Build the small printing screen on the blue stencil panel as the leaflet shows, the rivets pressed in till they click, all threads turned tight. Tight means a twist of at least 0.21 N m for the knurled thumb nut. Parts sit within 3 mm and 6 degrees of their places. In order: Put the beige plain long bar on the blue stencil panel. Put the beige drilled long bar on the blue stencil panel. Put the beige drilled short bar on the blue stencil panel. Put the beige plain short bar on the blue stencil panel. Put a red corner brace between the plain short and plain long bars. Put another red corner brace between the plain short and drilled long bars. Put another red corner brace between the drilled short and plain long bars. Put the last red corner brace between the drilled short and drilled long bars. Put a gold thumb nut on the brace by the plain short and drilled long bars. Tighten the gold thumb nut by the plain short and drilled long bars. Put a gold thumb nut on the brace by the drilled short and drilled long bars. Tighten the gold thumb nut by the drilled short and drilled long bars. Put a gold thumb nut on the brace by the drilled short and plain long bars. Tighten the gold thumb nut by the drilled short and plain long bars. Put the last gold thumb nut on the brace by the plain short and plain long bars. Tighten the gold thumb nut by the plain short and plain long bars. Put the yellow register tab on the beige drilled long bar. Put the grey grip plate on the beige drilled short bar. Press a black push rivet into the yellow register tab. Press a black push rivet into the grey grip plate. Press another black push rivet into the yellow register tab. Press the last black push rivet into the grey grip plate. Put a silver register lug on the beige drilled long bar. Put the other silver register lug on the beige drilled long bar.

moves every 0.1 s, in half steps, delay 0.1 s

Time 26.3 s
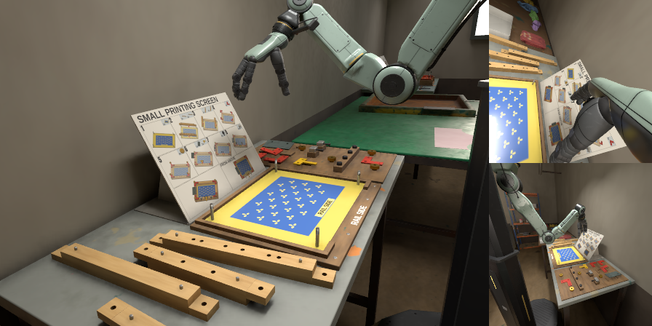C519 R511533503500600500406500467115t519487648i527625649m505626650r484626645e595528481

hold
R499504492t500503501i500496501m500496500r500496500
R496510478t500507501i500493501m500493500r500493500
R489520455t500510501i500491500m500490500r500490500
R483532429t500511500i500490500m500489500r500490500
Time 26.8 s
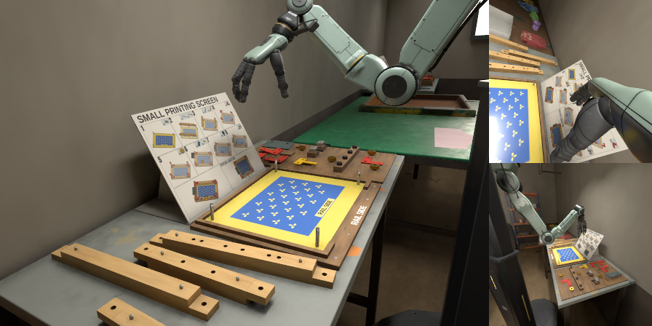C519 R509536498500600500406500467105t520494649i527617650m505619650r484619645e596530479

R479542410t500510500i500490500m500489500r500489500
R478548400t500511500i500490500m500489500r500489500
R478546400t500511500i500490500m500489500r500489500
R480544406t500511500i500489500m500489500r500489500
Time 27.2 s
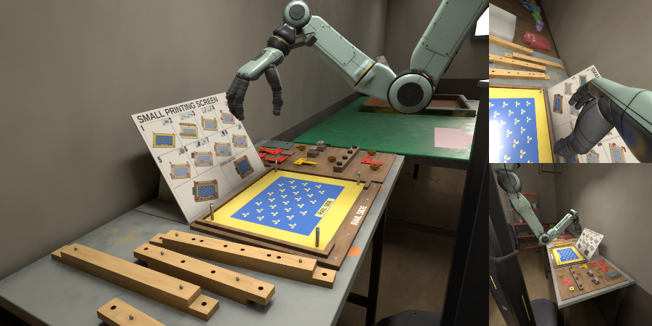C519 R504546477501600500406501467078t520508649i527604650m505605650r484605645e600533468

R484534425t500511500i500489500m500489500r500489500
R489522453t500510500i500489500m500489500r500489500
R493512475t500510500i500494500m500494500r500494500
Rt500507500i500495500m500495500r500495500
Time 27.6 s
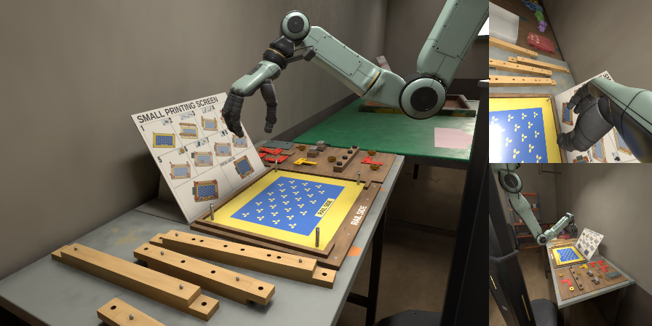C519 R502551465500600500406501467052t520520649i527592650m505592650r484592645e602534463

Rt500502500i500496500m500496500r500496500
Rt500499500i500499500m500499500
Rt501509498i500493499m500497499
Rt500502500i500498500m500499500 B504500500
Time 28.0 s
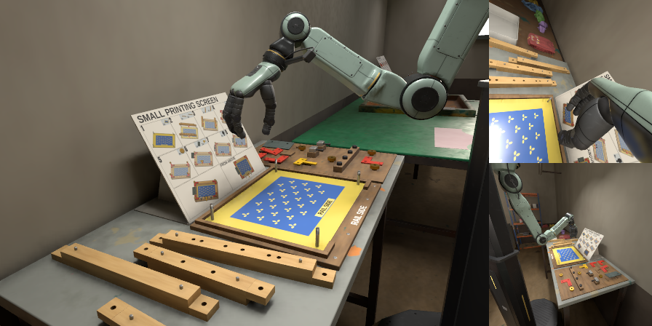C519 R502551465500600500406500467045t520524649i527588650m505589650r484588645e602534463

Rt500510498i500493499m500496499 B515500500
Rt499497501i500503501m500500501 B528500500
Ri500503500 B539500499
B547500499
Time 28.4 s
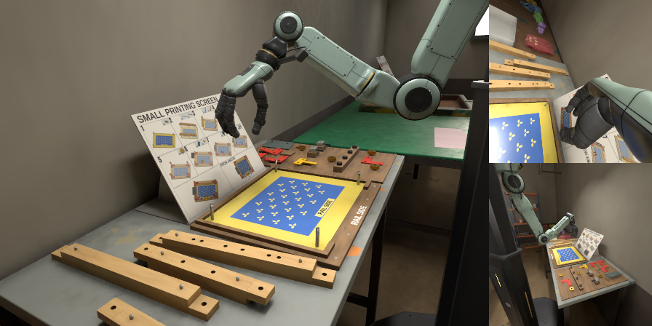C519 R492551462500600500406500467041t519527649i527586650m505587650r484588645e592534460

B551500499
B549500499
B543500499
B533500499
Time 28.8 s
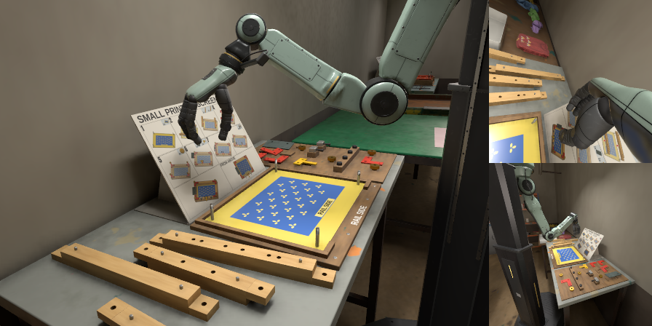C519 R471551455500600500406500467043t519525649i527588650m505587650r484588645e572534453

B521500500
hold
hold
hold
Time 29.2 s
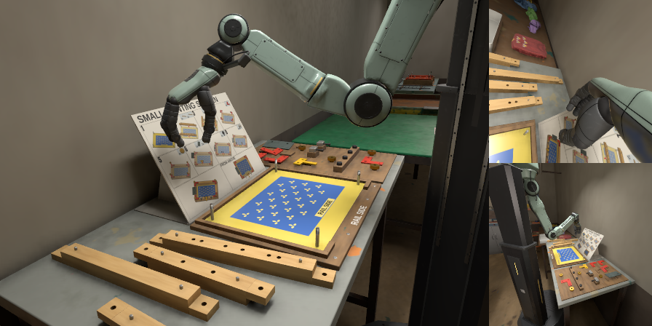C519 R466551453500600500406500467043t519525649i527588650m505587650r484588645e567534451

hold
hold
R488508485500496500500
R485514469500490500500
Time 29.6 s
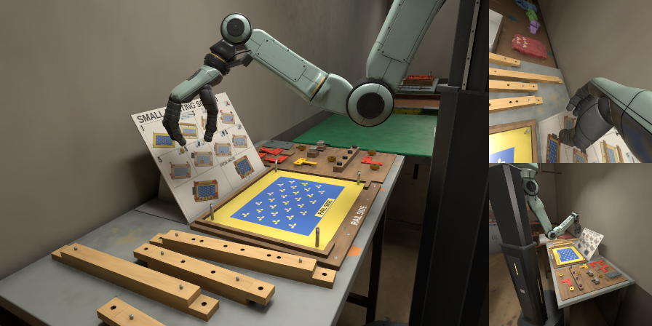C519 R466552452500600500406500466043t519525649i527588650m505587650r484588645e567534451

R474524444500480500500
R462534420500472500500
R450542405500468500500
R445546399500466500500
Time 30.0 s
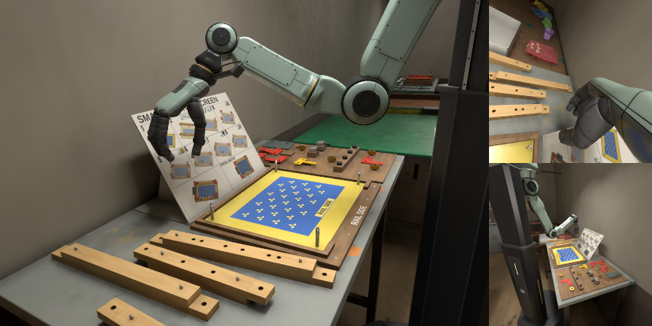C519 R458559437501600500414501449043t519525649i527588650m505587650r484588645e560532448

R445546397500466502500
R449544397498466502500
R452542402498466502500
R452540408498468502500
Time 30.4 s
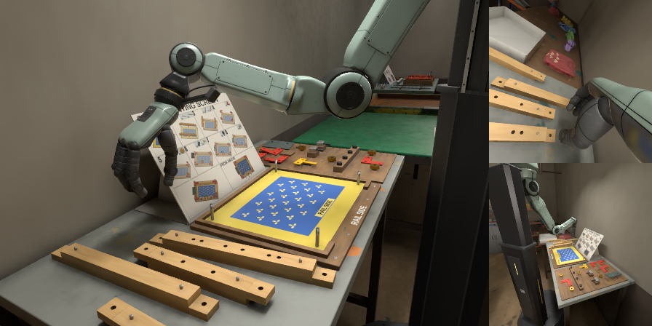C519 R446569415501600501430502428043t519525649i527588650m505587650r484588645e548526442

R457538416498472502500
R464536427498476502500
R467536437498480502500
R475540452498484502500
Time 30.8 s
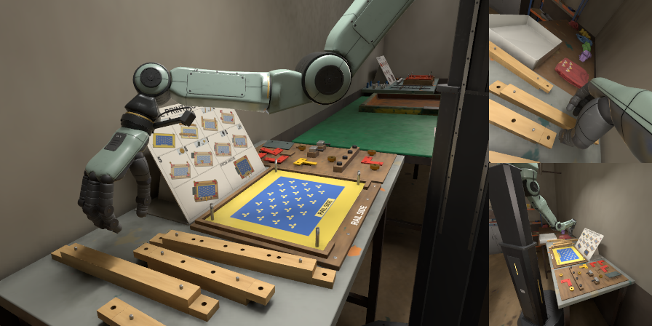C519 R438578398502600501445502416043t519525649i527588650m505587650r484588645e534516436

R485544469498490502500
R493538487498496502500
R498524496
R500510500
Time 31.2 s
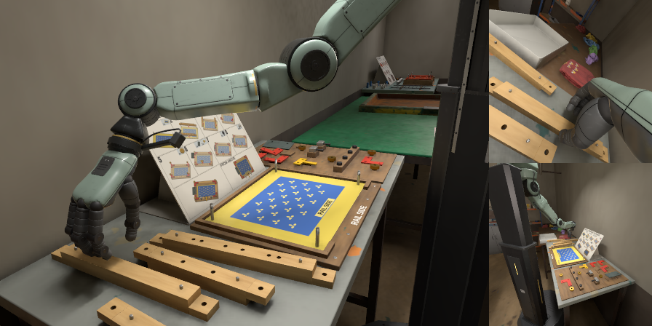C519 R435585394501600500450501414043t519525649i527588650m505587650r484588645e529511434

hold
hold
R502508496
R505518491500498500500
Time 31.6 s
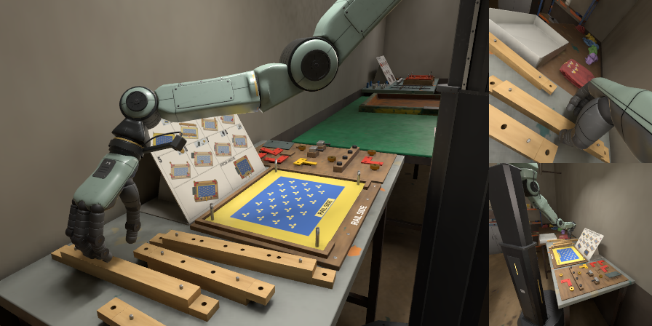C519 R436586394501600500449500414043t519525649i527588650m505587650r484588645e530511434

R507530489500496500500
R509536487500496502500
R507538489500496502500
R505534493500498500500
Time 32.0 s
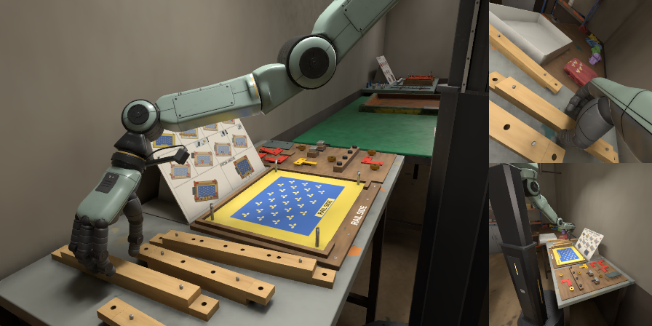C519 R437594391500600500452500412043t519525649i527588650m505587650r484588645e528509433

R500522498
R500512500
R500506502
hold
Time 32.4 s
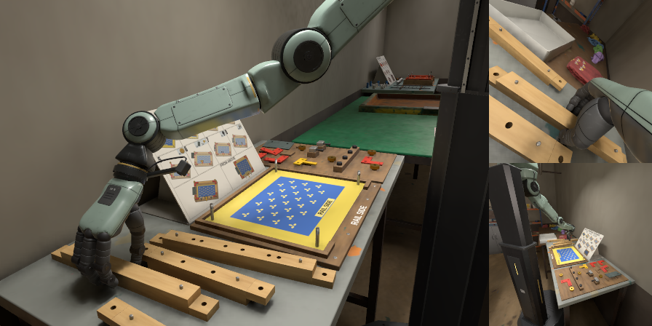C519 R437598391500600500452500412043t519525649i527588650m505587650r484588645e526507432

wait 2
Rt500503500i500499500m500497500r500498500
Rt500506500i500496500m500494500r500495500
Rr500495500
Rt500505499i500496500m500494499r500495500
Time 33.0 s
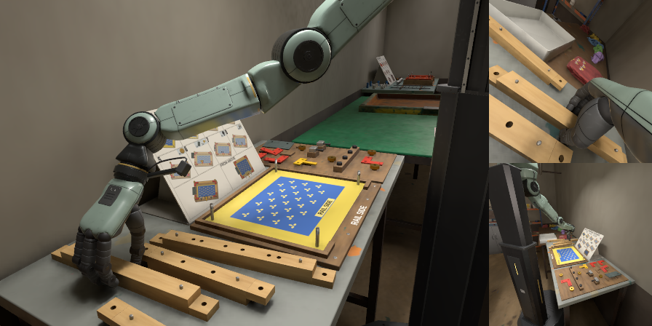C519 R437597391500600500452500412037t519528649i527585650m505583650r484585645e526507432

Rt500499499i500496500m500494499r500495500
Ri500496500m500499499r500495500
Ri500496500r500499500
Ri500496500m500501500r500501500
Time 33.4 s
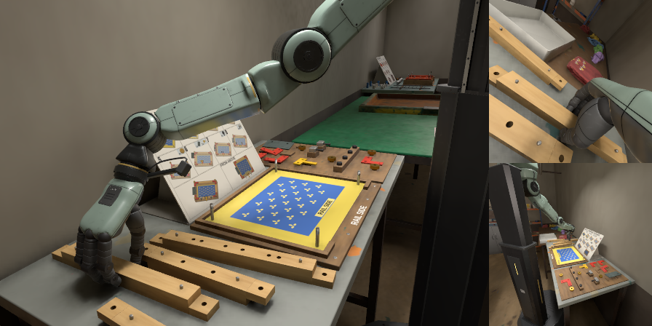C519 R437598391500600500452500412035t519527648i527581650m505581650r484580646e526507432

Rt501500500i500499500r500502500
Rt502515497i500493498m500496499r500498499
Rt503530492i500485495m500492497r500496499
Rt504541486i500478492m500488496r500494498
R500498500t504539486i499478492
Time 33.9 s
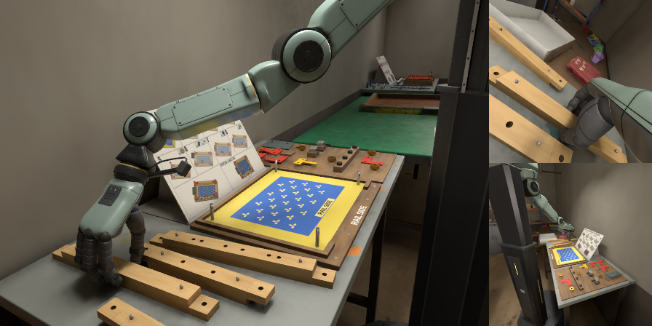C519 R437598391500600500452500412031t520530648i527579650m505580649r484580645e526507432

R500494500t504539486i499476492m501488496
R500486500
R500474500
R500464500t503539485
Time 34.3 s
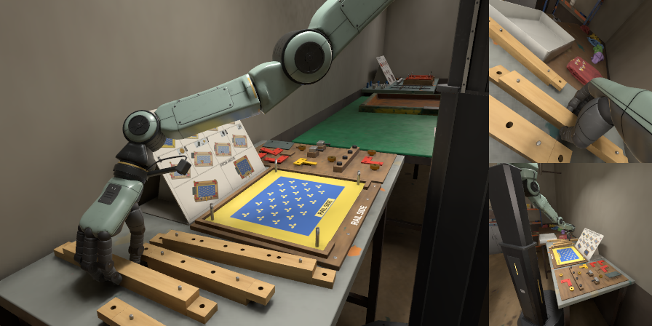C519 R437596391500600500452500412030t520531648i527579650m505579649r484579645e528509433

R502450498
R506444497
R518448496500502500500
R533458493500504500500
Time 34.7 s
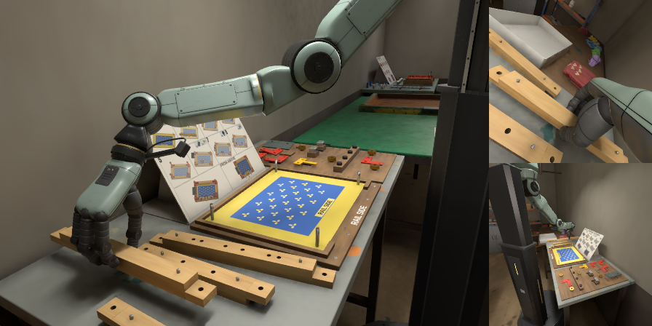C519 R438585391500600500452500412030t520531648i527579650m505579649r484579645e534515433

R549470491500506498500
R560478494500510498500
R568488499500514500500
R575494510500520500500t502538485r501496499
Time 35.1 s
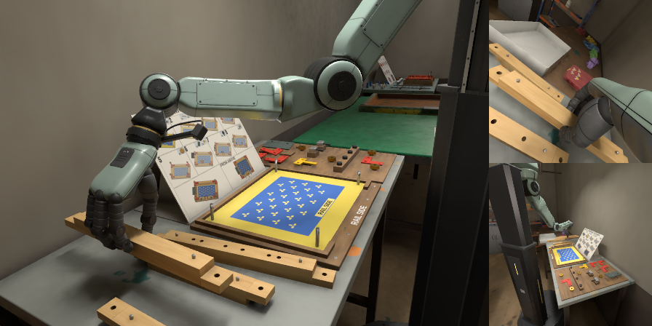C519 R449579389500600500446500416030t520531648i527579650m505579649r484579645e549526434

R583498522500524498500
R584500538500530498500
R586502555500536498500
R588502569500542498500
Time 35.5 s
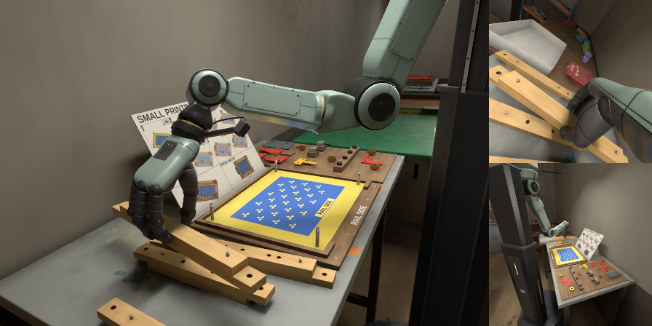C519 R468578395500600500430500429030t520531648i527579650m505579650r484579645e572536438

R588500577502546498500
R583500586502548498500
R576502593502548500500
R563502600502548500500t501538485i499475491
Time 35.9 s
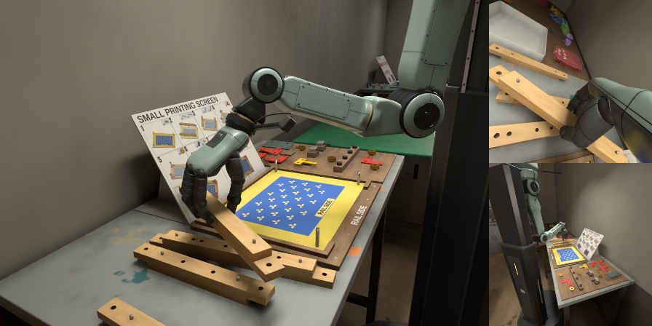C519 R486578413500600500410500457030t520531648i527579650m505579650r484579645e598540443

R547502608500548498500
R528502616500548498500
R513502623502548498500
R505500626504546498500
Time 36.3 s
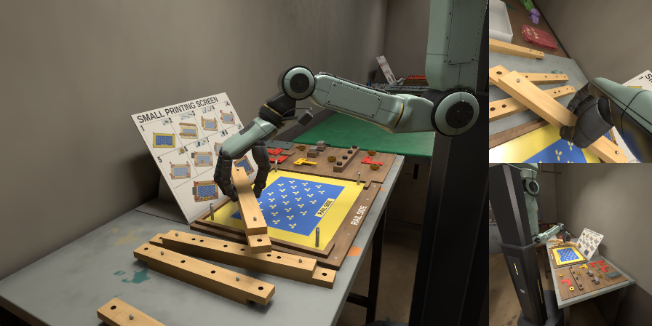C519 R496578437500600498400500492030t520531648i527579650m505579650r484579645e610540443

R503502628504546500500
R503502626504546500500
R502504620502544500500
R501506604502538500500
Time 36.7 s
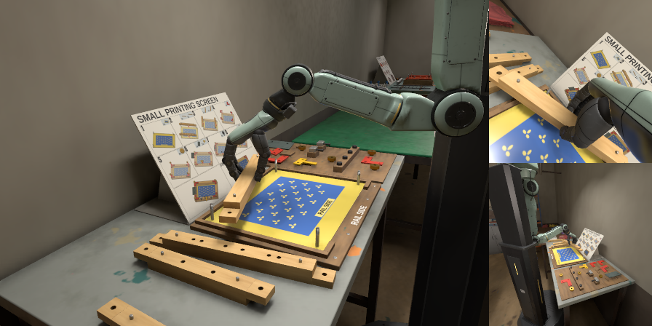C519 R497578464500600499404500527030t520531648i527579650m505579650r484579645e609540441

R501508584504530500500
R498508559504520500500
R498510534502512498500
R500510516502506500500t500538486
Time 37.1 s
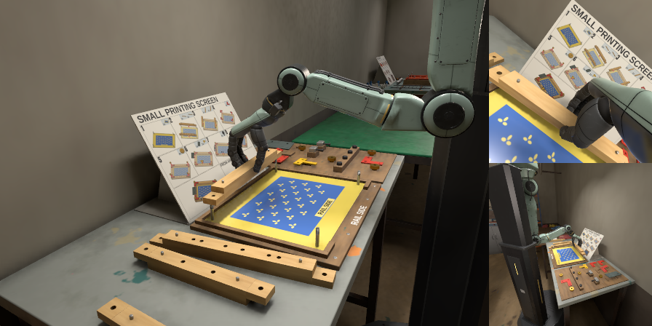C519 R497580480500600499411501545030t520531648i527579650m505579650r484579645e605540442

R501508506
R500504502
hold
hold
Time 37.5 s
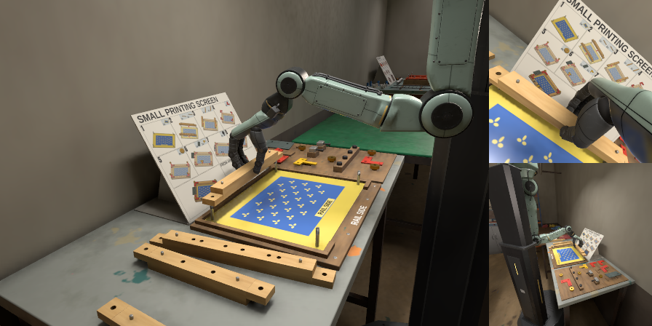C519 R497582482500600500412500547030t519531648i527579650m505579650r484579645e605540442

R498500500
R498500500500502498500
R498500500
hold
R498500500498500500500
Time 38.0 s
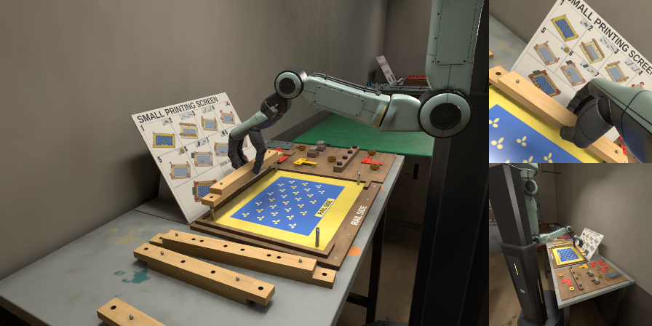C519 R497582482501600499412501548030t519531648i527579650m505579650r484579645e605540442

hold
R500498500
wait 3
R502498500
R502498498500502500500
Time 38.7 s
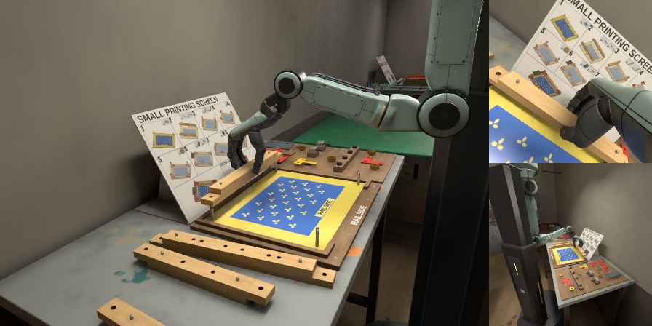C519 R497582482501600499412501548030t519531648i527579650m505579650r484579645e605540442

hold
hold
R500498500
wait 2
R500500500
R500502500
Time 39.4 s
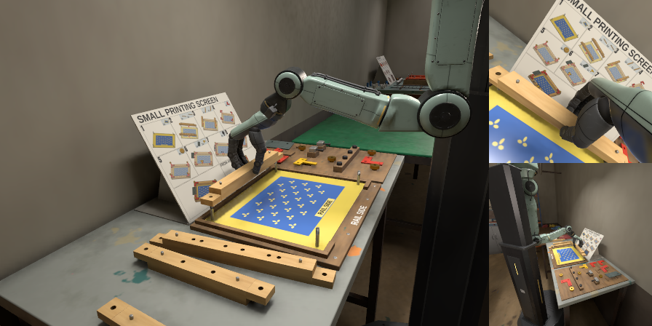C519 R497582481501600499412501548030t519531648i527579650m505579650r484579645e605540442

R500504500
hold
R500502502
R500502502
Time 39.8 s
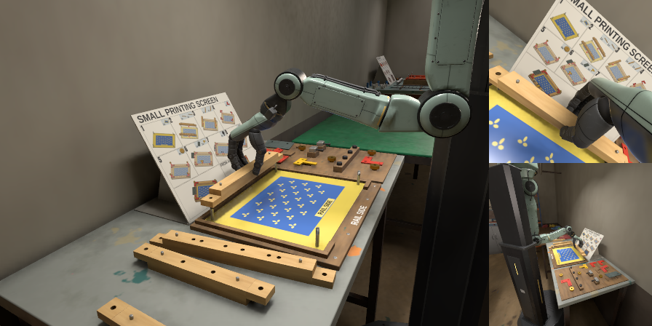C519 R497583481501600499412501548030t519531648i527579650m505579650r484579645e605540442

hold
R500500498
R502502496
R504504498
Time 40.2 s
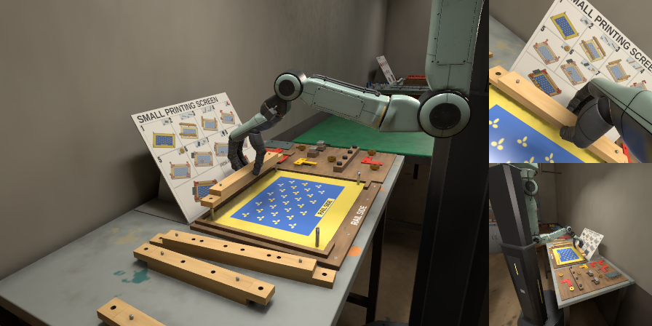C519 R497583481501600499412501548030t519531648i527579650m505579650r484579645e605540442

R502506500
R500508500
hold
hold
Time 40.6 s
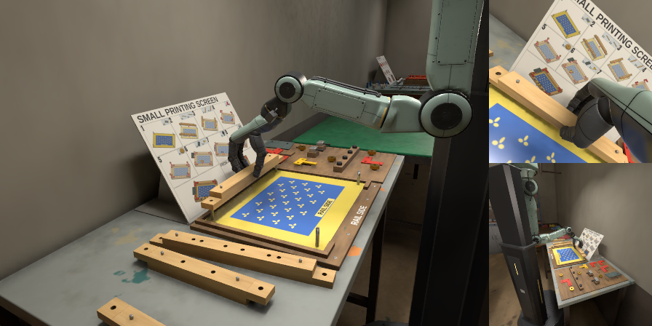C519 R497585481501600499412501548030t519531648i527579650m505579650r484579645e605540442

R500498500
Rt500538485i500475491r500496499
R500500500
R500508500
R500516500
R502520500
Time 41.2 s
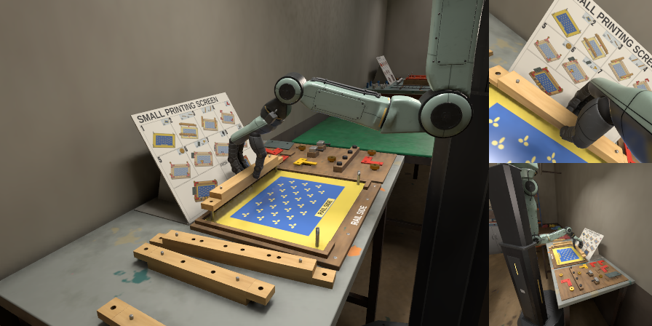C519 R497586481501600499413501548030t519531648i527579650m505580650r484580645e605540442

R502520500
R502518500
R502516500
R502514500
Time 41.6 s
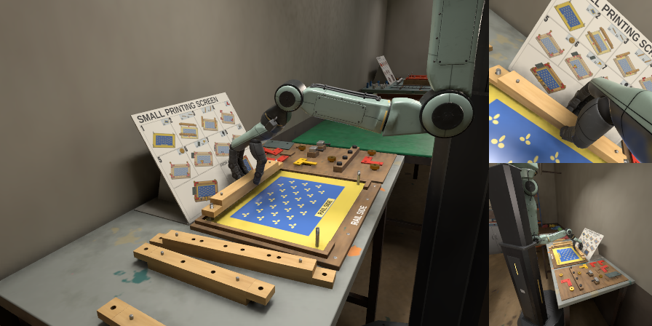C519 R497591482501600498413501549030t519531648i527579650m505580650r484580645e606540442

R500512498
R498510500
R498508502
R498504502
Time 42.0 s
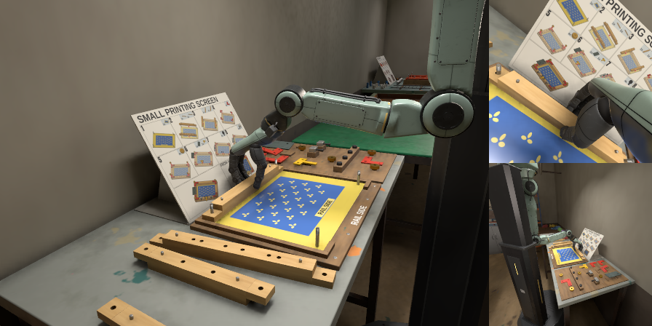C519 R497594482501600498413501549030t519531648i527579650m505580650r484580645e606540442

R498500500
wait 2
Rt499520494i500487496m500494498r500498500
Rt500501500i500500501m500499500r500500501
Rt500499500i500501500m500501500r500501500
hold
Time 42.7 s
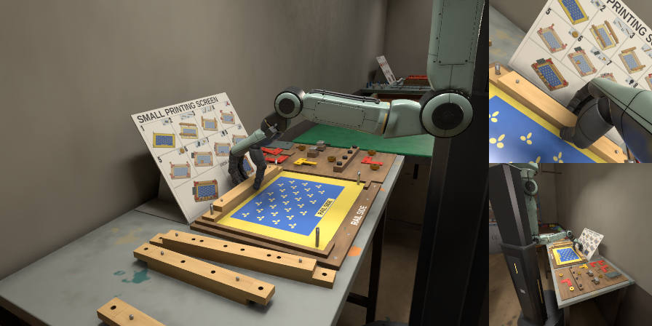C519 R497594482501600499413501549032t519529649i527580651m505580650r484580646e606540442

Rt500501500i500501500m500501500r500502499
Rt500500499i500501500m500501500
Rt500496500i500505500m500505500r500505500
Rt500494500i500507500m500508500r500507500
Rt500496500i500505500m500506500
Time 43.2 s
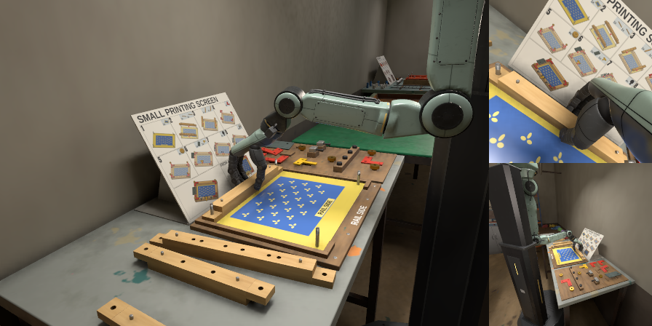C519 R497594482501600499412501548039t519526648i527584650m505584650r484584645e606540442

Rt500499500m500502500r500503500
R500494500
R500482500
R500462498
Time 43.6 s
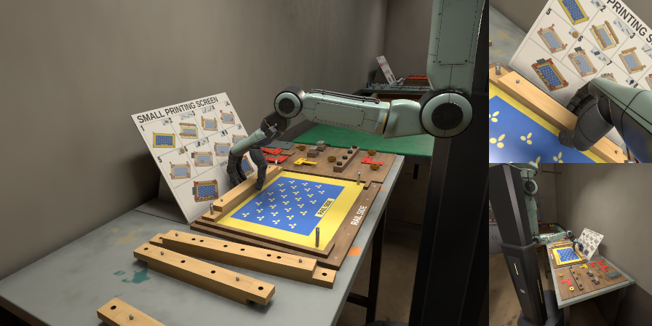C519 R497593482501600499412501548045t519523648i527587650m505588650r484588645e606540442

R499440494500498500500t500501501
R498436478500486500500
R495450452500470500500t500501500
R490470423500452500500
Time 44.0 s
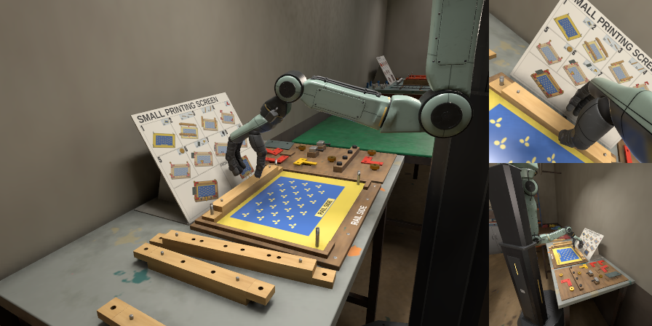C519 R496581478500600499409501542044t519524649i527587650m505588650r484588645e605540442

R488488399500438500500
R486498385500430500500
R486502381500428500500
R484500381498426500500
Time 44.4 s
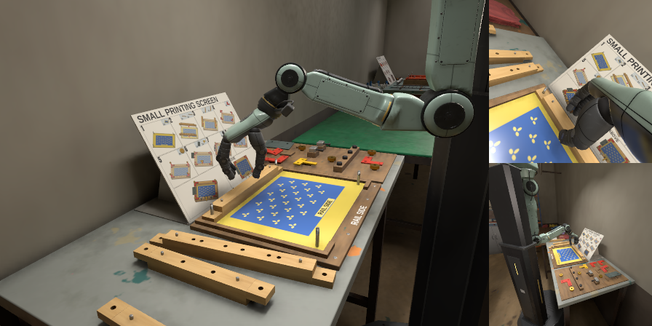C519 R494578456501600501400501496044t519525649i527587650m505588650r484588645e605540443

R484500381498426500500
R486500383498426498500
R486500381496428498500
R484502383496430498500
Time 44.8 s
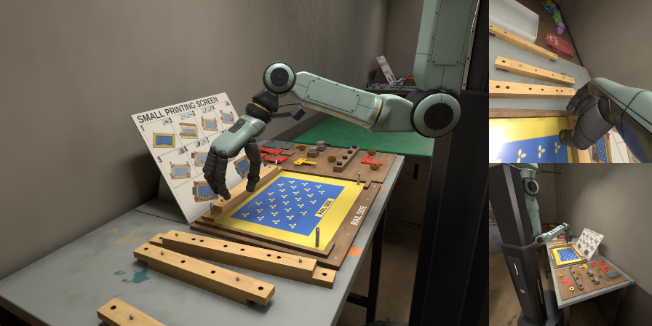C519 R490578430500600502418501443044t519525649i527587650m505588650r484588645e594540444

R485506391498432498500
R489514409498444500500
R491526437496462500500
R497532466496478498500
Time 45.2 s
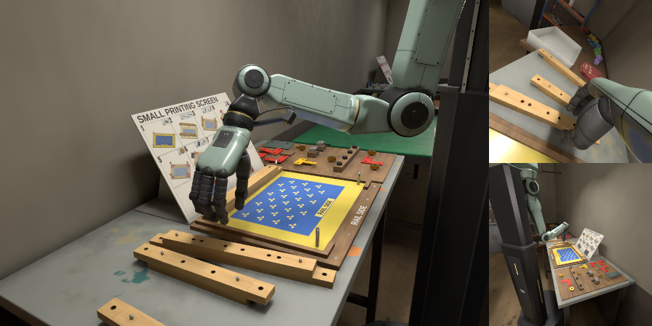C519 R487581408500600502451502413044t519525649i527588650m505588650r484588645e581538442

R499528488
R500518498
hold
hold
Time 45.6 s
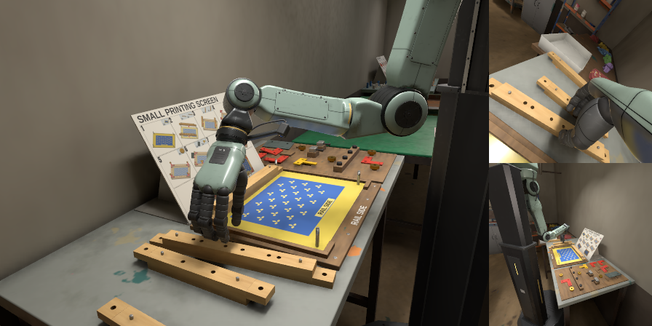C519 R487585405501600501457501410044t519525649i527587650m505588650r484588645e580538442

hold
R504508500500498502500
R508518499
R512530497500496500500
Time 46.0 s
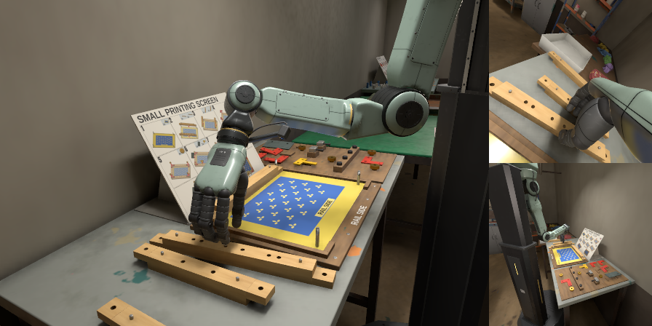C519 R488587405500600501457501409044t519525649i527587650m505588650r484588645e581538442

R512538495500496500500
R510538495
R504532498500498500500
R500522500
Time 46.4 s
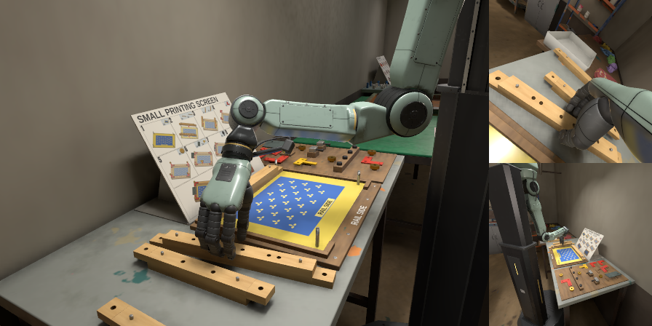C519 R490595404500600501460501408044t519525649i527587650m505588650r484588645e583539442

R500512502
R500504502
R500502500
hold
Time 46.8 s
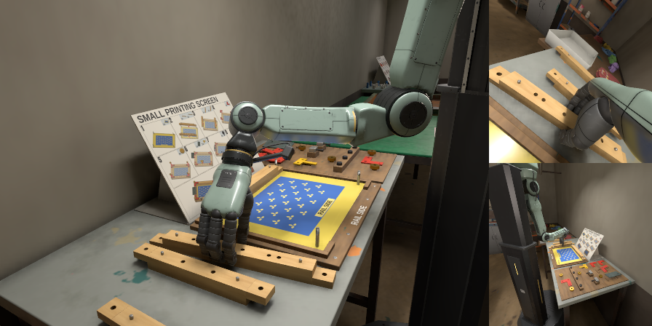C519 R490597405500600501460501408044t519525649i527587650m505588650r484588645e583539442

hold
Rt500502500i500497500m500498500r500499500
Rt500505500i500494500m500495500r500496500
Ri500493500m500495500
Rt500504500i500493500m500495500r500496500
Rt500504500i500499499m500495500r500496500
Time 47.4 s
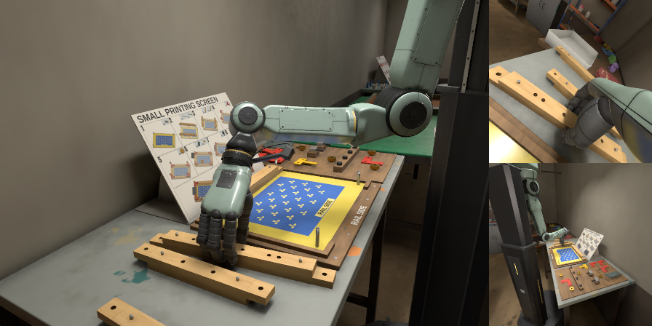C519 R490597405500600501460501408035t519529649i527582651m505583650r484585645e583539442

Rt500499500m500495500r500496500
Rt501507498i500493498m500498499r500494500
Rt502523493i500483496m500494497r500493500
Rt504538487i499477494m500491496r500496499
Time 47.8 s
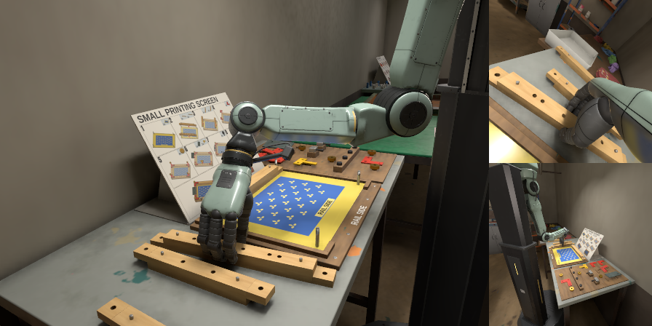C519 R490597405500600501460501408032t519529648i527580650m505581650r484580645e583539442

Rt504541485i499476493m500490496r501495498
R500498500i499476492m501490496r501494498
R500494500r501495499
R500488500
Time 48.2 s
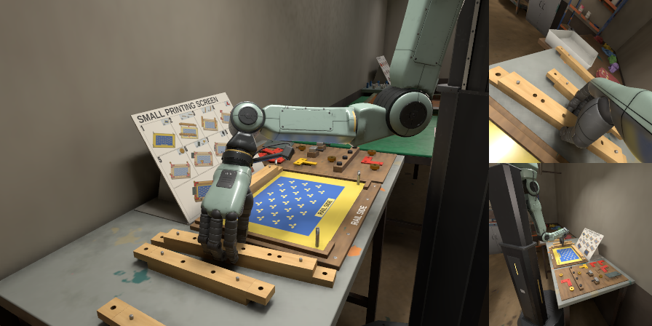C519 R490597405500600501460501408030t520531648i527579650m505580649r484579645e583539442

R500476500i500475491
R500464500
R500452498
R504446496
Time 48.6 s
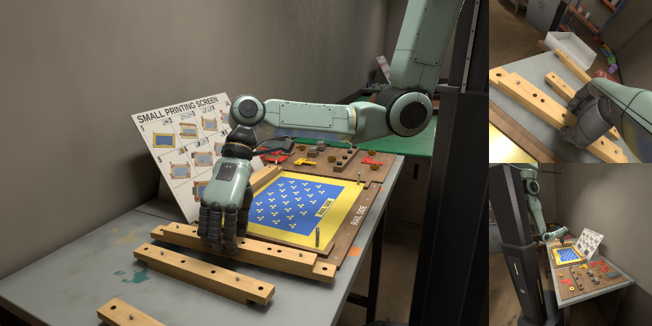C519 R490591405500600501460501408030t520531648i527579650m506580649r484579645e583539442

R511450487500496500500
R522456476500492500500
R538466458500488500500
R552476440500484500500
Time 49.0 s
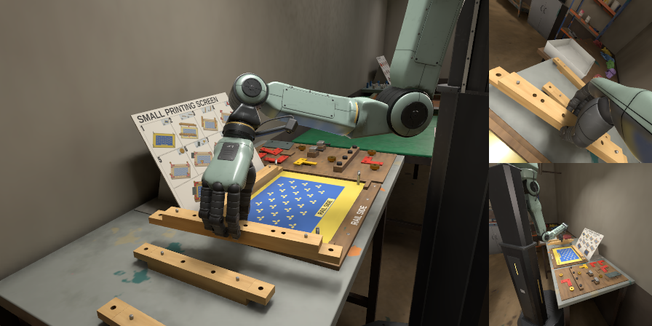C519 R493580401499600501464500407030t520531648i527579650m506580649r484579645e584539441

R569488427500482498500
R578494418498482498500
R586498415498482498500
R592498418498484498500
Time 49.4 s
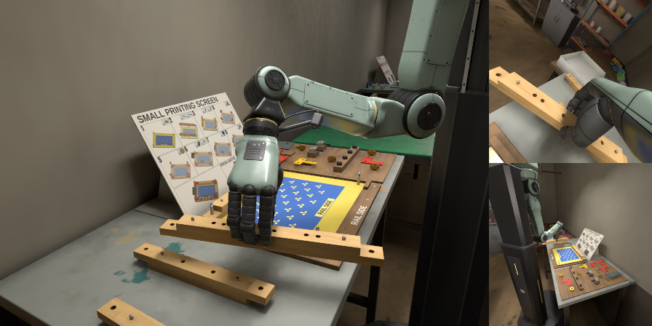C519 R508578384500600501476501403030t520531648i527579650m506580649r484579645e591540441

R597500424498488500500
R599500429498488500500
R606500437498488498500
R609498443498490498500m500490497r500494498
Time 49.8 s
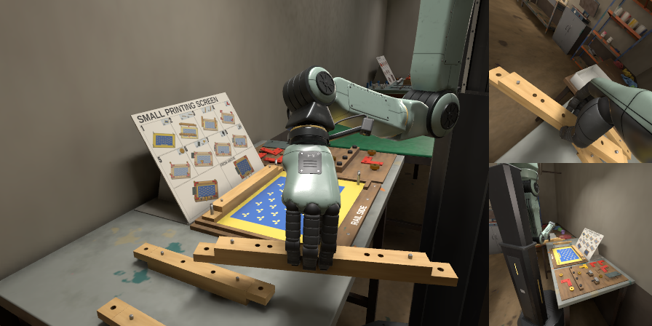C519 R530578367499600501486501401030t520531648i527579650m506580649r484579645e600540444

R614500452498492498500
R615500462498492498500
R614498472498490498500
R610498479498490498500
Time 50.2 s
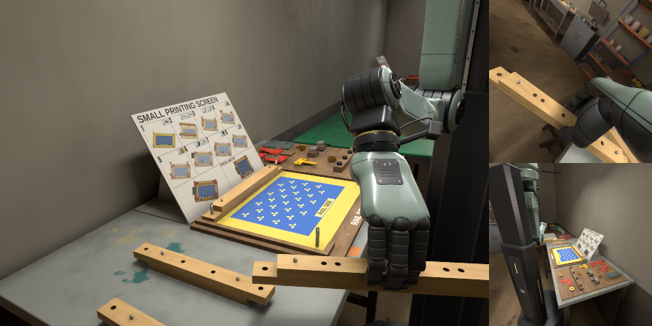C519 R555578357499600501493501400030t520531648i527579650m505579650r484579645e607539452

R593500486498492498500
R574500492
R550500497498498498500
R530500499
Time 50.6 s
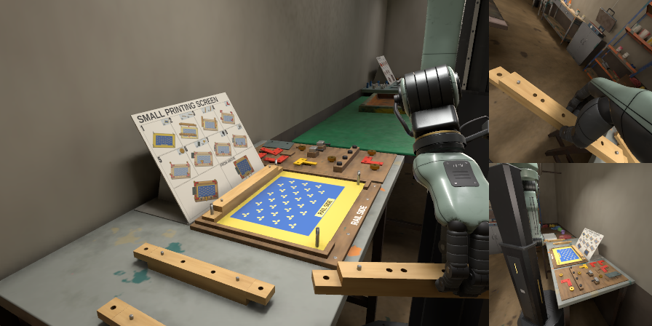C519 R574578355499600501498501400030t520531648i527579650m505579650r484579645e608538460

R514498501500498498500
hold
hold
hold
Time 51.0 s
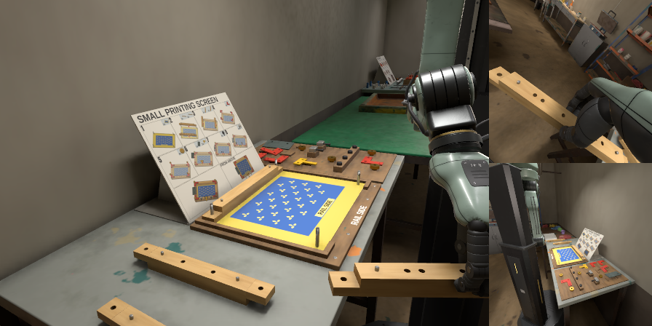C519 R576578355500600501499501400030t520531648i527579650m505579650r484579645e608538461

B500500499
B500500496
B500500491
Rt502540485 B500500485
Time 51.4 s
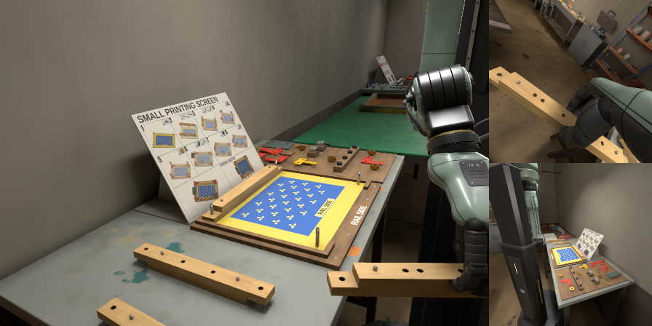C519 R575578355500600501497501400030t520531648i527579650m505579650r484579645e608538461

B500500480
B500500476
R498500500 B500500472
B500500468
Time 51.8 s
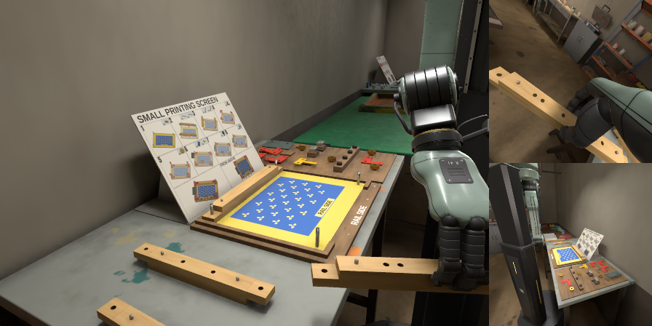C519 R568578358500600501490501400030t520531648i527579650m505579650r484579645e609538461

B500500464
B500500459
B500500455
B500500452
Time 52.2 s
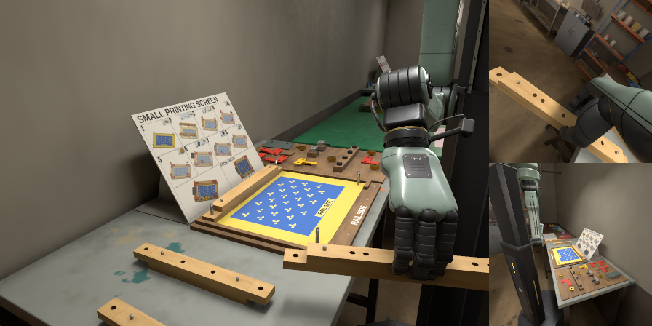C519 R557578365500600501478501402030t520531648i527579650m505579650r484579645e610538462

B500500449
B500500445
R500498502 B500500442
B500500440
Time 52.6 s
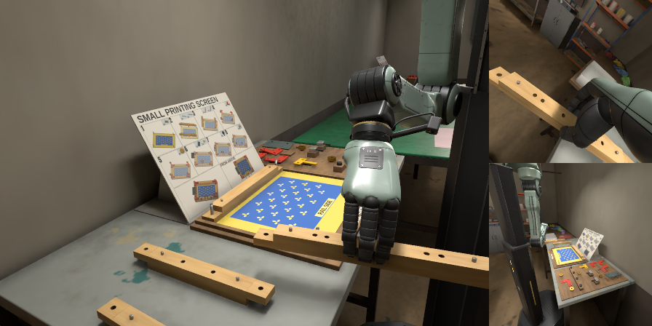C519 R544578377500600500462501407030t520531648i527579650m505579650r484579645e613538464

B500500437
R500498500 B500500435
B500500434
B500500432
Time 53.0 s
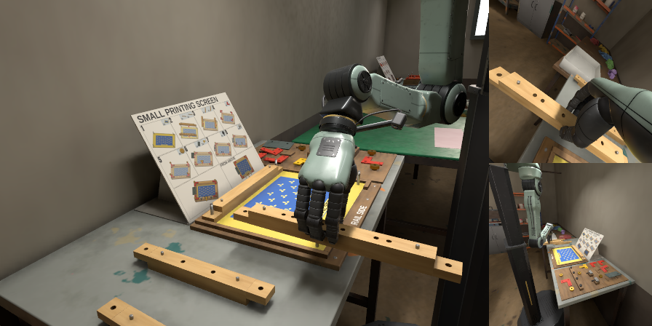C519 R531578393500600500445501417030t520531648i527579650m505579650r484579645e615538465

B500500431
B500500430
B500500430
B500500430
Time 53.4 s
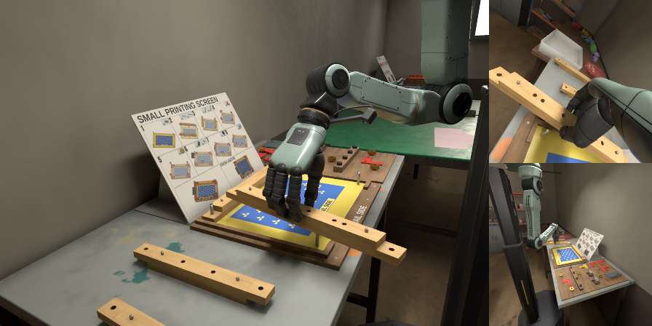C519 R521578413501600500428501430030t520531648i527579650m505579650r484579645e618538465

B500500430
Rt501540485i499474491m500491497 B500500430
B500500431
B500500432
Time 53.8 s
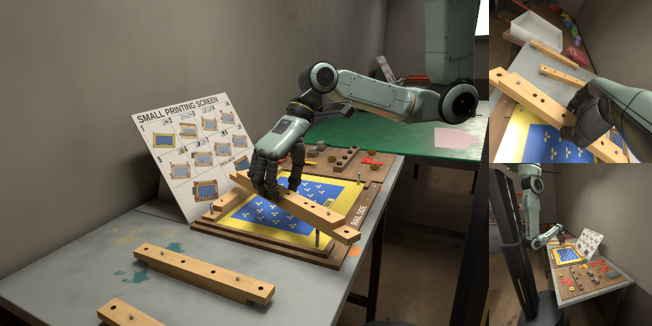C519 R515578435501600500415501447030t519531648i527579650m505580650r484579645e622538465

B500500434
B500500436
B500500438
B500500440
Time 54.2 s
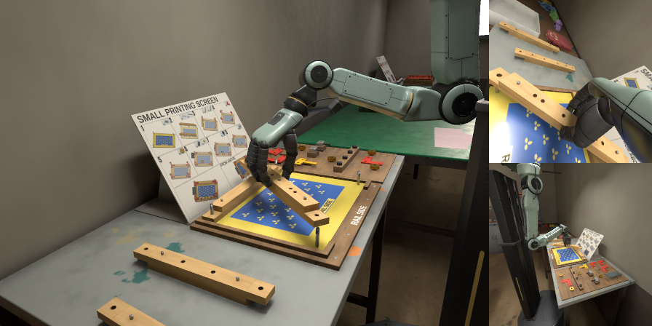C519 R514578456501600500406501465030t519531648i527579650m505580650r484579645e624538464

B500500443
B500500446
B500500449
B500500453
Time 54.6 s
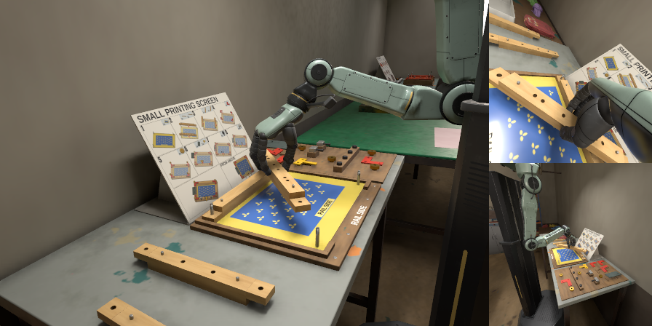C519 R517578473501600500402501481030t519531648i527579650m505580650r484579645e627538463

B500500457
B500500461
B500500464
B500500468
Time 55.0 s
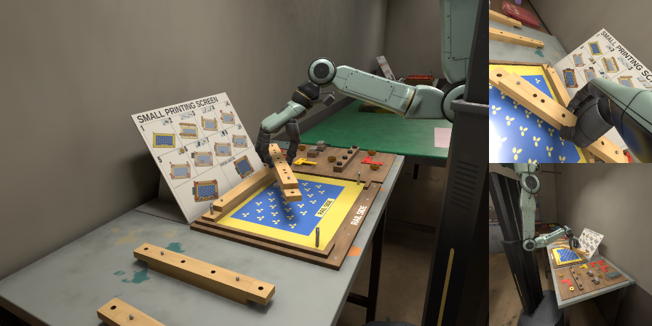C519 R520578486501600500400501493030t519531648i527579650m505580650r484579645e628538462

B500500473
B500500478
B500500483
R500500498 B500500487
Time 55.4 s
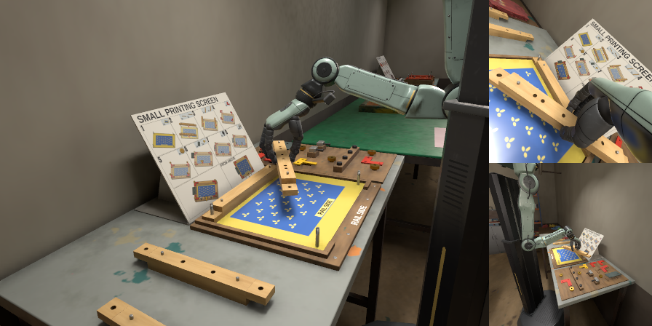C519 R523578493501600500400501501030t519531648i527579650m505580650r484579645e629538461

B500500492
R500498498 B500500496
B496500496
B488500491
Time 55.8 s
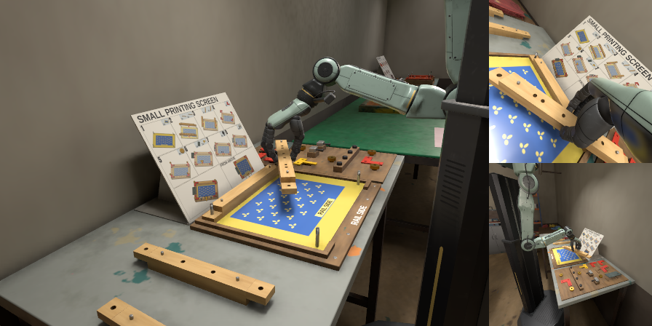C519 R524578494501600500400501503030t519531648i527579650m505580650r484579645e629538460

B478500484
B469501476
B461501469
R502498498 B454502465
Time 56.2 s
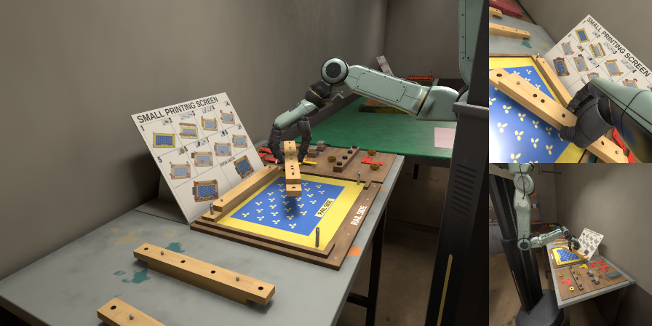C519 R531578488501600500400501509030t519531648i527579650m505580650r484579645e634538448

B448502461
B444502458
R500498498 B442502455
B441503453
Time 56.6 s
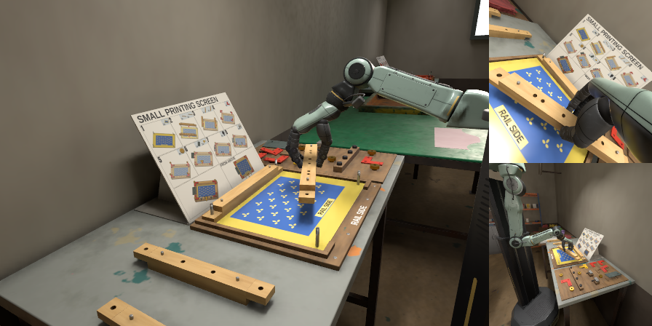C519 R543578476501600500403501522030t519531648i527579650m505580650r484579645e640538422

B440503454
B442502457
B446502460
Rt501539485i500474490m501492497 B451502461
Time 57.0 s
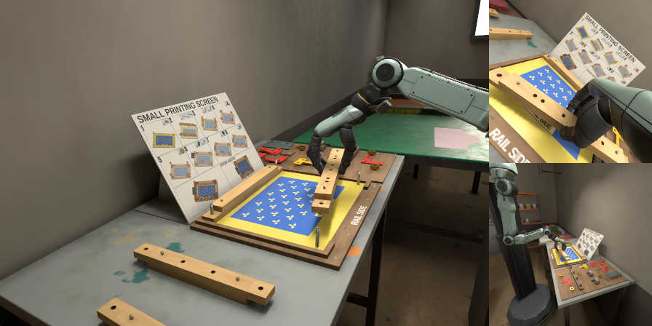C519 R554578461500600500406500535030t519531648i527579650m505580650r484579645e642538395

B457502467
B464501473
B473501480
B482501486
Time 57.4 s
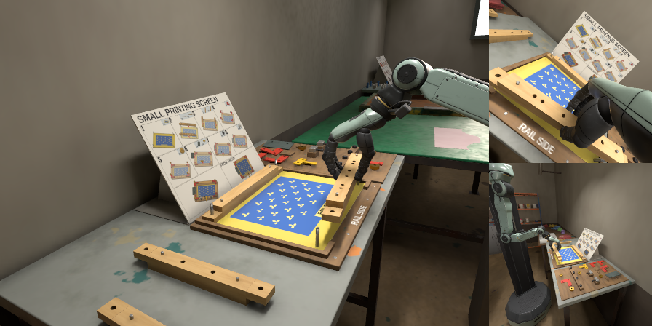C519 R559578451500600500410500544030t519531648i527579650m505580650r484579645e642538378

R498500502 B491501494
hold
R500500504
hold
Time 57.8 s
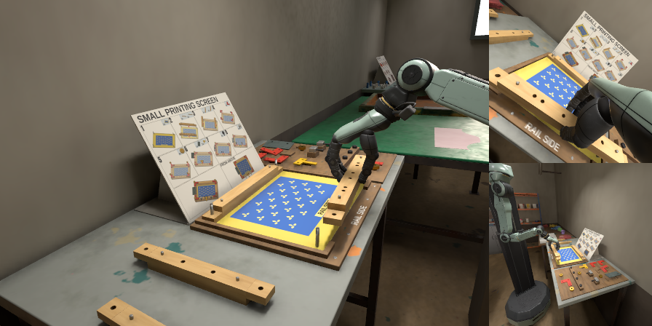C519 R560578450500600500410501544030t519531648i527579650m505580650r484579645e642538376

hold
hold
R494498497 B500500500
R487500493500502500500
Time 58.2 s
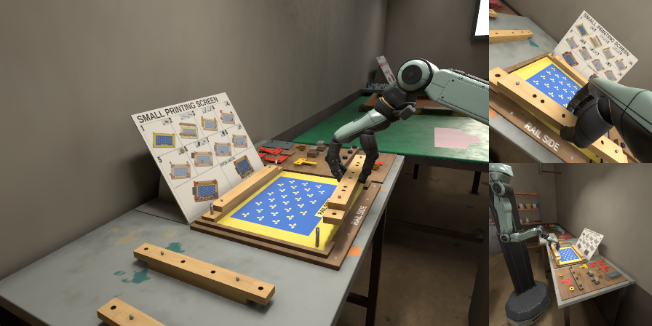C519 R559578450500600500410501544030t519531648i527579650m505580650r484579645e642538376

R483502492500504500500
R483504490
R485506491502502502500
R487508491500502502500
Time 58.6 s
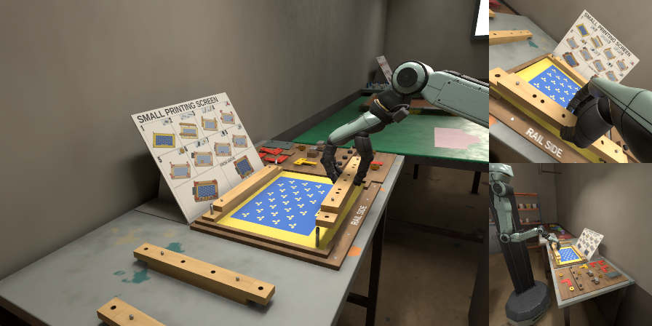C519 R555579448500600500411500546030t519531648i527579650m505580650r484579645e643538377

R493508495
R498504500
hold
hold
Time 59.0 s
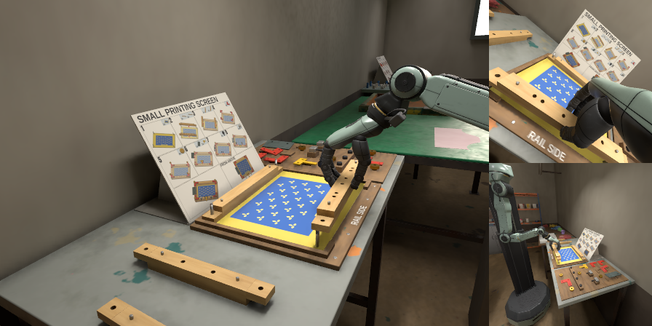C519 R555581447500600500412500547030t519531648i527579650m505580650r484579645e643538377

hold
R500500500500502500500
R498500500
R498500502500502500500
R496500502500502500500
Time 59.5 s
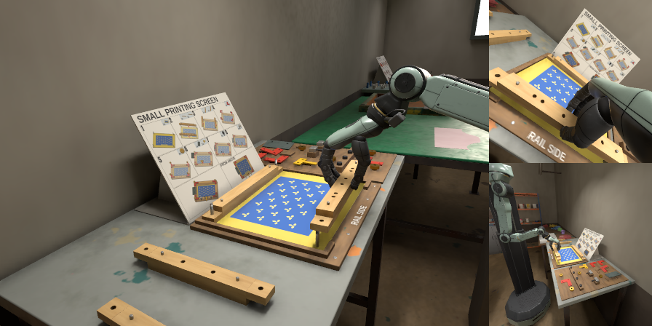C519 R554581448500600500412500548030t519531648i527579650m505580650r484579645e643538377

R496502502
R498500502500502500500
hold
hold
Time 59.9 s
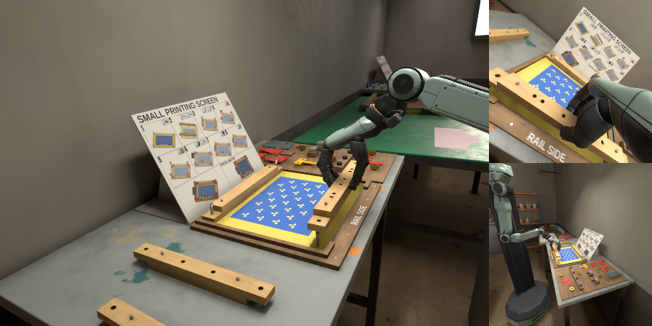C519 R554581448500600500413500549030t519531648i527579650m505580650r484579645e642539377

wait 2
R500500500498502500500
R498500502
R498498502
hold
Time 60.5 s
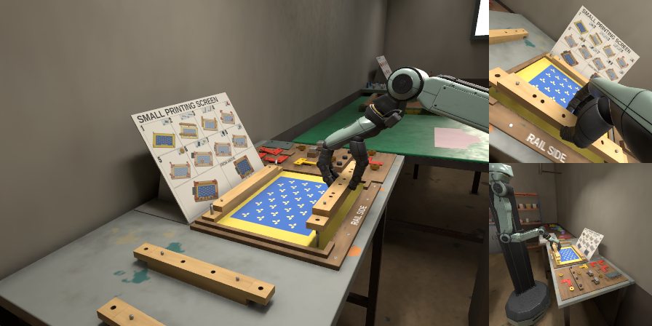C519 R554581448500600499413500550030t519531648i527579650m505580650r484579645e642539378

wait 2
R500500498
R500502498
R500504500
R500504502
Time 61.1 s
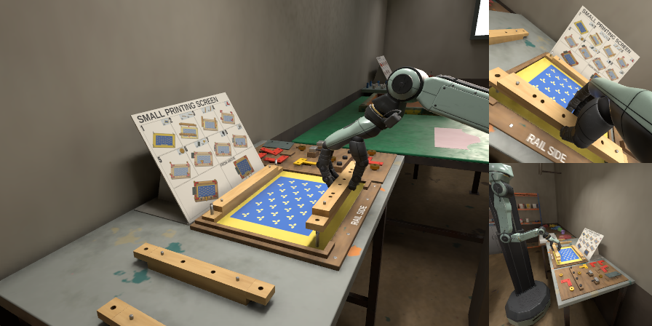C519 R554582448500600499413501550030t519531648i527579650m505580650r484579645e642539378

R500502502t503539486i499473490m500492498
R500502502
R498502500
R498502498
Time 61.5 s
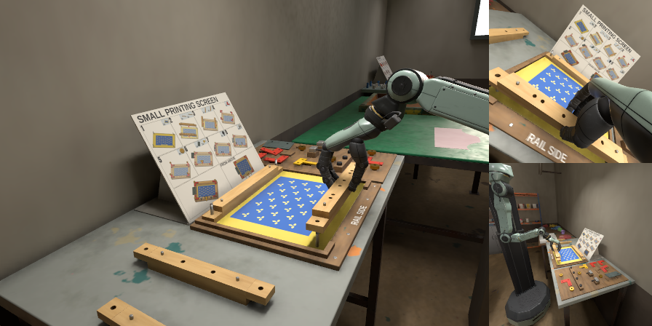C519 R554583448500600499413501550030t519530648i526579650m505580650r484579645e642539378

R502502496
R506502497
R504506498
R500508500
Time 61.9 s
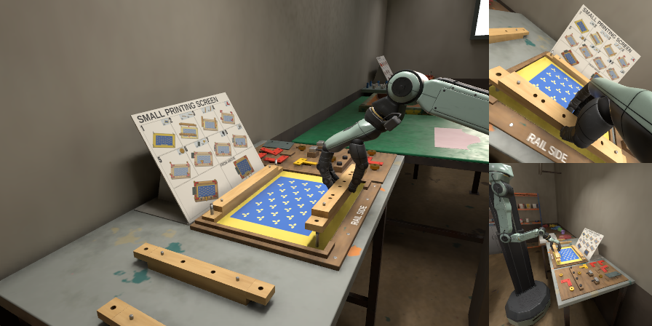C519 R554583448500600499413500550030t519530648i526579650m505580650r484579645e643538377

R498504500
hold
hold
R500508500
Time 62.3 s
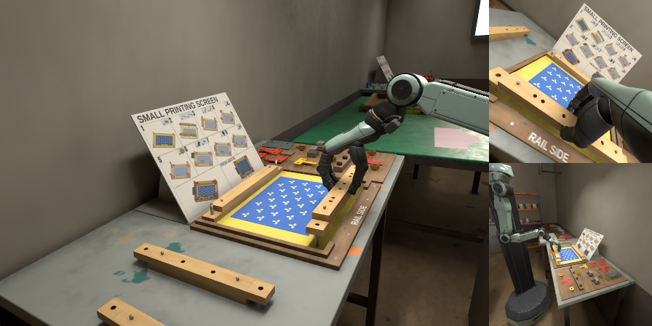C519 R554584448500600499413501550030t519530648i526579650m505580650r484579645e643538377

R500518500
R500522500
R498520500
R498518500
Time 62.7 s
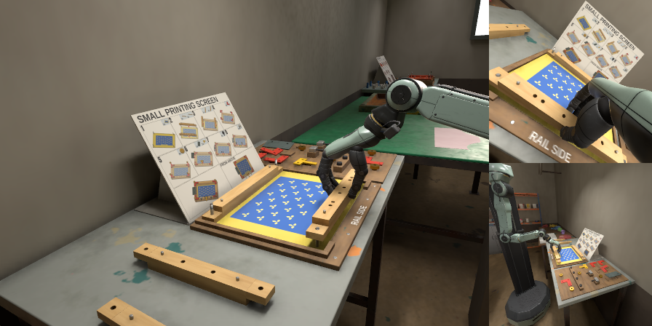C519 R554588448500600499413501550030t519530648i526579650m505580650r484579645e643538377

R500516500
R500514500
R500512500
R502510500
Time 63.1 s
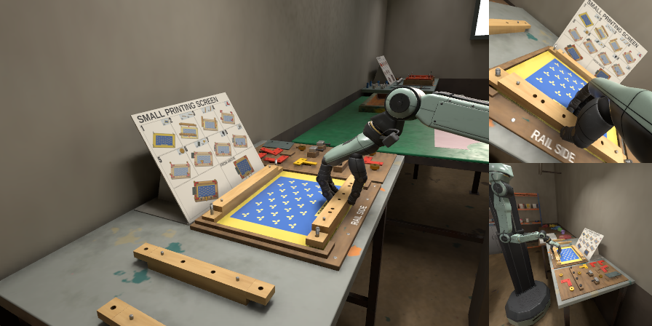C519 R554592448500600499413501550030t518530649i526578650m505579650r484579645e643538377

R504508498
hold
R502502498
hold
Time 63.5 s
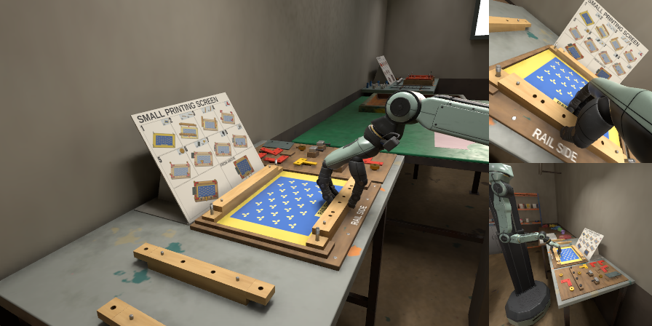C519 R554593448500600499413500550030t518530648i526579650m505579650r484579645e643538377

R502502500500500500500
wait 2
Rt502530491i501479493m501494498r500496499
Rt501511498i500493498m500498499r500499500
Rt500499500i499500500m500501500r500501500
Ri499501500
Rm500501500r500501500
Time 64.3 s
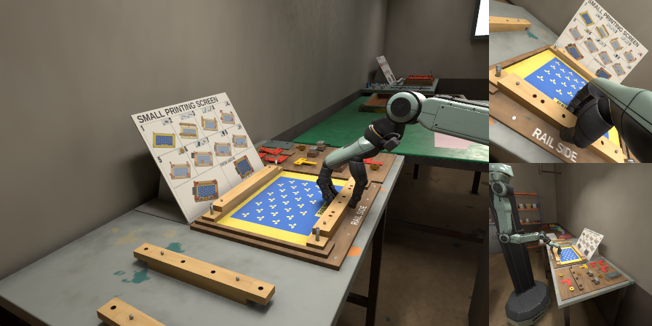C519 R554593448500600499413500550034t519528649i526581650m505581650r484581645e643538376

Rt500500499i500501500m500501500r500501500
Rt500497500i500502500m500503500r500503500
Rt500494500i500506500m500507500r500507500
Ri501508499r500508500
Rt501498500i501505499r500504500
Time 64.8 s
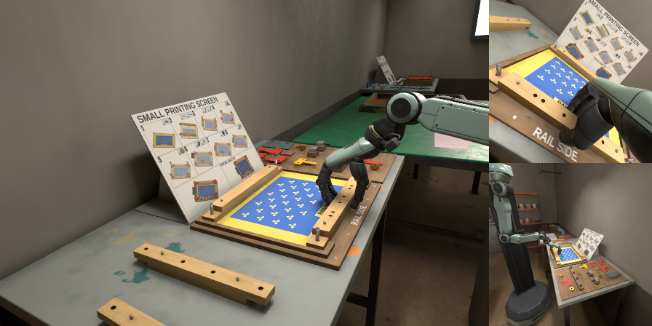C519 R554594448500600499413500550044t519523649i526586650m505587650r484587645e643538376

Ri501501500m500501500
Rt501501500
R498498500t500501500
R500486500
R500470500
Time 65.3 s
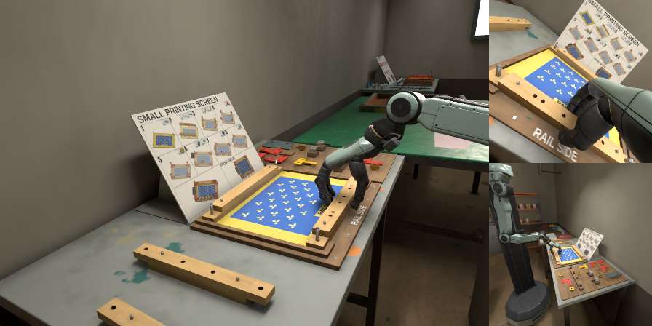C519 R554592448500600499413500550045t519524648i527588650m505588650r484588645e643538376

R496448496500498500500
R487434491500494500500
R465442475500480500500
R439462456500466500500
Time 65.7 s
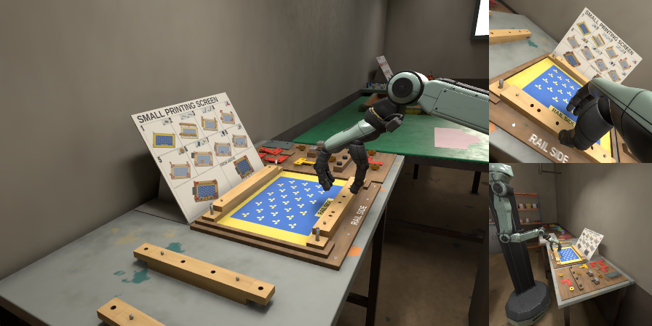C519 R551580445499600500410500543045t519524648i527588650m505588650r484588645e642539379

R415482440500454500500
R400494430500444498500
R394498422500440500500
R392500423498440502500
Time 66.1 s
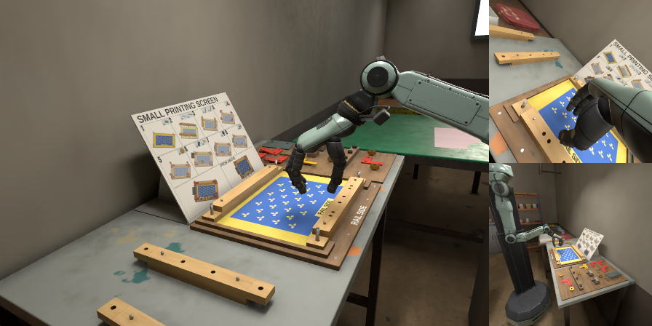C519 R530578431501600501400501505045t519524648i527588650m505588650r484588645e631540389

R394500422498440502500
R394500422498440502500
R394500422498440500500
R394500422498442500500
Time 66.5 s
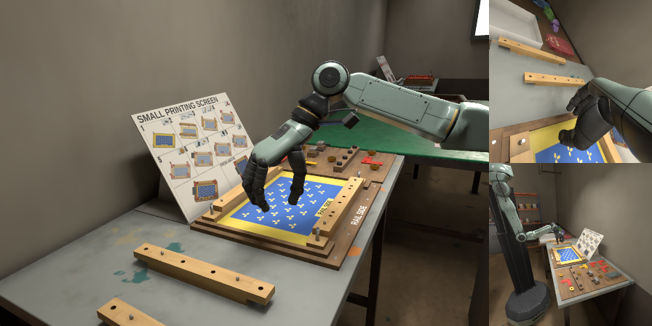C519 R507578414501600501408501461045t519524648i527588650m505588650r484588645e610538398

R398498426498444502500
R404498431496446502500
R415500438496452502500
R426502445498460502500
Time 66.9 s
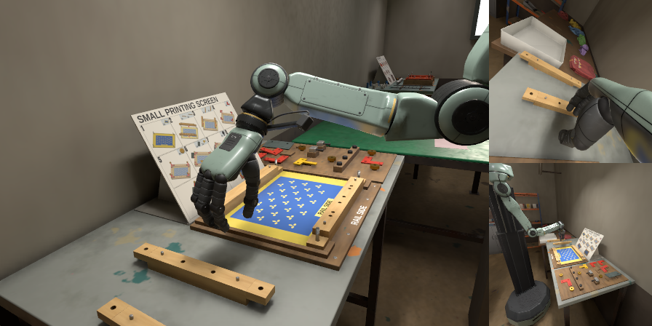C519 R486578399501600500431501428045t519524648i527588650m505588650r484588645e586529402

R435506450498464502500
R446518461498470502500
R461532474500480502500
R480534486500490502500
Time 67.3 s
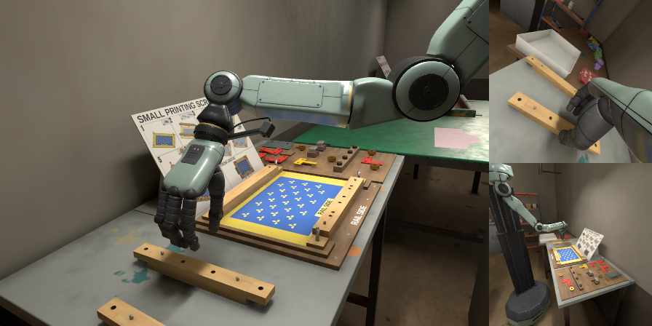C519 R474582390501600500449501414045t519524648i527588650m505588650r484588645e569519402

R496526496
R502514500
hold
hold
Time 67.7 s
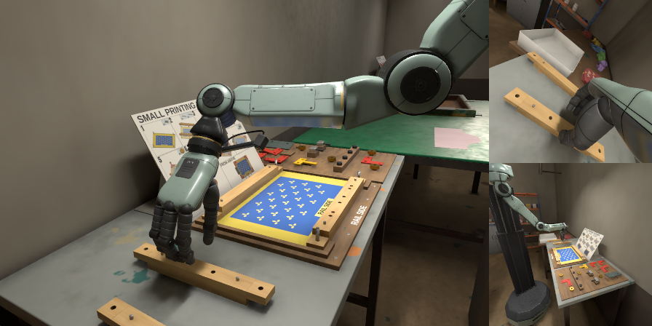C519 R474585390500600500450500413045t519524648i527588650m505588650r484588645e568518402

R500510500
R498520502
R498530502
R500536502
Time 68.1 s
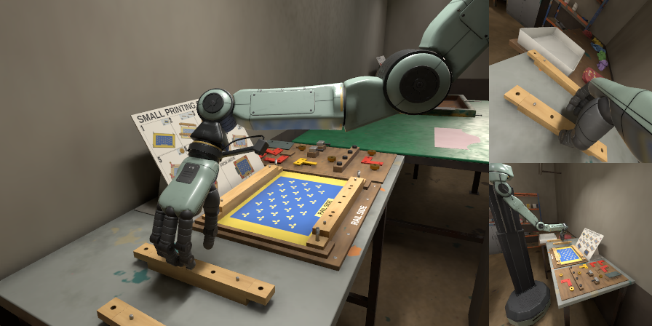C519 R473590390500600500450500414045t519524648i527588650m505588650r484588645e567518402

R500536502
R500530500
R500520500
R500514500
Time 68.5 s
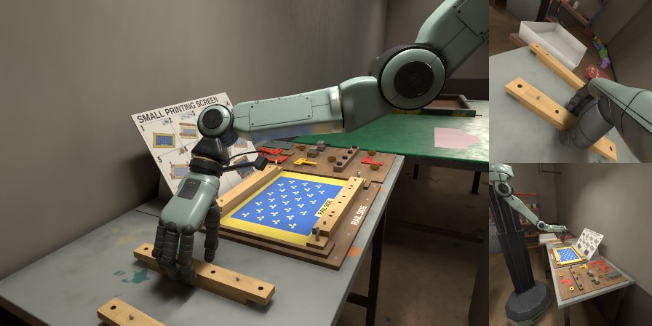C519 R473596390500600500450500414045t519524648i527588650m505588650r484588645e565516403

hold
hold
hold
hold
Rt500503500i500496500m500495499r500497500
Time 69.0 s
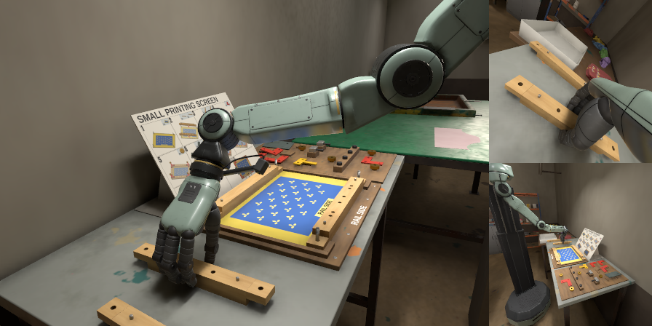C519 R473597390500600500450500414045t519524648i527588650m505588650r484588645e565516403

Rt500504500i500494500m500494499r500495500
Rt500504500m500494500r500495500
Rt500504500i500499500m500495500r500495500
Rt500504500m500495500r500495500
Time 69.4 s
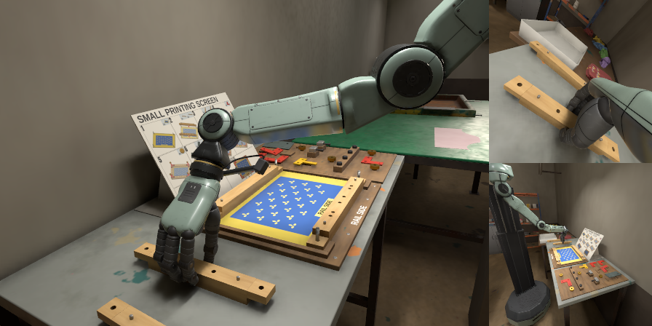C519 R473597390500600500450500414035t519528648i527583650m505582650r484583645e565516403

Rm501500500r500495500
Rt501513497i500491498m501496498r500498500
Rt503528491i500482495m501492497r501496499
Rt504539485i500476492m500487495r501493498
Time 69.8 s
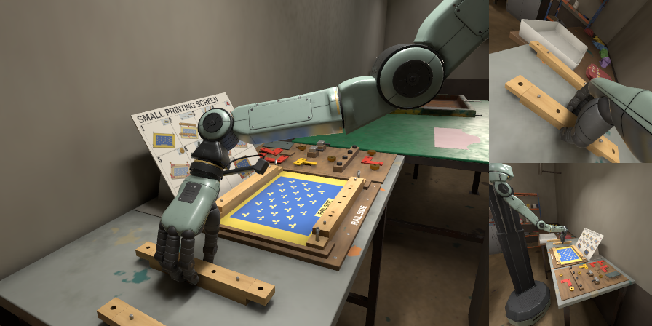C519 R473597390500600500450500413031t520531648i527581650m506581650r484580646e565516403

hold
R500496500t503538485i499476492m500487495
R500492500
R500482500m501488496
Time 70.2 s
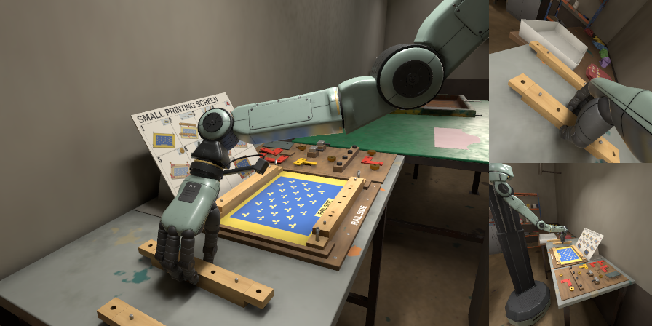C519 R473596390500600500450500414029t522532648i526581650m505580649r484578645e565516403

R502472500t501538485
R502460500
R502452500
R505448506
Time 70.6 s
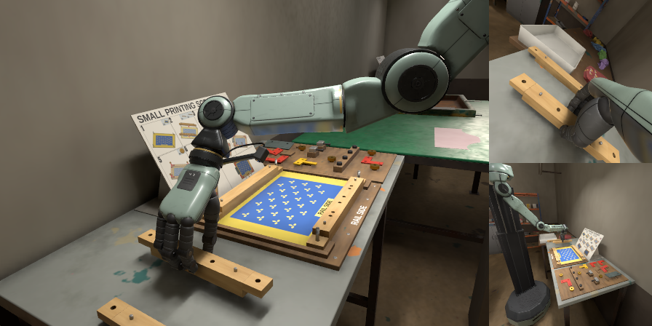C519 R473588390500600500450500414029t522532648i526581650m505580649r484578645e568518402

R511450513
R523458528500498498500
R537468542
R553480561498498500500
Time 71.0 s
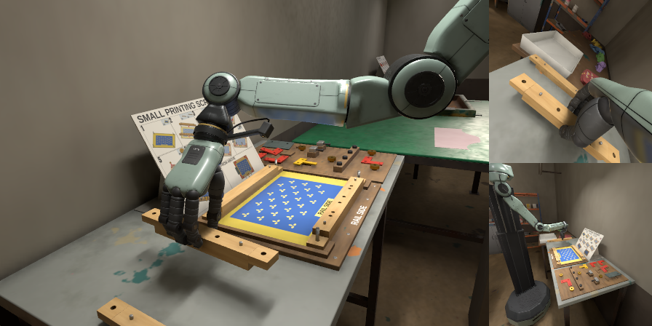C519 R478579396500600501450500413029t522532648i526581650m505580649r484578645e573521404

R566490576
R571496583500498498500t500538485
R573500585502496498500
R566504578
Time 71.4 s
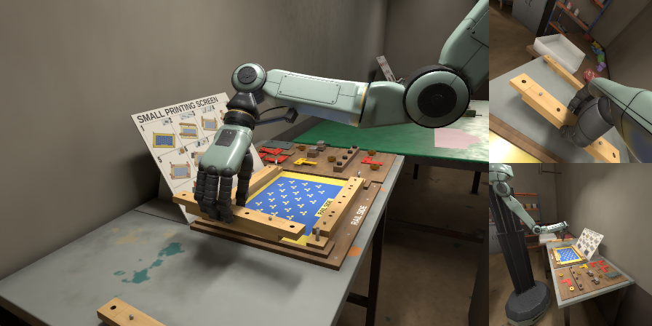C519 R493578413499600500452500412029t521532648i526581650m505580649r484578645e583527410

R555508565500498498500
R541512548
R527514531t499538485
R514516517
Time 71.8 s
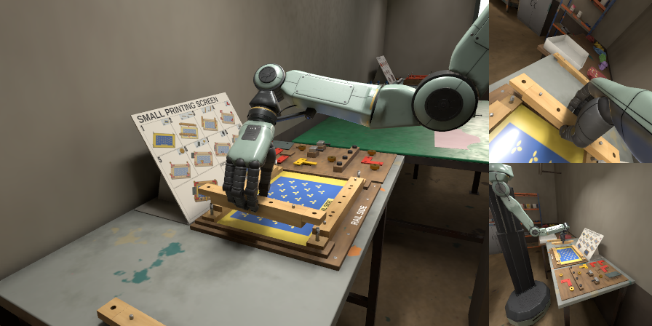C519 R503580424499600500453499412029t521532648i526581650m505580650r484578645e589529413

R505518506
R500518502
R500514500
R500510500
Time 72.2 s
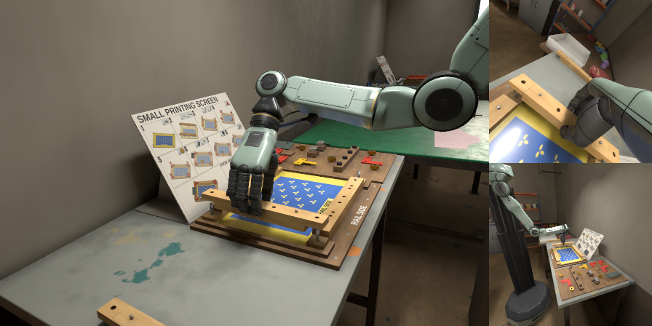C519 R503584425500600500453500412029t521532648i526581650m505580650r484578645e589529413

R502506500
hold
R500500500
hold
Rt498537485i501476492
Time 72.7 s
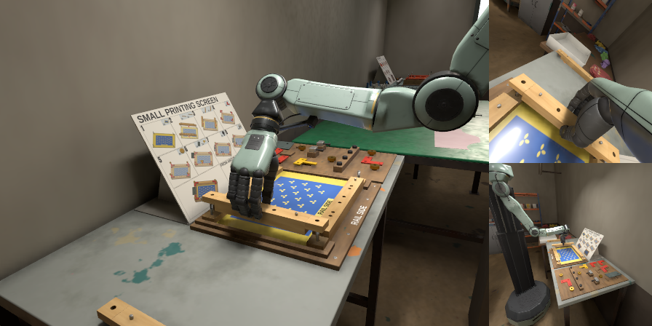C519 R504585425500600500453500412029t521532648i526581650m505580650r484578645e589529413

hold
R500498500500498500500
hold
R500500500500498500500
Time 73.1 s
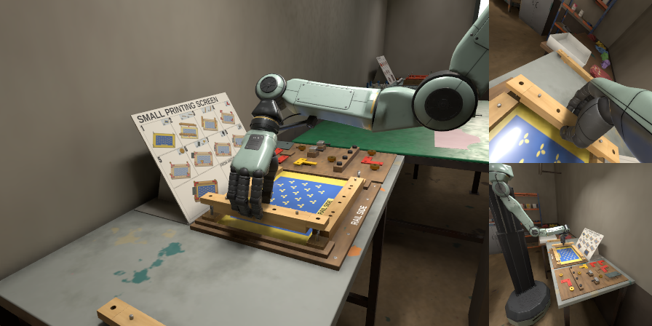C519 R503585425500600500453500411030t519532648i527580650m506580650r484579645e588528413

R500500500500496498500
R500500502500496498500
R500500502500496500500
hold
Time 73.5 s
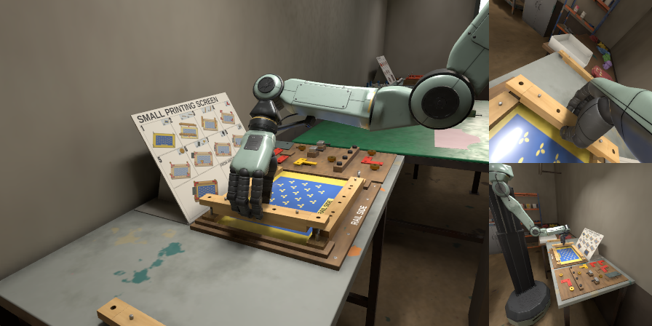C519 R503585425501600500456500410030t519531648i527580650m506580650r484579646e587528414

hold
hold
R502498500502502500500
R502498500502504500500
R502498498500504502500
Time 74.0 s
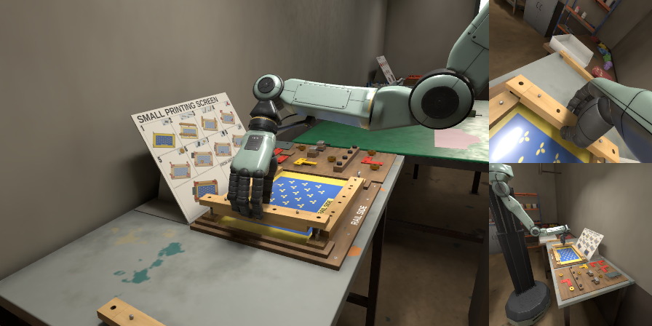C519 R504585425501600501455501411030t519531648i527580650m506580650r484579646e588528413

R500498498500504502500
hold
hold
hold
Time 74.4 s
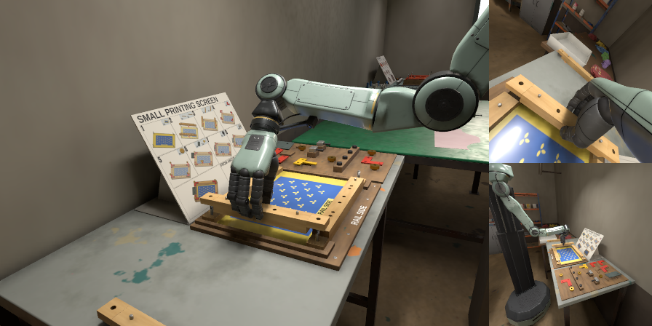C519 R504585425500600501453501412030t519531648i527580650m506580650r484579646e589529413

R500500500500502500500
hold
R502498500500502500500
Rt501538486i500477493m500488496r500493498
hold
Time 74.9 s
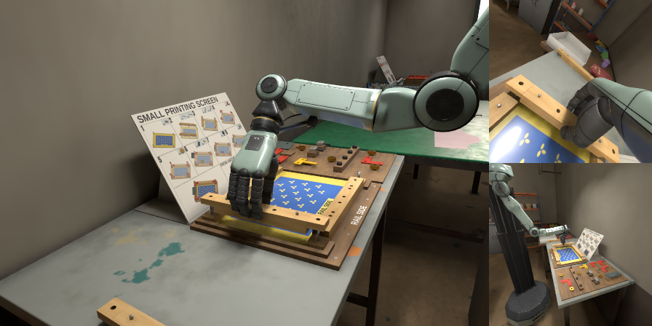C519 R504585425500600501452501412030t519531648i527580650m506580650r484579646e589529413

hold
hold
R498500502
R498502502
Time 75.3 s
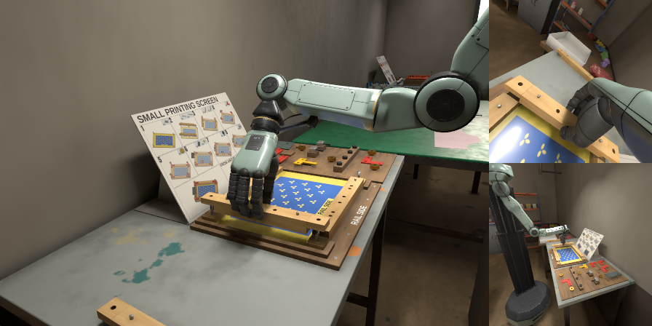C519 R504585425500600501452501412030t520531648i528580650m505580650r484579645e589529413

R500504500
R500504500
R500504498
R498502498
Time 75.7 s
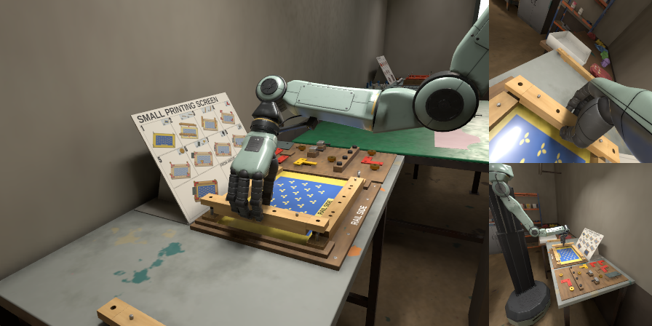C519 R503586425500600501452501412030t520531648i528580650m505580650r484579645e589529413

R500500498
R504500500
R504502502
R502502504
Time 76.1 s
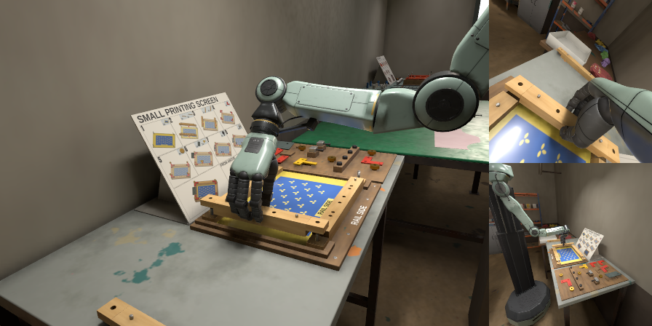C519 R504587425500600501452501412030t520531648i528580650m505580650r484579645e589529413

R500504502
R500508500
R500506500
hold
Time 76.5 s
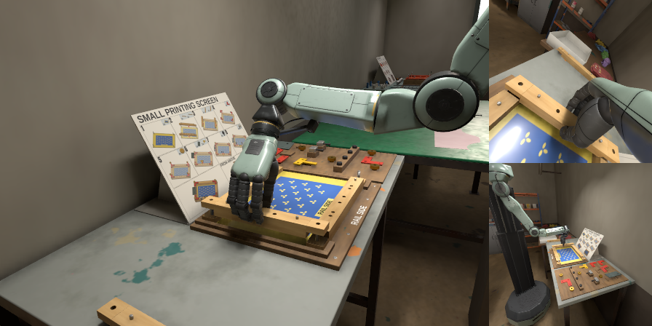C519 R504588425500600501452501412030t520531648i528580650m505580650r484579645e589529413

hold
R500502498
R498506498
R498508498
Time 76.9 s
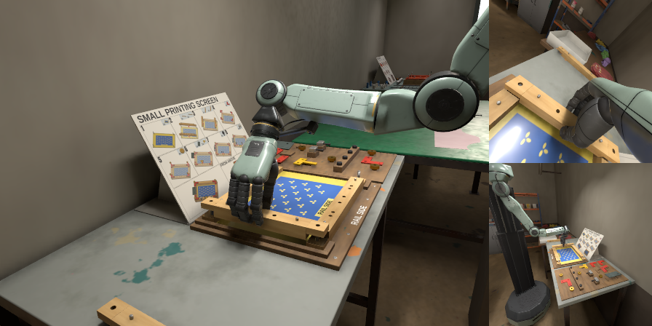C519 R503589425500600501452501412030t520531648i528580650m505580650r484579645e589529413

R500508500
R502508502
R502508504
R502508502
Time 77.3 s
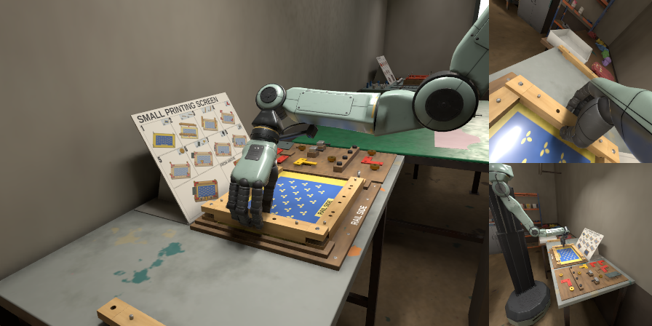C519 R503591425500600501452501412030t520531648i528580650m505580650r484579645e589529413

R502510502
R500510500
R500508500
R500504500t502539485i498478492m500489496r501493498
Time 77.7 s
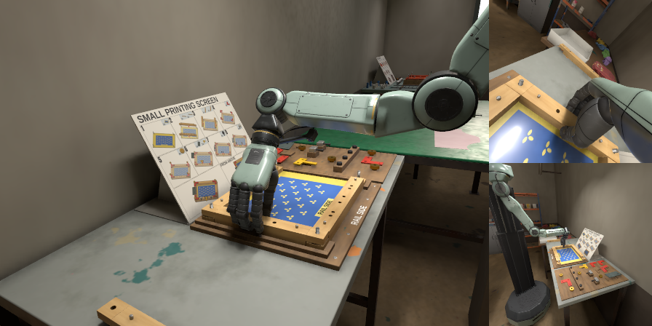C519 R503593425500600501452501412030t520531648i528580650m505580650r484579645e589528413

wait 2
R500500500t501520494i500488497m501494498r500496499
Rt501500500i501500500m501500500r499500500
Ri501501500r500501500
Rt500499500m500501500
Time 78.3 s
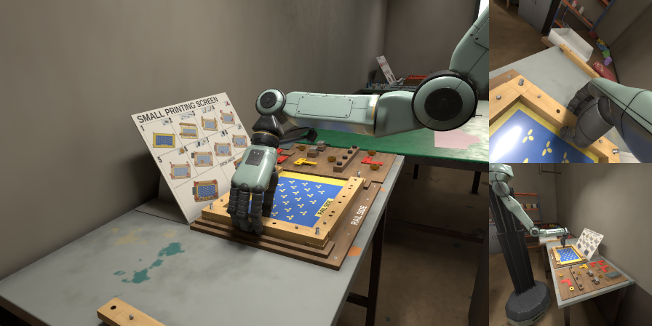C519 R503593425500600501452500412032t520529648i527580650m505580650r483580646e588528413

Ri501501500m500501500r500501500
Rm500502500r500502500
Rt500496500i500505500m500505500r500505500
Rt500494500i500508500m500507500r500507500
Ri499506500m500505500
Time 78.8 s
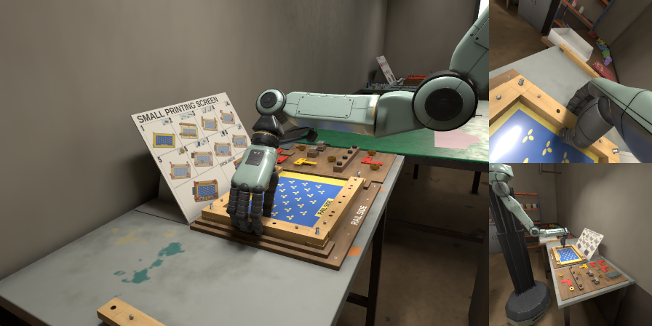C519 R503593425500600501452501412042t520525648i528586650m505586650r484585646e589528413

Rt500499500i500502500
R500492500
R500480500i500499500
R500460498
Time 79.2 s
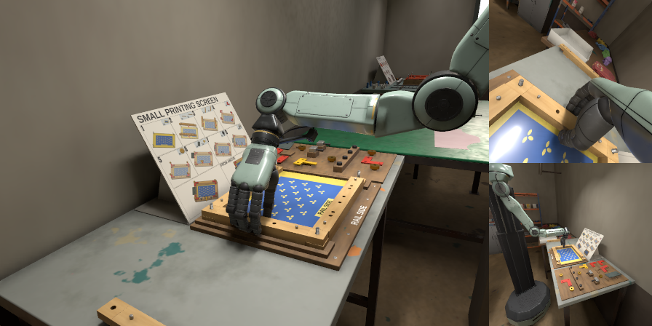C519 R503591425500600501452501412045t520524648i528588650m505588650r483588646e589529413

R497438494
R489436475500502500500
R478452446
R467472415498502498500
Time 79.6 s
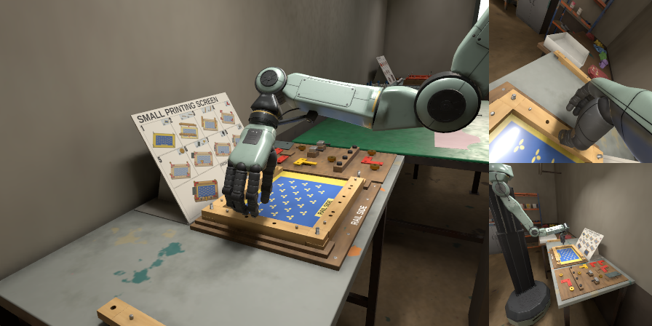C519 R501579419499600501451501413045t520524648i527588650m505588650r483588646e588529410

R455488394498504498500
R450498383500504500500
R451500378498504502500
R451500378498504502500
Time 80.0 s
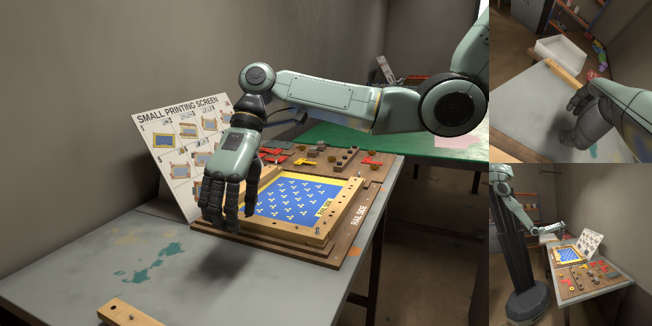C519 R490578395501600501449501414045t520524648i527588650m505588650r483588646e584529402

R452500380498504502500
R449500379498504502500
R449500379500504502500
R450500383500504502500
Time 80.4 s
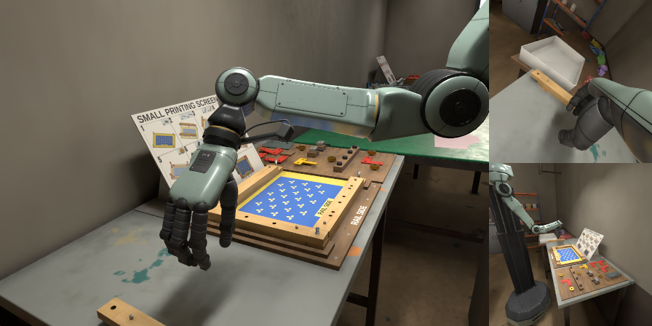C519 R479578368501600501446501416045t520524648i527588650m505588650r483588646e577525392

R454504388498504502500
R462514407498504502500
R476528440
R487532469
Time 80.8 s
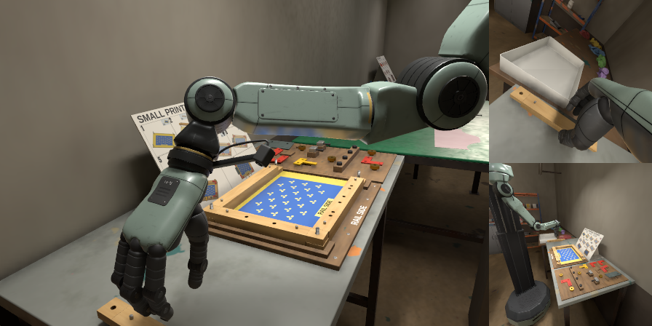C519 R471581349501600501444502417045t520524648i527588650m505588650r483588646e569520384

R495530488
R498518498
R500508502
hold
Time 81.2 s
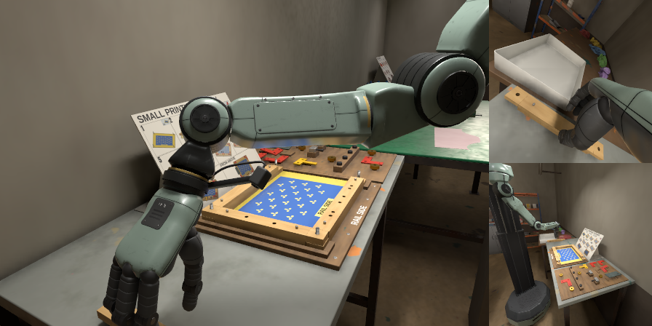C519 R470585347500600501444501417045t520524648i527588650m505588650r483588646e568519384

hold
hold
R500508500
R500518498
R500530496
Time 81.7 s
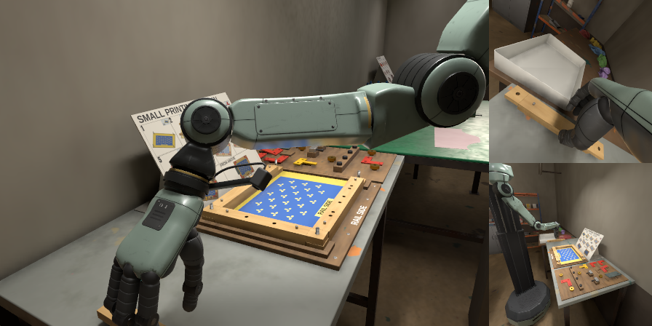C519 R471587347500600501444501417045t520524648i527588650m505588650r483588646e568519384

R498536496
R500536498
R500530498
R500522500
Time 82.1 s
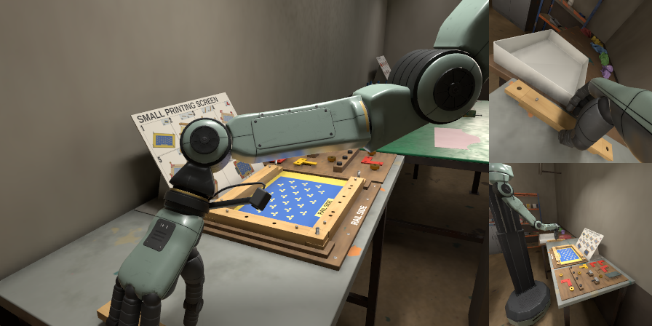C519 R470594346500600501444501417045t520524648i527588650m505588650r483588646e566517383

R500512500
hold
hold
hold
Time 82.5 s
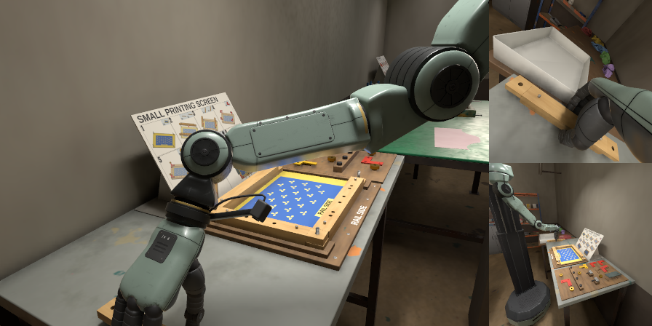C519 R470597346500600500444500417045t520524648i527588650m505588650r483588646e565517383

Rt500501500i500498500m500498500r500498500
Rt500504500i500494500m500495500r500494500
Rm500495500
Rt500504500i500494500m500494500r500494500
Rt500504500i500500499m500494500r500494500
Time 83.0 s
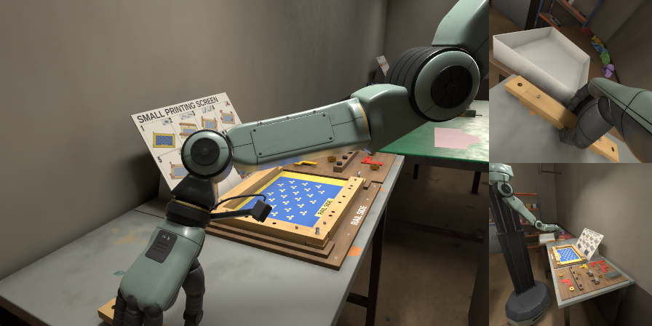C519 R470597346500600500444500417036t520528648i527582650m505583650r483582646e566517383

Ri500501500m500494500r500494500
Rt500505499i500495499m500498499r500498499
Rt501522494i499486497m500495497r501496499
Rt503536488i499478494m500491496r501494498
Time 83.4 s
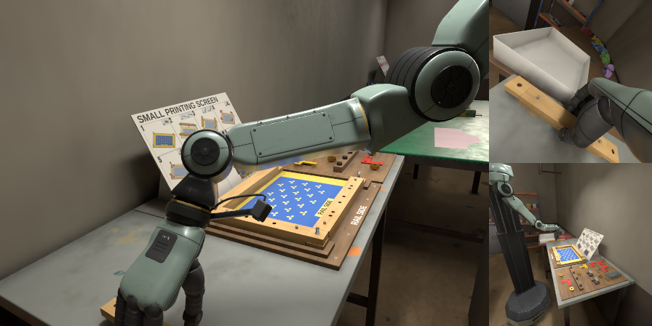C519 R470597346500600501444500417032t520529648i527580650m505580650r483579646e565517383

R500500500t504540485i499478493m500489496
Rt504540485i500477492m500488496
R500494500r500494498
R500488500t503539485i500476492
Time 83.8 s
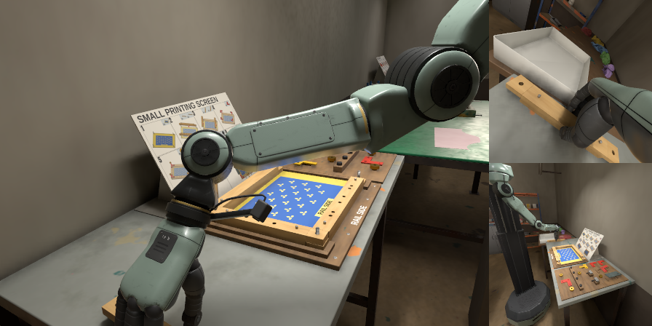C519 R470596346500600500444500417030t521531648i527579650m505579650r484578645e566517383

R500476500
R502466500
R500452500
R502446504500502500500
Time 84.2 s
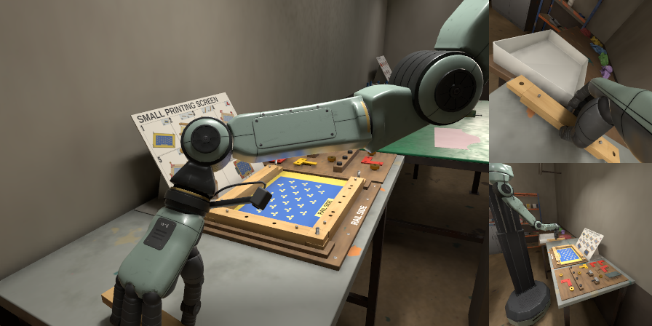C519 R470589346500600500444500417029t521531648i528579650m505579650r483578645e568519383

R507448513500508500500
R515456529500516500500
R523464550500526500500
R533474569500536498500
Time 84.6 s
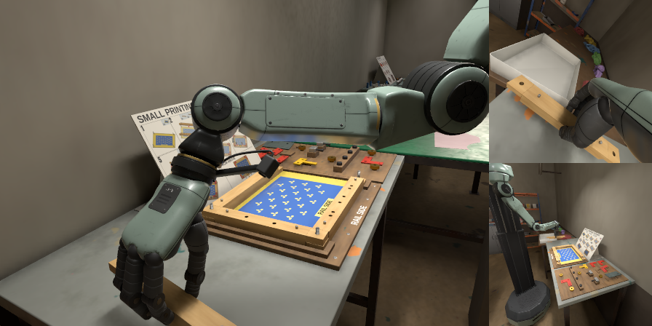C519 R473579353499600501434500425029t521531648i528579650m505579650r483578645e576524386

R543486588500548498500
R551496601500556500500
R553500609500560500500t501539485
R556500611500560498500
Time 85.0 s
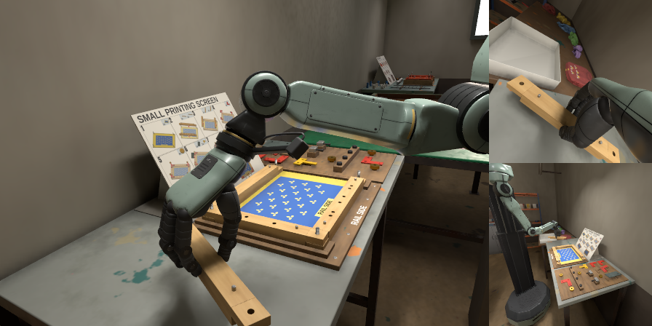C519 R484577374499600500410499457029t521531648i528579650m505579650r483578645e594534391

R556502611502562498500
R554502611502562500500
R554502613502562500500
R554502613502562498500
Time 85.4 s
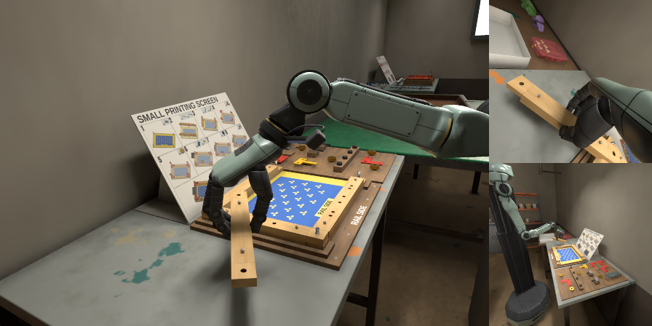C519 R496577398499600499400499502029t521531648i528579650m505579650r483578645e610538393

R554500613502560498500
R554500611502560498500
R556502611502562498500
R556502613504562498500
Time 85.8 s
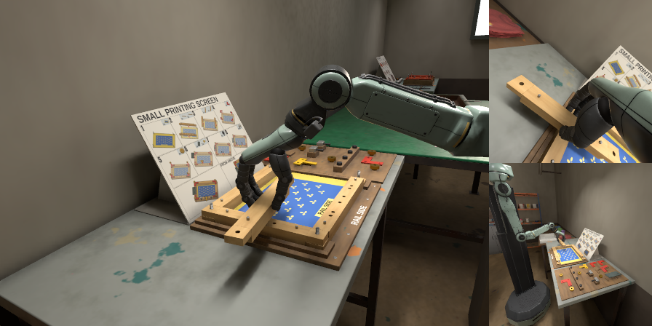C519 R508577423500600499412500547029t521531648i528579650m505579650r483578645e619539393

R554502613504562498500
R554500613502562500500t500539485m501489496
R554500613502562498500
R554500613502562498500
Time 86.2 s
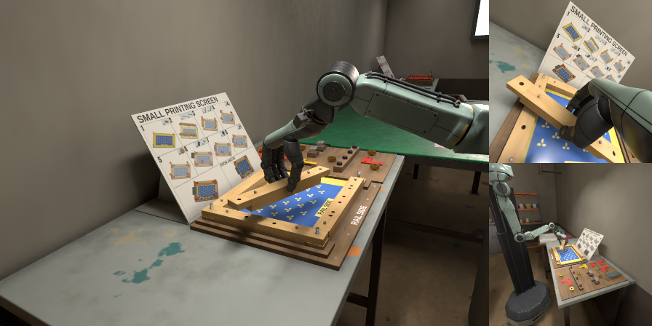C519 R521577447499600499443501582030t521531648i528579650m505579650r483578645e620539394

R554502613504562498500
R554500613504562498500
R554500613502562498500
R554500613502560498500
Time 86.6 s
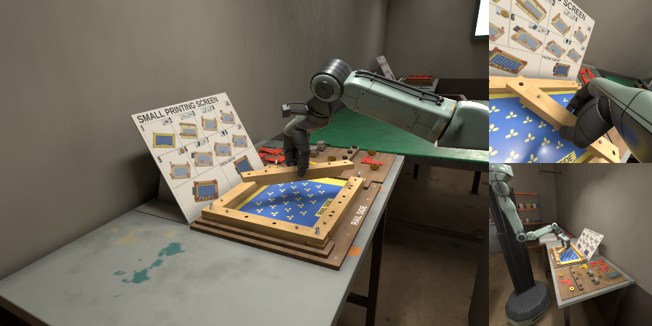C519 R533578472499600499486501599030t521531648i528579650m505579650r483578645e614538400

R554500611502560498500
R551500609502560498500
R546502598502554498500
R541506582502544498500
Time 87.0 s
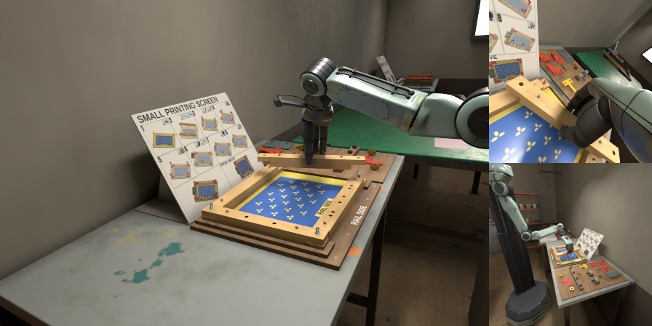C519 R544578495499600499530501596030t521531648i528579650m505579650r483578645e605535411

R530510561502532498500
R520512542502524498500
R510516521
R503518508502504500500
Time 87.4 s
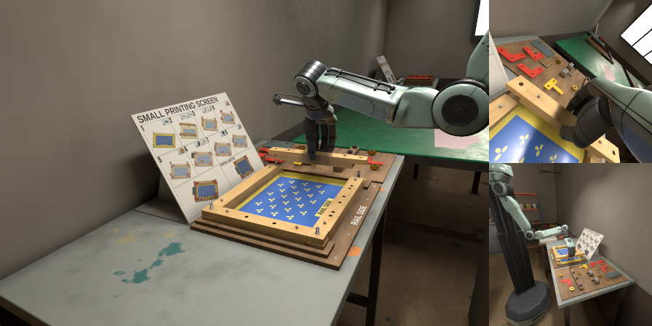C519 R549581504500600500547500589030t521531648i528579650m505579650r483578645e601532417

R500516502
R500512500t499539485
R500508500
R500504500
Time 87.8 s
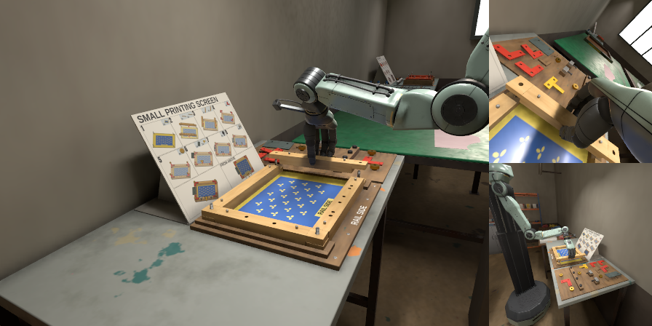C519 R549584505500600500547500588030t520531648i528579650m505579650r483579645e601532417

hold
hold
hold
R500502500
R500504502
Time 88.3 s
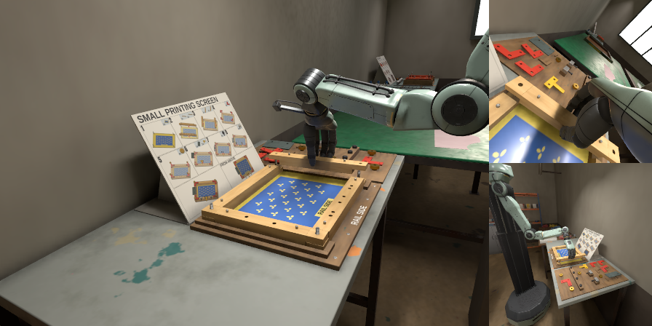C519 R549585505500600500547500588030t520531648i528579650m505579650r483579645e601532417

R498504502500502502500
R498502502
R500504502
R500504500
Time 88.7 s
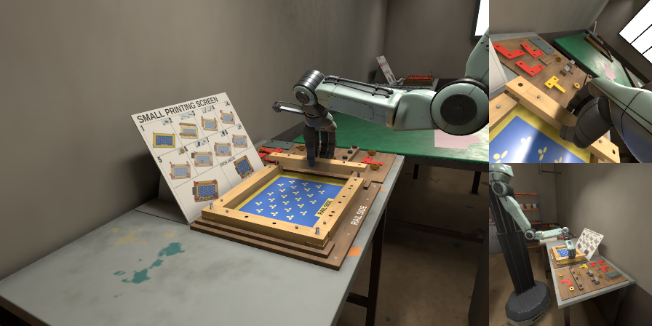C519 R549586505499600500548500588030t520531648i528579650m505579650r483579645e601532417

R502502500
hold
R500500502
R498502502
R498502498
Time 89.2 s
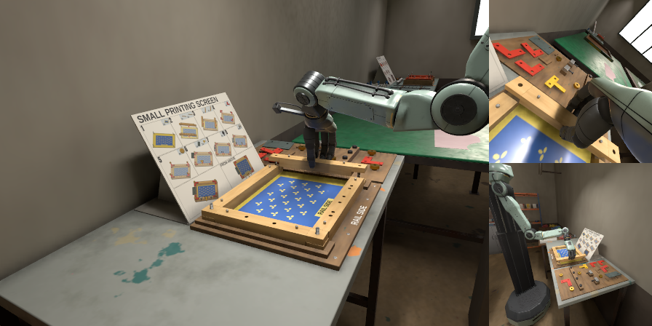C519 R549586505499600500548500588030t520531648i528579650m505579650r483579645e601532417

R500504496
R502506498
R502508500
hold
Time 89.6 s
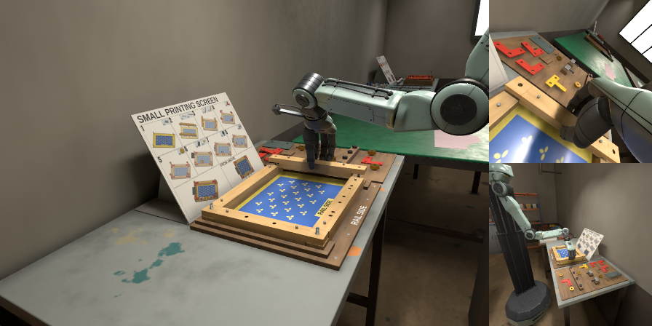C519 R549587505499600500548500588030t520531648i528579650m505579650r483579645e601532417

hold
hold
R500504502
R502508502
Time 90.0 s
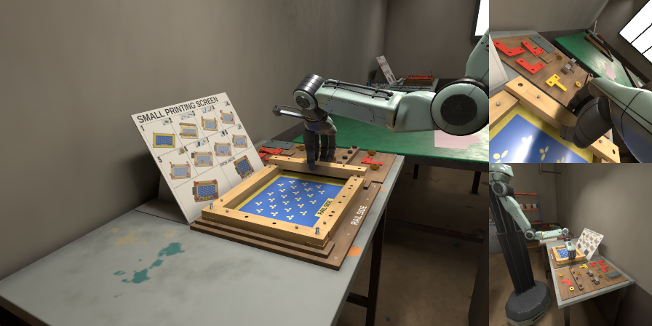C519 R549588505499600500548500588030t520531648i528579650m505579650r483579645e601532417

R502510502
R502510502
R500508500
R500508498
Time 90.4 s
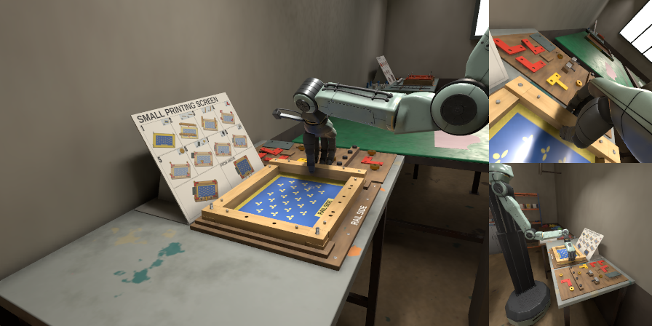C519 R549591505499600500548500588030t520531648i528579650m505579650r483579645e601532417

R498510498
R500510498
R500508500
R502508502
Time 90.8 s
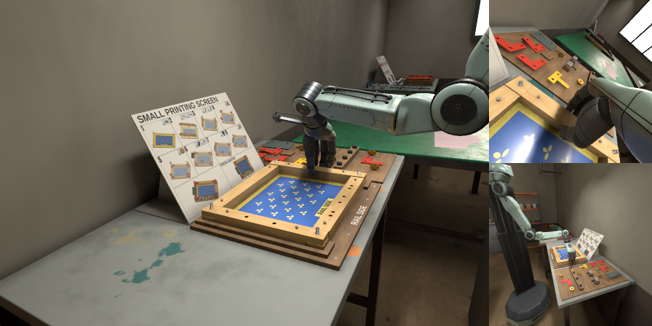C519 R549593505499600500548500588030t520531648i528579650m505579650r483579645e601532417

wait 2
R500504500t500530490i499482494m501492497r501496499
Rt500511497i500494498m500497499r500499500
Rt500499500i500501500m500501500r500501500
hold
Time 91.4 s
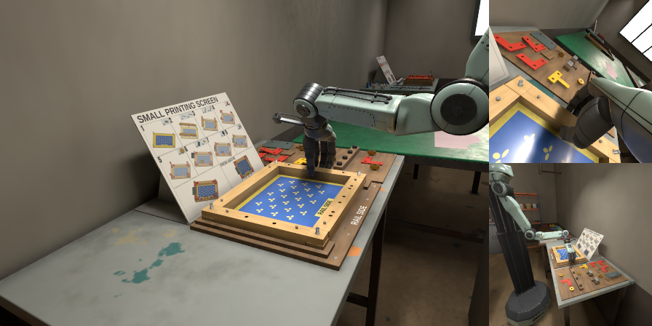C519 R549593505499600501548500588032t520529648i527580650m505580650r483579646e601532417

Ri500501500m500501500r500501500
Rt500500499i500501500m500501500r500501500
Rt500498500i500503500m500503500r500503500
Rt500495500i500507500m500507500r500507500
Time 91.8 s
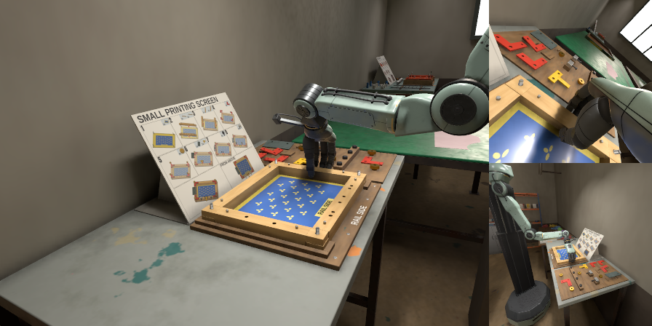C519 R549594505499600500548500588036t520527648i528582650m505582650r483581646e601532417

Rr500507500
Rt500498500i500504500
R500496500m500501500
R500484500
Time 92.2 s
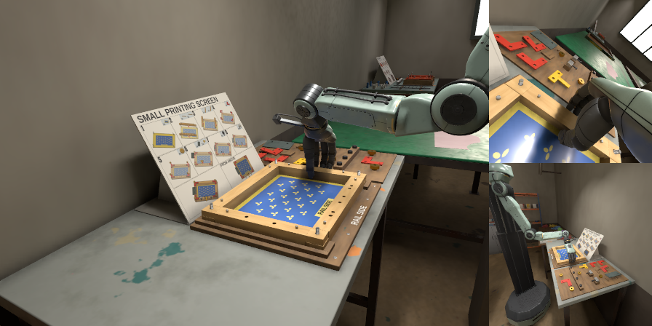C519 R549593505499600500548500588045t520524648i528588650m505588650r483588646e601532417

R500470500
R500448500
R500434500
R500442500
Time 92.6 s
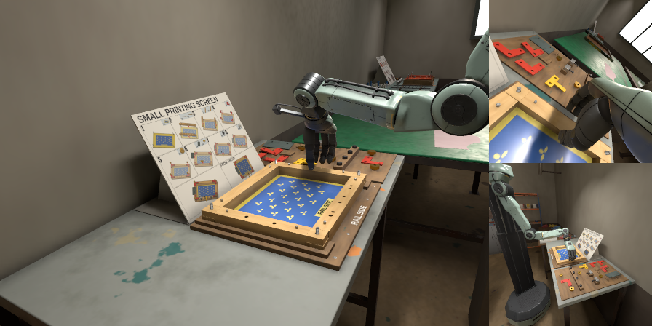C519 R549583505499600501548500588045t520524648i528588650m505588650r483588646e601532417

R500462500
R500482502
R500494502
hold
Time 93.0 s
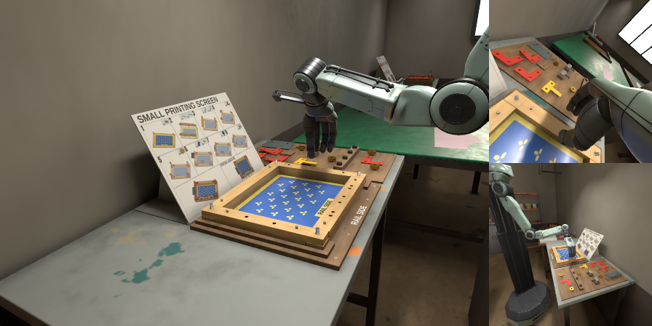C519 R549578505499600500548500588045t520524648i528588650m505588650r483588646e601532417

hold
Rt500501501
Rt518509501i500513501m500506501r500501500
Rt547530492i502539496m500526504r500514502
Rt561554474i505565480m500566494r498536500
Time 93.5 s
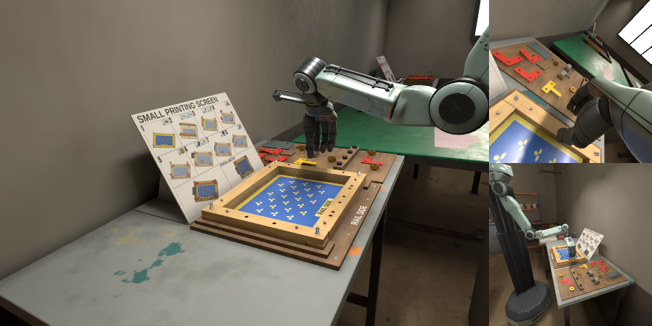C519 R549578505499600500548500588048t540533649i528604651m505597652r483591646e601532418

Rt545571455i506562472m500582475r495570482
Rt503574446i505544471m501563470r495567472
Ri502520483r497539479
Rt487520485i501505495m501505496r499512490
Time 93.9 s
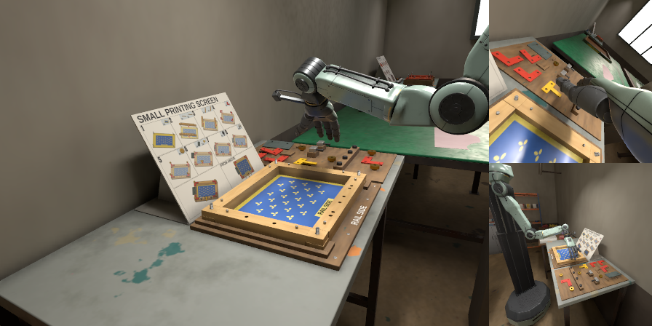C519 R549578505499600501548500588038t577618593i534669619m506680626r478667624e601532418

Rt494502501i501494506m500489510r500503497
Rt497490513i502483515m500434527r501472517
Rt487482519i503477518m501382497r506408514
Rt476477518i502473518m501387447r508380469
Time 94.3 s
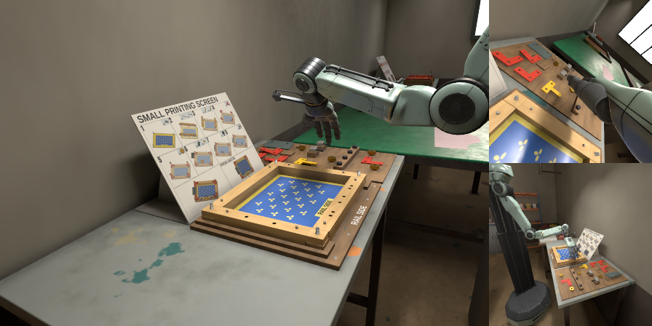C519 R549578505499600500548500588001t567613603i536654632m508611651r480631643e601532418

Rt474481510m499436430r507414434
Rt483487506r503469436
Rt494496501i500493503m501499486
Rt499498501m500501493r500501490
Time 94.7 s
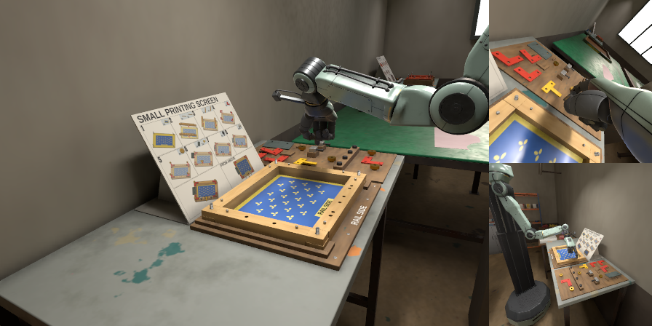C519 R549578505499600500548500588000t542594614i537635644m507547582r487545574e601532417

R502500500500502500500r500500497
R513500505500506500500t499499500
R529500513500510500500
R557500524500522498500
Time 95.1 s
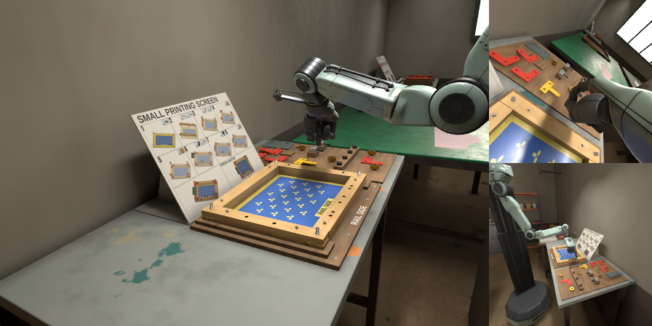C519 R552578506499600501551500586000t541593614i537632645m507548577r487545571e601532418

R582500534498532498500
R597500542498536498500
R603500546500540498500
R603502546500540498500
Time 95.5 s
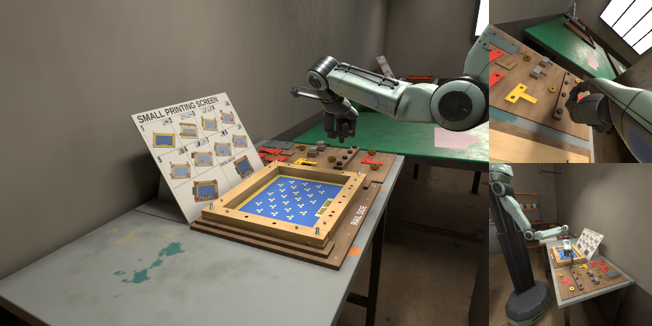C519 R572578515500600500572501569000t541593614i537632645m507548577r487545571e605531423

R597506542500536500500
R576516532502528500500
R552528521502520498500
R525540511500510498500
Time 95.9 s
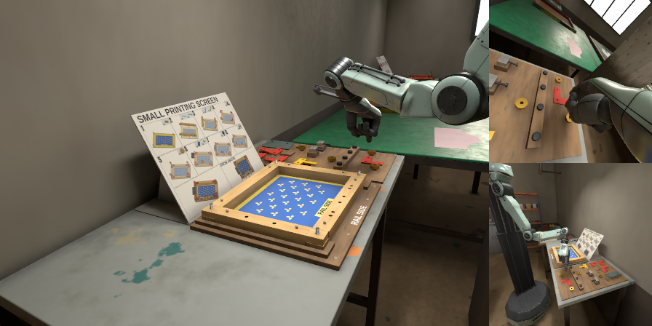C519 R589582522499600500586501551000t541593614i537632645m507548577r487545571e608530428

R506544503500504498500
R500536500
R500522500
R500510500
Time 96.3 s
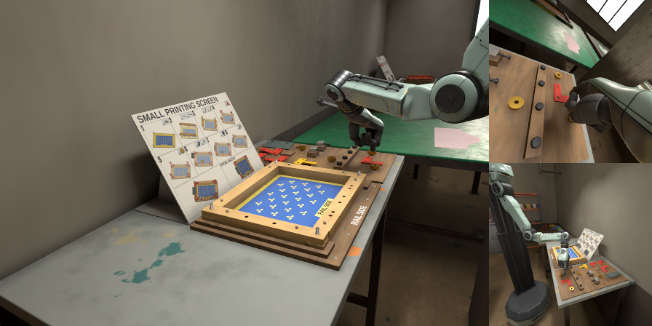C519 R590589523500600499587500550000t541593614i537632645m507548577r487545571e608530429

hold
hold
hold
hold
R491508511
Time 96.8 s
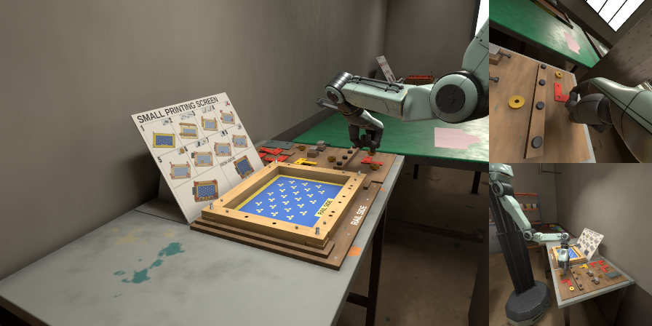C519 R590590523500600500587500550000t541593614i537632645m507548577r487545571e608530429

R482518524
R476524537
R472528543
R475528535
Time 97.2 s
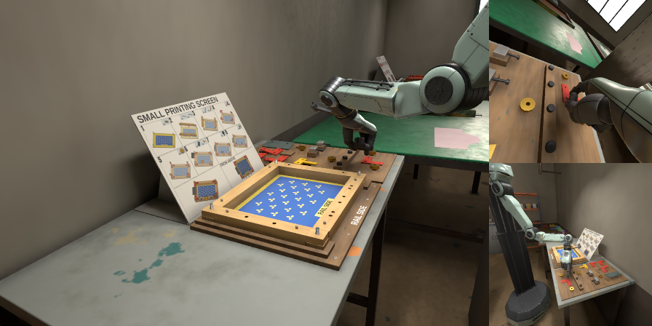C519 R585595530500600499587500550000t541593614i537632645m507548577r487545571e603524438

R484526520
R495518509
R500512502
R506506497
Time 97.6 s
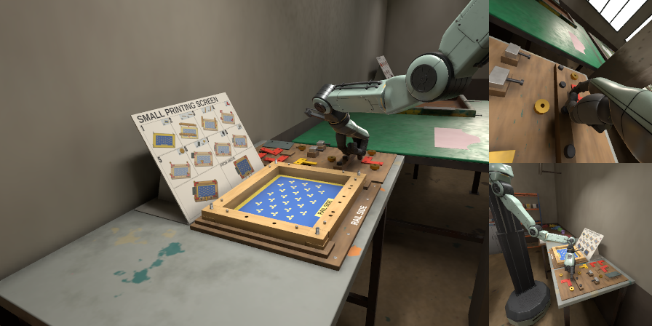C519 R583599533500600499587500550000t541593614i537632645m507548577r487545571e600521442

R509502493
R511500493
R511496493
R509482491
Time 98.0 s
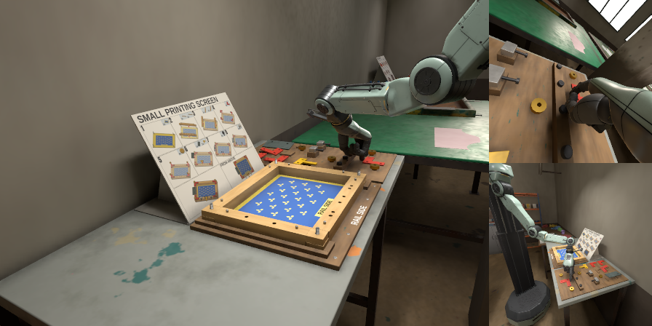C519 R585599532500600500587500550000t541593614i537632645m507548577r487545571e602523440

R509466487
R513456474
R520454464500500500500
R521458466
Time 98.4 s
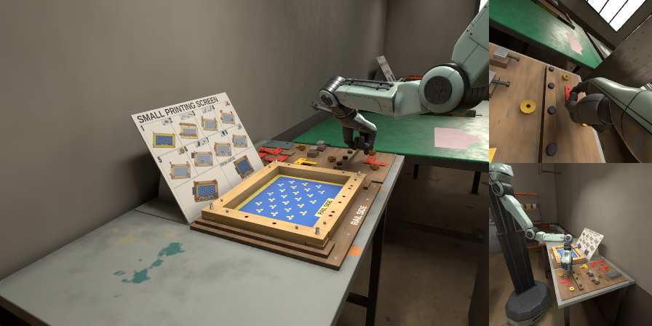C519 R588590526500600500587500550000t541593614i537632645m507548577r487545571e606528432

R515468474
R509484487
hold
hold
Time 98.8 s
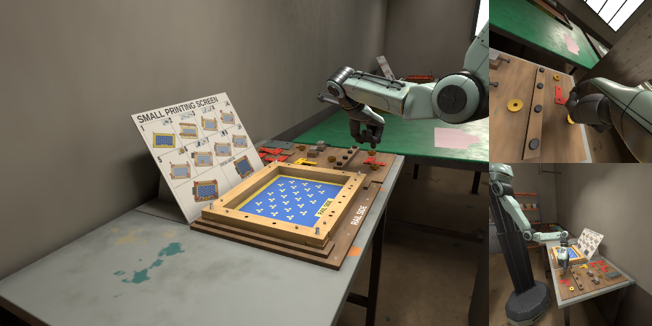C519 R590586523500600500587500550000t541593614i537632645m507548577r487545571e608530429

R500500500
hold
R500506500
R500514500
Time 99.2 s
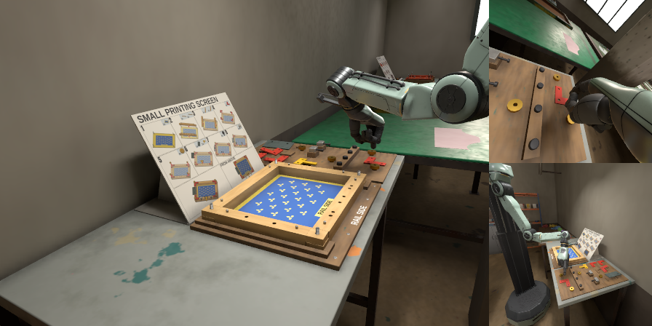C519 R590586523500600500587500550000t541593614i537632645m507548577r487545571e608530429

R498516502
R498514502
R500508500
hold
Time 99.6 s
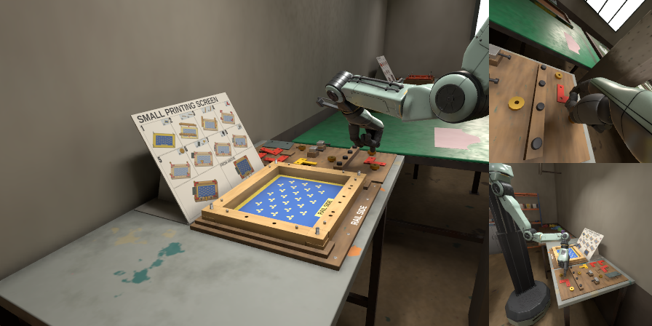C519 R590589523500600500587500550000t541593614i537632645m507548577r487545571e608530429

R500500500
hold
R498502502
R493508511
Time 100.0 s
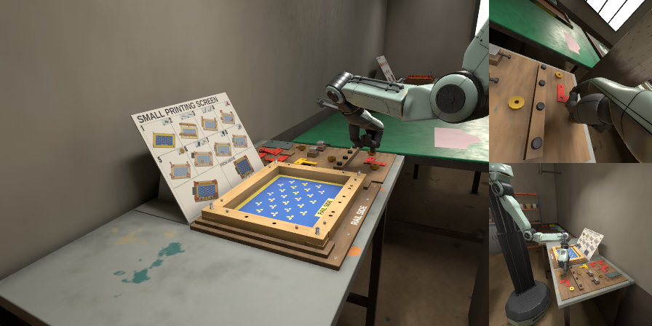C519 R590590523500600500587500550000t541593614i537632645m507548577r487545571e608530429

R488516521
R481526532
R478532536
R483530528
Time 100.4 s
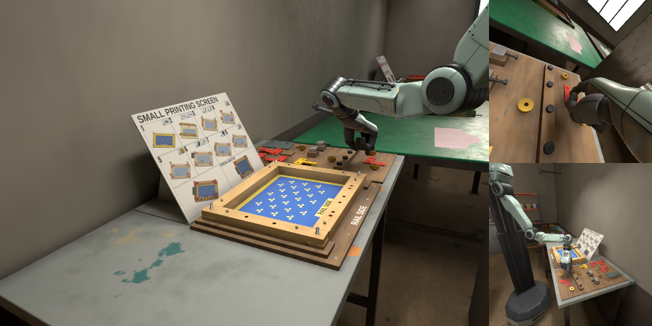C519 R586595530500600499587500550000t541593614i537632645m507548577r487545571e604525437

R491524515
R497516506
R500510500
R506506495
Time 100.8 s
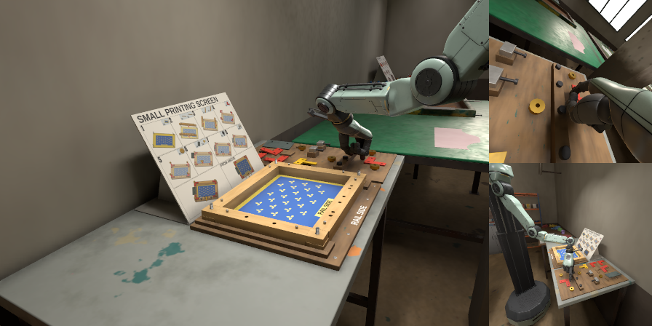C519 R585599532500600500587500550000t541593614i537632645m507548577r487545571e602523440

R509504493
R510498495
R509494493
R509482491
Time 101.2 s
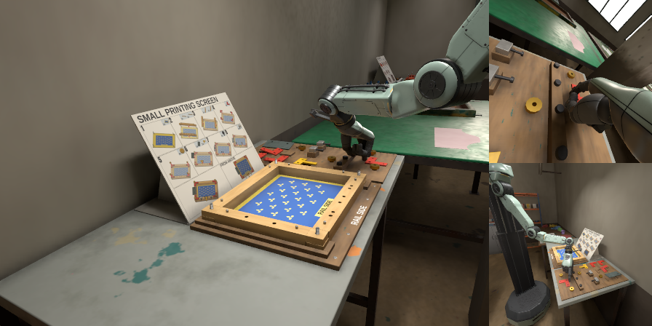C519 R587599530500600500587500550000t541593614i537632645m507548577r487545571e604524438

R511468487
R516454476
R520452464
R521458466
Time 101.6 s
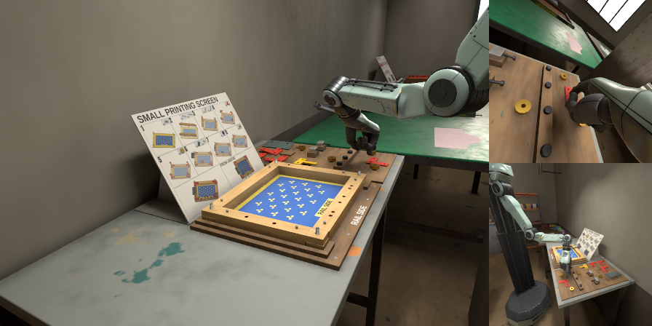C519 R590590525500600500587500550000t541593614i537632645m507548577r487545571e607529431

R515470474
R509484487
hold
R500500500
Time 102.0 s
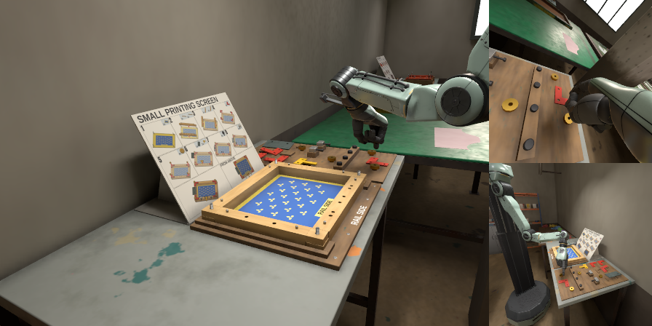C519 R592586522500600500587500550000t541593614i537632645m507548577r487545571e610531427

hold
hold
Rt500492509i497499501m500501501
Rt496468527i491497502m501501504r500501502
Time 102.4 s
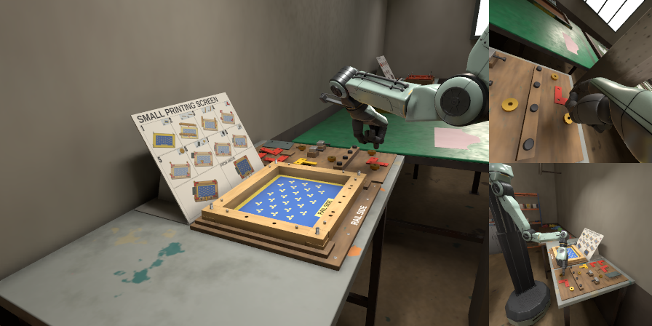C519 R592586521500600500587500550000t541592615i537632645m507548577r487545571e609531427

Rt488428537i487495503m501501506r500501505
Rt483416527i490494503m501503510r500501506
Rt483429508i491495501r500501505
Rt489457496m500503505r500502505
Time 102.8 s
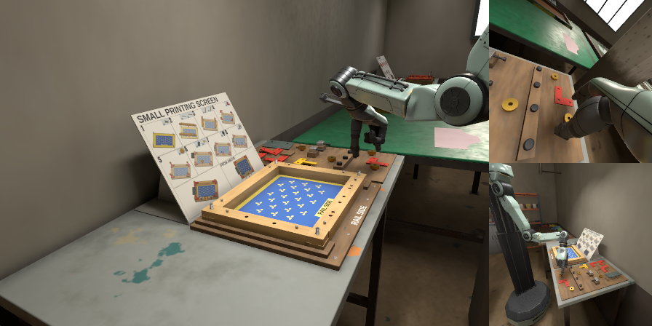C519 R592586522500600500587500550062t525507652i523626649m508551587r487546577e609531427

Rm500502502
Ri499501500
Rt499497499m500500501
R500498500t499505501i500490502
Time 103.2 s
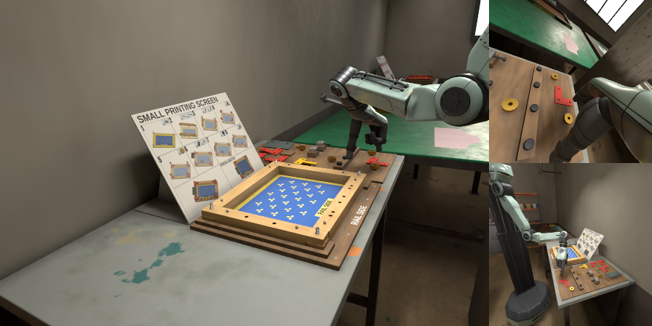C519 R592586522500600500587500550083t520488648i520626648m508553589r487548580e609531427

R500486502t500509501i500488502
R505474506500504500500t500511501i500489501
R520464522500514500500t500511500i500492500
R536466539500526500500t500510500i500492500
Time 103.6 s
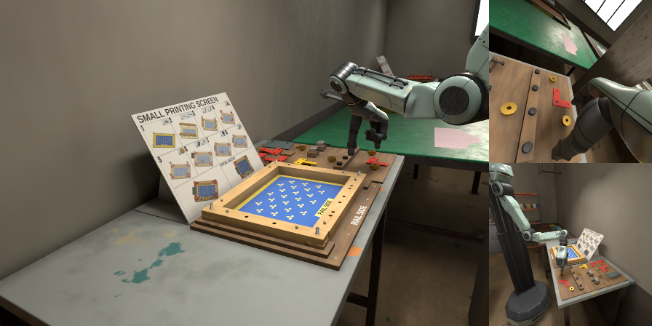C519 R594581524500600500589500546063t520500649i520611650m508552590r487548580e609530430

R548486555500536500500t500510500i500490500
R550510559498540498500t500509498i500490494
R537532542498528498500t500510491i500489488
R518546520500514500500t500510486i501490484
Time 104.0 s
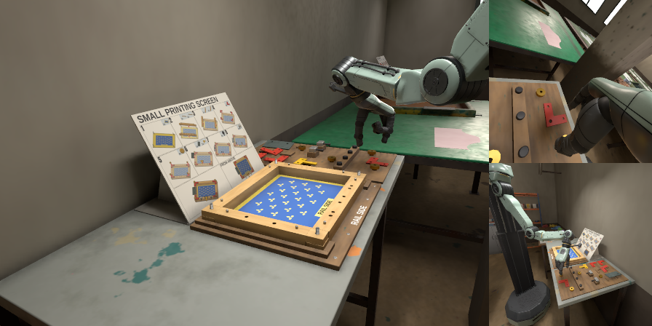C519 R604582535500600499598500522043t520513647i520597644m508552590r487548580e607521445

R506554503t502510482i502491486
R502550498t501505490i501497492
R500540498502500500500t501505494i501498497
R498526500
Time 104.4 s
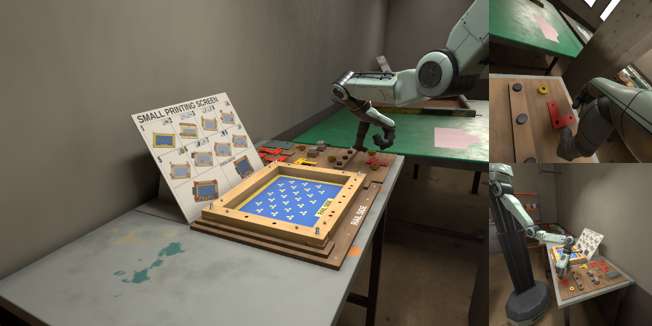C519 R605593535500600499598500519029t522522631i522589631m508552590r487548580e607520447

Rt501502498
R500502500
hold
hold
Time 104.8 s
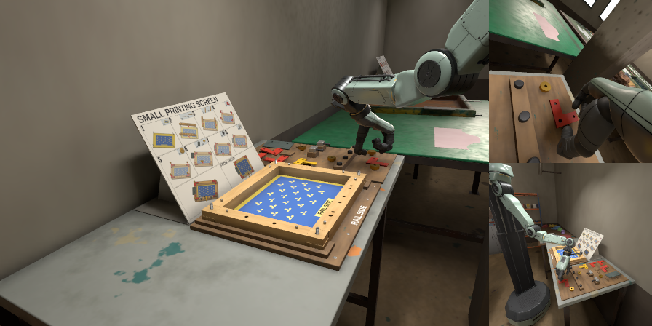C519 R605594535500600500598500519027t522525629i522588631m508552590r487548580e607519447

R501510506
R499522512
R499530512
R499534510
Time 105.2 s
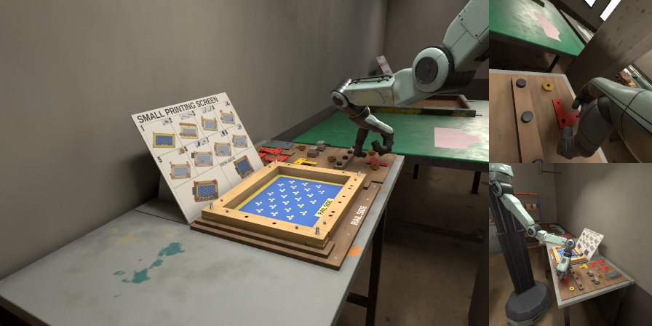C519 R604599537500600500598500519027t523524629i522588631m508552590r487548580e606517451

R501528506
R500518502
R500510498
hold
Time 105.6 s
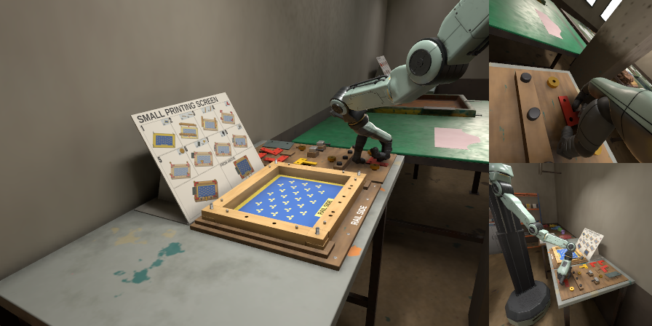C519 R604603538500600500598500519027t523524629i522588630m508552590r487548580e605514454

hold
R500502500
Rt500502500i500498500
Rt500505500i500495500
hold
Rt500504500i501495500
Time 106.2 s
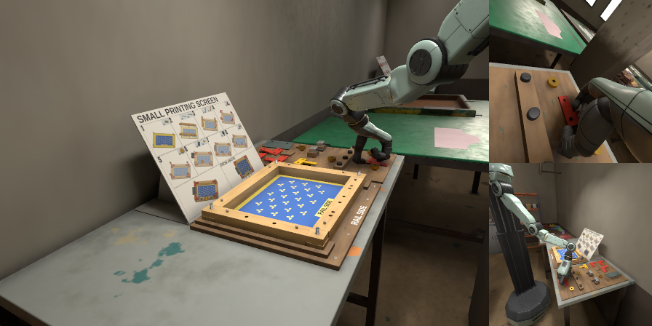C519 R605603538500600500598500519022t522527629i522585630m508552590r487548580e605514454

Rt500498500i501496501
Rt500500499i500498499m500500499r500500499
R500500500t500502499i500497499m500500497r500500497
R500490500t500506499i500497499m500499496r500500496
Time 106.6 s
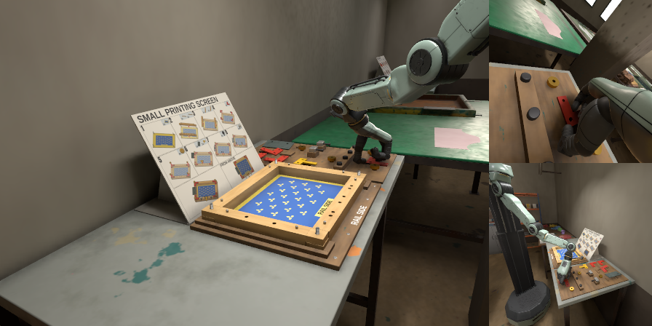C519 R604603538500600500598500519021t522527628i523582630m508552589r487548579e605514454

R500474500i501496499m500500496r500500496
R502452500t501506498i501494498m500500496r500500496
R502434500t501507498i501493498m500500496r500500497
R500424500i501492498m500500496r500501497
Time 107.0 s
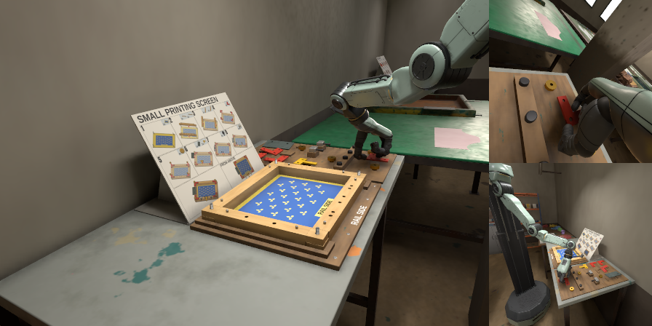C519 R605595538500600500598500520020t522529629i523583630m508552584r487548574e606518449

R496424496500496500500t500508497i501492497m500500496r500501497
R484434484500484500500
R473452469498472498500t501509497i502491496m500501497r500501497
R459472450498458498500
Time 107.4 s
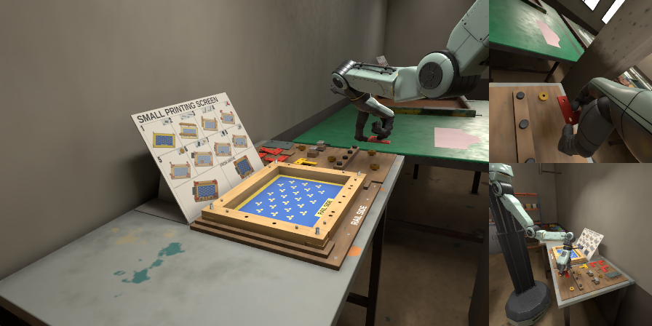C519 R602580536499600500596500528020t522529629i523583631m508552580r487549571e608523442

R447488439500446500500m500501497r500501498
R439498430500438500500
R434502426500434500500m500501498r500502499
R434502422500432500500
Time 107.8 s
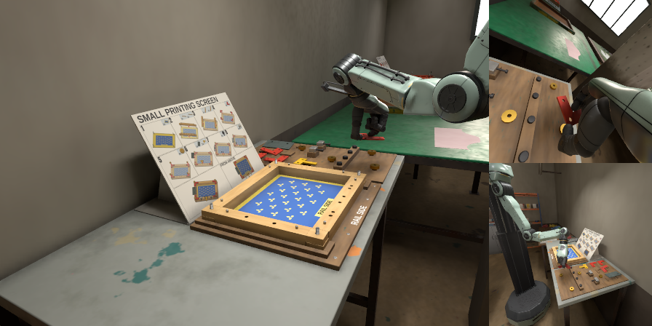C519 R590577522500600500577500564020t522529629i523583631m508553576r487550569e612533422

R434502422500432500500
R436502426500434500500
R441502434498438502500
R455502450498454502500
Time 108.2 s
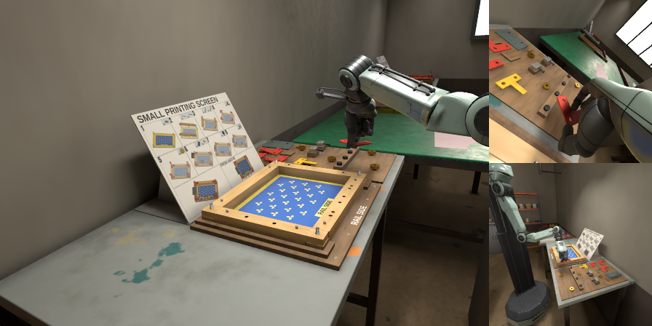C519 R576578506501600500537499593021t522529629i523583631m508554576r487552568e619538406

R471502469500470502500
R484502484500484502500
R495500494
hold
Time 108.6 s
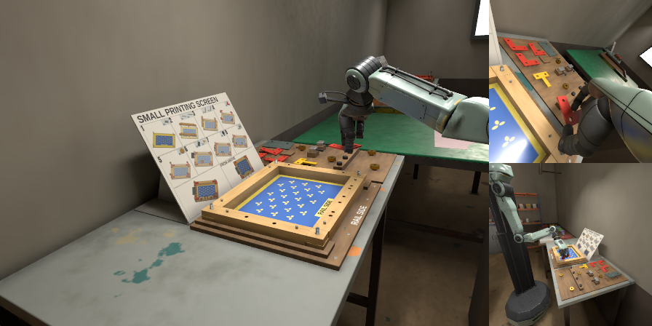C519 R571578500501600501518499598021t522529629i523583631m508554576r487552568e621539402

hold
hold
R500492500e498492502
R500476500e500476502
R500462500e500462500
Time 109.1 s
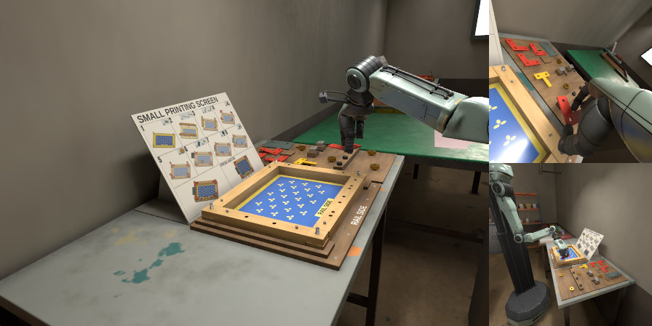C519 R571576500500600500518500598021t522529629i523583631m508554576r487552568e621537402

R500458500e500458500
R500464500e500462500
R500478500e500476500
hold
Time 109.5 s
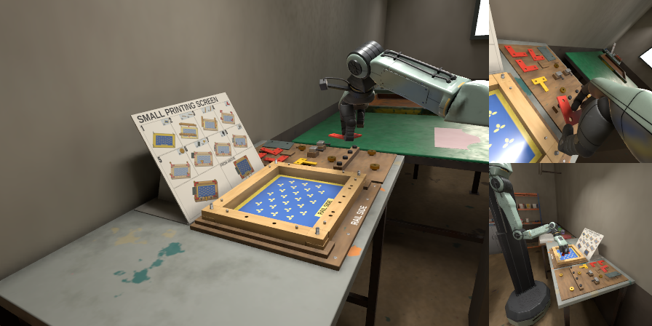C519 R571568500500600500518500598021t522529629i523583631m508554576r487552568e621529402

hold
hold
hold
hold
B505500500
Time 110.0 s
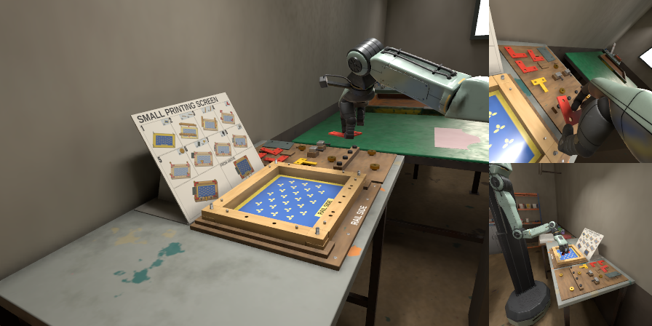C519 R571568500500600500518500598021t522529629i523583631m508554576r487552568e621529402

R500500500 B513500500
B522500500
R501504506498500500500 B530500501
Rt503509497r500500499 B538500501
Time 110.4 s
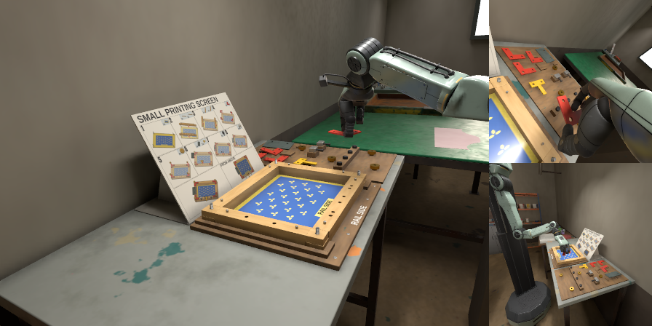C519 R572568506500600501518499598021t522529629i523583631m508554576r487552568e622529411

B544500501
B550500501
B555500501
B559500500
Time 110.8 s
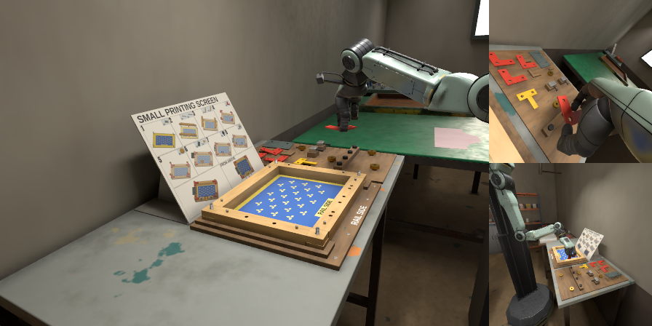C519 R573568526500600500518500598021t524529629i523583631m508554576r487552567e624529432

B560500500
B560500501
B560500501
B558500500
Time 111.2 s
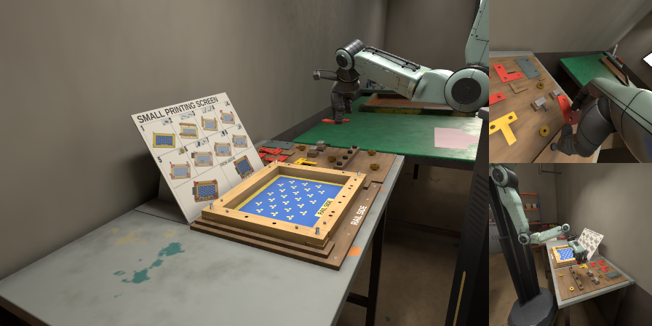C519 R576568553500600500517500598021t524529629i523583631m508554576r487552567e627529459

B553500500
B548500501
B543500501
B536500500
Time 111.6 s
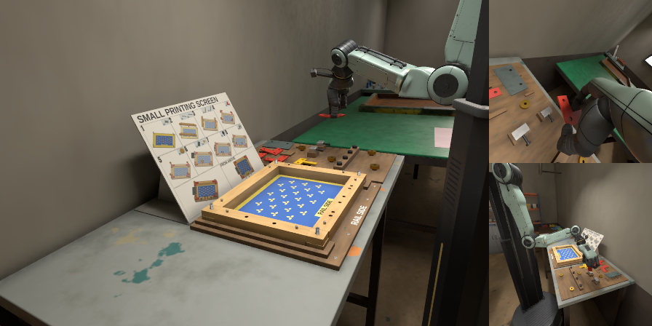C519 R578568576500600500517500598021t524529629i523583631m508554576r487552567e629529480

B528500500
B519500500
B510500500
hold
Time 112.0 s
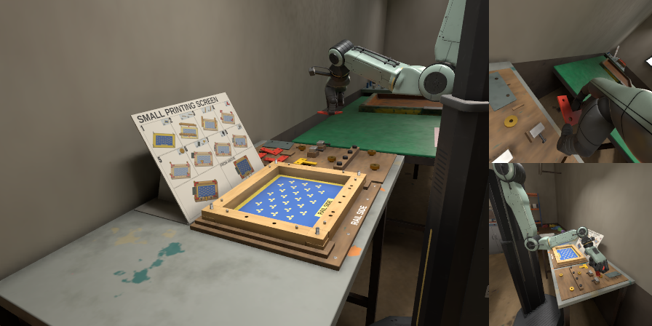C519 R579568587500600499517501598021t524529629i523583631m508554576r487552567e630529489

hold
Rt500509497
hold
hold
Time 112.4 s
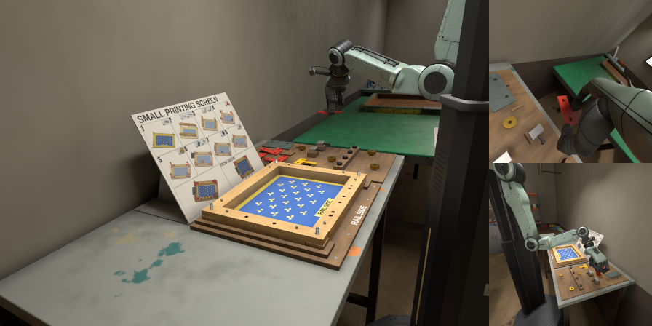C519 R579568586500600500517500598021t524529629i523583631m508554576r487552567e630529489

hold
hold
hold
R495500494500492500500
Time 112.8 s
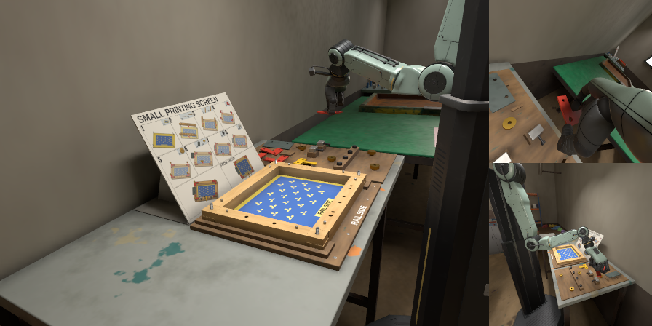C519 R579568586500600500517500598021t523529629i523583631m508554576r487552567e630529489

R489502487500480500500
R479504474500462500500
R468504465500446500500
R463506458500436500500
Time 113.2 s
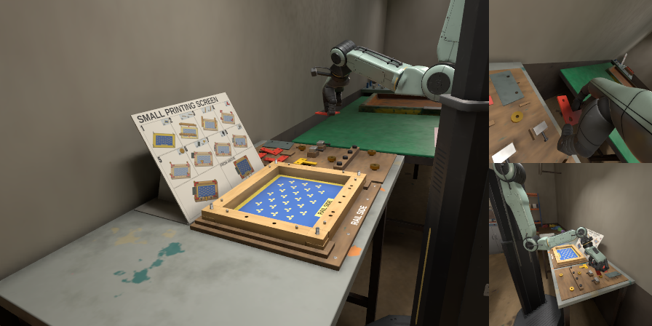C519 R576569582501600500496500600021t523529629i523583631m508554576r487552567e633530485

R461504454500430502500
R461506454500430502500
R459506454498430502500
R459508454498430502500
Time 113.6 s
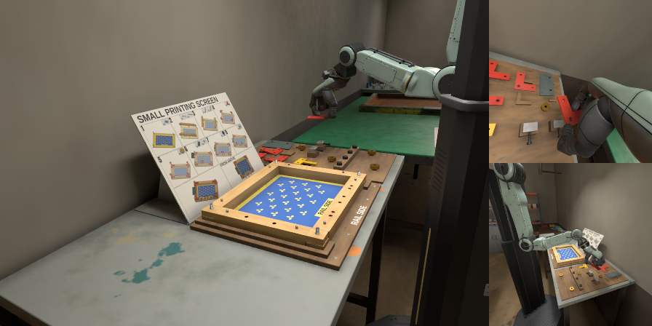C519 R567570573501600501447500585021t523529629i523583631m508554576r487552567e636530481

R459508454498430502500
R459506454498428502500
R459504456498428502500
R459506454498430502500
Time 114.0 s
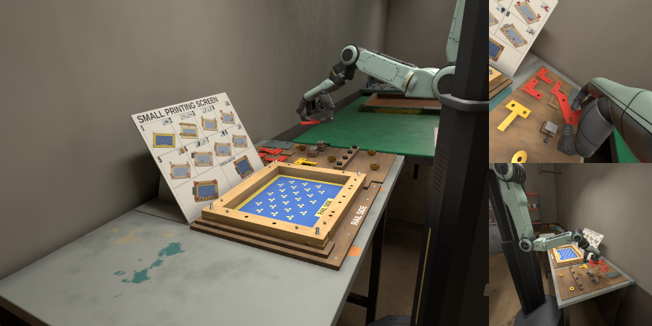C519 R558571563501600501411500545021t523529629i523583631m508554576r487552567e634530484

R459506454498430500500
R457508456498428500500
R452506459498428500500
R450506459496430500500
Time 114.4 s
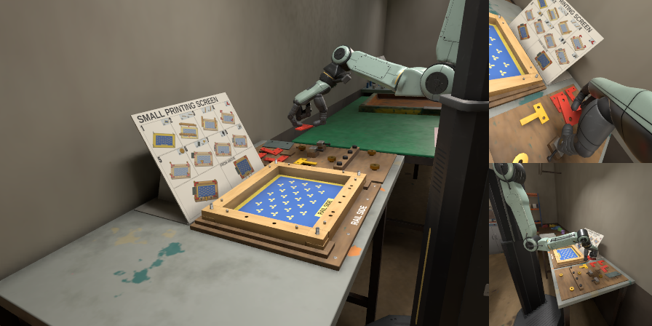C519 R549573553500600501400500493021t523529629i523583631m508554576r487552567e628528492

R448504459496430500500
R446504461498430500500
R446506461498428500500
R446506461498428500500
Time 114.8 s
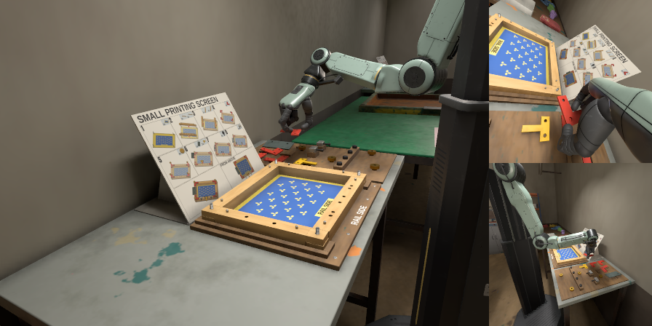C519 R537574544500600501418501443021t523529629i523583631m508554576r487552567e615524503

R446504461498430500500
R446504461498430500500
R446504461498430500500
R450504461500434500500
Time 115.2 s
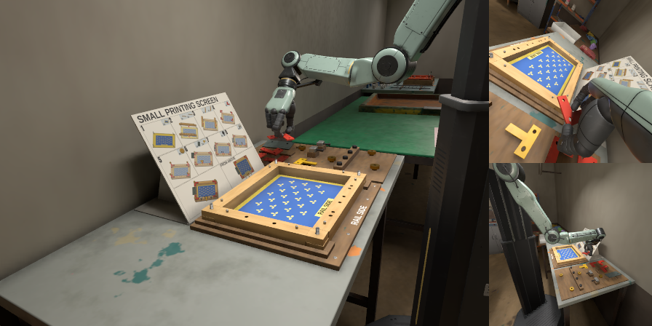C519 R525576536500600500459500409021t523529629i523583631m508554576r487552567e596514512

R454504463500436500500
R471506455500438500500
R491506447500442500500
R509516451500454500500
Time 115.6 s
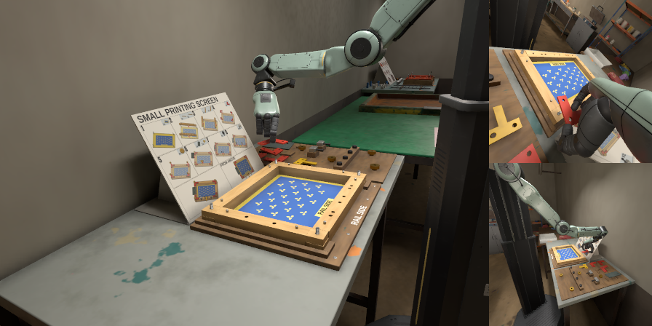C519 R517578526500600500507500400021t523529629i523583631m508554576r487552567e581505512

R518526462500470500500
R516536476498486500500
R505540493
R500532502
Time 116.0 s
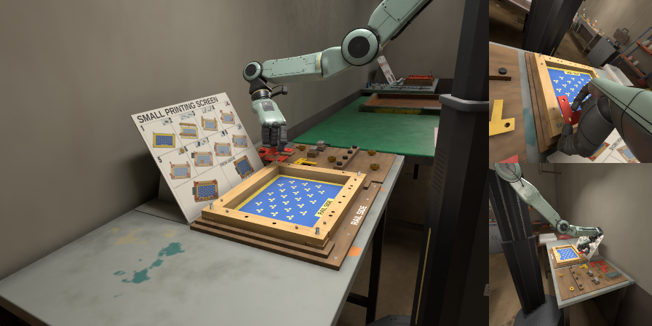C519 R520584519500600500526500403021t523529629i523583631m508554576r487552567e579504509

R498520502
R500510500
hold
hold
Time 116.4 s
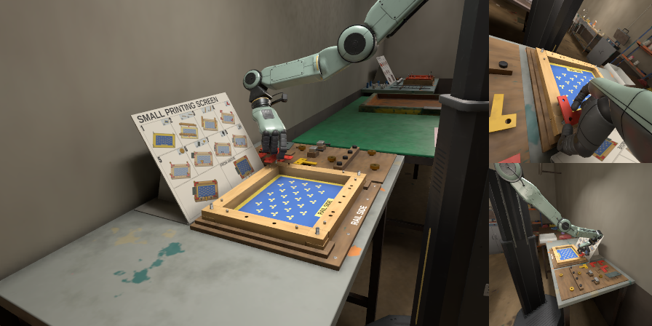C519 R520588519500600500526500403021t523529629i523583631m508554576r487552567e578503510

R500498500
hold
R500502502
R500504504502504502500
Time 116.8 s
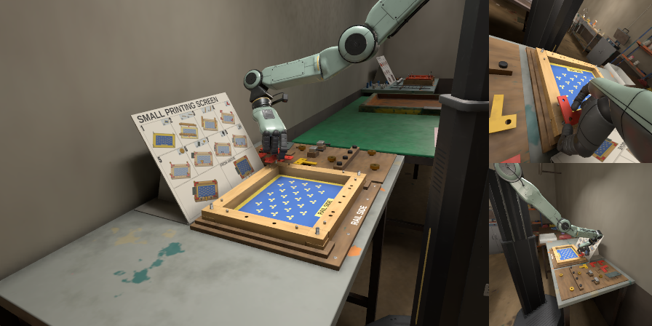C519 R520588519500600500526500403021t523529629i523583631m508554576r487552567e578503510

R500504504
R502504504500504504500
R502506504
R502506500500502500500
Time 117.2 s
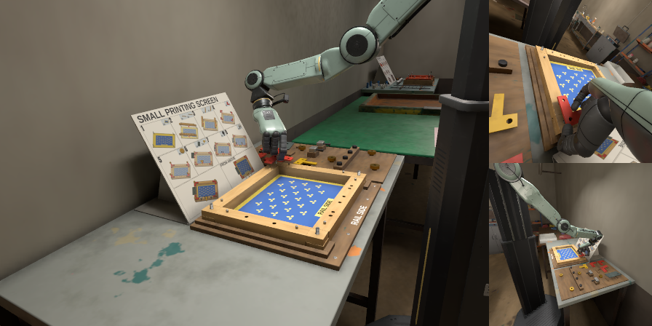C519 R520589520498600501523501403021t523529629i523583631m508554576r487552567e580505510

R502504500
R500502502
hold
R498500500
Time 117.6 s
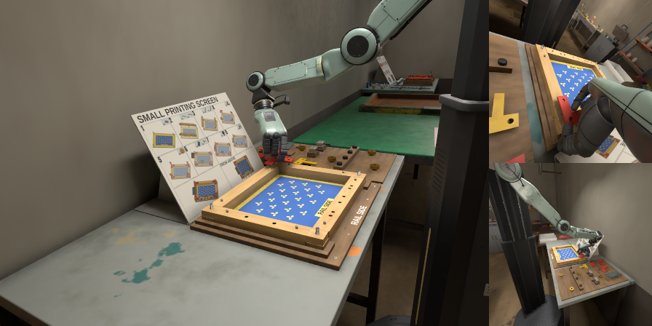C519 R520590521498600501522501403021t523529629i523583631m508554576r487552567e580505510

R498502500
R500504500
hold
hold
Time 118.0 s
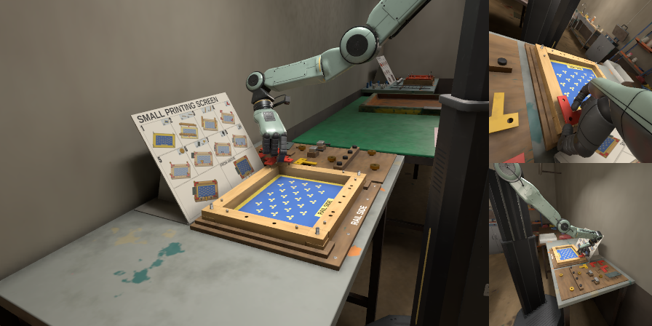C519 R520590520498600501523501403021t523529629i523583630m508554576r487552567e580504510

hold
hold
R500504500
R500510500
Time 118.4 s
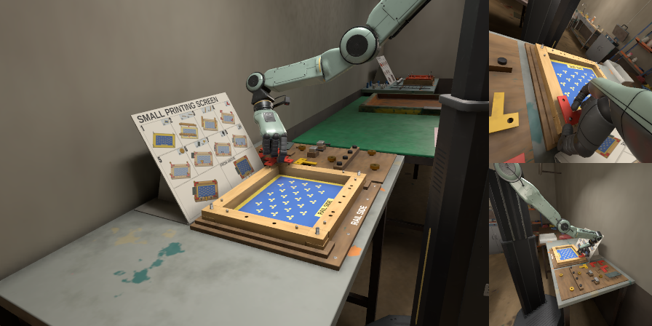C519 R520591520498600501522501403021t523529629i523583631m508554576r487552567e579504510

R500512502
R500510502
R500506500
hold
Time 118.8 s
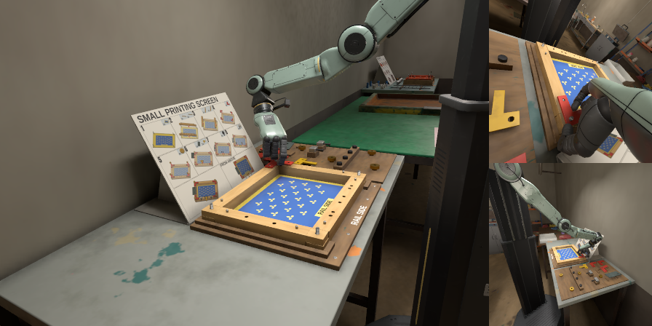C519 R520593520498600501522501403021t523529629i523583631m508554576r487552567e578503511

hold
Rt501506499i501492497
Rt500502500i500497499
Rt500499500i500501500
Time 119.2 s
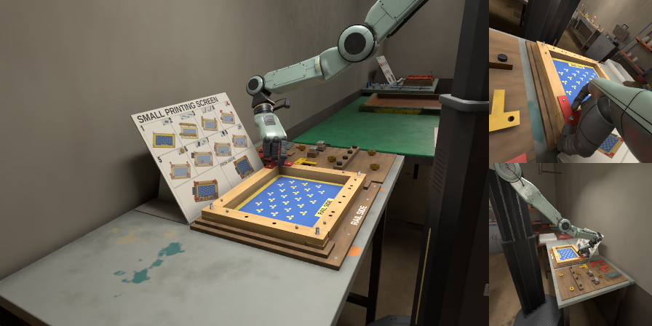C519 R520593520498600501522501403021t523529629i523583630m508554576r487552567e578503511

hold
Rt500499500i500502500
Rt500498500i500502500
Rt499496500i499504500m500499504r500498504
Rm500498508r500497507
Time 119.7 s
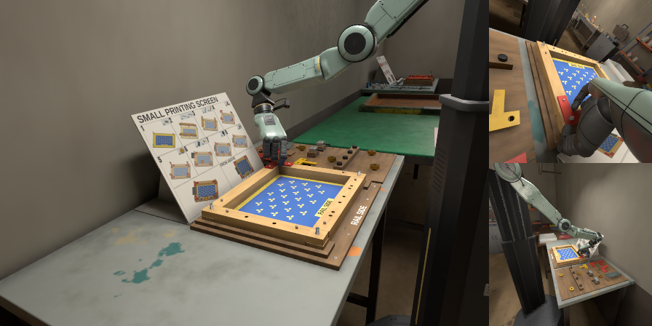C519 R520593521498600501522501403024t523527629i523585631m508554576r487552567e578503511

Rm500498509r500497509
Rm500499508r500499507
R500496500m500500506r500500505
R500480500r500500503
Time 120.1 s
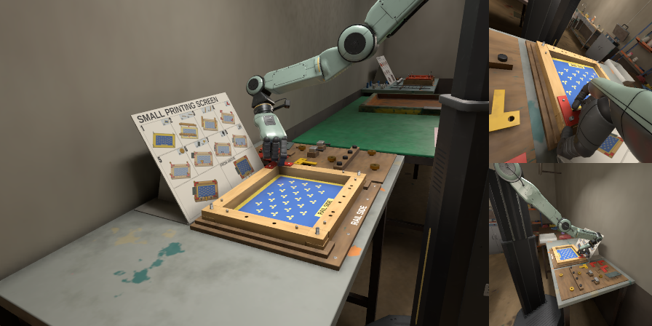C519 R520593520498600501522501403027t522524629i522588631m508552586r487549577e578503511

R502464500r500500502
R502456500
R502458500m500500501
R500474500
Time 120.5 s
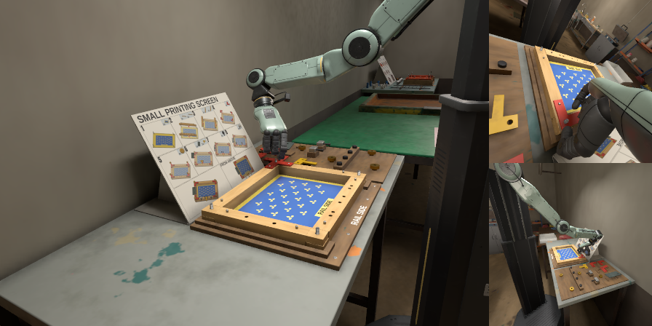C519 R520585520498600501522501403027t522524629i522588631m508552589r487549579e582507509

hold
hold
hold
R500490502500502500500t500502500i500498500
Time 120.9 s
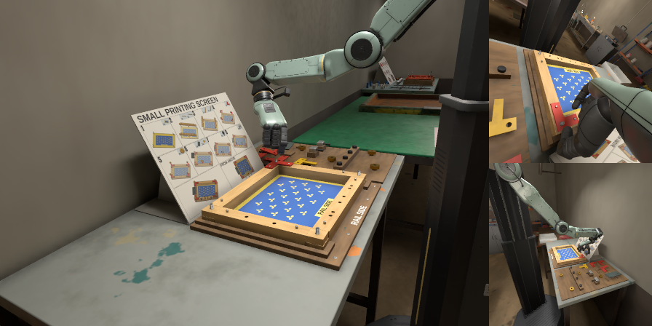C519 R520583520498600501522501403027t522524629i522588631m508552590r487549579e582507509

R501478506500506500500t500505500i500495500
R504474520500520500500t500505500
R505476534500536500500t500504500i501495500
R507484550498554498500t500503500i501496500
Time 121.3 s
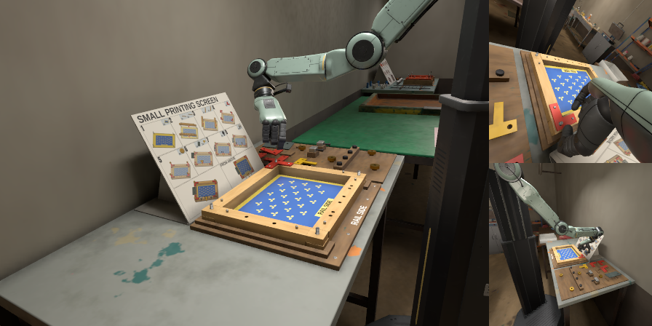C519 R520579523498600501512501401020t522529629i523583631m508552590r487549579e586509510

R508494561498566498500
R507500568498570500500t500502500
R509502565500570500500t500500499i500498499
R509500565500570500500t501505497i501493497m500500497r500500498
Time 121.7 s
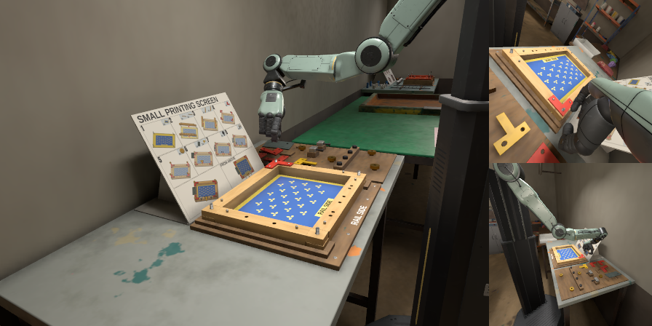C519 R522578537500600500463500407016t522532629i523580631m508552590r487549579e596513513

R509500565500570500500t500501500i499500500m500501500r500500501
R509500565500570500500r500500501
R509500565502572502500m500500502
R509502565502572502500
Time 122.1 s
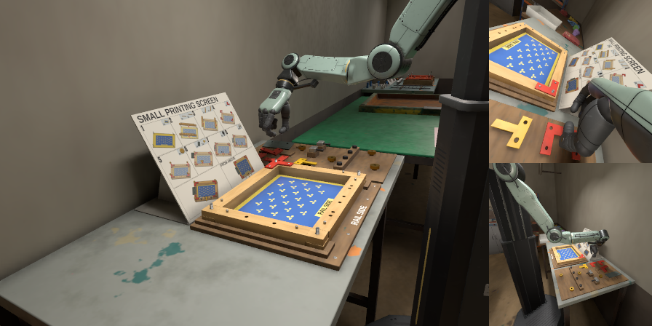C519 R524577551501600499420500439014t523533629i523579630m508553589r487549580e606518512

R511502565500570502500i500501500
R511500565501570506500
R511500565503570510500
R511500563503570512500
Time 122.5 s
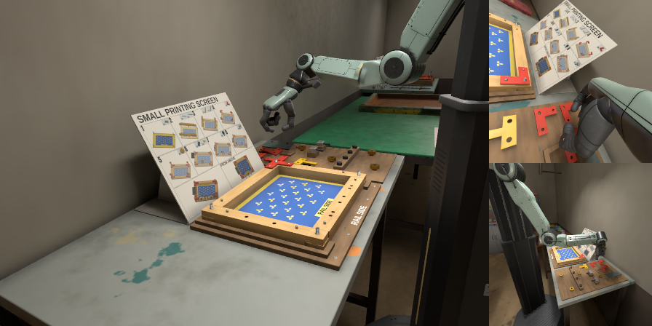C519 R526578566497600498401497489015t522533629i523580630m508552590r487549580e613522508

R510502561505568512500
R508508556507562511500
R507516548507554509500
R505532530505536506500
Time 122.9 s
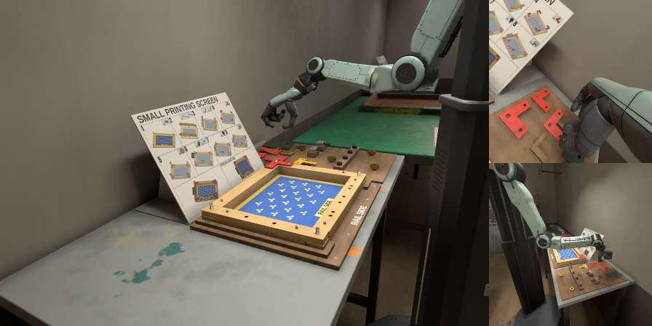C519 R528578579489599504408489538015t522533629i523580630m508552590r487549580e618525503

R501546514504518502500
R501554506
R500554502
R500542500502500502500
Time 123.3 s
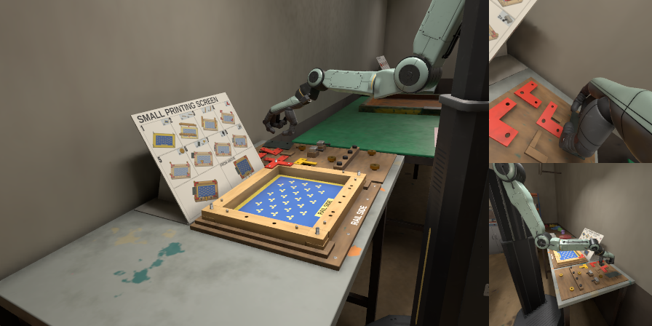C519 R528589582488599506414487549015t522533629i523580630m508552590r487549580e618525503

R500526498
hold
hold
R500500500
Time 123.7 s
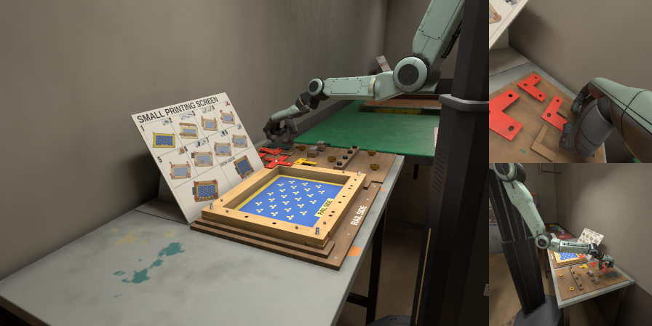C519 R528593582488599507414486549015t522533629i523580630m508552590r487549580e618525503

hold
R500498500
R500488500
R500476500
R500454500500500498500
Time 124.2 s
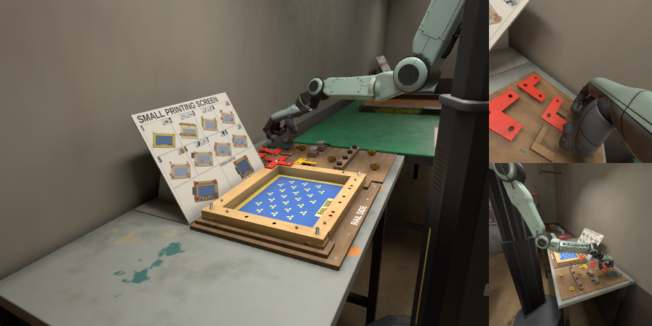C519 R528592582488599507414486549015t522533629i523580630m508552590r487549580e618525502

R500434500498500496500
R498416502495500490500
R496408502491500487500
R496404502490500485500
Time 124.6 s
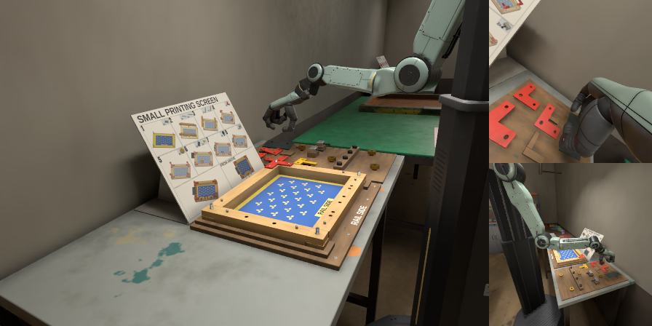C519 R528576582492600505413491549015t522533629i523580630m508552590r487549580e616524504

R496408502490500485500
R496430500
R498456500
R502480500
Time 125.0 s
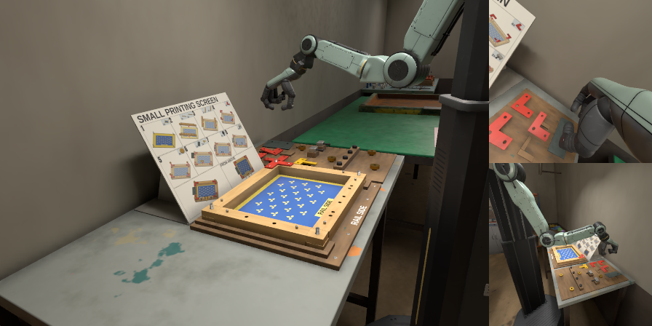C519 R528559582499600500413499550015t522533629i523580630m508552590r487549580e612521508

hold
hold
hold
R498504500
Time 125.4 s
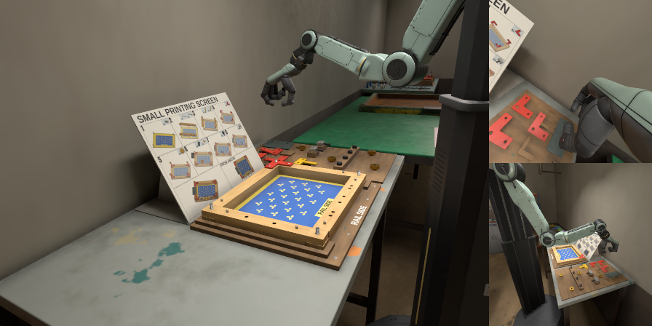C519 R528558583500600500413500550015t522533629i523580630m508552590r487549580e612521509

R500514498e498516500
R500530498e500534500
R500546500e500544500
R500554502e502544498
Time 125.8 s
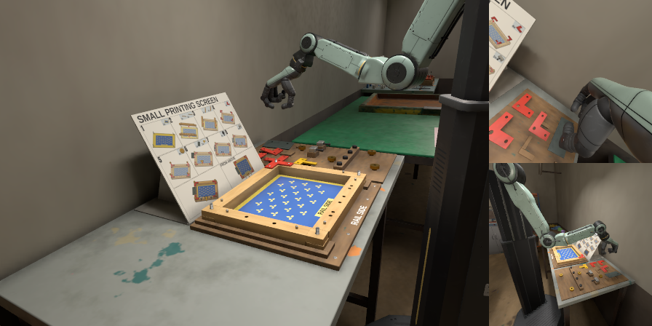C519 R528563582500600500413500550015t522533629i523580630m508552590r487549580e612527509

R500548500e502542498
R500542500e500540500
R500538500e500540500
R502534500e500540500
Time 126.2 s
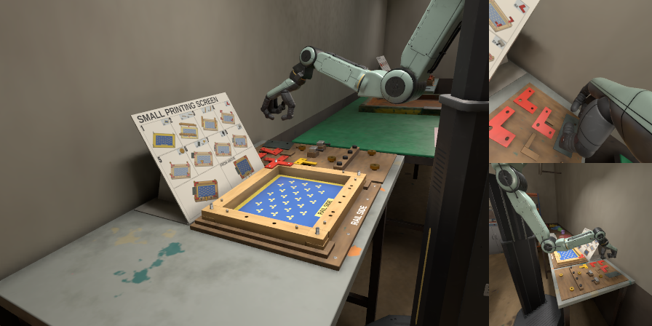C519 R528573582500600500413500550015t522533629i523580630m508552590r487549580e612536509

R500524500e498538502
R500512500
hold
hold
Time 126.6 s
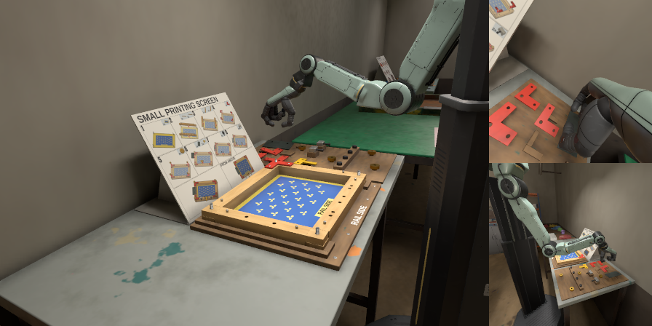C519 R528578583500600500413500550015t522533629i523580630m508552590r487549580e612541509

hold
R500500500500498500500
R498500498500490500500
R494500497500478500500
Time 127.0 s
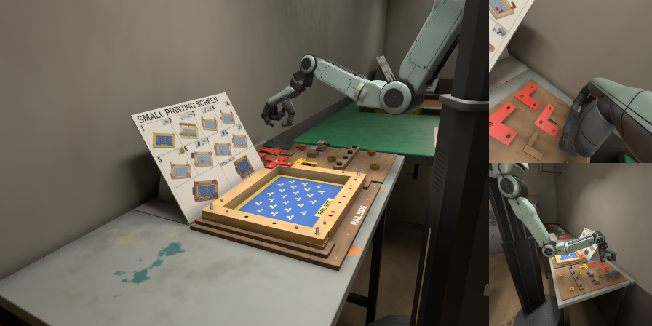C519 R528578582500600500412500548015t522533629i523580630m508552590r487549580e612541509

R489502495500458500500
R485502491500440500500
R481500492500430500500
R479500490500426500500
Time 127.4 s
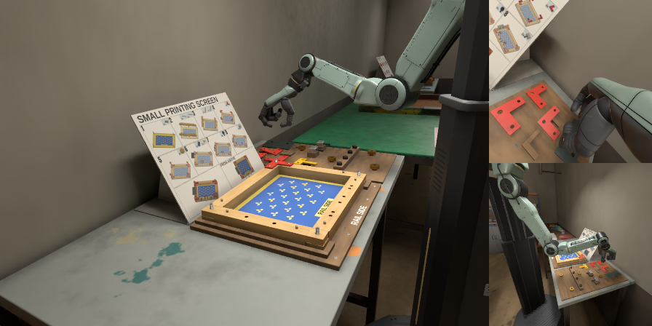C519 R525578581500600500401500514015t522533629i523580630m508552590r487549580e608537517

R481500490500424500500
R481500490500424500500
R483498488506426503500
R483498488511428509500
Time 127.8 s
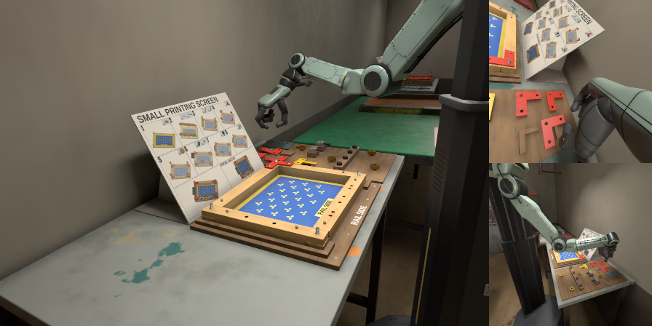C519 R521578579499600502409500458015t522533629i523580630m508552590r487549580e599526528

R485500488516430514500
R487504489518436518500
R491518491514450517500
R495534494509466511500
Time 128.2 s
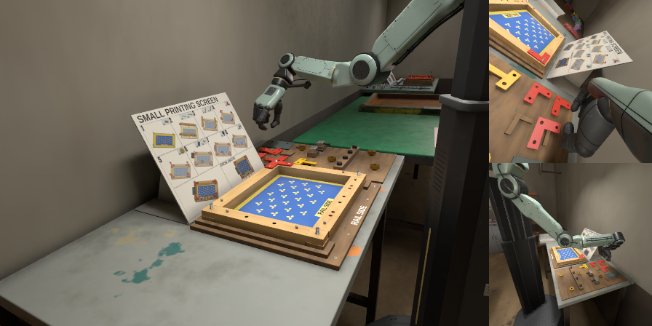C519 R517579577485598511441500419015t522533629i523580630m508552590r487549580e594521532

R498548498505484506500
R500554500
R502544500500500500500
R502526500
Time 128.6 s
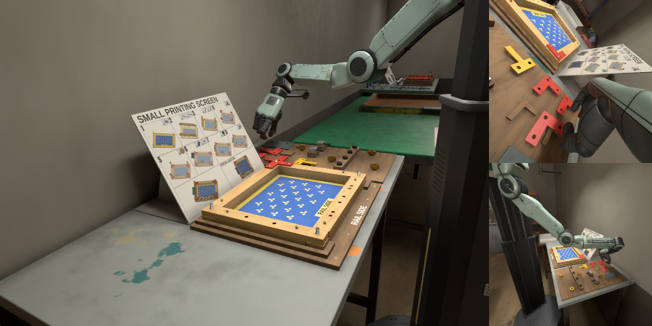C519 R516589576480597511450500413015t522533629i523580630m508552590r487549580e593520533

R500512500
hold
hold
hold
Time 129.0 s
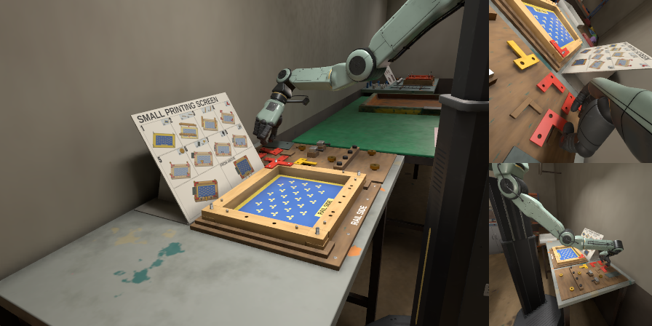C519 R516592576480597512450500413015t522533629i523580630m508552590r487549580e592519534

R506510501
R508522501
R506532501498500500500
R502536504
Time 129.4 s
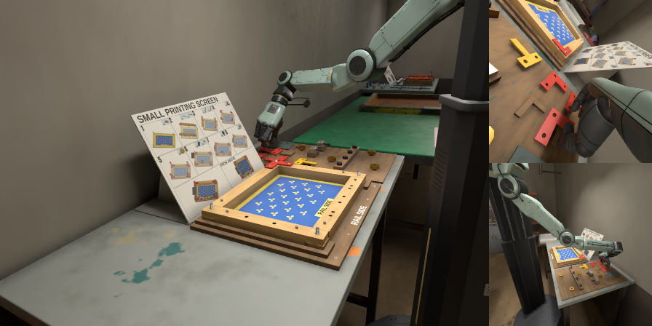C519 R517596576480597511450500413015t522533629i523580630m508552590r487549580e592518535

R500530504
R498520500
hold
hold
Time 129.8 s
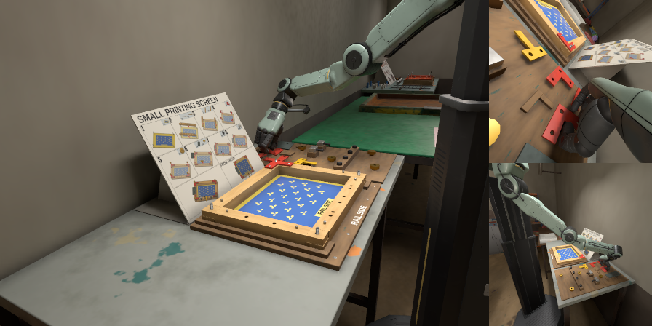C519 R517601577480597511450499413015t522533629i523580630m508552590r487549580e591515537

hold
hold
R500502500
Rt500503500i500497500
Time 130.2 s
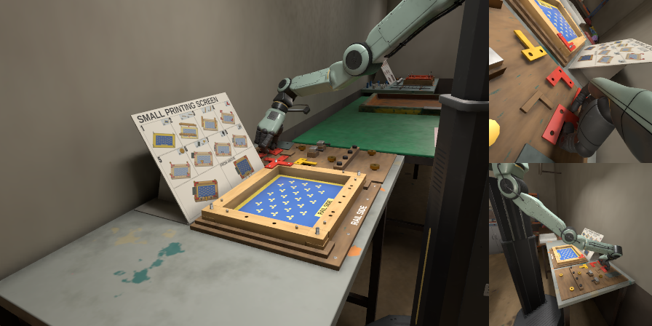C519 R517601577480597511450499413015t522533629i523580630m508552590r487549580e591515537

Rt500505500i501495501
hold
Ri501495500
Rt500499499i500498499m500500499
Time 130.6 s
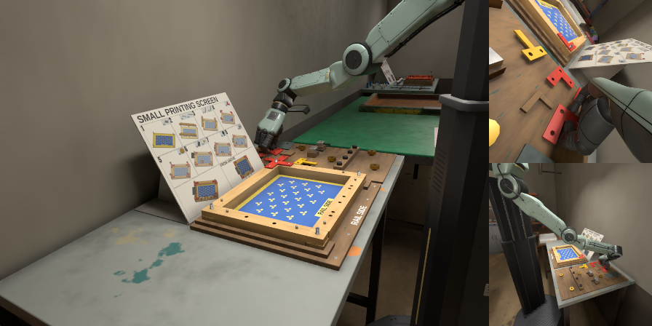C519 R517601577480597511450499413009t522536629i524576631m508552590r487549580e591515537

Rt500501498i500497498m500500497r500500497
R500496500m500500496r500500496
R500482500t500504499i500496499m500500496
R500464500m500500496r500500497
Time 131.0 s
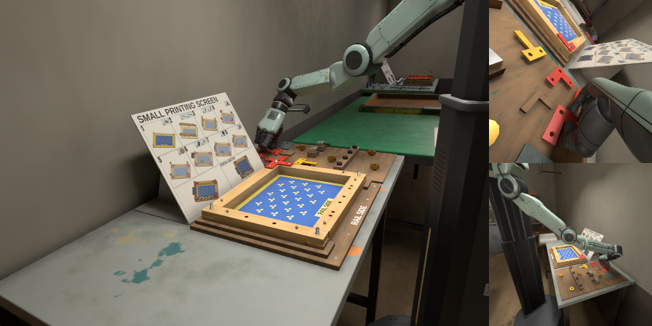C519 R517599577480597511450499413009t522536628i524575630m508552586r487549576e591516536

R500440500t501505498i501495498m500500496r500500497
R500424498t501506498i501494498m500500496r500500497
R501424486498498496500t501507497i501494497m500500497r500501497
R503434468497500492500i501493497m500500497r500501497
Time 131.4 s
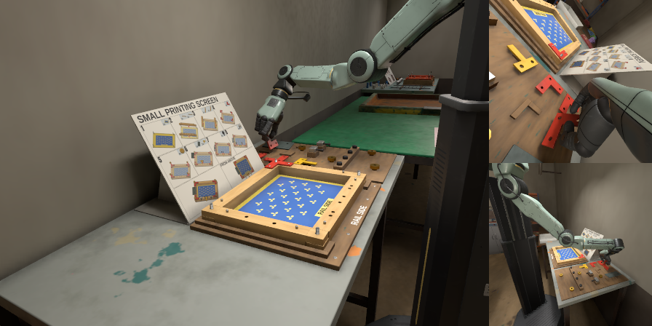C519 R517584575480597511451500413009t523535629i524575631m508552581r487549573e594521532

R503456433495500488500t500508497m500501497r500501497
R506478403490500485500
R506492383488500481500t500509497i501492497m500501497r500501497
R507498373488500481500
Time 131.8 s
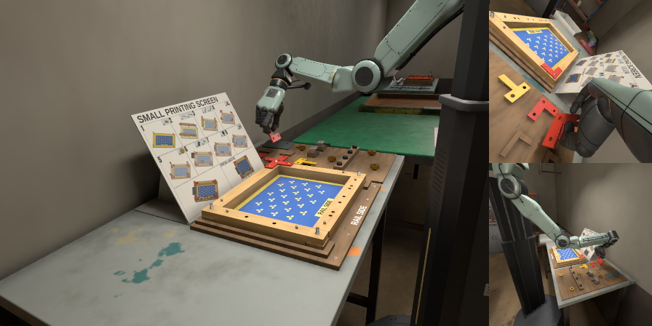C519 R519578556491599506450500413010t522536629i524575631m508553578r487550569e595529522

R509500370490500483500
R509502370493500487500
R511502370
R513500368
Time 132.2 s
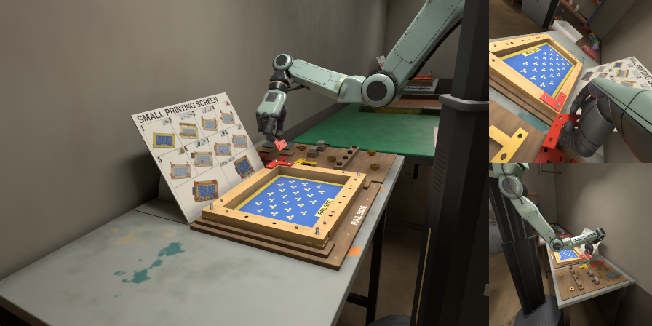C519 R521578528500600502450501413010t522536629i523575631m508554576r487551568e600538506

R513500368
R511502370
R511502370
R511500370
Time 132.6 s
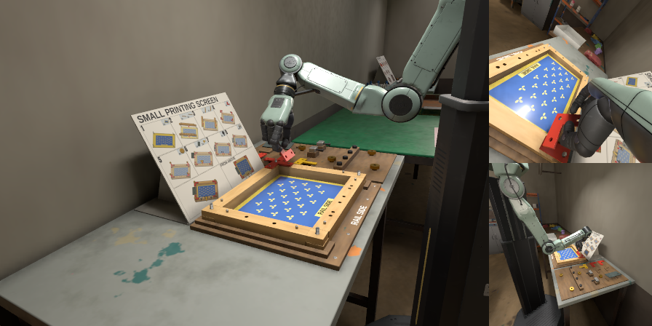C519 R523578499500600502450502413010t522536629i523575631m508554576r487551568e609544492

R513500370
R512504378
R510516400
R505530429
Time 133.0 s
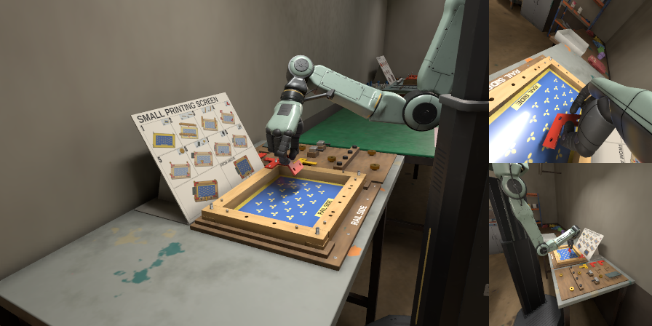C519 R526579473500600502450502413010t522536629i523575631m508554576r487551568e616547483

R502544462
R501550486
R500542498
R500526502
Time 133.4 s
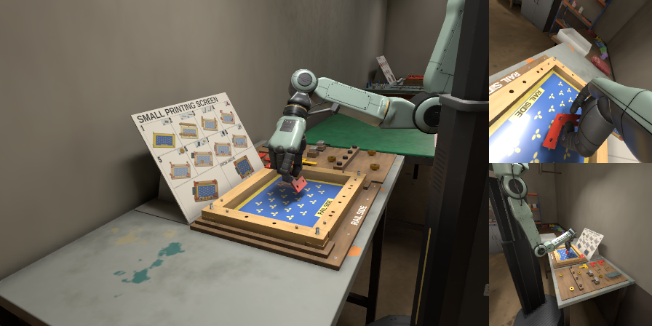C519 R526589468500600501450501413010t522536629i523575631m508554576r487551568e619548481

hold
R500502500
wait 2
R500502500
R500506500
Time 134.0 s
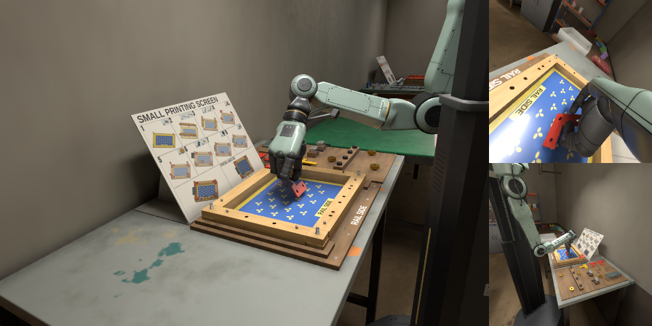C519 R526590468500600501450500413010t522536629i523575631m508554576r487551568e620548481

R500512500
R500516500
R500520500
R502522500
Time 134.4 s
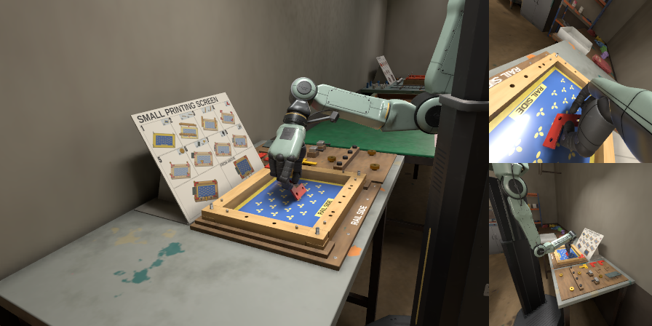C519 R526593468500600501450500413010t522536629i523575632m508554576r487551568e620548481

R502522500
R500520500
R500520500
R500518500
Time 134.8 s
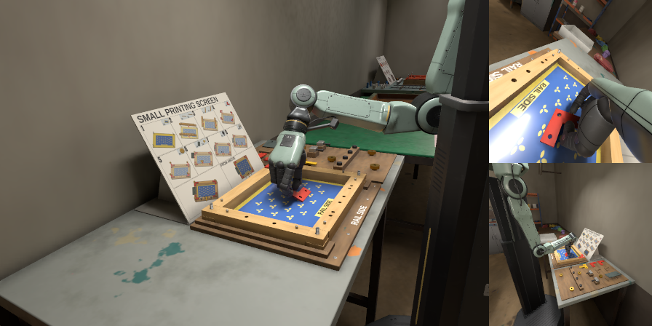C519 R526598468500600501450501413009t522536629i523575632m508554576r487551568e621548481

R500514500
R500508500
hold
hold
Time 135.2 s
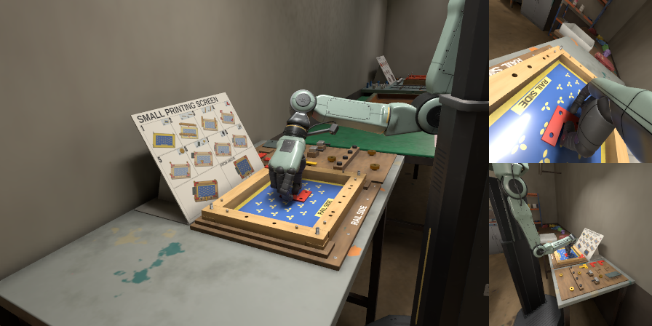C519 R526600468500600501450500413009t522536629i523575632m508554576r487551568e621548481

hold
Rt501504498i501496498
Rt500501500i500499500
Rt500499500i500501500
hold
Rt500498500i500502500
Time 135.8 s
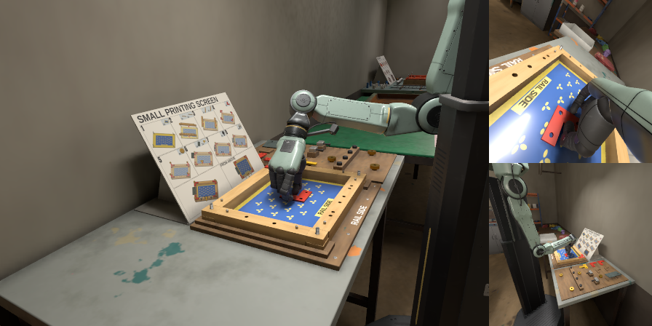C519 R526600468500600501450500413010t522535629i523575632m508554576r487551568e621548481

Rt500496500i499505500m500499504r500499503
Ri499505499m500499508r500499506
Rt500499499m500498509r500497508
Ri500501499m500500507r500499507
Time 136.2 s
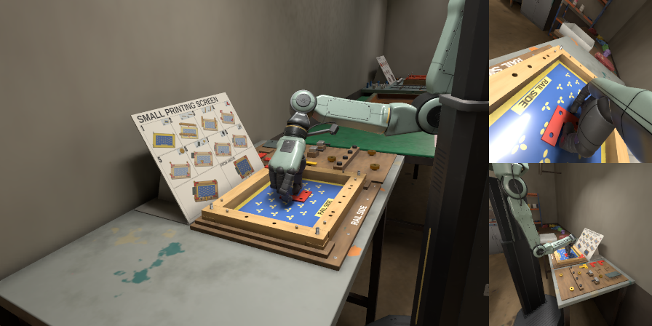C519 R526600468500600501450500413015t522532629i523580631m508552582r487550572e621548481

Rm500500505r500499505
R500492500i500499500m500501504r500500503
R500478500r500500502
R500468500
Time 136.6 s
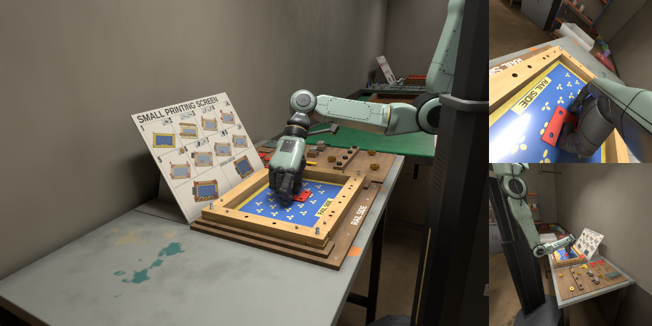C519 R526599468500600501450500413015t522533628i523580631m508552589r487548579e621548481

R500466500
R500474500
hold
R500498500
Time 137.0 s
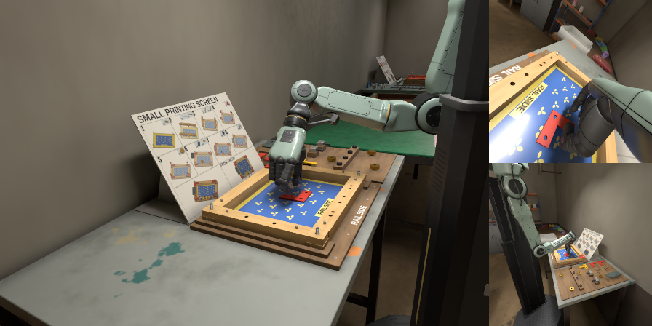C519 R526593468500600501450500413015t522533628i523580631m508553589r487548579e620548481

hold
hold
R500484500t500496501i499504500
R500466500t500493501i499507500
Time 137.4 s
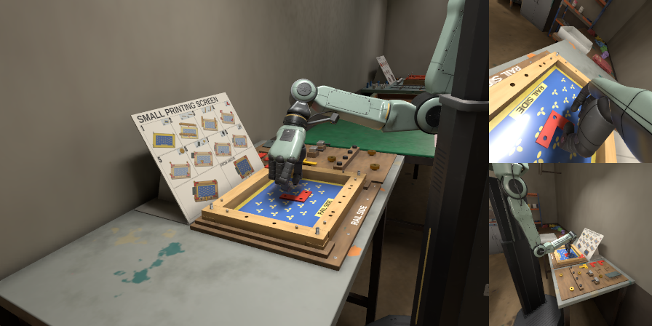C519 R526592468500600501450500413016t522532629i523581631m508553590r487548579e620548481

R500446500t500492501i499507500
R500434500t500495500
R500446500
R500468500
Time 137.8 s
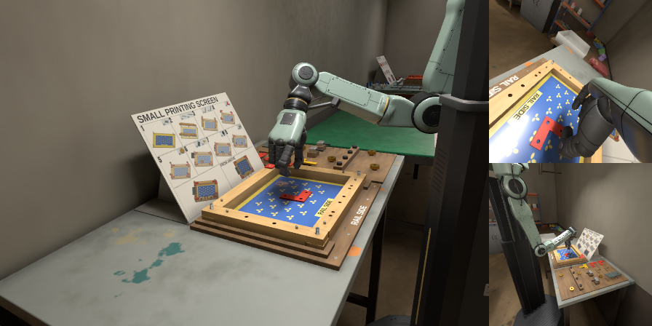C519 R526579468499600501450500413027t522525629i522588631m508553590r487548579e618548481

R500488500
hold
hold
B497500500
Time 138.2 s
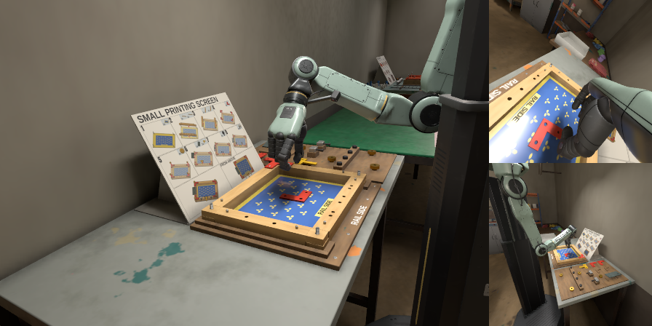C519 R526578468500600501450500413027t522525629i522588631m508553590r487548579e617548481

B489500500
B477500500
R500500496500500500500 B465500500
B455500500
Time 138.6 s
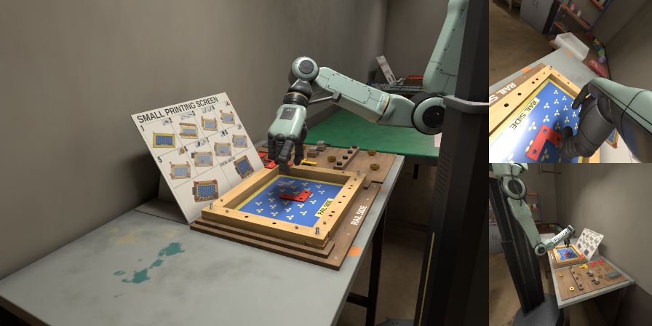C519 R525578459500600500450500413027t522525629i522588631m508553590r487548579e616548472

B449500500
B446500500
B445500500
B448500500
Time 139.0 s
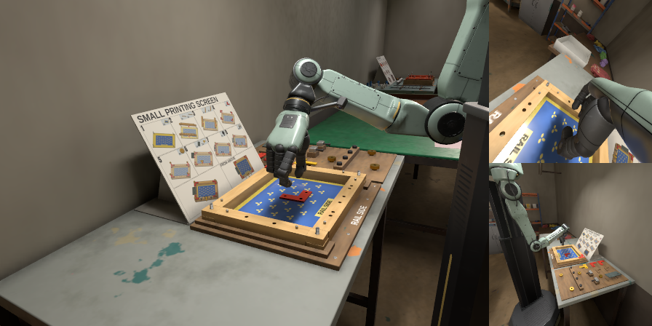C519 R523578436500600500450500413027t522525629i522588631m508553590r487548579e614548449

B454500500
B463500500
B474500500
B486500500
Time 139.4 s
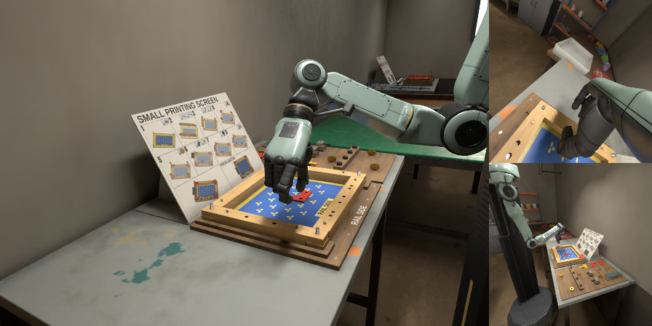C519 R521578418500600501450501413027t522525629i522588631m508553590r487548579e612548432

hold
hold
hold
hold
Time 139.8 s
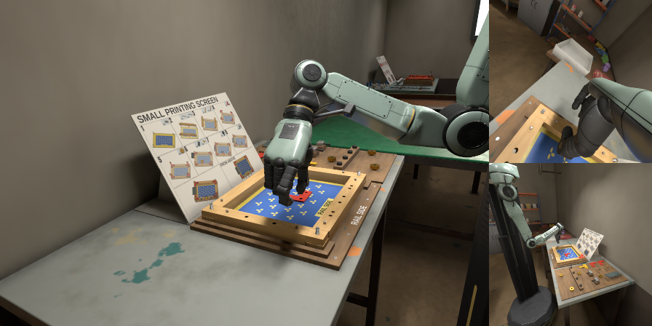C519 R521578418500600500450500413027t522525629i522588631m508553590r487548579e612548431

hold
hold
hold
hold
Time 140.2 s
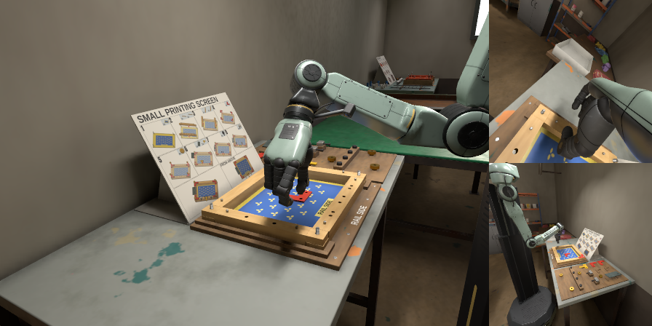C519 R521578418500600500450500413027t522525629i522588631m508553590r487548579e612548431

R503498508500510500500
R506498516500522500500
R509498529500540500500
R512498541500556500500
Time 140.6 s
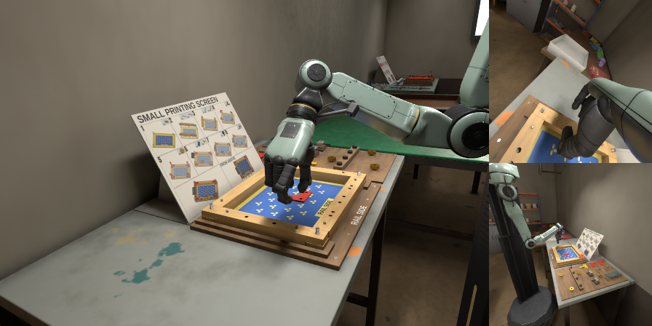C519 R522578422500600500436500423027t522525629i522588631m508553590r487548579e617548431

R515500549500566500500
R515500553500572502500
R515500553500574502500
R515500553502574500500
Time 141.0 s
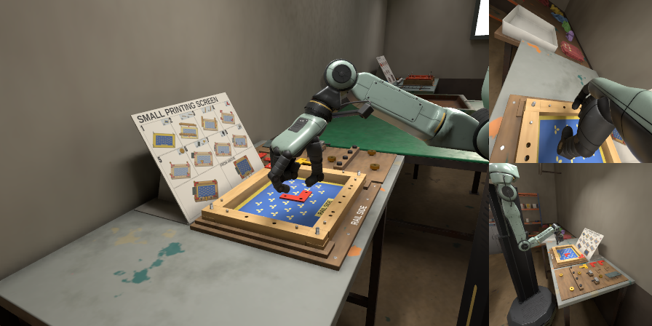C519 R525578433500600499406500466027t522525629i522588631m508553590r487548579e630550428

R515500553502572500500
R515500553502572500500
R515500553502574500500
R515500553502574500500
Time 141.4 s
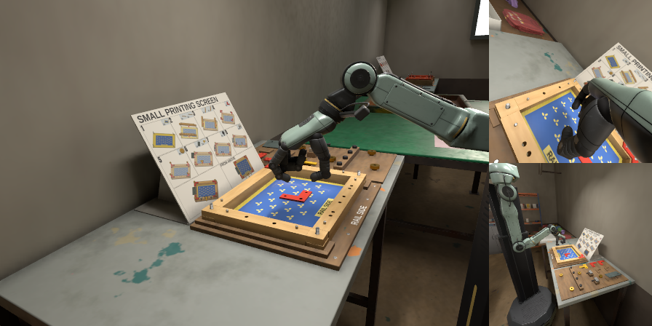C519 R529578444500600499402501521027t522525629i522588631m508553590r487548579e638550426

R515500553502572500500
R513500553502572500500
R513500553504574500500
R513500553504572500500
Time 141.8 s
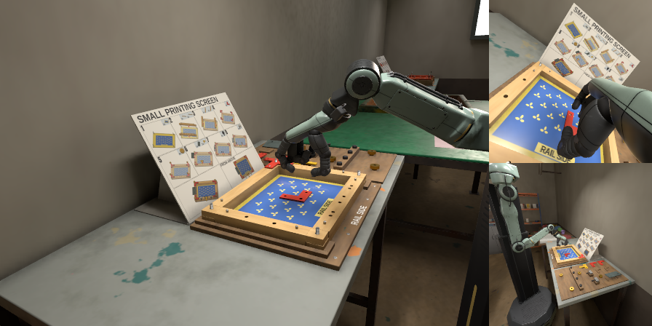C519 R532578456500600499428500569027t522525629i522588631m508553590r487548579e637550427

R513502549502568500500
R513508545502562498500
R509524531502546498500
R504540518502528498500
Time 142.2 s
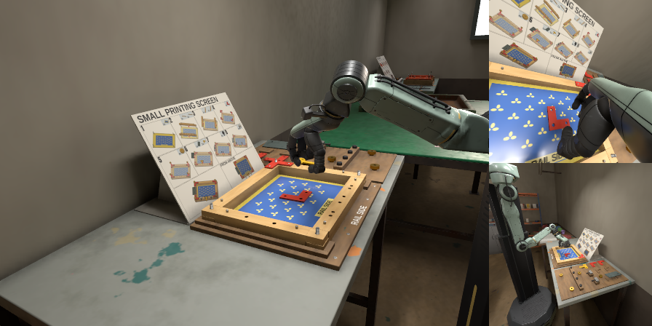C519 R535580466499600500465500594027t522525629i522588631m508553590r487548579e631550428

R503550508502512498500
R500552502
R502542500
R500526500
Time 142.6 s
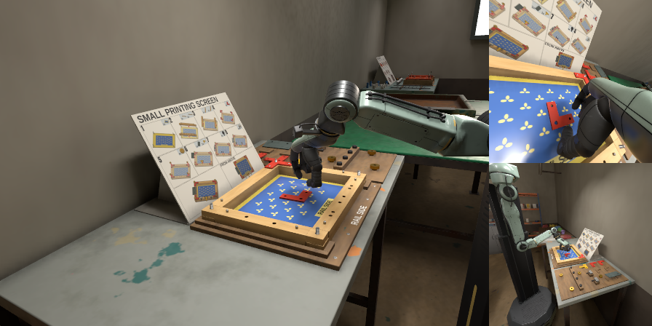C519 R535591467500600500470500595027t522525629i522588631m508553590r487548579e632550427

R500512500
hold
hold
hold
R492510499500502500500
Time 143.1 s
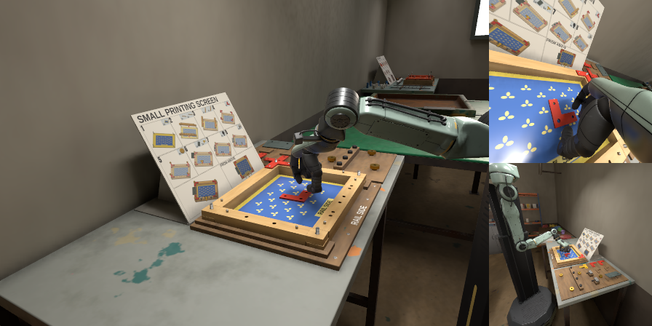C519 R535592467500600500470500595027t522525629i522588631m508553590r487548579e632550427

R485522495
R485532493498502500500
R489536495
R494530499
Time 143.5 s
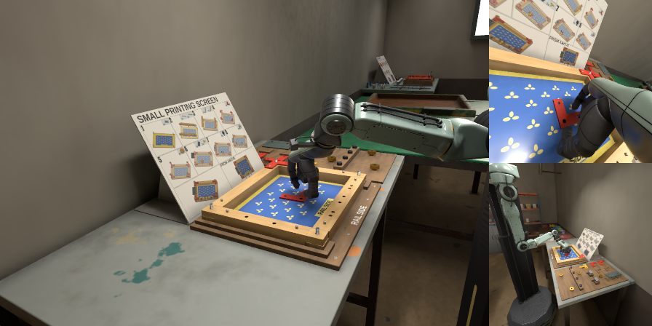C519 R532598466500600499472501596027t522525629i522588631m508553590r487548579e630550428

R498520500
hold
hold
Rt500502500i500498500
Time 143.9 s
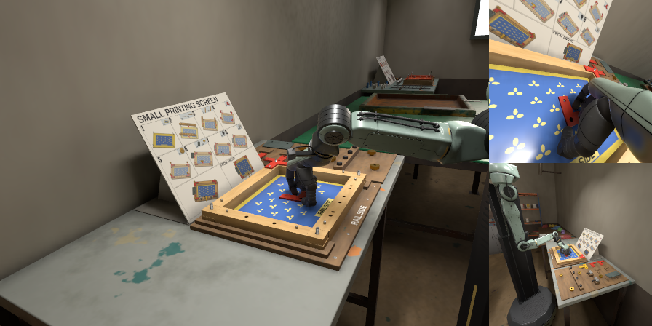C519 R532601466500600500472500596027t522525629i522587630m508553590r487548579e630550428

Rt501505499i501495500
hold
Rt500504500i500495500
R500502500t500498500i499500500
Rt500502499i500497499m500500499r500500499
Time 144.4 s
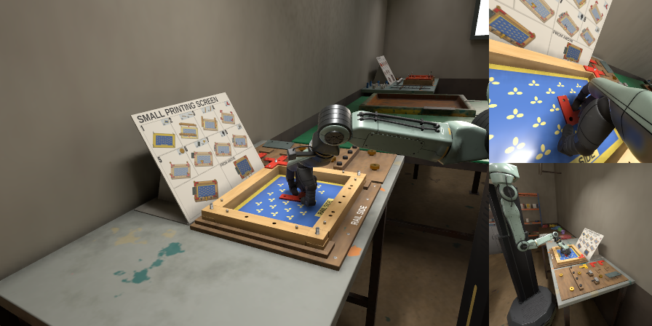C519 R532601466500600500471500596021t522528629i523583630m508553590r487548579e630550428

Rt500505498i501494498m500499496r500500496
Rt501504499i501495499
R500500500t501506499i501493499m500500496r500500496
R500488500i501493498m500500496r500500497
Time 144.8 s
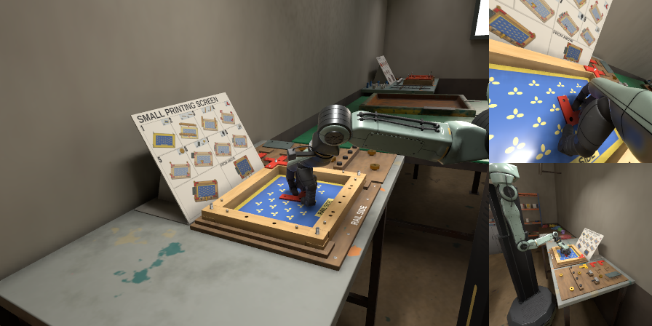C519 R532601466500600500471500596020t522528629i523583630m508552586r487548576e630550428

R500470500t500508498i501492498m500500496r500500497
R500444500t500506498i501493498m500500496r500501497
R500424500t500504498i501496498m500500496r500501497
R504418504500494500500i501495498m500500496r500501497
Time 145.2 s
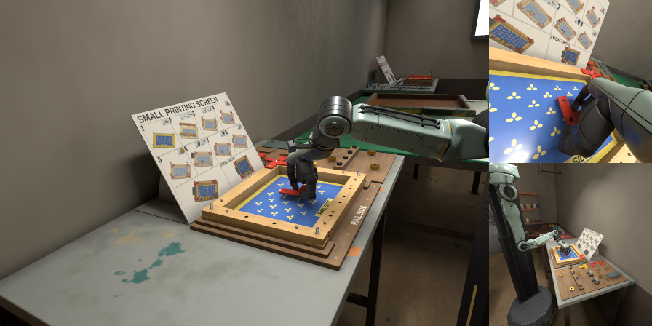C519 R532593466500600499471500596020t522528629i523583631m508552581r487549572e629550428

R513424507500486500500t501505498i501494498r500501497
R532446517500468500500t501506498i501493497m500501498
R549470525500452500500t501507498i501492497m500501498r500501498
R555488529502448500500i501491497m500502498r500502499
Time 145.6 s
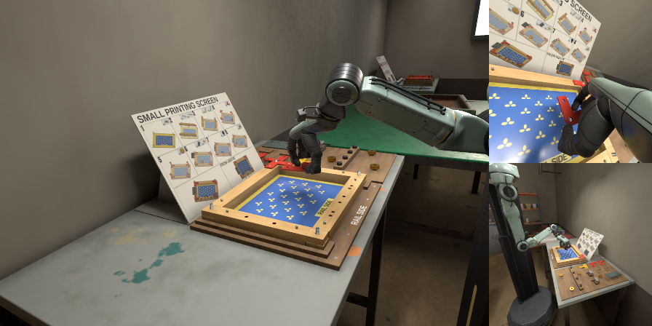C519 R537579468500600499455501589020t522529629i523583631m508553577r487550568e636550427

R553496527502452500500t501509497i502490496
R549500523500454500500
R545500524500454500500
R545500524500456500500
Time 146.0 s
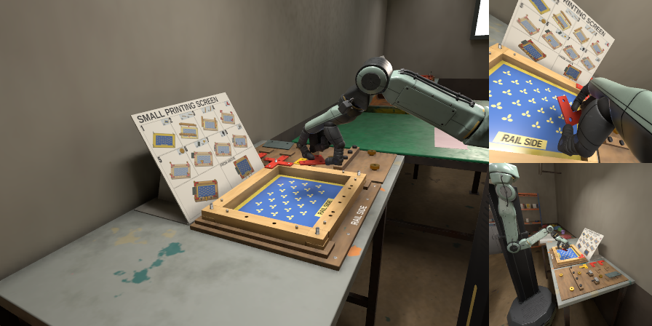C519 R548578474500600500425500566021t522529629i523583631m508554576r487552568e647549420

R545500524500458500500
R545500524502458502500
R545500524502456500500
R545500524500454500500
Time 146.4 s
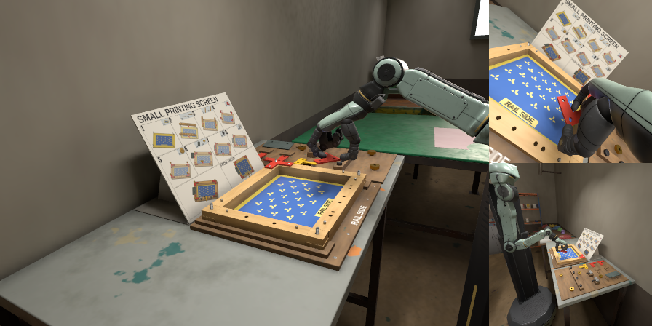C519 R558578479499600500408499538021t522529629i523583631m508554576r487552568e646549415

R545502526500454498500
R553502529500448498500
R557502530498442498500
R553510527498448498500
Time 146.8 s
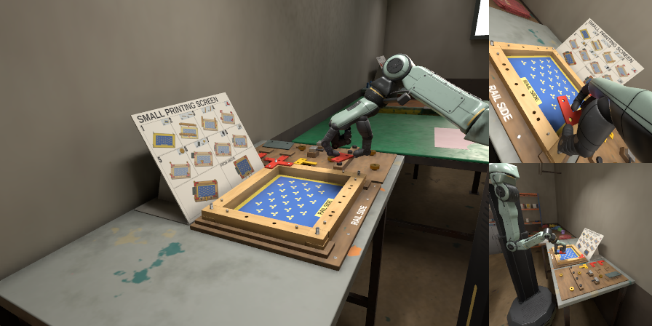C519 R569578484498600500400498501021t522529629i523583631m508554576r487552568e638550419

R542522522500458496500
R526534513500474496500
R509542505
R502538500
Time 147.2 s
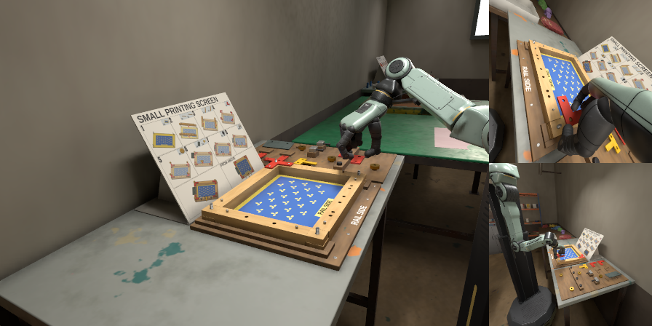C519 R577583489499600500403499475021t522529629i523583631m508554576r487552568e635550424

R502526498
R500514500t501508497i501491496
R500504500t500505498i500494498
Rt500503498i500496498
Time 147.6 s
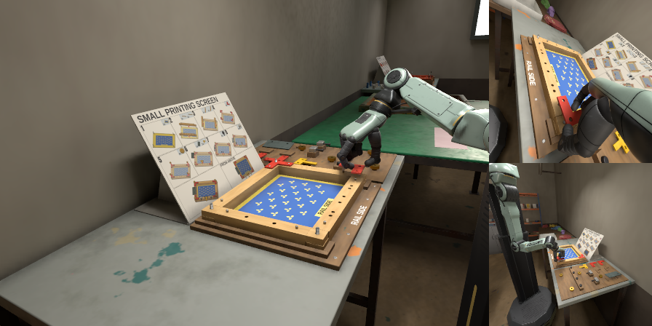C519 R577588488500600500403500475021t522529629i523583631m508554576r487552568e635550423

R500498500500498500500
Rm500500501r500499500
R500500500i501495498
R500502498500502498500
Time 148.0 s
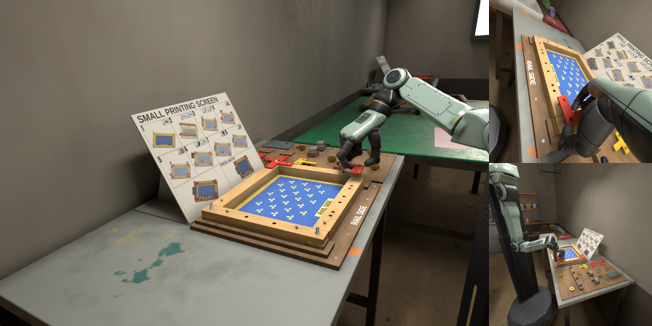C519 R577588488500600500403500474021t522529629i523583631m508554576r487552568e635550423

R502504498502506498500
R502504498504508498500
R502504496504506498500
R500504496502504498500
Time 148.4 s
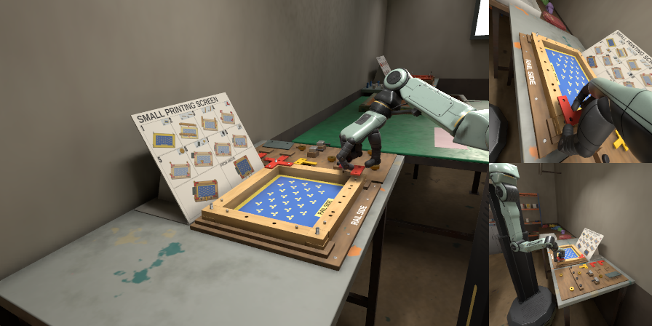C519 R577589488501600501402502478021t522529629i523583631m508554576r487551568e636550421

R498506498
R500504500
R504502500
hold
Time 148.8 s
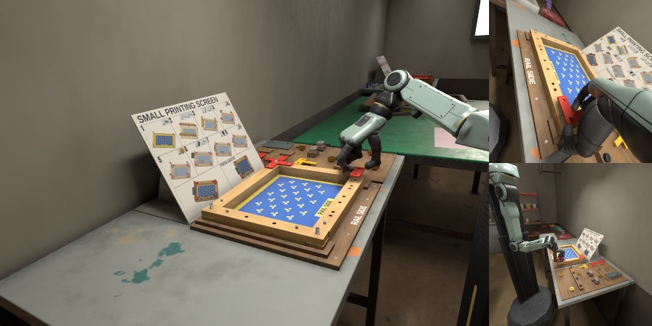C519 R577590488502600502402502479021t522529629i523583631m508554576r487551568e637550420

R500502502
hold
R498502500
R500502498
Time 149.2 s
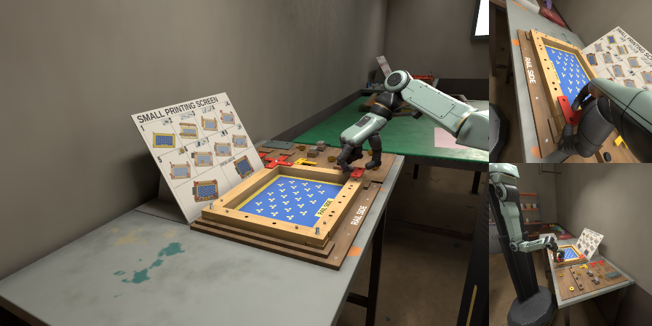C519 R577590488502600502402502479021t522529629i523583631m508554576r487551568e637550420

hold
Rt501503499m500499500r500500501
Rt501504499i501493498
R500502500t501505499i501492497r500501500
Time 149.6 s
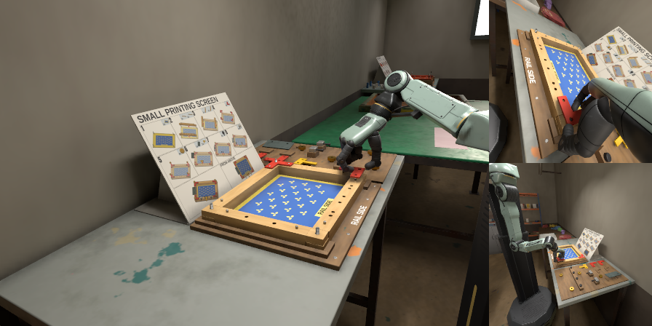C519 R577590488502600502402502479021t522529629i523583631m508554577r487551568e637550420

R500506500t501506499i501491497m500500499
R502510500t501507498i501490496
R502512500t501508497
R502512500i502490496
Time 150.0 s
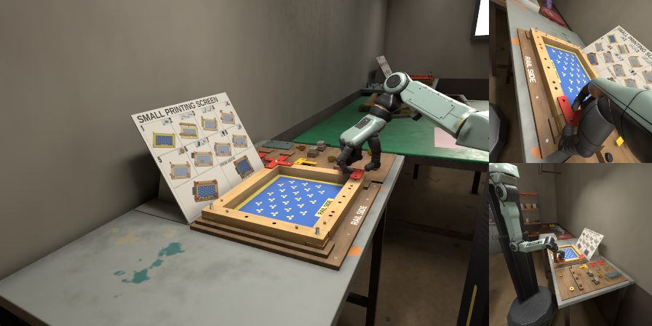C519 R577592488502600501402502479021t522529629i523583630m508554576r487552568e637550420

R502508498
R502504498
hold
hold
Rt501507498i501491497
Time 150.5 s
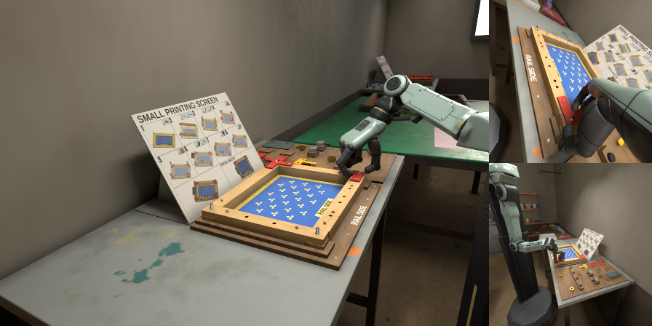C519 R577593488502600502402502479020t522529629i523583630m508554576r487552568e637550420

Rt501503499i501496499
Rt500499500i501500500
Ri500501500
hold
Rt500498500i499501500
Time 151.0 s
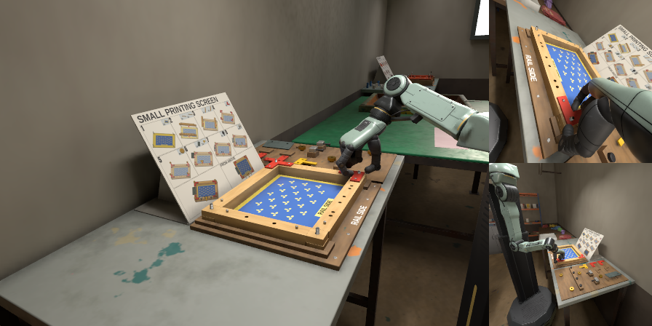C519 R577593488502600501402502479022t522528629i523584631m508554576r487552568e637550420

Rt500497500i500502500
Rt500497500i500504500
Rm500499504r500498503
Rm500498508r500499506
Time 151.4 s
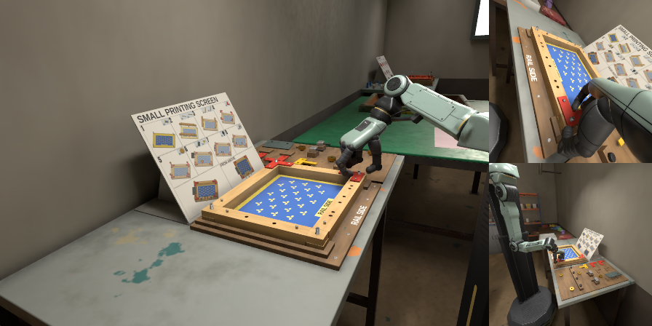C519 R577593488502600502402502479027t522525629i523588631m508553576r487552568e637550420

Rm500499510r500499506
R500486502r500499507
R500468502m500501506r500498505
R500456500r500498505
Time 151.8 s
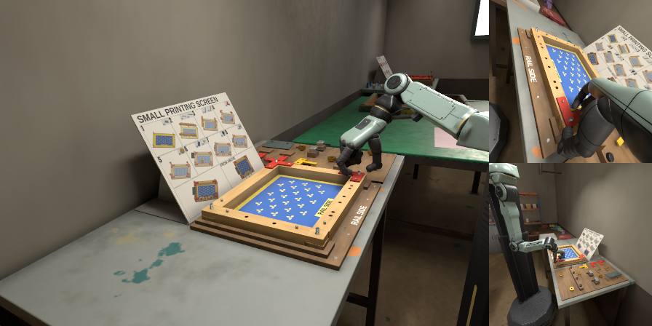C519 R577590488502600502402502479026t522525629i523588631m508552587r487549577e637550420

R500454500
R500468500
hold
hold
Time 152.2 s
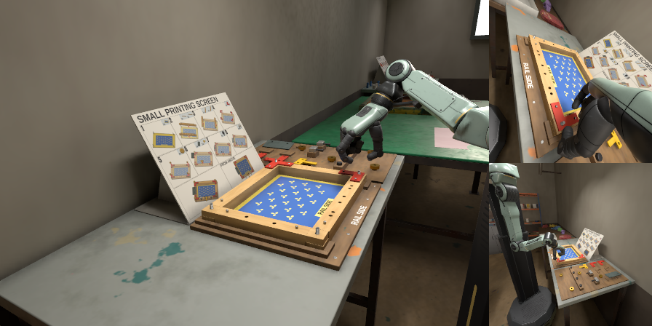C519 R577583488502600502402502479027t522525629i523588631m508553589r487548580e636550422

hold
Rt501499502i499502503m500500502
Rt501492512i500511514m499502519
Rt502478519i502525519m498516543
Rt500468516i507531513m499553555
Rt498473507i507519505m501568540
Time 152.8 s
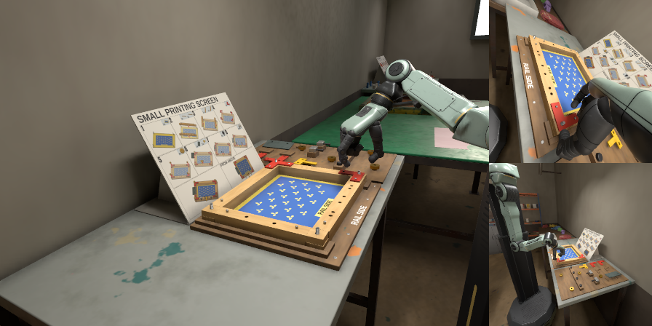C519 R577583488502600502402502479055t523510645i523609649m506560622r487548580e636550422

Rt497485500i506507500m502549515
Rt497493498i503504499m502527501
Rt498497499
Rm500506500
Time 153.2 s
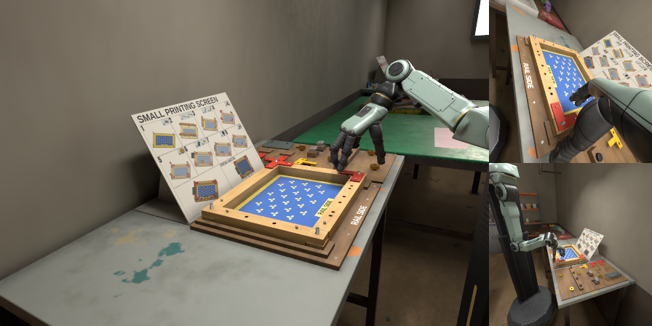C519 R577583488502600502402502479114t520488648i530621651m508622650r487548580e636550422

hold
R498496500t500508501i501499500m500497500
R496488502t500511501i500495500m500493500
R489478513500504502500t500513501i500492500m500490500
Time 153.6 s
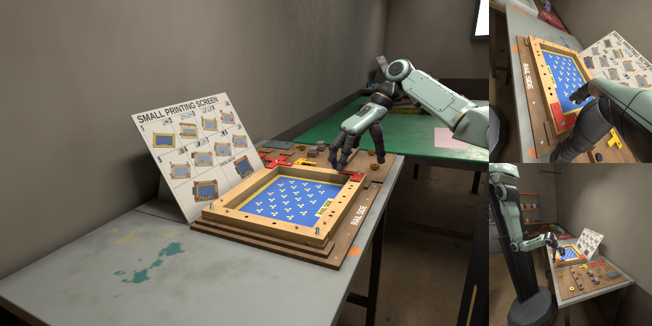C519 R577582488502600502402502479107t520494648i530617651m508622650r487548580e636550423

R471474535500510502500t500511500i500494498m500489500
R454478557498516500500t500511500m500489500
R436488579498520502500t500511500i501496499m500489500
R425496594498524502500t500511500i500494500m500490500
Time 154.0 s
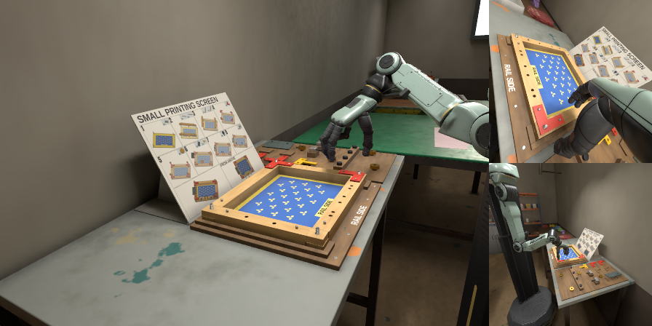C519 R567578500501600500400501490083t520508649i531611650m508608650r487548580e631550434

R419500597500526502500t500511500i500491500m500490500
R419500597502526504500t500510500i500489500m500489500
R421498597502526504500t500510500i500489500m500489500
R421498597502526502500t500508500i500489500m500489500
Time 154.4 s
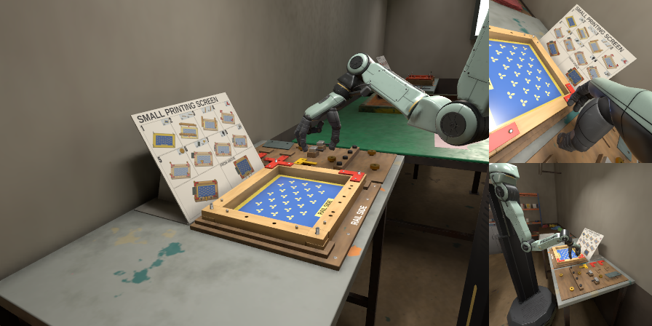C519 R550578521501600499400501510057t520521649i531598650m508595650r487548580e620546452

R419500597502528502500t500508500i500489500m500489500
R419500597502528502500t500501500i500489500m500495500
R419500597502526502500t500502500i500495500m500496500
R421500595504526502500t500499500i500499500m500499500
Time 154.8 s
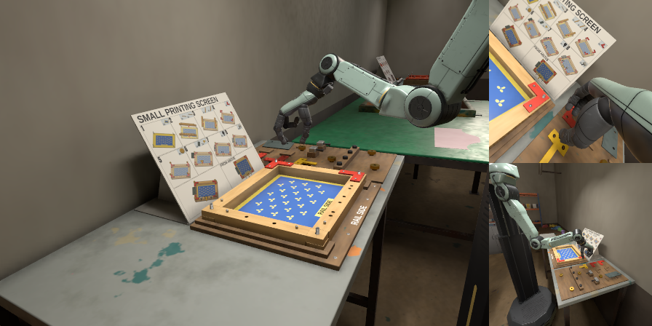C519 R532578542501600498404501529040t520526649i531585650m508585650r487548580e608538468

R427500590504524502500t501511498i500496499m500494498r500500498
R432500585504522502500t500501500i500498500m500499500r499500500
R441508574504520502500t500505499i500497499m500498499r500501500
R452520561504518502500t499497501i500500501m500502501r500500501
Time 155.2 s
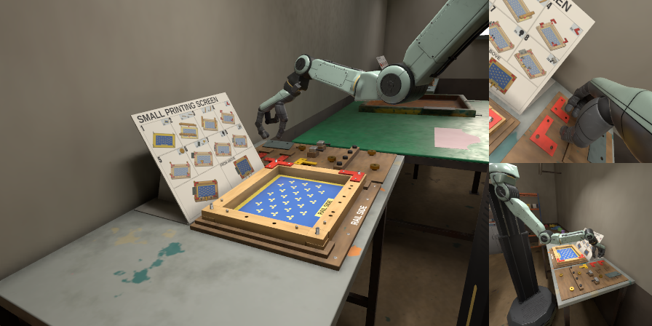C519 R517579561501600499411501545033t520531648i531583650m508582649r486548579e595525482

R470536537504512502500
R488546515
R498542504
R502528500
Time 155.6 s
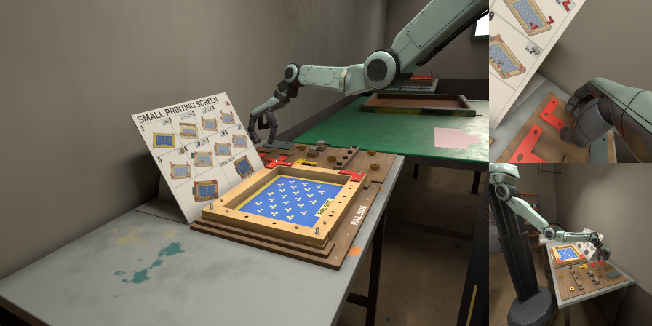C519 R513587566500600500413501550035t519529649i531583650m508583650r487548580e591519487

R502514500
hold
hold
R498502500500502500500
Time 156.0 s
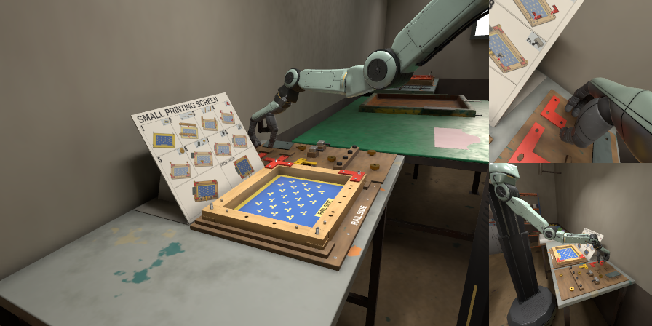C519 R513589566500600500413500550035t519529649i531583650m508583650r487548580e591519486

R496502500
R494500499500502500500
R494500501500504500500
hold
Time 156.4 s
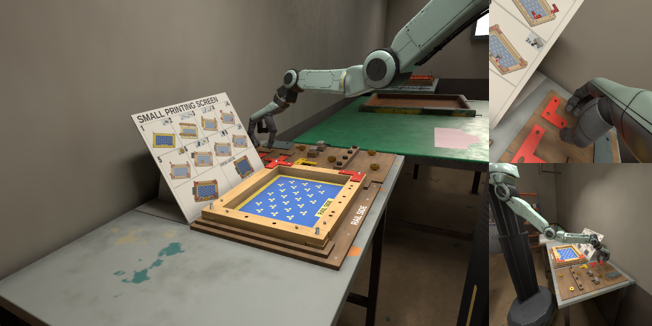C519 R511589566500600500414500552035t519529649i531583650m508583650r487548580e590519486

hold
hold
R497508494
R495520488
R493530487
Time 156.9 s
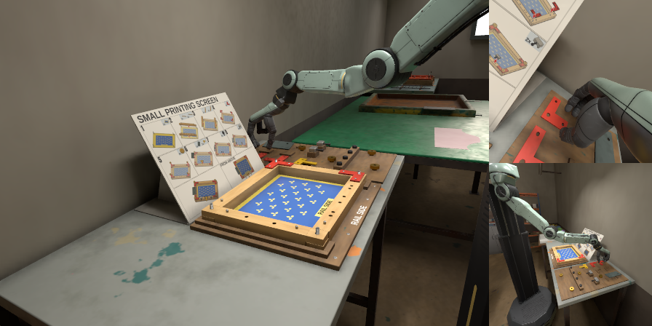C519 R511591565500600500415500552035t519529649i531583650m508583650r487548580e590519486

R495534490
R498528496
R500520498
R500508500500500500500
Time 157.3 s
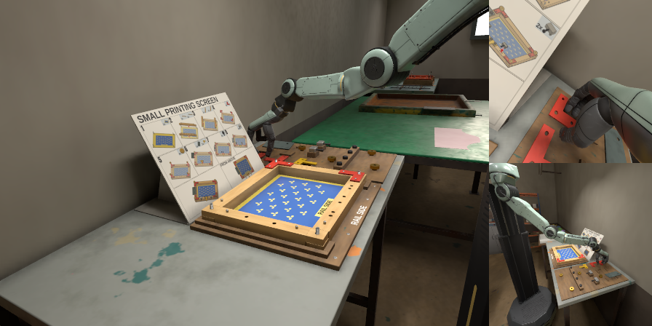C519 R510597564500600500415500552035t519529649i531583650m508583650r487548580e589518486

hold
R500500500
hold
Rt500502500i500496499m500499500
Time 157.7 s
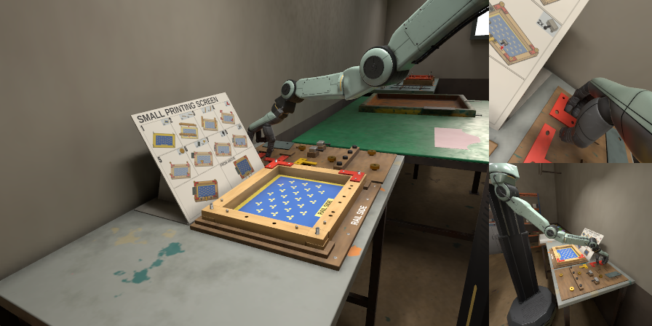C519 R510598564500600500415500552035t519529649i531583650m508583650r487548580e589518487

Rt500506500i500493499m500495500
Ri500494500
Rt500505500i500496500m500495500
Rt500504500i500495500m500495500
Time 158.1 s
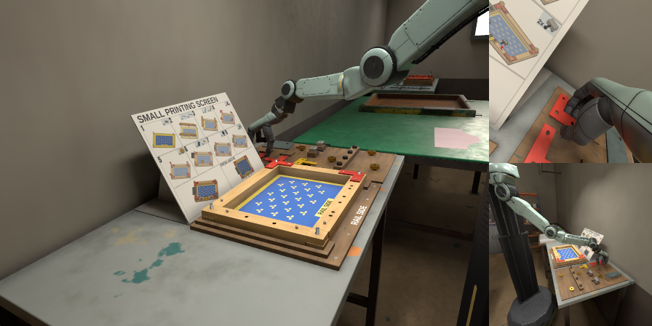C519 R510597564500600500415500552025t519534649i531577650m508578650r487548580e589518487

Rt500499500i500499500m500495500
Rt500501500i500499500m500500499
Rt501507498i499498499m500499499r500500499
Rt501513497i499495499m500498499r500500496
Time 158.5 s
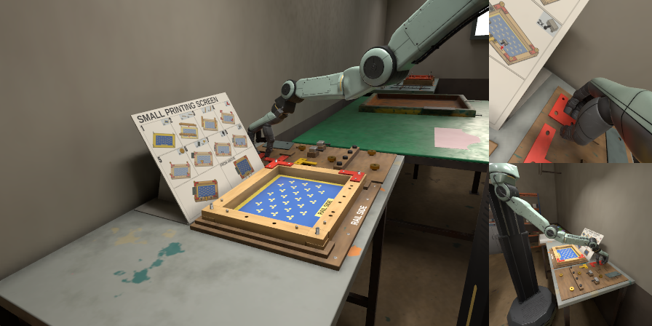C519 R510597564500600500415500552024t519534649i531576650m508577649r487548580e589518487

Rt501514496i499494498m500495498
R500496500r500500496
R500486500i499493498m500494498r500500497
R500472500r500500497
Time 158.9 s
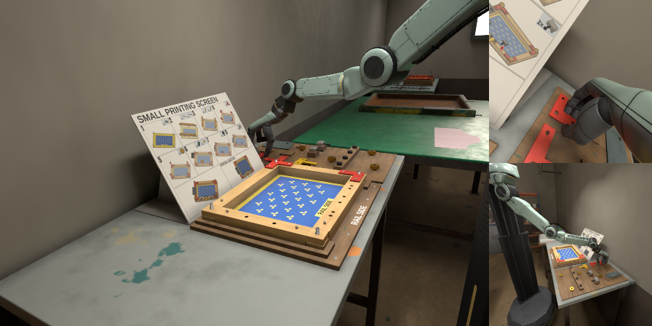C519 R510596564500600500415500552021t519536648i530576650m508577649r487548575e589518486

R500448500r500501497
R502430498
R513428489500502500500m499494498r500501497
R526440477500504500500
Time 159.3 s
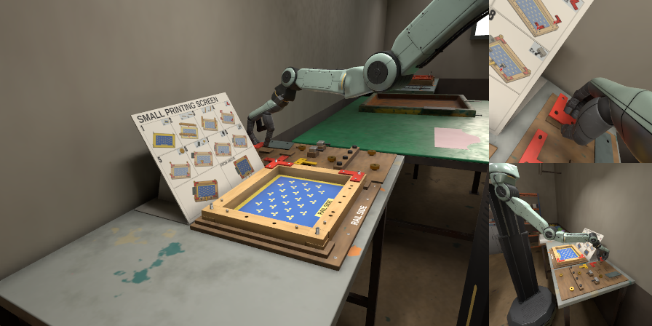C519 R511583563500600501415500552021t519536648i530576650m509577650r487549571e592523483

R540462464498506500500r500501497
R551484451498508500500
R556496442498512498500
R549498427498520498500r500501499
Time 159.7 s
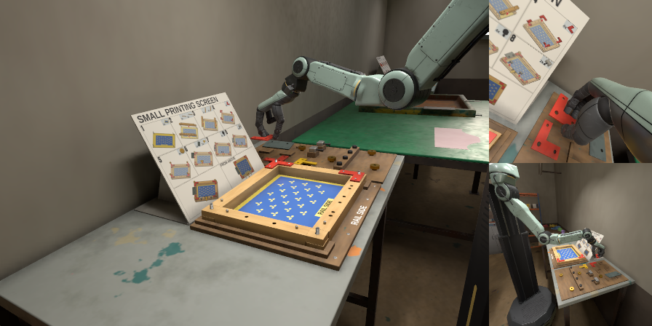C519 R521578553500600500419499558021t519536648i530576650m508577649r486550568e600534471

R539500412500528500500
R528502397500538498500
R516502384498546498500
R508502379498550498500
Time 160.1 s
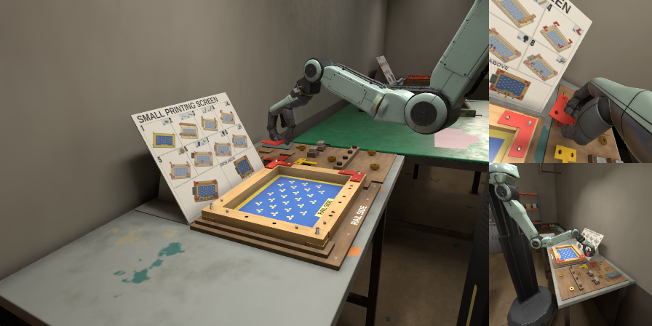C519 R528577531499600501438499578021t519536648i530576650m508577649r486551568e609544452

R506502381498550498500
R498500386498550498500
R487500393500550498500
R466502403500550498500
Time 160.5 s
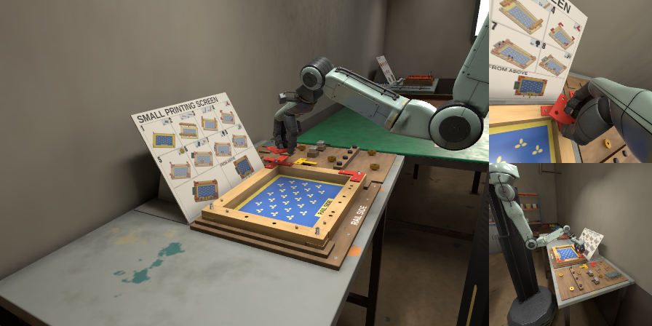C519 R527577506499600501472499596021t519536648i530576650m508577649r486551568e612547439

R437502412498554498500
R419502420498554498500
R414500428498552498500
R415500432498550498500
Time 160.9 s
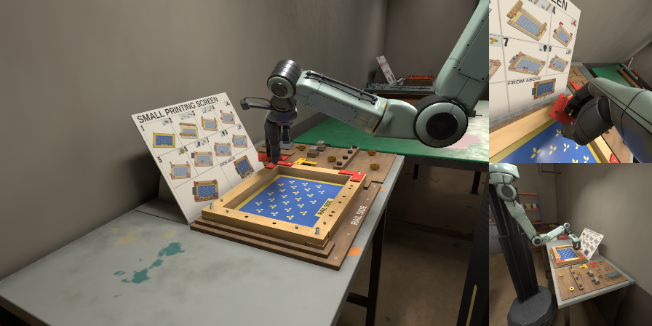C519 R512578489500600501512499599021t519536648i530576650m508577649r486551568e594541437

R423498440498544500500
R434498446498538500500
R441498454498534500500
R454496465500528500500
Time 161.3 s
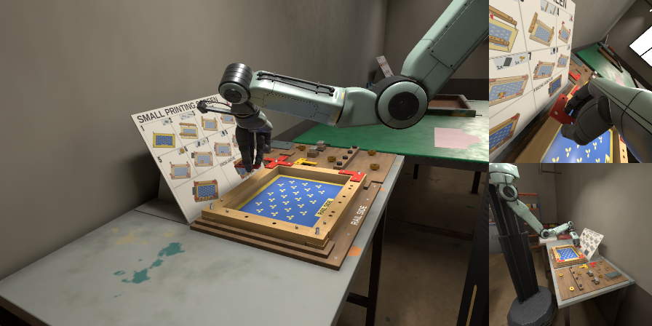C519 R497578477500600501542499591021t519536648i530576650m508577649r486551568e573529435

R469498475500520500500
R485498488
hold
hold
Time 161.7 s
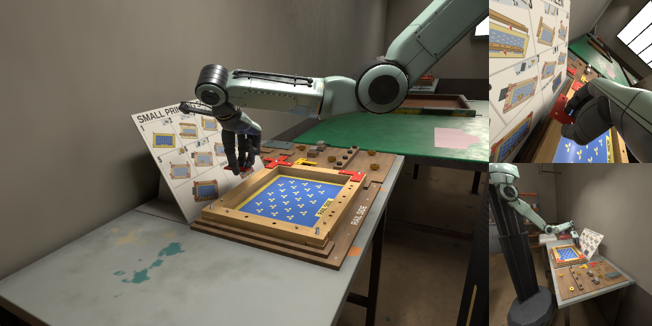C519 R492578473501600501550499587021t519536648i530576650m508577649r486551568e566524435

R502500500
B499500500
B490500500
B476500500
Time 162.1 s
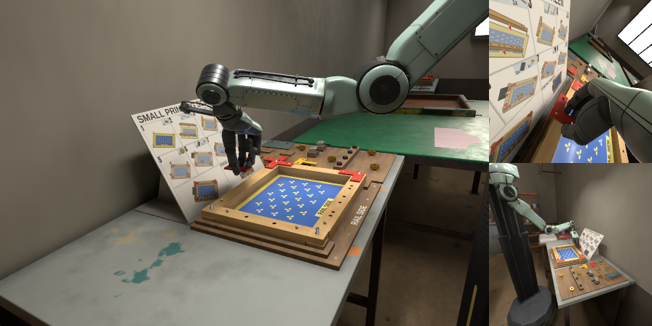C519 R492578472500600500550500587021t519536648i530576650m508577649r486551568e566524433

B464500499
B457500499
B456500500
B463500500
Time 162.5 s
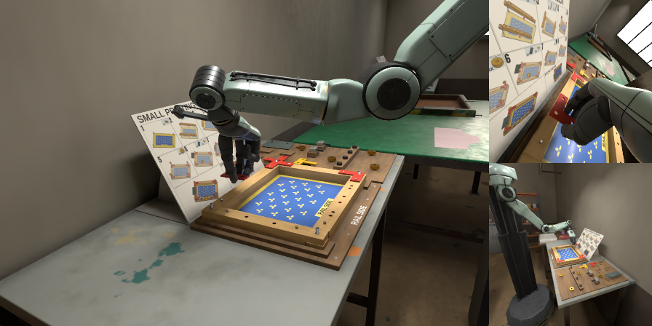C519 R490578454500600501550499587021t519536648i530576650m508577649r486551568e564524416

B476500499
B490500499
hold
hold
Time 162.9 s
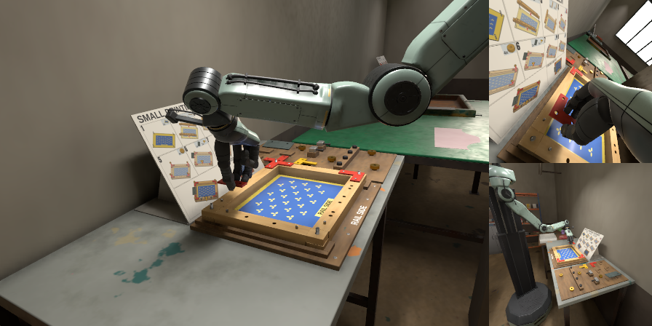C519 R490578448500600501550499587021t519536648i530576650m508577649r486551568e564524409

hold
hold
hold
hold
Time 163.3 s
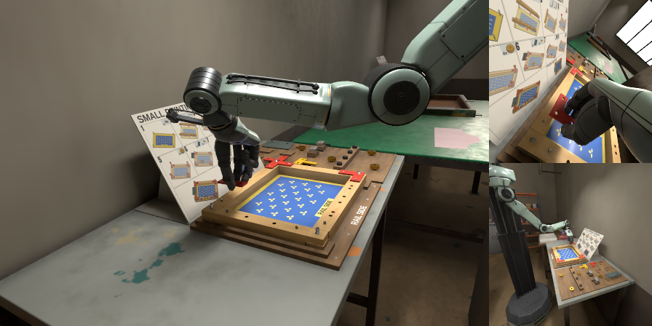C519 R490578448500600501550499587021t519536648i530576650m508577649r486551568e564524410

hold
R493500487
R483500468
R471506453
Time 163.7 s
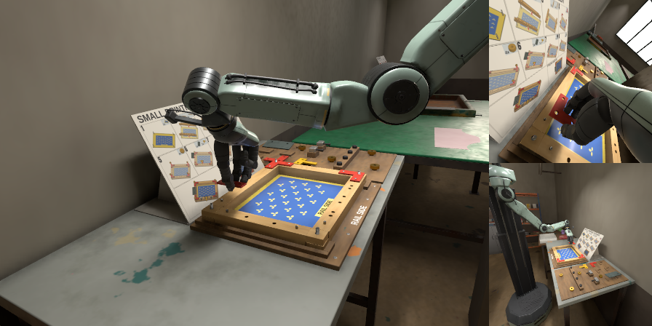C519 R488578445500600500550499587021t519536648i530576650m508577649r486551568e562523408

R466514447498500500500
R476526460
R488532483
R497528494
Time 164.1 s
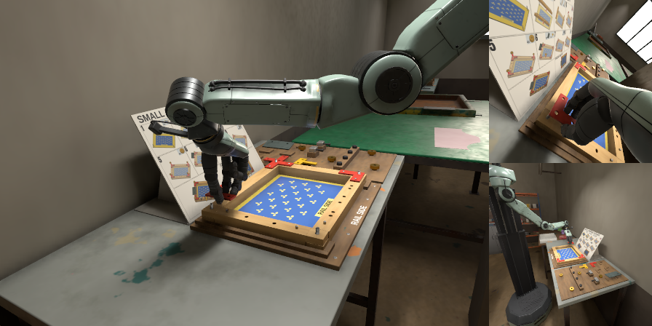C519 R483583437501600500550500587021t519536648i530576650m508577649r486551568e557518405

R502520498
hold
hold
hold
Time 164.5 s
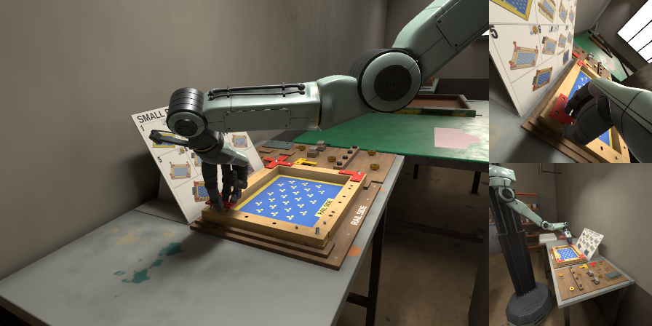C519 R483586437500600500550500587021t519536648i530576650m508577649r486551568e557517405

R500500502
hold
hold
R498498500504500500500
R494498503508500497500
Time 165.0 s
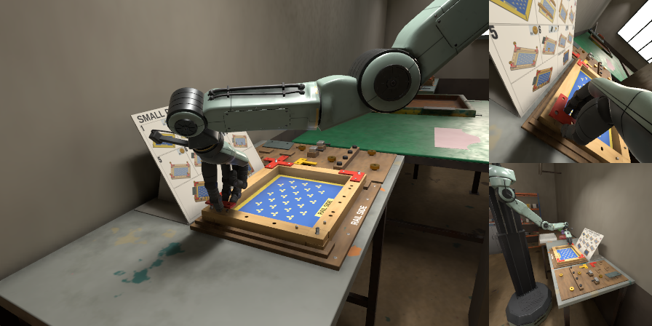C519 R483586437500600500550500587021t519536648i530576650m508577649r486551568e556517405

R492500503510500495500t500511498i500492498
R492500503510500495500
hold
hold
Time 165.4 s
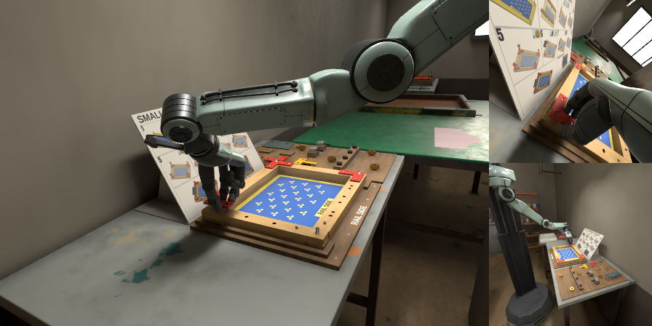C519 R481586438504600506550493586021t518535649i531575650m508576649r486551568e552512404

Rt502513497i499495498
hold
hold
R500500500498502500500
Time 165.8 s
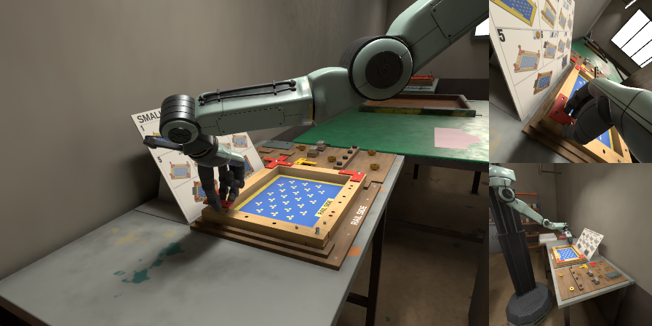C519 R482586438504600507550493586021t519535649i531575650m508576649r486551568e552512404

R502502502496502500500
R502502502496504500500
R504502502496504502500
R502502502
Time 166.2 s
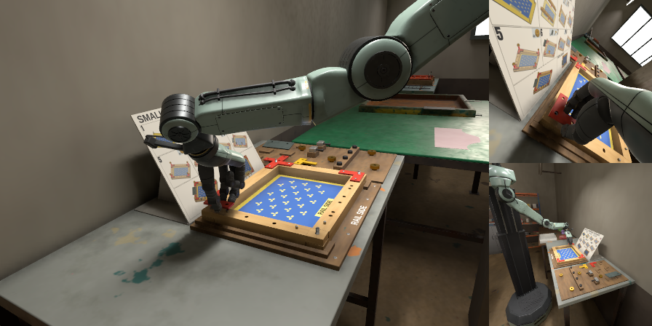C519 R482586438503600504552495585021t519535649i531575650m508576649r486551568e552512404

R502506502
hold
R498504500
hold
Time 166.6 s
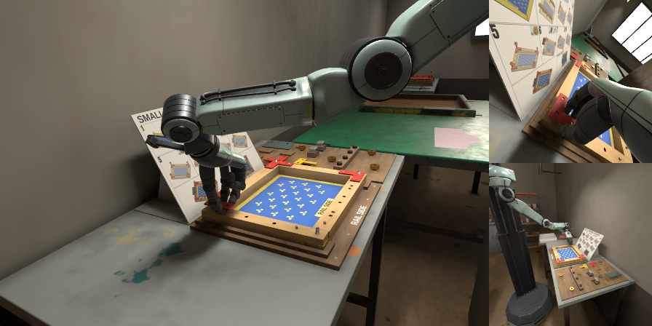C519 R482587438503600503552496585021t519535649i531575650m508576649r486551568e552512405

R500500498
R502500498
hold
hold
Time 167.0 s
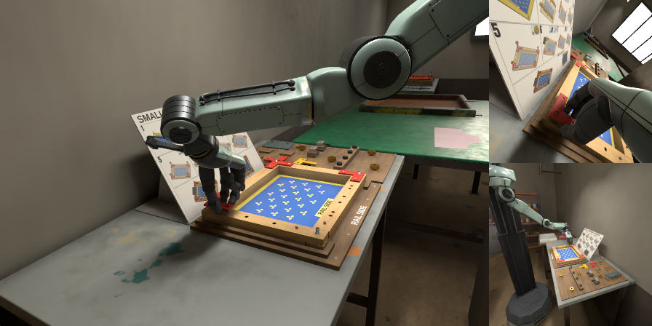C519 R482588438503600503552496585021t519535649i531575650m508576649r486551568e552512405

R500500502
hold
hold
R500502500
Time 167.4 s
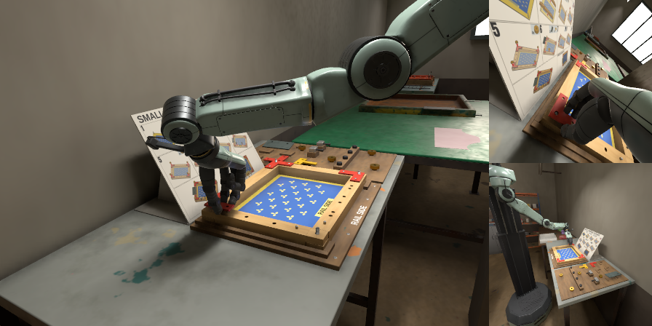C519 R482588438503600503552496585021t519535649i531575650m508576649r486551568e552512405

R500504500
R500506500
R500506500t503513497i499493499
hold
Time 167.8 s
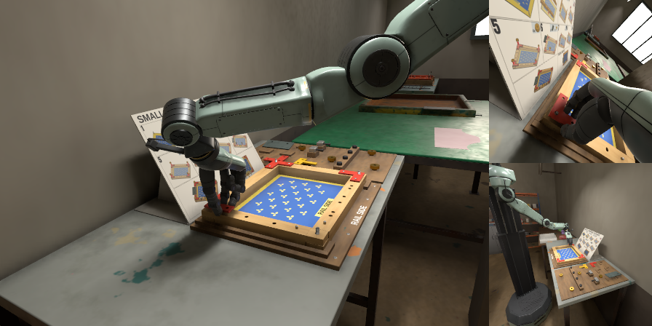C519 R482589438503600503552496585021t519535649i531575650m508576649r486551568e551511405

hold
hold
Rt501510497i499495498m500496498
Rt500503499i500498499m500499499
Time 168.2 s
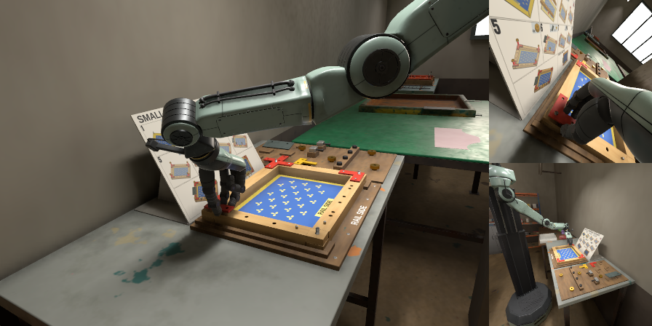C519 R482589438502600504552496585021t520535649i531575650m508576649r486551568e551511405

Rt500499500i500501500m500501500
hold
Ri500502500m500501500
R502502500t501500500m500501500
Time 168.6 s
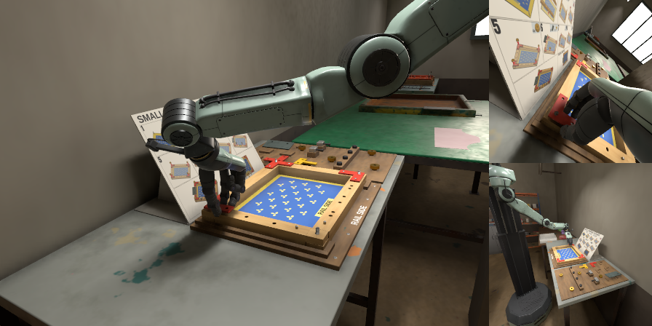C519 R482589438502600504552496585024t519533649i531576650m508577649r486551568e551511405

Rt500498500i500504500m500503500
Rt500494499i500510500m500507500r500499503
Ri500511500r500498507
Rt500497500i500510501m500503501r500497508
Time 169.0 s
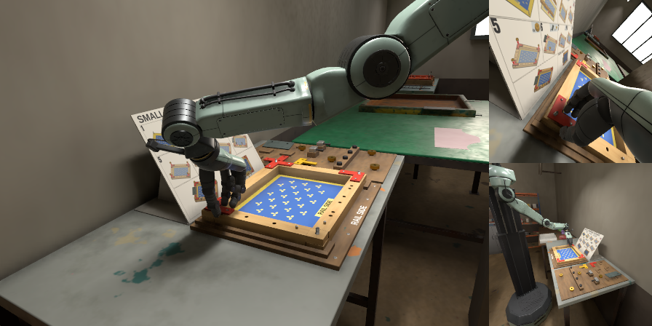C519 R482589438502600504552496585036t519529648i531583649m508583649r487550571e552512405

R500498500r500498507
R500482500r500499505
R500464500i499499500
R500454500t500501500i500496500
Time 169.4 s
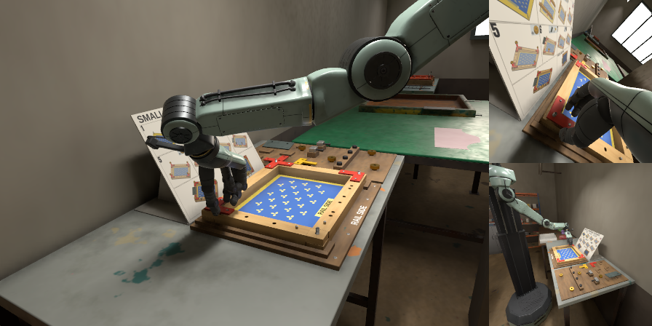C519 R482585438502600503552496585039t519528649i531588650m508584650r487548579e553513405

R502458500r500500501
R500474500
hold
hold
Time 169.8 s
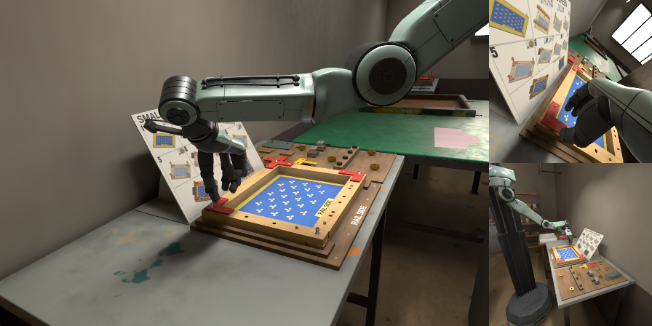C519 R482579438502600503552496585036t519529649i531584650m508584650r487548579e554514405

hold
R505494514500496500500i500499500
R513492533498488500500
R524496556498480500500
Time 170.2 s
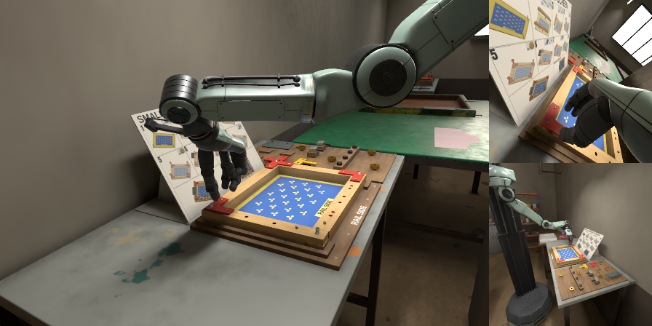C519 R483578441502600503548496587036t519529649i531584650m508584650r487548579e557517406

R530498575498472502500
R537498591498464502500
R543498604498460500500
R546498614498456500500
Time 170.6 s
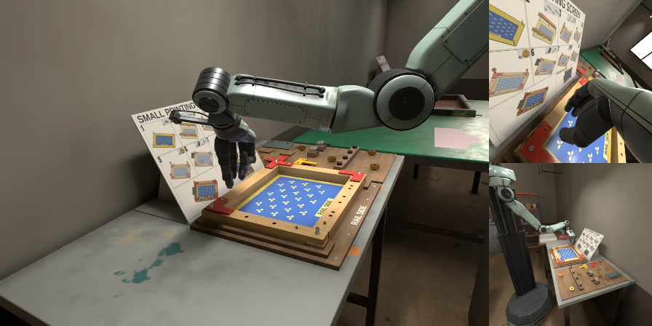C519 R491578461501600501524499597036t519529649i531583650m508583650r487548579e571530413

R548500620498454502500
R549502622498454502500
R549500622500454502500
R546500620502454502500
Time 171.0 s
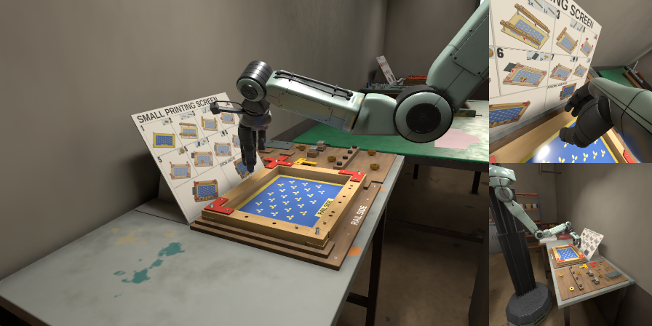C519 R501578487501600499489501599036t519529649i531583650m508583650r487548579e586537423

R546500620502454502500
R546500620500454502500
R546500620500454502500
R546500618500456502500
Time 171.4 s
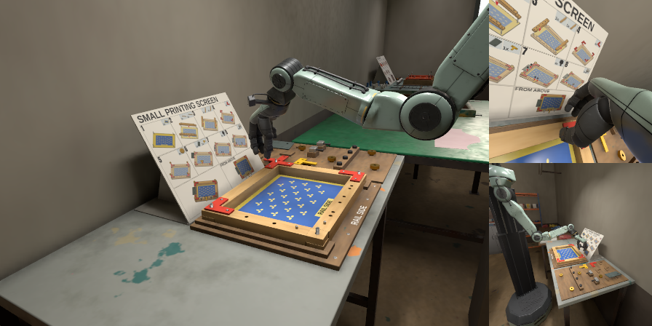C519 R512578513501600499455501589036t519529649i531583650m508583650r487548579e593537434

R546502616500456502500
R544500614502456502500
R541500610502458502500
R541500606500460502500
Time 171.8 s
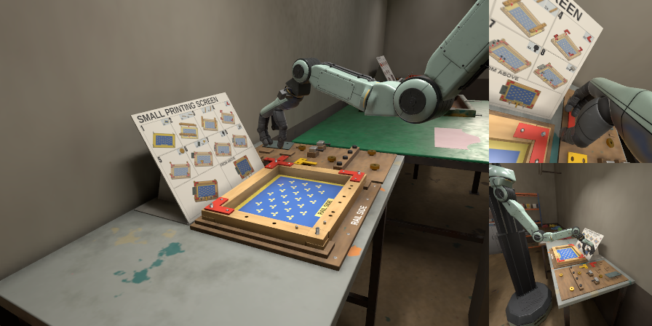C519 R522578538501600500428501569036t519529649i531583650m508584650r487548579e596530451

R535506591498466502500
R528512574500474502500
R519522552500480502500
R511538529500488502500
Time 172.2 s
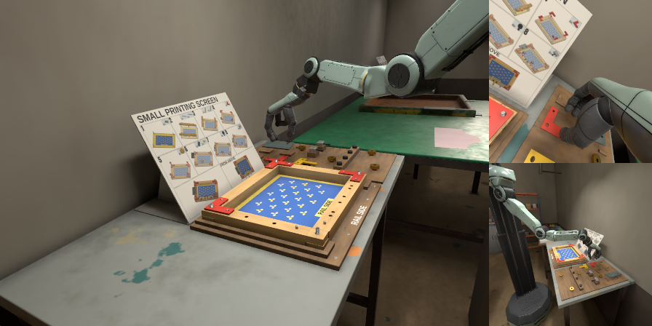C519 R529581555501600500415501552036t519529649i531583650m508584650r487548579e597519467

R503544512
R500536502500500500500
R500520500
R500510498
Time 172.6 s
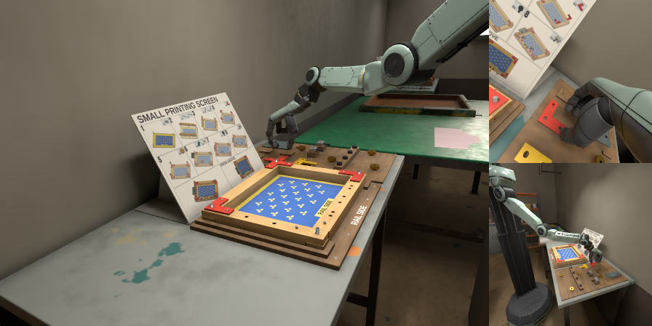C519 R529588556500600500414500550036t519529649i531583650m508583650r487548579e596516470

hold
hold
R501510492
R501520486500498500500
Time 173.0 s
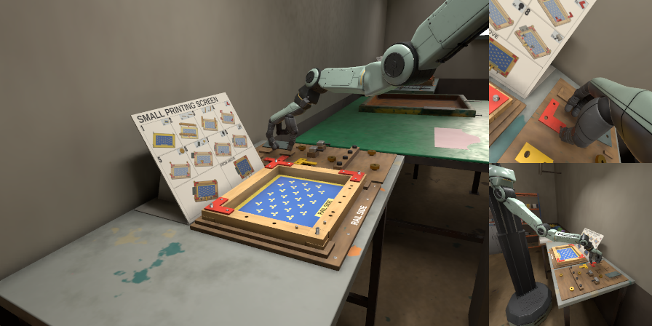C519 R529589556500600500414500551036t519529649i531583650m508583650r487548579e597516469

R500530484
R501534488
R501532492
R502520498
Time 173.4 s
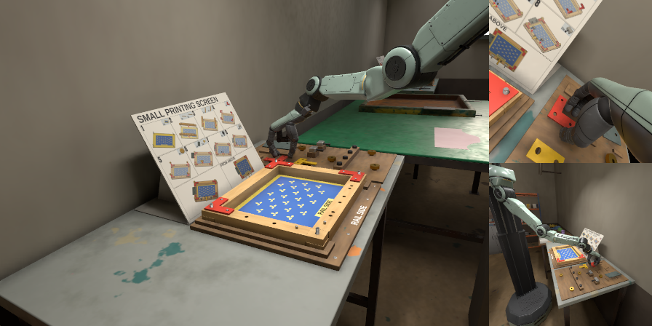C519 R529596553500600500413500550036t519529649i531583650m508583650r487548579e597517469

R500508500
R500502500
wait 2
Rt500504500i500495500m500496500
Rt500506500i500493500m500494500
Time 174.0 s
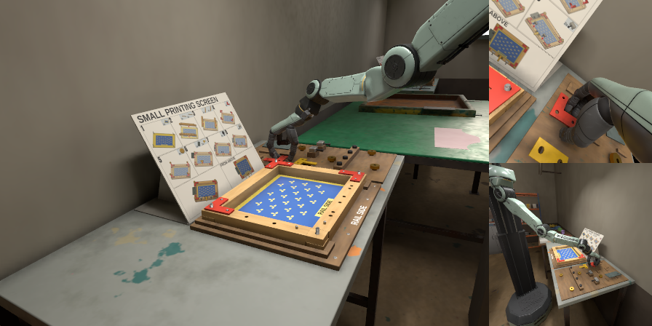C519 R529597553500600500413500550036t519529649i531583650m508583650r487548579e596517469

Rt500506500i500493500m500494500
Rt500505500i500493500m500494500
Rt500502500i500493500m500494500
Rt500502499i500497499m500498499
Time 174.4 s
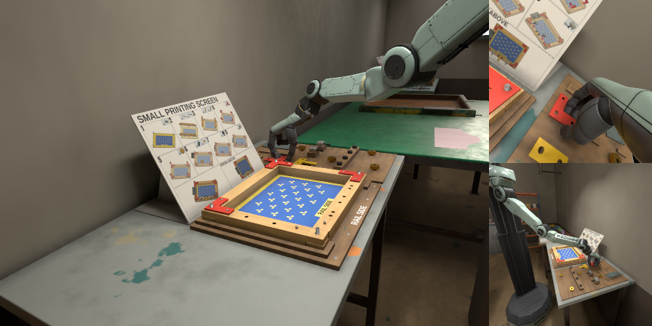C519 R529597553500600500413500550023t519534649i531576651m508577651r487548579e596517469

Rt501508498i499497498m500498498r500501499
Rt501514497i499496498m500497498r500500497
Rt502515496i499494498m500495498r500500496
Ri499493498
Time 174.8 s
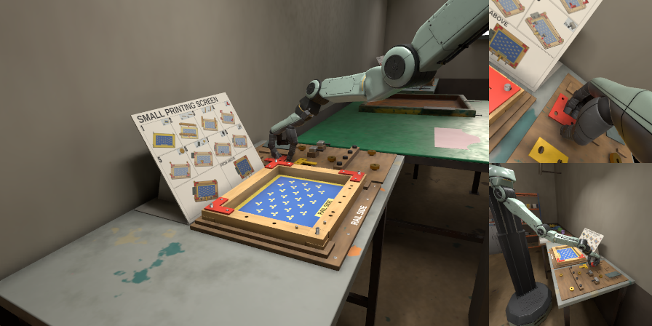C519 R529598553500600500413500550022t519535649i531575650m508576650r487548578e596517469

R500492500i499492498m499493498r500500497
R500480500r500500497
R500460500r500500497
R500438500r500501497
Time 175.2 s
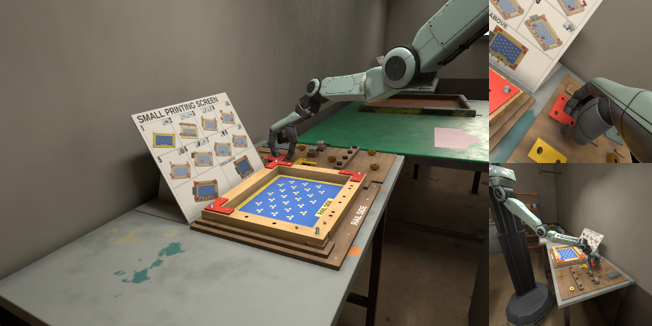C519 R529594553500600500413500550021t519535649i531575650m508576650r487548573e597519467

R501428490r500501497
R501432474
R503452449r500501497
R504474425
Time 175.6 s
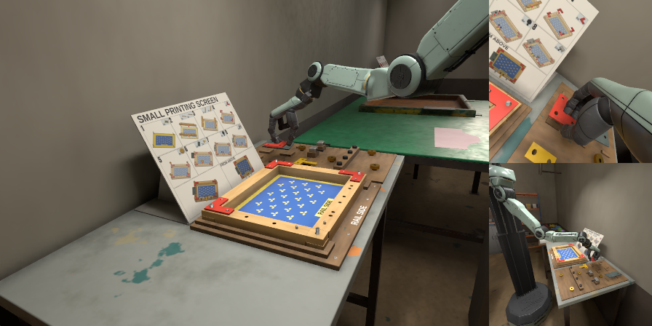C519 R530580549500600501413500550021t519535649i531575650m508576650r487549570e600525461

R505492409
R504498397r500502499
R504500385
R505502377
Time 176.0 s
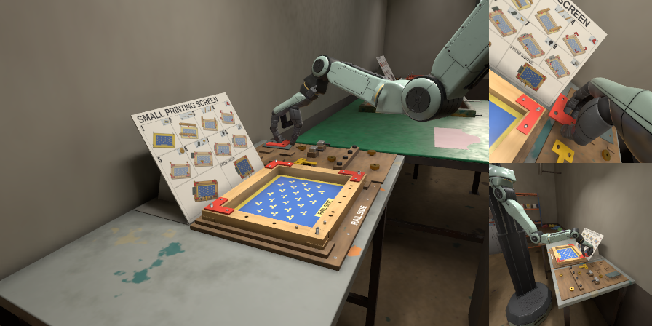C519 R530577529500600501413499550021t519535649i531575650m508576650r487551568e605538443

R507504375
R507502373
R505502373
R505502375
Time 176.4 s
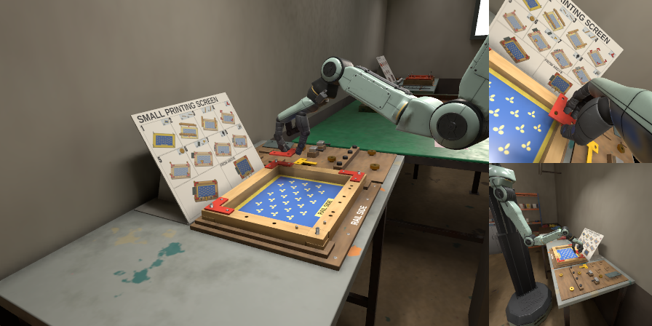C519 R532577501500600501413499550021t519535649i531575650m508576650r487552568e613546423

R505502375
R505502373
R505502373
R507502373
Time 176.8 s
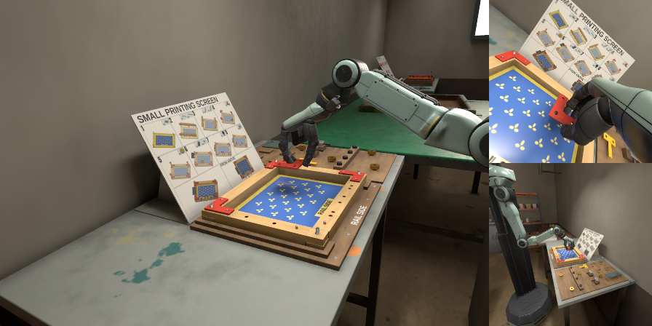C519 R533577474500600501413500550021t519535649i531575650m508576650r487552568e624550408

R507502375
R505502377
R506502379
R504502385
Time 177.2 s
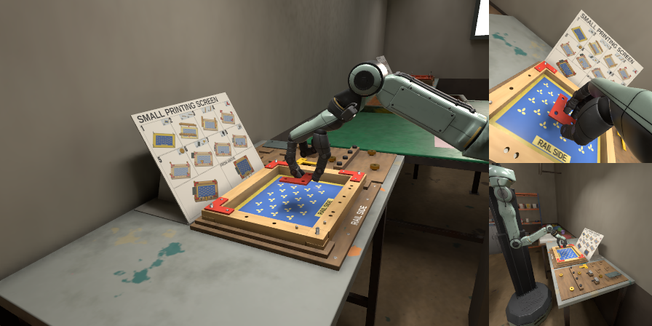C519 R534577447500600501413500550021t519535649i531575650m508576650r487552568e637550400

R505502391
R504506401
R505514413
R503522433
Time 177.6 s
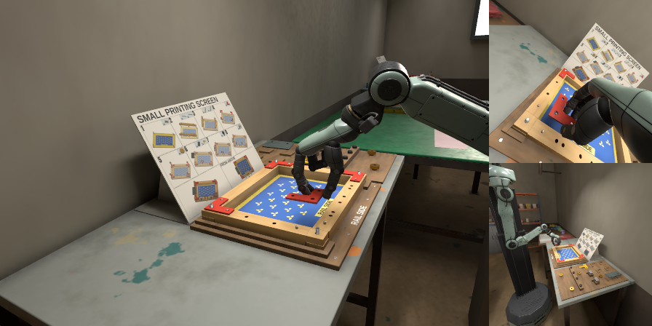C519 R535578424500600501414500550021t519535649i531575650m508576650r487552568e645549400

R502532462
R500534484
R500528496
R500516500
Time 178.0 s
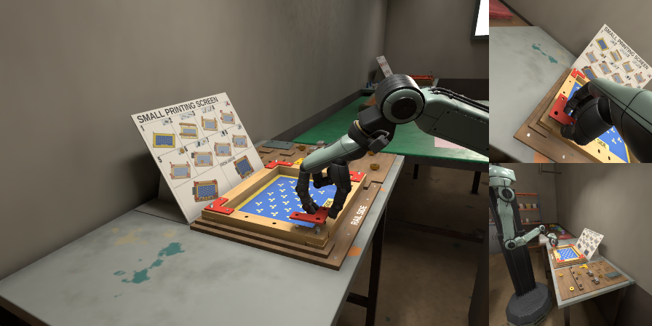C519 R535585416500600500413500550021t519535649i531575650m508576650r487552568e647549401

hold
hold
R500500500
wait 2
R502500500500502502500
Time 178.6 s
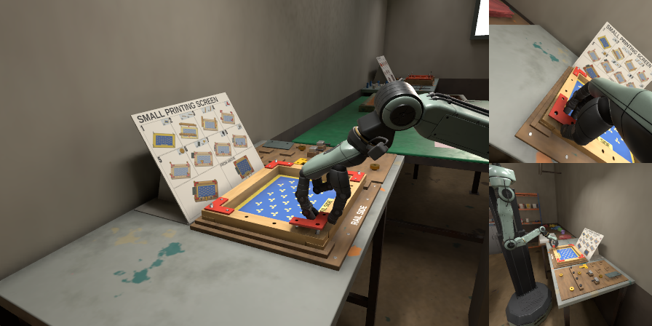C519 R535586416500600500413500550021t519535649i531575650m508576650r487552568e647549401

R504502500500502504500
R504502498500502504500
R502502500500502504500
R500504502500502502500
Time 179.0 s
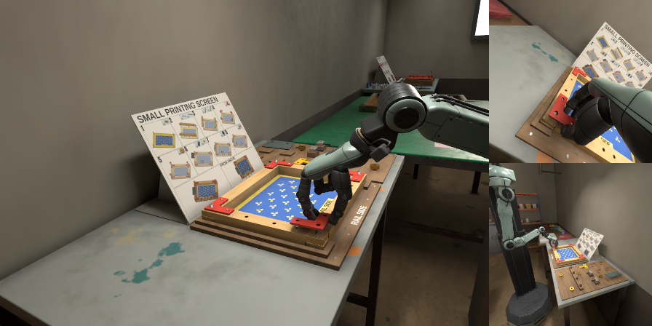C519 R536587416498600500414498551021t519535649i531575650m508576650r487552568e650548401

R498506502
R498504498
hold
R502502498
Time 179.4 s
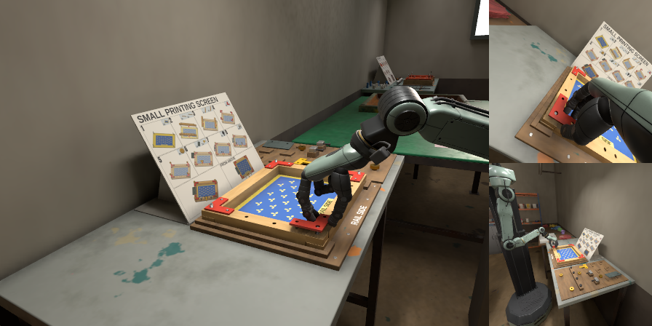C519 R536588416497600500414498552021t519535649i531575650m508576650r487552568e650548401

R504502500
R502502502
hold
R498500500t500513497i498491497m500494497
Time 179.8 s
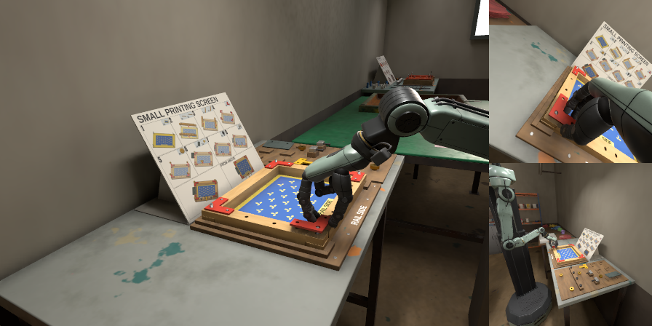C519 R536588416497600500414498552021t520535649i531575650m508575650r487552568e650548401

hold
hold
hold
R502502500
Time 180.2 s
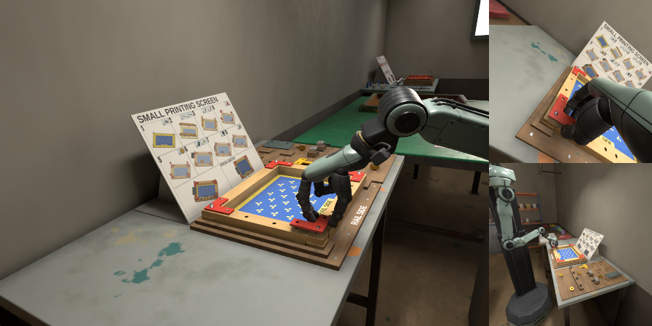C519 R536588416497600500414498552021t519534649i531574650m508575650r487552568e650548401

R502506500
R500506500
R500506500
hold
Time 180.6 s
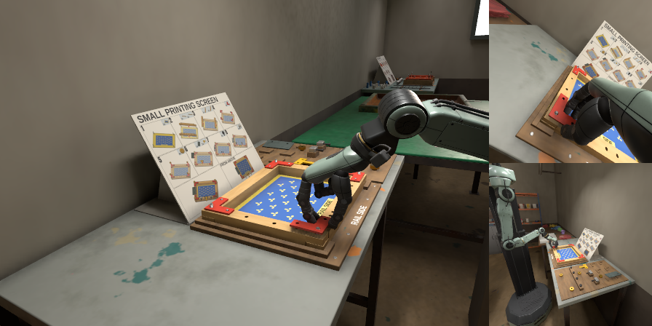C519 R536589416497600500414498552021t519534649i531574650m508575650r487552568e650548401

Ri499493498
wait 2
Rt501507498i500497499m500497499
Rt500499500i500499500m500499500
Ri500501500m500501500
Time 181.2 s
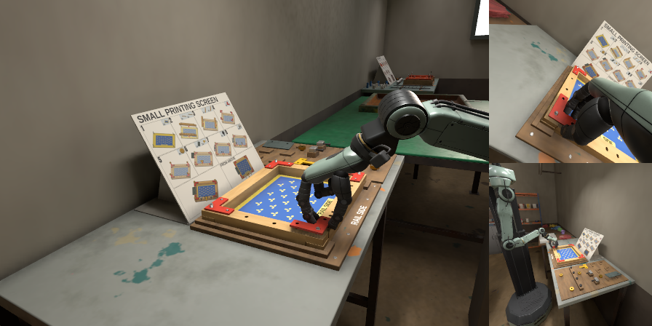C519 R536589416497600500415497552022t519533649i531574650m508575650r487552568e650548401

hold
Rt499500500i500502500m500502500
Rt500499500i500502500m500502500
Rt500496500i500507500m500506500r500500501
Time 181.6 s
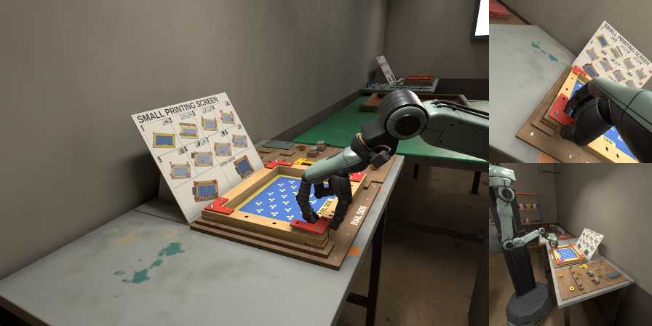C519 R536589416497600500414497552025t519532649i531575650m508577649r487552568e650548401

Rt500494499i500511500m500507500r500498505
Rt500496499i500512500r500497508
R500502500t501499500i500509501r500497508
R500492500t501501500r500499506
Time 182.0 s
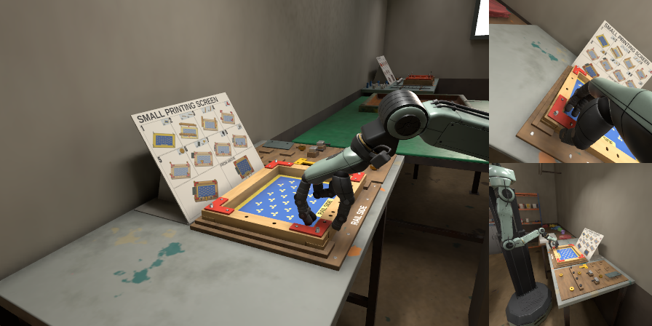C519 R536589416497600500414498552039t519527648i530585649m508583650r487549575e650548401

R500472500r500500504
R500458500t500501500i500498500
R500454500i500496500
R500464500r500500501
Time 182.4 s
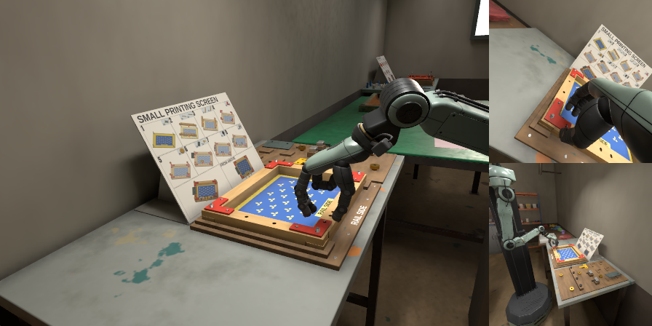C519 R536581416497600500414498552038t519528649i531586650m508584650r487549579e649549401

hold
R498496500i500499500
hold
hold
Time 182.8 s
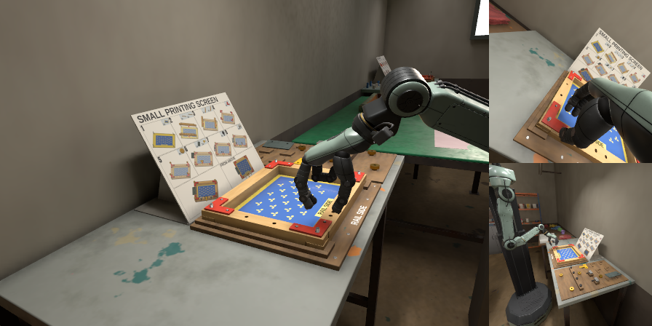C519 R536579416497600500414498552037t519528649i530584650m508584650r487549580e648549401

R505498512t500498500i500502500m500502500
R513494527
R523492550
R531494571500500498500
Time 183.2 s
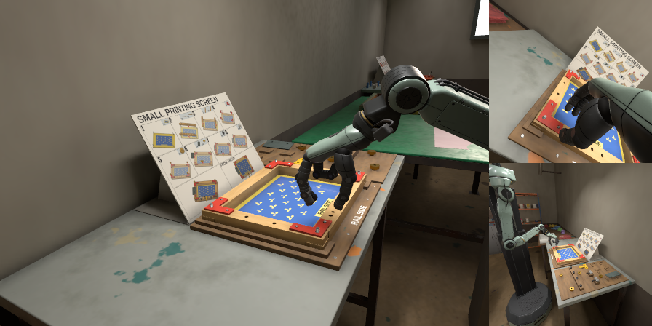C519 R539578422498600500414498552040t519526649i531586650m508585650r487549580e649548400

R535496583
R537500585
R537500583
R536500581
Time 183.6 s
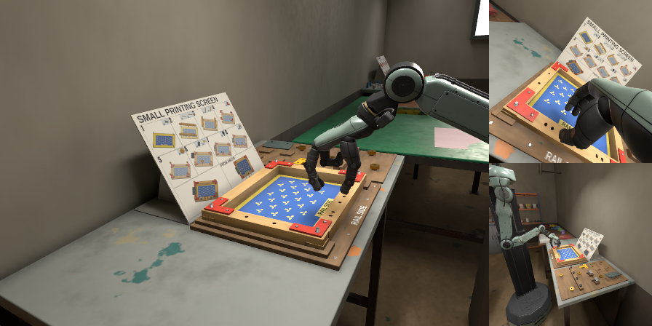C519 R547578440498600499414499551041t519526649i531586650m508586650r487549580e649548393

R535500583502500498500
R535500585
R537500587502500498500
R539500588
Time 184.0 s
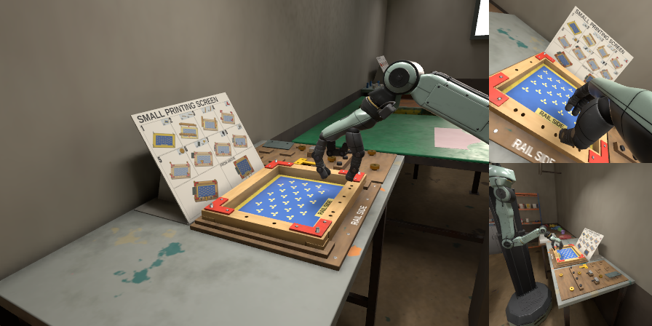C519 R555578459499600499414499551041t519526649i531586650m508586650r487549580e642549391

R545500590502500498500
R552500593
R560500592
R569500589
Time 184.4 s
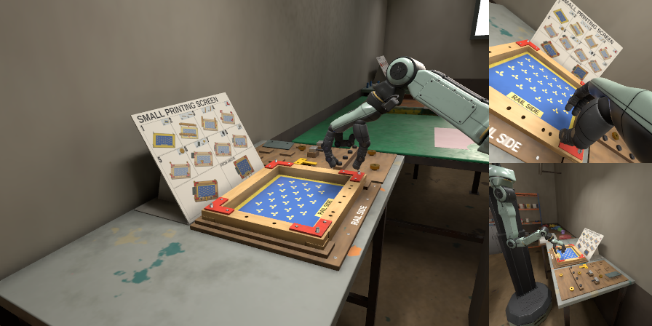C519 R566578479499600500414499551041t519526649i531586650m508586650r487549580e634550397

R575500589
R579500588
R582500590
R582500590
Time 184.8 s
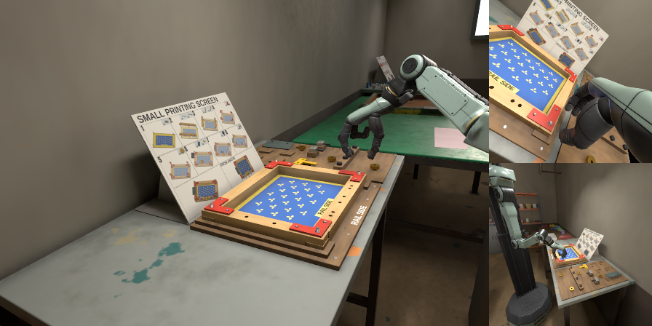C519 R584578499499600500414499551041t519526649i531586650m508586650r487549580e630550409

R580500590500498498500
R578500591
R568508579
R553518563
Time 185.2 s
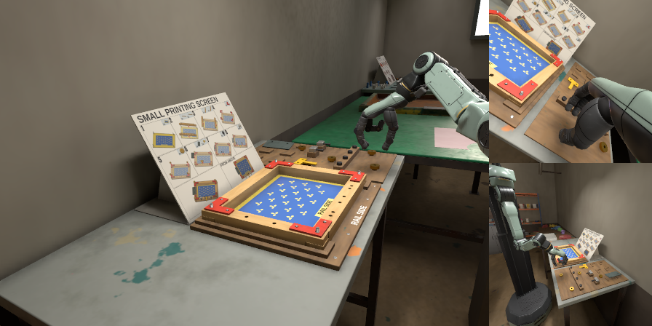C519 R601579518499600499413499550041t519526649i530586650m508586650r487549580e631547426

R530532541
R512542519
R502540504
R500530498
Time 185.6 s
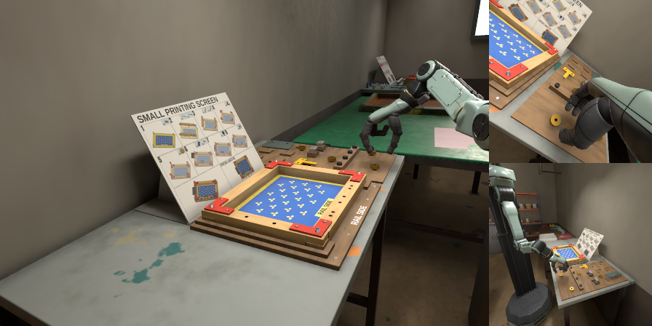C519 R605587524499600499413500550041t519526649i530586650m508586650r487549580e632546429

R500516498502500498500
R500506500
hold
hold
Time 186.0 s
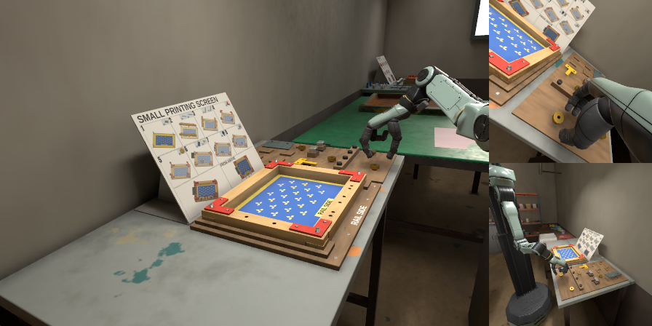C519 R605589524500600500413500550041t519526649i530586650m508586650r487549580e632547428

R498500498
R491508493
R485518489
R483530488
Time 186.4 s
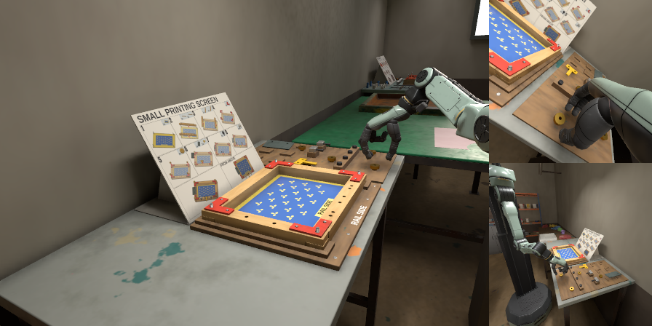C519 R604591522500600500413500550041t519526649i530586650m508586650r487549580e632547427

R485536489
R491530493
R498520498
hold
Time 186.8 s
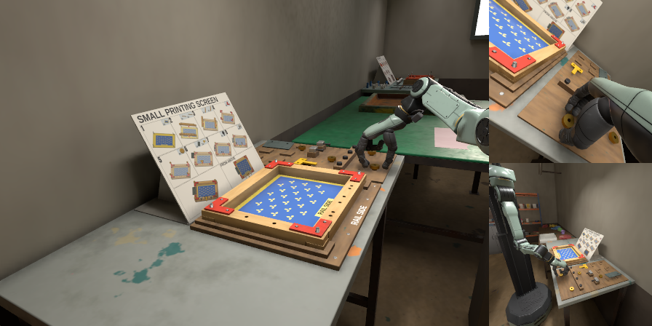C519 R601597521500600500413500550041t519526649i530586650m508586650r487549580e631547425

hold
R500500500
hold
Rt500502500i500497500m500499500
Rt500505500i500494500m500496500
Rt500505500
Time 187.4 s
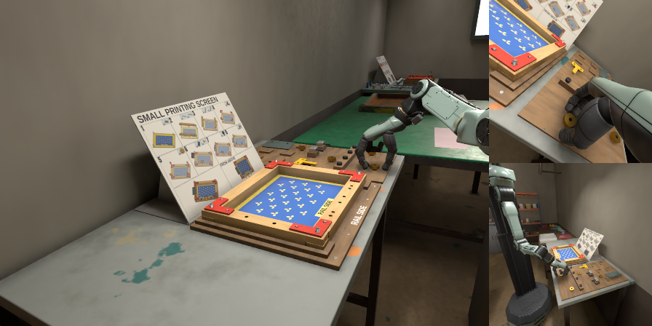C519 R601598521500600500413500550039t519527649i530584650m508585650r487549580e631548425

Rt500505500i500494500m500496500
Rt500504500i500494500m500496500
Rt500504500i500494500m500496500
Rt500504500i500494500m500496500
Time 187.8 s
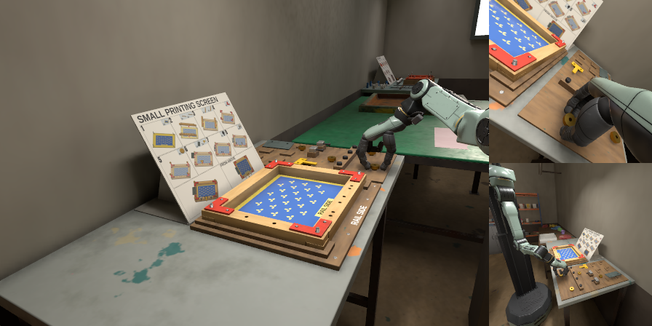C519 R601598521500600500413500550026t520533649i531577650m508580650r487549580e631548425

Rt500504500i500494499m500495500
Rt500499500i500498499m500501500
Rt501507498i499496499m500498499r500500499
Rt501515496i499494498m500495498r500500496
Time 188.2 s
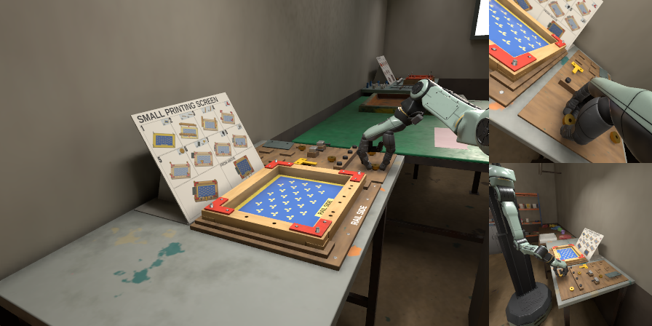C519 R601597521500600500413500550023t519533649i531573650m508578650r487549580e631548425

Rt502520494i499491497m500492497
R500498500i499490497r500500496
R500488500i498490497m499491497r500500497
R500474500r500500497
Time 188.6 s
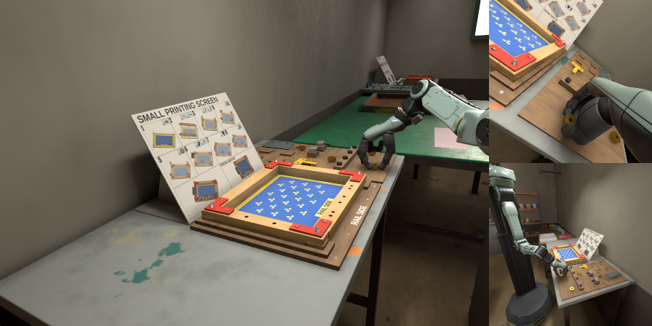C519 R602597521500600500413500550019t520537648i531573650m509577650r487549575e631548425

R500452500r500501497
R500432498r500501497
R493430489
R481438476r500501497
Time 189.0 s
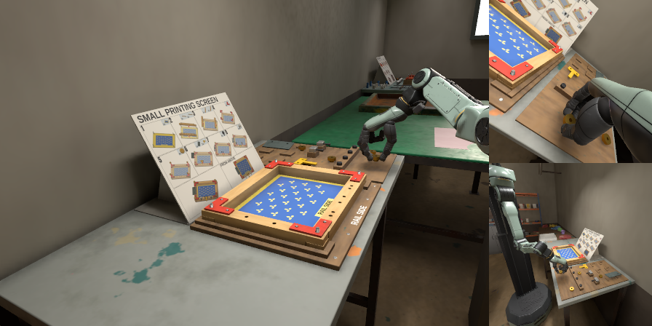C519 R601586520500600501413500550019t520537648i531573650m508577650r487550571e631547425

R463458450
R448478427
R436494410r500501498
R434500404
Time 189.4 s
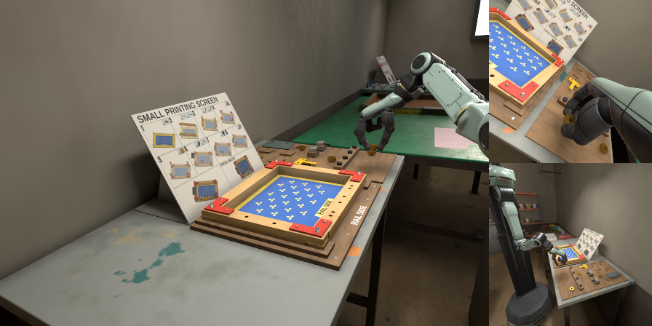C519 R592578508501600501413500550019t520537648i531573650m508577650r487551569e630549414

R438504410
R446508421
R462518446
R479526470
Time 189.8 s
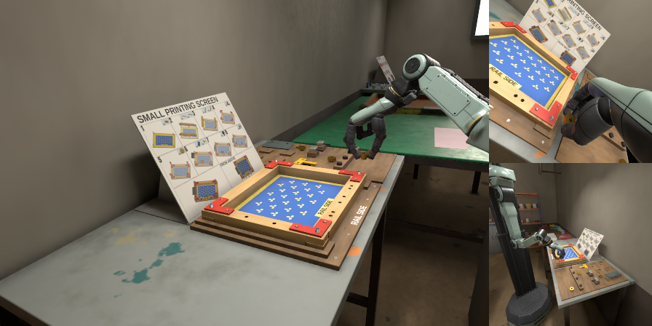C519 R579579490501600501413501550019t520537648i531573650m508577650r486551567e632550400

R491526487
R498518496
R500508500
hold
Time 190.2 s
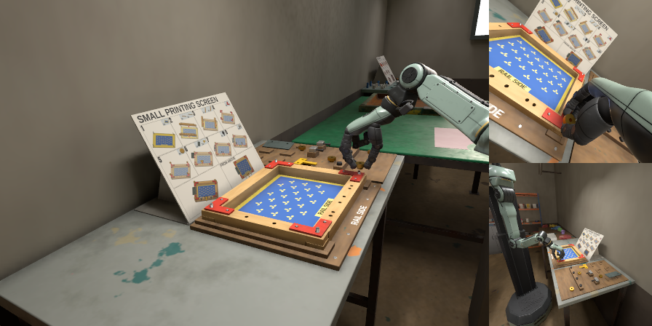C519 R577584487501600500413500550019t520537648i531573650m508577650r486551567e633550398

hold
hold
R500500500502500502500
R500502500504500502500
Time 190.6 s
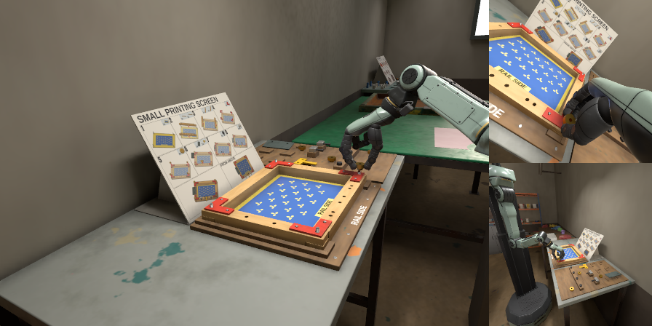C519 R577584487500600501413500550019t520537648i531573650m508577650r486551567e633550397

R500502498504500502500
R500502498504500500500
R500504500504500500500
R500504500
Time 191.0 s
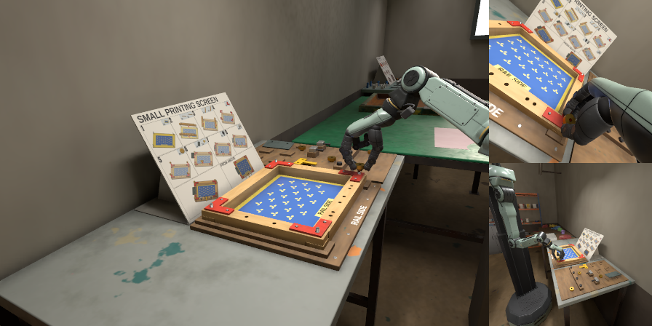C519 R577585487500600504413498550019t520537648i531573650m508577650r486551567e634550396

R500504498
hold
hold
R502502500
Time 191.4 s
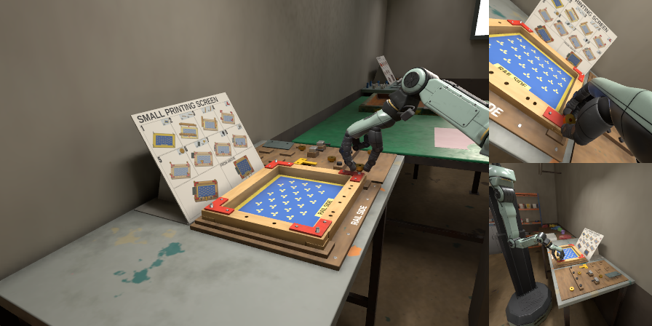C519 R577585487500600504413498550019t520537648i531573650m508577650r486551567e634550395

hold
R500502500
hold
R500502500
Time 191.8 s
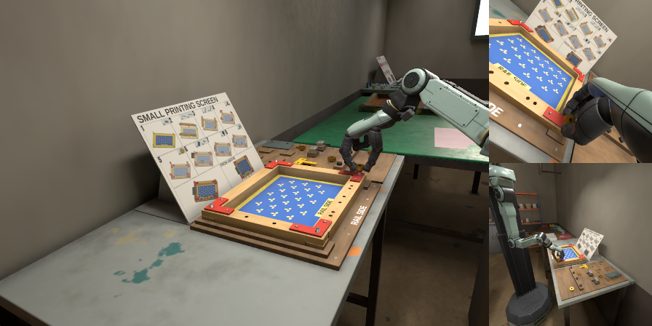C519 R577585487500600504413498550019t520537648i531573650m508577650r486551567e634550395

hold
hold
R502500500500506500500t502521494i498488496m500489495
R502502500500514500500t503530489i497483494m500484493
R500502500500532500500t503531488
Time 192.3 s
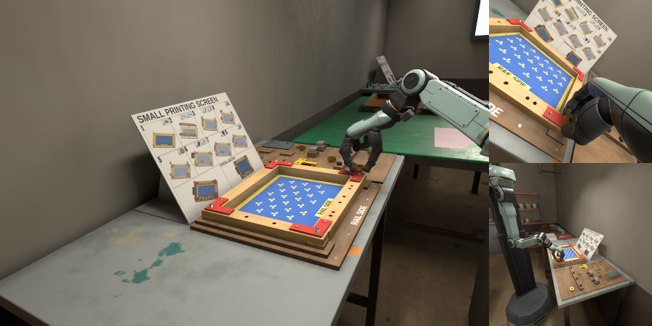C519 R577586487500600504415498552019t520537648i531573650m508577650r486551567e634550394

R500500500500550500500t503531488i497482493m499483492
R502500500500556500500
R502500500500554500500
R502500500502554500500
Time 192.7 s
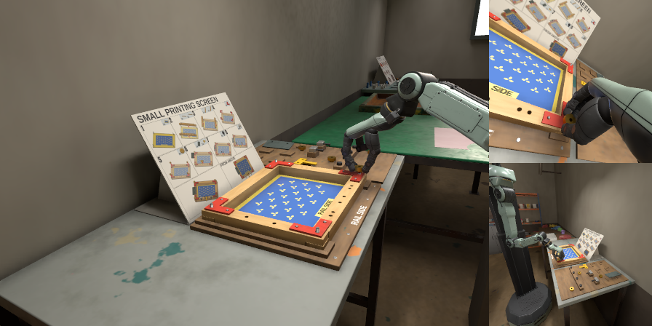C519 R577586487501600503439498579018t519538648i530572650m508577649r486551567e638549390

R502500502502554500500
R502500502500554500500
R502500502500556498500
R502500502500560498500
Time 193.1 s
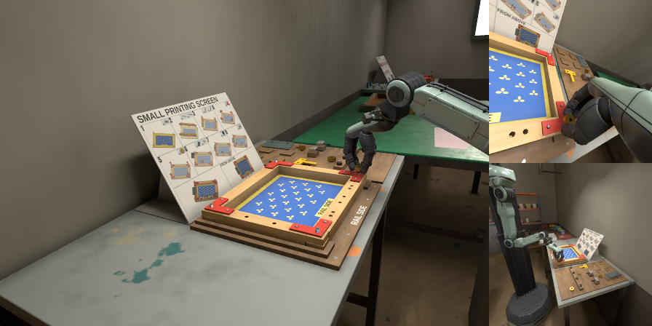C519 R577586487501600503475498597018t519537648i530572650m508577649r486551567e639549392

R504500500500556498500
R504500500500546498500
R504500500500532500500
R504500500500516500500
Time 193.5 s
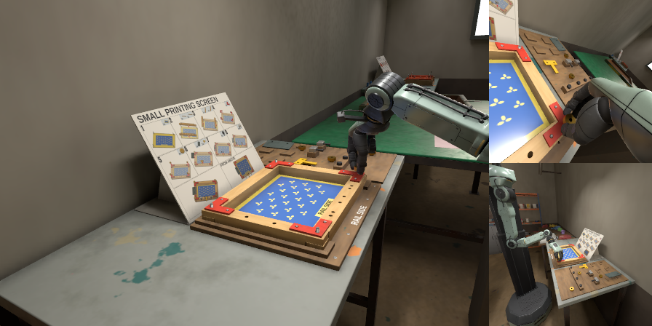C519 R577586488503600502513497599018t519537648i530572650m508576649r486551567e636550398

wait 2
Rt502520494i499489497m499490496
Rt500503499i500498499m500498499
Rt500499500i500501500m500501500
hold
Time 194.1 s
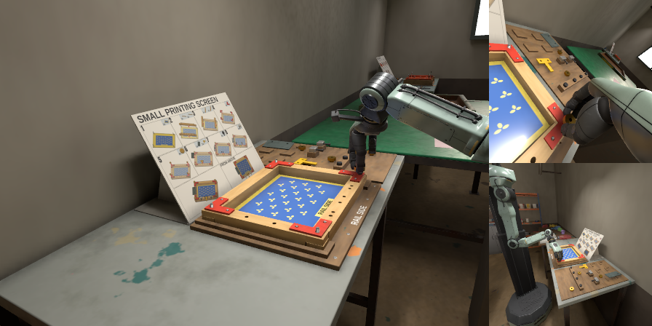C519 R577586487503600502517497598020t520536648i531573650m508577650r486551567e635550398

Rt500499500i499500500
Ri499501500m500501500
Rt499497500i499504500m500504500
Rt499492500i500511499m500509500r500498505
Rt499491500i500513499r500497507
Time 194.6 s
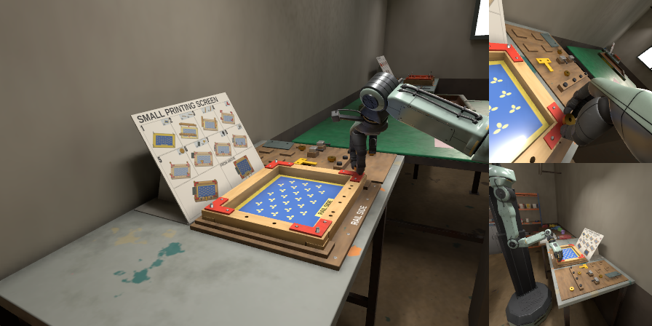C519 R577586487503600502517497598027t520533648i530577650m508581650r486551567e636550398

Rt500494500i500509499m500504500r500498509
Rt501498500i500502500r500499507
Rm500499500r500500505
hold
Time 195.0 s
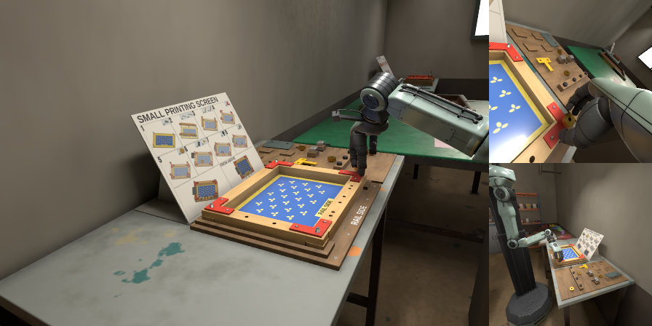C519 R577586487503600502517498598042t519526648i530587649m508587650r487548577e636550398

R500500500500498500500
R500498500500490500500r500500501
R502498500500472500500
R502500498498454500500
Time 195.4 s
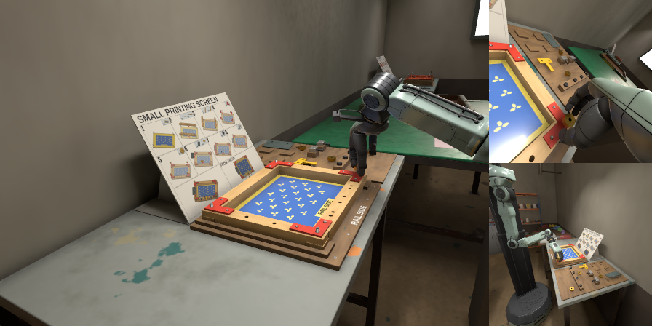C519 R577586487503600502511498599041t520526648i530586650m508586650r487549579e637550396

R502500498498446502500
R502498500500444502500
R502500500500444502500
R502500500498446502500
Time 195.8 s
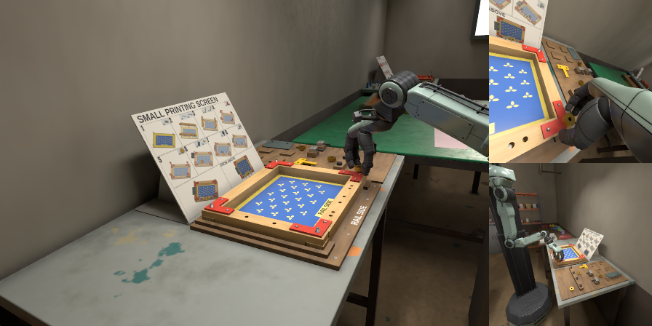C519 R577586487502600502470499596041t520526648i530586650m508586650r487549580e639549391

R502500500498446502500
R500500502498446502500
R500500502498446500500
R500500500500446502500
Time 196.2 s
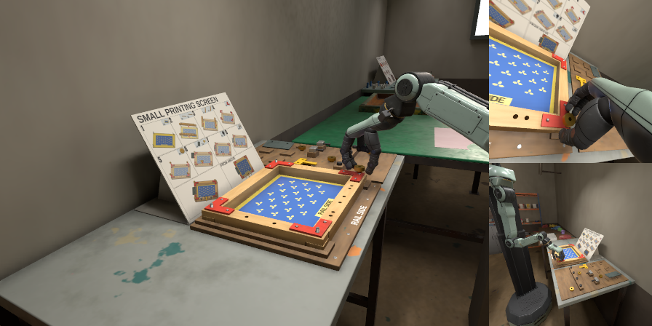C519 R578586487500600501434499575041t520526648i530586650m508586650r487549580e636549392

R498498502500448504500
R496498502503464508500
R494498503505484510500
R488500497
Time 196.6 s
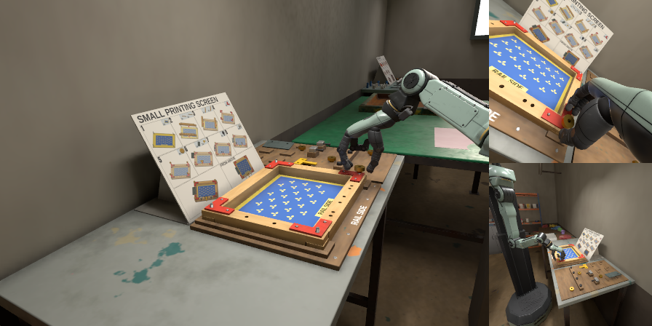C519 R577586488495600503414495551041t520526648i530586650m508586650r487549580e634550395

R481500494
R477500494
R478500496t500502500
R478500500
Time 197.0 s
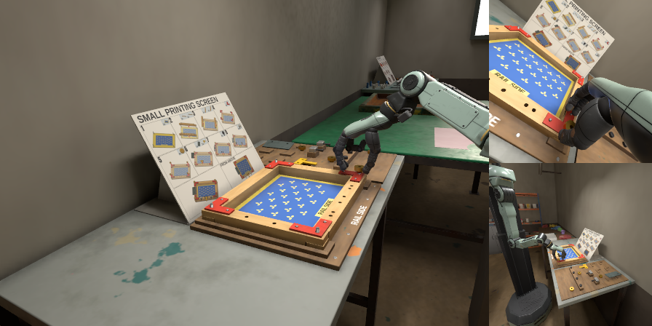C519 R573586487494600503414494550043t520524649i530586650m508586650r487549580e634550395

R476500504
R479500510t499505499
R482500516t498506499
R486500520t498507499
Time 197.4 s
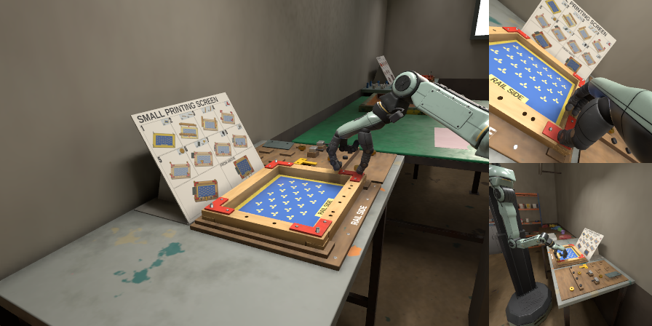C519 R568586487495600503414494550043t521524649i530586650m508586650r487549580e633550399

R490500523
R496500524t496505500
R505500526t494502500
R512500521t493499500
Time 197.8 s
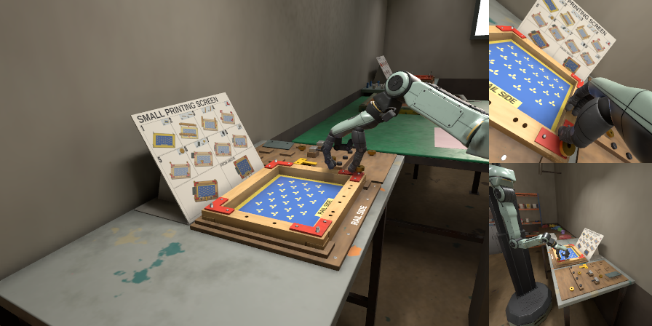C519 R566585492494600503414493550036t523532648i530586650m508586650r487549580e631550403

R516502516t493496500
R521502512t493493500
R525504507t494491501
R526504501t496489501
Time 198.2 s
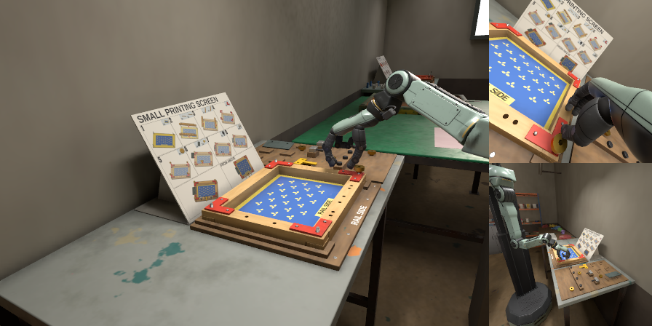C519 R569585495494600503414493550032t518535647i530586650m508586650r487549580e631550404

R527504493t499487502
R525504487t501486502
R520504482t504487502
R516502478t506490501
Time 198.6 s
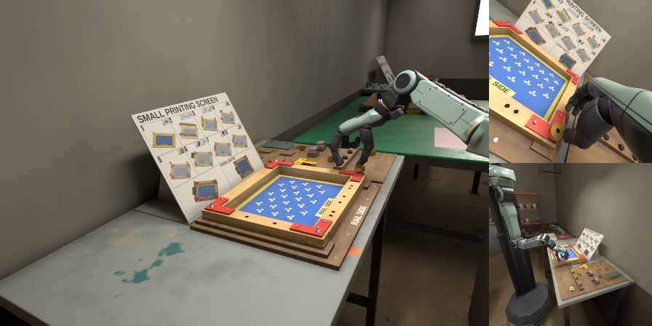C519 R574585494494600504414493550041t512526648i530586650m508586650r487549580e632550401

R512502477t508494501
R504502478t507499501
R498500478t503505500
R492500483t500507499
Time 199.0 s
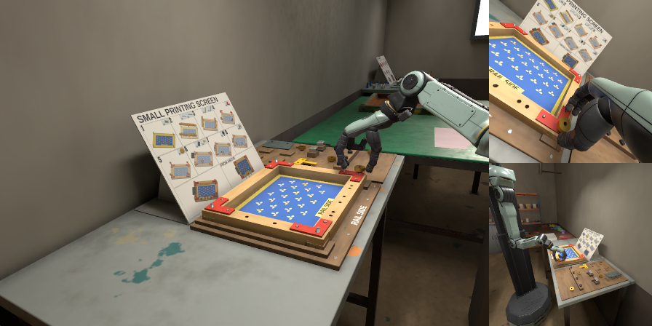C519 R575586489494600503414493550048t520519649i530586650m508586650r487549580e633550396

R488500485t499506499
R485500489
R481500494t499503500
R478500500t500504500
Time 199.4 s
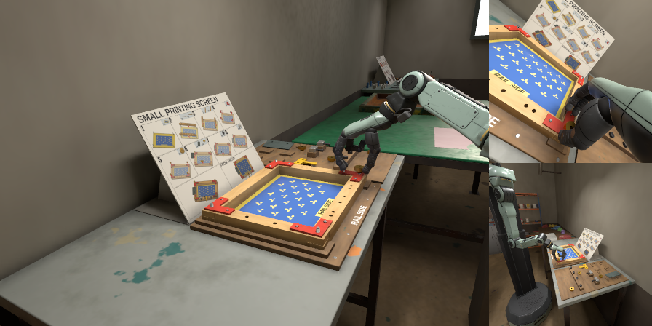C519 R573586487494600503414494550044t519523649i530586650m508586650r487549580e634550395

R476500504
R479500510t499505499
R482500516t499505499
R486500520t498505499
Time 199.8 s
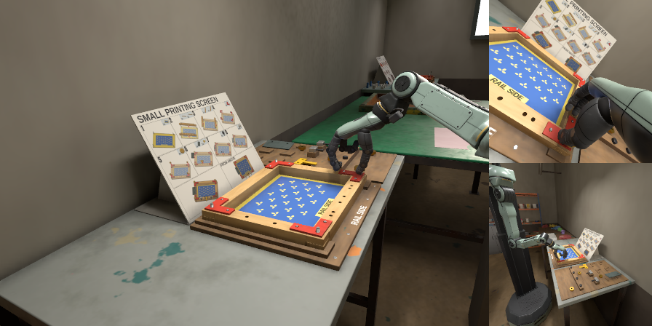C519 R568586487495600503414494550042t521525649i530586650m508586650r487549580e633550399

R492500523
R498500524t496503500
R504500524t495501500
R510502521t494498500
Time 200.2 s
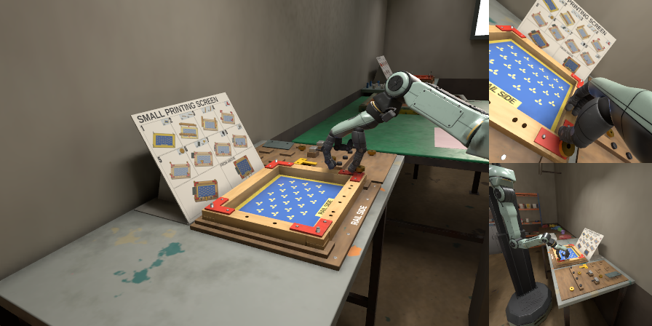C519 R566586492494600503414493550036t523531648i530586650m508586650r487549580e631550403

R516502516t494496500
R521502512t494494500
R525502507t495491501
R526504499t496489501
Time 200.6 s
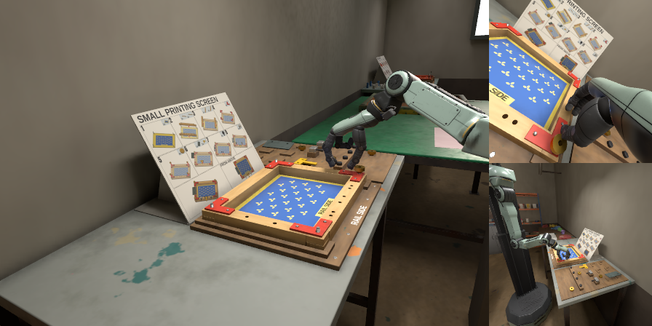C519 R569585495494600503414493551032t518535647i530586650m508586650r487549580e631550404

R527504493t498487502
R519504492t501486502
R509504493t504486502
Rt506490502
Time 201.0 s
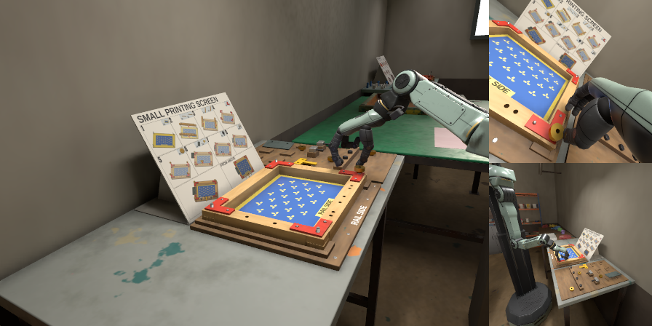C519 R573586495494600504414493550040t513527648i530586650m508586650r487549580e631550403

R502502496t507493501
Rt508497501
Rt509499501
Rt509501501
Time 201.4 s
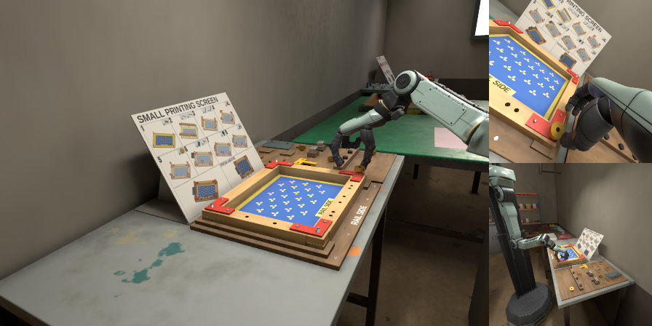C519 R573586495494600504414493550047t515520649i530586650m508586650r487549580e631550403

Rt509503500
Rt508504500
R501502492t509505500
R509502487t509506500
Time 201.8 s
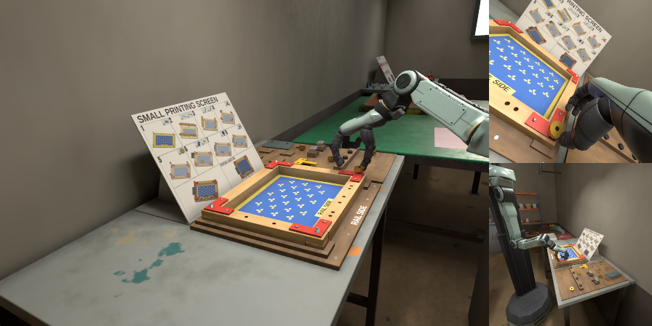C519 R573586495494600504414493550046t517521649i530586650m508586650r487549580e631550402

R512502481t509506499
R509502475t509505499
R505502471
R499500474t509505500
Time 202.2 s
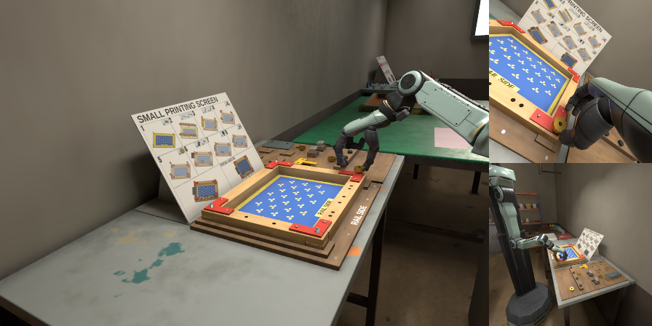C519 R576586492494600504414493550043t519524649i530586650m508586650r487549580e633550398

R492500477t507506500
R486500481t504506500
R483502488t501506499
R481500492t499505499
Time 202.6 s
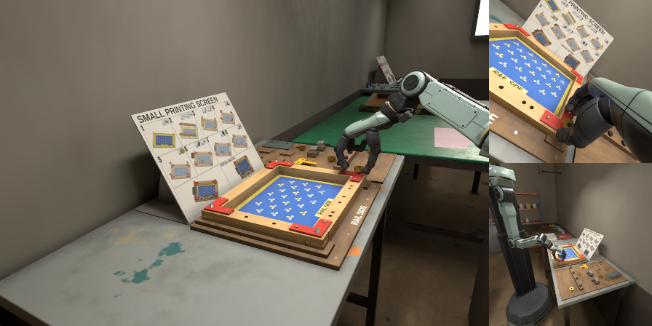C519 R574586487494600503414493550040t527527649i530586650m508586650r487549580e634550395

R479500496t497503499
R478500502t496501500
R479500508t495500500
R481500512t494500500
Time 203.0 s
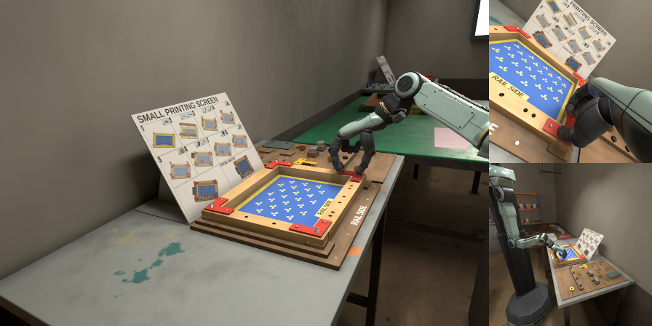C519 R569586487494600503414494550038t525529648i530586650m508586650r487549580e633550397

R486500518t494500500
R490500521t494499500
R496500522t494499500
R502500524
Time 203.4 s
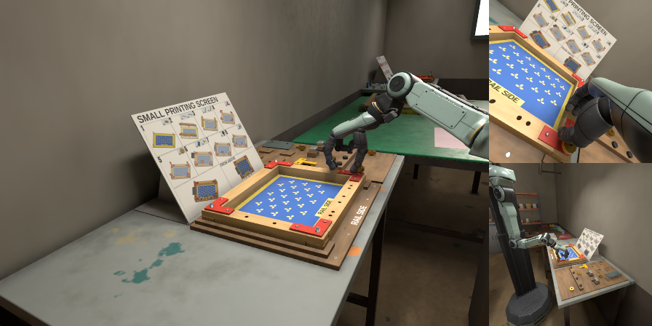C519 R566586490494600503414494550038t523529649i530586650m508586650r487549580e632550401

R508502523t492497500
R516502520t491495500
R522502514t491493500
R525504507t492490500
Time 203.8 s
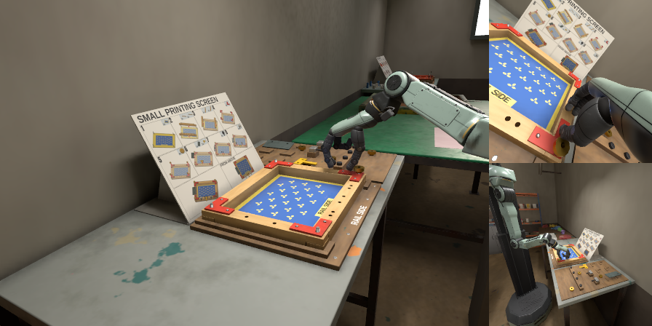C519 R567586495494600503414493551034t519533648i530586650m508586650r487549580e631550404

R526504501t496489501
R526504495t499487501
R525504489t502488502
R522502484t504490501
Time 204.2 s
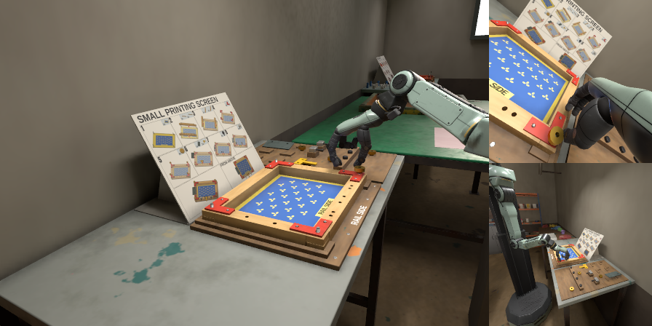C519 R572586495494600503414493550040t512527648i530586650m508586650r487549580e631550402

R518502480t506493501
R512502479t507497501
R506500479t506501501
R500500478t502506500
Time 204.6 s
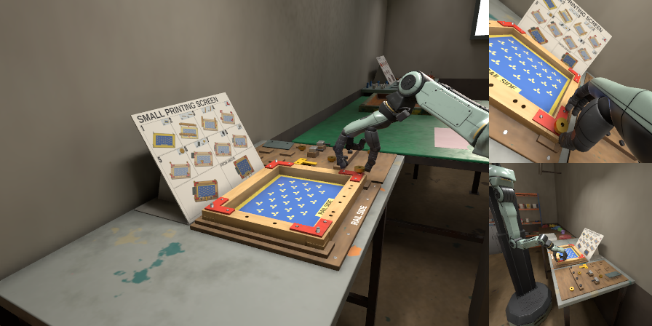C519 R576586491494600504414493550048t518519649i530586650m508586650r487549580e633550398

R494500481t501507499
R490500485
R487500487
R481500492t500504500
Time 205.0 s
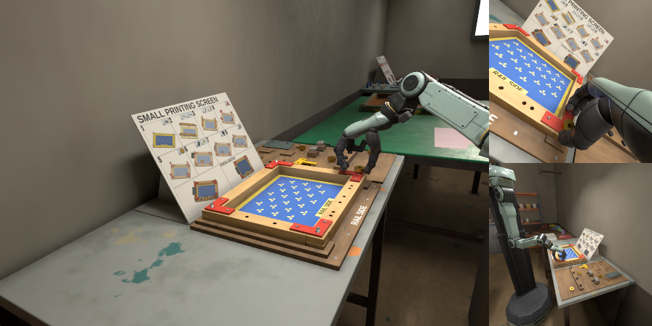C519 R574586487494600503414493550044t519523649i530586650m508586650r487549580e634550395

R478500496t500505500
R476500502t500505500
R479500508
R481500514t499506499
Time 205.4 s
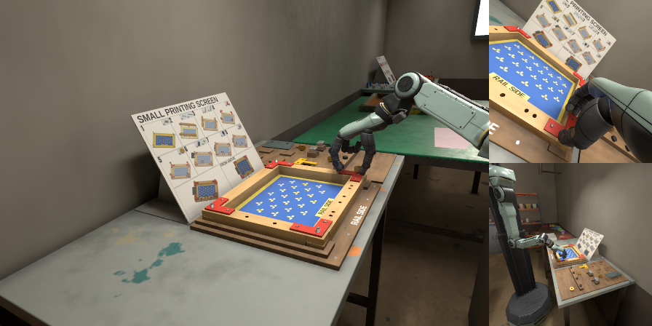C519 R569586487494600503414494550043t520524649i530586650m508586650r487549580e633550397

R484500520
R488500523t498505499
R494500523t497504499
R502500524t495502500
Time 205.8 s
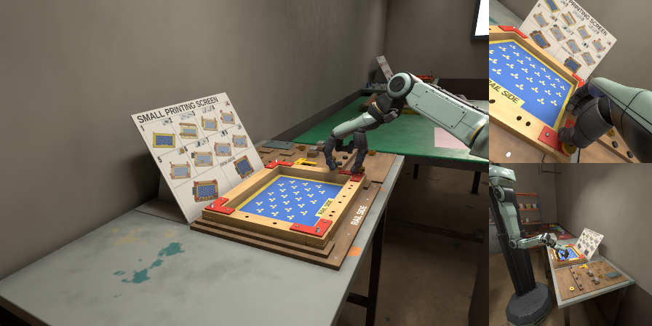C519 R566586490494600503414494550037t523530648i530586650m508586650r487549580e632550401

R508500523t495500500
R514502519t494497500
R518502514t494495500
R523502510t495492501
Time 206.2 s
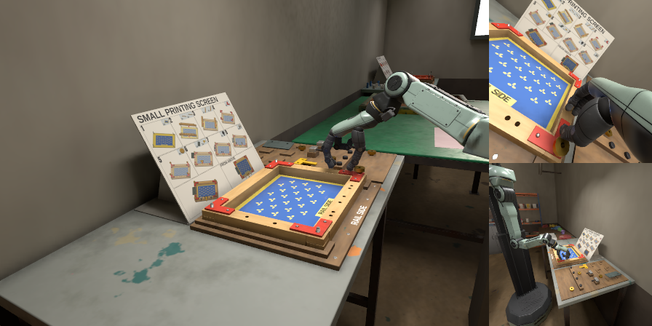C519 R567586494494600503414493550032t521535647i530586650m508586650r487549580e631550404

R526502503t496490501
R528502495t497488502
R527504489t500486502
R522504484t502485502
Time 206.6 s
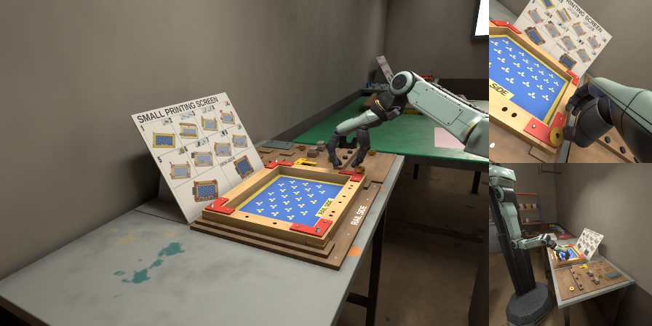C519 R572586495494600504414493550034t514533647i530586650m508586650r487549580e631550402

R518504480t505487502
R514502476t507491501
R508500477t508496501
R500502478t504503500
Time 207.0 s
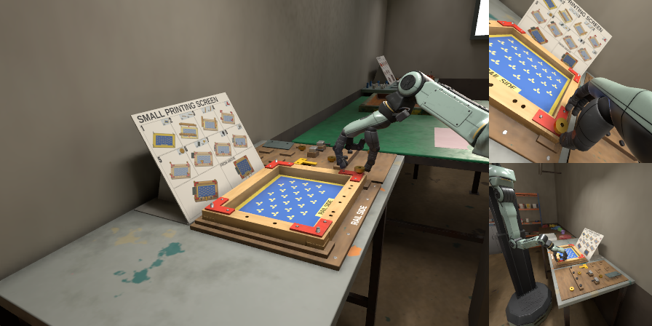C519 R576586491494600503414493550049t518518649i530586650m508586650r487549580e633550398

R494502483t501507499
R490500485t499508499
R487500487
R481500492
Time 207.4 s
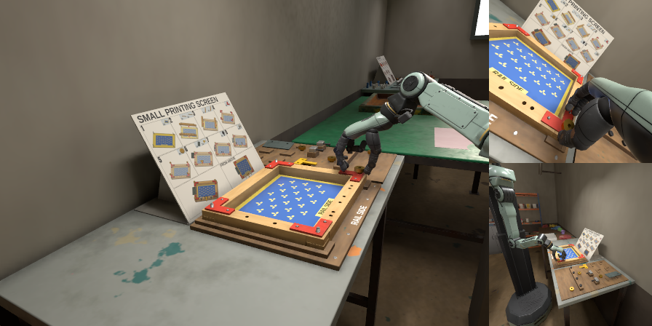C519 R574586487494600503414493550043t520524649i530586650m508586650r487549580e634550395

R478500496t500504500
R476500502
R479500508t500506500
R481500514
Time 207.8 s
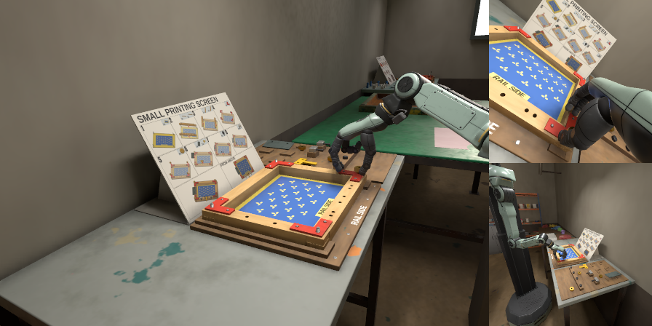C519 R569586487494600503414494550044t520524649i530586650m508586650r487549580e633550397

R484500520t499506499
R488500523t498505499
R494500523
R502500524t495502499
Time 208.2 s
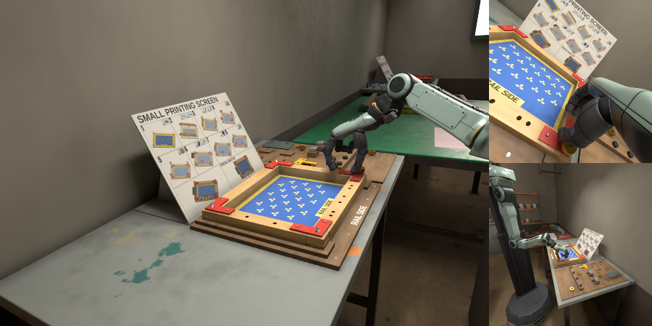C519 R566587490494600503414494550038t523530648i530586650m508586650r487549580e632550401

R508500523t494500500
R514500519t494498500
R520502514t494495501
R523502510t495492501
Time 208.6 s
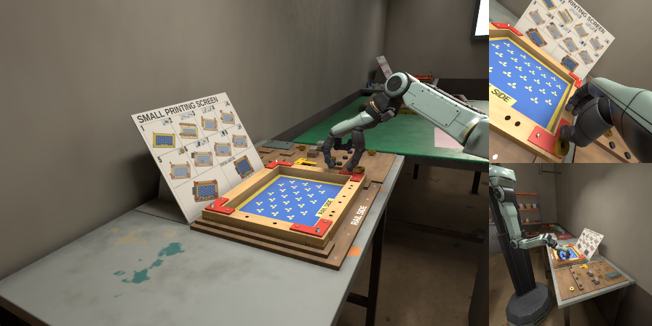C519 R567586494494600503414493550033t520535647i530586650m508586650r487549580e631550404

R526502503t496490501
R528502497t498487501
R523504494t500486502
Rt503485502
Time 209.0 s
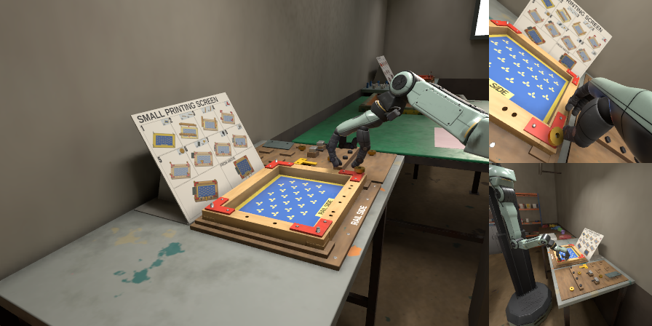C519 R572586496494600504414493550035t514532647i530586650m508586650r487549580e631550403

Rt504488502
R502502496t506492501
Rt507495501
Rt508498501
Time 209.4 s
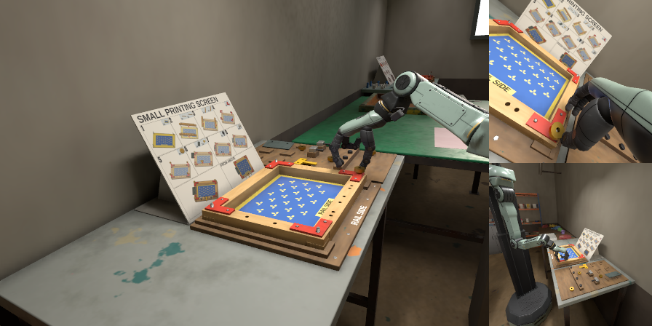C519 R573586495494600504414493550046t514521649i530586650m508586650r487549580e631550403

Rt509500501
Rt509502500
Rt510504500
Rt509505500
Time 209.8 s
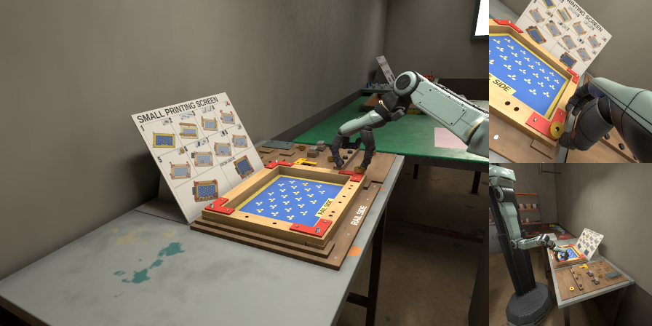C519 R573586495494600504414493550047t517520649i530586650m508586650r487549580e631550403

R499502494t509505500
R505502489t509506500
R510502483t509507500
R510502477t510506500
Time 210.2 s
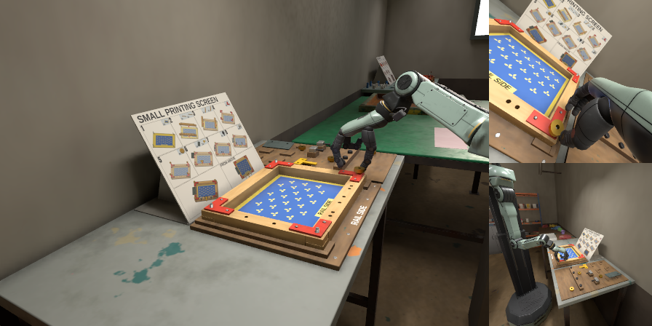C519 R575586494494600504414493550042t518525649i530586650m508586650r487549580e632550401

R507500473
R501500474t510505499
R496502476
R488502481t505507499
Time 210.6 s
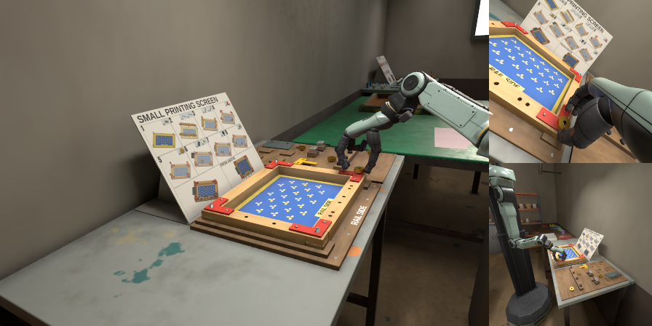C519 R576587489494600503414493550042t525525649i530586650m508586650r487549580e633550397

R484500484t502506499
R483500488t500506499
R479500494t498505499
R478500500t496503500
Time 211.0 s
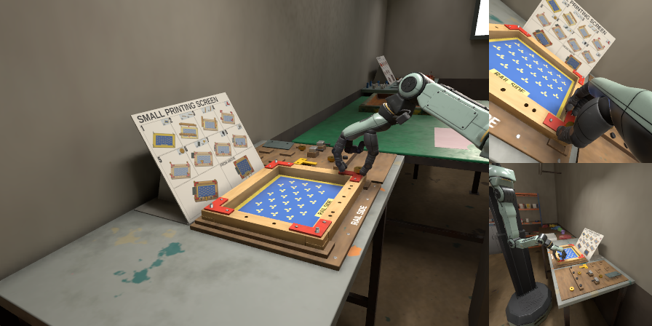C519 R572587487494600503414493550037t526530648i530586650m508586650r487549580e634550395

R478500504t495501500
R481500510t495500500
R484500516t495500500
R488500519t494500500
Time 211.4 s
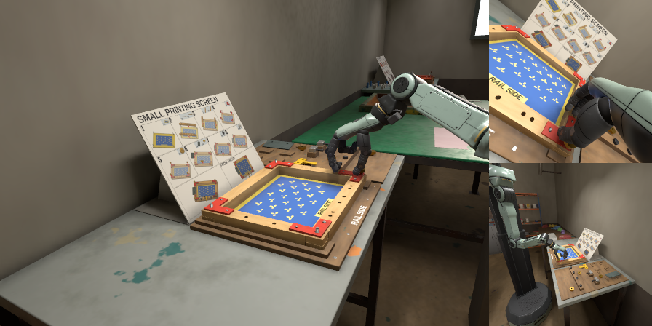C519 R567587488494600503414494550038t524529649i530586650m508586650r487549580e633550399

R492500523t493499500
R498500524t493499500
R504500524t492498499
R512502521t492497500
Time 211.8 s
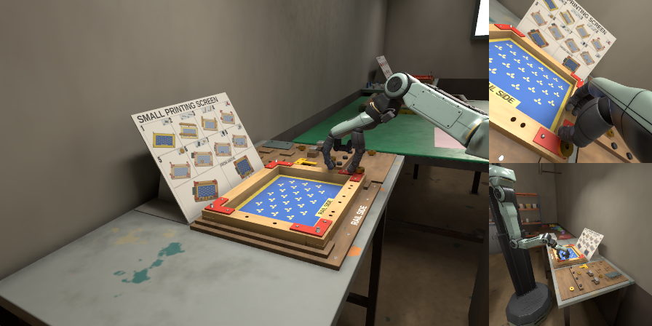C519 R566586492494600503414493551036t522531648i530586650m508586650r487549580e631550403

R518502516t492495500
R521502512t493492501
R525504507t494489501
R528504501t496488501
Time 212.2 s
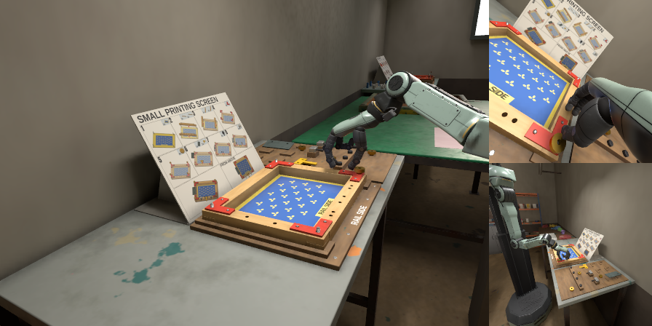C519 R569586496494600503414493551032t517535647i530586650m508586650r487549580e631550404

R529504493t497486501
R529504487t499483502
R524502483t503487502
R522504478t506488502
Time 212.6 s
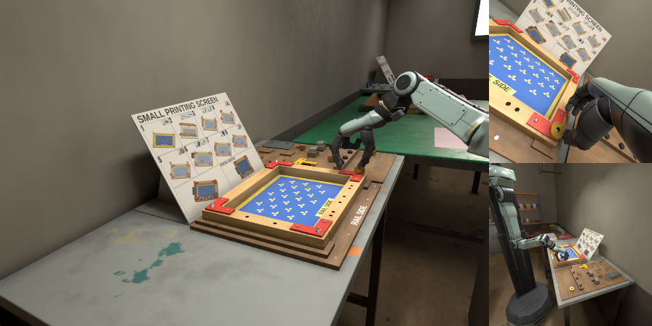C519 R575587494494600503414493550046t514521649i530586650m508586650r487549580e632550401

R516500476t505500501
R508500477t504506500
R502502478t502508499
R500500484498500498500t501506499
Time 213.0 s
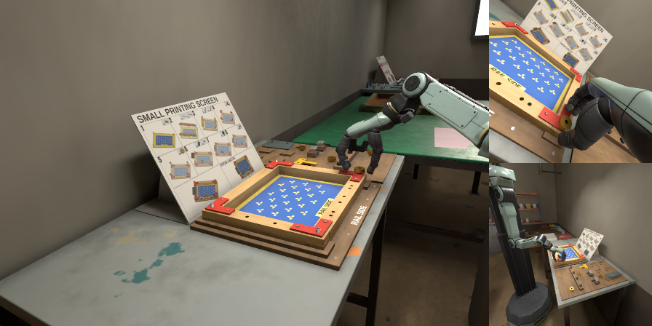C519 R577587489494600503414493550044t519523649i530586650m508586650r487549580e633550396

R503502492495500494500
R504502498495500492500
R504502498495500492500
R504500498497500494500
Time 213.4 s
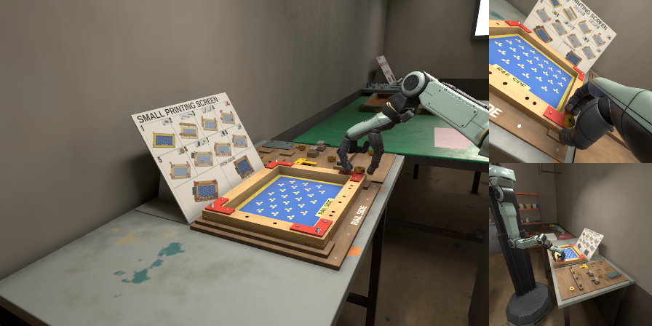C519 R577587487499600500414499551041t519526648i530586650m508586650r487549580e633550397

hold
hold
hold
Rt500502500i500498500m500497500
Rt500504500i500496500m500495500
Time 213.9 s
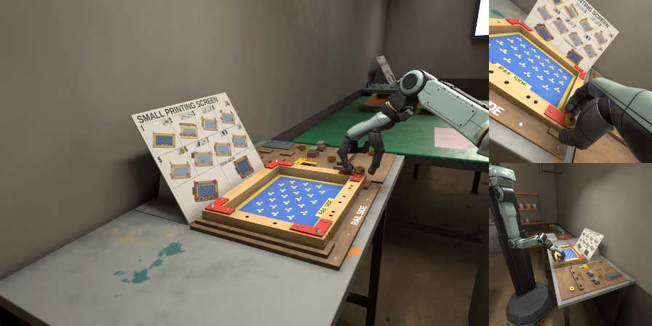C519 R578587487500600500414500550040t519526648i530586650m508585650r487549580e633550397

hold
Rt500504500i500496500m500495500
Rt500504500i500496500m500495500
Ri500496500m500495500
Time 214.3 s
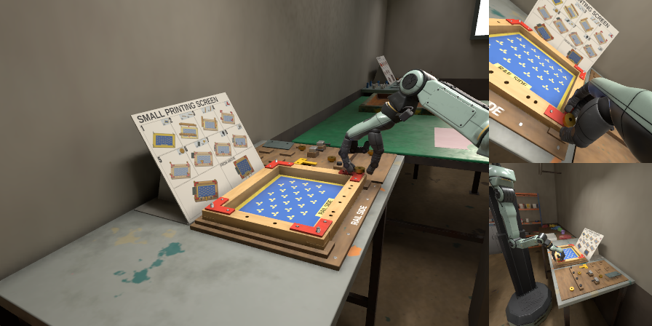C519 R578587487500600500414500550030t520531649i530581650m508579650r487549580e633550397

Rt500504500i500496500m501500500
Rt500504500i500496500m500501500
Rt500504500i500496500
Rt500499500i500501500m500499500
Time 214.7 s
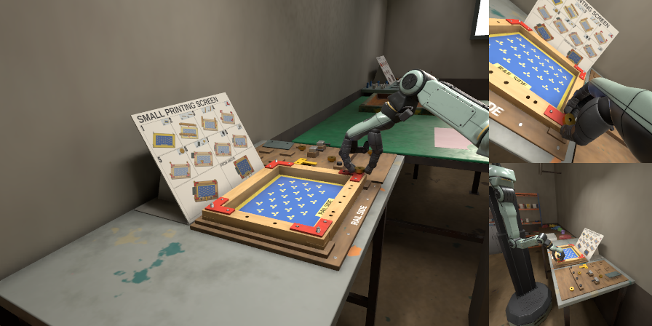C519 R578587487500600500414500550024t520535649i530577650m508579650r487549580e633550397

Rt501509498i500496499m500494498r500500499
Rt502522493i499489497m499488496r500500496
Rt502526491i498487496m499486495
R500500500t502521493i498490497m499489496r500500496
R500500502500504500500t501522493i498489497m500488496r500500497
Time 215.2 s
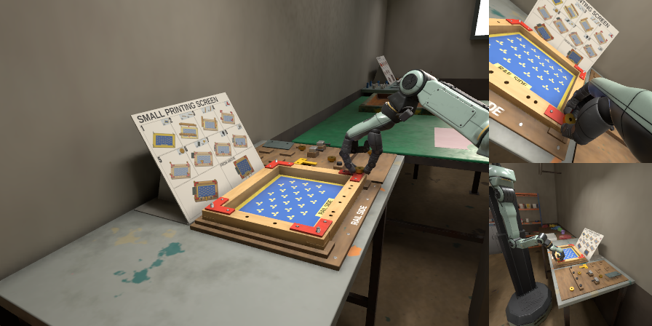C519 R578587487500600500414500551020t520537648i530575650m508577650r487549576e633550397

R500500502500518500500r500500497
R500500502500532500500t501524492i499488496m500487495r500501497
R500500500500546498500t502527490i498487496m499486494r500501497
R502500502500554498500t504529489i498487495m499485493r500501497
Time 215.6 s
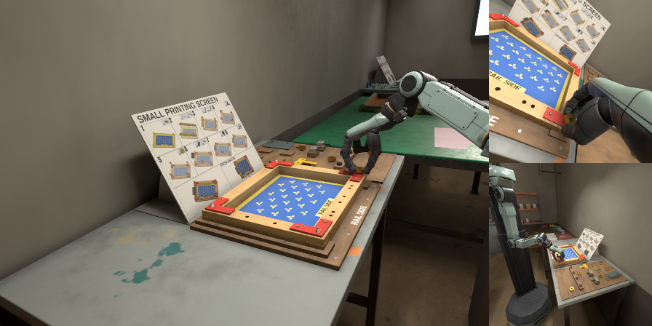C519 R577587487500600499427501569019t517537648i531573649m509577650r487549572e635550393

R502500502500556500500t506531488i498487495m498483492r500501497
R502500502502554500500t507531488r500501497
R504500502502546500500r500501498
R504498502500534500500r500501498
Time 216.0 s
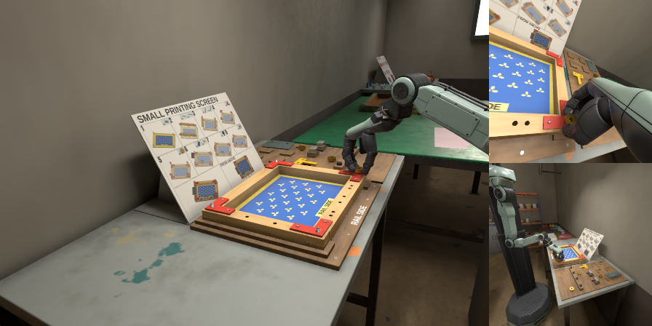C519 R577587487500600500458500591018t517538648i531573649m507578650r487551568e639549390

R504498502500518498500
hold
hold
R506498501500512500500t509531488i497488496m500482492
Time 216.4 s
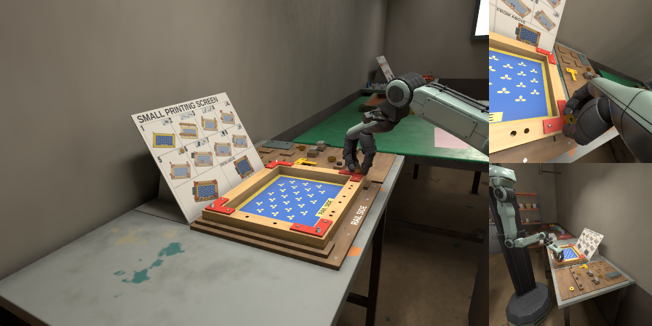C519 R577587487500600500465500594018t517538648i531572649m507578650r486551567e639549391

R506500501500526500500
R506500501500540498500
R506498501500548498500
R506500501500544498500
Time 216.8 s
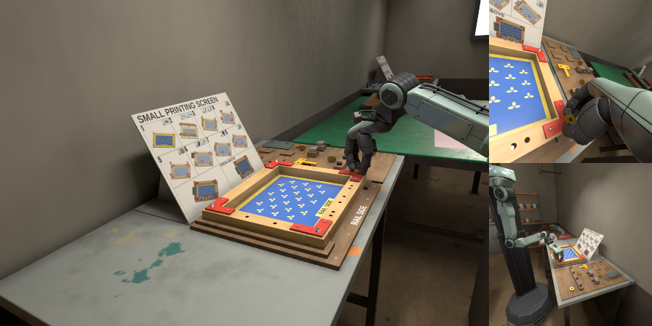C519 R577587487500600500491500600018t517538648i531572649m509578650r486551567e639549393

R506500501500534500500
R508498501498520500500
R508498499498508498500t511531488m498480492
hold
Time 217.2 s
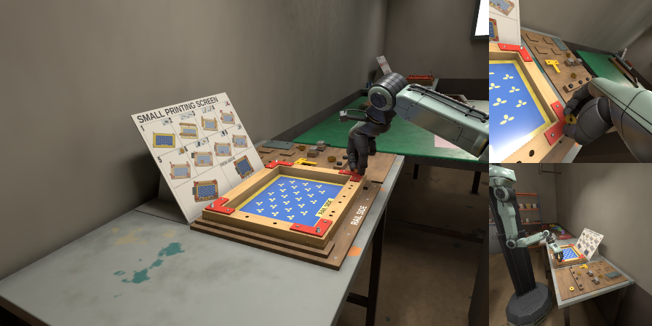C519 R577587487500600500505500600018t516538648i531571649m510579650r486551567e637550396

hold
R510500499500516498500
R508500499500528498500
R508500499498542498500
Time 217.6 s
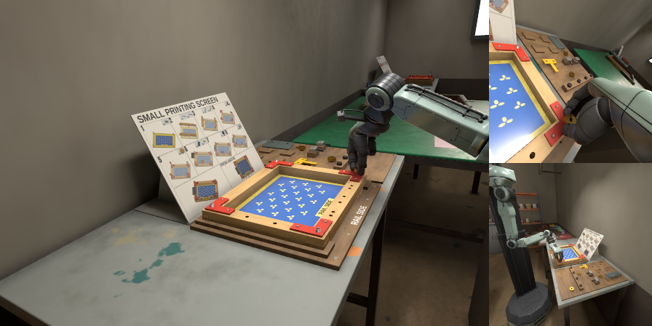C519 R577587487500600500515500599018t517538648i531571649m510579650r486551567e636550397

R510500499498550500500t512531488m497479491
R510500499500546498500
R510500497498536498500
R508500497498520498500
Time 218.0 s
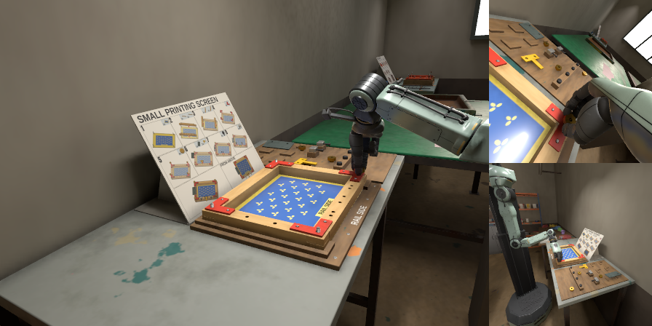C519 R577587488500600500543500590017t517538648i532571649m507578650r486551567e631550403

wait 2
Rt511524492i497491497m500486494
Rt504508498i499497499m500495498
Rt500499500i500501500m499500500
Rm500501500
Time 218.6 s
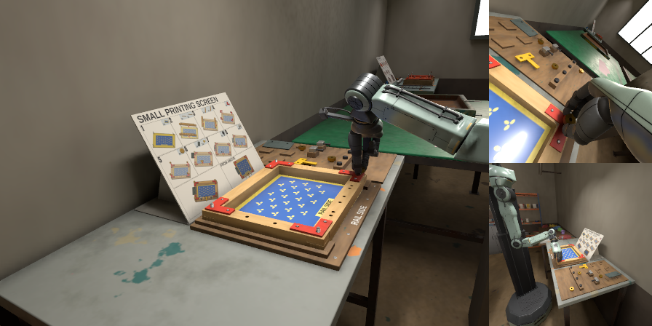C519 R577587488500600500545500589019t516537648i532572649m507578650r486551567e630550403

Rt501500500
Rt501500500i499500500m500501500
Rt501498500i499502500m500503500
Rt501493500i499508500m500506500r500499504
Rt503489500i500512500m501508500r500498506
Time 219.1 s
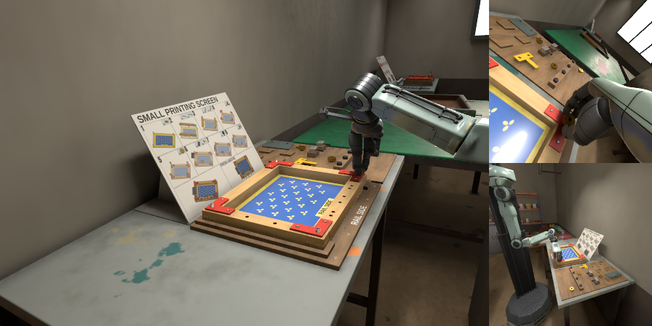C519 R577587488500600500546500589025t517535648i532576650m507581650r486551567e630550403

Rt502492501i499512500m501505500r500499506
Rt502497500i499505500m501501499r500499507
Ri499500500r500499506
R500498500m500499500r500499505
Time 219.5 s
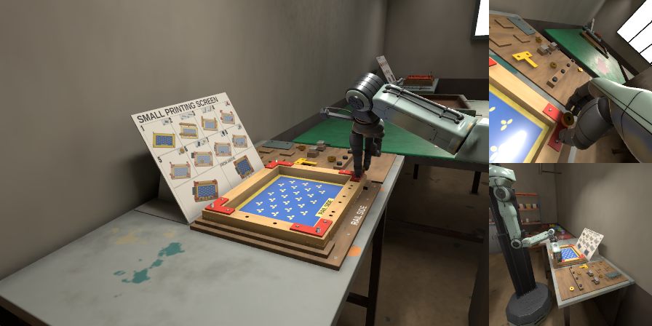C519 R578587487501600500547500588042t519526649i531587650m508586650r487549575e630550403

R500486500
R502474504r500500502
R510464519
R520460538500498500500
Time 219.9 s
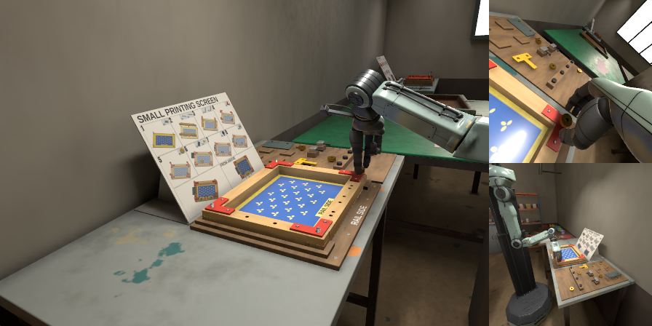C519 R578583488500600500546500589040t519527648i531586650m508586650r487549579e629550405

R535470565500494500500
R549486589500492500500
R559496605500490500500
R561498608502490500500
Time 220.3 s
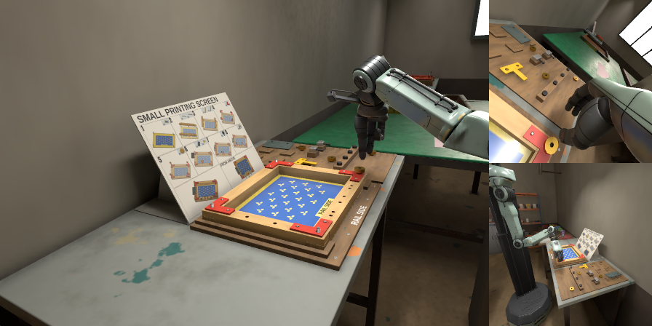C519 R587578504500600499542501591040t519527648i531586650m508586650r487549580e625549411

R561500608504490500500
R559500608504490500500
R560500610502490500500
R562500610502490500500
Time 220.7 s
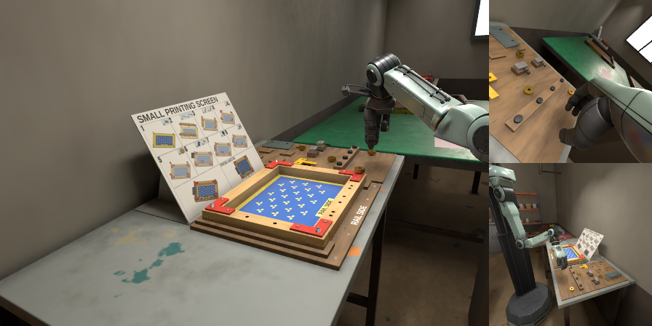C519 R600578528500600499535501594040t519527648i531586650m508586650r487549580e623547425

R562500610504492500500
R559502605504492500500
R549510587502492500500
R537522569502494500500
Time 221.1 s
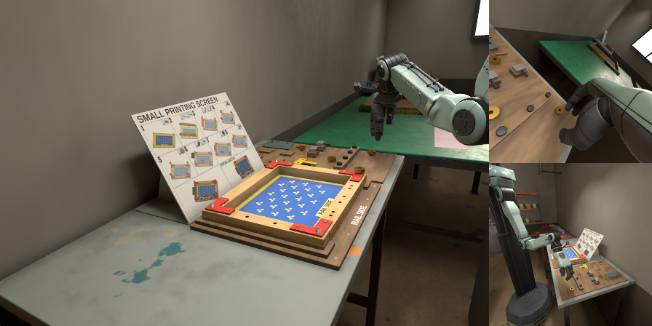C519 R614578551500600499528501596040t519527648i531586650m508586650r487549580e625542441

R522536540
R508546515
R500540502
R498528498
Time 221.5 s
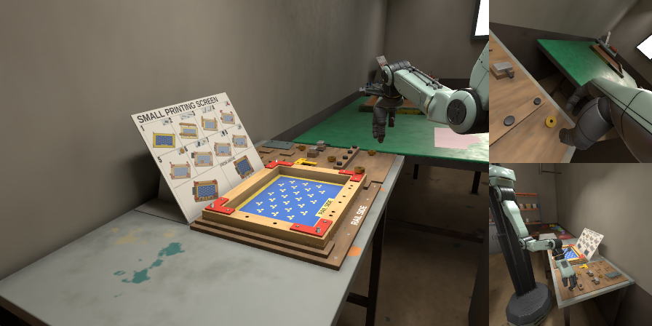C519 R618586559500600499526501597040t519527648i531586650m508586650r487549580e626541444

R498514500502498500500
hold
R500500500
hold
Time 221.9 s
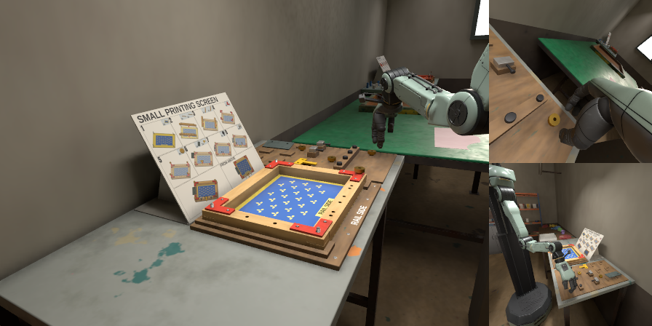C519 R618589559500600500525500597040t519527648i531586650m508586650r487549580e626541444

hold
R492504501
R484510504
R476518504
R472524505500502500500
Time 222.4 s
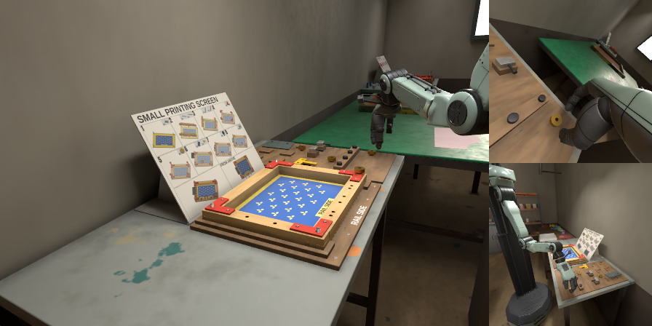C519 R615590559500600500525500597040t519527648i531586650m508586650r487549580e625541444

R480528502
R490528501
R498522500
R500514500
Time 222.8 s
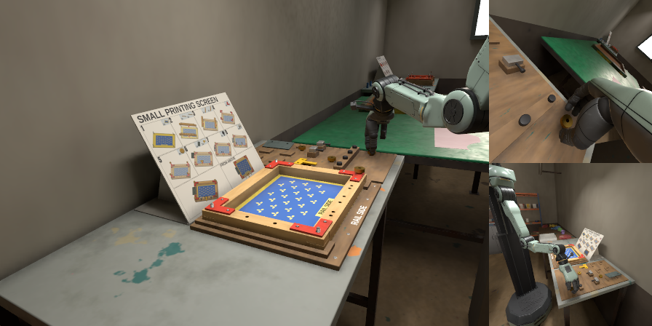C519 R612596560500600499526501597040t519527648i531586650m508586650r487549580e624540445

hold
hold
R500500500
hold
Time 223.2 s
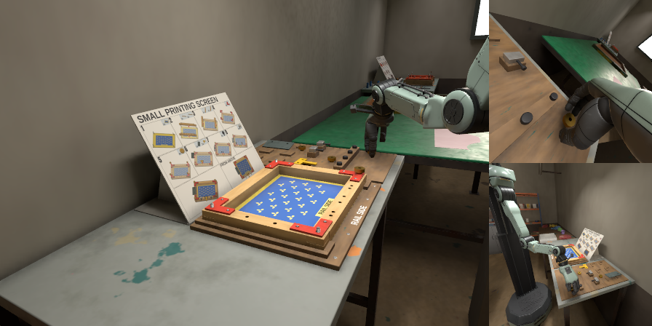C519 R612598560500600500526500596040t519527648i531586650m508586650r487549580e624540445

Rm500498500
Rt500504500i500496500m500495500
Rm500495500
Ri500496500m500495500
Rt500503501i500496501m500495500
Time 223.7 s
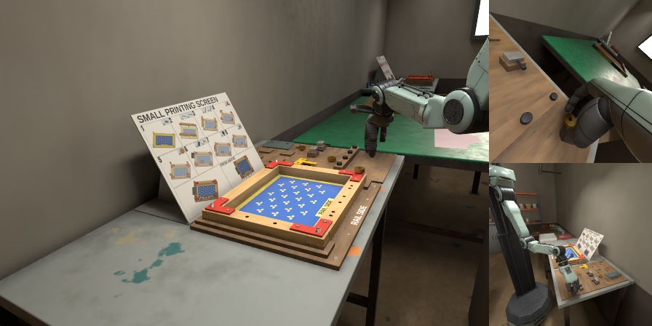C519 R612598560500600500526500596032t520530648i531582650m508580650r487549580e624540445

Rm500495500
Rt500504500i500495500m500495500
Rt500506500i500493500m500495500
Rt500501500i500493500m500500499
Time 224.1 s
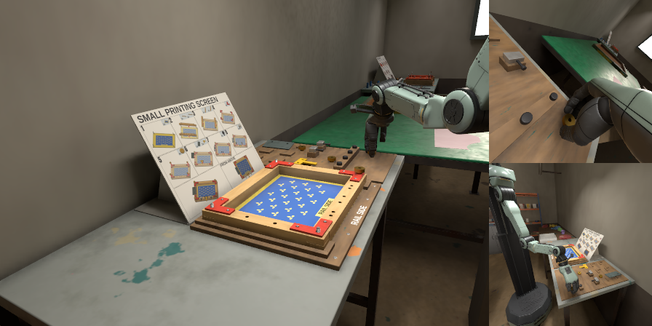C519 R612598560500600500526500596024t520533649i531576650m508576651r487549580e624540445

Ri500494500
Rt500506499i499497499m500496499r500500499
Rt501515496i499495497m500493498r500500497
R500498500i499496498r500500496
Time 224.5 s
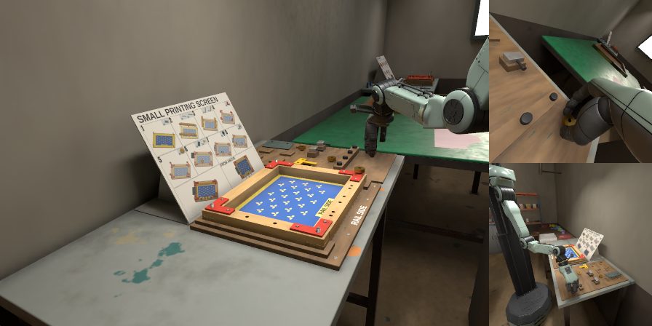C519 R612598560500600500526500596022t519533649i531573650m508574650r487549579e624540445

R500488500t501516496i499495498m500493498
R500472500t501515496i499493498m500492497r500500497
R500448500r500500497
R500428498500498500500r500500497
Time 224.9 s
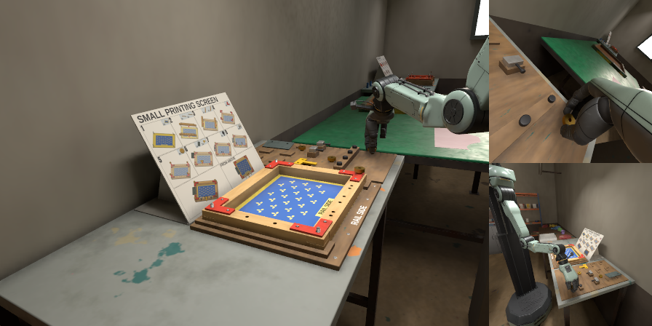C519 R612591560500600500526500596021t520535649i531574650m508575650r487549575e624540445

R492428485500490500500t502516496m499491497r500501497
R482440466500480500500t502518495i498492498m499490496r500501497
R467462435500466500500t502520494i498491497m499489495r500501497
R453480410498452500500r500501497
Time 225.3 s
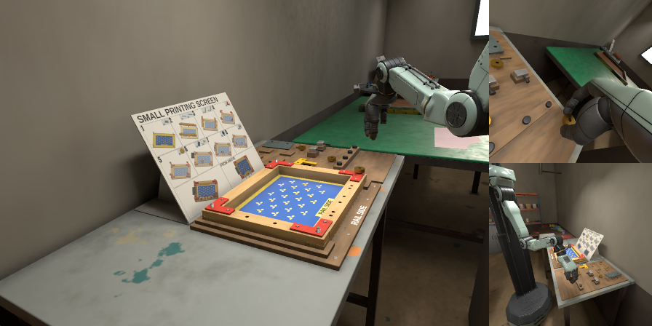C519 R608579552500600501511499599020t520535649i531574650m508575650r487550571e624543439

R445494395498444500500r500501497
R442500389498440500500r500501498
R442502387498438500500
R442502387498438500500
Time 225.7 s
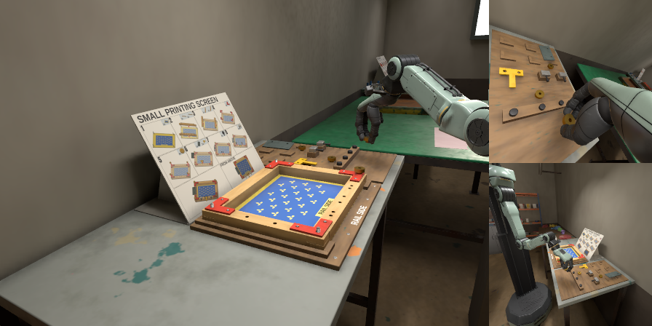C519 R595578528501600501468499595020t520535649i531573650m508574650r487551568e627548421

R442500389498438502500
R442500387496438502500
R442500387496438500500
R442502387498438500500
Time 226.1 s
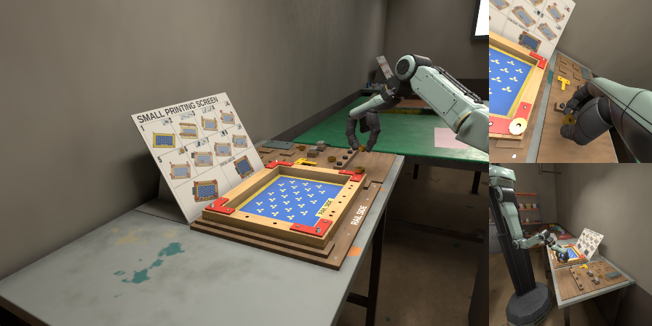C519 R583578504501600501429500570020t520535649i531573650m508574650r487551568e630550408

R440502388498438502500
R440500388496438502500
R442500387496438500500
R442502387496438500500
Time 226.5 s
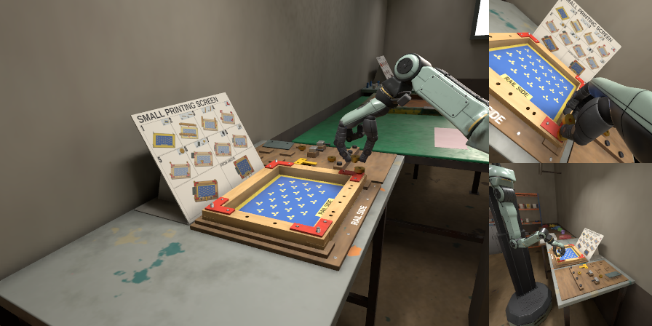C519 R570578479501600501405501531020t520535649i531573650m508574650r487551568e632550400

R440500388496438502500
R442500387496438502500
R442500387496438500500
R442500387496438500500
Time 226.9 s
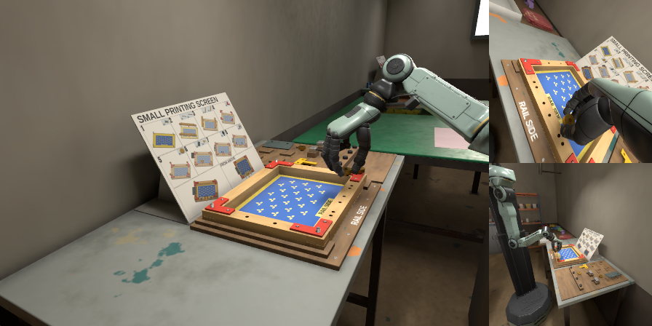C519 R557578455501600501401501485020t520535649i531573650m508574650r487551568e633550399

R440500388496438502500
R440500388496438502500
R442500387498438500500
R442500389498438500500
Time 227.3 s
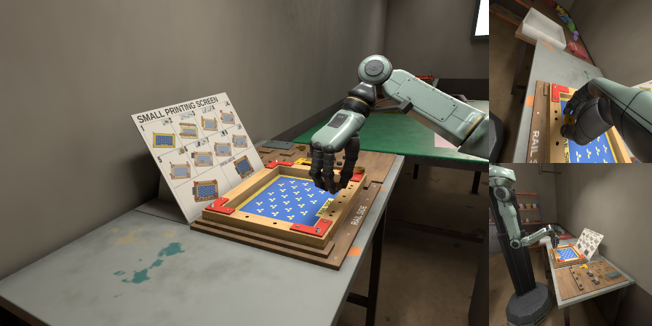C519 R544578431501600502419502442020t520535649i531573650m508574650r487551568e630550403

R445504395496442502500
R450508405496448502500
R465516429496462500500
R478524458496478500500
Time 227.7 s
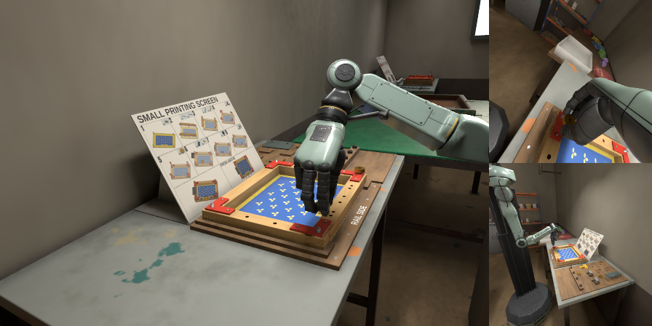C519 R534580411501600502446502416020t520535649i531573650m508574650r487551568e620549407

R490524481
R497518494498498502500
R502510500t502517495i499493498r500501499
Rt501514496i499495498m500491496
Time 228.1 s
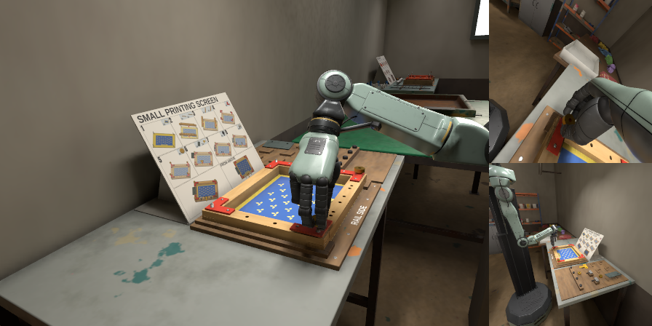C519 R533584408500600501450501414020t520535649i531573650m508574650r487551568e620549406

hold
Ri499495499
Rt501515496
R500500500500500502500
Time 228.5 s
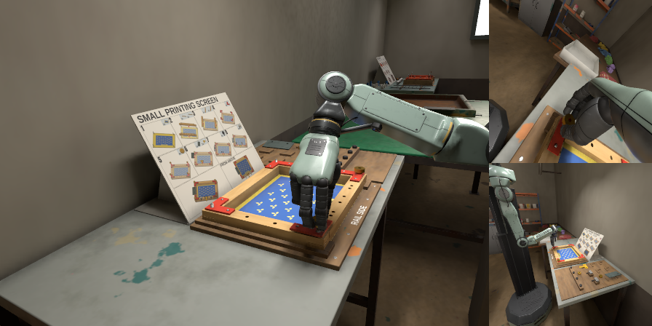C519 R533584408500600500450500414021t520534649i531574650m508574650r486552567e620549406

R500502502500500504500
R502502502500500504500t501516496i499494498
R502502500500500504500t501517496m499490496
R500502500i499493498
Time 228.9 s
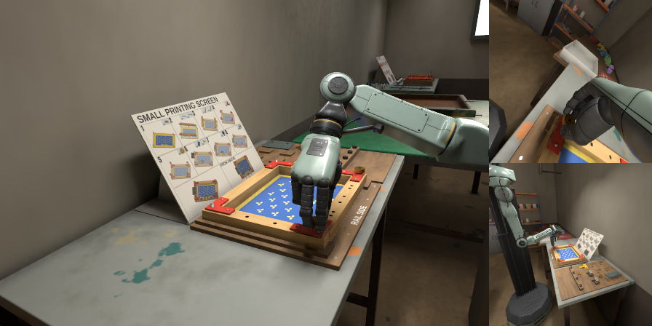C519 R533584409497600501450499414021t520534649i531573650m508574650r486552567e622550406

R500504502
R500504500t502518495
R500502498
hold
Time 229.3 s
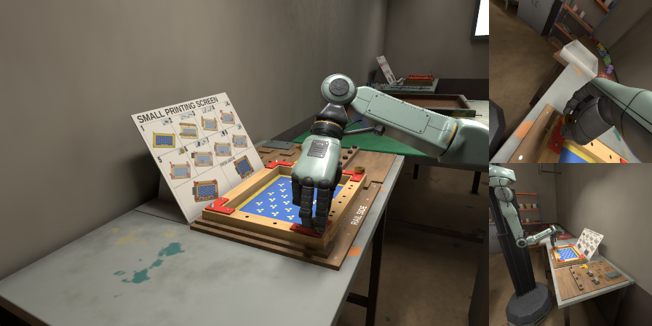C519 R532585409497600501450499414020t520534649i531574650m508574650r486552567e622550406

R502500500t501518495
R502502500
R500502500
hold
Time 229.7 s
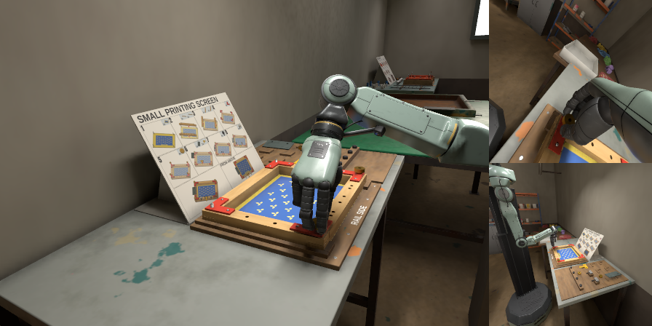C519 R533586409497600501450499414020t520534649i531574650m508574650r486552567e622550406

hold
R500500500500506500500t501521494i499491497m500488495r500500501
R500502500500514500500t502529490i498487495m500484493
R500502500500534500500t502530489
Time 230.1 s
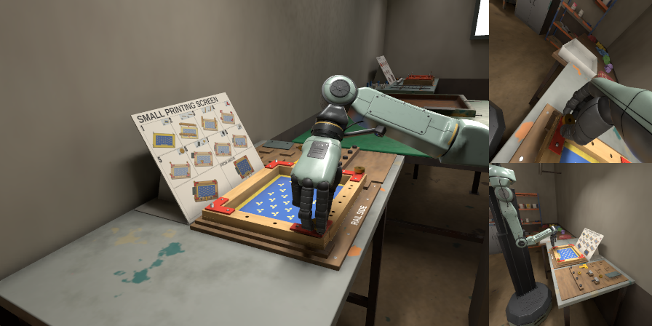C519 R533586409497600501445499416020t520535649i531573650m508574650r486552568e624550405

R500500500500554502500t503531489m499483492
R500500500500564502500t503529490i498489496r500500499
R500500500500568502500t503530489i498488496
R500500500500566502500t504534487i497486495m498481491
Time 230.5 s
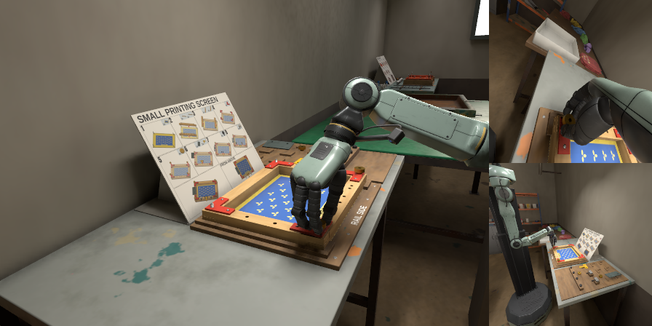C519 R532586409498600502414499449019t519535649i531572650m509574650r486552567e636550400

R500500502500564500500
R498500502500562500500m499480491
R498500502502558502500
R500500502502552502500
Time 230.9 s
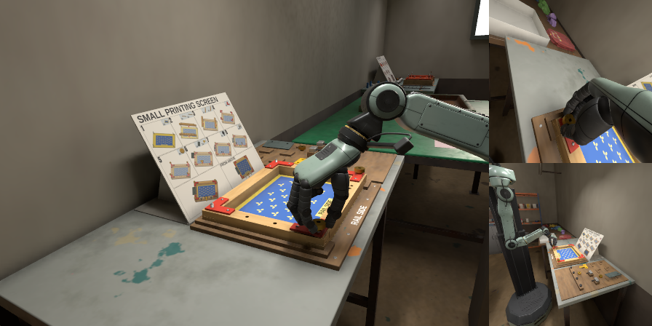C519 R532586409499600503400499494019t520535649i531572650m509574650r486552567e645549400

R500500502500544500500
R500500502500530500500
R500500502502514500500
Rt503531489i498487496m497481491
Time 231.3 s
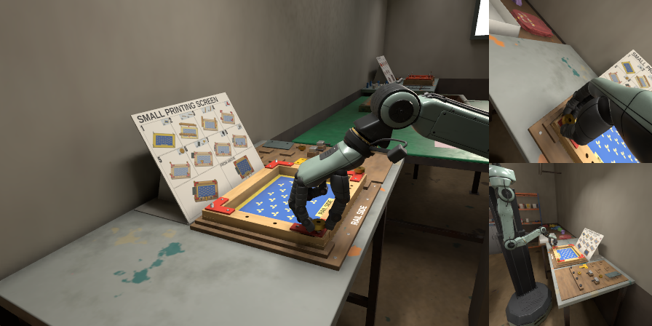C519 R532586409499600503402499517019t520535649i531573650m510574650r486552567e647549401

R500500502500500500500t504534487i498486495m497480490
hold
Rt502521494i498491497m500488495
Rt500504499i499499499m501498499
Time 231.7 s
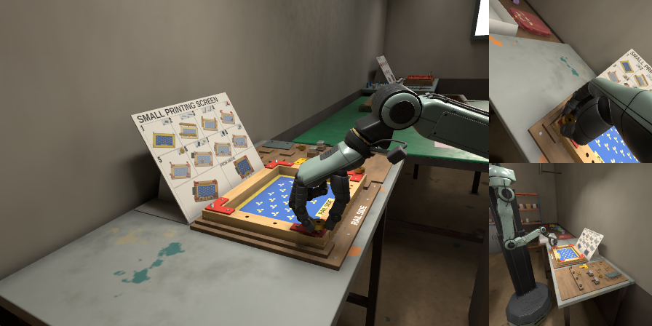C519 R532586409499600503402498518019t521535649i532572650m507574649r486552567e647549401

Rt499500500i500501500m501501500
Rt499500500
Rt500500499i500501500m500501500
Rt500500499m500501500
Rt500497500i499504500m500504500
Rt499494500i499509500m500507500r500498505
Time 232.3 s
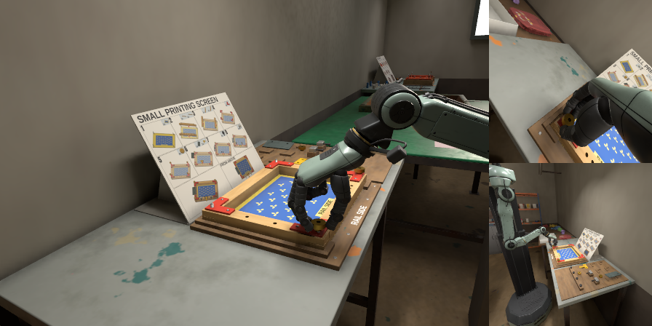C519 R532586409499600503402499518026t521532649i531576650m508577650r486552567e647549401

Rt499491500i499511500m500509500r500498506
Rt499495500i500507500m500506500r500499506
Rt500499500r500499507
Rr500499506
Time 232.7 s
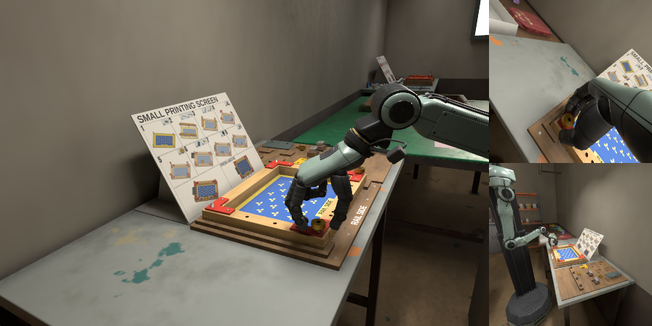C519 R532586409499600503402499518042t520525649i531586650m508586650r487550574e647549401

Rr500498505
R500500500500498500500t500501500
R500498500500490500500
R500498500498470500500
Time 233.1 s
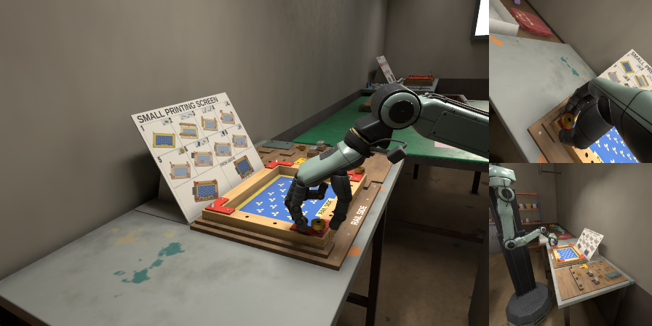C519 R532586409499600503401499514040t520526649i531586650m508586650r487548579e647549401

R500500500498454500500
R502500502498448498500
R502500502498446498500
R500500502498442498500
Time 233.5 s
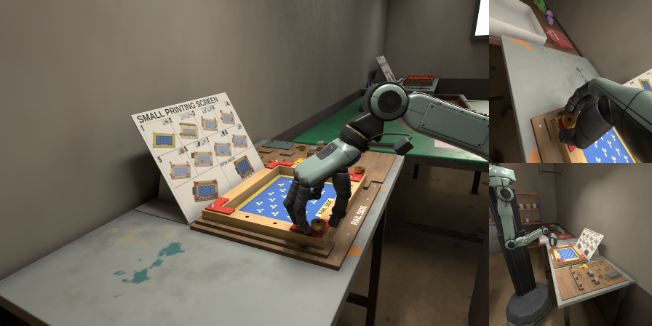C519 R532586409499600502403499476040t520527649i531586650m508586650r487548579e642549399

R500500502498436498500
R500500500498434498500
R500500500498432498500
R500500500498436498500
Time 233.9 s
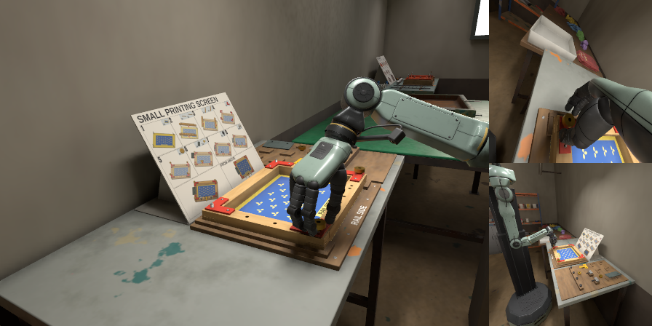C519 R533586409498600500426499433040t520527649i531586650m508586650r487548579e630550403

R498498498496442498500
R498498496494460501500
R497498494490482503500
R503498488
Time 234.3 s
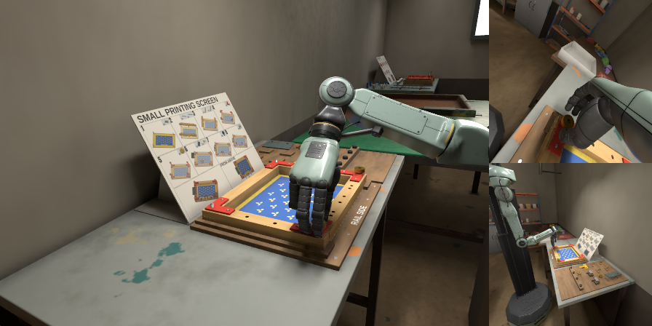C519 R532586408497600495450494414040t520527649i531586650m508586650r487548579e621549406

R506498481
R508500477498500500500
R506502475
R501502474500500500500t501504500
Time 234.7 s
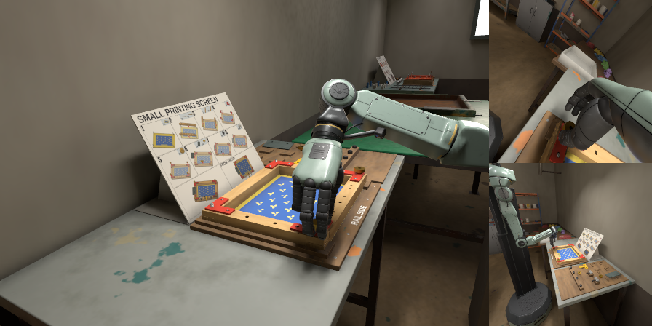C519 R533585404497600494450493414044t519522649i531586650m508586650r487548579e623550405

R495500474t501506500
R490500479t500507499
R484500482t499508499
R480500486t498507499
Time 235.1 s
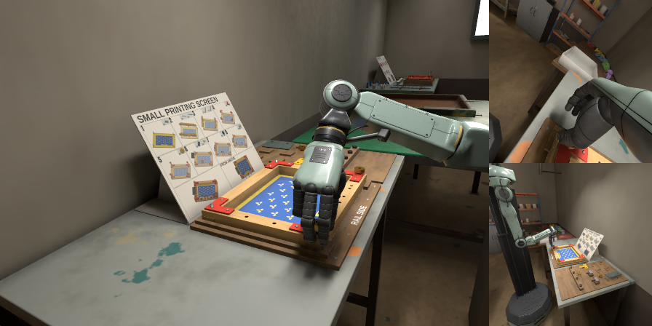C519 R532586399497600494450493414041t522525649i531586650m508586650r487548579e623550405

R479500490t497506499
R478500496
R476500502t495501499
R479500510t495498500
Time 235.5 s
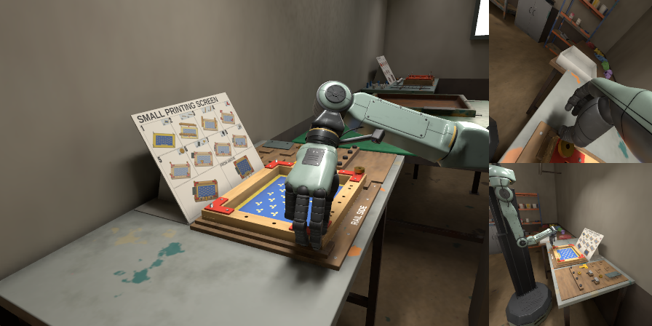C519 R527586398497600494450493414034t522533648i531586650m508586650r487548579e620549405

R482500516t494496500
R488502519t495494501
R494502523t495492501
R501502526t497489502
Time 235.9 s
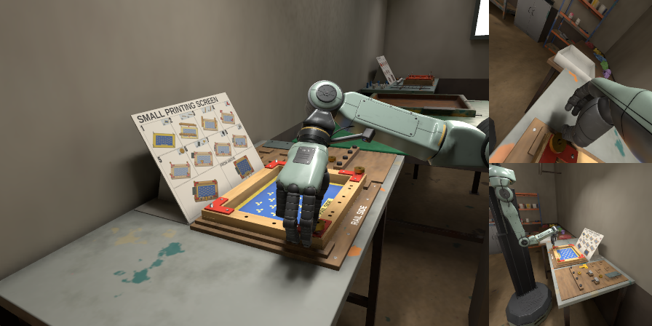C519 R524585401497600494450493414031t518536647i531586650m508586650r487548579e617549407

R505502528t498487502
R513504525t501486502
R518504520t503487501
R522502514t505490501
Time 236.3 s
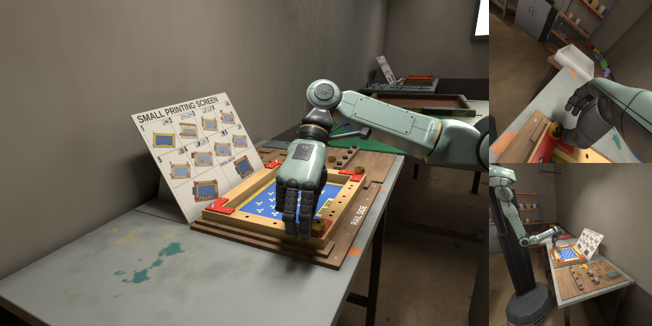C519 R526586406496600494450493414043t514524648i531586650m508586650r487548579e617549408

R523502510t506495501
R522502504t506499501
R520500498t503504500
R519500494t501507500
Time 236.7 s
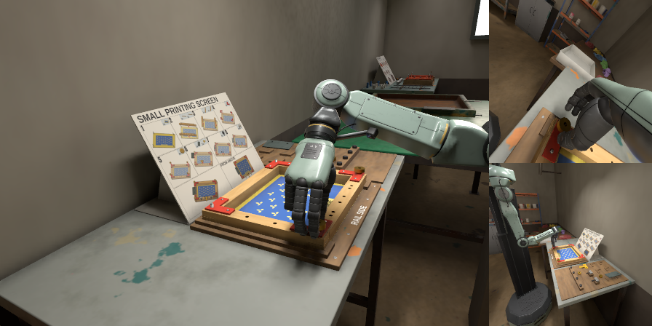C519 R531586407496600494450493414047t520520649i531586650m508586650r487548579e621549407

R517500488t500507499
R511500485t499506499
R506500479t499506499
R502500478
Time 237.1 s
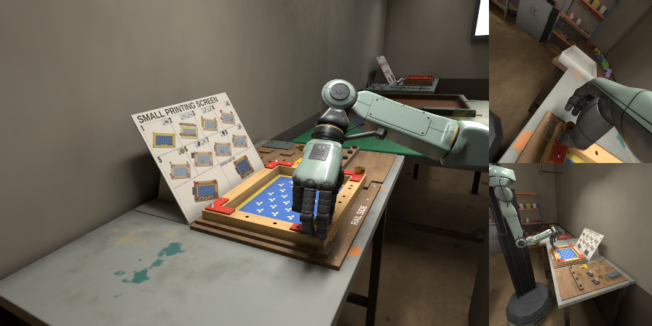C519 R533586404497600494450493414044t519523649i531586650m508586650r487548579e624550405

R496500476t501508499
R488500477t500508499
R484500480
R480500486t499506499
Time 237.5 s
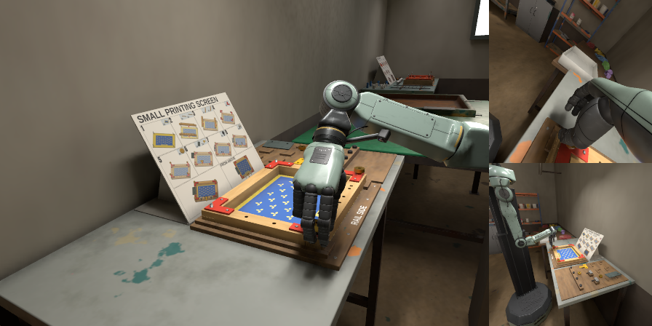C519 R532586399497600494450493414039t521528649i531586650m508586650r487548579e624550405

R477498492t498504499
R478500498
R478502502t496499500
R481500508t495497501
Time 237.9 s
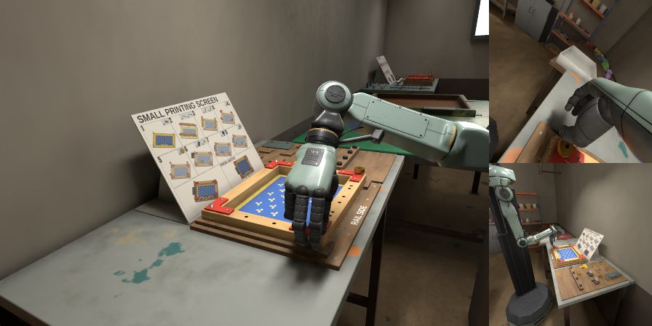C519 R527586398497600494450493414034t522533648i531586650m508586650r487548579e620549405

R484500516t495496501
R488502521t495494501
R492502523t495491501
R501502526t496489501
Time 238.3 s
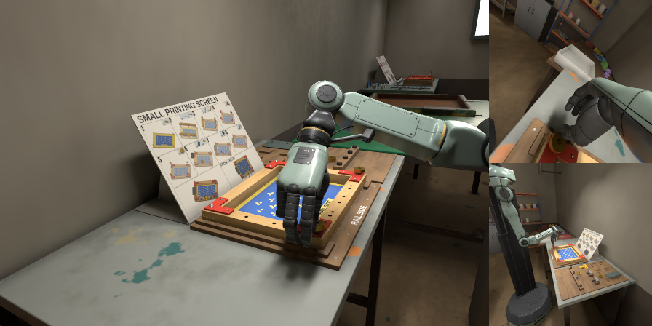C519 R524585401497600494450493414031t518535647i531586650m508586650r487548579e617549407

R507504527t498487501
R508504519t500486502
Rt503487502
Rt505490502
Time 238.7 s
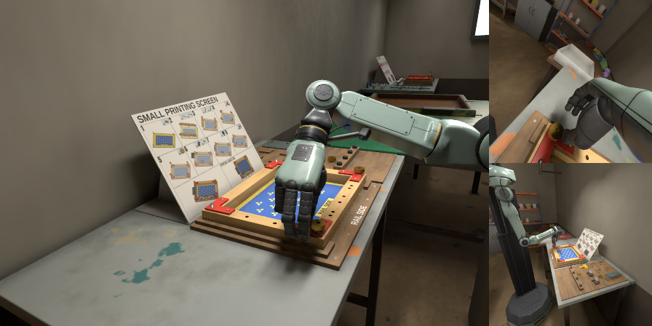C519 R525586404496600494450493414042t514525649i531586650m508586650r487548579e616549408

Rt506494501
Rt507497501
Rt507499500
Rt508500500
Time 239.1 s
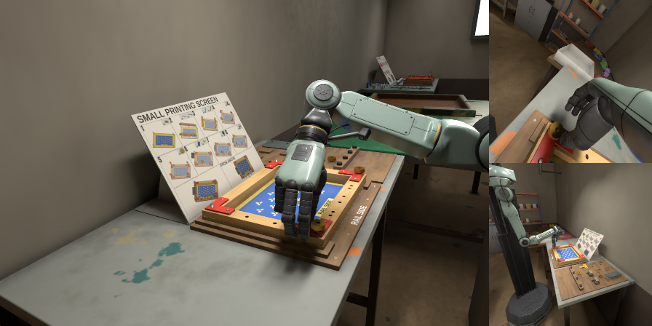C519 R524586405496600494450493413045t516521649i531586650m508586650r487548579e616549408

Rt508501500
Rt508502500
R508502503t508503500
R515502509t509504500
R521502512t509503500
R527500509t509503500
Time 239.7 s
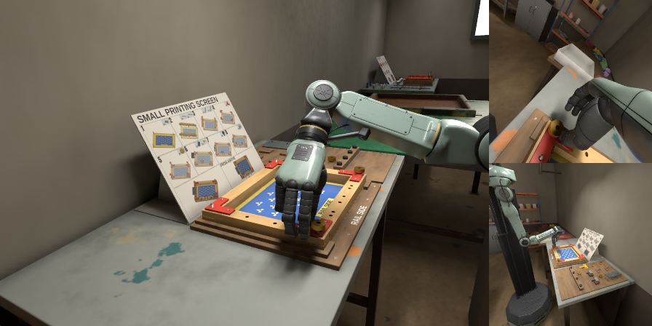C519 R525586406496600494451493413042t517525649i531586650m508586650r487548579e617549408

R528500503t509503500
R526502497
R523502492t507505500
R519500486t504506500
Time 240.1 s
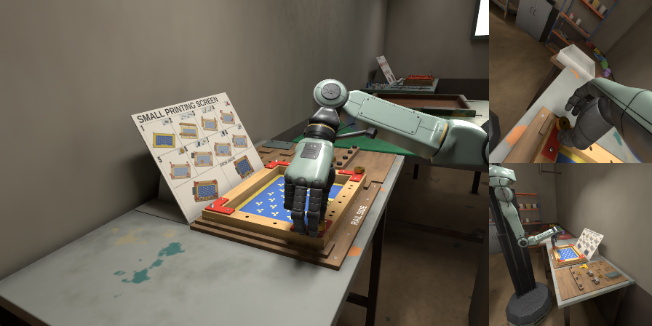C519 R530586407496600494450493413043t523523649i531586650m508586650r487548579e621549406

R514500482t502506499
R510500479t499506499
R504502478t497504499
R498500480t496503500
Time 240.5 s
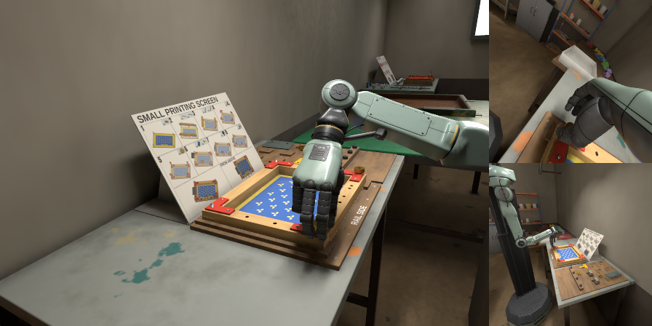C519 R533586403497600494450493414039t526528649i531586650m508586650r487548579e624550405

R492500481t495502500
R488500481t495501500
R484500486t495499500
R479500490t495499500
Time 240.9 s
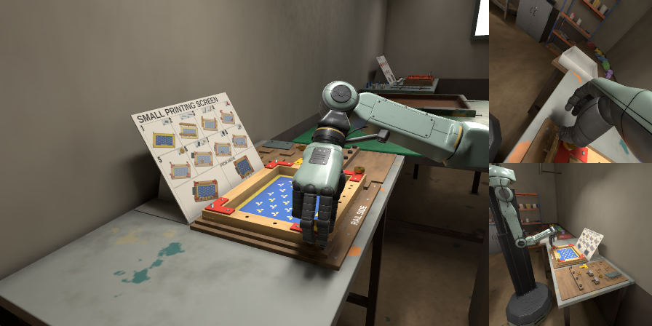C519 R532586399497600494450493414038t523529649i531586650m508586650r487548579e623550405

R477500494t494499500
R478500502t494499499
R479500508t493498499
R481502514
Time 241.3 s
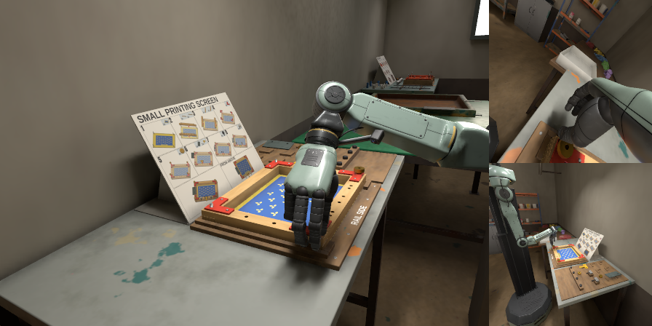C519 R527586398497600494450493414035t522531648i531586650m508586650r487548579e619549406

R486502520t493494501
R492502523t495492501
R499502526t496490502
R505504526t499488502
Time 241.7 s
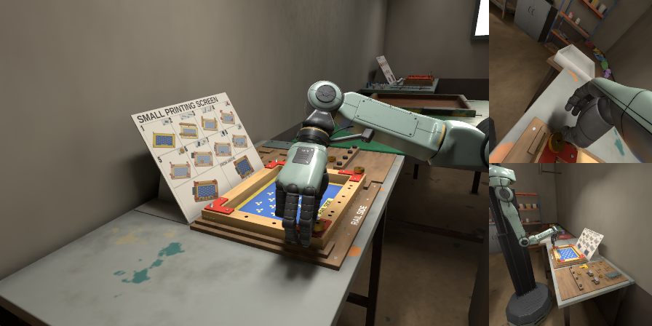C519 R524586401497600494450493414033t515533647i531586650m508586650r487548579e616549407

R513504525t501487502
R516504522t504489501
R520502516t506492501
R523502510t507496500
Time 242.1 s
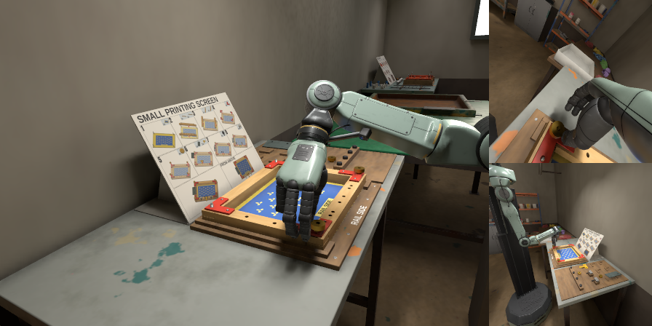C519 R526586406496600494450493414045t514522649i531586650m508586650r487548579e617549408

R523502506t506500500
R520500500t504503500
R519500494t502505500
R517500490t499506500
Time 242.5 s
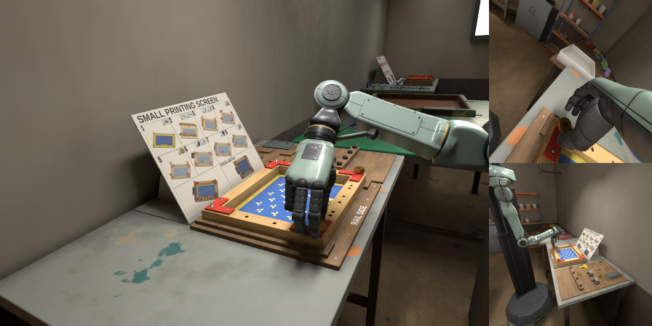C519 R531586407496600494450493414046t521521649i531586650m508586650r487548579e621549406

R513500487
R508500481t499505500
R504500478
R496500478t500506499
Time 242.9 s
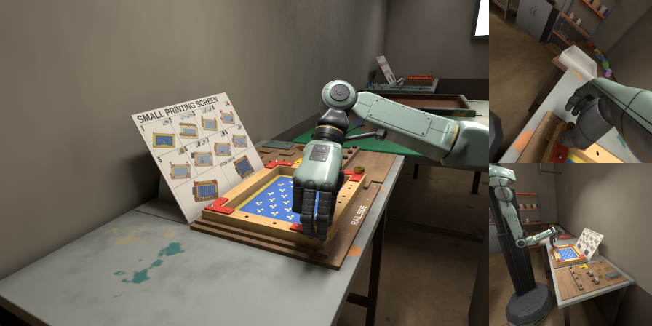C519 R533586403497600494450493414043t520524649i531586650m508586650r487548579e624550405

R490500479
R486500479t498507499
R482500484t498506499
R479498490t497505499
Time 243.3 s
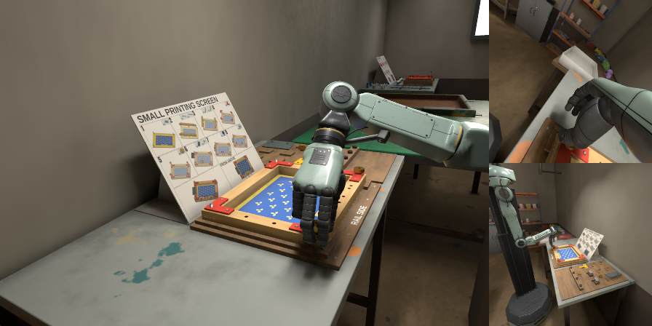C519 R532586399497600494450493414040t521527649i531586650m508586650r487548579e623550405

R478498496
R478500502t495500499
R479502508
R481502514t495497500
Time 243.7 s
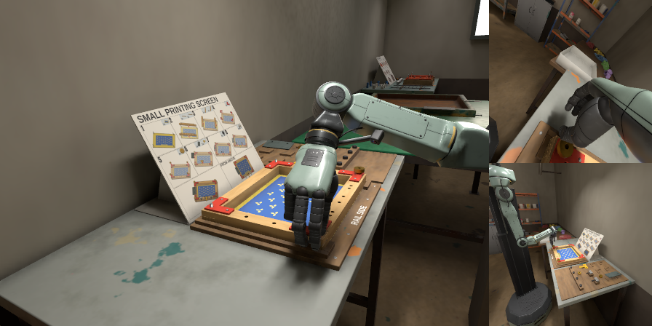C519 R527586398497600494450493414034t521533648i531586650m508586650r487548579e619549406

R486502518t495494501
R492502523t495492501
R497502526t496490502
R503502528t498488502
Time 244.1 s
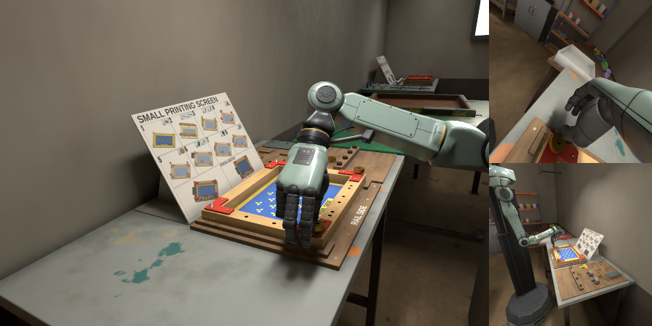C519 R524586401497600494450493414032t517535647i531586650m508586650r487548579e616549407

R511504525t500486502
R518504522t503487502
R522502518t505489502
R523502512t506493501
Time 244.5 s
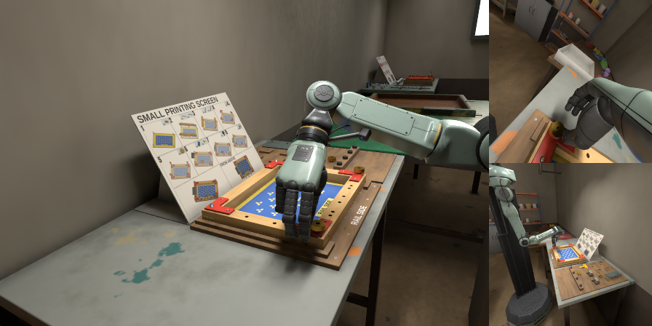C519 R526586406496600494450493414044t514523649i531586650m508586650r487548579e617549408

R523502506t507498501
R520500500t504503500
R519500494t501507499
R517500490t499507499
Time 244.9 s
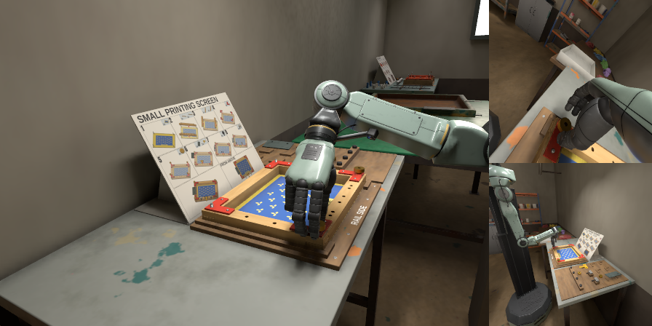C519 R531586407496600494450493414046t521520650i531586650m508586650r487548579e621549406

R513500487
R508500481t499504500
R504500478t500504500
R496500476t500506499
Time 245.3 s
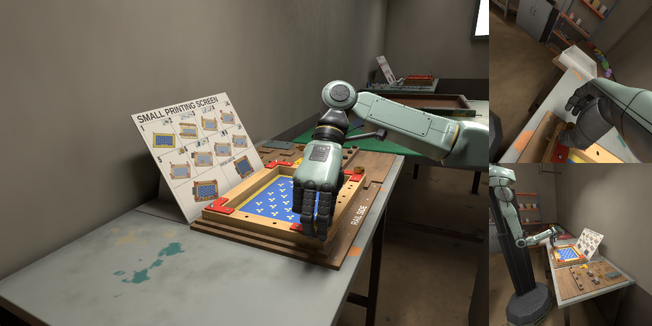C519 R533586403497600494450493414044t519523649i531586650m508586650r487548579e624550405

R490500479
R486500479t499507499
R482500484t499506499
R479500490t498506499
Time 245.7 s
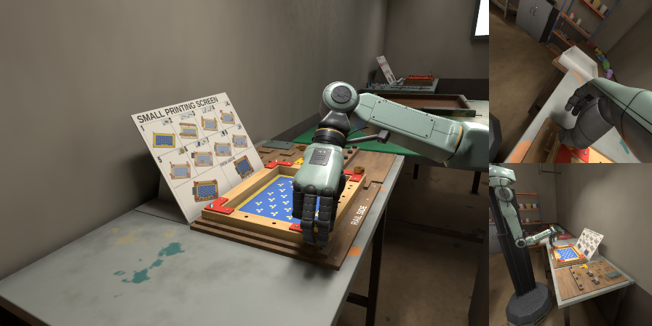C519 R532586399497600494450493414041t521526649i531586650m508586650r487548579e623550405

R478500496
R476500502t496502500
R477500508t495499500
R481500514t495497500
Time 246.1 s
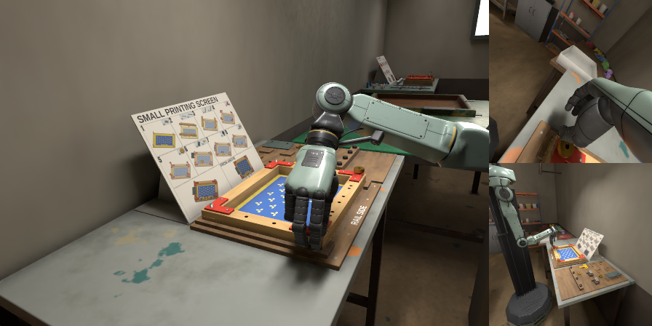C519 R527586398497600494450493414034t522533648i531586650m508586650r487548579e619549406

R486502518t495495501
R490502523t495492501
R497502526t495490501
R503502528t497487501
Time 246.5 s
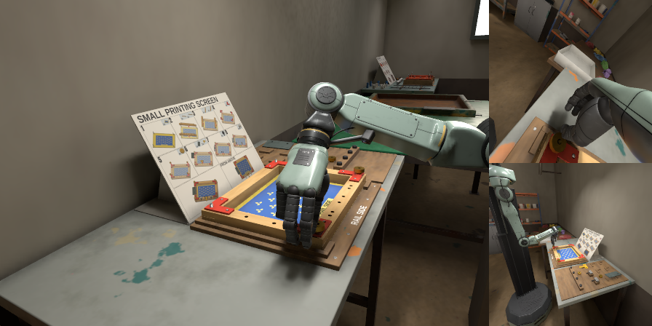C519 R524586401497600494450493414031t518536647i531586650m508586650r487548579e617549407

R506502521t499486502
R507502513t502486502
R507502505t504489502
Rt506492501
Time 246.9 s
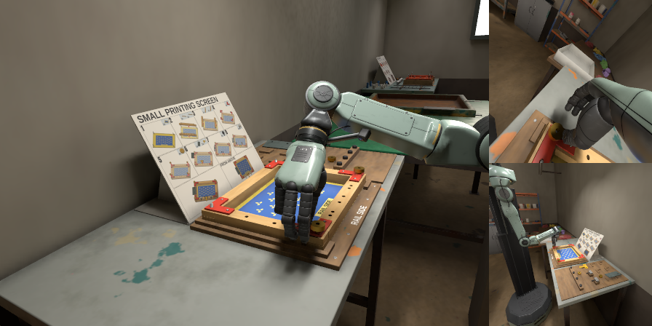C519 R525586405497600494450493414042t513525648i531586650m508586650r487548579e616549408

Rt508495501
Rt509498501
Rt509500501
Rt508502500
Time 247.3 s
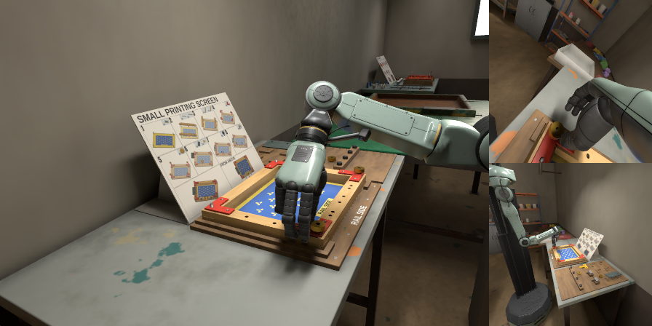C519 R525586405496600494450493413047t516520649i531586650m508586650r487548579e616549408

Rt508503500
R506502501t509504500
R513502507t509505500
R519502512500500498500t509505500
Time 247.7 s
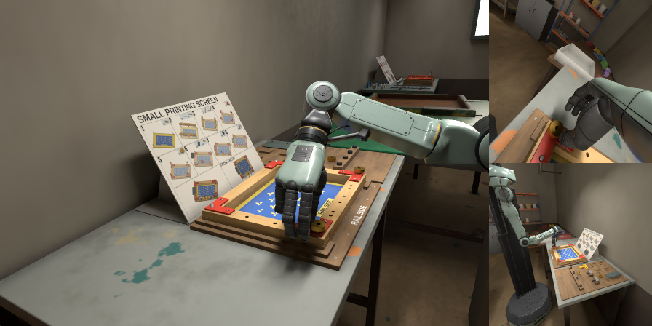C519 R525586406496600494451493413043t517524649i531586650m508586650r487548579e616549408

R525502509t509504500
R526500503
R526500497t508504500
R523500492t507505499
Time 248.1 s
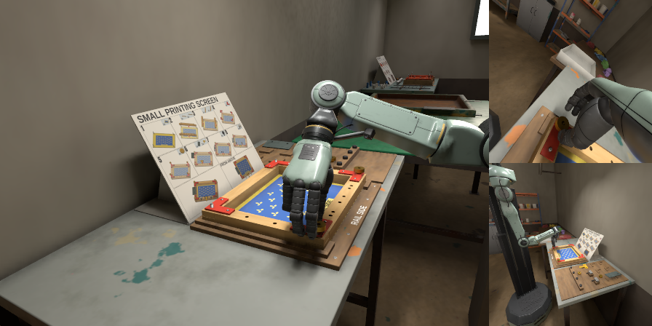C519 R530586407497600494451493413043t522523649i531586650m508586650r487548579e619549407

R519500488t504506499
R514502484t502507499
R508500481t499506499
R504500479t497504499
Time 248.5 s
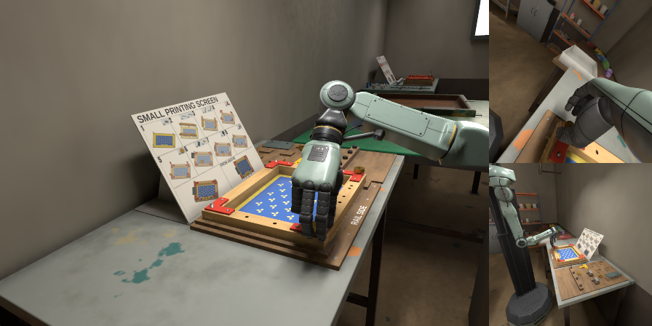C519 R533586404497600494451493413039t526528649i531586650m508586650r487548579e623550405

R498500478t496503499
R492500479t495502500
R488500481t495500500
R484500486t495500500
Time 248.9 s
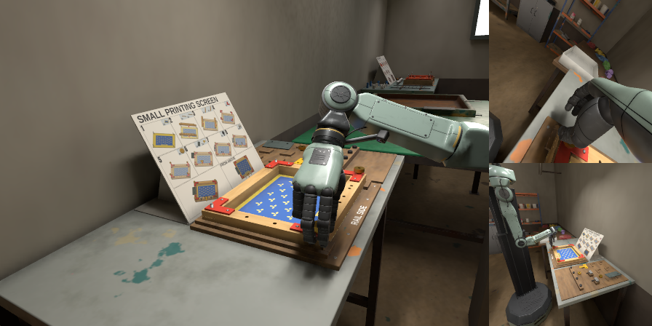C519 R532587399498600494450494413038t523528649i531586650m508586650r487548579e623550405

R479500490t495500500
R477500494t494500500
R476500500
R477500506t492500500
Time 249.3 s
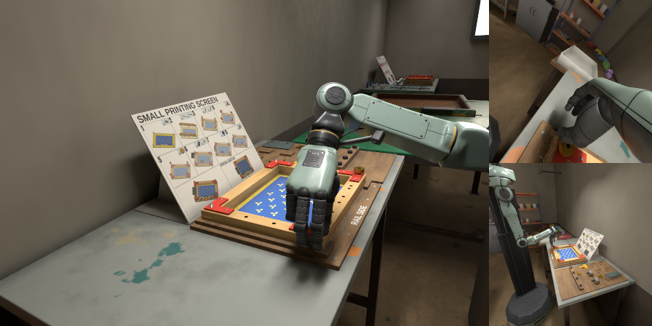C519 R528586398498600494450494414038t524529649i531586650m508586650r487548579e620549405

R477502514t491498500
R482502520t489496500
R489504525t490492500
R497504526t493490500
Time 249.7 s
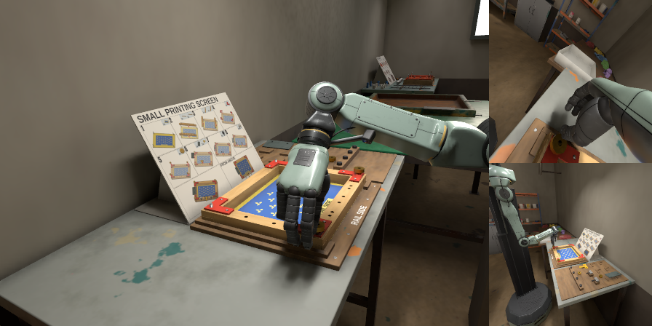C519 R524586400497600494450493414032t517535647i531586650m508586650r487548579e617549407

R503504528t496488501
R511502525t500489501
R515502525t503488502
R516500522t505494501
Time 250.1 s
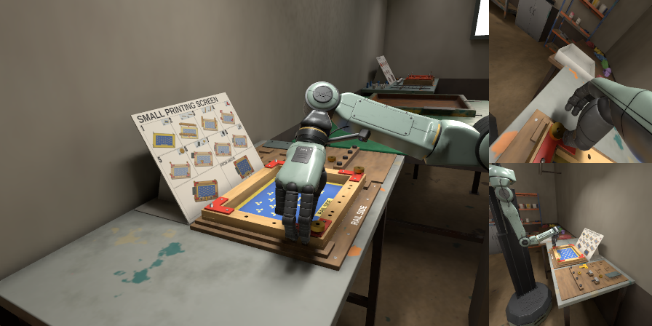C519 R525587406497600494450493413043t512523648i531586650m508586650r487548579e616549408

R522500518t507497501
R523500510t505503500
R522500502t503505500
R520500500t502506500
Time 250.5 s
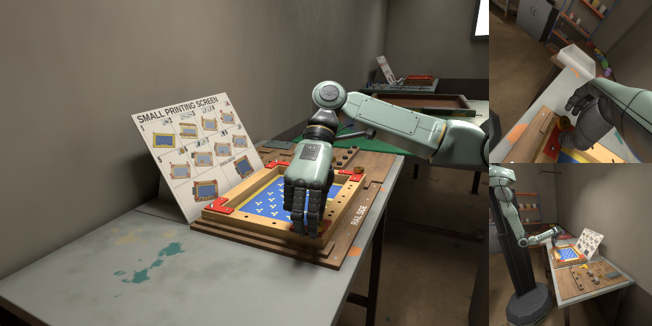C519 R530587408497600494450493413044t519523649i531586650m508586650r487548579e620549407

R512502501504500498500
R504502504508500495500t500502500
R503502506510500495500
R501500506508500495500
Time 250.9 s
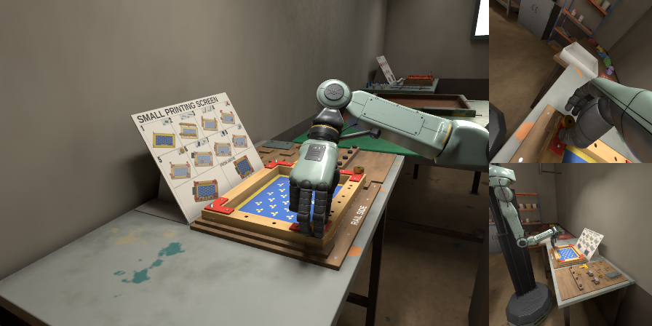C519 R532587409500600498450498413040t519527649i531586650m508586650r487548579e621549407

hold
hold
R502500500
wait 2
Rt500501500i500499500m500499500
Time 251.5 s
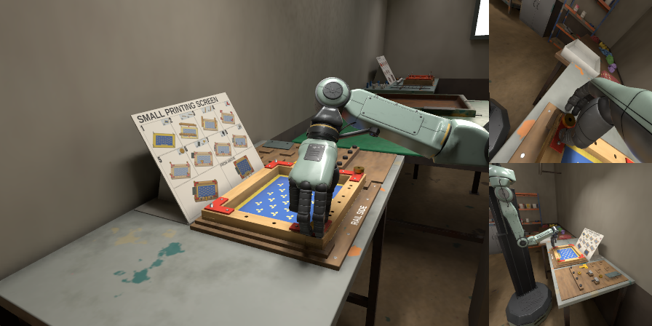C519 R532587409501600500450500413040t519527649i531586650m508586650r487548579e620549407

Rt500505500i500495500m500495500
hold
Rt500505500i500495500m500495500
Rt500505500i500495500m500495500
Rt500505500i500495500m500495500
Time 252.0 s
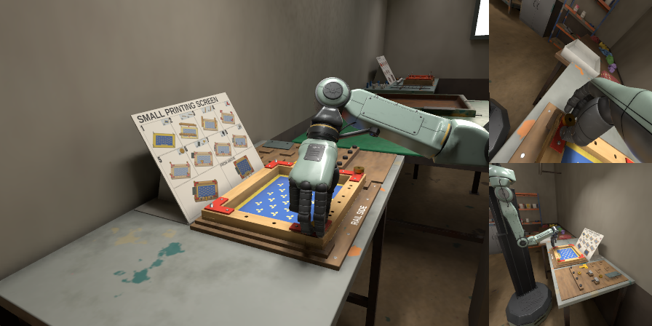C519 R532587409501600500450500413028t519533649i531579650m508580650r487548579e620549407

Rt500505500i500495500m500499500
Rt500505500i500495500
Rt500500499i500494500
Rt501510497i499495498m500493497
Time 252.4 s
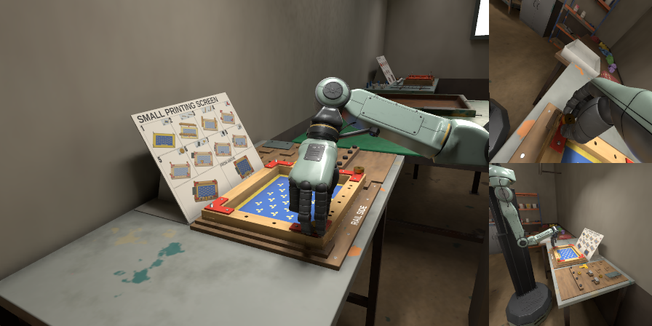C519 R532587409501600500450500413023t519536649i531575651m508580650r487548579e620549407

Rt502520493i498491496m499488495r500500497
Rt503527491i498489495m499486494r500500496
Rt502524493i498490497m499488496
R500500500500512500500t502523493i498490497r500500496
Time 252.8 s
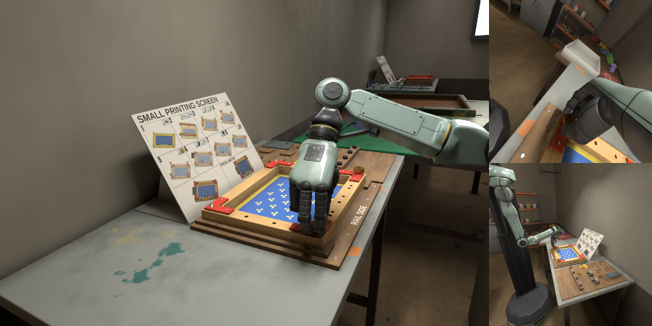C519 R533587410501600500450500413019t520538648i531574649m508578649r487548576e620549407

R500500500500526500500
R500500500500540500500t503526491i498488496m500486495r500500497
R498500500500552502500t505529489i498486495m500484494r500501497
R498500500502558502500t506532488i497485495m499482493r500501497
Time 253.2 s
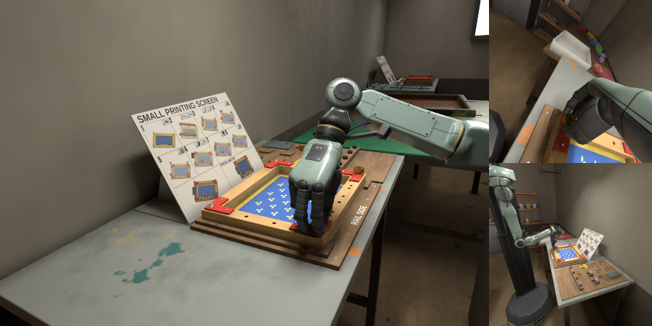C519 R533587409501600499428500431018t517538648i531573650m508578650r487548572e628550403

R500500500502558502500r500501497
R498500502500550502500t508532488r500501498
R498500504500540500500t509532487r500501498
R498500504502524500500
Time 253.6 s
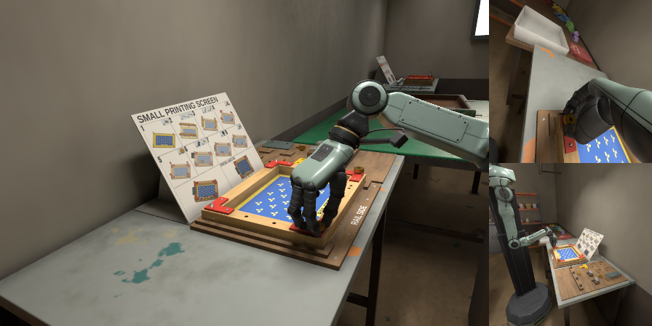C519 R533587409501600499408500462018t516539648i531573650m507578650r487550569e638550400

Ri497485494r500502499
hold
hold
R498500504500512500500t510531487m500482492
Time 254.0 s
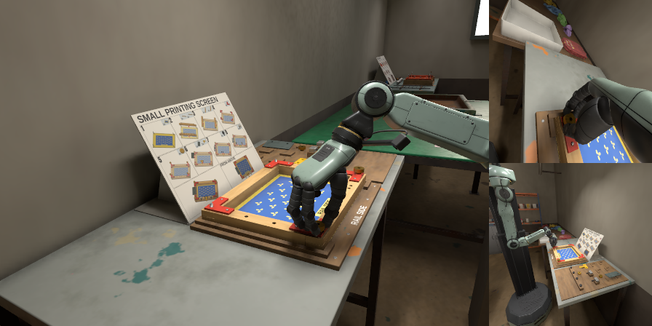C519 R533587409500600500406500465017t516539648i532573649m507578650r487552568e639550400

R498500504500526500500
R498500504500540500500
R498500504502548500500t511531487
R498500504502544500500
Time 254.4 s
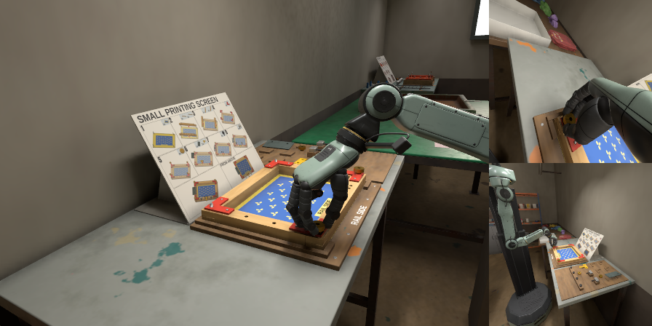C519 R533587409500600499400500491018t515539648i532572649m508578650r487552568e644549399

R499500506502534500500t513532487
R499498506500520500500
hold
Rt515532487
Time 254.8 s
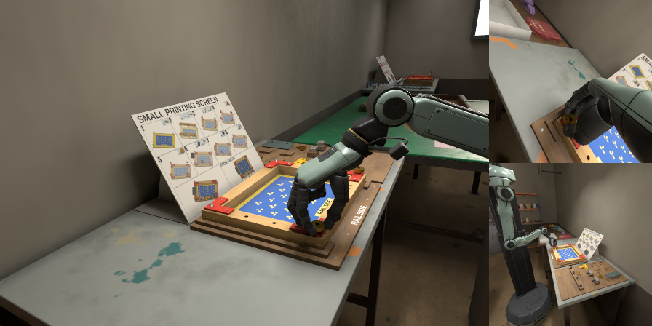C519 R532587409500600499400500506018t515539648i532572649m509578650r487552568e646549400

R501500506502502500500
hold
R499498506502506500500
R499500506500522498500t516532487i496485494
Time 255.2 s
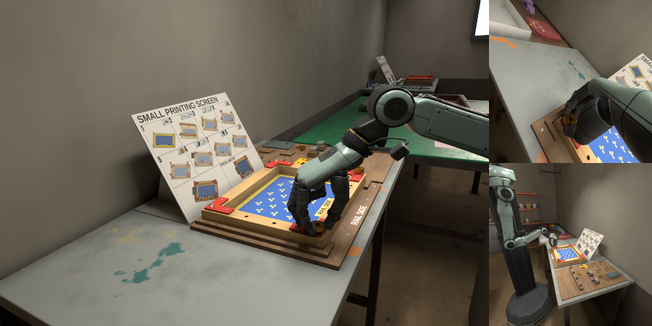C519 R532587409500600500400500506018t515539648i532572649m509578650r487552568e646549400

R499500506500540498500
R501500506502548500500
R501500508502546500500t517533487
R501500510502530498500
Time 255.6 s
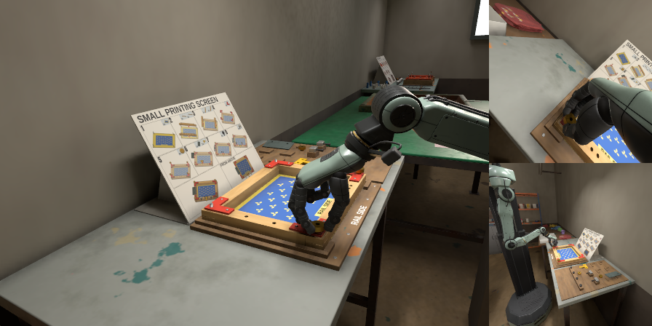C519 R532587408499600499406500535014t525541648i532570649m509579650r487552568e646549402

R503498512t505529488i496486495m498478491
Rt493522490i497489496m499482493
hold
Rt493516493
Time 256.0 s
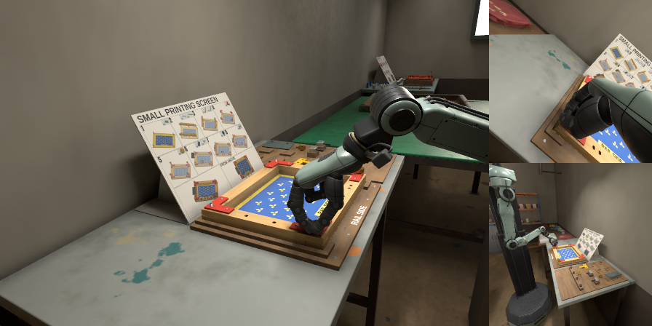C519 R531587408500600500408500539000t534554644i530567648m508575649r487552568e645549402

Rt493507497i499497498m499490495r500499502
R511502513500502498500t490488503i500509501m499501499r500499506
Rt488474505i501517502m500509500r500497511
Rt488472505i501518502m500510501
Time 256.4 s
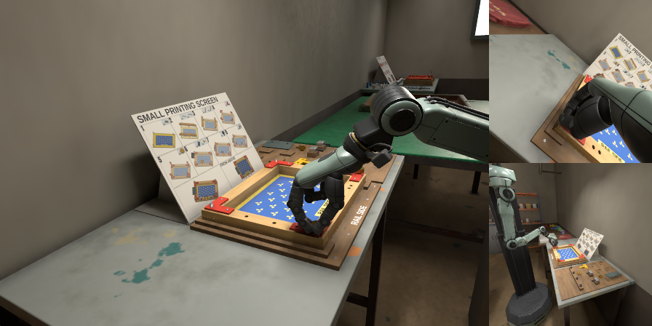C519 R531587408500600500408500540014t533544646i530575649m508578649r487550574e645549402

Rt486475503i501511501m500509501r500499506
Rt491490500m500503500r500500502
Rt496500500
R500500496t499504500i500499500
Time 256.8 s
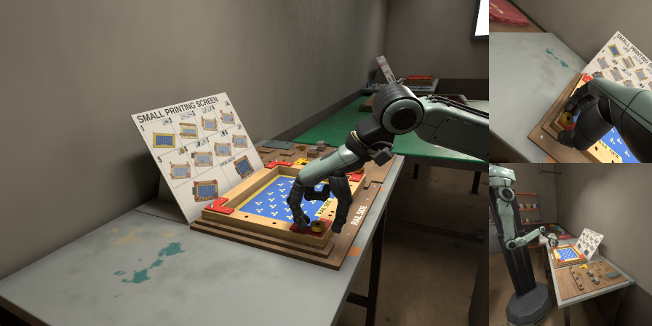C519 R532587410500600500409500541045t518522649i531586650m508586650r487549579e646549402

R500490498t501504500
R502478500
R502466502
R500462500
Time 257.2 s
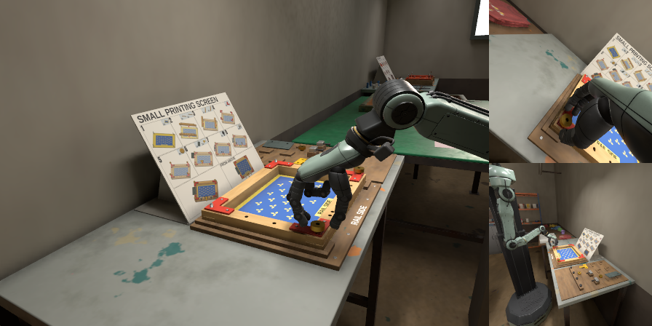C519 R533583409500600500409500540040t519526649i531585650m508586649r487549579e645549402

R498470500
R500480500
hold
hold
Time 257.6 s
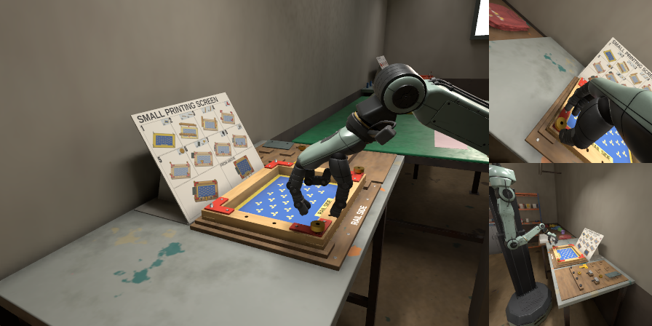C519 R533578409500600500409500540040t519526649i531585650m508586649r487549579e643549402

hold
hold
B508500500
B522500500
B535500500
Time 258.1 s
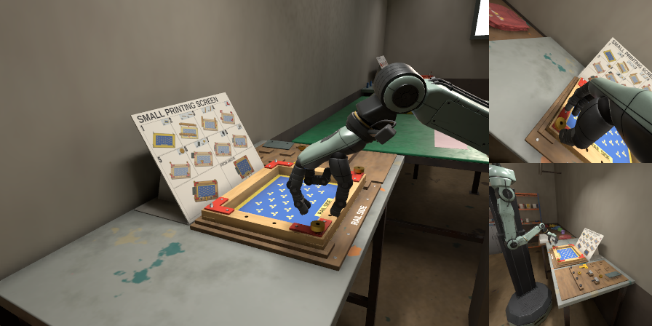C519 R533578411500600500409500541040t519526649i531585650m508586649r487549579e644549406

R501500510 B543500501
B546500501
B542500500
B532500500
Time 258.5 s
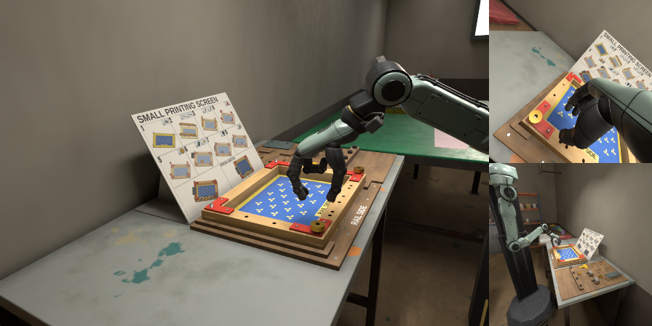C519 R535578431500600499409501540040t519526649i531585650m508586649r487549579e645549425

B518500500
hold
hold
hold
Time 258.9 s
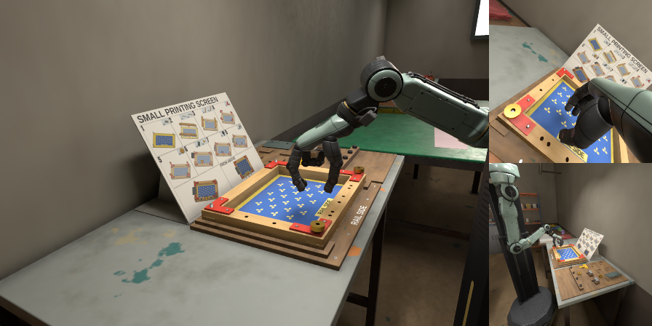C519 R535578437500600499408500540040t519526649i531585650m508586649r487549579e646549430

hold
hold
hold
hold
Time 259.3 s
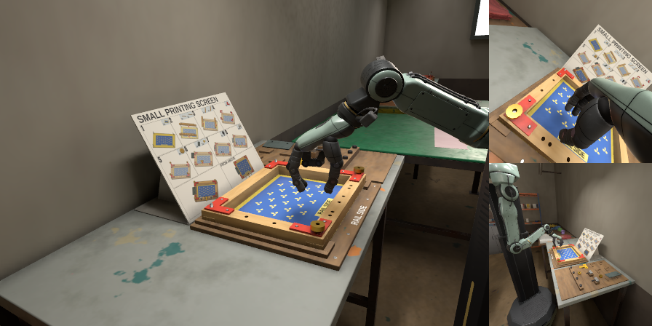C519 R536578437500600500409500540040t519526649i531585650m508586649r487549579e646549430

hold
R503500514500496500500
R509500533500492500500
R518498554500488500500
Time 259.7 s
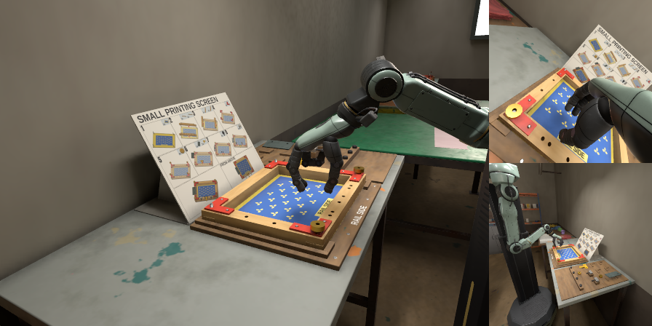C519 R536578439500600500408501539040t519526649i531585650m508586649r487549579e647549429

R521498568500484500500
R521500572500484500500
R521500572502484502500
R522500574502484502500
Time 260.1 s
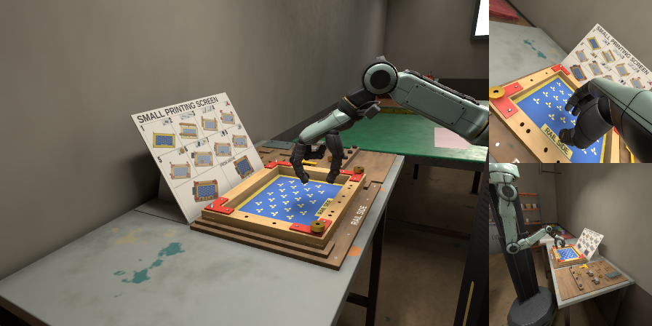C519 R541578454500600499404500527040t519526649i531585650m508586649r487549579e648549424

R522500576502484500500
R522500578502482500500
R522502578500480498500
R523500582500480498500
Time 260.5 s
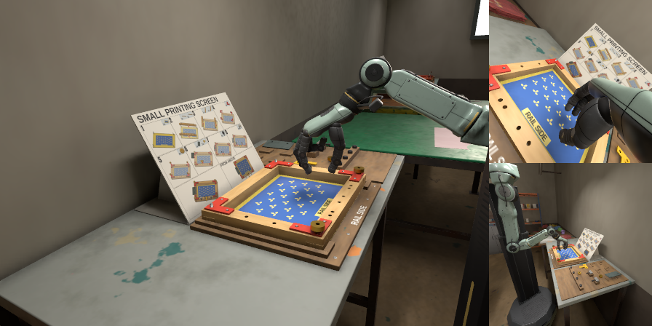C519 R546578470499600500401499514040t519526649i531585650m508586649r487549579e641550424

R528500592502480500500
R530500599502478500500
R531500607502476498500
R532500615502474498500
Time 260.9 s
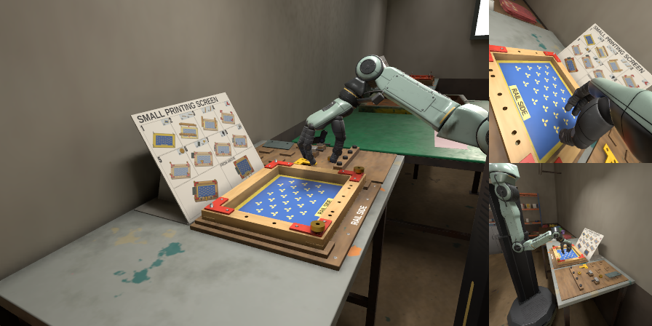C519 R552578491499600500400499497040t519526649i531585650m508586649r487549579e630550435

R534500617500472498500
R534500619500472498500
R534500619502472498500
R534500617502474498500
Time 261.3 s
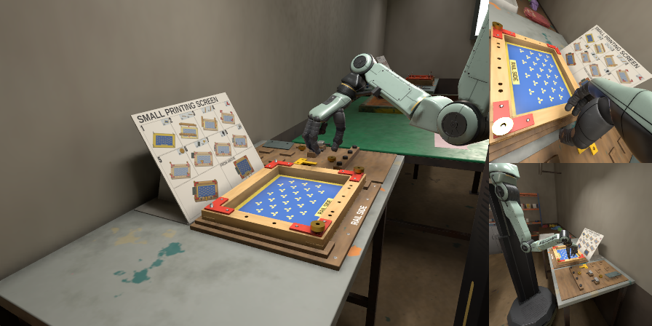C519 R559578517499600500403499475040t519526649i531585650m508586649r487549579e622545458

R531498609502474498500
R531498603502476498500
R528504594502478500500
R522516578502482500500
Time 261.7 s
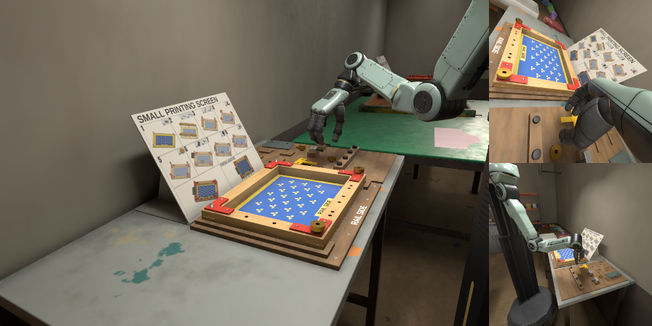C519 R567578541499600500410499457040t519526649i531585650m508586649r487549579e618535481

R515530553502488498500
R509542525
R503542508502498500500
R500530500
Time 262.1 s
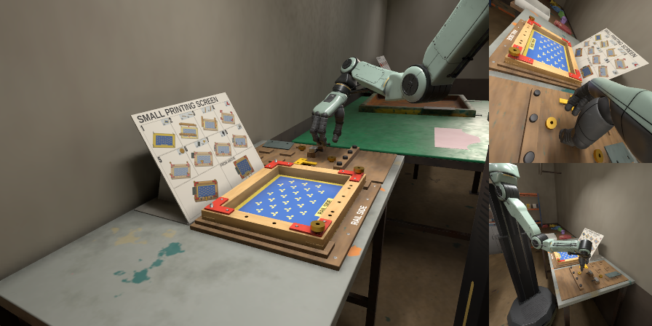C519 R570586551500600499414499450040t519526649i531585650m508586649r487549579e617530489

R500518500
hold
hold
hold
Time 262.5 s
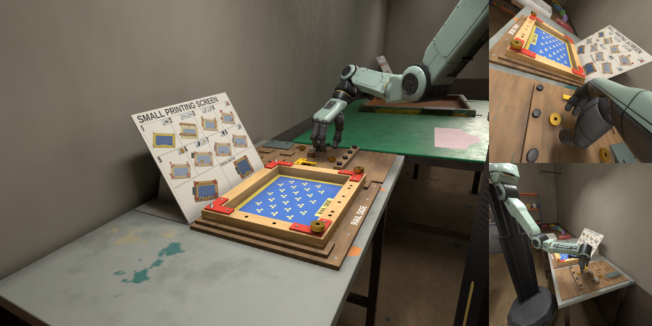C519 R570589551500600500414500449040t519526649i531585650m508586649r487549579e617530488

R503504494
R509510485
R514518478500502500500
R514524478
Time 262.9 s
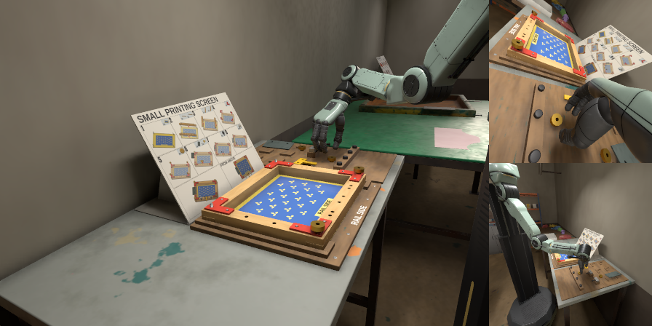C519 R571590549500600500414500450040t519526649i531585650m508586649r487549579e619532485

R511528485502500498500
R505528491
R500520496500500500500
R500514500
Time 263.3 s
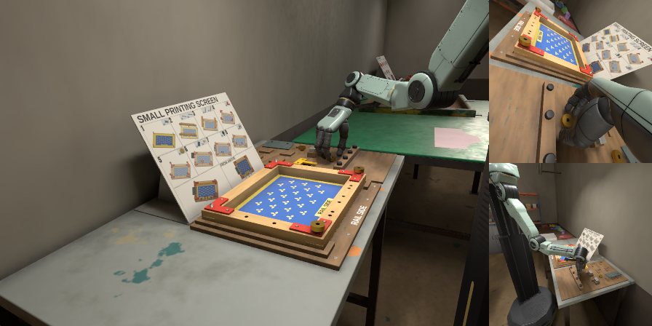C519 R573596546501600501413501450040t519526649i531585650m508586649r487549579e620534483

hold
R500500500
hold
hold
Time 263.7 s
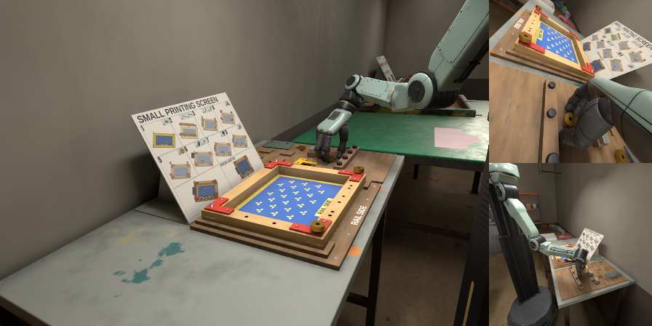C519 R573597546500600501413501450040t519526649i531585650m508586649r487549579e620534483

Rt500502500i500498500m500499500
Rt500505500i500495500m500496500
hold
Rt500505500i500495500m500496500
Rt500505500i500495500m500496500
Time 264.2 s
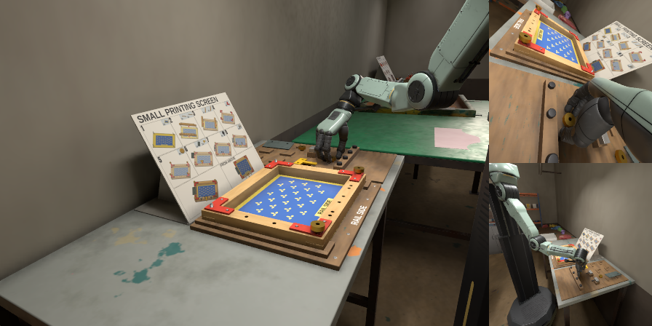C519 R573597546500600501413501450032t519531649i531581650m508582649r487549579e620534483

Rt500505500i500495500m500496500
Rt500505500i500495500m500496500
Rt500505500i500499500m500496500
Rt500502499i499499499m501500500
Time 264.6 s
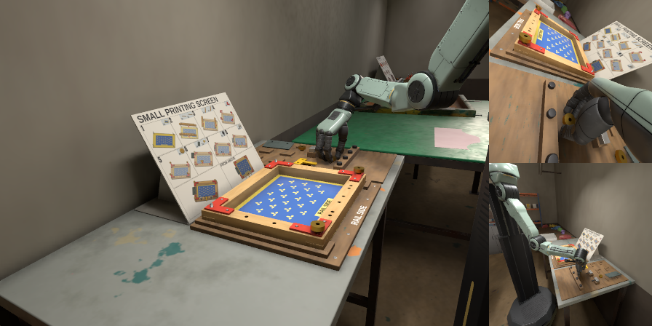C519 R573597546500600501413501450023t519535649i531576650m508578650r487549579e620534483

Rt501508498i499495499m500497499r500500499
Rt502515495i499492497m500494497r500500496
Rt502519494i499490497m499491496
R500498500r500500496
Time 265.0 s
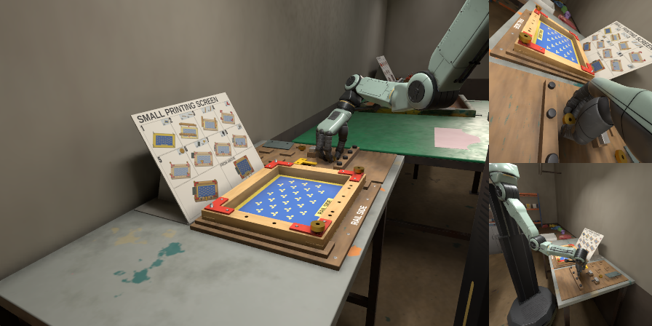C519 R573597546500600501413501450021t519537648i531575650m508578649r487549577e620534483

R500488500t502518495i498491498r500500497
R500472500r500500497
R500448500r500501497
R498430498r500501497
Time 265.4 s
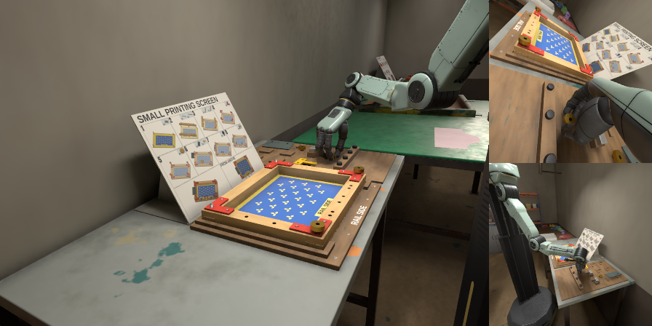C519 R573593546500600501413501450020t519537648i531575650m508577649r487549573e620534482

R489430487
R475442470i499490497r500501497
R452462447
R430482427498500500500
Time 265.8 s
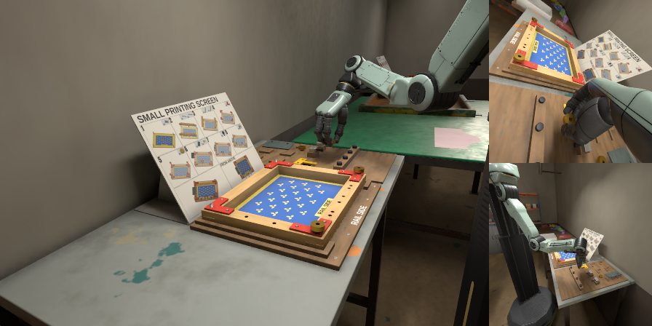C519 R569579542500600501413501450020t519537648i531575650m508577649r487550569e618536479

R421496416r500501498
R417498412
R416500410498498502500
R416500408498496502500
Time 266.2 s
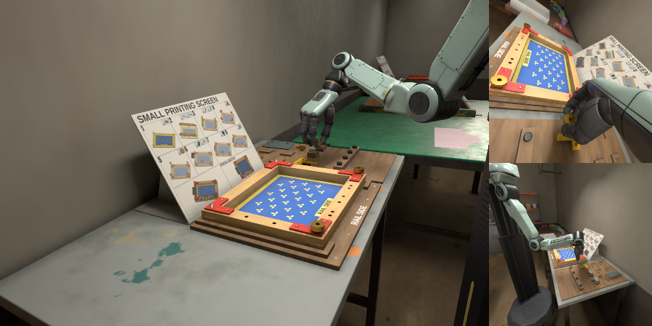C519 R551578523501600501413501450020t519537648i531574650m508577649r487551567e613540467

R416500408498490502500
R414500408498482502500
R414500410498476502500
R414500410498472502500
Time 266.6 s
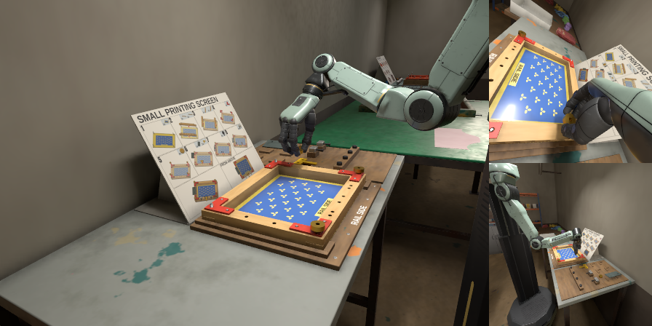C519 R532578503500600500419501442020t519537648i531574650m508577649r487551567e606541461

R414500410500472502500
R414500408500470502500
R416498408498470502500
R414498410498470500500
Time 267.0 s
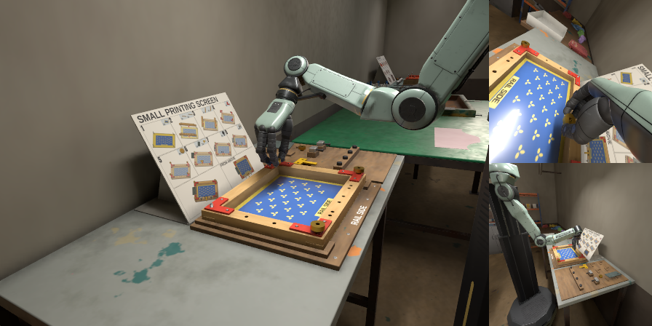C519 R513578483500600501434501425020t519537648i531574650m508577649r487551567e595538458

R414500410498470500500
R414500410498470502500
R414498410500470502500
R416498410500470502500
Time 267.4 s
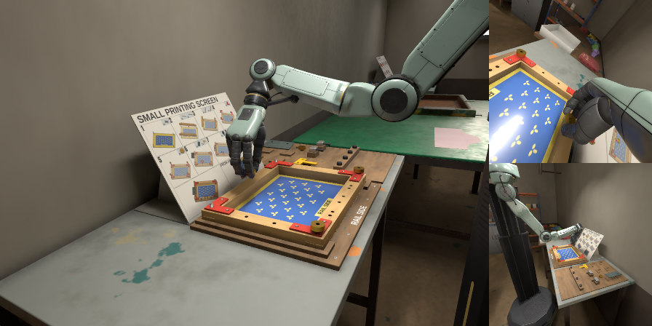C519 R495578463501600500452501412020t519537648i531574650m508577649r487551567e579530455

R421500416500474502500
R428504425500476502500
R448514445498482502500
R468522467498488502500
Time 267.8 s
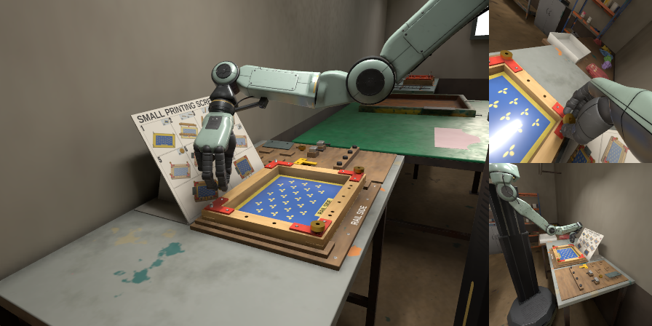C519 R478579445501600501470501404020t519537648i531574650m508577649r487551567e563518451

R485522488
R496516498
hold
R500502500
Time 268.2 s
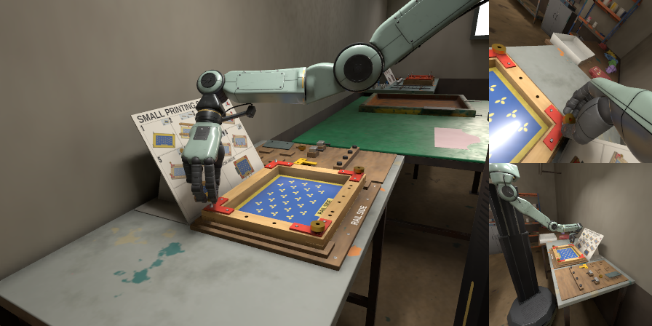C519 R475584443501600500474501403020t519537648i531574650m508577649r487551567e560515450

hold
hold
R500500502
R500502502498500498500
R500502502
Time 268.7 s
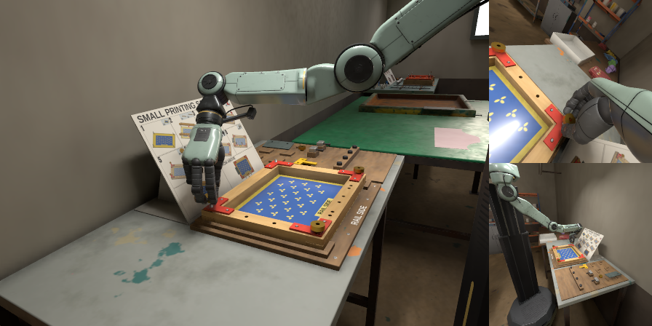C519 R475584443501600500474500403020t519537648i531574650m508577649r487551567e560514451

R500502502498500498500
R500502502498500498500
R500502502
R500502500
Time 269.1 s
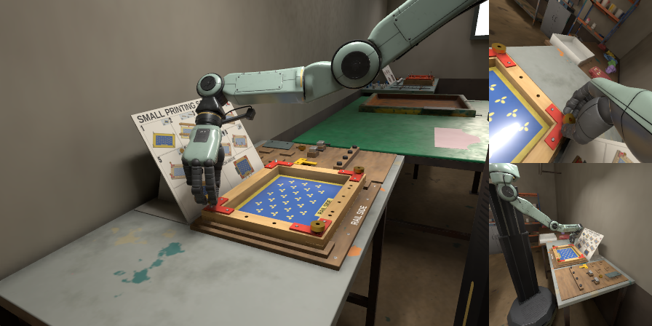C519 R475585443502600498474499403020t519537648i531574650m508577649r487551567e558513451

R500502498
R502502498
R504502500t504518495i498490497
R502502500
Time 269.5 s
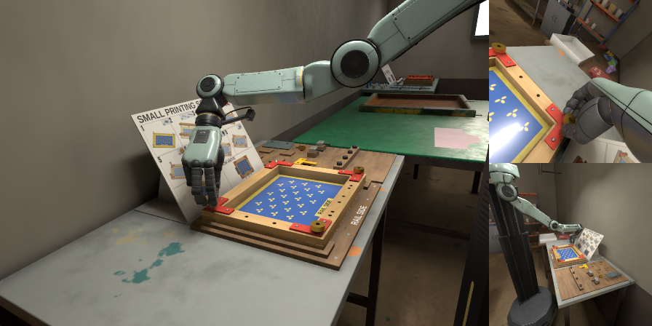C519 R475585443502600498474499403020t519537648i531574650m508577649r487551567e559513451

hold
hold
R500500500500506500500t503521493i498489496m500490496
R500502500500514500500t504530488i497484494m499485494r500500501
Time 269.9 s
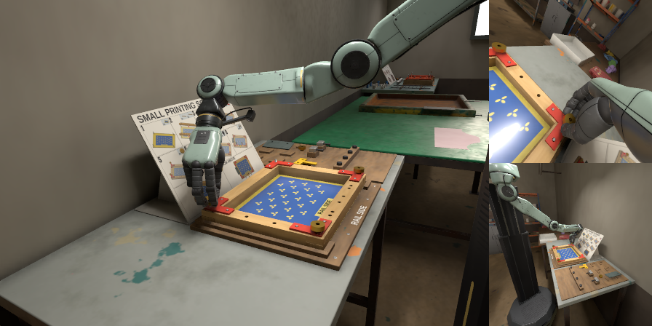C519 R475585443502600498473499404019t520537648i531574650m508577649r487551567e559514451

R500502500500528500500t504531488i497483494
R500500502500542500500t504532488m499484494
R500500502500554502500i497483494
R500500500500564502500
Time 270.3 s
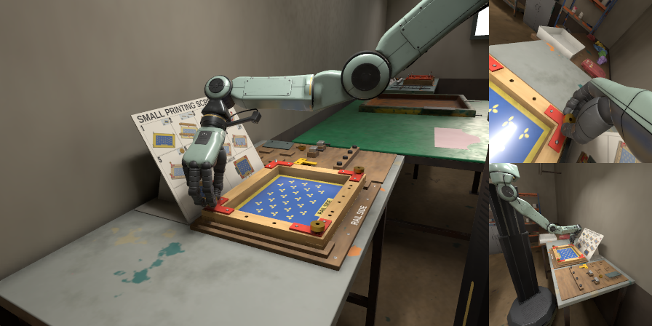C519 R475586443502600498450499413018t520538648i531574650m507577649r487551568e569525448

R500500500500568500500
R500500500500570500500
R500500500500568502500
R500500502502566502500
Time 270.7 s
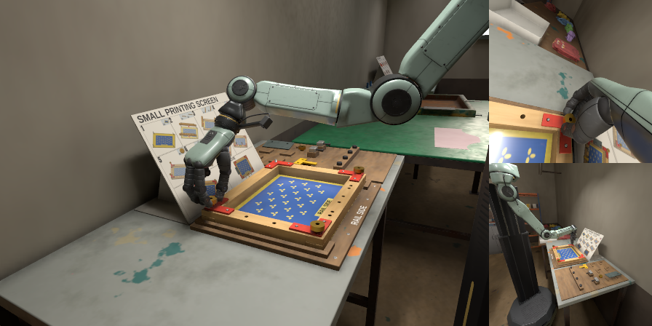C519 R475586442501600497413499450018t520539648i531574650m507577649r487551568e584536442

R500500502502560500500
R500500502500546500500
R500500502500532500500
hold
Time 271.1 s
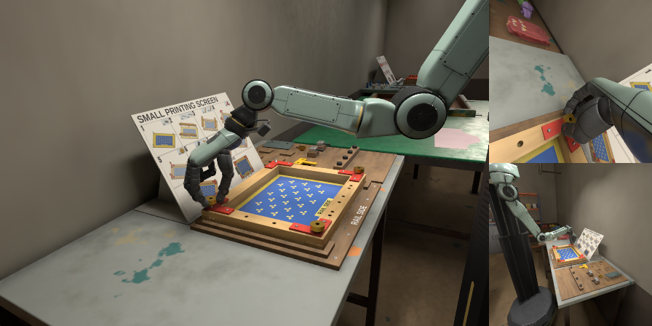C519 R475586442499600497401499488018t520539648i531574650m507577649r487551568e590540437

R500500504502504500500
hold
Rt502531488r500500499
Rt501519494i498489497m500490497
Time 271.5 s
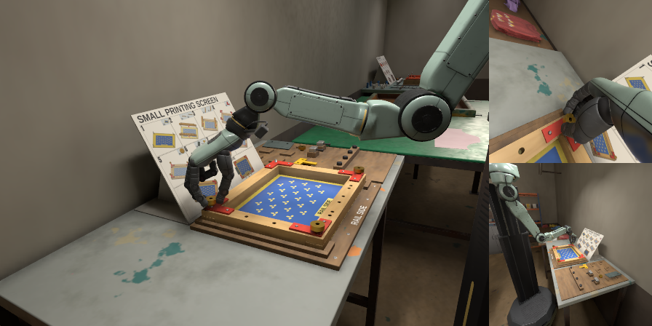C519 R475586442499600497400498492019t520538648i531575650m507577650r487551567e590540437

R500500504t500503499i500498499m500498499r500500501
Rt500499500i500501500m500501500r500500501
hold
Rt500500499i499500500m500501500
Rt499500500i499500500
Rt499497500i500503500m500504500
Rt499491500i500509499m500507500r500498504
Rt499488500i499511499m500508500r500497507
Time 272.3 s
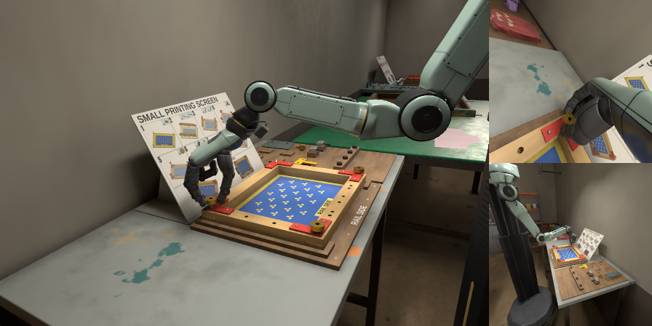C519 R475586442499600498400498492027t520534649i531579650m507581650r487551568e590540437

Rt499493500i499507500m500504500r500497508
Rt500498500i500502500m501501500r500499507
Rt500501500i500499500m501499500
hold
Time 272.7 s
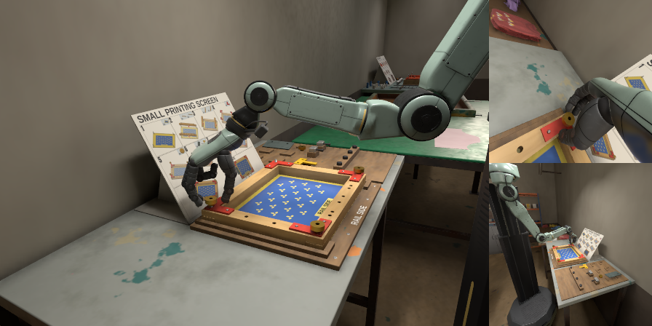C519 R475586442499600498400499492042t520526649i531587650m508587650r487548578e590540437

R498500500502498500500i500499500m500499500r500500501
R496498498504498504500r500500501
R492496499503500510500
R491498495501500510500
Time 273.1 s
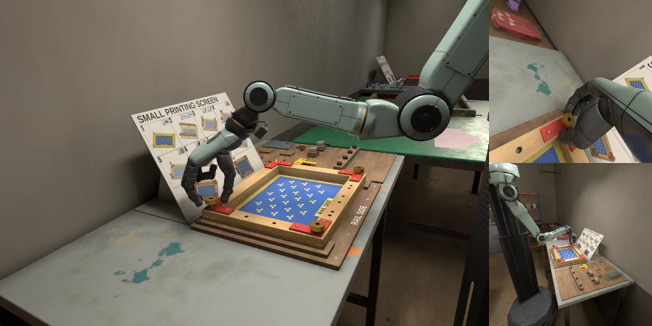C519 R474586442497600500400497491041t520526649i531586650m508586650r487548579e591540437

R489500487501500506500
R486502481
R484500482
R482498484
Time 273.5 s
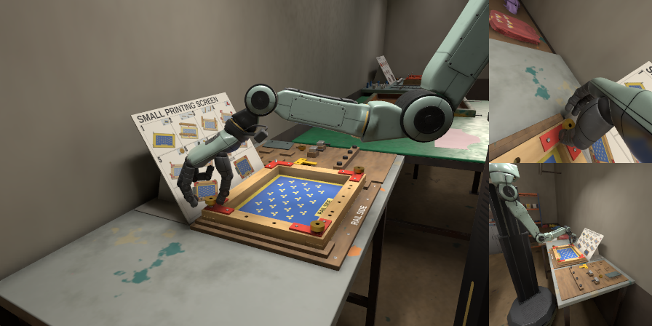C519 R472586440493600500401493491043t519523649i531586650m508586650r487548580e590540435

R479498488t501505500
R477500494t500507499
R476500500t499509499
R475498507t498509499
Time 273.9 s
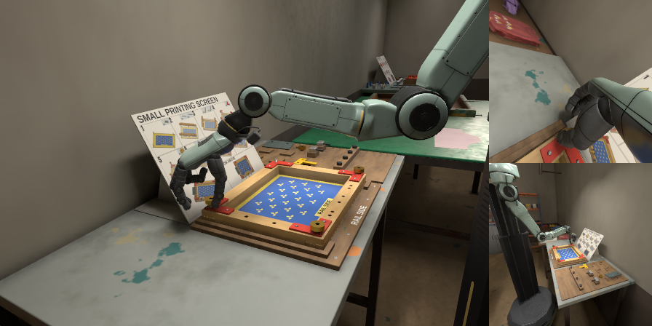C519 R468586437494600500401494491045t522522649i531586650m508586650r487548580e586538435

R477500512t496508499
R482500518t495506499
R488500521t493503499
R494502523t493500500
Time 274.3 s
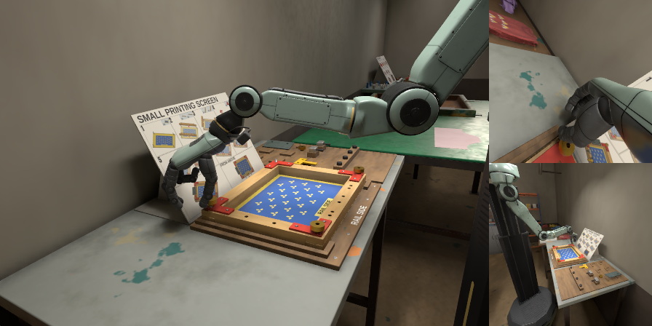C519 R463585439493600500401493492034t523532648i531586650m508586650r487548580e582535436

R500502524t494497500
R506502523t495494501
R514502521t496493501
R518502516t497491501
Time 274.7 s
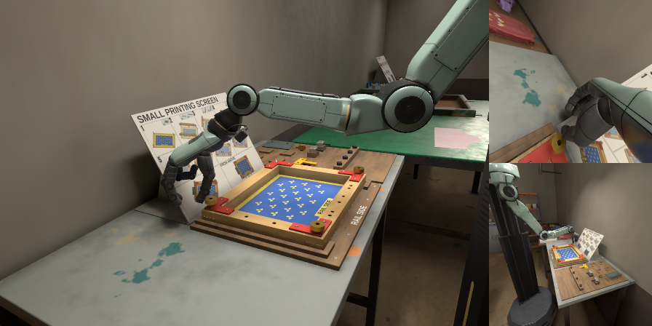C519 R463585444493600500401493491033t517534648i531586650m508586650r487548580e582535438

R524502514t499490501
R527504507t501489501
R528504501t503490501
R526502495t504492501
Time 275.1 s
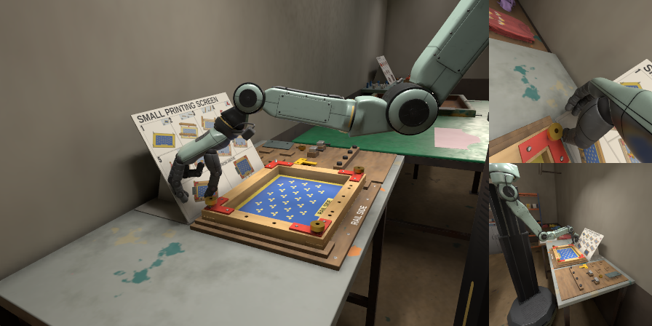C519 R467585446493600500401493491040t514527648i531586650m508586650r487548580e586538438

R521502490t505495501
R517500486t504499501
R512500483t502504500
R508500481t501506500
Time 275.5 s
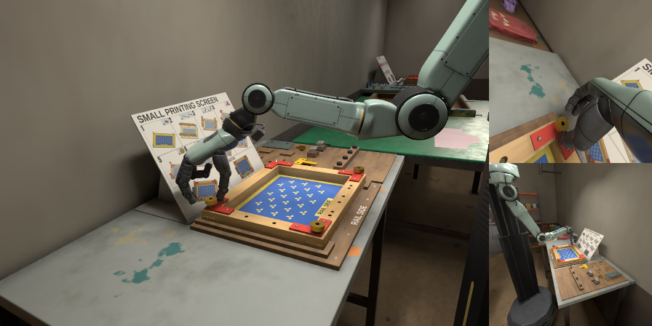C519 R472586444493600500401493491046t519521649i531586650m508586650r487548580e590540437

R500500482
R494500483
R488500483t501504499
R484500484t502505499
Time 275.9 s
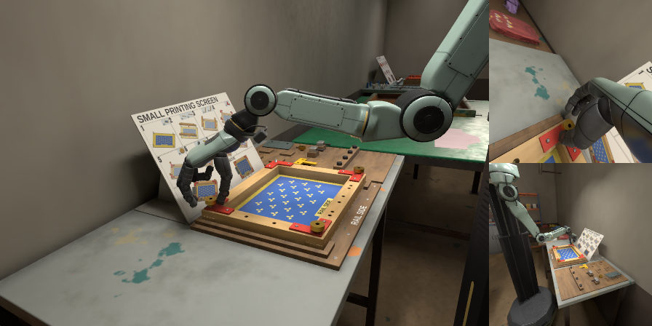C519 R472586440493600500401493491044t518523649i531586650m508586650r487548580e590540435

R478500486t502507499
R475500493t501508499
R474498501t500509499
R475498507t498509499
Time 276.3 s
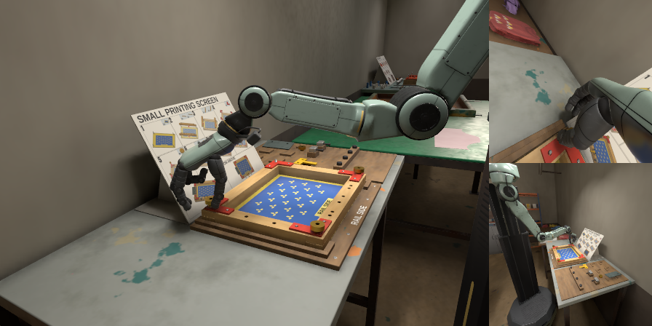C519 R468586437494600500401494491043t522524649i531586650m508586650r487548580e586537435

R477498512t496507499
R482500518t495505499
R486500522t493501499
R494502523t494499500
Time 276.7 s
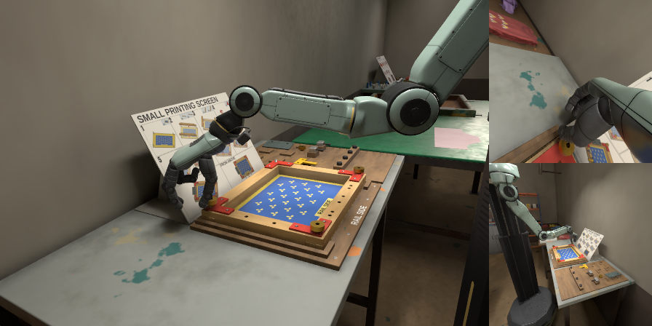C519 R463586439493600500401493491034t523533648i531586650m508586650r487548580e582535436

R500500524t494496500
R506500523t495494501
R512502521t496492501
R518504518t497490501
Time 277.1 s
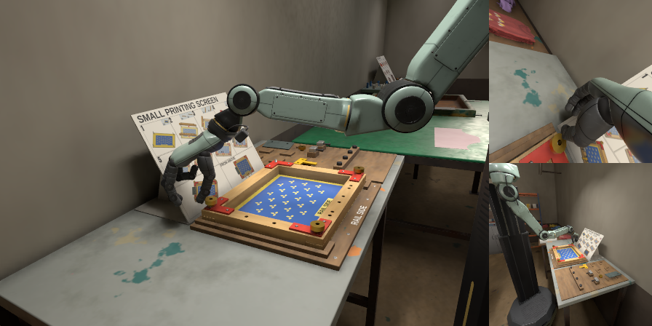C519 R463585443493600500401493491032t518534647i531586650m508586650r487548580e582535438

R522504514t499489502
R523504510t500488502
Rt502489502
R506502499t504492501
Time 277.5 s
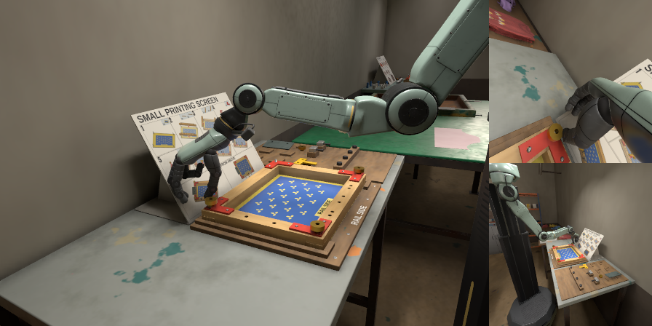C519 R467586446493600500401493491041t514526648i531586650m508586650r487548580e585537438

Rt505495501
Rt506498500
Rt506499500
Rt507501500
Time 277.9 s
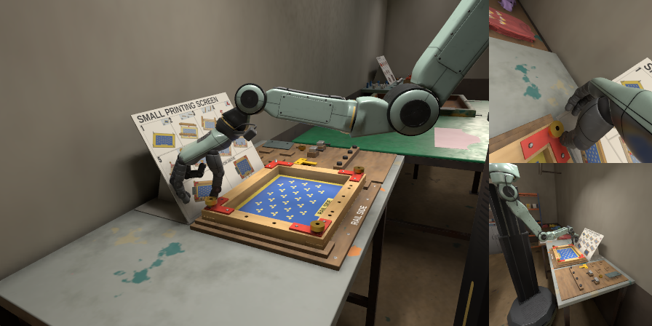C519 R467586446493600500401493491045t516522649i531586650m508586650r487548580e585537438

R508500497
R516500494t506502500
R521500490t506502500
R521500488t506503500
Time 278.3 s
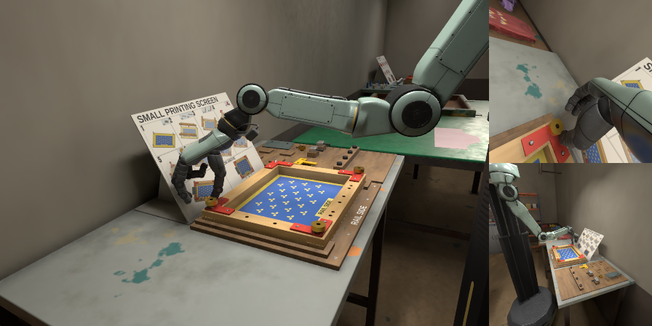C519 R469586446493600500401493491043t518523649i531586650m508586650r487548580e588538438

R516498484
R510500479t505503500
R504500478t504504500
R498500478t503504500
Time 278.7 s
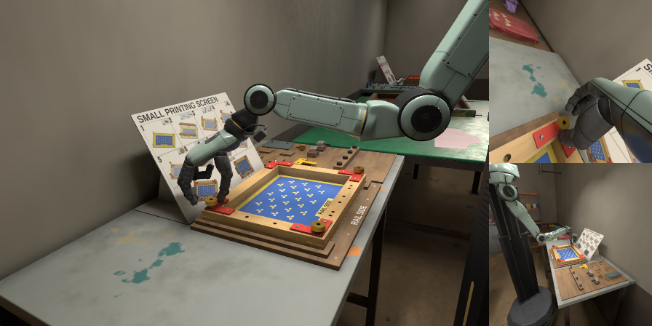C519 R472586442493600500401493491043t521524649i531586650m508586650r487548580e590540436

R492500481t502505500
R486498481t501506500
R482498484
R477498490t499507499
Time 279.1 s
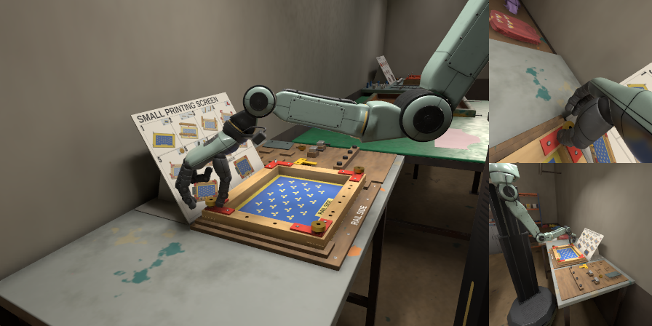C519 R471586438493600500401493491043t523523650i531586650m508586650r487548580e589539435

R474498497t498508499
R474498503
R477498508t496506498
R479498512t495505498
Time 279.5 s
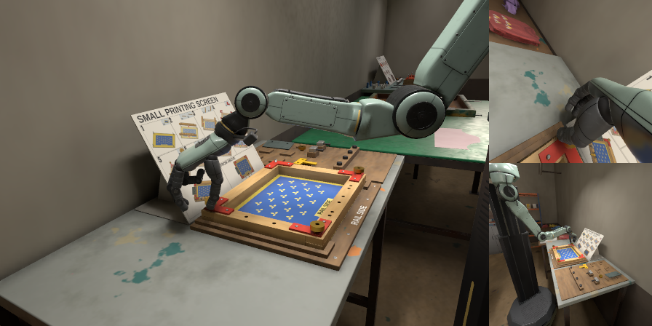C519 R466586437493600500401493491039t524528649i531586650m508586650r487548580e584537435

R482498518t493502499
R486498524t492499500
R494500525t493497500
R502502524t494495501
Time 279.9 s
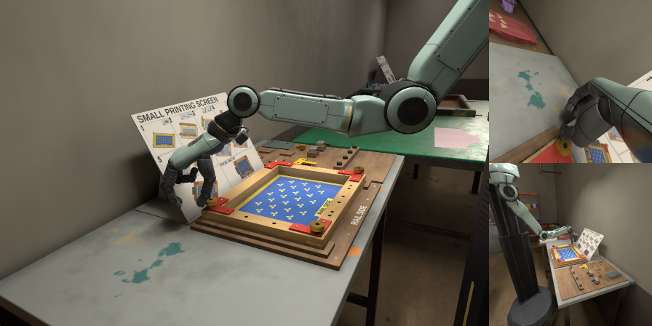C519 R462586440493600500401493491033t520534647i531586650m508586650r487548580e581535437

R508502523t495493501
R514502521t497491501
R520502516t498490501
R523502512t500489501
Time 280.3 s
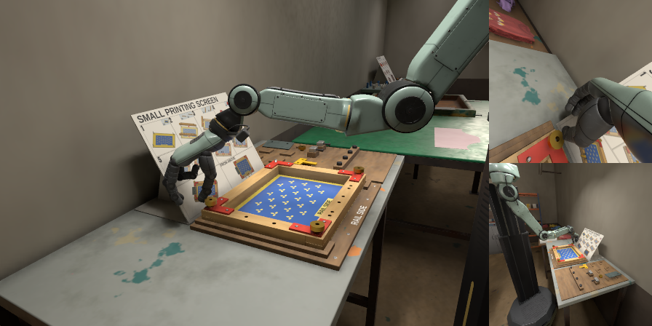C519 R464586445493600500401493491034t515533647i531586650m508586650r487548580e583536438

R525504506t502489502
R526502499t504491502
R523500494t505494501
R519500490t505499500
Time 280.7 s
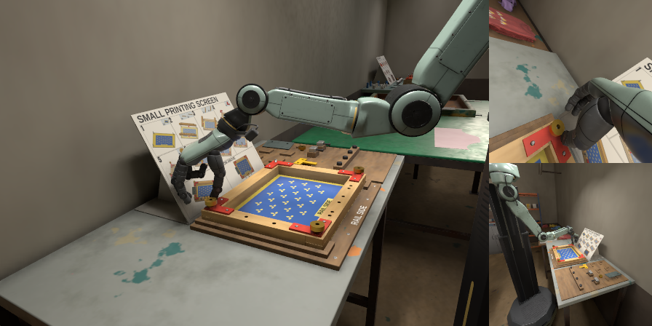C519 R469586446493600500401493491045t517521649i531586650m508586650r487548580e588539438

R515500486t503503500
R510500483t502505500
R504500481t500505500
R500500482
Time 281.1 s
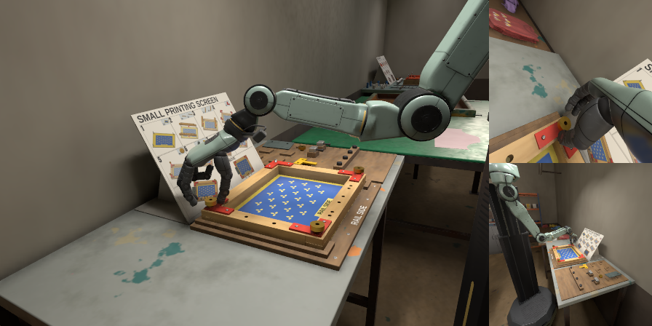C519 R472586442493600500401493491044t520523649i531586650m508586650r487548580e590540436

R494500481t500504499
R488500481t501505499
R482500486t501506499
R477498492
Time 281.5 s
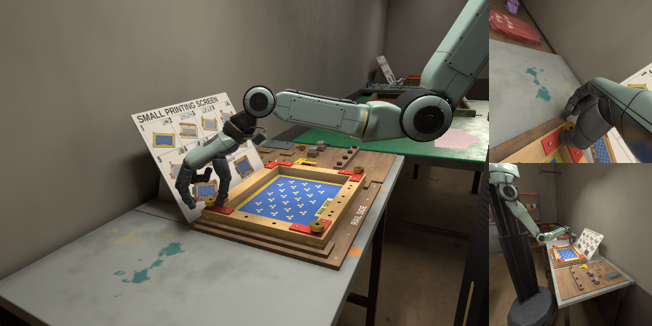C519 R471586438493600500401493491044t519523649i531586650m508586650r487548580e589539435

R476498496t500507499
R474498503t499508499
R475498509t497509499
R477500514t495507499
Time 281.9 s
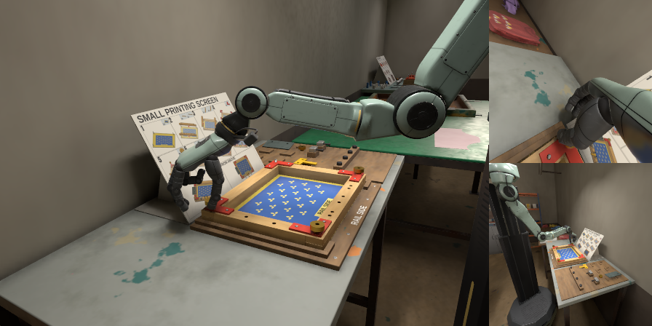C519 R466586437493600500401493491041t524526649i531586650m508586650r487548580e584537435

R484500520t494505499
R490500523t493501499
R496500524t494498500
R500502524t495495500
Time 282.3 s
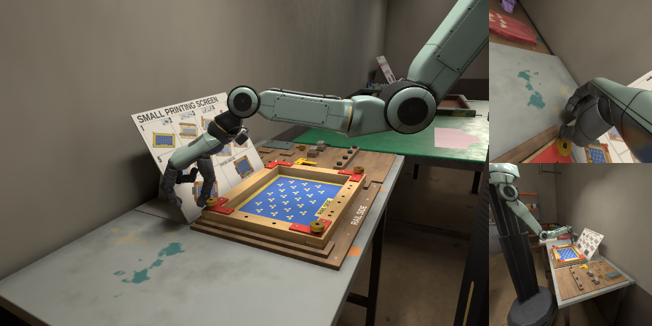C519 R463586440493600500401493491032t520534647i531586650m508586650r487548580e581535437

R508504521t496493501
R514502519t498492501
R520502516t499491502
R523502512t500490502
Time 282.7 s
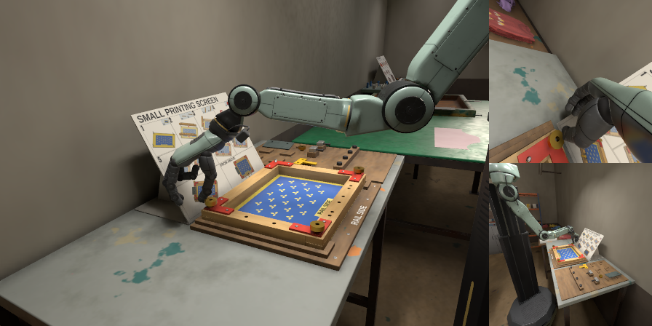C519 R464586445493600500401493491034t516533647i531586650m508586650r487548580e583536438

R527504505t502490502
R528504499t503491501
R523502494t505493501
R521500488t505496500
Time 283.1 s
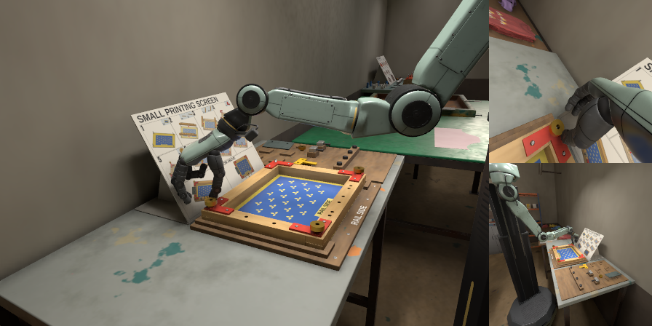C519 R469586446493600500401493491044t516523649i531586650m508586650r487548580e588539438

R514498484t503502500
R510500483t501504499
R504500481t500505500
R500500482
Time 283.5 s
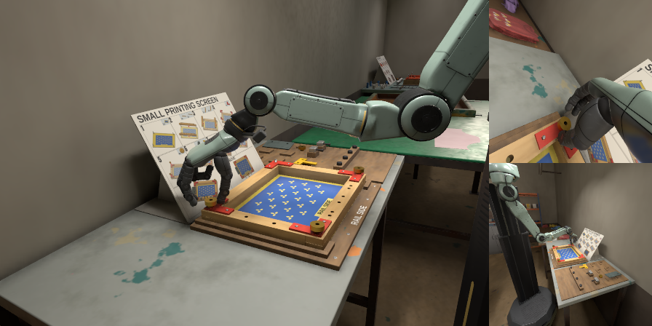C519 R472586442493600500401493491043t520523649i531586650m508586650r487548580e590540436

R494500483t500504500
R488500481
R482500484t502506499
R477500490
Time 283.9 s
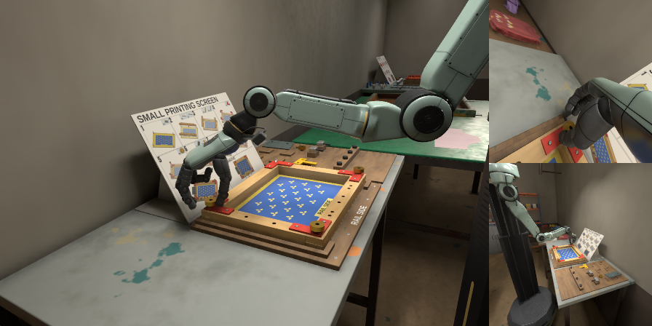C519 R471586438493600500401493491044t518523649i531586650m508586650r487548580e589539435

R474500497t501508499
R472498501t499509499
R475498509
R479498514t496507499
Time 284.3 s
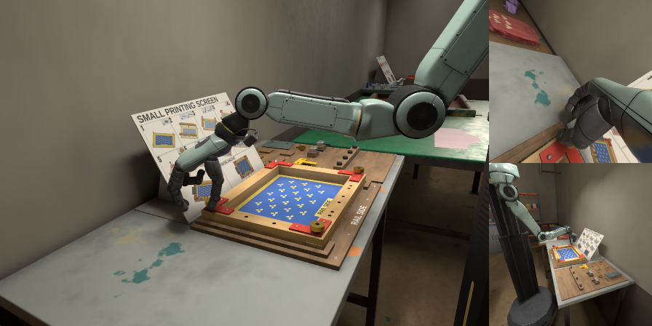C519 R466586437493600500401493491040t523527649i531586650m508586650r487548580e584537435

R484500520t494504499
R488500523t494500499
R494502525t494498500
R500502524t495495500
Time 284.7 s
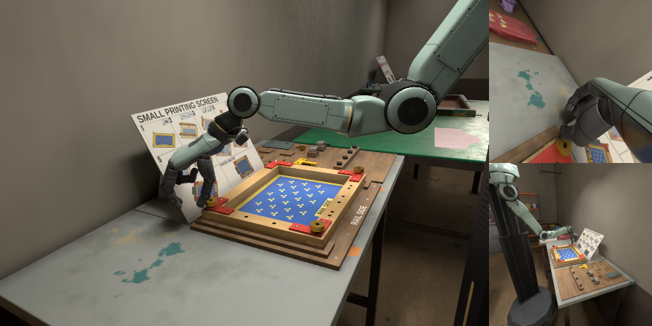C519 R462586440493600500401493491032t521534647i531586650m508586650r487548580e581535437

R508502521t496493501
R514500519t498492501
R520502514t499491501
R523502512t500489502
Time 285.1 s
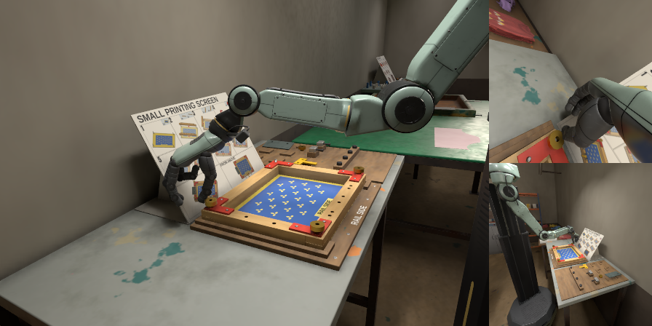C519 R464586445493600500401493491033t517533647i531586650m508586650r487548580e583536438

R521504506t501489502
R512504501t503490502
Rt504493501
Rt505495501
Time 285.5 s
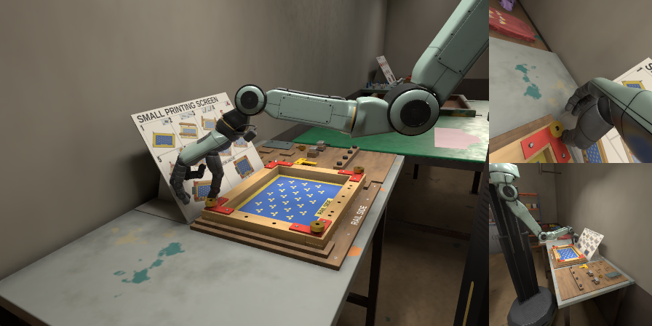C519 R467586446493600500401493491043t515524649i531586650m508586650r487548580e585537438

Rt505497500
Rt505499500
Rt506500500
Rt506501500
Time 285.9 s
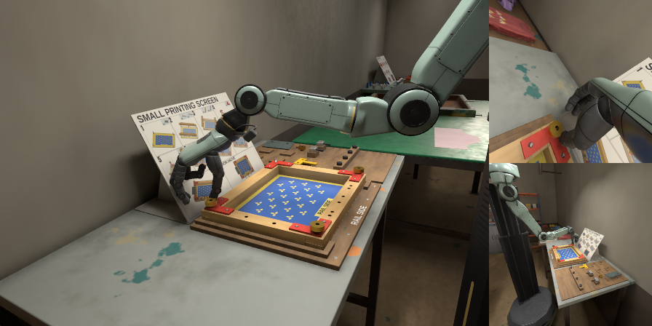C519 R467586446493600500401493491044t517523649i531586650m508586650r487548580e585537438

R506500495t506501500
R516500494t505502500
R521500490t506502500
R521500486t506502500
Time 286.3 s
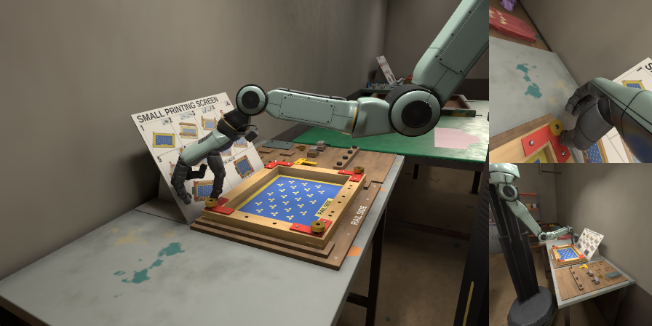C519 R469586446493600500401493491042t518524649i531586650m508586650r487548580e588538438

R516500482t506502500
R512500479t505503500
R506500477
R498498478t503504500
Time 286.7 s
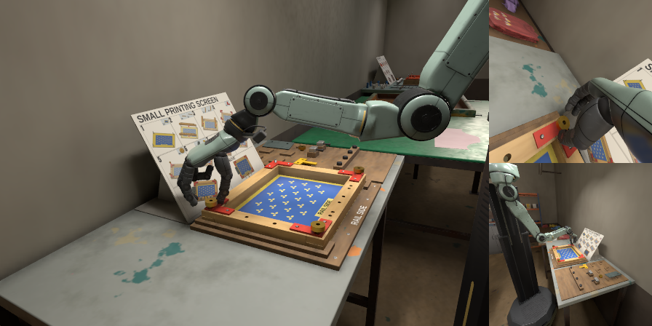C519 R472586442493600500401493491043t521524649i531586650m508586650r487548580e590540436

R492498479t502505500
R488500481
R482500484t501507500
R477498490t499506499
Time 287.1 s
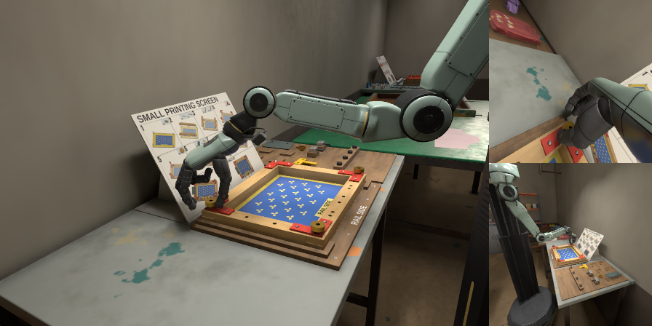C519 R471587438493600500401493491042t524525649i531586650m508586650r487548580e589539435

R476498496t498506499
R476498500t497507499
R475498507t496507499
R477498512t494507499
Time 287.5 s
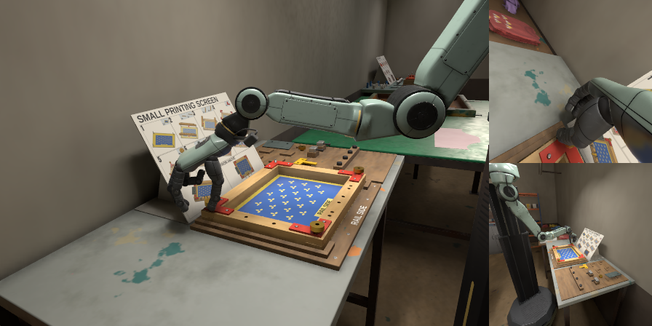C519 R466586437493600500401493491042t525525649i531586650m508586650r487548580e584537435

R482498518t493507498
R484500524t491507498
R494504525t492500499
R502502524t494497500
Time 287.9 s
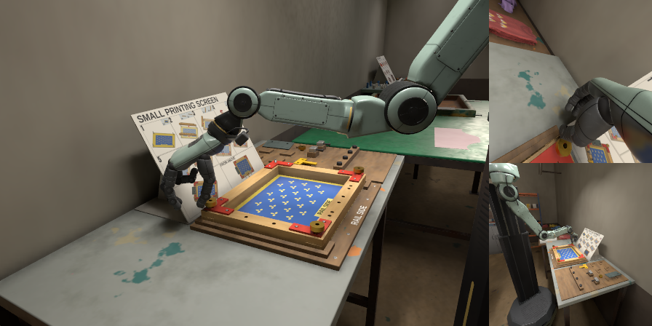C519 R462586440493600500401493491033t519534647i531586650m508586650r487548580e581535437

R508500519t497495501
R514500517t498493501
R518502514t500492501
R521502512t501491501
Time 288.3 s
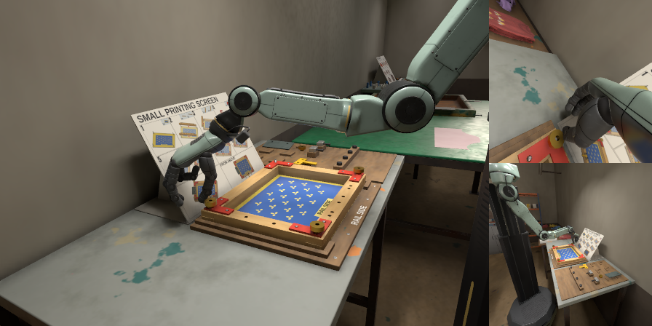C519 R464586445493600500401493491034t515533647i531586650m508586650r487548580e583536438

R525502506t502490502
R526502501t504491502
R526498497
R525500491t505497501
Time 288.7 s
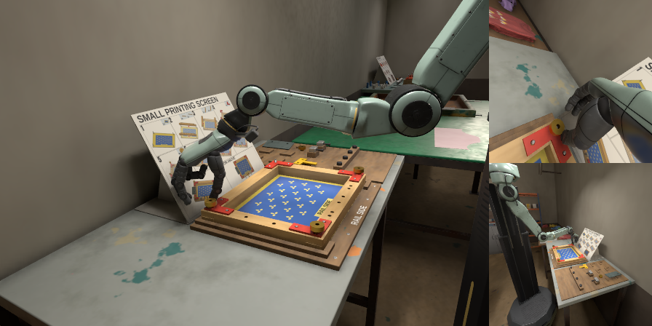C519 R469587446493600500401493491043t517523649i531586650m508586650r487548580e588539438

R521500486t502502500
R514500480t501504499
R508500483500500498500
R507502493499500494500
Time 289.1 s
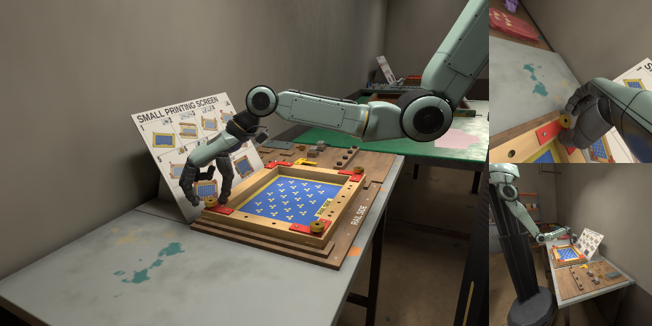C519 R473586442493600500401493491042t520525649i531586650m508586650r487548580e591540436

R506502501499500492500t499501500
R506500503501500490500
R504502502501500492500
R502500500
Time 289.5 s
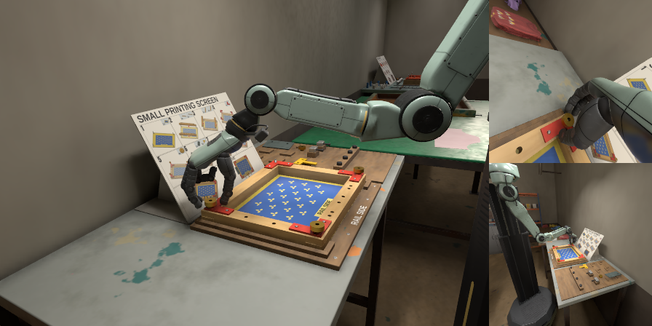C519 R475587442499600500400499491040t519526649i531586650m508586650r487548580e590539436

hold
hold
hold
Rt500503500i500497500m500497500
Rt500505500i500496500m500495500
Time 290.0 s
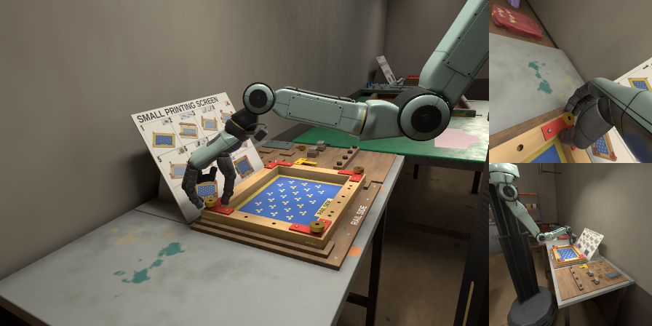C519 R475587442500600500400500491039t519527649i531585650m508585650r487548580e590539437

Ri500496500m500495500
Rt500504500i500496500m500495500
Rt500504500i500496500m500495500
Rt500504500i500496500m500495500
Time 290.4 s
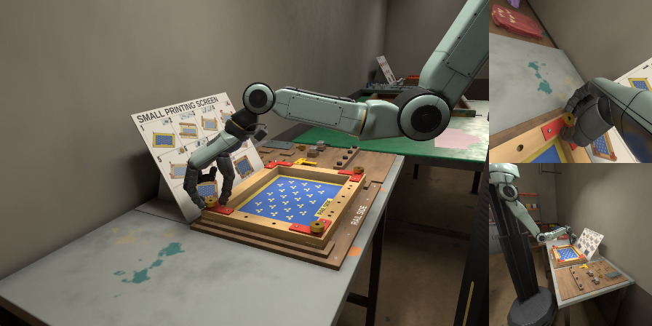C519 R475587442500600500400500491028t519532649i531580650m508579650r487548580e589539437

Rt500504500i500501500m500499500
Rt500504500i500501500m500501500
Rt500504500
Rt500501500
Rt501508498i499495499m500493498r500500499
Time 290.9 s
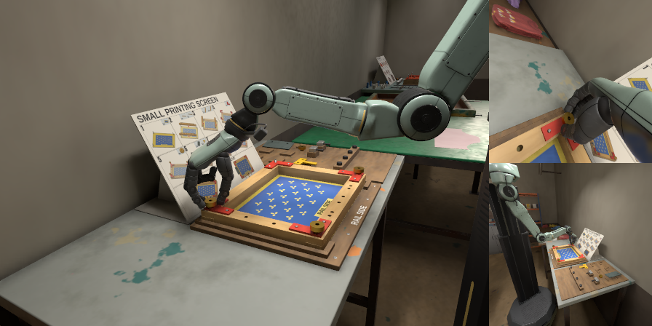C519 R475587442500600500400500491024t520537649i531581650m508579650r487548580e590539437

Rt501514496i499491498m499490497r500500496
R500500500500508500500
R500498500500522500500t501517494i499491497m499491496r500500496
R500498498500536500500t502520493i499491497m500490496r500500497
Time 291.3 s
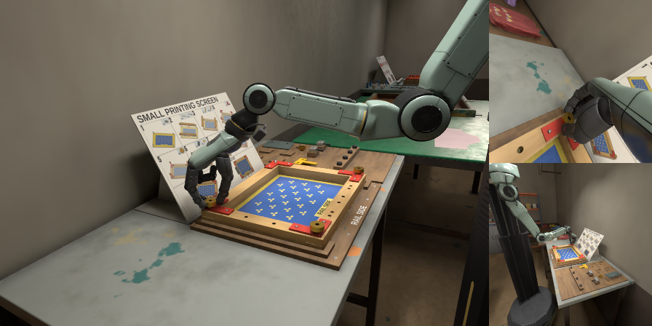C519 R475587442500600500400500499020t519538648i531578650m507576650r487548576e590540436

R500498498500548500500t503521493i498490497r500500497
R500498498500556500500t505521493r500501497
R500498498502558500500t506523492i498490497m500489495r500501497
R500498498502552500500t507525491i498489497m499488495r500501497
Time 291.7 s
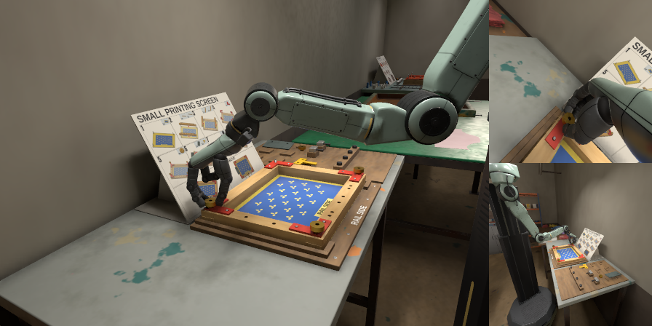C519 R475587442500600500407500538019t516539648i531578649m508576650r487549572e590540431

R500498498500542500500t508528489i498487496m499486494r500501497
R500496500500528500500t509530488i498486496m499484493r500501497
R500496500502514500500r500501498
Rt510530488r500502499
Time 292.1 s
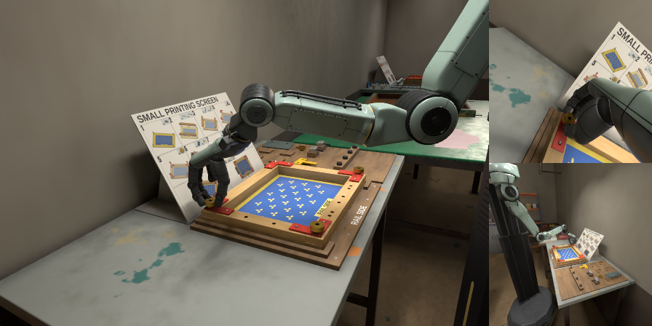C519 R475587442500600500418500557018t515539648i532577649m508576650r487550568e588539429

Rt511530488
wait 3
R500496500
R500494500t512530488i497486495
hold
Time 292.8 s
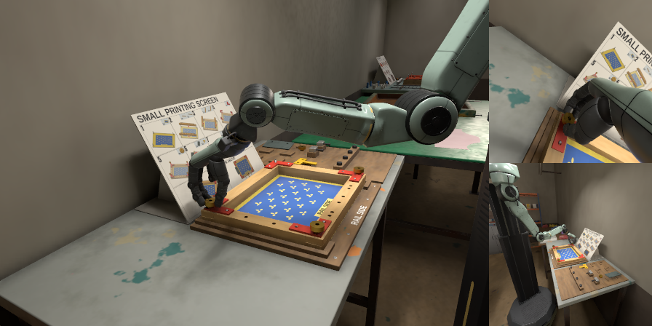C519 R475587442500600500418500557018t516539648i532577649m508576650r487552568e588539429

hold
R500494500500512500500t513531487
R500494500500526500500
R500496498500540500500
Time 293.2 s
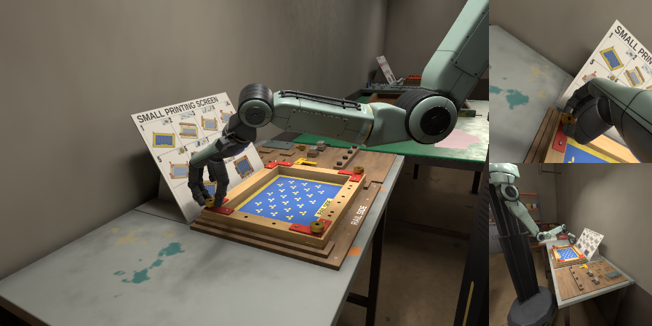C519 R475587442500600500423500564018t517539648i532577649m508576649r487552568e587538428

R498496498500550500500
R498494500500544500500
R500494500500534500500
R500494500500520500500t515531487i496486495
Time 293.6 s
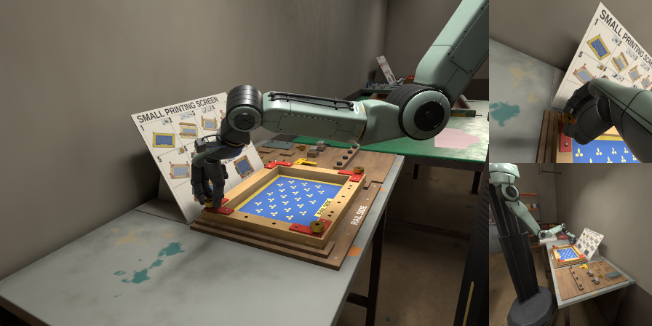C519 R475587442500600500446500584018t516539648i532577649m508576650r487552568e581535425

hold
hold
R500496500500514500500
R500496500500528500500
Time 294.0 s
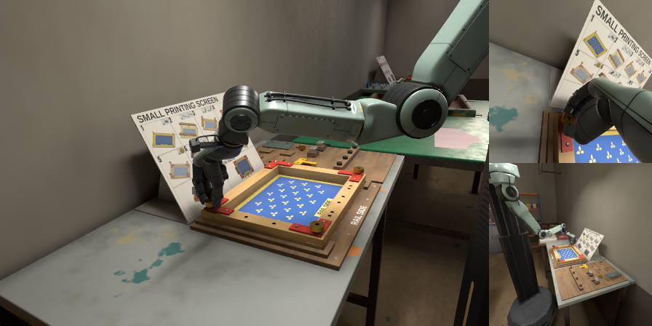C519 R475587442500600500451500587018t516539648i530577649m508576649r487552568e580534425

R500496500500542498500
R500496500500550498500t517531487
R498496498500544500500
R496496498500534500500t517531487i497484495m499490496
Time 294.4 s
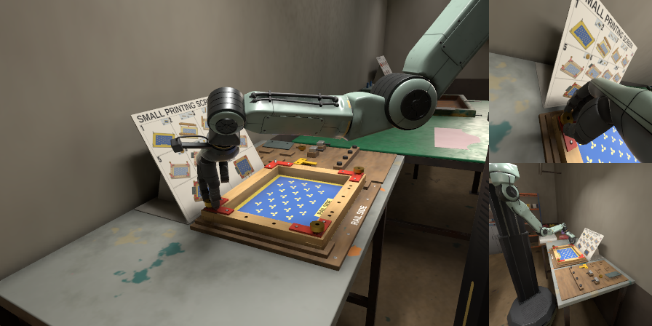C519 R475587442500600500479500598016t515540648i531578649m508572648r487552568e572528422

R496494500500520500500
Rt519531487
hold
hold
R496496500500520500500
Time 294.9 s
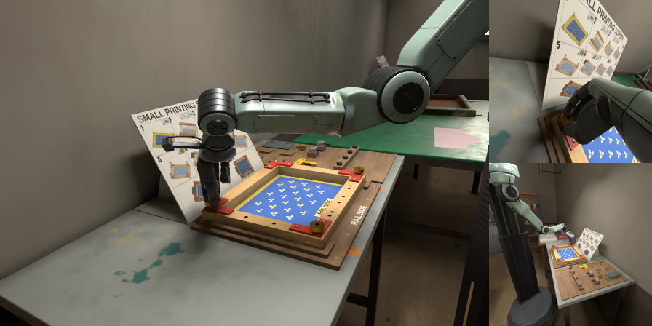C519 R475587442500600500486500599016t515540647i531578649m507572648r487552568e569526422

R496496500500538500500t520532486i497483494m500491496
R496496500500544500500
R496496502500542498500
R498494502500528498500
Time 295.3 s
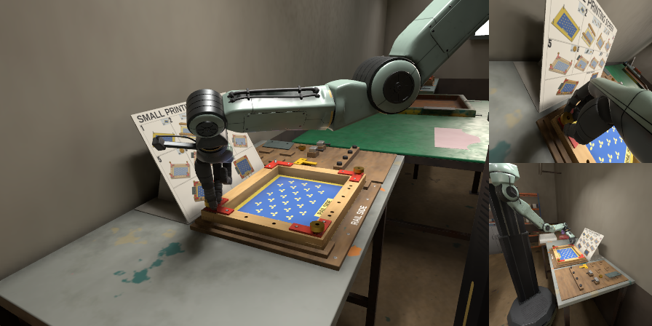C519 R475587441500600500510500599015t514540647i531578649m507572648r486552568e560517420

R498494502500514500500
hold
Rt521531487i497481494m500495498
Rm501498499
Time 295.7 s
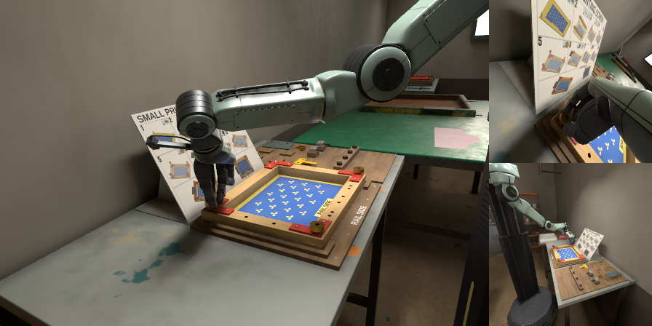C519 R476587441501600501518499598012t516541647i530579649m507566646r486552568e558515420

R488496505498512500500i497480493m501500500
R488496505498522502500
R488496505500528502500t506528488i499484495m500495497
R488496505500526502500
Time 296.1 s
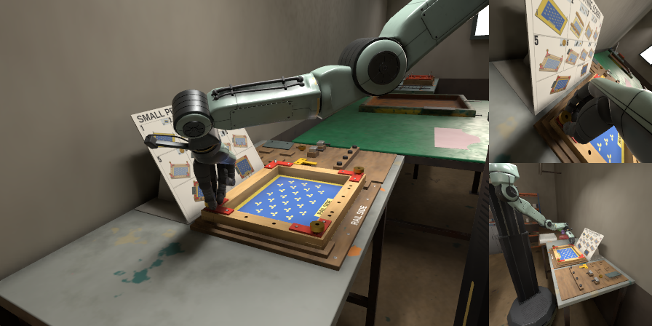C519 R476587441501600500528500596012t516542647i529579649m508567646r486552568e553509420

R490494505500516500500
Rt512525490
R492494505t514527490i497482495m500492497
hold
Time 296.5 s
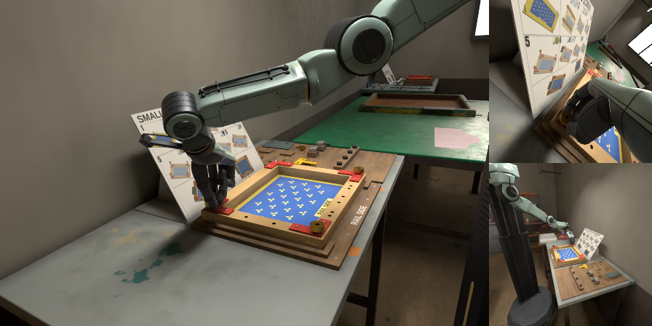C519 R476587441501600501537499593009t511545646i531578649m507567646r486552568e549503420

hold
Rt511521493i498486496m499494498
Rt504507498i500495499m500498499
Rt500500499i500501500m500501500
Rt501500500
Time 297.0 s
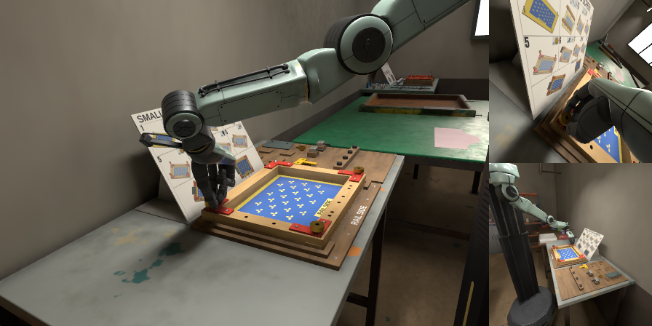C519 R476587441501600500537499593010t510543646i531578650m507566647r487552568e549503420

Rt501500500i500501500m500501500
Rt502500500i500501500m500501500
Rt502498500i500503500m501503500
Rt505490501i500508500m501511501r500498503
Rt509484502i500510500m501519502r500497507
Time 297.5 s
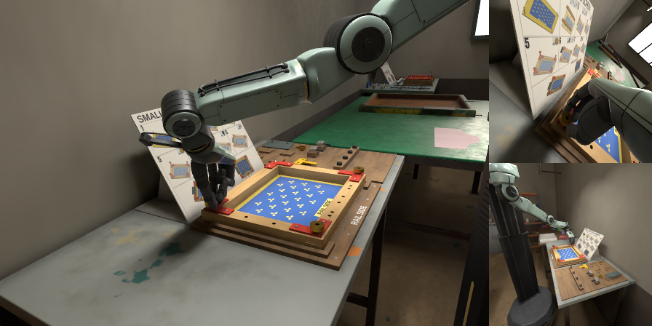C519 R476587441501600500538500593018t511539646i531583650m507569647r487552568e549503420

Rt510484502i500507500m501522502r500497508
Rt505493501i500502499m501513501r500499507
Ri500499500m500502501r500499505
R504500500500498500500i500498500m500496501
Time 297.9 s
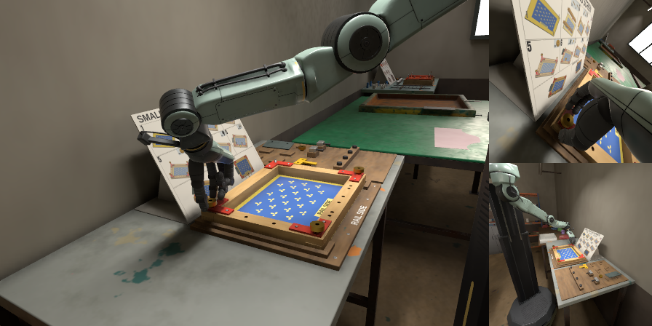C519 R475586442500600500537500593045t519526648i531589650m509590649r487549578e548502420

R502500500500488500500i500498500r500500502
R500502500500478500500i500497500
R500502500500470500500i500498500
R502500500500462500500
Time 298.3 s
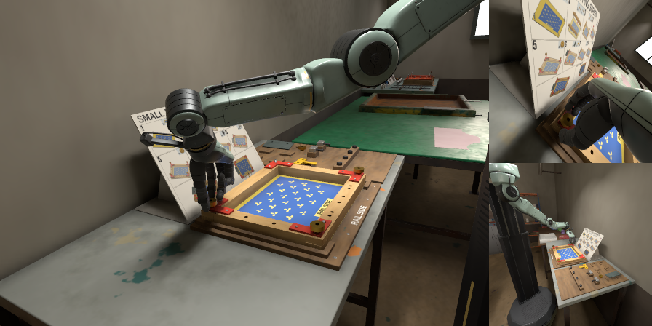C519 R475586442501600500523500597041t519526648i531586650m508586650r487549580e555512420

R502500500500456500500
R502500500500452502500
R502500502500442502500
R500502502500432500500
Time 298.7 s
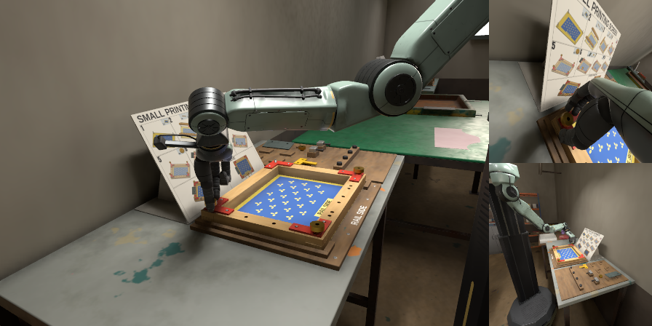C519 R475586441500600500485500599041t519526648i531586650m508586650r487549580e569526422

R500502502500428500500
R502500500498426502500
R502500500498428502500
R500500500500430502500
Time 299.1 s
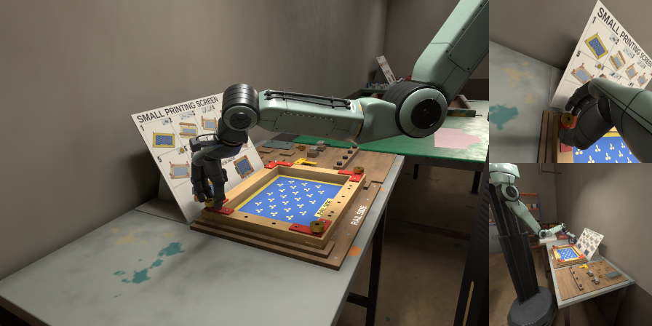C519 R475586442501600500435500576040t519526648i531586650m508586650r487549580e583536426

R500500500500432502500
R500502500498436502500
R500502502498438500500
R500500502498440500500
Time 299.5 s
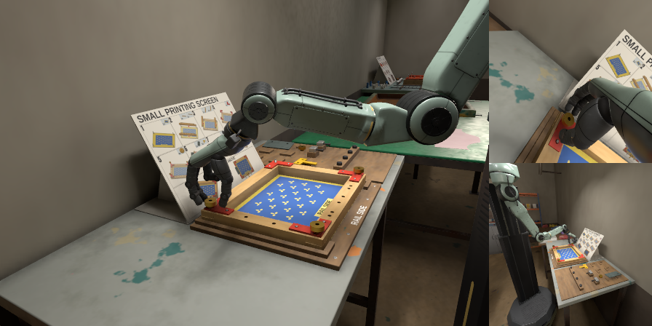C519 R475586442501600501406500535040t519526648i531586650m508586650r487549580e590540431

R500500500498440500500
R500502500498446500500
R498500500496458500500
R498500500496474500500
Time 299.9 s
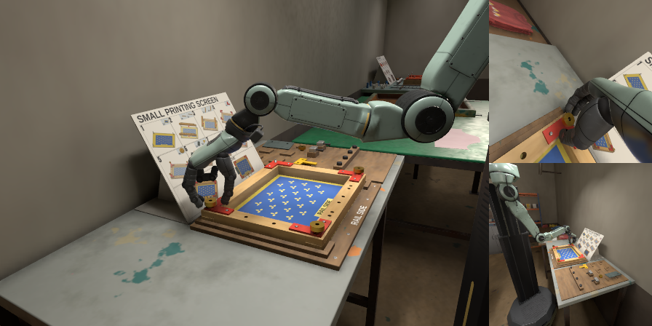C519 R475586442500600501400500496040t519526648i531586650m508586650r487549580e590540436

hold
hold
hold
hold
hold
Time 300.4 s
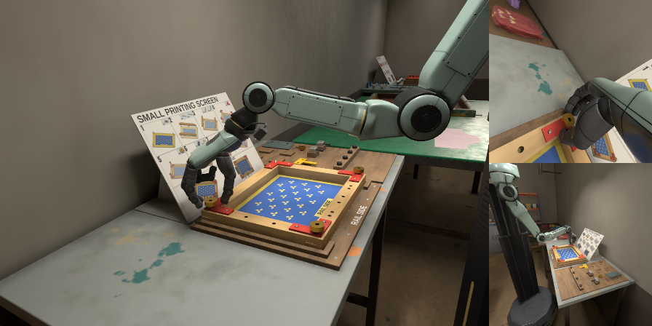C519 R475586442500600500400500491040t519526648i531586650m508586650r487549580e589539436

R502502500
R502504500
R500502500
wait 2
Rt500502500i500497500m500497500
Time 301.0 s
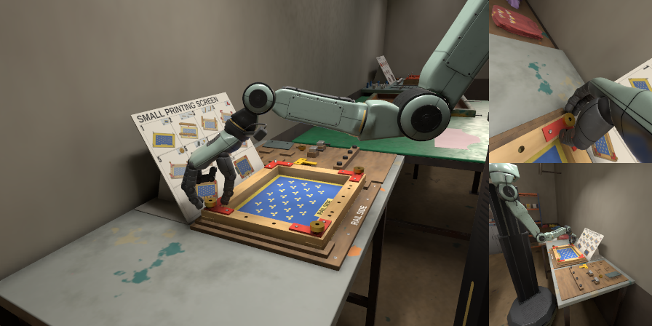C519 R475587442500600500400500492040t519526648i531586650m508586650r487549580e589539436

Rt500504500i500495500m500495500
Ri500495500m500495500
Rt500504500i500495500m500495500
Rt500503500i500495500m500495500
Rt500503500i500495500m500495500
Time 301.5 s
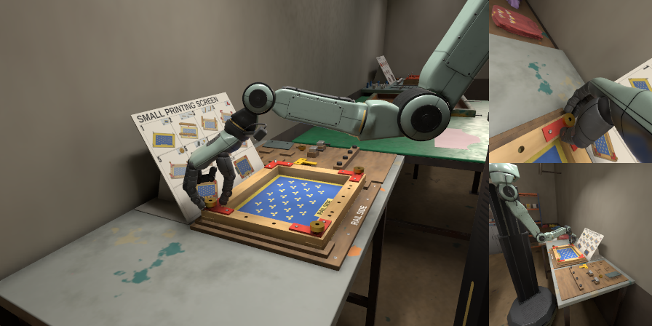C519 R475587442500600500400500492030t519530648i531579650m508580650r487549580e589539436

Rt500503500i500495500m500501500
Rt500504500i500495500
Ri500500499
Rt500504501i500500499
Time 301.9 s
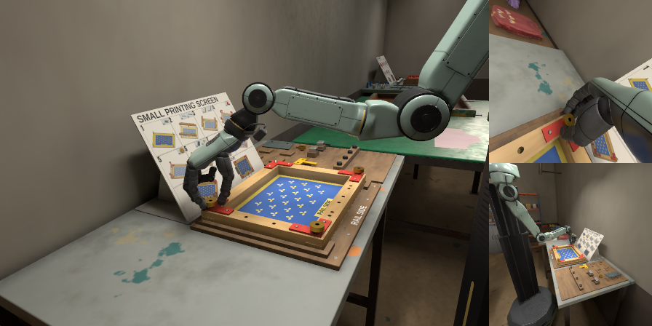C519 R475587442500600500400500492024t519535648i531576650m508580650r487549580e589539436

Rt500504501
Rt500505500i499500500m500499500
Rt501507497i499497499m500496498r500500499
Rt501514495i499492498m499492497r500500496
Rt502521493i499488497m499489496
Rt502522492m499489496r500500496
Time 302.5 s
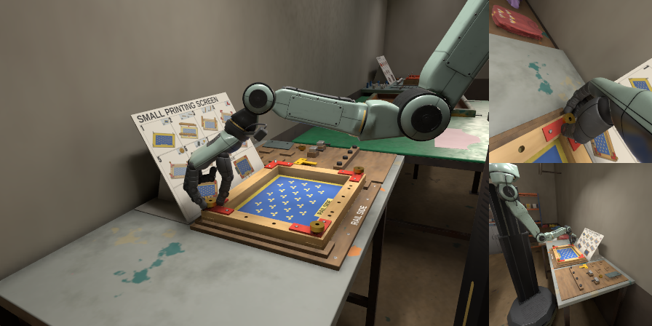C519 R475587442500600500400500492020t520538648i531576650m508579649r487549577e589539436

R500498500500504500500t502522492r500500497
R500498500500518500500t502523492i498489496r500500497
R500498500500532500500m500489496r500501497
R500498500502546500500r500501497
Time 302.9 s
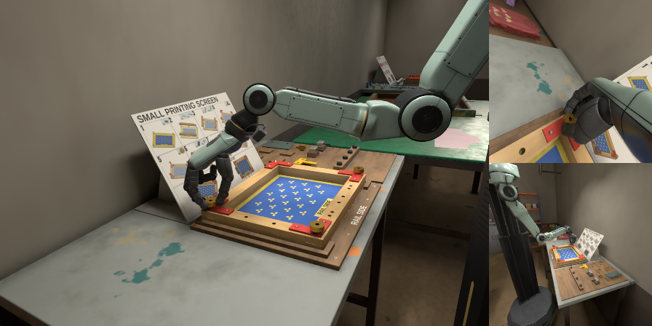C519 R475587441500600499400500501019t519539648i531574649m508579649r487549573e590540435

R500498502502556500500t505526491i498489496m499487495r500501497
R500498502502560500500t507529489i497488496m499484494r500501497
R500498504500556500500t509531487i497487495m499482493r500501497
R500498504500544500500t512531488r500501498
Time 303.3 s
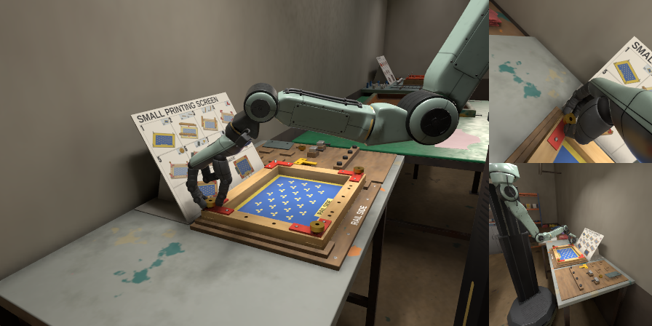C519 R475587441500600500409500540017t512540647i532572649m508579650r487550569e590540430

R500496504502532500500t515531488i497488496r500501499
Rt517530488
Rt519531488
hold
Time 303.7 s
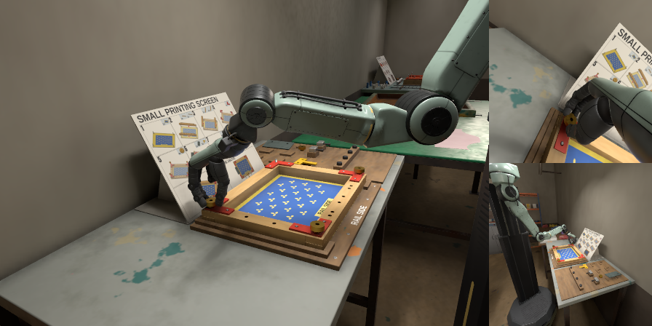C519 R475587441499600500417499556016t509540647i532570649m509580650r487551568e589539429

Rt521531488m498481492
Rt513519495i498494498m499488496
Rt502503500i500499500m500498500
Rt499500500i500501500m501500500
Rt500500499m500501500
Rt501500499i499501499
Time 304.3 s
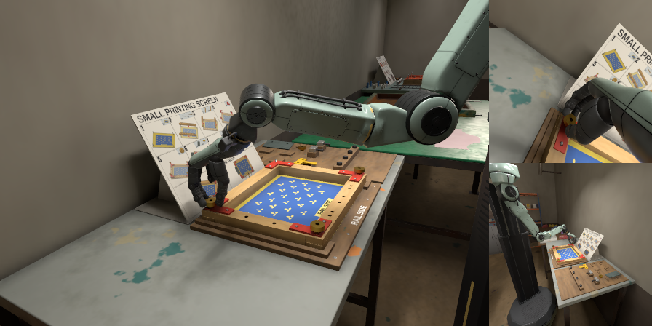C519 R475587441499600500417499556019t508538647i533571649m509581650r487551568e588539429

Rt501500500i499501500m500501500
Rt501497500i499504500m500504500
Rt505490501i500510501m500507500r500498505
Rt509487501i499513500m500508499r500499506
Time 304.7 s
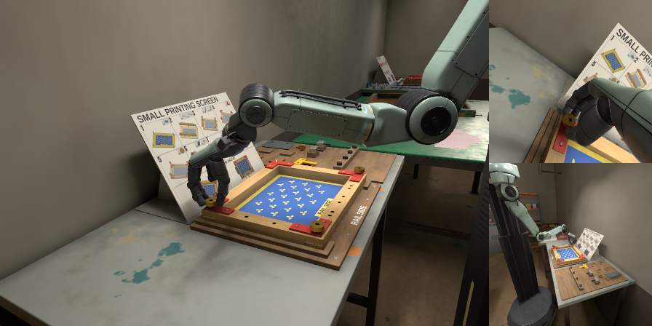C519 R475587442499600501418499557025t509536647i532576649m509583650r487551568e588539429

Rt508492501i498511500m500504499r500499506
Ri498504501m500501500r500499506
R500500496t502501500m500498500r500499506
R500496498m500497500
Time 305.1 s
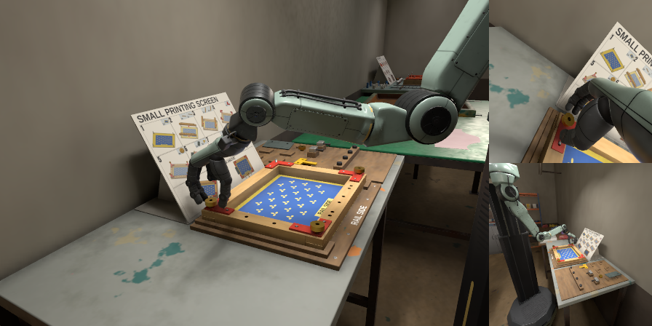C519 R475587442500600500418500557043t518526648i530587650m509589650r487549576e588539429

R500484502i500499500
R505470508
R512460523r500499501
R525462548
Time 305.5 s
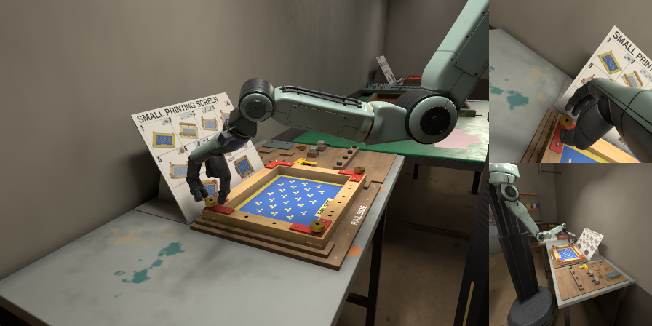C519 R476582443500600500418499557040t519527648i530586650m509586650r487549579e589539430

R542476576
R552490597
R557498609500498498500
R560500610
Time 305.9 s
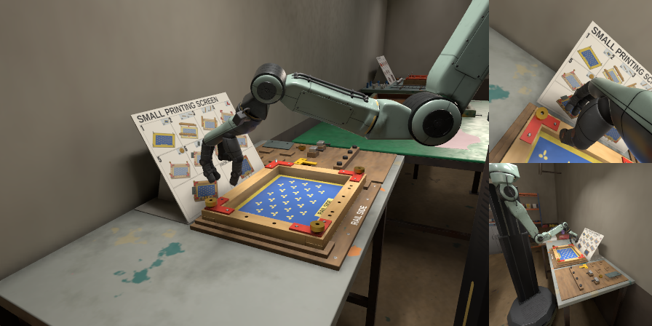C519 R485578460500600500418500557040t519527648i530586650m509586650r487548580e596543436

R559500608500498500500
R559500608
R560500610
R560502610502498500500
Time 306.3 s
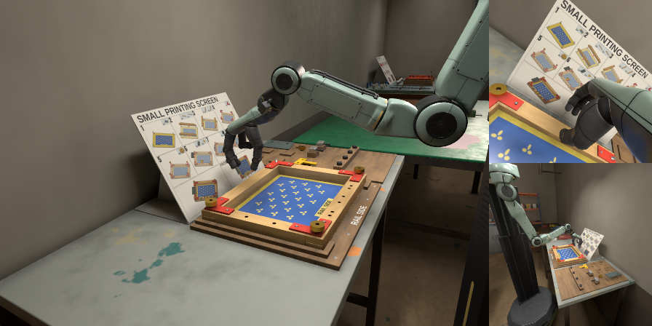C519 R498578484500600500417500555040t519527648i530586650m509586650r487548580e604545442

R558500611
R559500608500498498500
R559500608
R560498610
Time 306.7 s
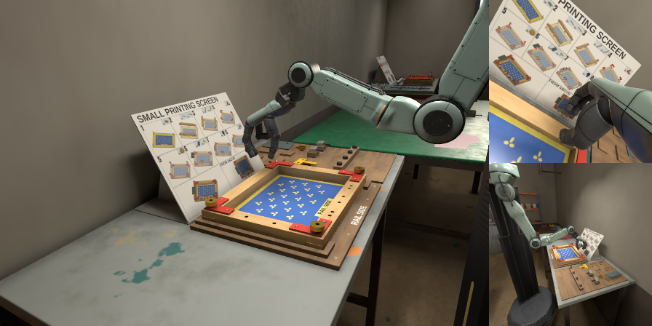C519 R512578509500600499415500553040t519527648i530586650m509586650r487548580e607544450

R560498610502500500500
R560500610502498500500
R558500611
R559500608
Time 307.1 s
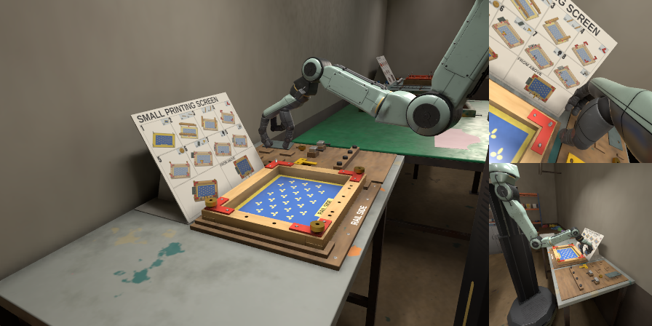C519 R525578533500600500415500552040t519527648i530586650m509586650r487548580e608542461

R559500608502498500500
R560498610
R560498610
R559500608500498500500
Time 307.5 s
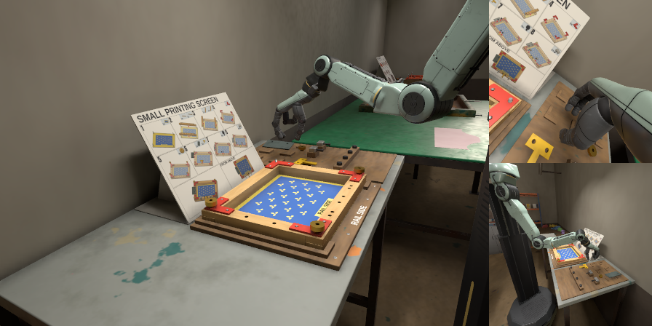C519 R538578557500600500414500551040t519527648i530586650m509586650r487548580e609536475

R559500608
R555502603502500500500
R545512584
R532526559502500498500
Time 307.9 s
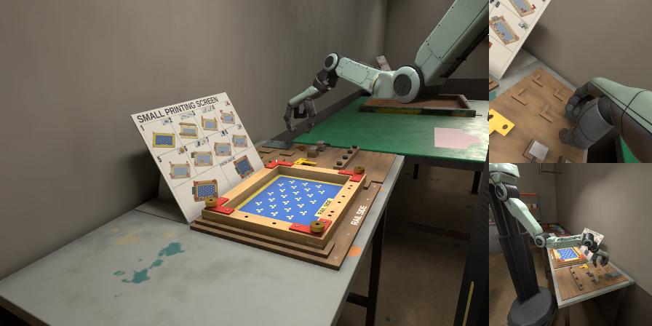C519 R551579580500600499414500550040t519527648i530586650m509586650r487548580e611526491

R517540530
R507544511
R500534500
R498520498
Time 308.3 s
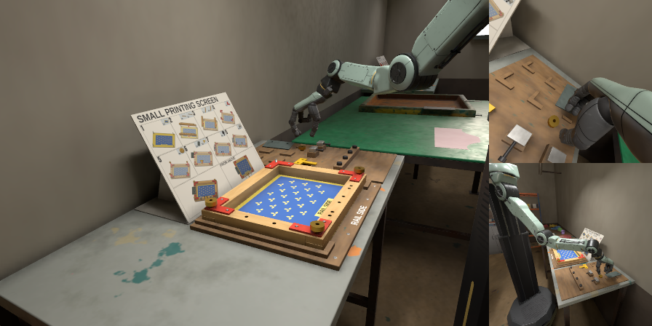C519 R555587587501600499413501550040t519527648i530586650m509586650r487548580e611523495

R500510498
hold
hold
hold
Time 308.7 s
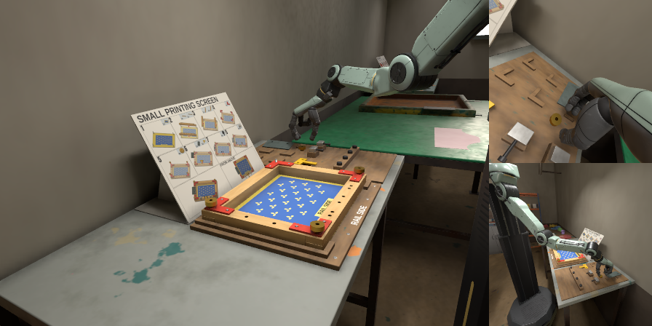C519 R554589587501600500414501550040t519527648i530586650m509586650r487548580e611523495

R495504494
R491512487
R490520483500498502500
R490524481
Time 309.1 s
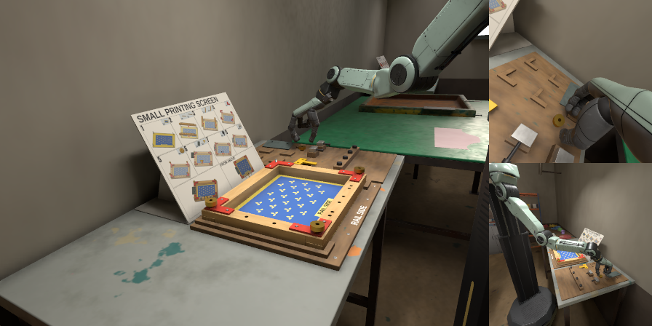C519 R553591584500600500413500550040t519527648i530586650m509586650r487548580e611524493

R493528487
R495528492
R498520498
R500514500
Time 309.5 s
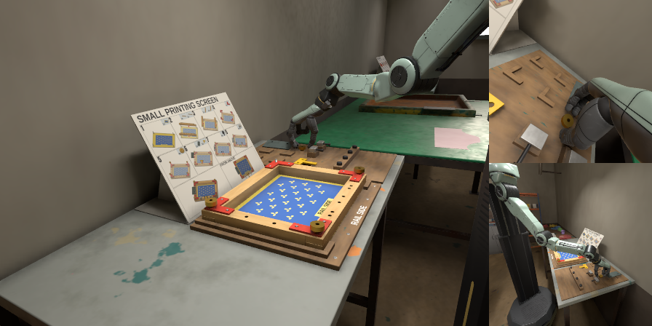C519 R552597582500600500413500549040t519527648i530586650m509586650r487548580e611525492

hold
hold
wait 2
Rt501502500i500495499m500497500
Rt501504500i500494499m500495500
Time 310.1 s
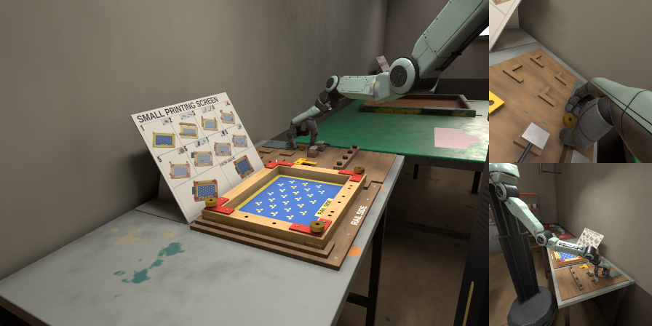C519 R552597583500600500413500549040t519527648i530586650m509586650r487548580e611525493

Ri500495500
Rt500503500i500497500m500495500
Rt500503500i500496500m500495500
Ri500496500m500495500
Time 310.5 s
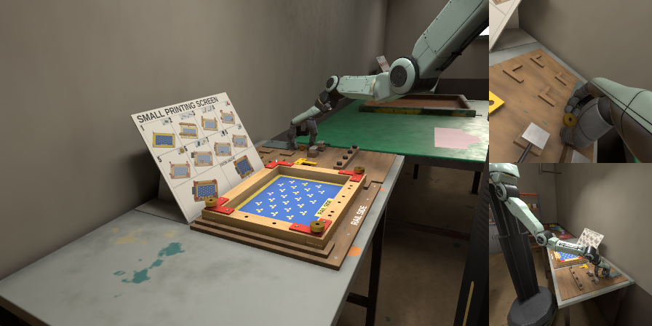C519 R552597583500600500413500549030t519531648i530579650m509580650r487548580e611525493

Rt500503500i500496500m500495500
Rt500503500i500496500m500495500
Rt500499500i500496500m499500500
Rt500500501i501500500m499499500
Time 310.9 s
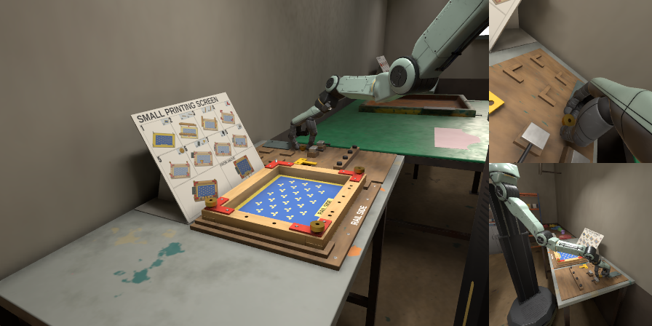C519 R552597583500600500413500549024t520532649i530575650m509575650r487548580e611525493

Rt501508498i500498499m499496498r500500498
Rt501515496i499496498m500493497r500500496
R500494500t501509498i499497499m500496498
R500482500t500508498i499496499m500495498r500500496
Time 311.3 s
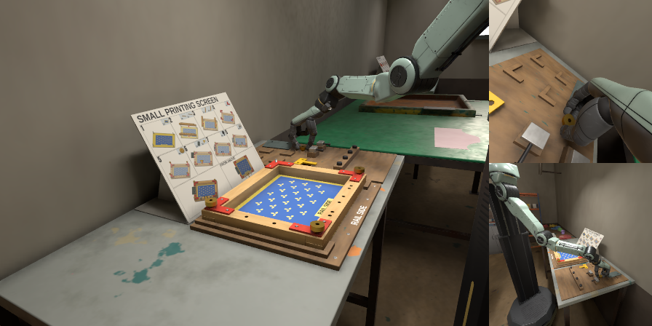C519 R552597582500600500413500549021t520535648i531575649m508575650r487548577e611525493

R500462500t500509498i499494499m500494498r500500497
R500438500t500511497i499494498r500500497
R495428492500498500500t500512497i499494498m500493498r500501497
R490432481500490500500t500514496i499493498m500493497r500501497
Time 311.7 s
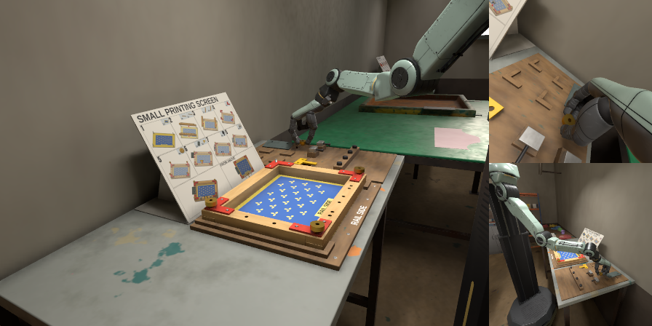C519 R552587582500600501413499549021t520534648i531574650m508574650r487548573e611526491

R477448456500478498500t501516496i499493498m500492497r500501497
R463470429498466498500r500501497
R452488406498456500500i499492498r500501497
R447496395498450500500r500501498
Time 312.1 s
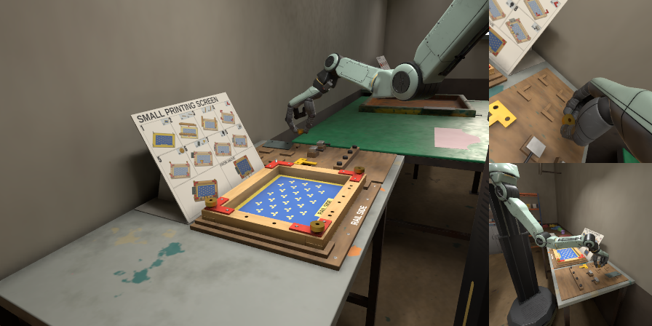C519 R546578571500600501405500532020t520535648i531574650m508574650r487550569e609530486

R447500391498446500500
R445500391498446500500m499491496r500502499
R444502389498446500500
R444500389498446500500
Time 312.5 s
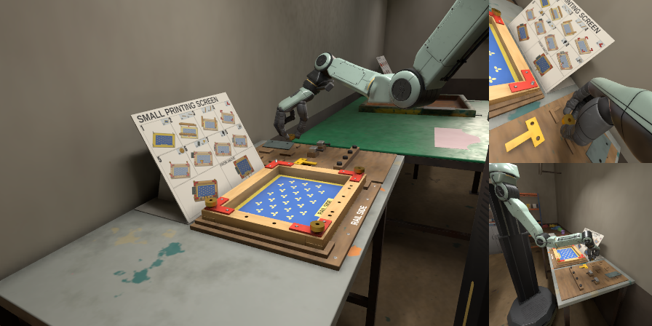C519 R534578547500600502400500493020t520535648i531573650m508574649r487551568e605532479

R447502395496448500500
R452506402496452500500
R462514423498462500500
R475524450498476500500
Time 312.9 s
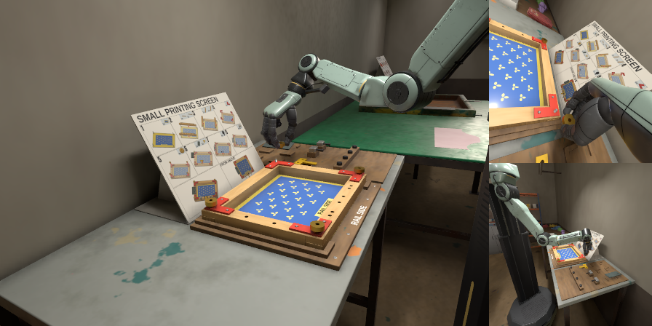C519 R523579525500600501410500457020t520535648i531573650m507574649r487552567e599533474

R487526475498488500500
R497522490t500513497i498495498m500493498
R500512498t500515495i498494497m500493497
R500504500t499511497i499496498m501495498
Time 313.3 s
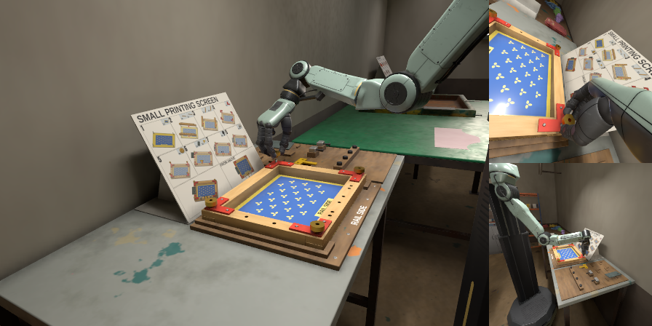C519 R520584520500600500414500450020t520535648i531573650m507574650r487552567e598533474

R500500502
Rm500494498
Rt500510498
hold
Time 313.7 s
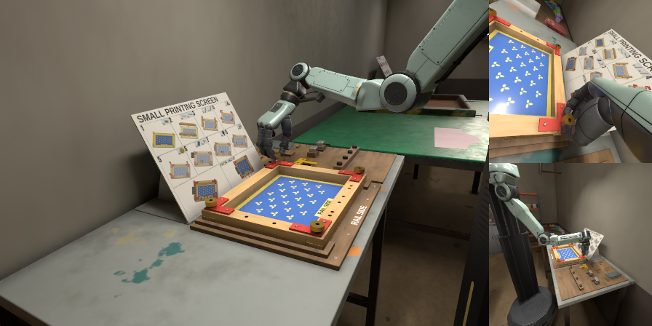C519 R520584521500600500414500450020t519535648i531574649m508575650r487552567e598533474

R502500500502500502500
R504502500502500504500
R504502500502500504500
R502502500
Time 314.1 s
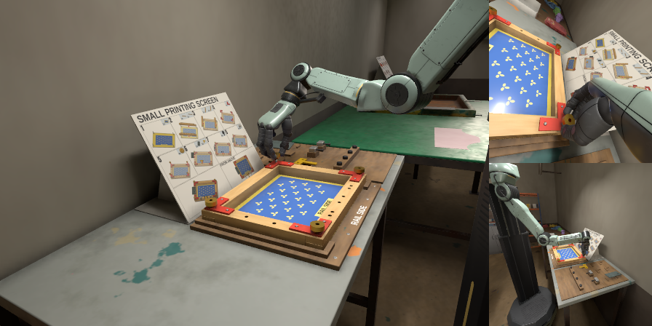C519 R521584521498600501414499450020t519535648i531574649m508575650r487552567e600534473

R500504500502500500500
R500504500
R500502498
R500502498
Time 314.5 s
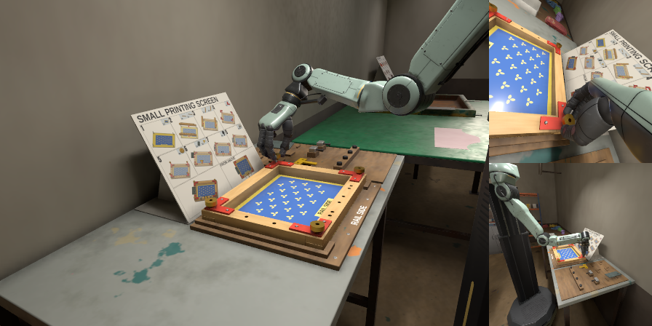C519 R521585521498600503414499450020t519535648i531574649m508575650r487552567e600534472

R502502500
hold
hold
R500502500
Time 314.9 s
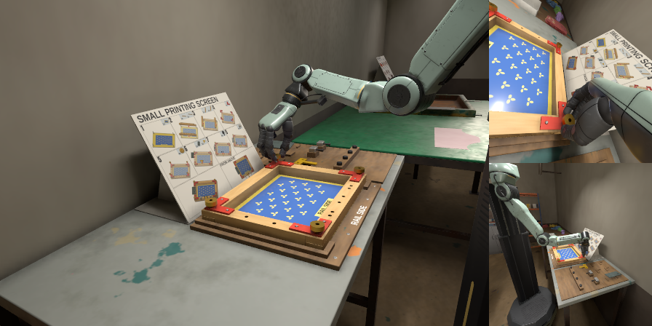C519 R521585521498600503414499450020t519535648i531574649m508575650r487552567e600534472

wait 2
Rt501512497m500493497
hold
R502498500500502500500t502519495i498492498m500490496
R502500500500508500500t502522493i498490497m500488495
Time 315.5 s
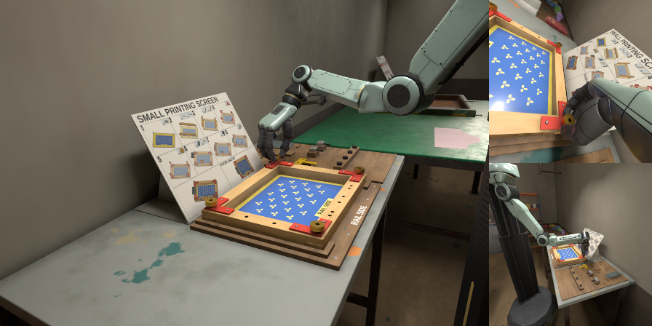C519 R521586521498600503413499450020t519535648i531574649m508575650r487552567e600534472

R500500500500524500500t502524491i498489496m500487494
R500500500500544500500t502522492
R500500500500560502500t502523492
R502500500502568502500t502522493i498490497m499488495
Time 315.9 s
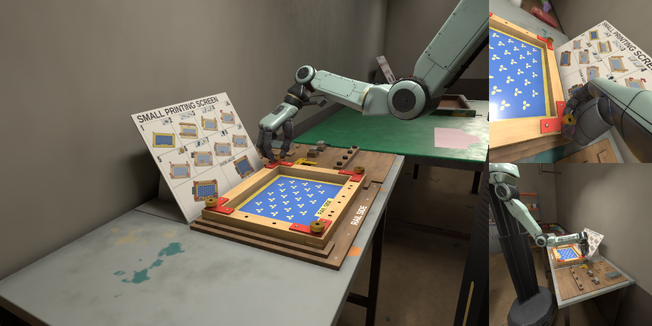C519 R520586521499600502404499472019t519536648i531573649m508574649r487552567e605539465

R502500500502568500500t502525491i498489496m499486494
R500500500500568500500t503528490i498487496m499485493
R500500502500566500500t503529489i498486495m500484493
R502500502502562500500
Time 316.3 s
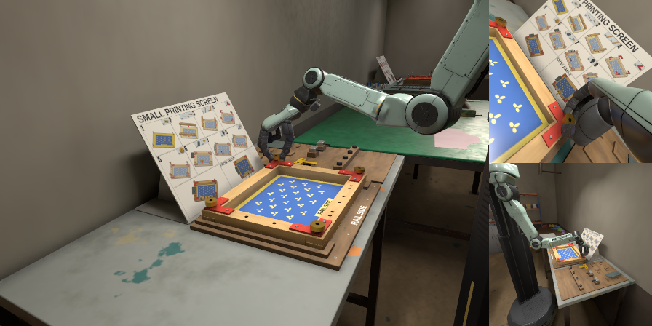C519 R520586521500600503403499524018t520537648i531573649m507574649r487552567e610544454

R500500502502558500500
R500500502502548500500
R502500502502536500500
R502500502502518498500
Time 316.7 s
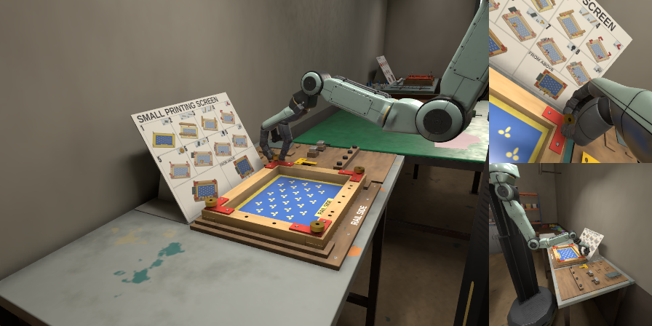C519 R520586521501600503420499560018t520537648i532573649m508574649r487552567e611545449

hold
R502500502500500500500
hold
Rt501521493i498490497m499489495
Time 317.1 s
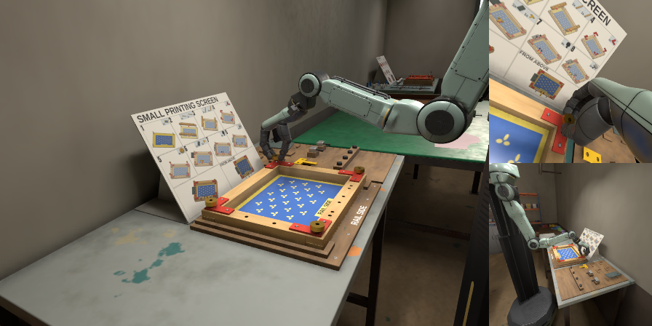C519 R520586521501600504423498564018t520537648i532573649m508574649r487552567e611545449

Rt500506499i499497500m500496499
Rt500499500i500501500m500501500
hold
Rt500500499i500501499
Rt499500500m500501500
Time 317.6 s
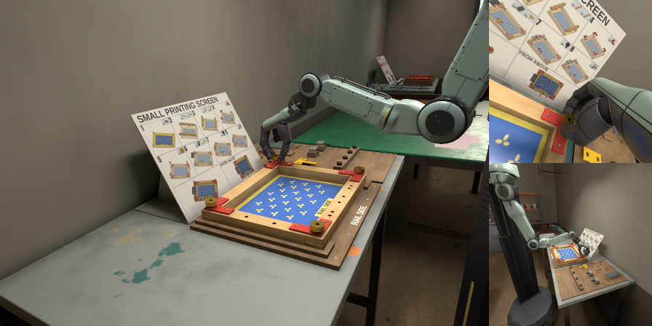C519 R521586521501600504423498564023t521534648i532576649m508576650r487552567e611545449

Rt500497500i500503500m500503500
Rt499493500i499508500m500509499r500498504
R500500500t499492501i499511501m500509500r500499506
Rt499495500m500506500r500499506
Rt500498501i499503501r500499507
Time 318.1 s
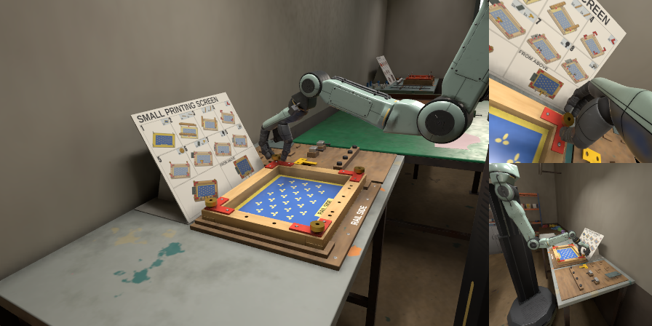C519 R521586521501600503423499564039t520527648i531585650m508585649r487551572e611545449

Ri499499500
Rr500498505
hold
R500498500500492500500
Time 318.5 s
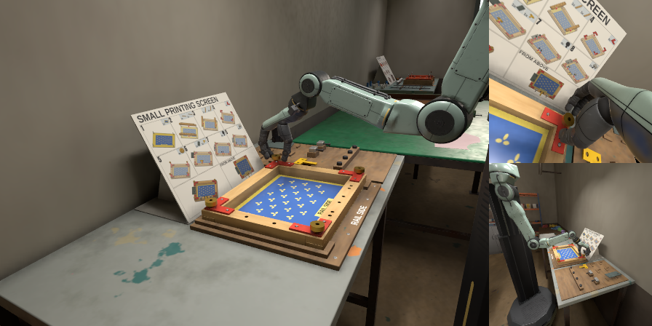C519 R521586521501600503423499564040t520526649i531586650m508586650r487549579e611545449

R500498500498474500500
R502500500498456500500
R502500502498446500500
R502500502498440500500
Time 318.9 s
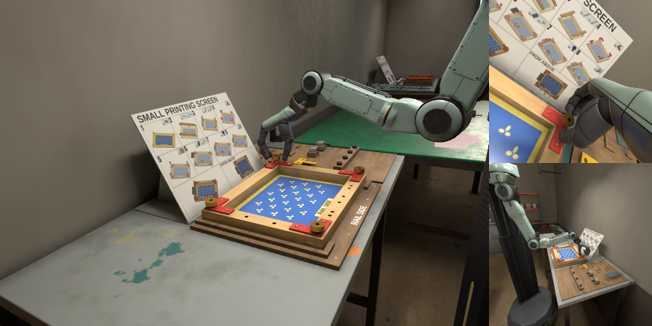C519 R521586521501600503410499544040t520526649i530586650m508586650r487548579e611544453

R502500500498434500500
R502500500496432498500
R500500502496432498500
R500500502496432498500
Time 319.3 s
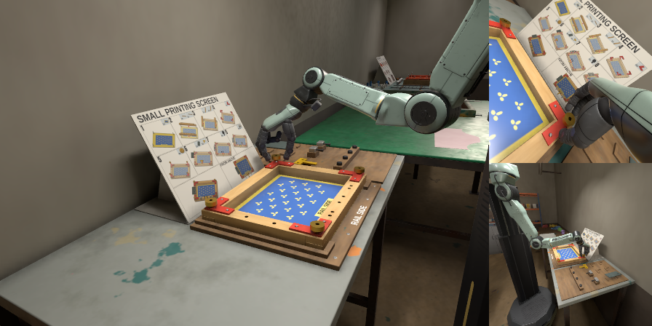C519 R521586521500600502400500495040t520526649i530586650m508586650r487548579e606540463

R500498498496436500500
R498496498496446504500
R496498496495466507500
R495498494493486509500
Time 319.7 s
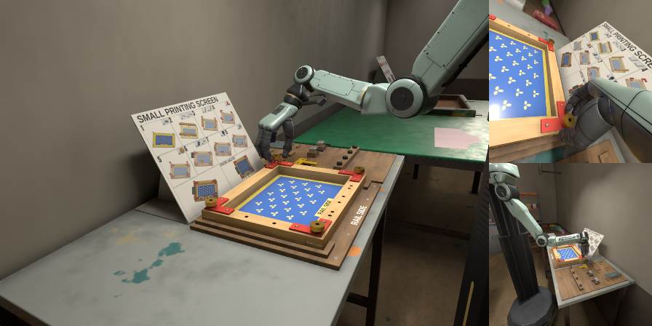C519 R520586521498600500412498453040t520526649i530586650m508586650r487548579e600534473

R495498486
R496498478
R496500476500500500500
R494502477
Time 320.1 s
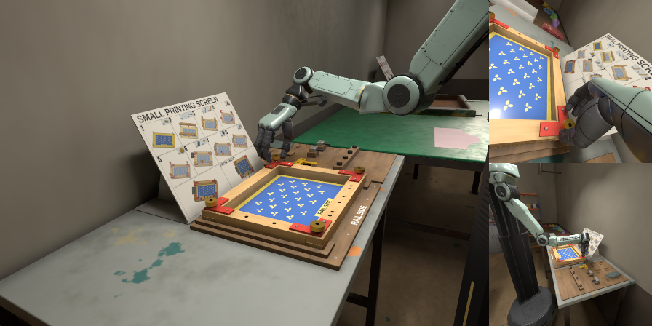C519 R519585517494600497413494451042t520525649i530586650m508586650r487548579e600535471

R488500479t500503499
R482500484
R479500488t499504499
R477500492t498504499
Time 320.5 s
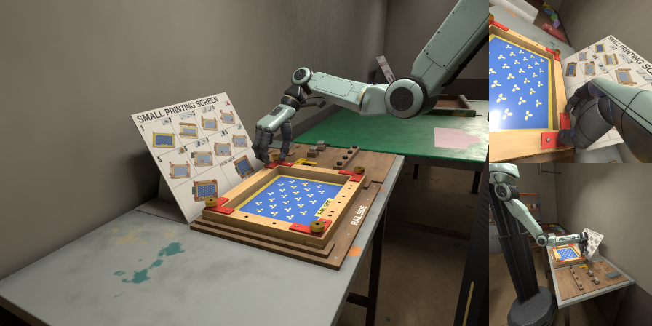C519 R517586513495600497413494450043t521524649i530586650m508586650r487548579e599535470

R476500498t498505499
R476500504t497505499
R479498510t495504499
R484500516t494501500
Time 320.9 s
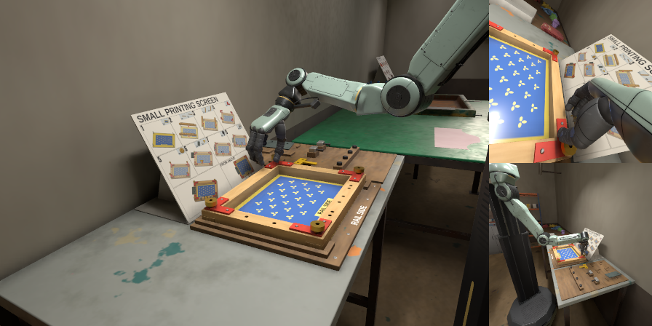C519 R512586512495600497413494451037t523529648i530586650m508586650r487548579e596533471

R488500521
R494500525t494496501
R501502526t495494501
R507502525t495491501
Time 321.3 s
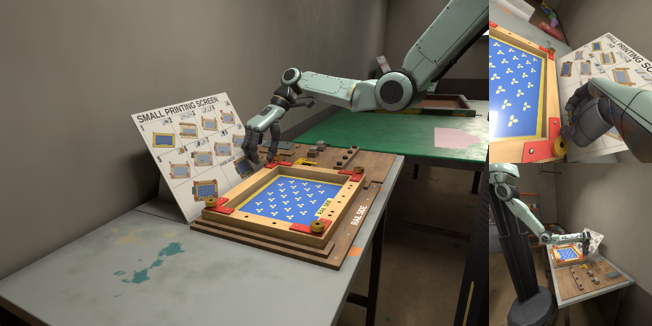C519 R509585516494600497413494450032t519535647i530586650m508586650r487548579e594530474

R514502523t497489501
R522502520t499487502
R526504515t501485502
R529504509t504486502
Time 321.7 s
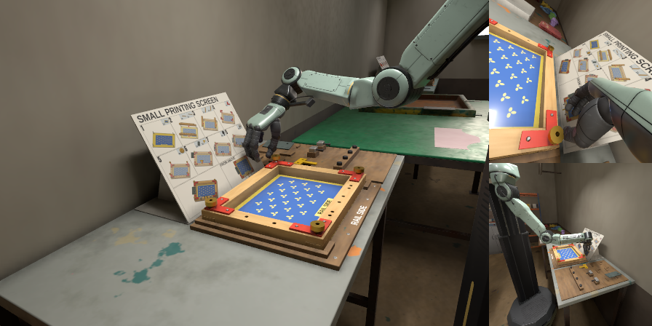C519 R511585520494600497414493450036t513531647i530586650m508586650r487548579e595530476

R528502501t507489502
R526500495t508495501
R521502492t505501500
R515500488t501507499
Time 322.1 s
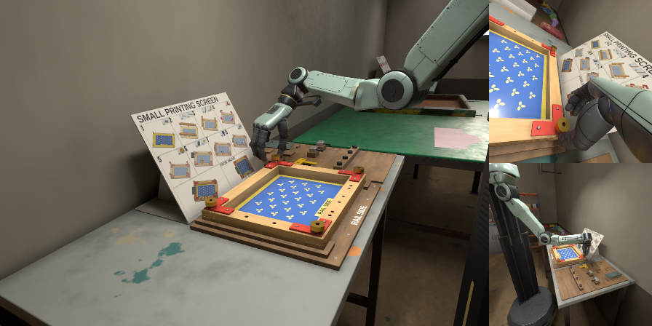C519 R517586521494600497413493450048t520518650i530586650m508586650r487548579e598532475

R511500485t499507499
R506502481t499506500
R500500480
R496500478
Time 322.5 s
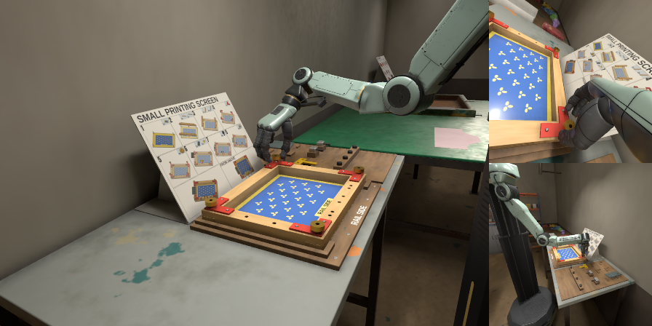C519 R519586517494600497413494450042t519524649i530586650m508586650r487548579e600535471

R490500481
R484500486t500504499
R481500490
R477500492
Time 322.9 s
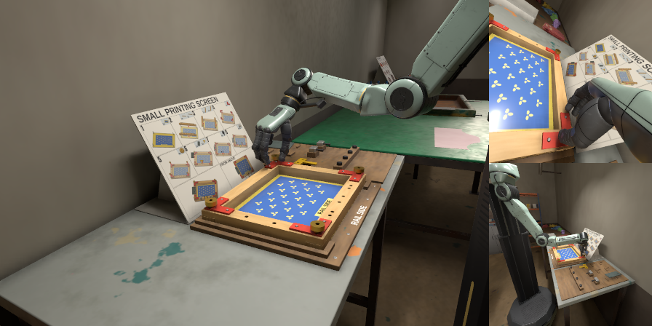C519 R517586513495600497413494450042t521525649i530586650m508586650r487548579e599535470

R476500496t498504499
R476498502t497504499
R479498510
R482500516t495502500
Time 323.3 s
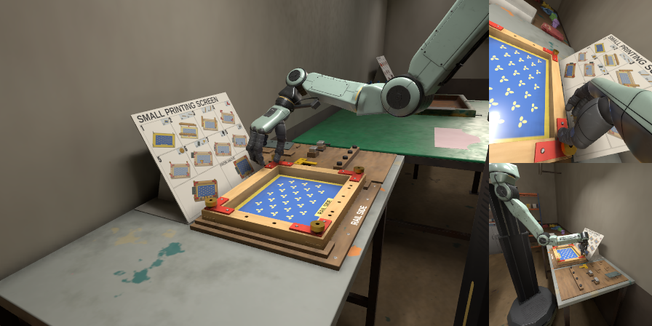C519 R512586512495600497413494451038t523529648i530586650m508586650r487548579e596533471

R488502521t494499500
R494502525t494497500
R502502524t494494501
R509502525t495491501
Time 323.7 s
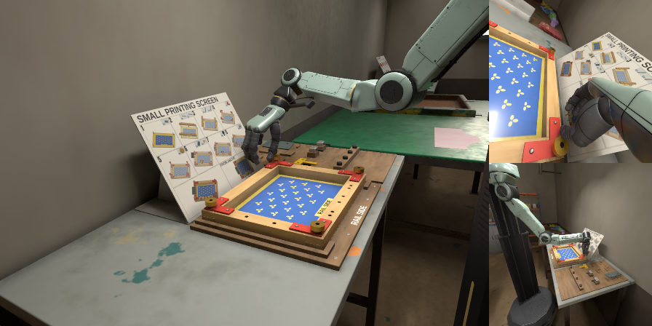C519 R509586516495600497413494450032t520535647i530586650m508586650r487548579e594530474

R514502523t496489502
R520502520t498486502
R518504514t500484502
Rt504484502
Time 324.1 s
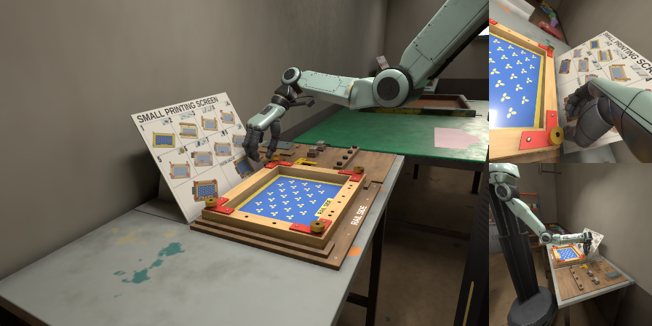C519 R511585520494600497413494450035t513532647i530586650m508586650r487548579e595530476

Rt506488502
Rt507493501
Rt508497501
Rt508500500
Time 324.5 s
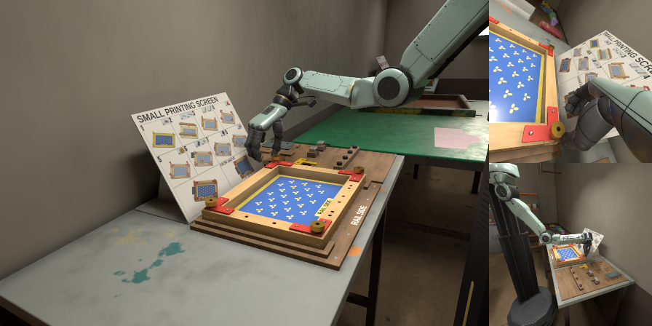C519 R512586521494600497414494450048t514519649i530586650m508586650r487548579e595529477

Rt509502500
Rt509504500
Rt509505500
Rt508507500
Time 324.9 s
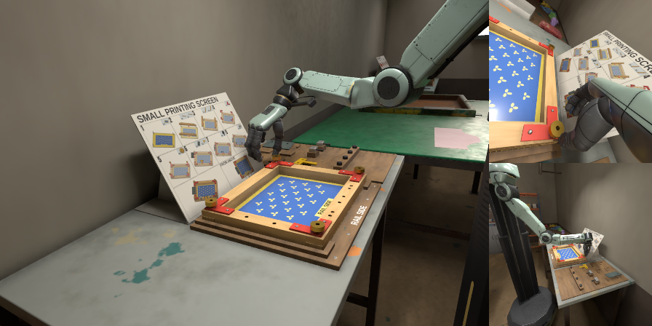C519 R512586521494600497414494450048t518519649i530586650m508586650r487548579e595529477

R508500497t508508500
R516500500498500500500t508509500
R522502498t508508500
R525500493498500498500t508507499
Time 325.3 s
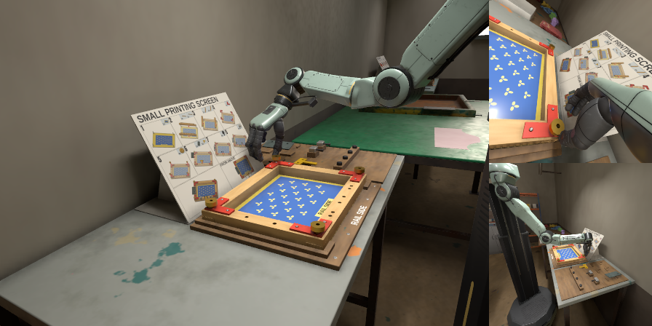C519 R514586522494600497414493450042t519525649i530586650m508586650r487548579e596530477

R525500489
R520502484t507506499
R514502480
R508500479t504506499
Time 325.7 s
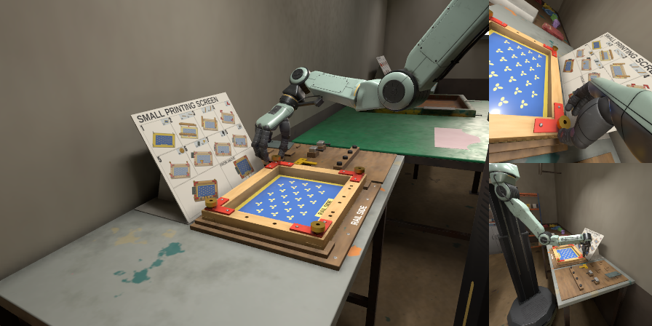C519 R518586520494600496414493450041t523526649i530586650m508586650r487548579e599533474

R502500478t501506499
R498500476t500506499
R492502479t498505499
R486502481t497505499
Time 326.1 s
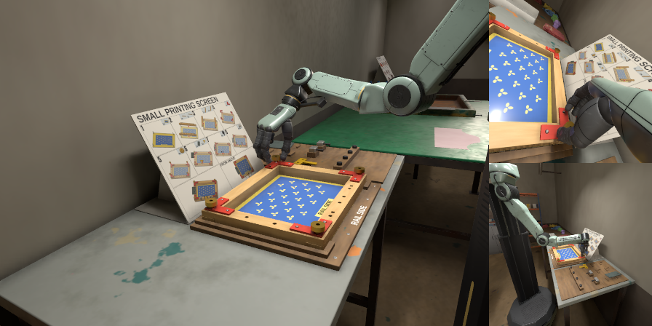C519 R519586515495600496414494450039t525528649i530586650m508586650r487548579e600535471

R482500486t496503500
R479500490t495502500
R478500496t495501500
R478500502t495501500
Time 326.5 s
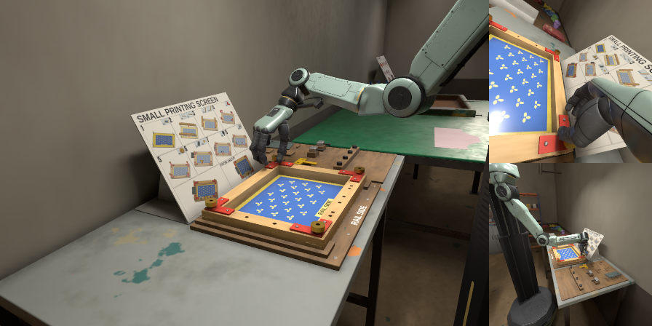C519 R515586512495600496414494450037t524529649i530586650m508586650r487548579e598534470

R479500508t494500500
R481500514t493498500
R486500520t492496500
R492502523t493494500
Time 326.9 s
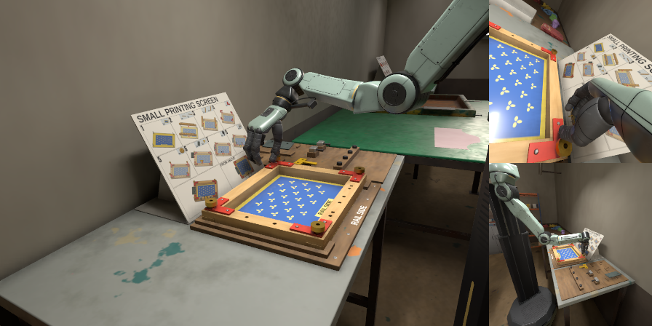C519 R510586514495600496414494450034t521533648i530586650m508586650r487548579e595531473

R500502524t494492500
R506502523t496491501
R512502521t498490501
R518502520t500489501
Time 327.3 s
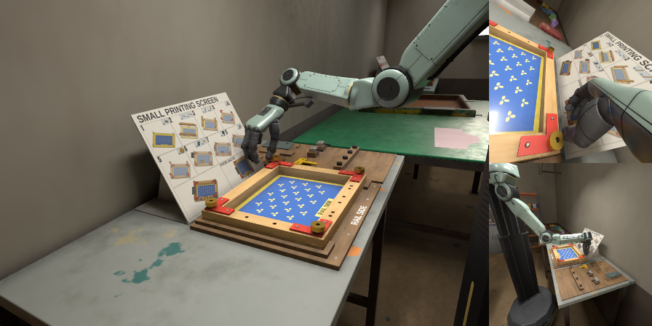C519 R510586518495600496414493450035t515532648i530586650m508586650r487548579e593529476

R524504516t502489501
R525502511t504491501
R524502504t505495501
R524500500t506498501
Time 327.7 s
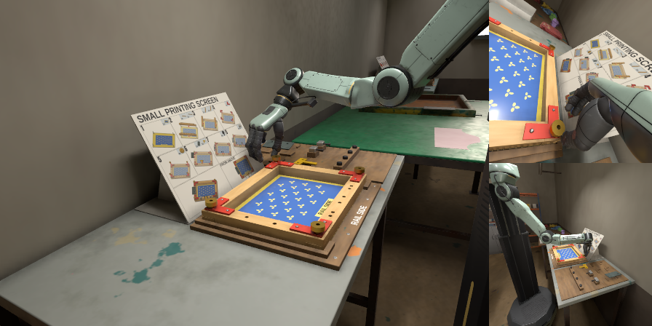C519 R514586521495600496414493450046t516521649i530586650m508586650r487548579e596530477

R521500494t503504500
R517500490t501506500
R513500487
R508500483t500504500
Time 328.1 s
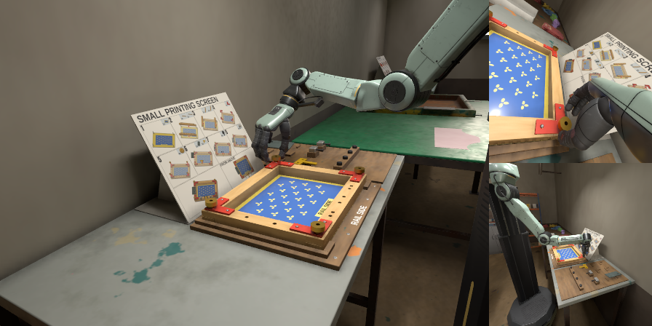C519 R518586520494600496414493450043t519524649i530586650m508586650r487548579e599533474

R504502479
R498500478t501504499
R490500477
R484500480t502506499
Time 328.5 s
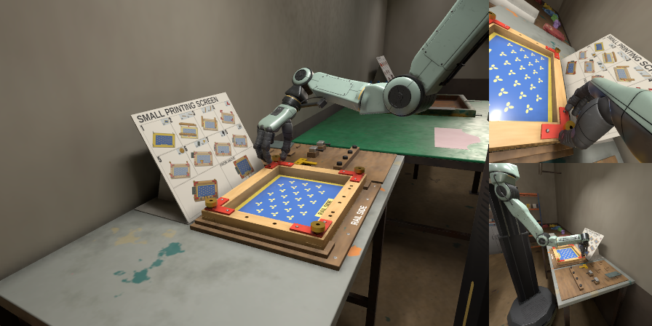C519 R519586516495600496414494450044t519523649i530586650m508586650r487548579e600535471

R480500486
R477500490t500507499
R474498497t498507499
R474498503t497507499
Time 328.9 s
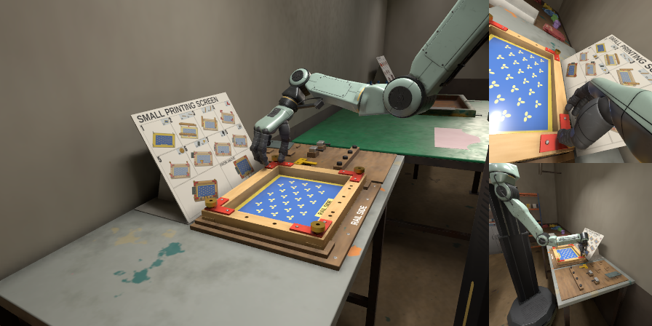C519 R515586512495600496414494450041t523526649i530586650m508586650r487548579e598534470

R477500508t495505499
R479500514t494502500
R484500518t493499500
R490500521t493496500
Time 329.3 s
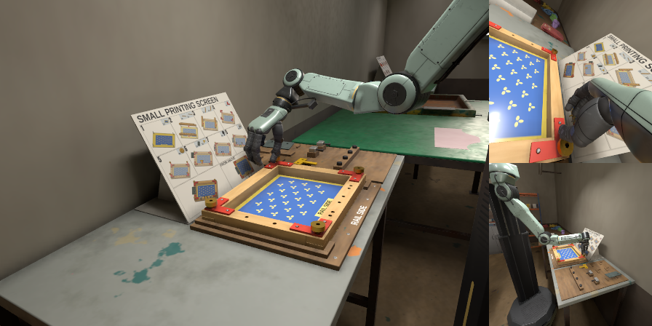C519 R510586514495600496414494450033t523534648i530586650m508586650r487548579e595532473

R498500524t493494501
R505500526t494491501
R511502525t496489502
R516502522t498488502
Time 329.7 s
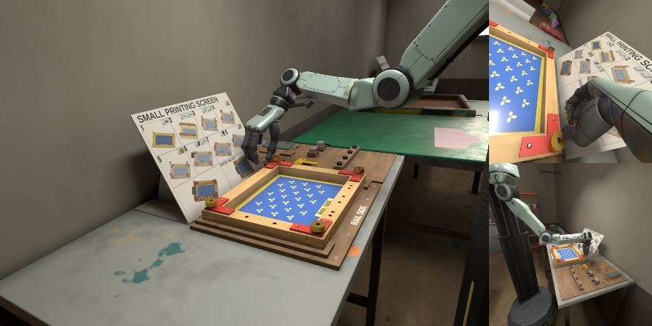C519 R510586518495600496414494450032t516534647i530586650m508586650r487548579e594529476

R522502518t501487502
R525502509t503488501
R524502504t505491501
R524502500t506495501
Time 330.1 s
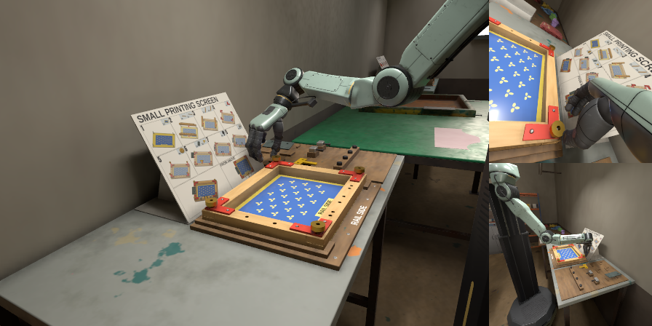C519 R514586521495600496414493450044t513523649i530586650m508586650r487548579e596530477

R521500494t507499500
R519500490t503504500
R513500487t501506499
R508500483t500506500
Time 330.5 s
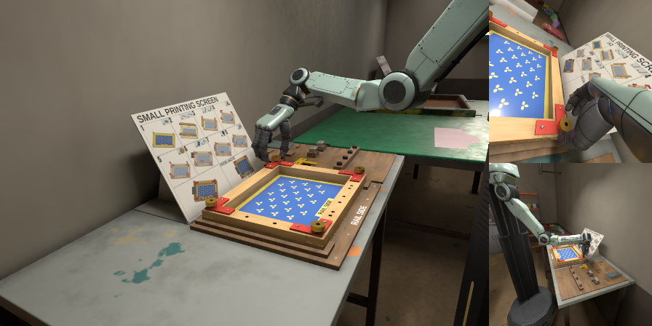C519 R518586520495600496414493450045t520521649i530586650m508586650r487548579e599533474

R502500480
R496500480t500504500
R492500479
R486500481t500506499
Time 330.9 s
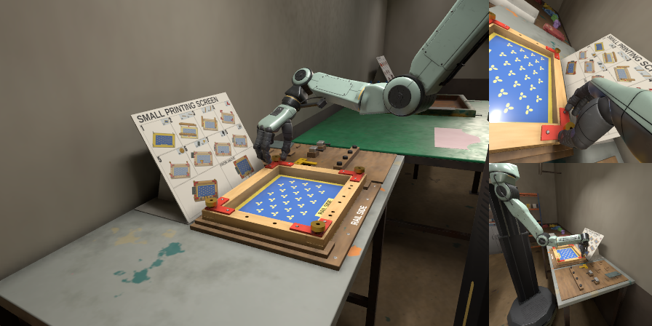C519 R519586516495600496414494450044t519523649i530586650m508586650r487548579e600535471

R480500486t500507499
R477500490
R475500494t498507499
R474498503
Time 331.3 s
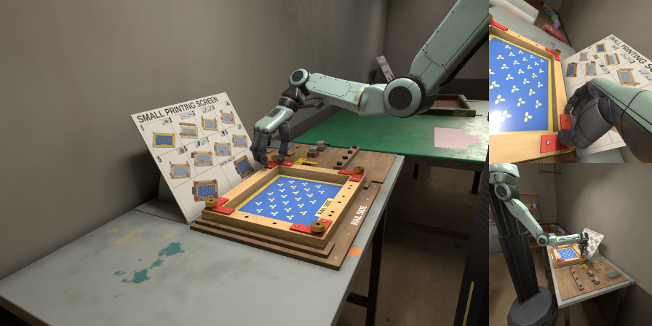C519 R515586512495600496414494450041t522526649i530586650m508586650r487548579e598534470

R477498508
R479500514t494502499
R484500520t494499499
R490500523t493497500
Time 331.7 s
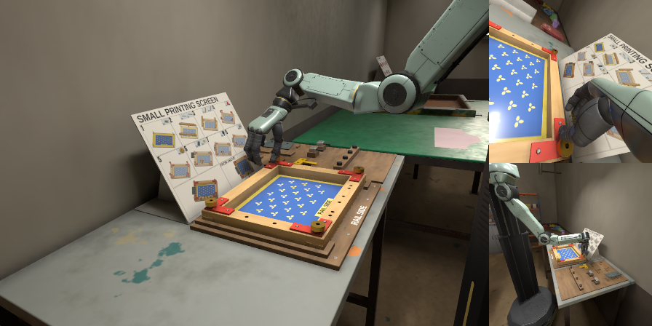C519 R510586514495600496414494450033t522533648i530586650m508586650r487548579e595531473

R498500524t494494500
R504502524t495491501
R510502523t497489502
R516502522t499488502
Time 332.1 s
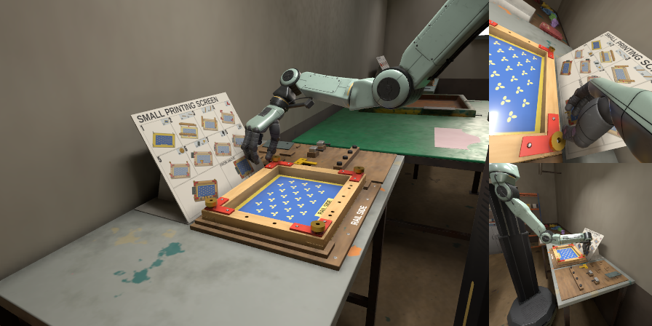C519 R510586518495600496414494450032t516535647i530586650m508586650r487548579e593529476

R518502516t501487502
Rt504487502
Rt505490502
Rt507493501
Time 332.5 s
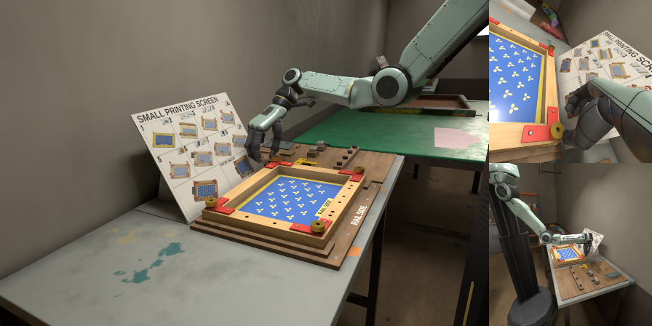C519 R512586521494600496414493450043t514524648i530586650m508586650r487548579e594529477

Rt508496501
Rt508499501
Rt508501501
Rt508503500
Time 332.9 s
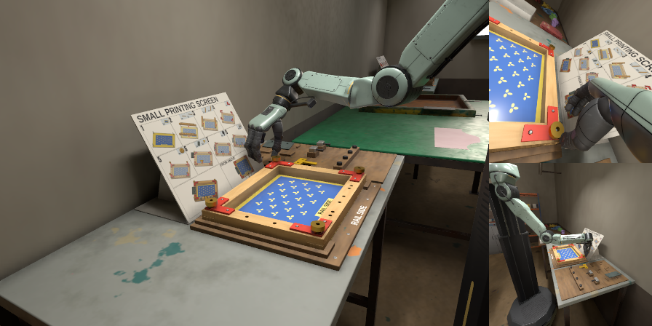C519 R512586521495600497414493449046t516520649i530586650m508586650r487548579e594529477

R508502497t509504500
R514502501t509504500
R522502500t509504500
R526502495t509504500
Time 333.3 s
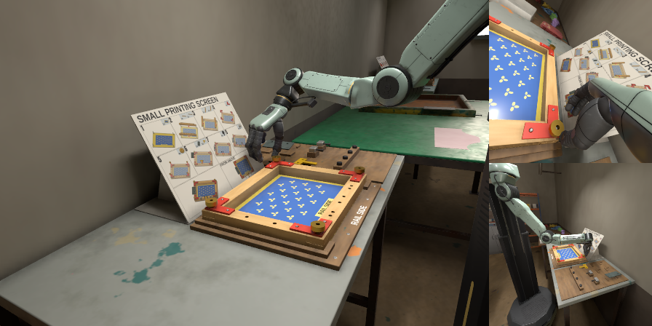C519 R513586522494600497414494449043t517523649i530586650m508586650r487548579e595530477

R525502491t509504500
R521500486t508505499
R514500482t506506499
R508500481t503506499
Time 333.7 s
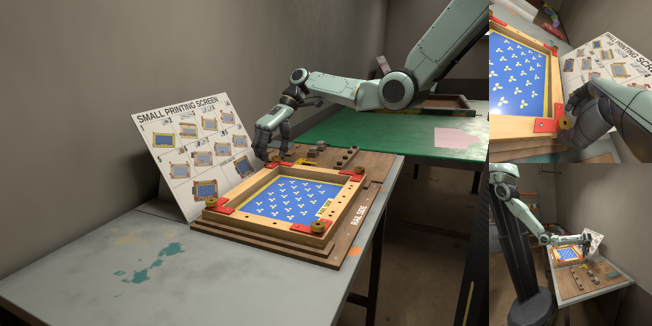C519 R518586520494600496414493449043t524524649i530586650m508586650r487548579e599533474

R504502478t501506499
R498500478t498505499
R492500481t497503500
R488500483t496503500
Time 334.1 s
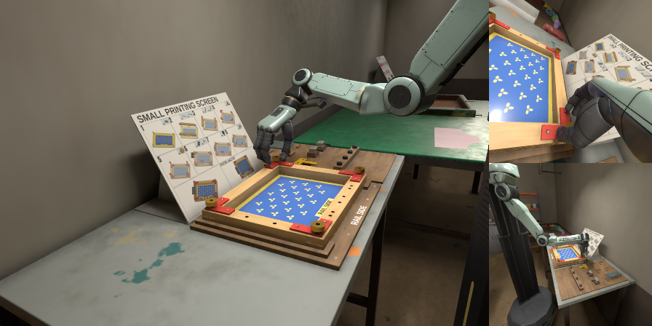C519 R519586515495600496414494450039t525528648i530586650m508586650r487548579e600535471

R482500486t495502500
R479500490t495501500
R477500494t495500500
R478500500
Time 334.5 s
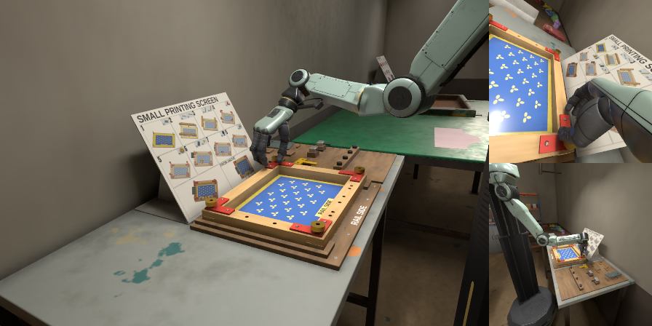C519 R515587512495600496414494450038t523528649i530586650m508586650r487548579e598534470

R479500506t494500499
R481500512
R484500520t493499499
R489500525t491497500
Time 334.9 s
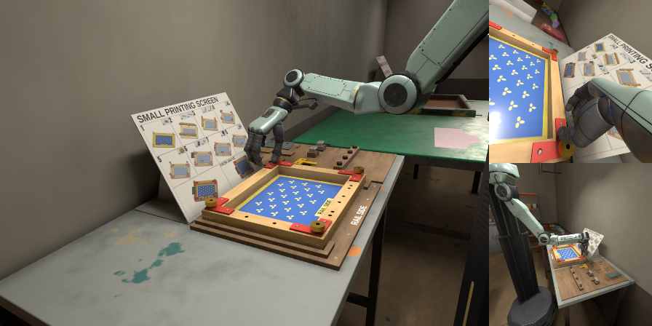C519 R511586513495600496414494450036t524531648i530586650m508586650r487548579e595532472

R495502527t490495500
R503502528t491492501
R511504525t494490501
R519504524t495487502
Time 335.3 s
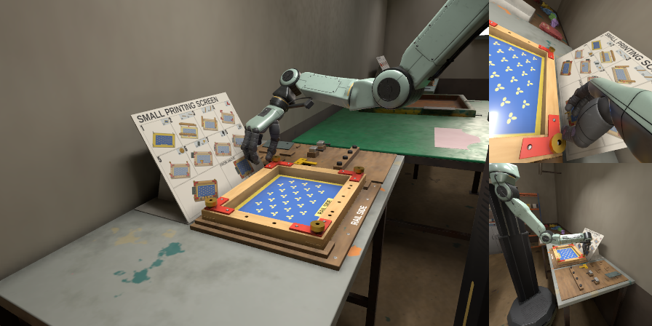C519 R509586517495600496414494450032t516535647i530586650m508586650r487548579e593529476

R522504520t500487502
R526504515t503486502
R527502509t505491501
R529500505t506496501
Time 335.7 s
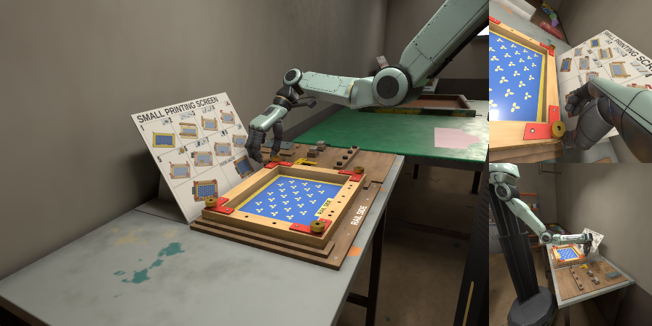C519 R514587522495600496414493450045t514521649i530586650m508586650r487548579e596530477

R526498499t504503500
R523500490t503507500
R519502488
R510500495504500496500
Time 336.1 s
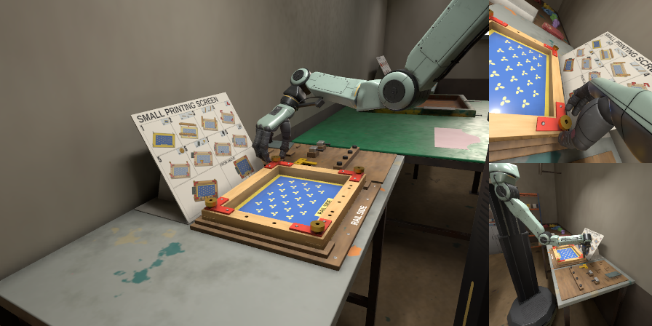C519 R519587521494600496414493450043t519524649i530586650m508586650r487548579e599533474

R506502501505500493500
R504502504505500491500
R504502504503500492500
hold
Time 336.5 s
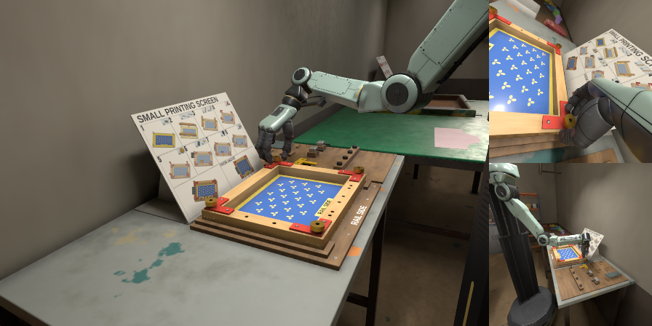C519 R521587521499600500414499450041t519526649i530586650m508586650r487548579e599533474

hold
Rt500502500i500499500m500499500
Rt500505500i500495500m500496500
Rt500506500
Rt500506500i500495500m500496500
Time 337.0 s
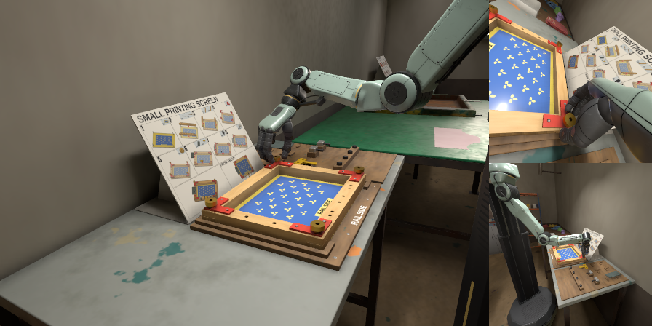C519 R521587521501600500414500450033t519530649i530582650m508583650r487548579e598533474

Rt500506500i500495500m500496500
Rt500505500i500495500m500496500
Rt500505500i500495500m500501500
Rt500505500i500495500m500501500
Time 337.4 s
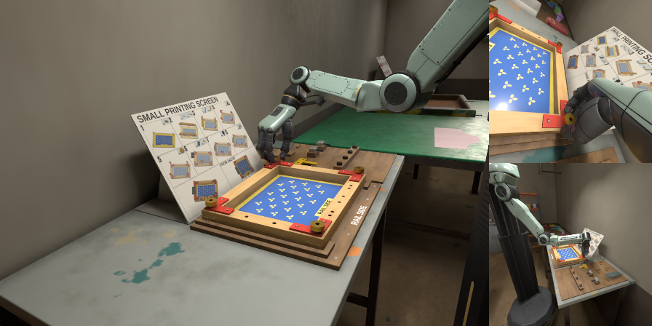C519 R521587521500600500414500450024t519536649i531576650m508580650r487548579e598533474

Rt500501500i500499500m500499500
Rt501511496i499495498m500493498r500500499
Rt502523492i498489496m499488496r500500497
Rt504534486i498483493m499483493r500500496
Rt503531488i498484495m499485494
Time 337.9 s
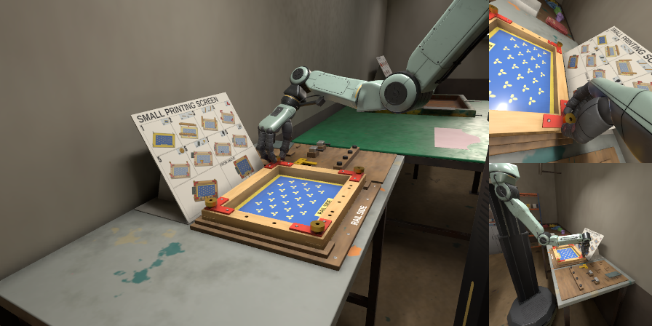C519 R521587521501600500414500450019t519539648i531574649m508579649r487548577e599533474

R500498500500512500500t503523492i498488497m500488496r500500497
R500498500500526500500t502522492i498490497m500489496r500500497
R500498500502540500500r500500497
R498498500502552500500t504524492i498489496m499488496r500501497
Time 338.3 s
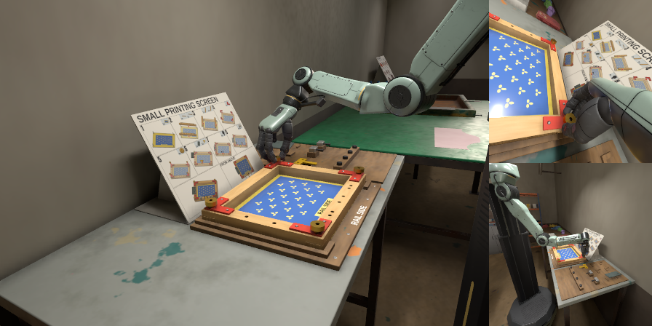C519 R521587521501600500406501466019t517539648i531573650m508580650r487548573e602536470

R498498502502558500500m499487495r500501497
R498498502502558500500t506524491r500501497
R498498502502550500500t507527490i497487496m500486495r500501497
R498498504502538500500t508530488i497486495m500485494
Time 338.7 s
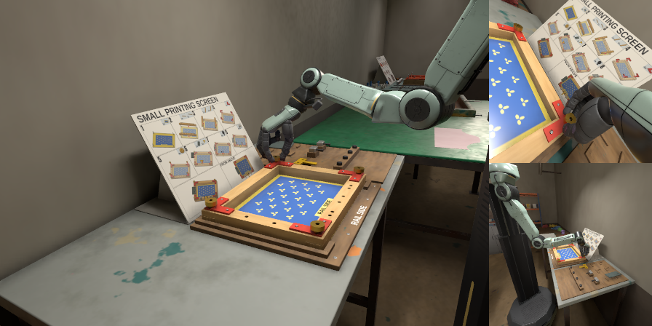C519 R521587520501600500400501506018t516539648i532573650m508579650r487550569e607542460

R498498504502524500500t509532487i496485494m499484493r500502498
Rt510532487
hold
hold
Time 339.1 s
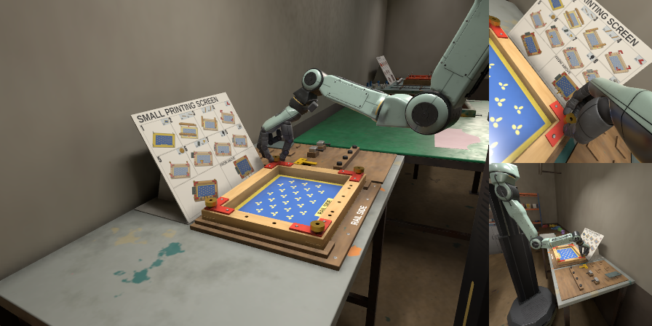C519 R521587520501600500401501517018t516539648i531573649m507579649r487552567e608543458

R501496506502512500500
R501496506502526500500
R501498506502540500500t512532487m500484494
R501498506502548500500
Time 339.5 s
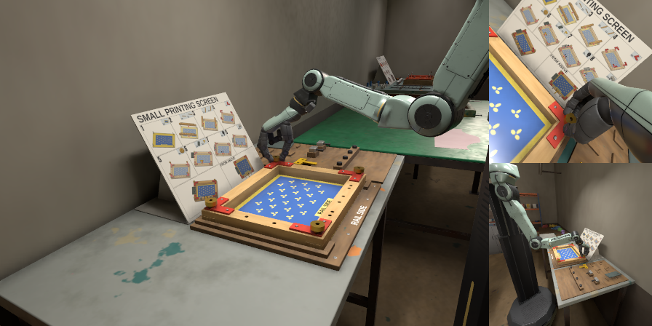C519 R521587520501600500406501533018t516539648i531573649m508579649r487552567e610544454

R501496506502544500500
R501498508502534500500
R503498508502520500500
Rt514532487
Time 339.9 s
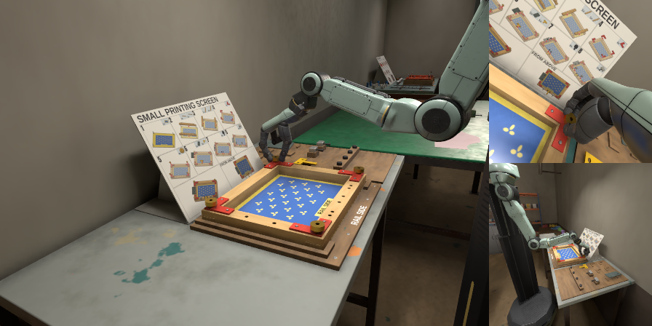C519 R520587520501600500416501554018t515539648i531573649m508580650r487552567e611545451

hold
hold
R503498508502524500500t515532487m499483493
R503498508502544500500
R503498508502550500500t516533486
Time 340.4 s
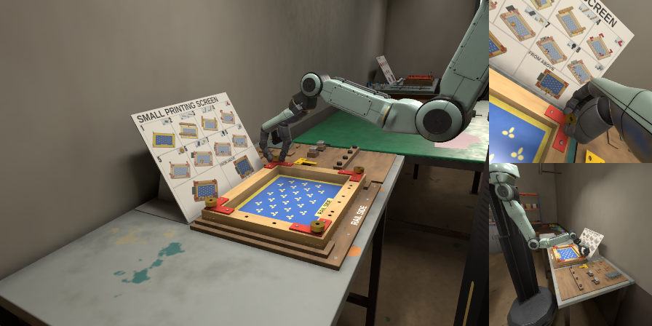C519 R520587520500600500422500563018t515539648i531573649m508580650r487552567e611545449

R505498510502548498500
R507498511502532498500t510531487i497485495m499480492
R509496511t504529488
Rt492520492i498491497m499484494
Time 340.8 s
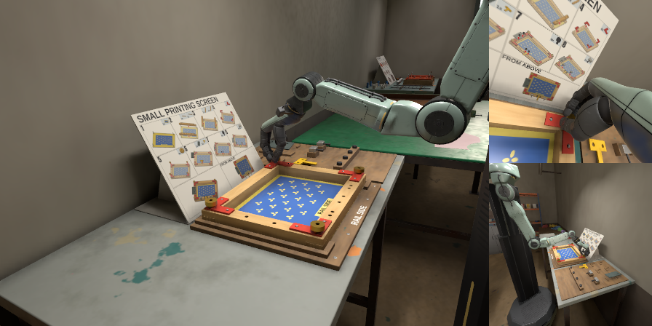C519 R519587520500600501441500581001t533552644i530566648m508577649r487552567e609545448

hold
Rt495519492i498491496
Rt494509496i499497498m500490496r500499503
Rt490490502i501509501m501500499r500499506
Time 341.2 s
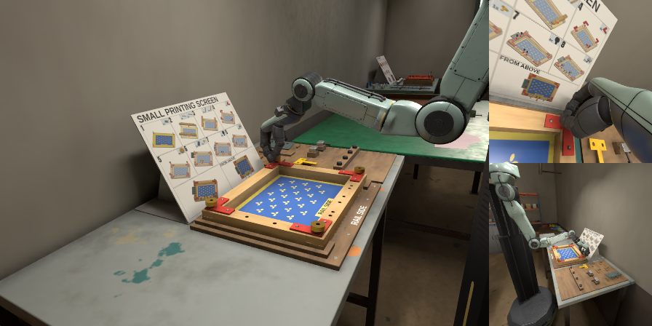C519 R519587520500600501441500581001t532552645i530567648m507577650r487552567e609545448

Rt488476504i501517502m501508500r500496509
Rt487475503i501519502m501509500r500497508
Rt486478502r500499506
Rt493490500i500504500m500503500r500500504
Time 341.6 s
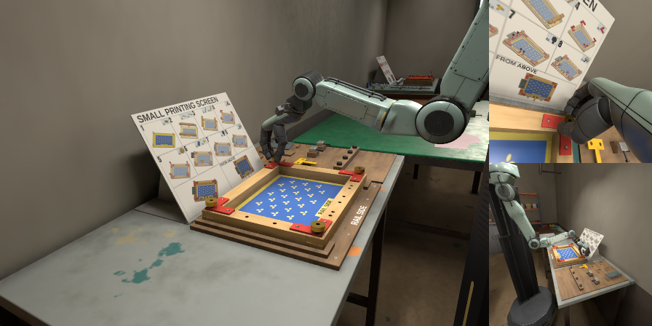C519 R521586521500600501442499582037t521529649i531584650m508585650r487548577e610545448

Rt499499500
R498498496t501503500m500499500r500500501
R500482496t502504500
R500466500
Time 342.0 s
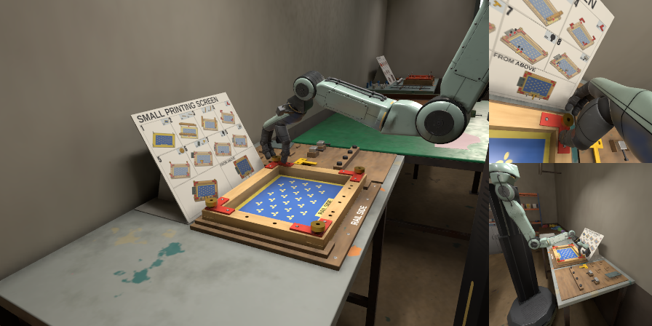C519 R521586521501600501442500582042t518525649i531586650m508586650r487548580e609545448

R500460502
R500462502
R502476502
hold
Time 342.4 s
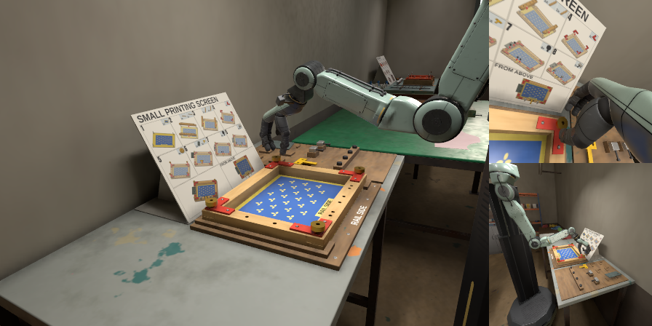C519 R521578521501600501442500582040t519527649i531586650m509585650r487548580e608545449

hold
hold
Rt500499500i500502501
Rt500491501i498511502m499491496
Rt500477502i495525502m498472473
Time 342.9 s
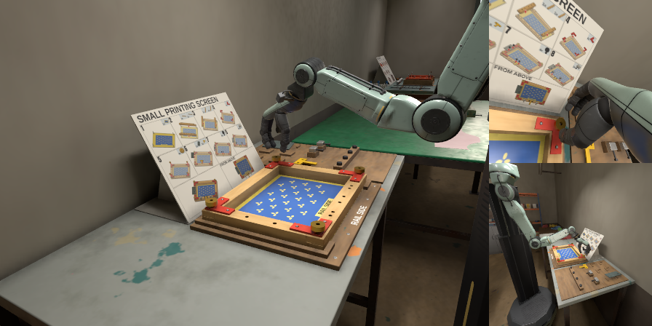C519 R521578521501600501442500582041t519526649i531588651m509585650r487548580e608545449

Rt500467500i492530499m499470455
Rt500471498i493525497m499481454
Rt500482497i497515497m501494469
Ri496507498m501497488
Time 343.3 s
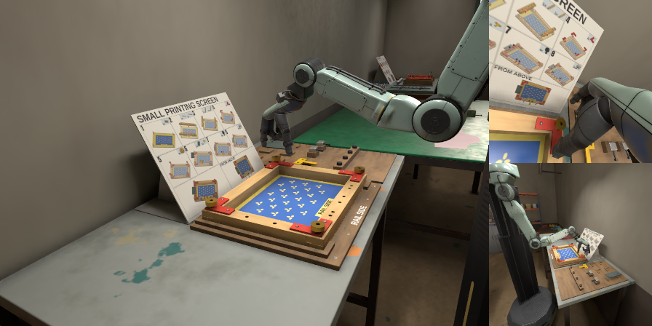C519 R521578521501600501442500582077t519491649i523621650m507554601r487548580e608545449

Rm501499493
hold
R507498505500498500500t500507501i499496501
R518498514500492500500t500511501i500493501m500500499
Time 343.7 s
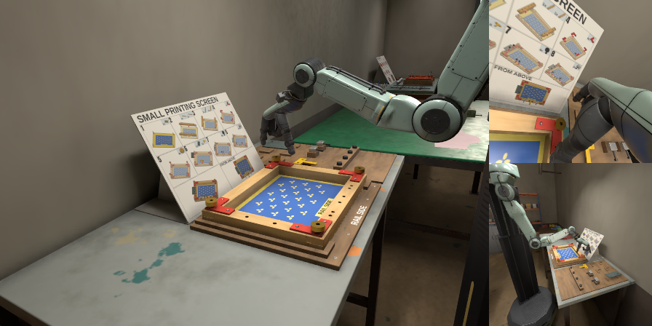C519 R521578521501600501442500581082t519488648i519625648m508552590r487548580e608545449

R535500531498482502500t500513501i500490502
R562502552498470502500t500511500i500490501
R577504564498464500500t500510500i500490500
R577508566500462500500t500509499i500490500
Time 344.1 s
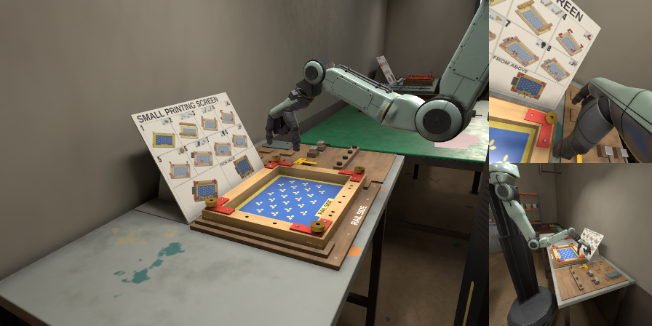C519 R531578529500600500429500570060t519503649i519613650m508552590r487548580e613545453

R562518554500468500500t500510494i500490498
R538534534500480500500t501511487i500490493
R518544516t502510484i501490487
R507550505502498500500i502491484
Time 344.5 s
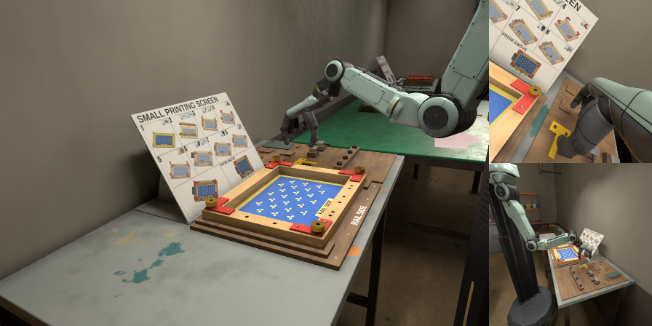C519 R542583540500600500416500555039t520517640i520598646m508552590r487548580e617545457

R502544500t501506492i502491488
R502532500t501508496i502491493
R500518500500500500500t500509498i501490498
Rt500503499i500499499
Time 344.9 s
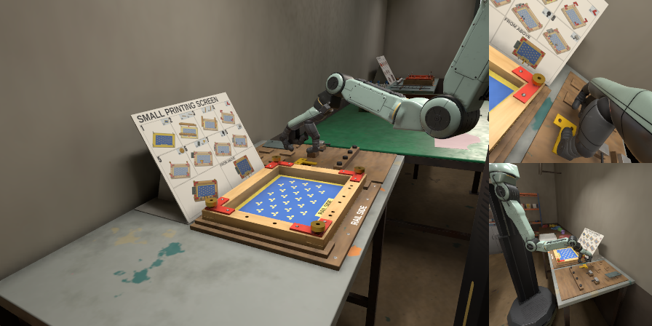C519 R543592540500600501416500554024t522526629i522586631m508552590r487548580e617545456

Rt501507497i501494497m500500497r500501497
R500500498t500495500i500498500m500500499r500501500
Rt500498500r500500501
Rt500500501m500500502
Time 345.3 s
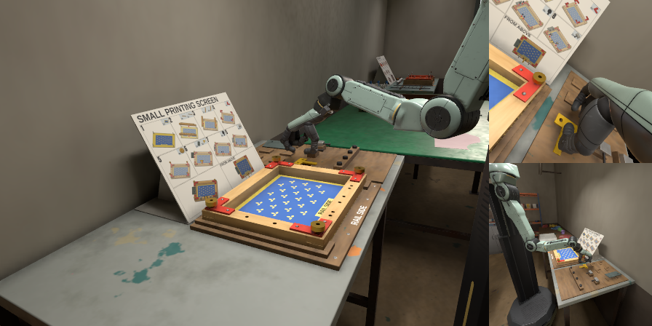C519 R543592540500600501416500554019t522529628i523580630m508552588r487549579e617545456

Rm500500501
Rt500505500
Rt501507498i502492497m500500498r500500498
Rt500502500i500499500m500501500r500500499
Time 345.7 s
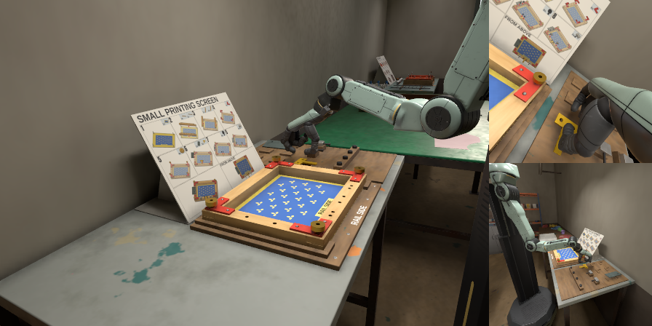C519 R543592540500600501416500554016t522532629i523580631m508552589r487548580e617545456

R500504500t500504498i500495498m500500499r500500498
R496514496t500498501i499504501m500500501r500500501
R491526495
R491534495
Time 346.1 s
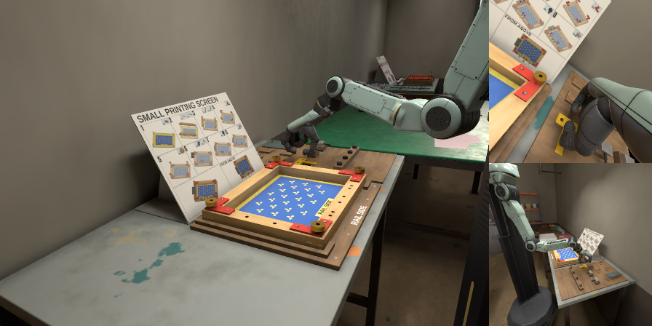C519 R542594539500600500416500554011t523535628i523578629m508552589r487548579e617545455

R495534494
R498526498500500500500
R500516500
hold
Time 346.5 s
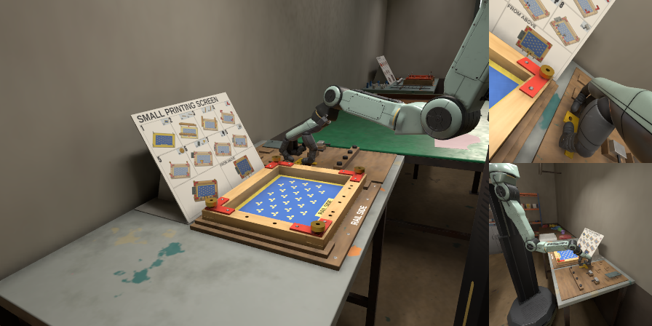C519 R541601539500600500416500554014t523533629i523580630m508552589r487548580e617545455

hold
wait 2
Rt500501500i500499500
Rt499505500i500496500
hold
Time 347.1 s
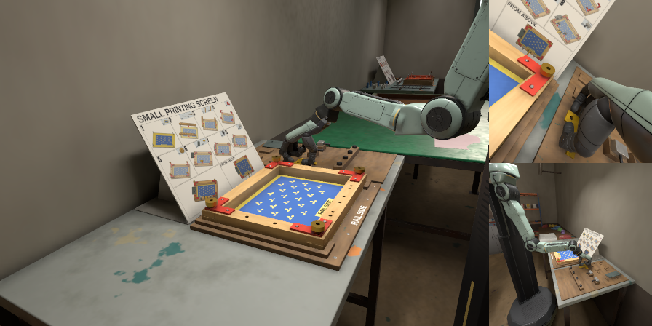C519 R541601539500600500416500554012t522534629i523579630m508552589r487548580e617545455

Ri501496500
Rt500498500i500499500
Rt501501499i501497499m500500499r500500498
R500500500m500500497r500500497
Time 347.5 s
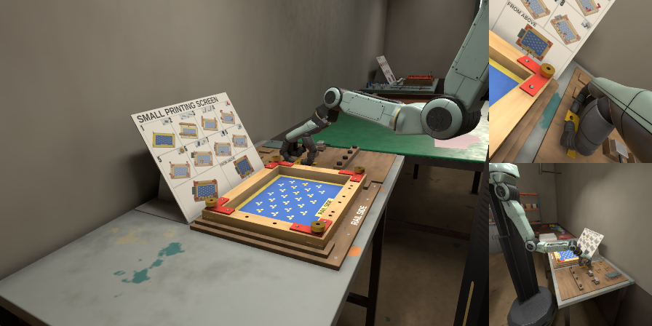C519 R541601539500600500416500554010t522536629i524577630m508552589r487549579e617545455

R500488500t501503499i501497499m500500496r500500496
R500472500i500497499m500500496r500500497
R500448500t500504499i500496499m500500497r500501497
R500426500t500504498m500500497r500501497
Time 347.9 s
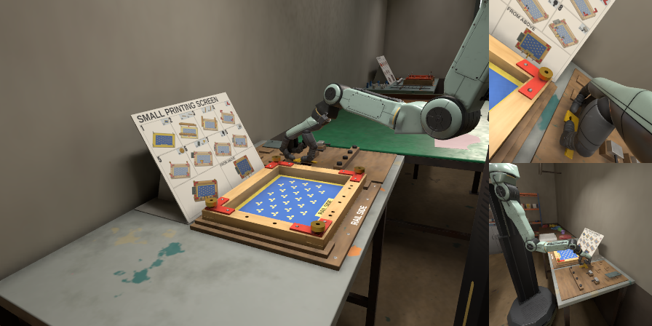C519 R541595539500600501416500554009t523536629i524576630m508553584r487549575e617545455

R501420492t500505498i500495499m500500497
R502424480t501506498i501494498m500500497r500501498
R507444449t500507497m500500497r500501498
R512468416498498498500t500508497i501493497r500501497
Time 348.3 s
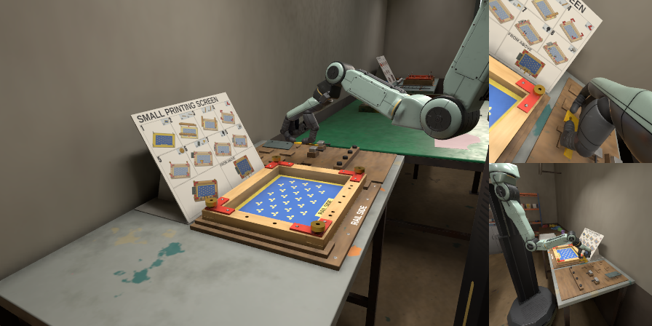C519 R542579533500600501416499554009t522536629i524576631m508553581r487550572e618546453

R515486390t501509496i502492496m500501498
R516496378498498500500
R517502372t501510496i501491496m500501498r500501498
R519502369498496500500
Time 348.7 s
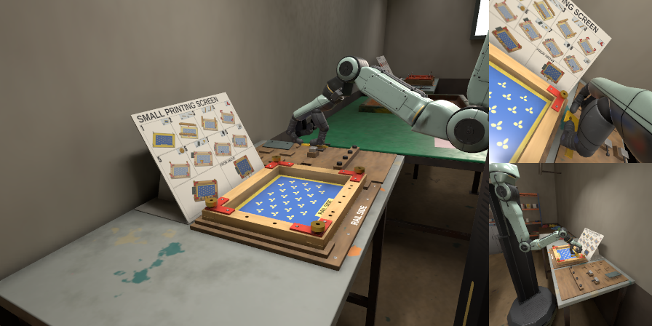C519 R545577508500600501415499553009t522536629i524576631m508554578r487551570e628550436

R519502369i501491496m500500498r500501498
R517502372
R515502376498498500500
R516500380498496500500
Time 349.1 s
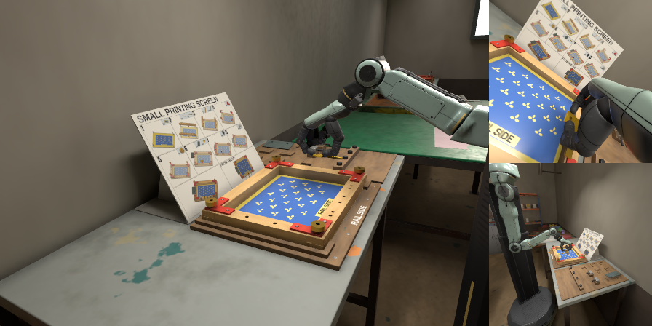C519 R548578480500600501415499552009t522536629i523576631m508554577r487552568e644549423

R515500390
R514502402498498498500
R513504408
R511508412
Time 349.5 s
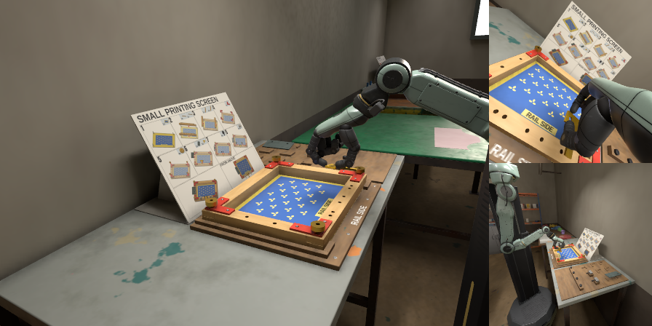C519 R552578458500600501414500551009t522536629i523576631m508554577r487552568e658547422

R510516419498498500500
R508530445
R506542475
R501546494
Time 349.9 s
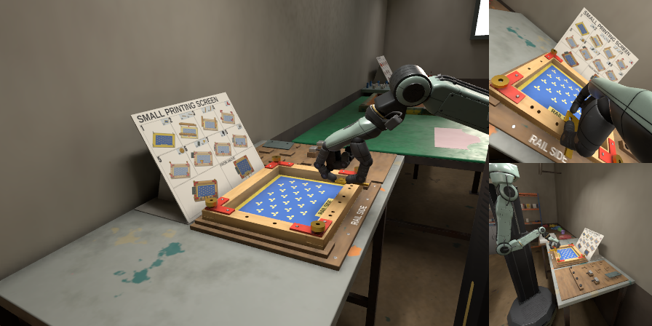C519 R553584446500600501414500550009t522536629i523576631m508554577r487552568e665545427

R500546498498498500500
R500536498
R500522500
R500510500
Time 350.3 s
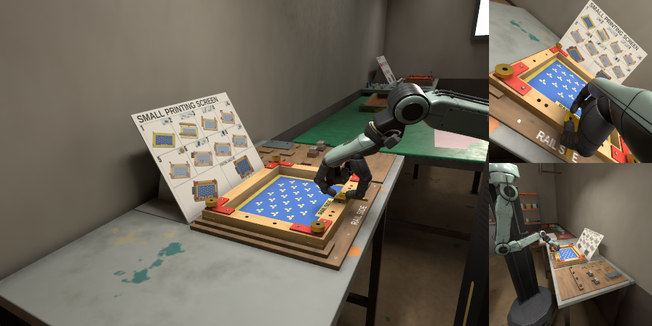C519 R553591445500600500413500550009t522536629i523576631m508554577r487552568e667545427

hold
hold
R500500500502502498500
R500500498
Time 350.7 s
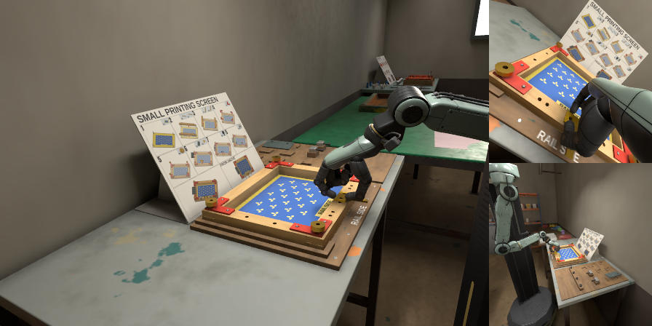C519 R553592445501600501414500550009t522536629i523576631m508554577r487552568e666545427

R498502496504502498500
R496502496508504495500
R496502496507504493500
R496502496506504495500
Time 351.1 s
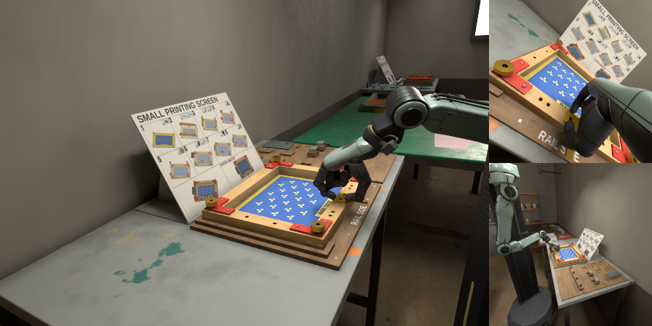C519 R553592445504600505415501552009t522536629i523576631m508554577r487552568e664546429

R498502498504502498500
R500504500
hold
hold
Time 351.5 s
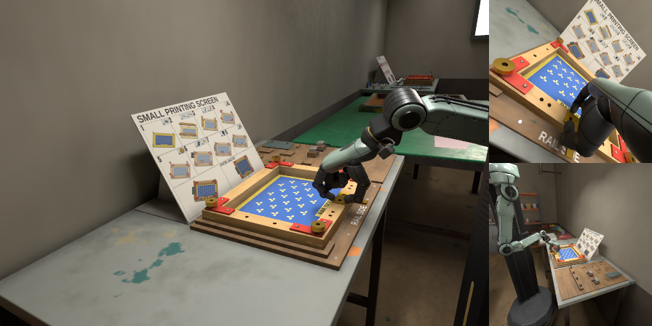C519 R552593445505600507415501553009t522536629i523576631m508554577r487552568e663546430

hold
Rt501505498i501495498
Rt499500500i500499500
Rt500499500i500501500
hold
Rt500498500i500502500
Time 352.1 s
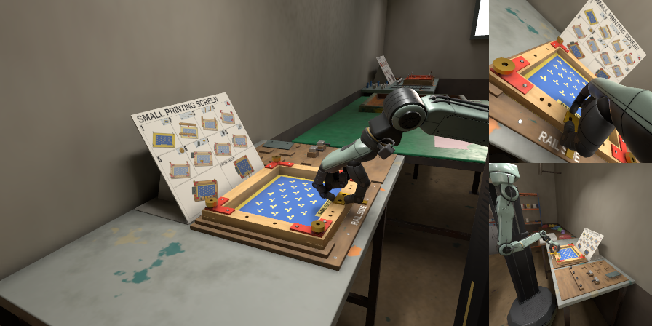C519 R552593445505600507415501553010t522536629i523576631m508554577r487552568e663546430

Rt500496500i499505500m500499505r500498504
Rt500497500m500500507r500499506
Rm500500507r500499506
Rm500500507r500499506
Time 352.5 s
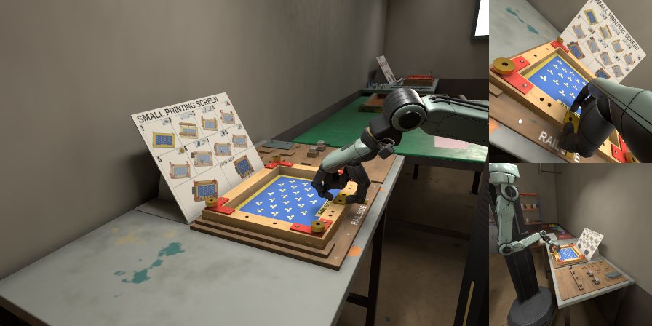C519 R552593445505600507415501553016t522532629i523581631m508553583r487551573e663546430

Rm500499506r500498505
R500490500r500498505
R500472500m500500502
R500458500
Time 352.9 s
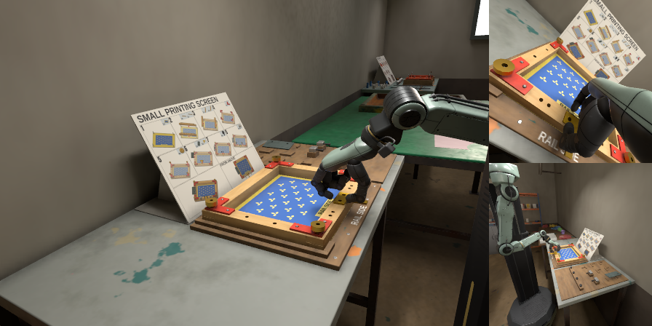C519 R552590445505600507415501553016t522532629i523581631m508552589r487548579e663546430

R500454500
R500464500
hold
hold
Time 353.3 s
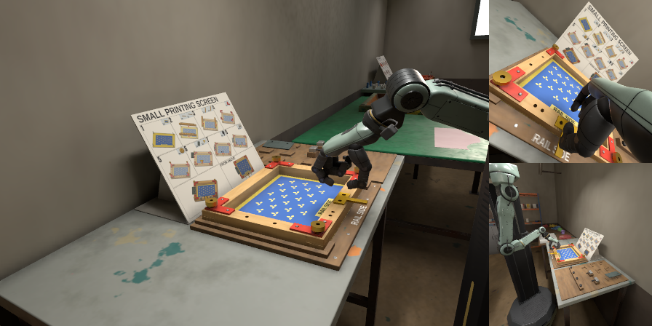C519 R553583445505600507415501553016t522532629i523581631m508553589r487548579e661546430

hold
hold
R500492500t501497500i500503500
R500482500498500500500t500493500i499506499
R500478500494500505500t500490502i499509501
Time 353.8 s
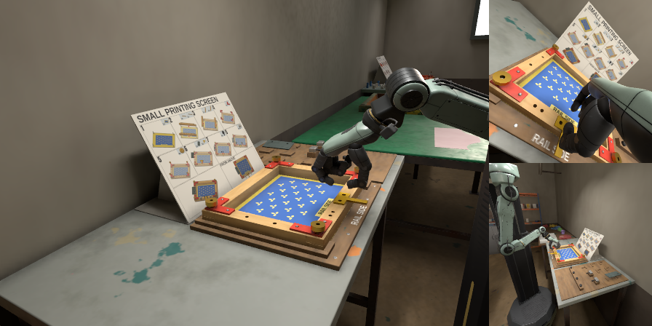C519 R553582444505600506415501553018t522531629i523583631m508553589r487548579e661547430

R500478502493500507500t498490505i498509505
R502484502493500507500
R502492502492500505500t498497503
hold
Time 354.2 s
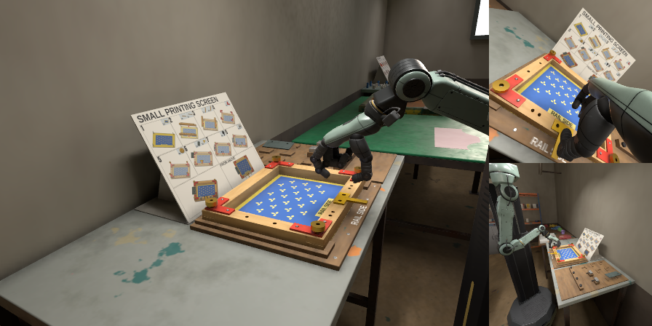C519 R553578445501600501415500553034t521520634i521593636m508553589r487548579e662546428

hold
hold
Rt501500500 B501500500
B507500500
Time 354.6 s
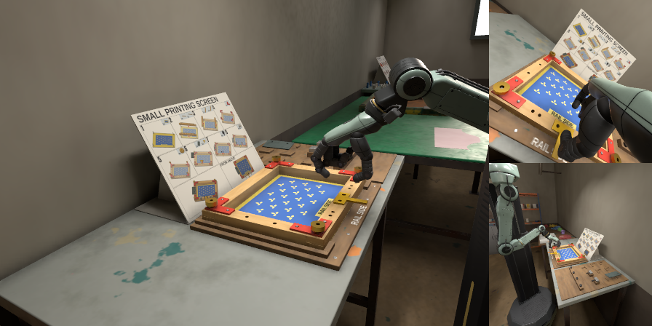C519 R552578445500600500415500553034t520520634i521593636m508553589r487548579e663546428

B518500500
B531500500
B541500501
R501500506 B549500501
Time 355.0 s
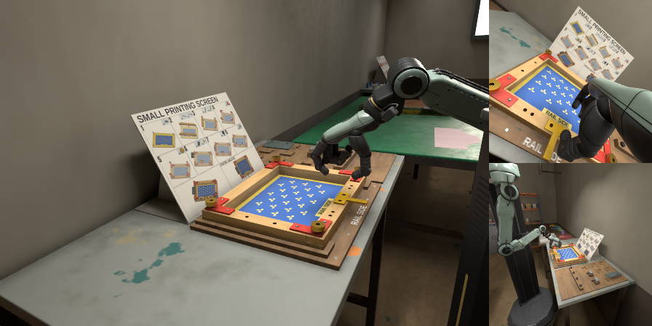C519 R554578454500600501415500553034t521520634i521593636m508553589r487548579e664546440

B553500500
B554500500
B550500500
B544500500
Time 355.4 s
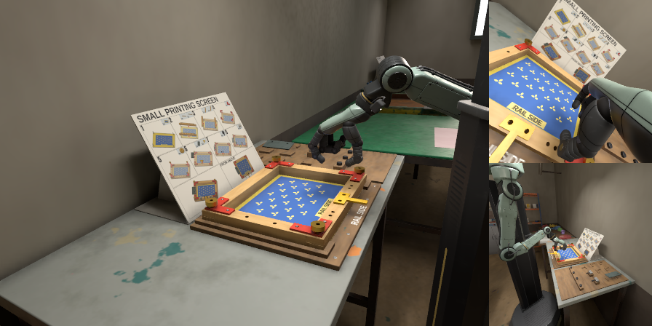C519 R556578477500600500415500553034t521520634i521593636m508553589r487548579e666546463

B535500500
B524500500
B512500500
hold
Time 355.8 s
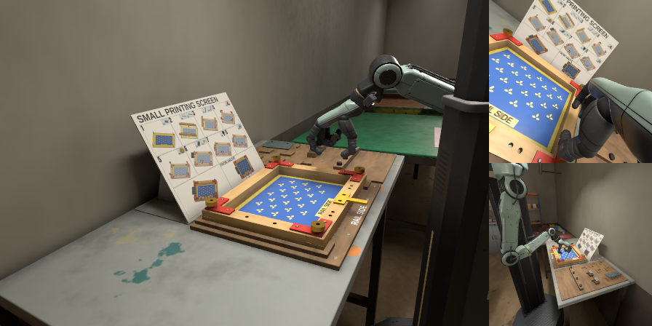C519 R557578491500600500415500553034t521520634i521593636m508553589r487548579e667546474

hold
hold
hold
hold
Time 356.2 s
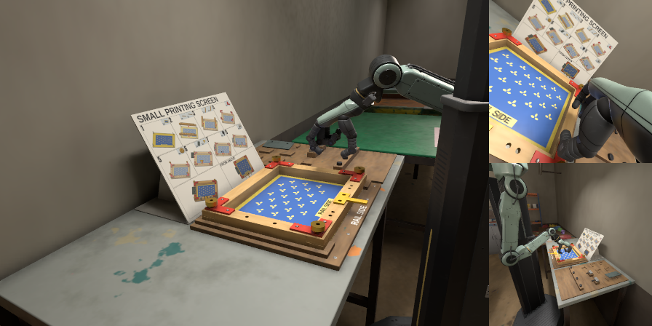C519 R557578490500600500415500553034t521520634i521593636m508553589r487548579e667546474

hold
hold
R496500517500508500500
R488500539500516500500
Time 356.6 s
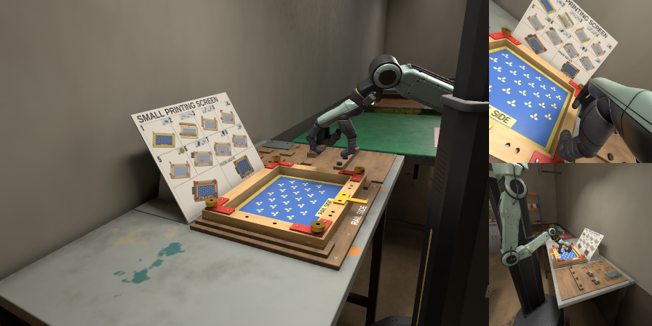C519 R557578491500600500416500554034t521520634i521593636m508553589r487548579e667546474

R479500572500528500500
R470500600500542500500
R466500616500550500500
R465500624502552500500
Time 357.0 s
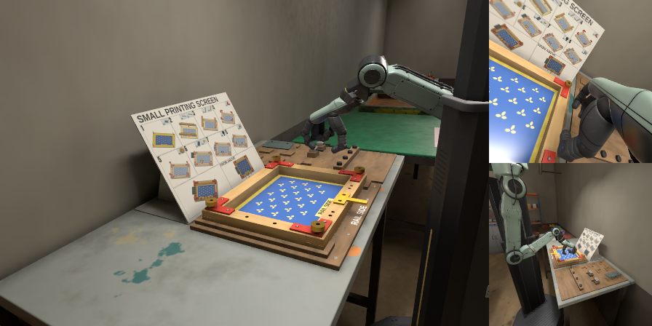C519 R552578509500600499432501573034t521520634i521593636m508553589r487548579e653549472

R465498626504552500500
R465498626504552500500
R463500626502552500500
R463500626504552500500
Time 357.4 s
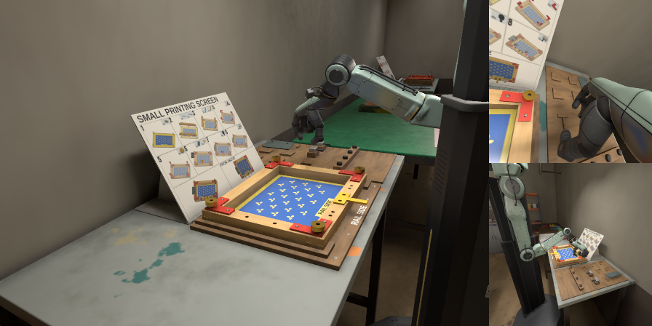C519 R545578536500600499465501594034t521520634i521593636m508553589r487548580e631550479

R463498624506554499500
R462498622506552499500
R466498616510550499500
R467498610514548499500
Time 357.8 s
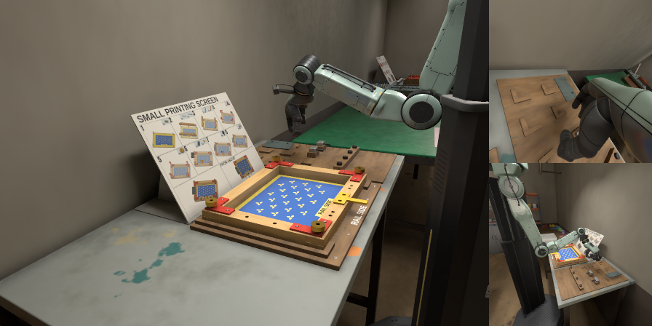C519 R537578564500600501504499600034t521520634i521593636m508553589r487548580e610544493

R470498598516542498500
R474498583514534497500
R476500575514532497500
R479506567512528497500
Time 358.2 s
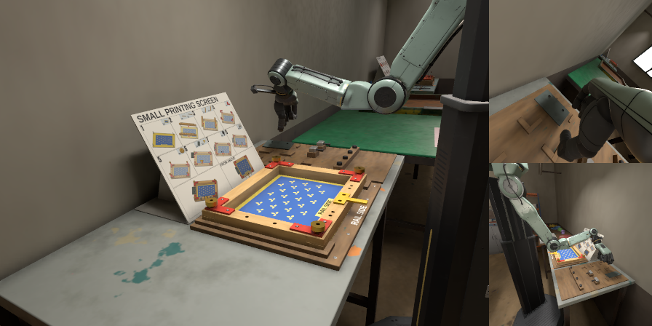C519 R531578585504599509533490594034t521520634i521593636m508553589r487548580e593534505

R481516554510524497500
R485526546508520497500
R489538527506512499500
R495548509
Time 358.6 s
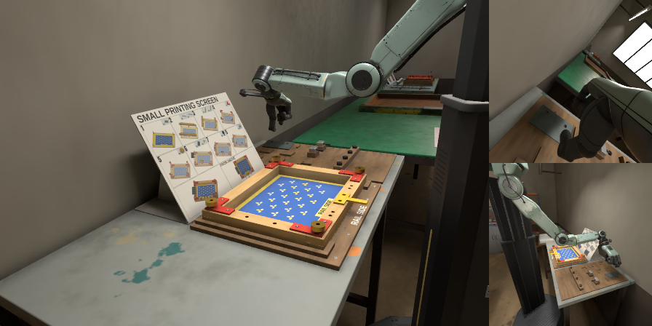C519 R528582597509599514549484586034t521520634i521593636m508553589r487548580e583525513

R500544500
R500528498
R500514498
hold
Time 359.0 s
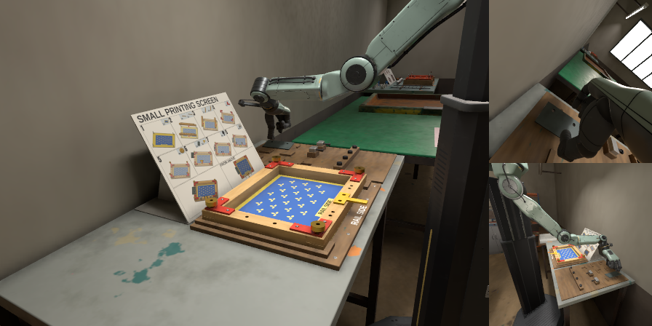C519 R528590597509599515549483585034t521520634i521593636m508553589r487548580e582524513

hold
hold
R498506502
R496516504500500498500
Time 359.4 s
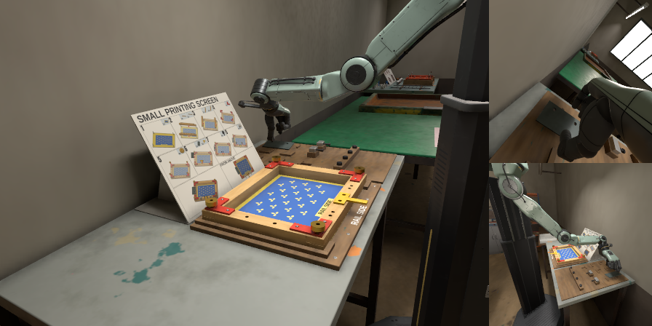C519 R528591597508599515549483585034t521520634i521593636m508553589r487548580e582523514

R495526509502502498500
R495532511
R499532508
R502528504
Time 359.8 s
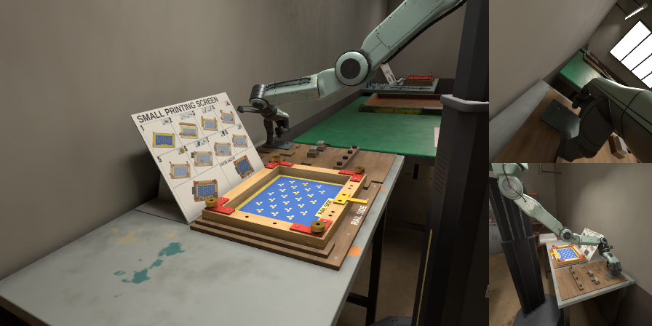C519 R527597599510598516549482585034t521520634i521593636m508553589r487548580e577518517

R502520502
R500512502
R502510500
Rt499499501i500501501
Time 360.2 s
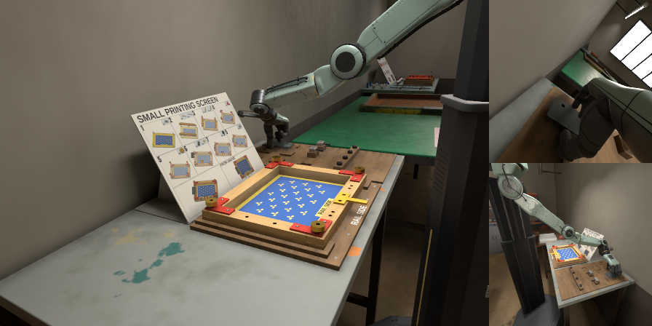C519 R527600599509598516550481585034t521520634i521593635m508553589r487548580e575515518

hold
hold
Rt500501497i500498498
Rt501505494i501495495
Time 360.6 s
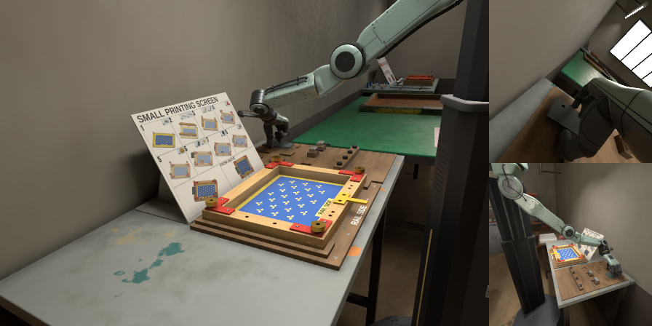C519 R527600599509598516550482585034t521520634i521593635m508553589r487548580e575515518

hold
Ri501495497
Rt500502499i500496499
Ri501495500
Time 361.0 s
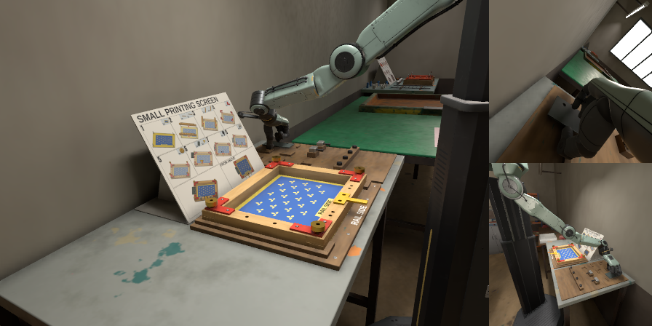C519 R527601599509598515550482585026t522524629i522587630m508553589r487548580e575515518

Rt500502500i501495500
Rt500504500i501495500
Rt499505500i500495500
Rt499502500i500496501
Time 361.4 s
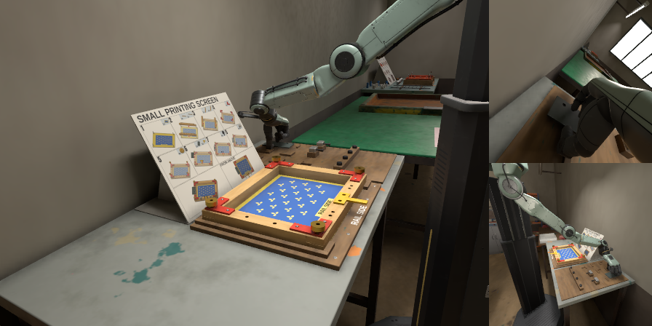C519 R527601599509598515550482585022t523526629i523581630m508553589r487548580e575515518

Rt499500500i500496501
Ri500495500
Ri501495500
Ri501495500
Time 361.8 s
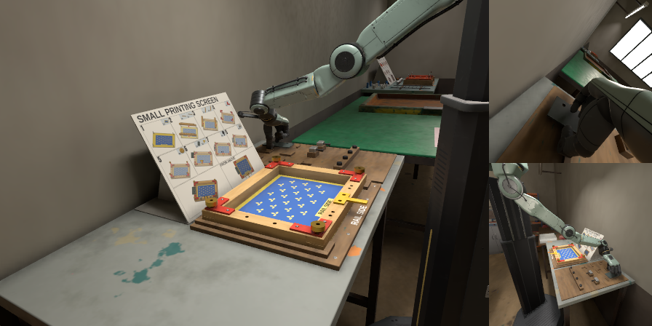C519 R527600599509598516550482585020t523526629i524576630m508553589r487548580e575515518

Ri501495500
hold
Ri500496501
Ri500496501
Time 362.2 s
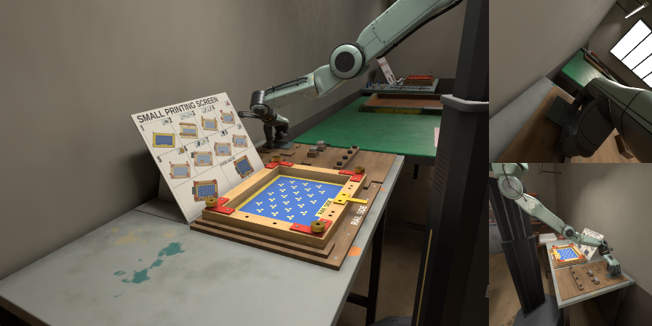C519 R527601599509598516550482585017t523526629i524571630m508553589r487548580e575515518

Ri500496501
Ri501495500
Ri501495500
Ri501495500
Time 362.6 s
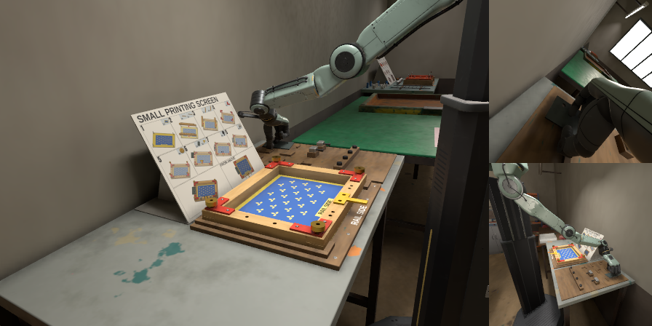C519 R527601599509598516550482585014t522526629i525565630m508553589r487548580e575515518

Rt500504499i500499499
Rt500508498i500497498m500500496r500500497
Rt501511497i501495497r500500496
Ri501494498m500500496
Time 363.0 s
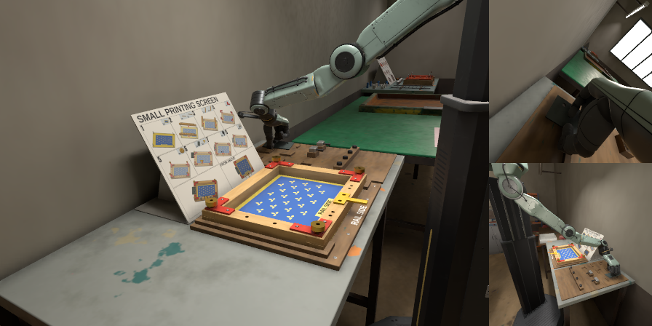C519 R527601599509598515550482585004t523533628i526561628m508553586r487548577e575515518

Rt500507498i501495498m500500496r500500496
Rt499506499i500496499m500500496
Rt500506500i500498500m500500496r500500497
Rt500506500m500500496r500501497
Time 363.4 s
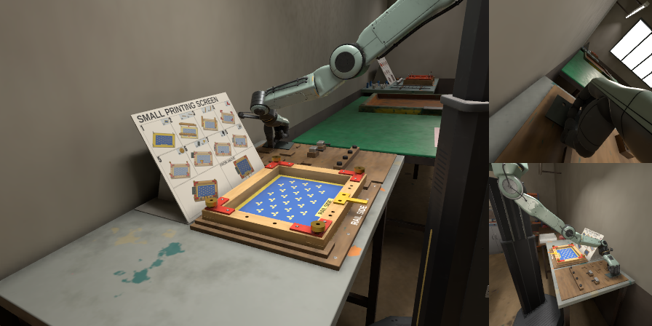C519 R527601599509598516550482585000t523541626i526556627m508553581r487548573e575515518

R500498500t500502501i500502502m500500496r500501497
R500486500t499499501i499504502m500500497r500501497
R500470500t500499500m500501500r500502499
R500450500t500501500i500501500m500500503r500501501
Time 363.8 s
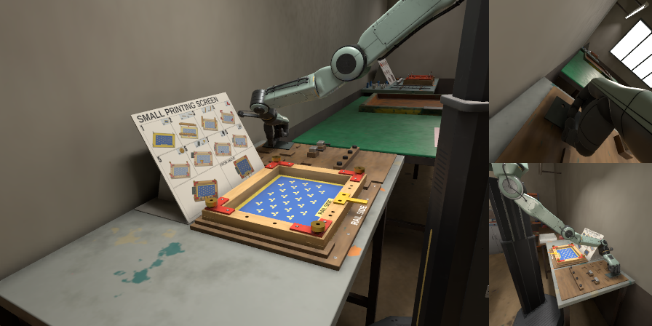C519 R527598599509598516549482585000t522541628i526560630m508553578r487550570e577518517

R500436500t501505498i501497498m500500502
R501430494498500500500t501506498i501494497m500500499r500500499
R505430485492500503500i501495497r500501498
R508442465487500507500t499500500i499500500m500500497r500501497
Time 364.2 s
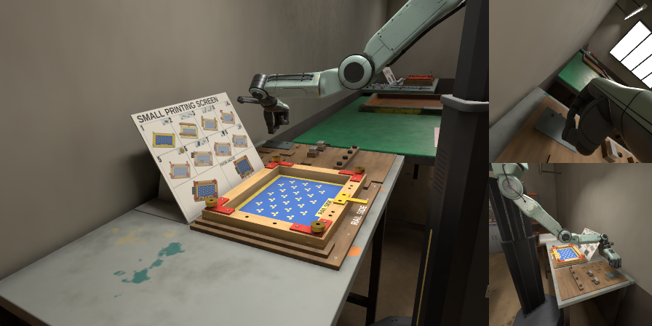C519 R527583598508599513550485585000t523544627i526558629m508553578r487551569e582524514

R514464440483500510500t500498501i500502501m500501498
R516484418481500510500m500500501r500499501
R516494402484500506500m500500503r500499503
R517498396490500503500t500503499i500498499m500499504r500499504
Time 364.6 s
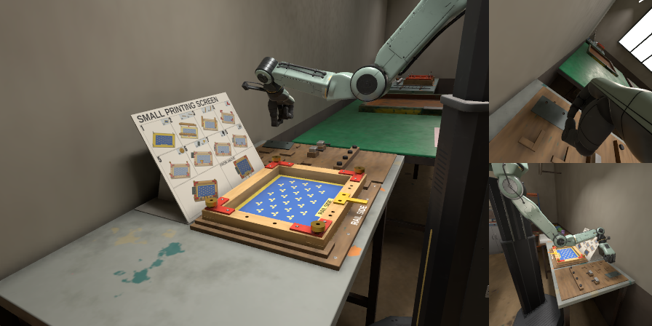C519 R530578580500600502550498587000t523542628i526560630m508553578r487550569e591533506

R514500418t501506498i501495497m500500501r500500501
R509502449m500500498r500501498
R504502478t500502499i500498499m500500497
R500502496t499497501i499502501m500500497r500501497
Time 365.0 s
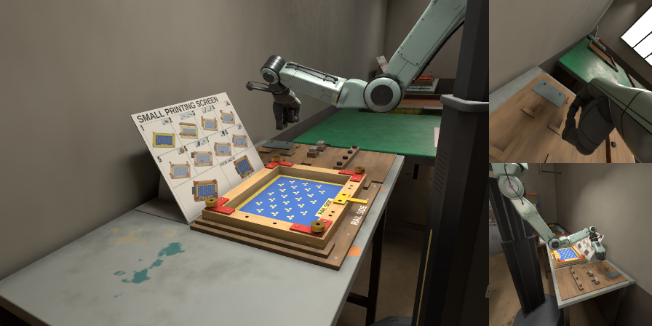C519 R532578568500600500550500587000t523544627i526559629m508553578r487551569e595537499

Rm500501500r499500500
Rm500500502r500499502
R500498498t500501499i500499499m500500504r500499504
R500488500t501505498i501495498m500499502r500499502e500490500
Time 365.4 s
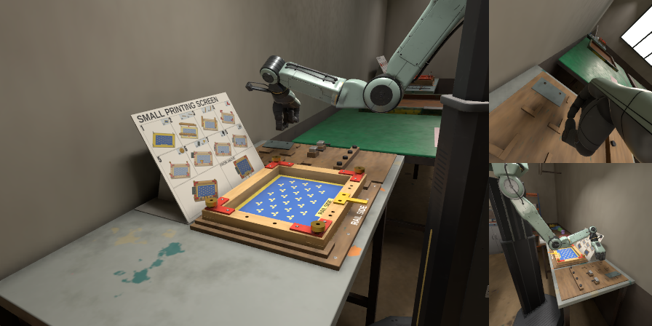C519 R532578568500600500550500587000t522542628i526560630m508553579r486550571e595537499

R500474500t501506497i501494497m500500499r500500499e500472500
R500458500m500501497r500501497e500460500
R500450500t500499500i500501500m500500497r500501497e498458500
R500450500t500498501i500503501m500500498e498460500
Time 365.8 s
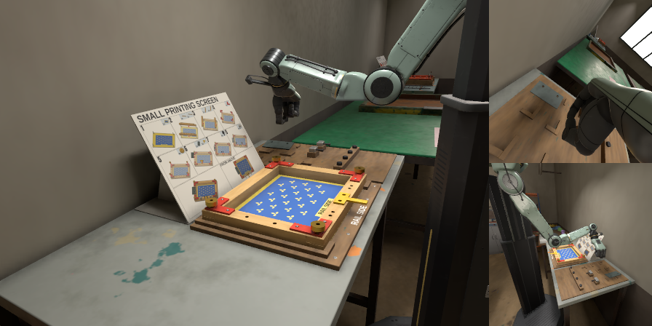C519 R532569568500600500550500587000t522543627i526558629m508554577r486551569e595529500

R502460500t500498501m500500501r500500501e500460500
R502462500t501500500i500501500m500500504r500499503e500458500
R500460500t500504499i500496498m500500503e500458500
R500468500t501506498i501494497m499500500r500500501e500460500
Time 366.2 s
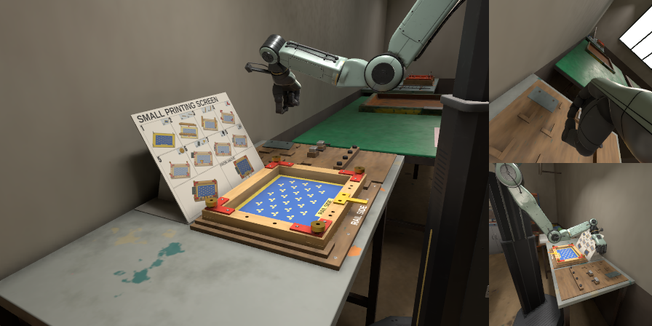C519 R532560568500600500550500587000t523543627i526560629m508553580r486550571e595520500

R500484500t500505498m500500498r500501498e502474498
Rt500501499i500499499m500500497r500501497
R500500500t500497501i499503501m500501497r500501497
Rm500500501r500500501
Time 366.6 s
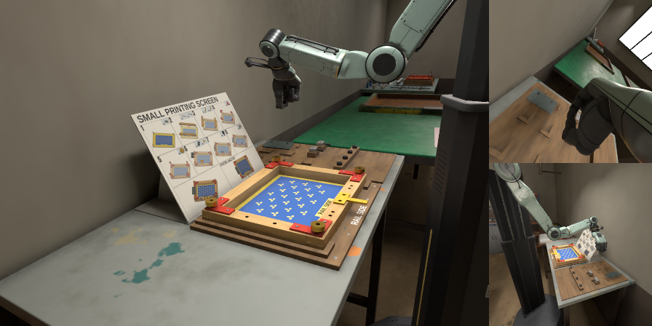C519 R532558568500600500550500587000t522543627i526559629m508554577r486551568e595517499

Rm500500503r500499503
Rt500501499i500498499m500499504r500498504
Rt500505498i501495498m500500502r500499501 B496500500
Rt500506497i501495497m500500499r500501499 B488500500
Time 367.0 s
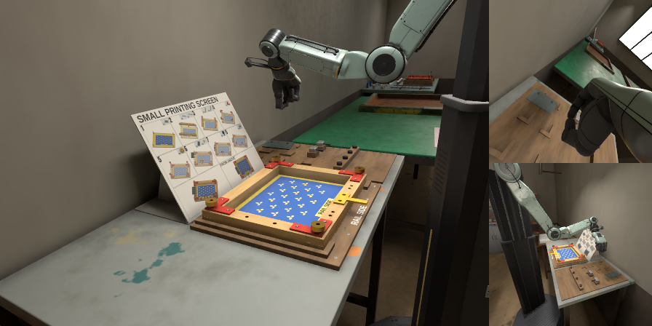C519 R532558568500600500550500587000t523543627i526559629m508553580r486550571e595517499

Ri501496498m500501497r500501497 B478500500
Rt500501500i500499500m500500497r500501497 B468500500
Rt500497501i499503501m500501497 B460500500
Rm500500501r500500501 B453500500
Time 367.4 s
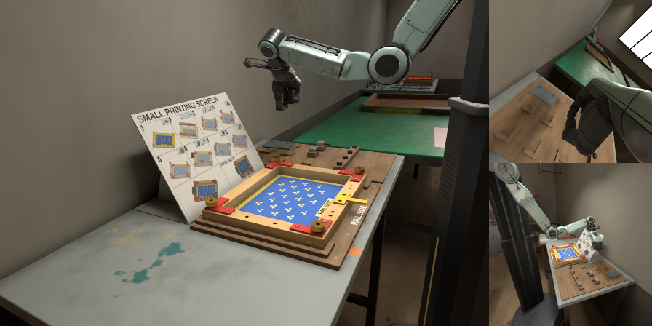C519 R530558555500600499550500587000t522543627i526559629m508554577r486551568e593517486

Rm500499503r500499503 B447500500
Rt500502499i500498499m500499505r500499504 B443500500
Rt501505498i501495498m500500502r500499501 B442500500
Rt501506498i501494497m500501499r500501499 B441500500
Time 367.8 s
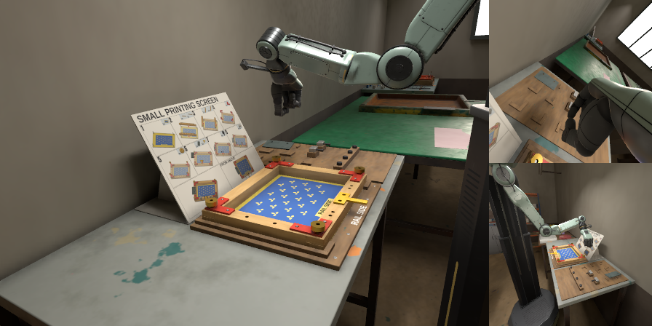C519 R528558530500600500550500587000t522543627i526560629m508553581r486550571e591517462

Rm500500497r500501497 B442500500
Rt500501500i500499500m500500497r500501497 B446500500
Rt500497501i500503501m500501497 B451500500
Rm500500501r500500501 B458500500
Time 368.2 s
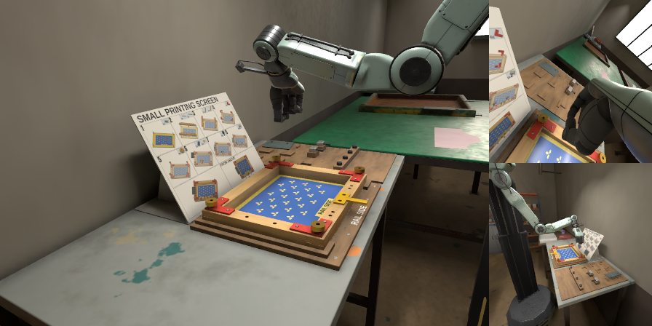C519 R525558506500600500550500587000t523543627i526559629m508554577r486551568e588517438

Rm500499503r500499503 B466500500
Rt500501499i500498499m500499504r500499504 B475500500
Rt500505498i500495498m500500502r500499501 B484500500
Rt501506498i501494497m500501499r500500499
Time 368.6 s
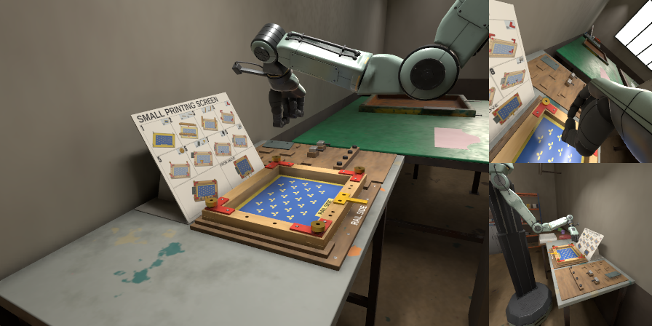C519 R524558494500600500550500587000t523543627i526559629m508553580r486550571e587517426

Rm500501497r500501497
Rt500499501i500500501m500500497r500501497
Rt499497501i499502501m500500498
Ri499502501m500500501r500500501
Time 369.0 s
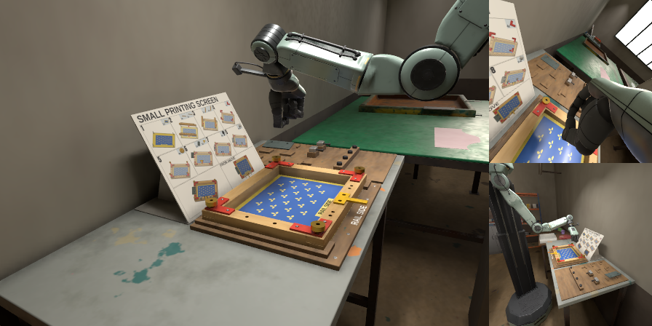C519 R524558495500600500550500587000t522542627i526559629m508553577r486551568e587517426

Rt500499500m500500503r500499503
Rt500503499i500498499m500499504r500499504
Rt501506498i501495497m500500501r500500501
Rt501506498m500500498r500501498
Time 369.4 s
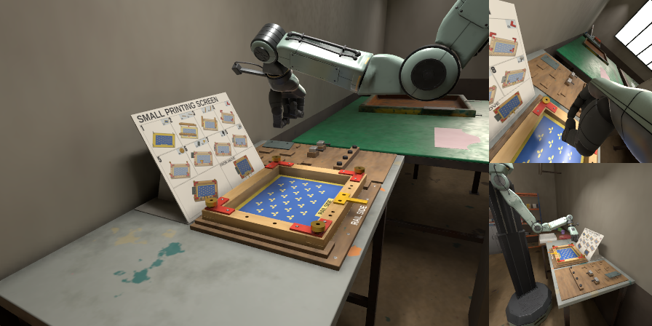C519 R524558495500600500550500587000t522543627i526559629m508553580r486550571e587517426

Rr500501497
R500500496t500499500i500501500m500500497r500501497
R492504485t500497501i500502501r500500499
R483510470t500497501i500502501m500500501r500499502
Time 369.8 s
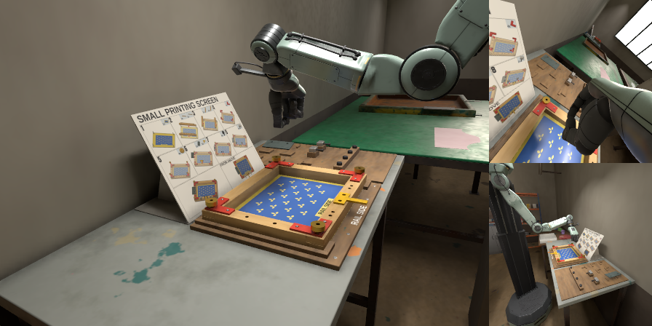C519 R523559493500600500550500587000t522543627i526560629m508553577r486551568e587517426

R468516443m500500503r500499503
R452524423t500502499i500498499m500500504r500499503
R440528410t501506497i501495497m500500501r500500501
R438530404i501494497m500500498r500501498
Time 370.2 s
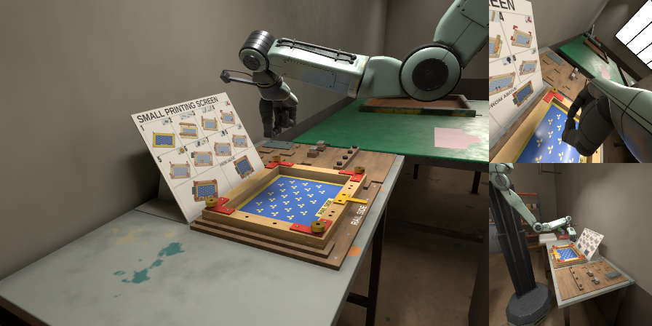C519 R513563478500600500550500587000t523543627i526559629m508553580r486550571e582516420

R443530399500500500500
R453528396t500499501i500501501m500500497r500501497
R469528391500500500500t500497501i499503501r500500499
R482528387i499503501m500500501r500499501
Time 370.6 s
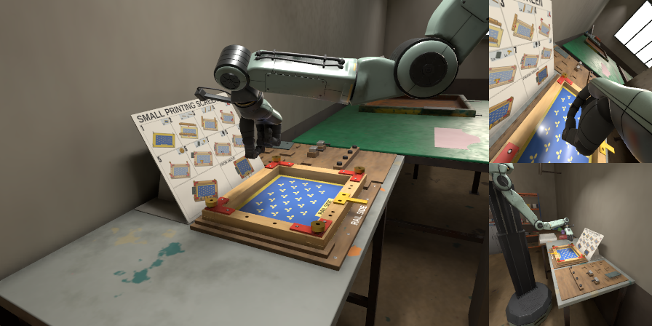C519 R503570455501600501550498586000t523543627i526560629m509553577r486551568e576513411

R490526384502500500500m500500503r500499503
R492528386502500498500t500503499i500497499m500500504r500499503
R491530396t500506498i501494497m500500501r500500501
R493532414500500498500m500500498r500501498
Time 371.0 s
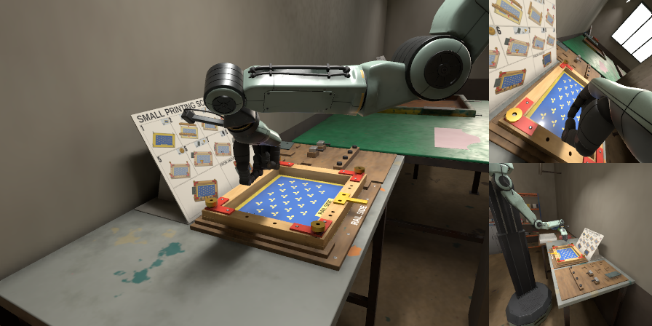C519 R501576430502600504550496586000t523543627i526559629m509553580r486550571e574512401

R496538444m500501497
R497542470t500499500i500501500m500500497r500501497
R499542490t500497501i500503501m500500499r500500499
R502538498m500500502r500499501
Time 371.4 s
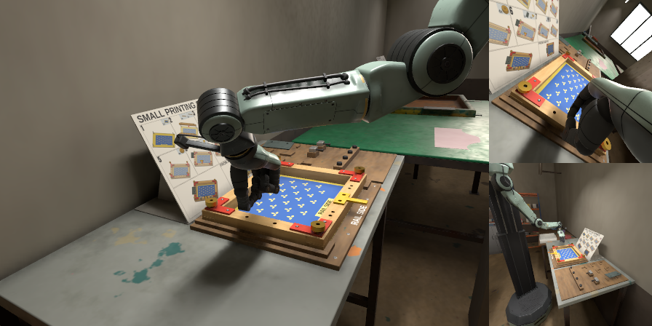C519 R500585422503600504550495586000t522543627i526560629m509553577r486551568e570510397

R500528500t501500500i500500501m500500504r500499504
R500518500t501504498i501496498r500499503
Rt501506498i501494497m500500499r500501500
Rm500500497r500501497
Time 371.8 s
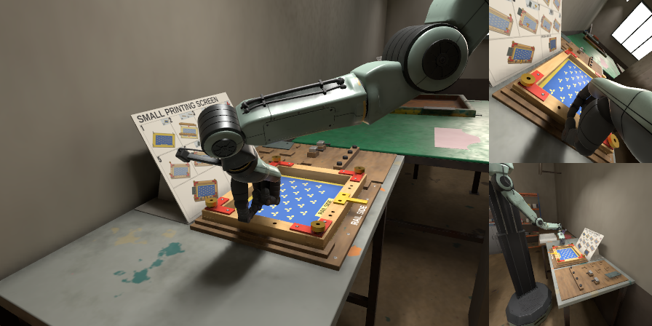C519 R500590422503600503550496586000t523544627i527559629m509553580r486550571e569509397

Rt500501500i500499499m500500497
Rt499497501i499502501m500501497r500501497
R500498500i499503501m500500499r500500499
R500486500t499492504i498511504m500499503r500499503
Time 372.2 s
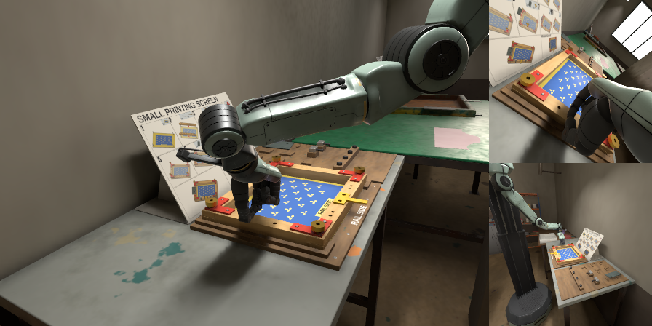C519 R500590422502600503550496586000t522542627i526560629m509554576r486552567e569509397

R500472502t499483506i496524506m499499507r500499506
R503454512498500502500t497481507i495530506m499499512r500497510
R505442526496500502500t498487503m500499509r500497508
R506446556496500502500t499492501m500500506r500499506
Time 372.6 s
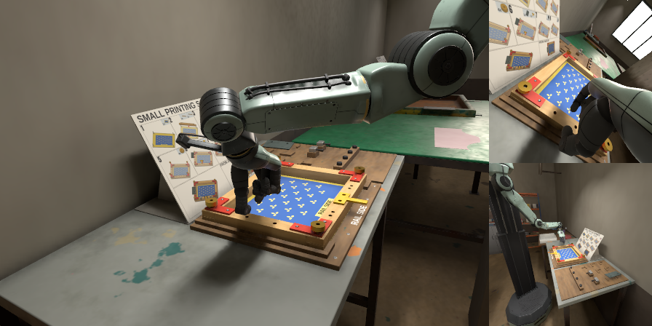C519 R500580424501600502550498587029t520523634i521590636m508552587r486548577e573512399

R505456586496500502500r500500503
R505468608
R502472616
R502472618
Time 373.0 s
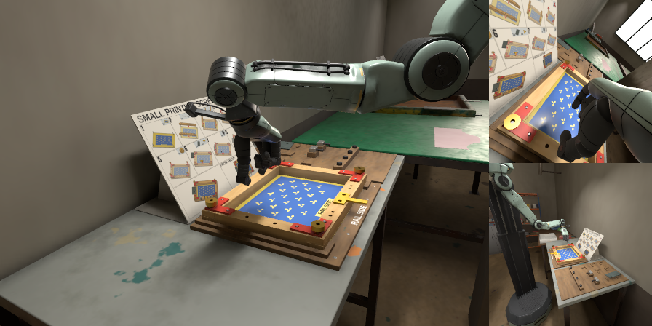C519 R501572446500600499550501587034t520519634i521593636m508552589r486548580e575513408

R508470616
R522470612
R535470609
R547470608
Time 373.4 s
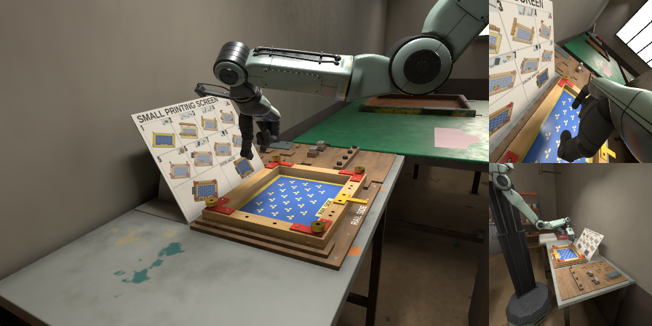C519 R506566471500600499550501587034t520519634i521593636m508552589r486548580e577513418

R555470603
R556470595
R551472583
R536482561
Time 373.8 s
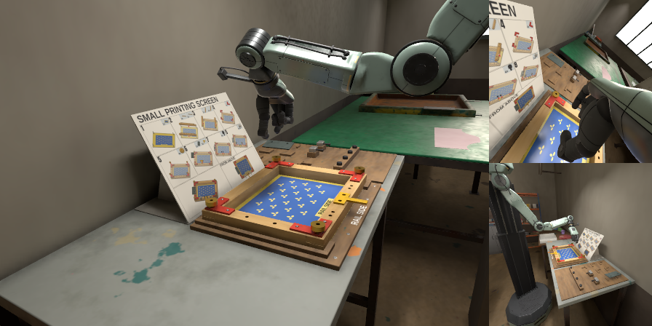C519 R518559492500600499550501587034t520519634i521593636m508552589r486548580e583515426

R520490536
R508496515
hold
hold
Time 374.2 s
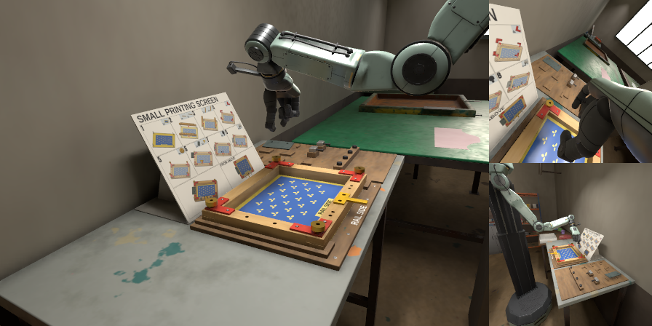C519 R520558497500600500550500587034t520519634i521593636m508552589r486548580e584515428

hold
R502500500
B503500500
B510500500
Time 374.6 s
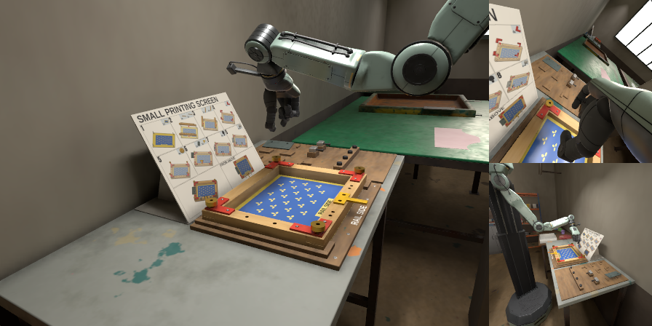C519 R520558497500600500550500587034t520519634i521593636m508552589r486548580e584515428

B520500500
B529500501
R501502508 B538500501
B546500501
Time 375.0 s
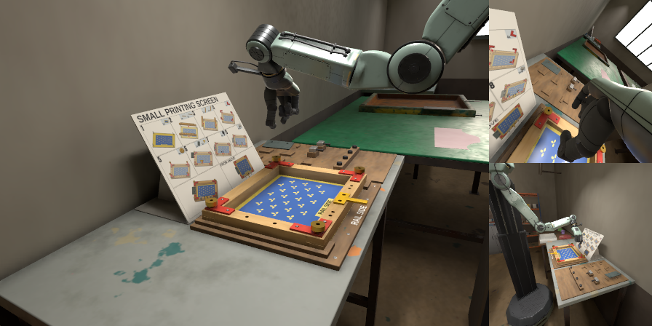C519 R522558509500600500550500587034t520519634i521593636m508552589r486548580e585515440

B552500500
B556500501
B558500501
B559500501
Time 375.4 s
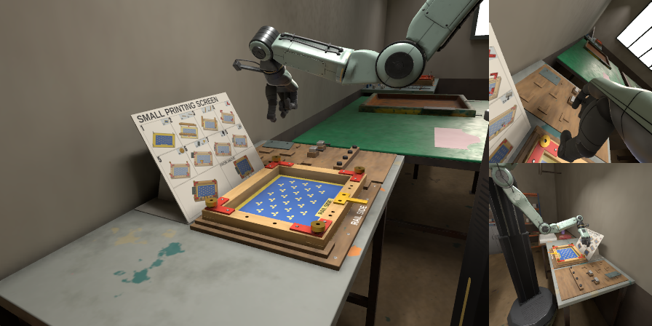C519 R524558533500600500550500587034t520519634i521593636m508552589r486548580e587515464

B558500501
B555500501
B551500501
B546500500
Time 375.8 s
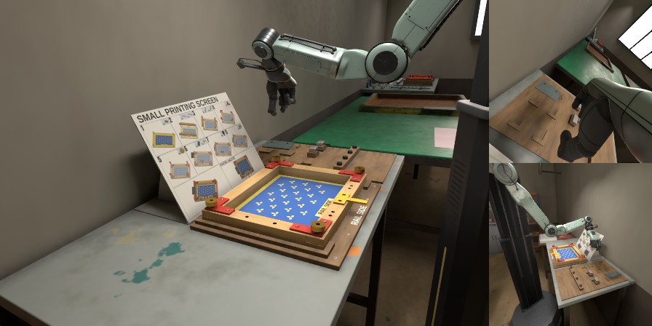C519 R526558557500600500550500587034t520519634i521593636m508552589r486548580e590515488

B539500500
B529500500
B520500500
B510500500
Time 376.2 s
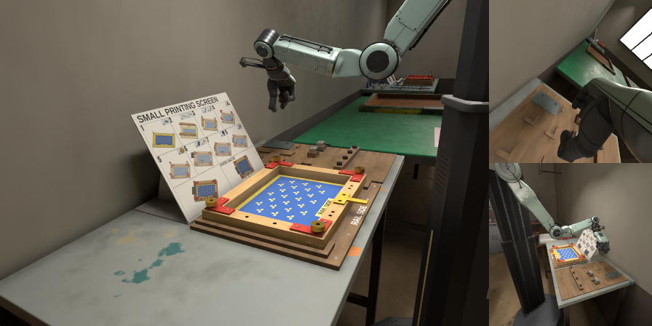C519 R527558571500600500550500587034t520519634i521593636m508552589r486548580e591515502

hold
hold
hold
hold
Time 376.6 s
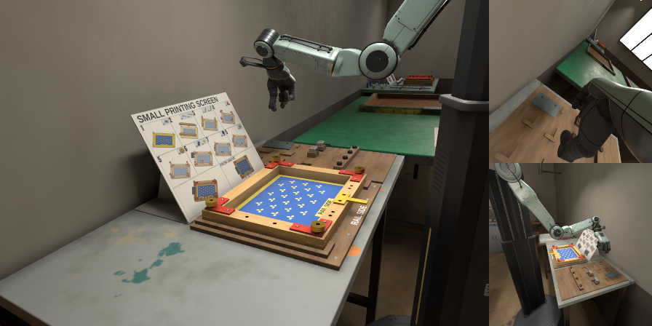C519 R527558571500600500550500587034t520519634i521593636m508552589r486548580e591515502

hold
hold
hold
hold
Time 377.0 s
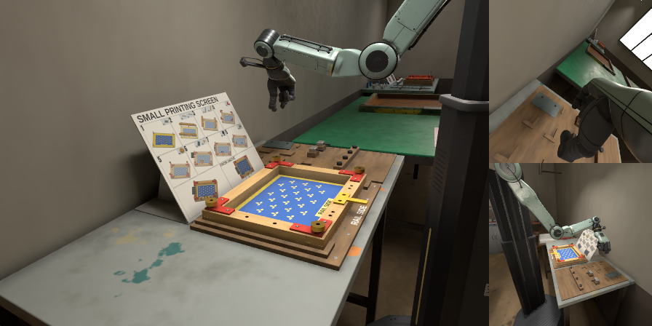C519 R527558571500600500550500587034t520519634i521593636m508552589r486548580e591515502

R500504500
R500518502e500518500
R500534500e500536500
R500546500e502544500
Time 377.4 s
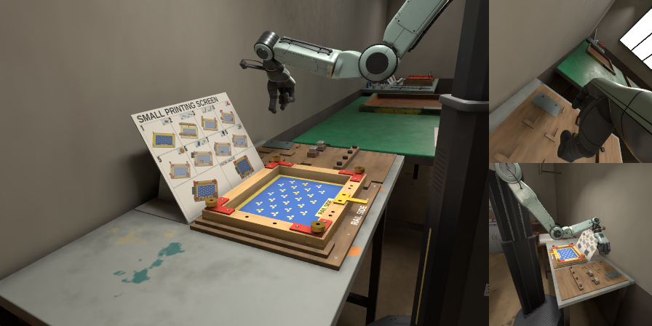C519 R527562571500600500550500587034t520519634i521593636m508552589r486548580e591519502

R500550500e502542500
R502546500e502542500
R500542500e500542500
R500542500e500542500
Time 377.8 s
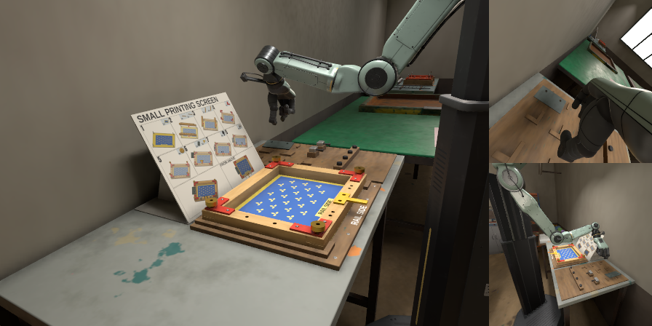C519 R527573571500600500550500587034t520519634i521593636m508552589r486548580e591528502

R500536500e500540500
R500522500e498536500
hold
hold
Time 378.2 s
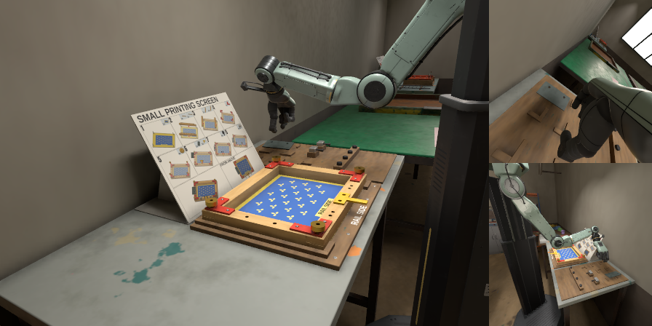C519 R527578571500600500550500587034t520519634i521593636m508552589r486548580e591535502

hold
hold
hold
R500502518
R498502542
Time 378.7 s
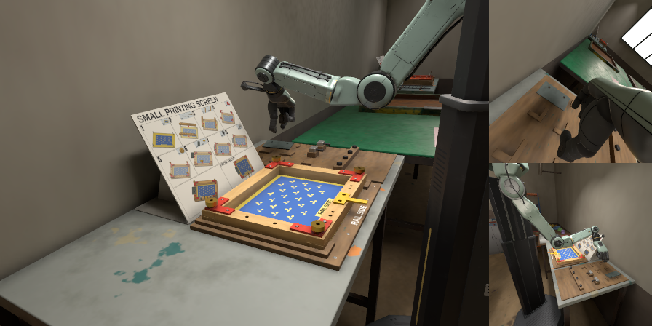C519 R527578571500600500550500587034t520519634i521593636m508552589r486548580e591534503

R498502579506500497500
R496504603511500493500
R496514595519500488500
R495526573523500488500
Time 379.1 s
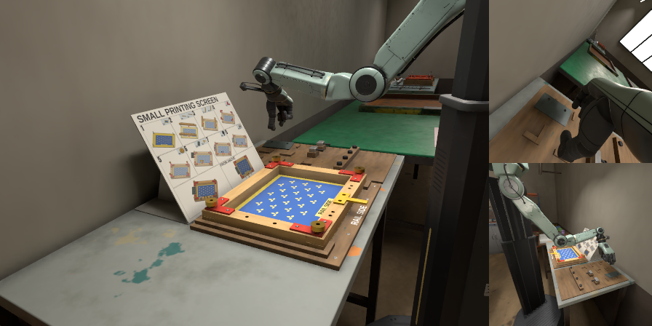C519 R527579590504600505550493587034t520519634i521593636m508552589r486548580e585527512

R498542540517500492500
R499550514510500497500
R500544500
R500530498
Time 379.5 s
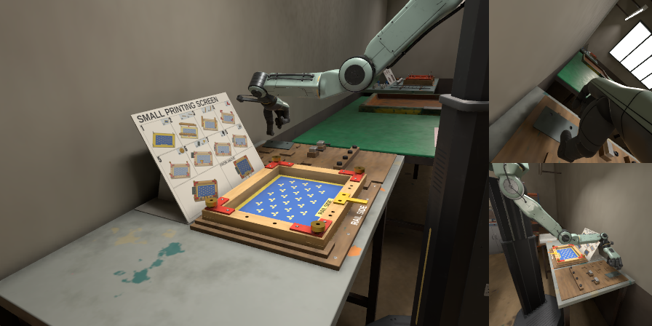C519 R527588598510598515549482585034t520519634i521593636m508552589r486548580e581523515

R500514500502500502500
R500504500
hold
hold
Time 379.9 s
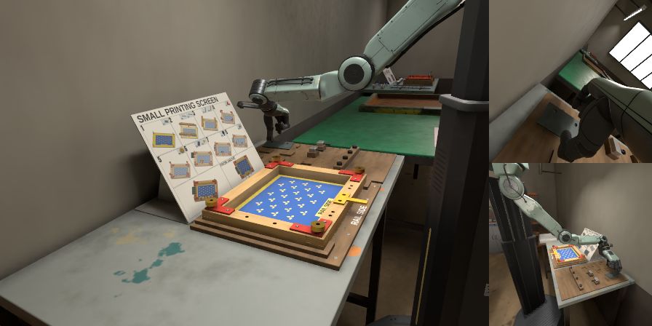C519 R527591598510598516549481585034t520519634i521593636m508552589r486548580e581524514

R500506502502498500500t500498503i500502502
R500512504t500497505i499503505
R502516504504496498500
R502512504504496498500
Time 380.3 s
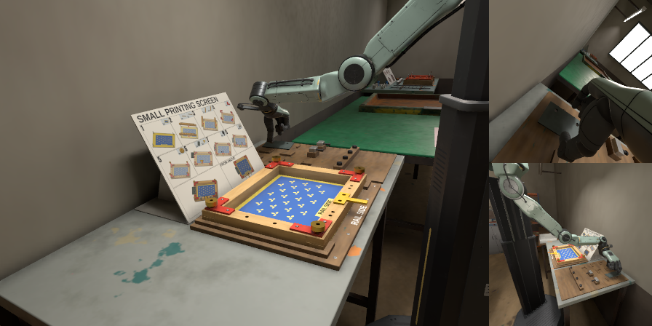C519 R527593599510598518547479586039t520516639i520596641m508552589r486548580e581523514

R502508502
hold
hold
hold
R502508502
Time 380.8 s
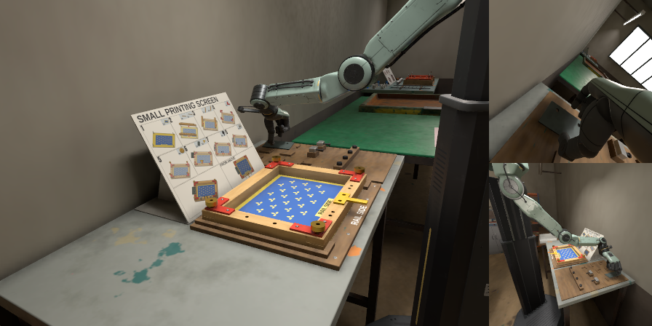C519 R527594599511598519547479586039t520516639i520596641m508552589r486548580e581523515

R502516504498500502500
R502520504
R502522504
R502520504
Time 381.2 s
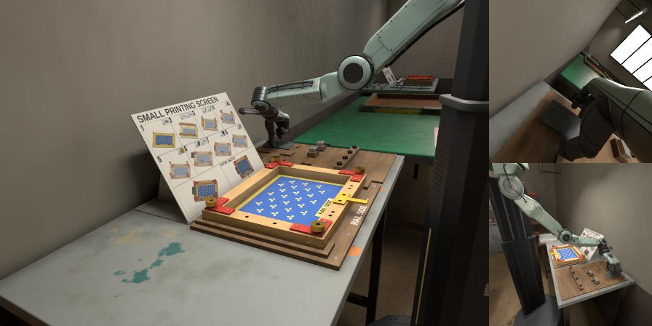C519 R528598600510598518547480586039t520516639i520596641m508552589r486548580e580522516

R502514504
R504514502
Rt501498501
Rt501498502
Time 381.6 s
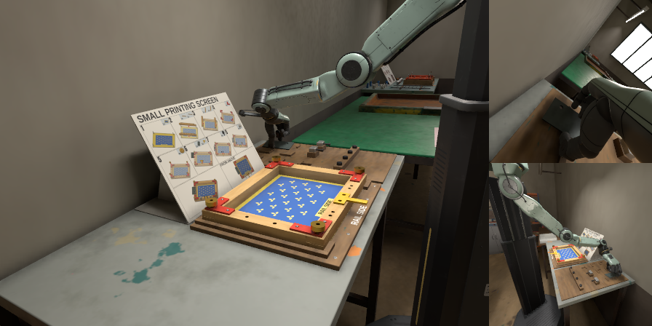C519 R527599600509598517547480586037t519518638i520596641m508552589r486548580e579521517

hold
Rt502497502
R504506500
R504500500
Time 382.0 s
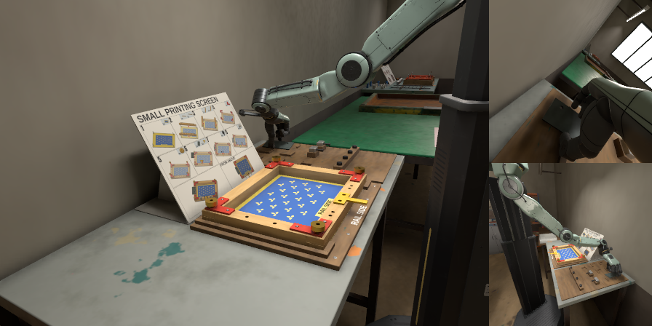C519 R527598600509598517547481586038t519517639i520596641m508552589r486548580e580521517

R500498500502506500500t502497502
R496498500502512502500
R496502500502514502500t502498501
R498508500502512502500
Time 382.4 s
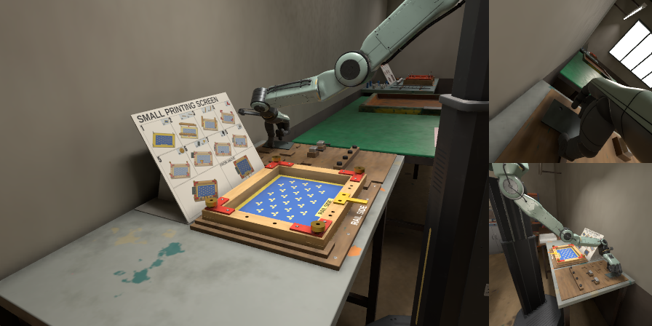C519 R527598600509598517552481583040t520515641i520596641m508552589r486548580e577518518

R498512502t502499500
R500516502t503498500
R504516502
Rt505497500
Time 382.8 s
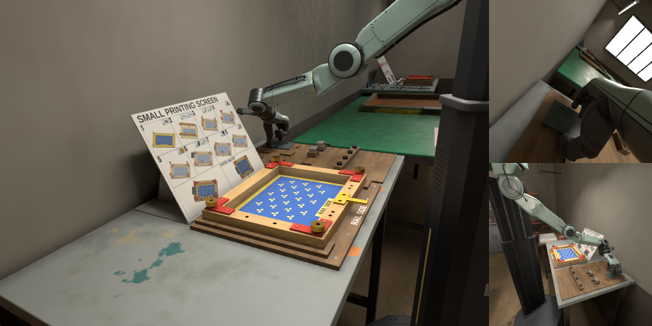C519 R526598600508598517555481581038t517517639i520596641m508552589r486548580e574514520

Rt505497501
Rt506497501
Rt505500498i500499497
R504514504t505505492i502496492
Rt504505492i502496492
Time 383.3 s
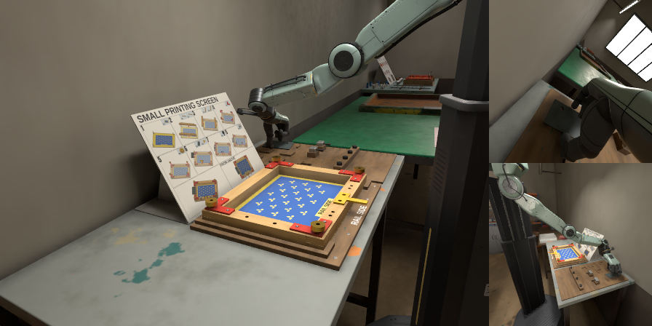C519 R527599600508598517555482581037t519517637i520595639m508552589r486548580e574514520

Rt502505493i502496492
Rt499501501i500499500
Rt499503503i500496502m500500498r500500498
Rm500500496r500500496
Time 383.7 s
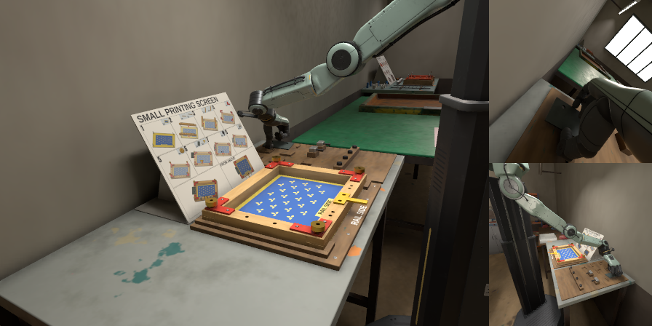C519 R527600601509598518555480581032t522522631i522592633m508552589r486548580e574514520

Rt500504499i500496499
Rm500500496r500500497
Rt501504497r500501497
hold
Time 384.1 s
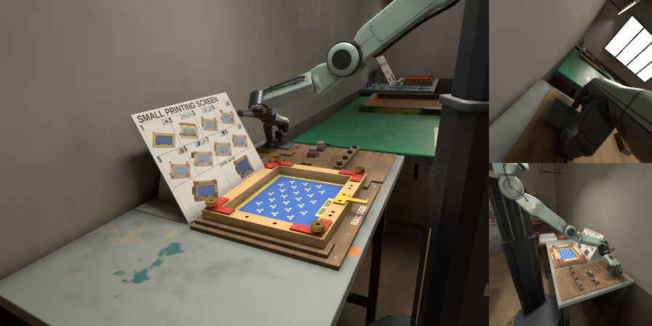C519 R527600601509598518555480581031t521522632i521591633m508553584r486548576e574514520

Rm500500499
R500498500
R500494500
R500488502t500505499i501494498m500500498r500501498
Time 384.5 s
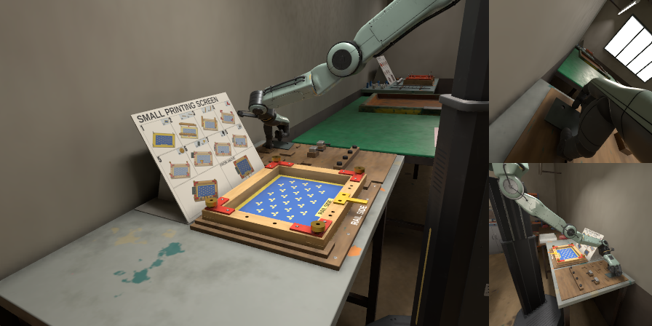C519 R527600601509598518555480581031t522522631i521591633m508553583r486549574e574514520

R500482502
R500476500t500507499i501493498m500501497r500501497
R502474500
R500476500t500508498i501492498m500501497r500501498
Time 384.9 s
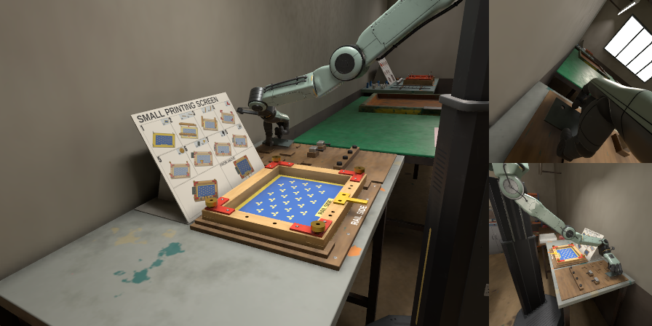C519 R527596601509598518555480581032t522521632i521591633m508553580r486550571e577518518

R500484500
R500492500t500509498i501491498m500500497r500501498
hold
R500498500
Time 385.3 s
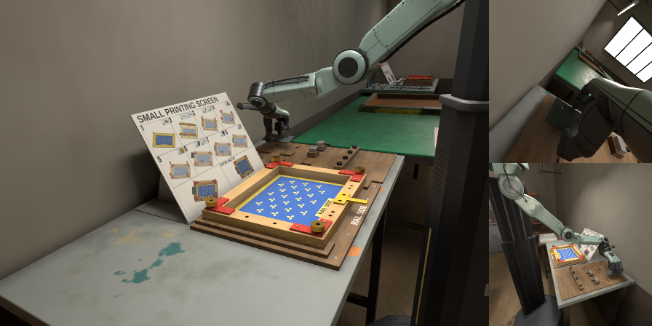C519 R527593601509598518555480581032t522521632i521591633m508554577r486552569e578519518

hold
hold
R500488500
R500474500
R502456498
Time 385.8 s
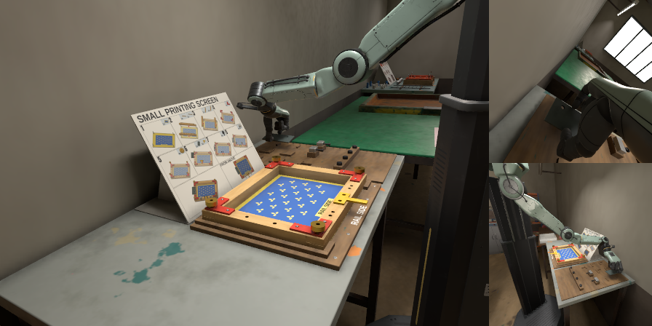C519 R527591601509598518555480581032t522521632i521591633m508554576r486552568e578520517

R503444492496500500500
R506448475488500505500
R508458459483500510500
R515476434479500510500
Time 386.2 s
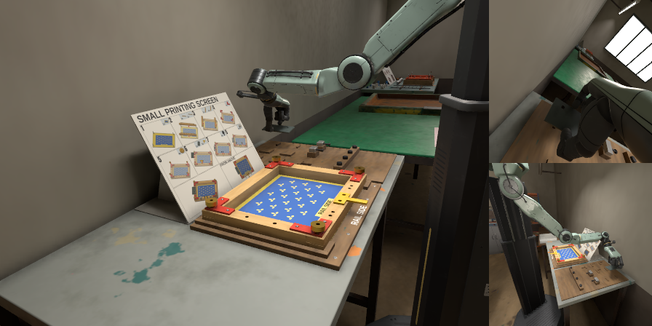C519 R528580597506599512556487582032t522521632i521591633m508554576r486552568e583526514

R517490412479500508500
R518498404486500505500
R514500406
R511502429496502498500
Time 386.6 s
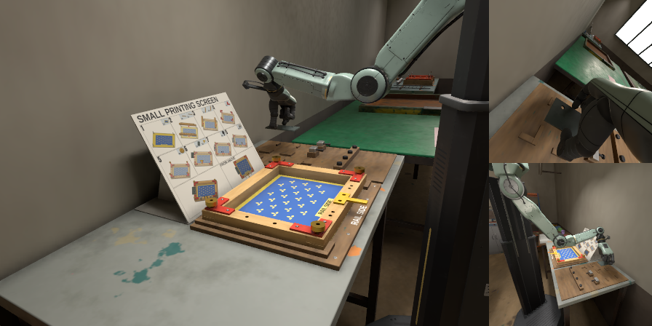C519 R531578578499600501556499583032t522521632i521591633m508554576r486552568e592535504

R508502457
R504502481498500498500
hold
hold
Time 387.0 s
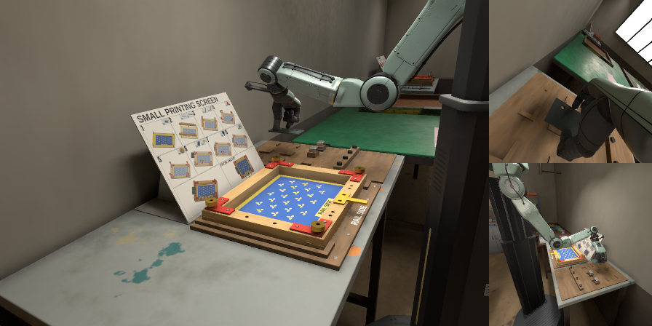C519 R532578569500600500556500583032t522521632i521591633m508554576r486552568e593536501

hold
R500498498
R500490500e500492500
R500476500e500478500
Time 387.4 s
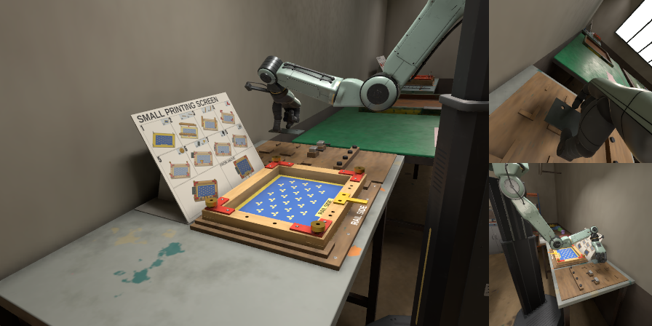C519 R532578569500600500556500583032t522521632i521591633m508554576r486552568e593536502

R500462500e500464500
R500450500e498458500
R500450500e498458500
R500456500e500460500
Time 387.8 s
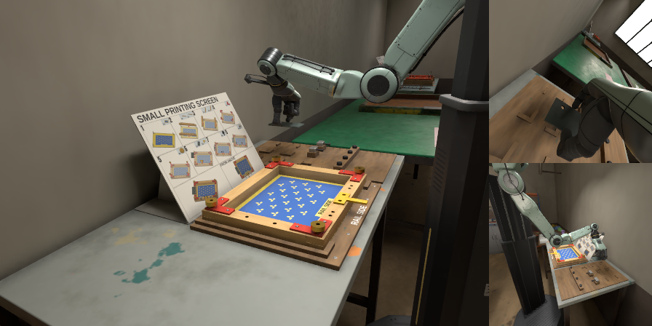C519 R532569569500600500556500583032t522521632i521591633m508554576r486552568e593527502

R500462500e502462500
R500464500e502462500
R502466500e502462500
R502474500e504464498
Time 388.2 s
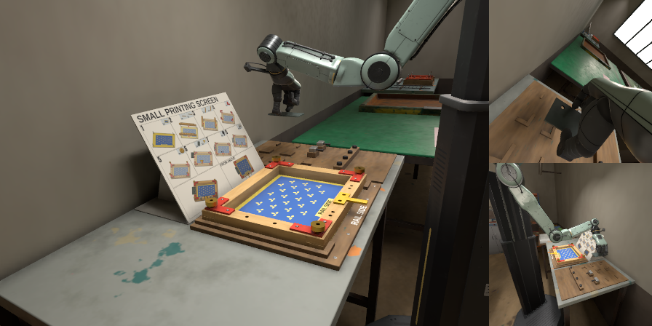C519 R532560569500600500556500583032t522521632i521591633m508554576r486552568e593519502

hold
hold
R500500500
hold
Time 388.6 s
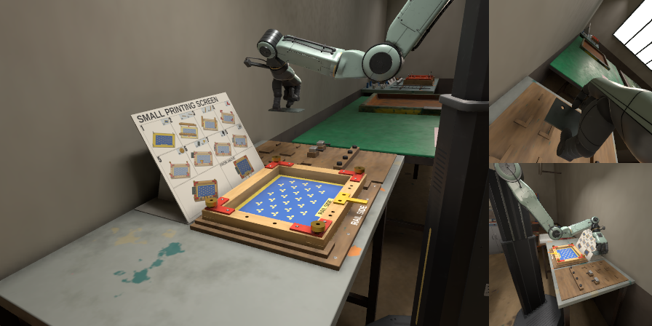C519 R532558569500600500556500583032t522521632i521591633m508554576r486552568e593516502

hold
B499500500
B493500500
B484500500
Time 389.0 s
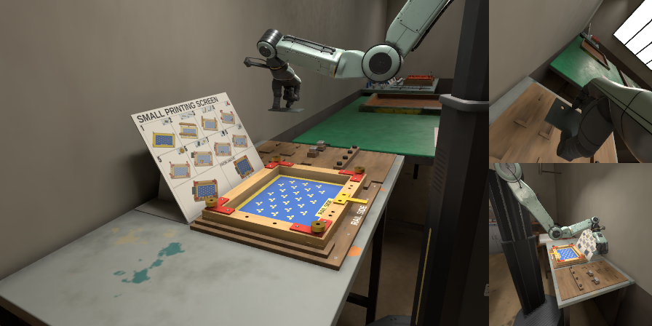C519 R532558569500600500556500583032t522521632i521591633m508554576r486552568e593516500

B474500500
R499496492 B465500500
B456500500
B450500499
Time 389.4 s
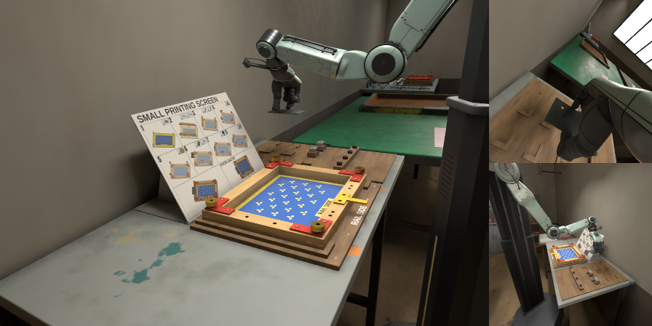C519 R531558557500600500556500583032t522521632i521591633m508554576r486552568e591516486

B445500499
B442500499
B441500500
B442500500
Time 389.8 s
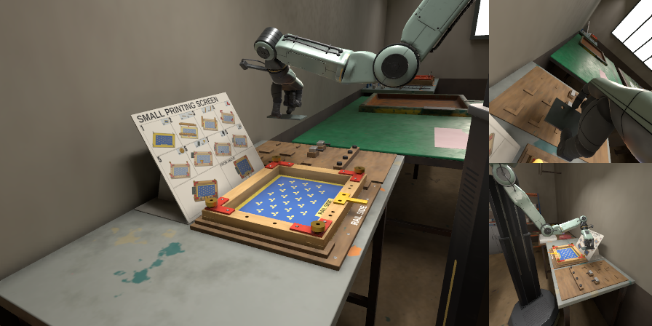C519 R528558532500600500556500583032t522521632i521591633m508554576r486552568e589516461

B444500500
B449500499
B455500499
B462500500
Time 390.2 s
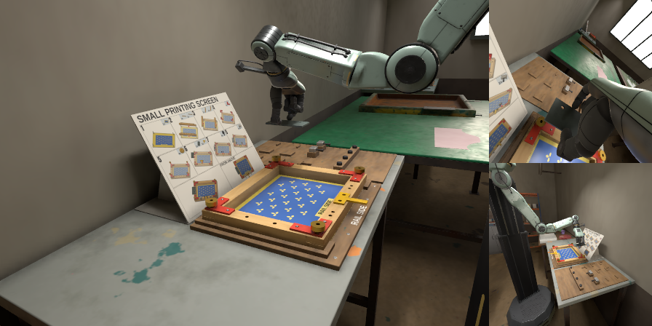C519 R526558508500600500556500583032t522521632i521591633m508554576r486552568e587516439

B470500500
B480500500
B491500500
hold
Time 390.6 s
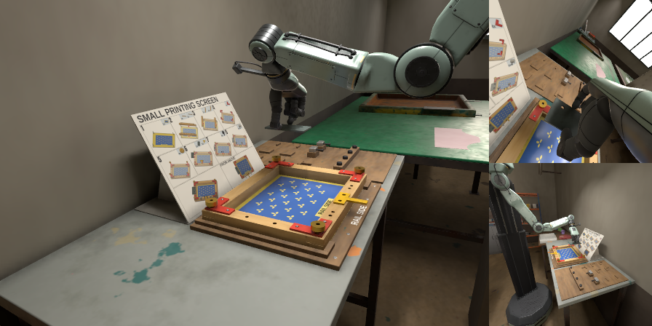C519 R525558497500600500556500583032t522521632i521591633m508554576r486552568e586516429

hold
hold
hold
hold
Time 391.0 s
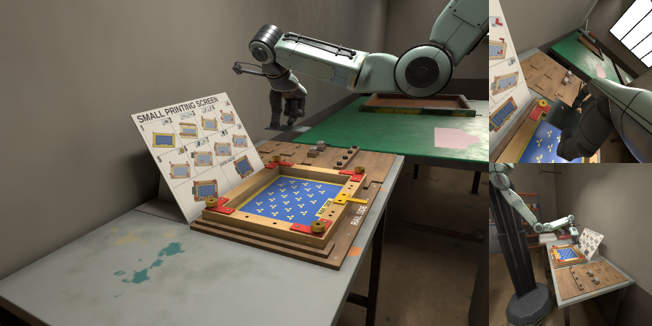C519 R525558498500600500556500583032t522521632i521591633m508554576r486552568e586516429

hold
hold
R493504489
R481508470
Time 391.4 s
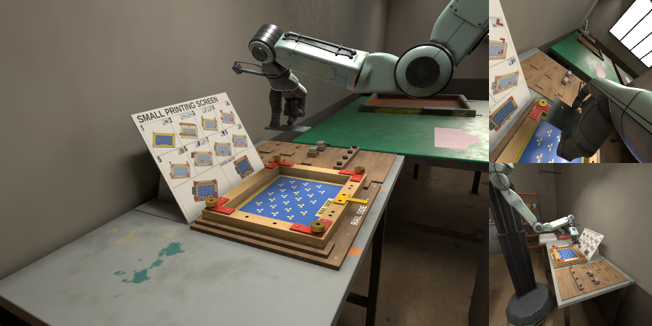C519 R525558497500600500557500582032t522521632i521591633m508554576r486552568e586516429

R462516440
R447524417500498500500
R438528406
R433530400
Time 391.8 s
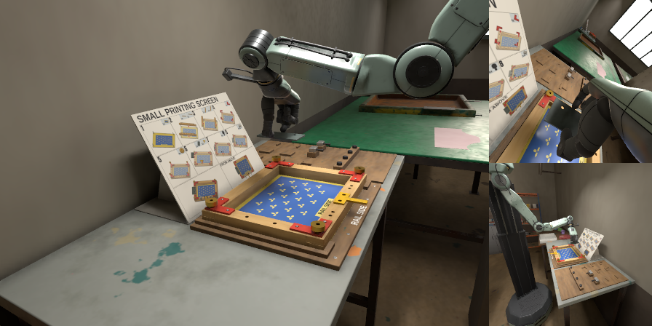C519 R516563483500600500556500583032t522521632i521591633m508554576r486552568e581515423

R437530396
R445530393498498500500
R451528390
R458528386498498502500
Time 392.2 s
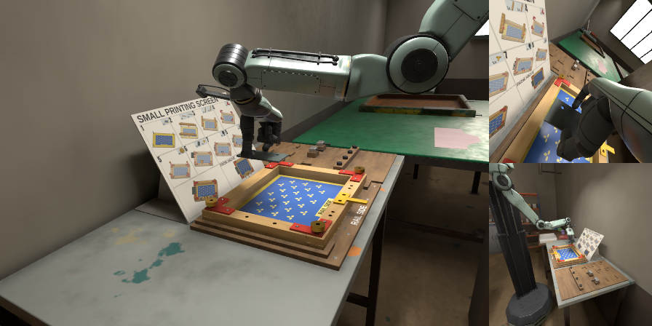C519 R502570460501600500555499583032t522521632i521591633m508554576r486552568e572511414

R464528385
R472528388
R493526396498498500500
R515524412498498498500
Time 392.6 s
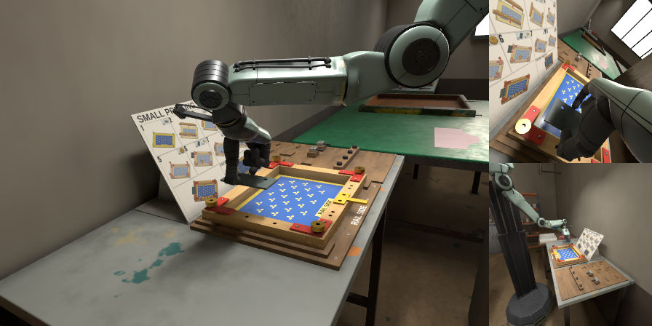C519 R495576435500600501555499584032t522521632i521591633m508554576r486552568e567508404

R524528439
R523534466
R515542486
R504542498
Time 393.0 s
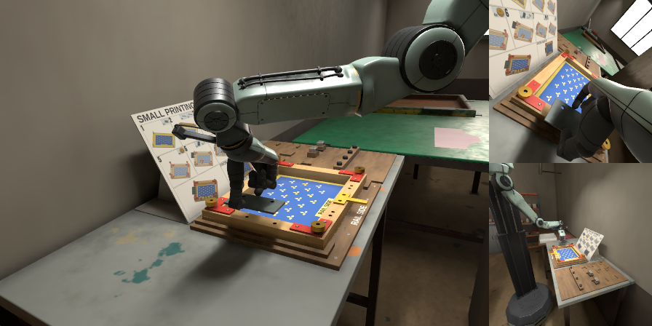C519 R499583423501600500554499584032t522521632i521591633m508554576r486552568e570509400

R498530500
R500518500
R502508500
hold
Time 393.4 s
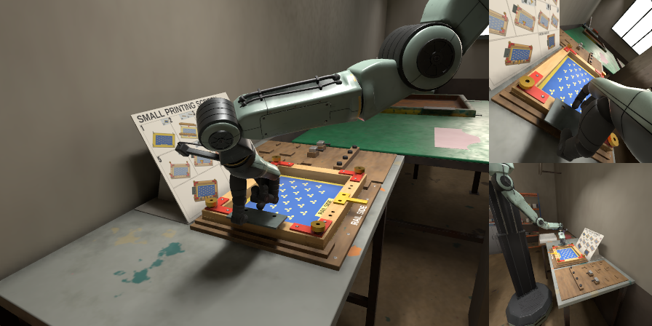C519 R499590423501600500554500584032t522521632i521591633m508554576r486552568e568508400

hold
hold
R498502502
R498504504
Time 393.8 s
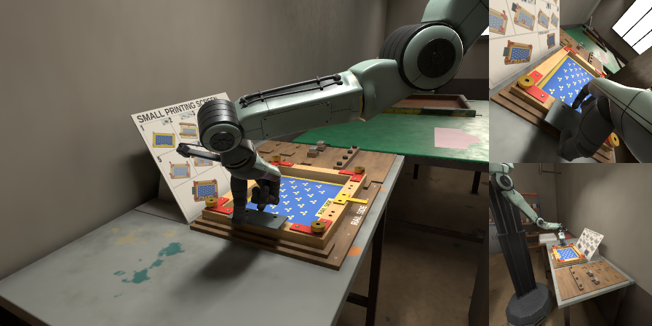C519 R499590423501600500554500584032t522521632i521591633m508554576r486552568e568508400

R500506504
R500508504498502502500
R500508504
R500508502
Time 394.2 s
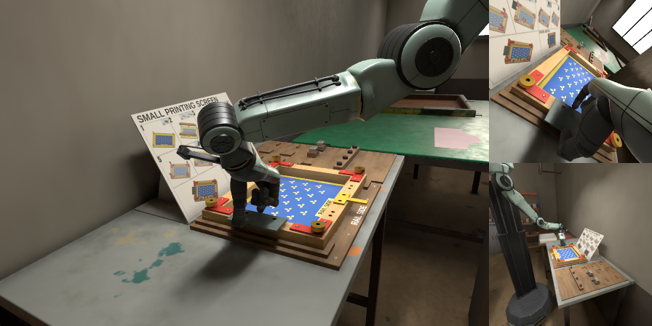C519 R499591424500600499555501584032t522521632i521591633m508554576r486552568e568508401

R500504500
hold
hold
hold
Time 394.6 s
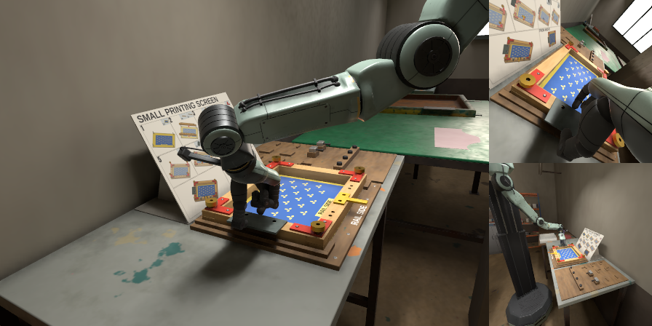C519 R499592424500600499555501584032t522521632i521591633m508554576r486552568e568508401

Rt500505499i500495499
Rt500501500i500499500
Rt500499501i500501501
Rt499499502i499501502
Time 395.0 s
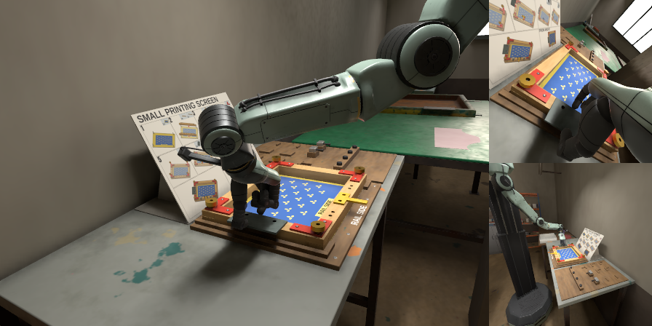C519 R499592424500600499555501584032t522521632i521591634m508554576r486552568e568508401

Rt499498503i499502503
hold
R500492500t500499502
R500474500
R500458500m500499504r500499503
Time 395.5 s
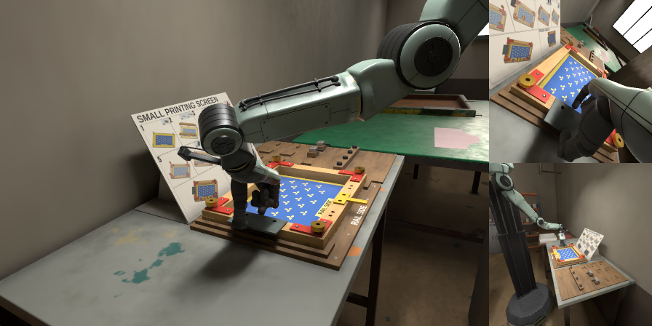C519 R499591424500600499555501584035t521519635i520593637m508554576r486552568e569509401

R502454500m500500507r500497507
R502464500m500500507r500497508
Rt499499500m500500507r500499506
Ri500501500m500499506r500500504
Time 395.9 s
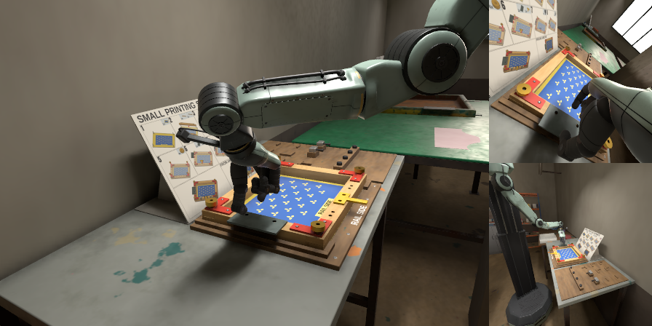C519 R499582424500600499555501584035t521519636i520593637m508553583r486549576e571510401

R500500500m500499505r500500503
hold
hold
R497490508t501503494i501497495
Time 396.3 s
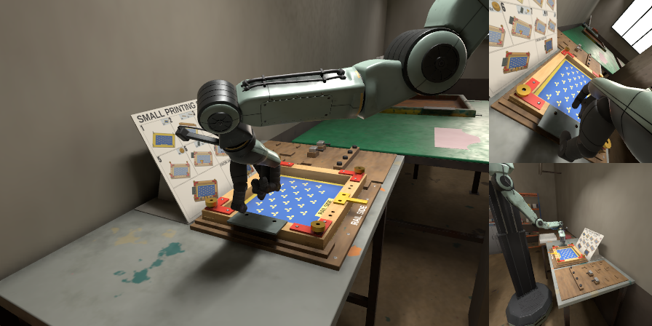C519 R499582424500600499555501584036t520518636i520594637m508552589r486549579e571510401

R494482519t502507493i502493494
R492480543502500500500t502510494i502491495
R499484568502498500500t501511498i501490498
R525490586t500501499i500498499
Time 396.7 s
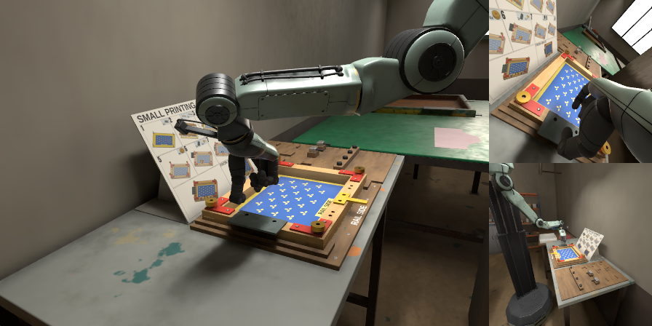C519 R498579430500600500555500584023t522527629i522586631m508552589r486549579e571510405

R556496593t501506497i501493496m500500497r500500498
R580500592t500494500i500498500m500501500r500500501
R590500591502498500500t500498501m500500501r500500501
R592502591t500500501m500500502
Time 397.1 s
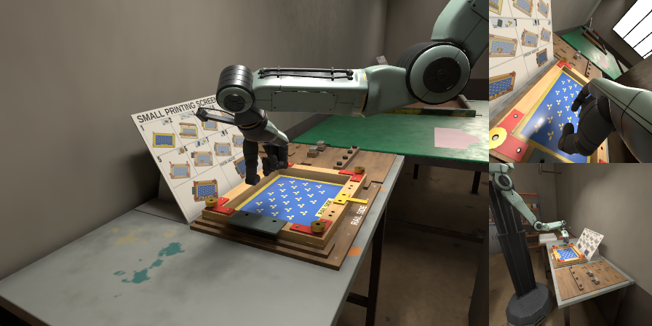C519 R511578451500600499554501584019t522529628i523580629m508552588r486549579e586519412

R592502591t500504500
R592502589t500505500
R592500591502498500500t500507498i501491497m500500498r500500498
R588500593t500501500i500499500m500501500r500499500
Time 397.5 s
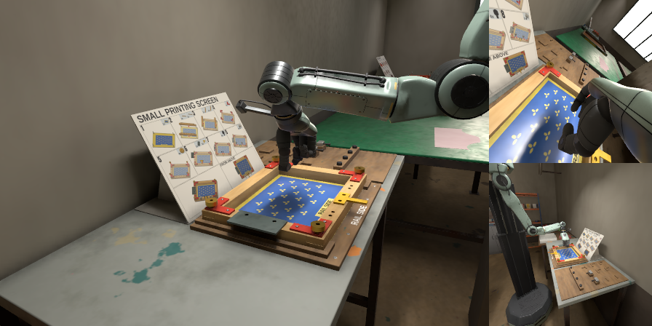C519 R531578470500600499553501585016t522532629i523580630m508552589r486549580e603526415

R586500596t500501499i500498499m500501500r500499500
R582500598t500498501i499504501m500500501r500500501
R577502603
R575502603502498498500
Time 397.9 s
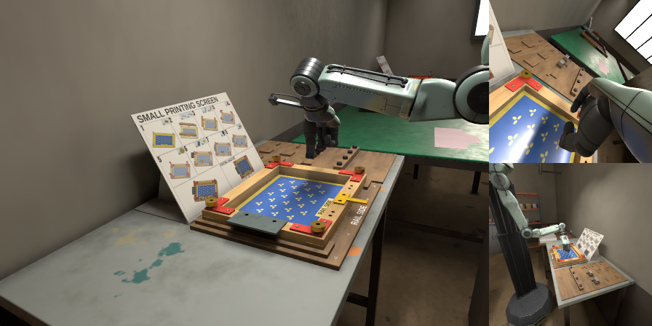C519 R550578492499600499552501585013t522533628i523578630m508553589r486548580e611527419

R577500603
R577500605
R575500605
R575500603502498500500
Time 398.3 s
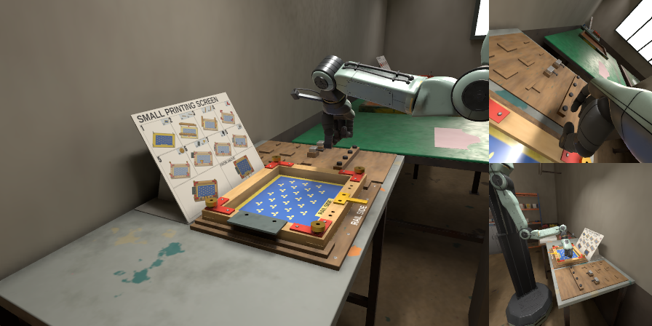C519 R567578515500600498551501586014t522533628i523580630m508552589r486548580e614527425

R573502601
R561512584
R545526564
R524540536
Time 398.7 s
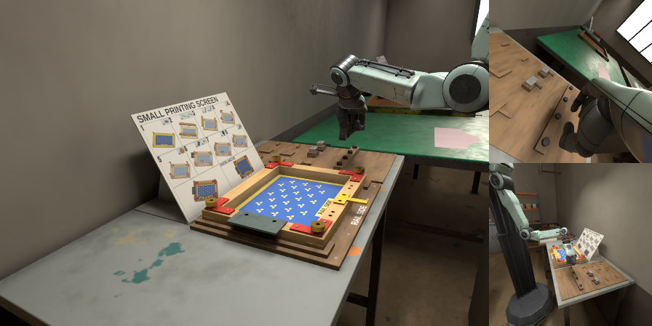C519 R582580534500600498550502586014t522533628i523580630m508552589r486548580e615525434

R507548513
R500542502
R498528498
R498514498
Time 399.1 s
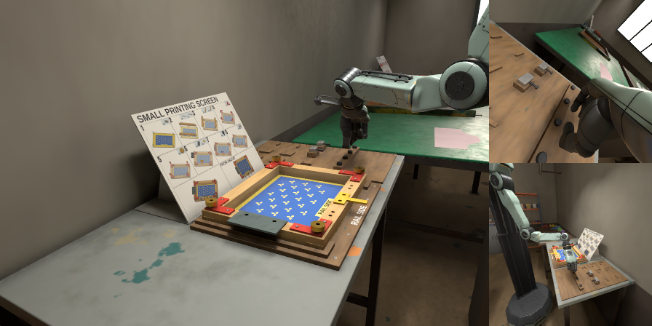C519 R584589538500600499550501586014t522533628i523580630m508552589r486548580e615524435

hold
hold
hold
R494508503
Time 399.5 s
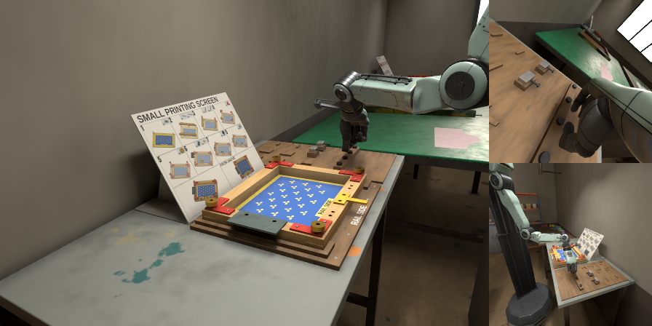C519 R584590537500600499550501586014t522533628i523580630m508552589r486548580e615524435

R490518503
R490528503
R492534503502498500500
R496528502
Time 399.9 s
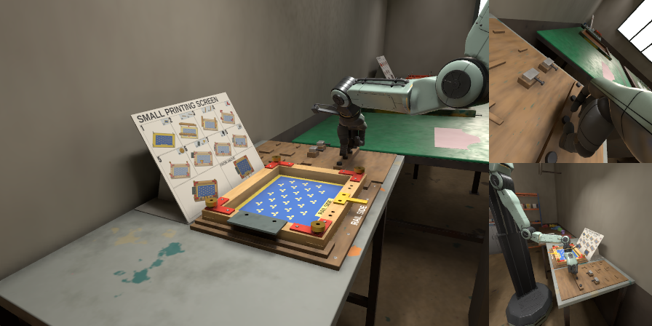C519 R582596538500600500550500587014t522533628i523580630m508552589r486548580e613524436

R498516500
R500506500
hold
hold
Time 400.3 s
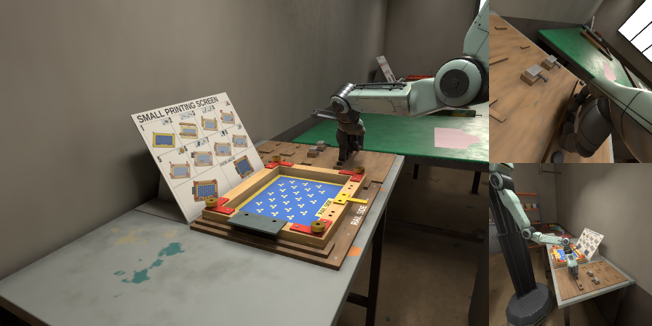C519 R582598538500600500550500587014t522533628i523580630m508552589r486548580e613523437

hold
Rt500503500i500497500
R500500500t500505500i501496500
Ri501496500
Ri501496500
Ri500496500
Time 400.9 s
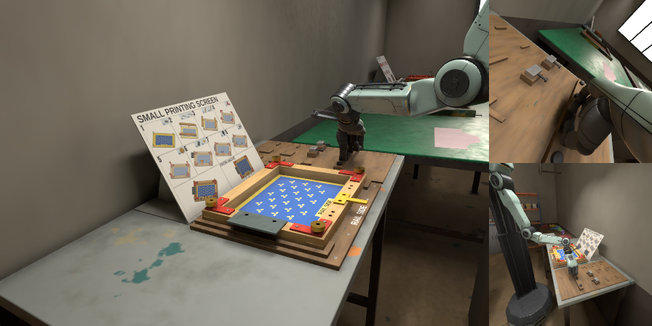C519 R582598538500600500550500587007t522538629i524575630m508552589r486548580e613523437

Rt500501500i500496500
Rt500502500i500496500
Rt500503500i500496500
Rt500500499i500499499
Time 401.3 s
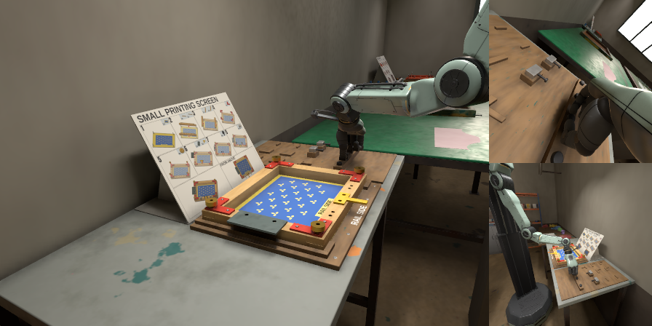C519 R582598538500600500550500587004t522539629i524571631m508552589r486548580e613523437

Rt501503498i501497498m500500498r500500497
Rt501506496i501494496m500500496r500500496
Rt501507497i501493497
R500494500t500508497i501492497m500500496r500500497
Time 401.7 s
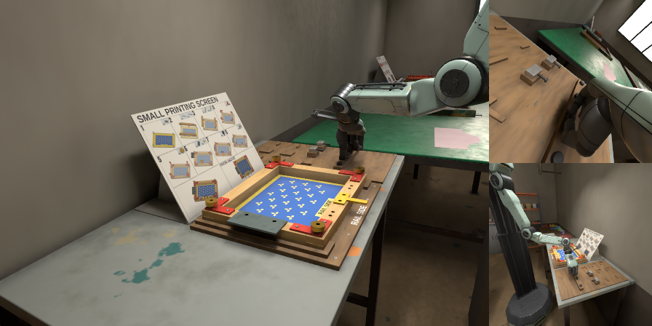C519 R582598538500600500550500587003t523539628i524571630m508552586r486548576e613523437

R500480500m500500496r500500497
R500458500t500505499i501494498m500500496r500500497
R500434500t501503499i501497498m500500496r500501497
R497426490500498500500i501496498m500500496r500501497
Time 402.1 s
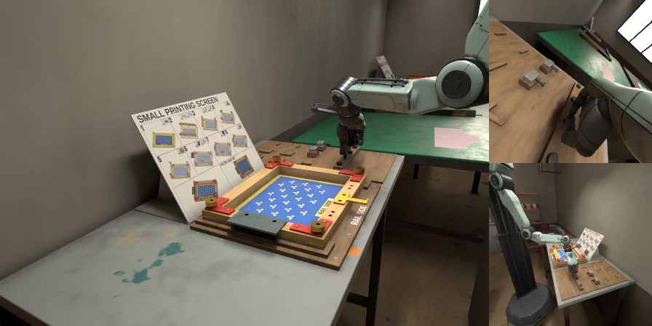C519 R582589538500600500550500587003t522539628i524571630m508553581r486549573e614524435

R491432473498494500500t501504499r500501497
R482452444498488500500t501505498i501495498m500501497r500501497
R473474412500480500500t501506498i501494497r500501497
R466492389500472498500t500507497i501493496m500501498r500501498
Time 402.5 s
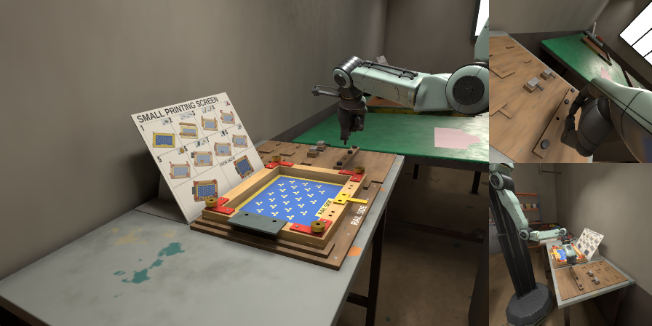C519 R578578527500600501542500591004t523539628i525571630m508553577r486550569e618527425

R463498379498470498500t500508497i501492496r500501499
R461502375498470500500r500501499
R461502377498470500500t501509497i502491496
R461502377498470500500
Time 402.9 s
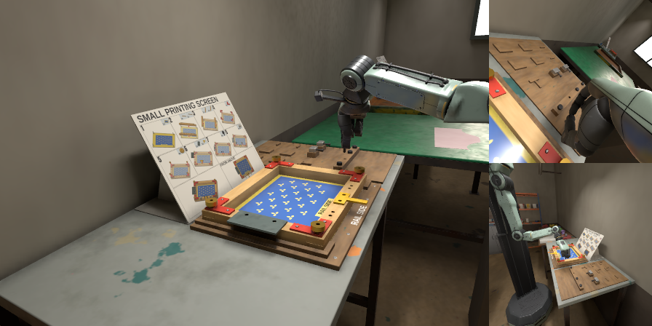C519 R570578500501600501520499598004t522540628i524571631m508554576r486551567e628530408

R461502375498470502500
R463504375496470502500
R463502375496470500500
R461502379498470500500
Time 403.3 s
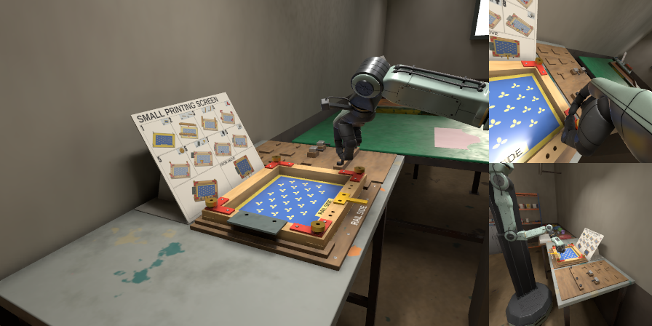C519 R561578473500600501498499600003t522540629i525571631m508554576r486552567e640530400

R462504383498470500500
R467506393496472500500
R473512410496478500500
R479524432496484500500
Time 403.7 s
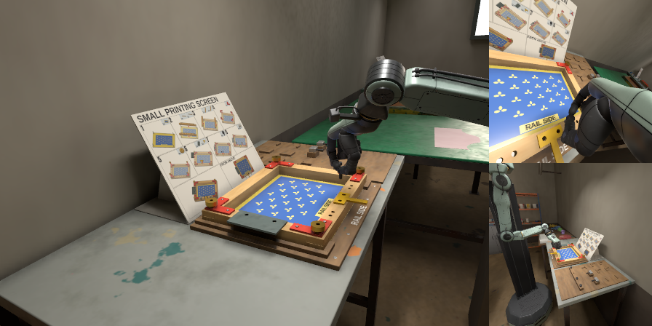C519 R554579450501600502479499598003t522540629i525571631m508554576r486552567e648529401

R488536461496490500500
R497538486
R500532496t502508497i501492496
R500520498t501507497
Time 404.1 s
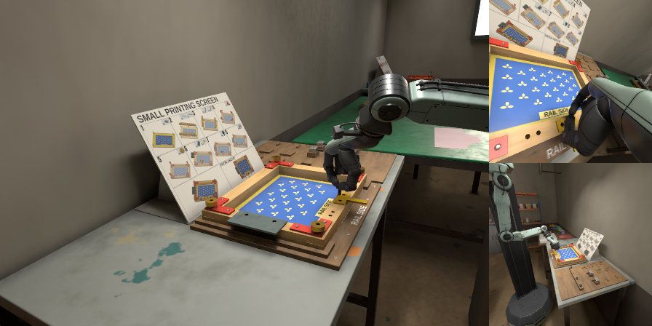C519 R552586445501600500475500597003t522540629i525571631m508554576r486552567e649529402

Rt501504498i500495497m500500499
Rt501503499
Rm500500501r500500501
Ri501496498
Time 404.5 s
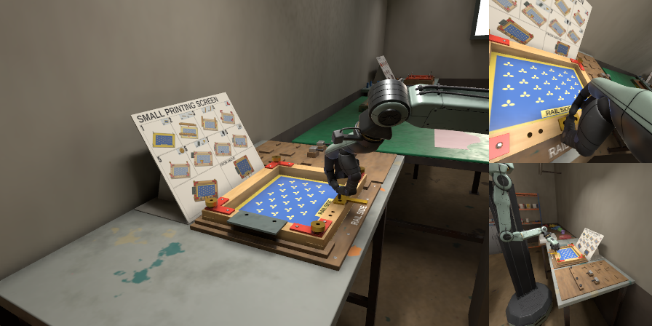C519 R552587445500600500474500597004t523539629i524570631m508554575r486552567e649529402

hold
R500500500502500500500
R502502498504500500500
R502506498506500499500t500505498m500500499
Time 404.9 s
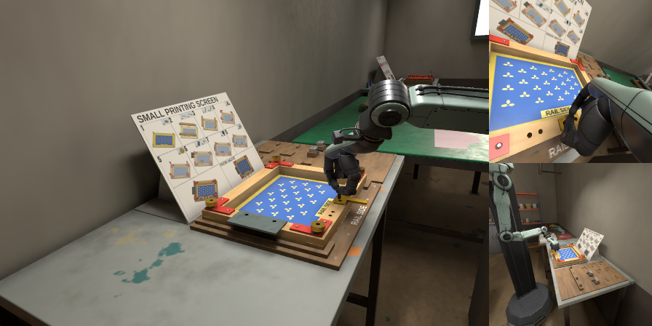C519 R552587445500600501474499597004t523539629i524570631m508554577r486552568e649529402

R502508498506500499500i500495498
R500508500r500500499
R500506500i501495497
hold
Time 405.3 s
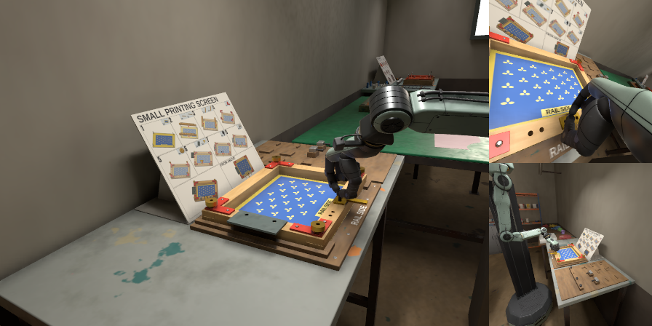C519 R553589445501600504475496597004t522539629i524570631m508554576r486552567e649529402

Ri501494497
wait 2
R500504500t501507497i501493496r500500501
R500510500t501511495i502489494m500500501
R500514500t502514494i503487493
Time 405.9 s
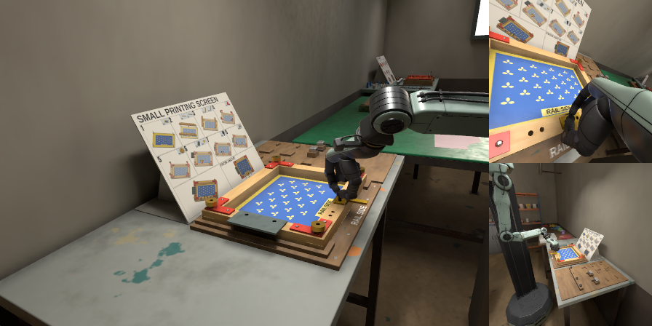C519 R553589445501600504474496597004t523539629i524570631m508554576r486552568e649529402

R500518500t501512495i502488494m500501500
R500518500t501510496i502490495m500500499r500500499
R500518500
R500516500t502511496i502488494
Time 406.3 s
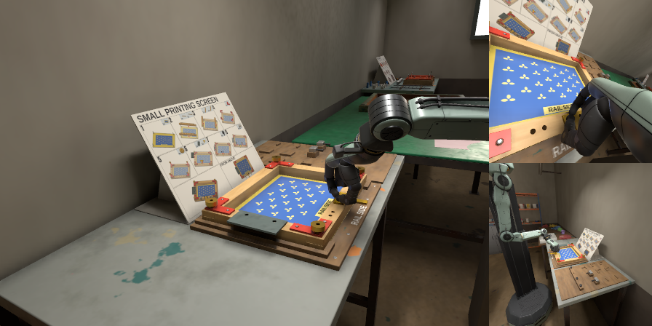C519 R553592445500600504475496597004t522540628i524570631m508554576r486552568e649529402

Rt502513495i502486493
R500506500t503516494i503484492
R500498500t503518492i503483490
R500492500500500498500t503520490i504481488
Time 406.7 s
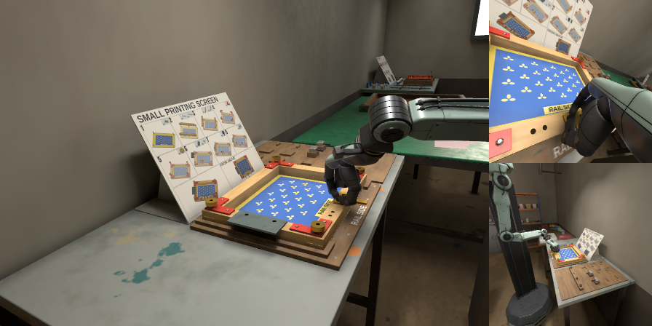C519 R553593445501600504475496597004t522540629i525570631m508554576r486552567e649529402

R498488500t502522488i501479486
Ri499480486
R500490500t505523488i502478485
hold
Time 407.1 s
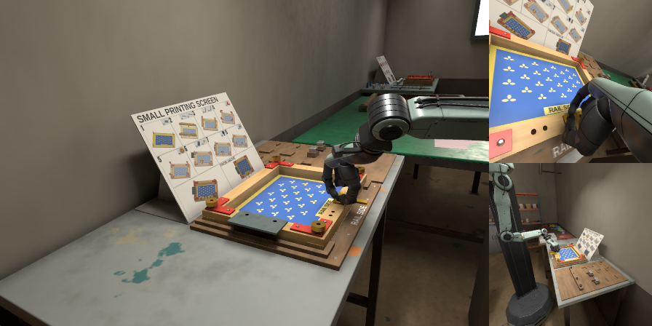C519 R552592445501600504474497597003t520540629i525570632m508554576r486552567e649529402

hold
Rt505518491i503482489
Rt502506497i501494497
Rt500499500i500501500
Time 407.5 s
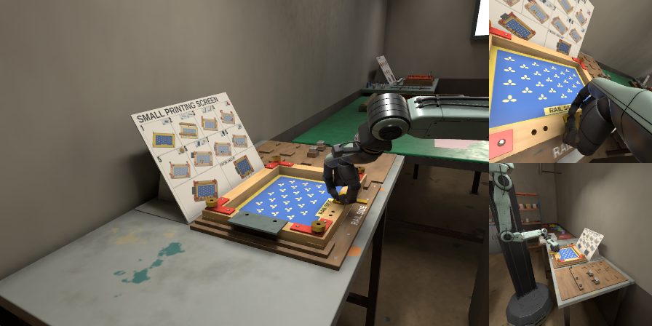C519 R552592445501600504474497596003t520540630i525570633m508554576r486552567e649529402

hold
Rt499499500i500502500
Rt500498500i500503500m500499502r500499502
Rt501496499i499505499m500499507r500498506
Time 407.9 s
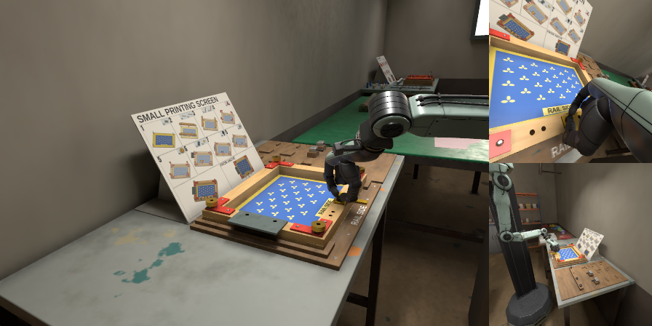C519 R553591445501600504474496597005t520539630i525572632m508554576r486551567e649529402

Rt502493500i499507498m500498509r500497509
Ri499507499m500499509r500498508
Rt501497499i499504499m500500507r500499506
Rr500500504
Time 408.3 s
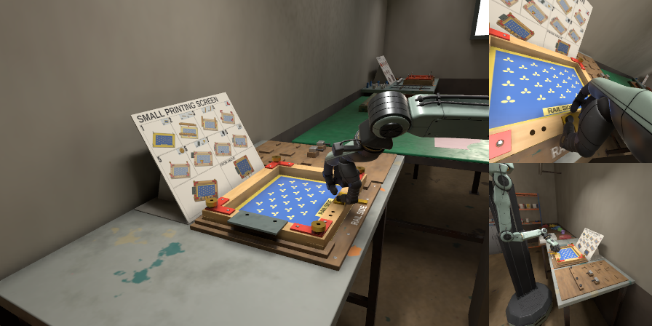C519 R553591445501600504474496597014t522533629i524580631m508552587r486548577e649529402

hold
R500498500m500500501
R500488500
R502476502
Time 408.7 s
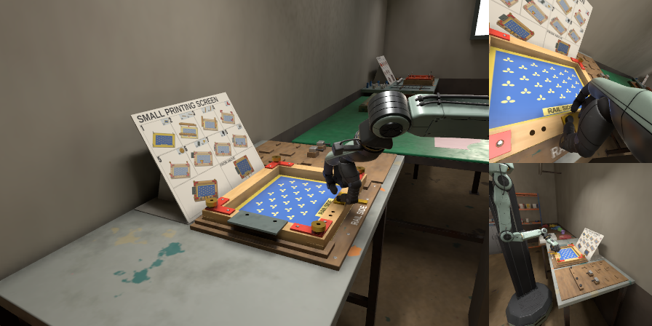C519 R553590445501600504475496597014t522533628i523580630m508552589r486548579e649529402

R503456506
R504446518
R510454543498500500500
R519468568496500500500
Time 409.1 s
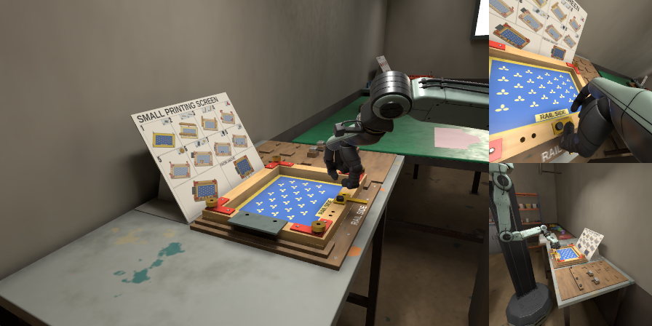C519 R554580450501600503474497597014t522533628i523580630m508552589r486548579e649529401

R525484584496500500500
R525496590498500500500
R526500592
R526500594500500500500
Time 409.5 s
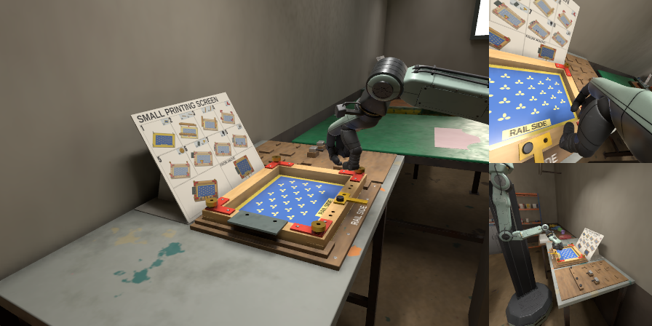C519 R559578469500600500474500597014t522533628i523580630m508552589r486548579e645529397

R526500596
R529500606
R532502613
R532500615
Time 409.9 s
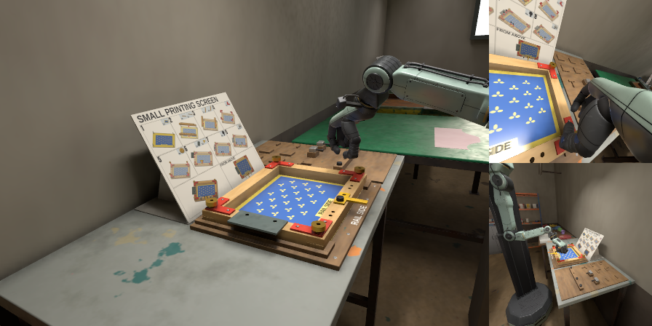C519 R566578491500600499474501596014t522533628i523580630m508552589r486548579e635530401

R532500615
R532502613
R529506608
R523516584
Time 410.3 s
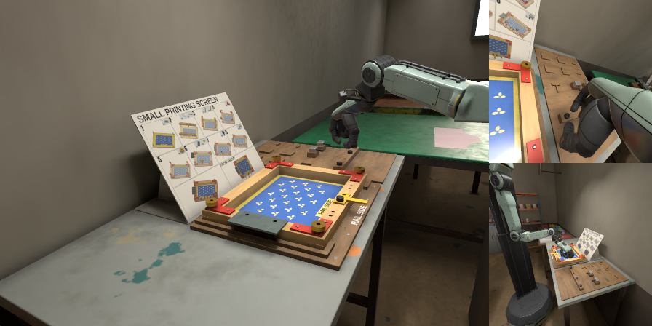C519 R573578516500600499474501596014t522533628i523580630m508552589r486548579e627530414

R516528559
R509542529
R501548508
R498540498
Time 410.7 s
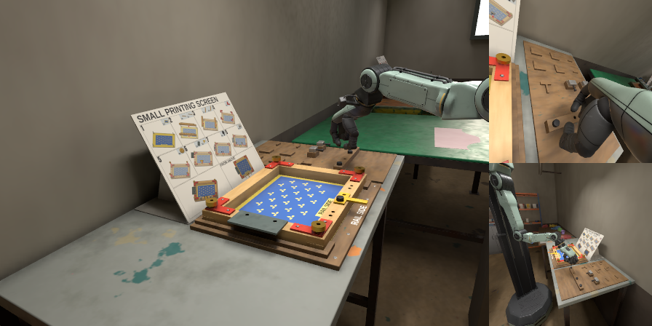C519 R575587524501600499474501597014t522533628i523580630m508552589r486548579e625529419

R500524498
R500512500500500502500
hold
hold
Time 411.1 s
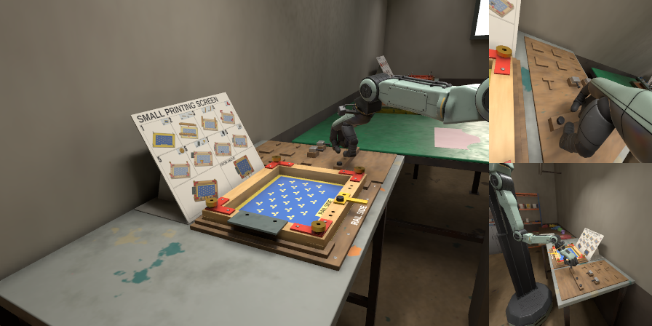C519 R575590524500600500474500597014t522533628i523580630m508552589r486548579e625529419

hold
R494508499
R490518497
R490528497
R494534497
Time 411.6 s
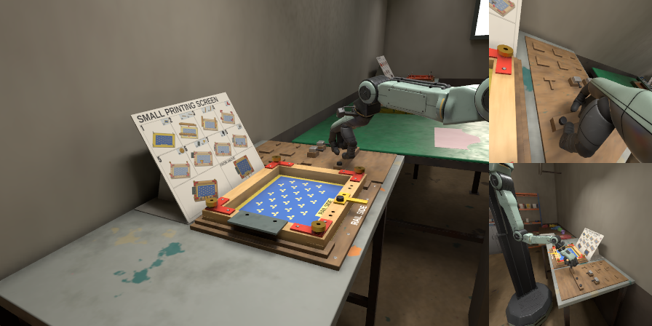C519 R574593524500600500474500597014t522533628i523580630m508552589r486548579e624529419

R496528498
R500518500
R500508500
hold
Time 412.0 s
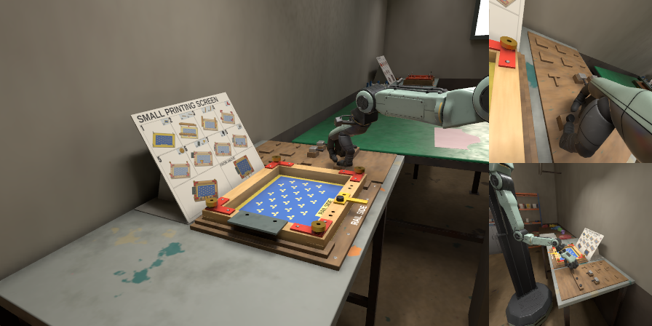C519 R573598523500600500474500597014t522533628i523580630m508552589r486548579e624529420

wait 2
Rt500503500i500497500
Rt500505500i500495500
hold
Ri500495500
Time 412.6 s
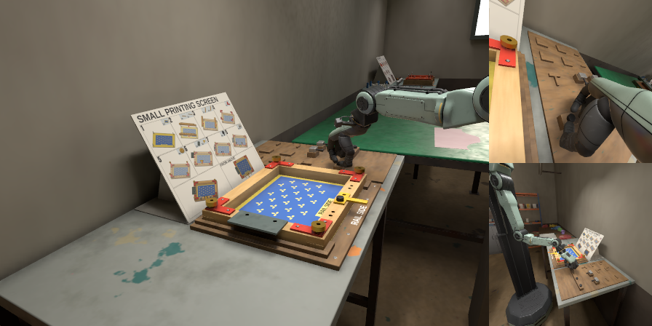C519 R573598523500600500474500597009t522536628i523577630m508552589r486548579e624529420

Ri500495500
Rt500501500
Rt500502500i500495500
Rt500499500i500499500
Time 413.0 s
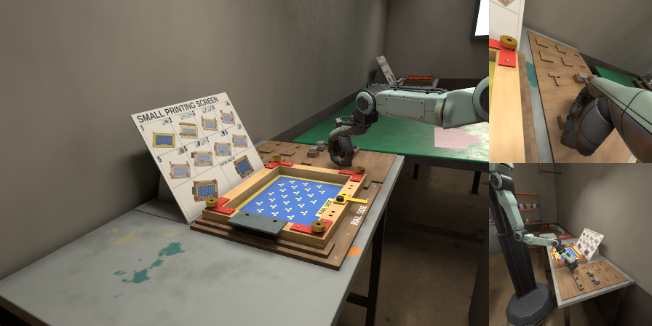C519 R573598523500600500474500597005t522538629i524571631m508552589r486548579e624529420

Rt501502498i501496498m500500498r500500498
Rt501506497i501494496m500500496r500500496
R500494500t501508497i501493496
R500482500t501509497i502492496m500500496r500500496
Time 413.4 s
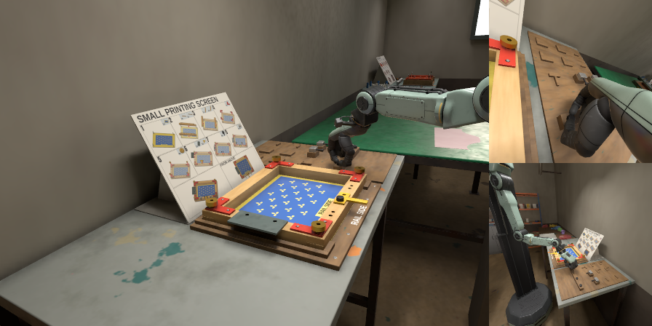C519 R573598524500600500474500597004t522539628i524570630m508552586r486548576e624529420

R500460500m500500496r500500497
R502438500500502498500t500507498i501493497m500500496r500500497
R497428492t500505498m500500496r500501497
R488432479500500500500t501506498m500500496r500501497
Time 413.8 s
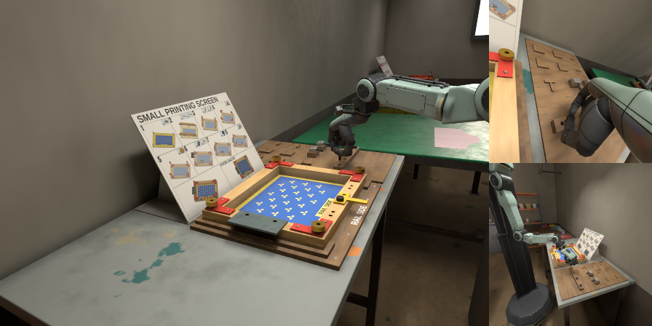C519 R573585523500600500475500597003t522539628i524571631m508552581r486549572e625529418

R473450456t501507497i502491496m500500496r500501497
R456470428t501508497m500501497r500501497
R444488407i502490496m500501498
R437496398m500502498r500501498
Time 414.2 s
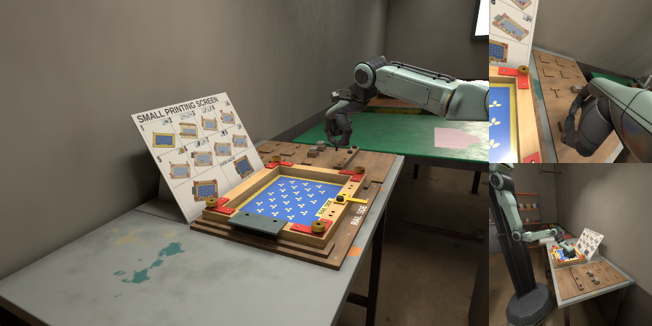C519 R564578509500600501475499597003t523539628i525570631m508553577r486550569e627530411

R437500394
R437502394
R435502392
R435502392
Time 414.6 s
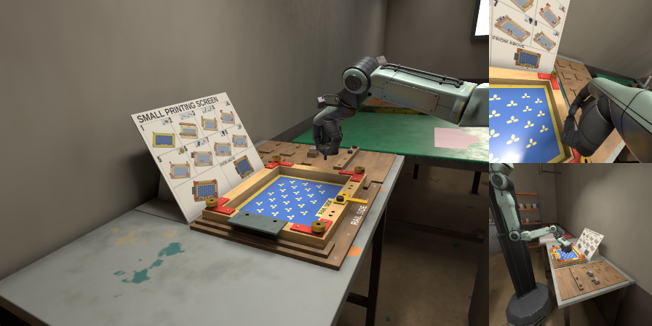C519 R550578486500600501475499597004t523539629i525570632m508555575r486551567e631530406

R435502392
R435502392
R435502392
R435502394
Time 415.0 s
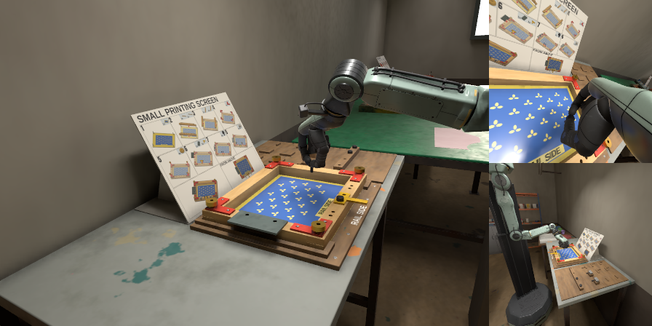C519 R536578462500600501475499597004t523539629i525570632m508555575r486551567e629530406

R435500392
R435500392
R435502392
R435502392
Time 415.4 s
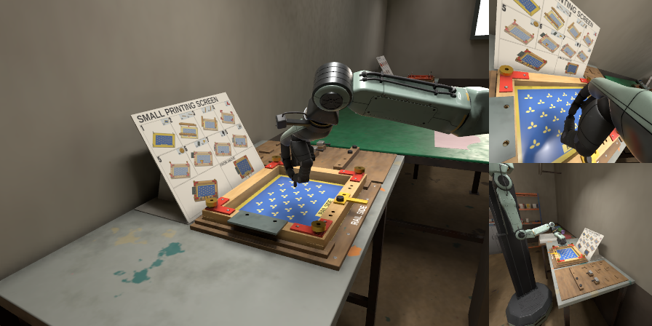C519 R522578439500600501475499597004t523539629i525570632m508555575r486551567e619530405

R442506403
R454514424
R469526451
R486534477
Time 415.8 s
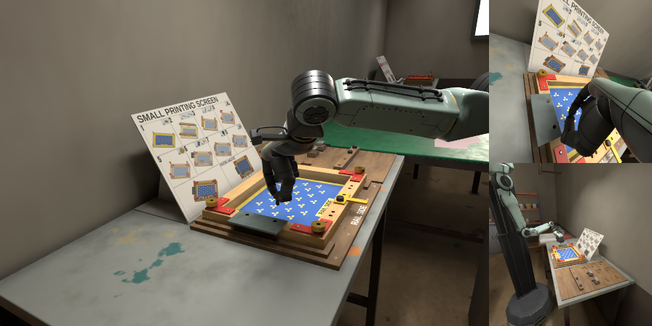C519 R512581422500600501475499597004t523539629i525570632m508555575r486551567e609528402

R495534492
R500524498
R500514500
hold
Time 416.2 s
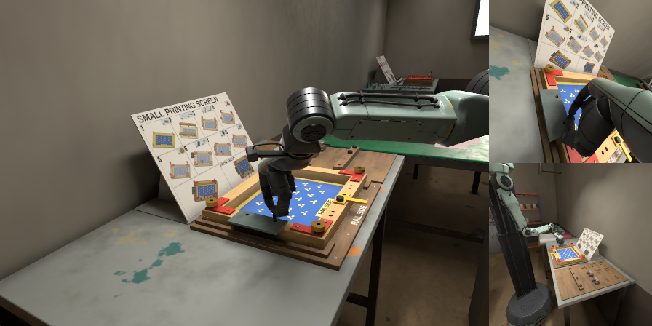C519 R511587421500600500475500597004t523539629i525570632m508555575r486551567e609528402

R500502500
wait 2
R500500502
R500502502
R500506502502500498500
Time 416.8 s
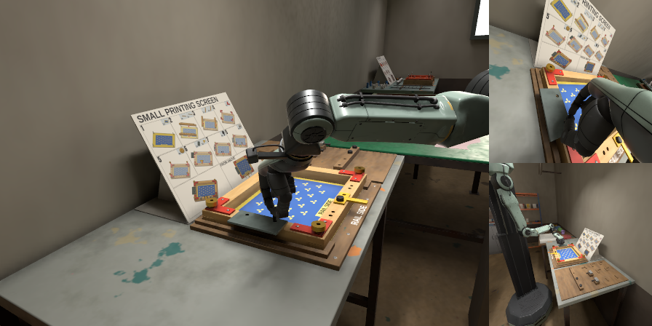C519 R511587422500600500475500597004t523539629i525570632m508555575r486551567e609528402

R500508504
R500506502
R500506500
hold
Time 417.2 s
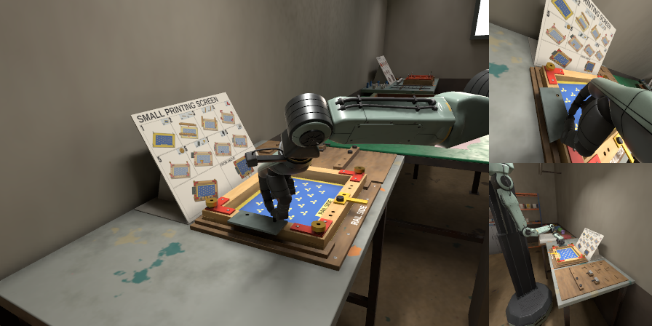C519 R511589422501600501475499597004t523539629i525570632m508555575r486551567e608528402

R500500500i501490494r500501500
hold
hold
R500504500t501511496i503488493m500499501
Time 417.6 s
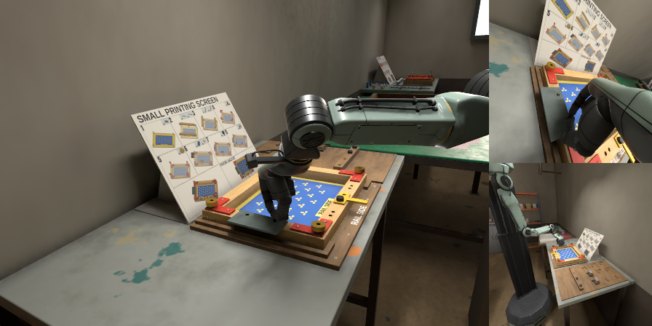C519 R511589422501600501475499597004t523539629i524570631m508555575r486552567e608528402

R502510500t502518492i504483489m500499502r500500501
R502516500t502522489i504480486m500500501
R500518500t502523488i504478485
R500518500t501519491i504481488m500501499r500500499
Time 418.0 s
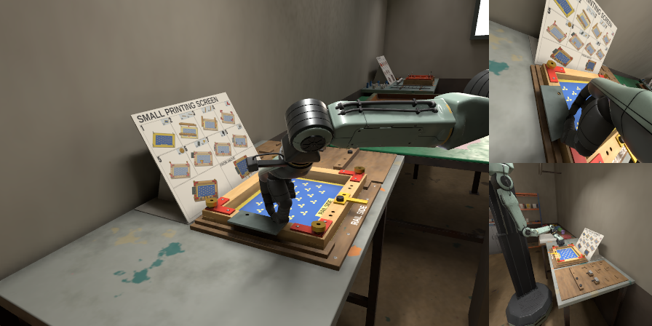C519 R511592422501600501475499597004t523539629i525570631m508554577r486552568e608528402

R500516500t501514494i502485491m500501498r500501498
R500520500t502513495i502486492m500500498
Rt502515494i503484491m500500499
R500510500t503518492i504483491r500499500
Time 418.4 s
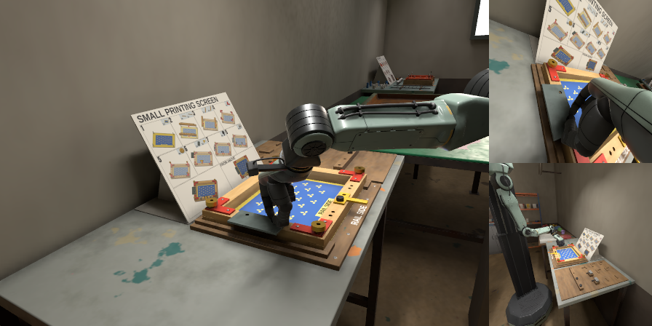C519 R511592422500600501475499597005t522539628i524570631m508555575r486553566e608527402

R500502500t503520490i504481489m500500501r500499501
R500496500t503522489i504479488
R500492500t504523488i505479487
R500490500t503522488i504480487
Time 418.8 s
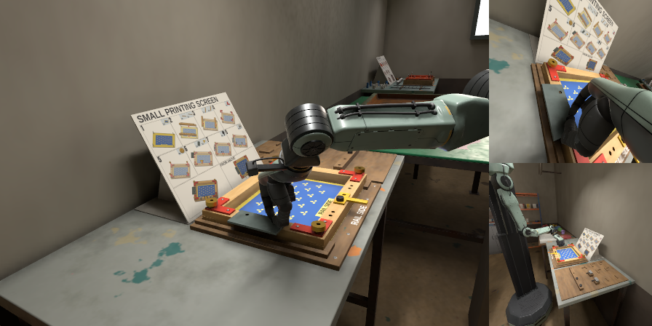C519 R511592422501600501475499597004t522539629i525569632m508555575r486552567e608528402

R500492500t503522488i504479486
Rt504523487i505478485
Rt503523487
Rt502518491i503483489
Rt501506497i501494497
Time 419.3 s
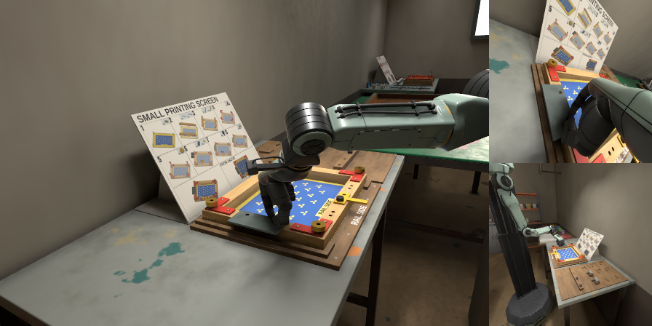C519 R511592422501600501475499597004t522539630i525569632m508555575r486552567e608528402

Rt500499500i499500500
Ri499501500
Rt500498500
Rt500498500i500502500
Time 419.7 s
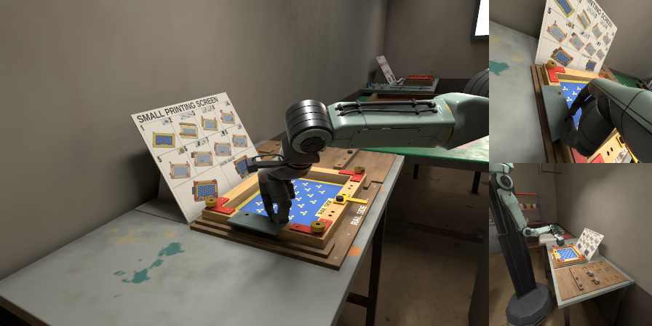C519 R511591422501600501475499597005t522538629i525570632m508555575r486552567e608527402

Rt500497500i499505499m500499505r500498504
Rt500494500i498508499m500498508r500497507
Rt501493501i499509499m500498509r500497508
Rt500496499i499506499m500499508r500499507
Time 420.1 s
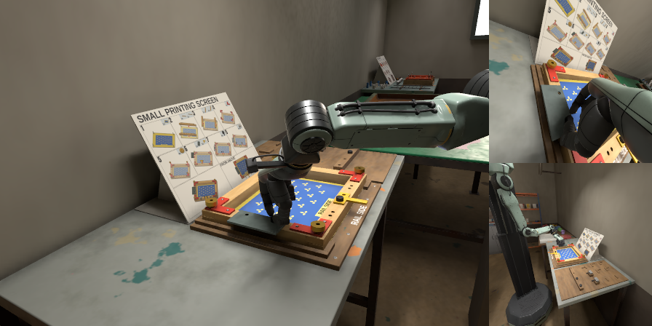C519 R511591422501600501475499597014t522533630i523578631m508553583r486549574e608528402

Rt500500499m500500506r500500505
hold
R500498500r500500502
R500488500
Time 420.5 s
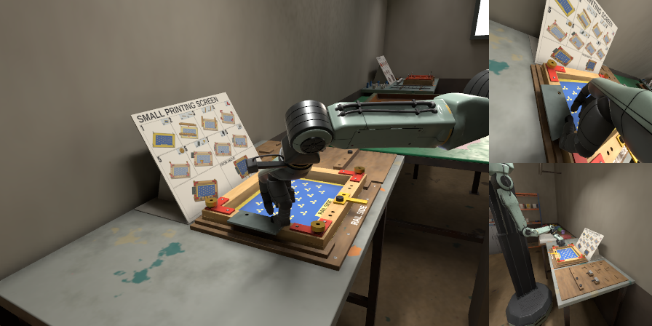C519 R511591422501600501475499597015t522533629i523581631m508552589r486548579e608528402

R502474500m500500501
R505454506
R510444517
R527452544
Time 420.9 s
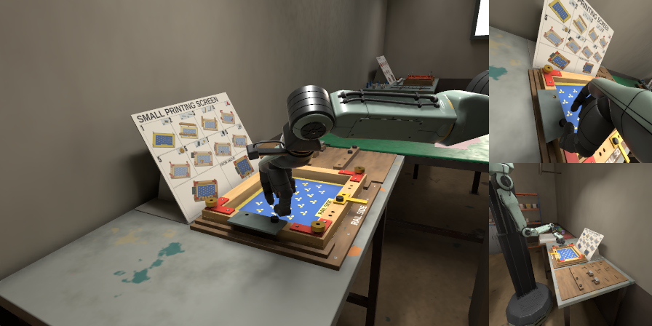C519 R512582424501600501475499597015t522533629i523581631m508552590r486548579e610528403

R543472570
R553488589
R563496602500500500500
R565500606
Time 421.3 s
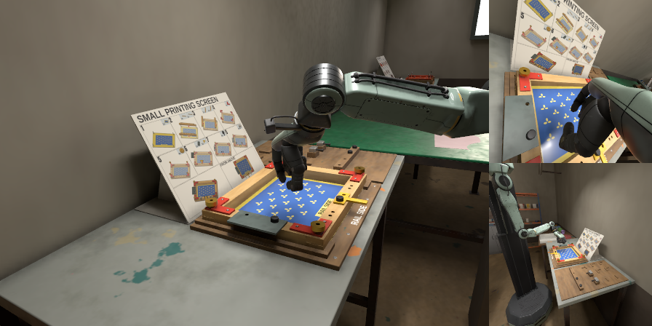C519 R523578442501600500474500597015t522533629i523581631m508552590r486548579e620530406

R565500606500500502500
R565500606
R565500606
R565502606
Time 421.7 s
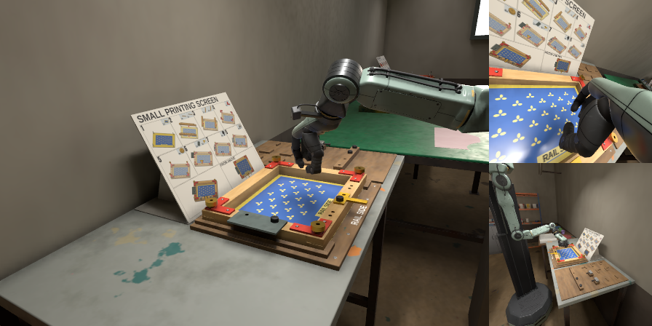C519 R538578465500600499474501597015t522533629i523581631m508552590r486548579e629530406

R565502606
R563500606
R563500606
R563500606
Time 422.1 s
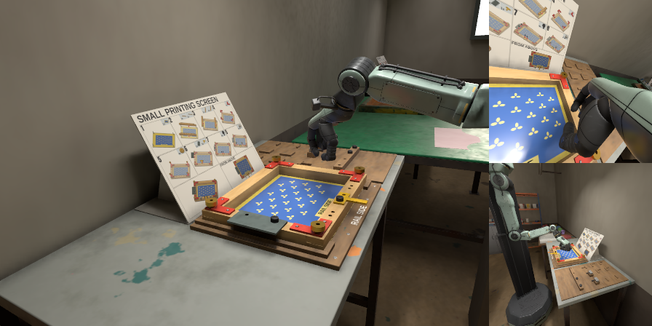C519 R552578488500600499474501597015t522533629i523581631m508552590r486548579e630530406

R565500608
R565500608
R563500608
R563500606
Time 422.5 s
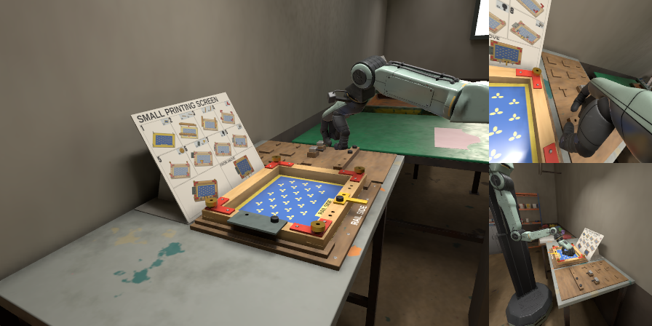C519 R566578512500600499474501597015t522533629i523581631m508552590r486548579e626530413

R565500608
R565500608
R563500608
R561500606
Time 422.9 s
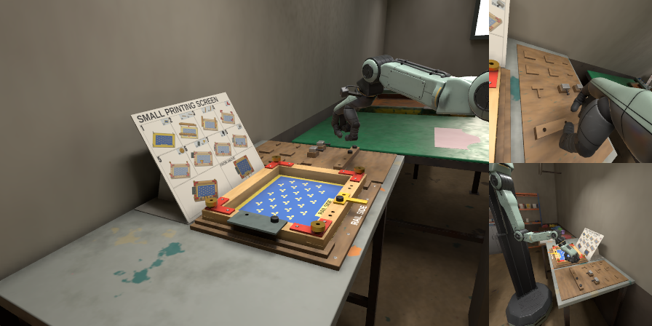C519 R581578535500600499474501597015t522533629i523581631m508552590r486548579e623528427

R559502601
R549514581
R536528559
R519540532
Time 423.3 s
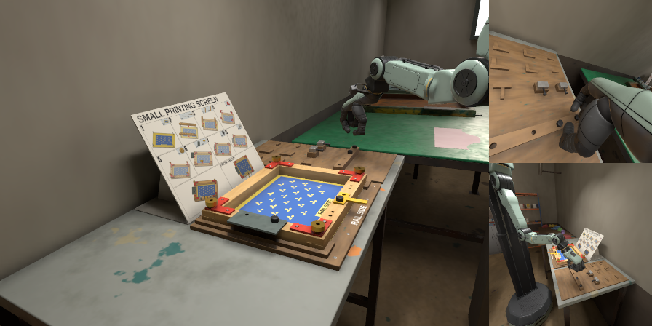C519 R592581553500600499474501597015t522533629i523581631m508552590r486548579e623523441

R505546512
R498540500
R498526500
R498512500
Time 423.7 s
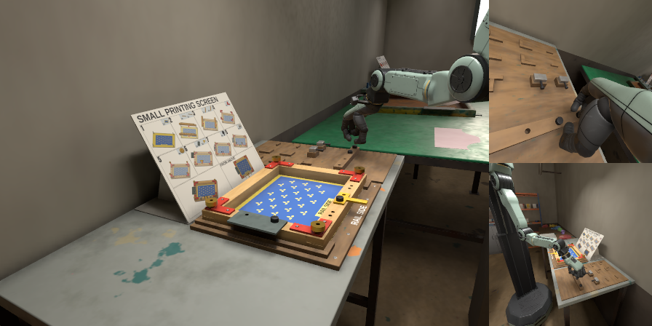C519 R593589555500600500474500597015t522533629i523581631m508552590r486548579e623523443

hold
hold
hold
R494508499
R490518497
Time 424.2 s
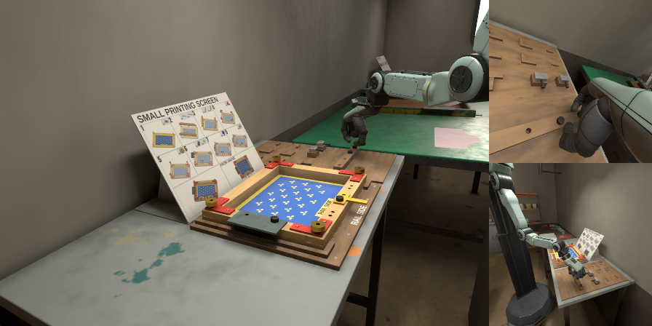C519 R593590554500600500474500597015t522533629i523581631m508552590r486548579e623523443

R490528497
R494534497
R496528498
R498518500
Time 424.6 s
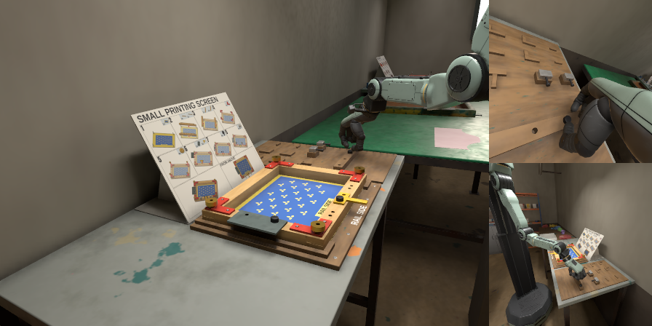C519 R591596554500600500474500597015t522533629i523581631m508552590r486548579e622522444

R500508500
hold
hold
Rt500503500i500496500
Rt500505500i501495500
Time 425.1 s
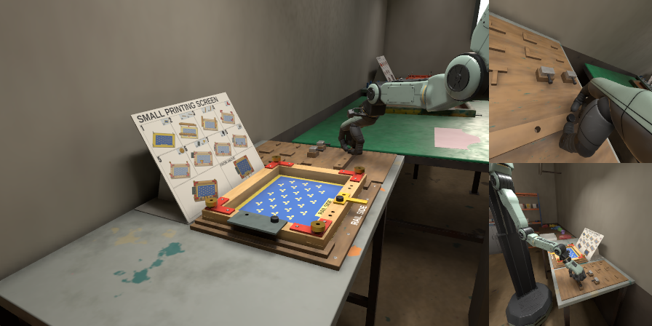C519 R590598554500600500474500597015t522533629i523581631m508552590r486548579e622522444

Ri501495500
Ri501495500
Ri500495500
Rt500501500i500495500
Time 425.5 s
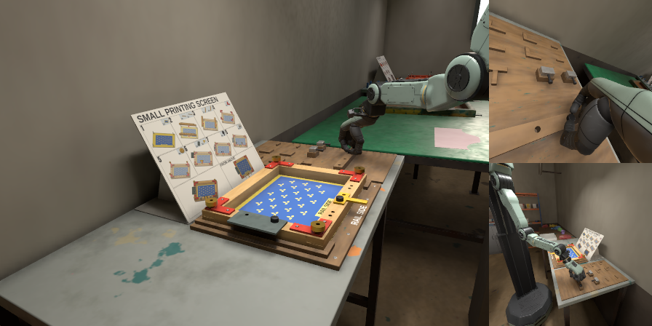C519 R590598554500600500474500597007t522538629i524574631m508552590r486548579e622522444

Rt500502500i500501500
Rt500498500i500499500
Rt501501498i501496498m500500499r500500499
Rt501505497i501492496m500499496r500500496
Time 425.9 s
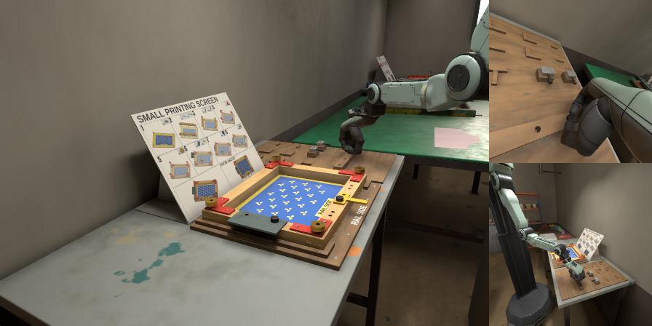C519 R590598554500600500474500597006t522538629i524572631m508552590r486548579e622522444

Rt501508497i502491496
Ri501493497m500500496r500500496
R500492500t500508498i501492497m500500496r500500497
R500480500t500508497i501491496m500500496r500500497
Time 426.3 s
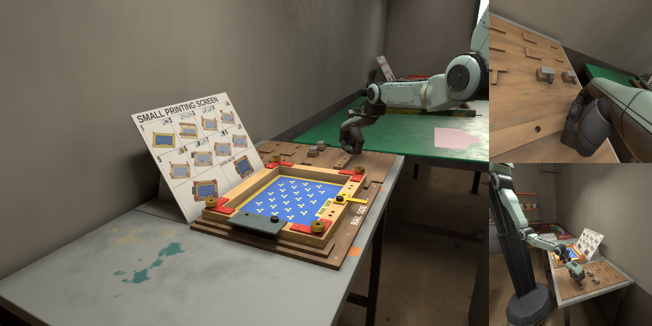C519 R591598554500600500474500597003t523539628i524570630m508552585r486548575e622522444

R500462500t501509497m500500496r500501497
R500438500m500500496r500501497
R497428492
R494430477m500500497r500501497
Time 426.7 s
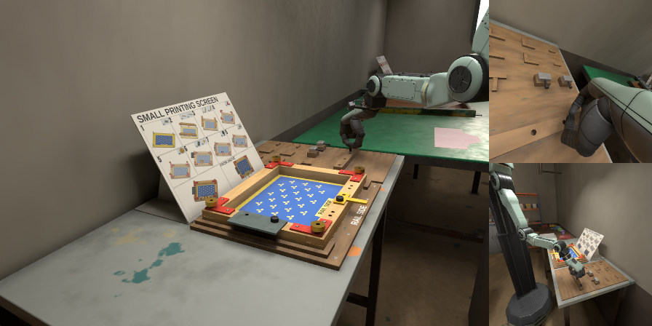C519 R590587554500600501474499597003t523539628i524570631m508552580r486549571e623523441

R485448451
R474472420m500501498r500501498
R467490397
R464498385i502490495m500502498r500501499
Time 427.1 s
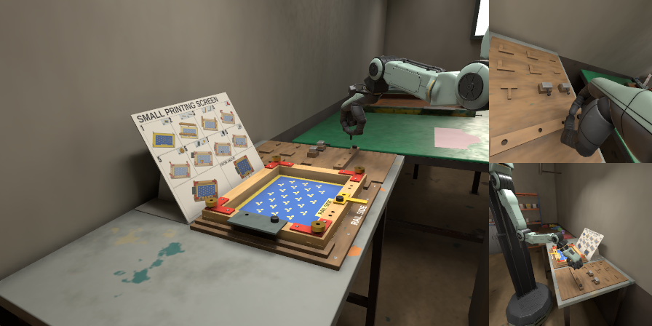C519 R586578541500600501474499597003t523539628i524570631m508553577r486551568e624528427

R462500381
R462502381
R462502381
R461502379
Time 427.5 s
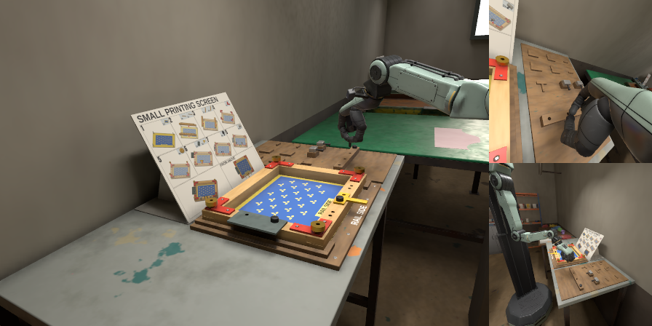C519 R578578515500600501475499597004t523539629i524570631m508554576r486551568e630530408

R459502380
R460502382
R464502383
R465502391
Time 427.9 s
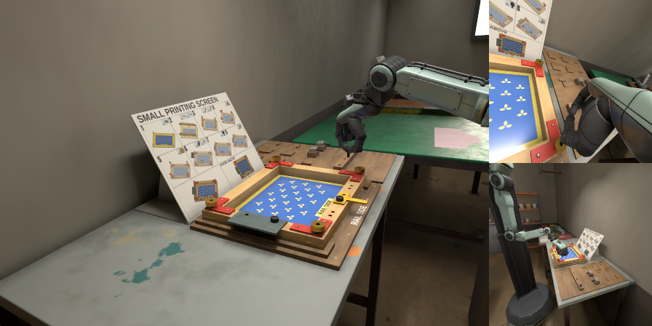C519 R569578489500600501475499597004t523539629i524570631m508554575r486551568e640530396

R467502397
R468502401
R468504405496498500500
R471510415
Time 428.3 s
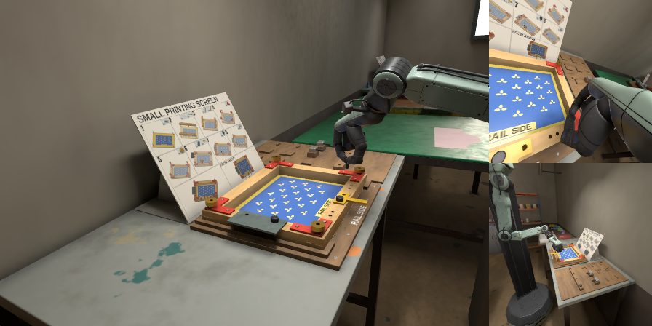C519 R562578467500600501475499597004t523539629i524570631m508554575r486551568e649528396

R476518426
R483528449
R492538477
R497536492
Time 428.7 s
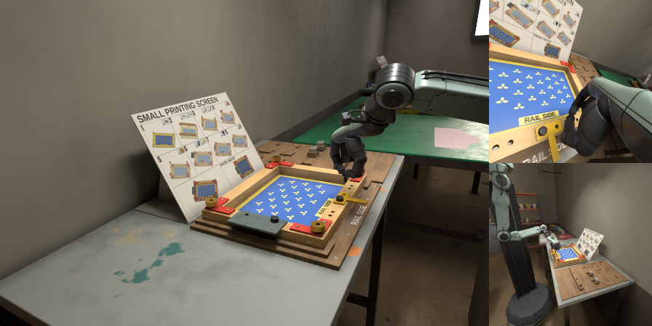C519 R558582453500600501474500597004t523539629i524570631m508554575r486551568e652528398

R500524498
R500512500
hold
hold
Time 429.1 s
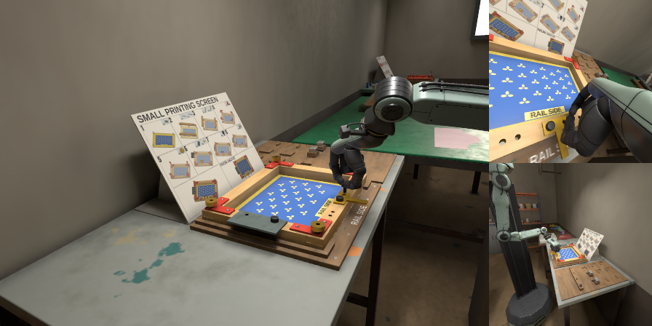C519 R558587453500600500474500597004t523539629i524570631m508554575r486551568e652528398

R500500500502500500500
R498502500
R498506500502500500500
R498508500502500500500
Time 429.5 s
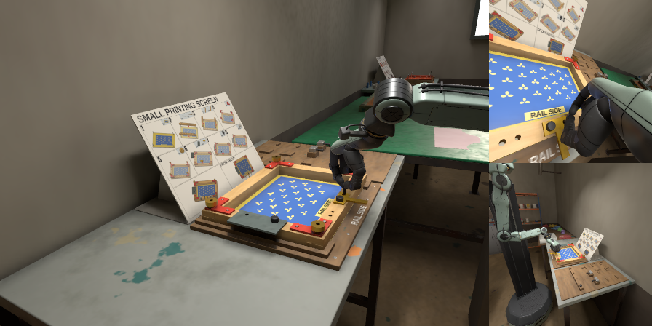C519 R557587453500600501474499597004t523539629i524570631m508554575r486551568e651528399

R500508498502500500500
R500506500
R500504500
hold
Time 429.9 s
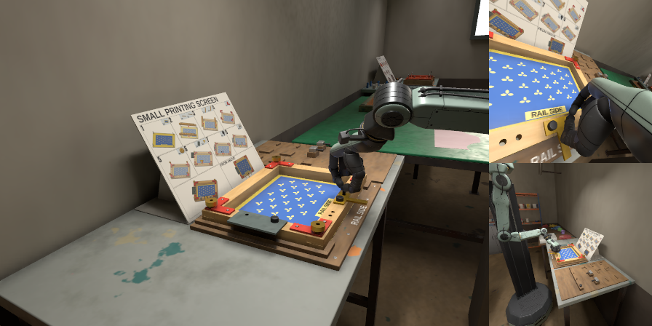C519 R557589453500600502474498597004t523539629i524570631m508554575r486551568e651528399

hold
hold
R500504500t501514494i503485491m500500501r500500501
R500510500t501520490i504479487
R500514500t502521489i505479486
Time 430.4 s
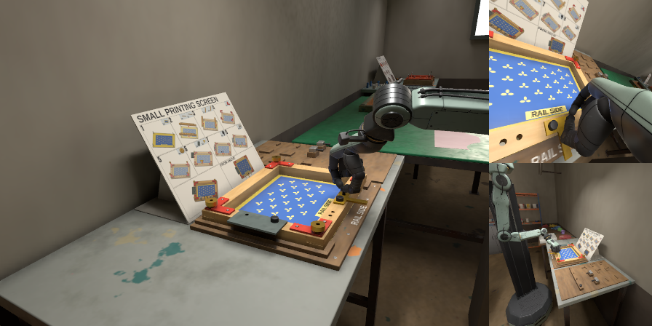C519 R557590453501600502474498597004t522539629i524570631m508554576r486551568e651528399

R500518500t502522489i504478486r500500499
R500520500
R500518500t502518491i504481488m500500499r500501499
R502518498t502514494i502485491m500500498r500501499
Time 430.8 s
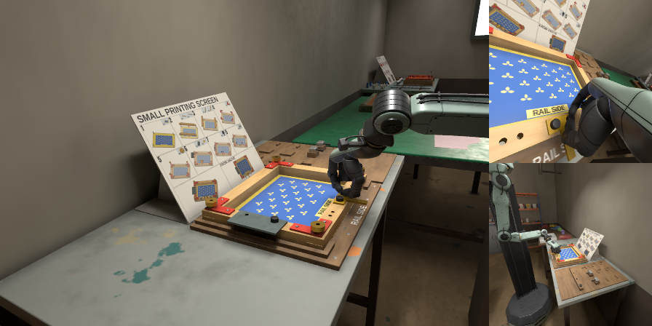C519 R557592453500600502474498597004t521539628i525570631m508554576r486552567e651528399

Rt503515493i503483490m500500499
R502508498t504518492i504481489
R502500498t504520491i504480488
R502494498t505522489i505478486
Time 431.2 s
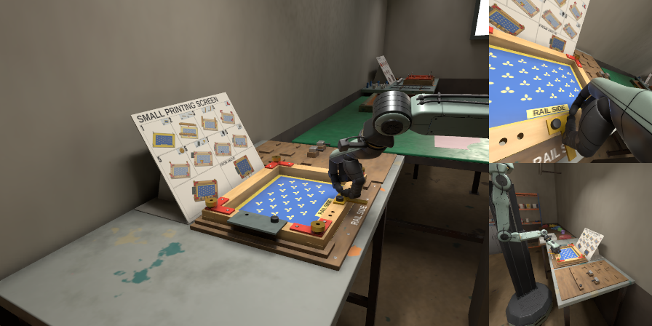C519 R557592453500600502474498597004t521539628i524570631m508554575r486552567e651528399

R502490498
R500490500
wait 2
Rt502511495i502488493
Rt500500499i500499500
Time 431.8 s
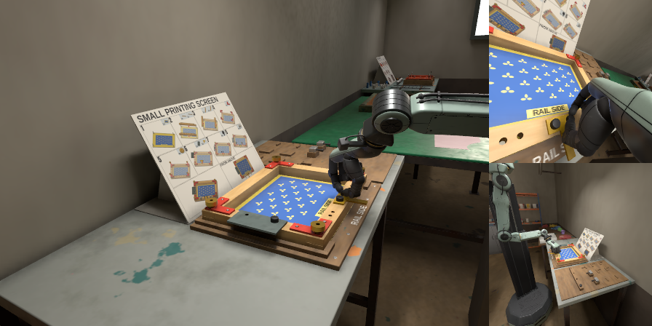C519 R557592453501600502474498596004t521540629i524570632m508554575r486552567e651528399

Rt500499500i500501500
hold
R502500498t500498500i500502500
Rt501497500i500505499m500499505r500498505
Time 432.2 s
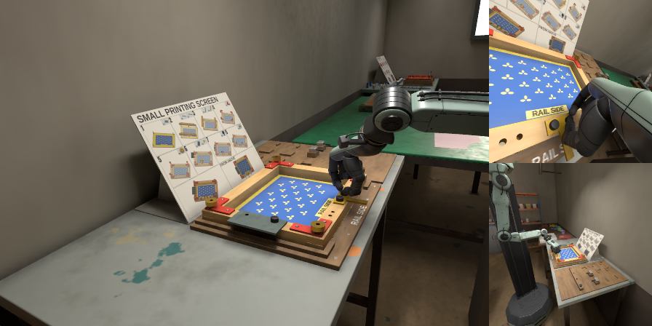C519 R557591453500600502474498597005t521539629i524570632m508554575r486552567e651528399

Rt501494500i499508499m500498509r500498506
Rt501493501i499509499m500499510r500499506
Rt500496500m500499508r500499507
Rt500499500m500500505r500499506
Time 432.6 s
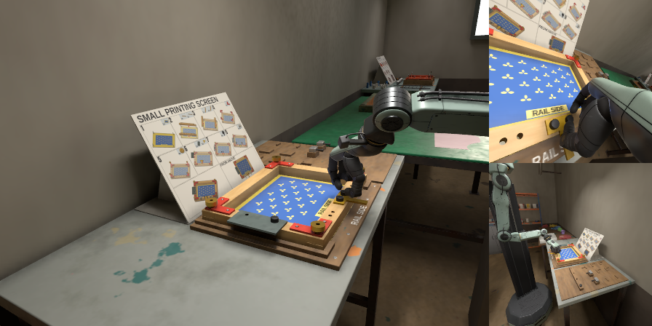C519 R557591453500600502474498597015t522532629i523579631m508552585r486550573e651528399

R500494500i500500499m499500503r500498505
R500482500i500499500
R500466504m500500501
R503448512r500500501
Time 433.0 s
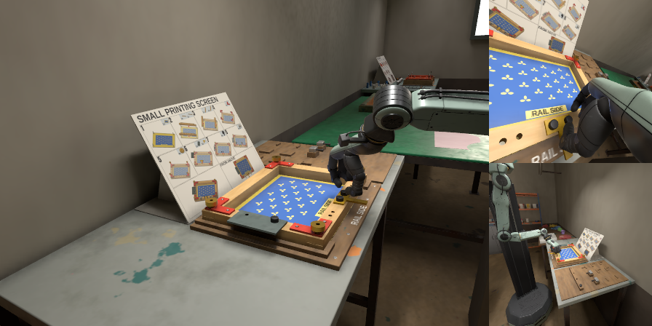C519 R557588453500600502474498597015t522532629i523580630m508552589r486548579e652528399

R511446531m500500501
R522462558
R528478578498500500500
R531490587
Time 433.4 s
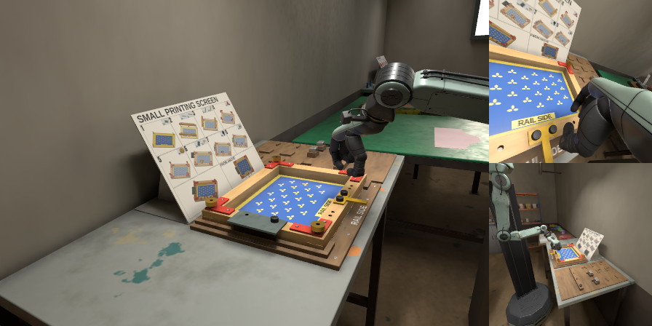C519 R561579462500600501474499597015t522532629i523580631m508552589r486548580e649528395

R533498589
R535502591
R536500597
R539500605500502500500
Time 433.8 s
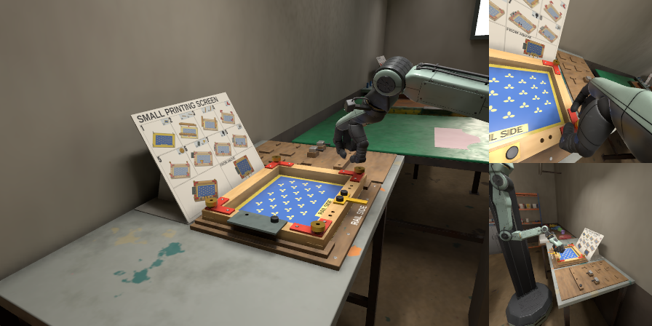C519 R568578482500600500474500596015t522532629i523580631m508552590r486548580e641529395

R541500610
R542502614
R542502614
R544500614
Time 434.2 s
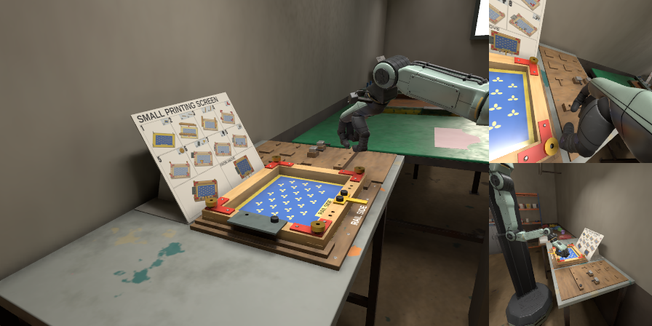C519 R577578506499600499474501597015t522532629i523580631m508552590r486548580e631530406

R544500614
R542500616
R542500614
R542500614
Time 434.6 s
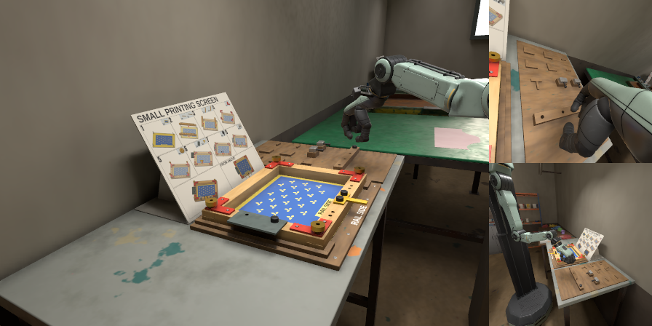C519 R587578531500600499474501597015t522532629i523580631m508552590r486548580e626528425

R542500614
R542500612502500498500
R541502610
R534510595
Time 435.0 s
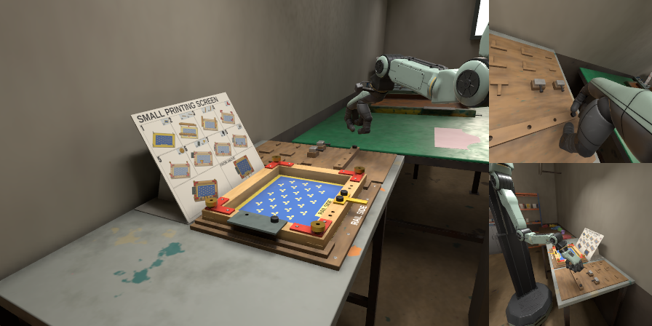C519 R596578556500600499474501597015t522532629i523580631m508552590r486548580e625521447

R523522570
R514536541
R506546516
R500544502
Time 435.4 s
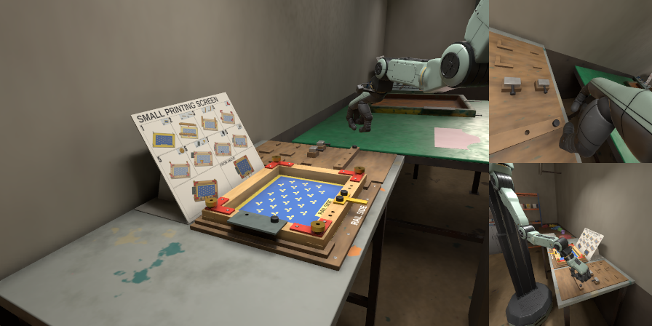C519 R602584570501600499474501597015t522532629i523580631m508552590r486548580e625515458

R498532498
R498518498
hold
hold
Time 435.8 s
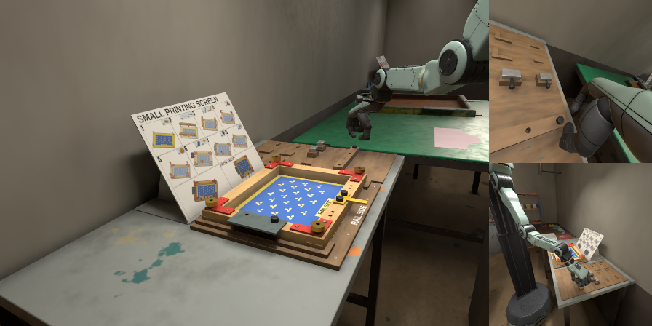C519 R602590569501600500474500597015t522532629i523580631m508552590r486548580e625515458

hold
R494508499
R490520499
R490530499
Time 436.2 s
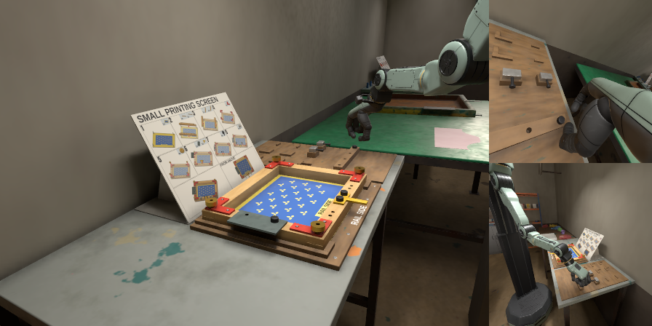C519 R601591569501600500474500597015t522532629i523580631m508552590r486548580e624515459

R492532497
R494528497
R498518498
R500508500
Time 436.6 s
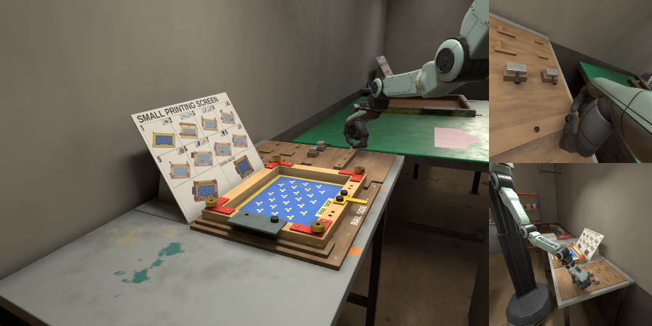C519 R599598569501600500474501597015t522532629i523580631m508552590r486548580e623514460

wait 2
Rt500502500i500498500
Rt500505500i500495500
hold
Ri501495500
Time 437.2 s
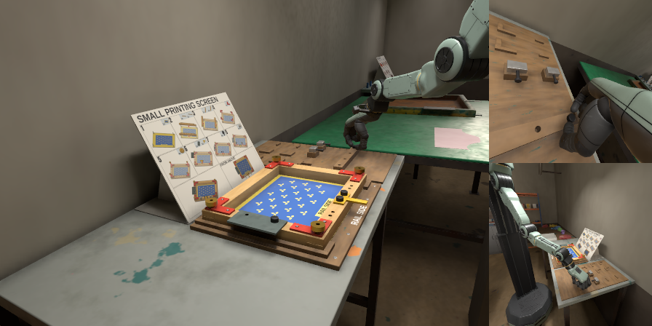C519 R599598569501600500474500597010t522535629i523577631m508552590r486548580e623514460

Ri501495500
Rt500502499i500495500
Ri500500499
Rt501498500i500499500
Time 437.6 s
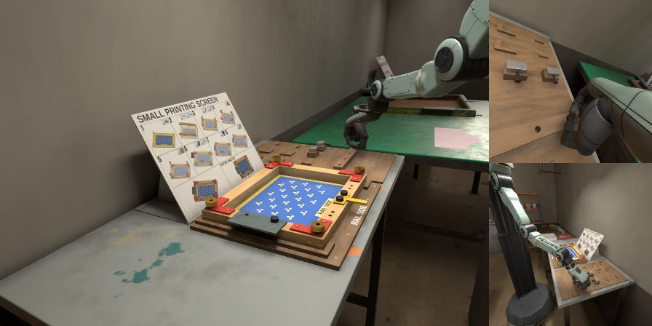C519 R599598569501600500474500597005t522538629i524572631m508552590r486548580e623514460

Rt501501499i501497499m500500499r500500499
Rt501505498i501493498m500500496r500500496
R500498500t500508496i501492496
R500486500t501506497i501494497m500500496r500500496
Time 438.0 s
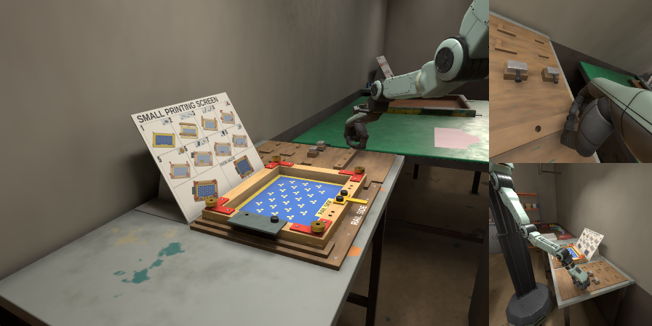C519 R599598569501600500474500597004t523538628i524570630m508552587r486548577e623514460

R500472500t500506498i501493497m500500496r500500497
R500448500i501492497m500500496r500500497
R500432498t500507498m500500496r500501497
R491430487t501508497i502491496m500500496r500501497
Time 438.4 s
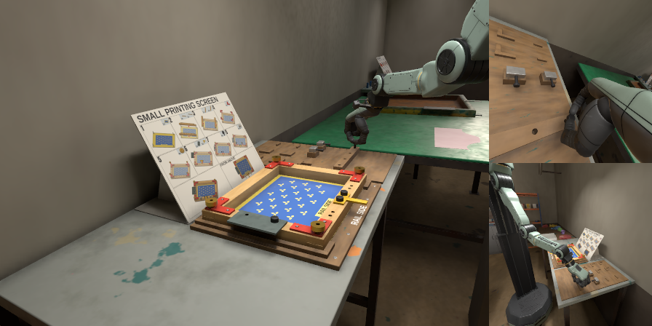C519 R599590569500600500474500597003t522539628i524570631m508552582r486549573e624516457

R479438472m500500496r500501497
R460460448498498500500i502491495m500500497r500501497
R444480423498496500500m500501497r500501497
R432494406500494500500
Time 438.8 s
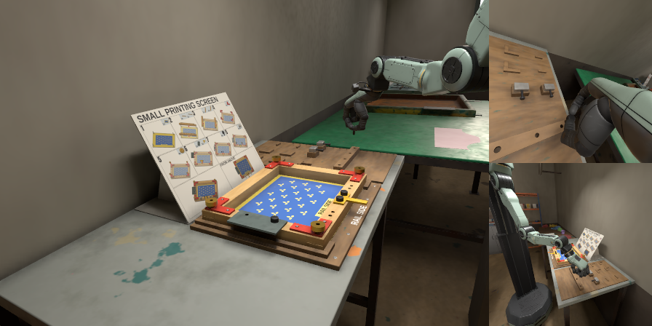C519 R593578561500600500473500596003t523539628i525570631m508552578r486550569e622521446

R427498401500494500500m500501498r500501498
R425502399498494500500
R426502401498494500500
R426502401498494500500
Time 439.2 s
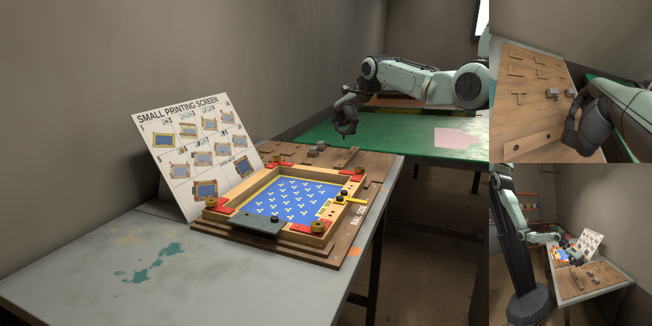C519 R577578539501600501469499595004t523539628i525570631m508554575r486551567e621527429

R425502399498494500500
R425502399498494500500
R425502399498494500500
R425502399498494502500
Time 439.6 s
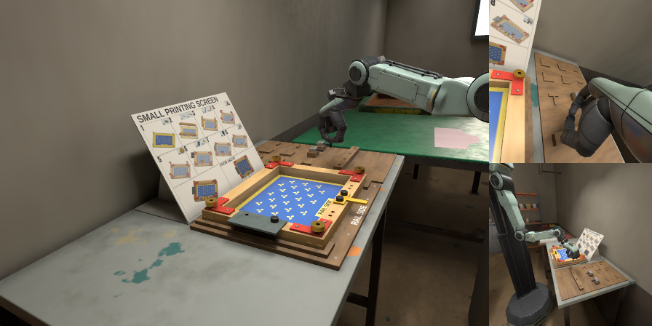C519 R561578517501600501466500594004t523539628i525570631m508554575r486551567e623529418

R427502401498494502500
R427500401498494500500
R425500399498494500500
R425500399498494500500
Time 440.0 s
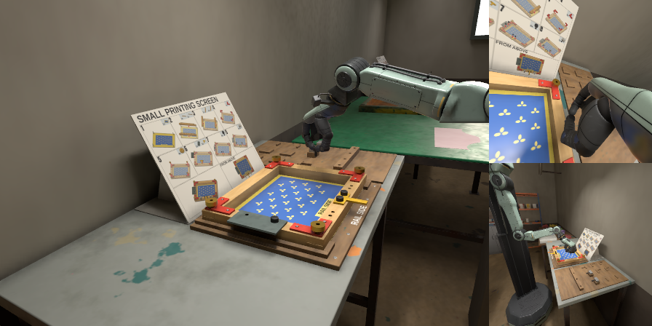C519 R545578496501600501462499592004t523539628i525570631m508554575r486551567e624530411

R426502401498494500500
R426502401498492502500
R426502401
R425500399498494500500
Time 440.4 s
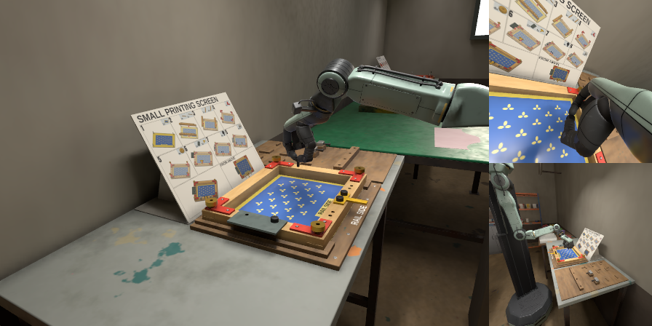C519 R528578474500600501458499591004t523539628i525570631m508554575r486551567e621530410

R425500399498494500500
R426502401498494500500
R426500401498494500500
R427500401498494500500
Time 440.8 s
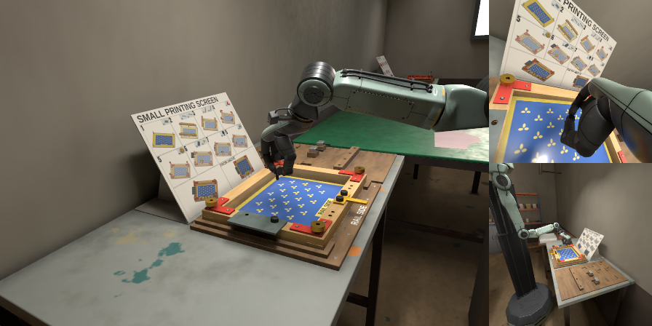C519 R512578452500600501455499589004t523539628i525570631m508554575r486551567e612528408

R430502407498494500500
R442510422498494500500
R458518442498496500500
R477530468
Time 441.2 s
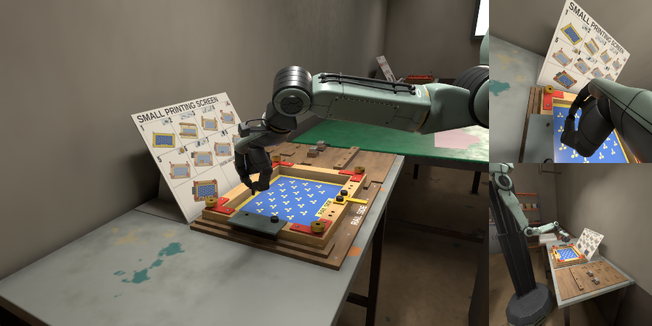C519 R498580433501600501451499587004t523539628i525570631m508554575r486551567e601526405

R491536489
R500530498
R502518500
R502510502
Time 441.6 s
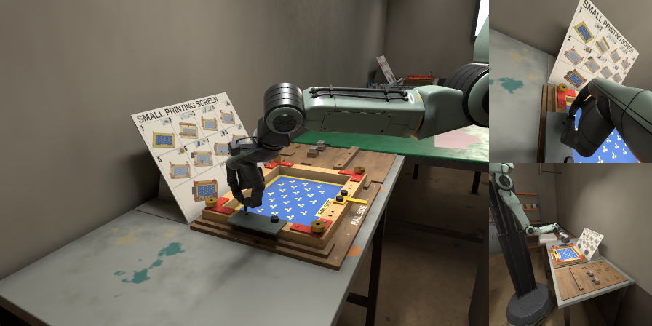C519 R496586430501600500451500587004t523539628i525570631m508554575r486551567e600525405

hold
hold
hold
R500500500500498502500
R500502502
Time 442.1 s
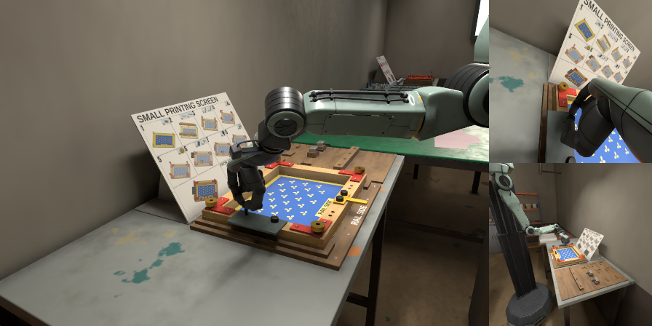C519 R496587430500600500451500587004t523539628i525570631m508554575r486551567e601526405

R500504502500500504500
R500506502
R500508502
R500506500
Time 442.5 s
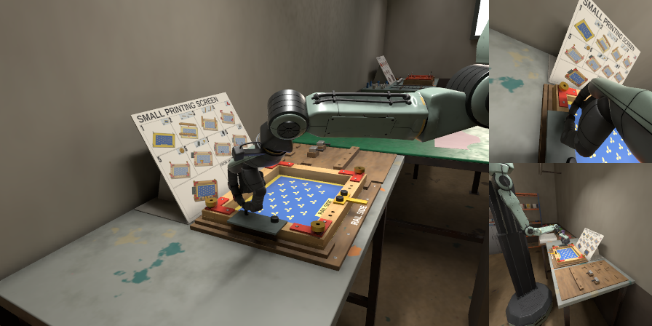C519 R496588431498600501450499587004t523539628i525570631m508554575r486551567e602526405

hold
hold
R502500500
R502496500
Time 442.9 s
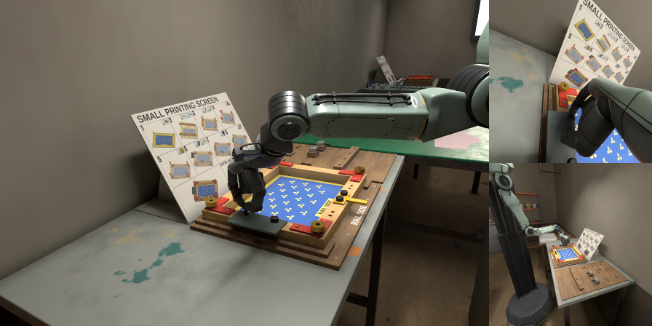C519 R496588431498600501450499587004t523539628i525570631m508554575r486551567e602526405

R500494500
R500490500
hold
R500498500
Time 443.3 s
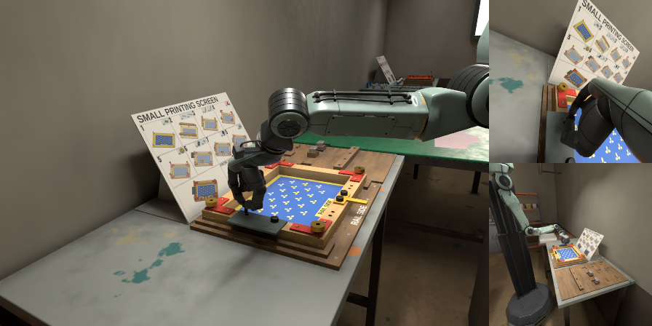C519 R496587431498600501450499587004t523539628i525570631m508554575r486551567e602526405

Rt501507498i502490494
hold
hold
R500502500
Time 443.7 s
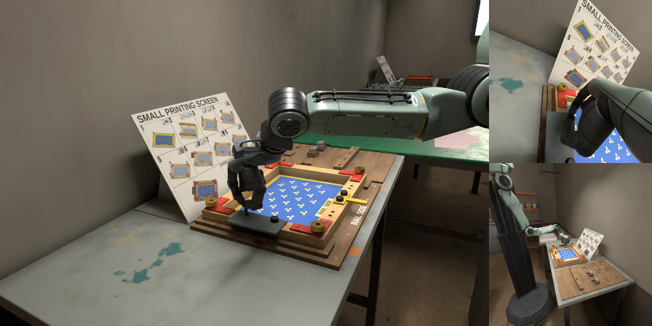C519 R496587431498600501450499587004t523538629i525569631m508554575r486551567e602526405

R500504500500500502500
R500506500502500502500
R500510500
R500508500
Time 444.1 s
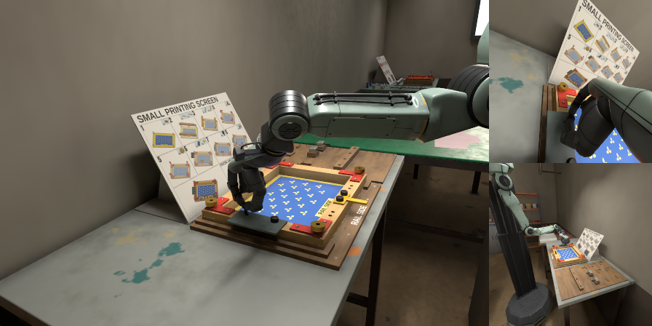C519 R496588431497600502450497587004t523538628i525569630m508554575r486551567e602526405

R502506500
hold
hold
R500502500
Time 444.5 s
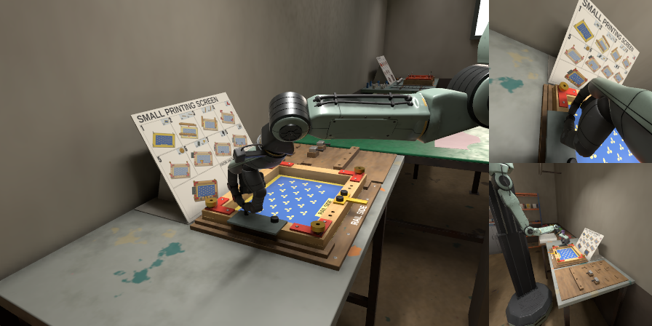C519 R496588431497600502450497587004t523538628i525569630m508554575r486551567e602526405

R500498500
R500494500
R502492500
R502494500
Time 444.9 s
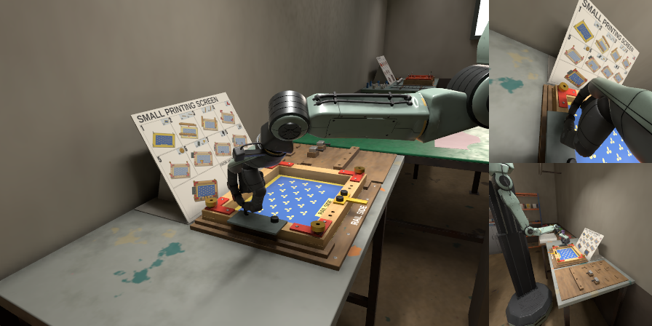C519 R496587431497600501450497587004t523538629i525569630m508554575r486551567e602526405

hold
hold
hold
R500502502
R500504504
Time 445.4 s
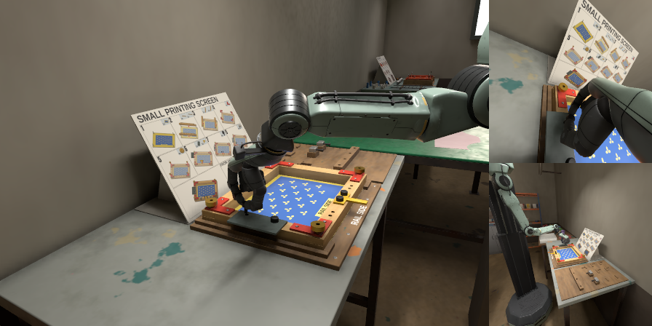C519 R496587431498600502450497587004t523538629i525569630m508554575r486551567e602526405

R500506502500500498500
R500508502
R500508502
R500506500
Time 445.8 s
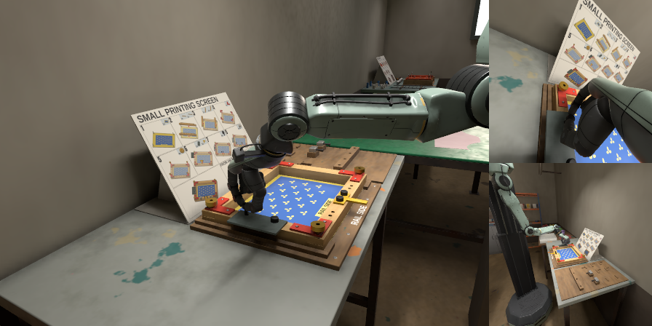C519 R496589432498600501450498587004t523538629i525569630m508554575r486551567e602526405

hold
hold
hold
hold
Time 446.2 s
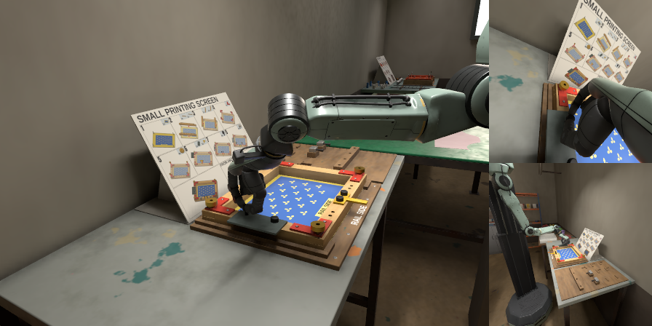C519 R496589431498600501450498587004t523538629i525569630m508554575r486551567e602526405

R500500498
R500504498
R500506498
R500508498
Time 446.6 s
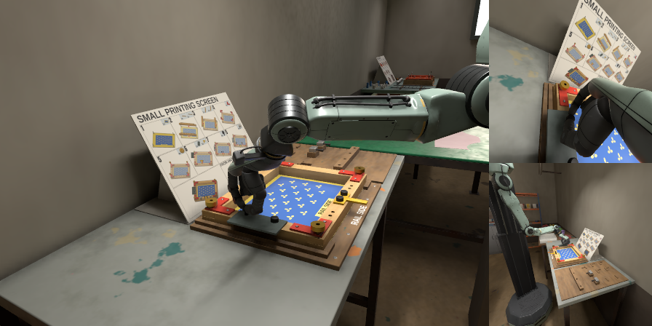C519 R496590431498600501450498587004t523538629i525569630m508554575r486551567e601526405

hold
hold
hold
R500506500t502514495i502486492m500500501r500500501
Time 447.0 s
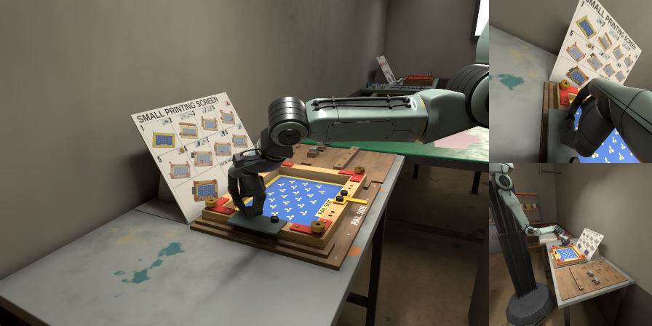C519 R496591431498600501450498587004t523538629i525569630m508554575r486551567e601526405

R500510500t502521490i503481487
R500516500t503521490i503480486
R500518500t503522490i503479486
R500518500
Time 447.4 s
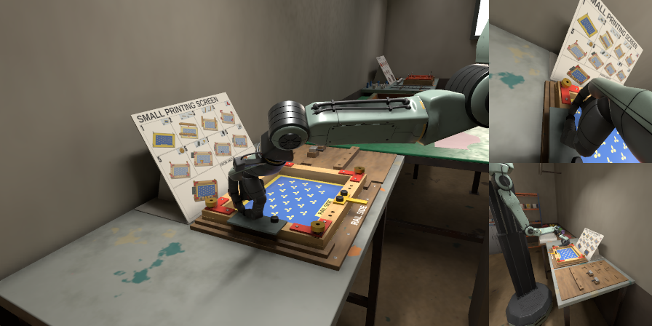C519 R496592431498600502450498587004t523539629i525570630m508554576r486551568e601526405

R500520500r500500499
R500514500
R500504500t502523489i504479488
R500498500
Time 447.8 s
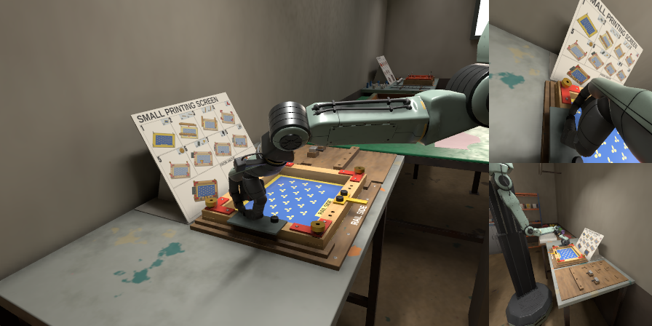C519 R496593431498600501450498587004t523539629i525569631m508554576r486551567e601526405

R500492500
hold
hold
Rt502517491i503483490
Rt501506497i501494497
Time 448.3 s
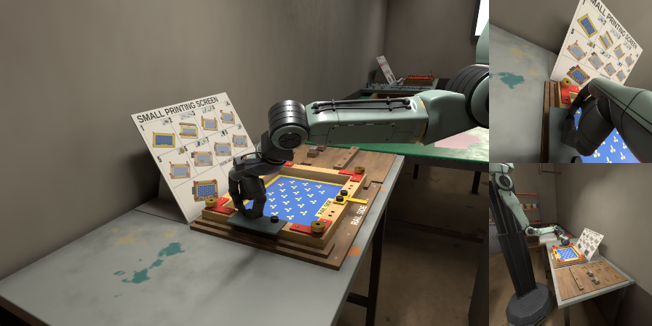C519 R496592431498600502450498587003t522539630i524569632m508554576r486551567e601526405

Rt500499500i501500500
Ri501501500
Rt500499500
Rt500499500i499502500
R500500500t500497500i499503500
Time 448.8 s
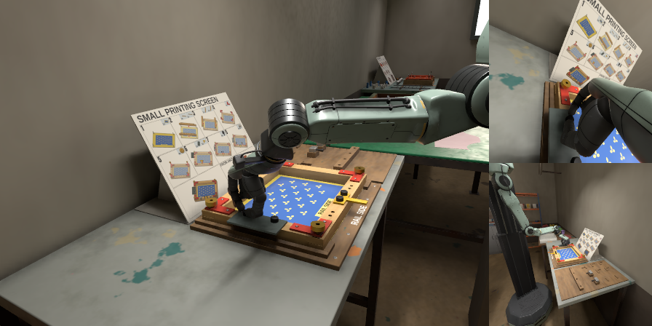C519 R496591431498600501450498587006t523537630i525570632m508554576r486551567e601526405

Rt500493500i499508499m500499504r500499504
Rt500492500i499509498m500499508r500497507
Rt500497499m500498509r500498509
Rt500501499m500500507r500499507
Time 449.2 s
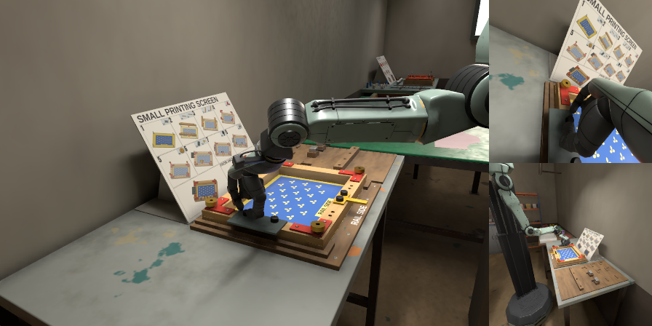C519 R496591431498600501450498587016t523530630i524579631m508552582r486549572e601526405

Rm500500505r500500505
R500498500m500501504r500500503
R500482500i500499500
R500464500r500500501
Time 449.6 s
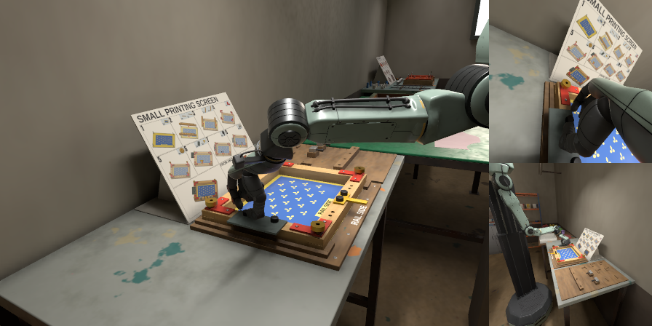C519 R496591431498600501450498587015t522532629i523581630m508552589r486549579e601526405

R500454500
R502456500
R500474500
hold
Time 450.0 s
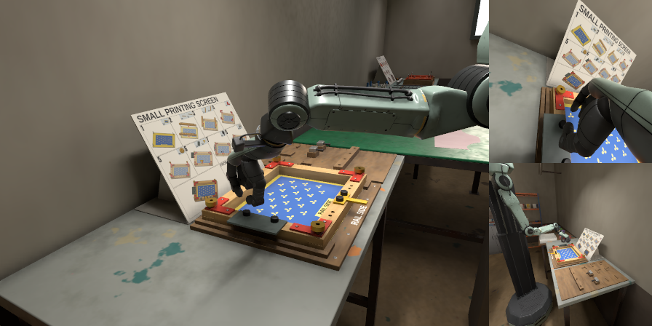C519 R496582431498600501450498587015t523532629i523580630m508553589r486549579e602526405

R500500500
hold
R500498500t500498500i500502500
R500492500t500495500i499506500
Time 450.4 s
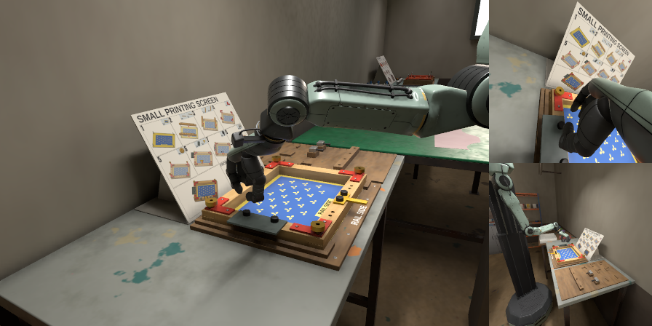C519 R496581431498600501450498587015t523532629i523580630m508553589r486549579e602526405

R500486500500500498500t500491501i499509500
R500484500498500496500i499507500
R498486500t499496500
hold
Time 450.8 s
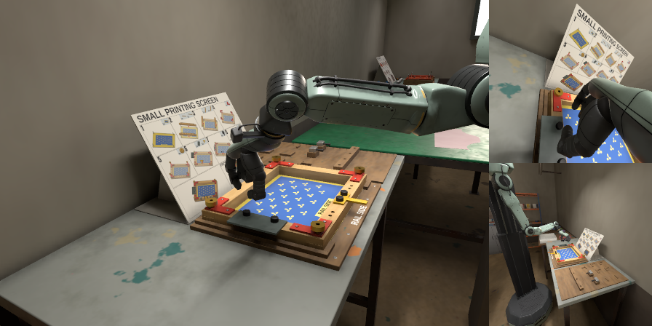C519 R496579431500600500450500587028t522524630i522589630m508553589r486549579e601526405

hold
R502500500
hold
hold
B505500500
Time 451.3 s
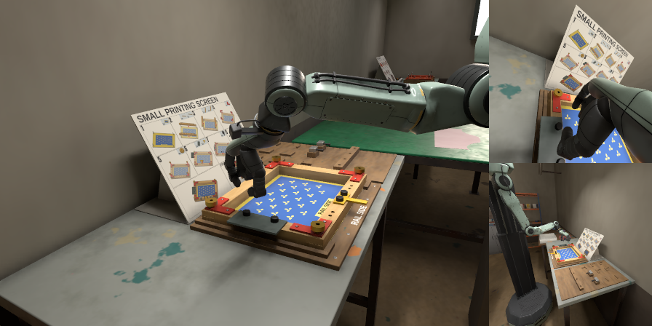C519 R496578431500600500450500587028t522524629i522589630m508553589r486549579e601526405

B514500500
R500500504 B524500500
R501500508498500500500 B533500501
B541500501
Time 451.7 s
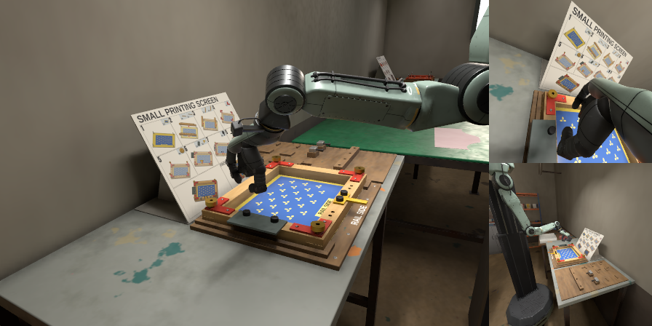C519 R497578440500600500450500587028t522524629i522589630m508553589r486549579e602526415

B548500501
B553500501
B557500501
B559500501
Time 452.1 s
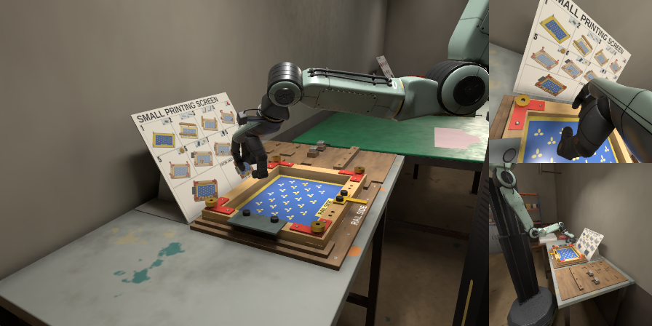C519 R499578463500600500450500587028t522524629i522589630m508553589r486549579e604526438

B559500500
B558500500
B555500500
B550500500
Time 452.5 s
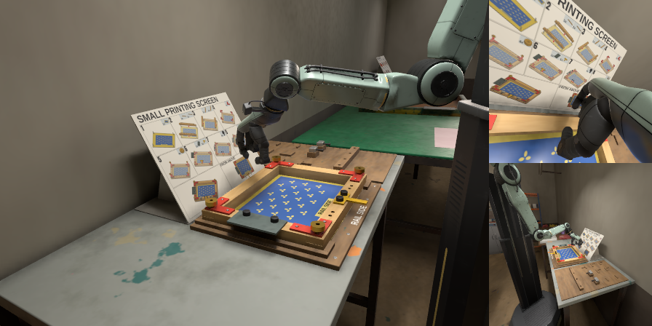C519 R502578489500600500450500587028t522524629i522589630m508553589r486549579e607526463

B544500500
B536500500
B527500500
B518500500
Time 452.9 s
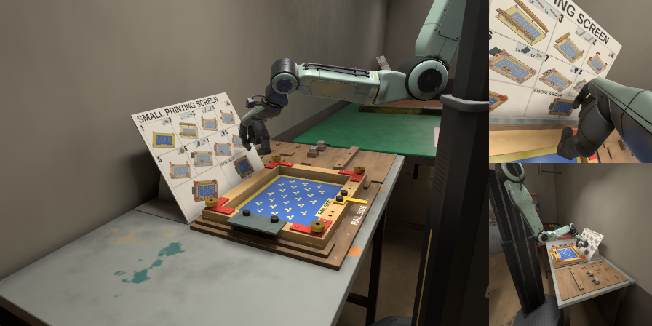C519 R503578505500600500450500587028t522524629i522589630m508553589r486549579e608526479

B509500500
hold
hold
hold
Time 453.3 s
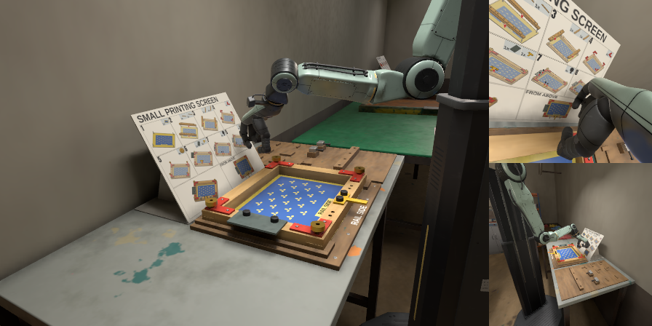C519 R503578507500600500450500587028t522524629i522589630m508553589r486549579e608526481

hold
hold
R507500509500492500500
R518500518500480500500
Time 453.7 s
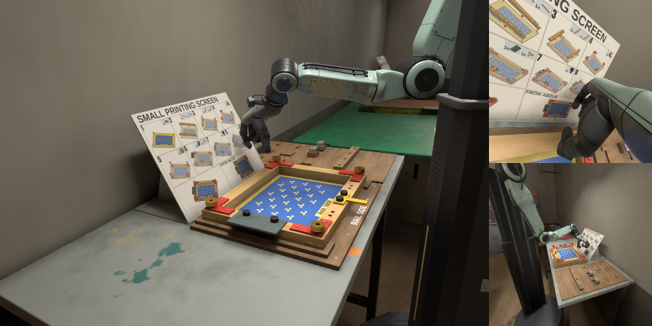C519 R504578508500600500448500585028t522524629i522589630m508553589r486549579e610526482

R530498533500466500500
R539498544500456500500
R543500550500452500500
R541502548500454502500
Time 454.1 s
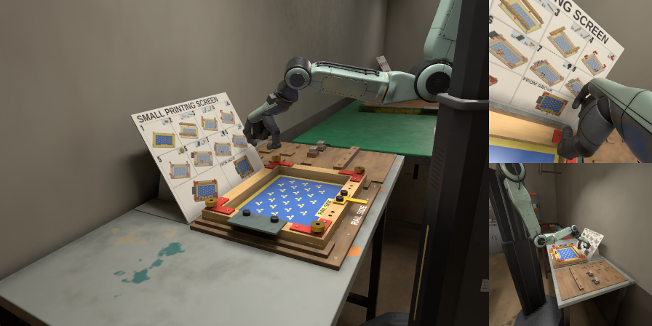C519 R512578516501600500424501565028t522524629i522589630m508553589r486549579e621529484

R539500544498456502500
R539500542500456500500
R537500544500456500500
R539502544500458500500
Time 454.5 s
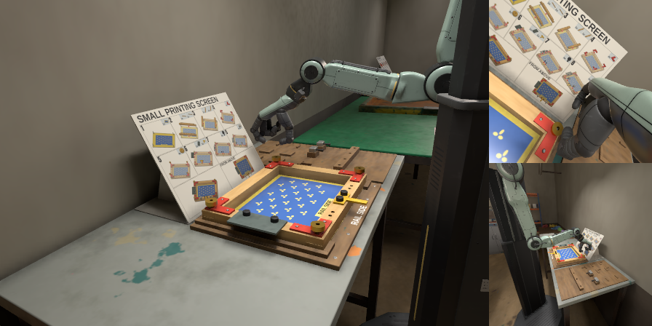C519 R520578526500600500407500536028t522524629i522589630m508553589r486549579e629530486

R539500544500458500500
R539500544500456500500
R537500546500454500500
R539500548502452500500
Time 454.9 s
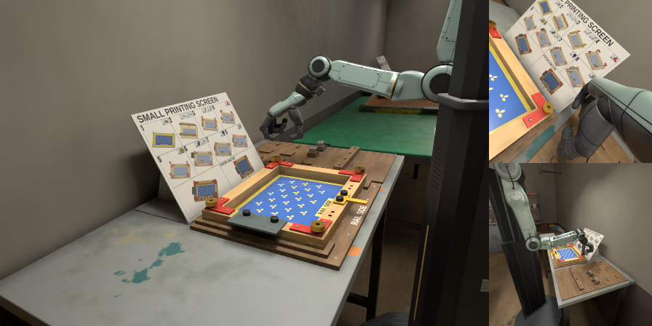C519 R529578536499600500400499503028t522524629i522589630m508553589r486549579e628529489

R544500552502448498500
R548500555500444498500
R550500559500440498500
R555500565500438498500
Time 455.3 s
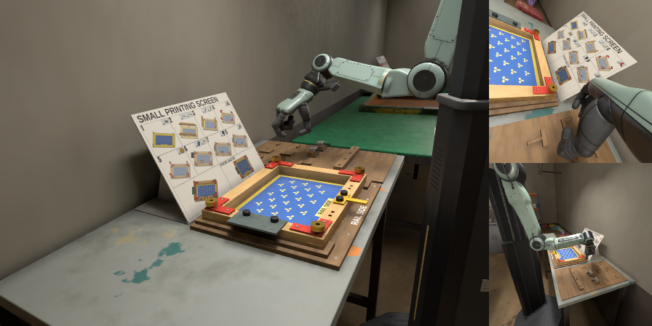C519 R539578547499600500408499462028t522524629i522589630m508553589r486549579e623527499

R557500567500434496500
R557500569500432496500
R551506561500438496500
R543518550500450496500
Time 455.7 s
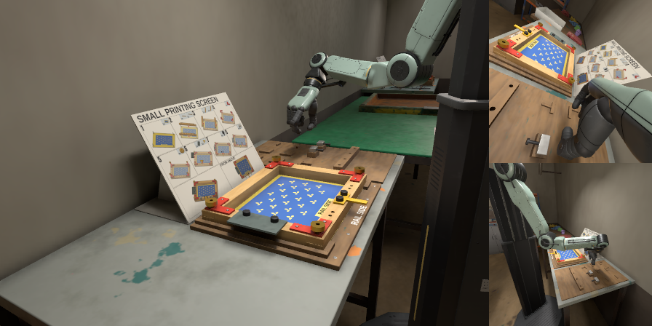C519 R551579562498600500436499423028t522524629i522589630m508553589r486549579e615521517

R529530531500468496500
R513540513502484496500
R504538504502494498500
R500528500
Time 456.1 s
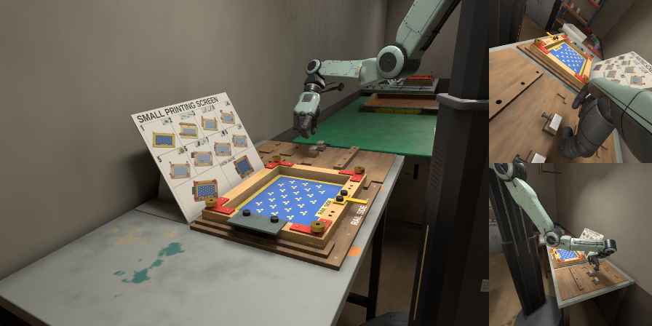C519 R555586566500600499450499414028t522524629i522589630m508553589r486549579e612517524

R500514502
hold
R500502500
hold
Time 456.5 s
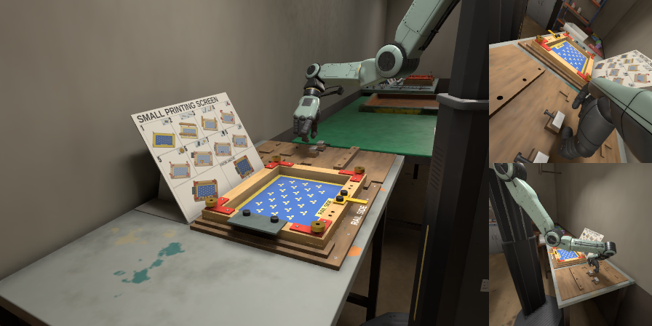C519 R555588566500600500449500414028t522524629i522589630m508553589r486549579e612517524

hold
R506506497
R513516493502498500500
R515528492
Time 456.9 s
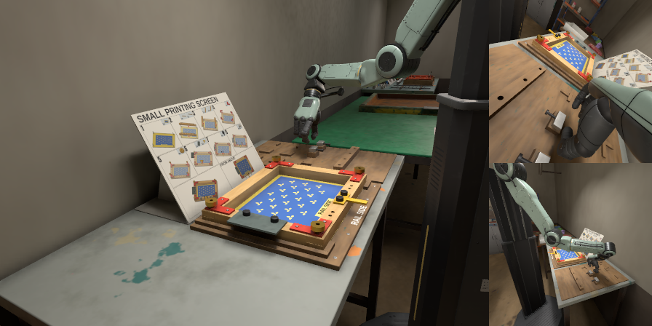C519 R557590565500600500450500413028t522524629i522589630m508553589r486549579e613517523

R513536493500498500500
R510532495
R504524498
R500512500
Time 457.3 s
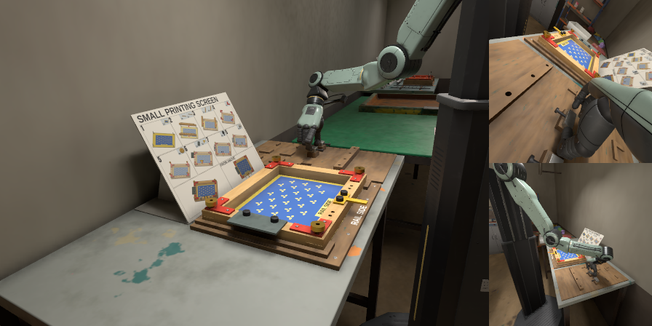C519 R559597564500600500451500413028t522524629i522589630m508553589r486549579e613517523

R500504500
hold
hold
Rt501501500i500499500
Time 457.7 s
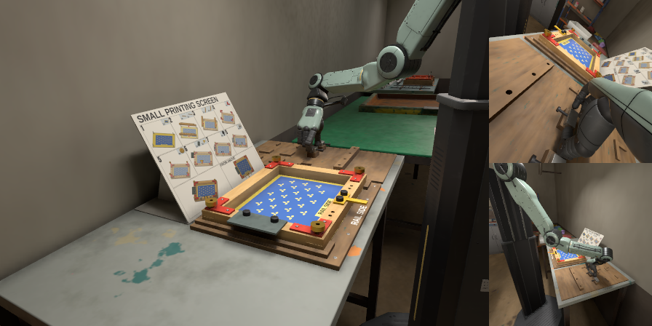C519 R559597564500600500451500413028t522524629i522589630m508553589r486549579e613517523

Rt500505500i500496500
Ri500495500
Rt500505499i500495500
Ri501495500
Ri501495500
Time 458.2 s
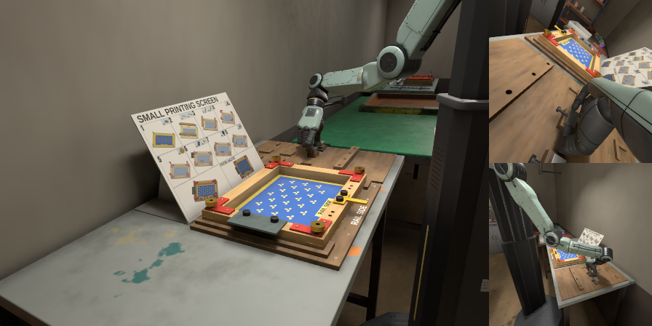C519 R559597564500600500451500413020t522529629i523584630m508553589r486549579e613517523

Rt500498500i500499500
Rt500502499i500497498m500500498r500500499
Rt501507498i501493497m500500496r500500496
Rt501510497i501491496
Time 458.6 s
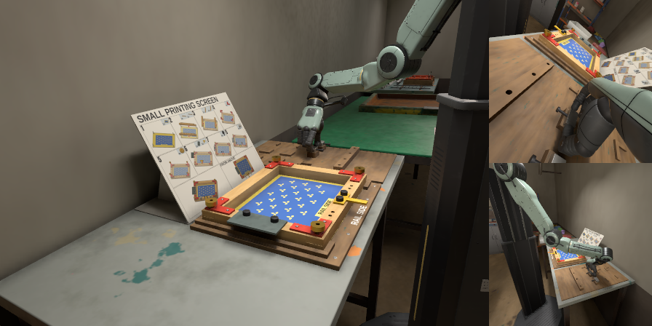C519 R559597564500600500451500413019t522529628i523581630m508553588r486549579e613517523

Rm500500496r500500496
R500490500t501510497i502489497m500500496r500500497
R500476500m500500496r500500497
R500454500t501510497m500500496r500501497
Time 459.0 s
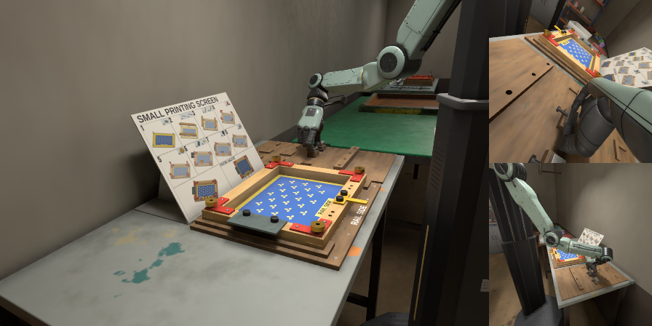C519 R558596564500600500451500413017t522531628i523581630m508553583r486549574e614518523

R500432498m500500496r500501497
R490428497
R473438493m500500497r500501497
R471458471498502498500
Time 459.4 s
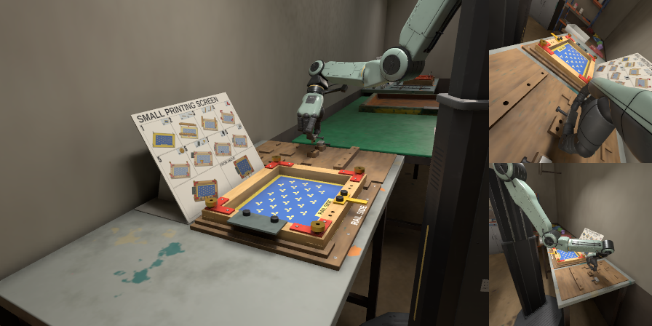C519 R557582564500600501451501413017t522531629i523581631m508553579r486550570e614519521

R476480442m500501498r500501498
R495494410
R516498386
R530500376
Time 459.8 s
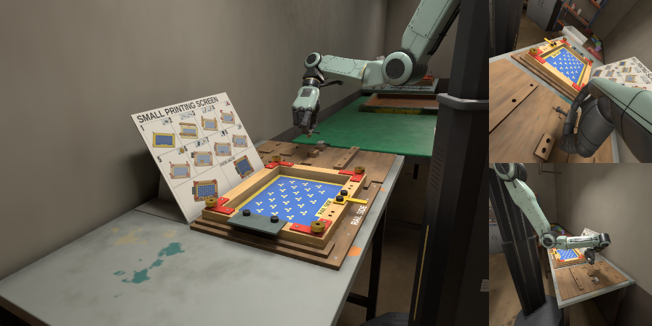C519 R553578549501600500450501413017t522531629i523581631m508554576r486551568e618525507

R531502374
R530502376
R526502377
R519502375
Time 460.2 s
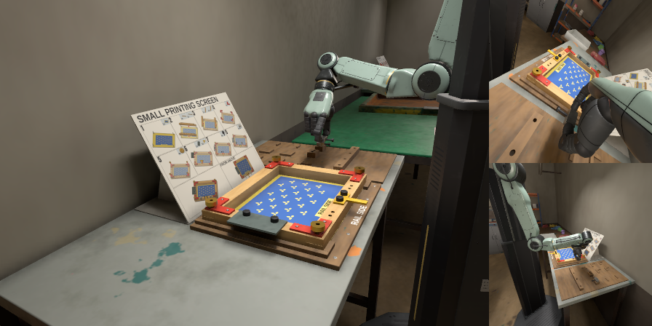C519 R560578522500600501450501414017t522531629i523581631m508554576r486551568e633530488

R515500374
R513500372
R509500374
R508502381498500502500
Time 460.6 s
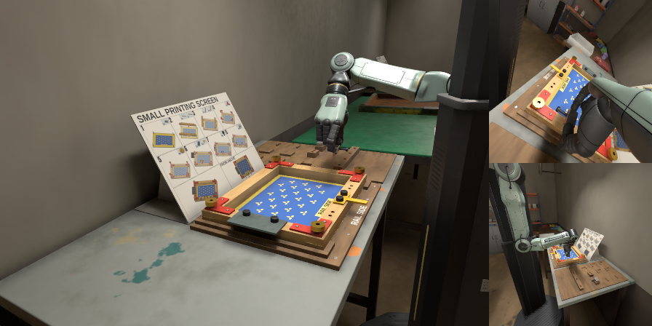C519 R563578494501600501450502413017t522531629i523581631m508554576r486551568e647530476

R506504387
R506510403
R505520429
R504532457
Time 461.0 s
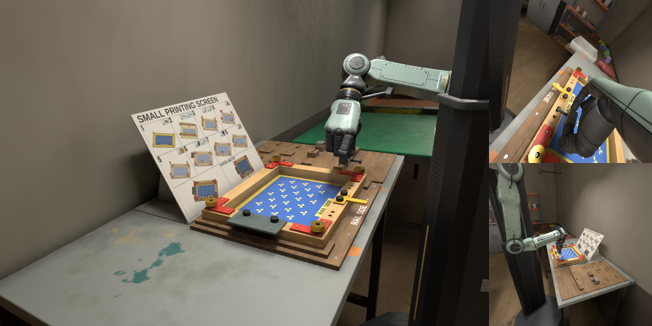C519 R564579471501600502450502413017t522531629i523581631m508554576r486551568e658529476

R500542482
R500540496
R500528500
R500514500
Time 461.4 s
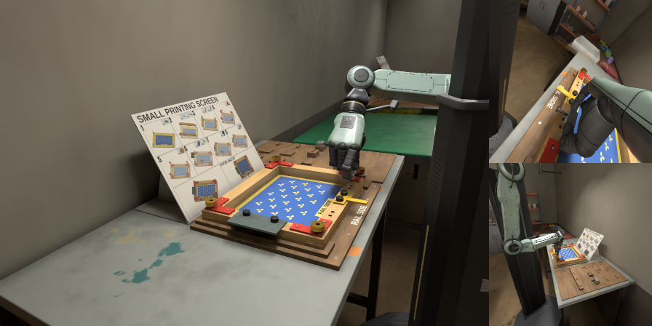C519 R564587467500600501450501413017t522531629i523581631m508554576r486551568e659528476

R500504500500500500500
hold
hold
R502502502
hold
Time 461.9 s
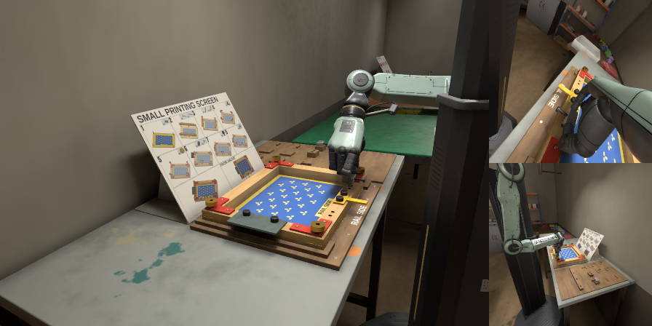C519 R564588467500600500450501414017t522531629i523581631m508554576r486551568e659528476

R504502500500502502500
R504504500
R502504500
R500504502
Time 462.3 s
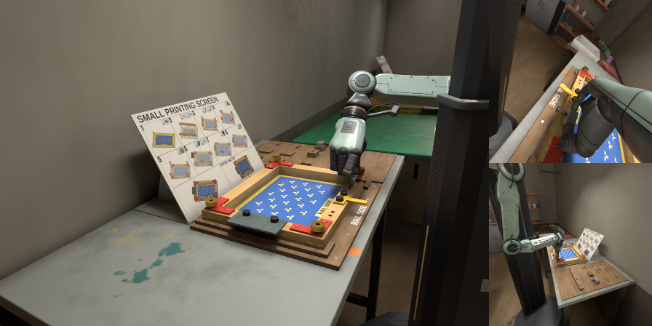C519 R565589467499600501449500414017t522531629i523581631m508554576r486551568e660528476

R500504500
R500502498
hold
R502500500
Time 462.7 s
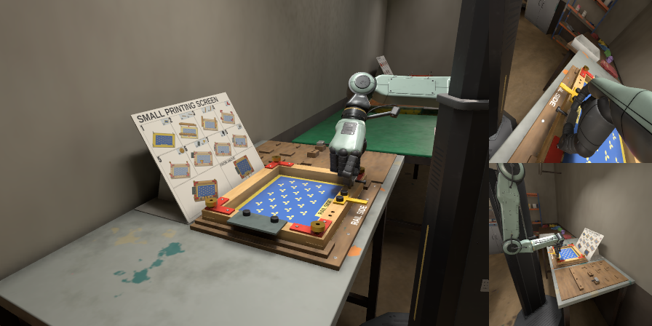C519 R565590467499600501449500414017t522531629i523581631m508554576r486551568e660528476

R502502500
R500504500
hold
hold
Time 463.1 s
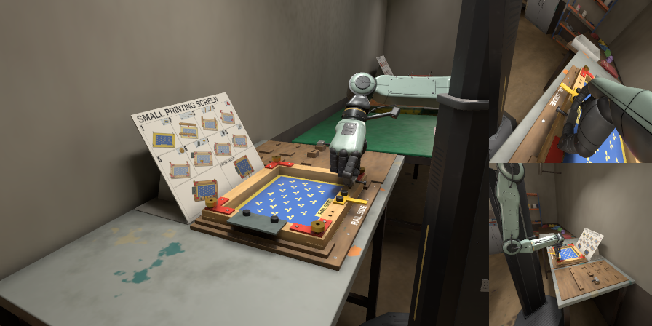C519 R565590467499600501449500414017t522531629i523581631m508554576r486551568e660528476

hold
R500506502
R500512500
R500514500
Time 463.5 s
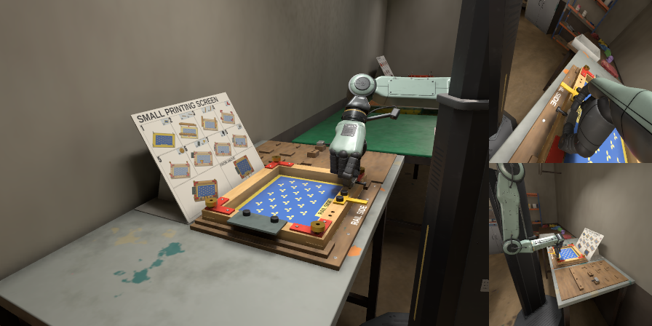C519 R565592467500600501449500414017t522531629i523581631m508554576r486551568e660528476

R500512502
hold
hold
R500504500
hold
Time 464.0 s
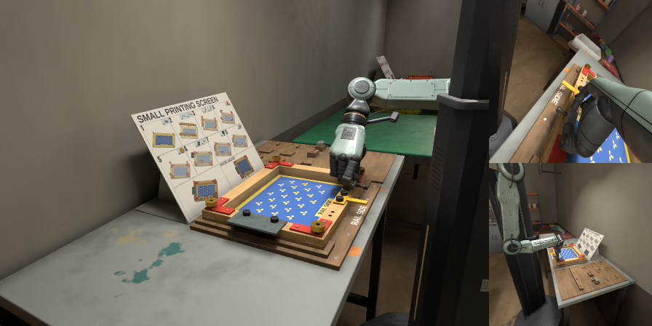C519 R565593467499600500449500414017t522531628i523581631m508554576r486551568e660528476

R502504500
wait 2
Rt501505499i501494498
Rt500501500i500499500
Rt500499500i500501500
R500504500
Rt500498500i500501500
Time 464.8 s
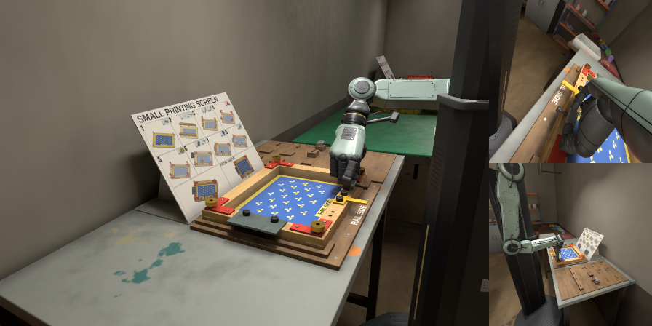C519 R565593467499600500449500414019t522530629i523582631m508554576r486551568e660528476

R500502500t500498500
Rt500494500i499505500m500500501r500500501
Rt500491501i499508500m500499506r500498505
Rt499491501i498508499m500500507r500499506
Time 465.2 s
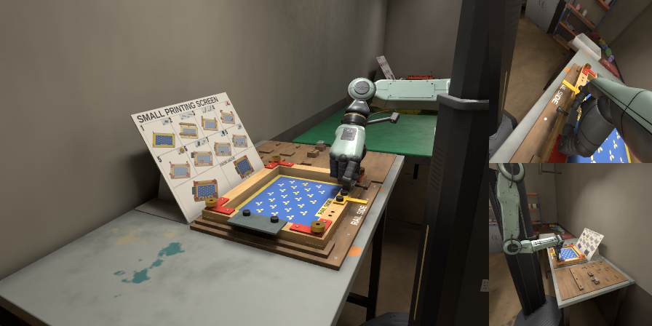C519 R565594467500600501449500414025t522526628i523587631m508553578r486550570e660528476

Rt499492501i499506499m500500507r500499507
R500496500m500500507r500499506
R500486500m500499506r500499505
R498466500t500498501i499503501
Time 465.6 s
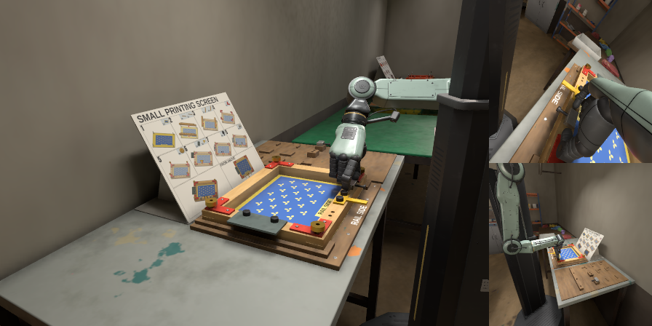C519 R565592467500600501449500414034t522519629i522592630m508553588r486548578e660528476

R498442502t500504500i500499501r500500502
R502436520i500497501
R503448546
R499466570t500502500i500498500
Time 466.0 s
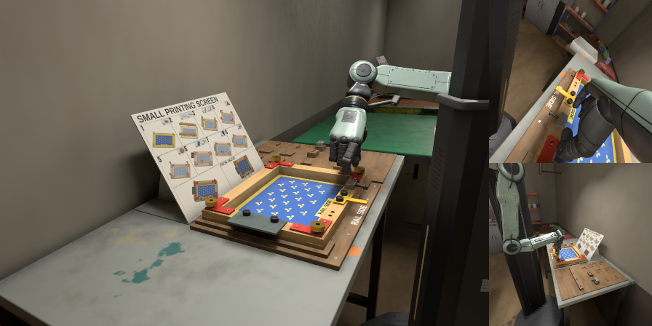C519 R566580472499600501449500414030t522523629i522590631m508552589r486548580e659528475

R497486591
R499498605
R500500617
R496500621
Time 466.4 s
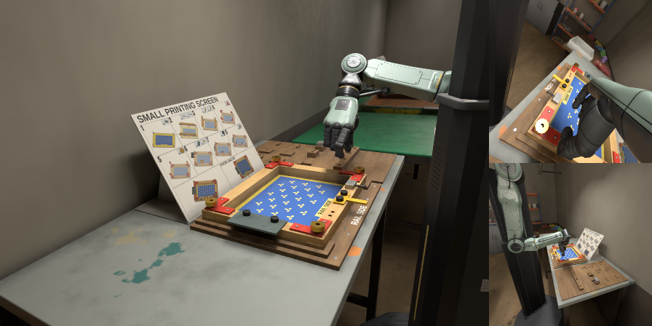C519 R565578494498600500449499414028t522524629i522589631m508552589r486548580e648530475

R486502622502498496500
R476502621
R466500620
R462500621
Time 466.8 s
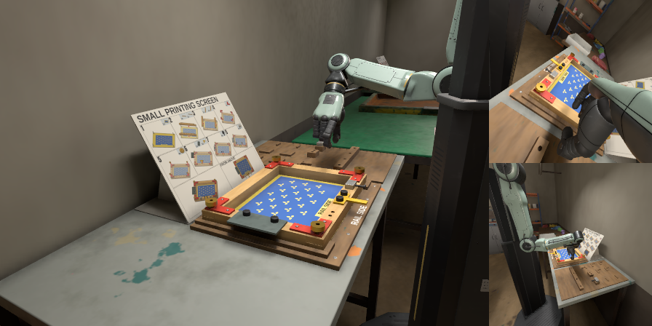C519 R561578520500600499450499414028t522524629i522589631m508552589r486548580e632530488

R460500619
R462498617
R468498616
R480500615
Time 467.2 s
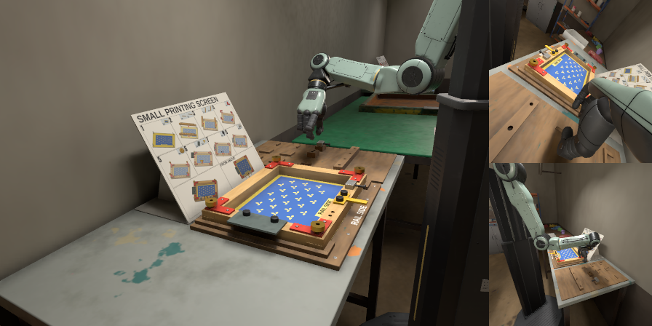C519 R553578546500600499450499413028t522524629i522589631m508552589r486548580e618524508

R503500612
R529498610
R551498605
R558502599
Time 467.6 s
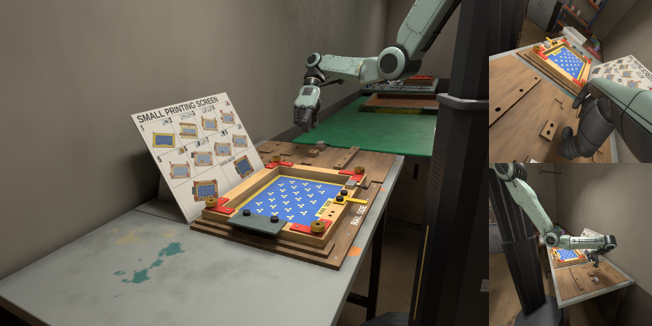C519 R558578570500600499450499413028t522524629i522589631m508552589r486548580e613516526

R551510583
R539522562
R522536534
R509542513
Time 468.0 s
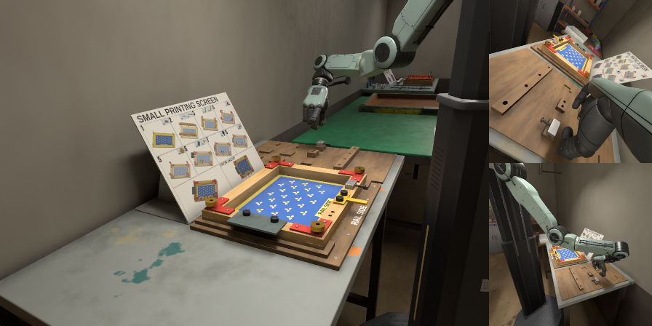C519 R567583584500600499450499414028t522524629i522589631m508552589r486548580e614510537

R502534504
R500520500
R500510498
hold
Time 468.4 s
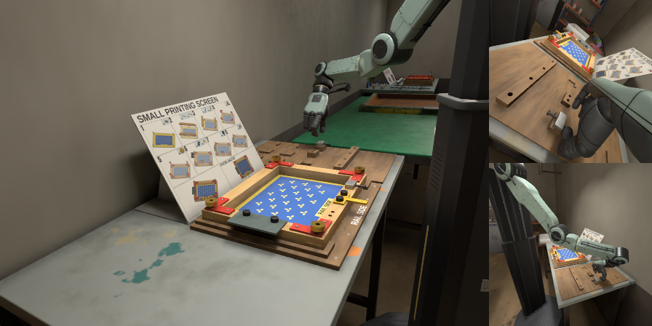C519 R568588584500600500450500414028t522524629i522589631m508552589r486548580e613508538

hold
hold
hold
R504510498
R508520495
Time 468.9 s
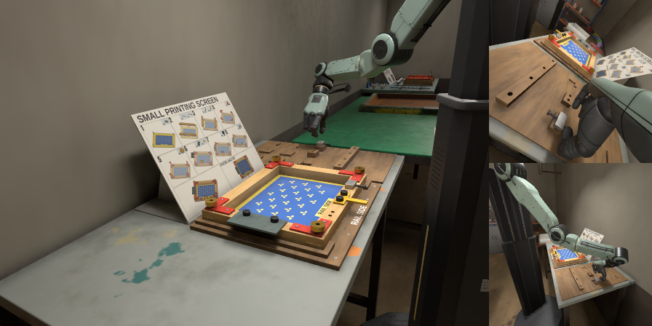C519 R568589584500600500450500414028t522524629i522589631m508552589r486548580e613509538

R507530493500498500500
R506534495
R504530498
R502518500
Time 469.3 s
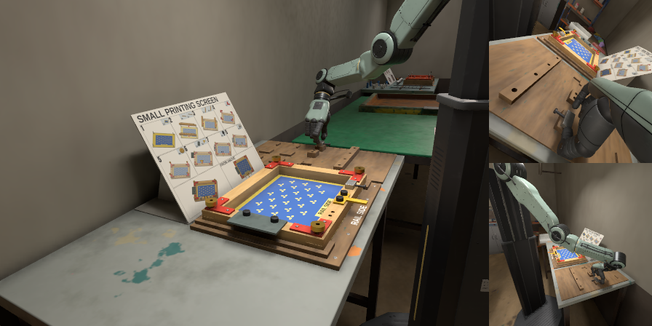C519 R569596583500600500451500413028t522524629i522589631m508552589r486548580e613507540

R500508500
hold
hold
hold
hold
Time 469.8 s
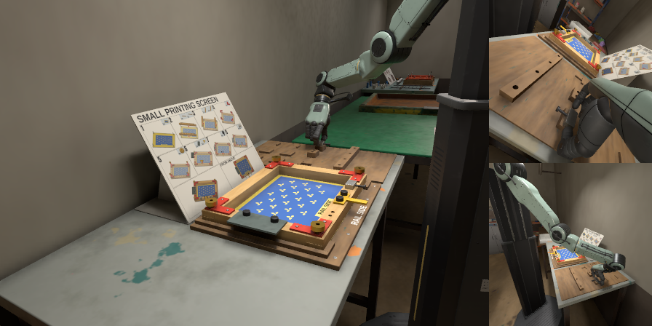C519 R569597583500600500451500413028t522524629i522589631m508552589r486548580e613507540

Rt500501500i500497500
Rt501503500i501496500
Rt501504500i501495500
Rt501505500i501495500
Rt500504500i500495500
Ri500495500
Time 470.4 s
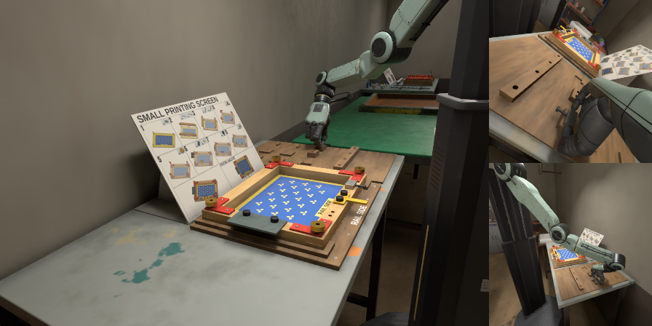C519 R569597583500600500451500413020t522528629i523583631m508552589r486548580e613507540

Rt500499500i500499500
Rt500501498i501496498m500500499r500500499
Rt501506497i502493496m500500496r500500496
Rt501510497i502490496
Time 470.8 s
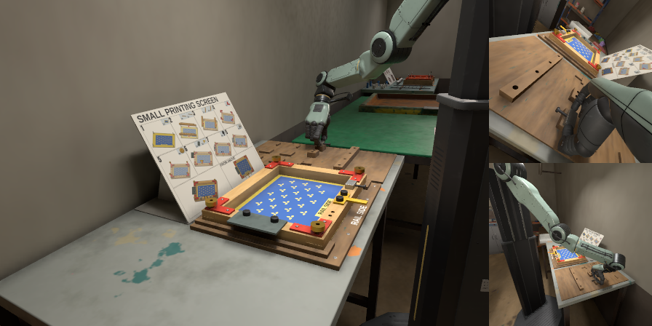C519 R569597583500600500451500413018t522529628i523580630m508553588r486548578e613507540

R500492500m500500496r500500496
R500480500t500510498i501489497m500500496r500500497
R500460500i501489496m500500496r500500497
R500436500t501510497m500500496r500501497
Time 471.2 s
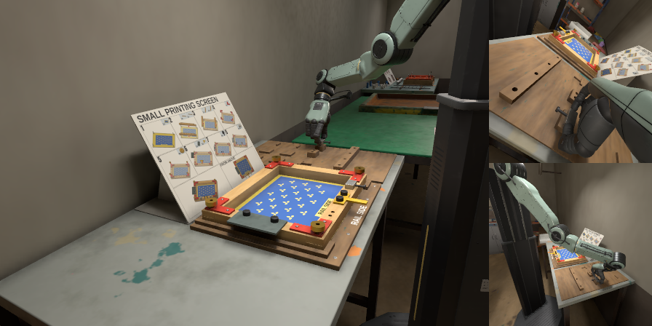C519 R569592583500600500451500413017t522530629i523580631m508553582r486549574e614509538

R491430495m500500496r500501497
R473436489
R457456470m500500497r500501497
R448476445
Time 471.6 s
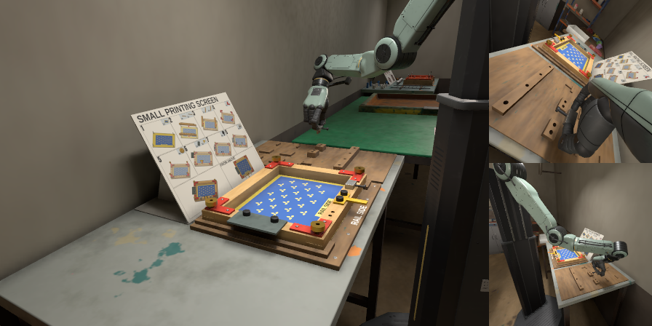C519 R564579580500600501450501413017t523531629i523580631m508553578r486550570e613512533

R451492415498500500500m500501498r500501497
R465498391
R477500378
R481500375
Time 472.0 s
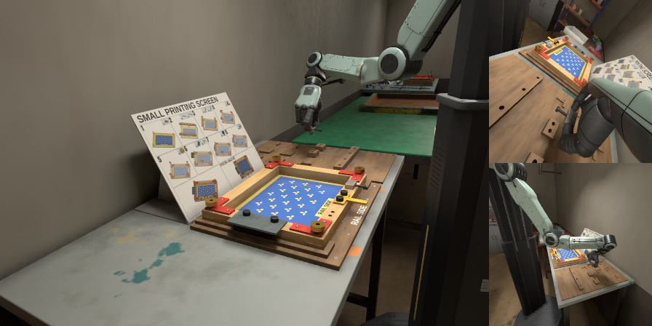C519 R555578558500600501450501413017t523531629i523580631m508554576r486551568e615521516

R481502375
R481502377
R481502377
R481500375
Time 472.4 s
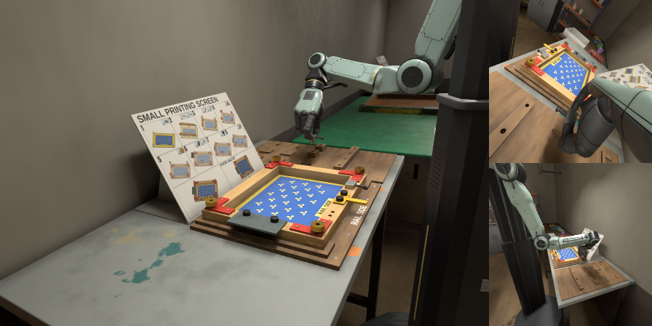C519 R551578531501600501451501413017t523531629i523580631m508554576r486551568e622527499

R483500375
R485500375
R489502374
R491502376
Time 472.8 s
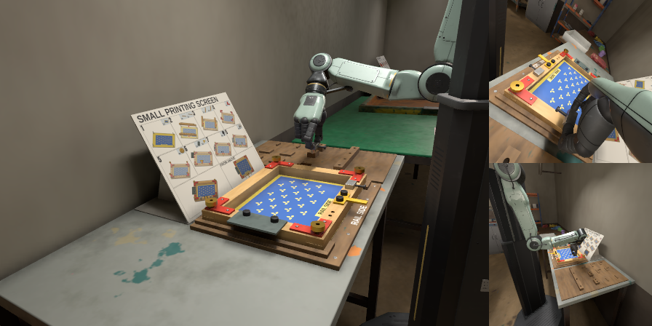C519 R547578503501600501451501413017t523531629i523580631m508554576r486551568e630530487

R493500376
R495500374
R495500376
R496500380
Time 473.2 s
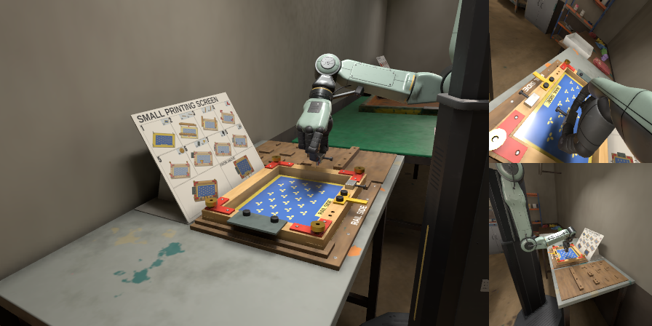C519 R546578476501600501451502413017t523531629i523580631m508554576r486551568e638530481

R494502380
R494502380
R494500382498502502500
R494502382
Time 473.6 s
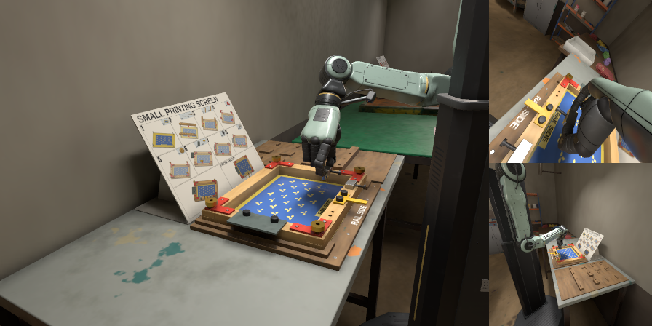C519 R545578449501600502450502413017t523531629i523580631m508554576r486551568e641530481

R495506392
R496518418
R495528448
R496538478
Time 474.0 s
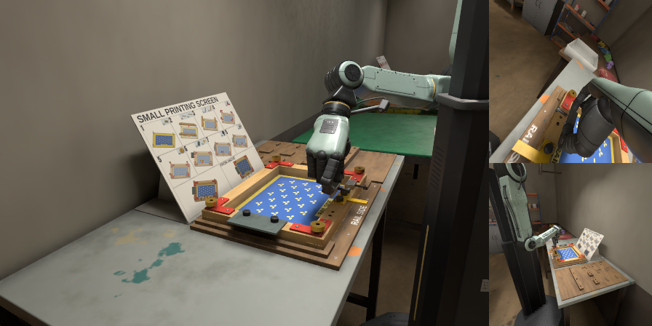C519 R544582431501600502450502414017t523531629i523580631m508554576r486551568e638530480

R497538494t499510496i502488495r500501500
R500530500
R500518502
hold
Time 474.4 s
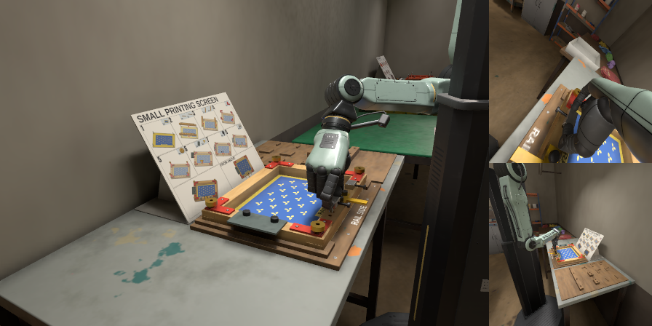C519 R544588430500600501450501414017t522531629i523580631m508554576r486552567e638530480

hold
hold
R498502500500498502500
R498504500
R498506500
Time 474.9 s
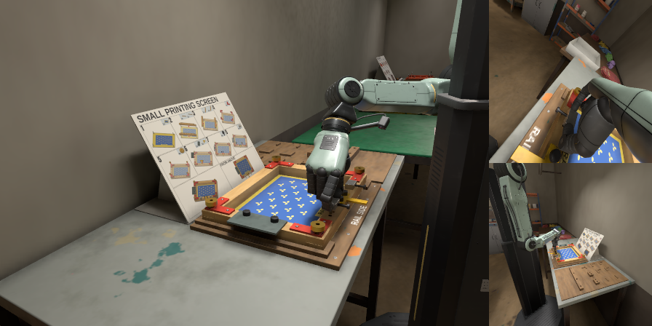C519 R544589430499600501451500413017t522531629i523580631m508554576r486552567e638530480

hold
R500504500
R500502498
hold
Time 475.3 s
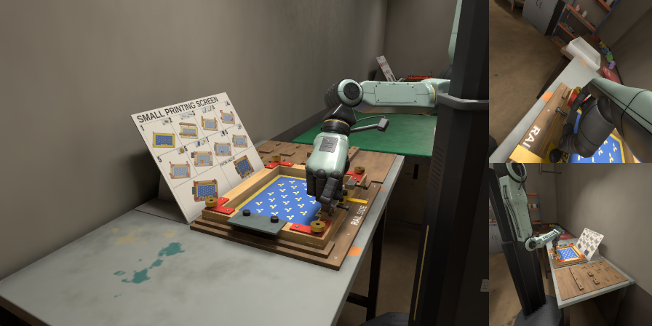C519 R544590430499600501450500413017t522531629i523580631m508554576r486552567e638530480

R502500500
R502504502
R500504502
hold
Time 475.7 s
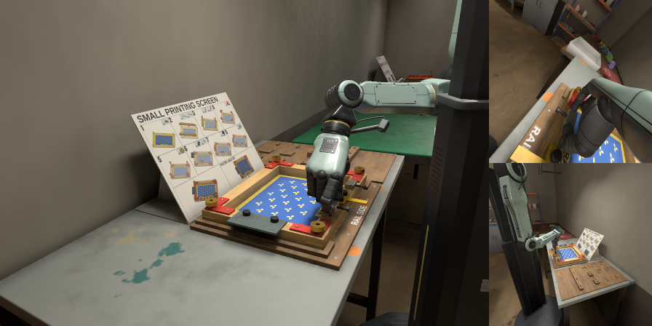C519 R544590430499600501450500413017t522531629i523580631m508554576r486552567e638530480

hold
R500506500
R500512500
R500512500
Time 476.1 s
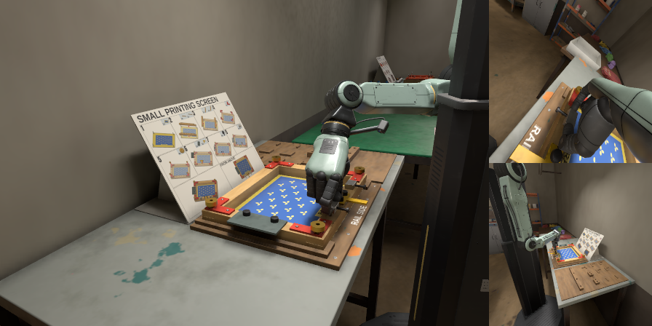C519 R544591430499600501451500413017t522531629i523580631m508554576r486552567e638530480

R500512500
hold
hold
Rt501508497i502491496
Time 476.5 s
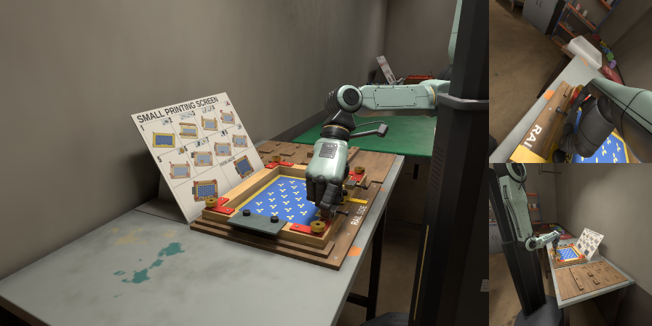C519 R543593430499600501450501413017t522531629i523580631m508554576r486552567e637530480

Rt500503499i500497499
Rt500499500i500501500
R502504502
Rt500498500
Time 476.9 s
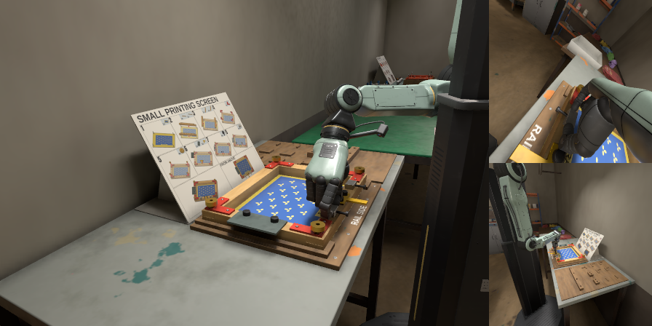C519 R543593430499600501450501413018t522531629i523582631m508554576r486552567e637530480

Rt500498500i500500499
Rt500495501i500502500
Rt500491501i499507499m500499504r500499503
Rt499490501i499507500m500499508r500499506
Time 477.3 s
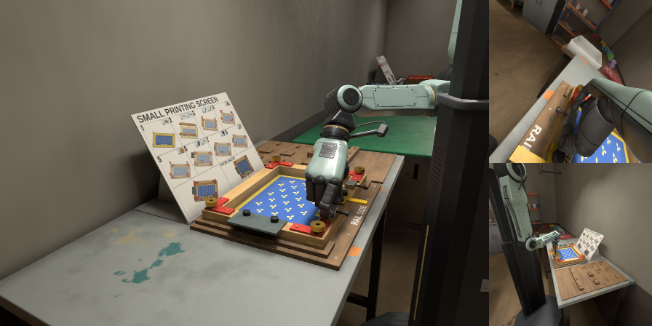C519 R543592430499600501450501413021t522529628i523585631m508553577r486551568e637530480

Rt499489501i499504500m500498509r500499506
R505504506t499489500m500500507r500499507
R507492507m500500505r500499506
R507474505t500492500m500501504r500498505
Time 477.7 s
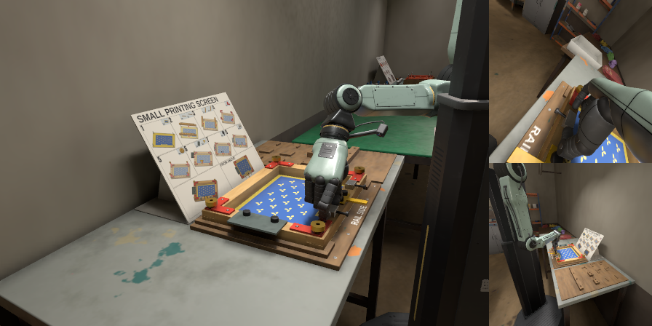C519 R543592430500600502451501413032t521520629i522589631m508552587r486550577e637530480

R502444502t501499500
R498420498t501505500
R498404498t501506500
R500398498t500505500
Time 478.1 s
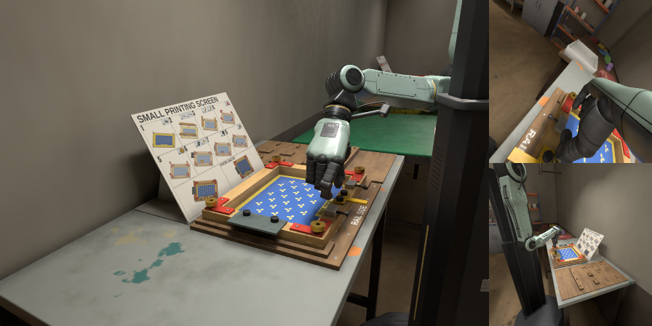C519 R544576430499600501450500413030t522522629i522589631m508553589r486548579e637530480

R500416500
R500444500
R500472500
hold
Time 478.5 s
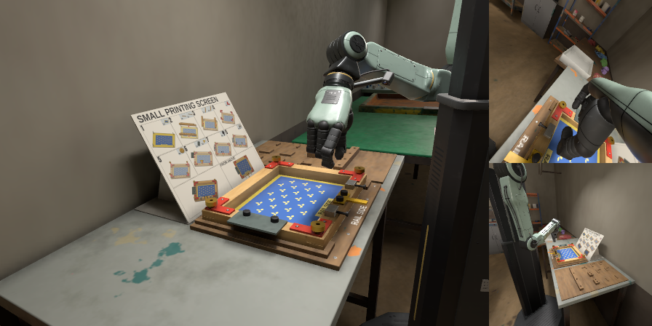C519 R544563430499600501450500413028t522524629i522589631m508553589r486548579e635530480

hold
hold
hold
hold
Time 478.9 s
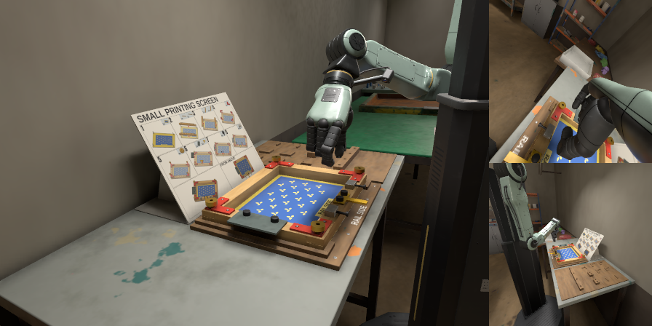C519 R544563430499600501450500413028t522524629i522589631m508553589r486548579e634530479

hold
hold
hold
hold
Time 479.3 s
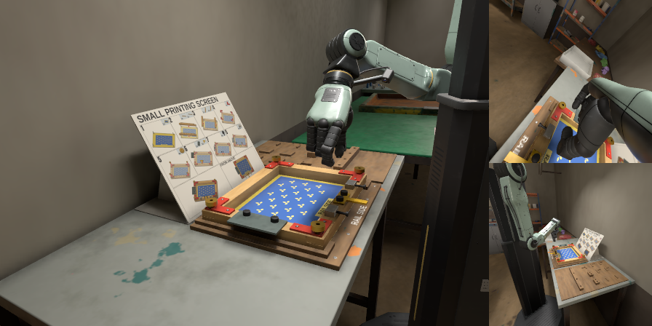C519 R544563430499600501450500413028t522524629i522589631m508553589r486548579e634530479

done
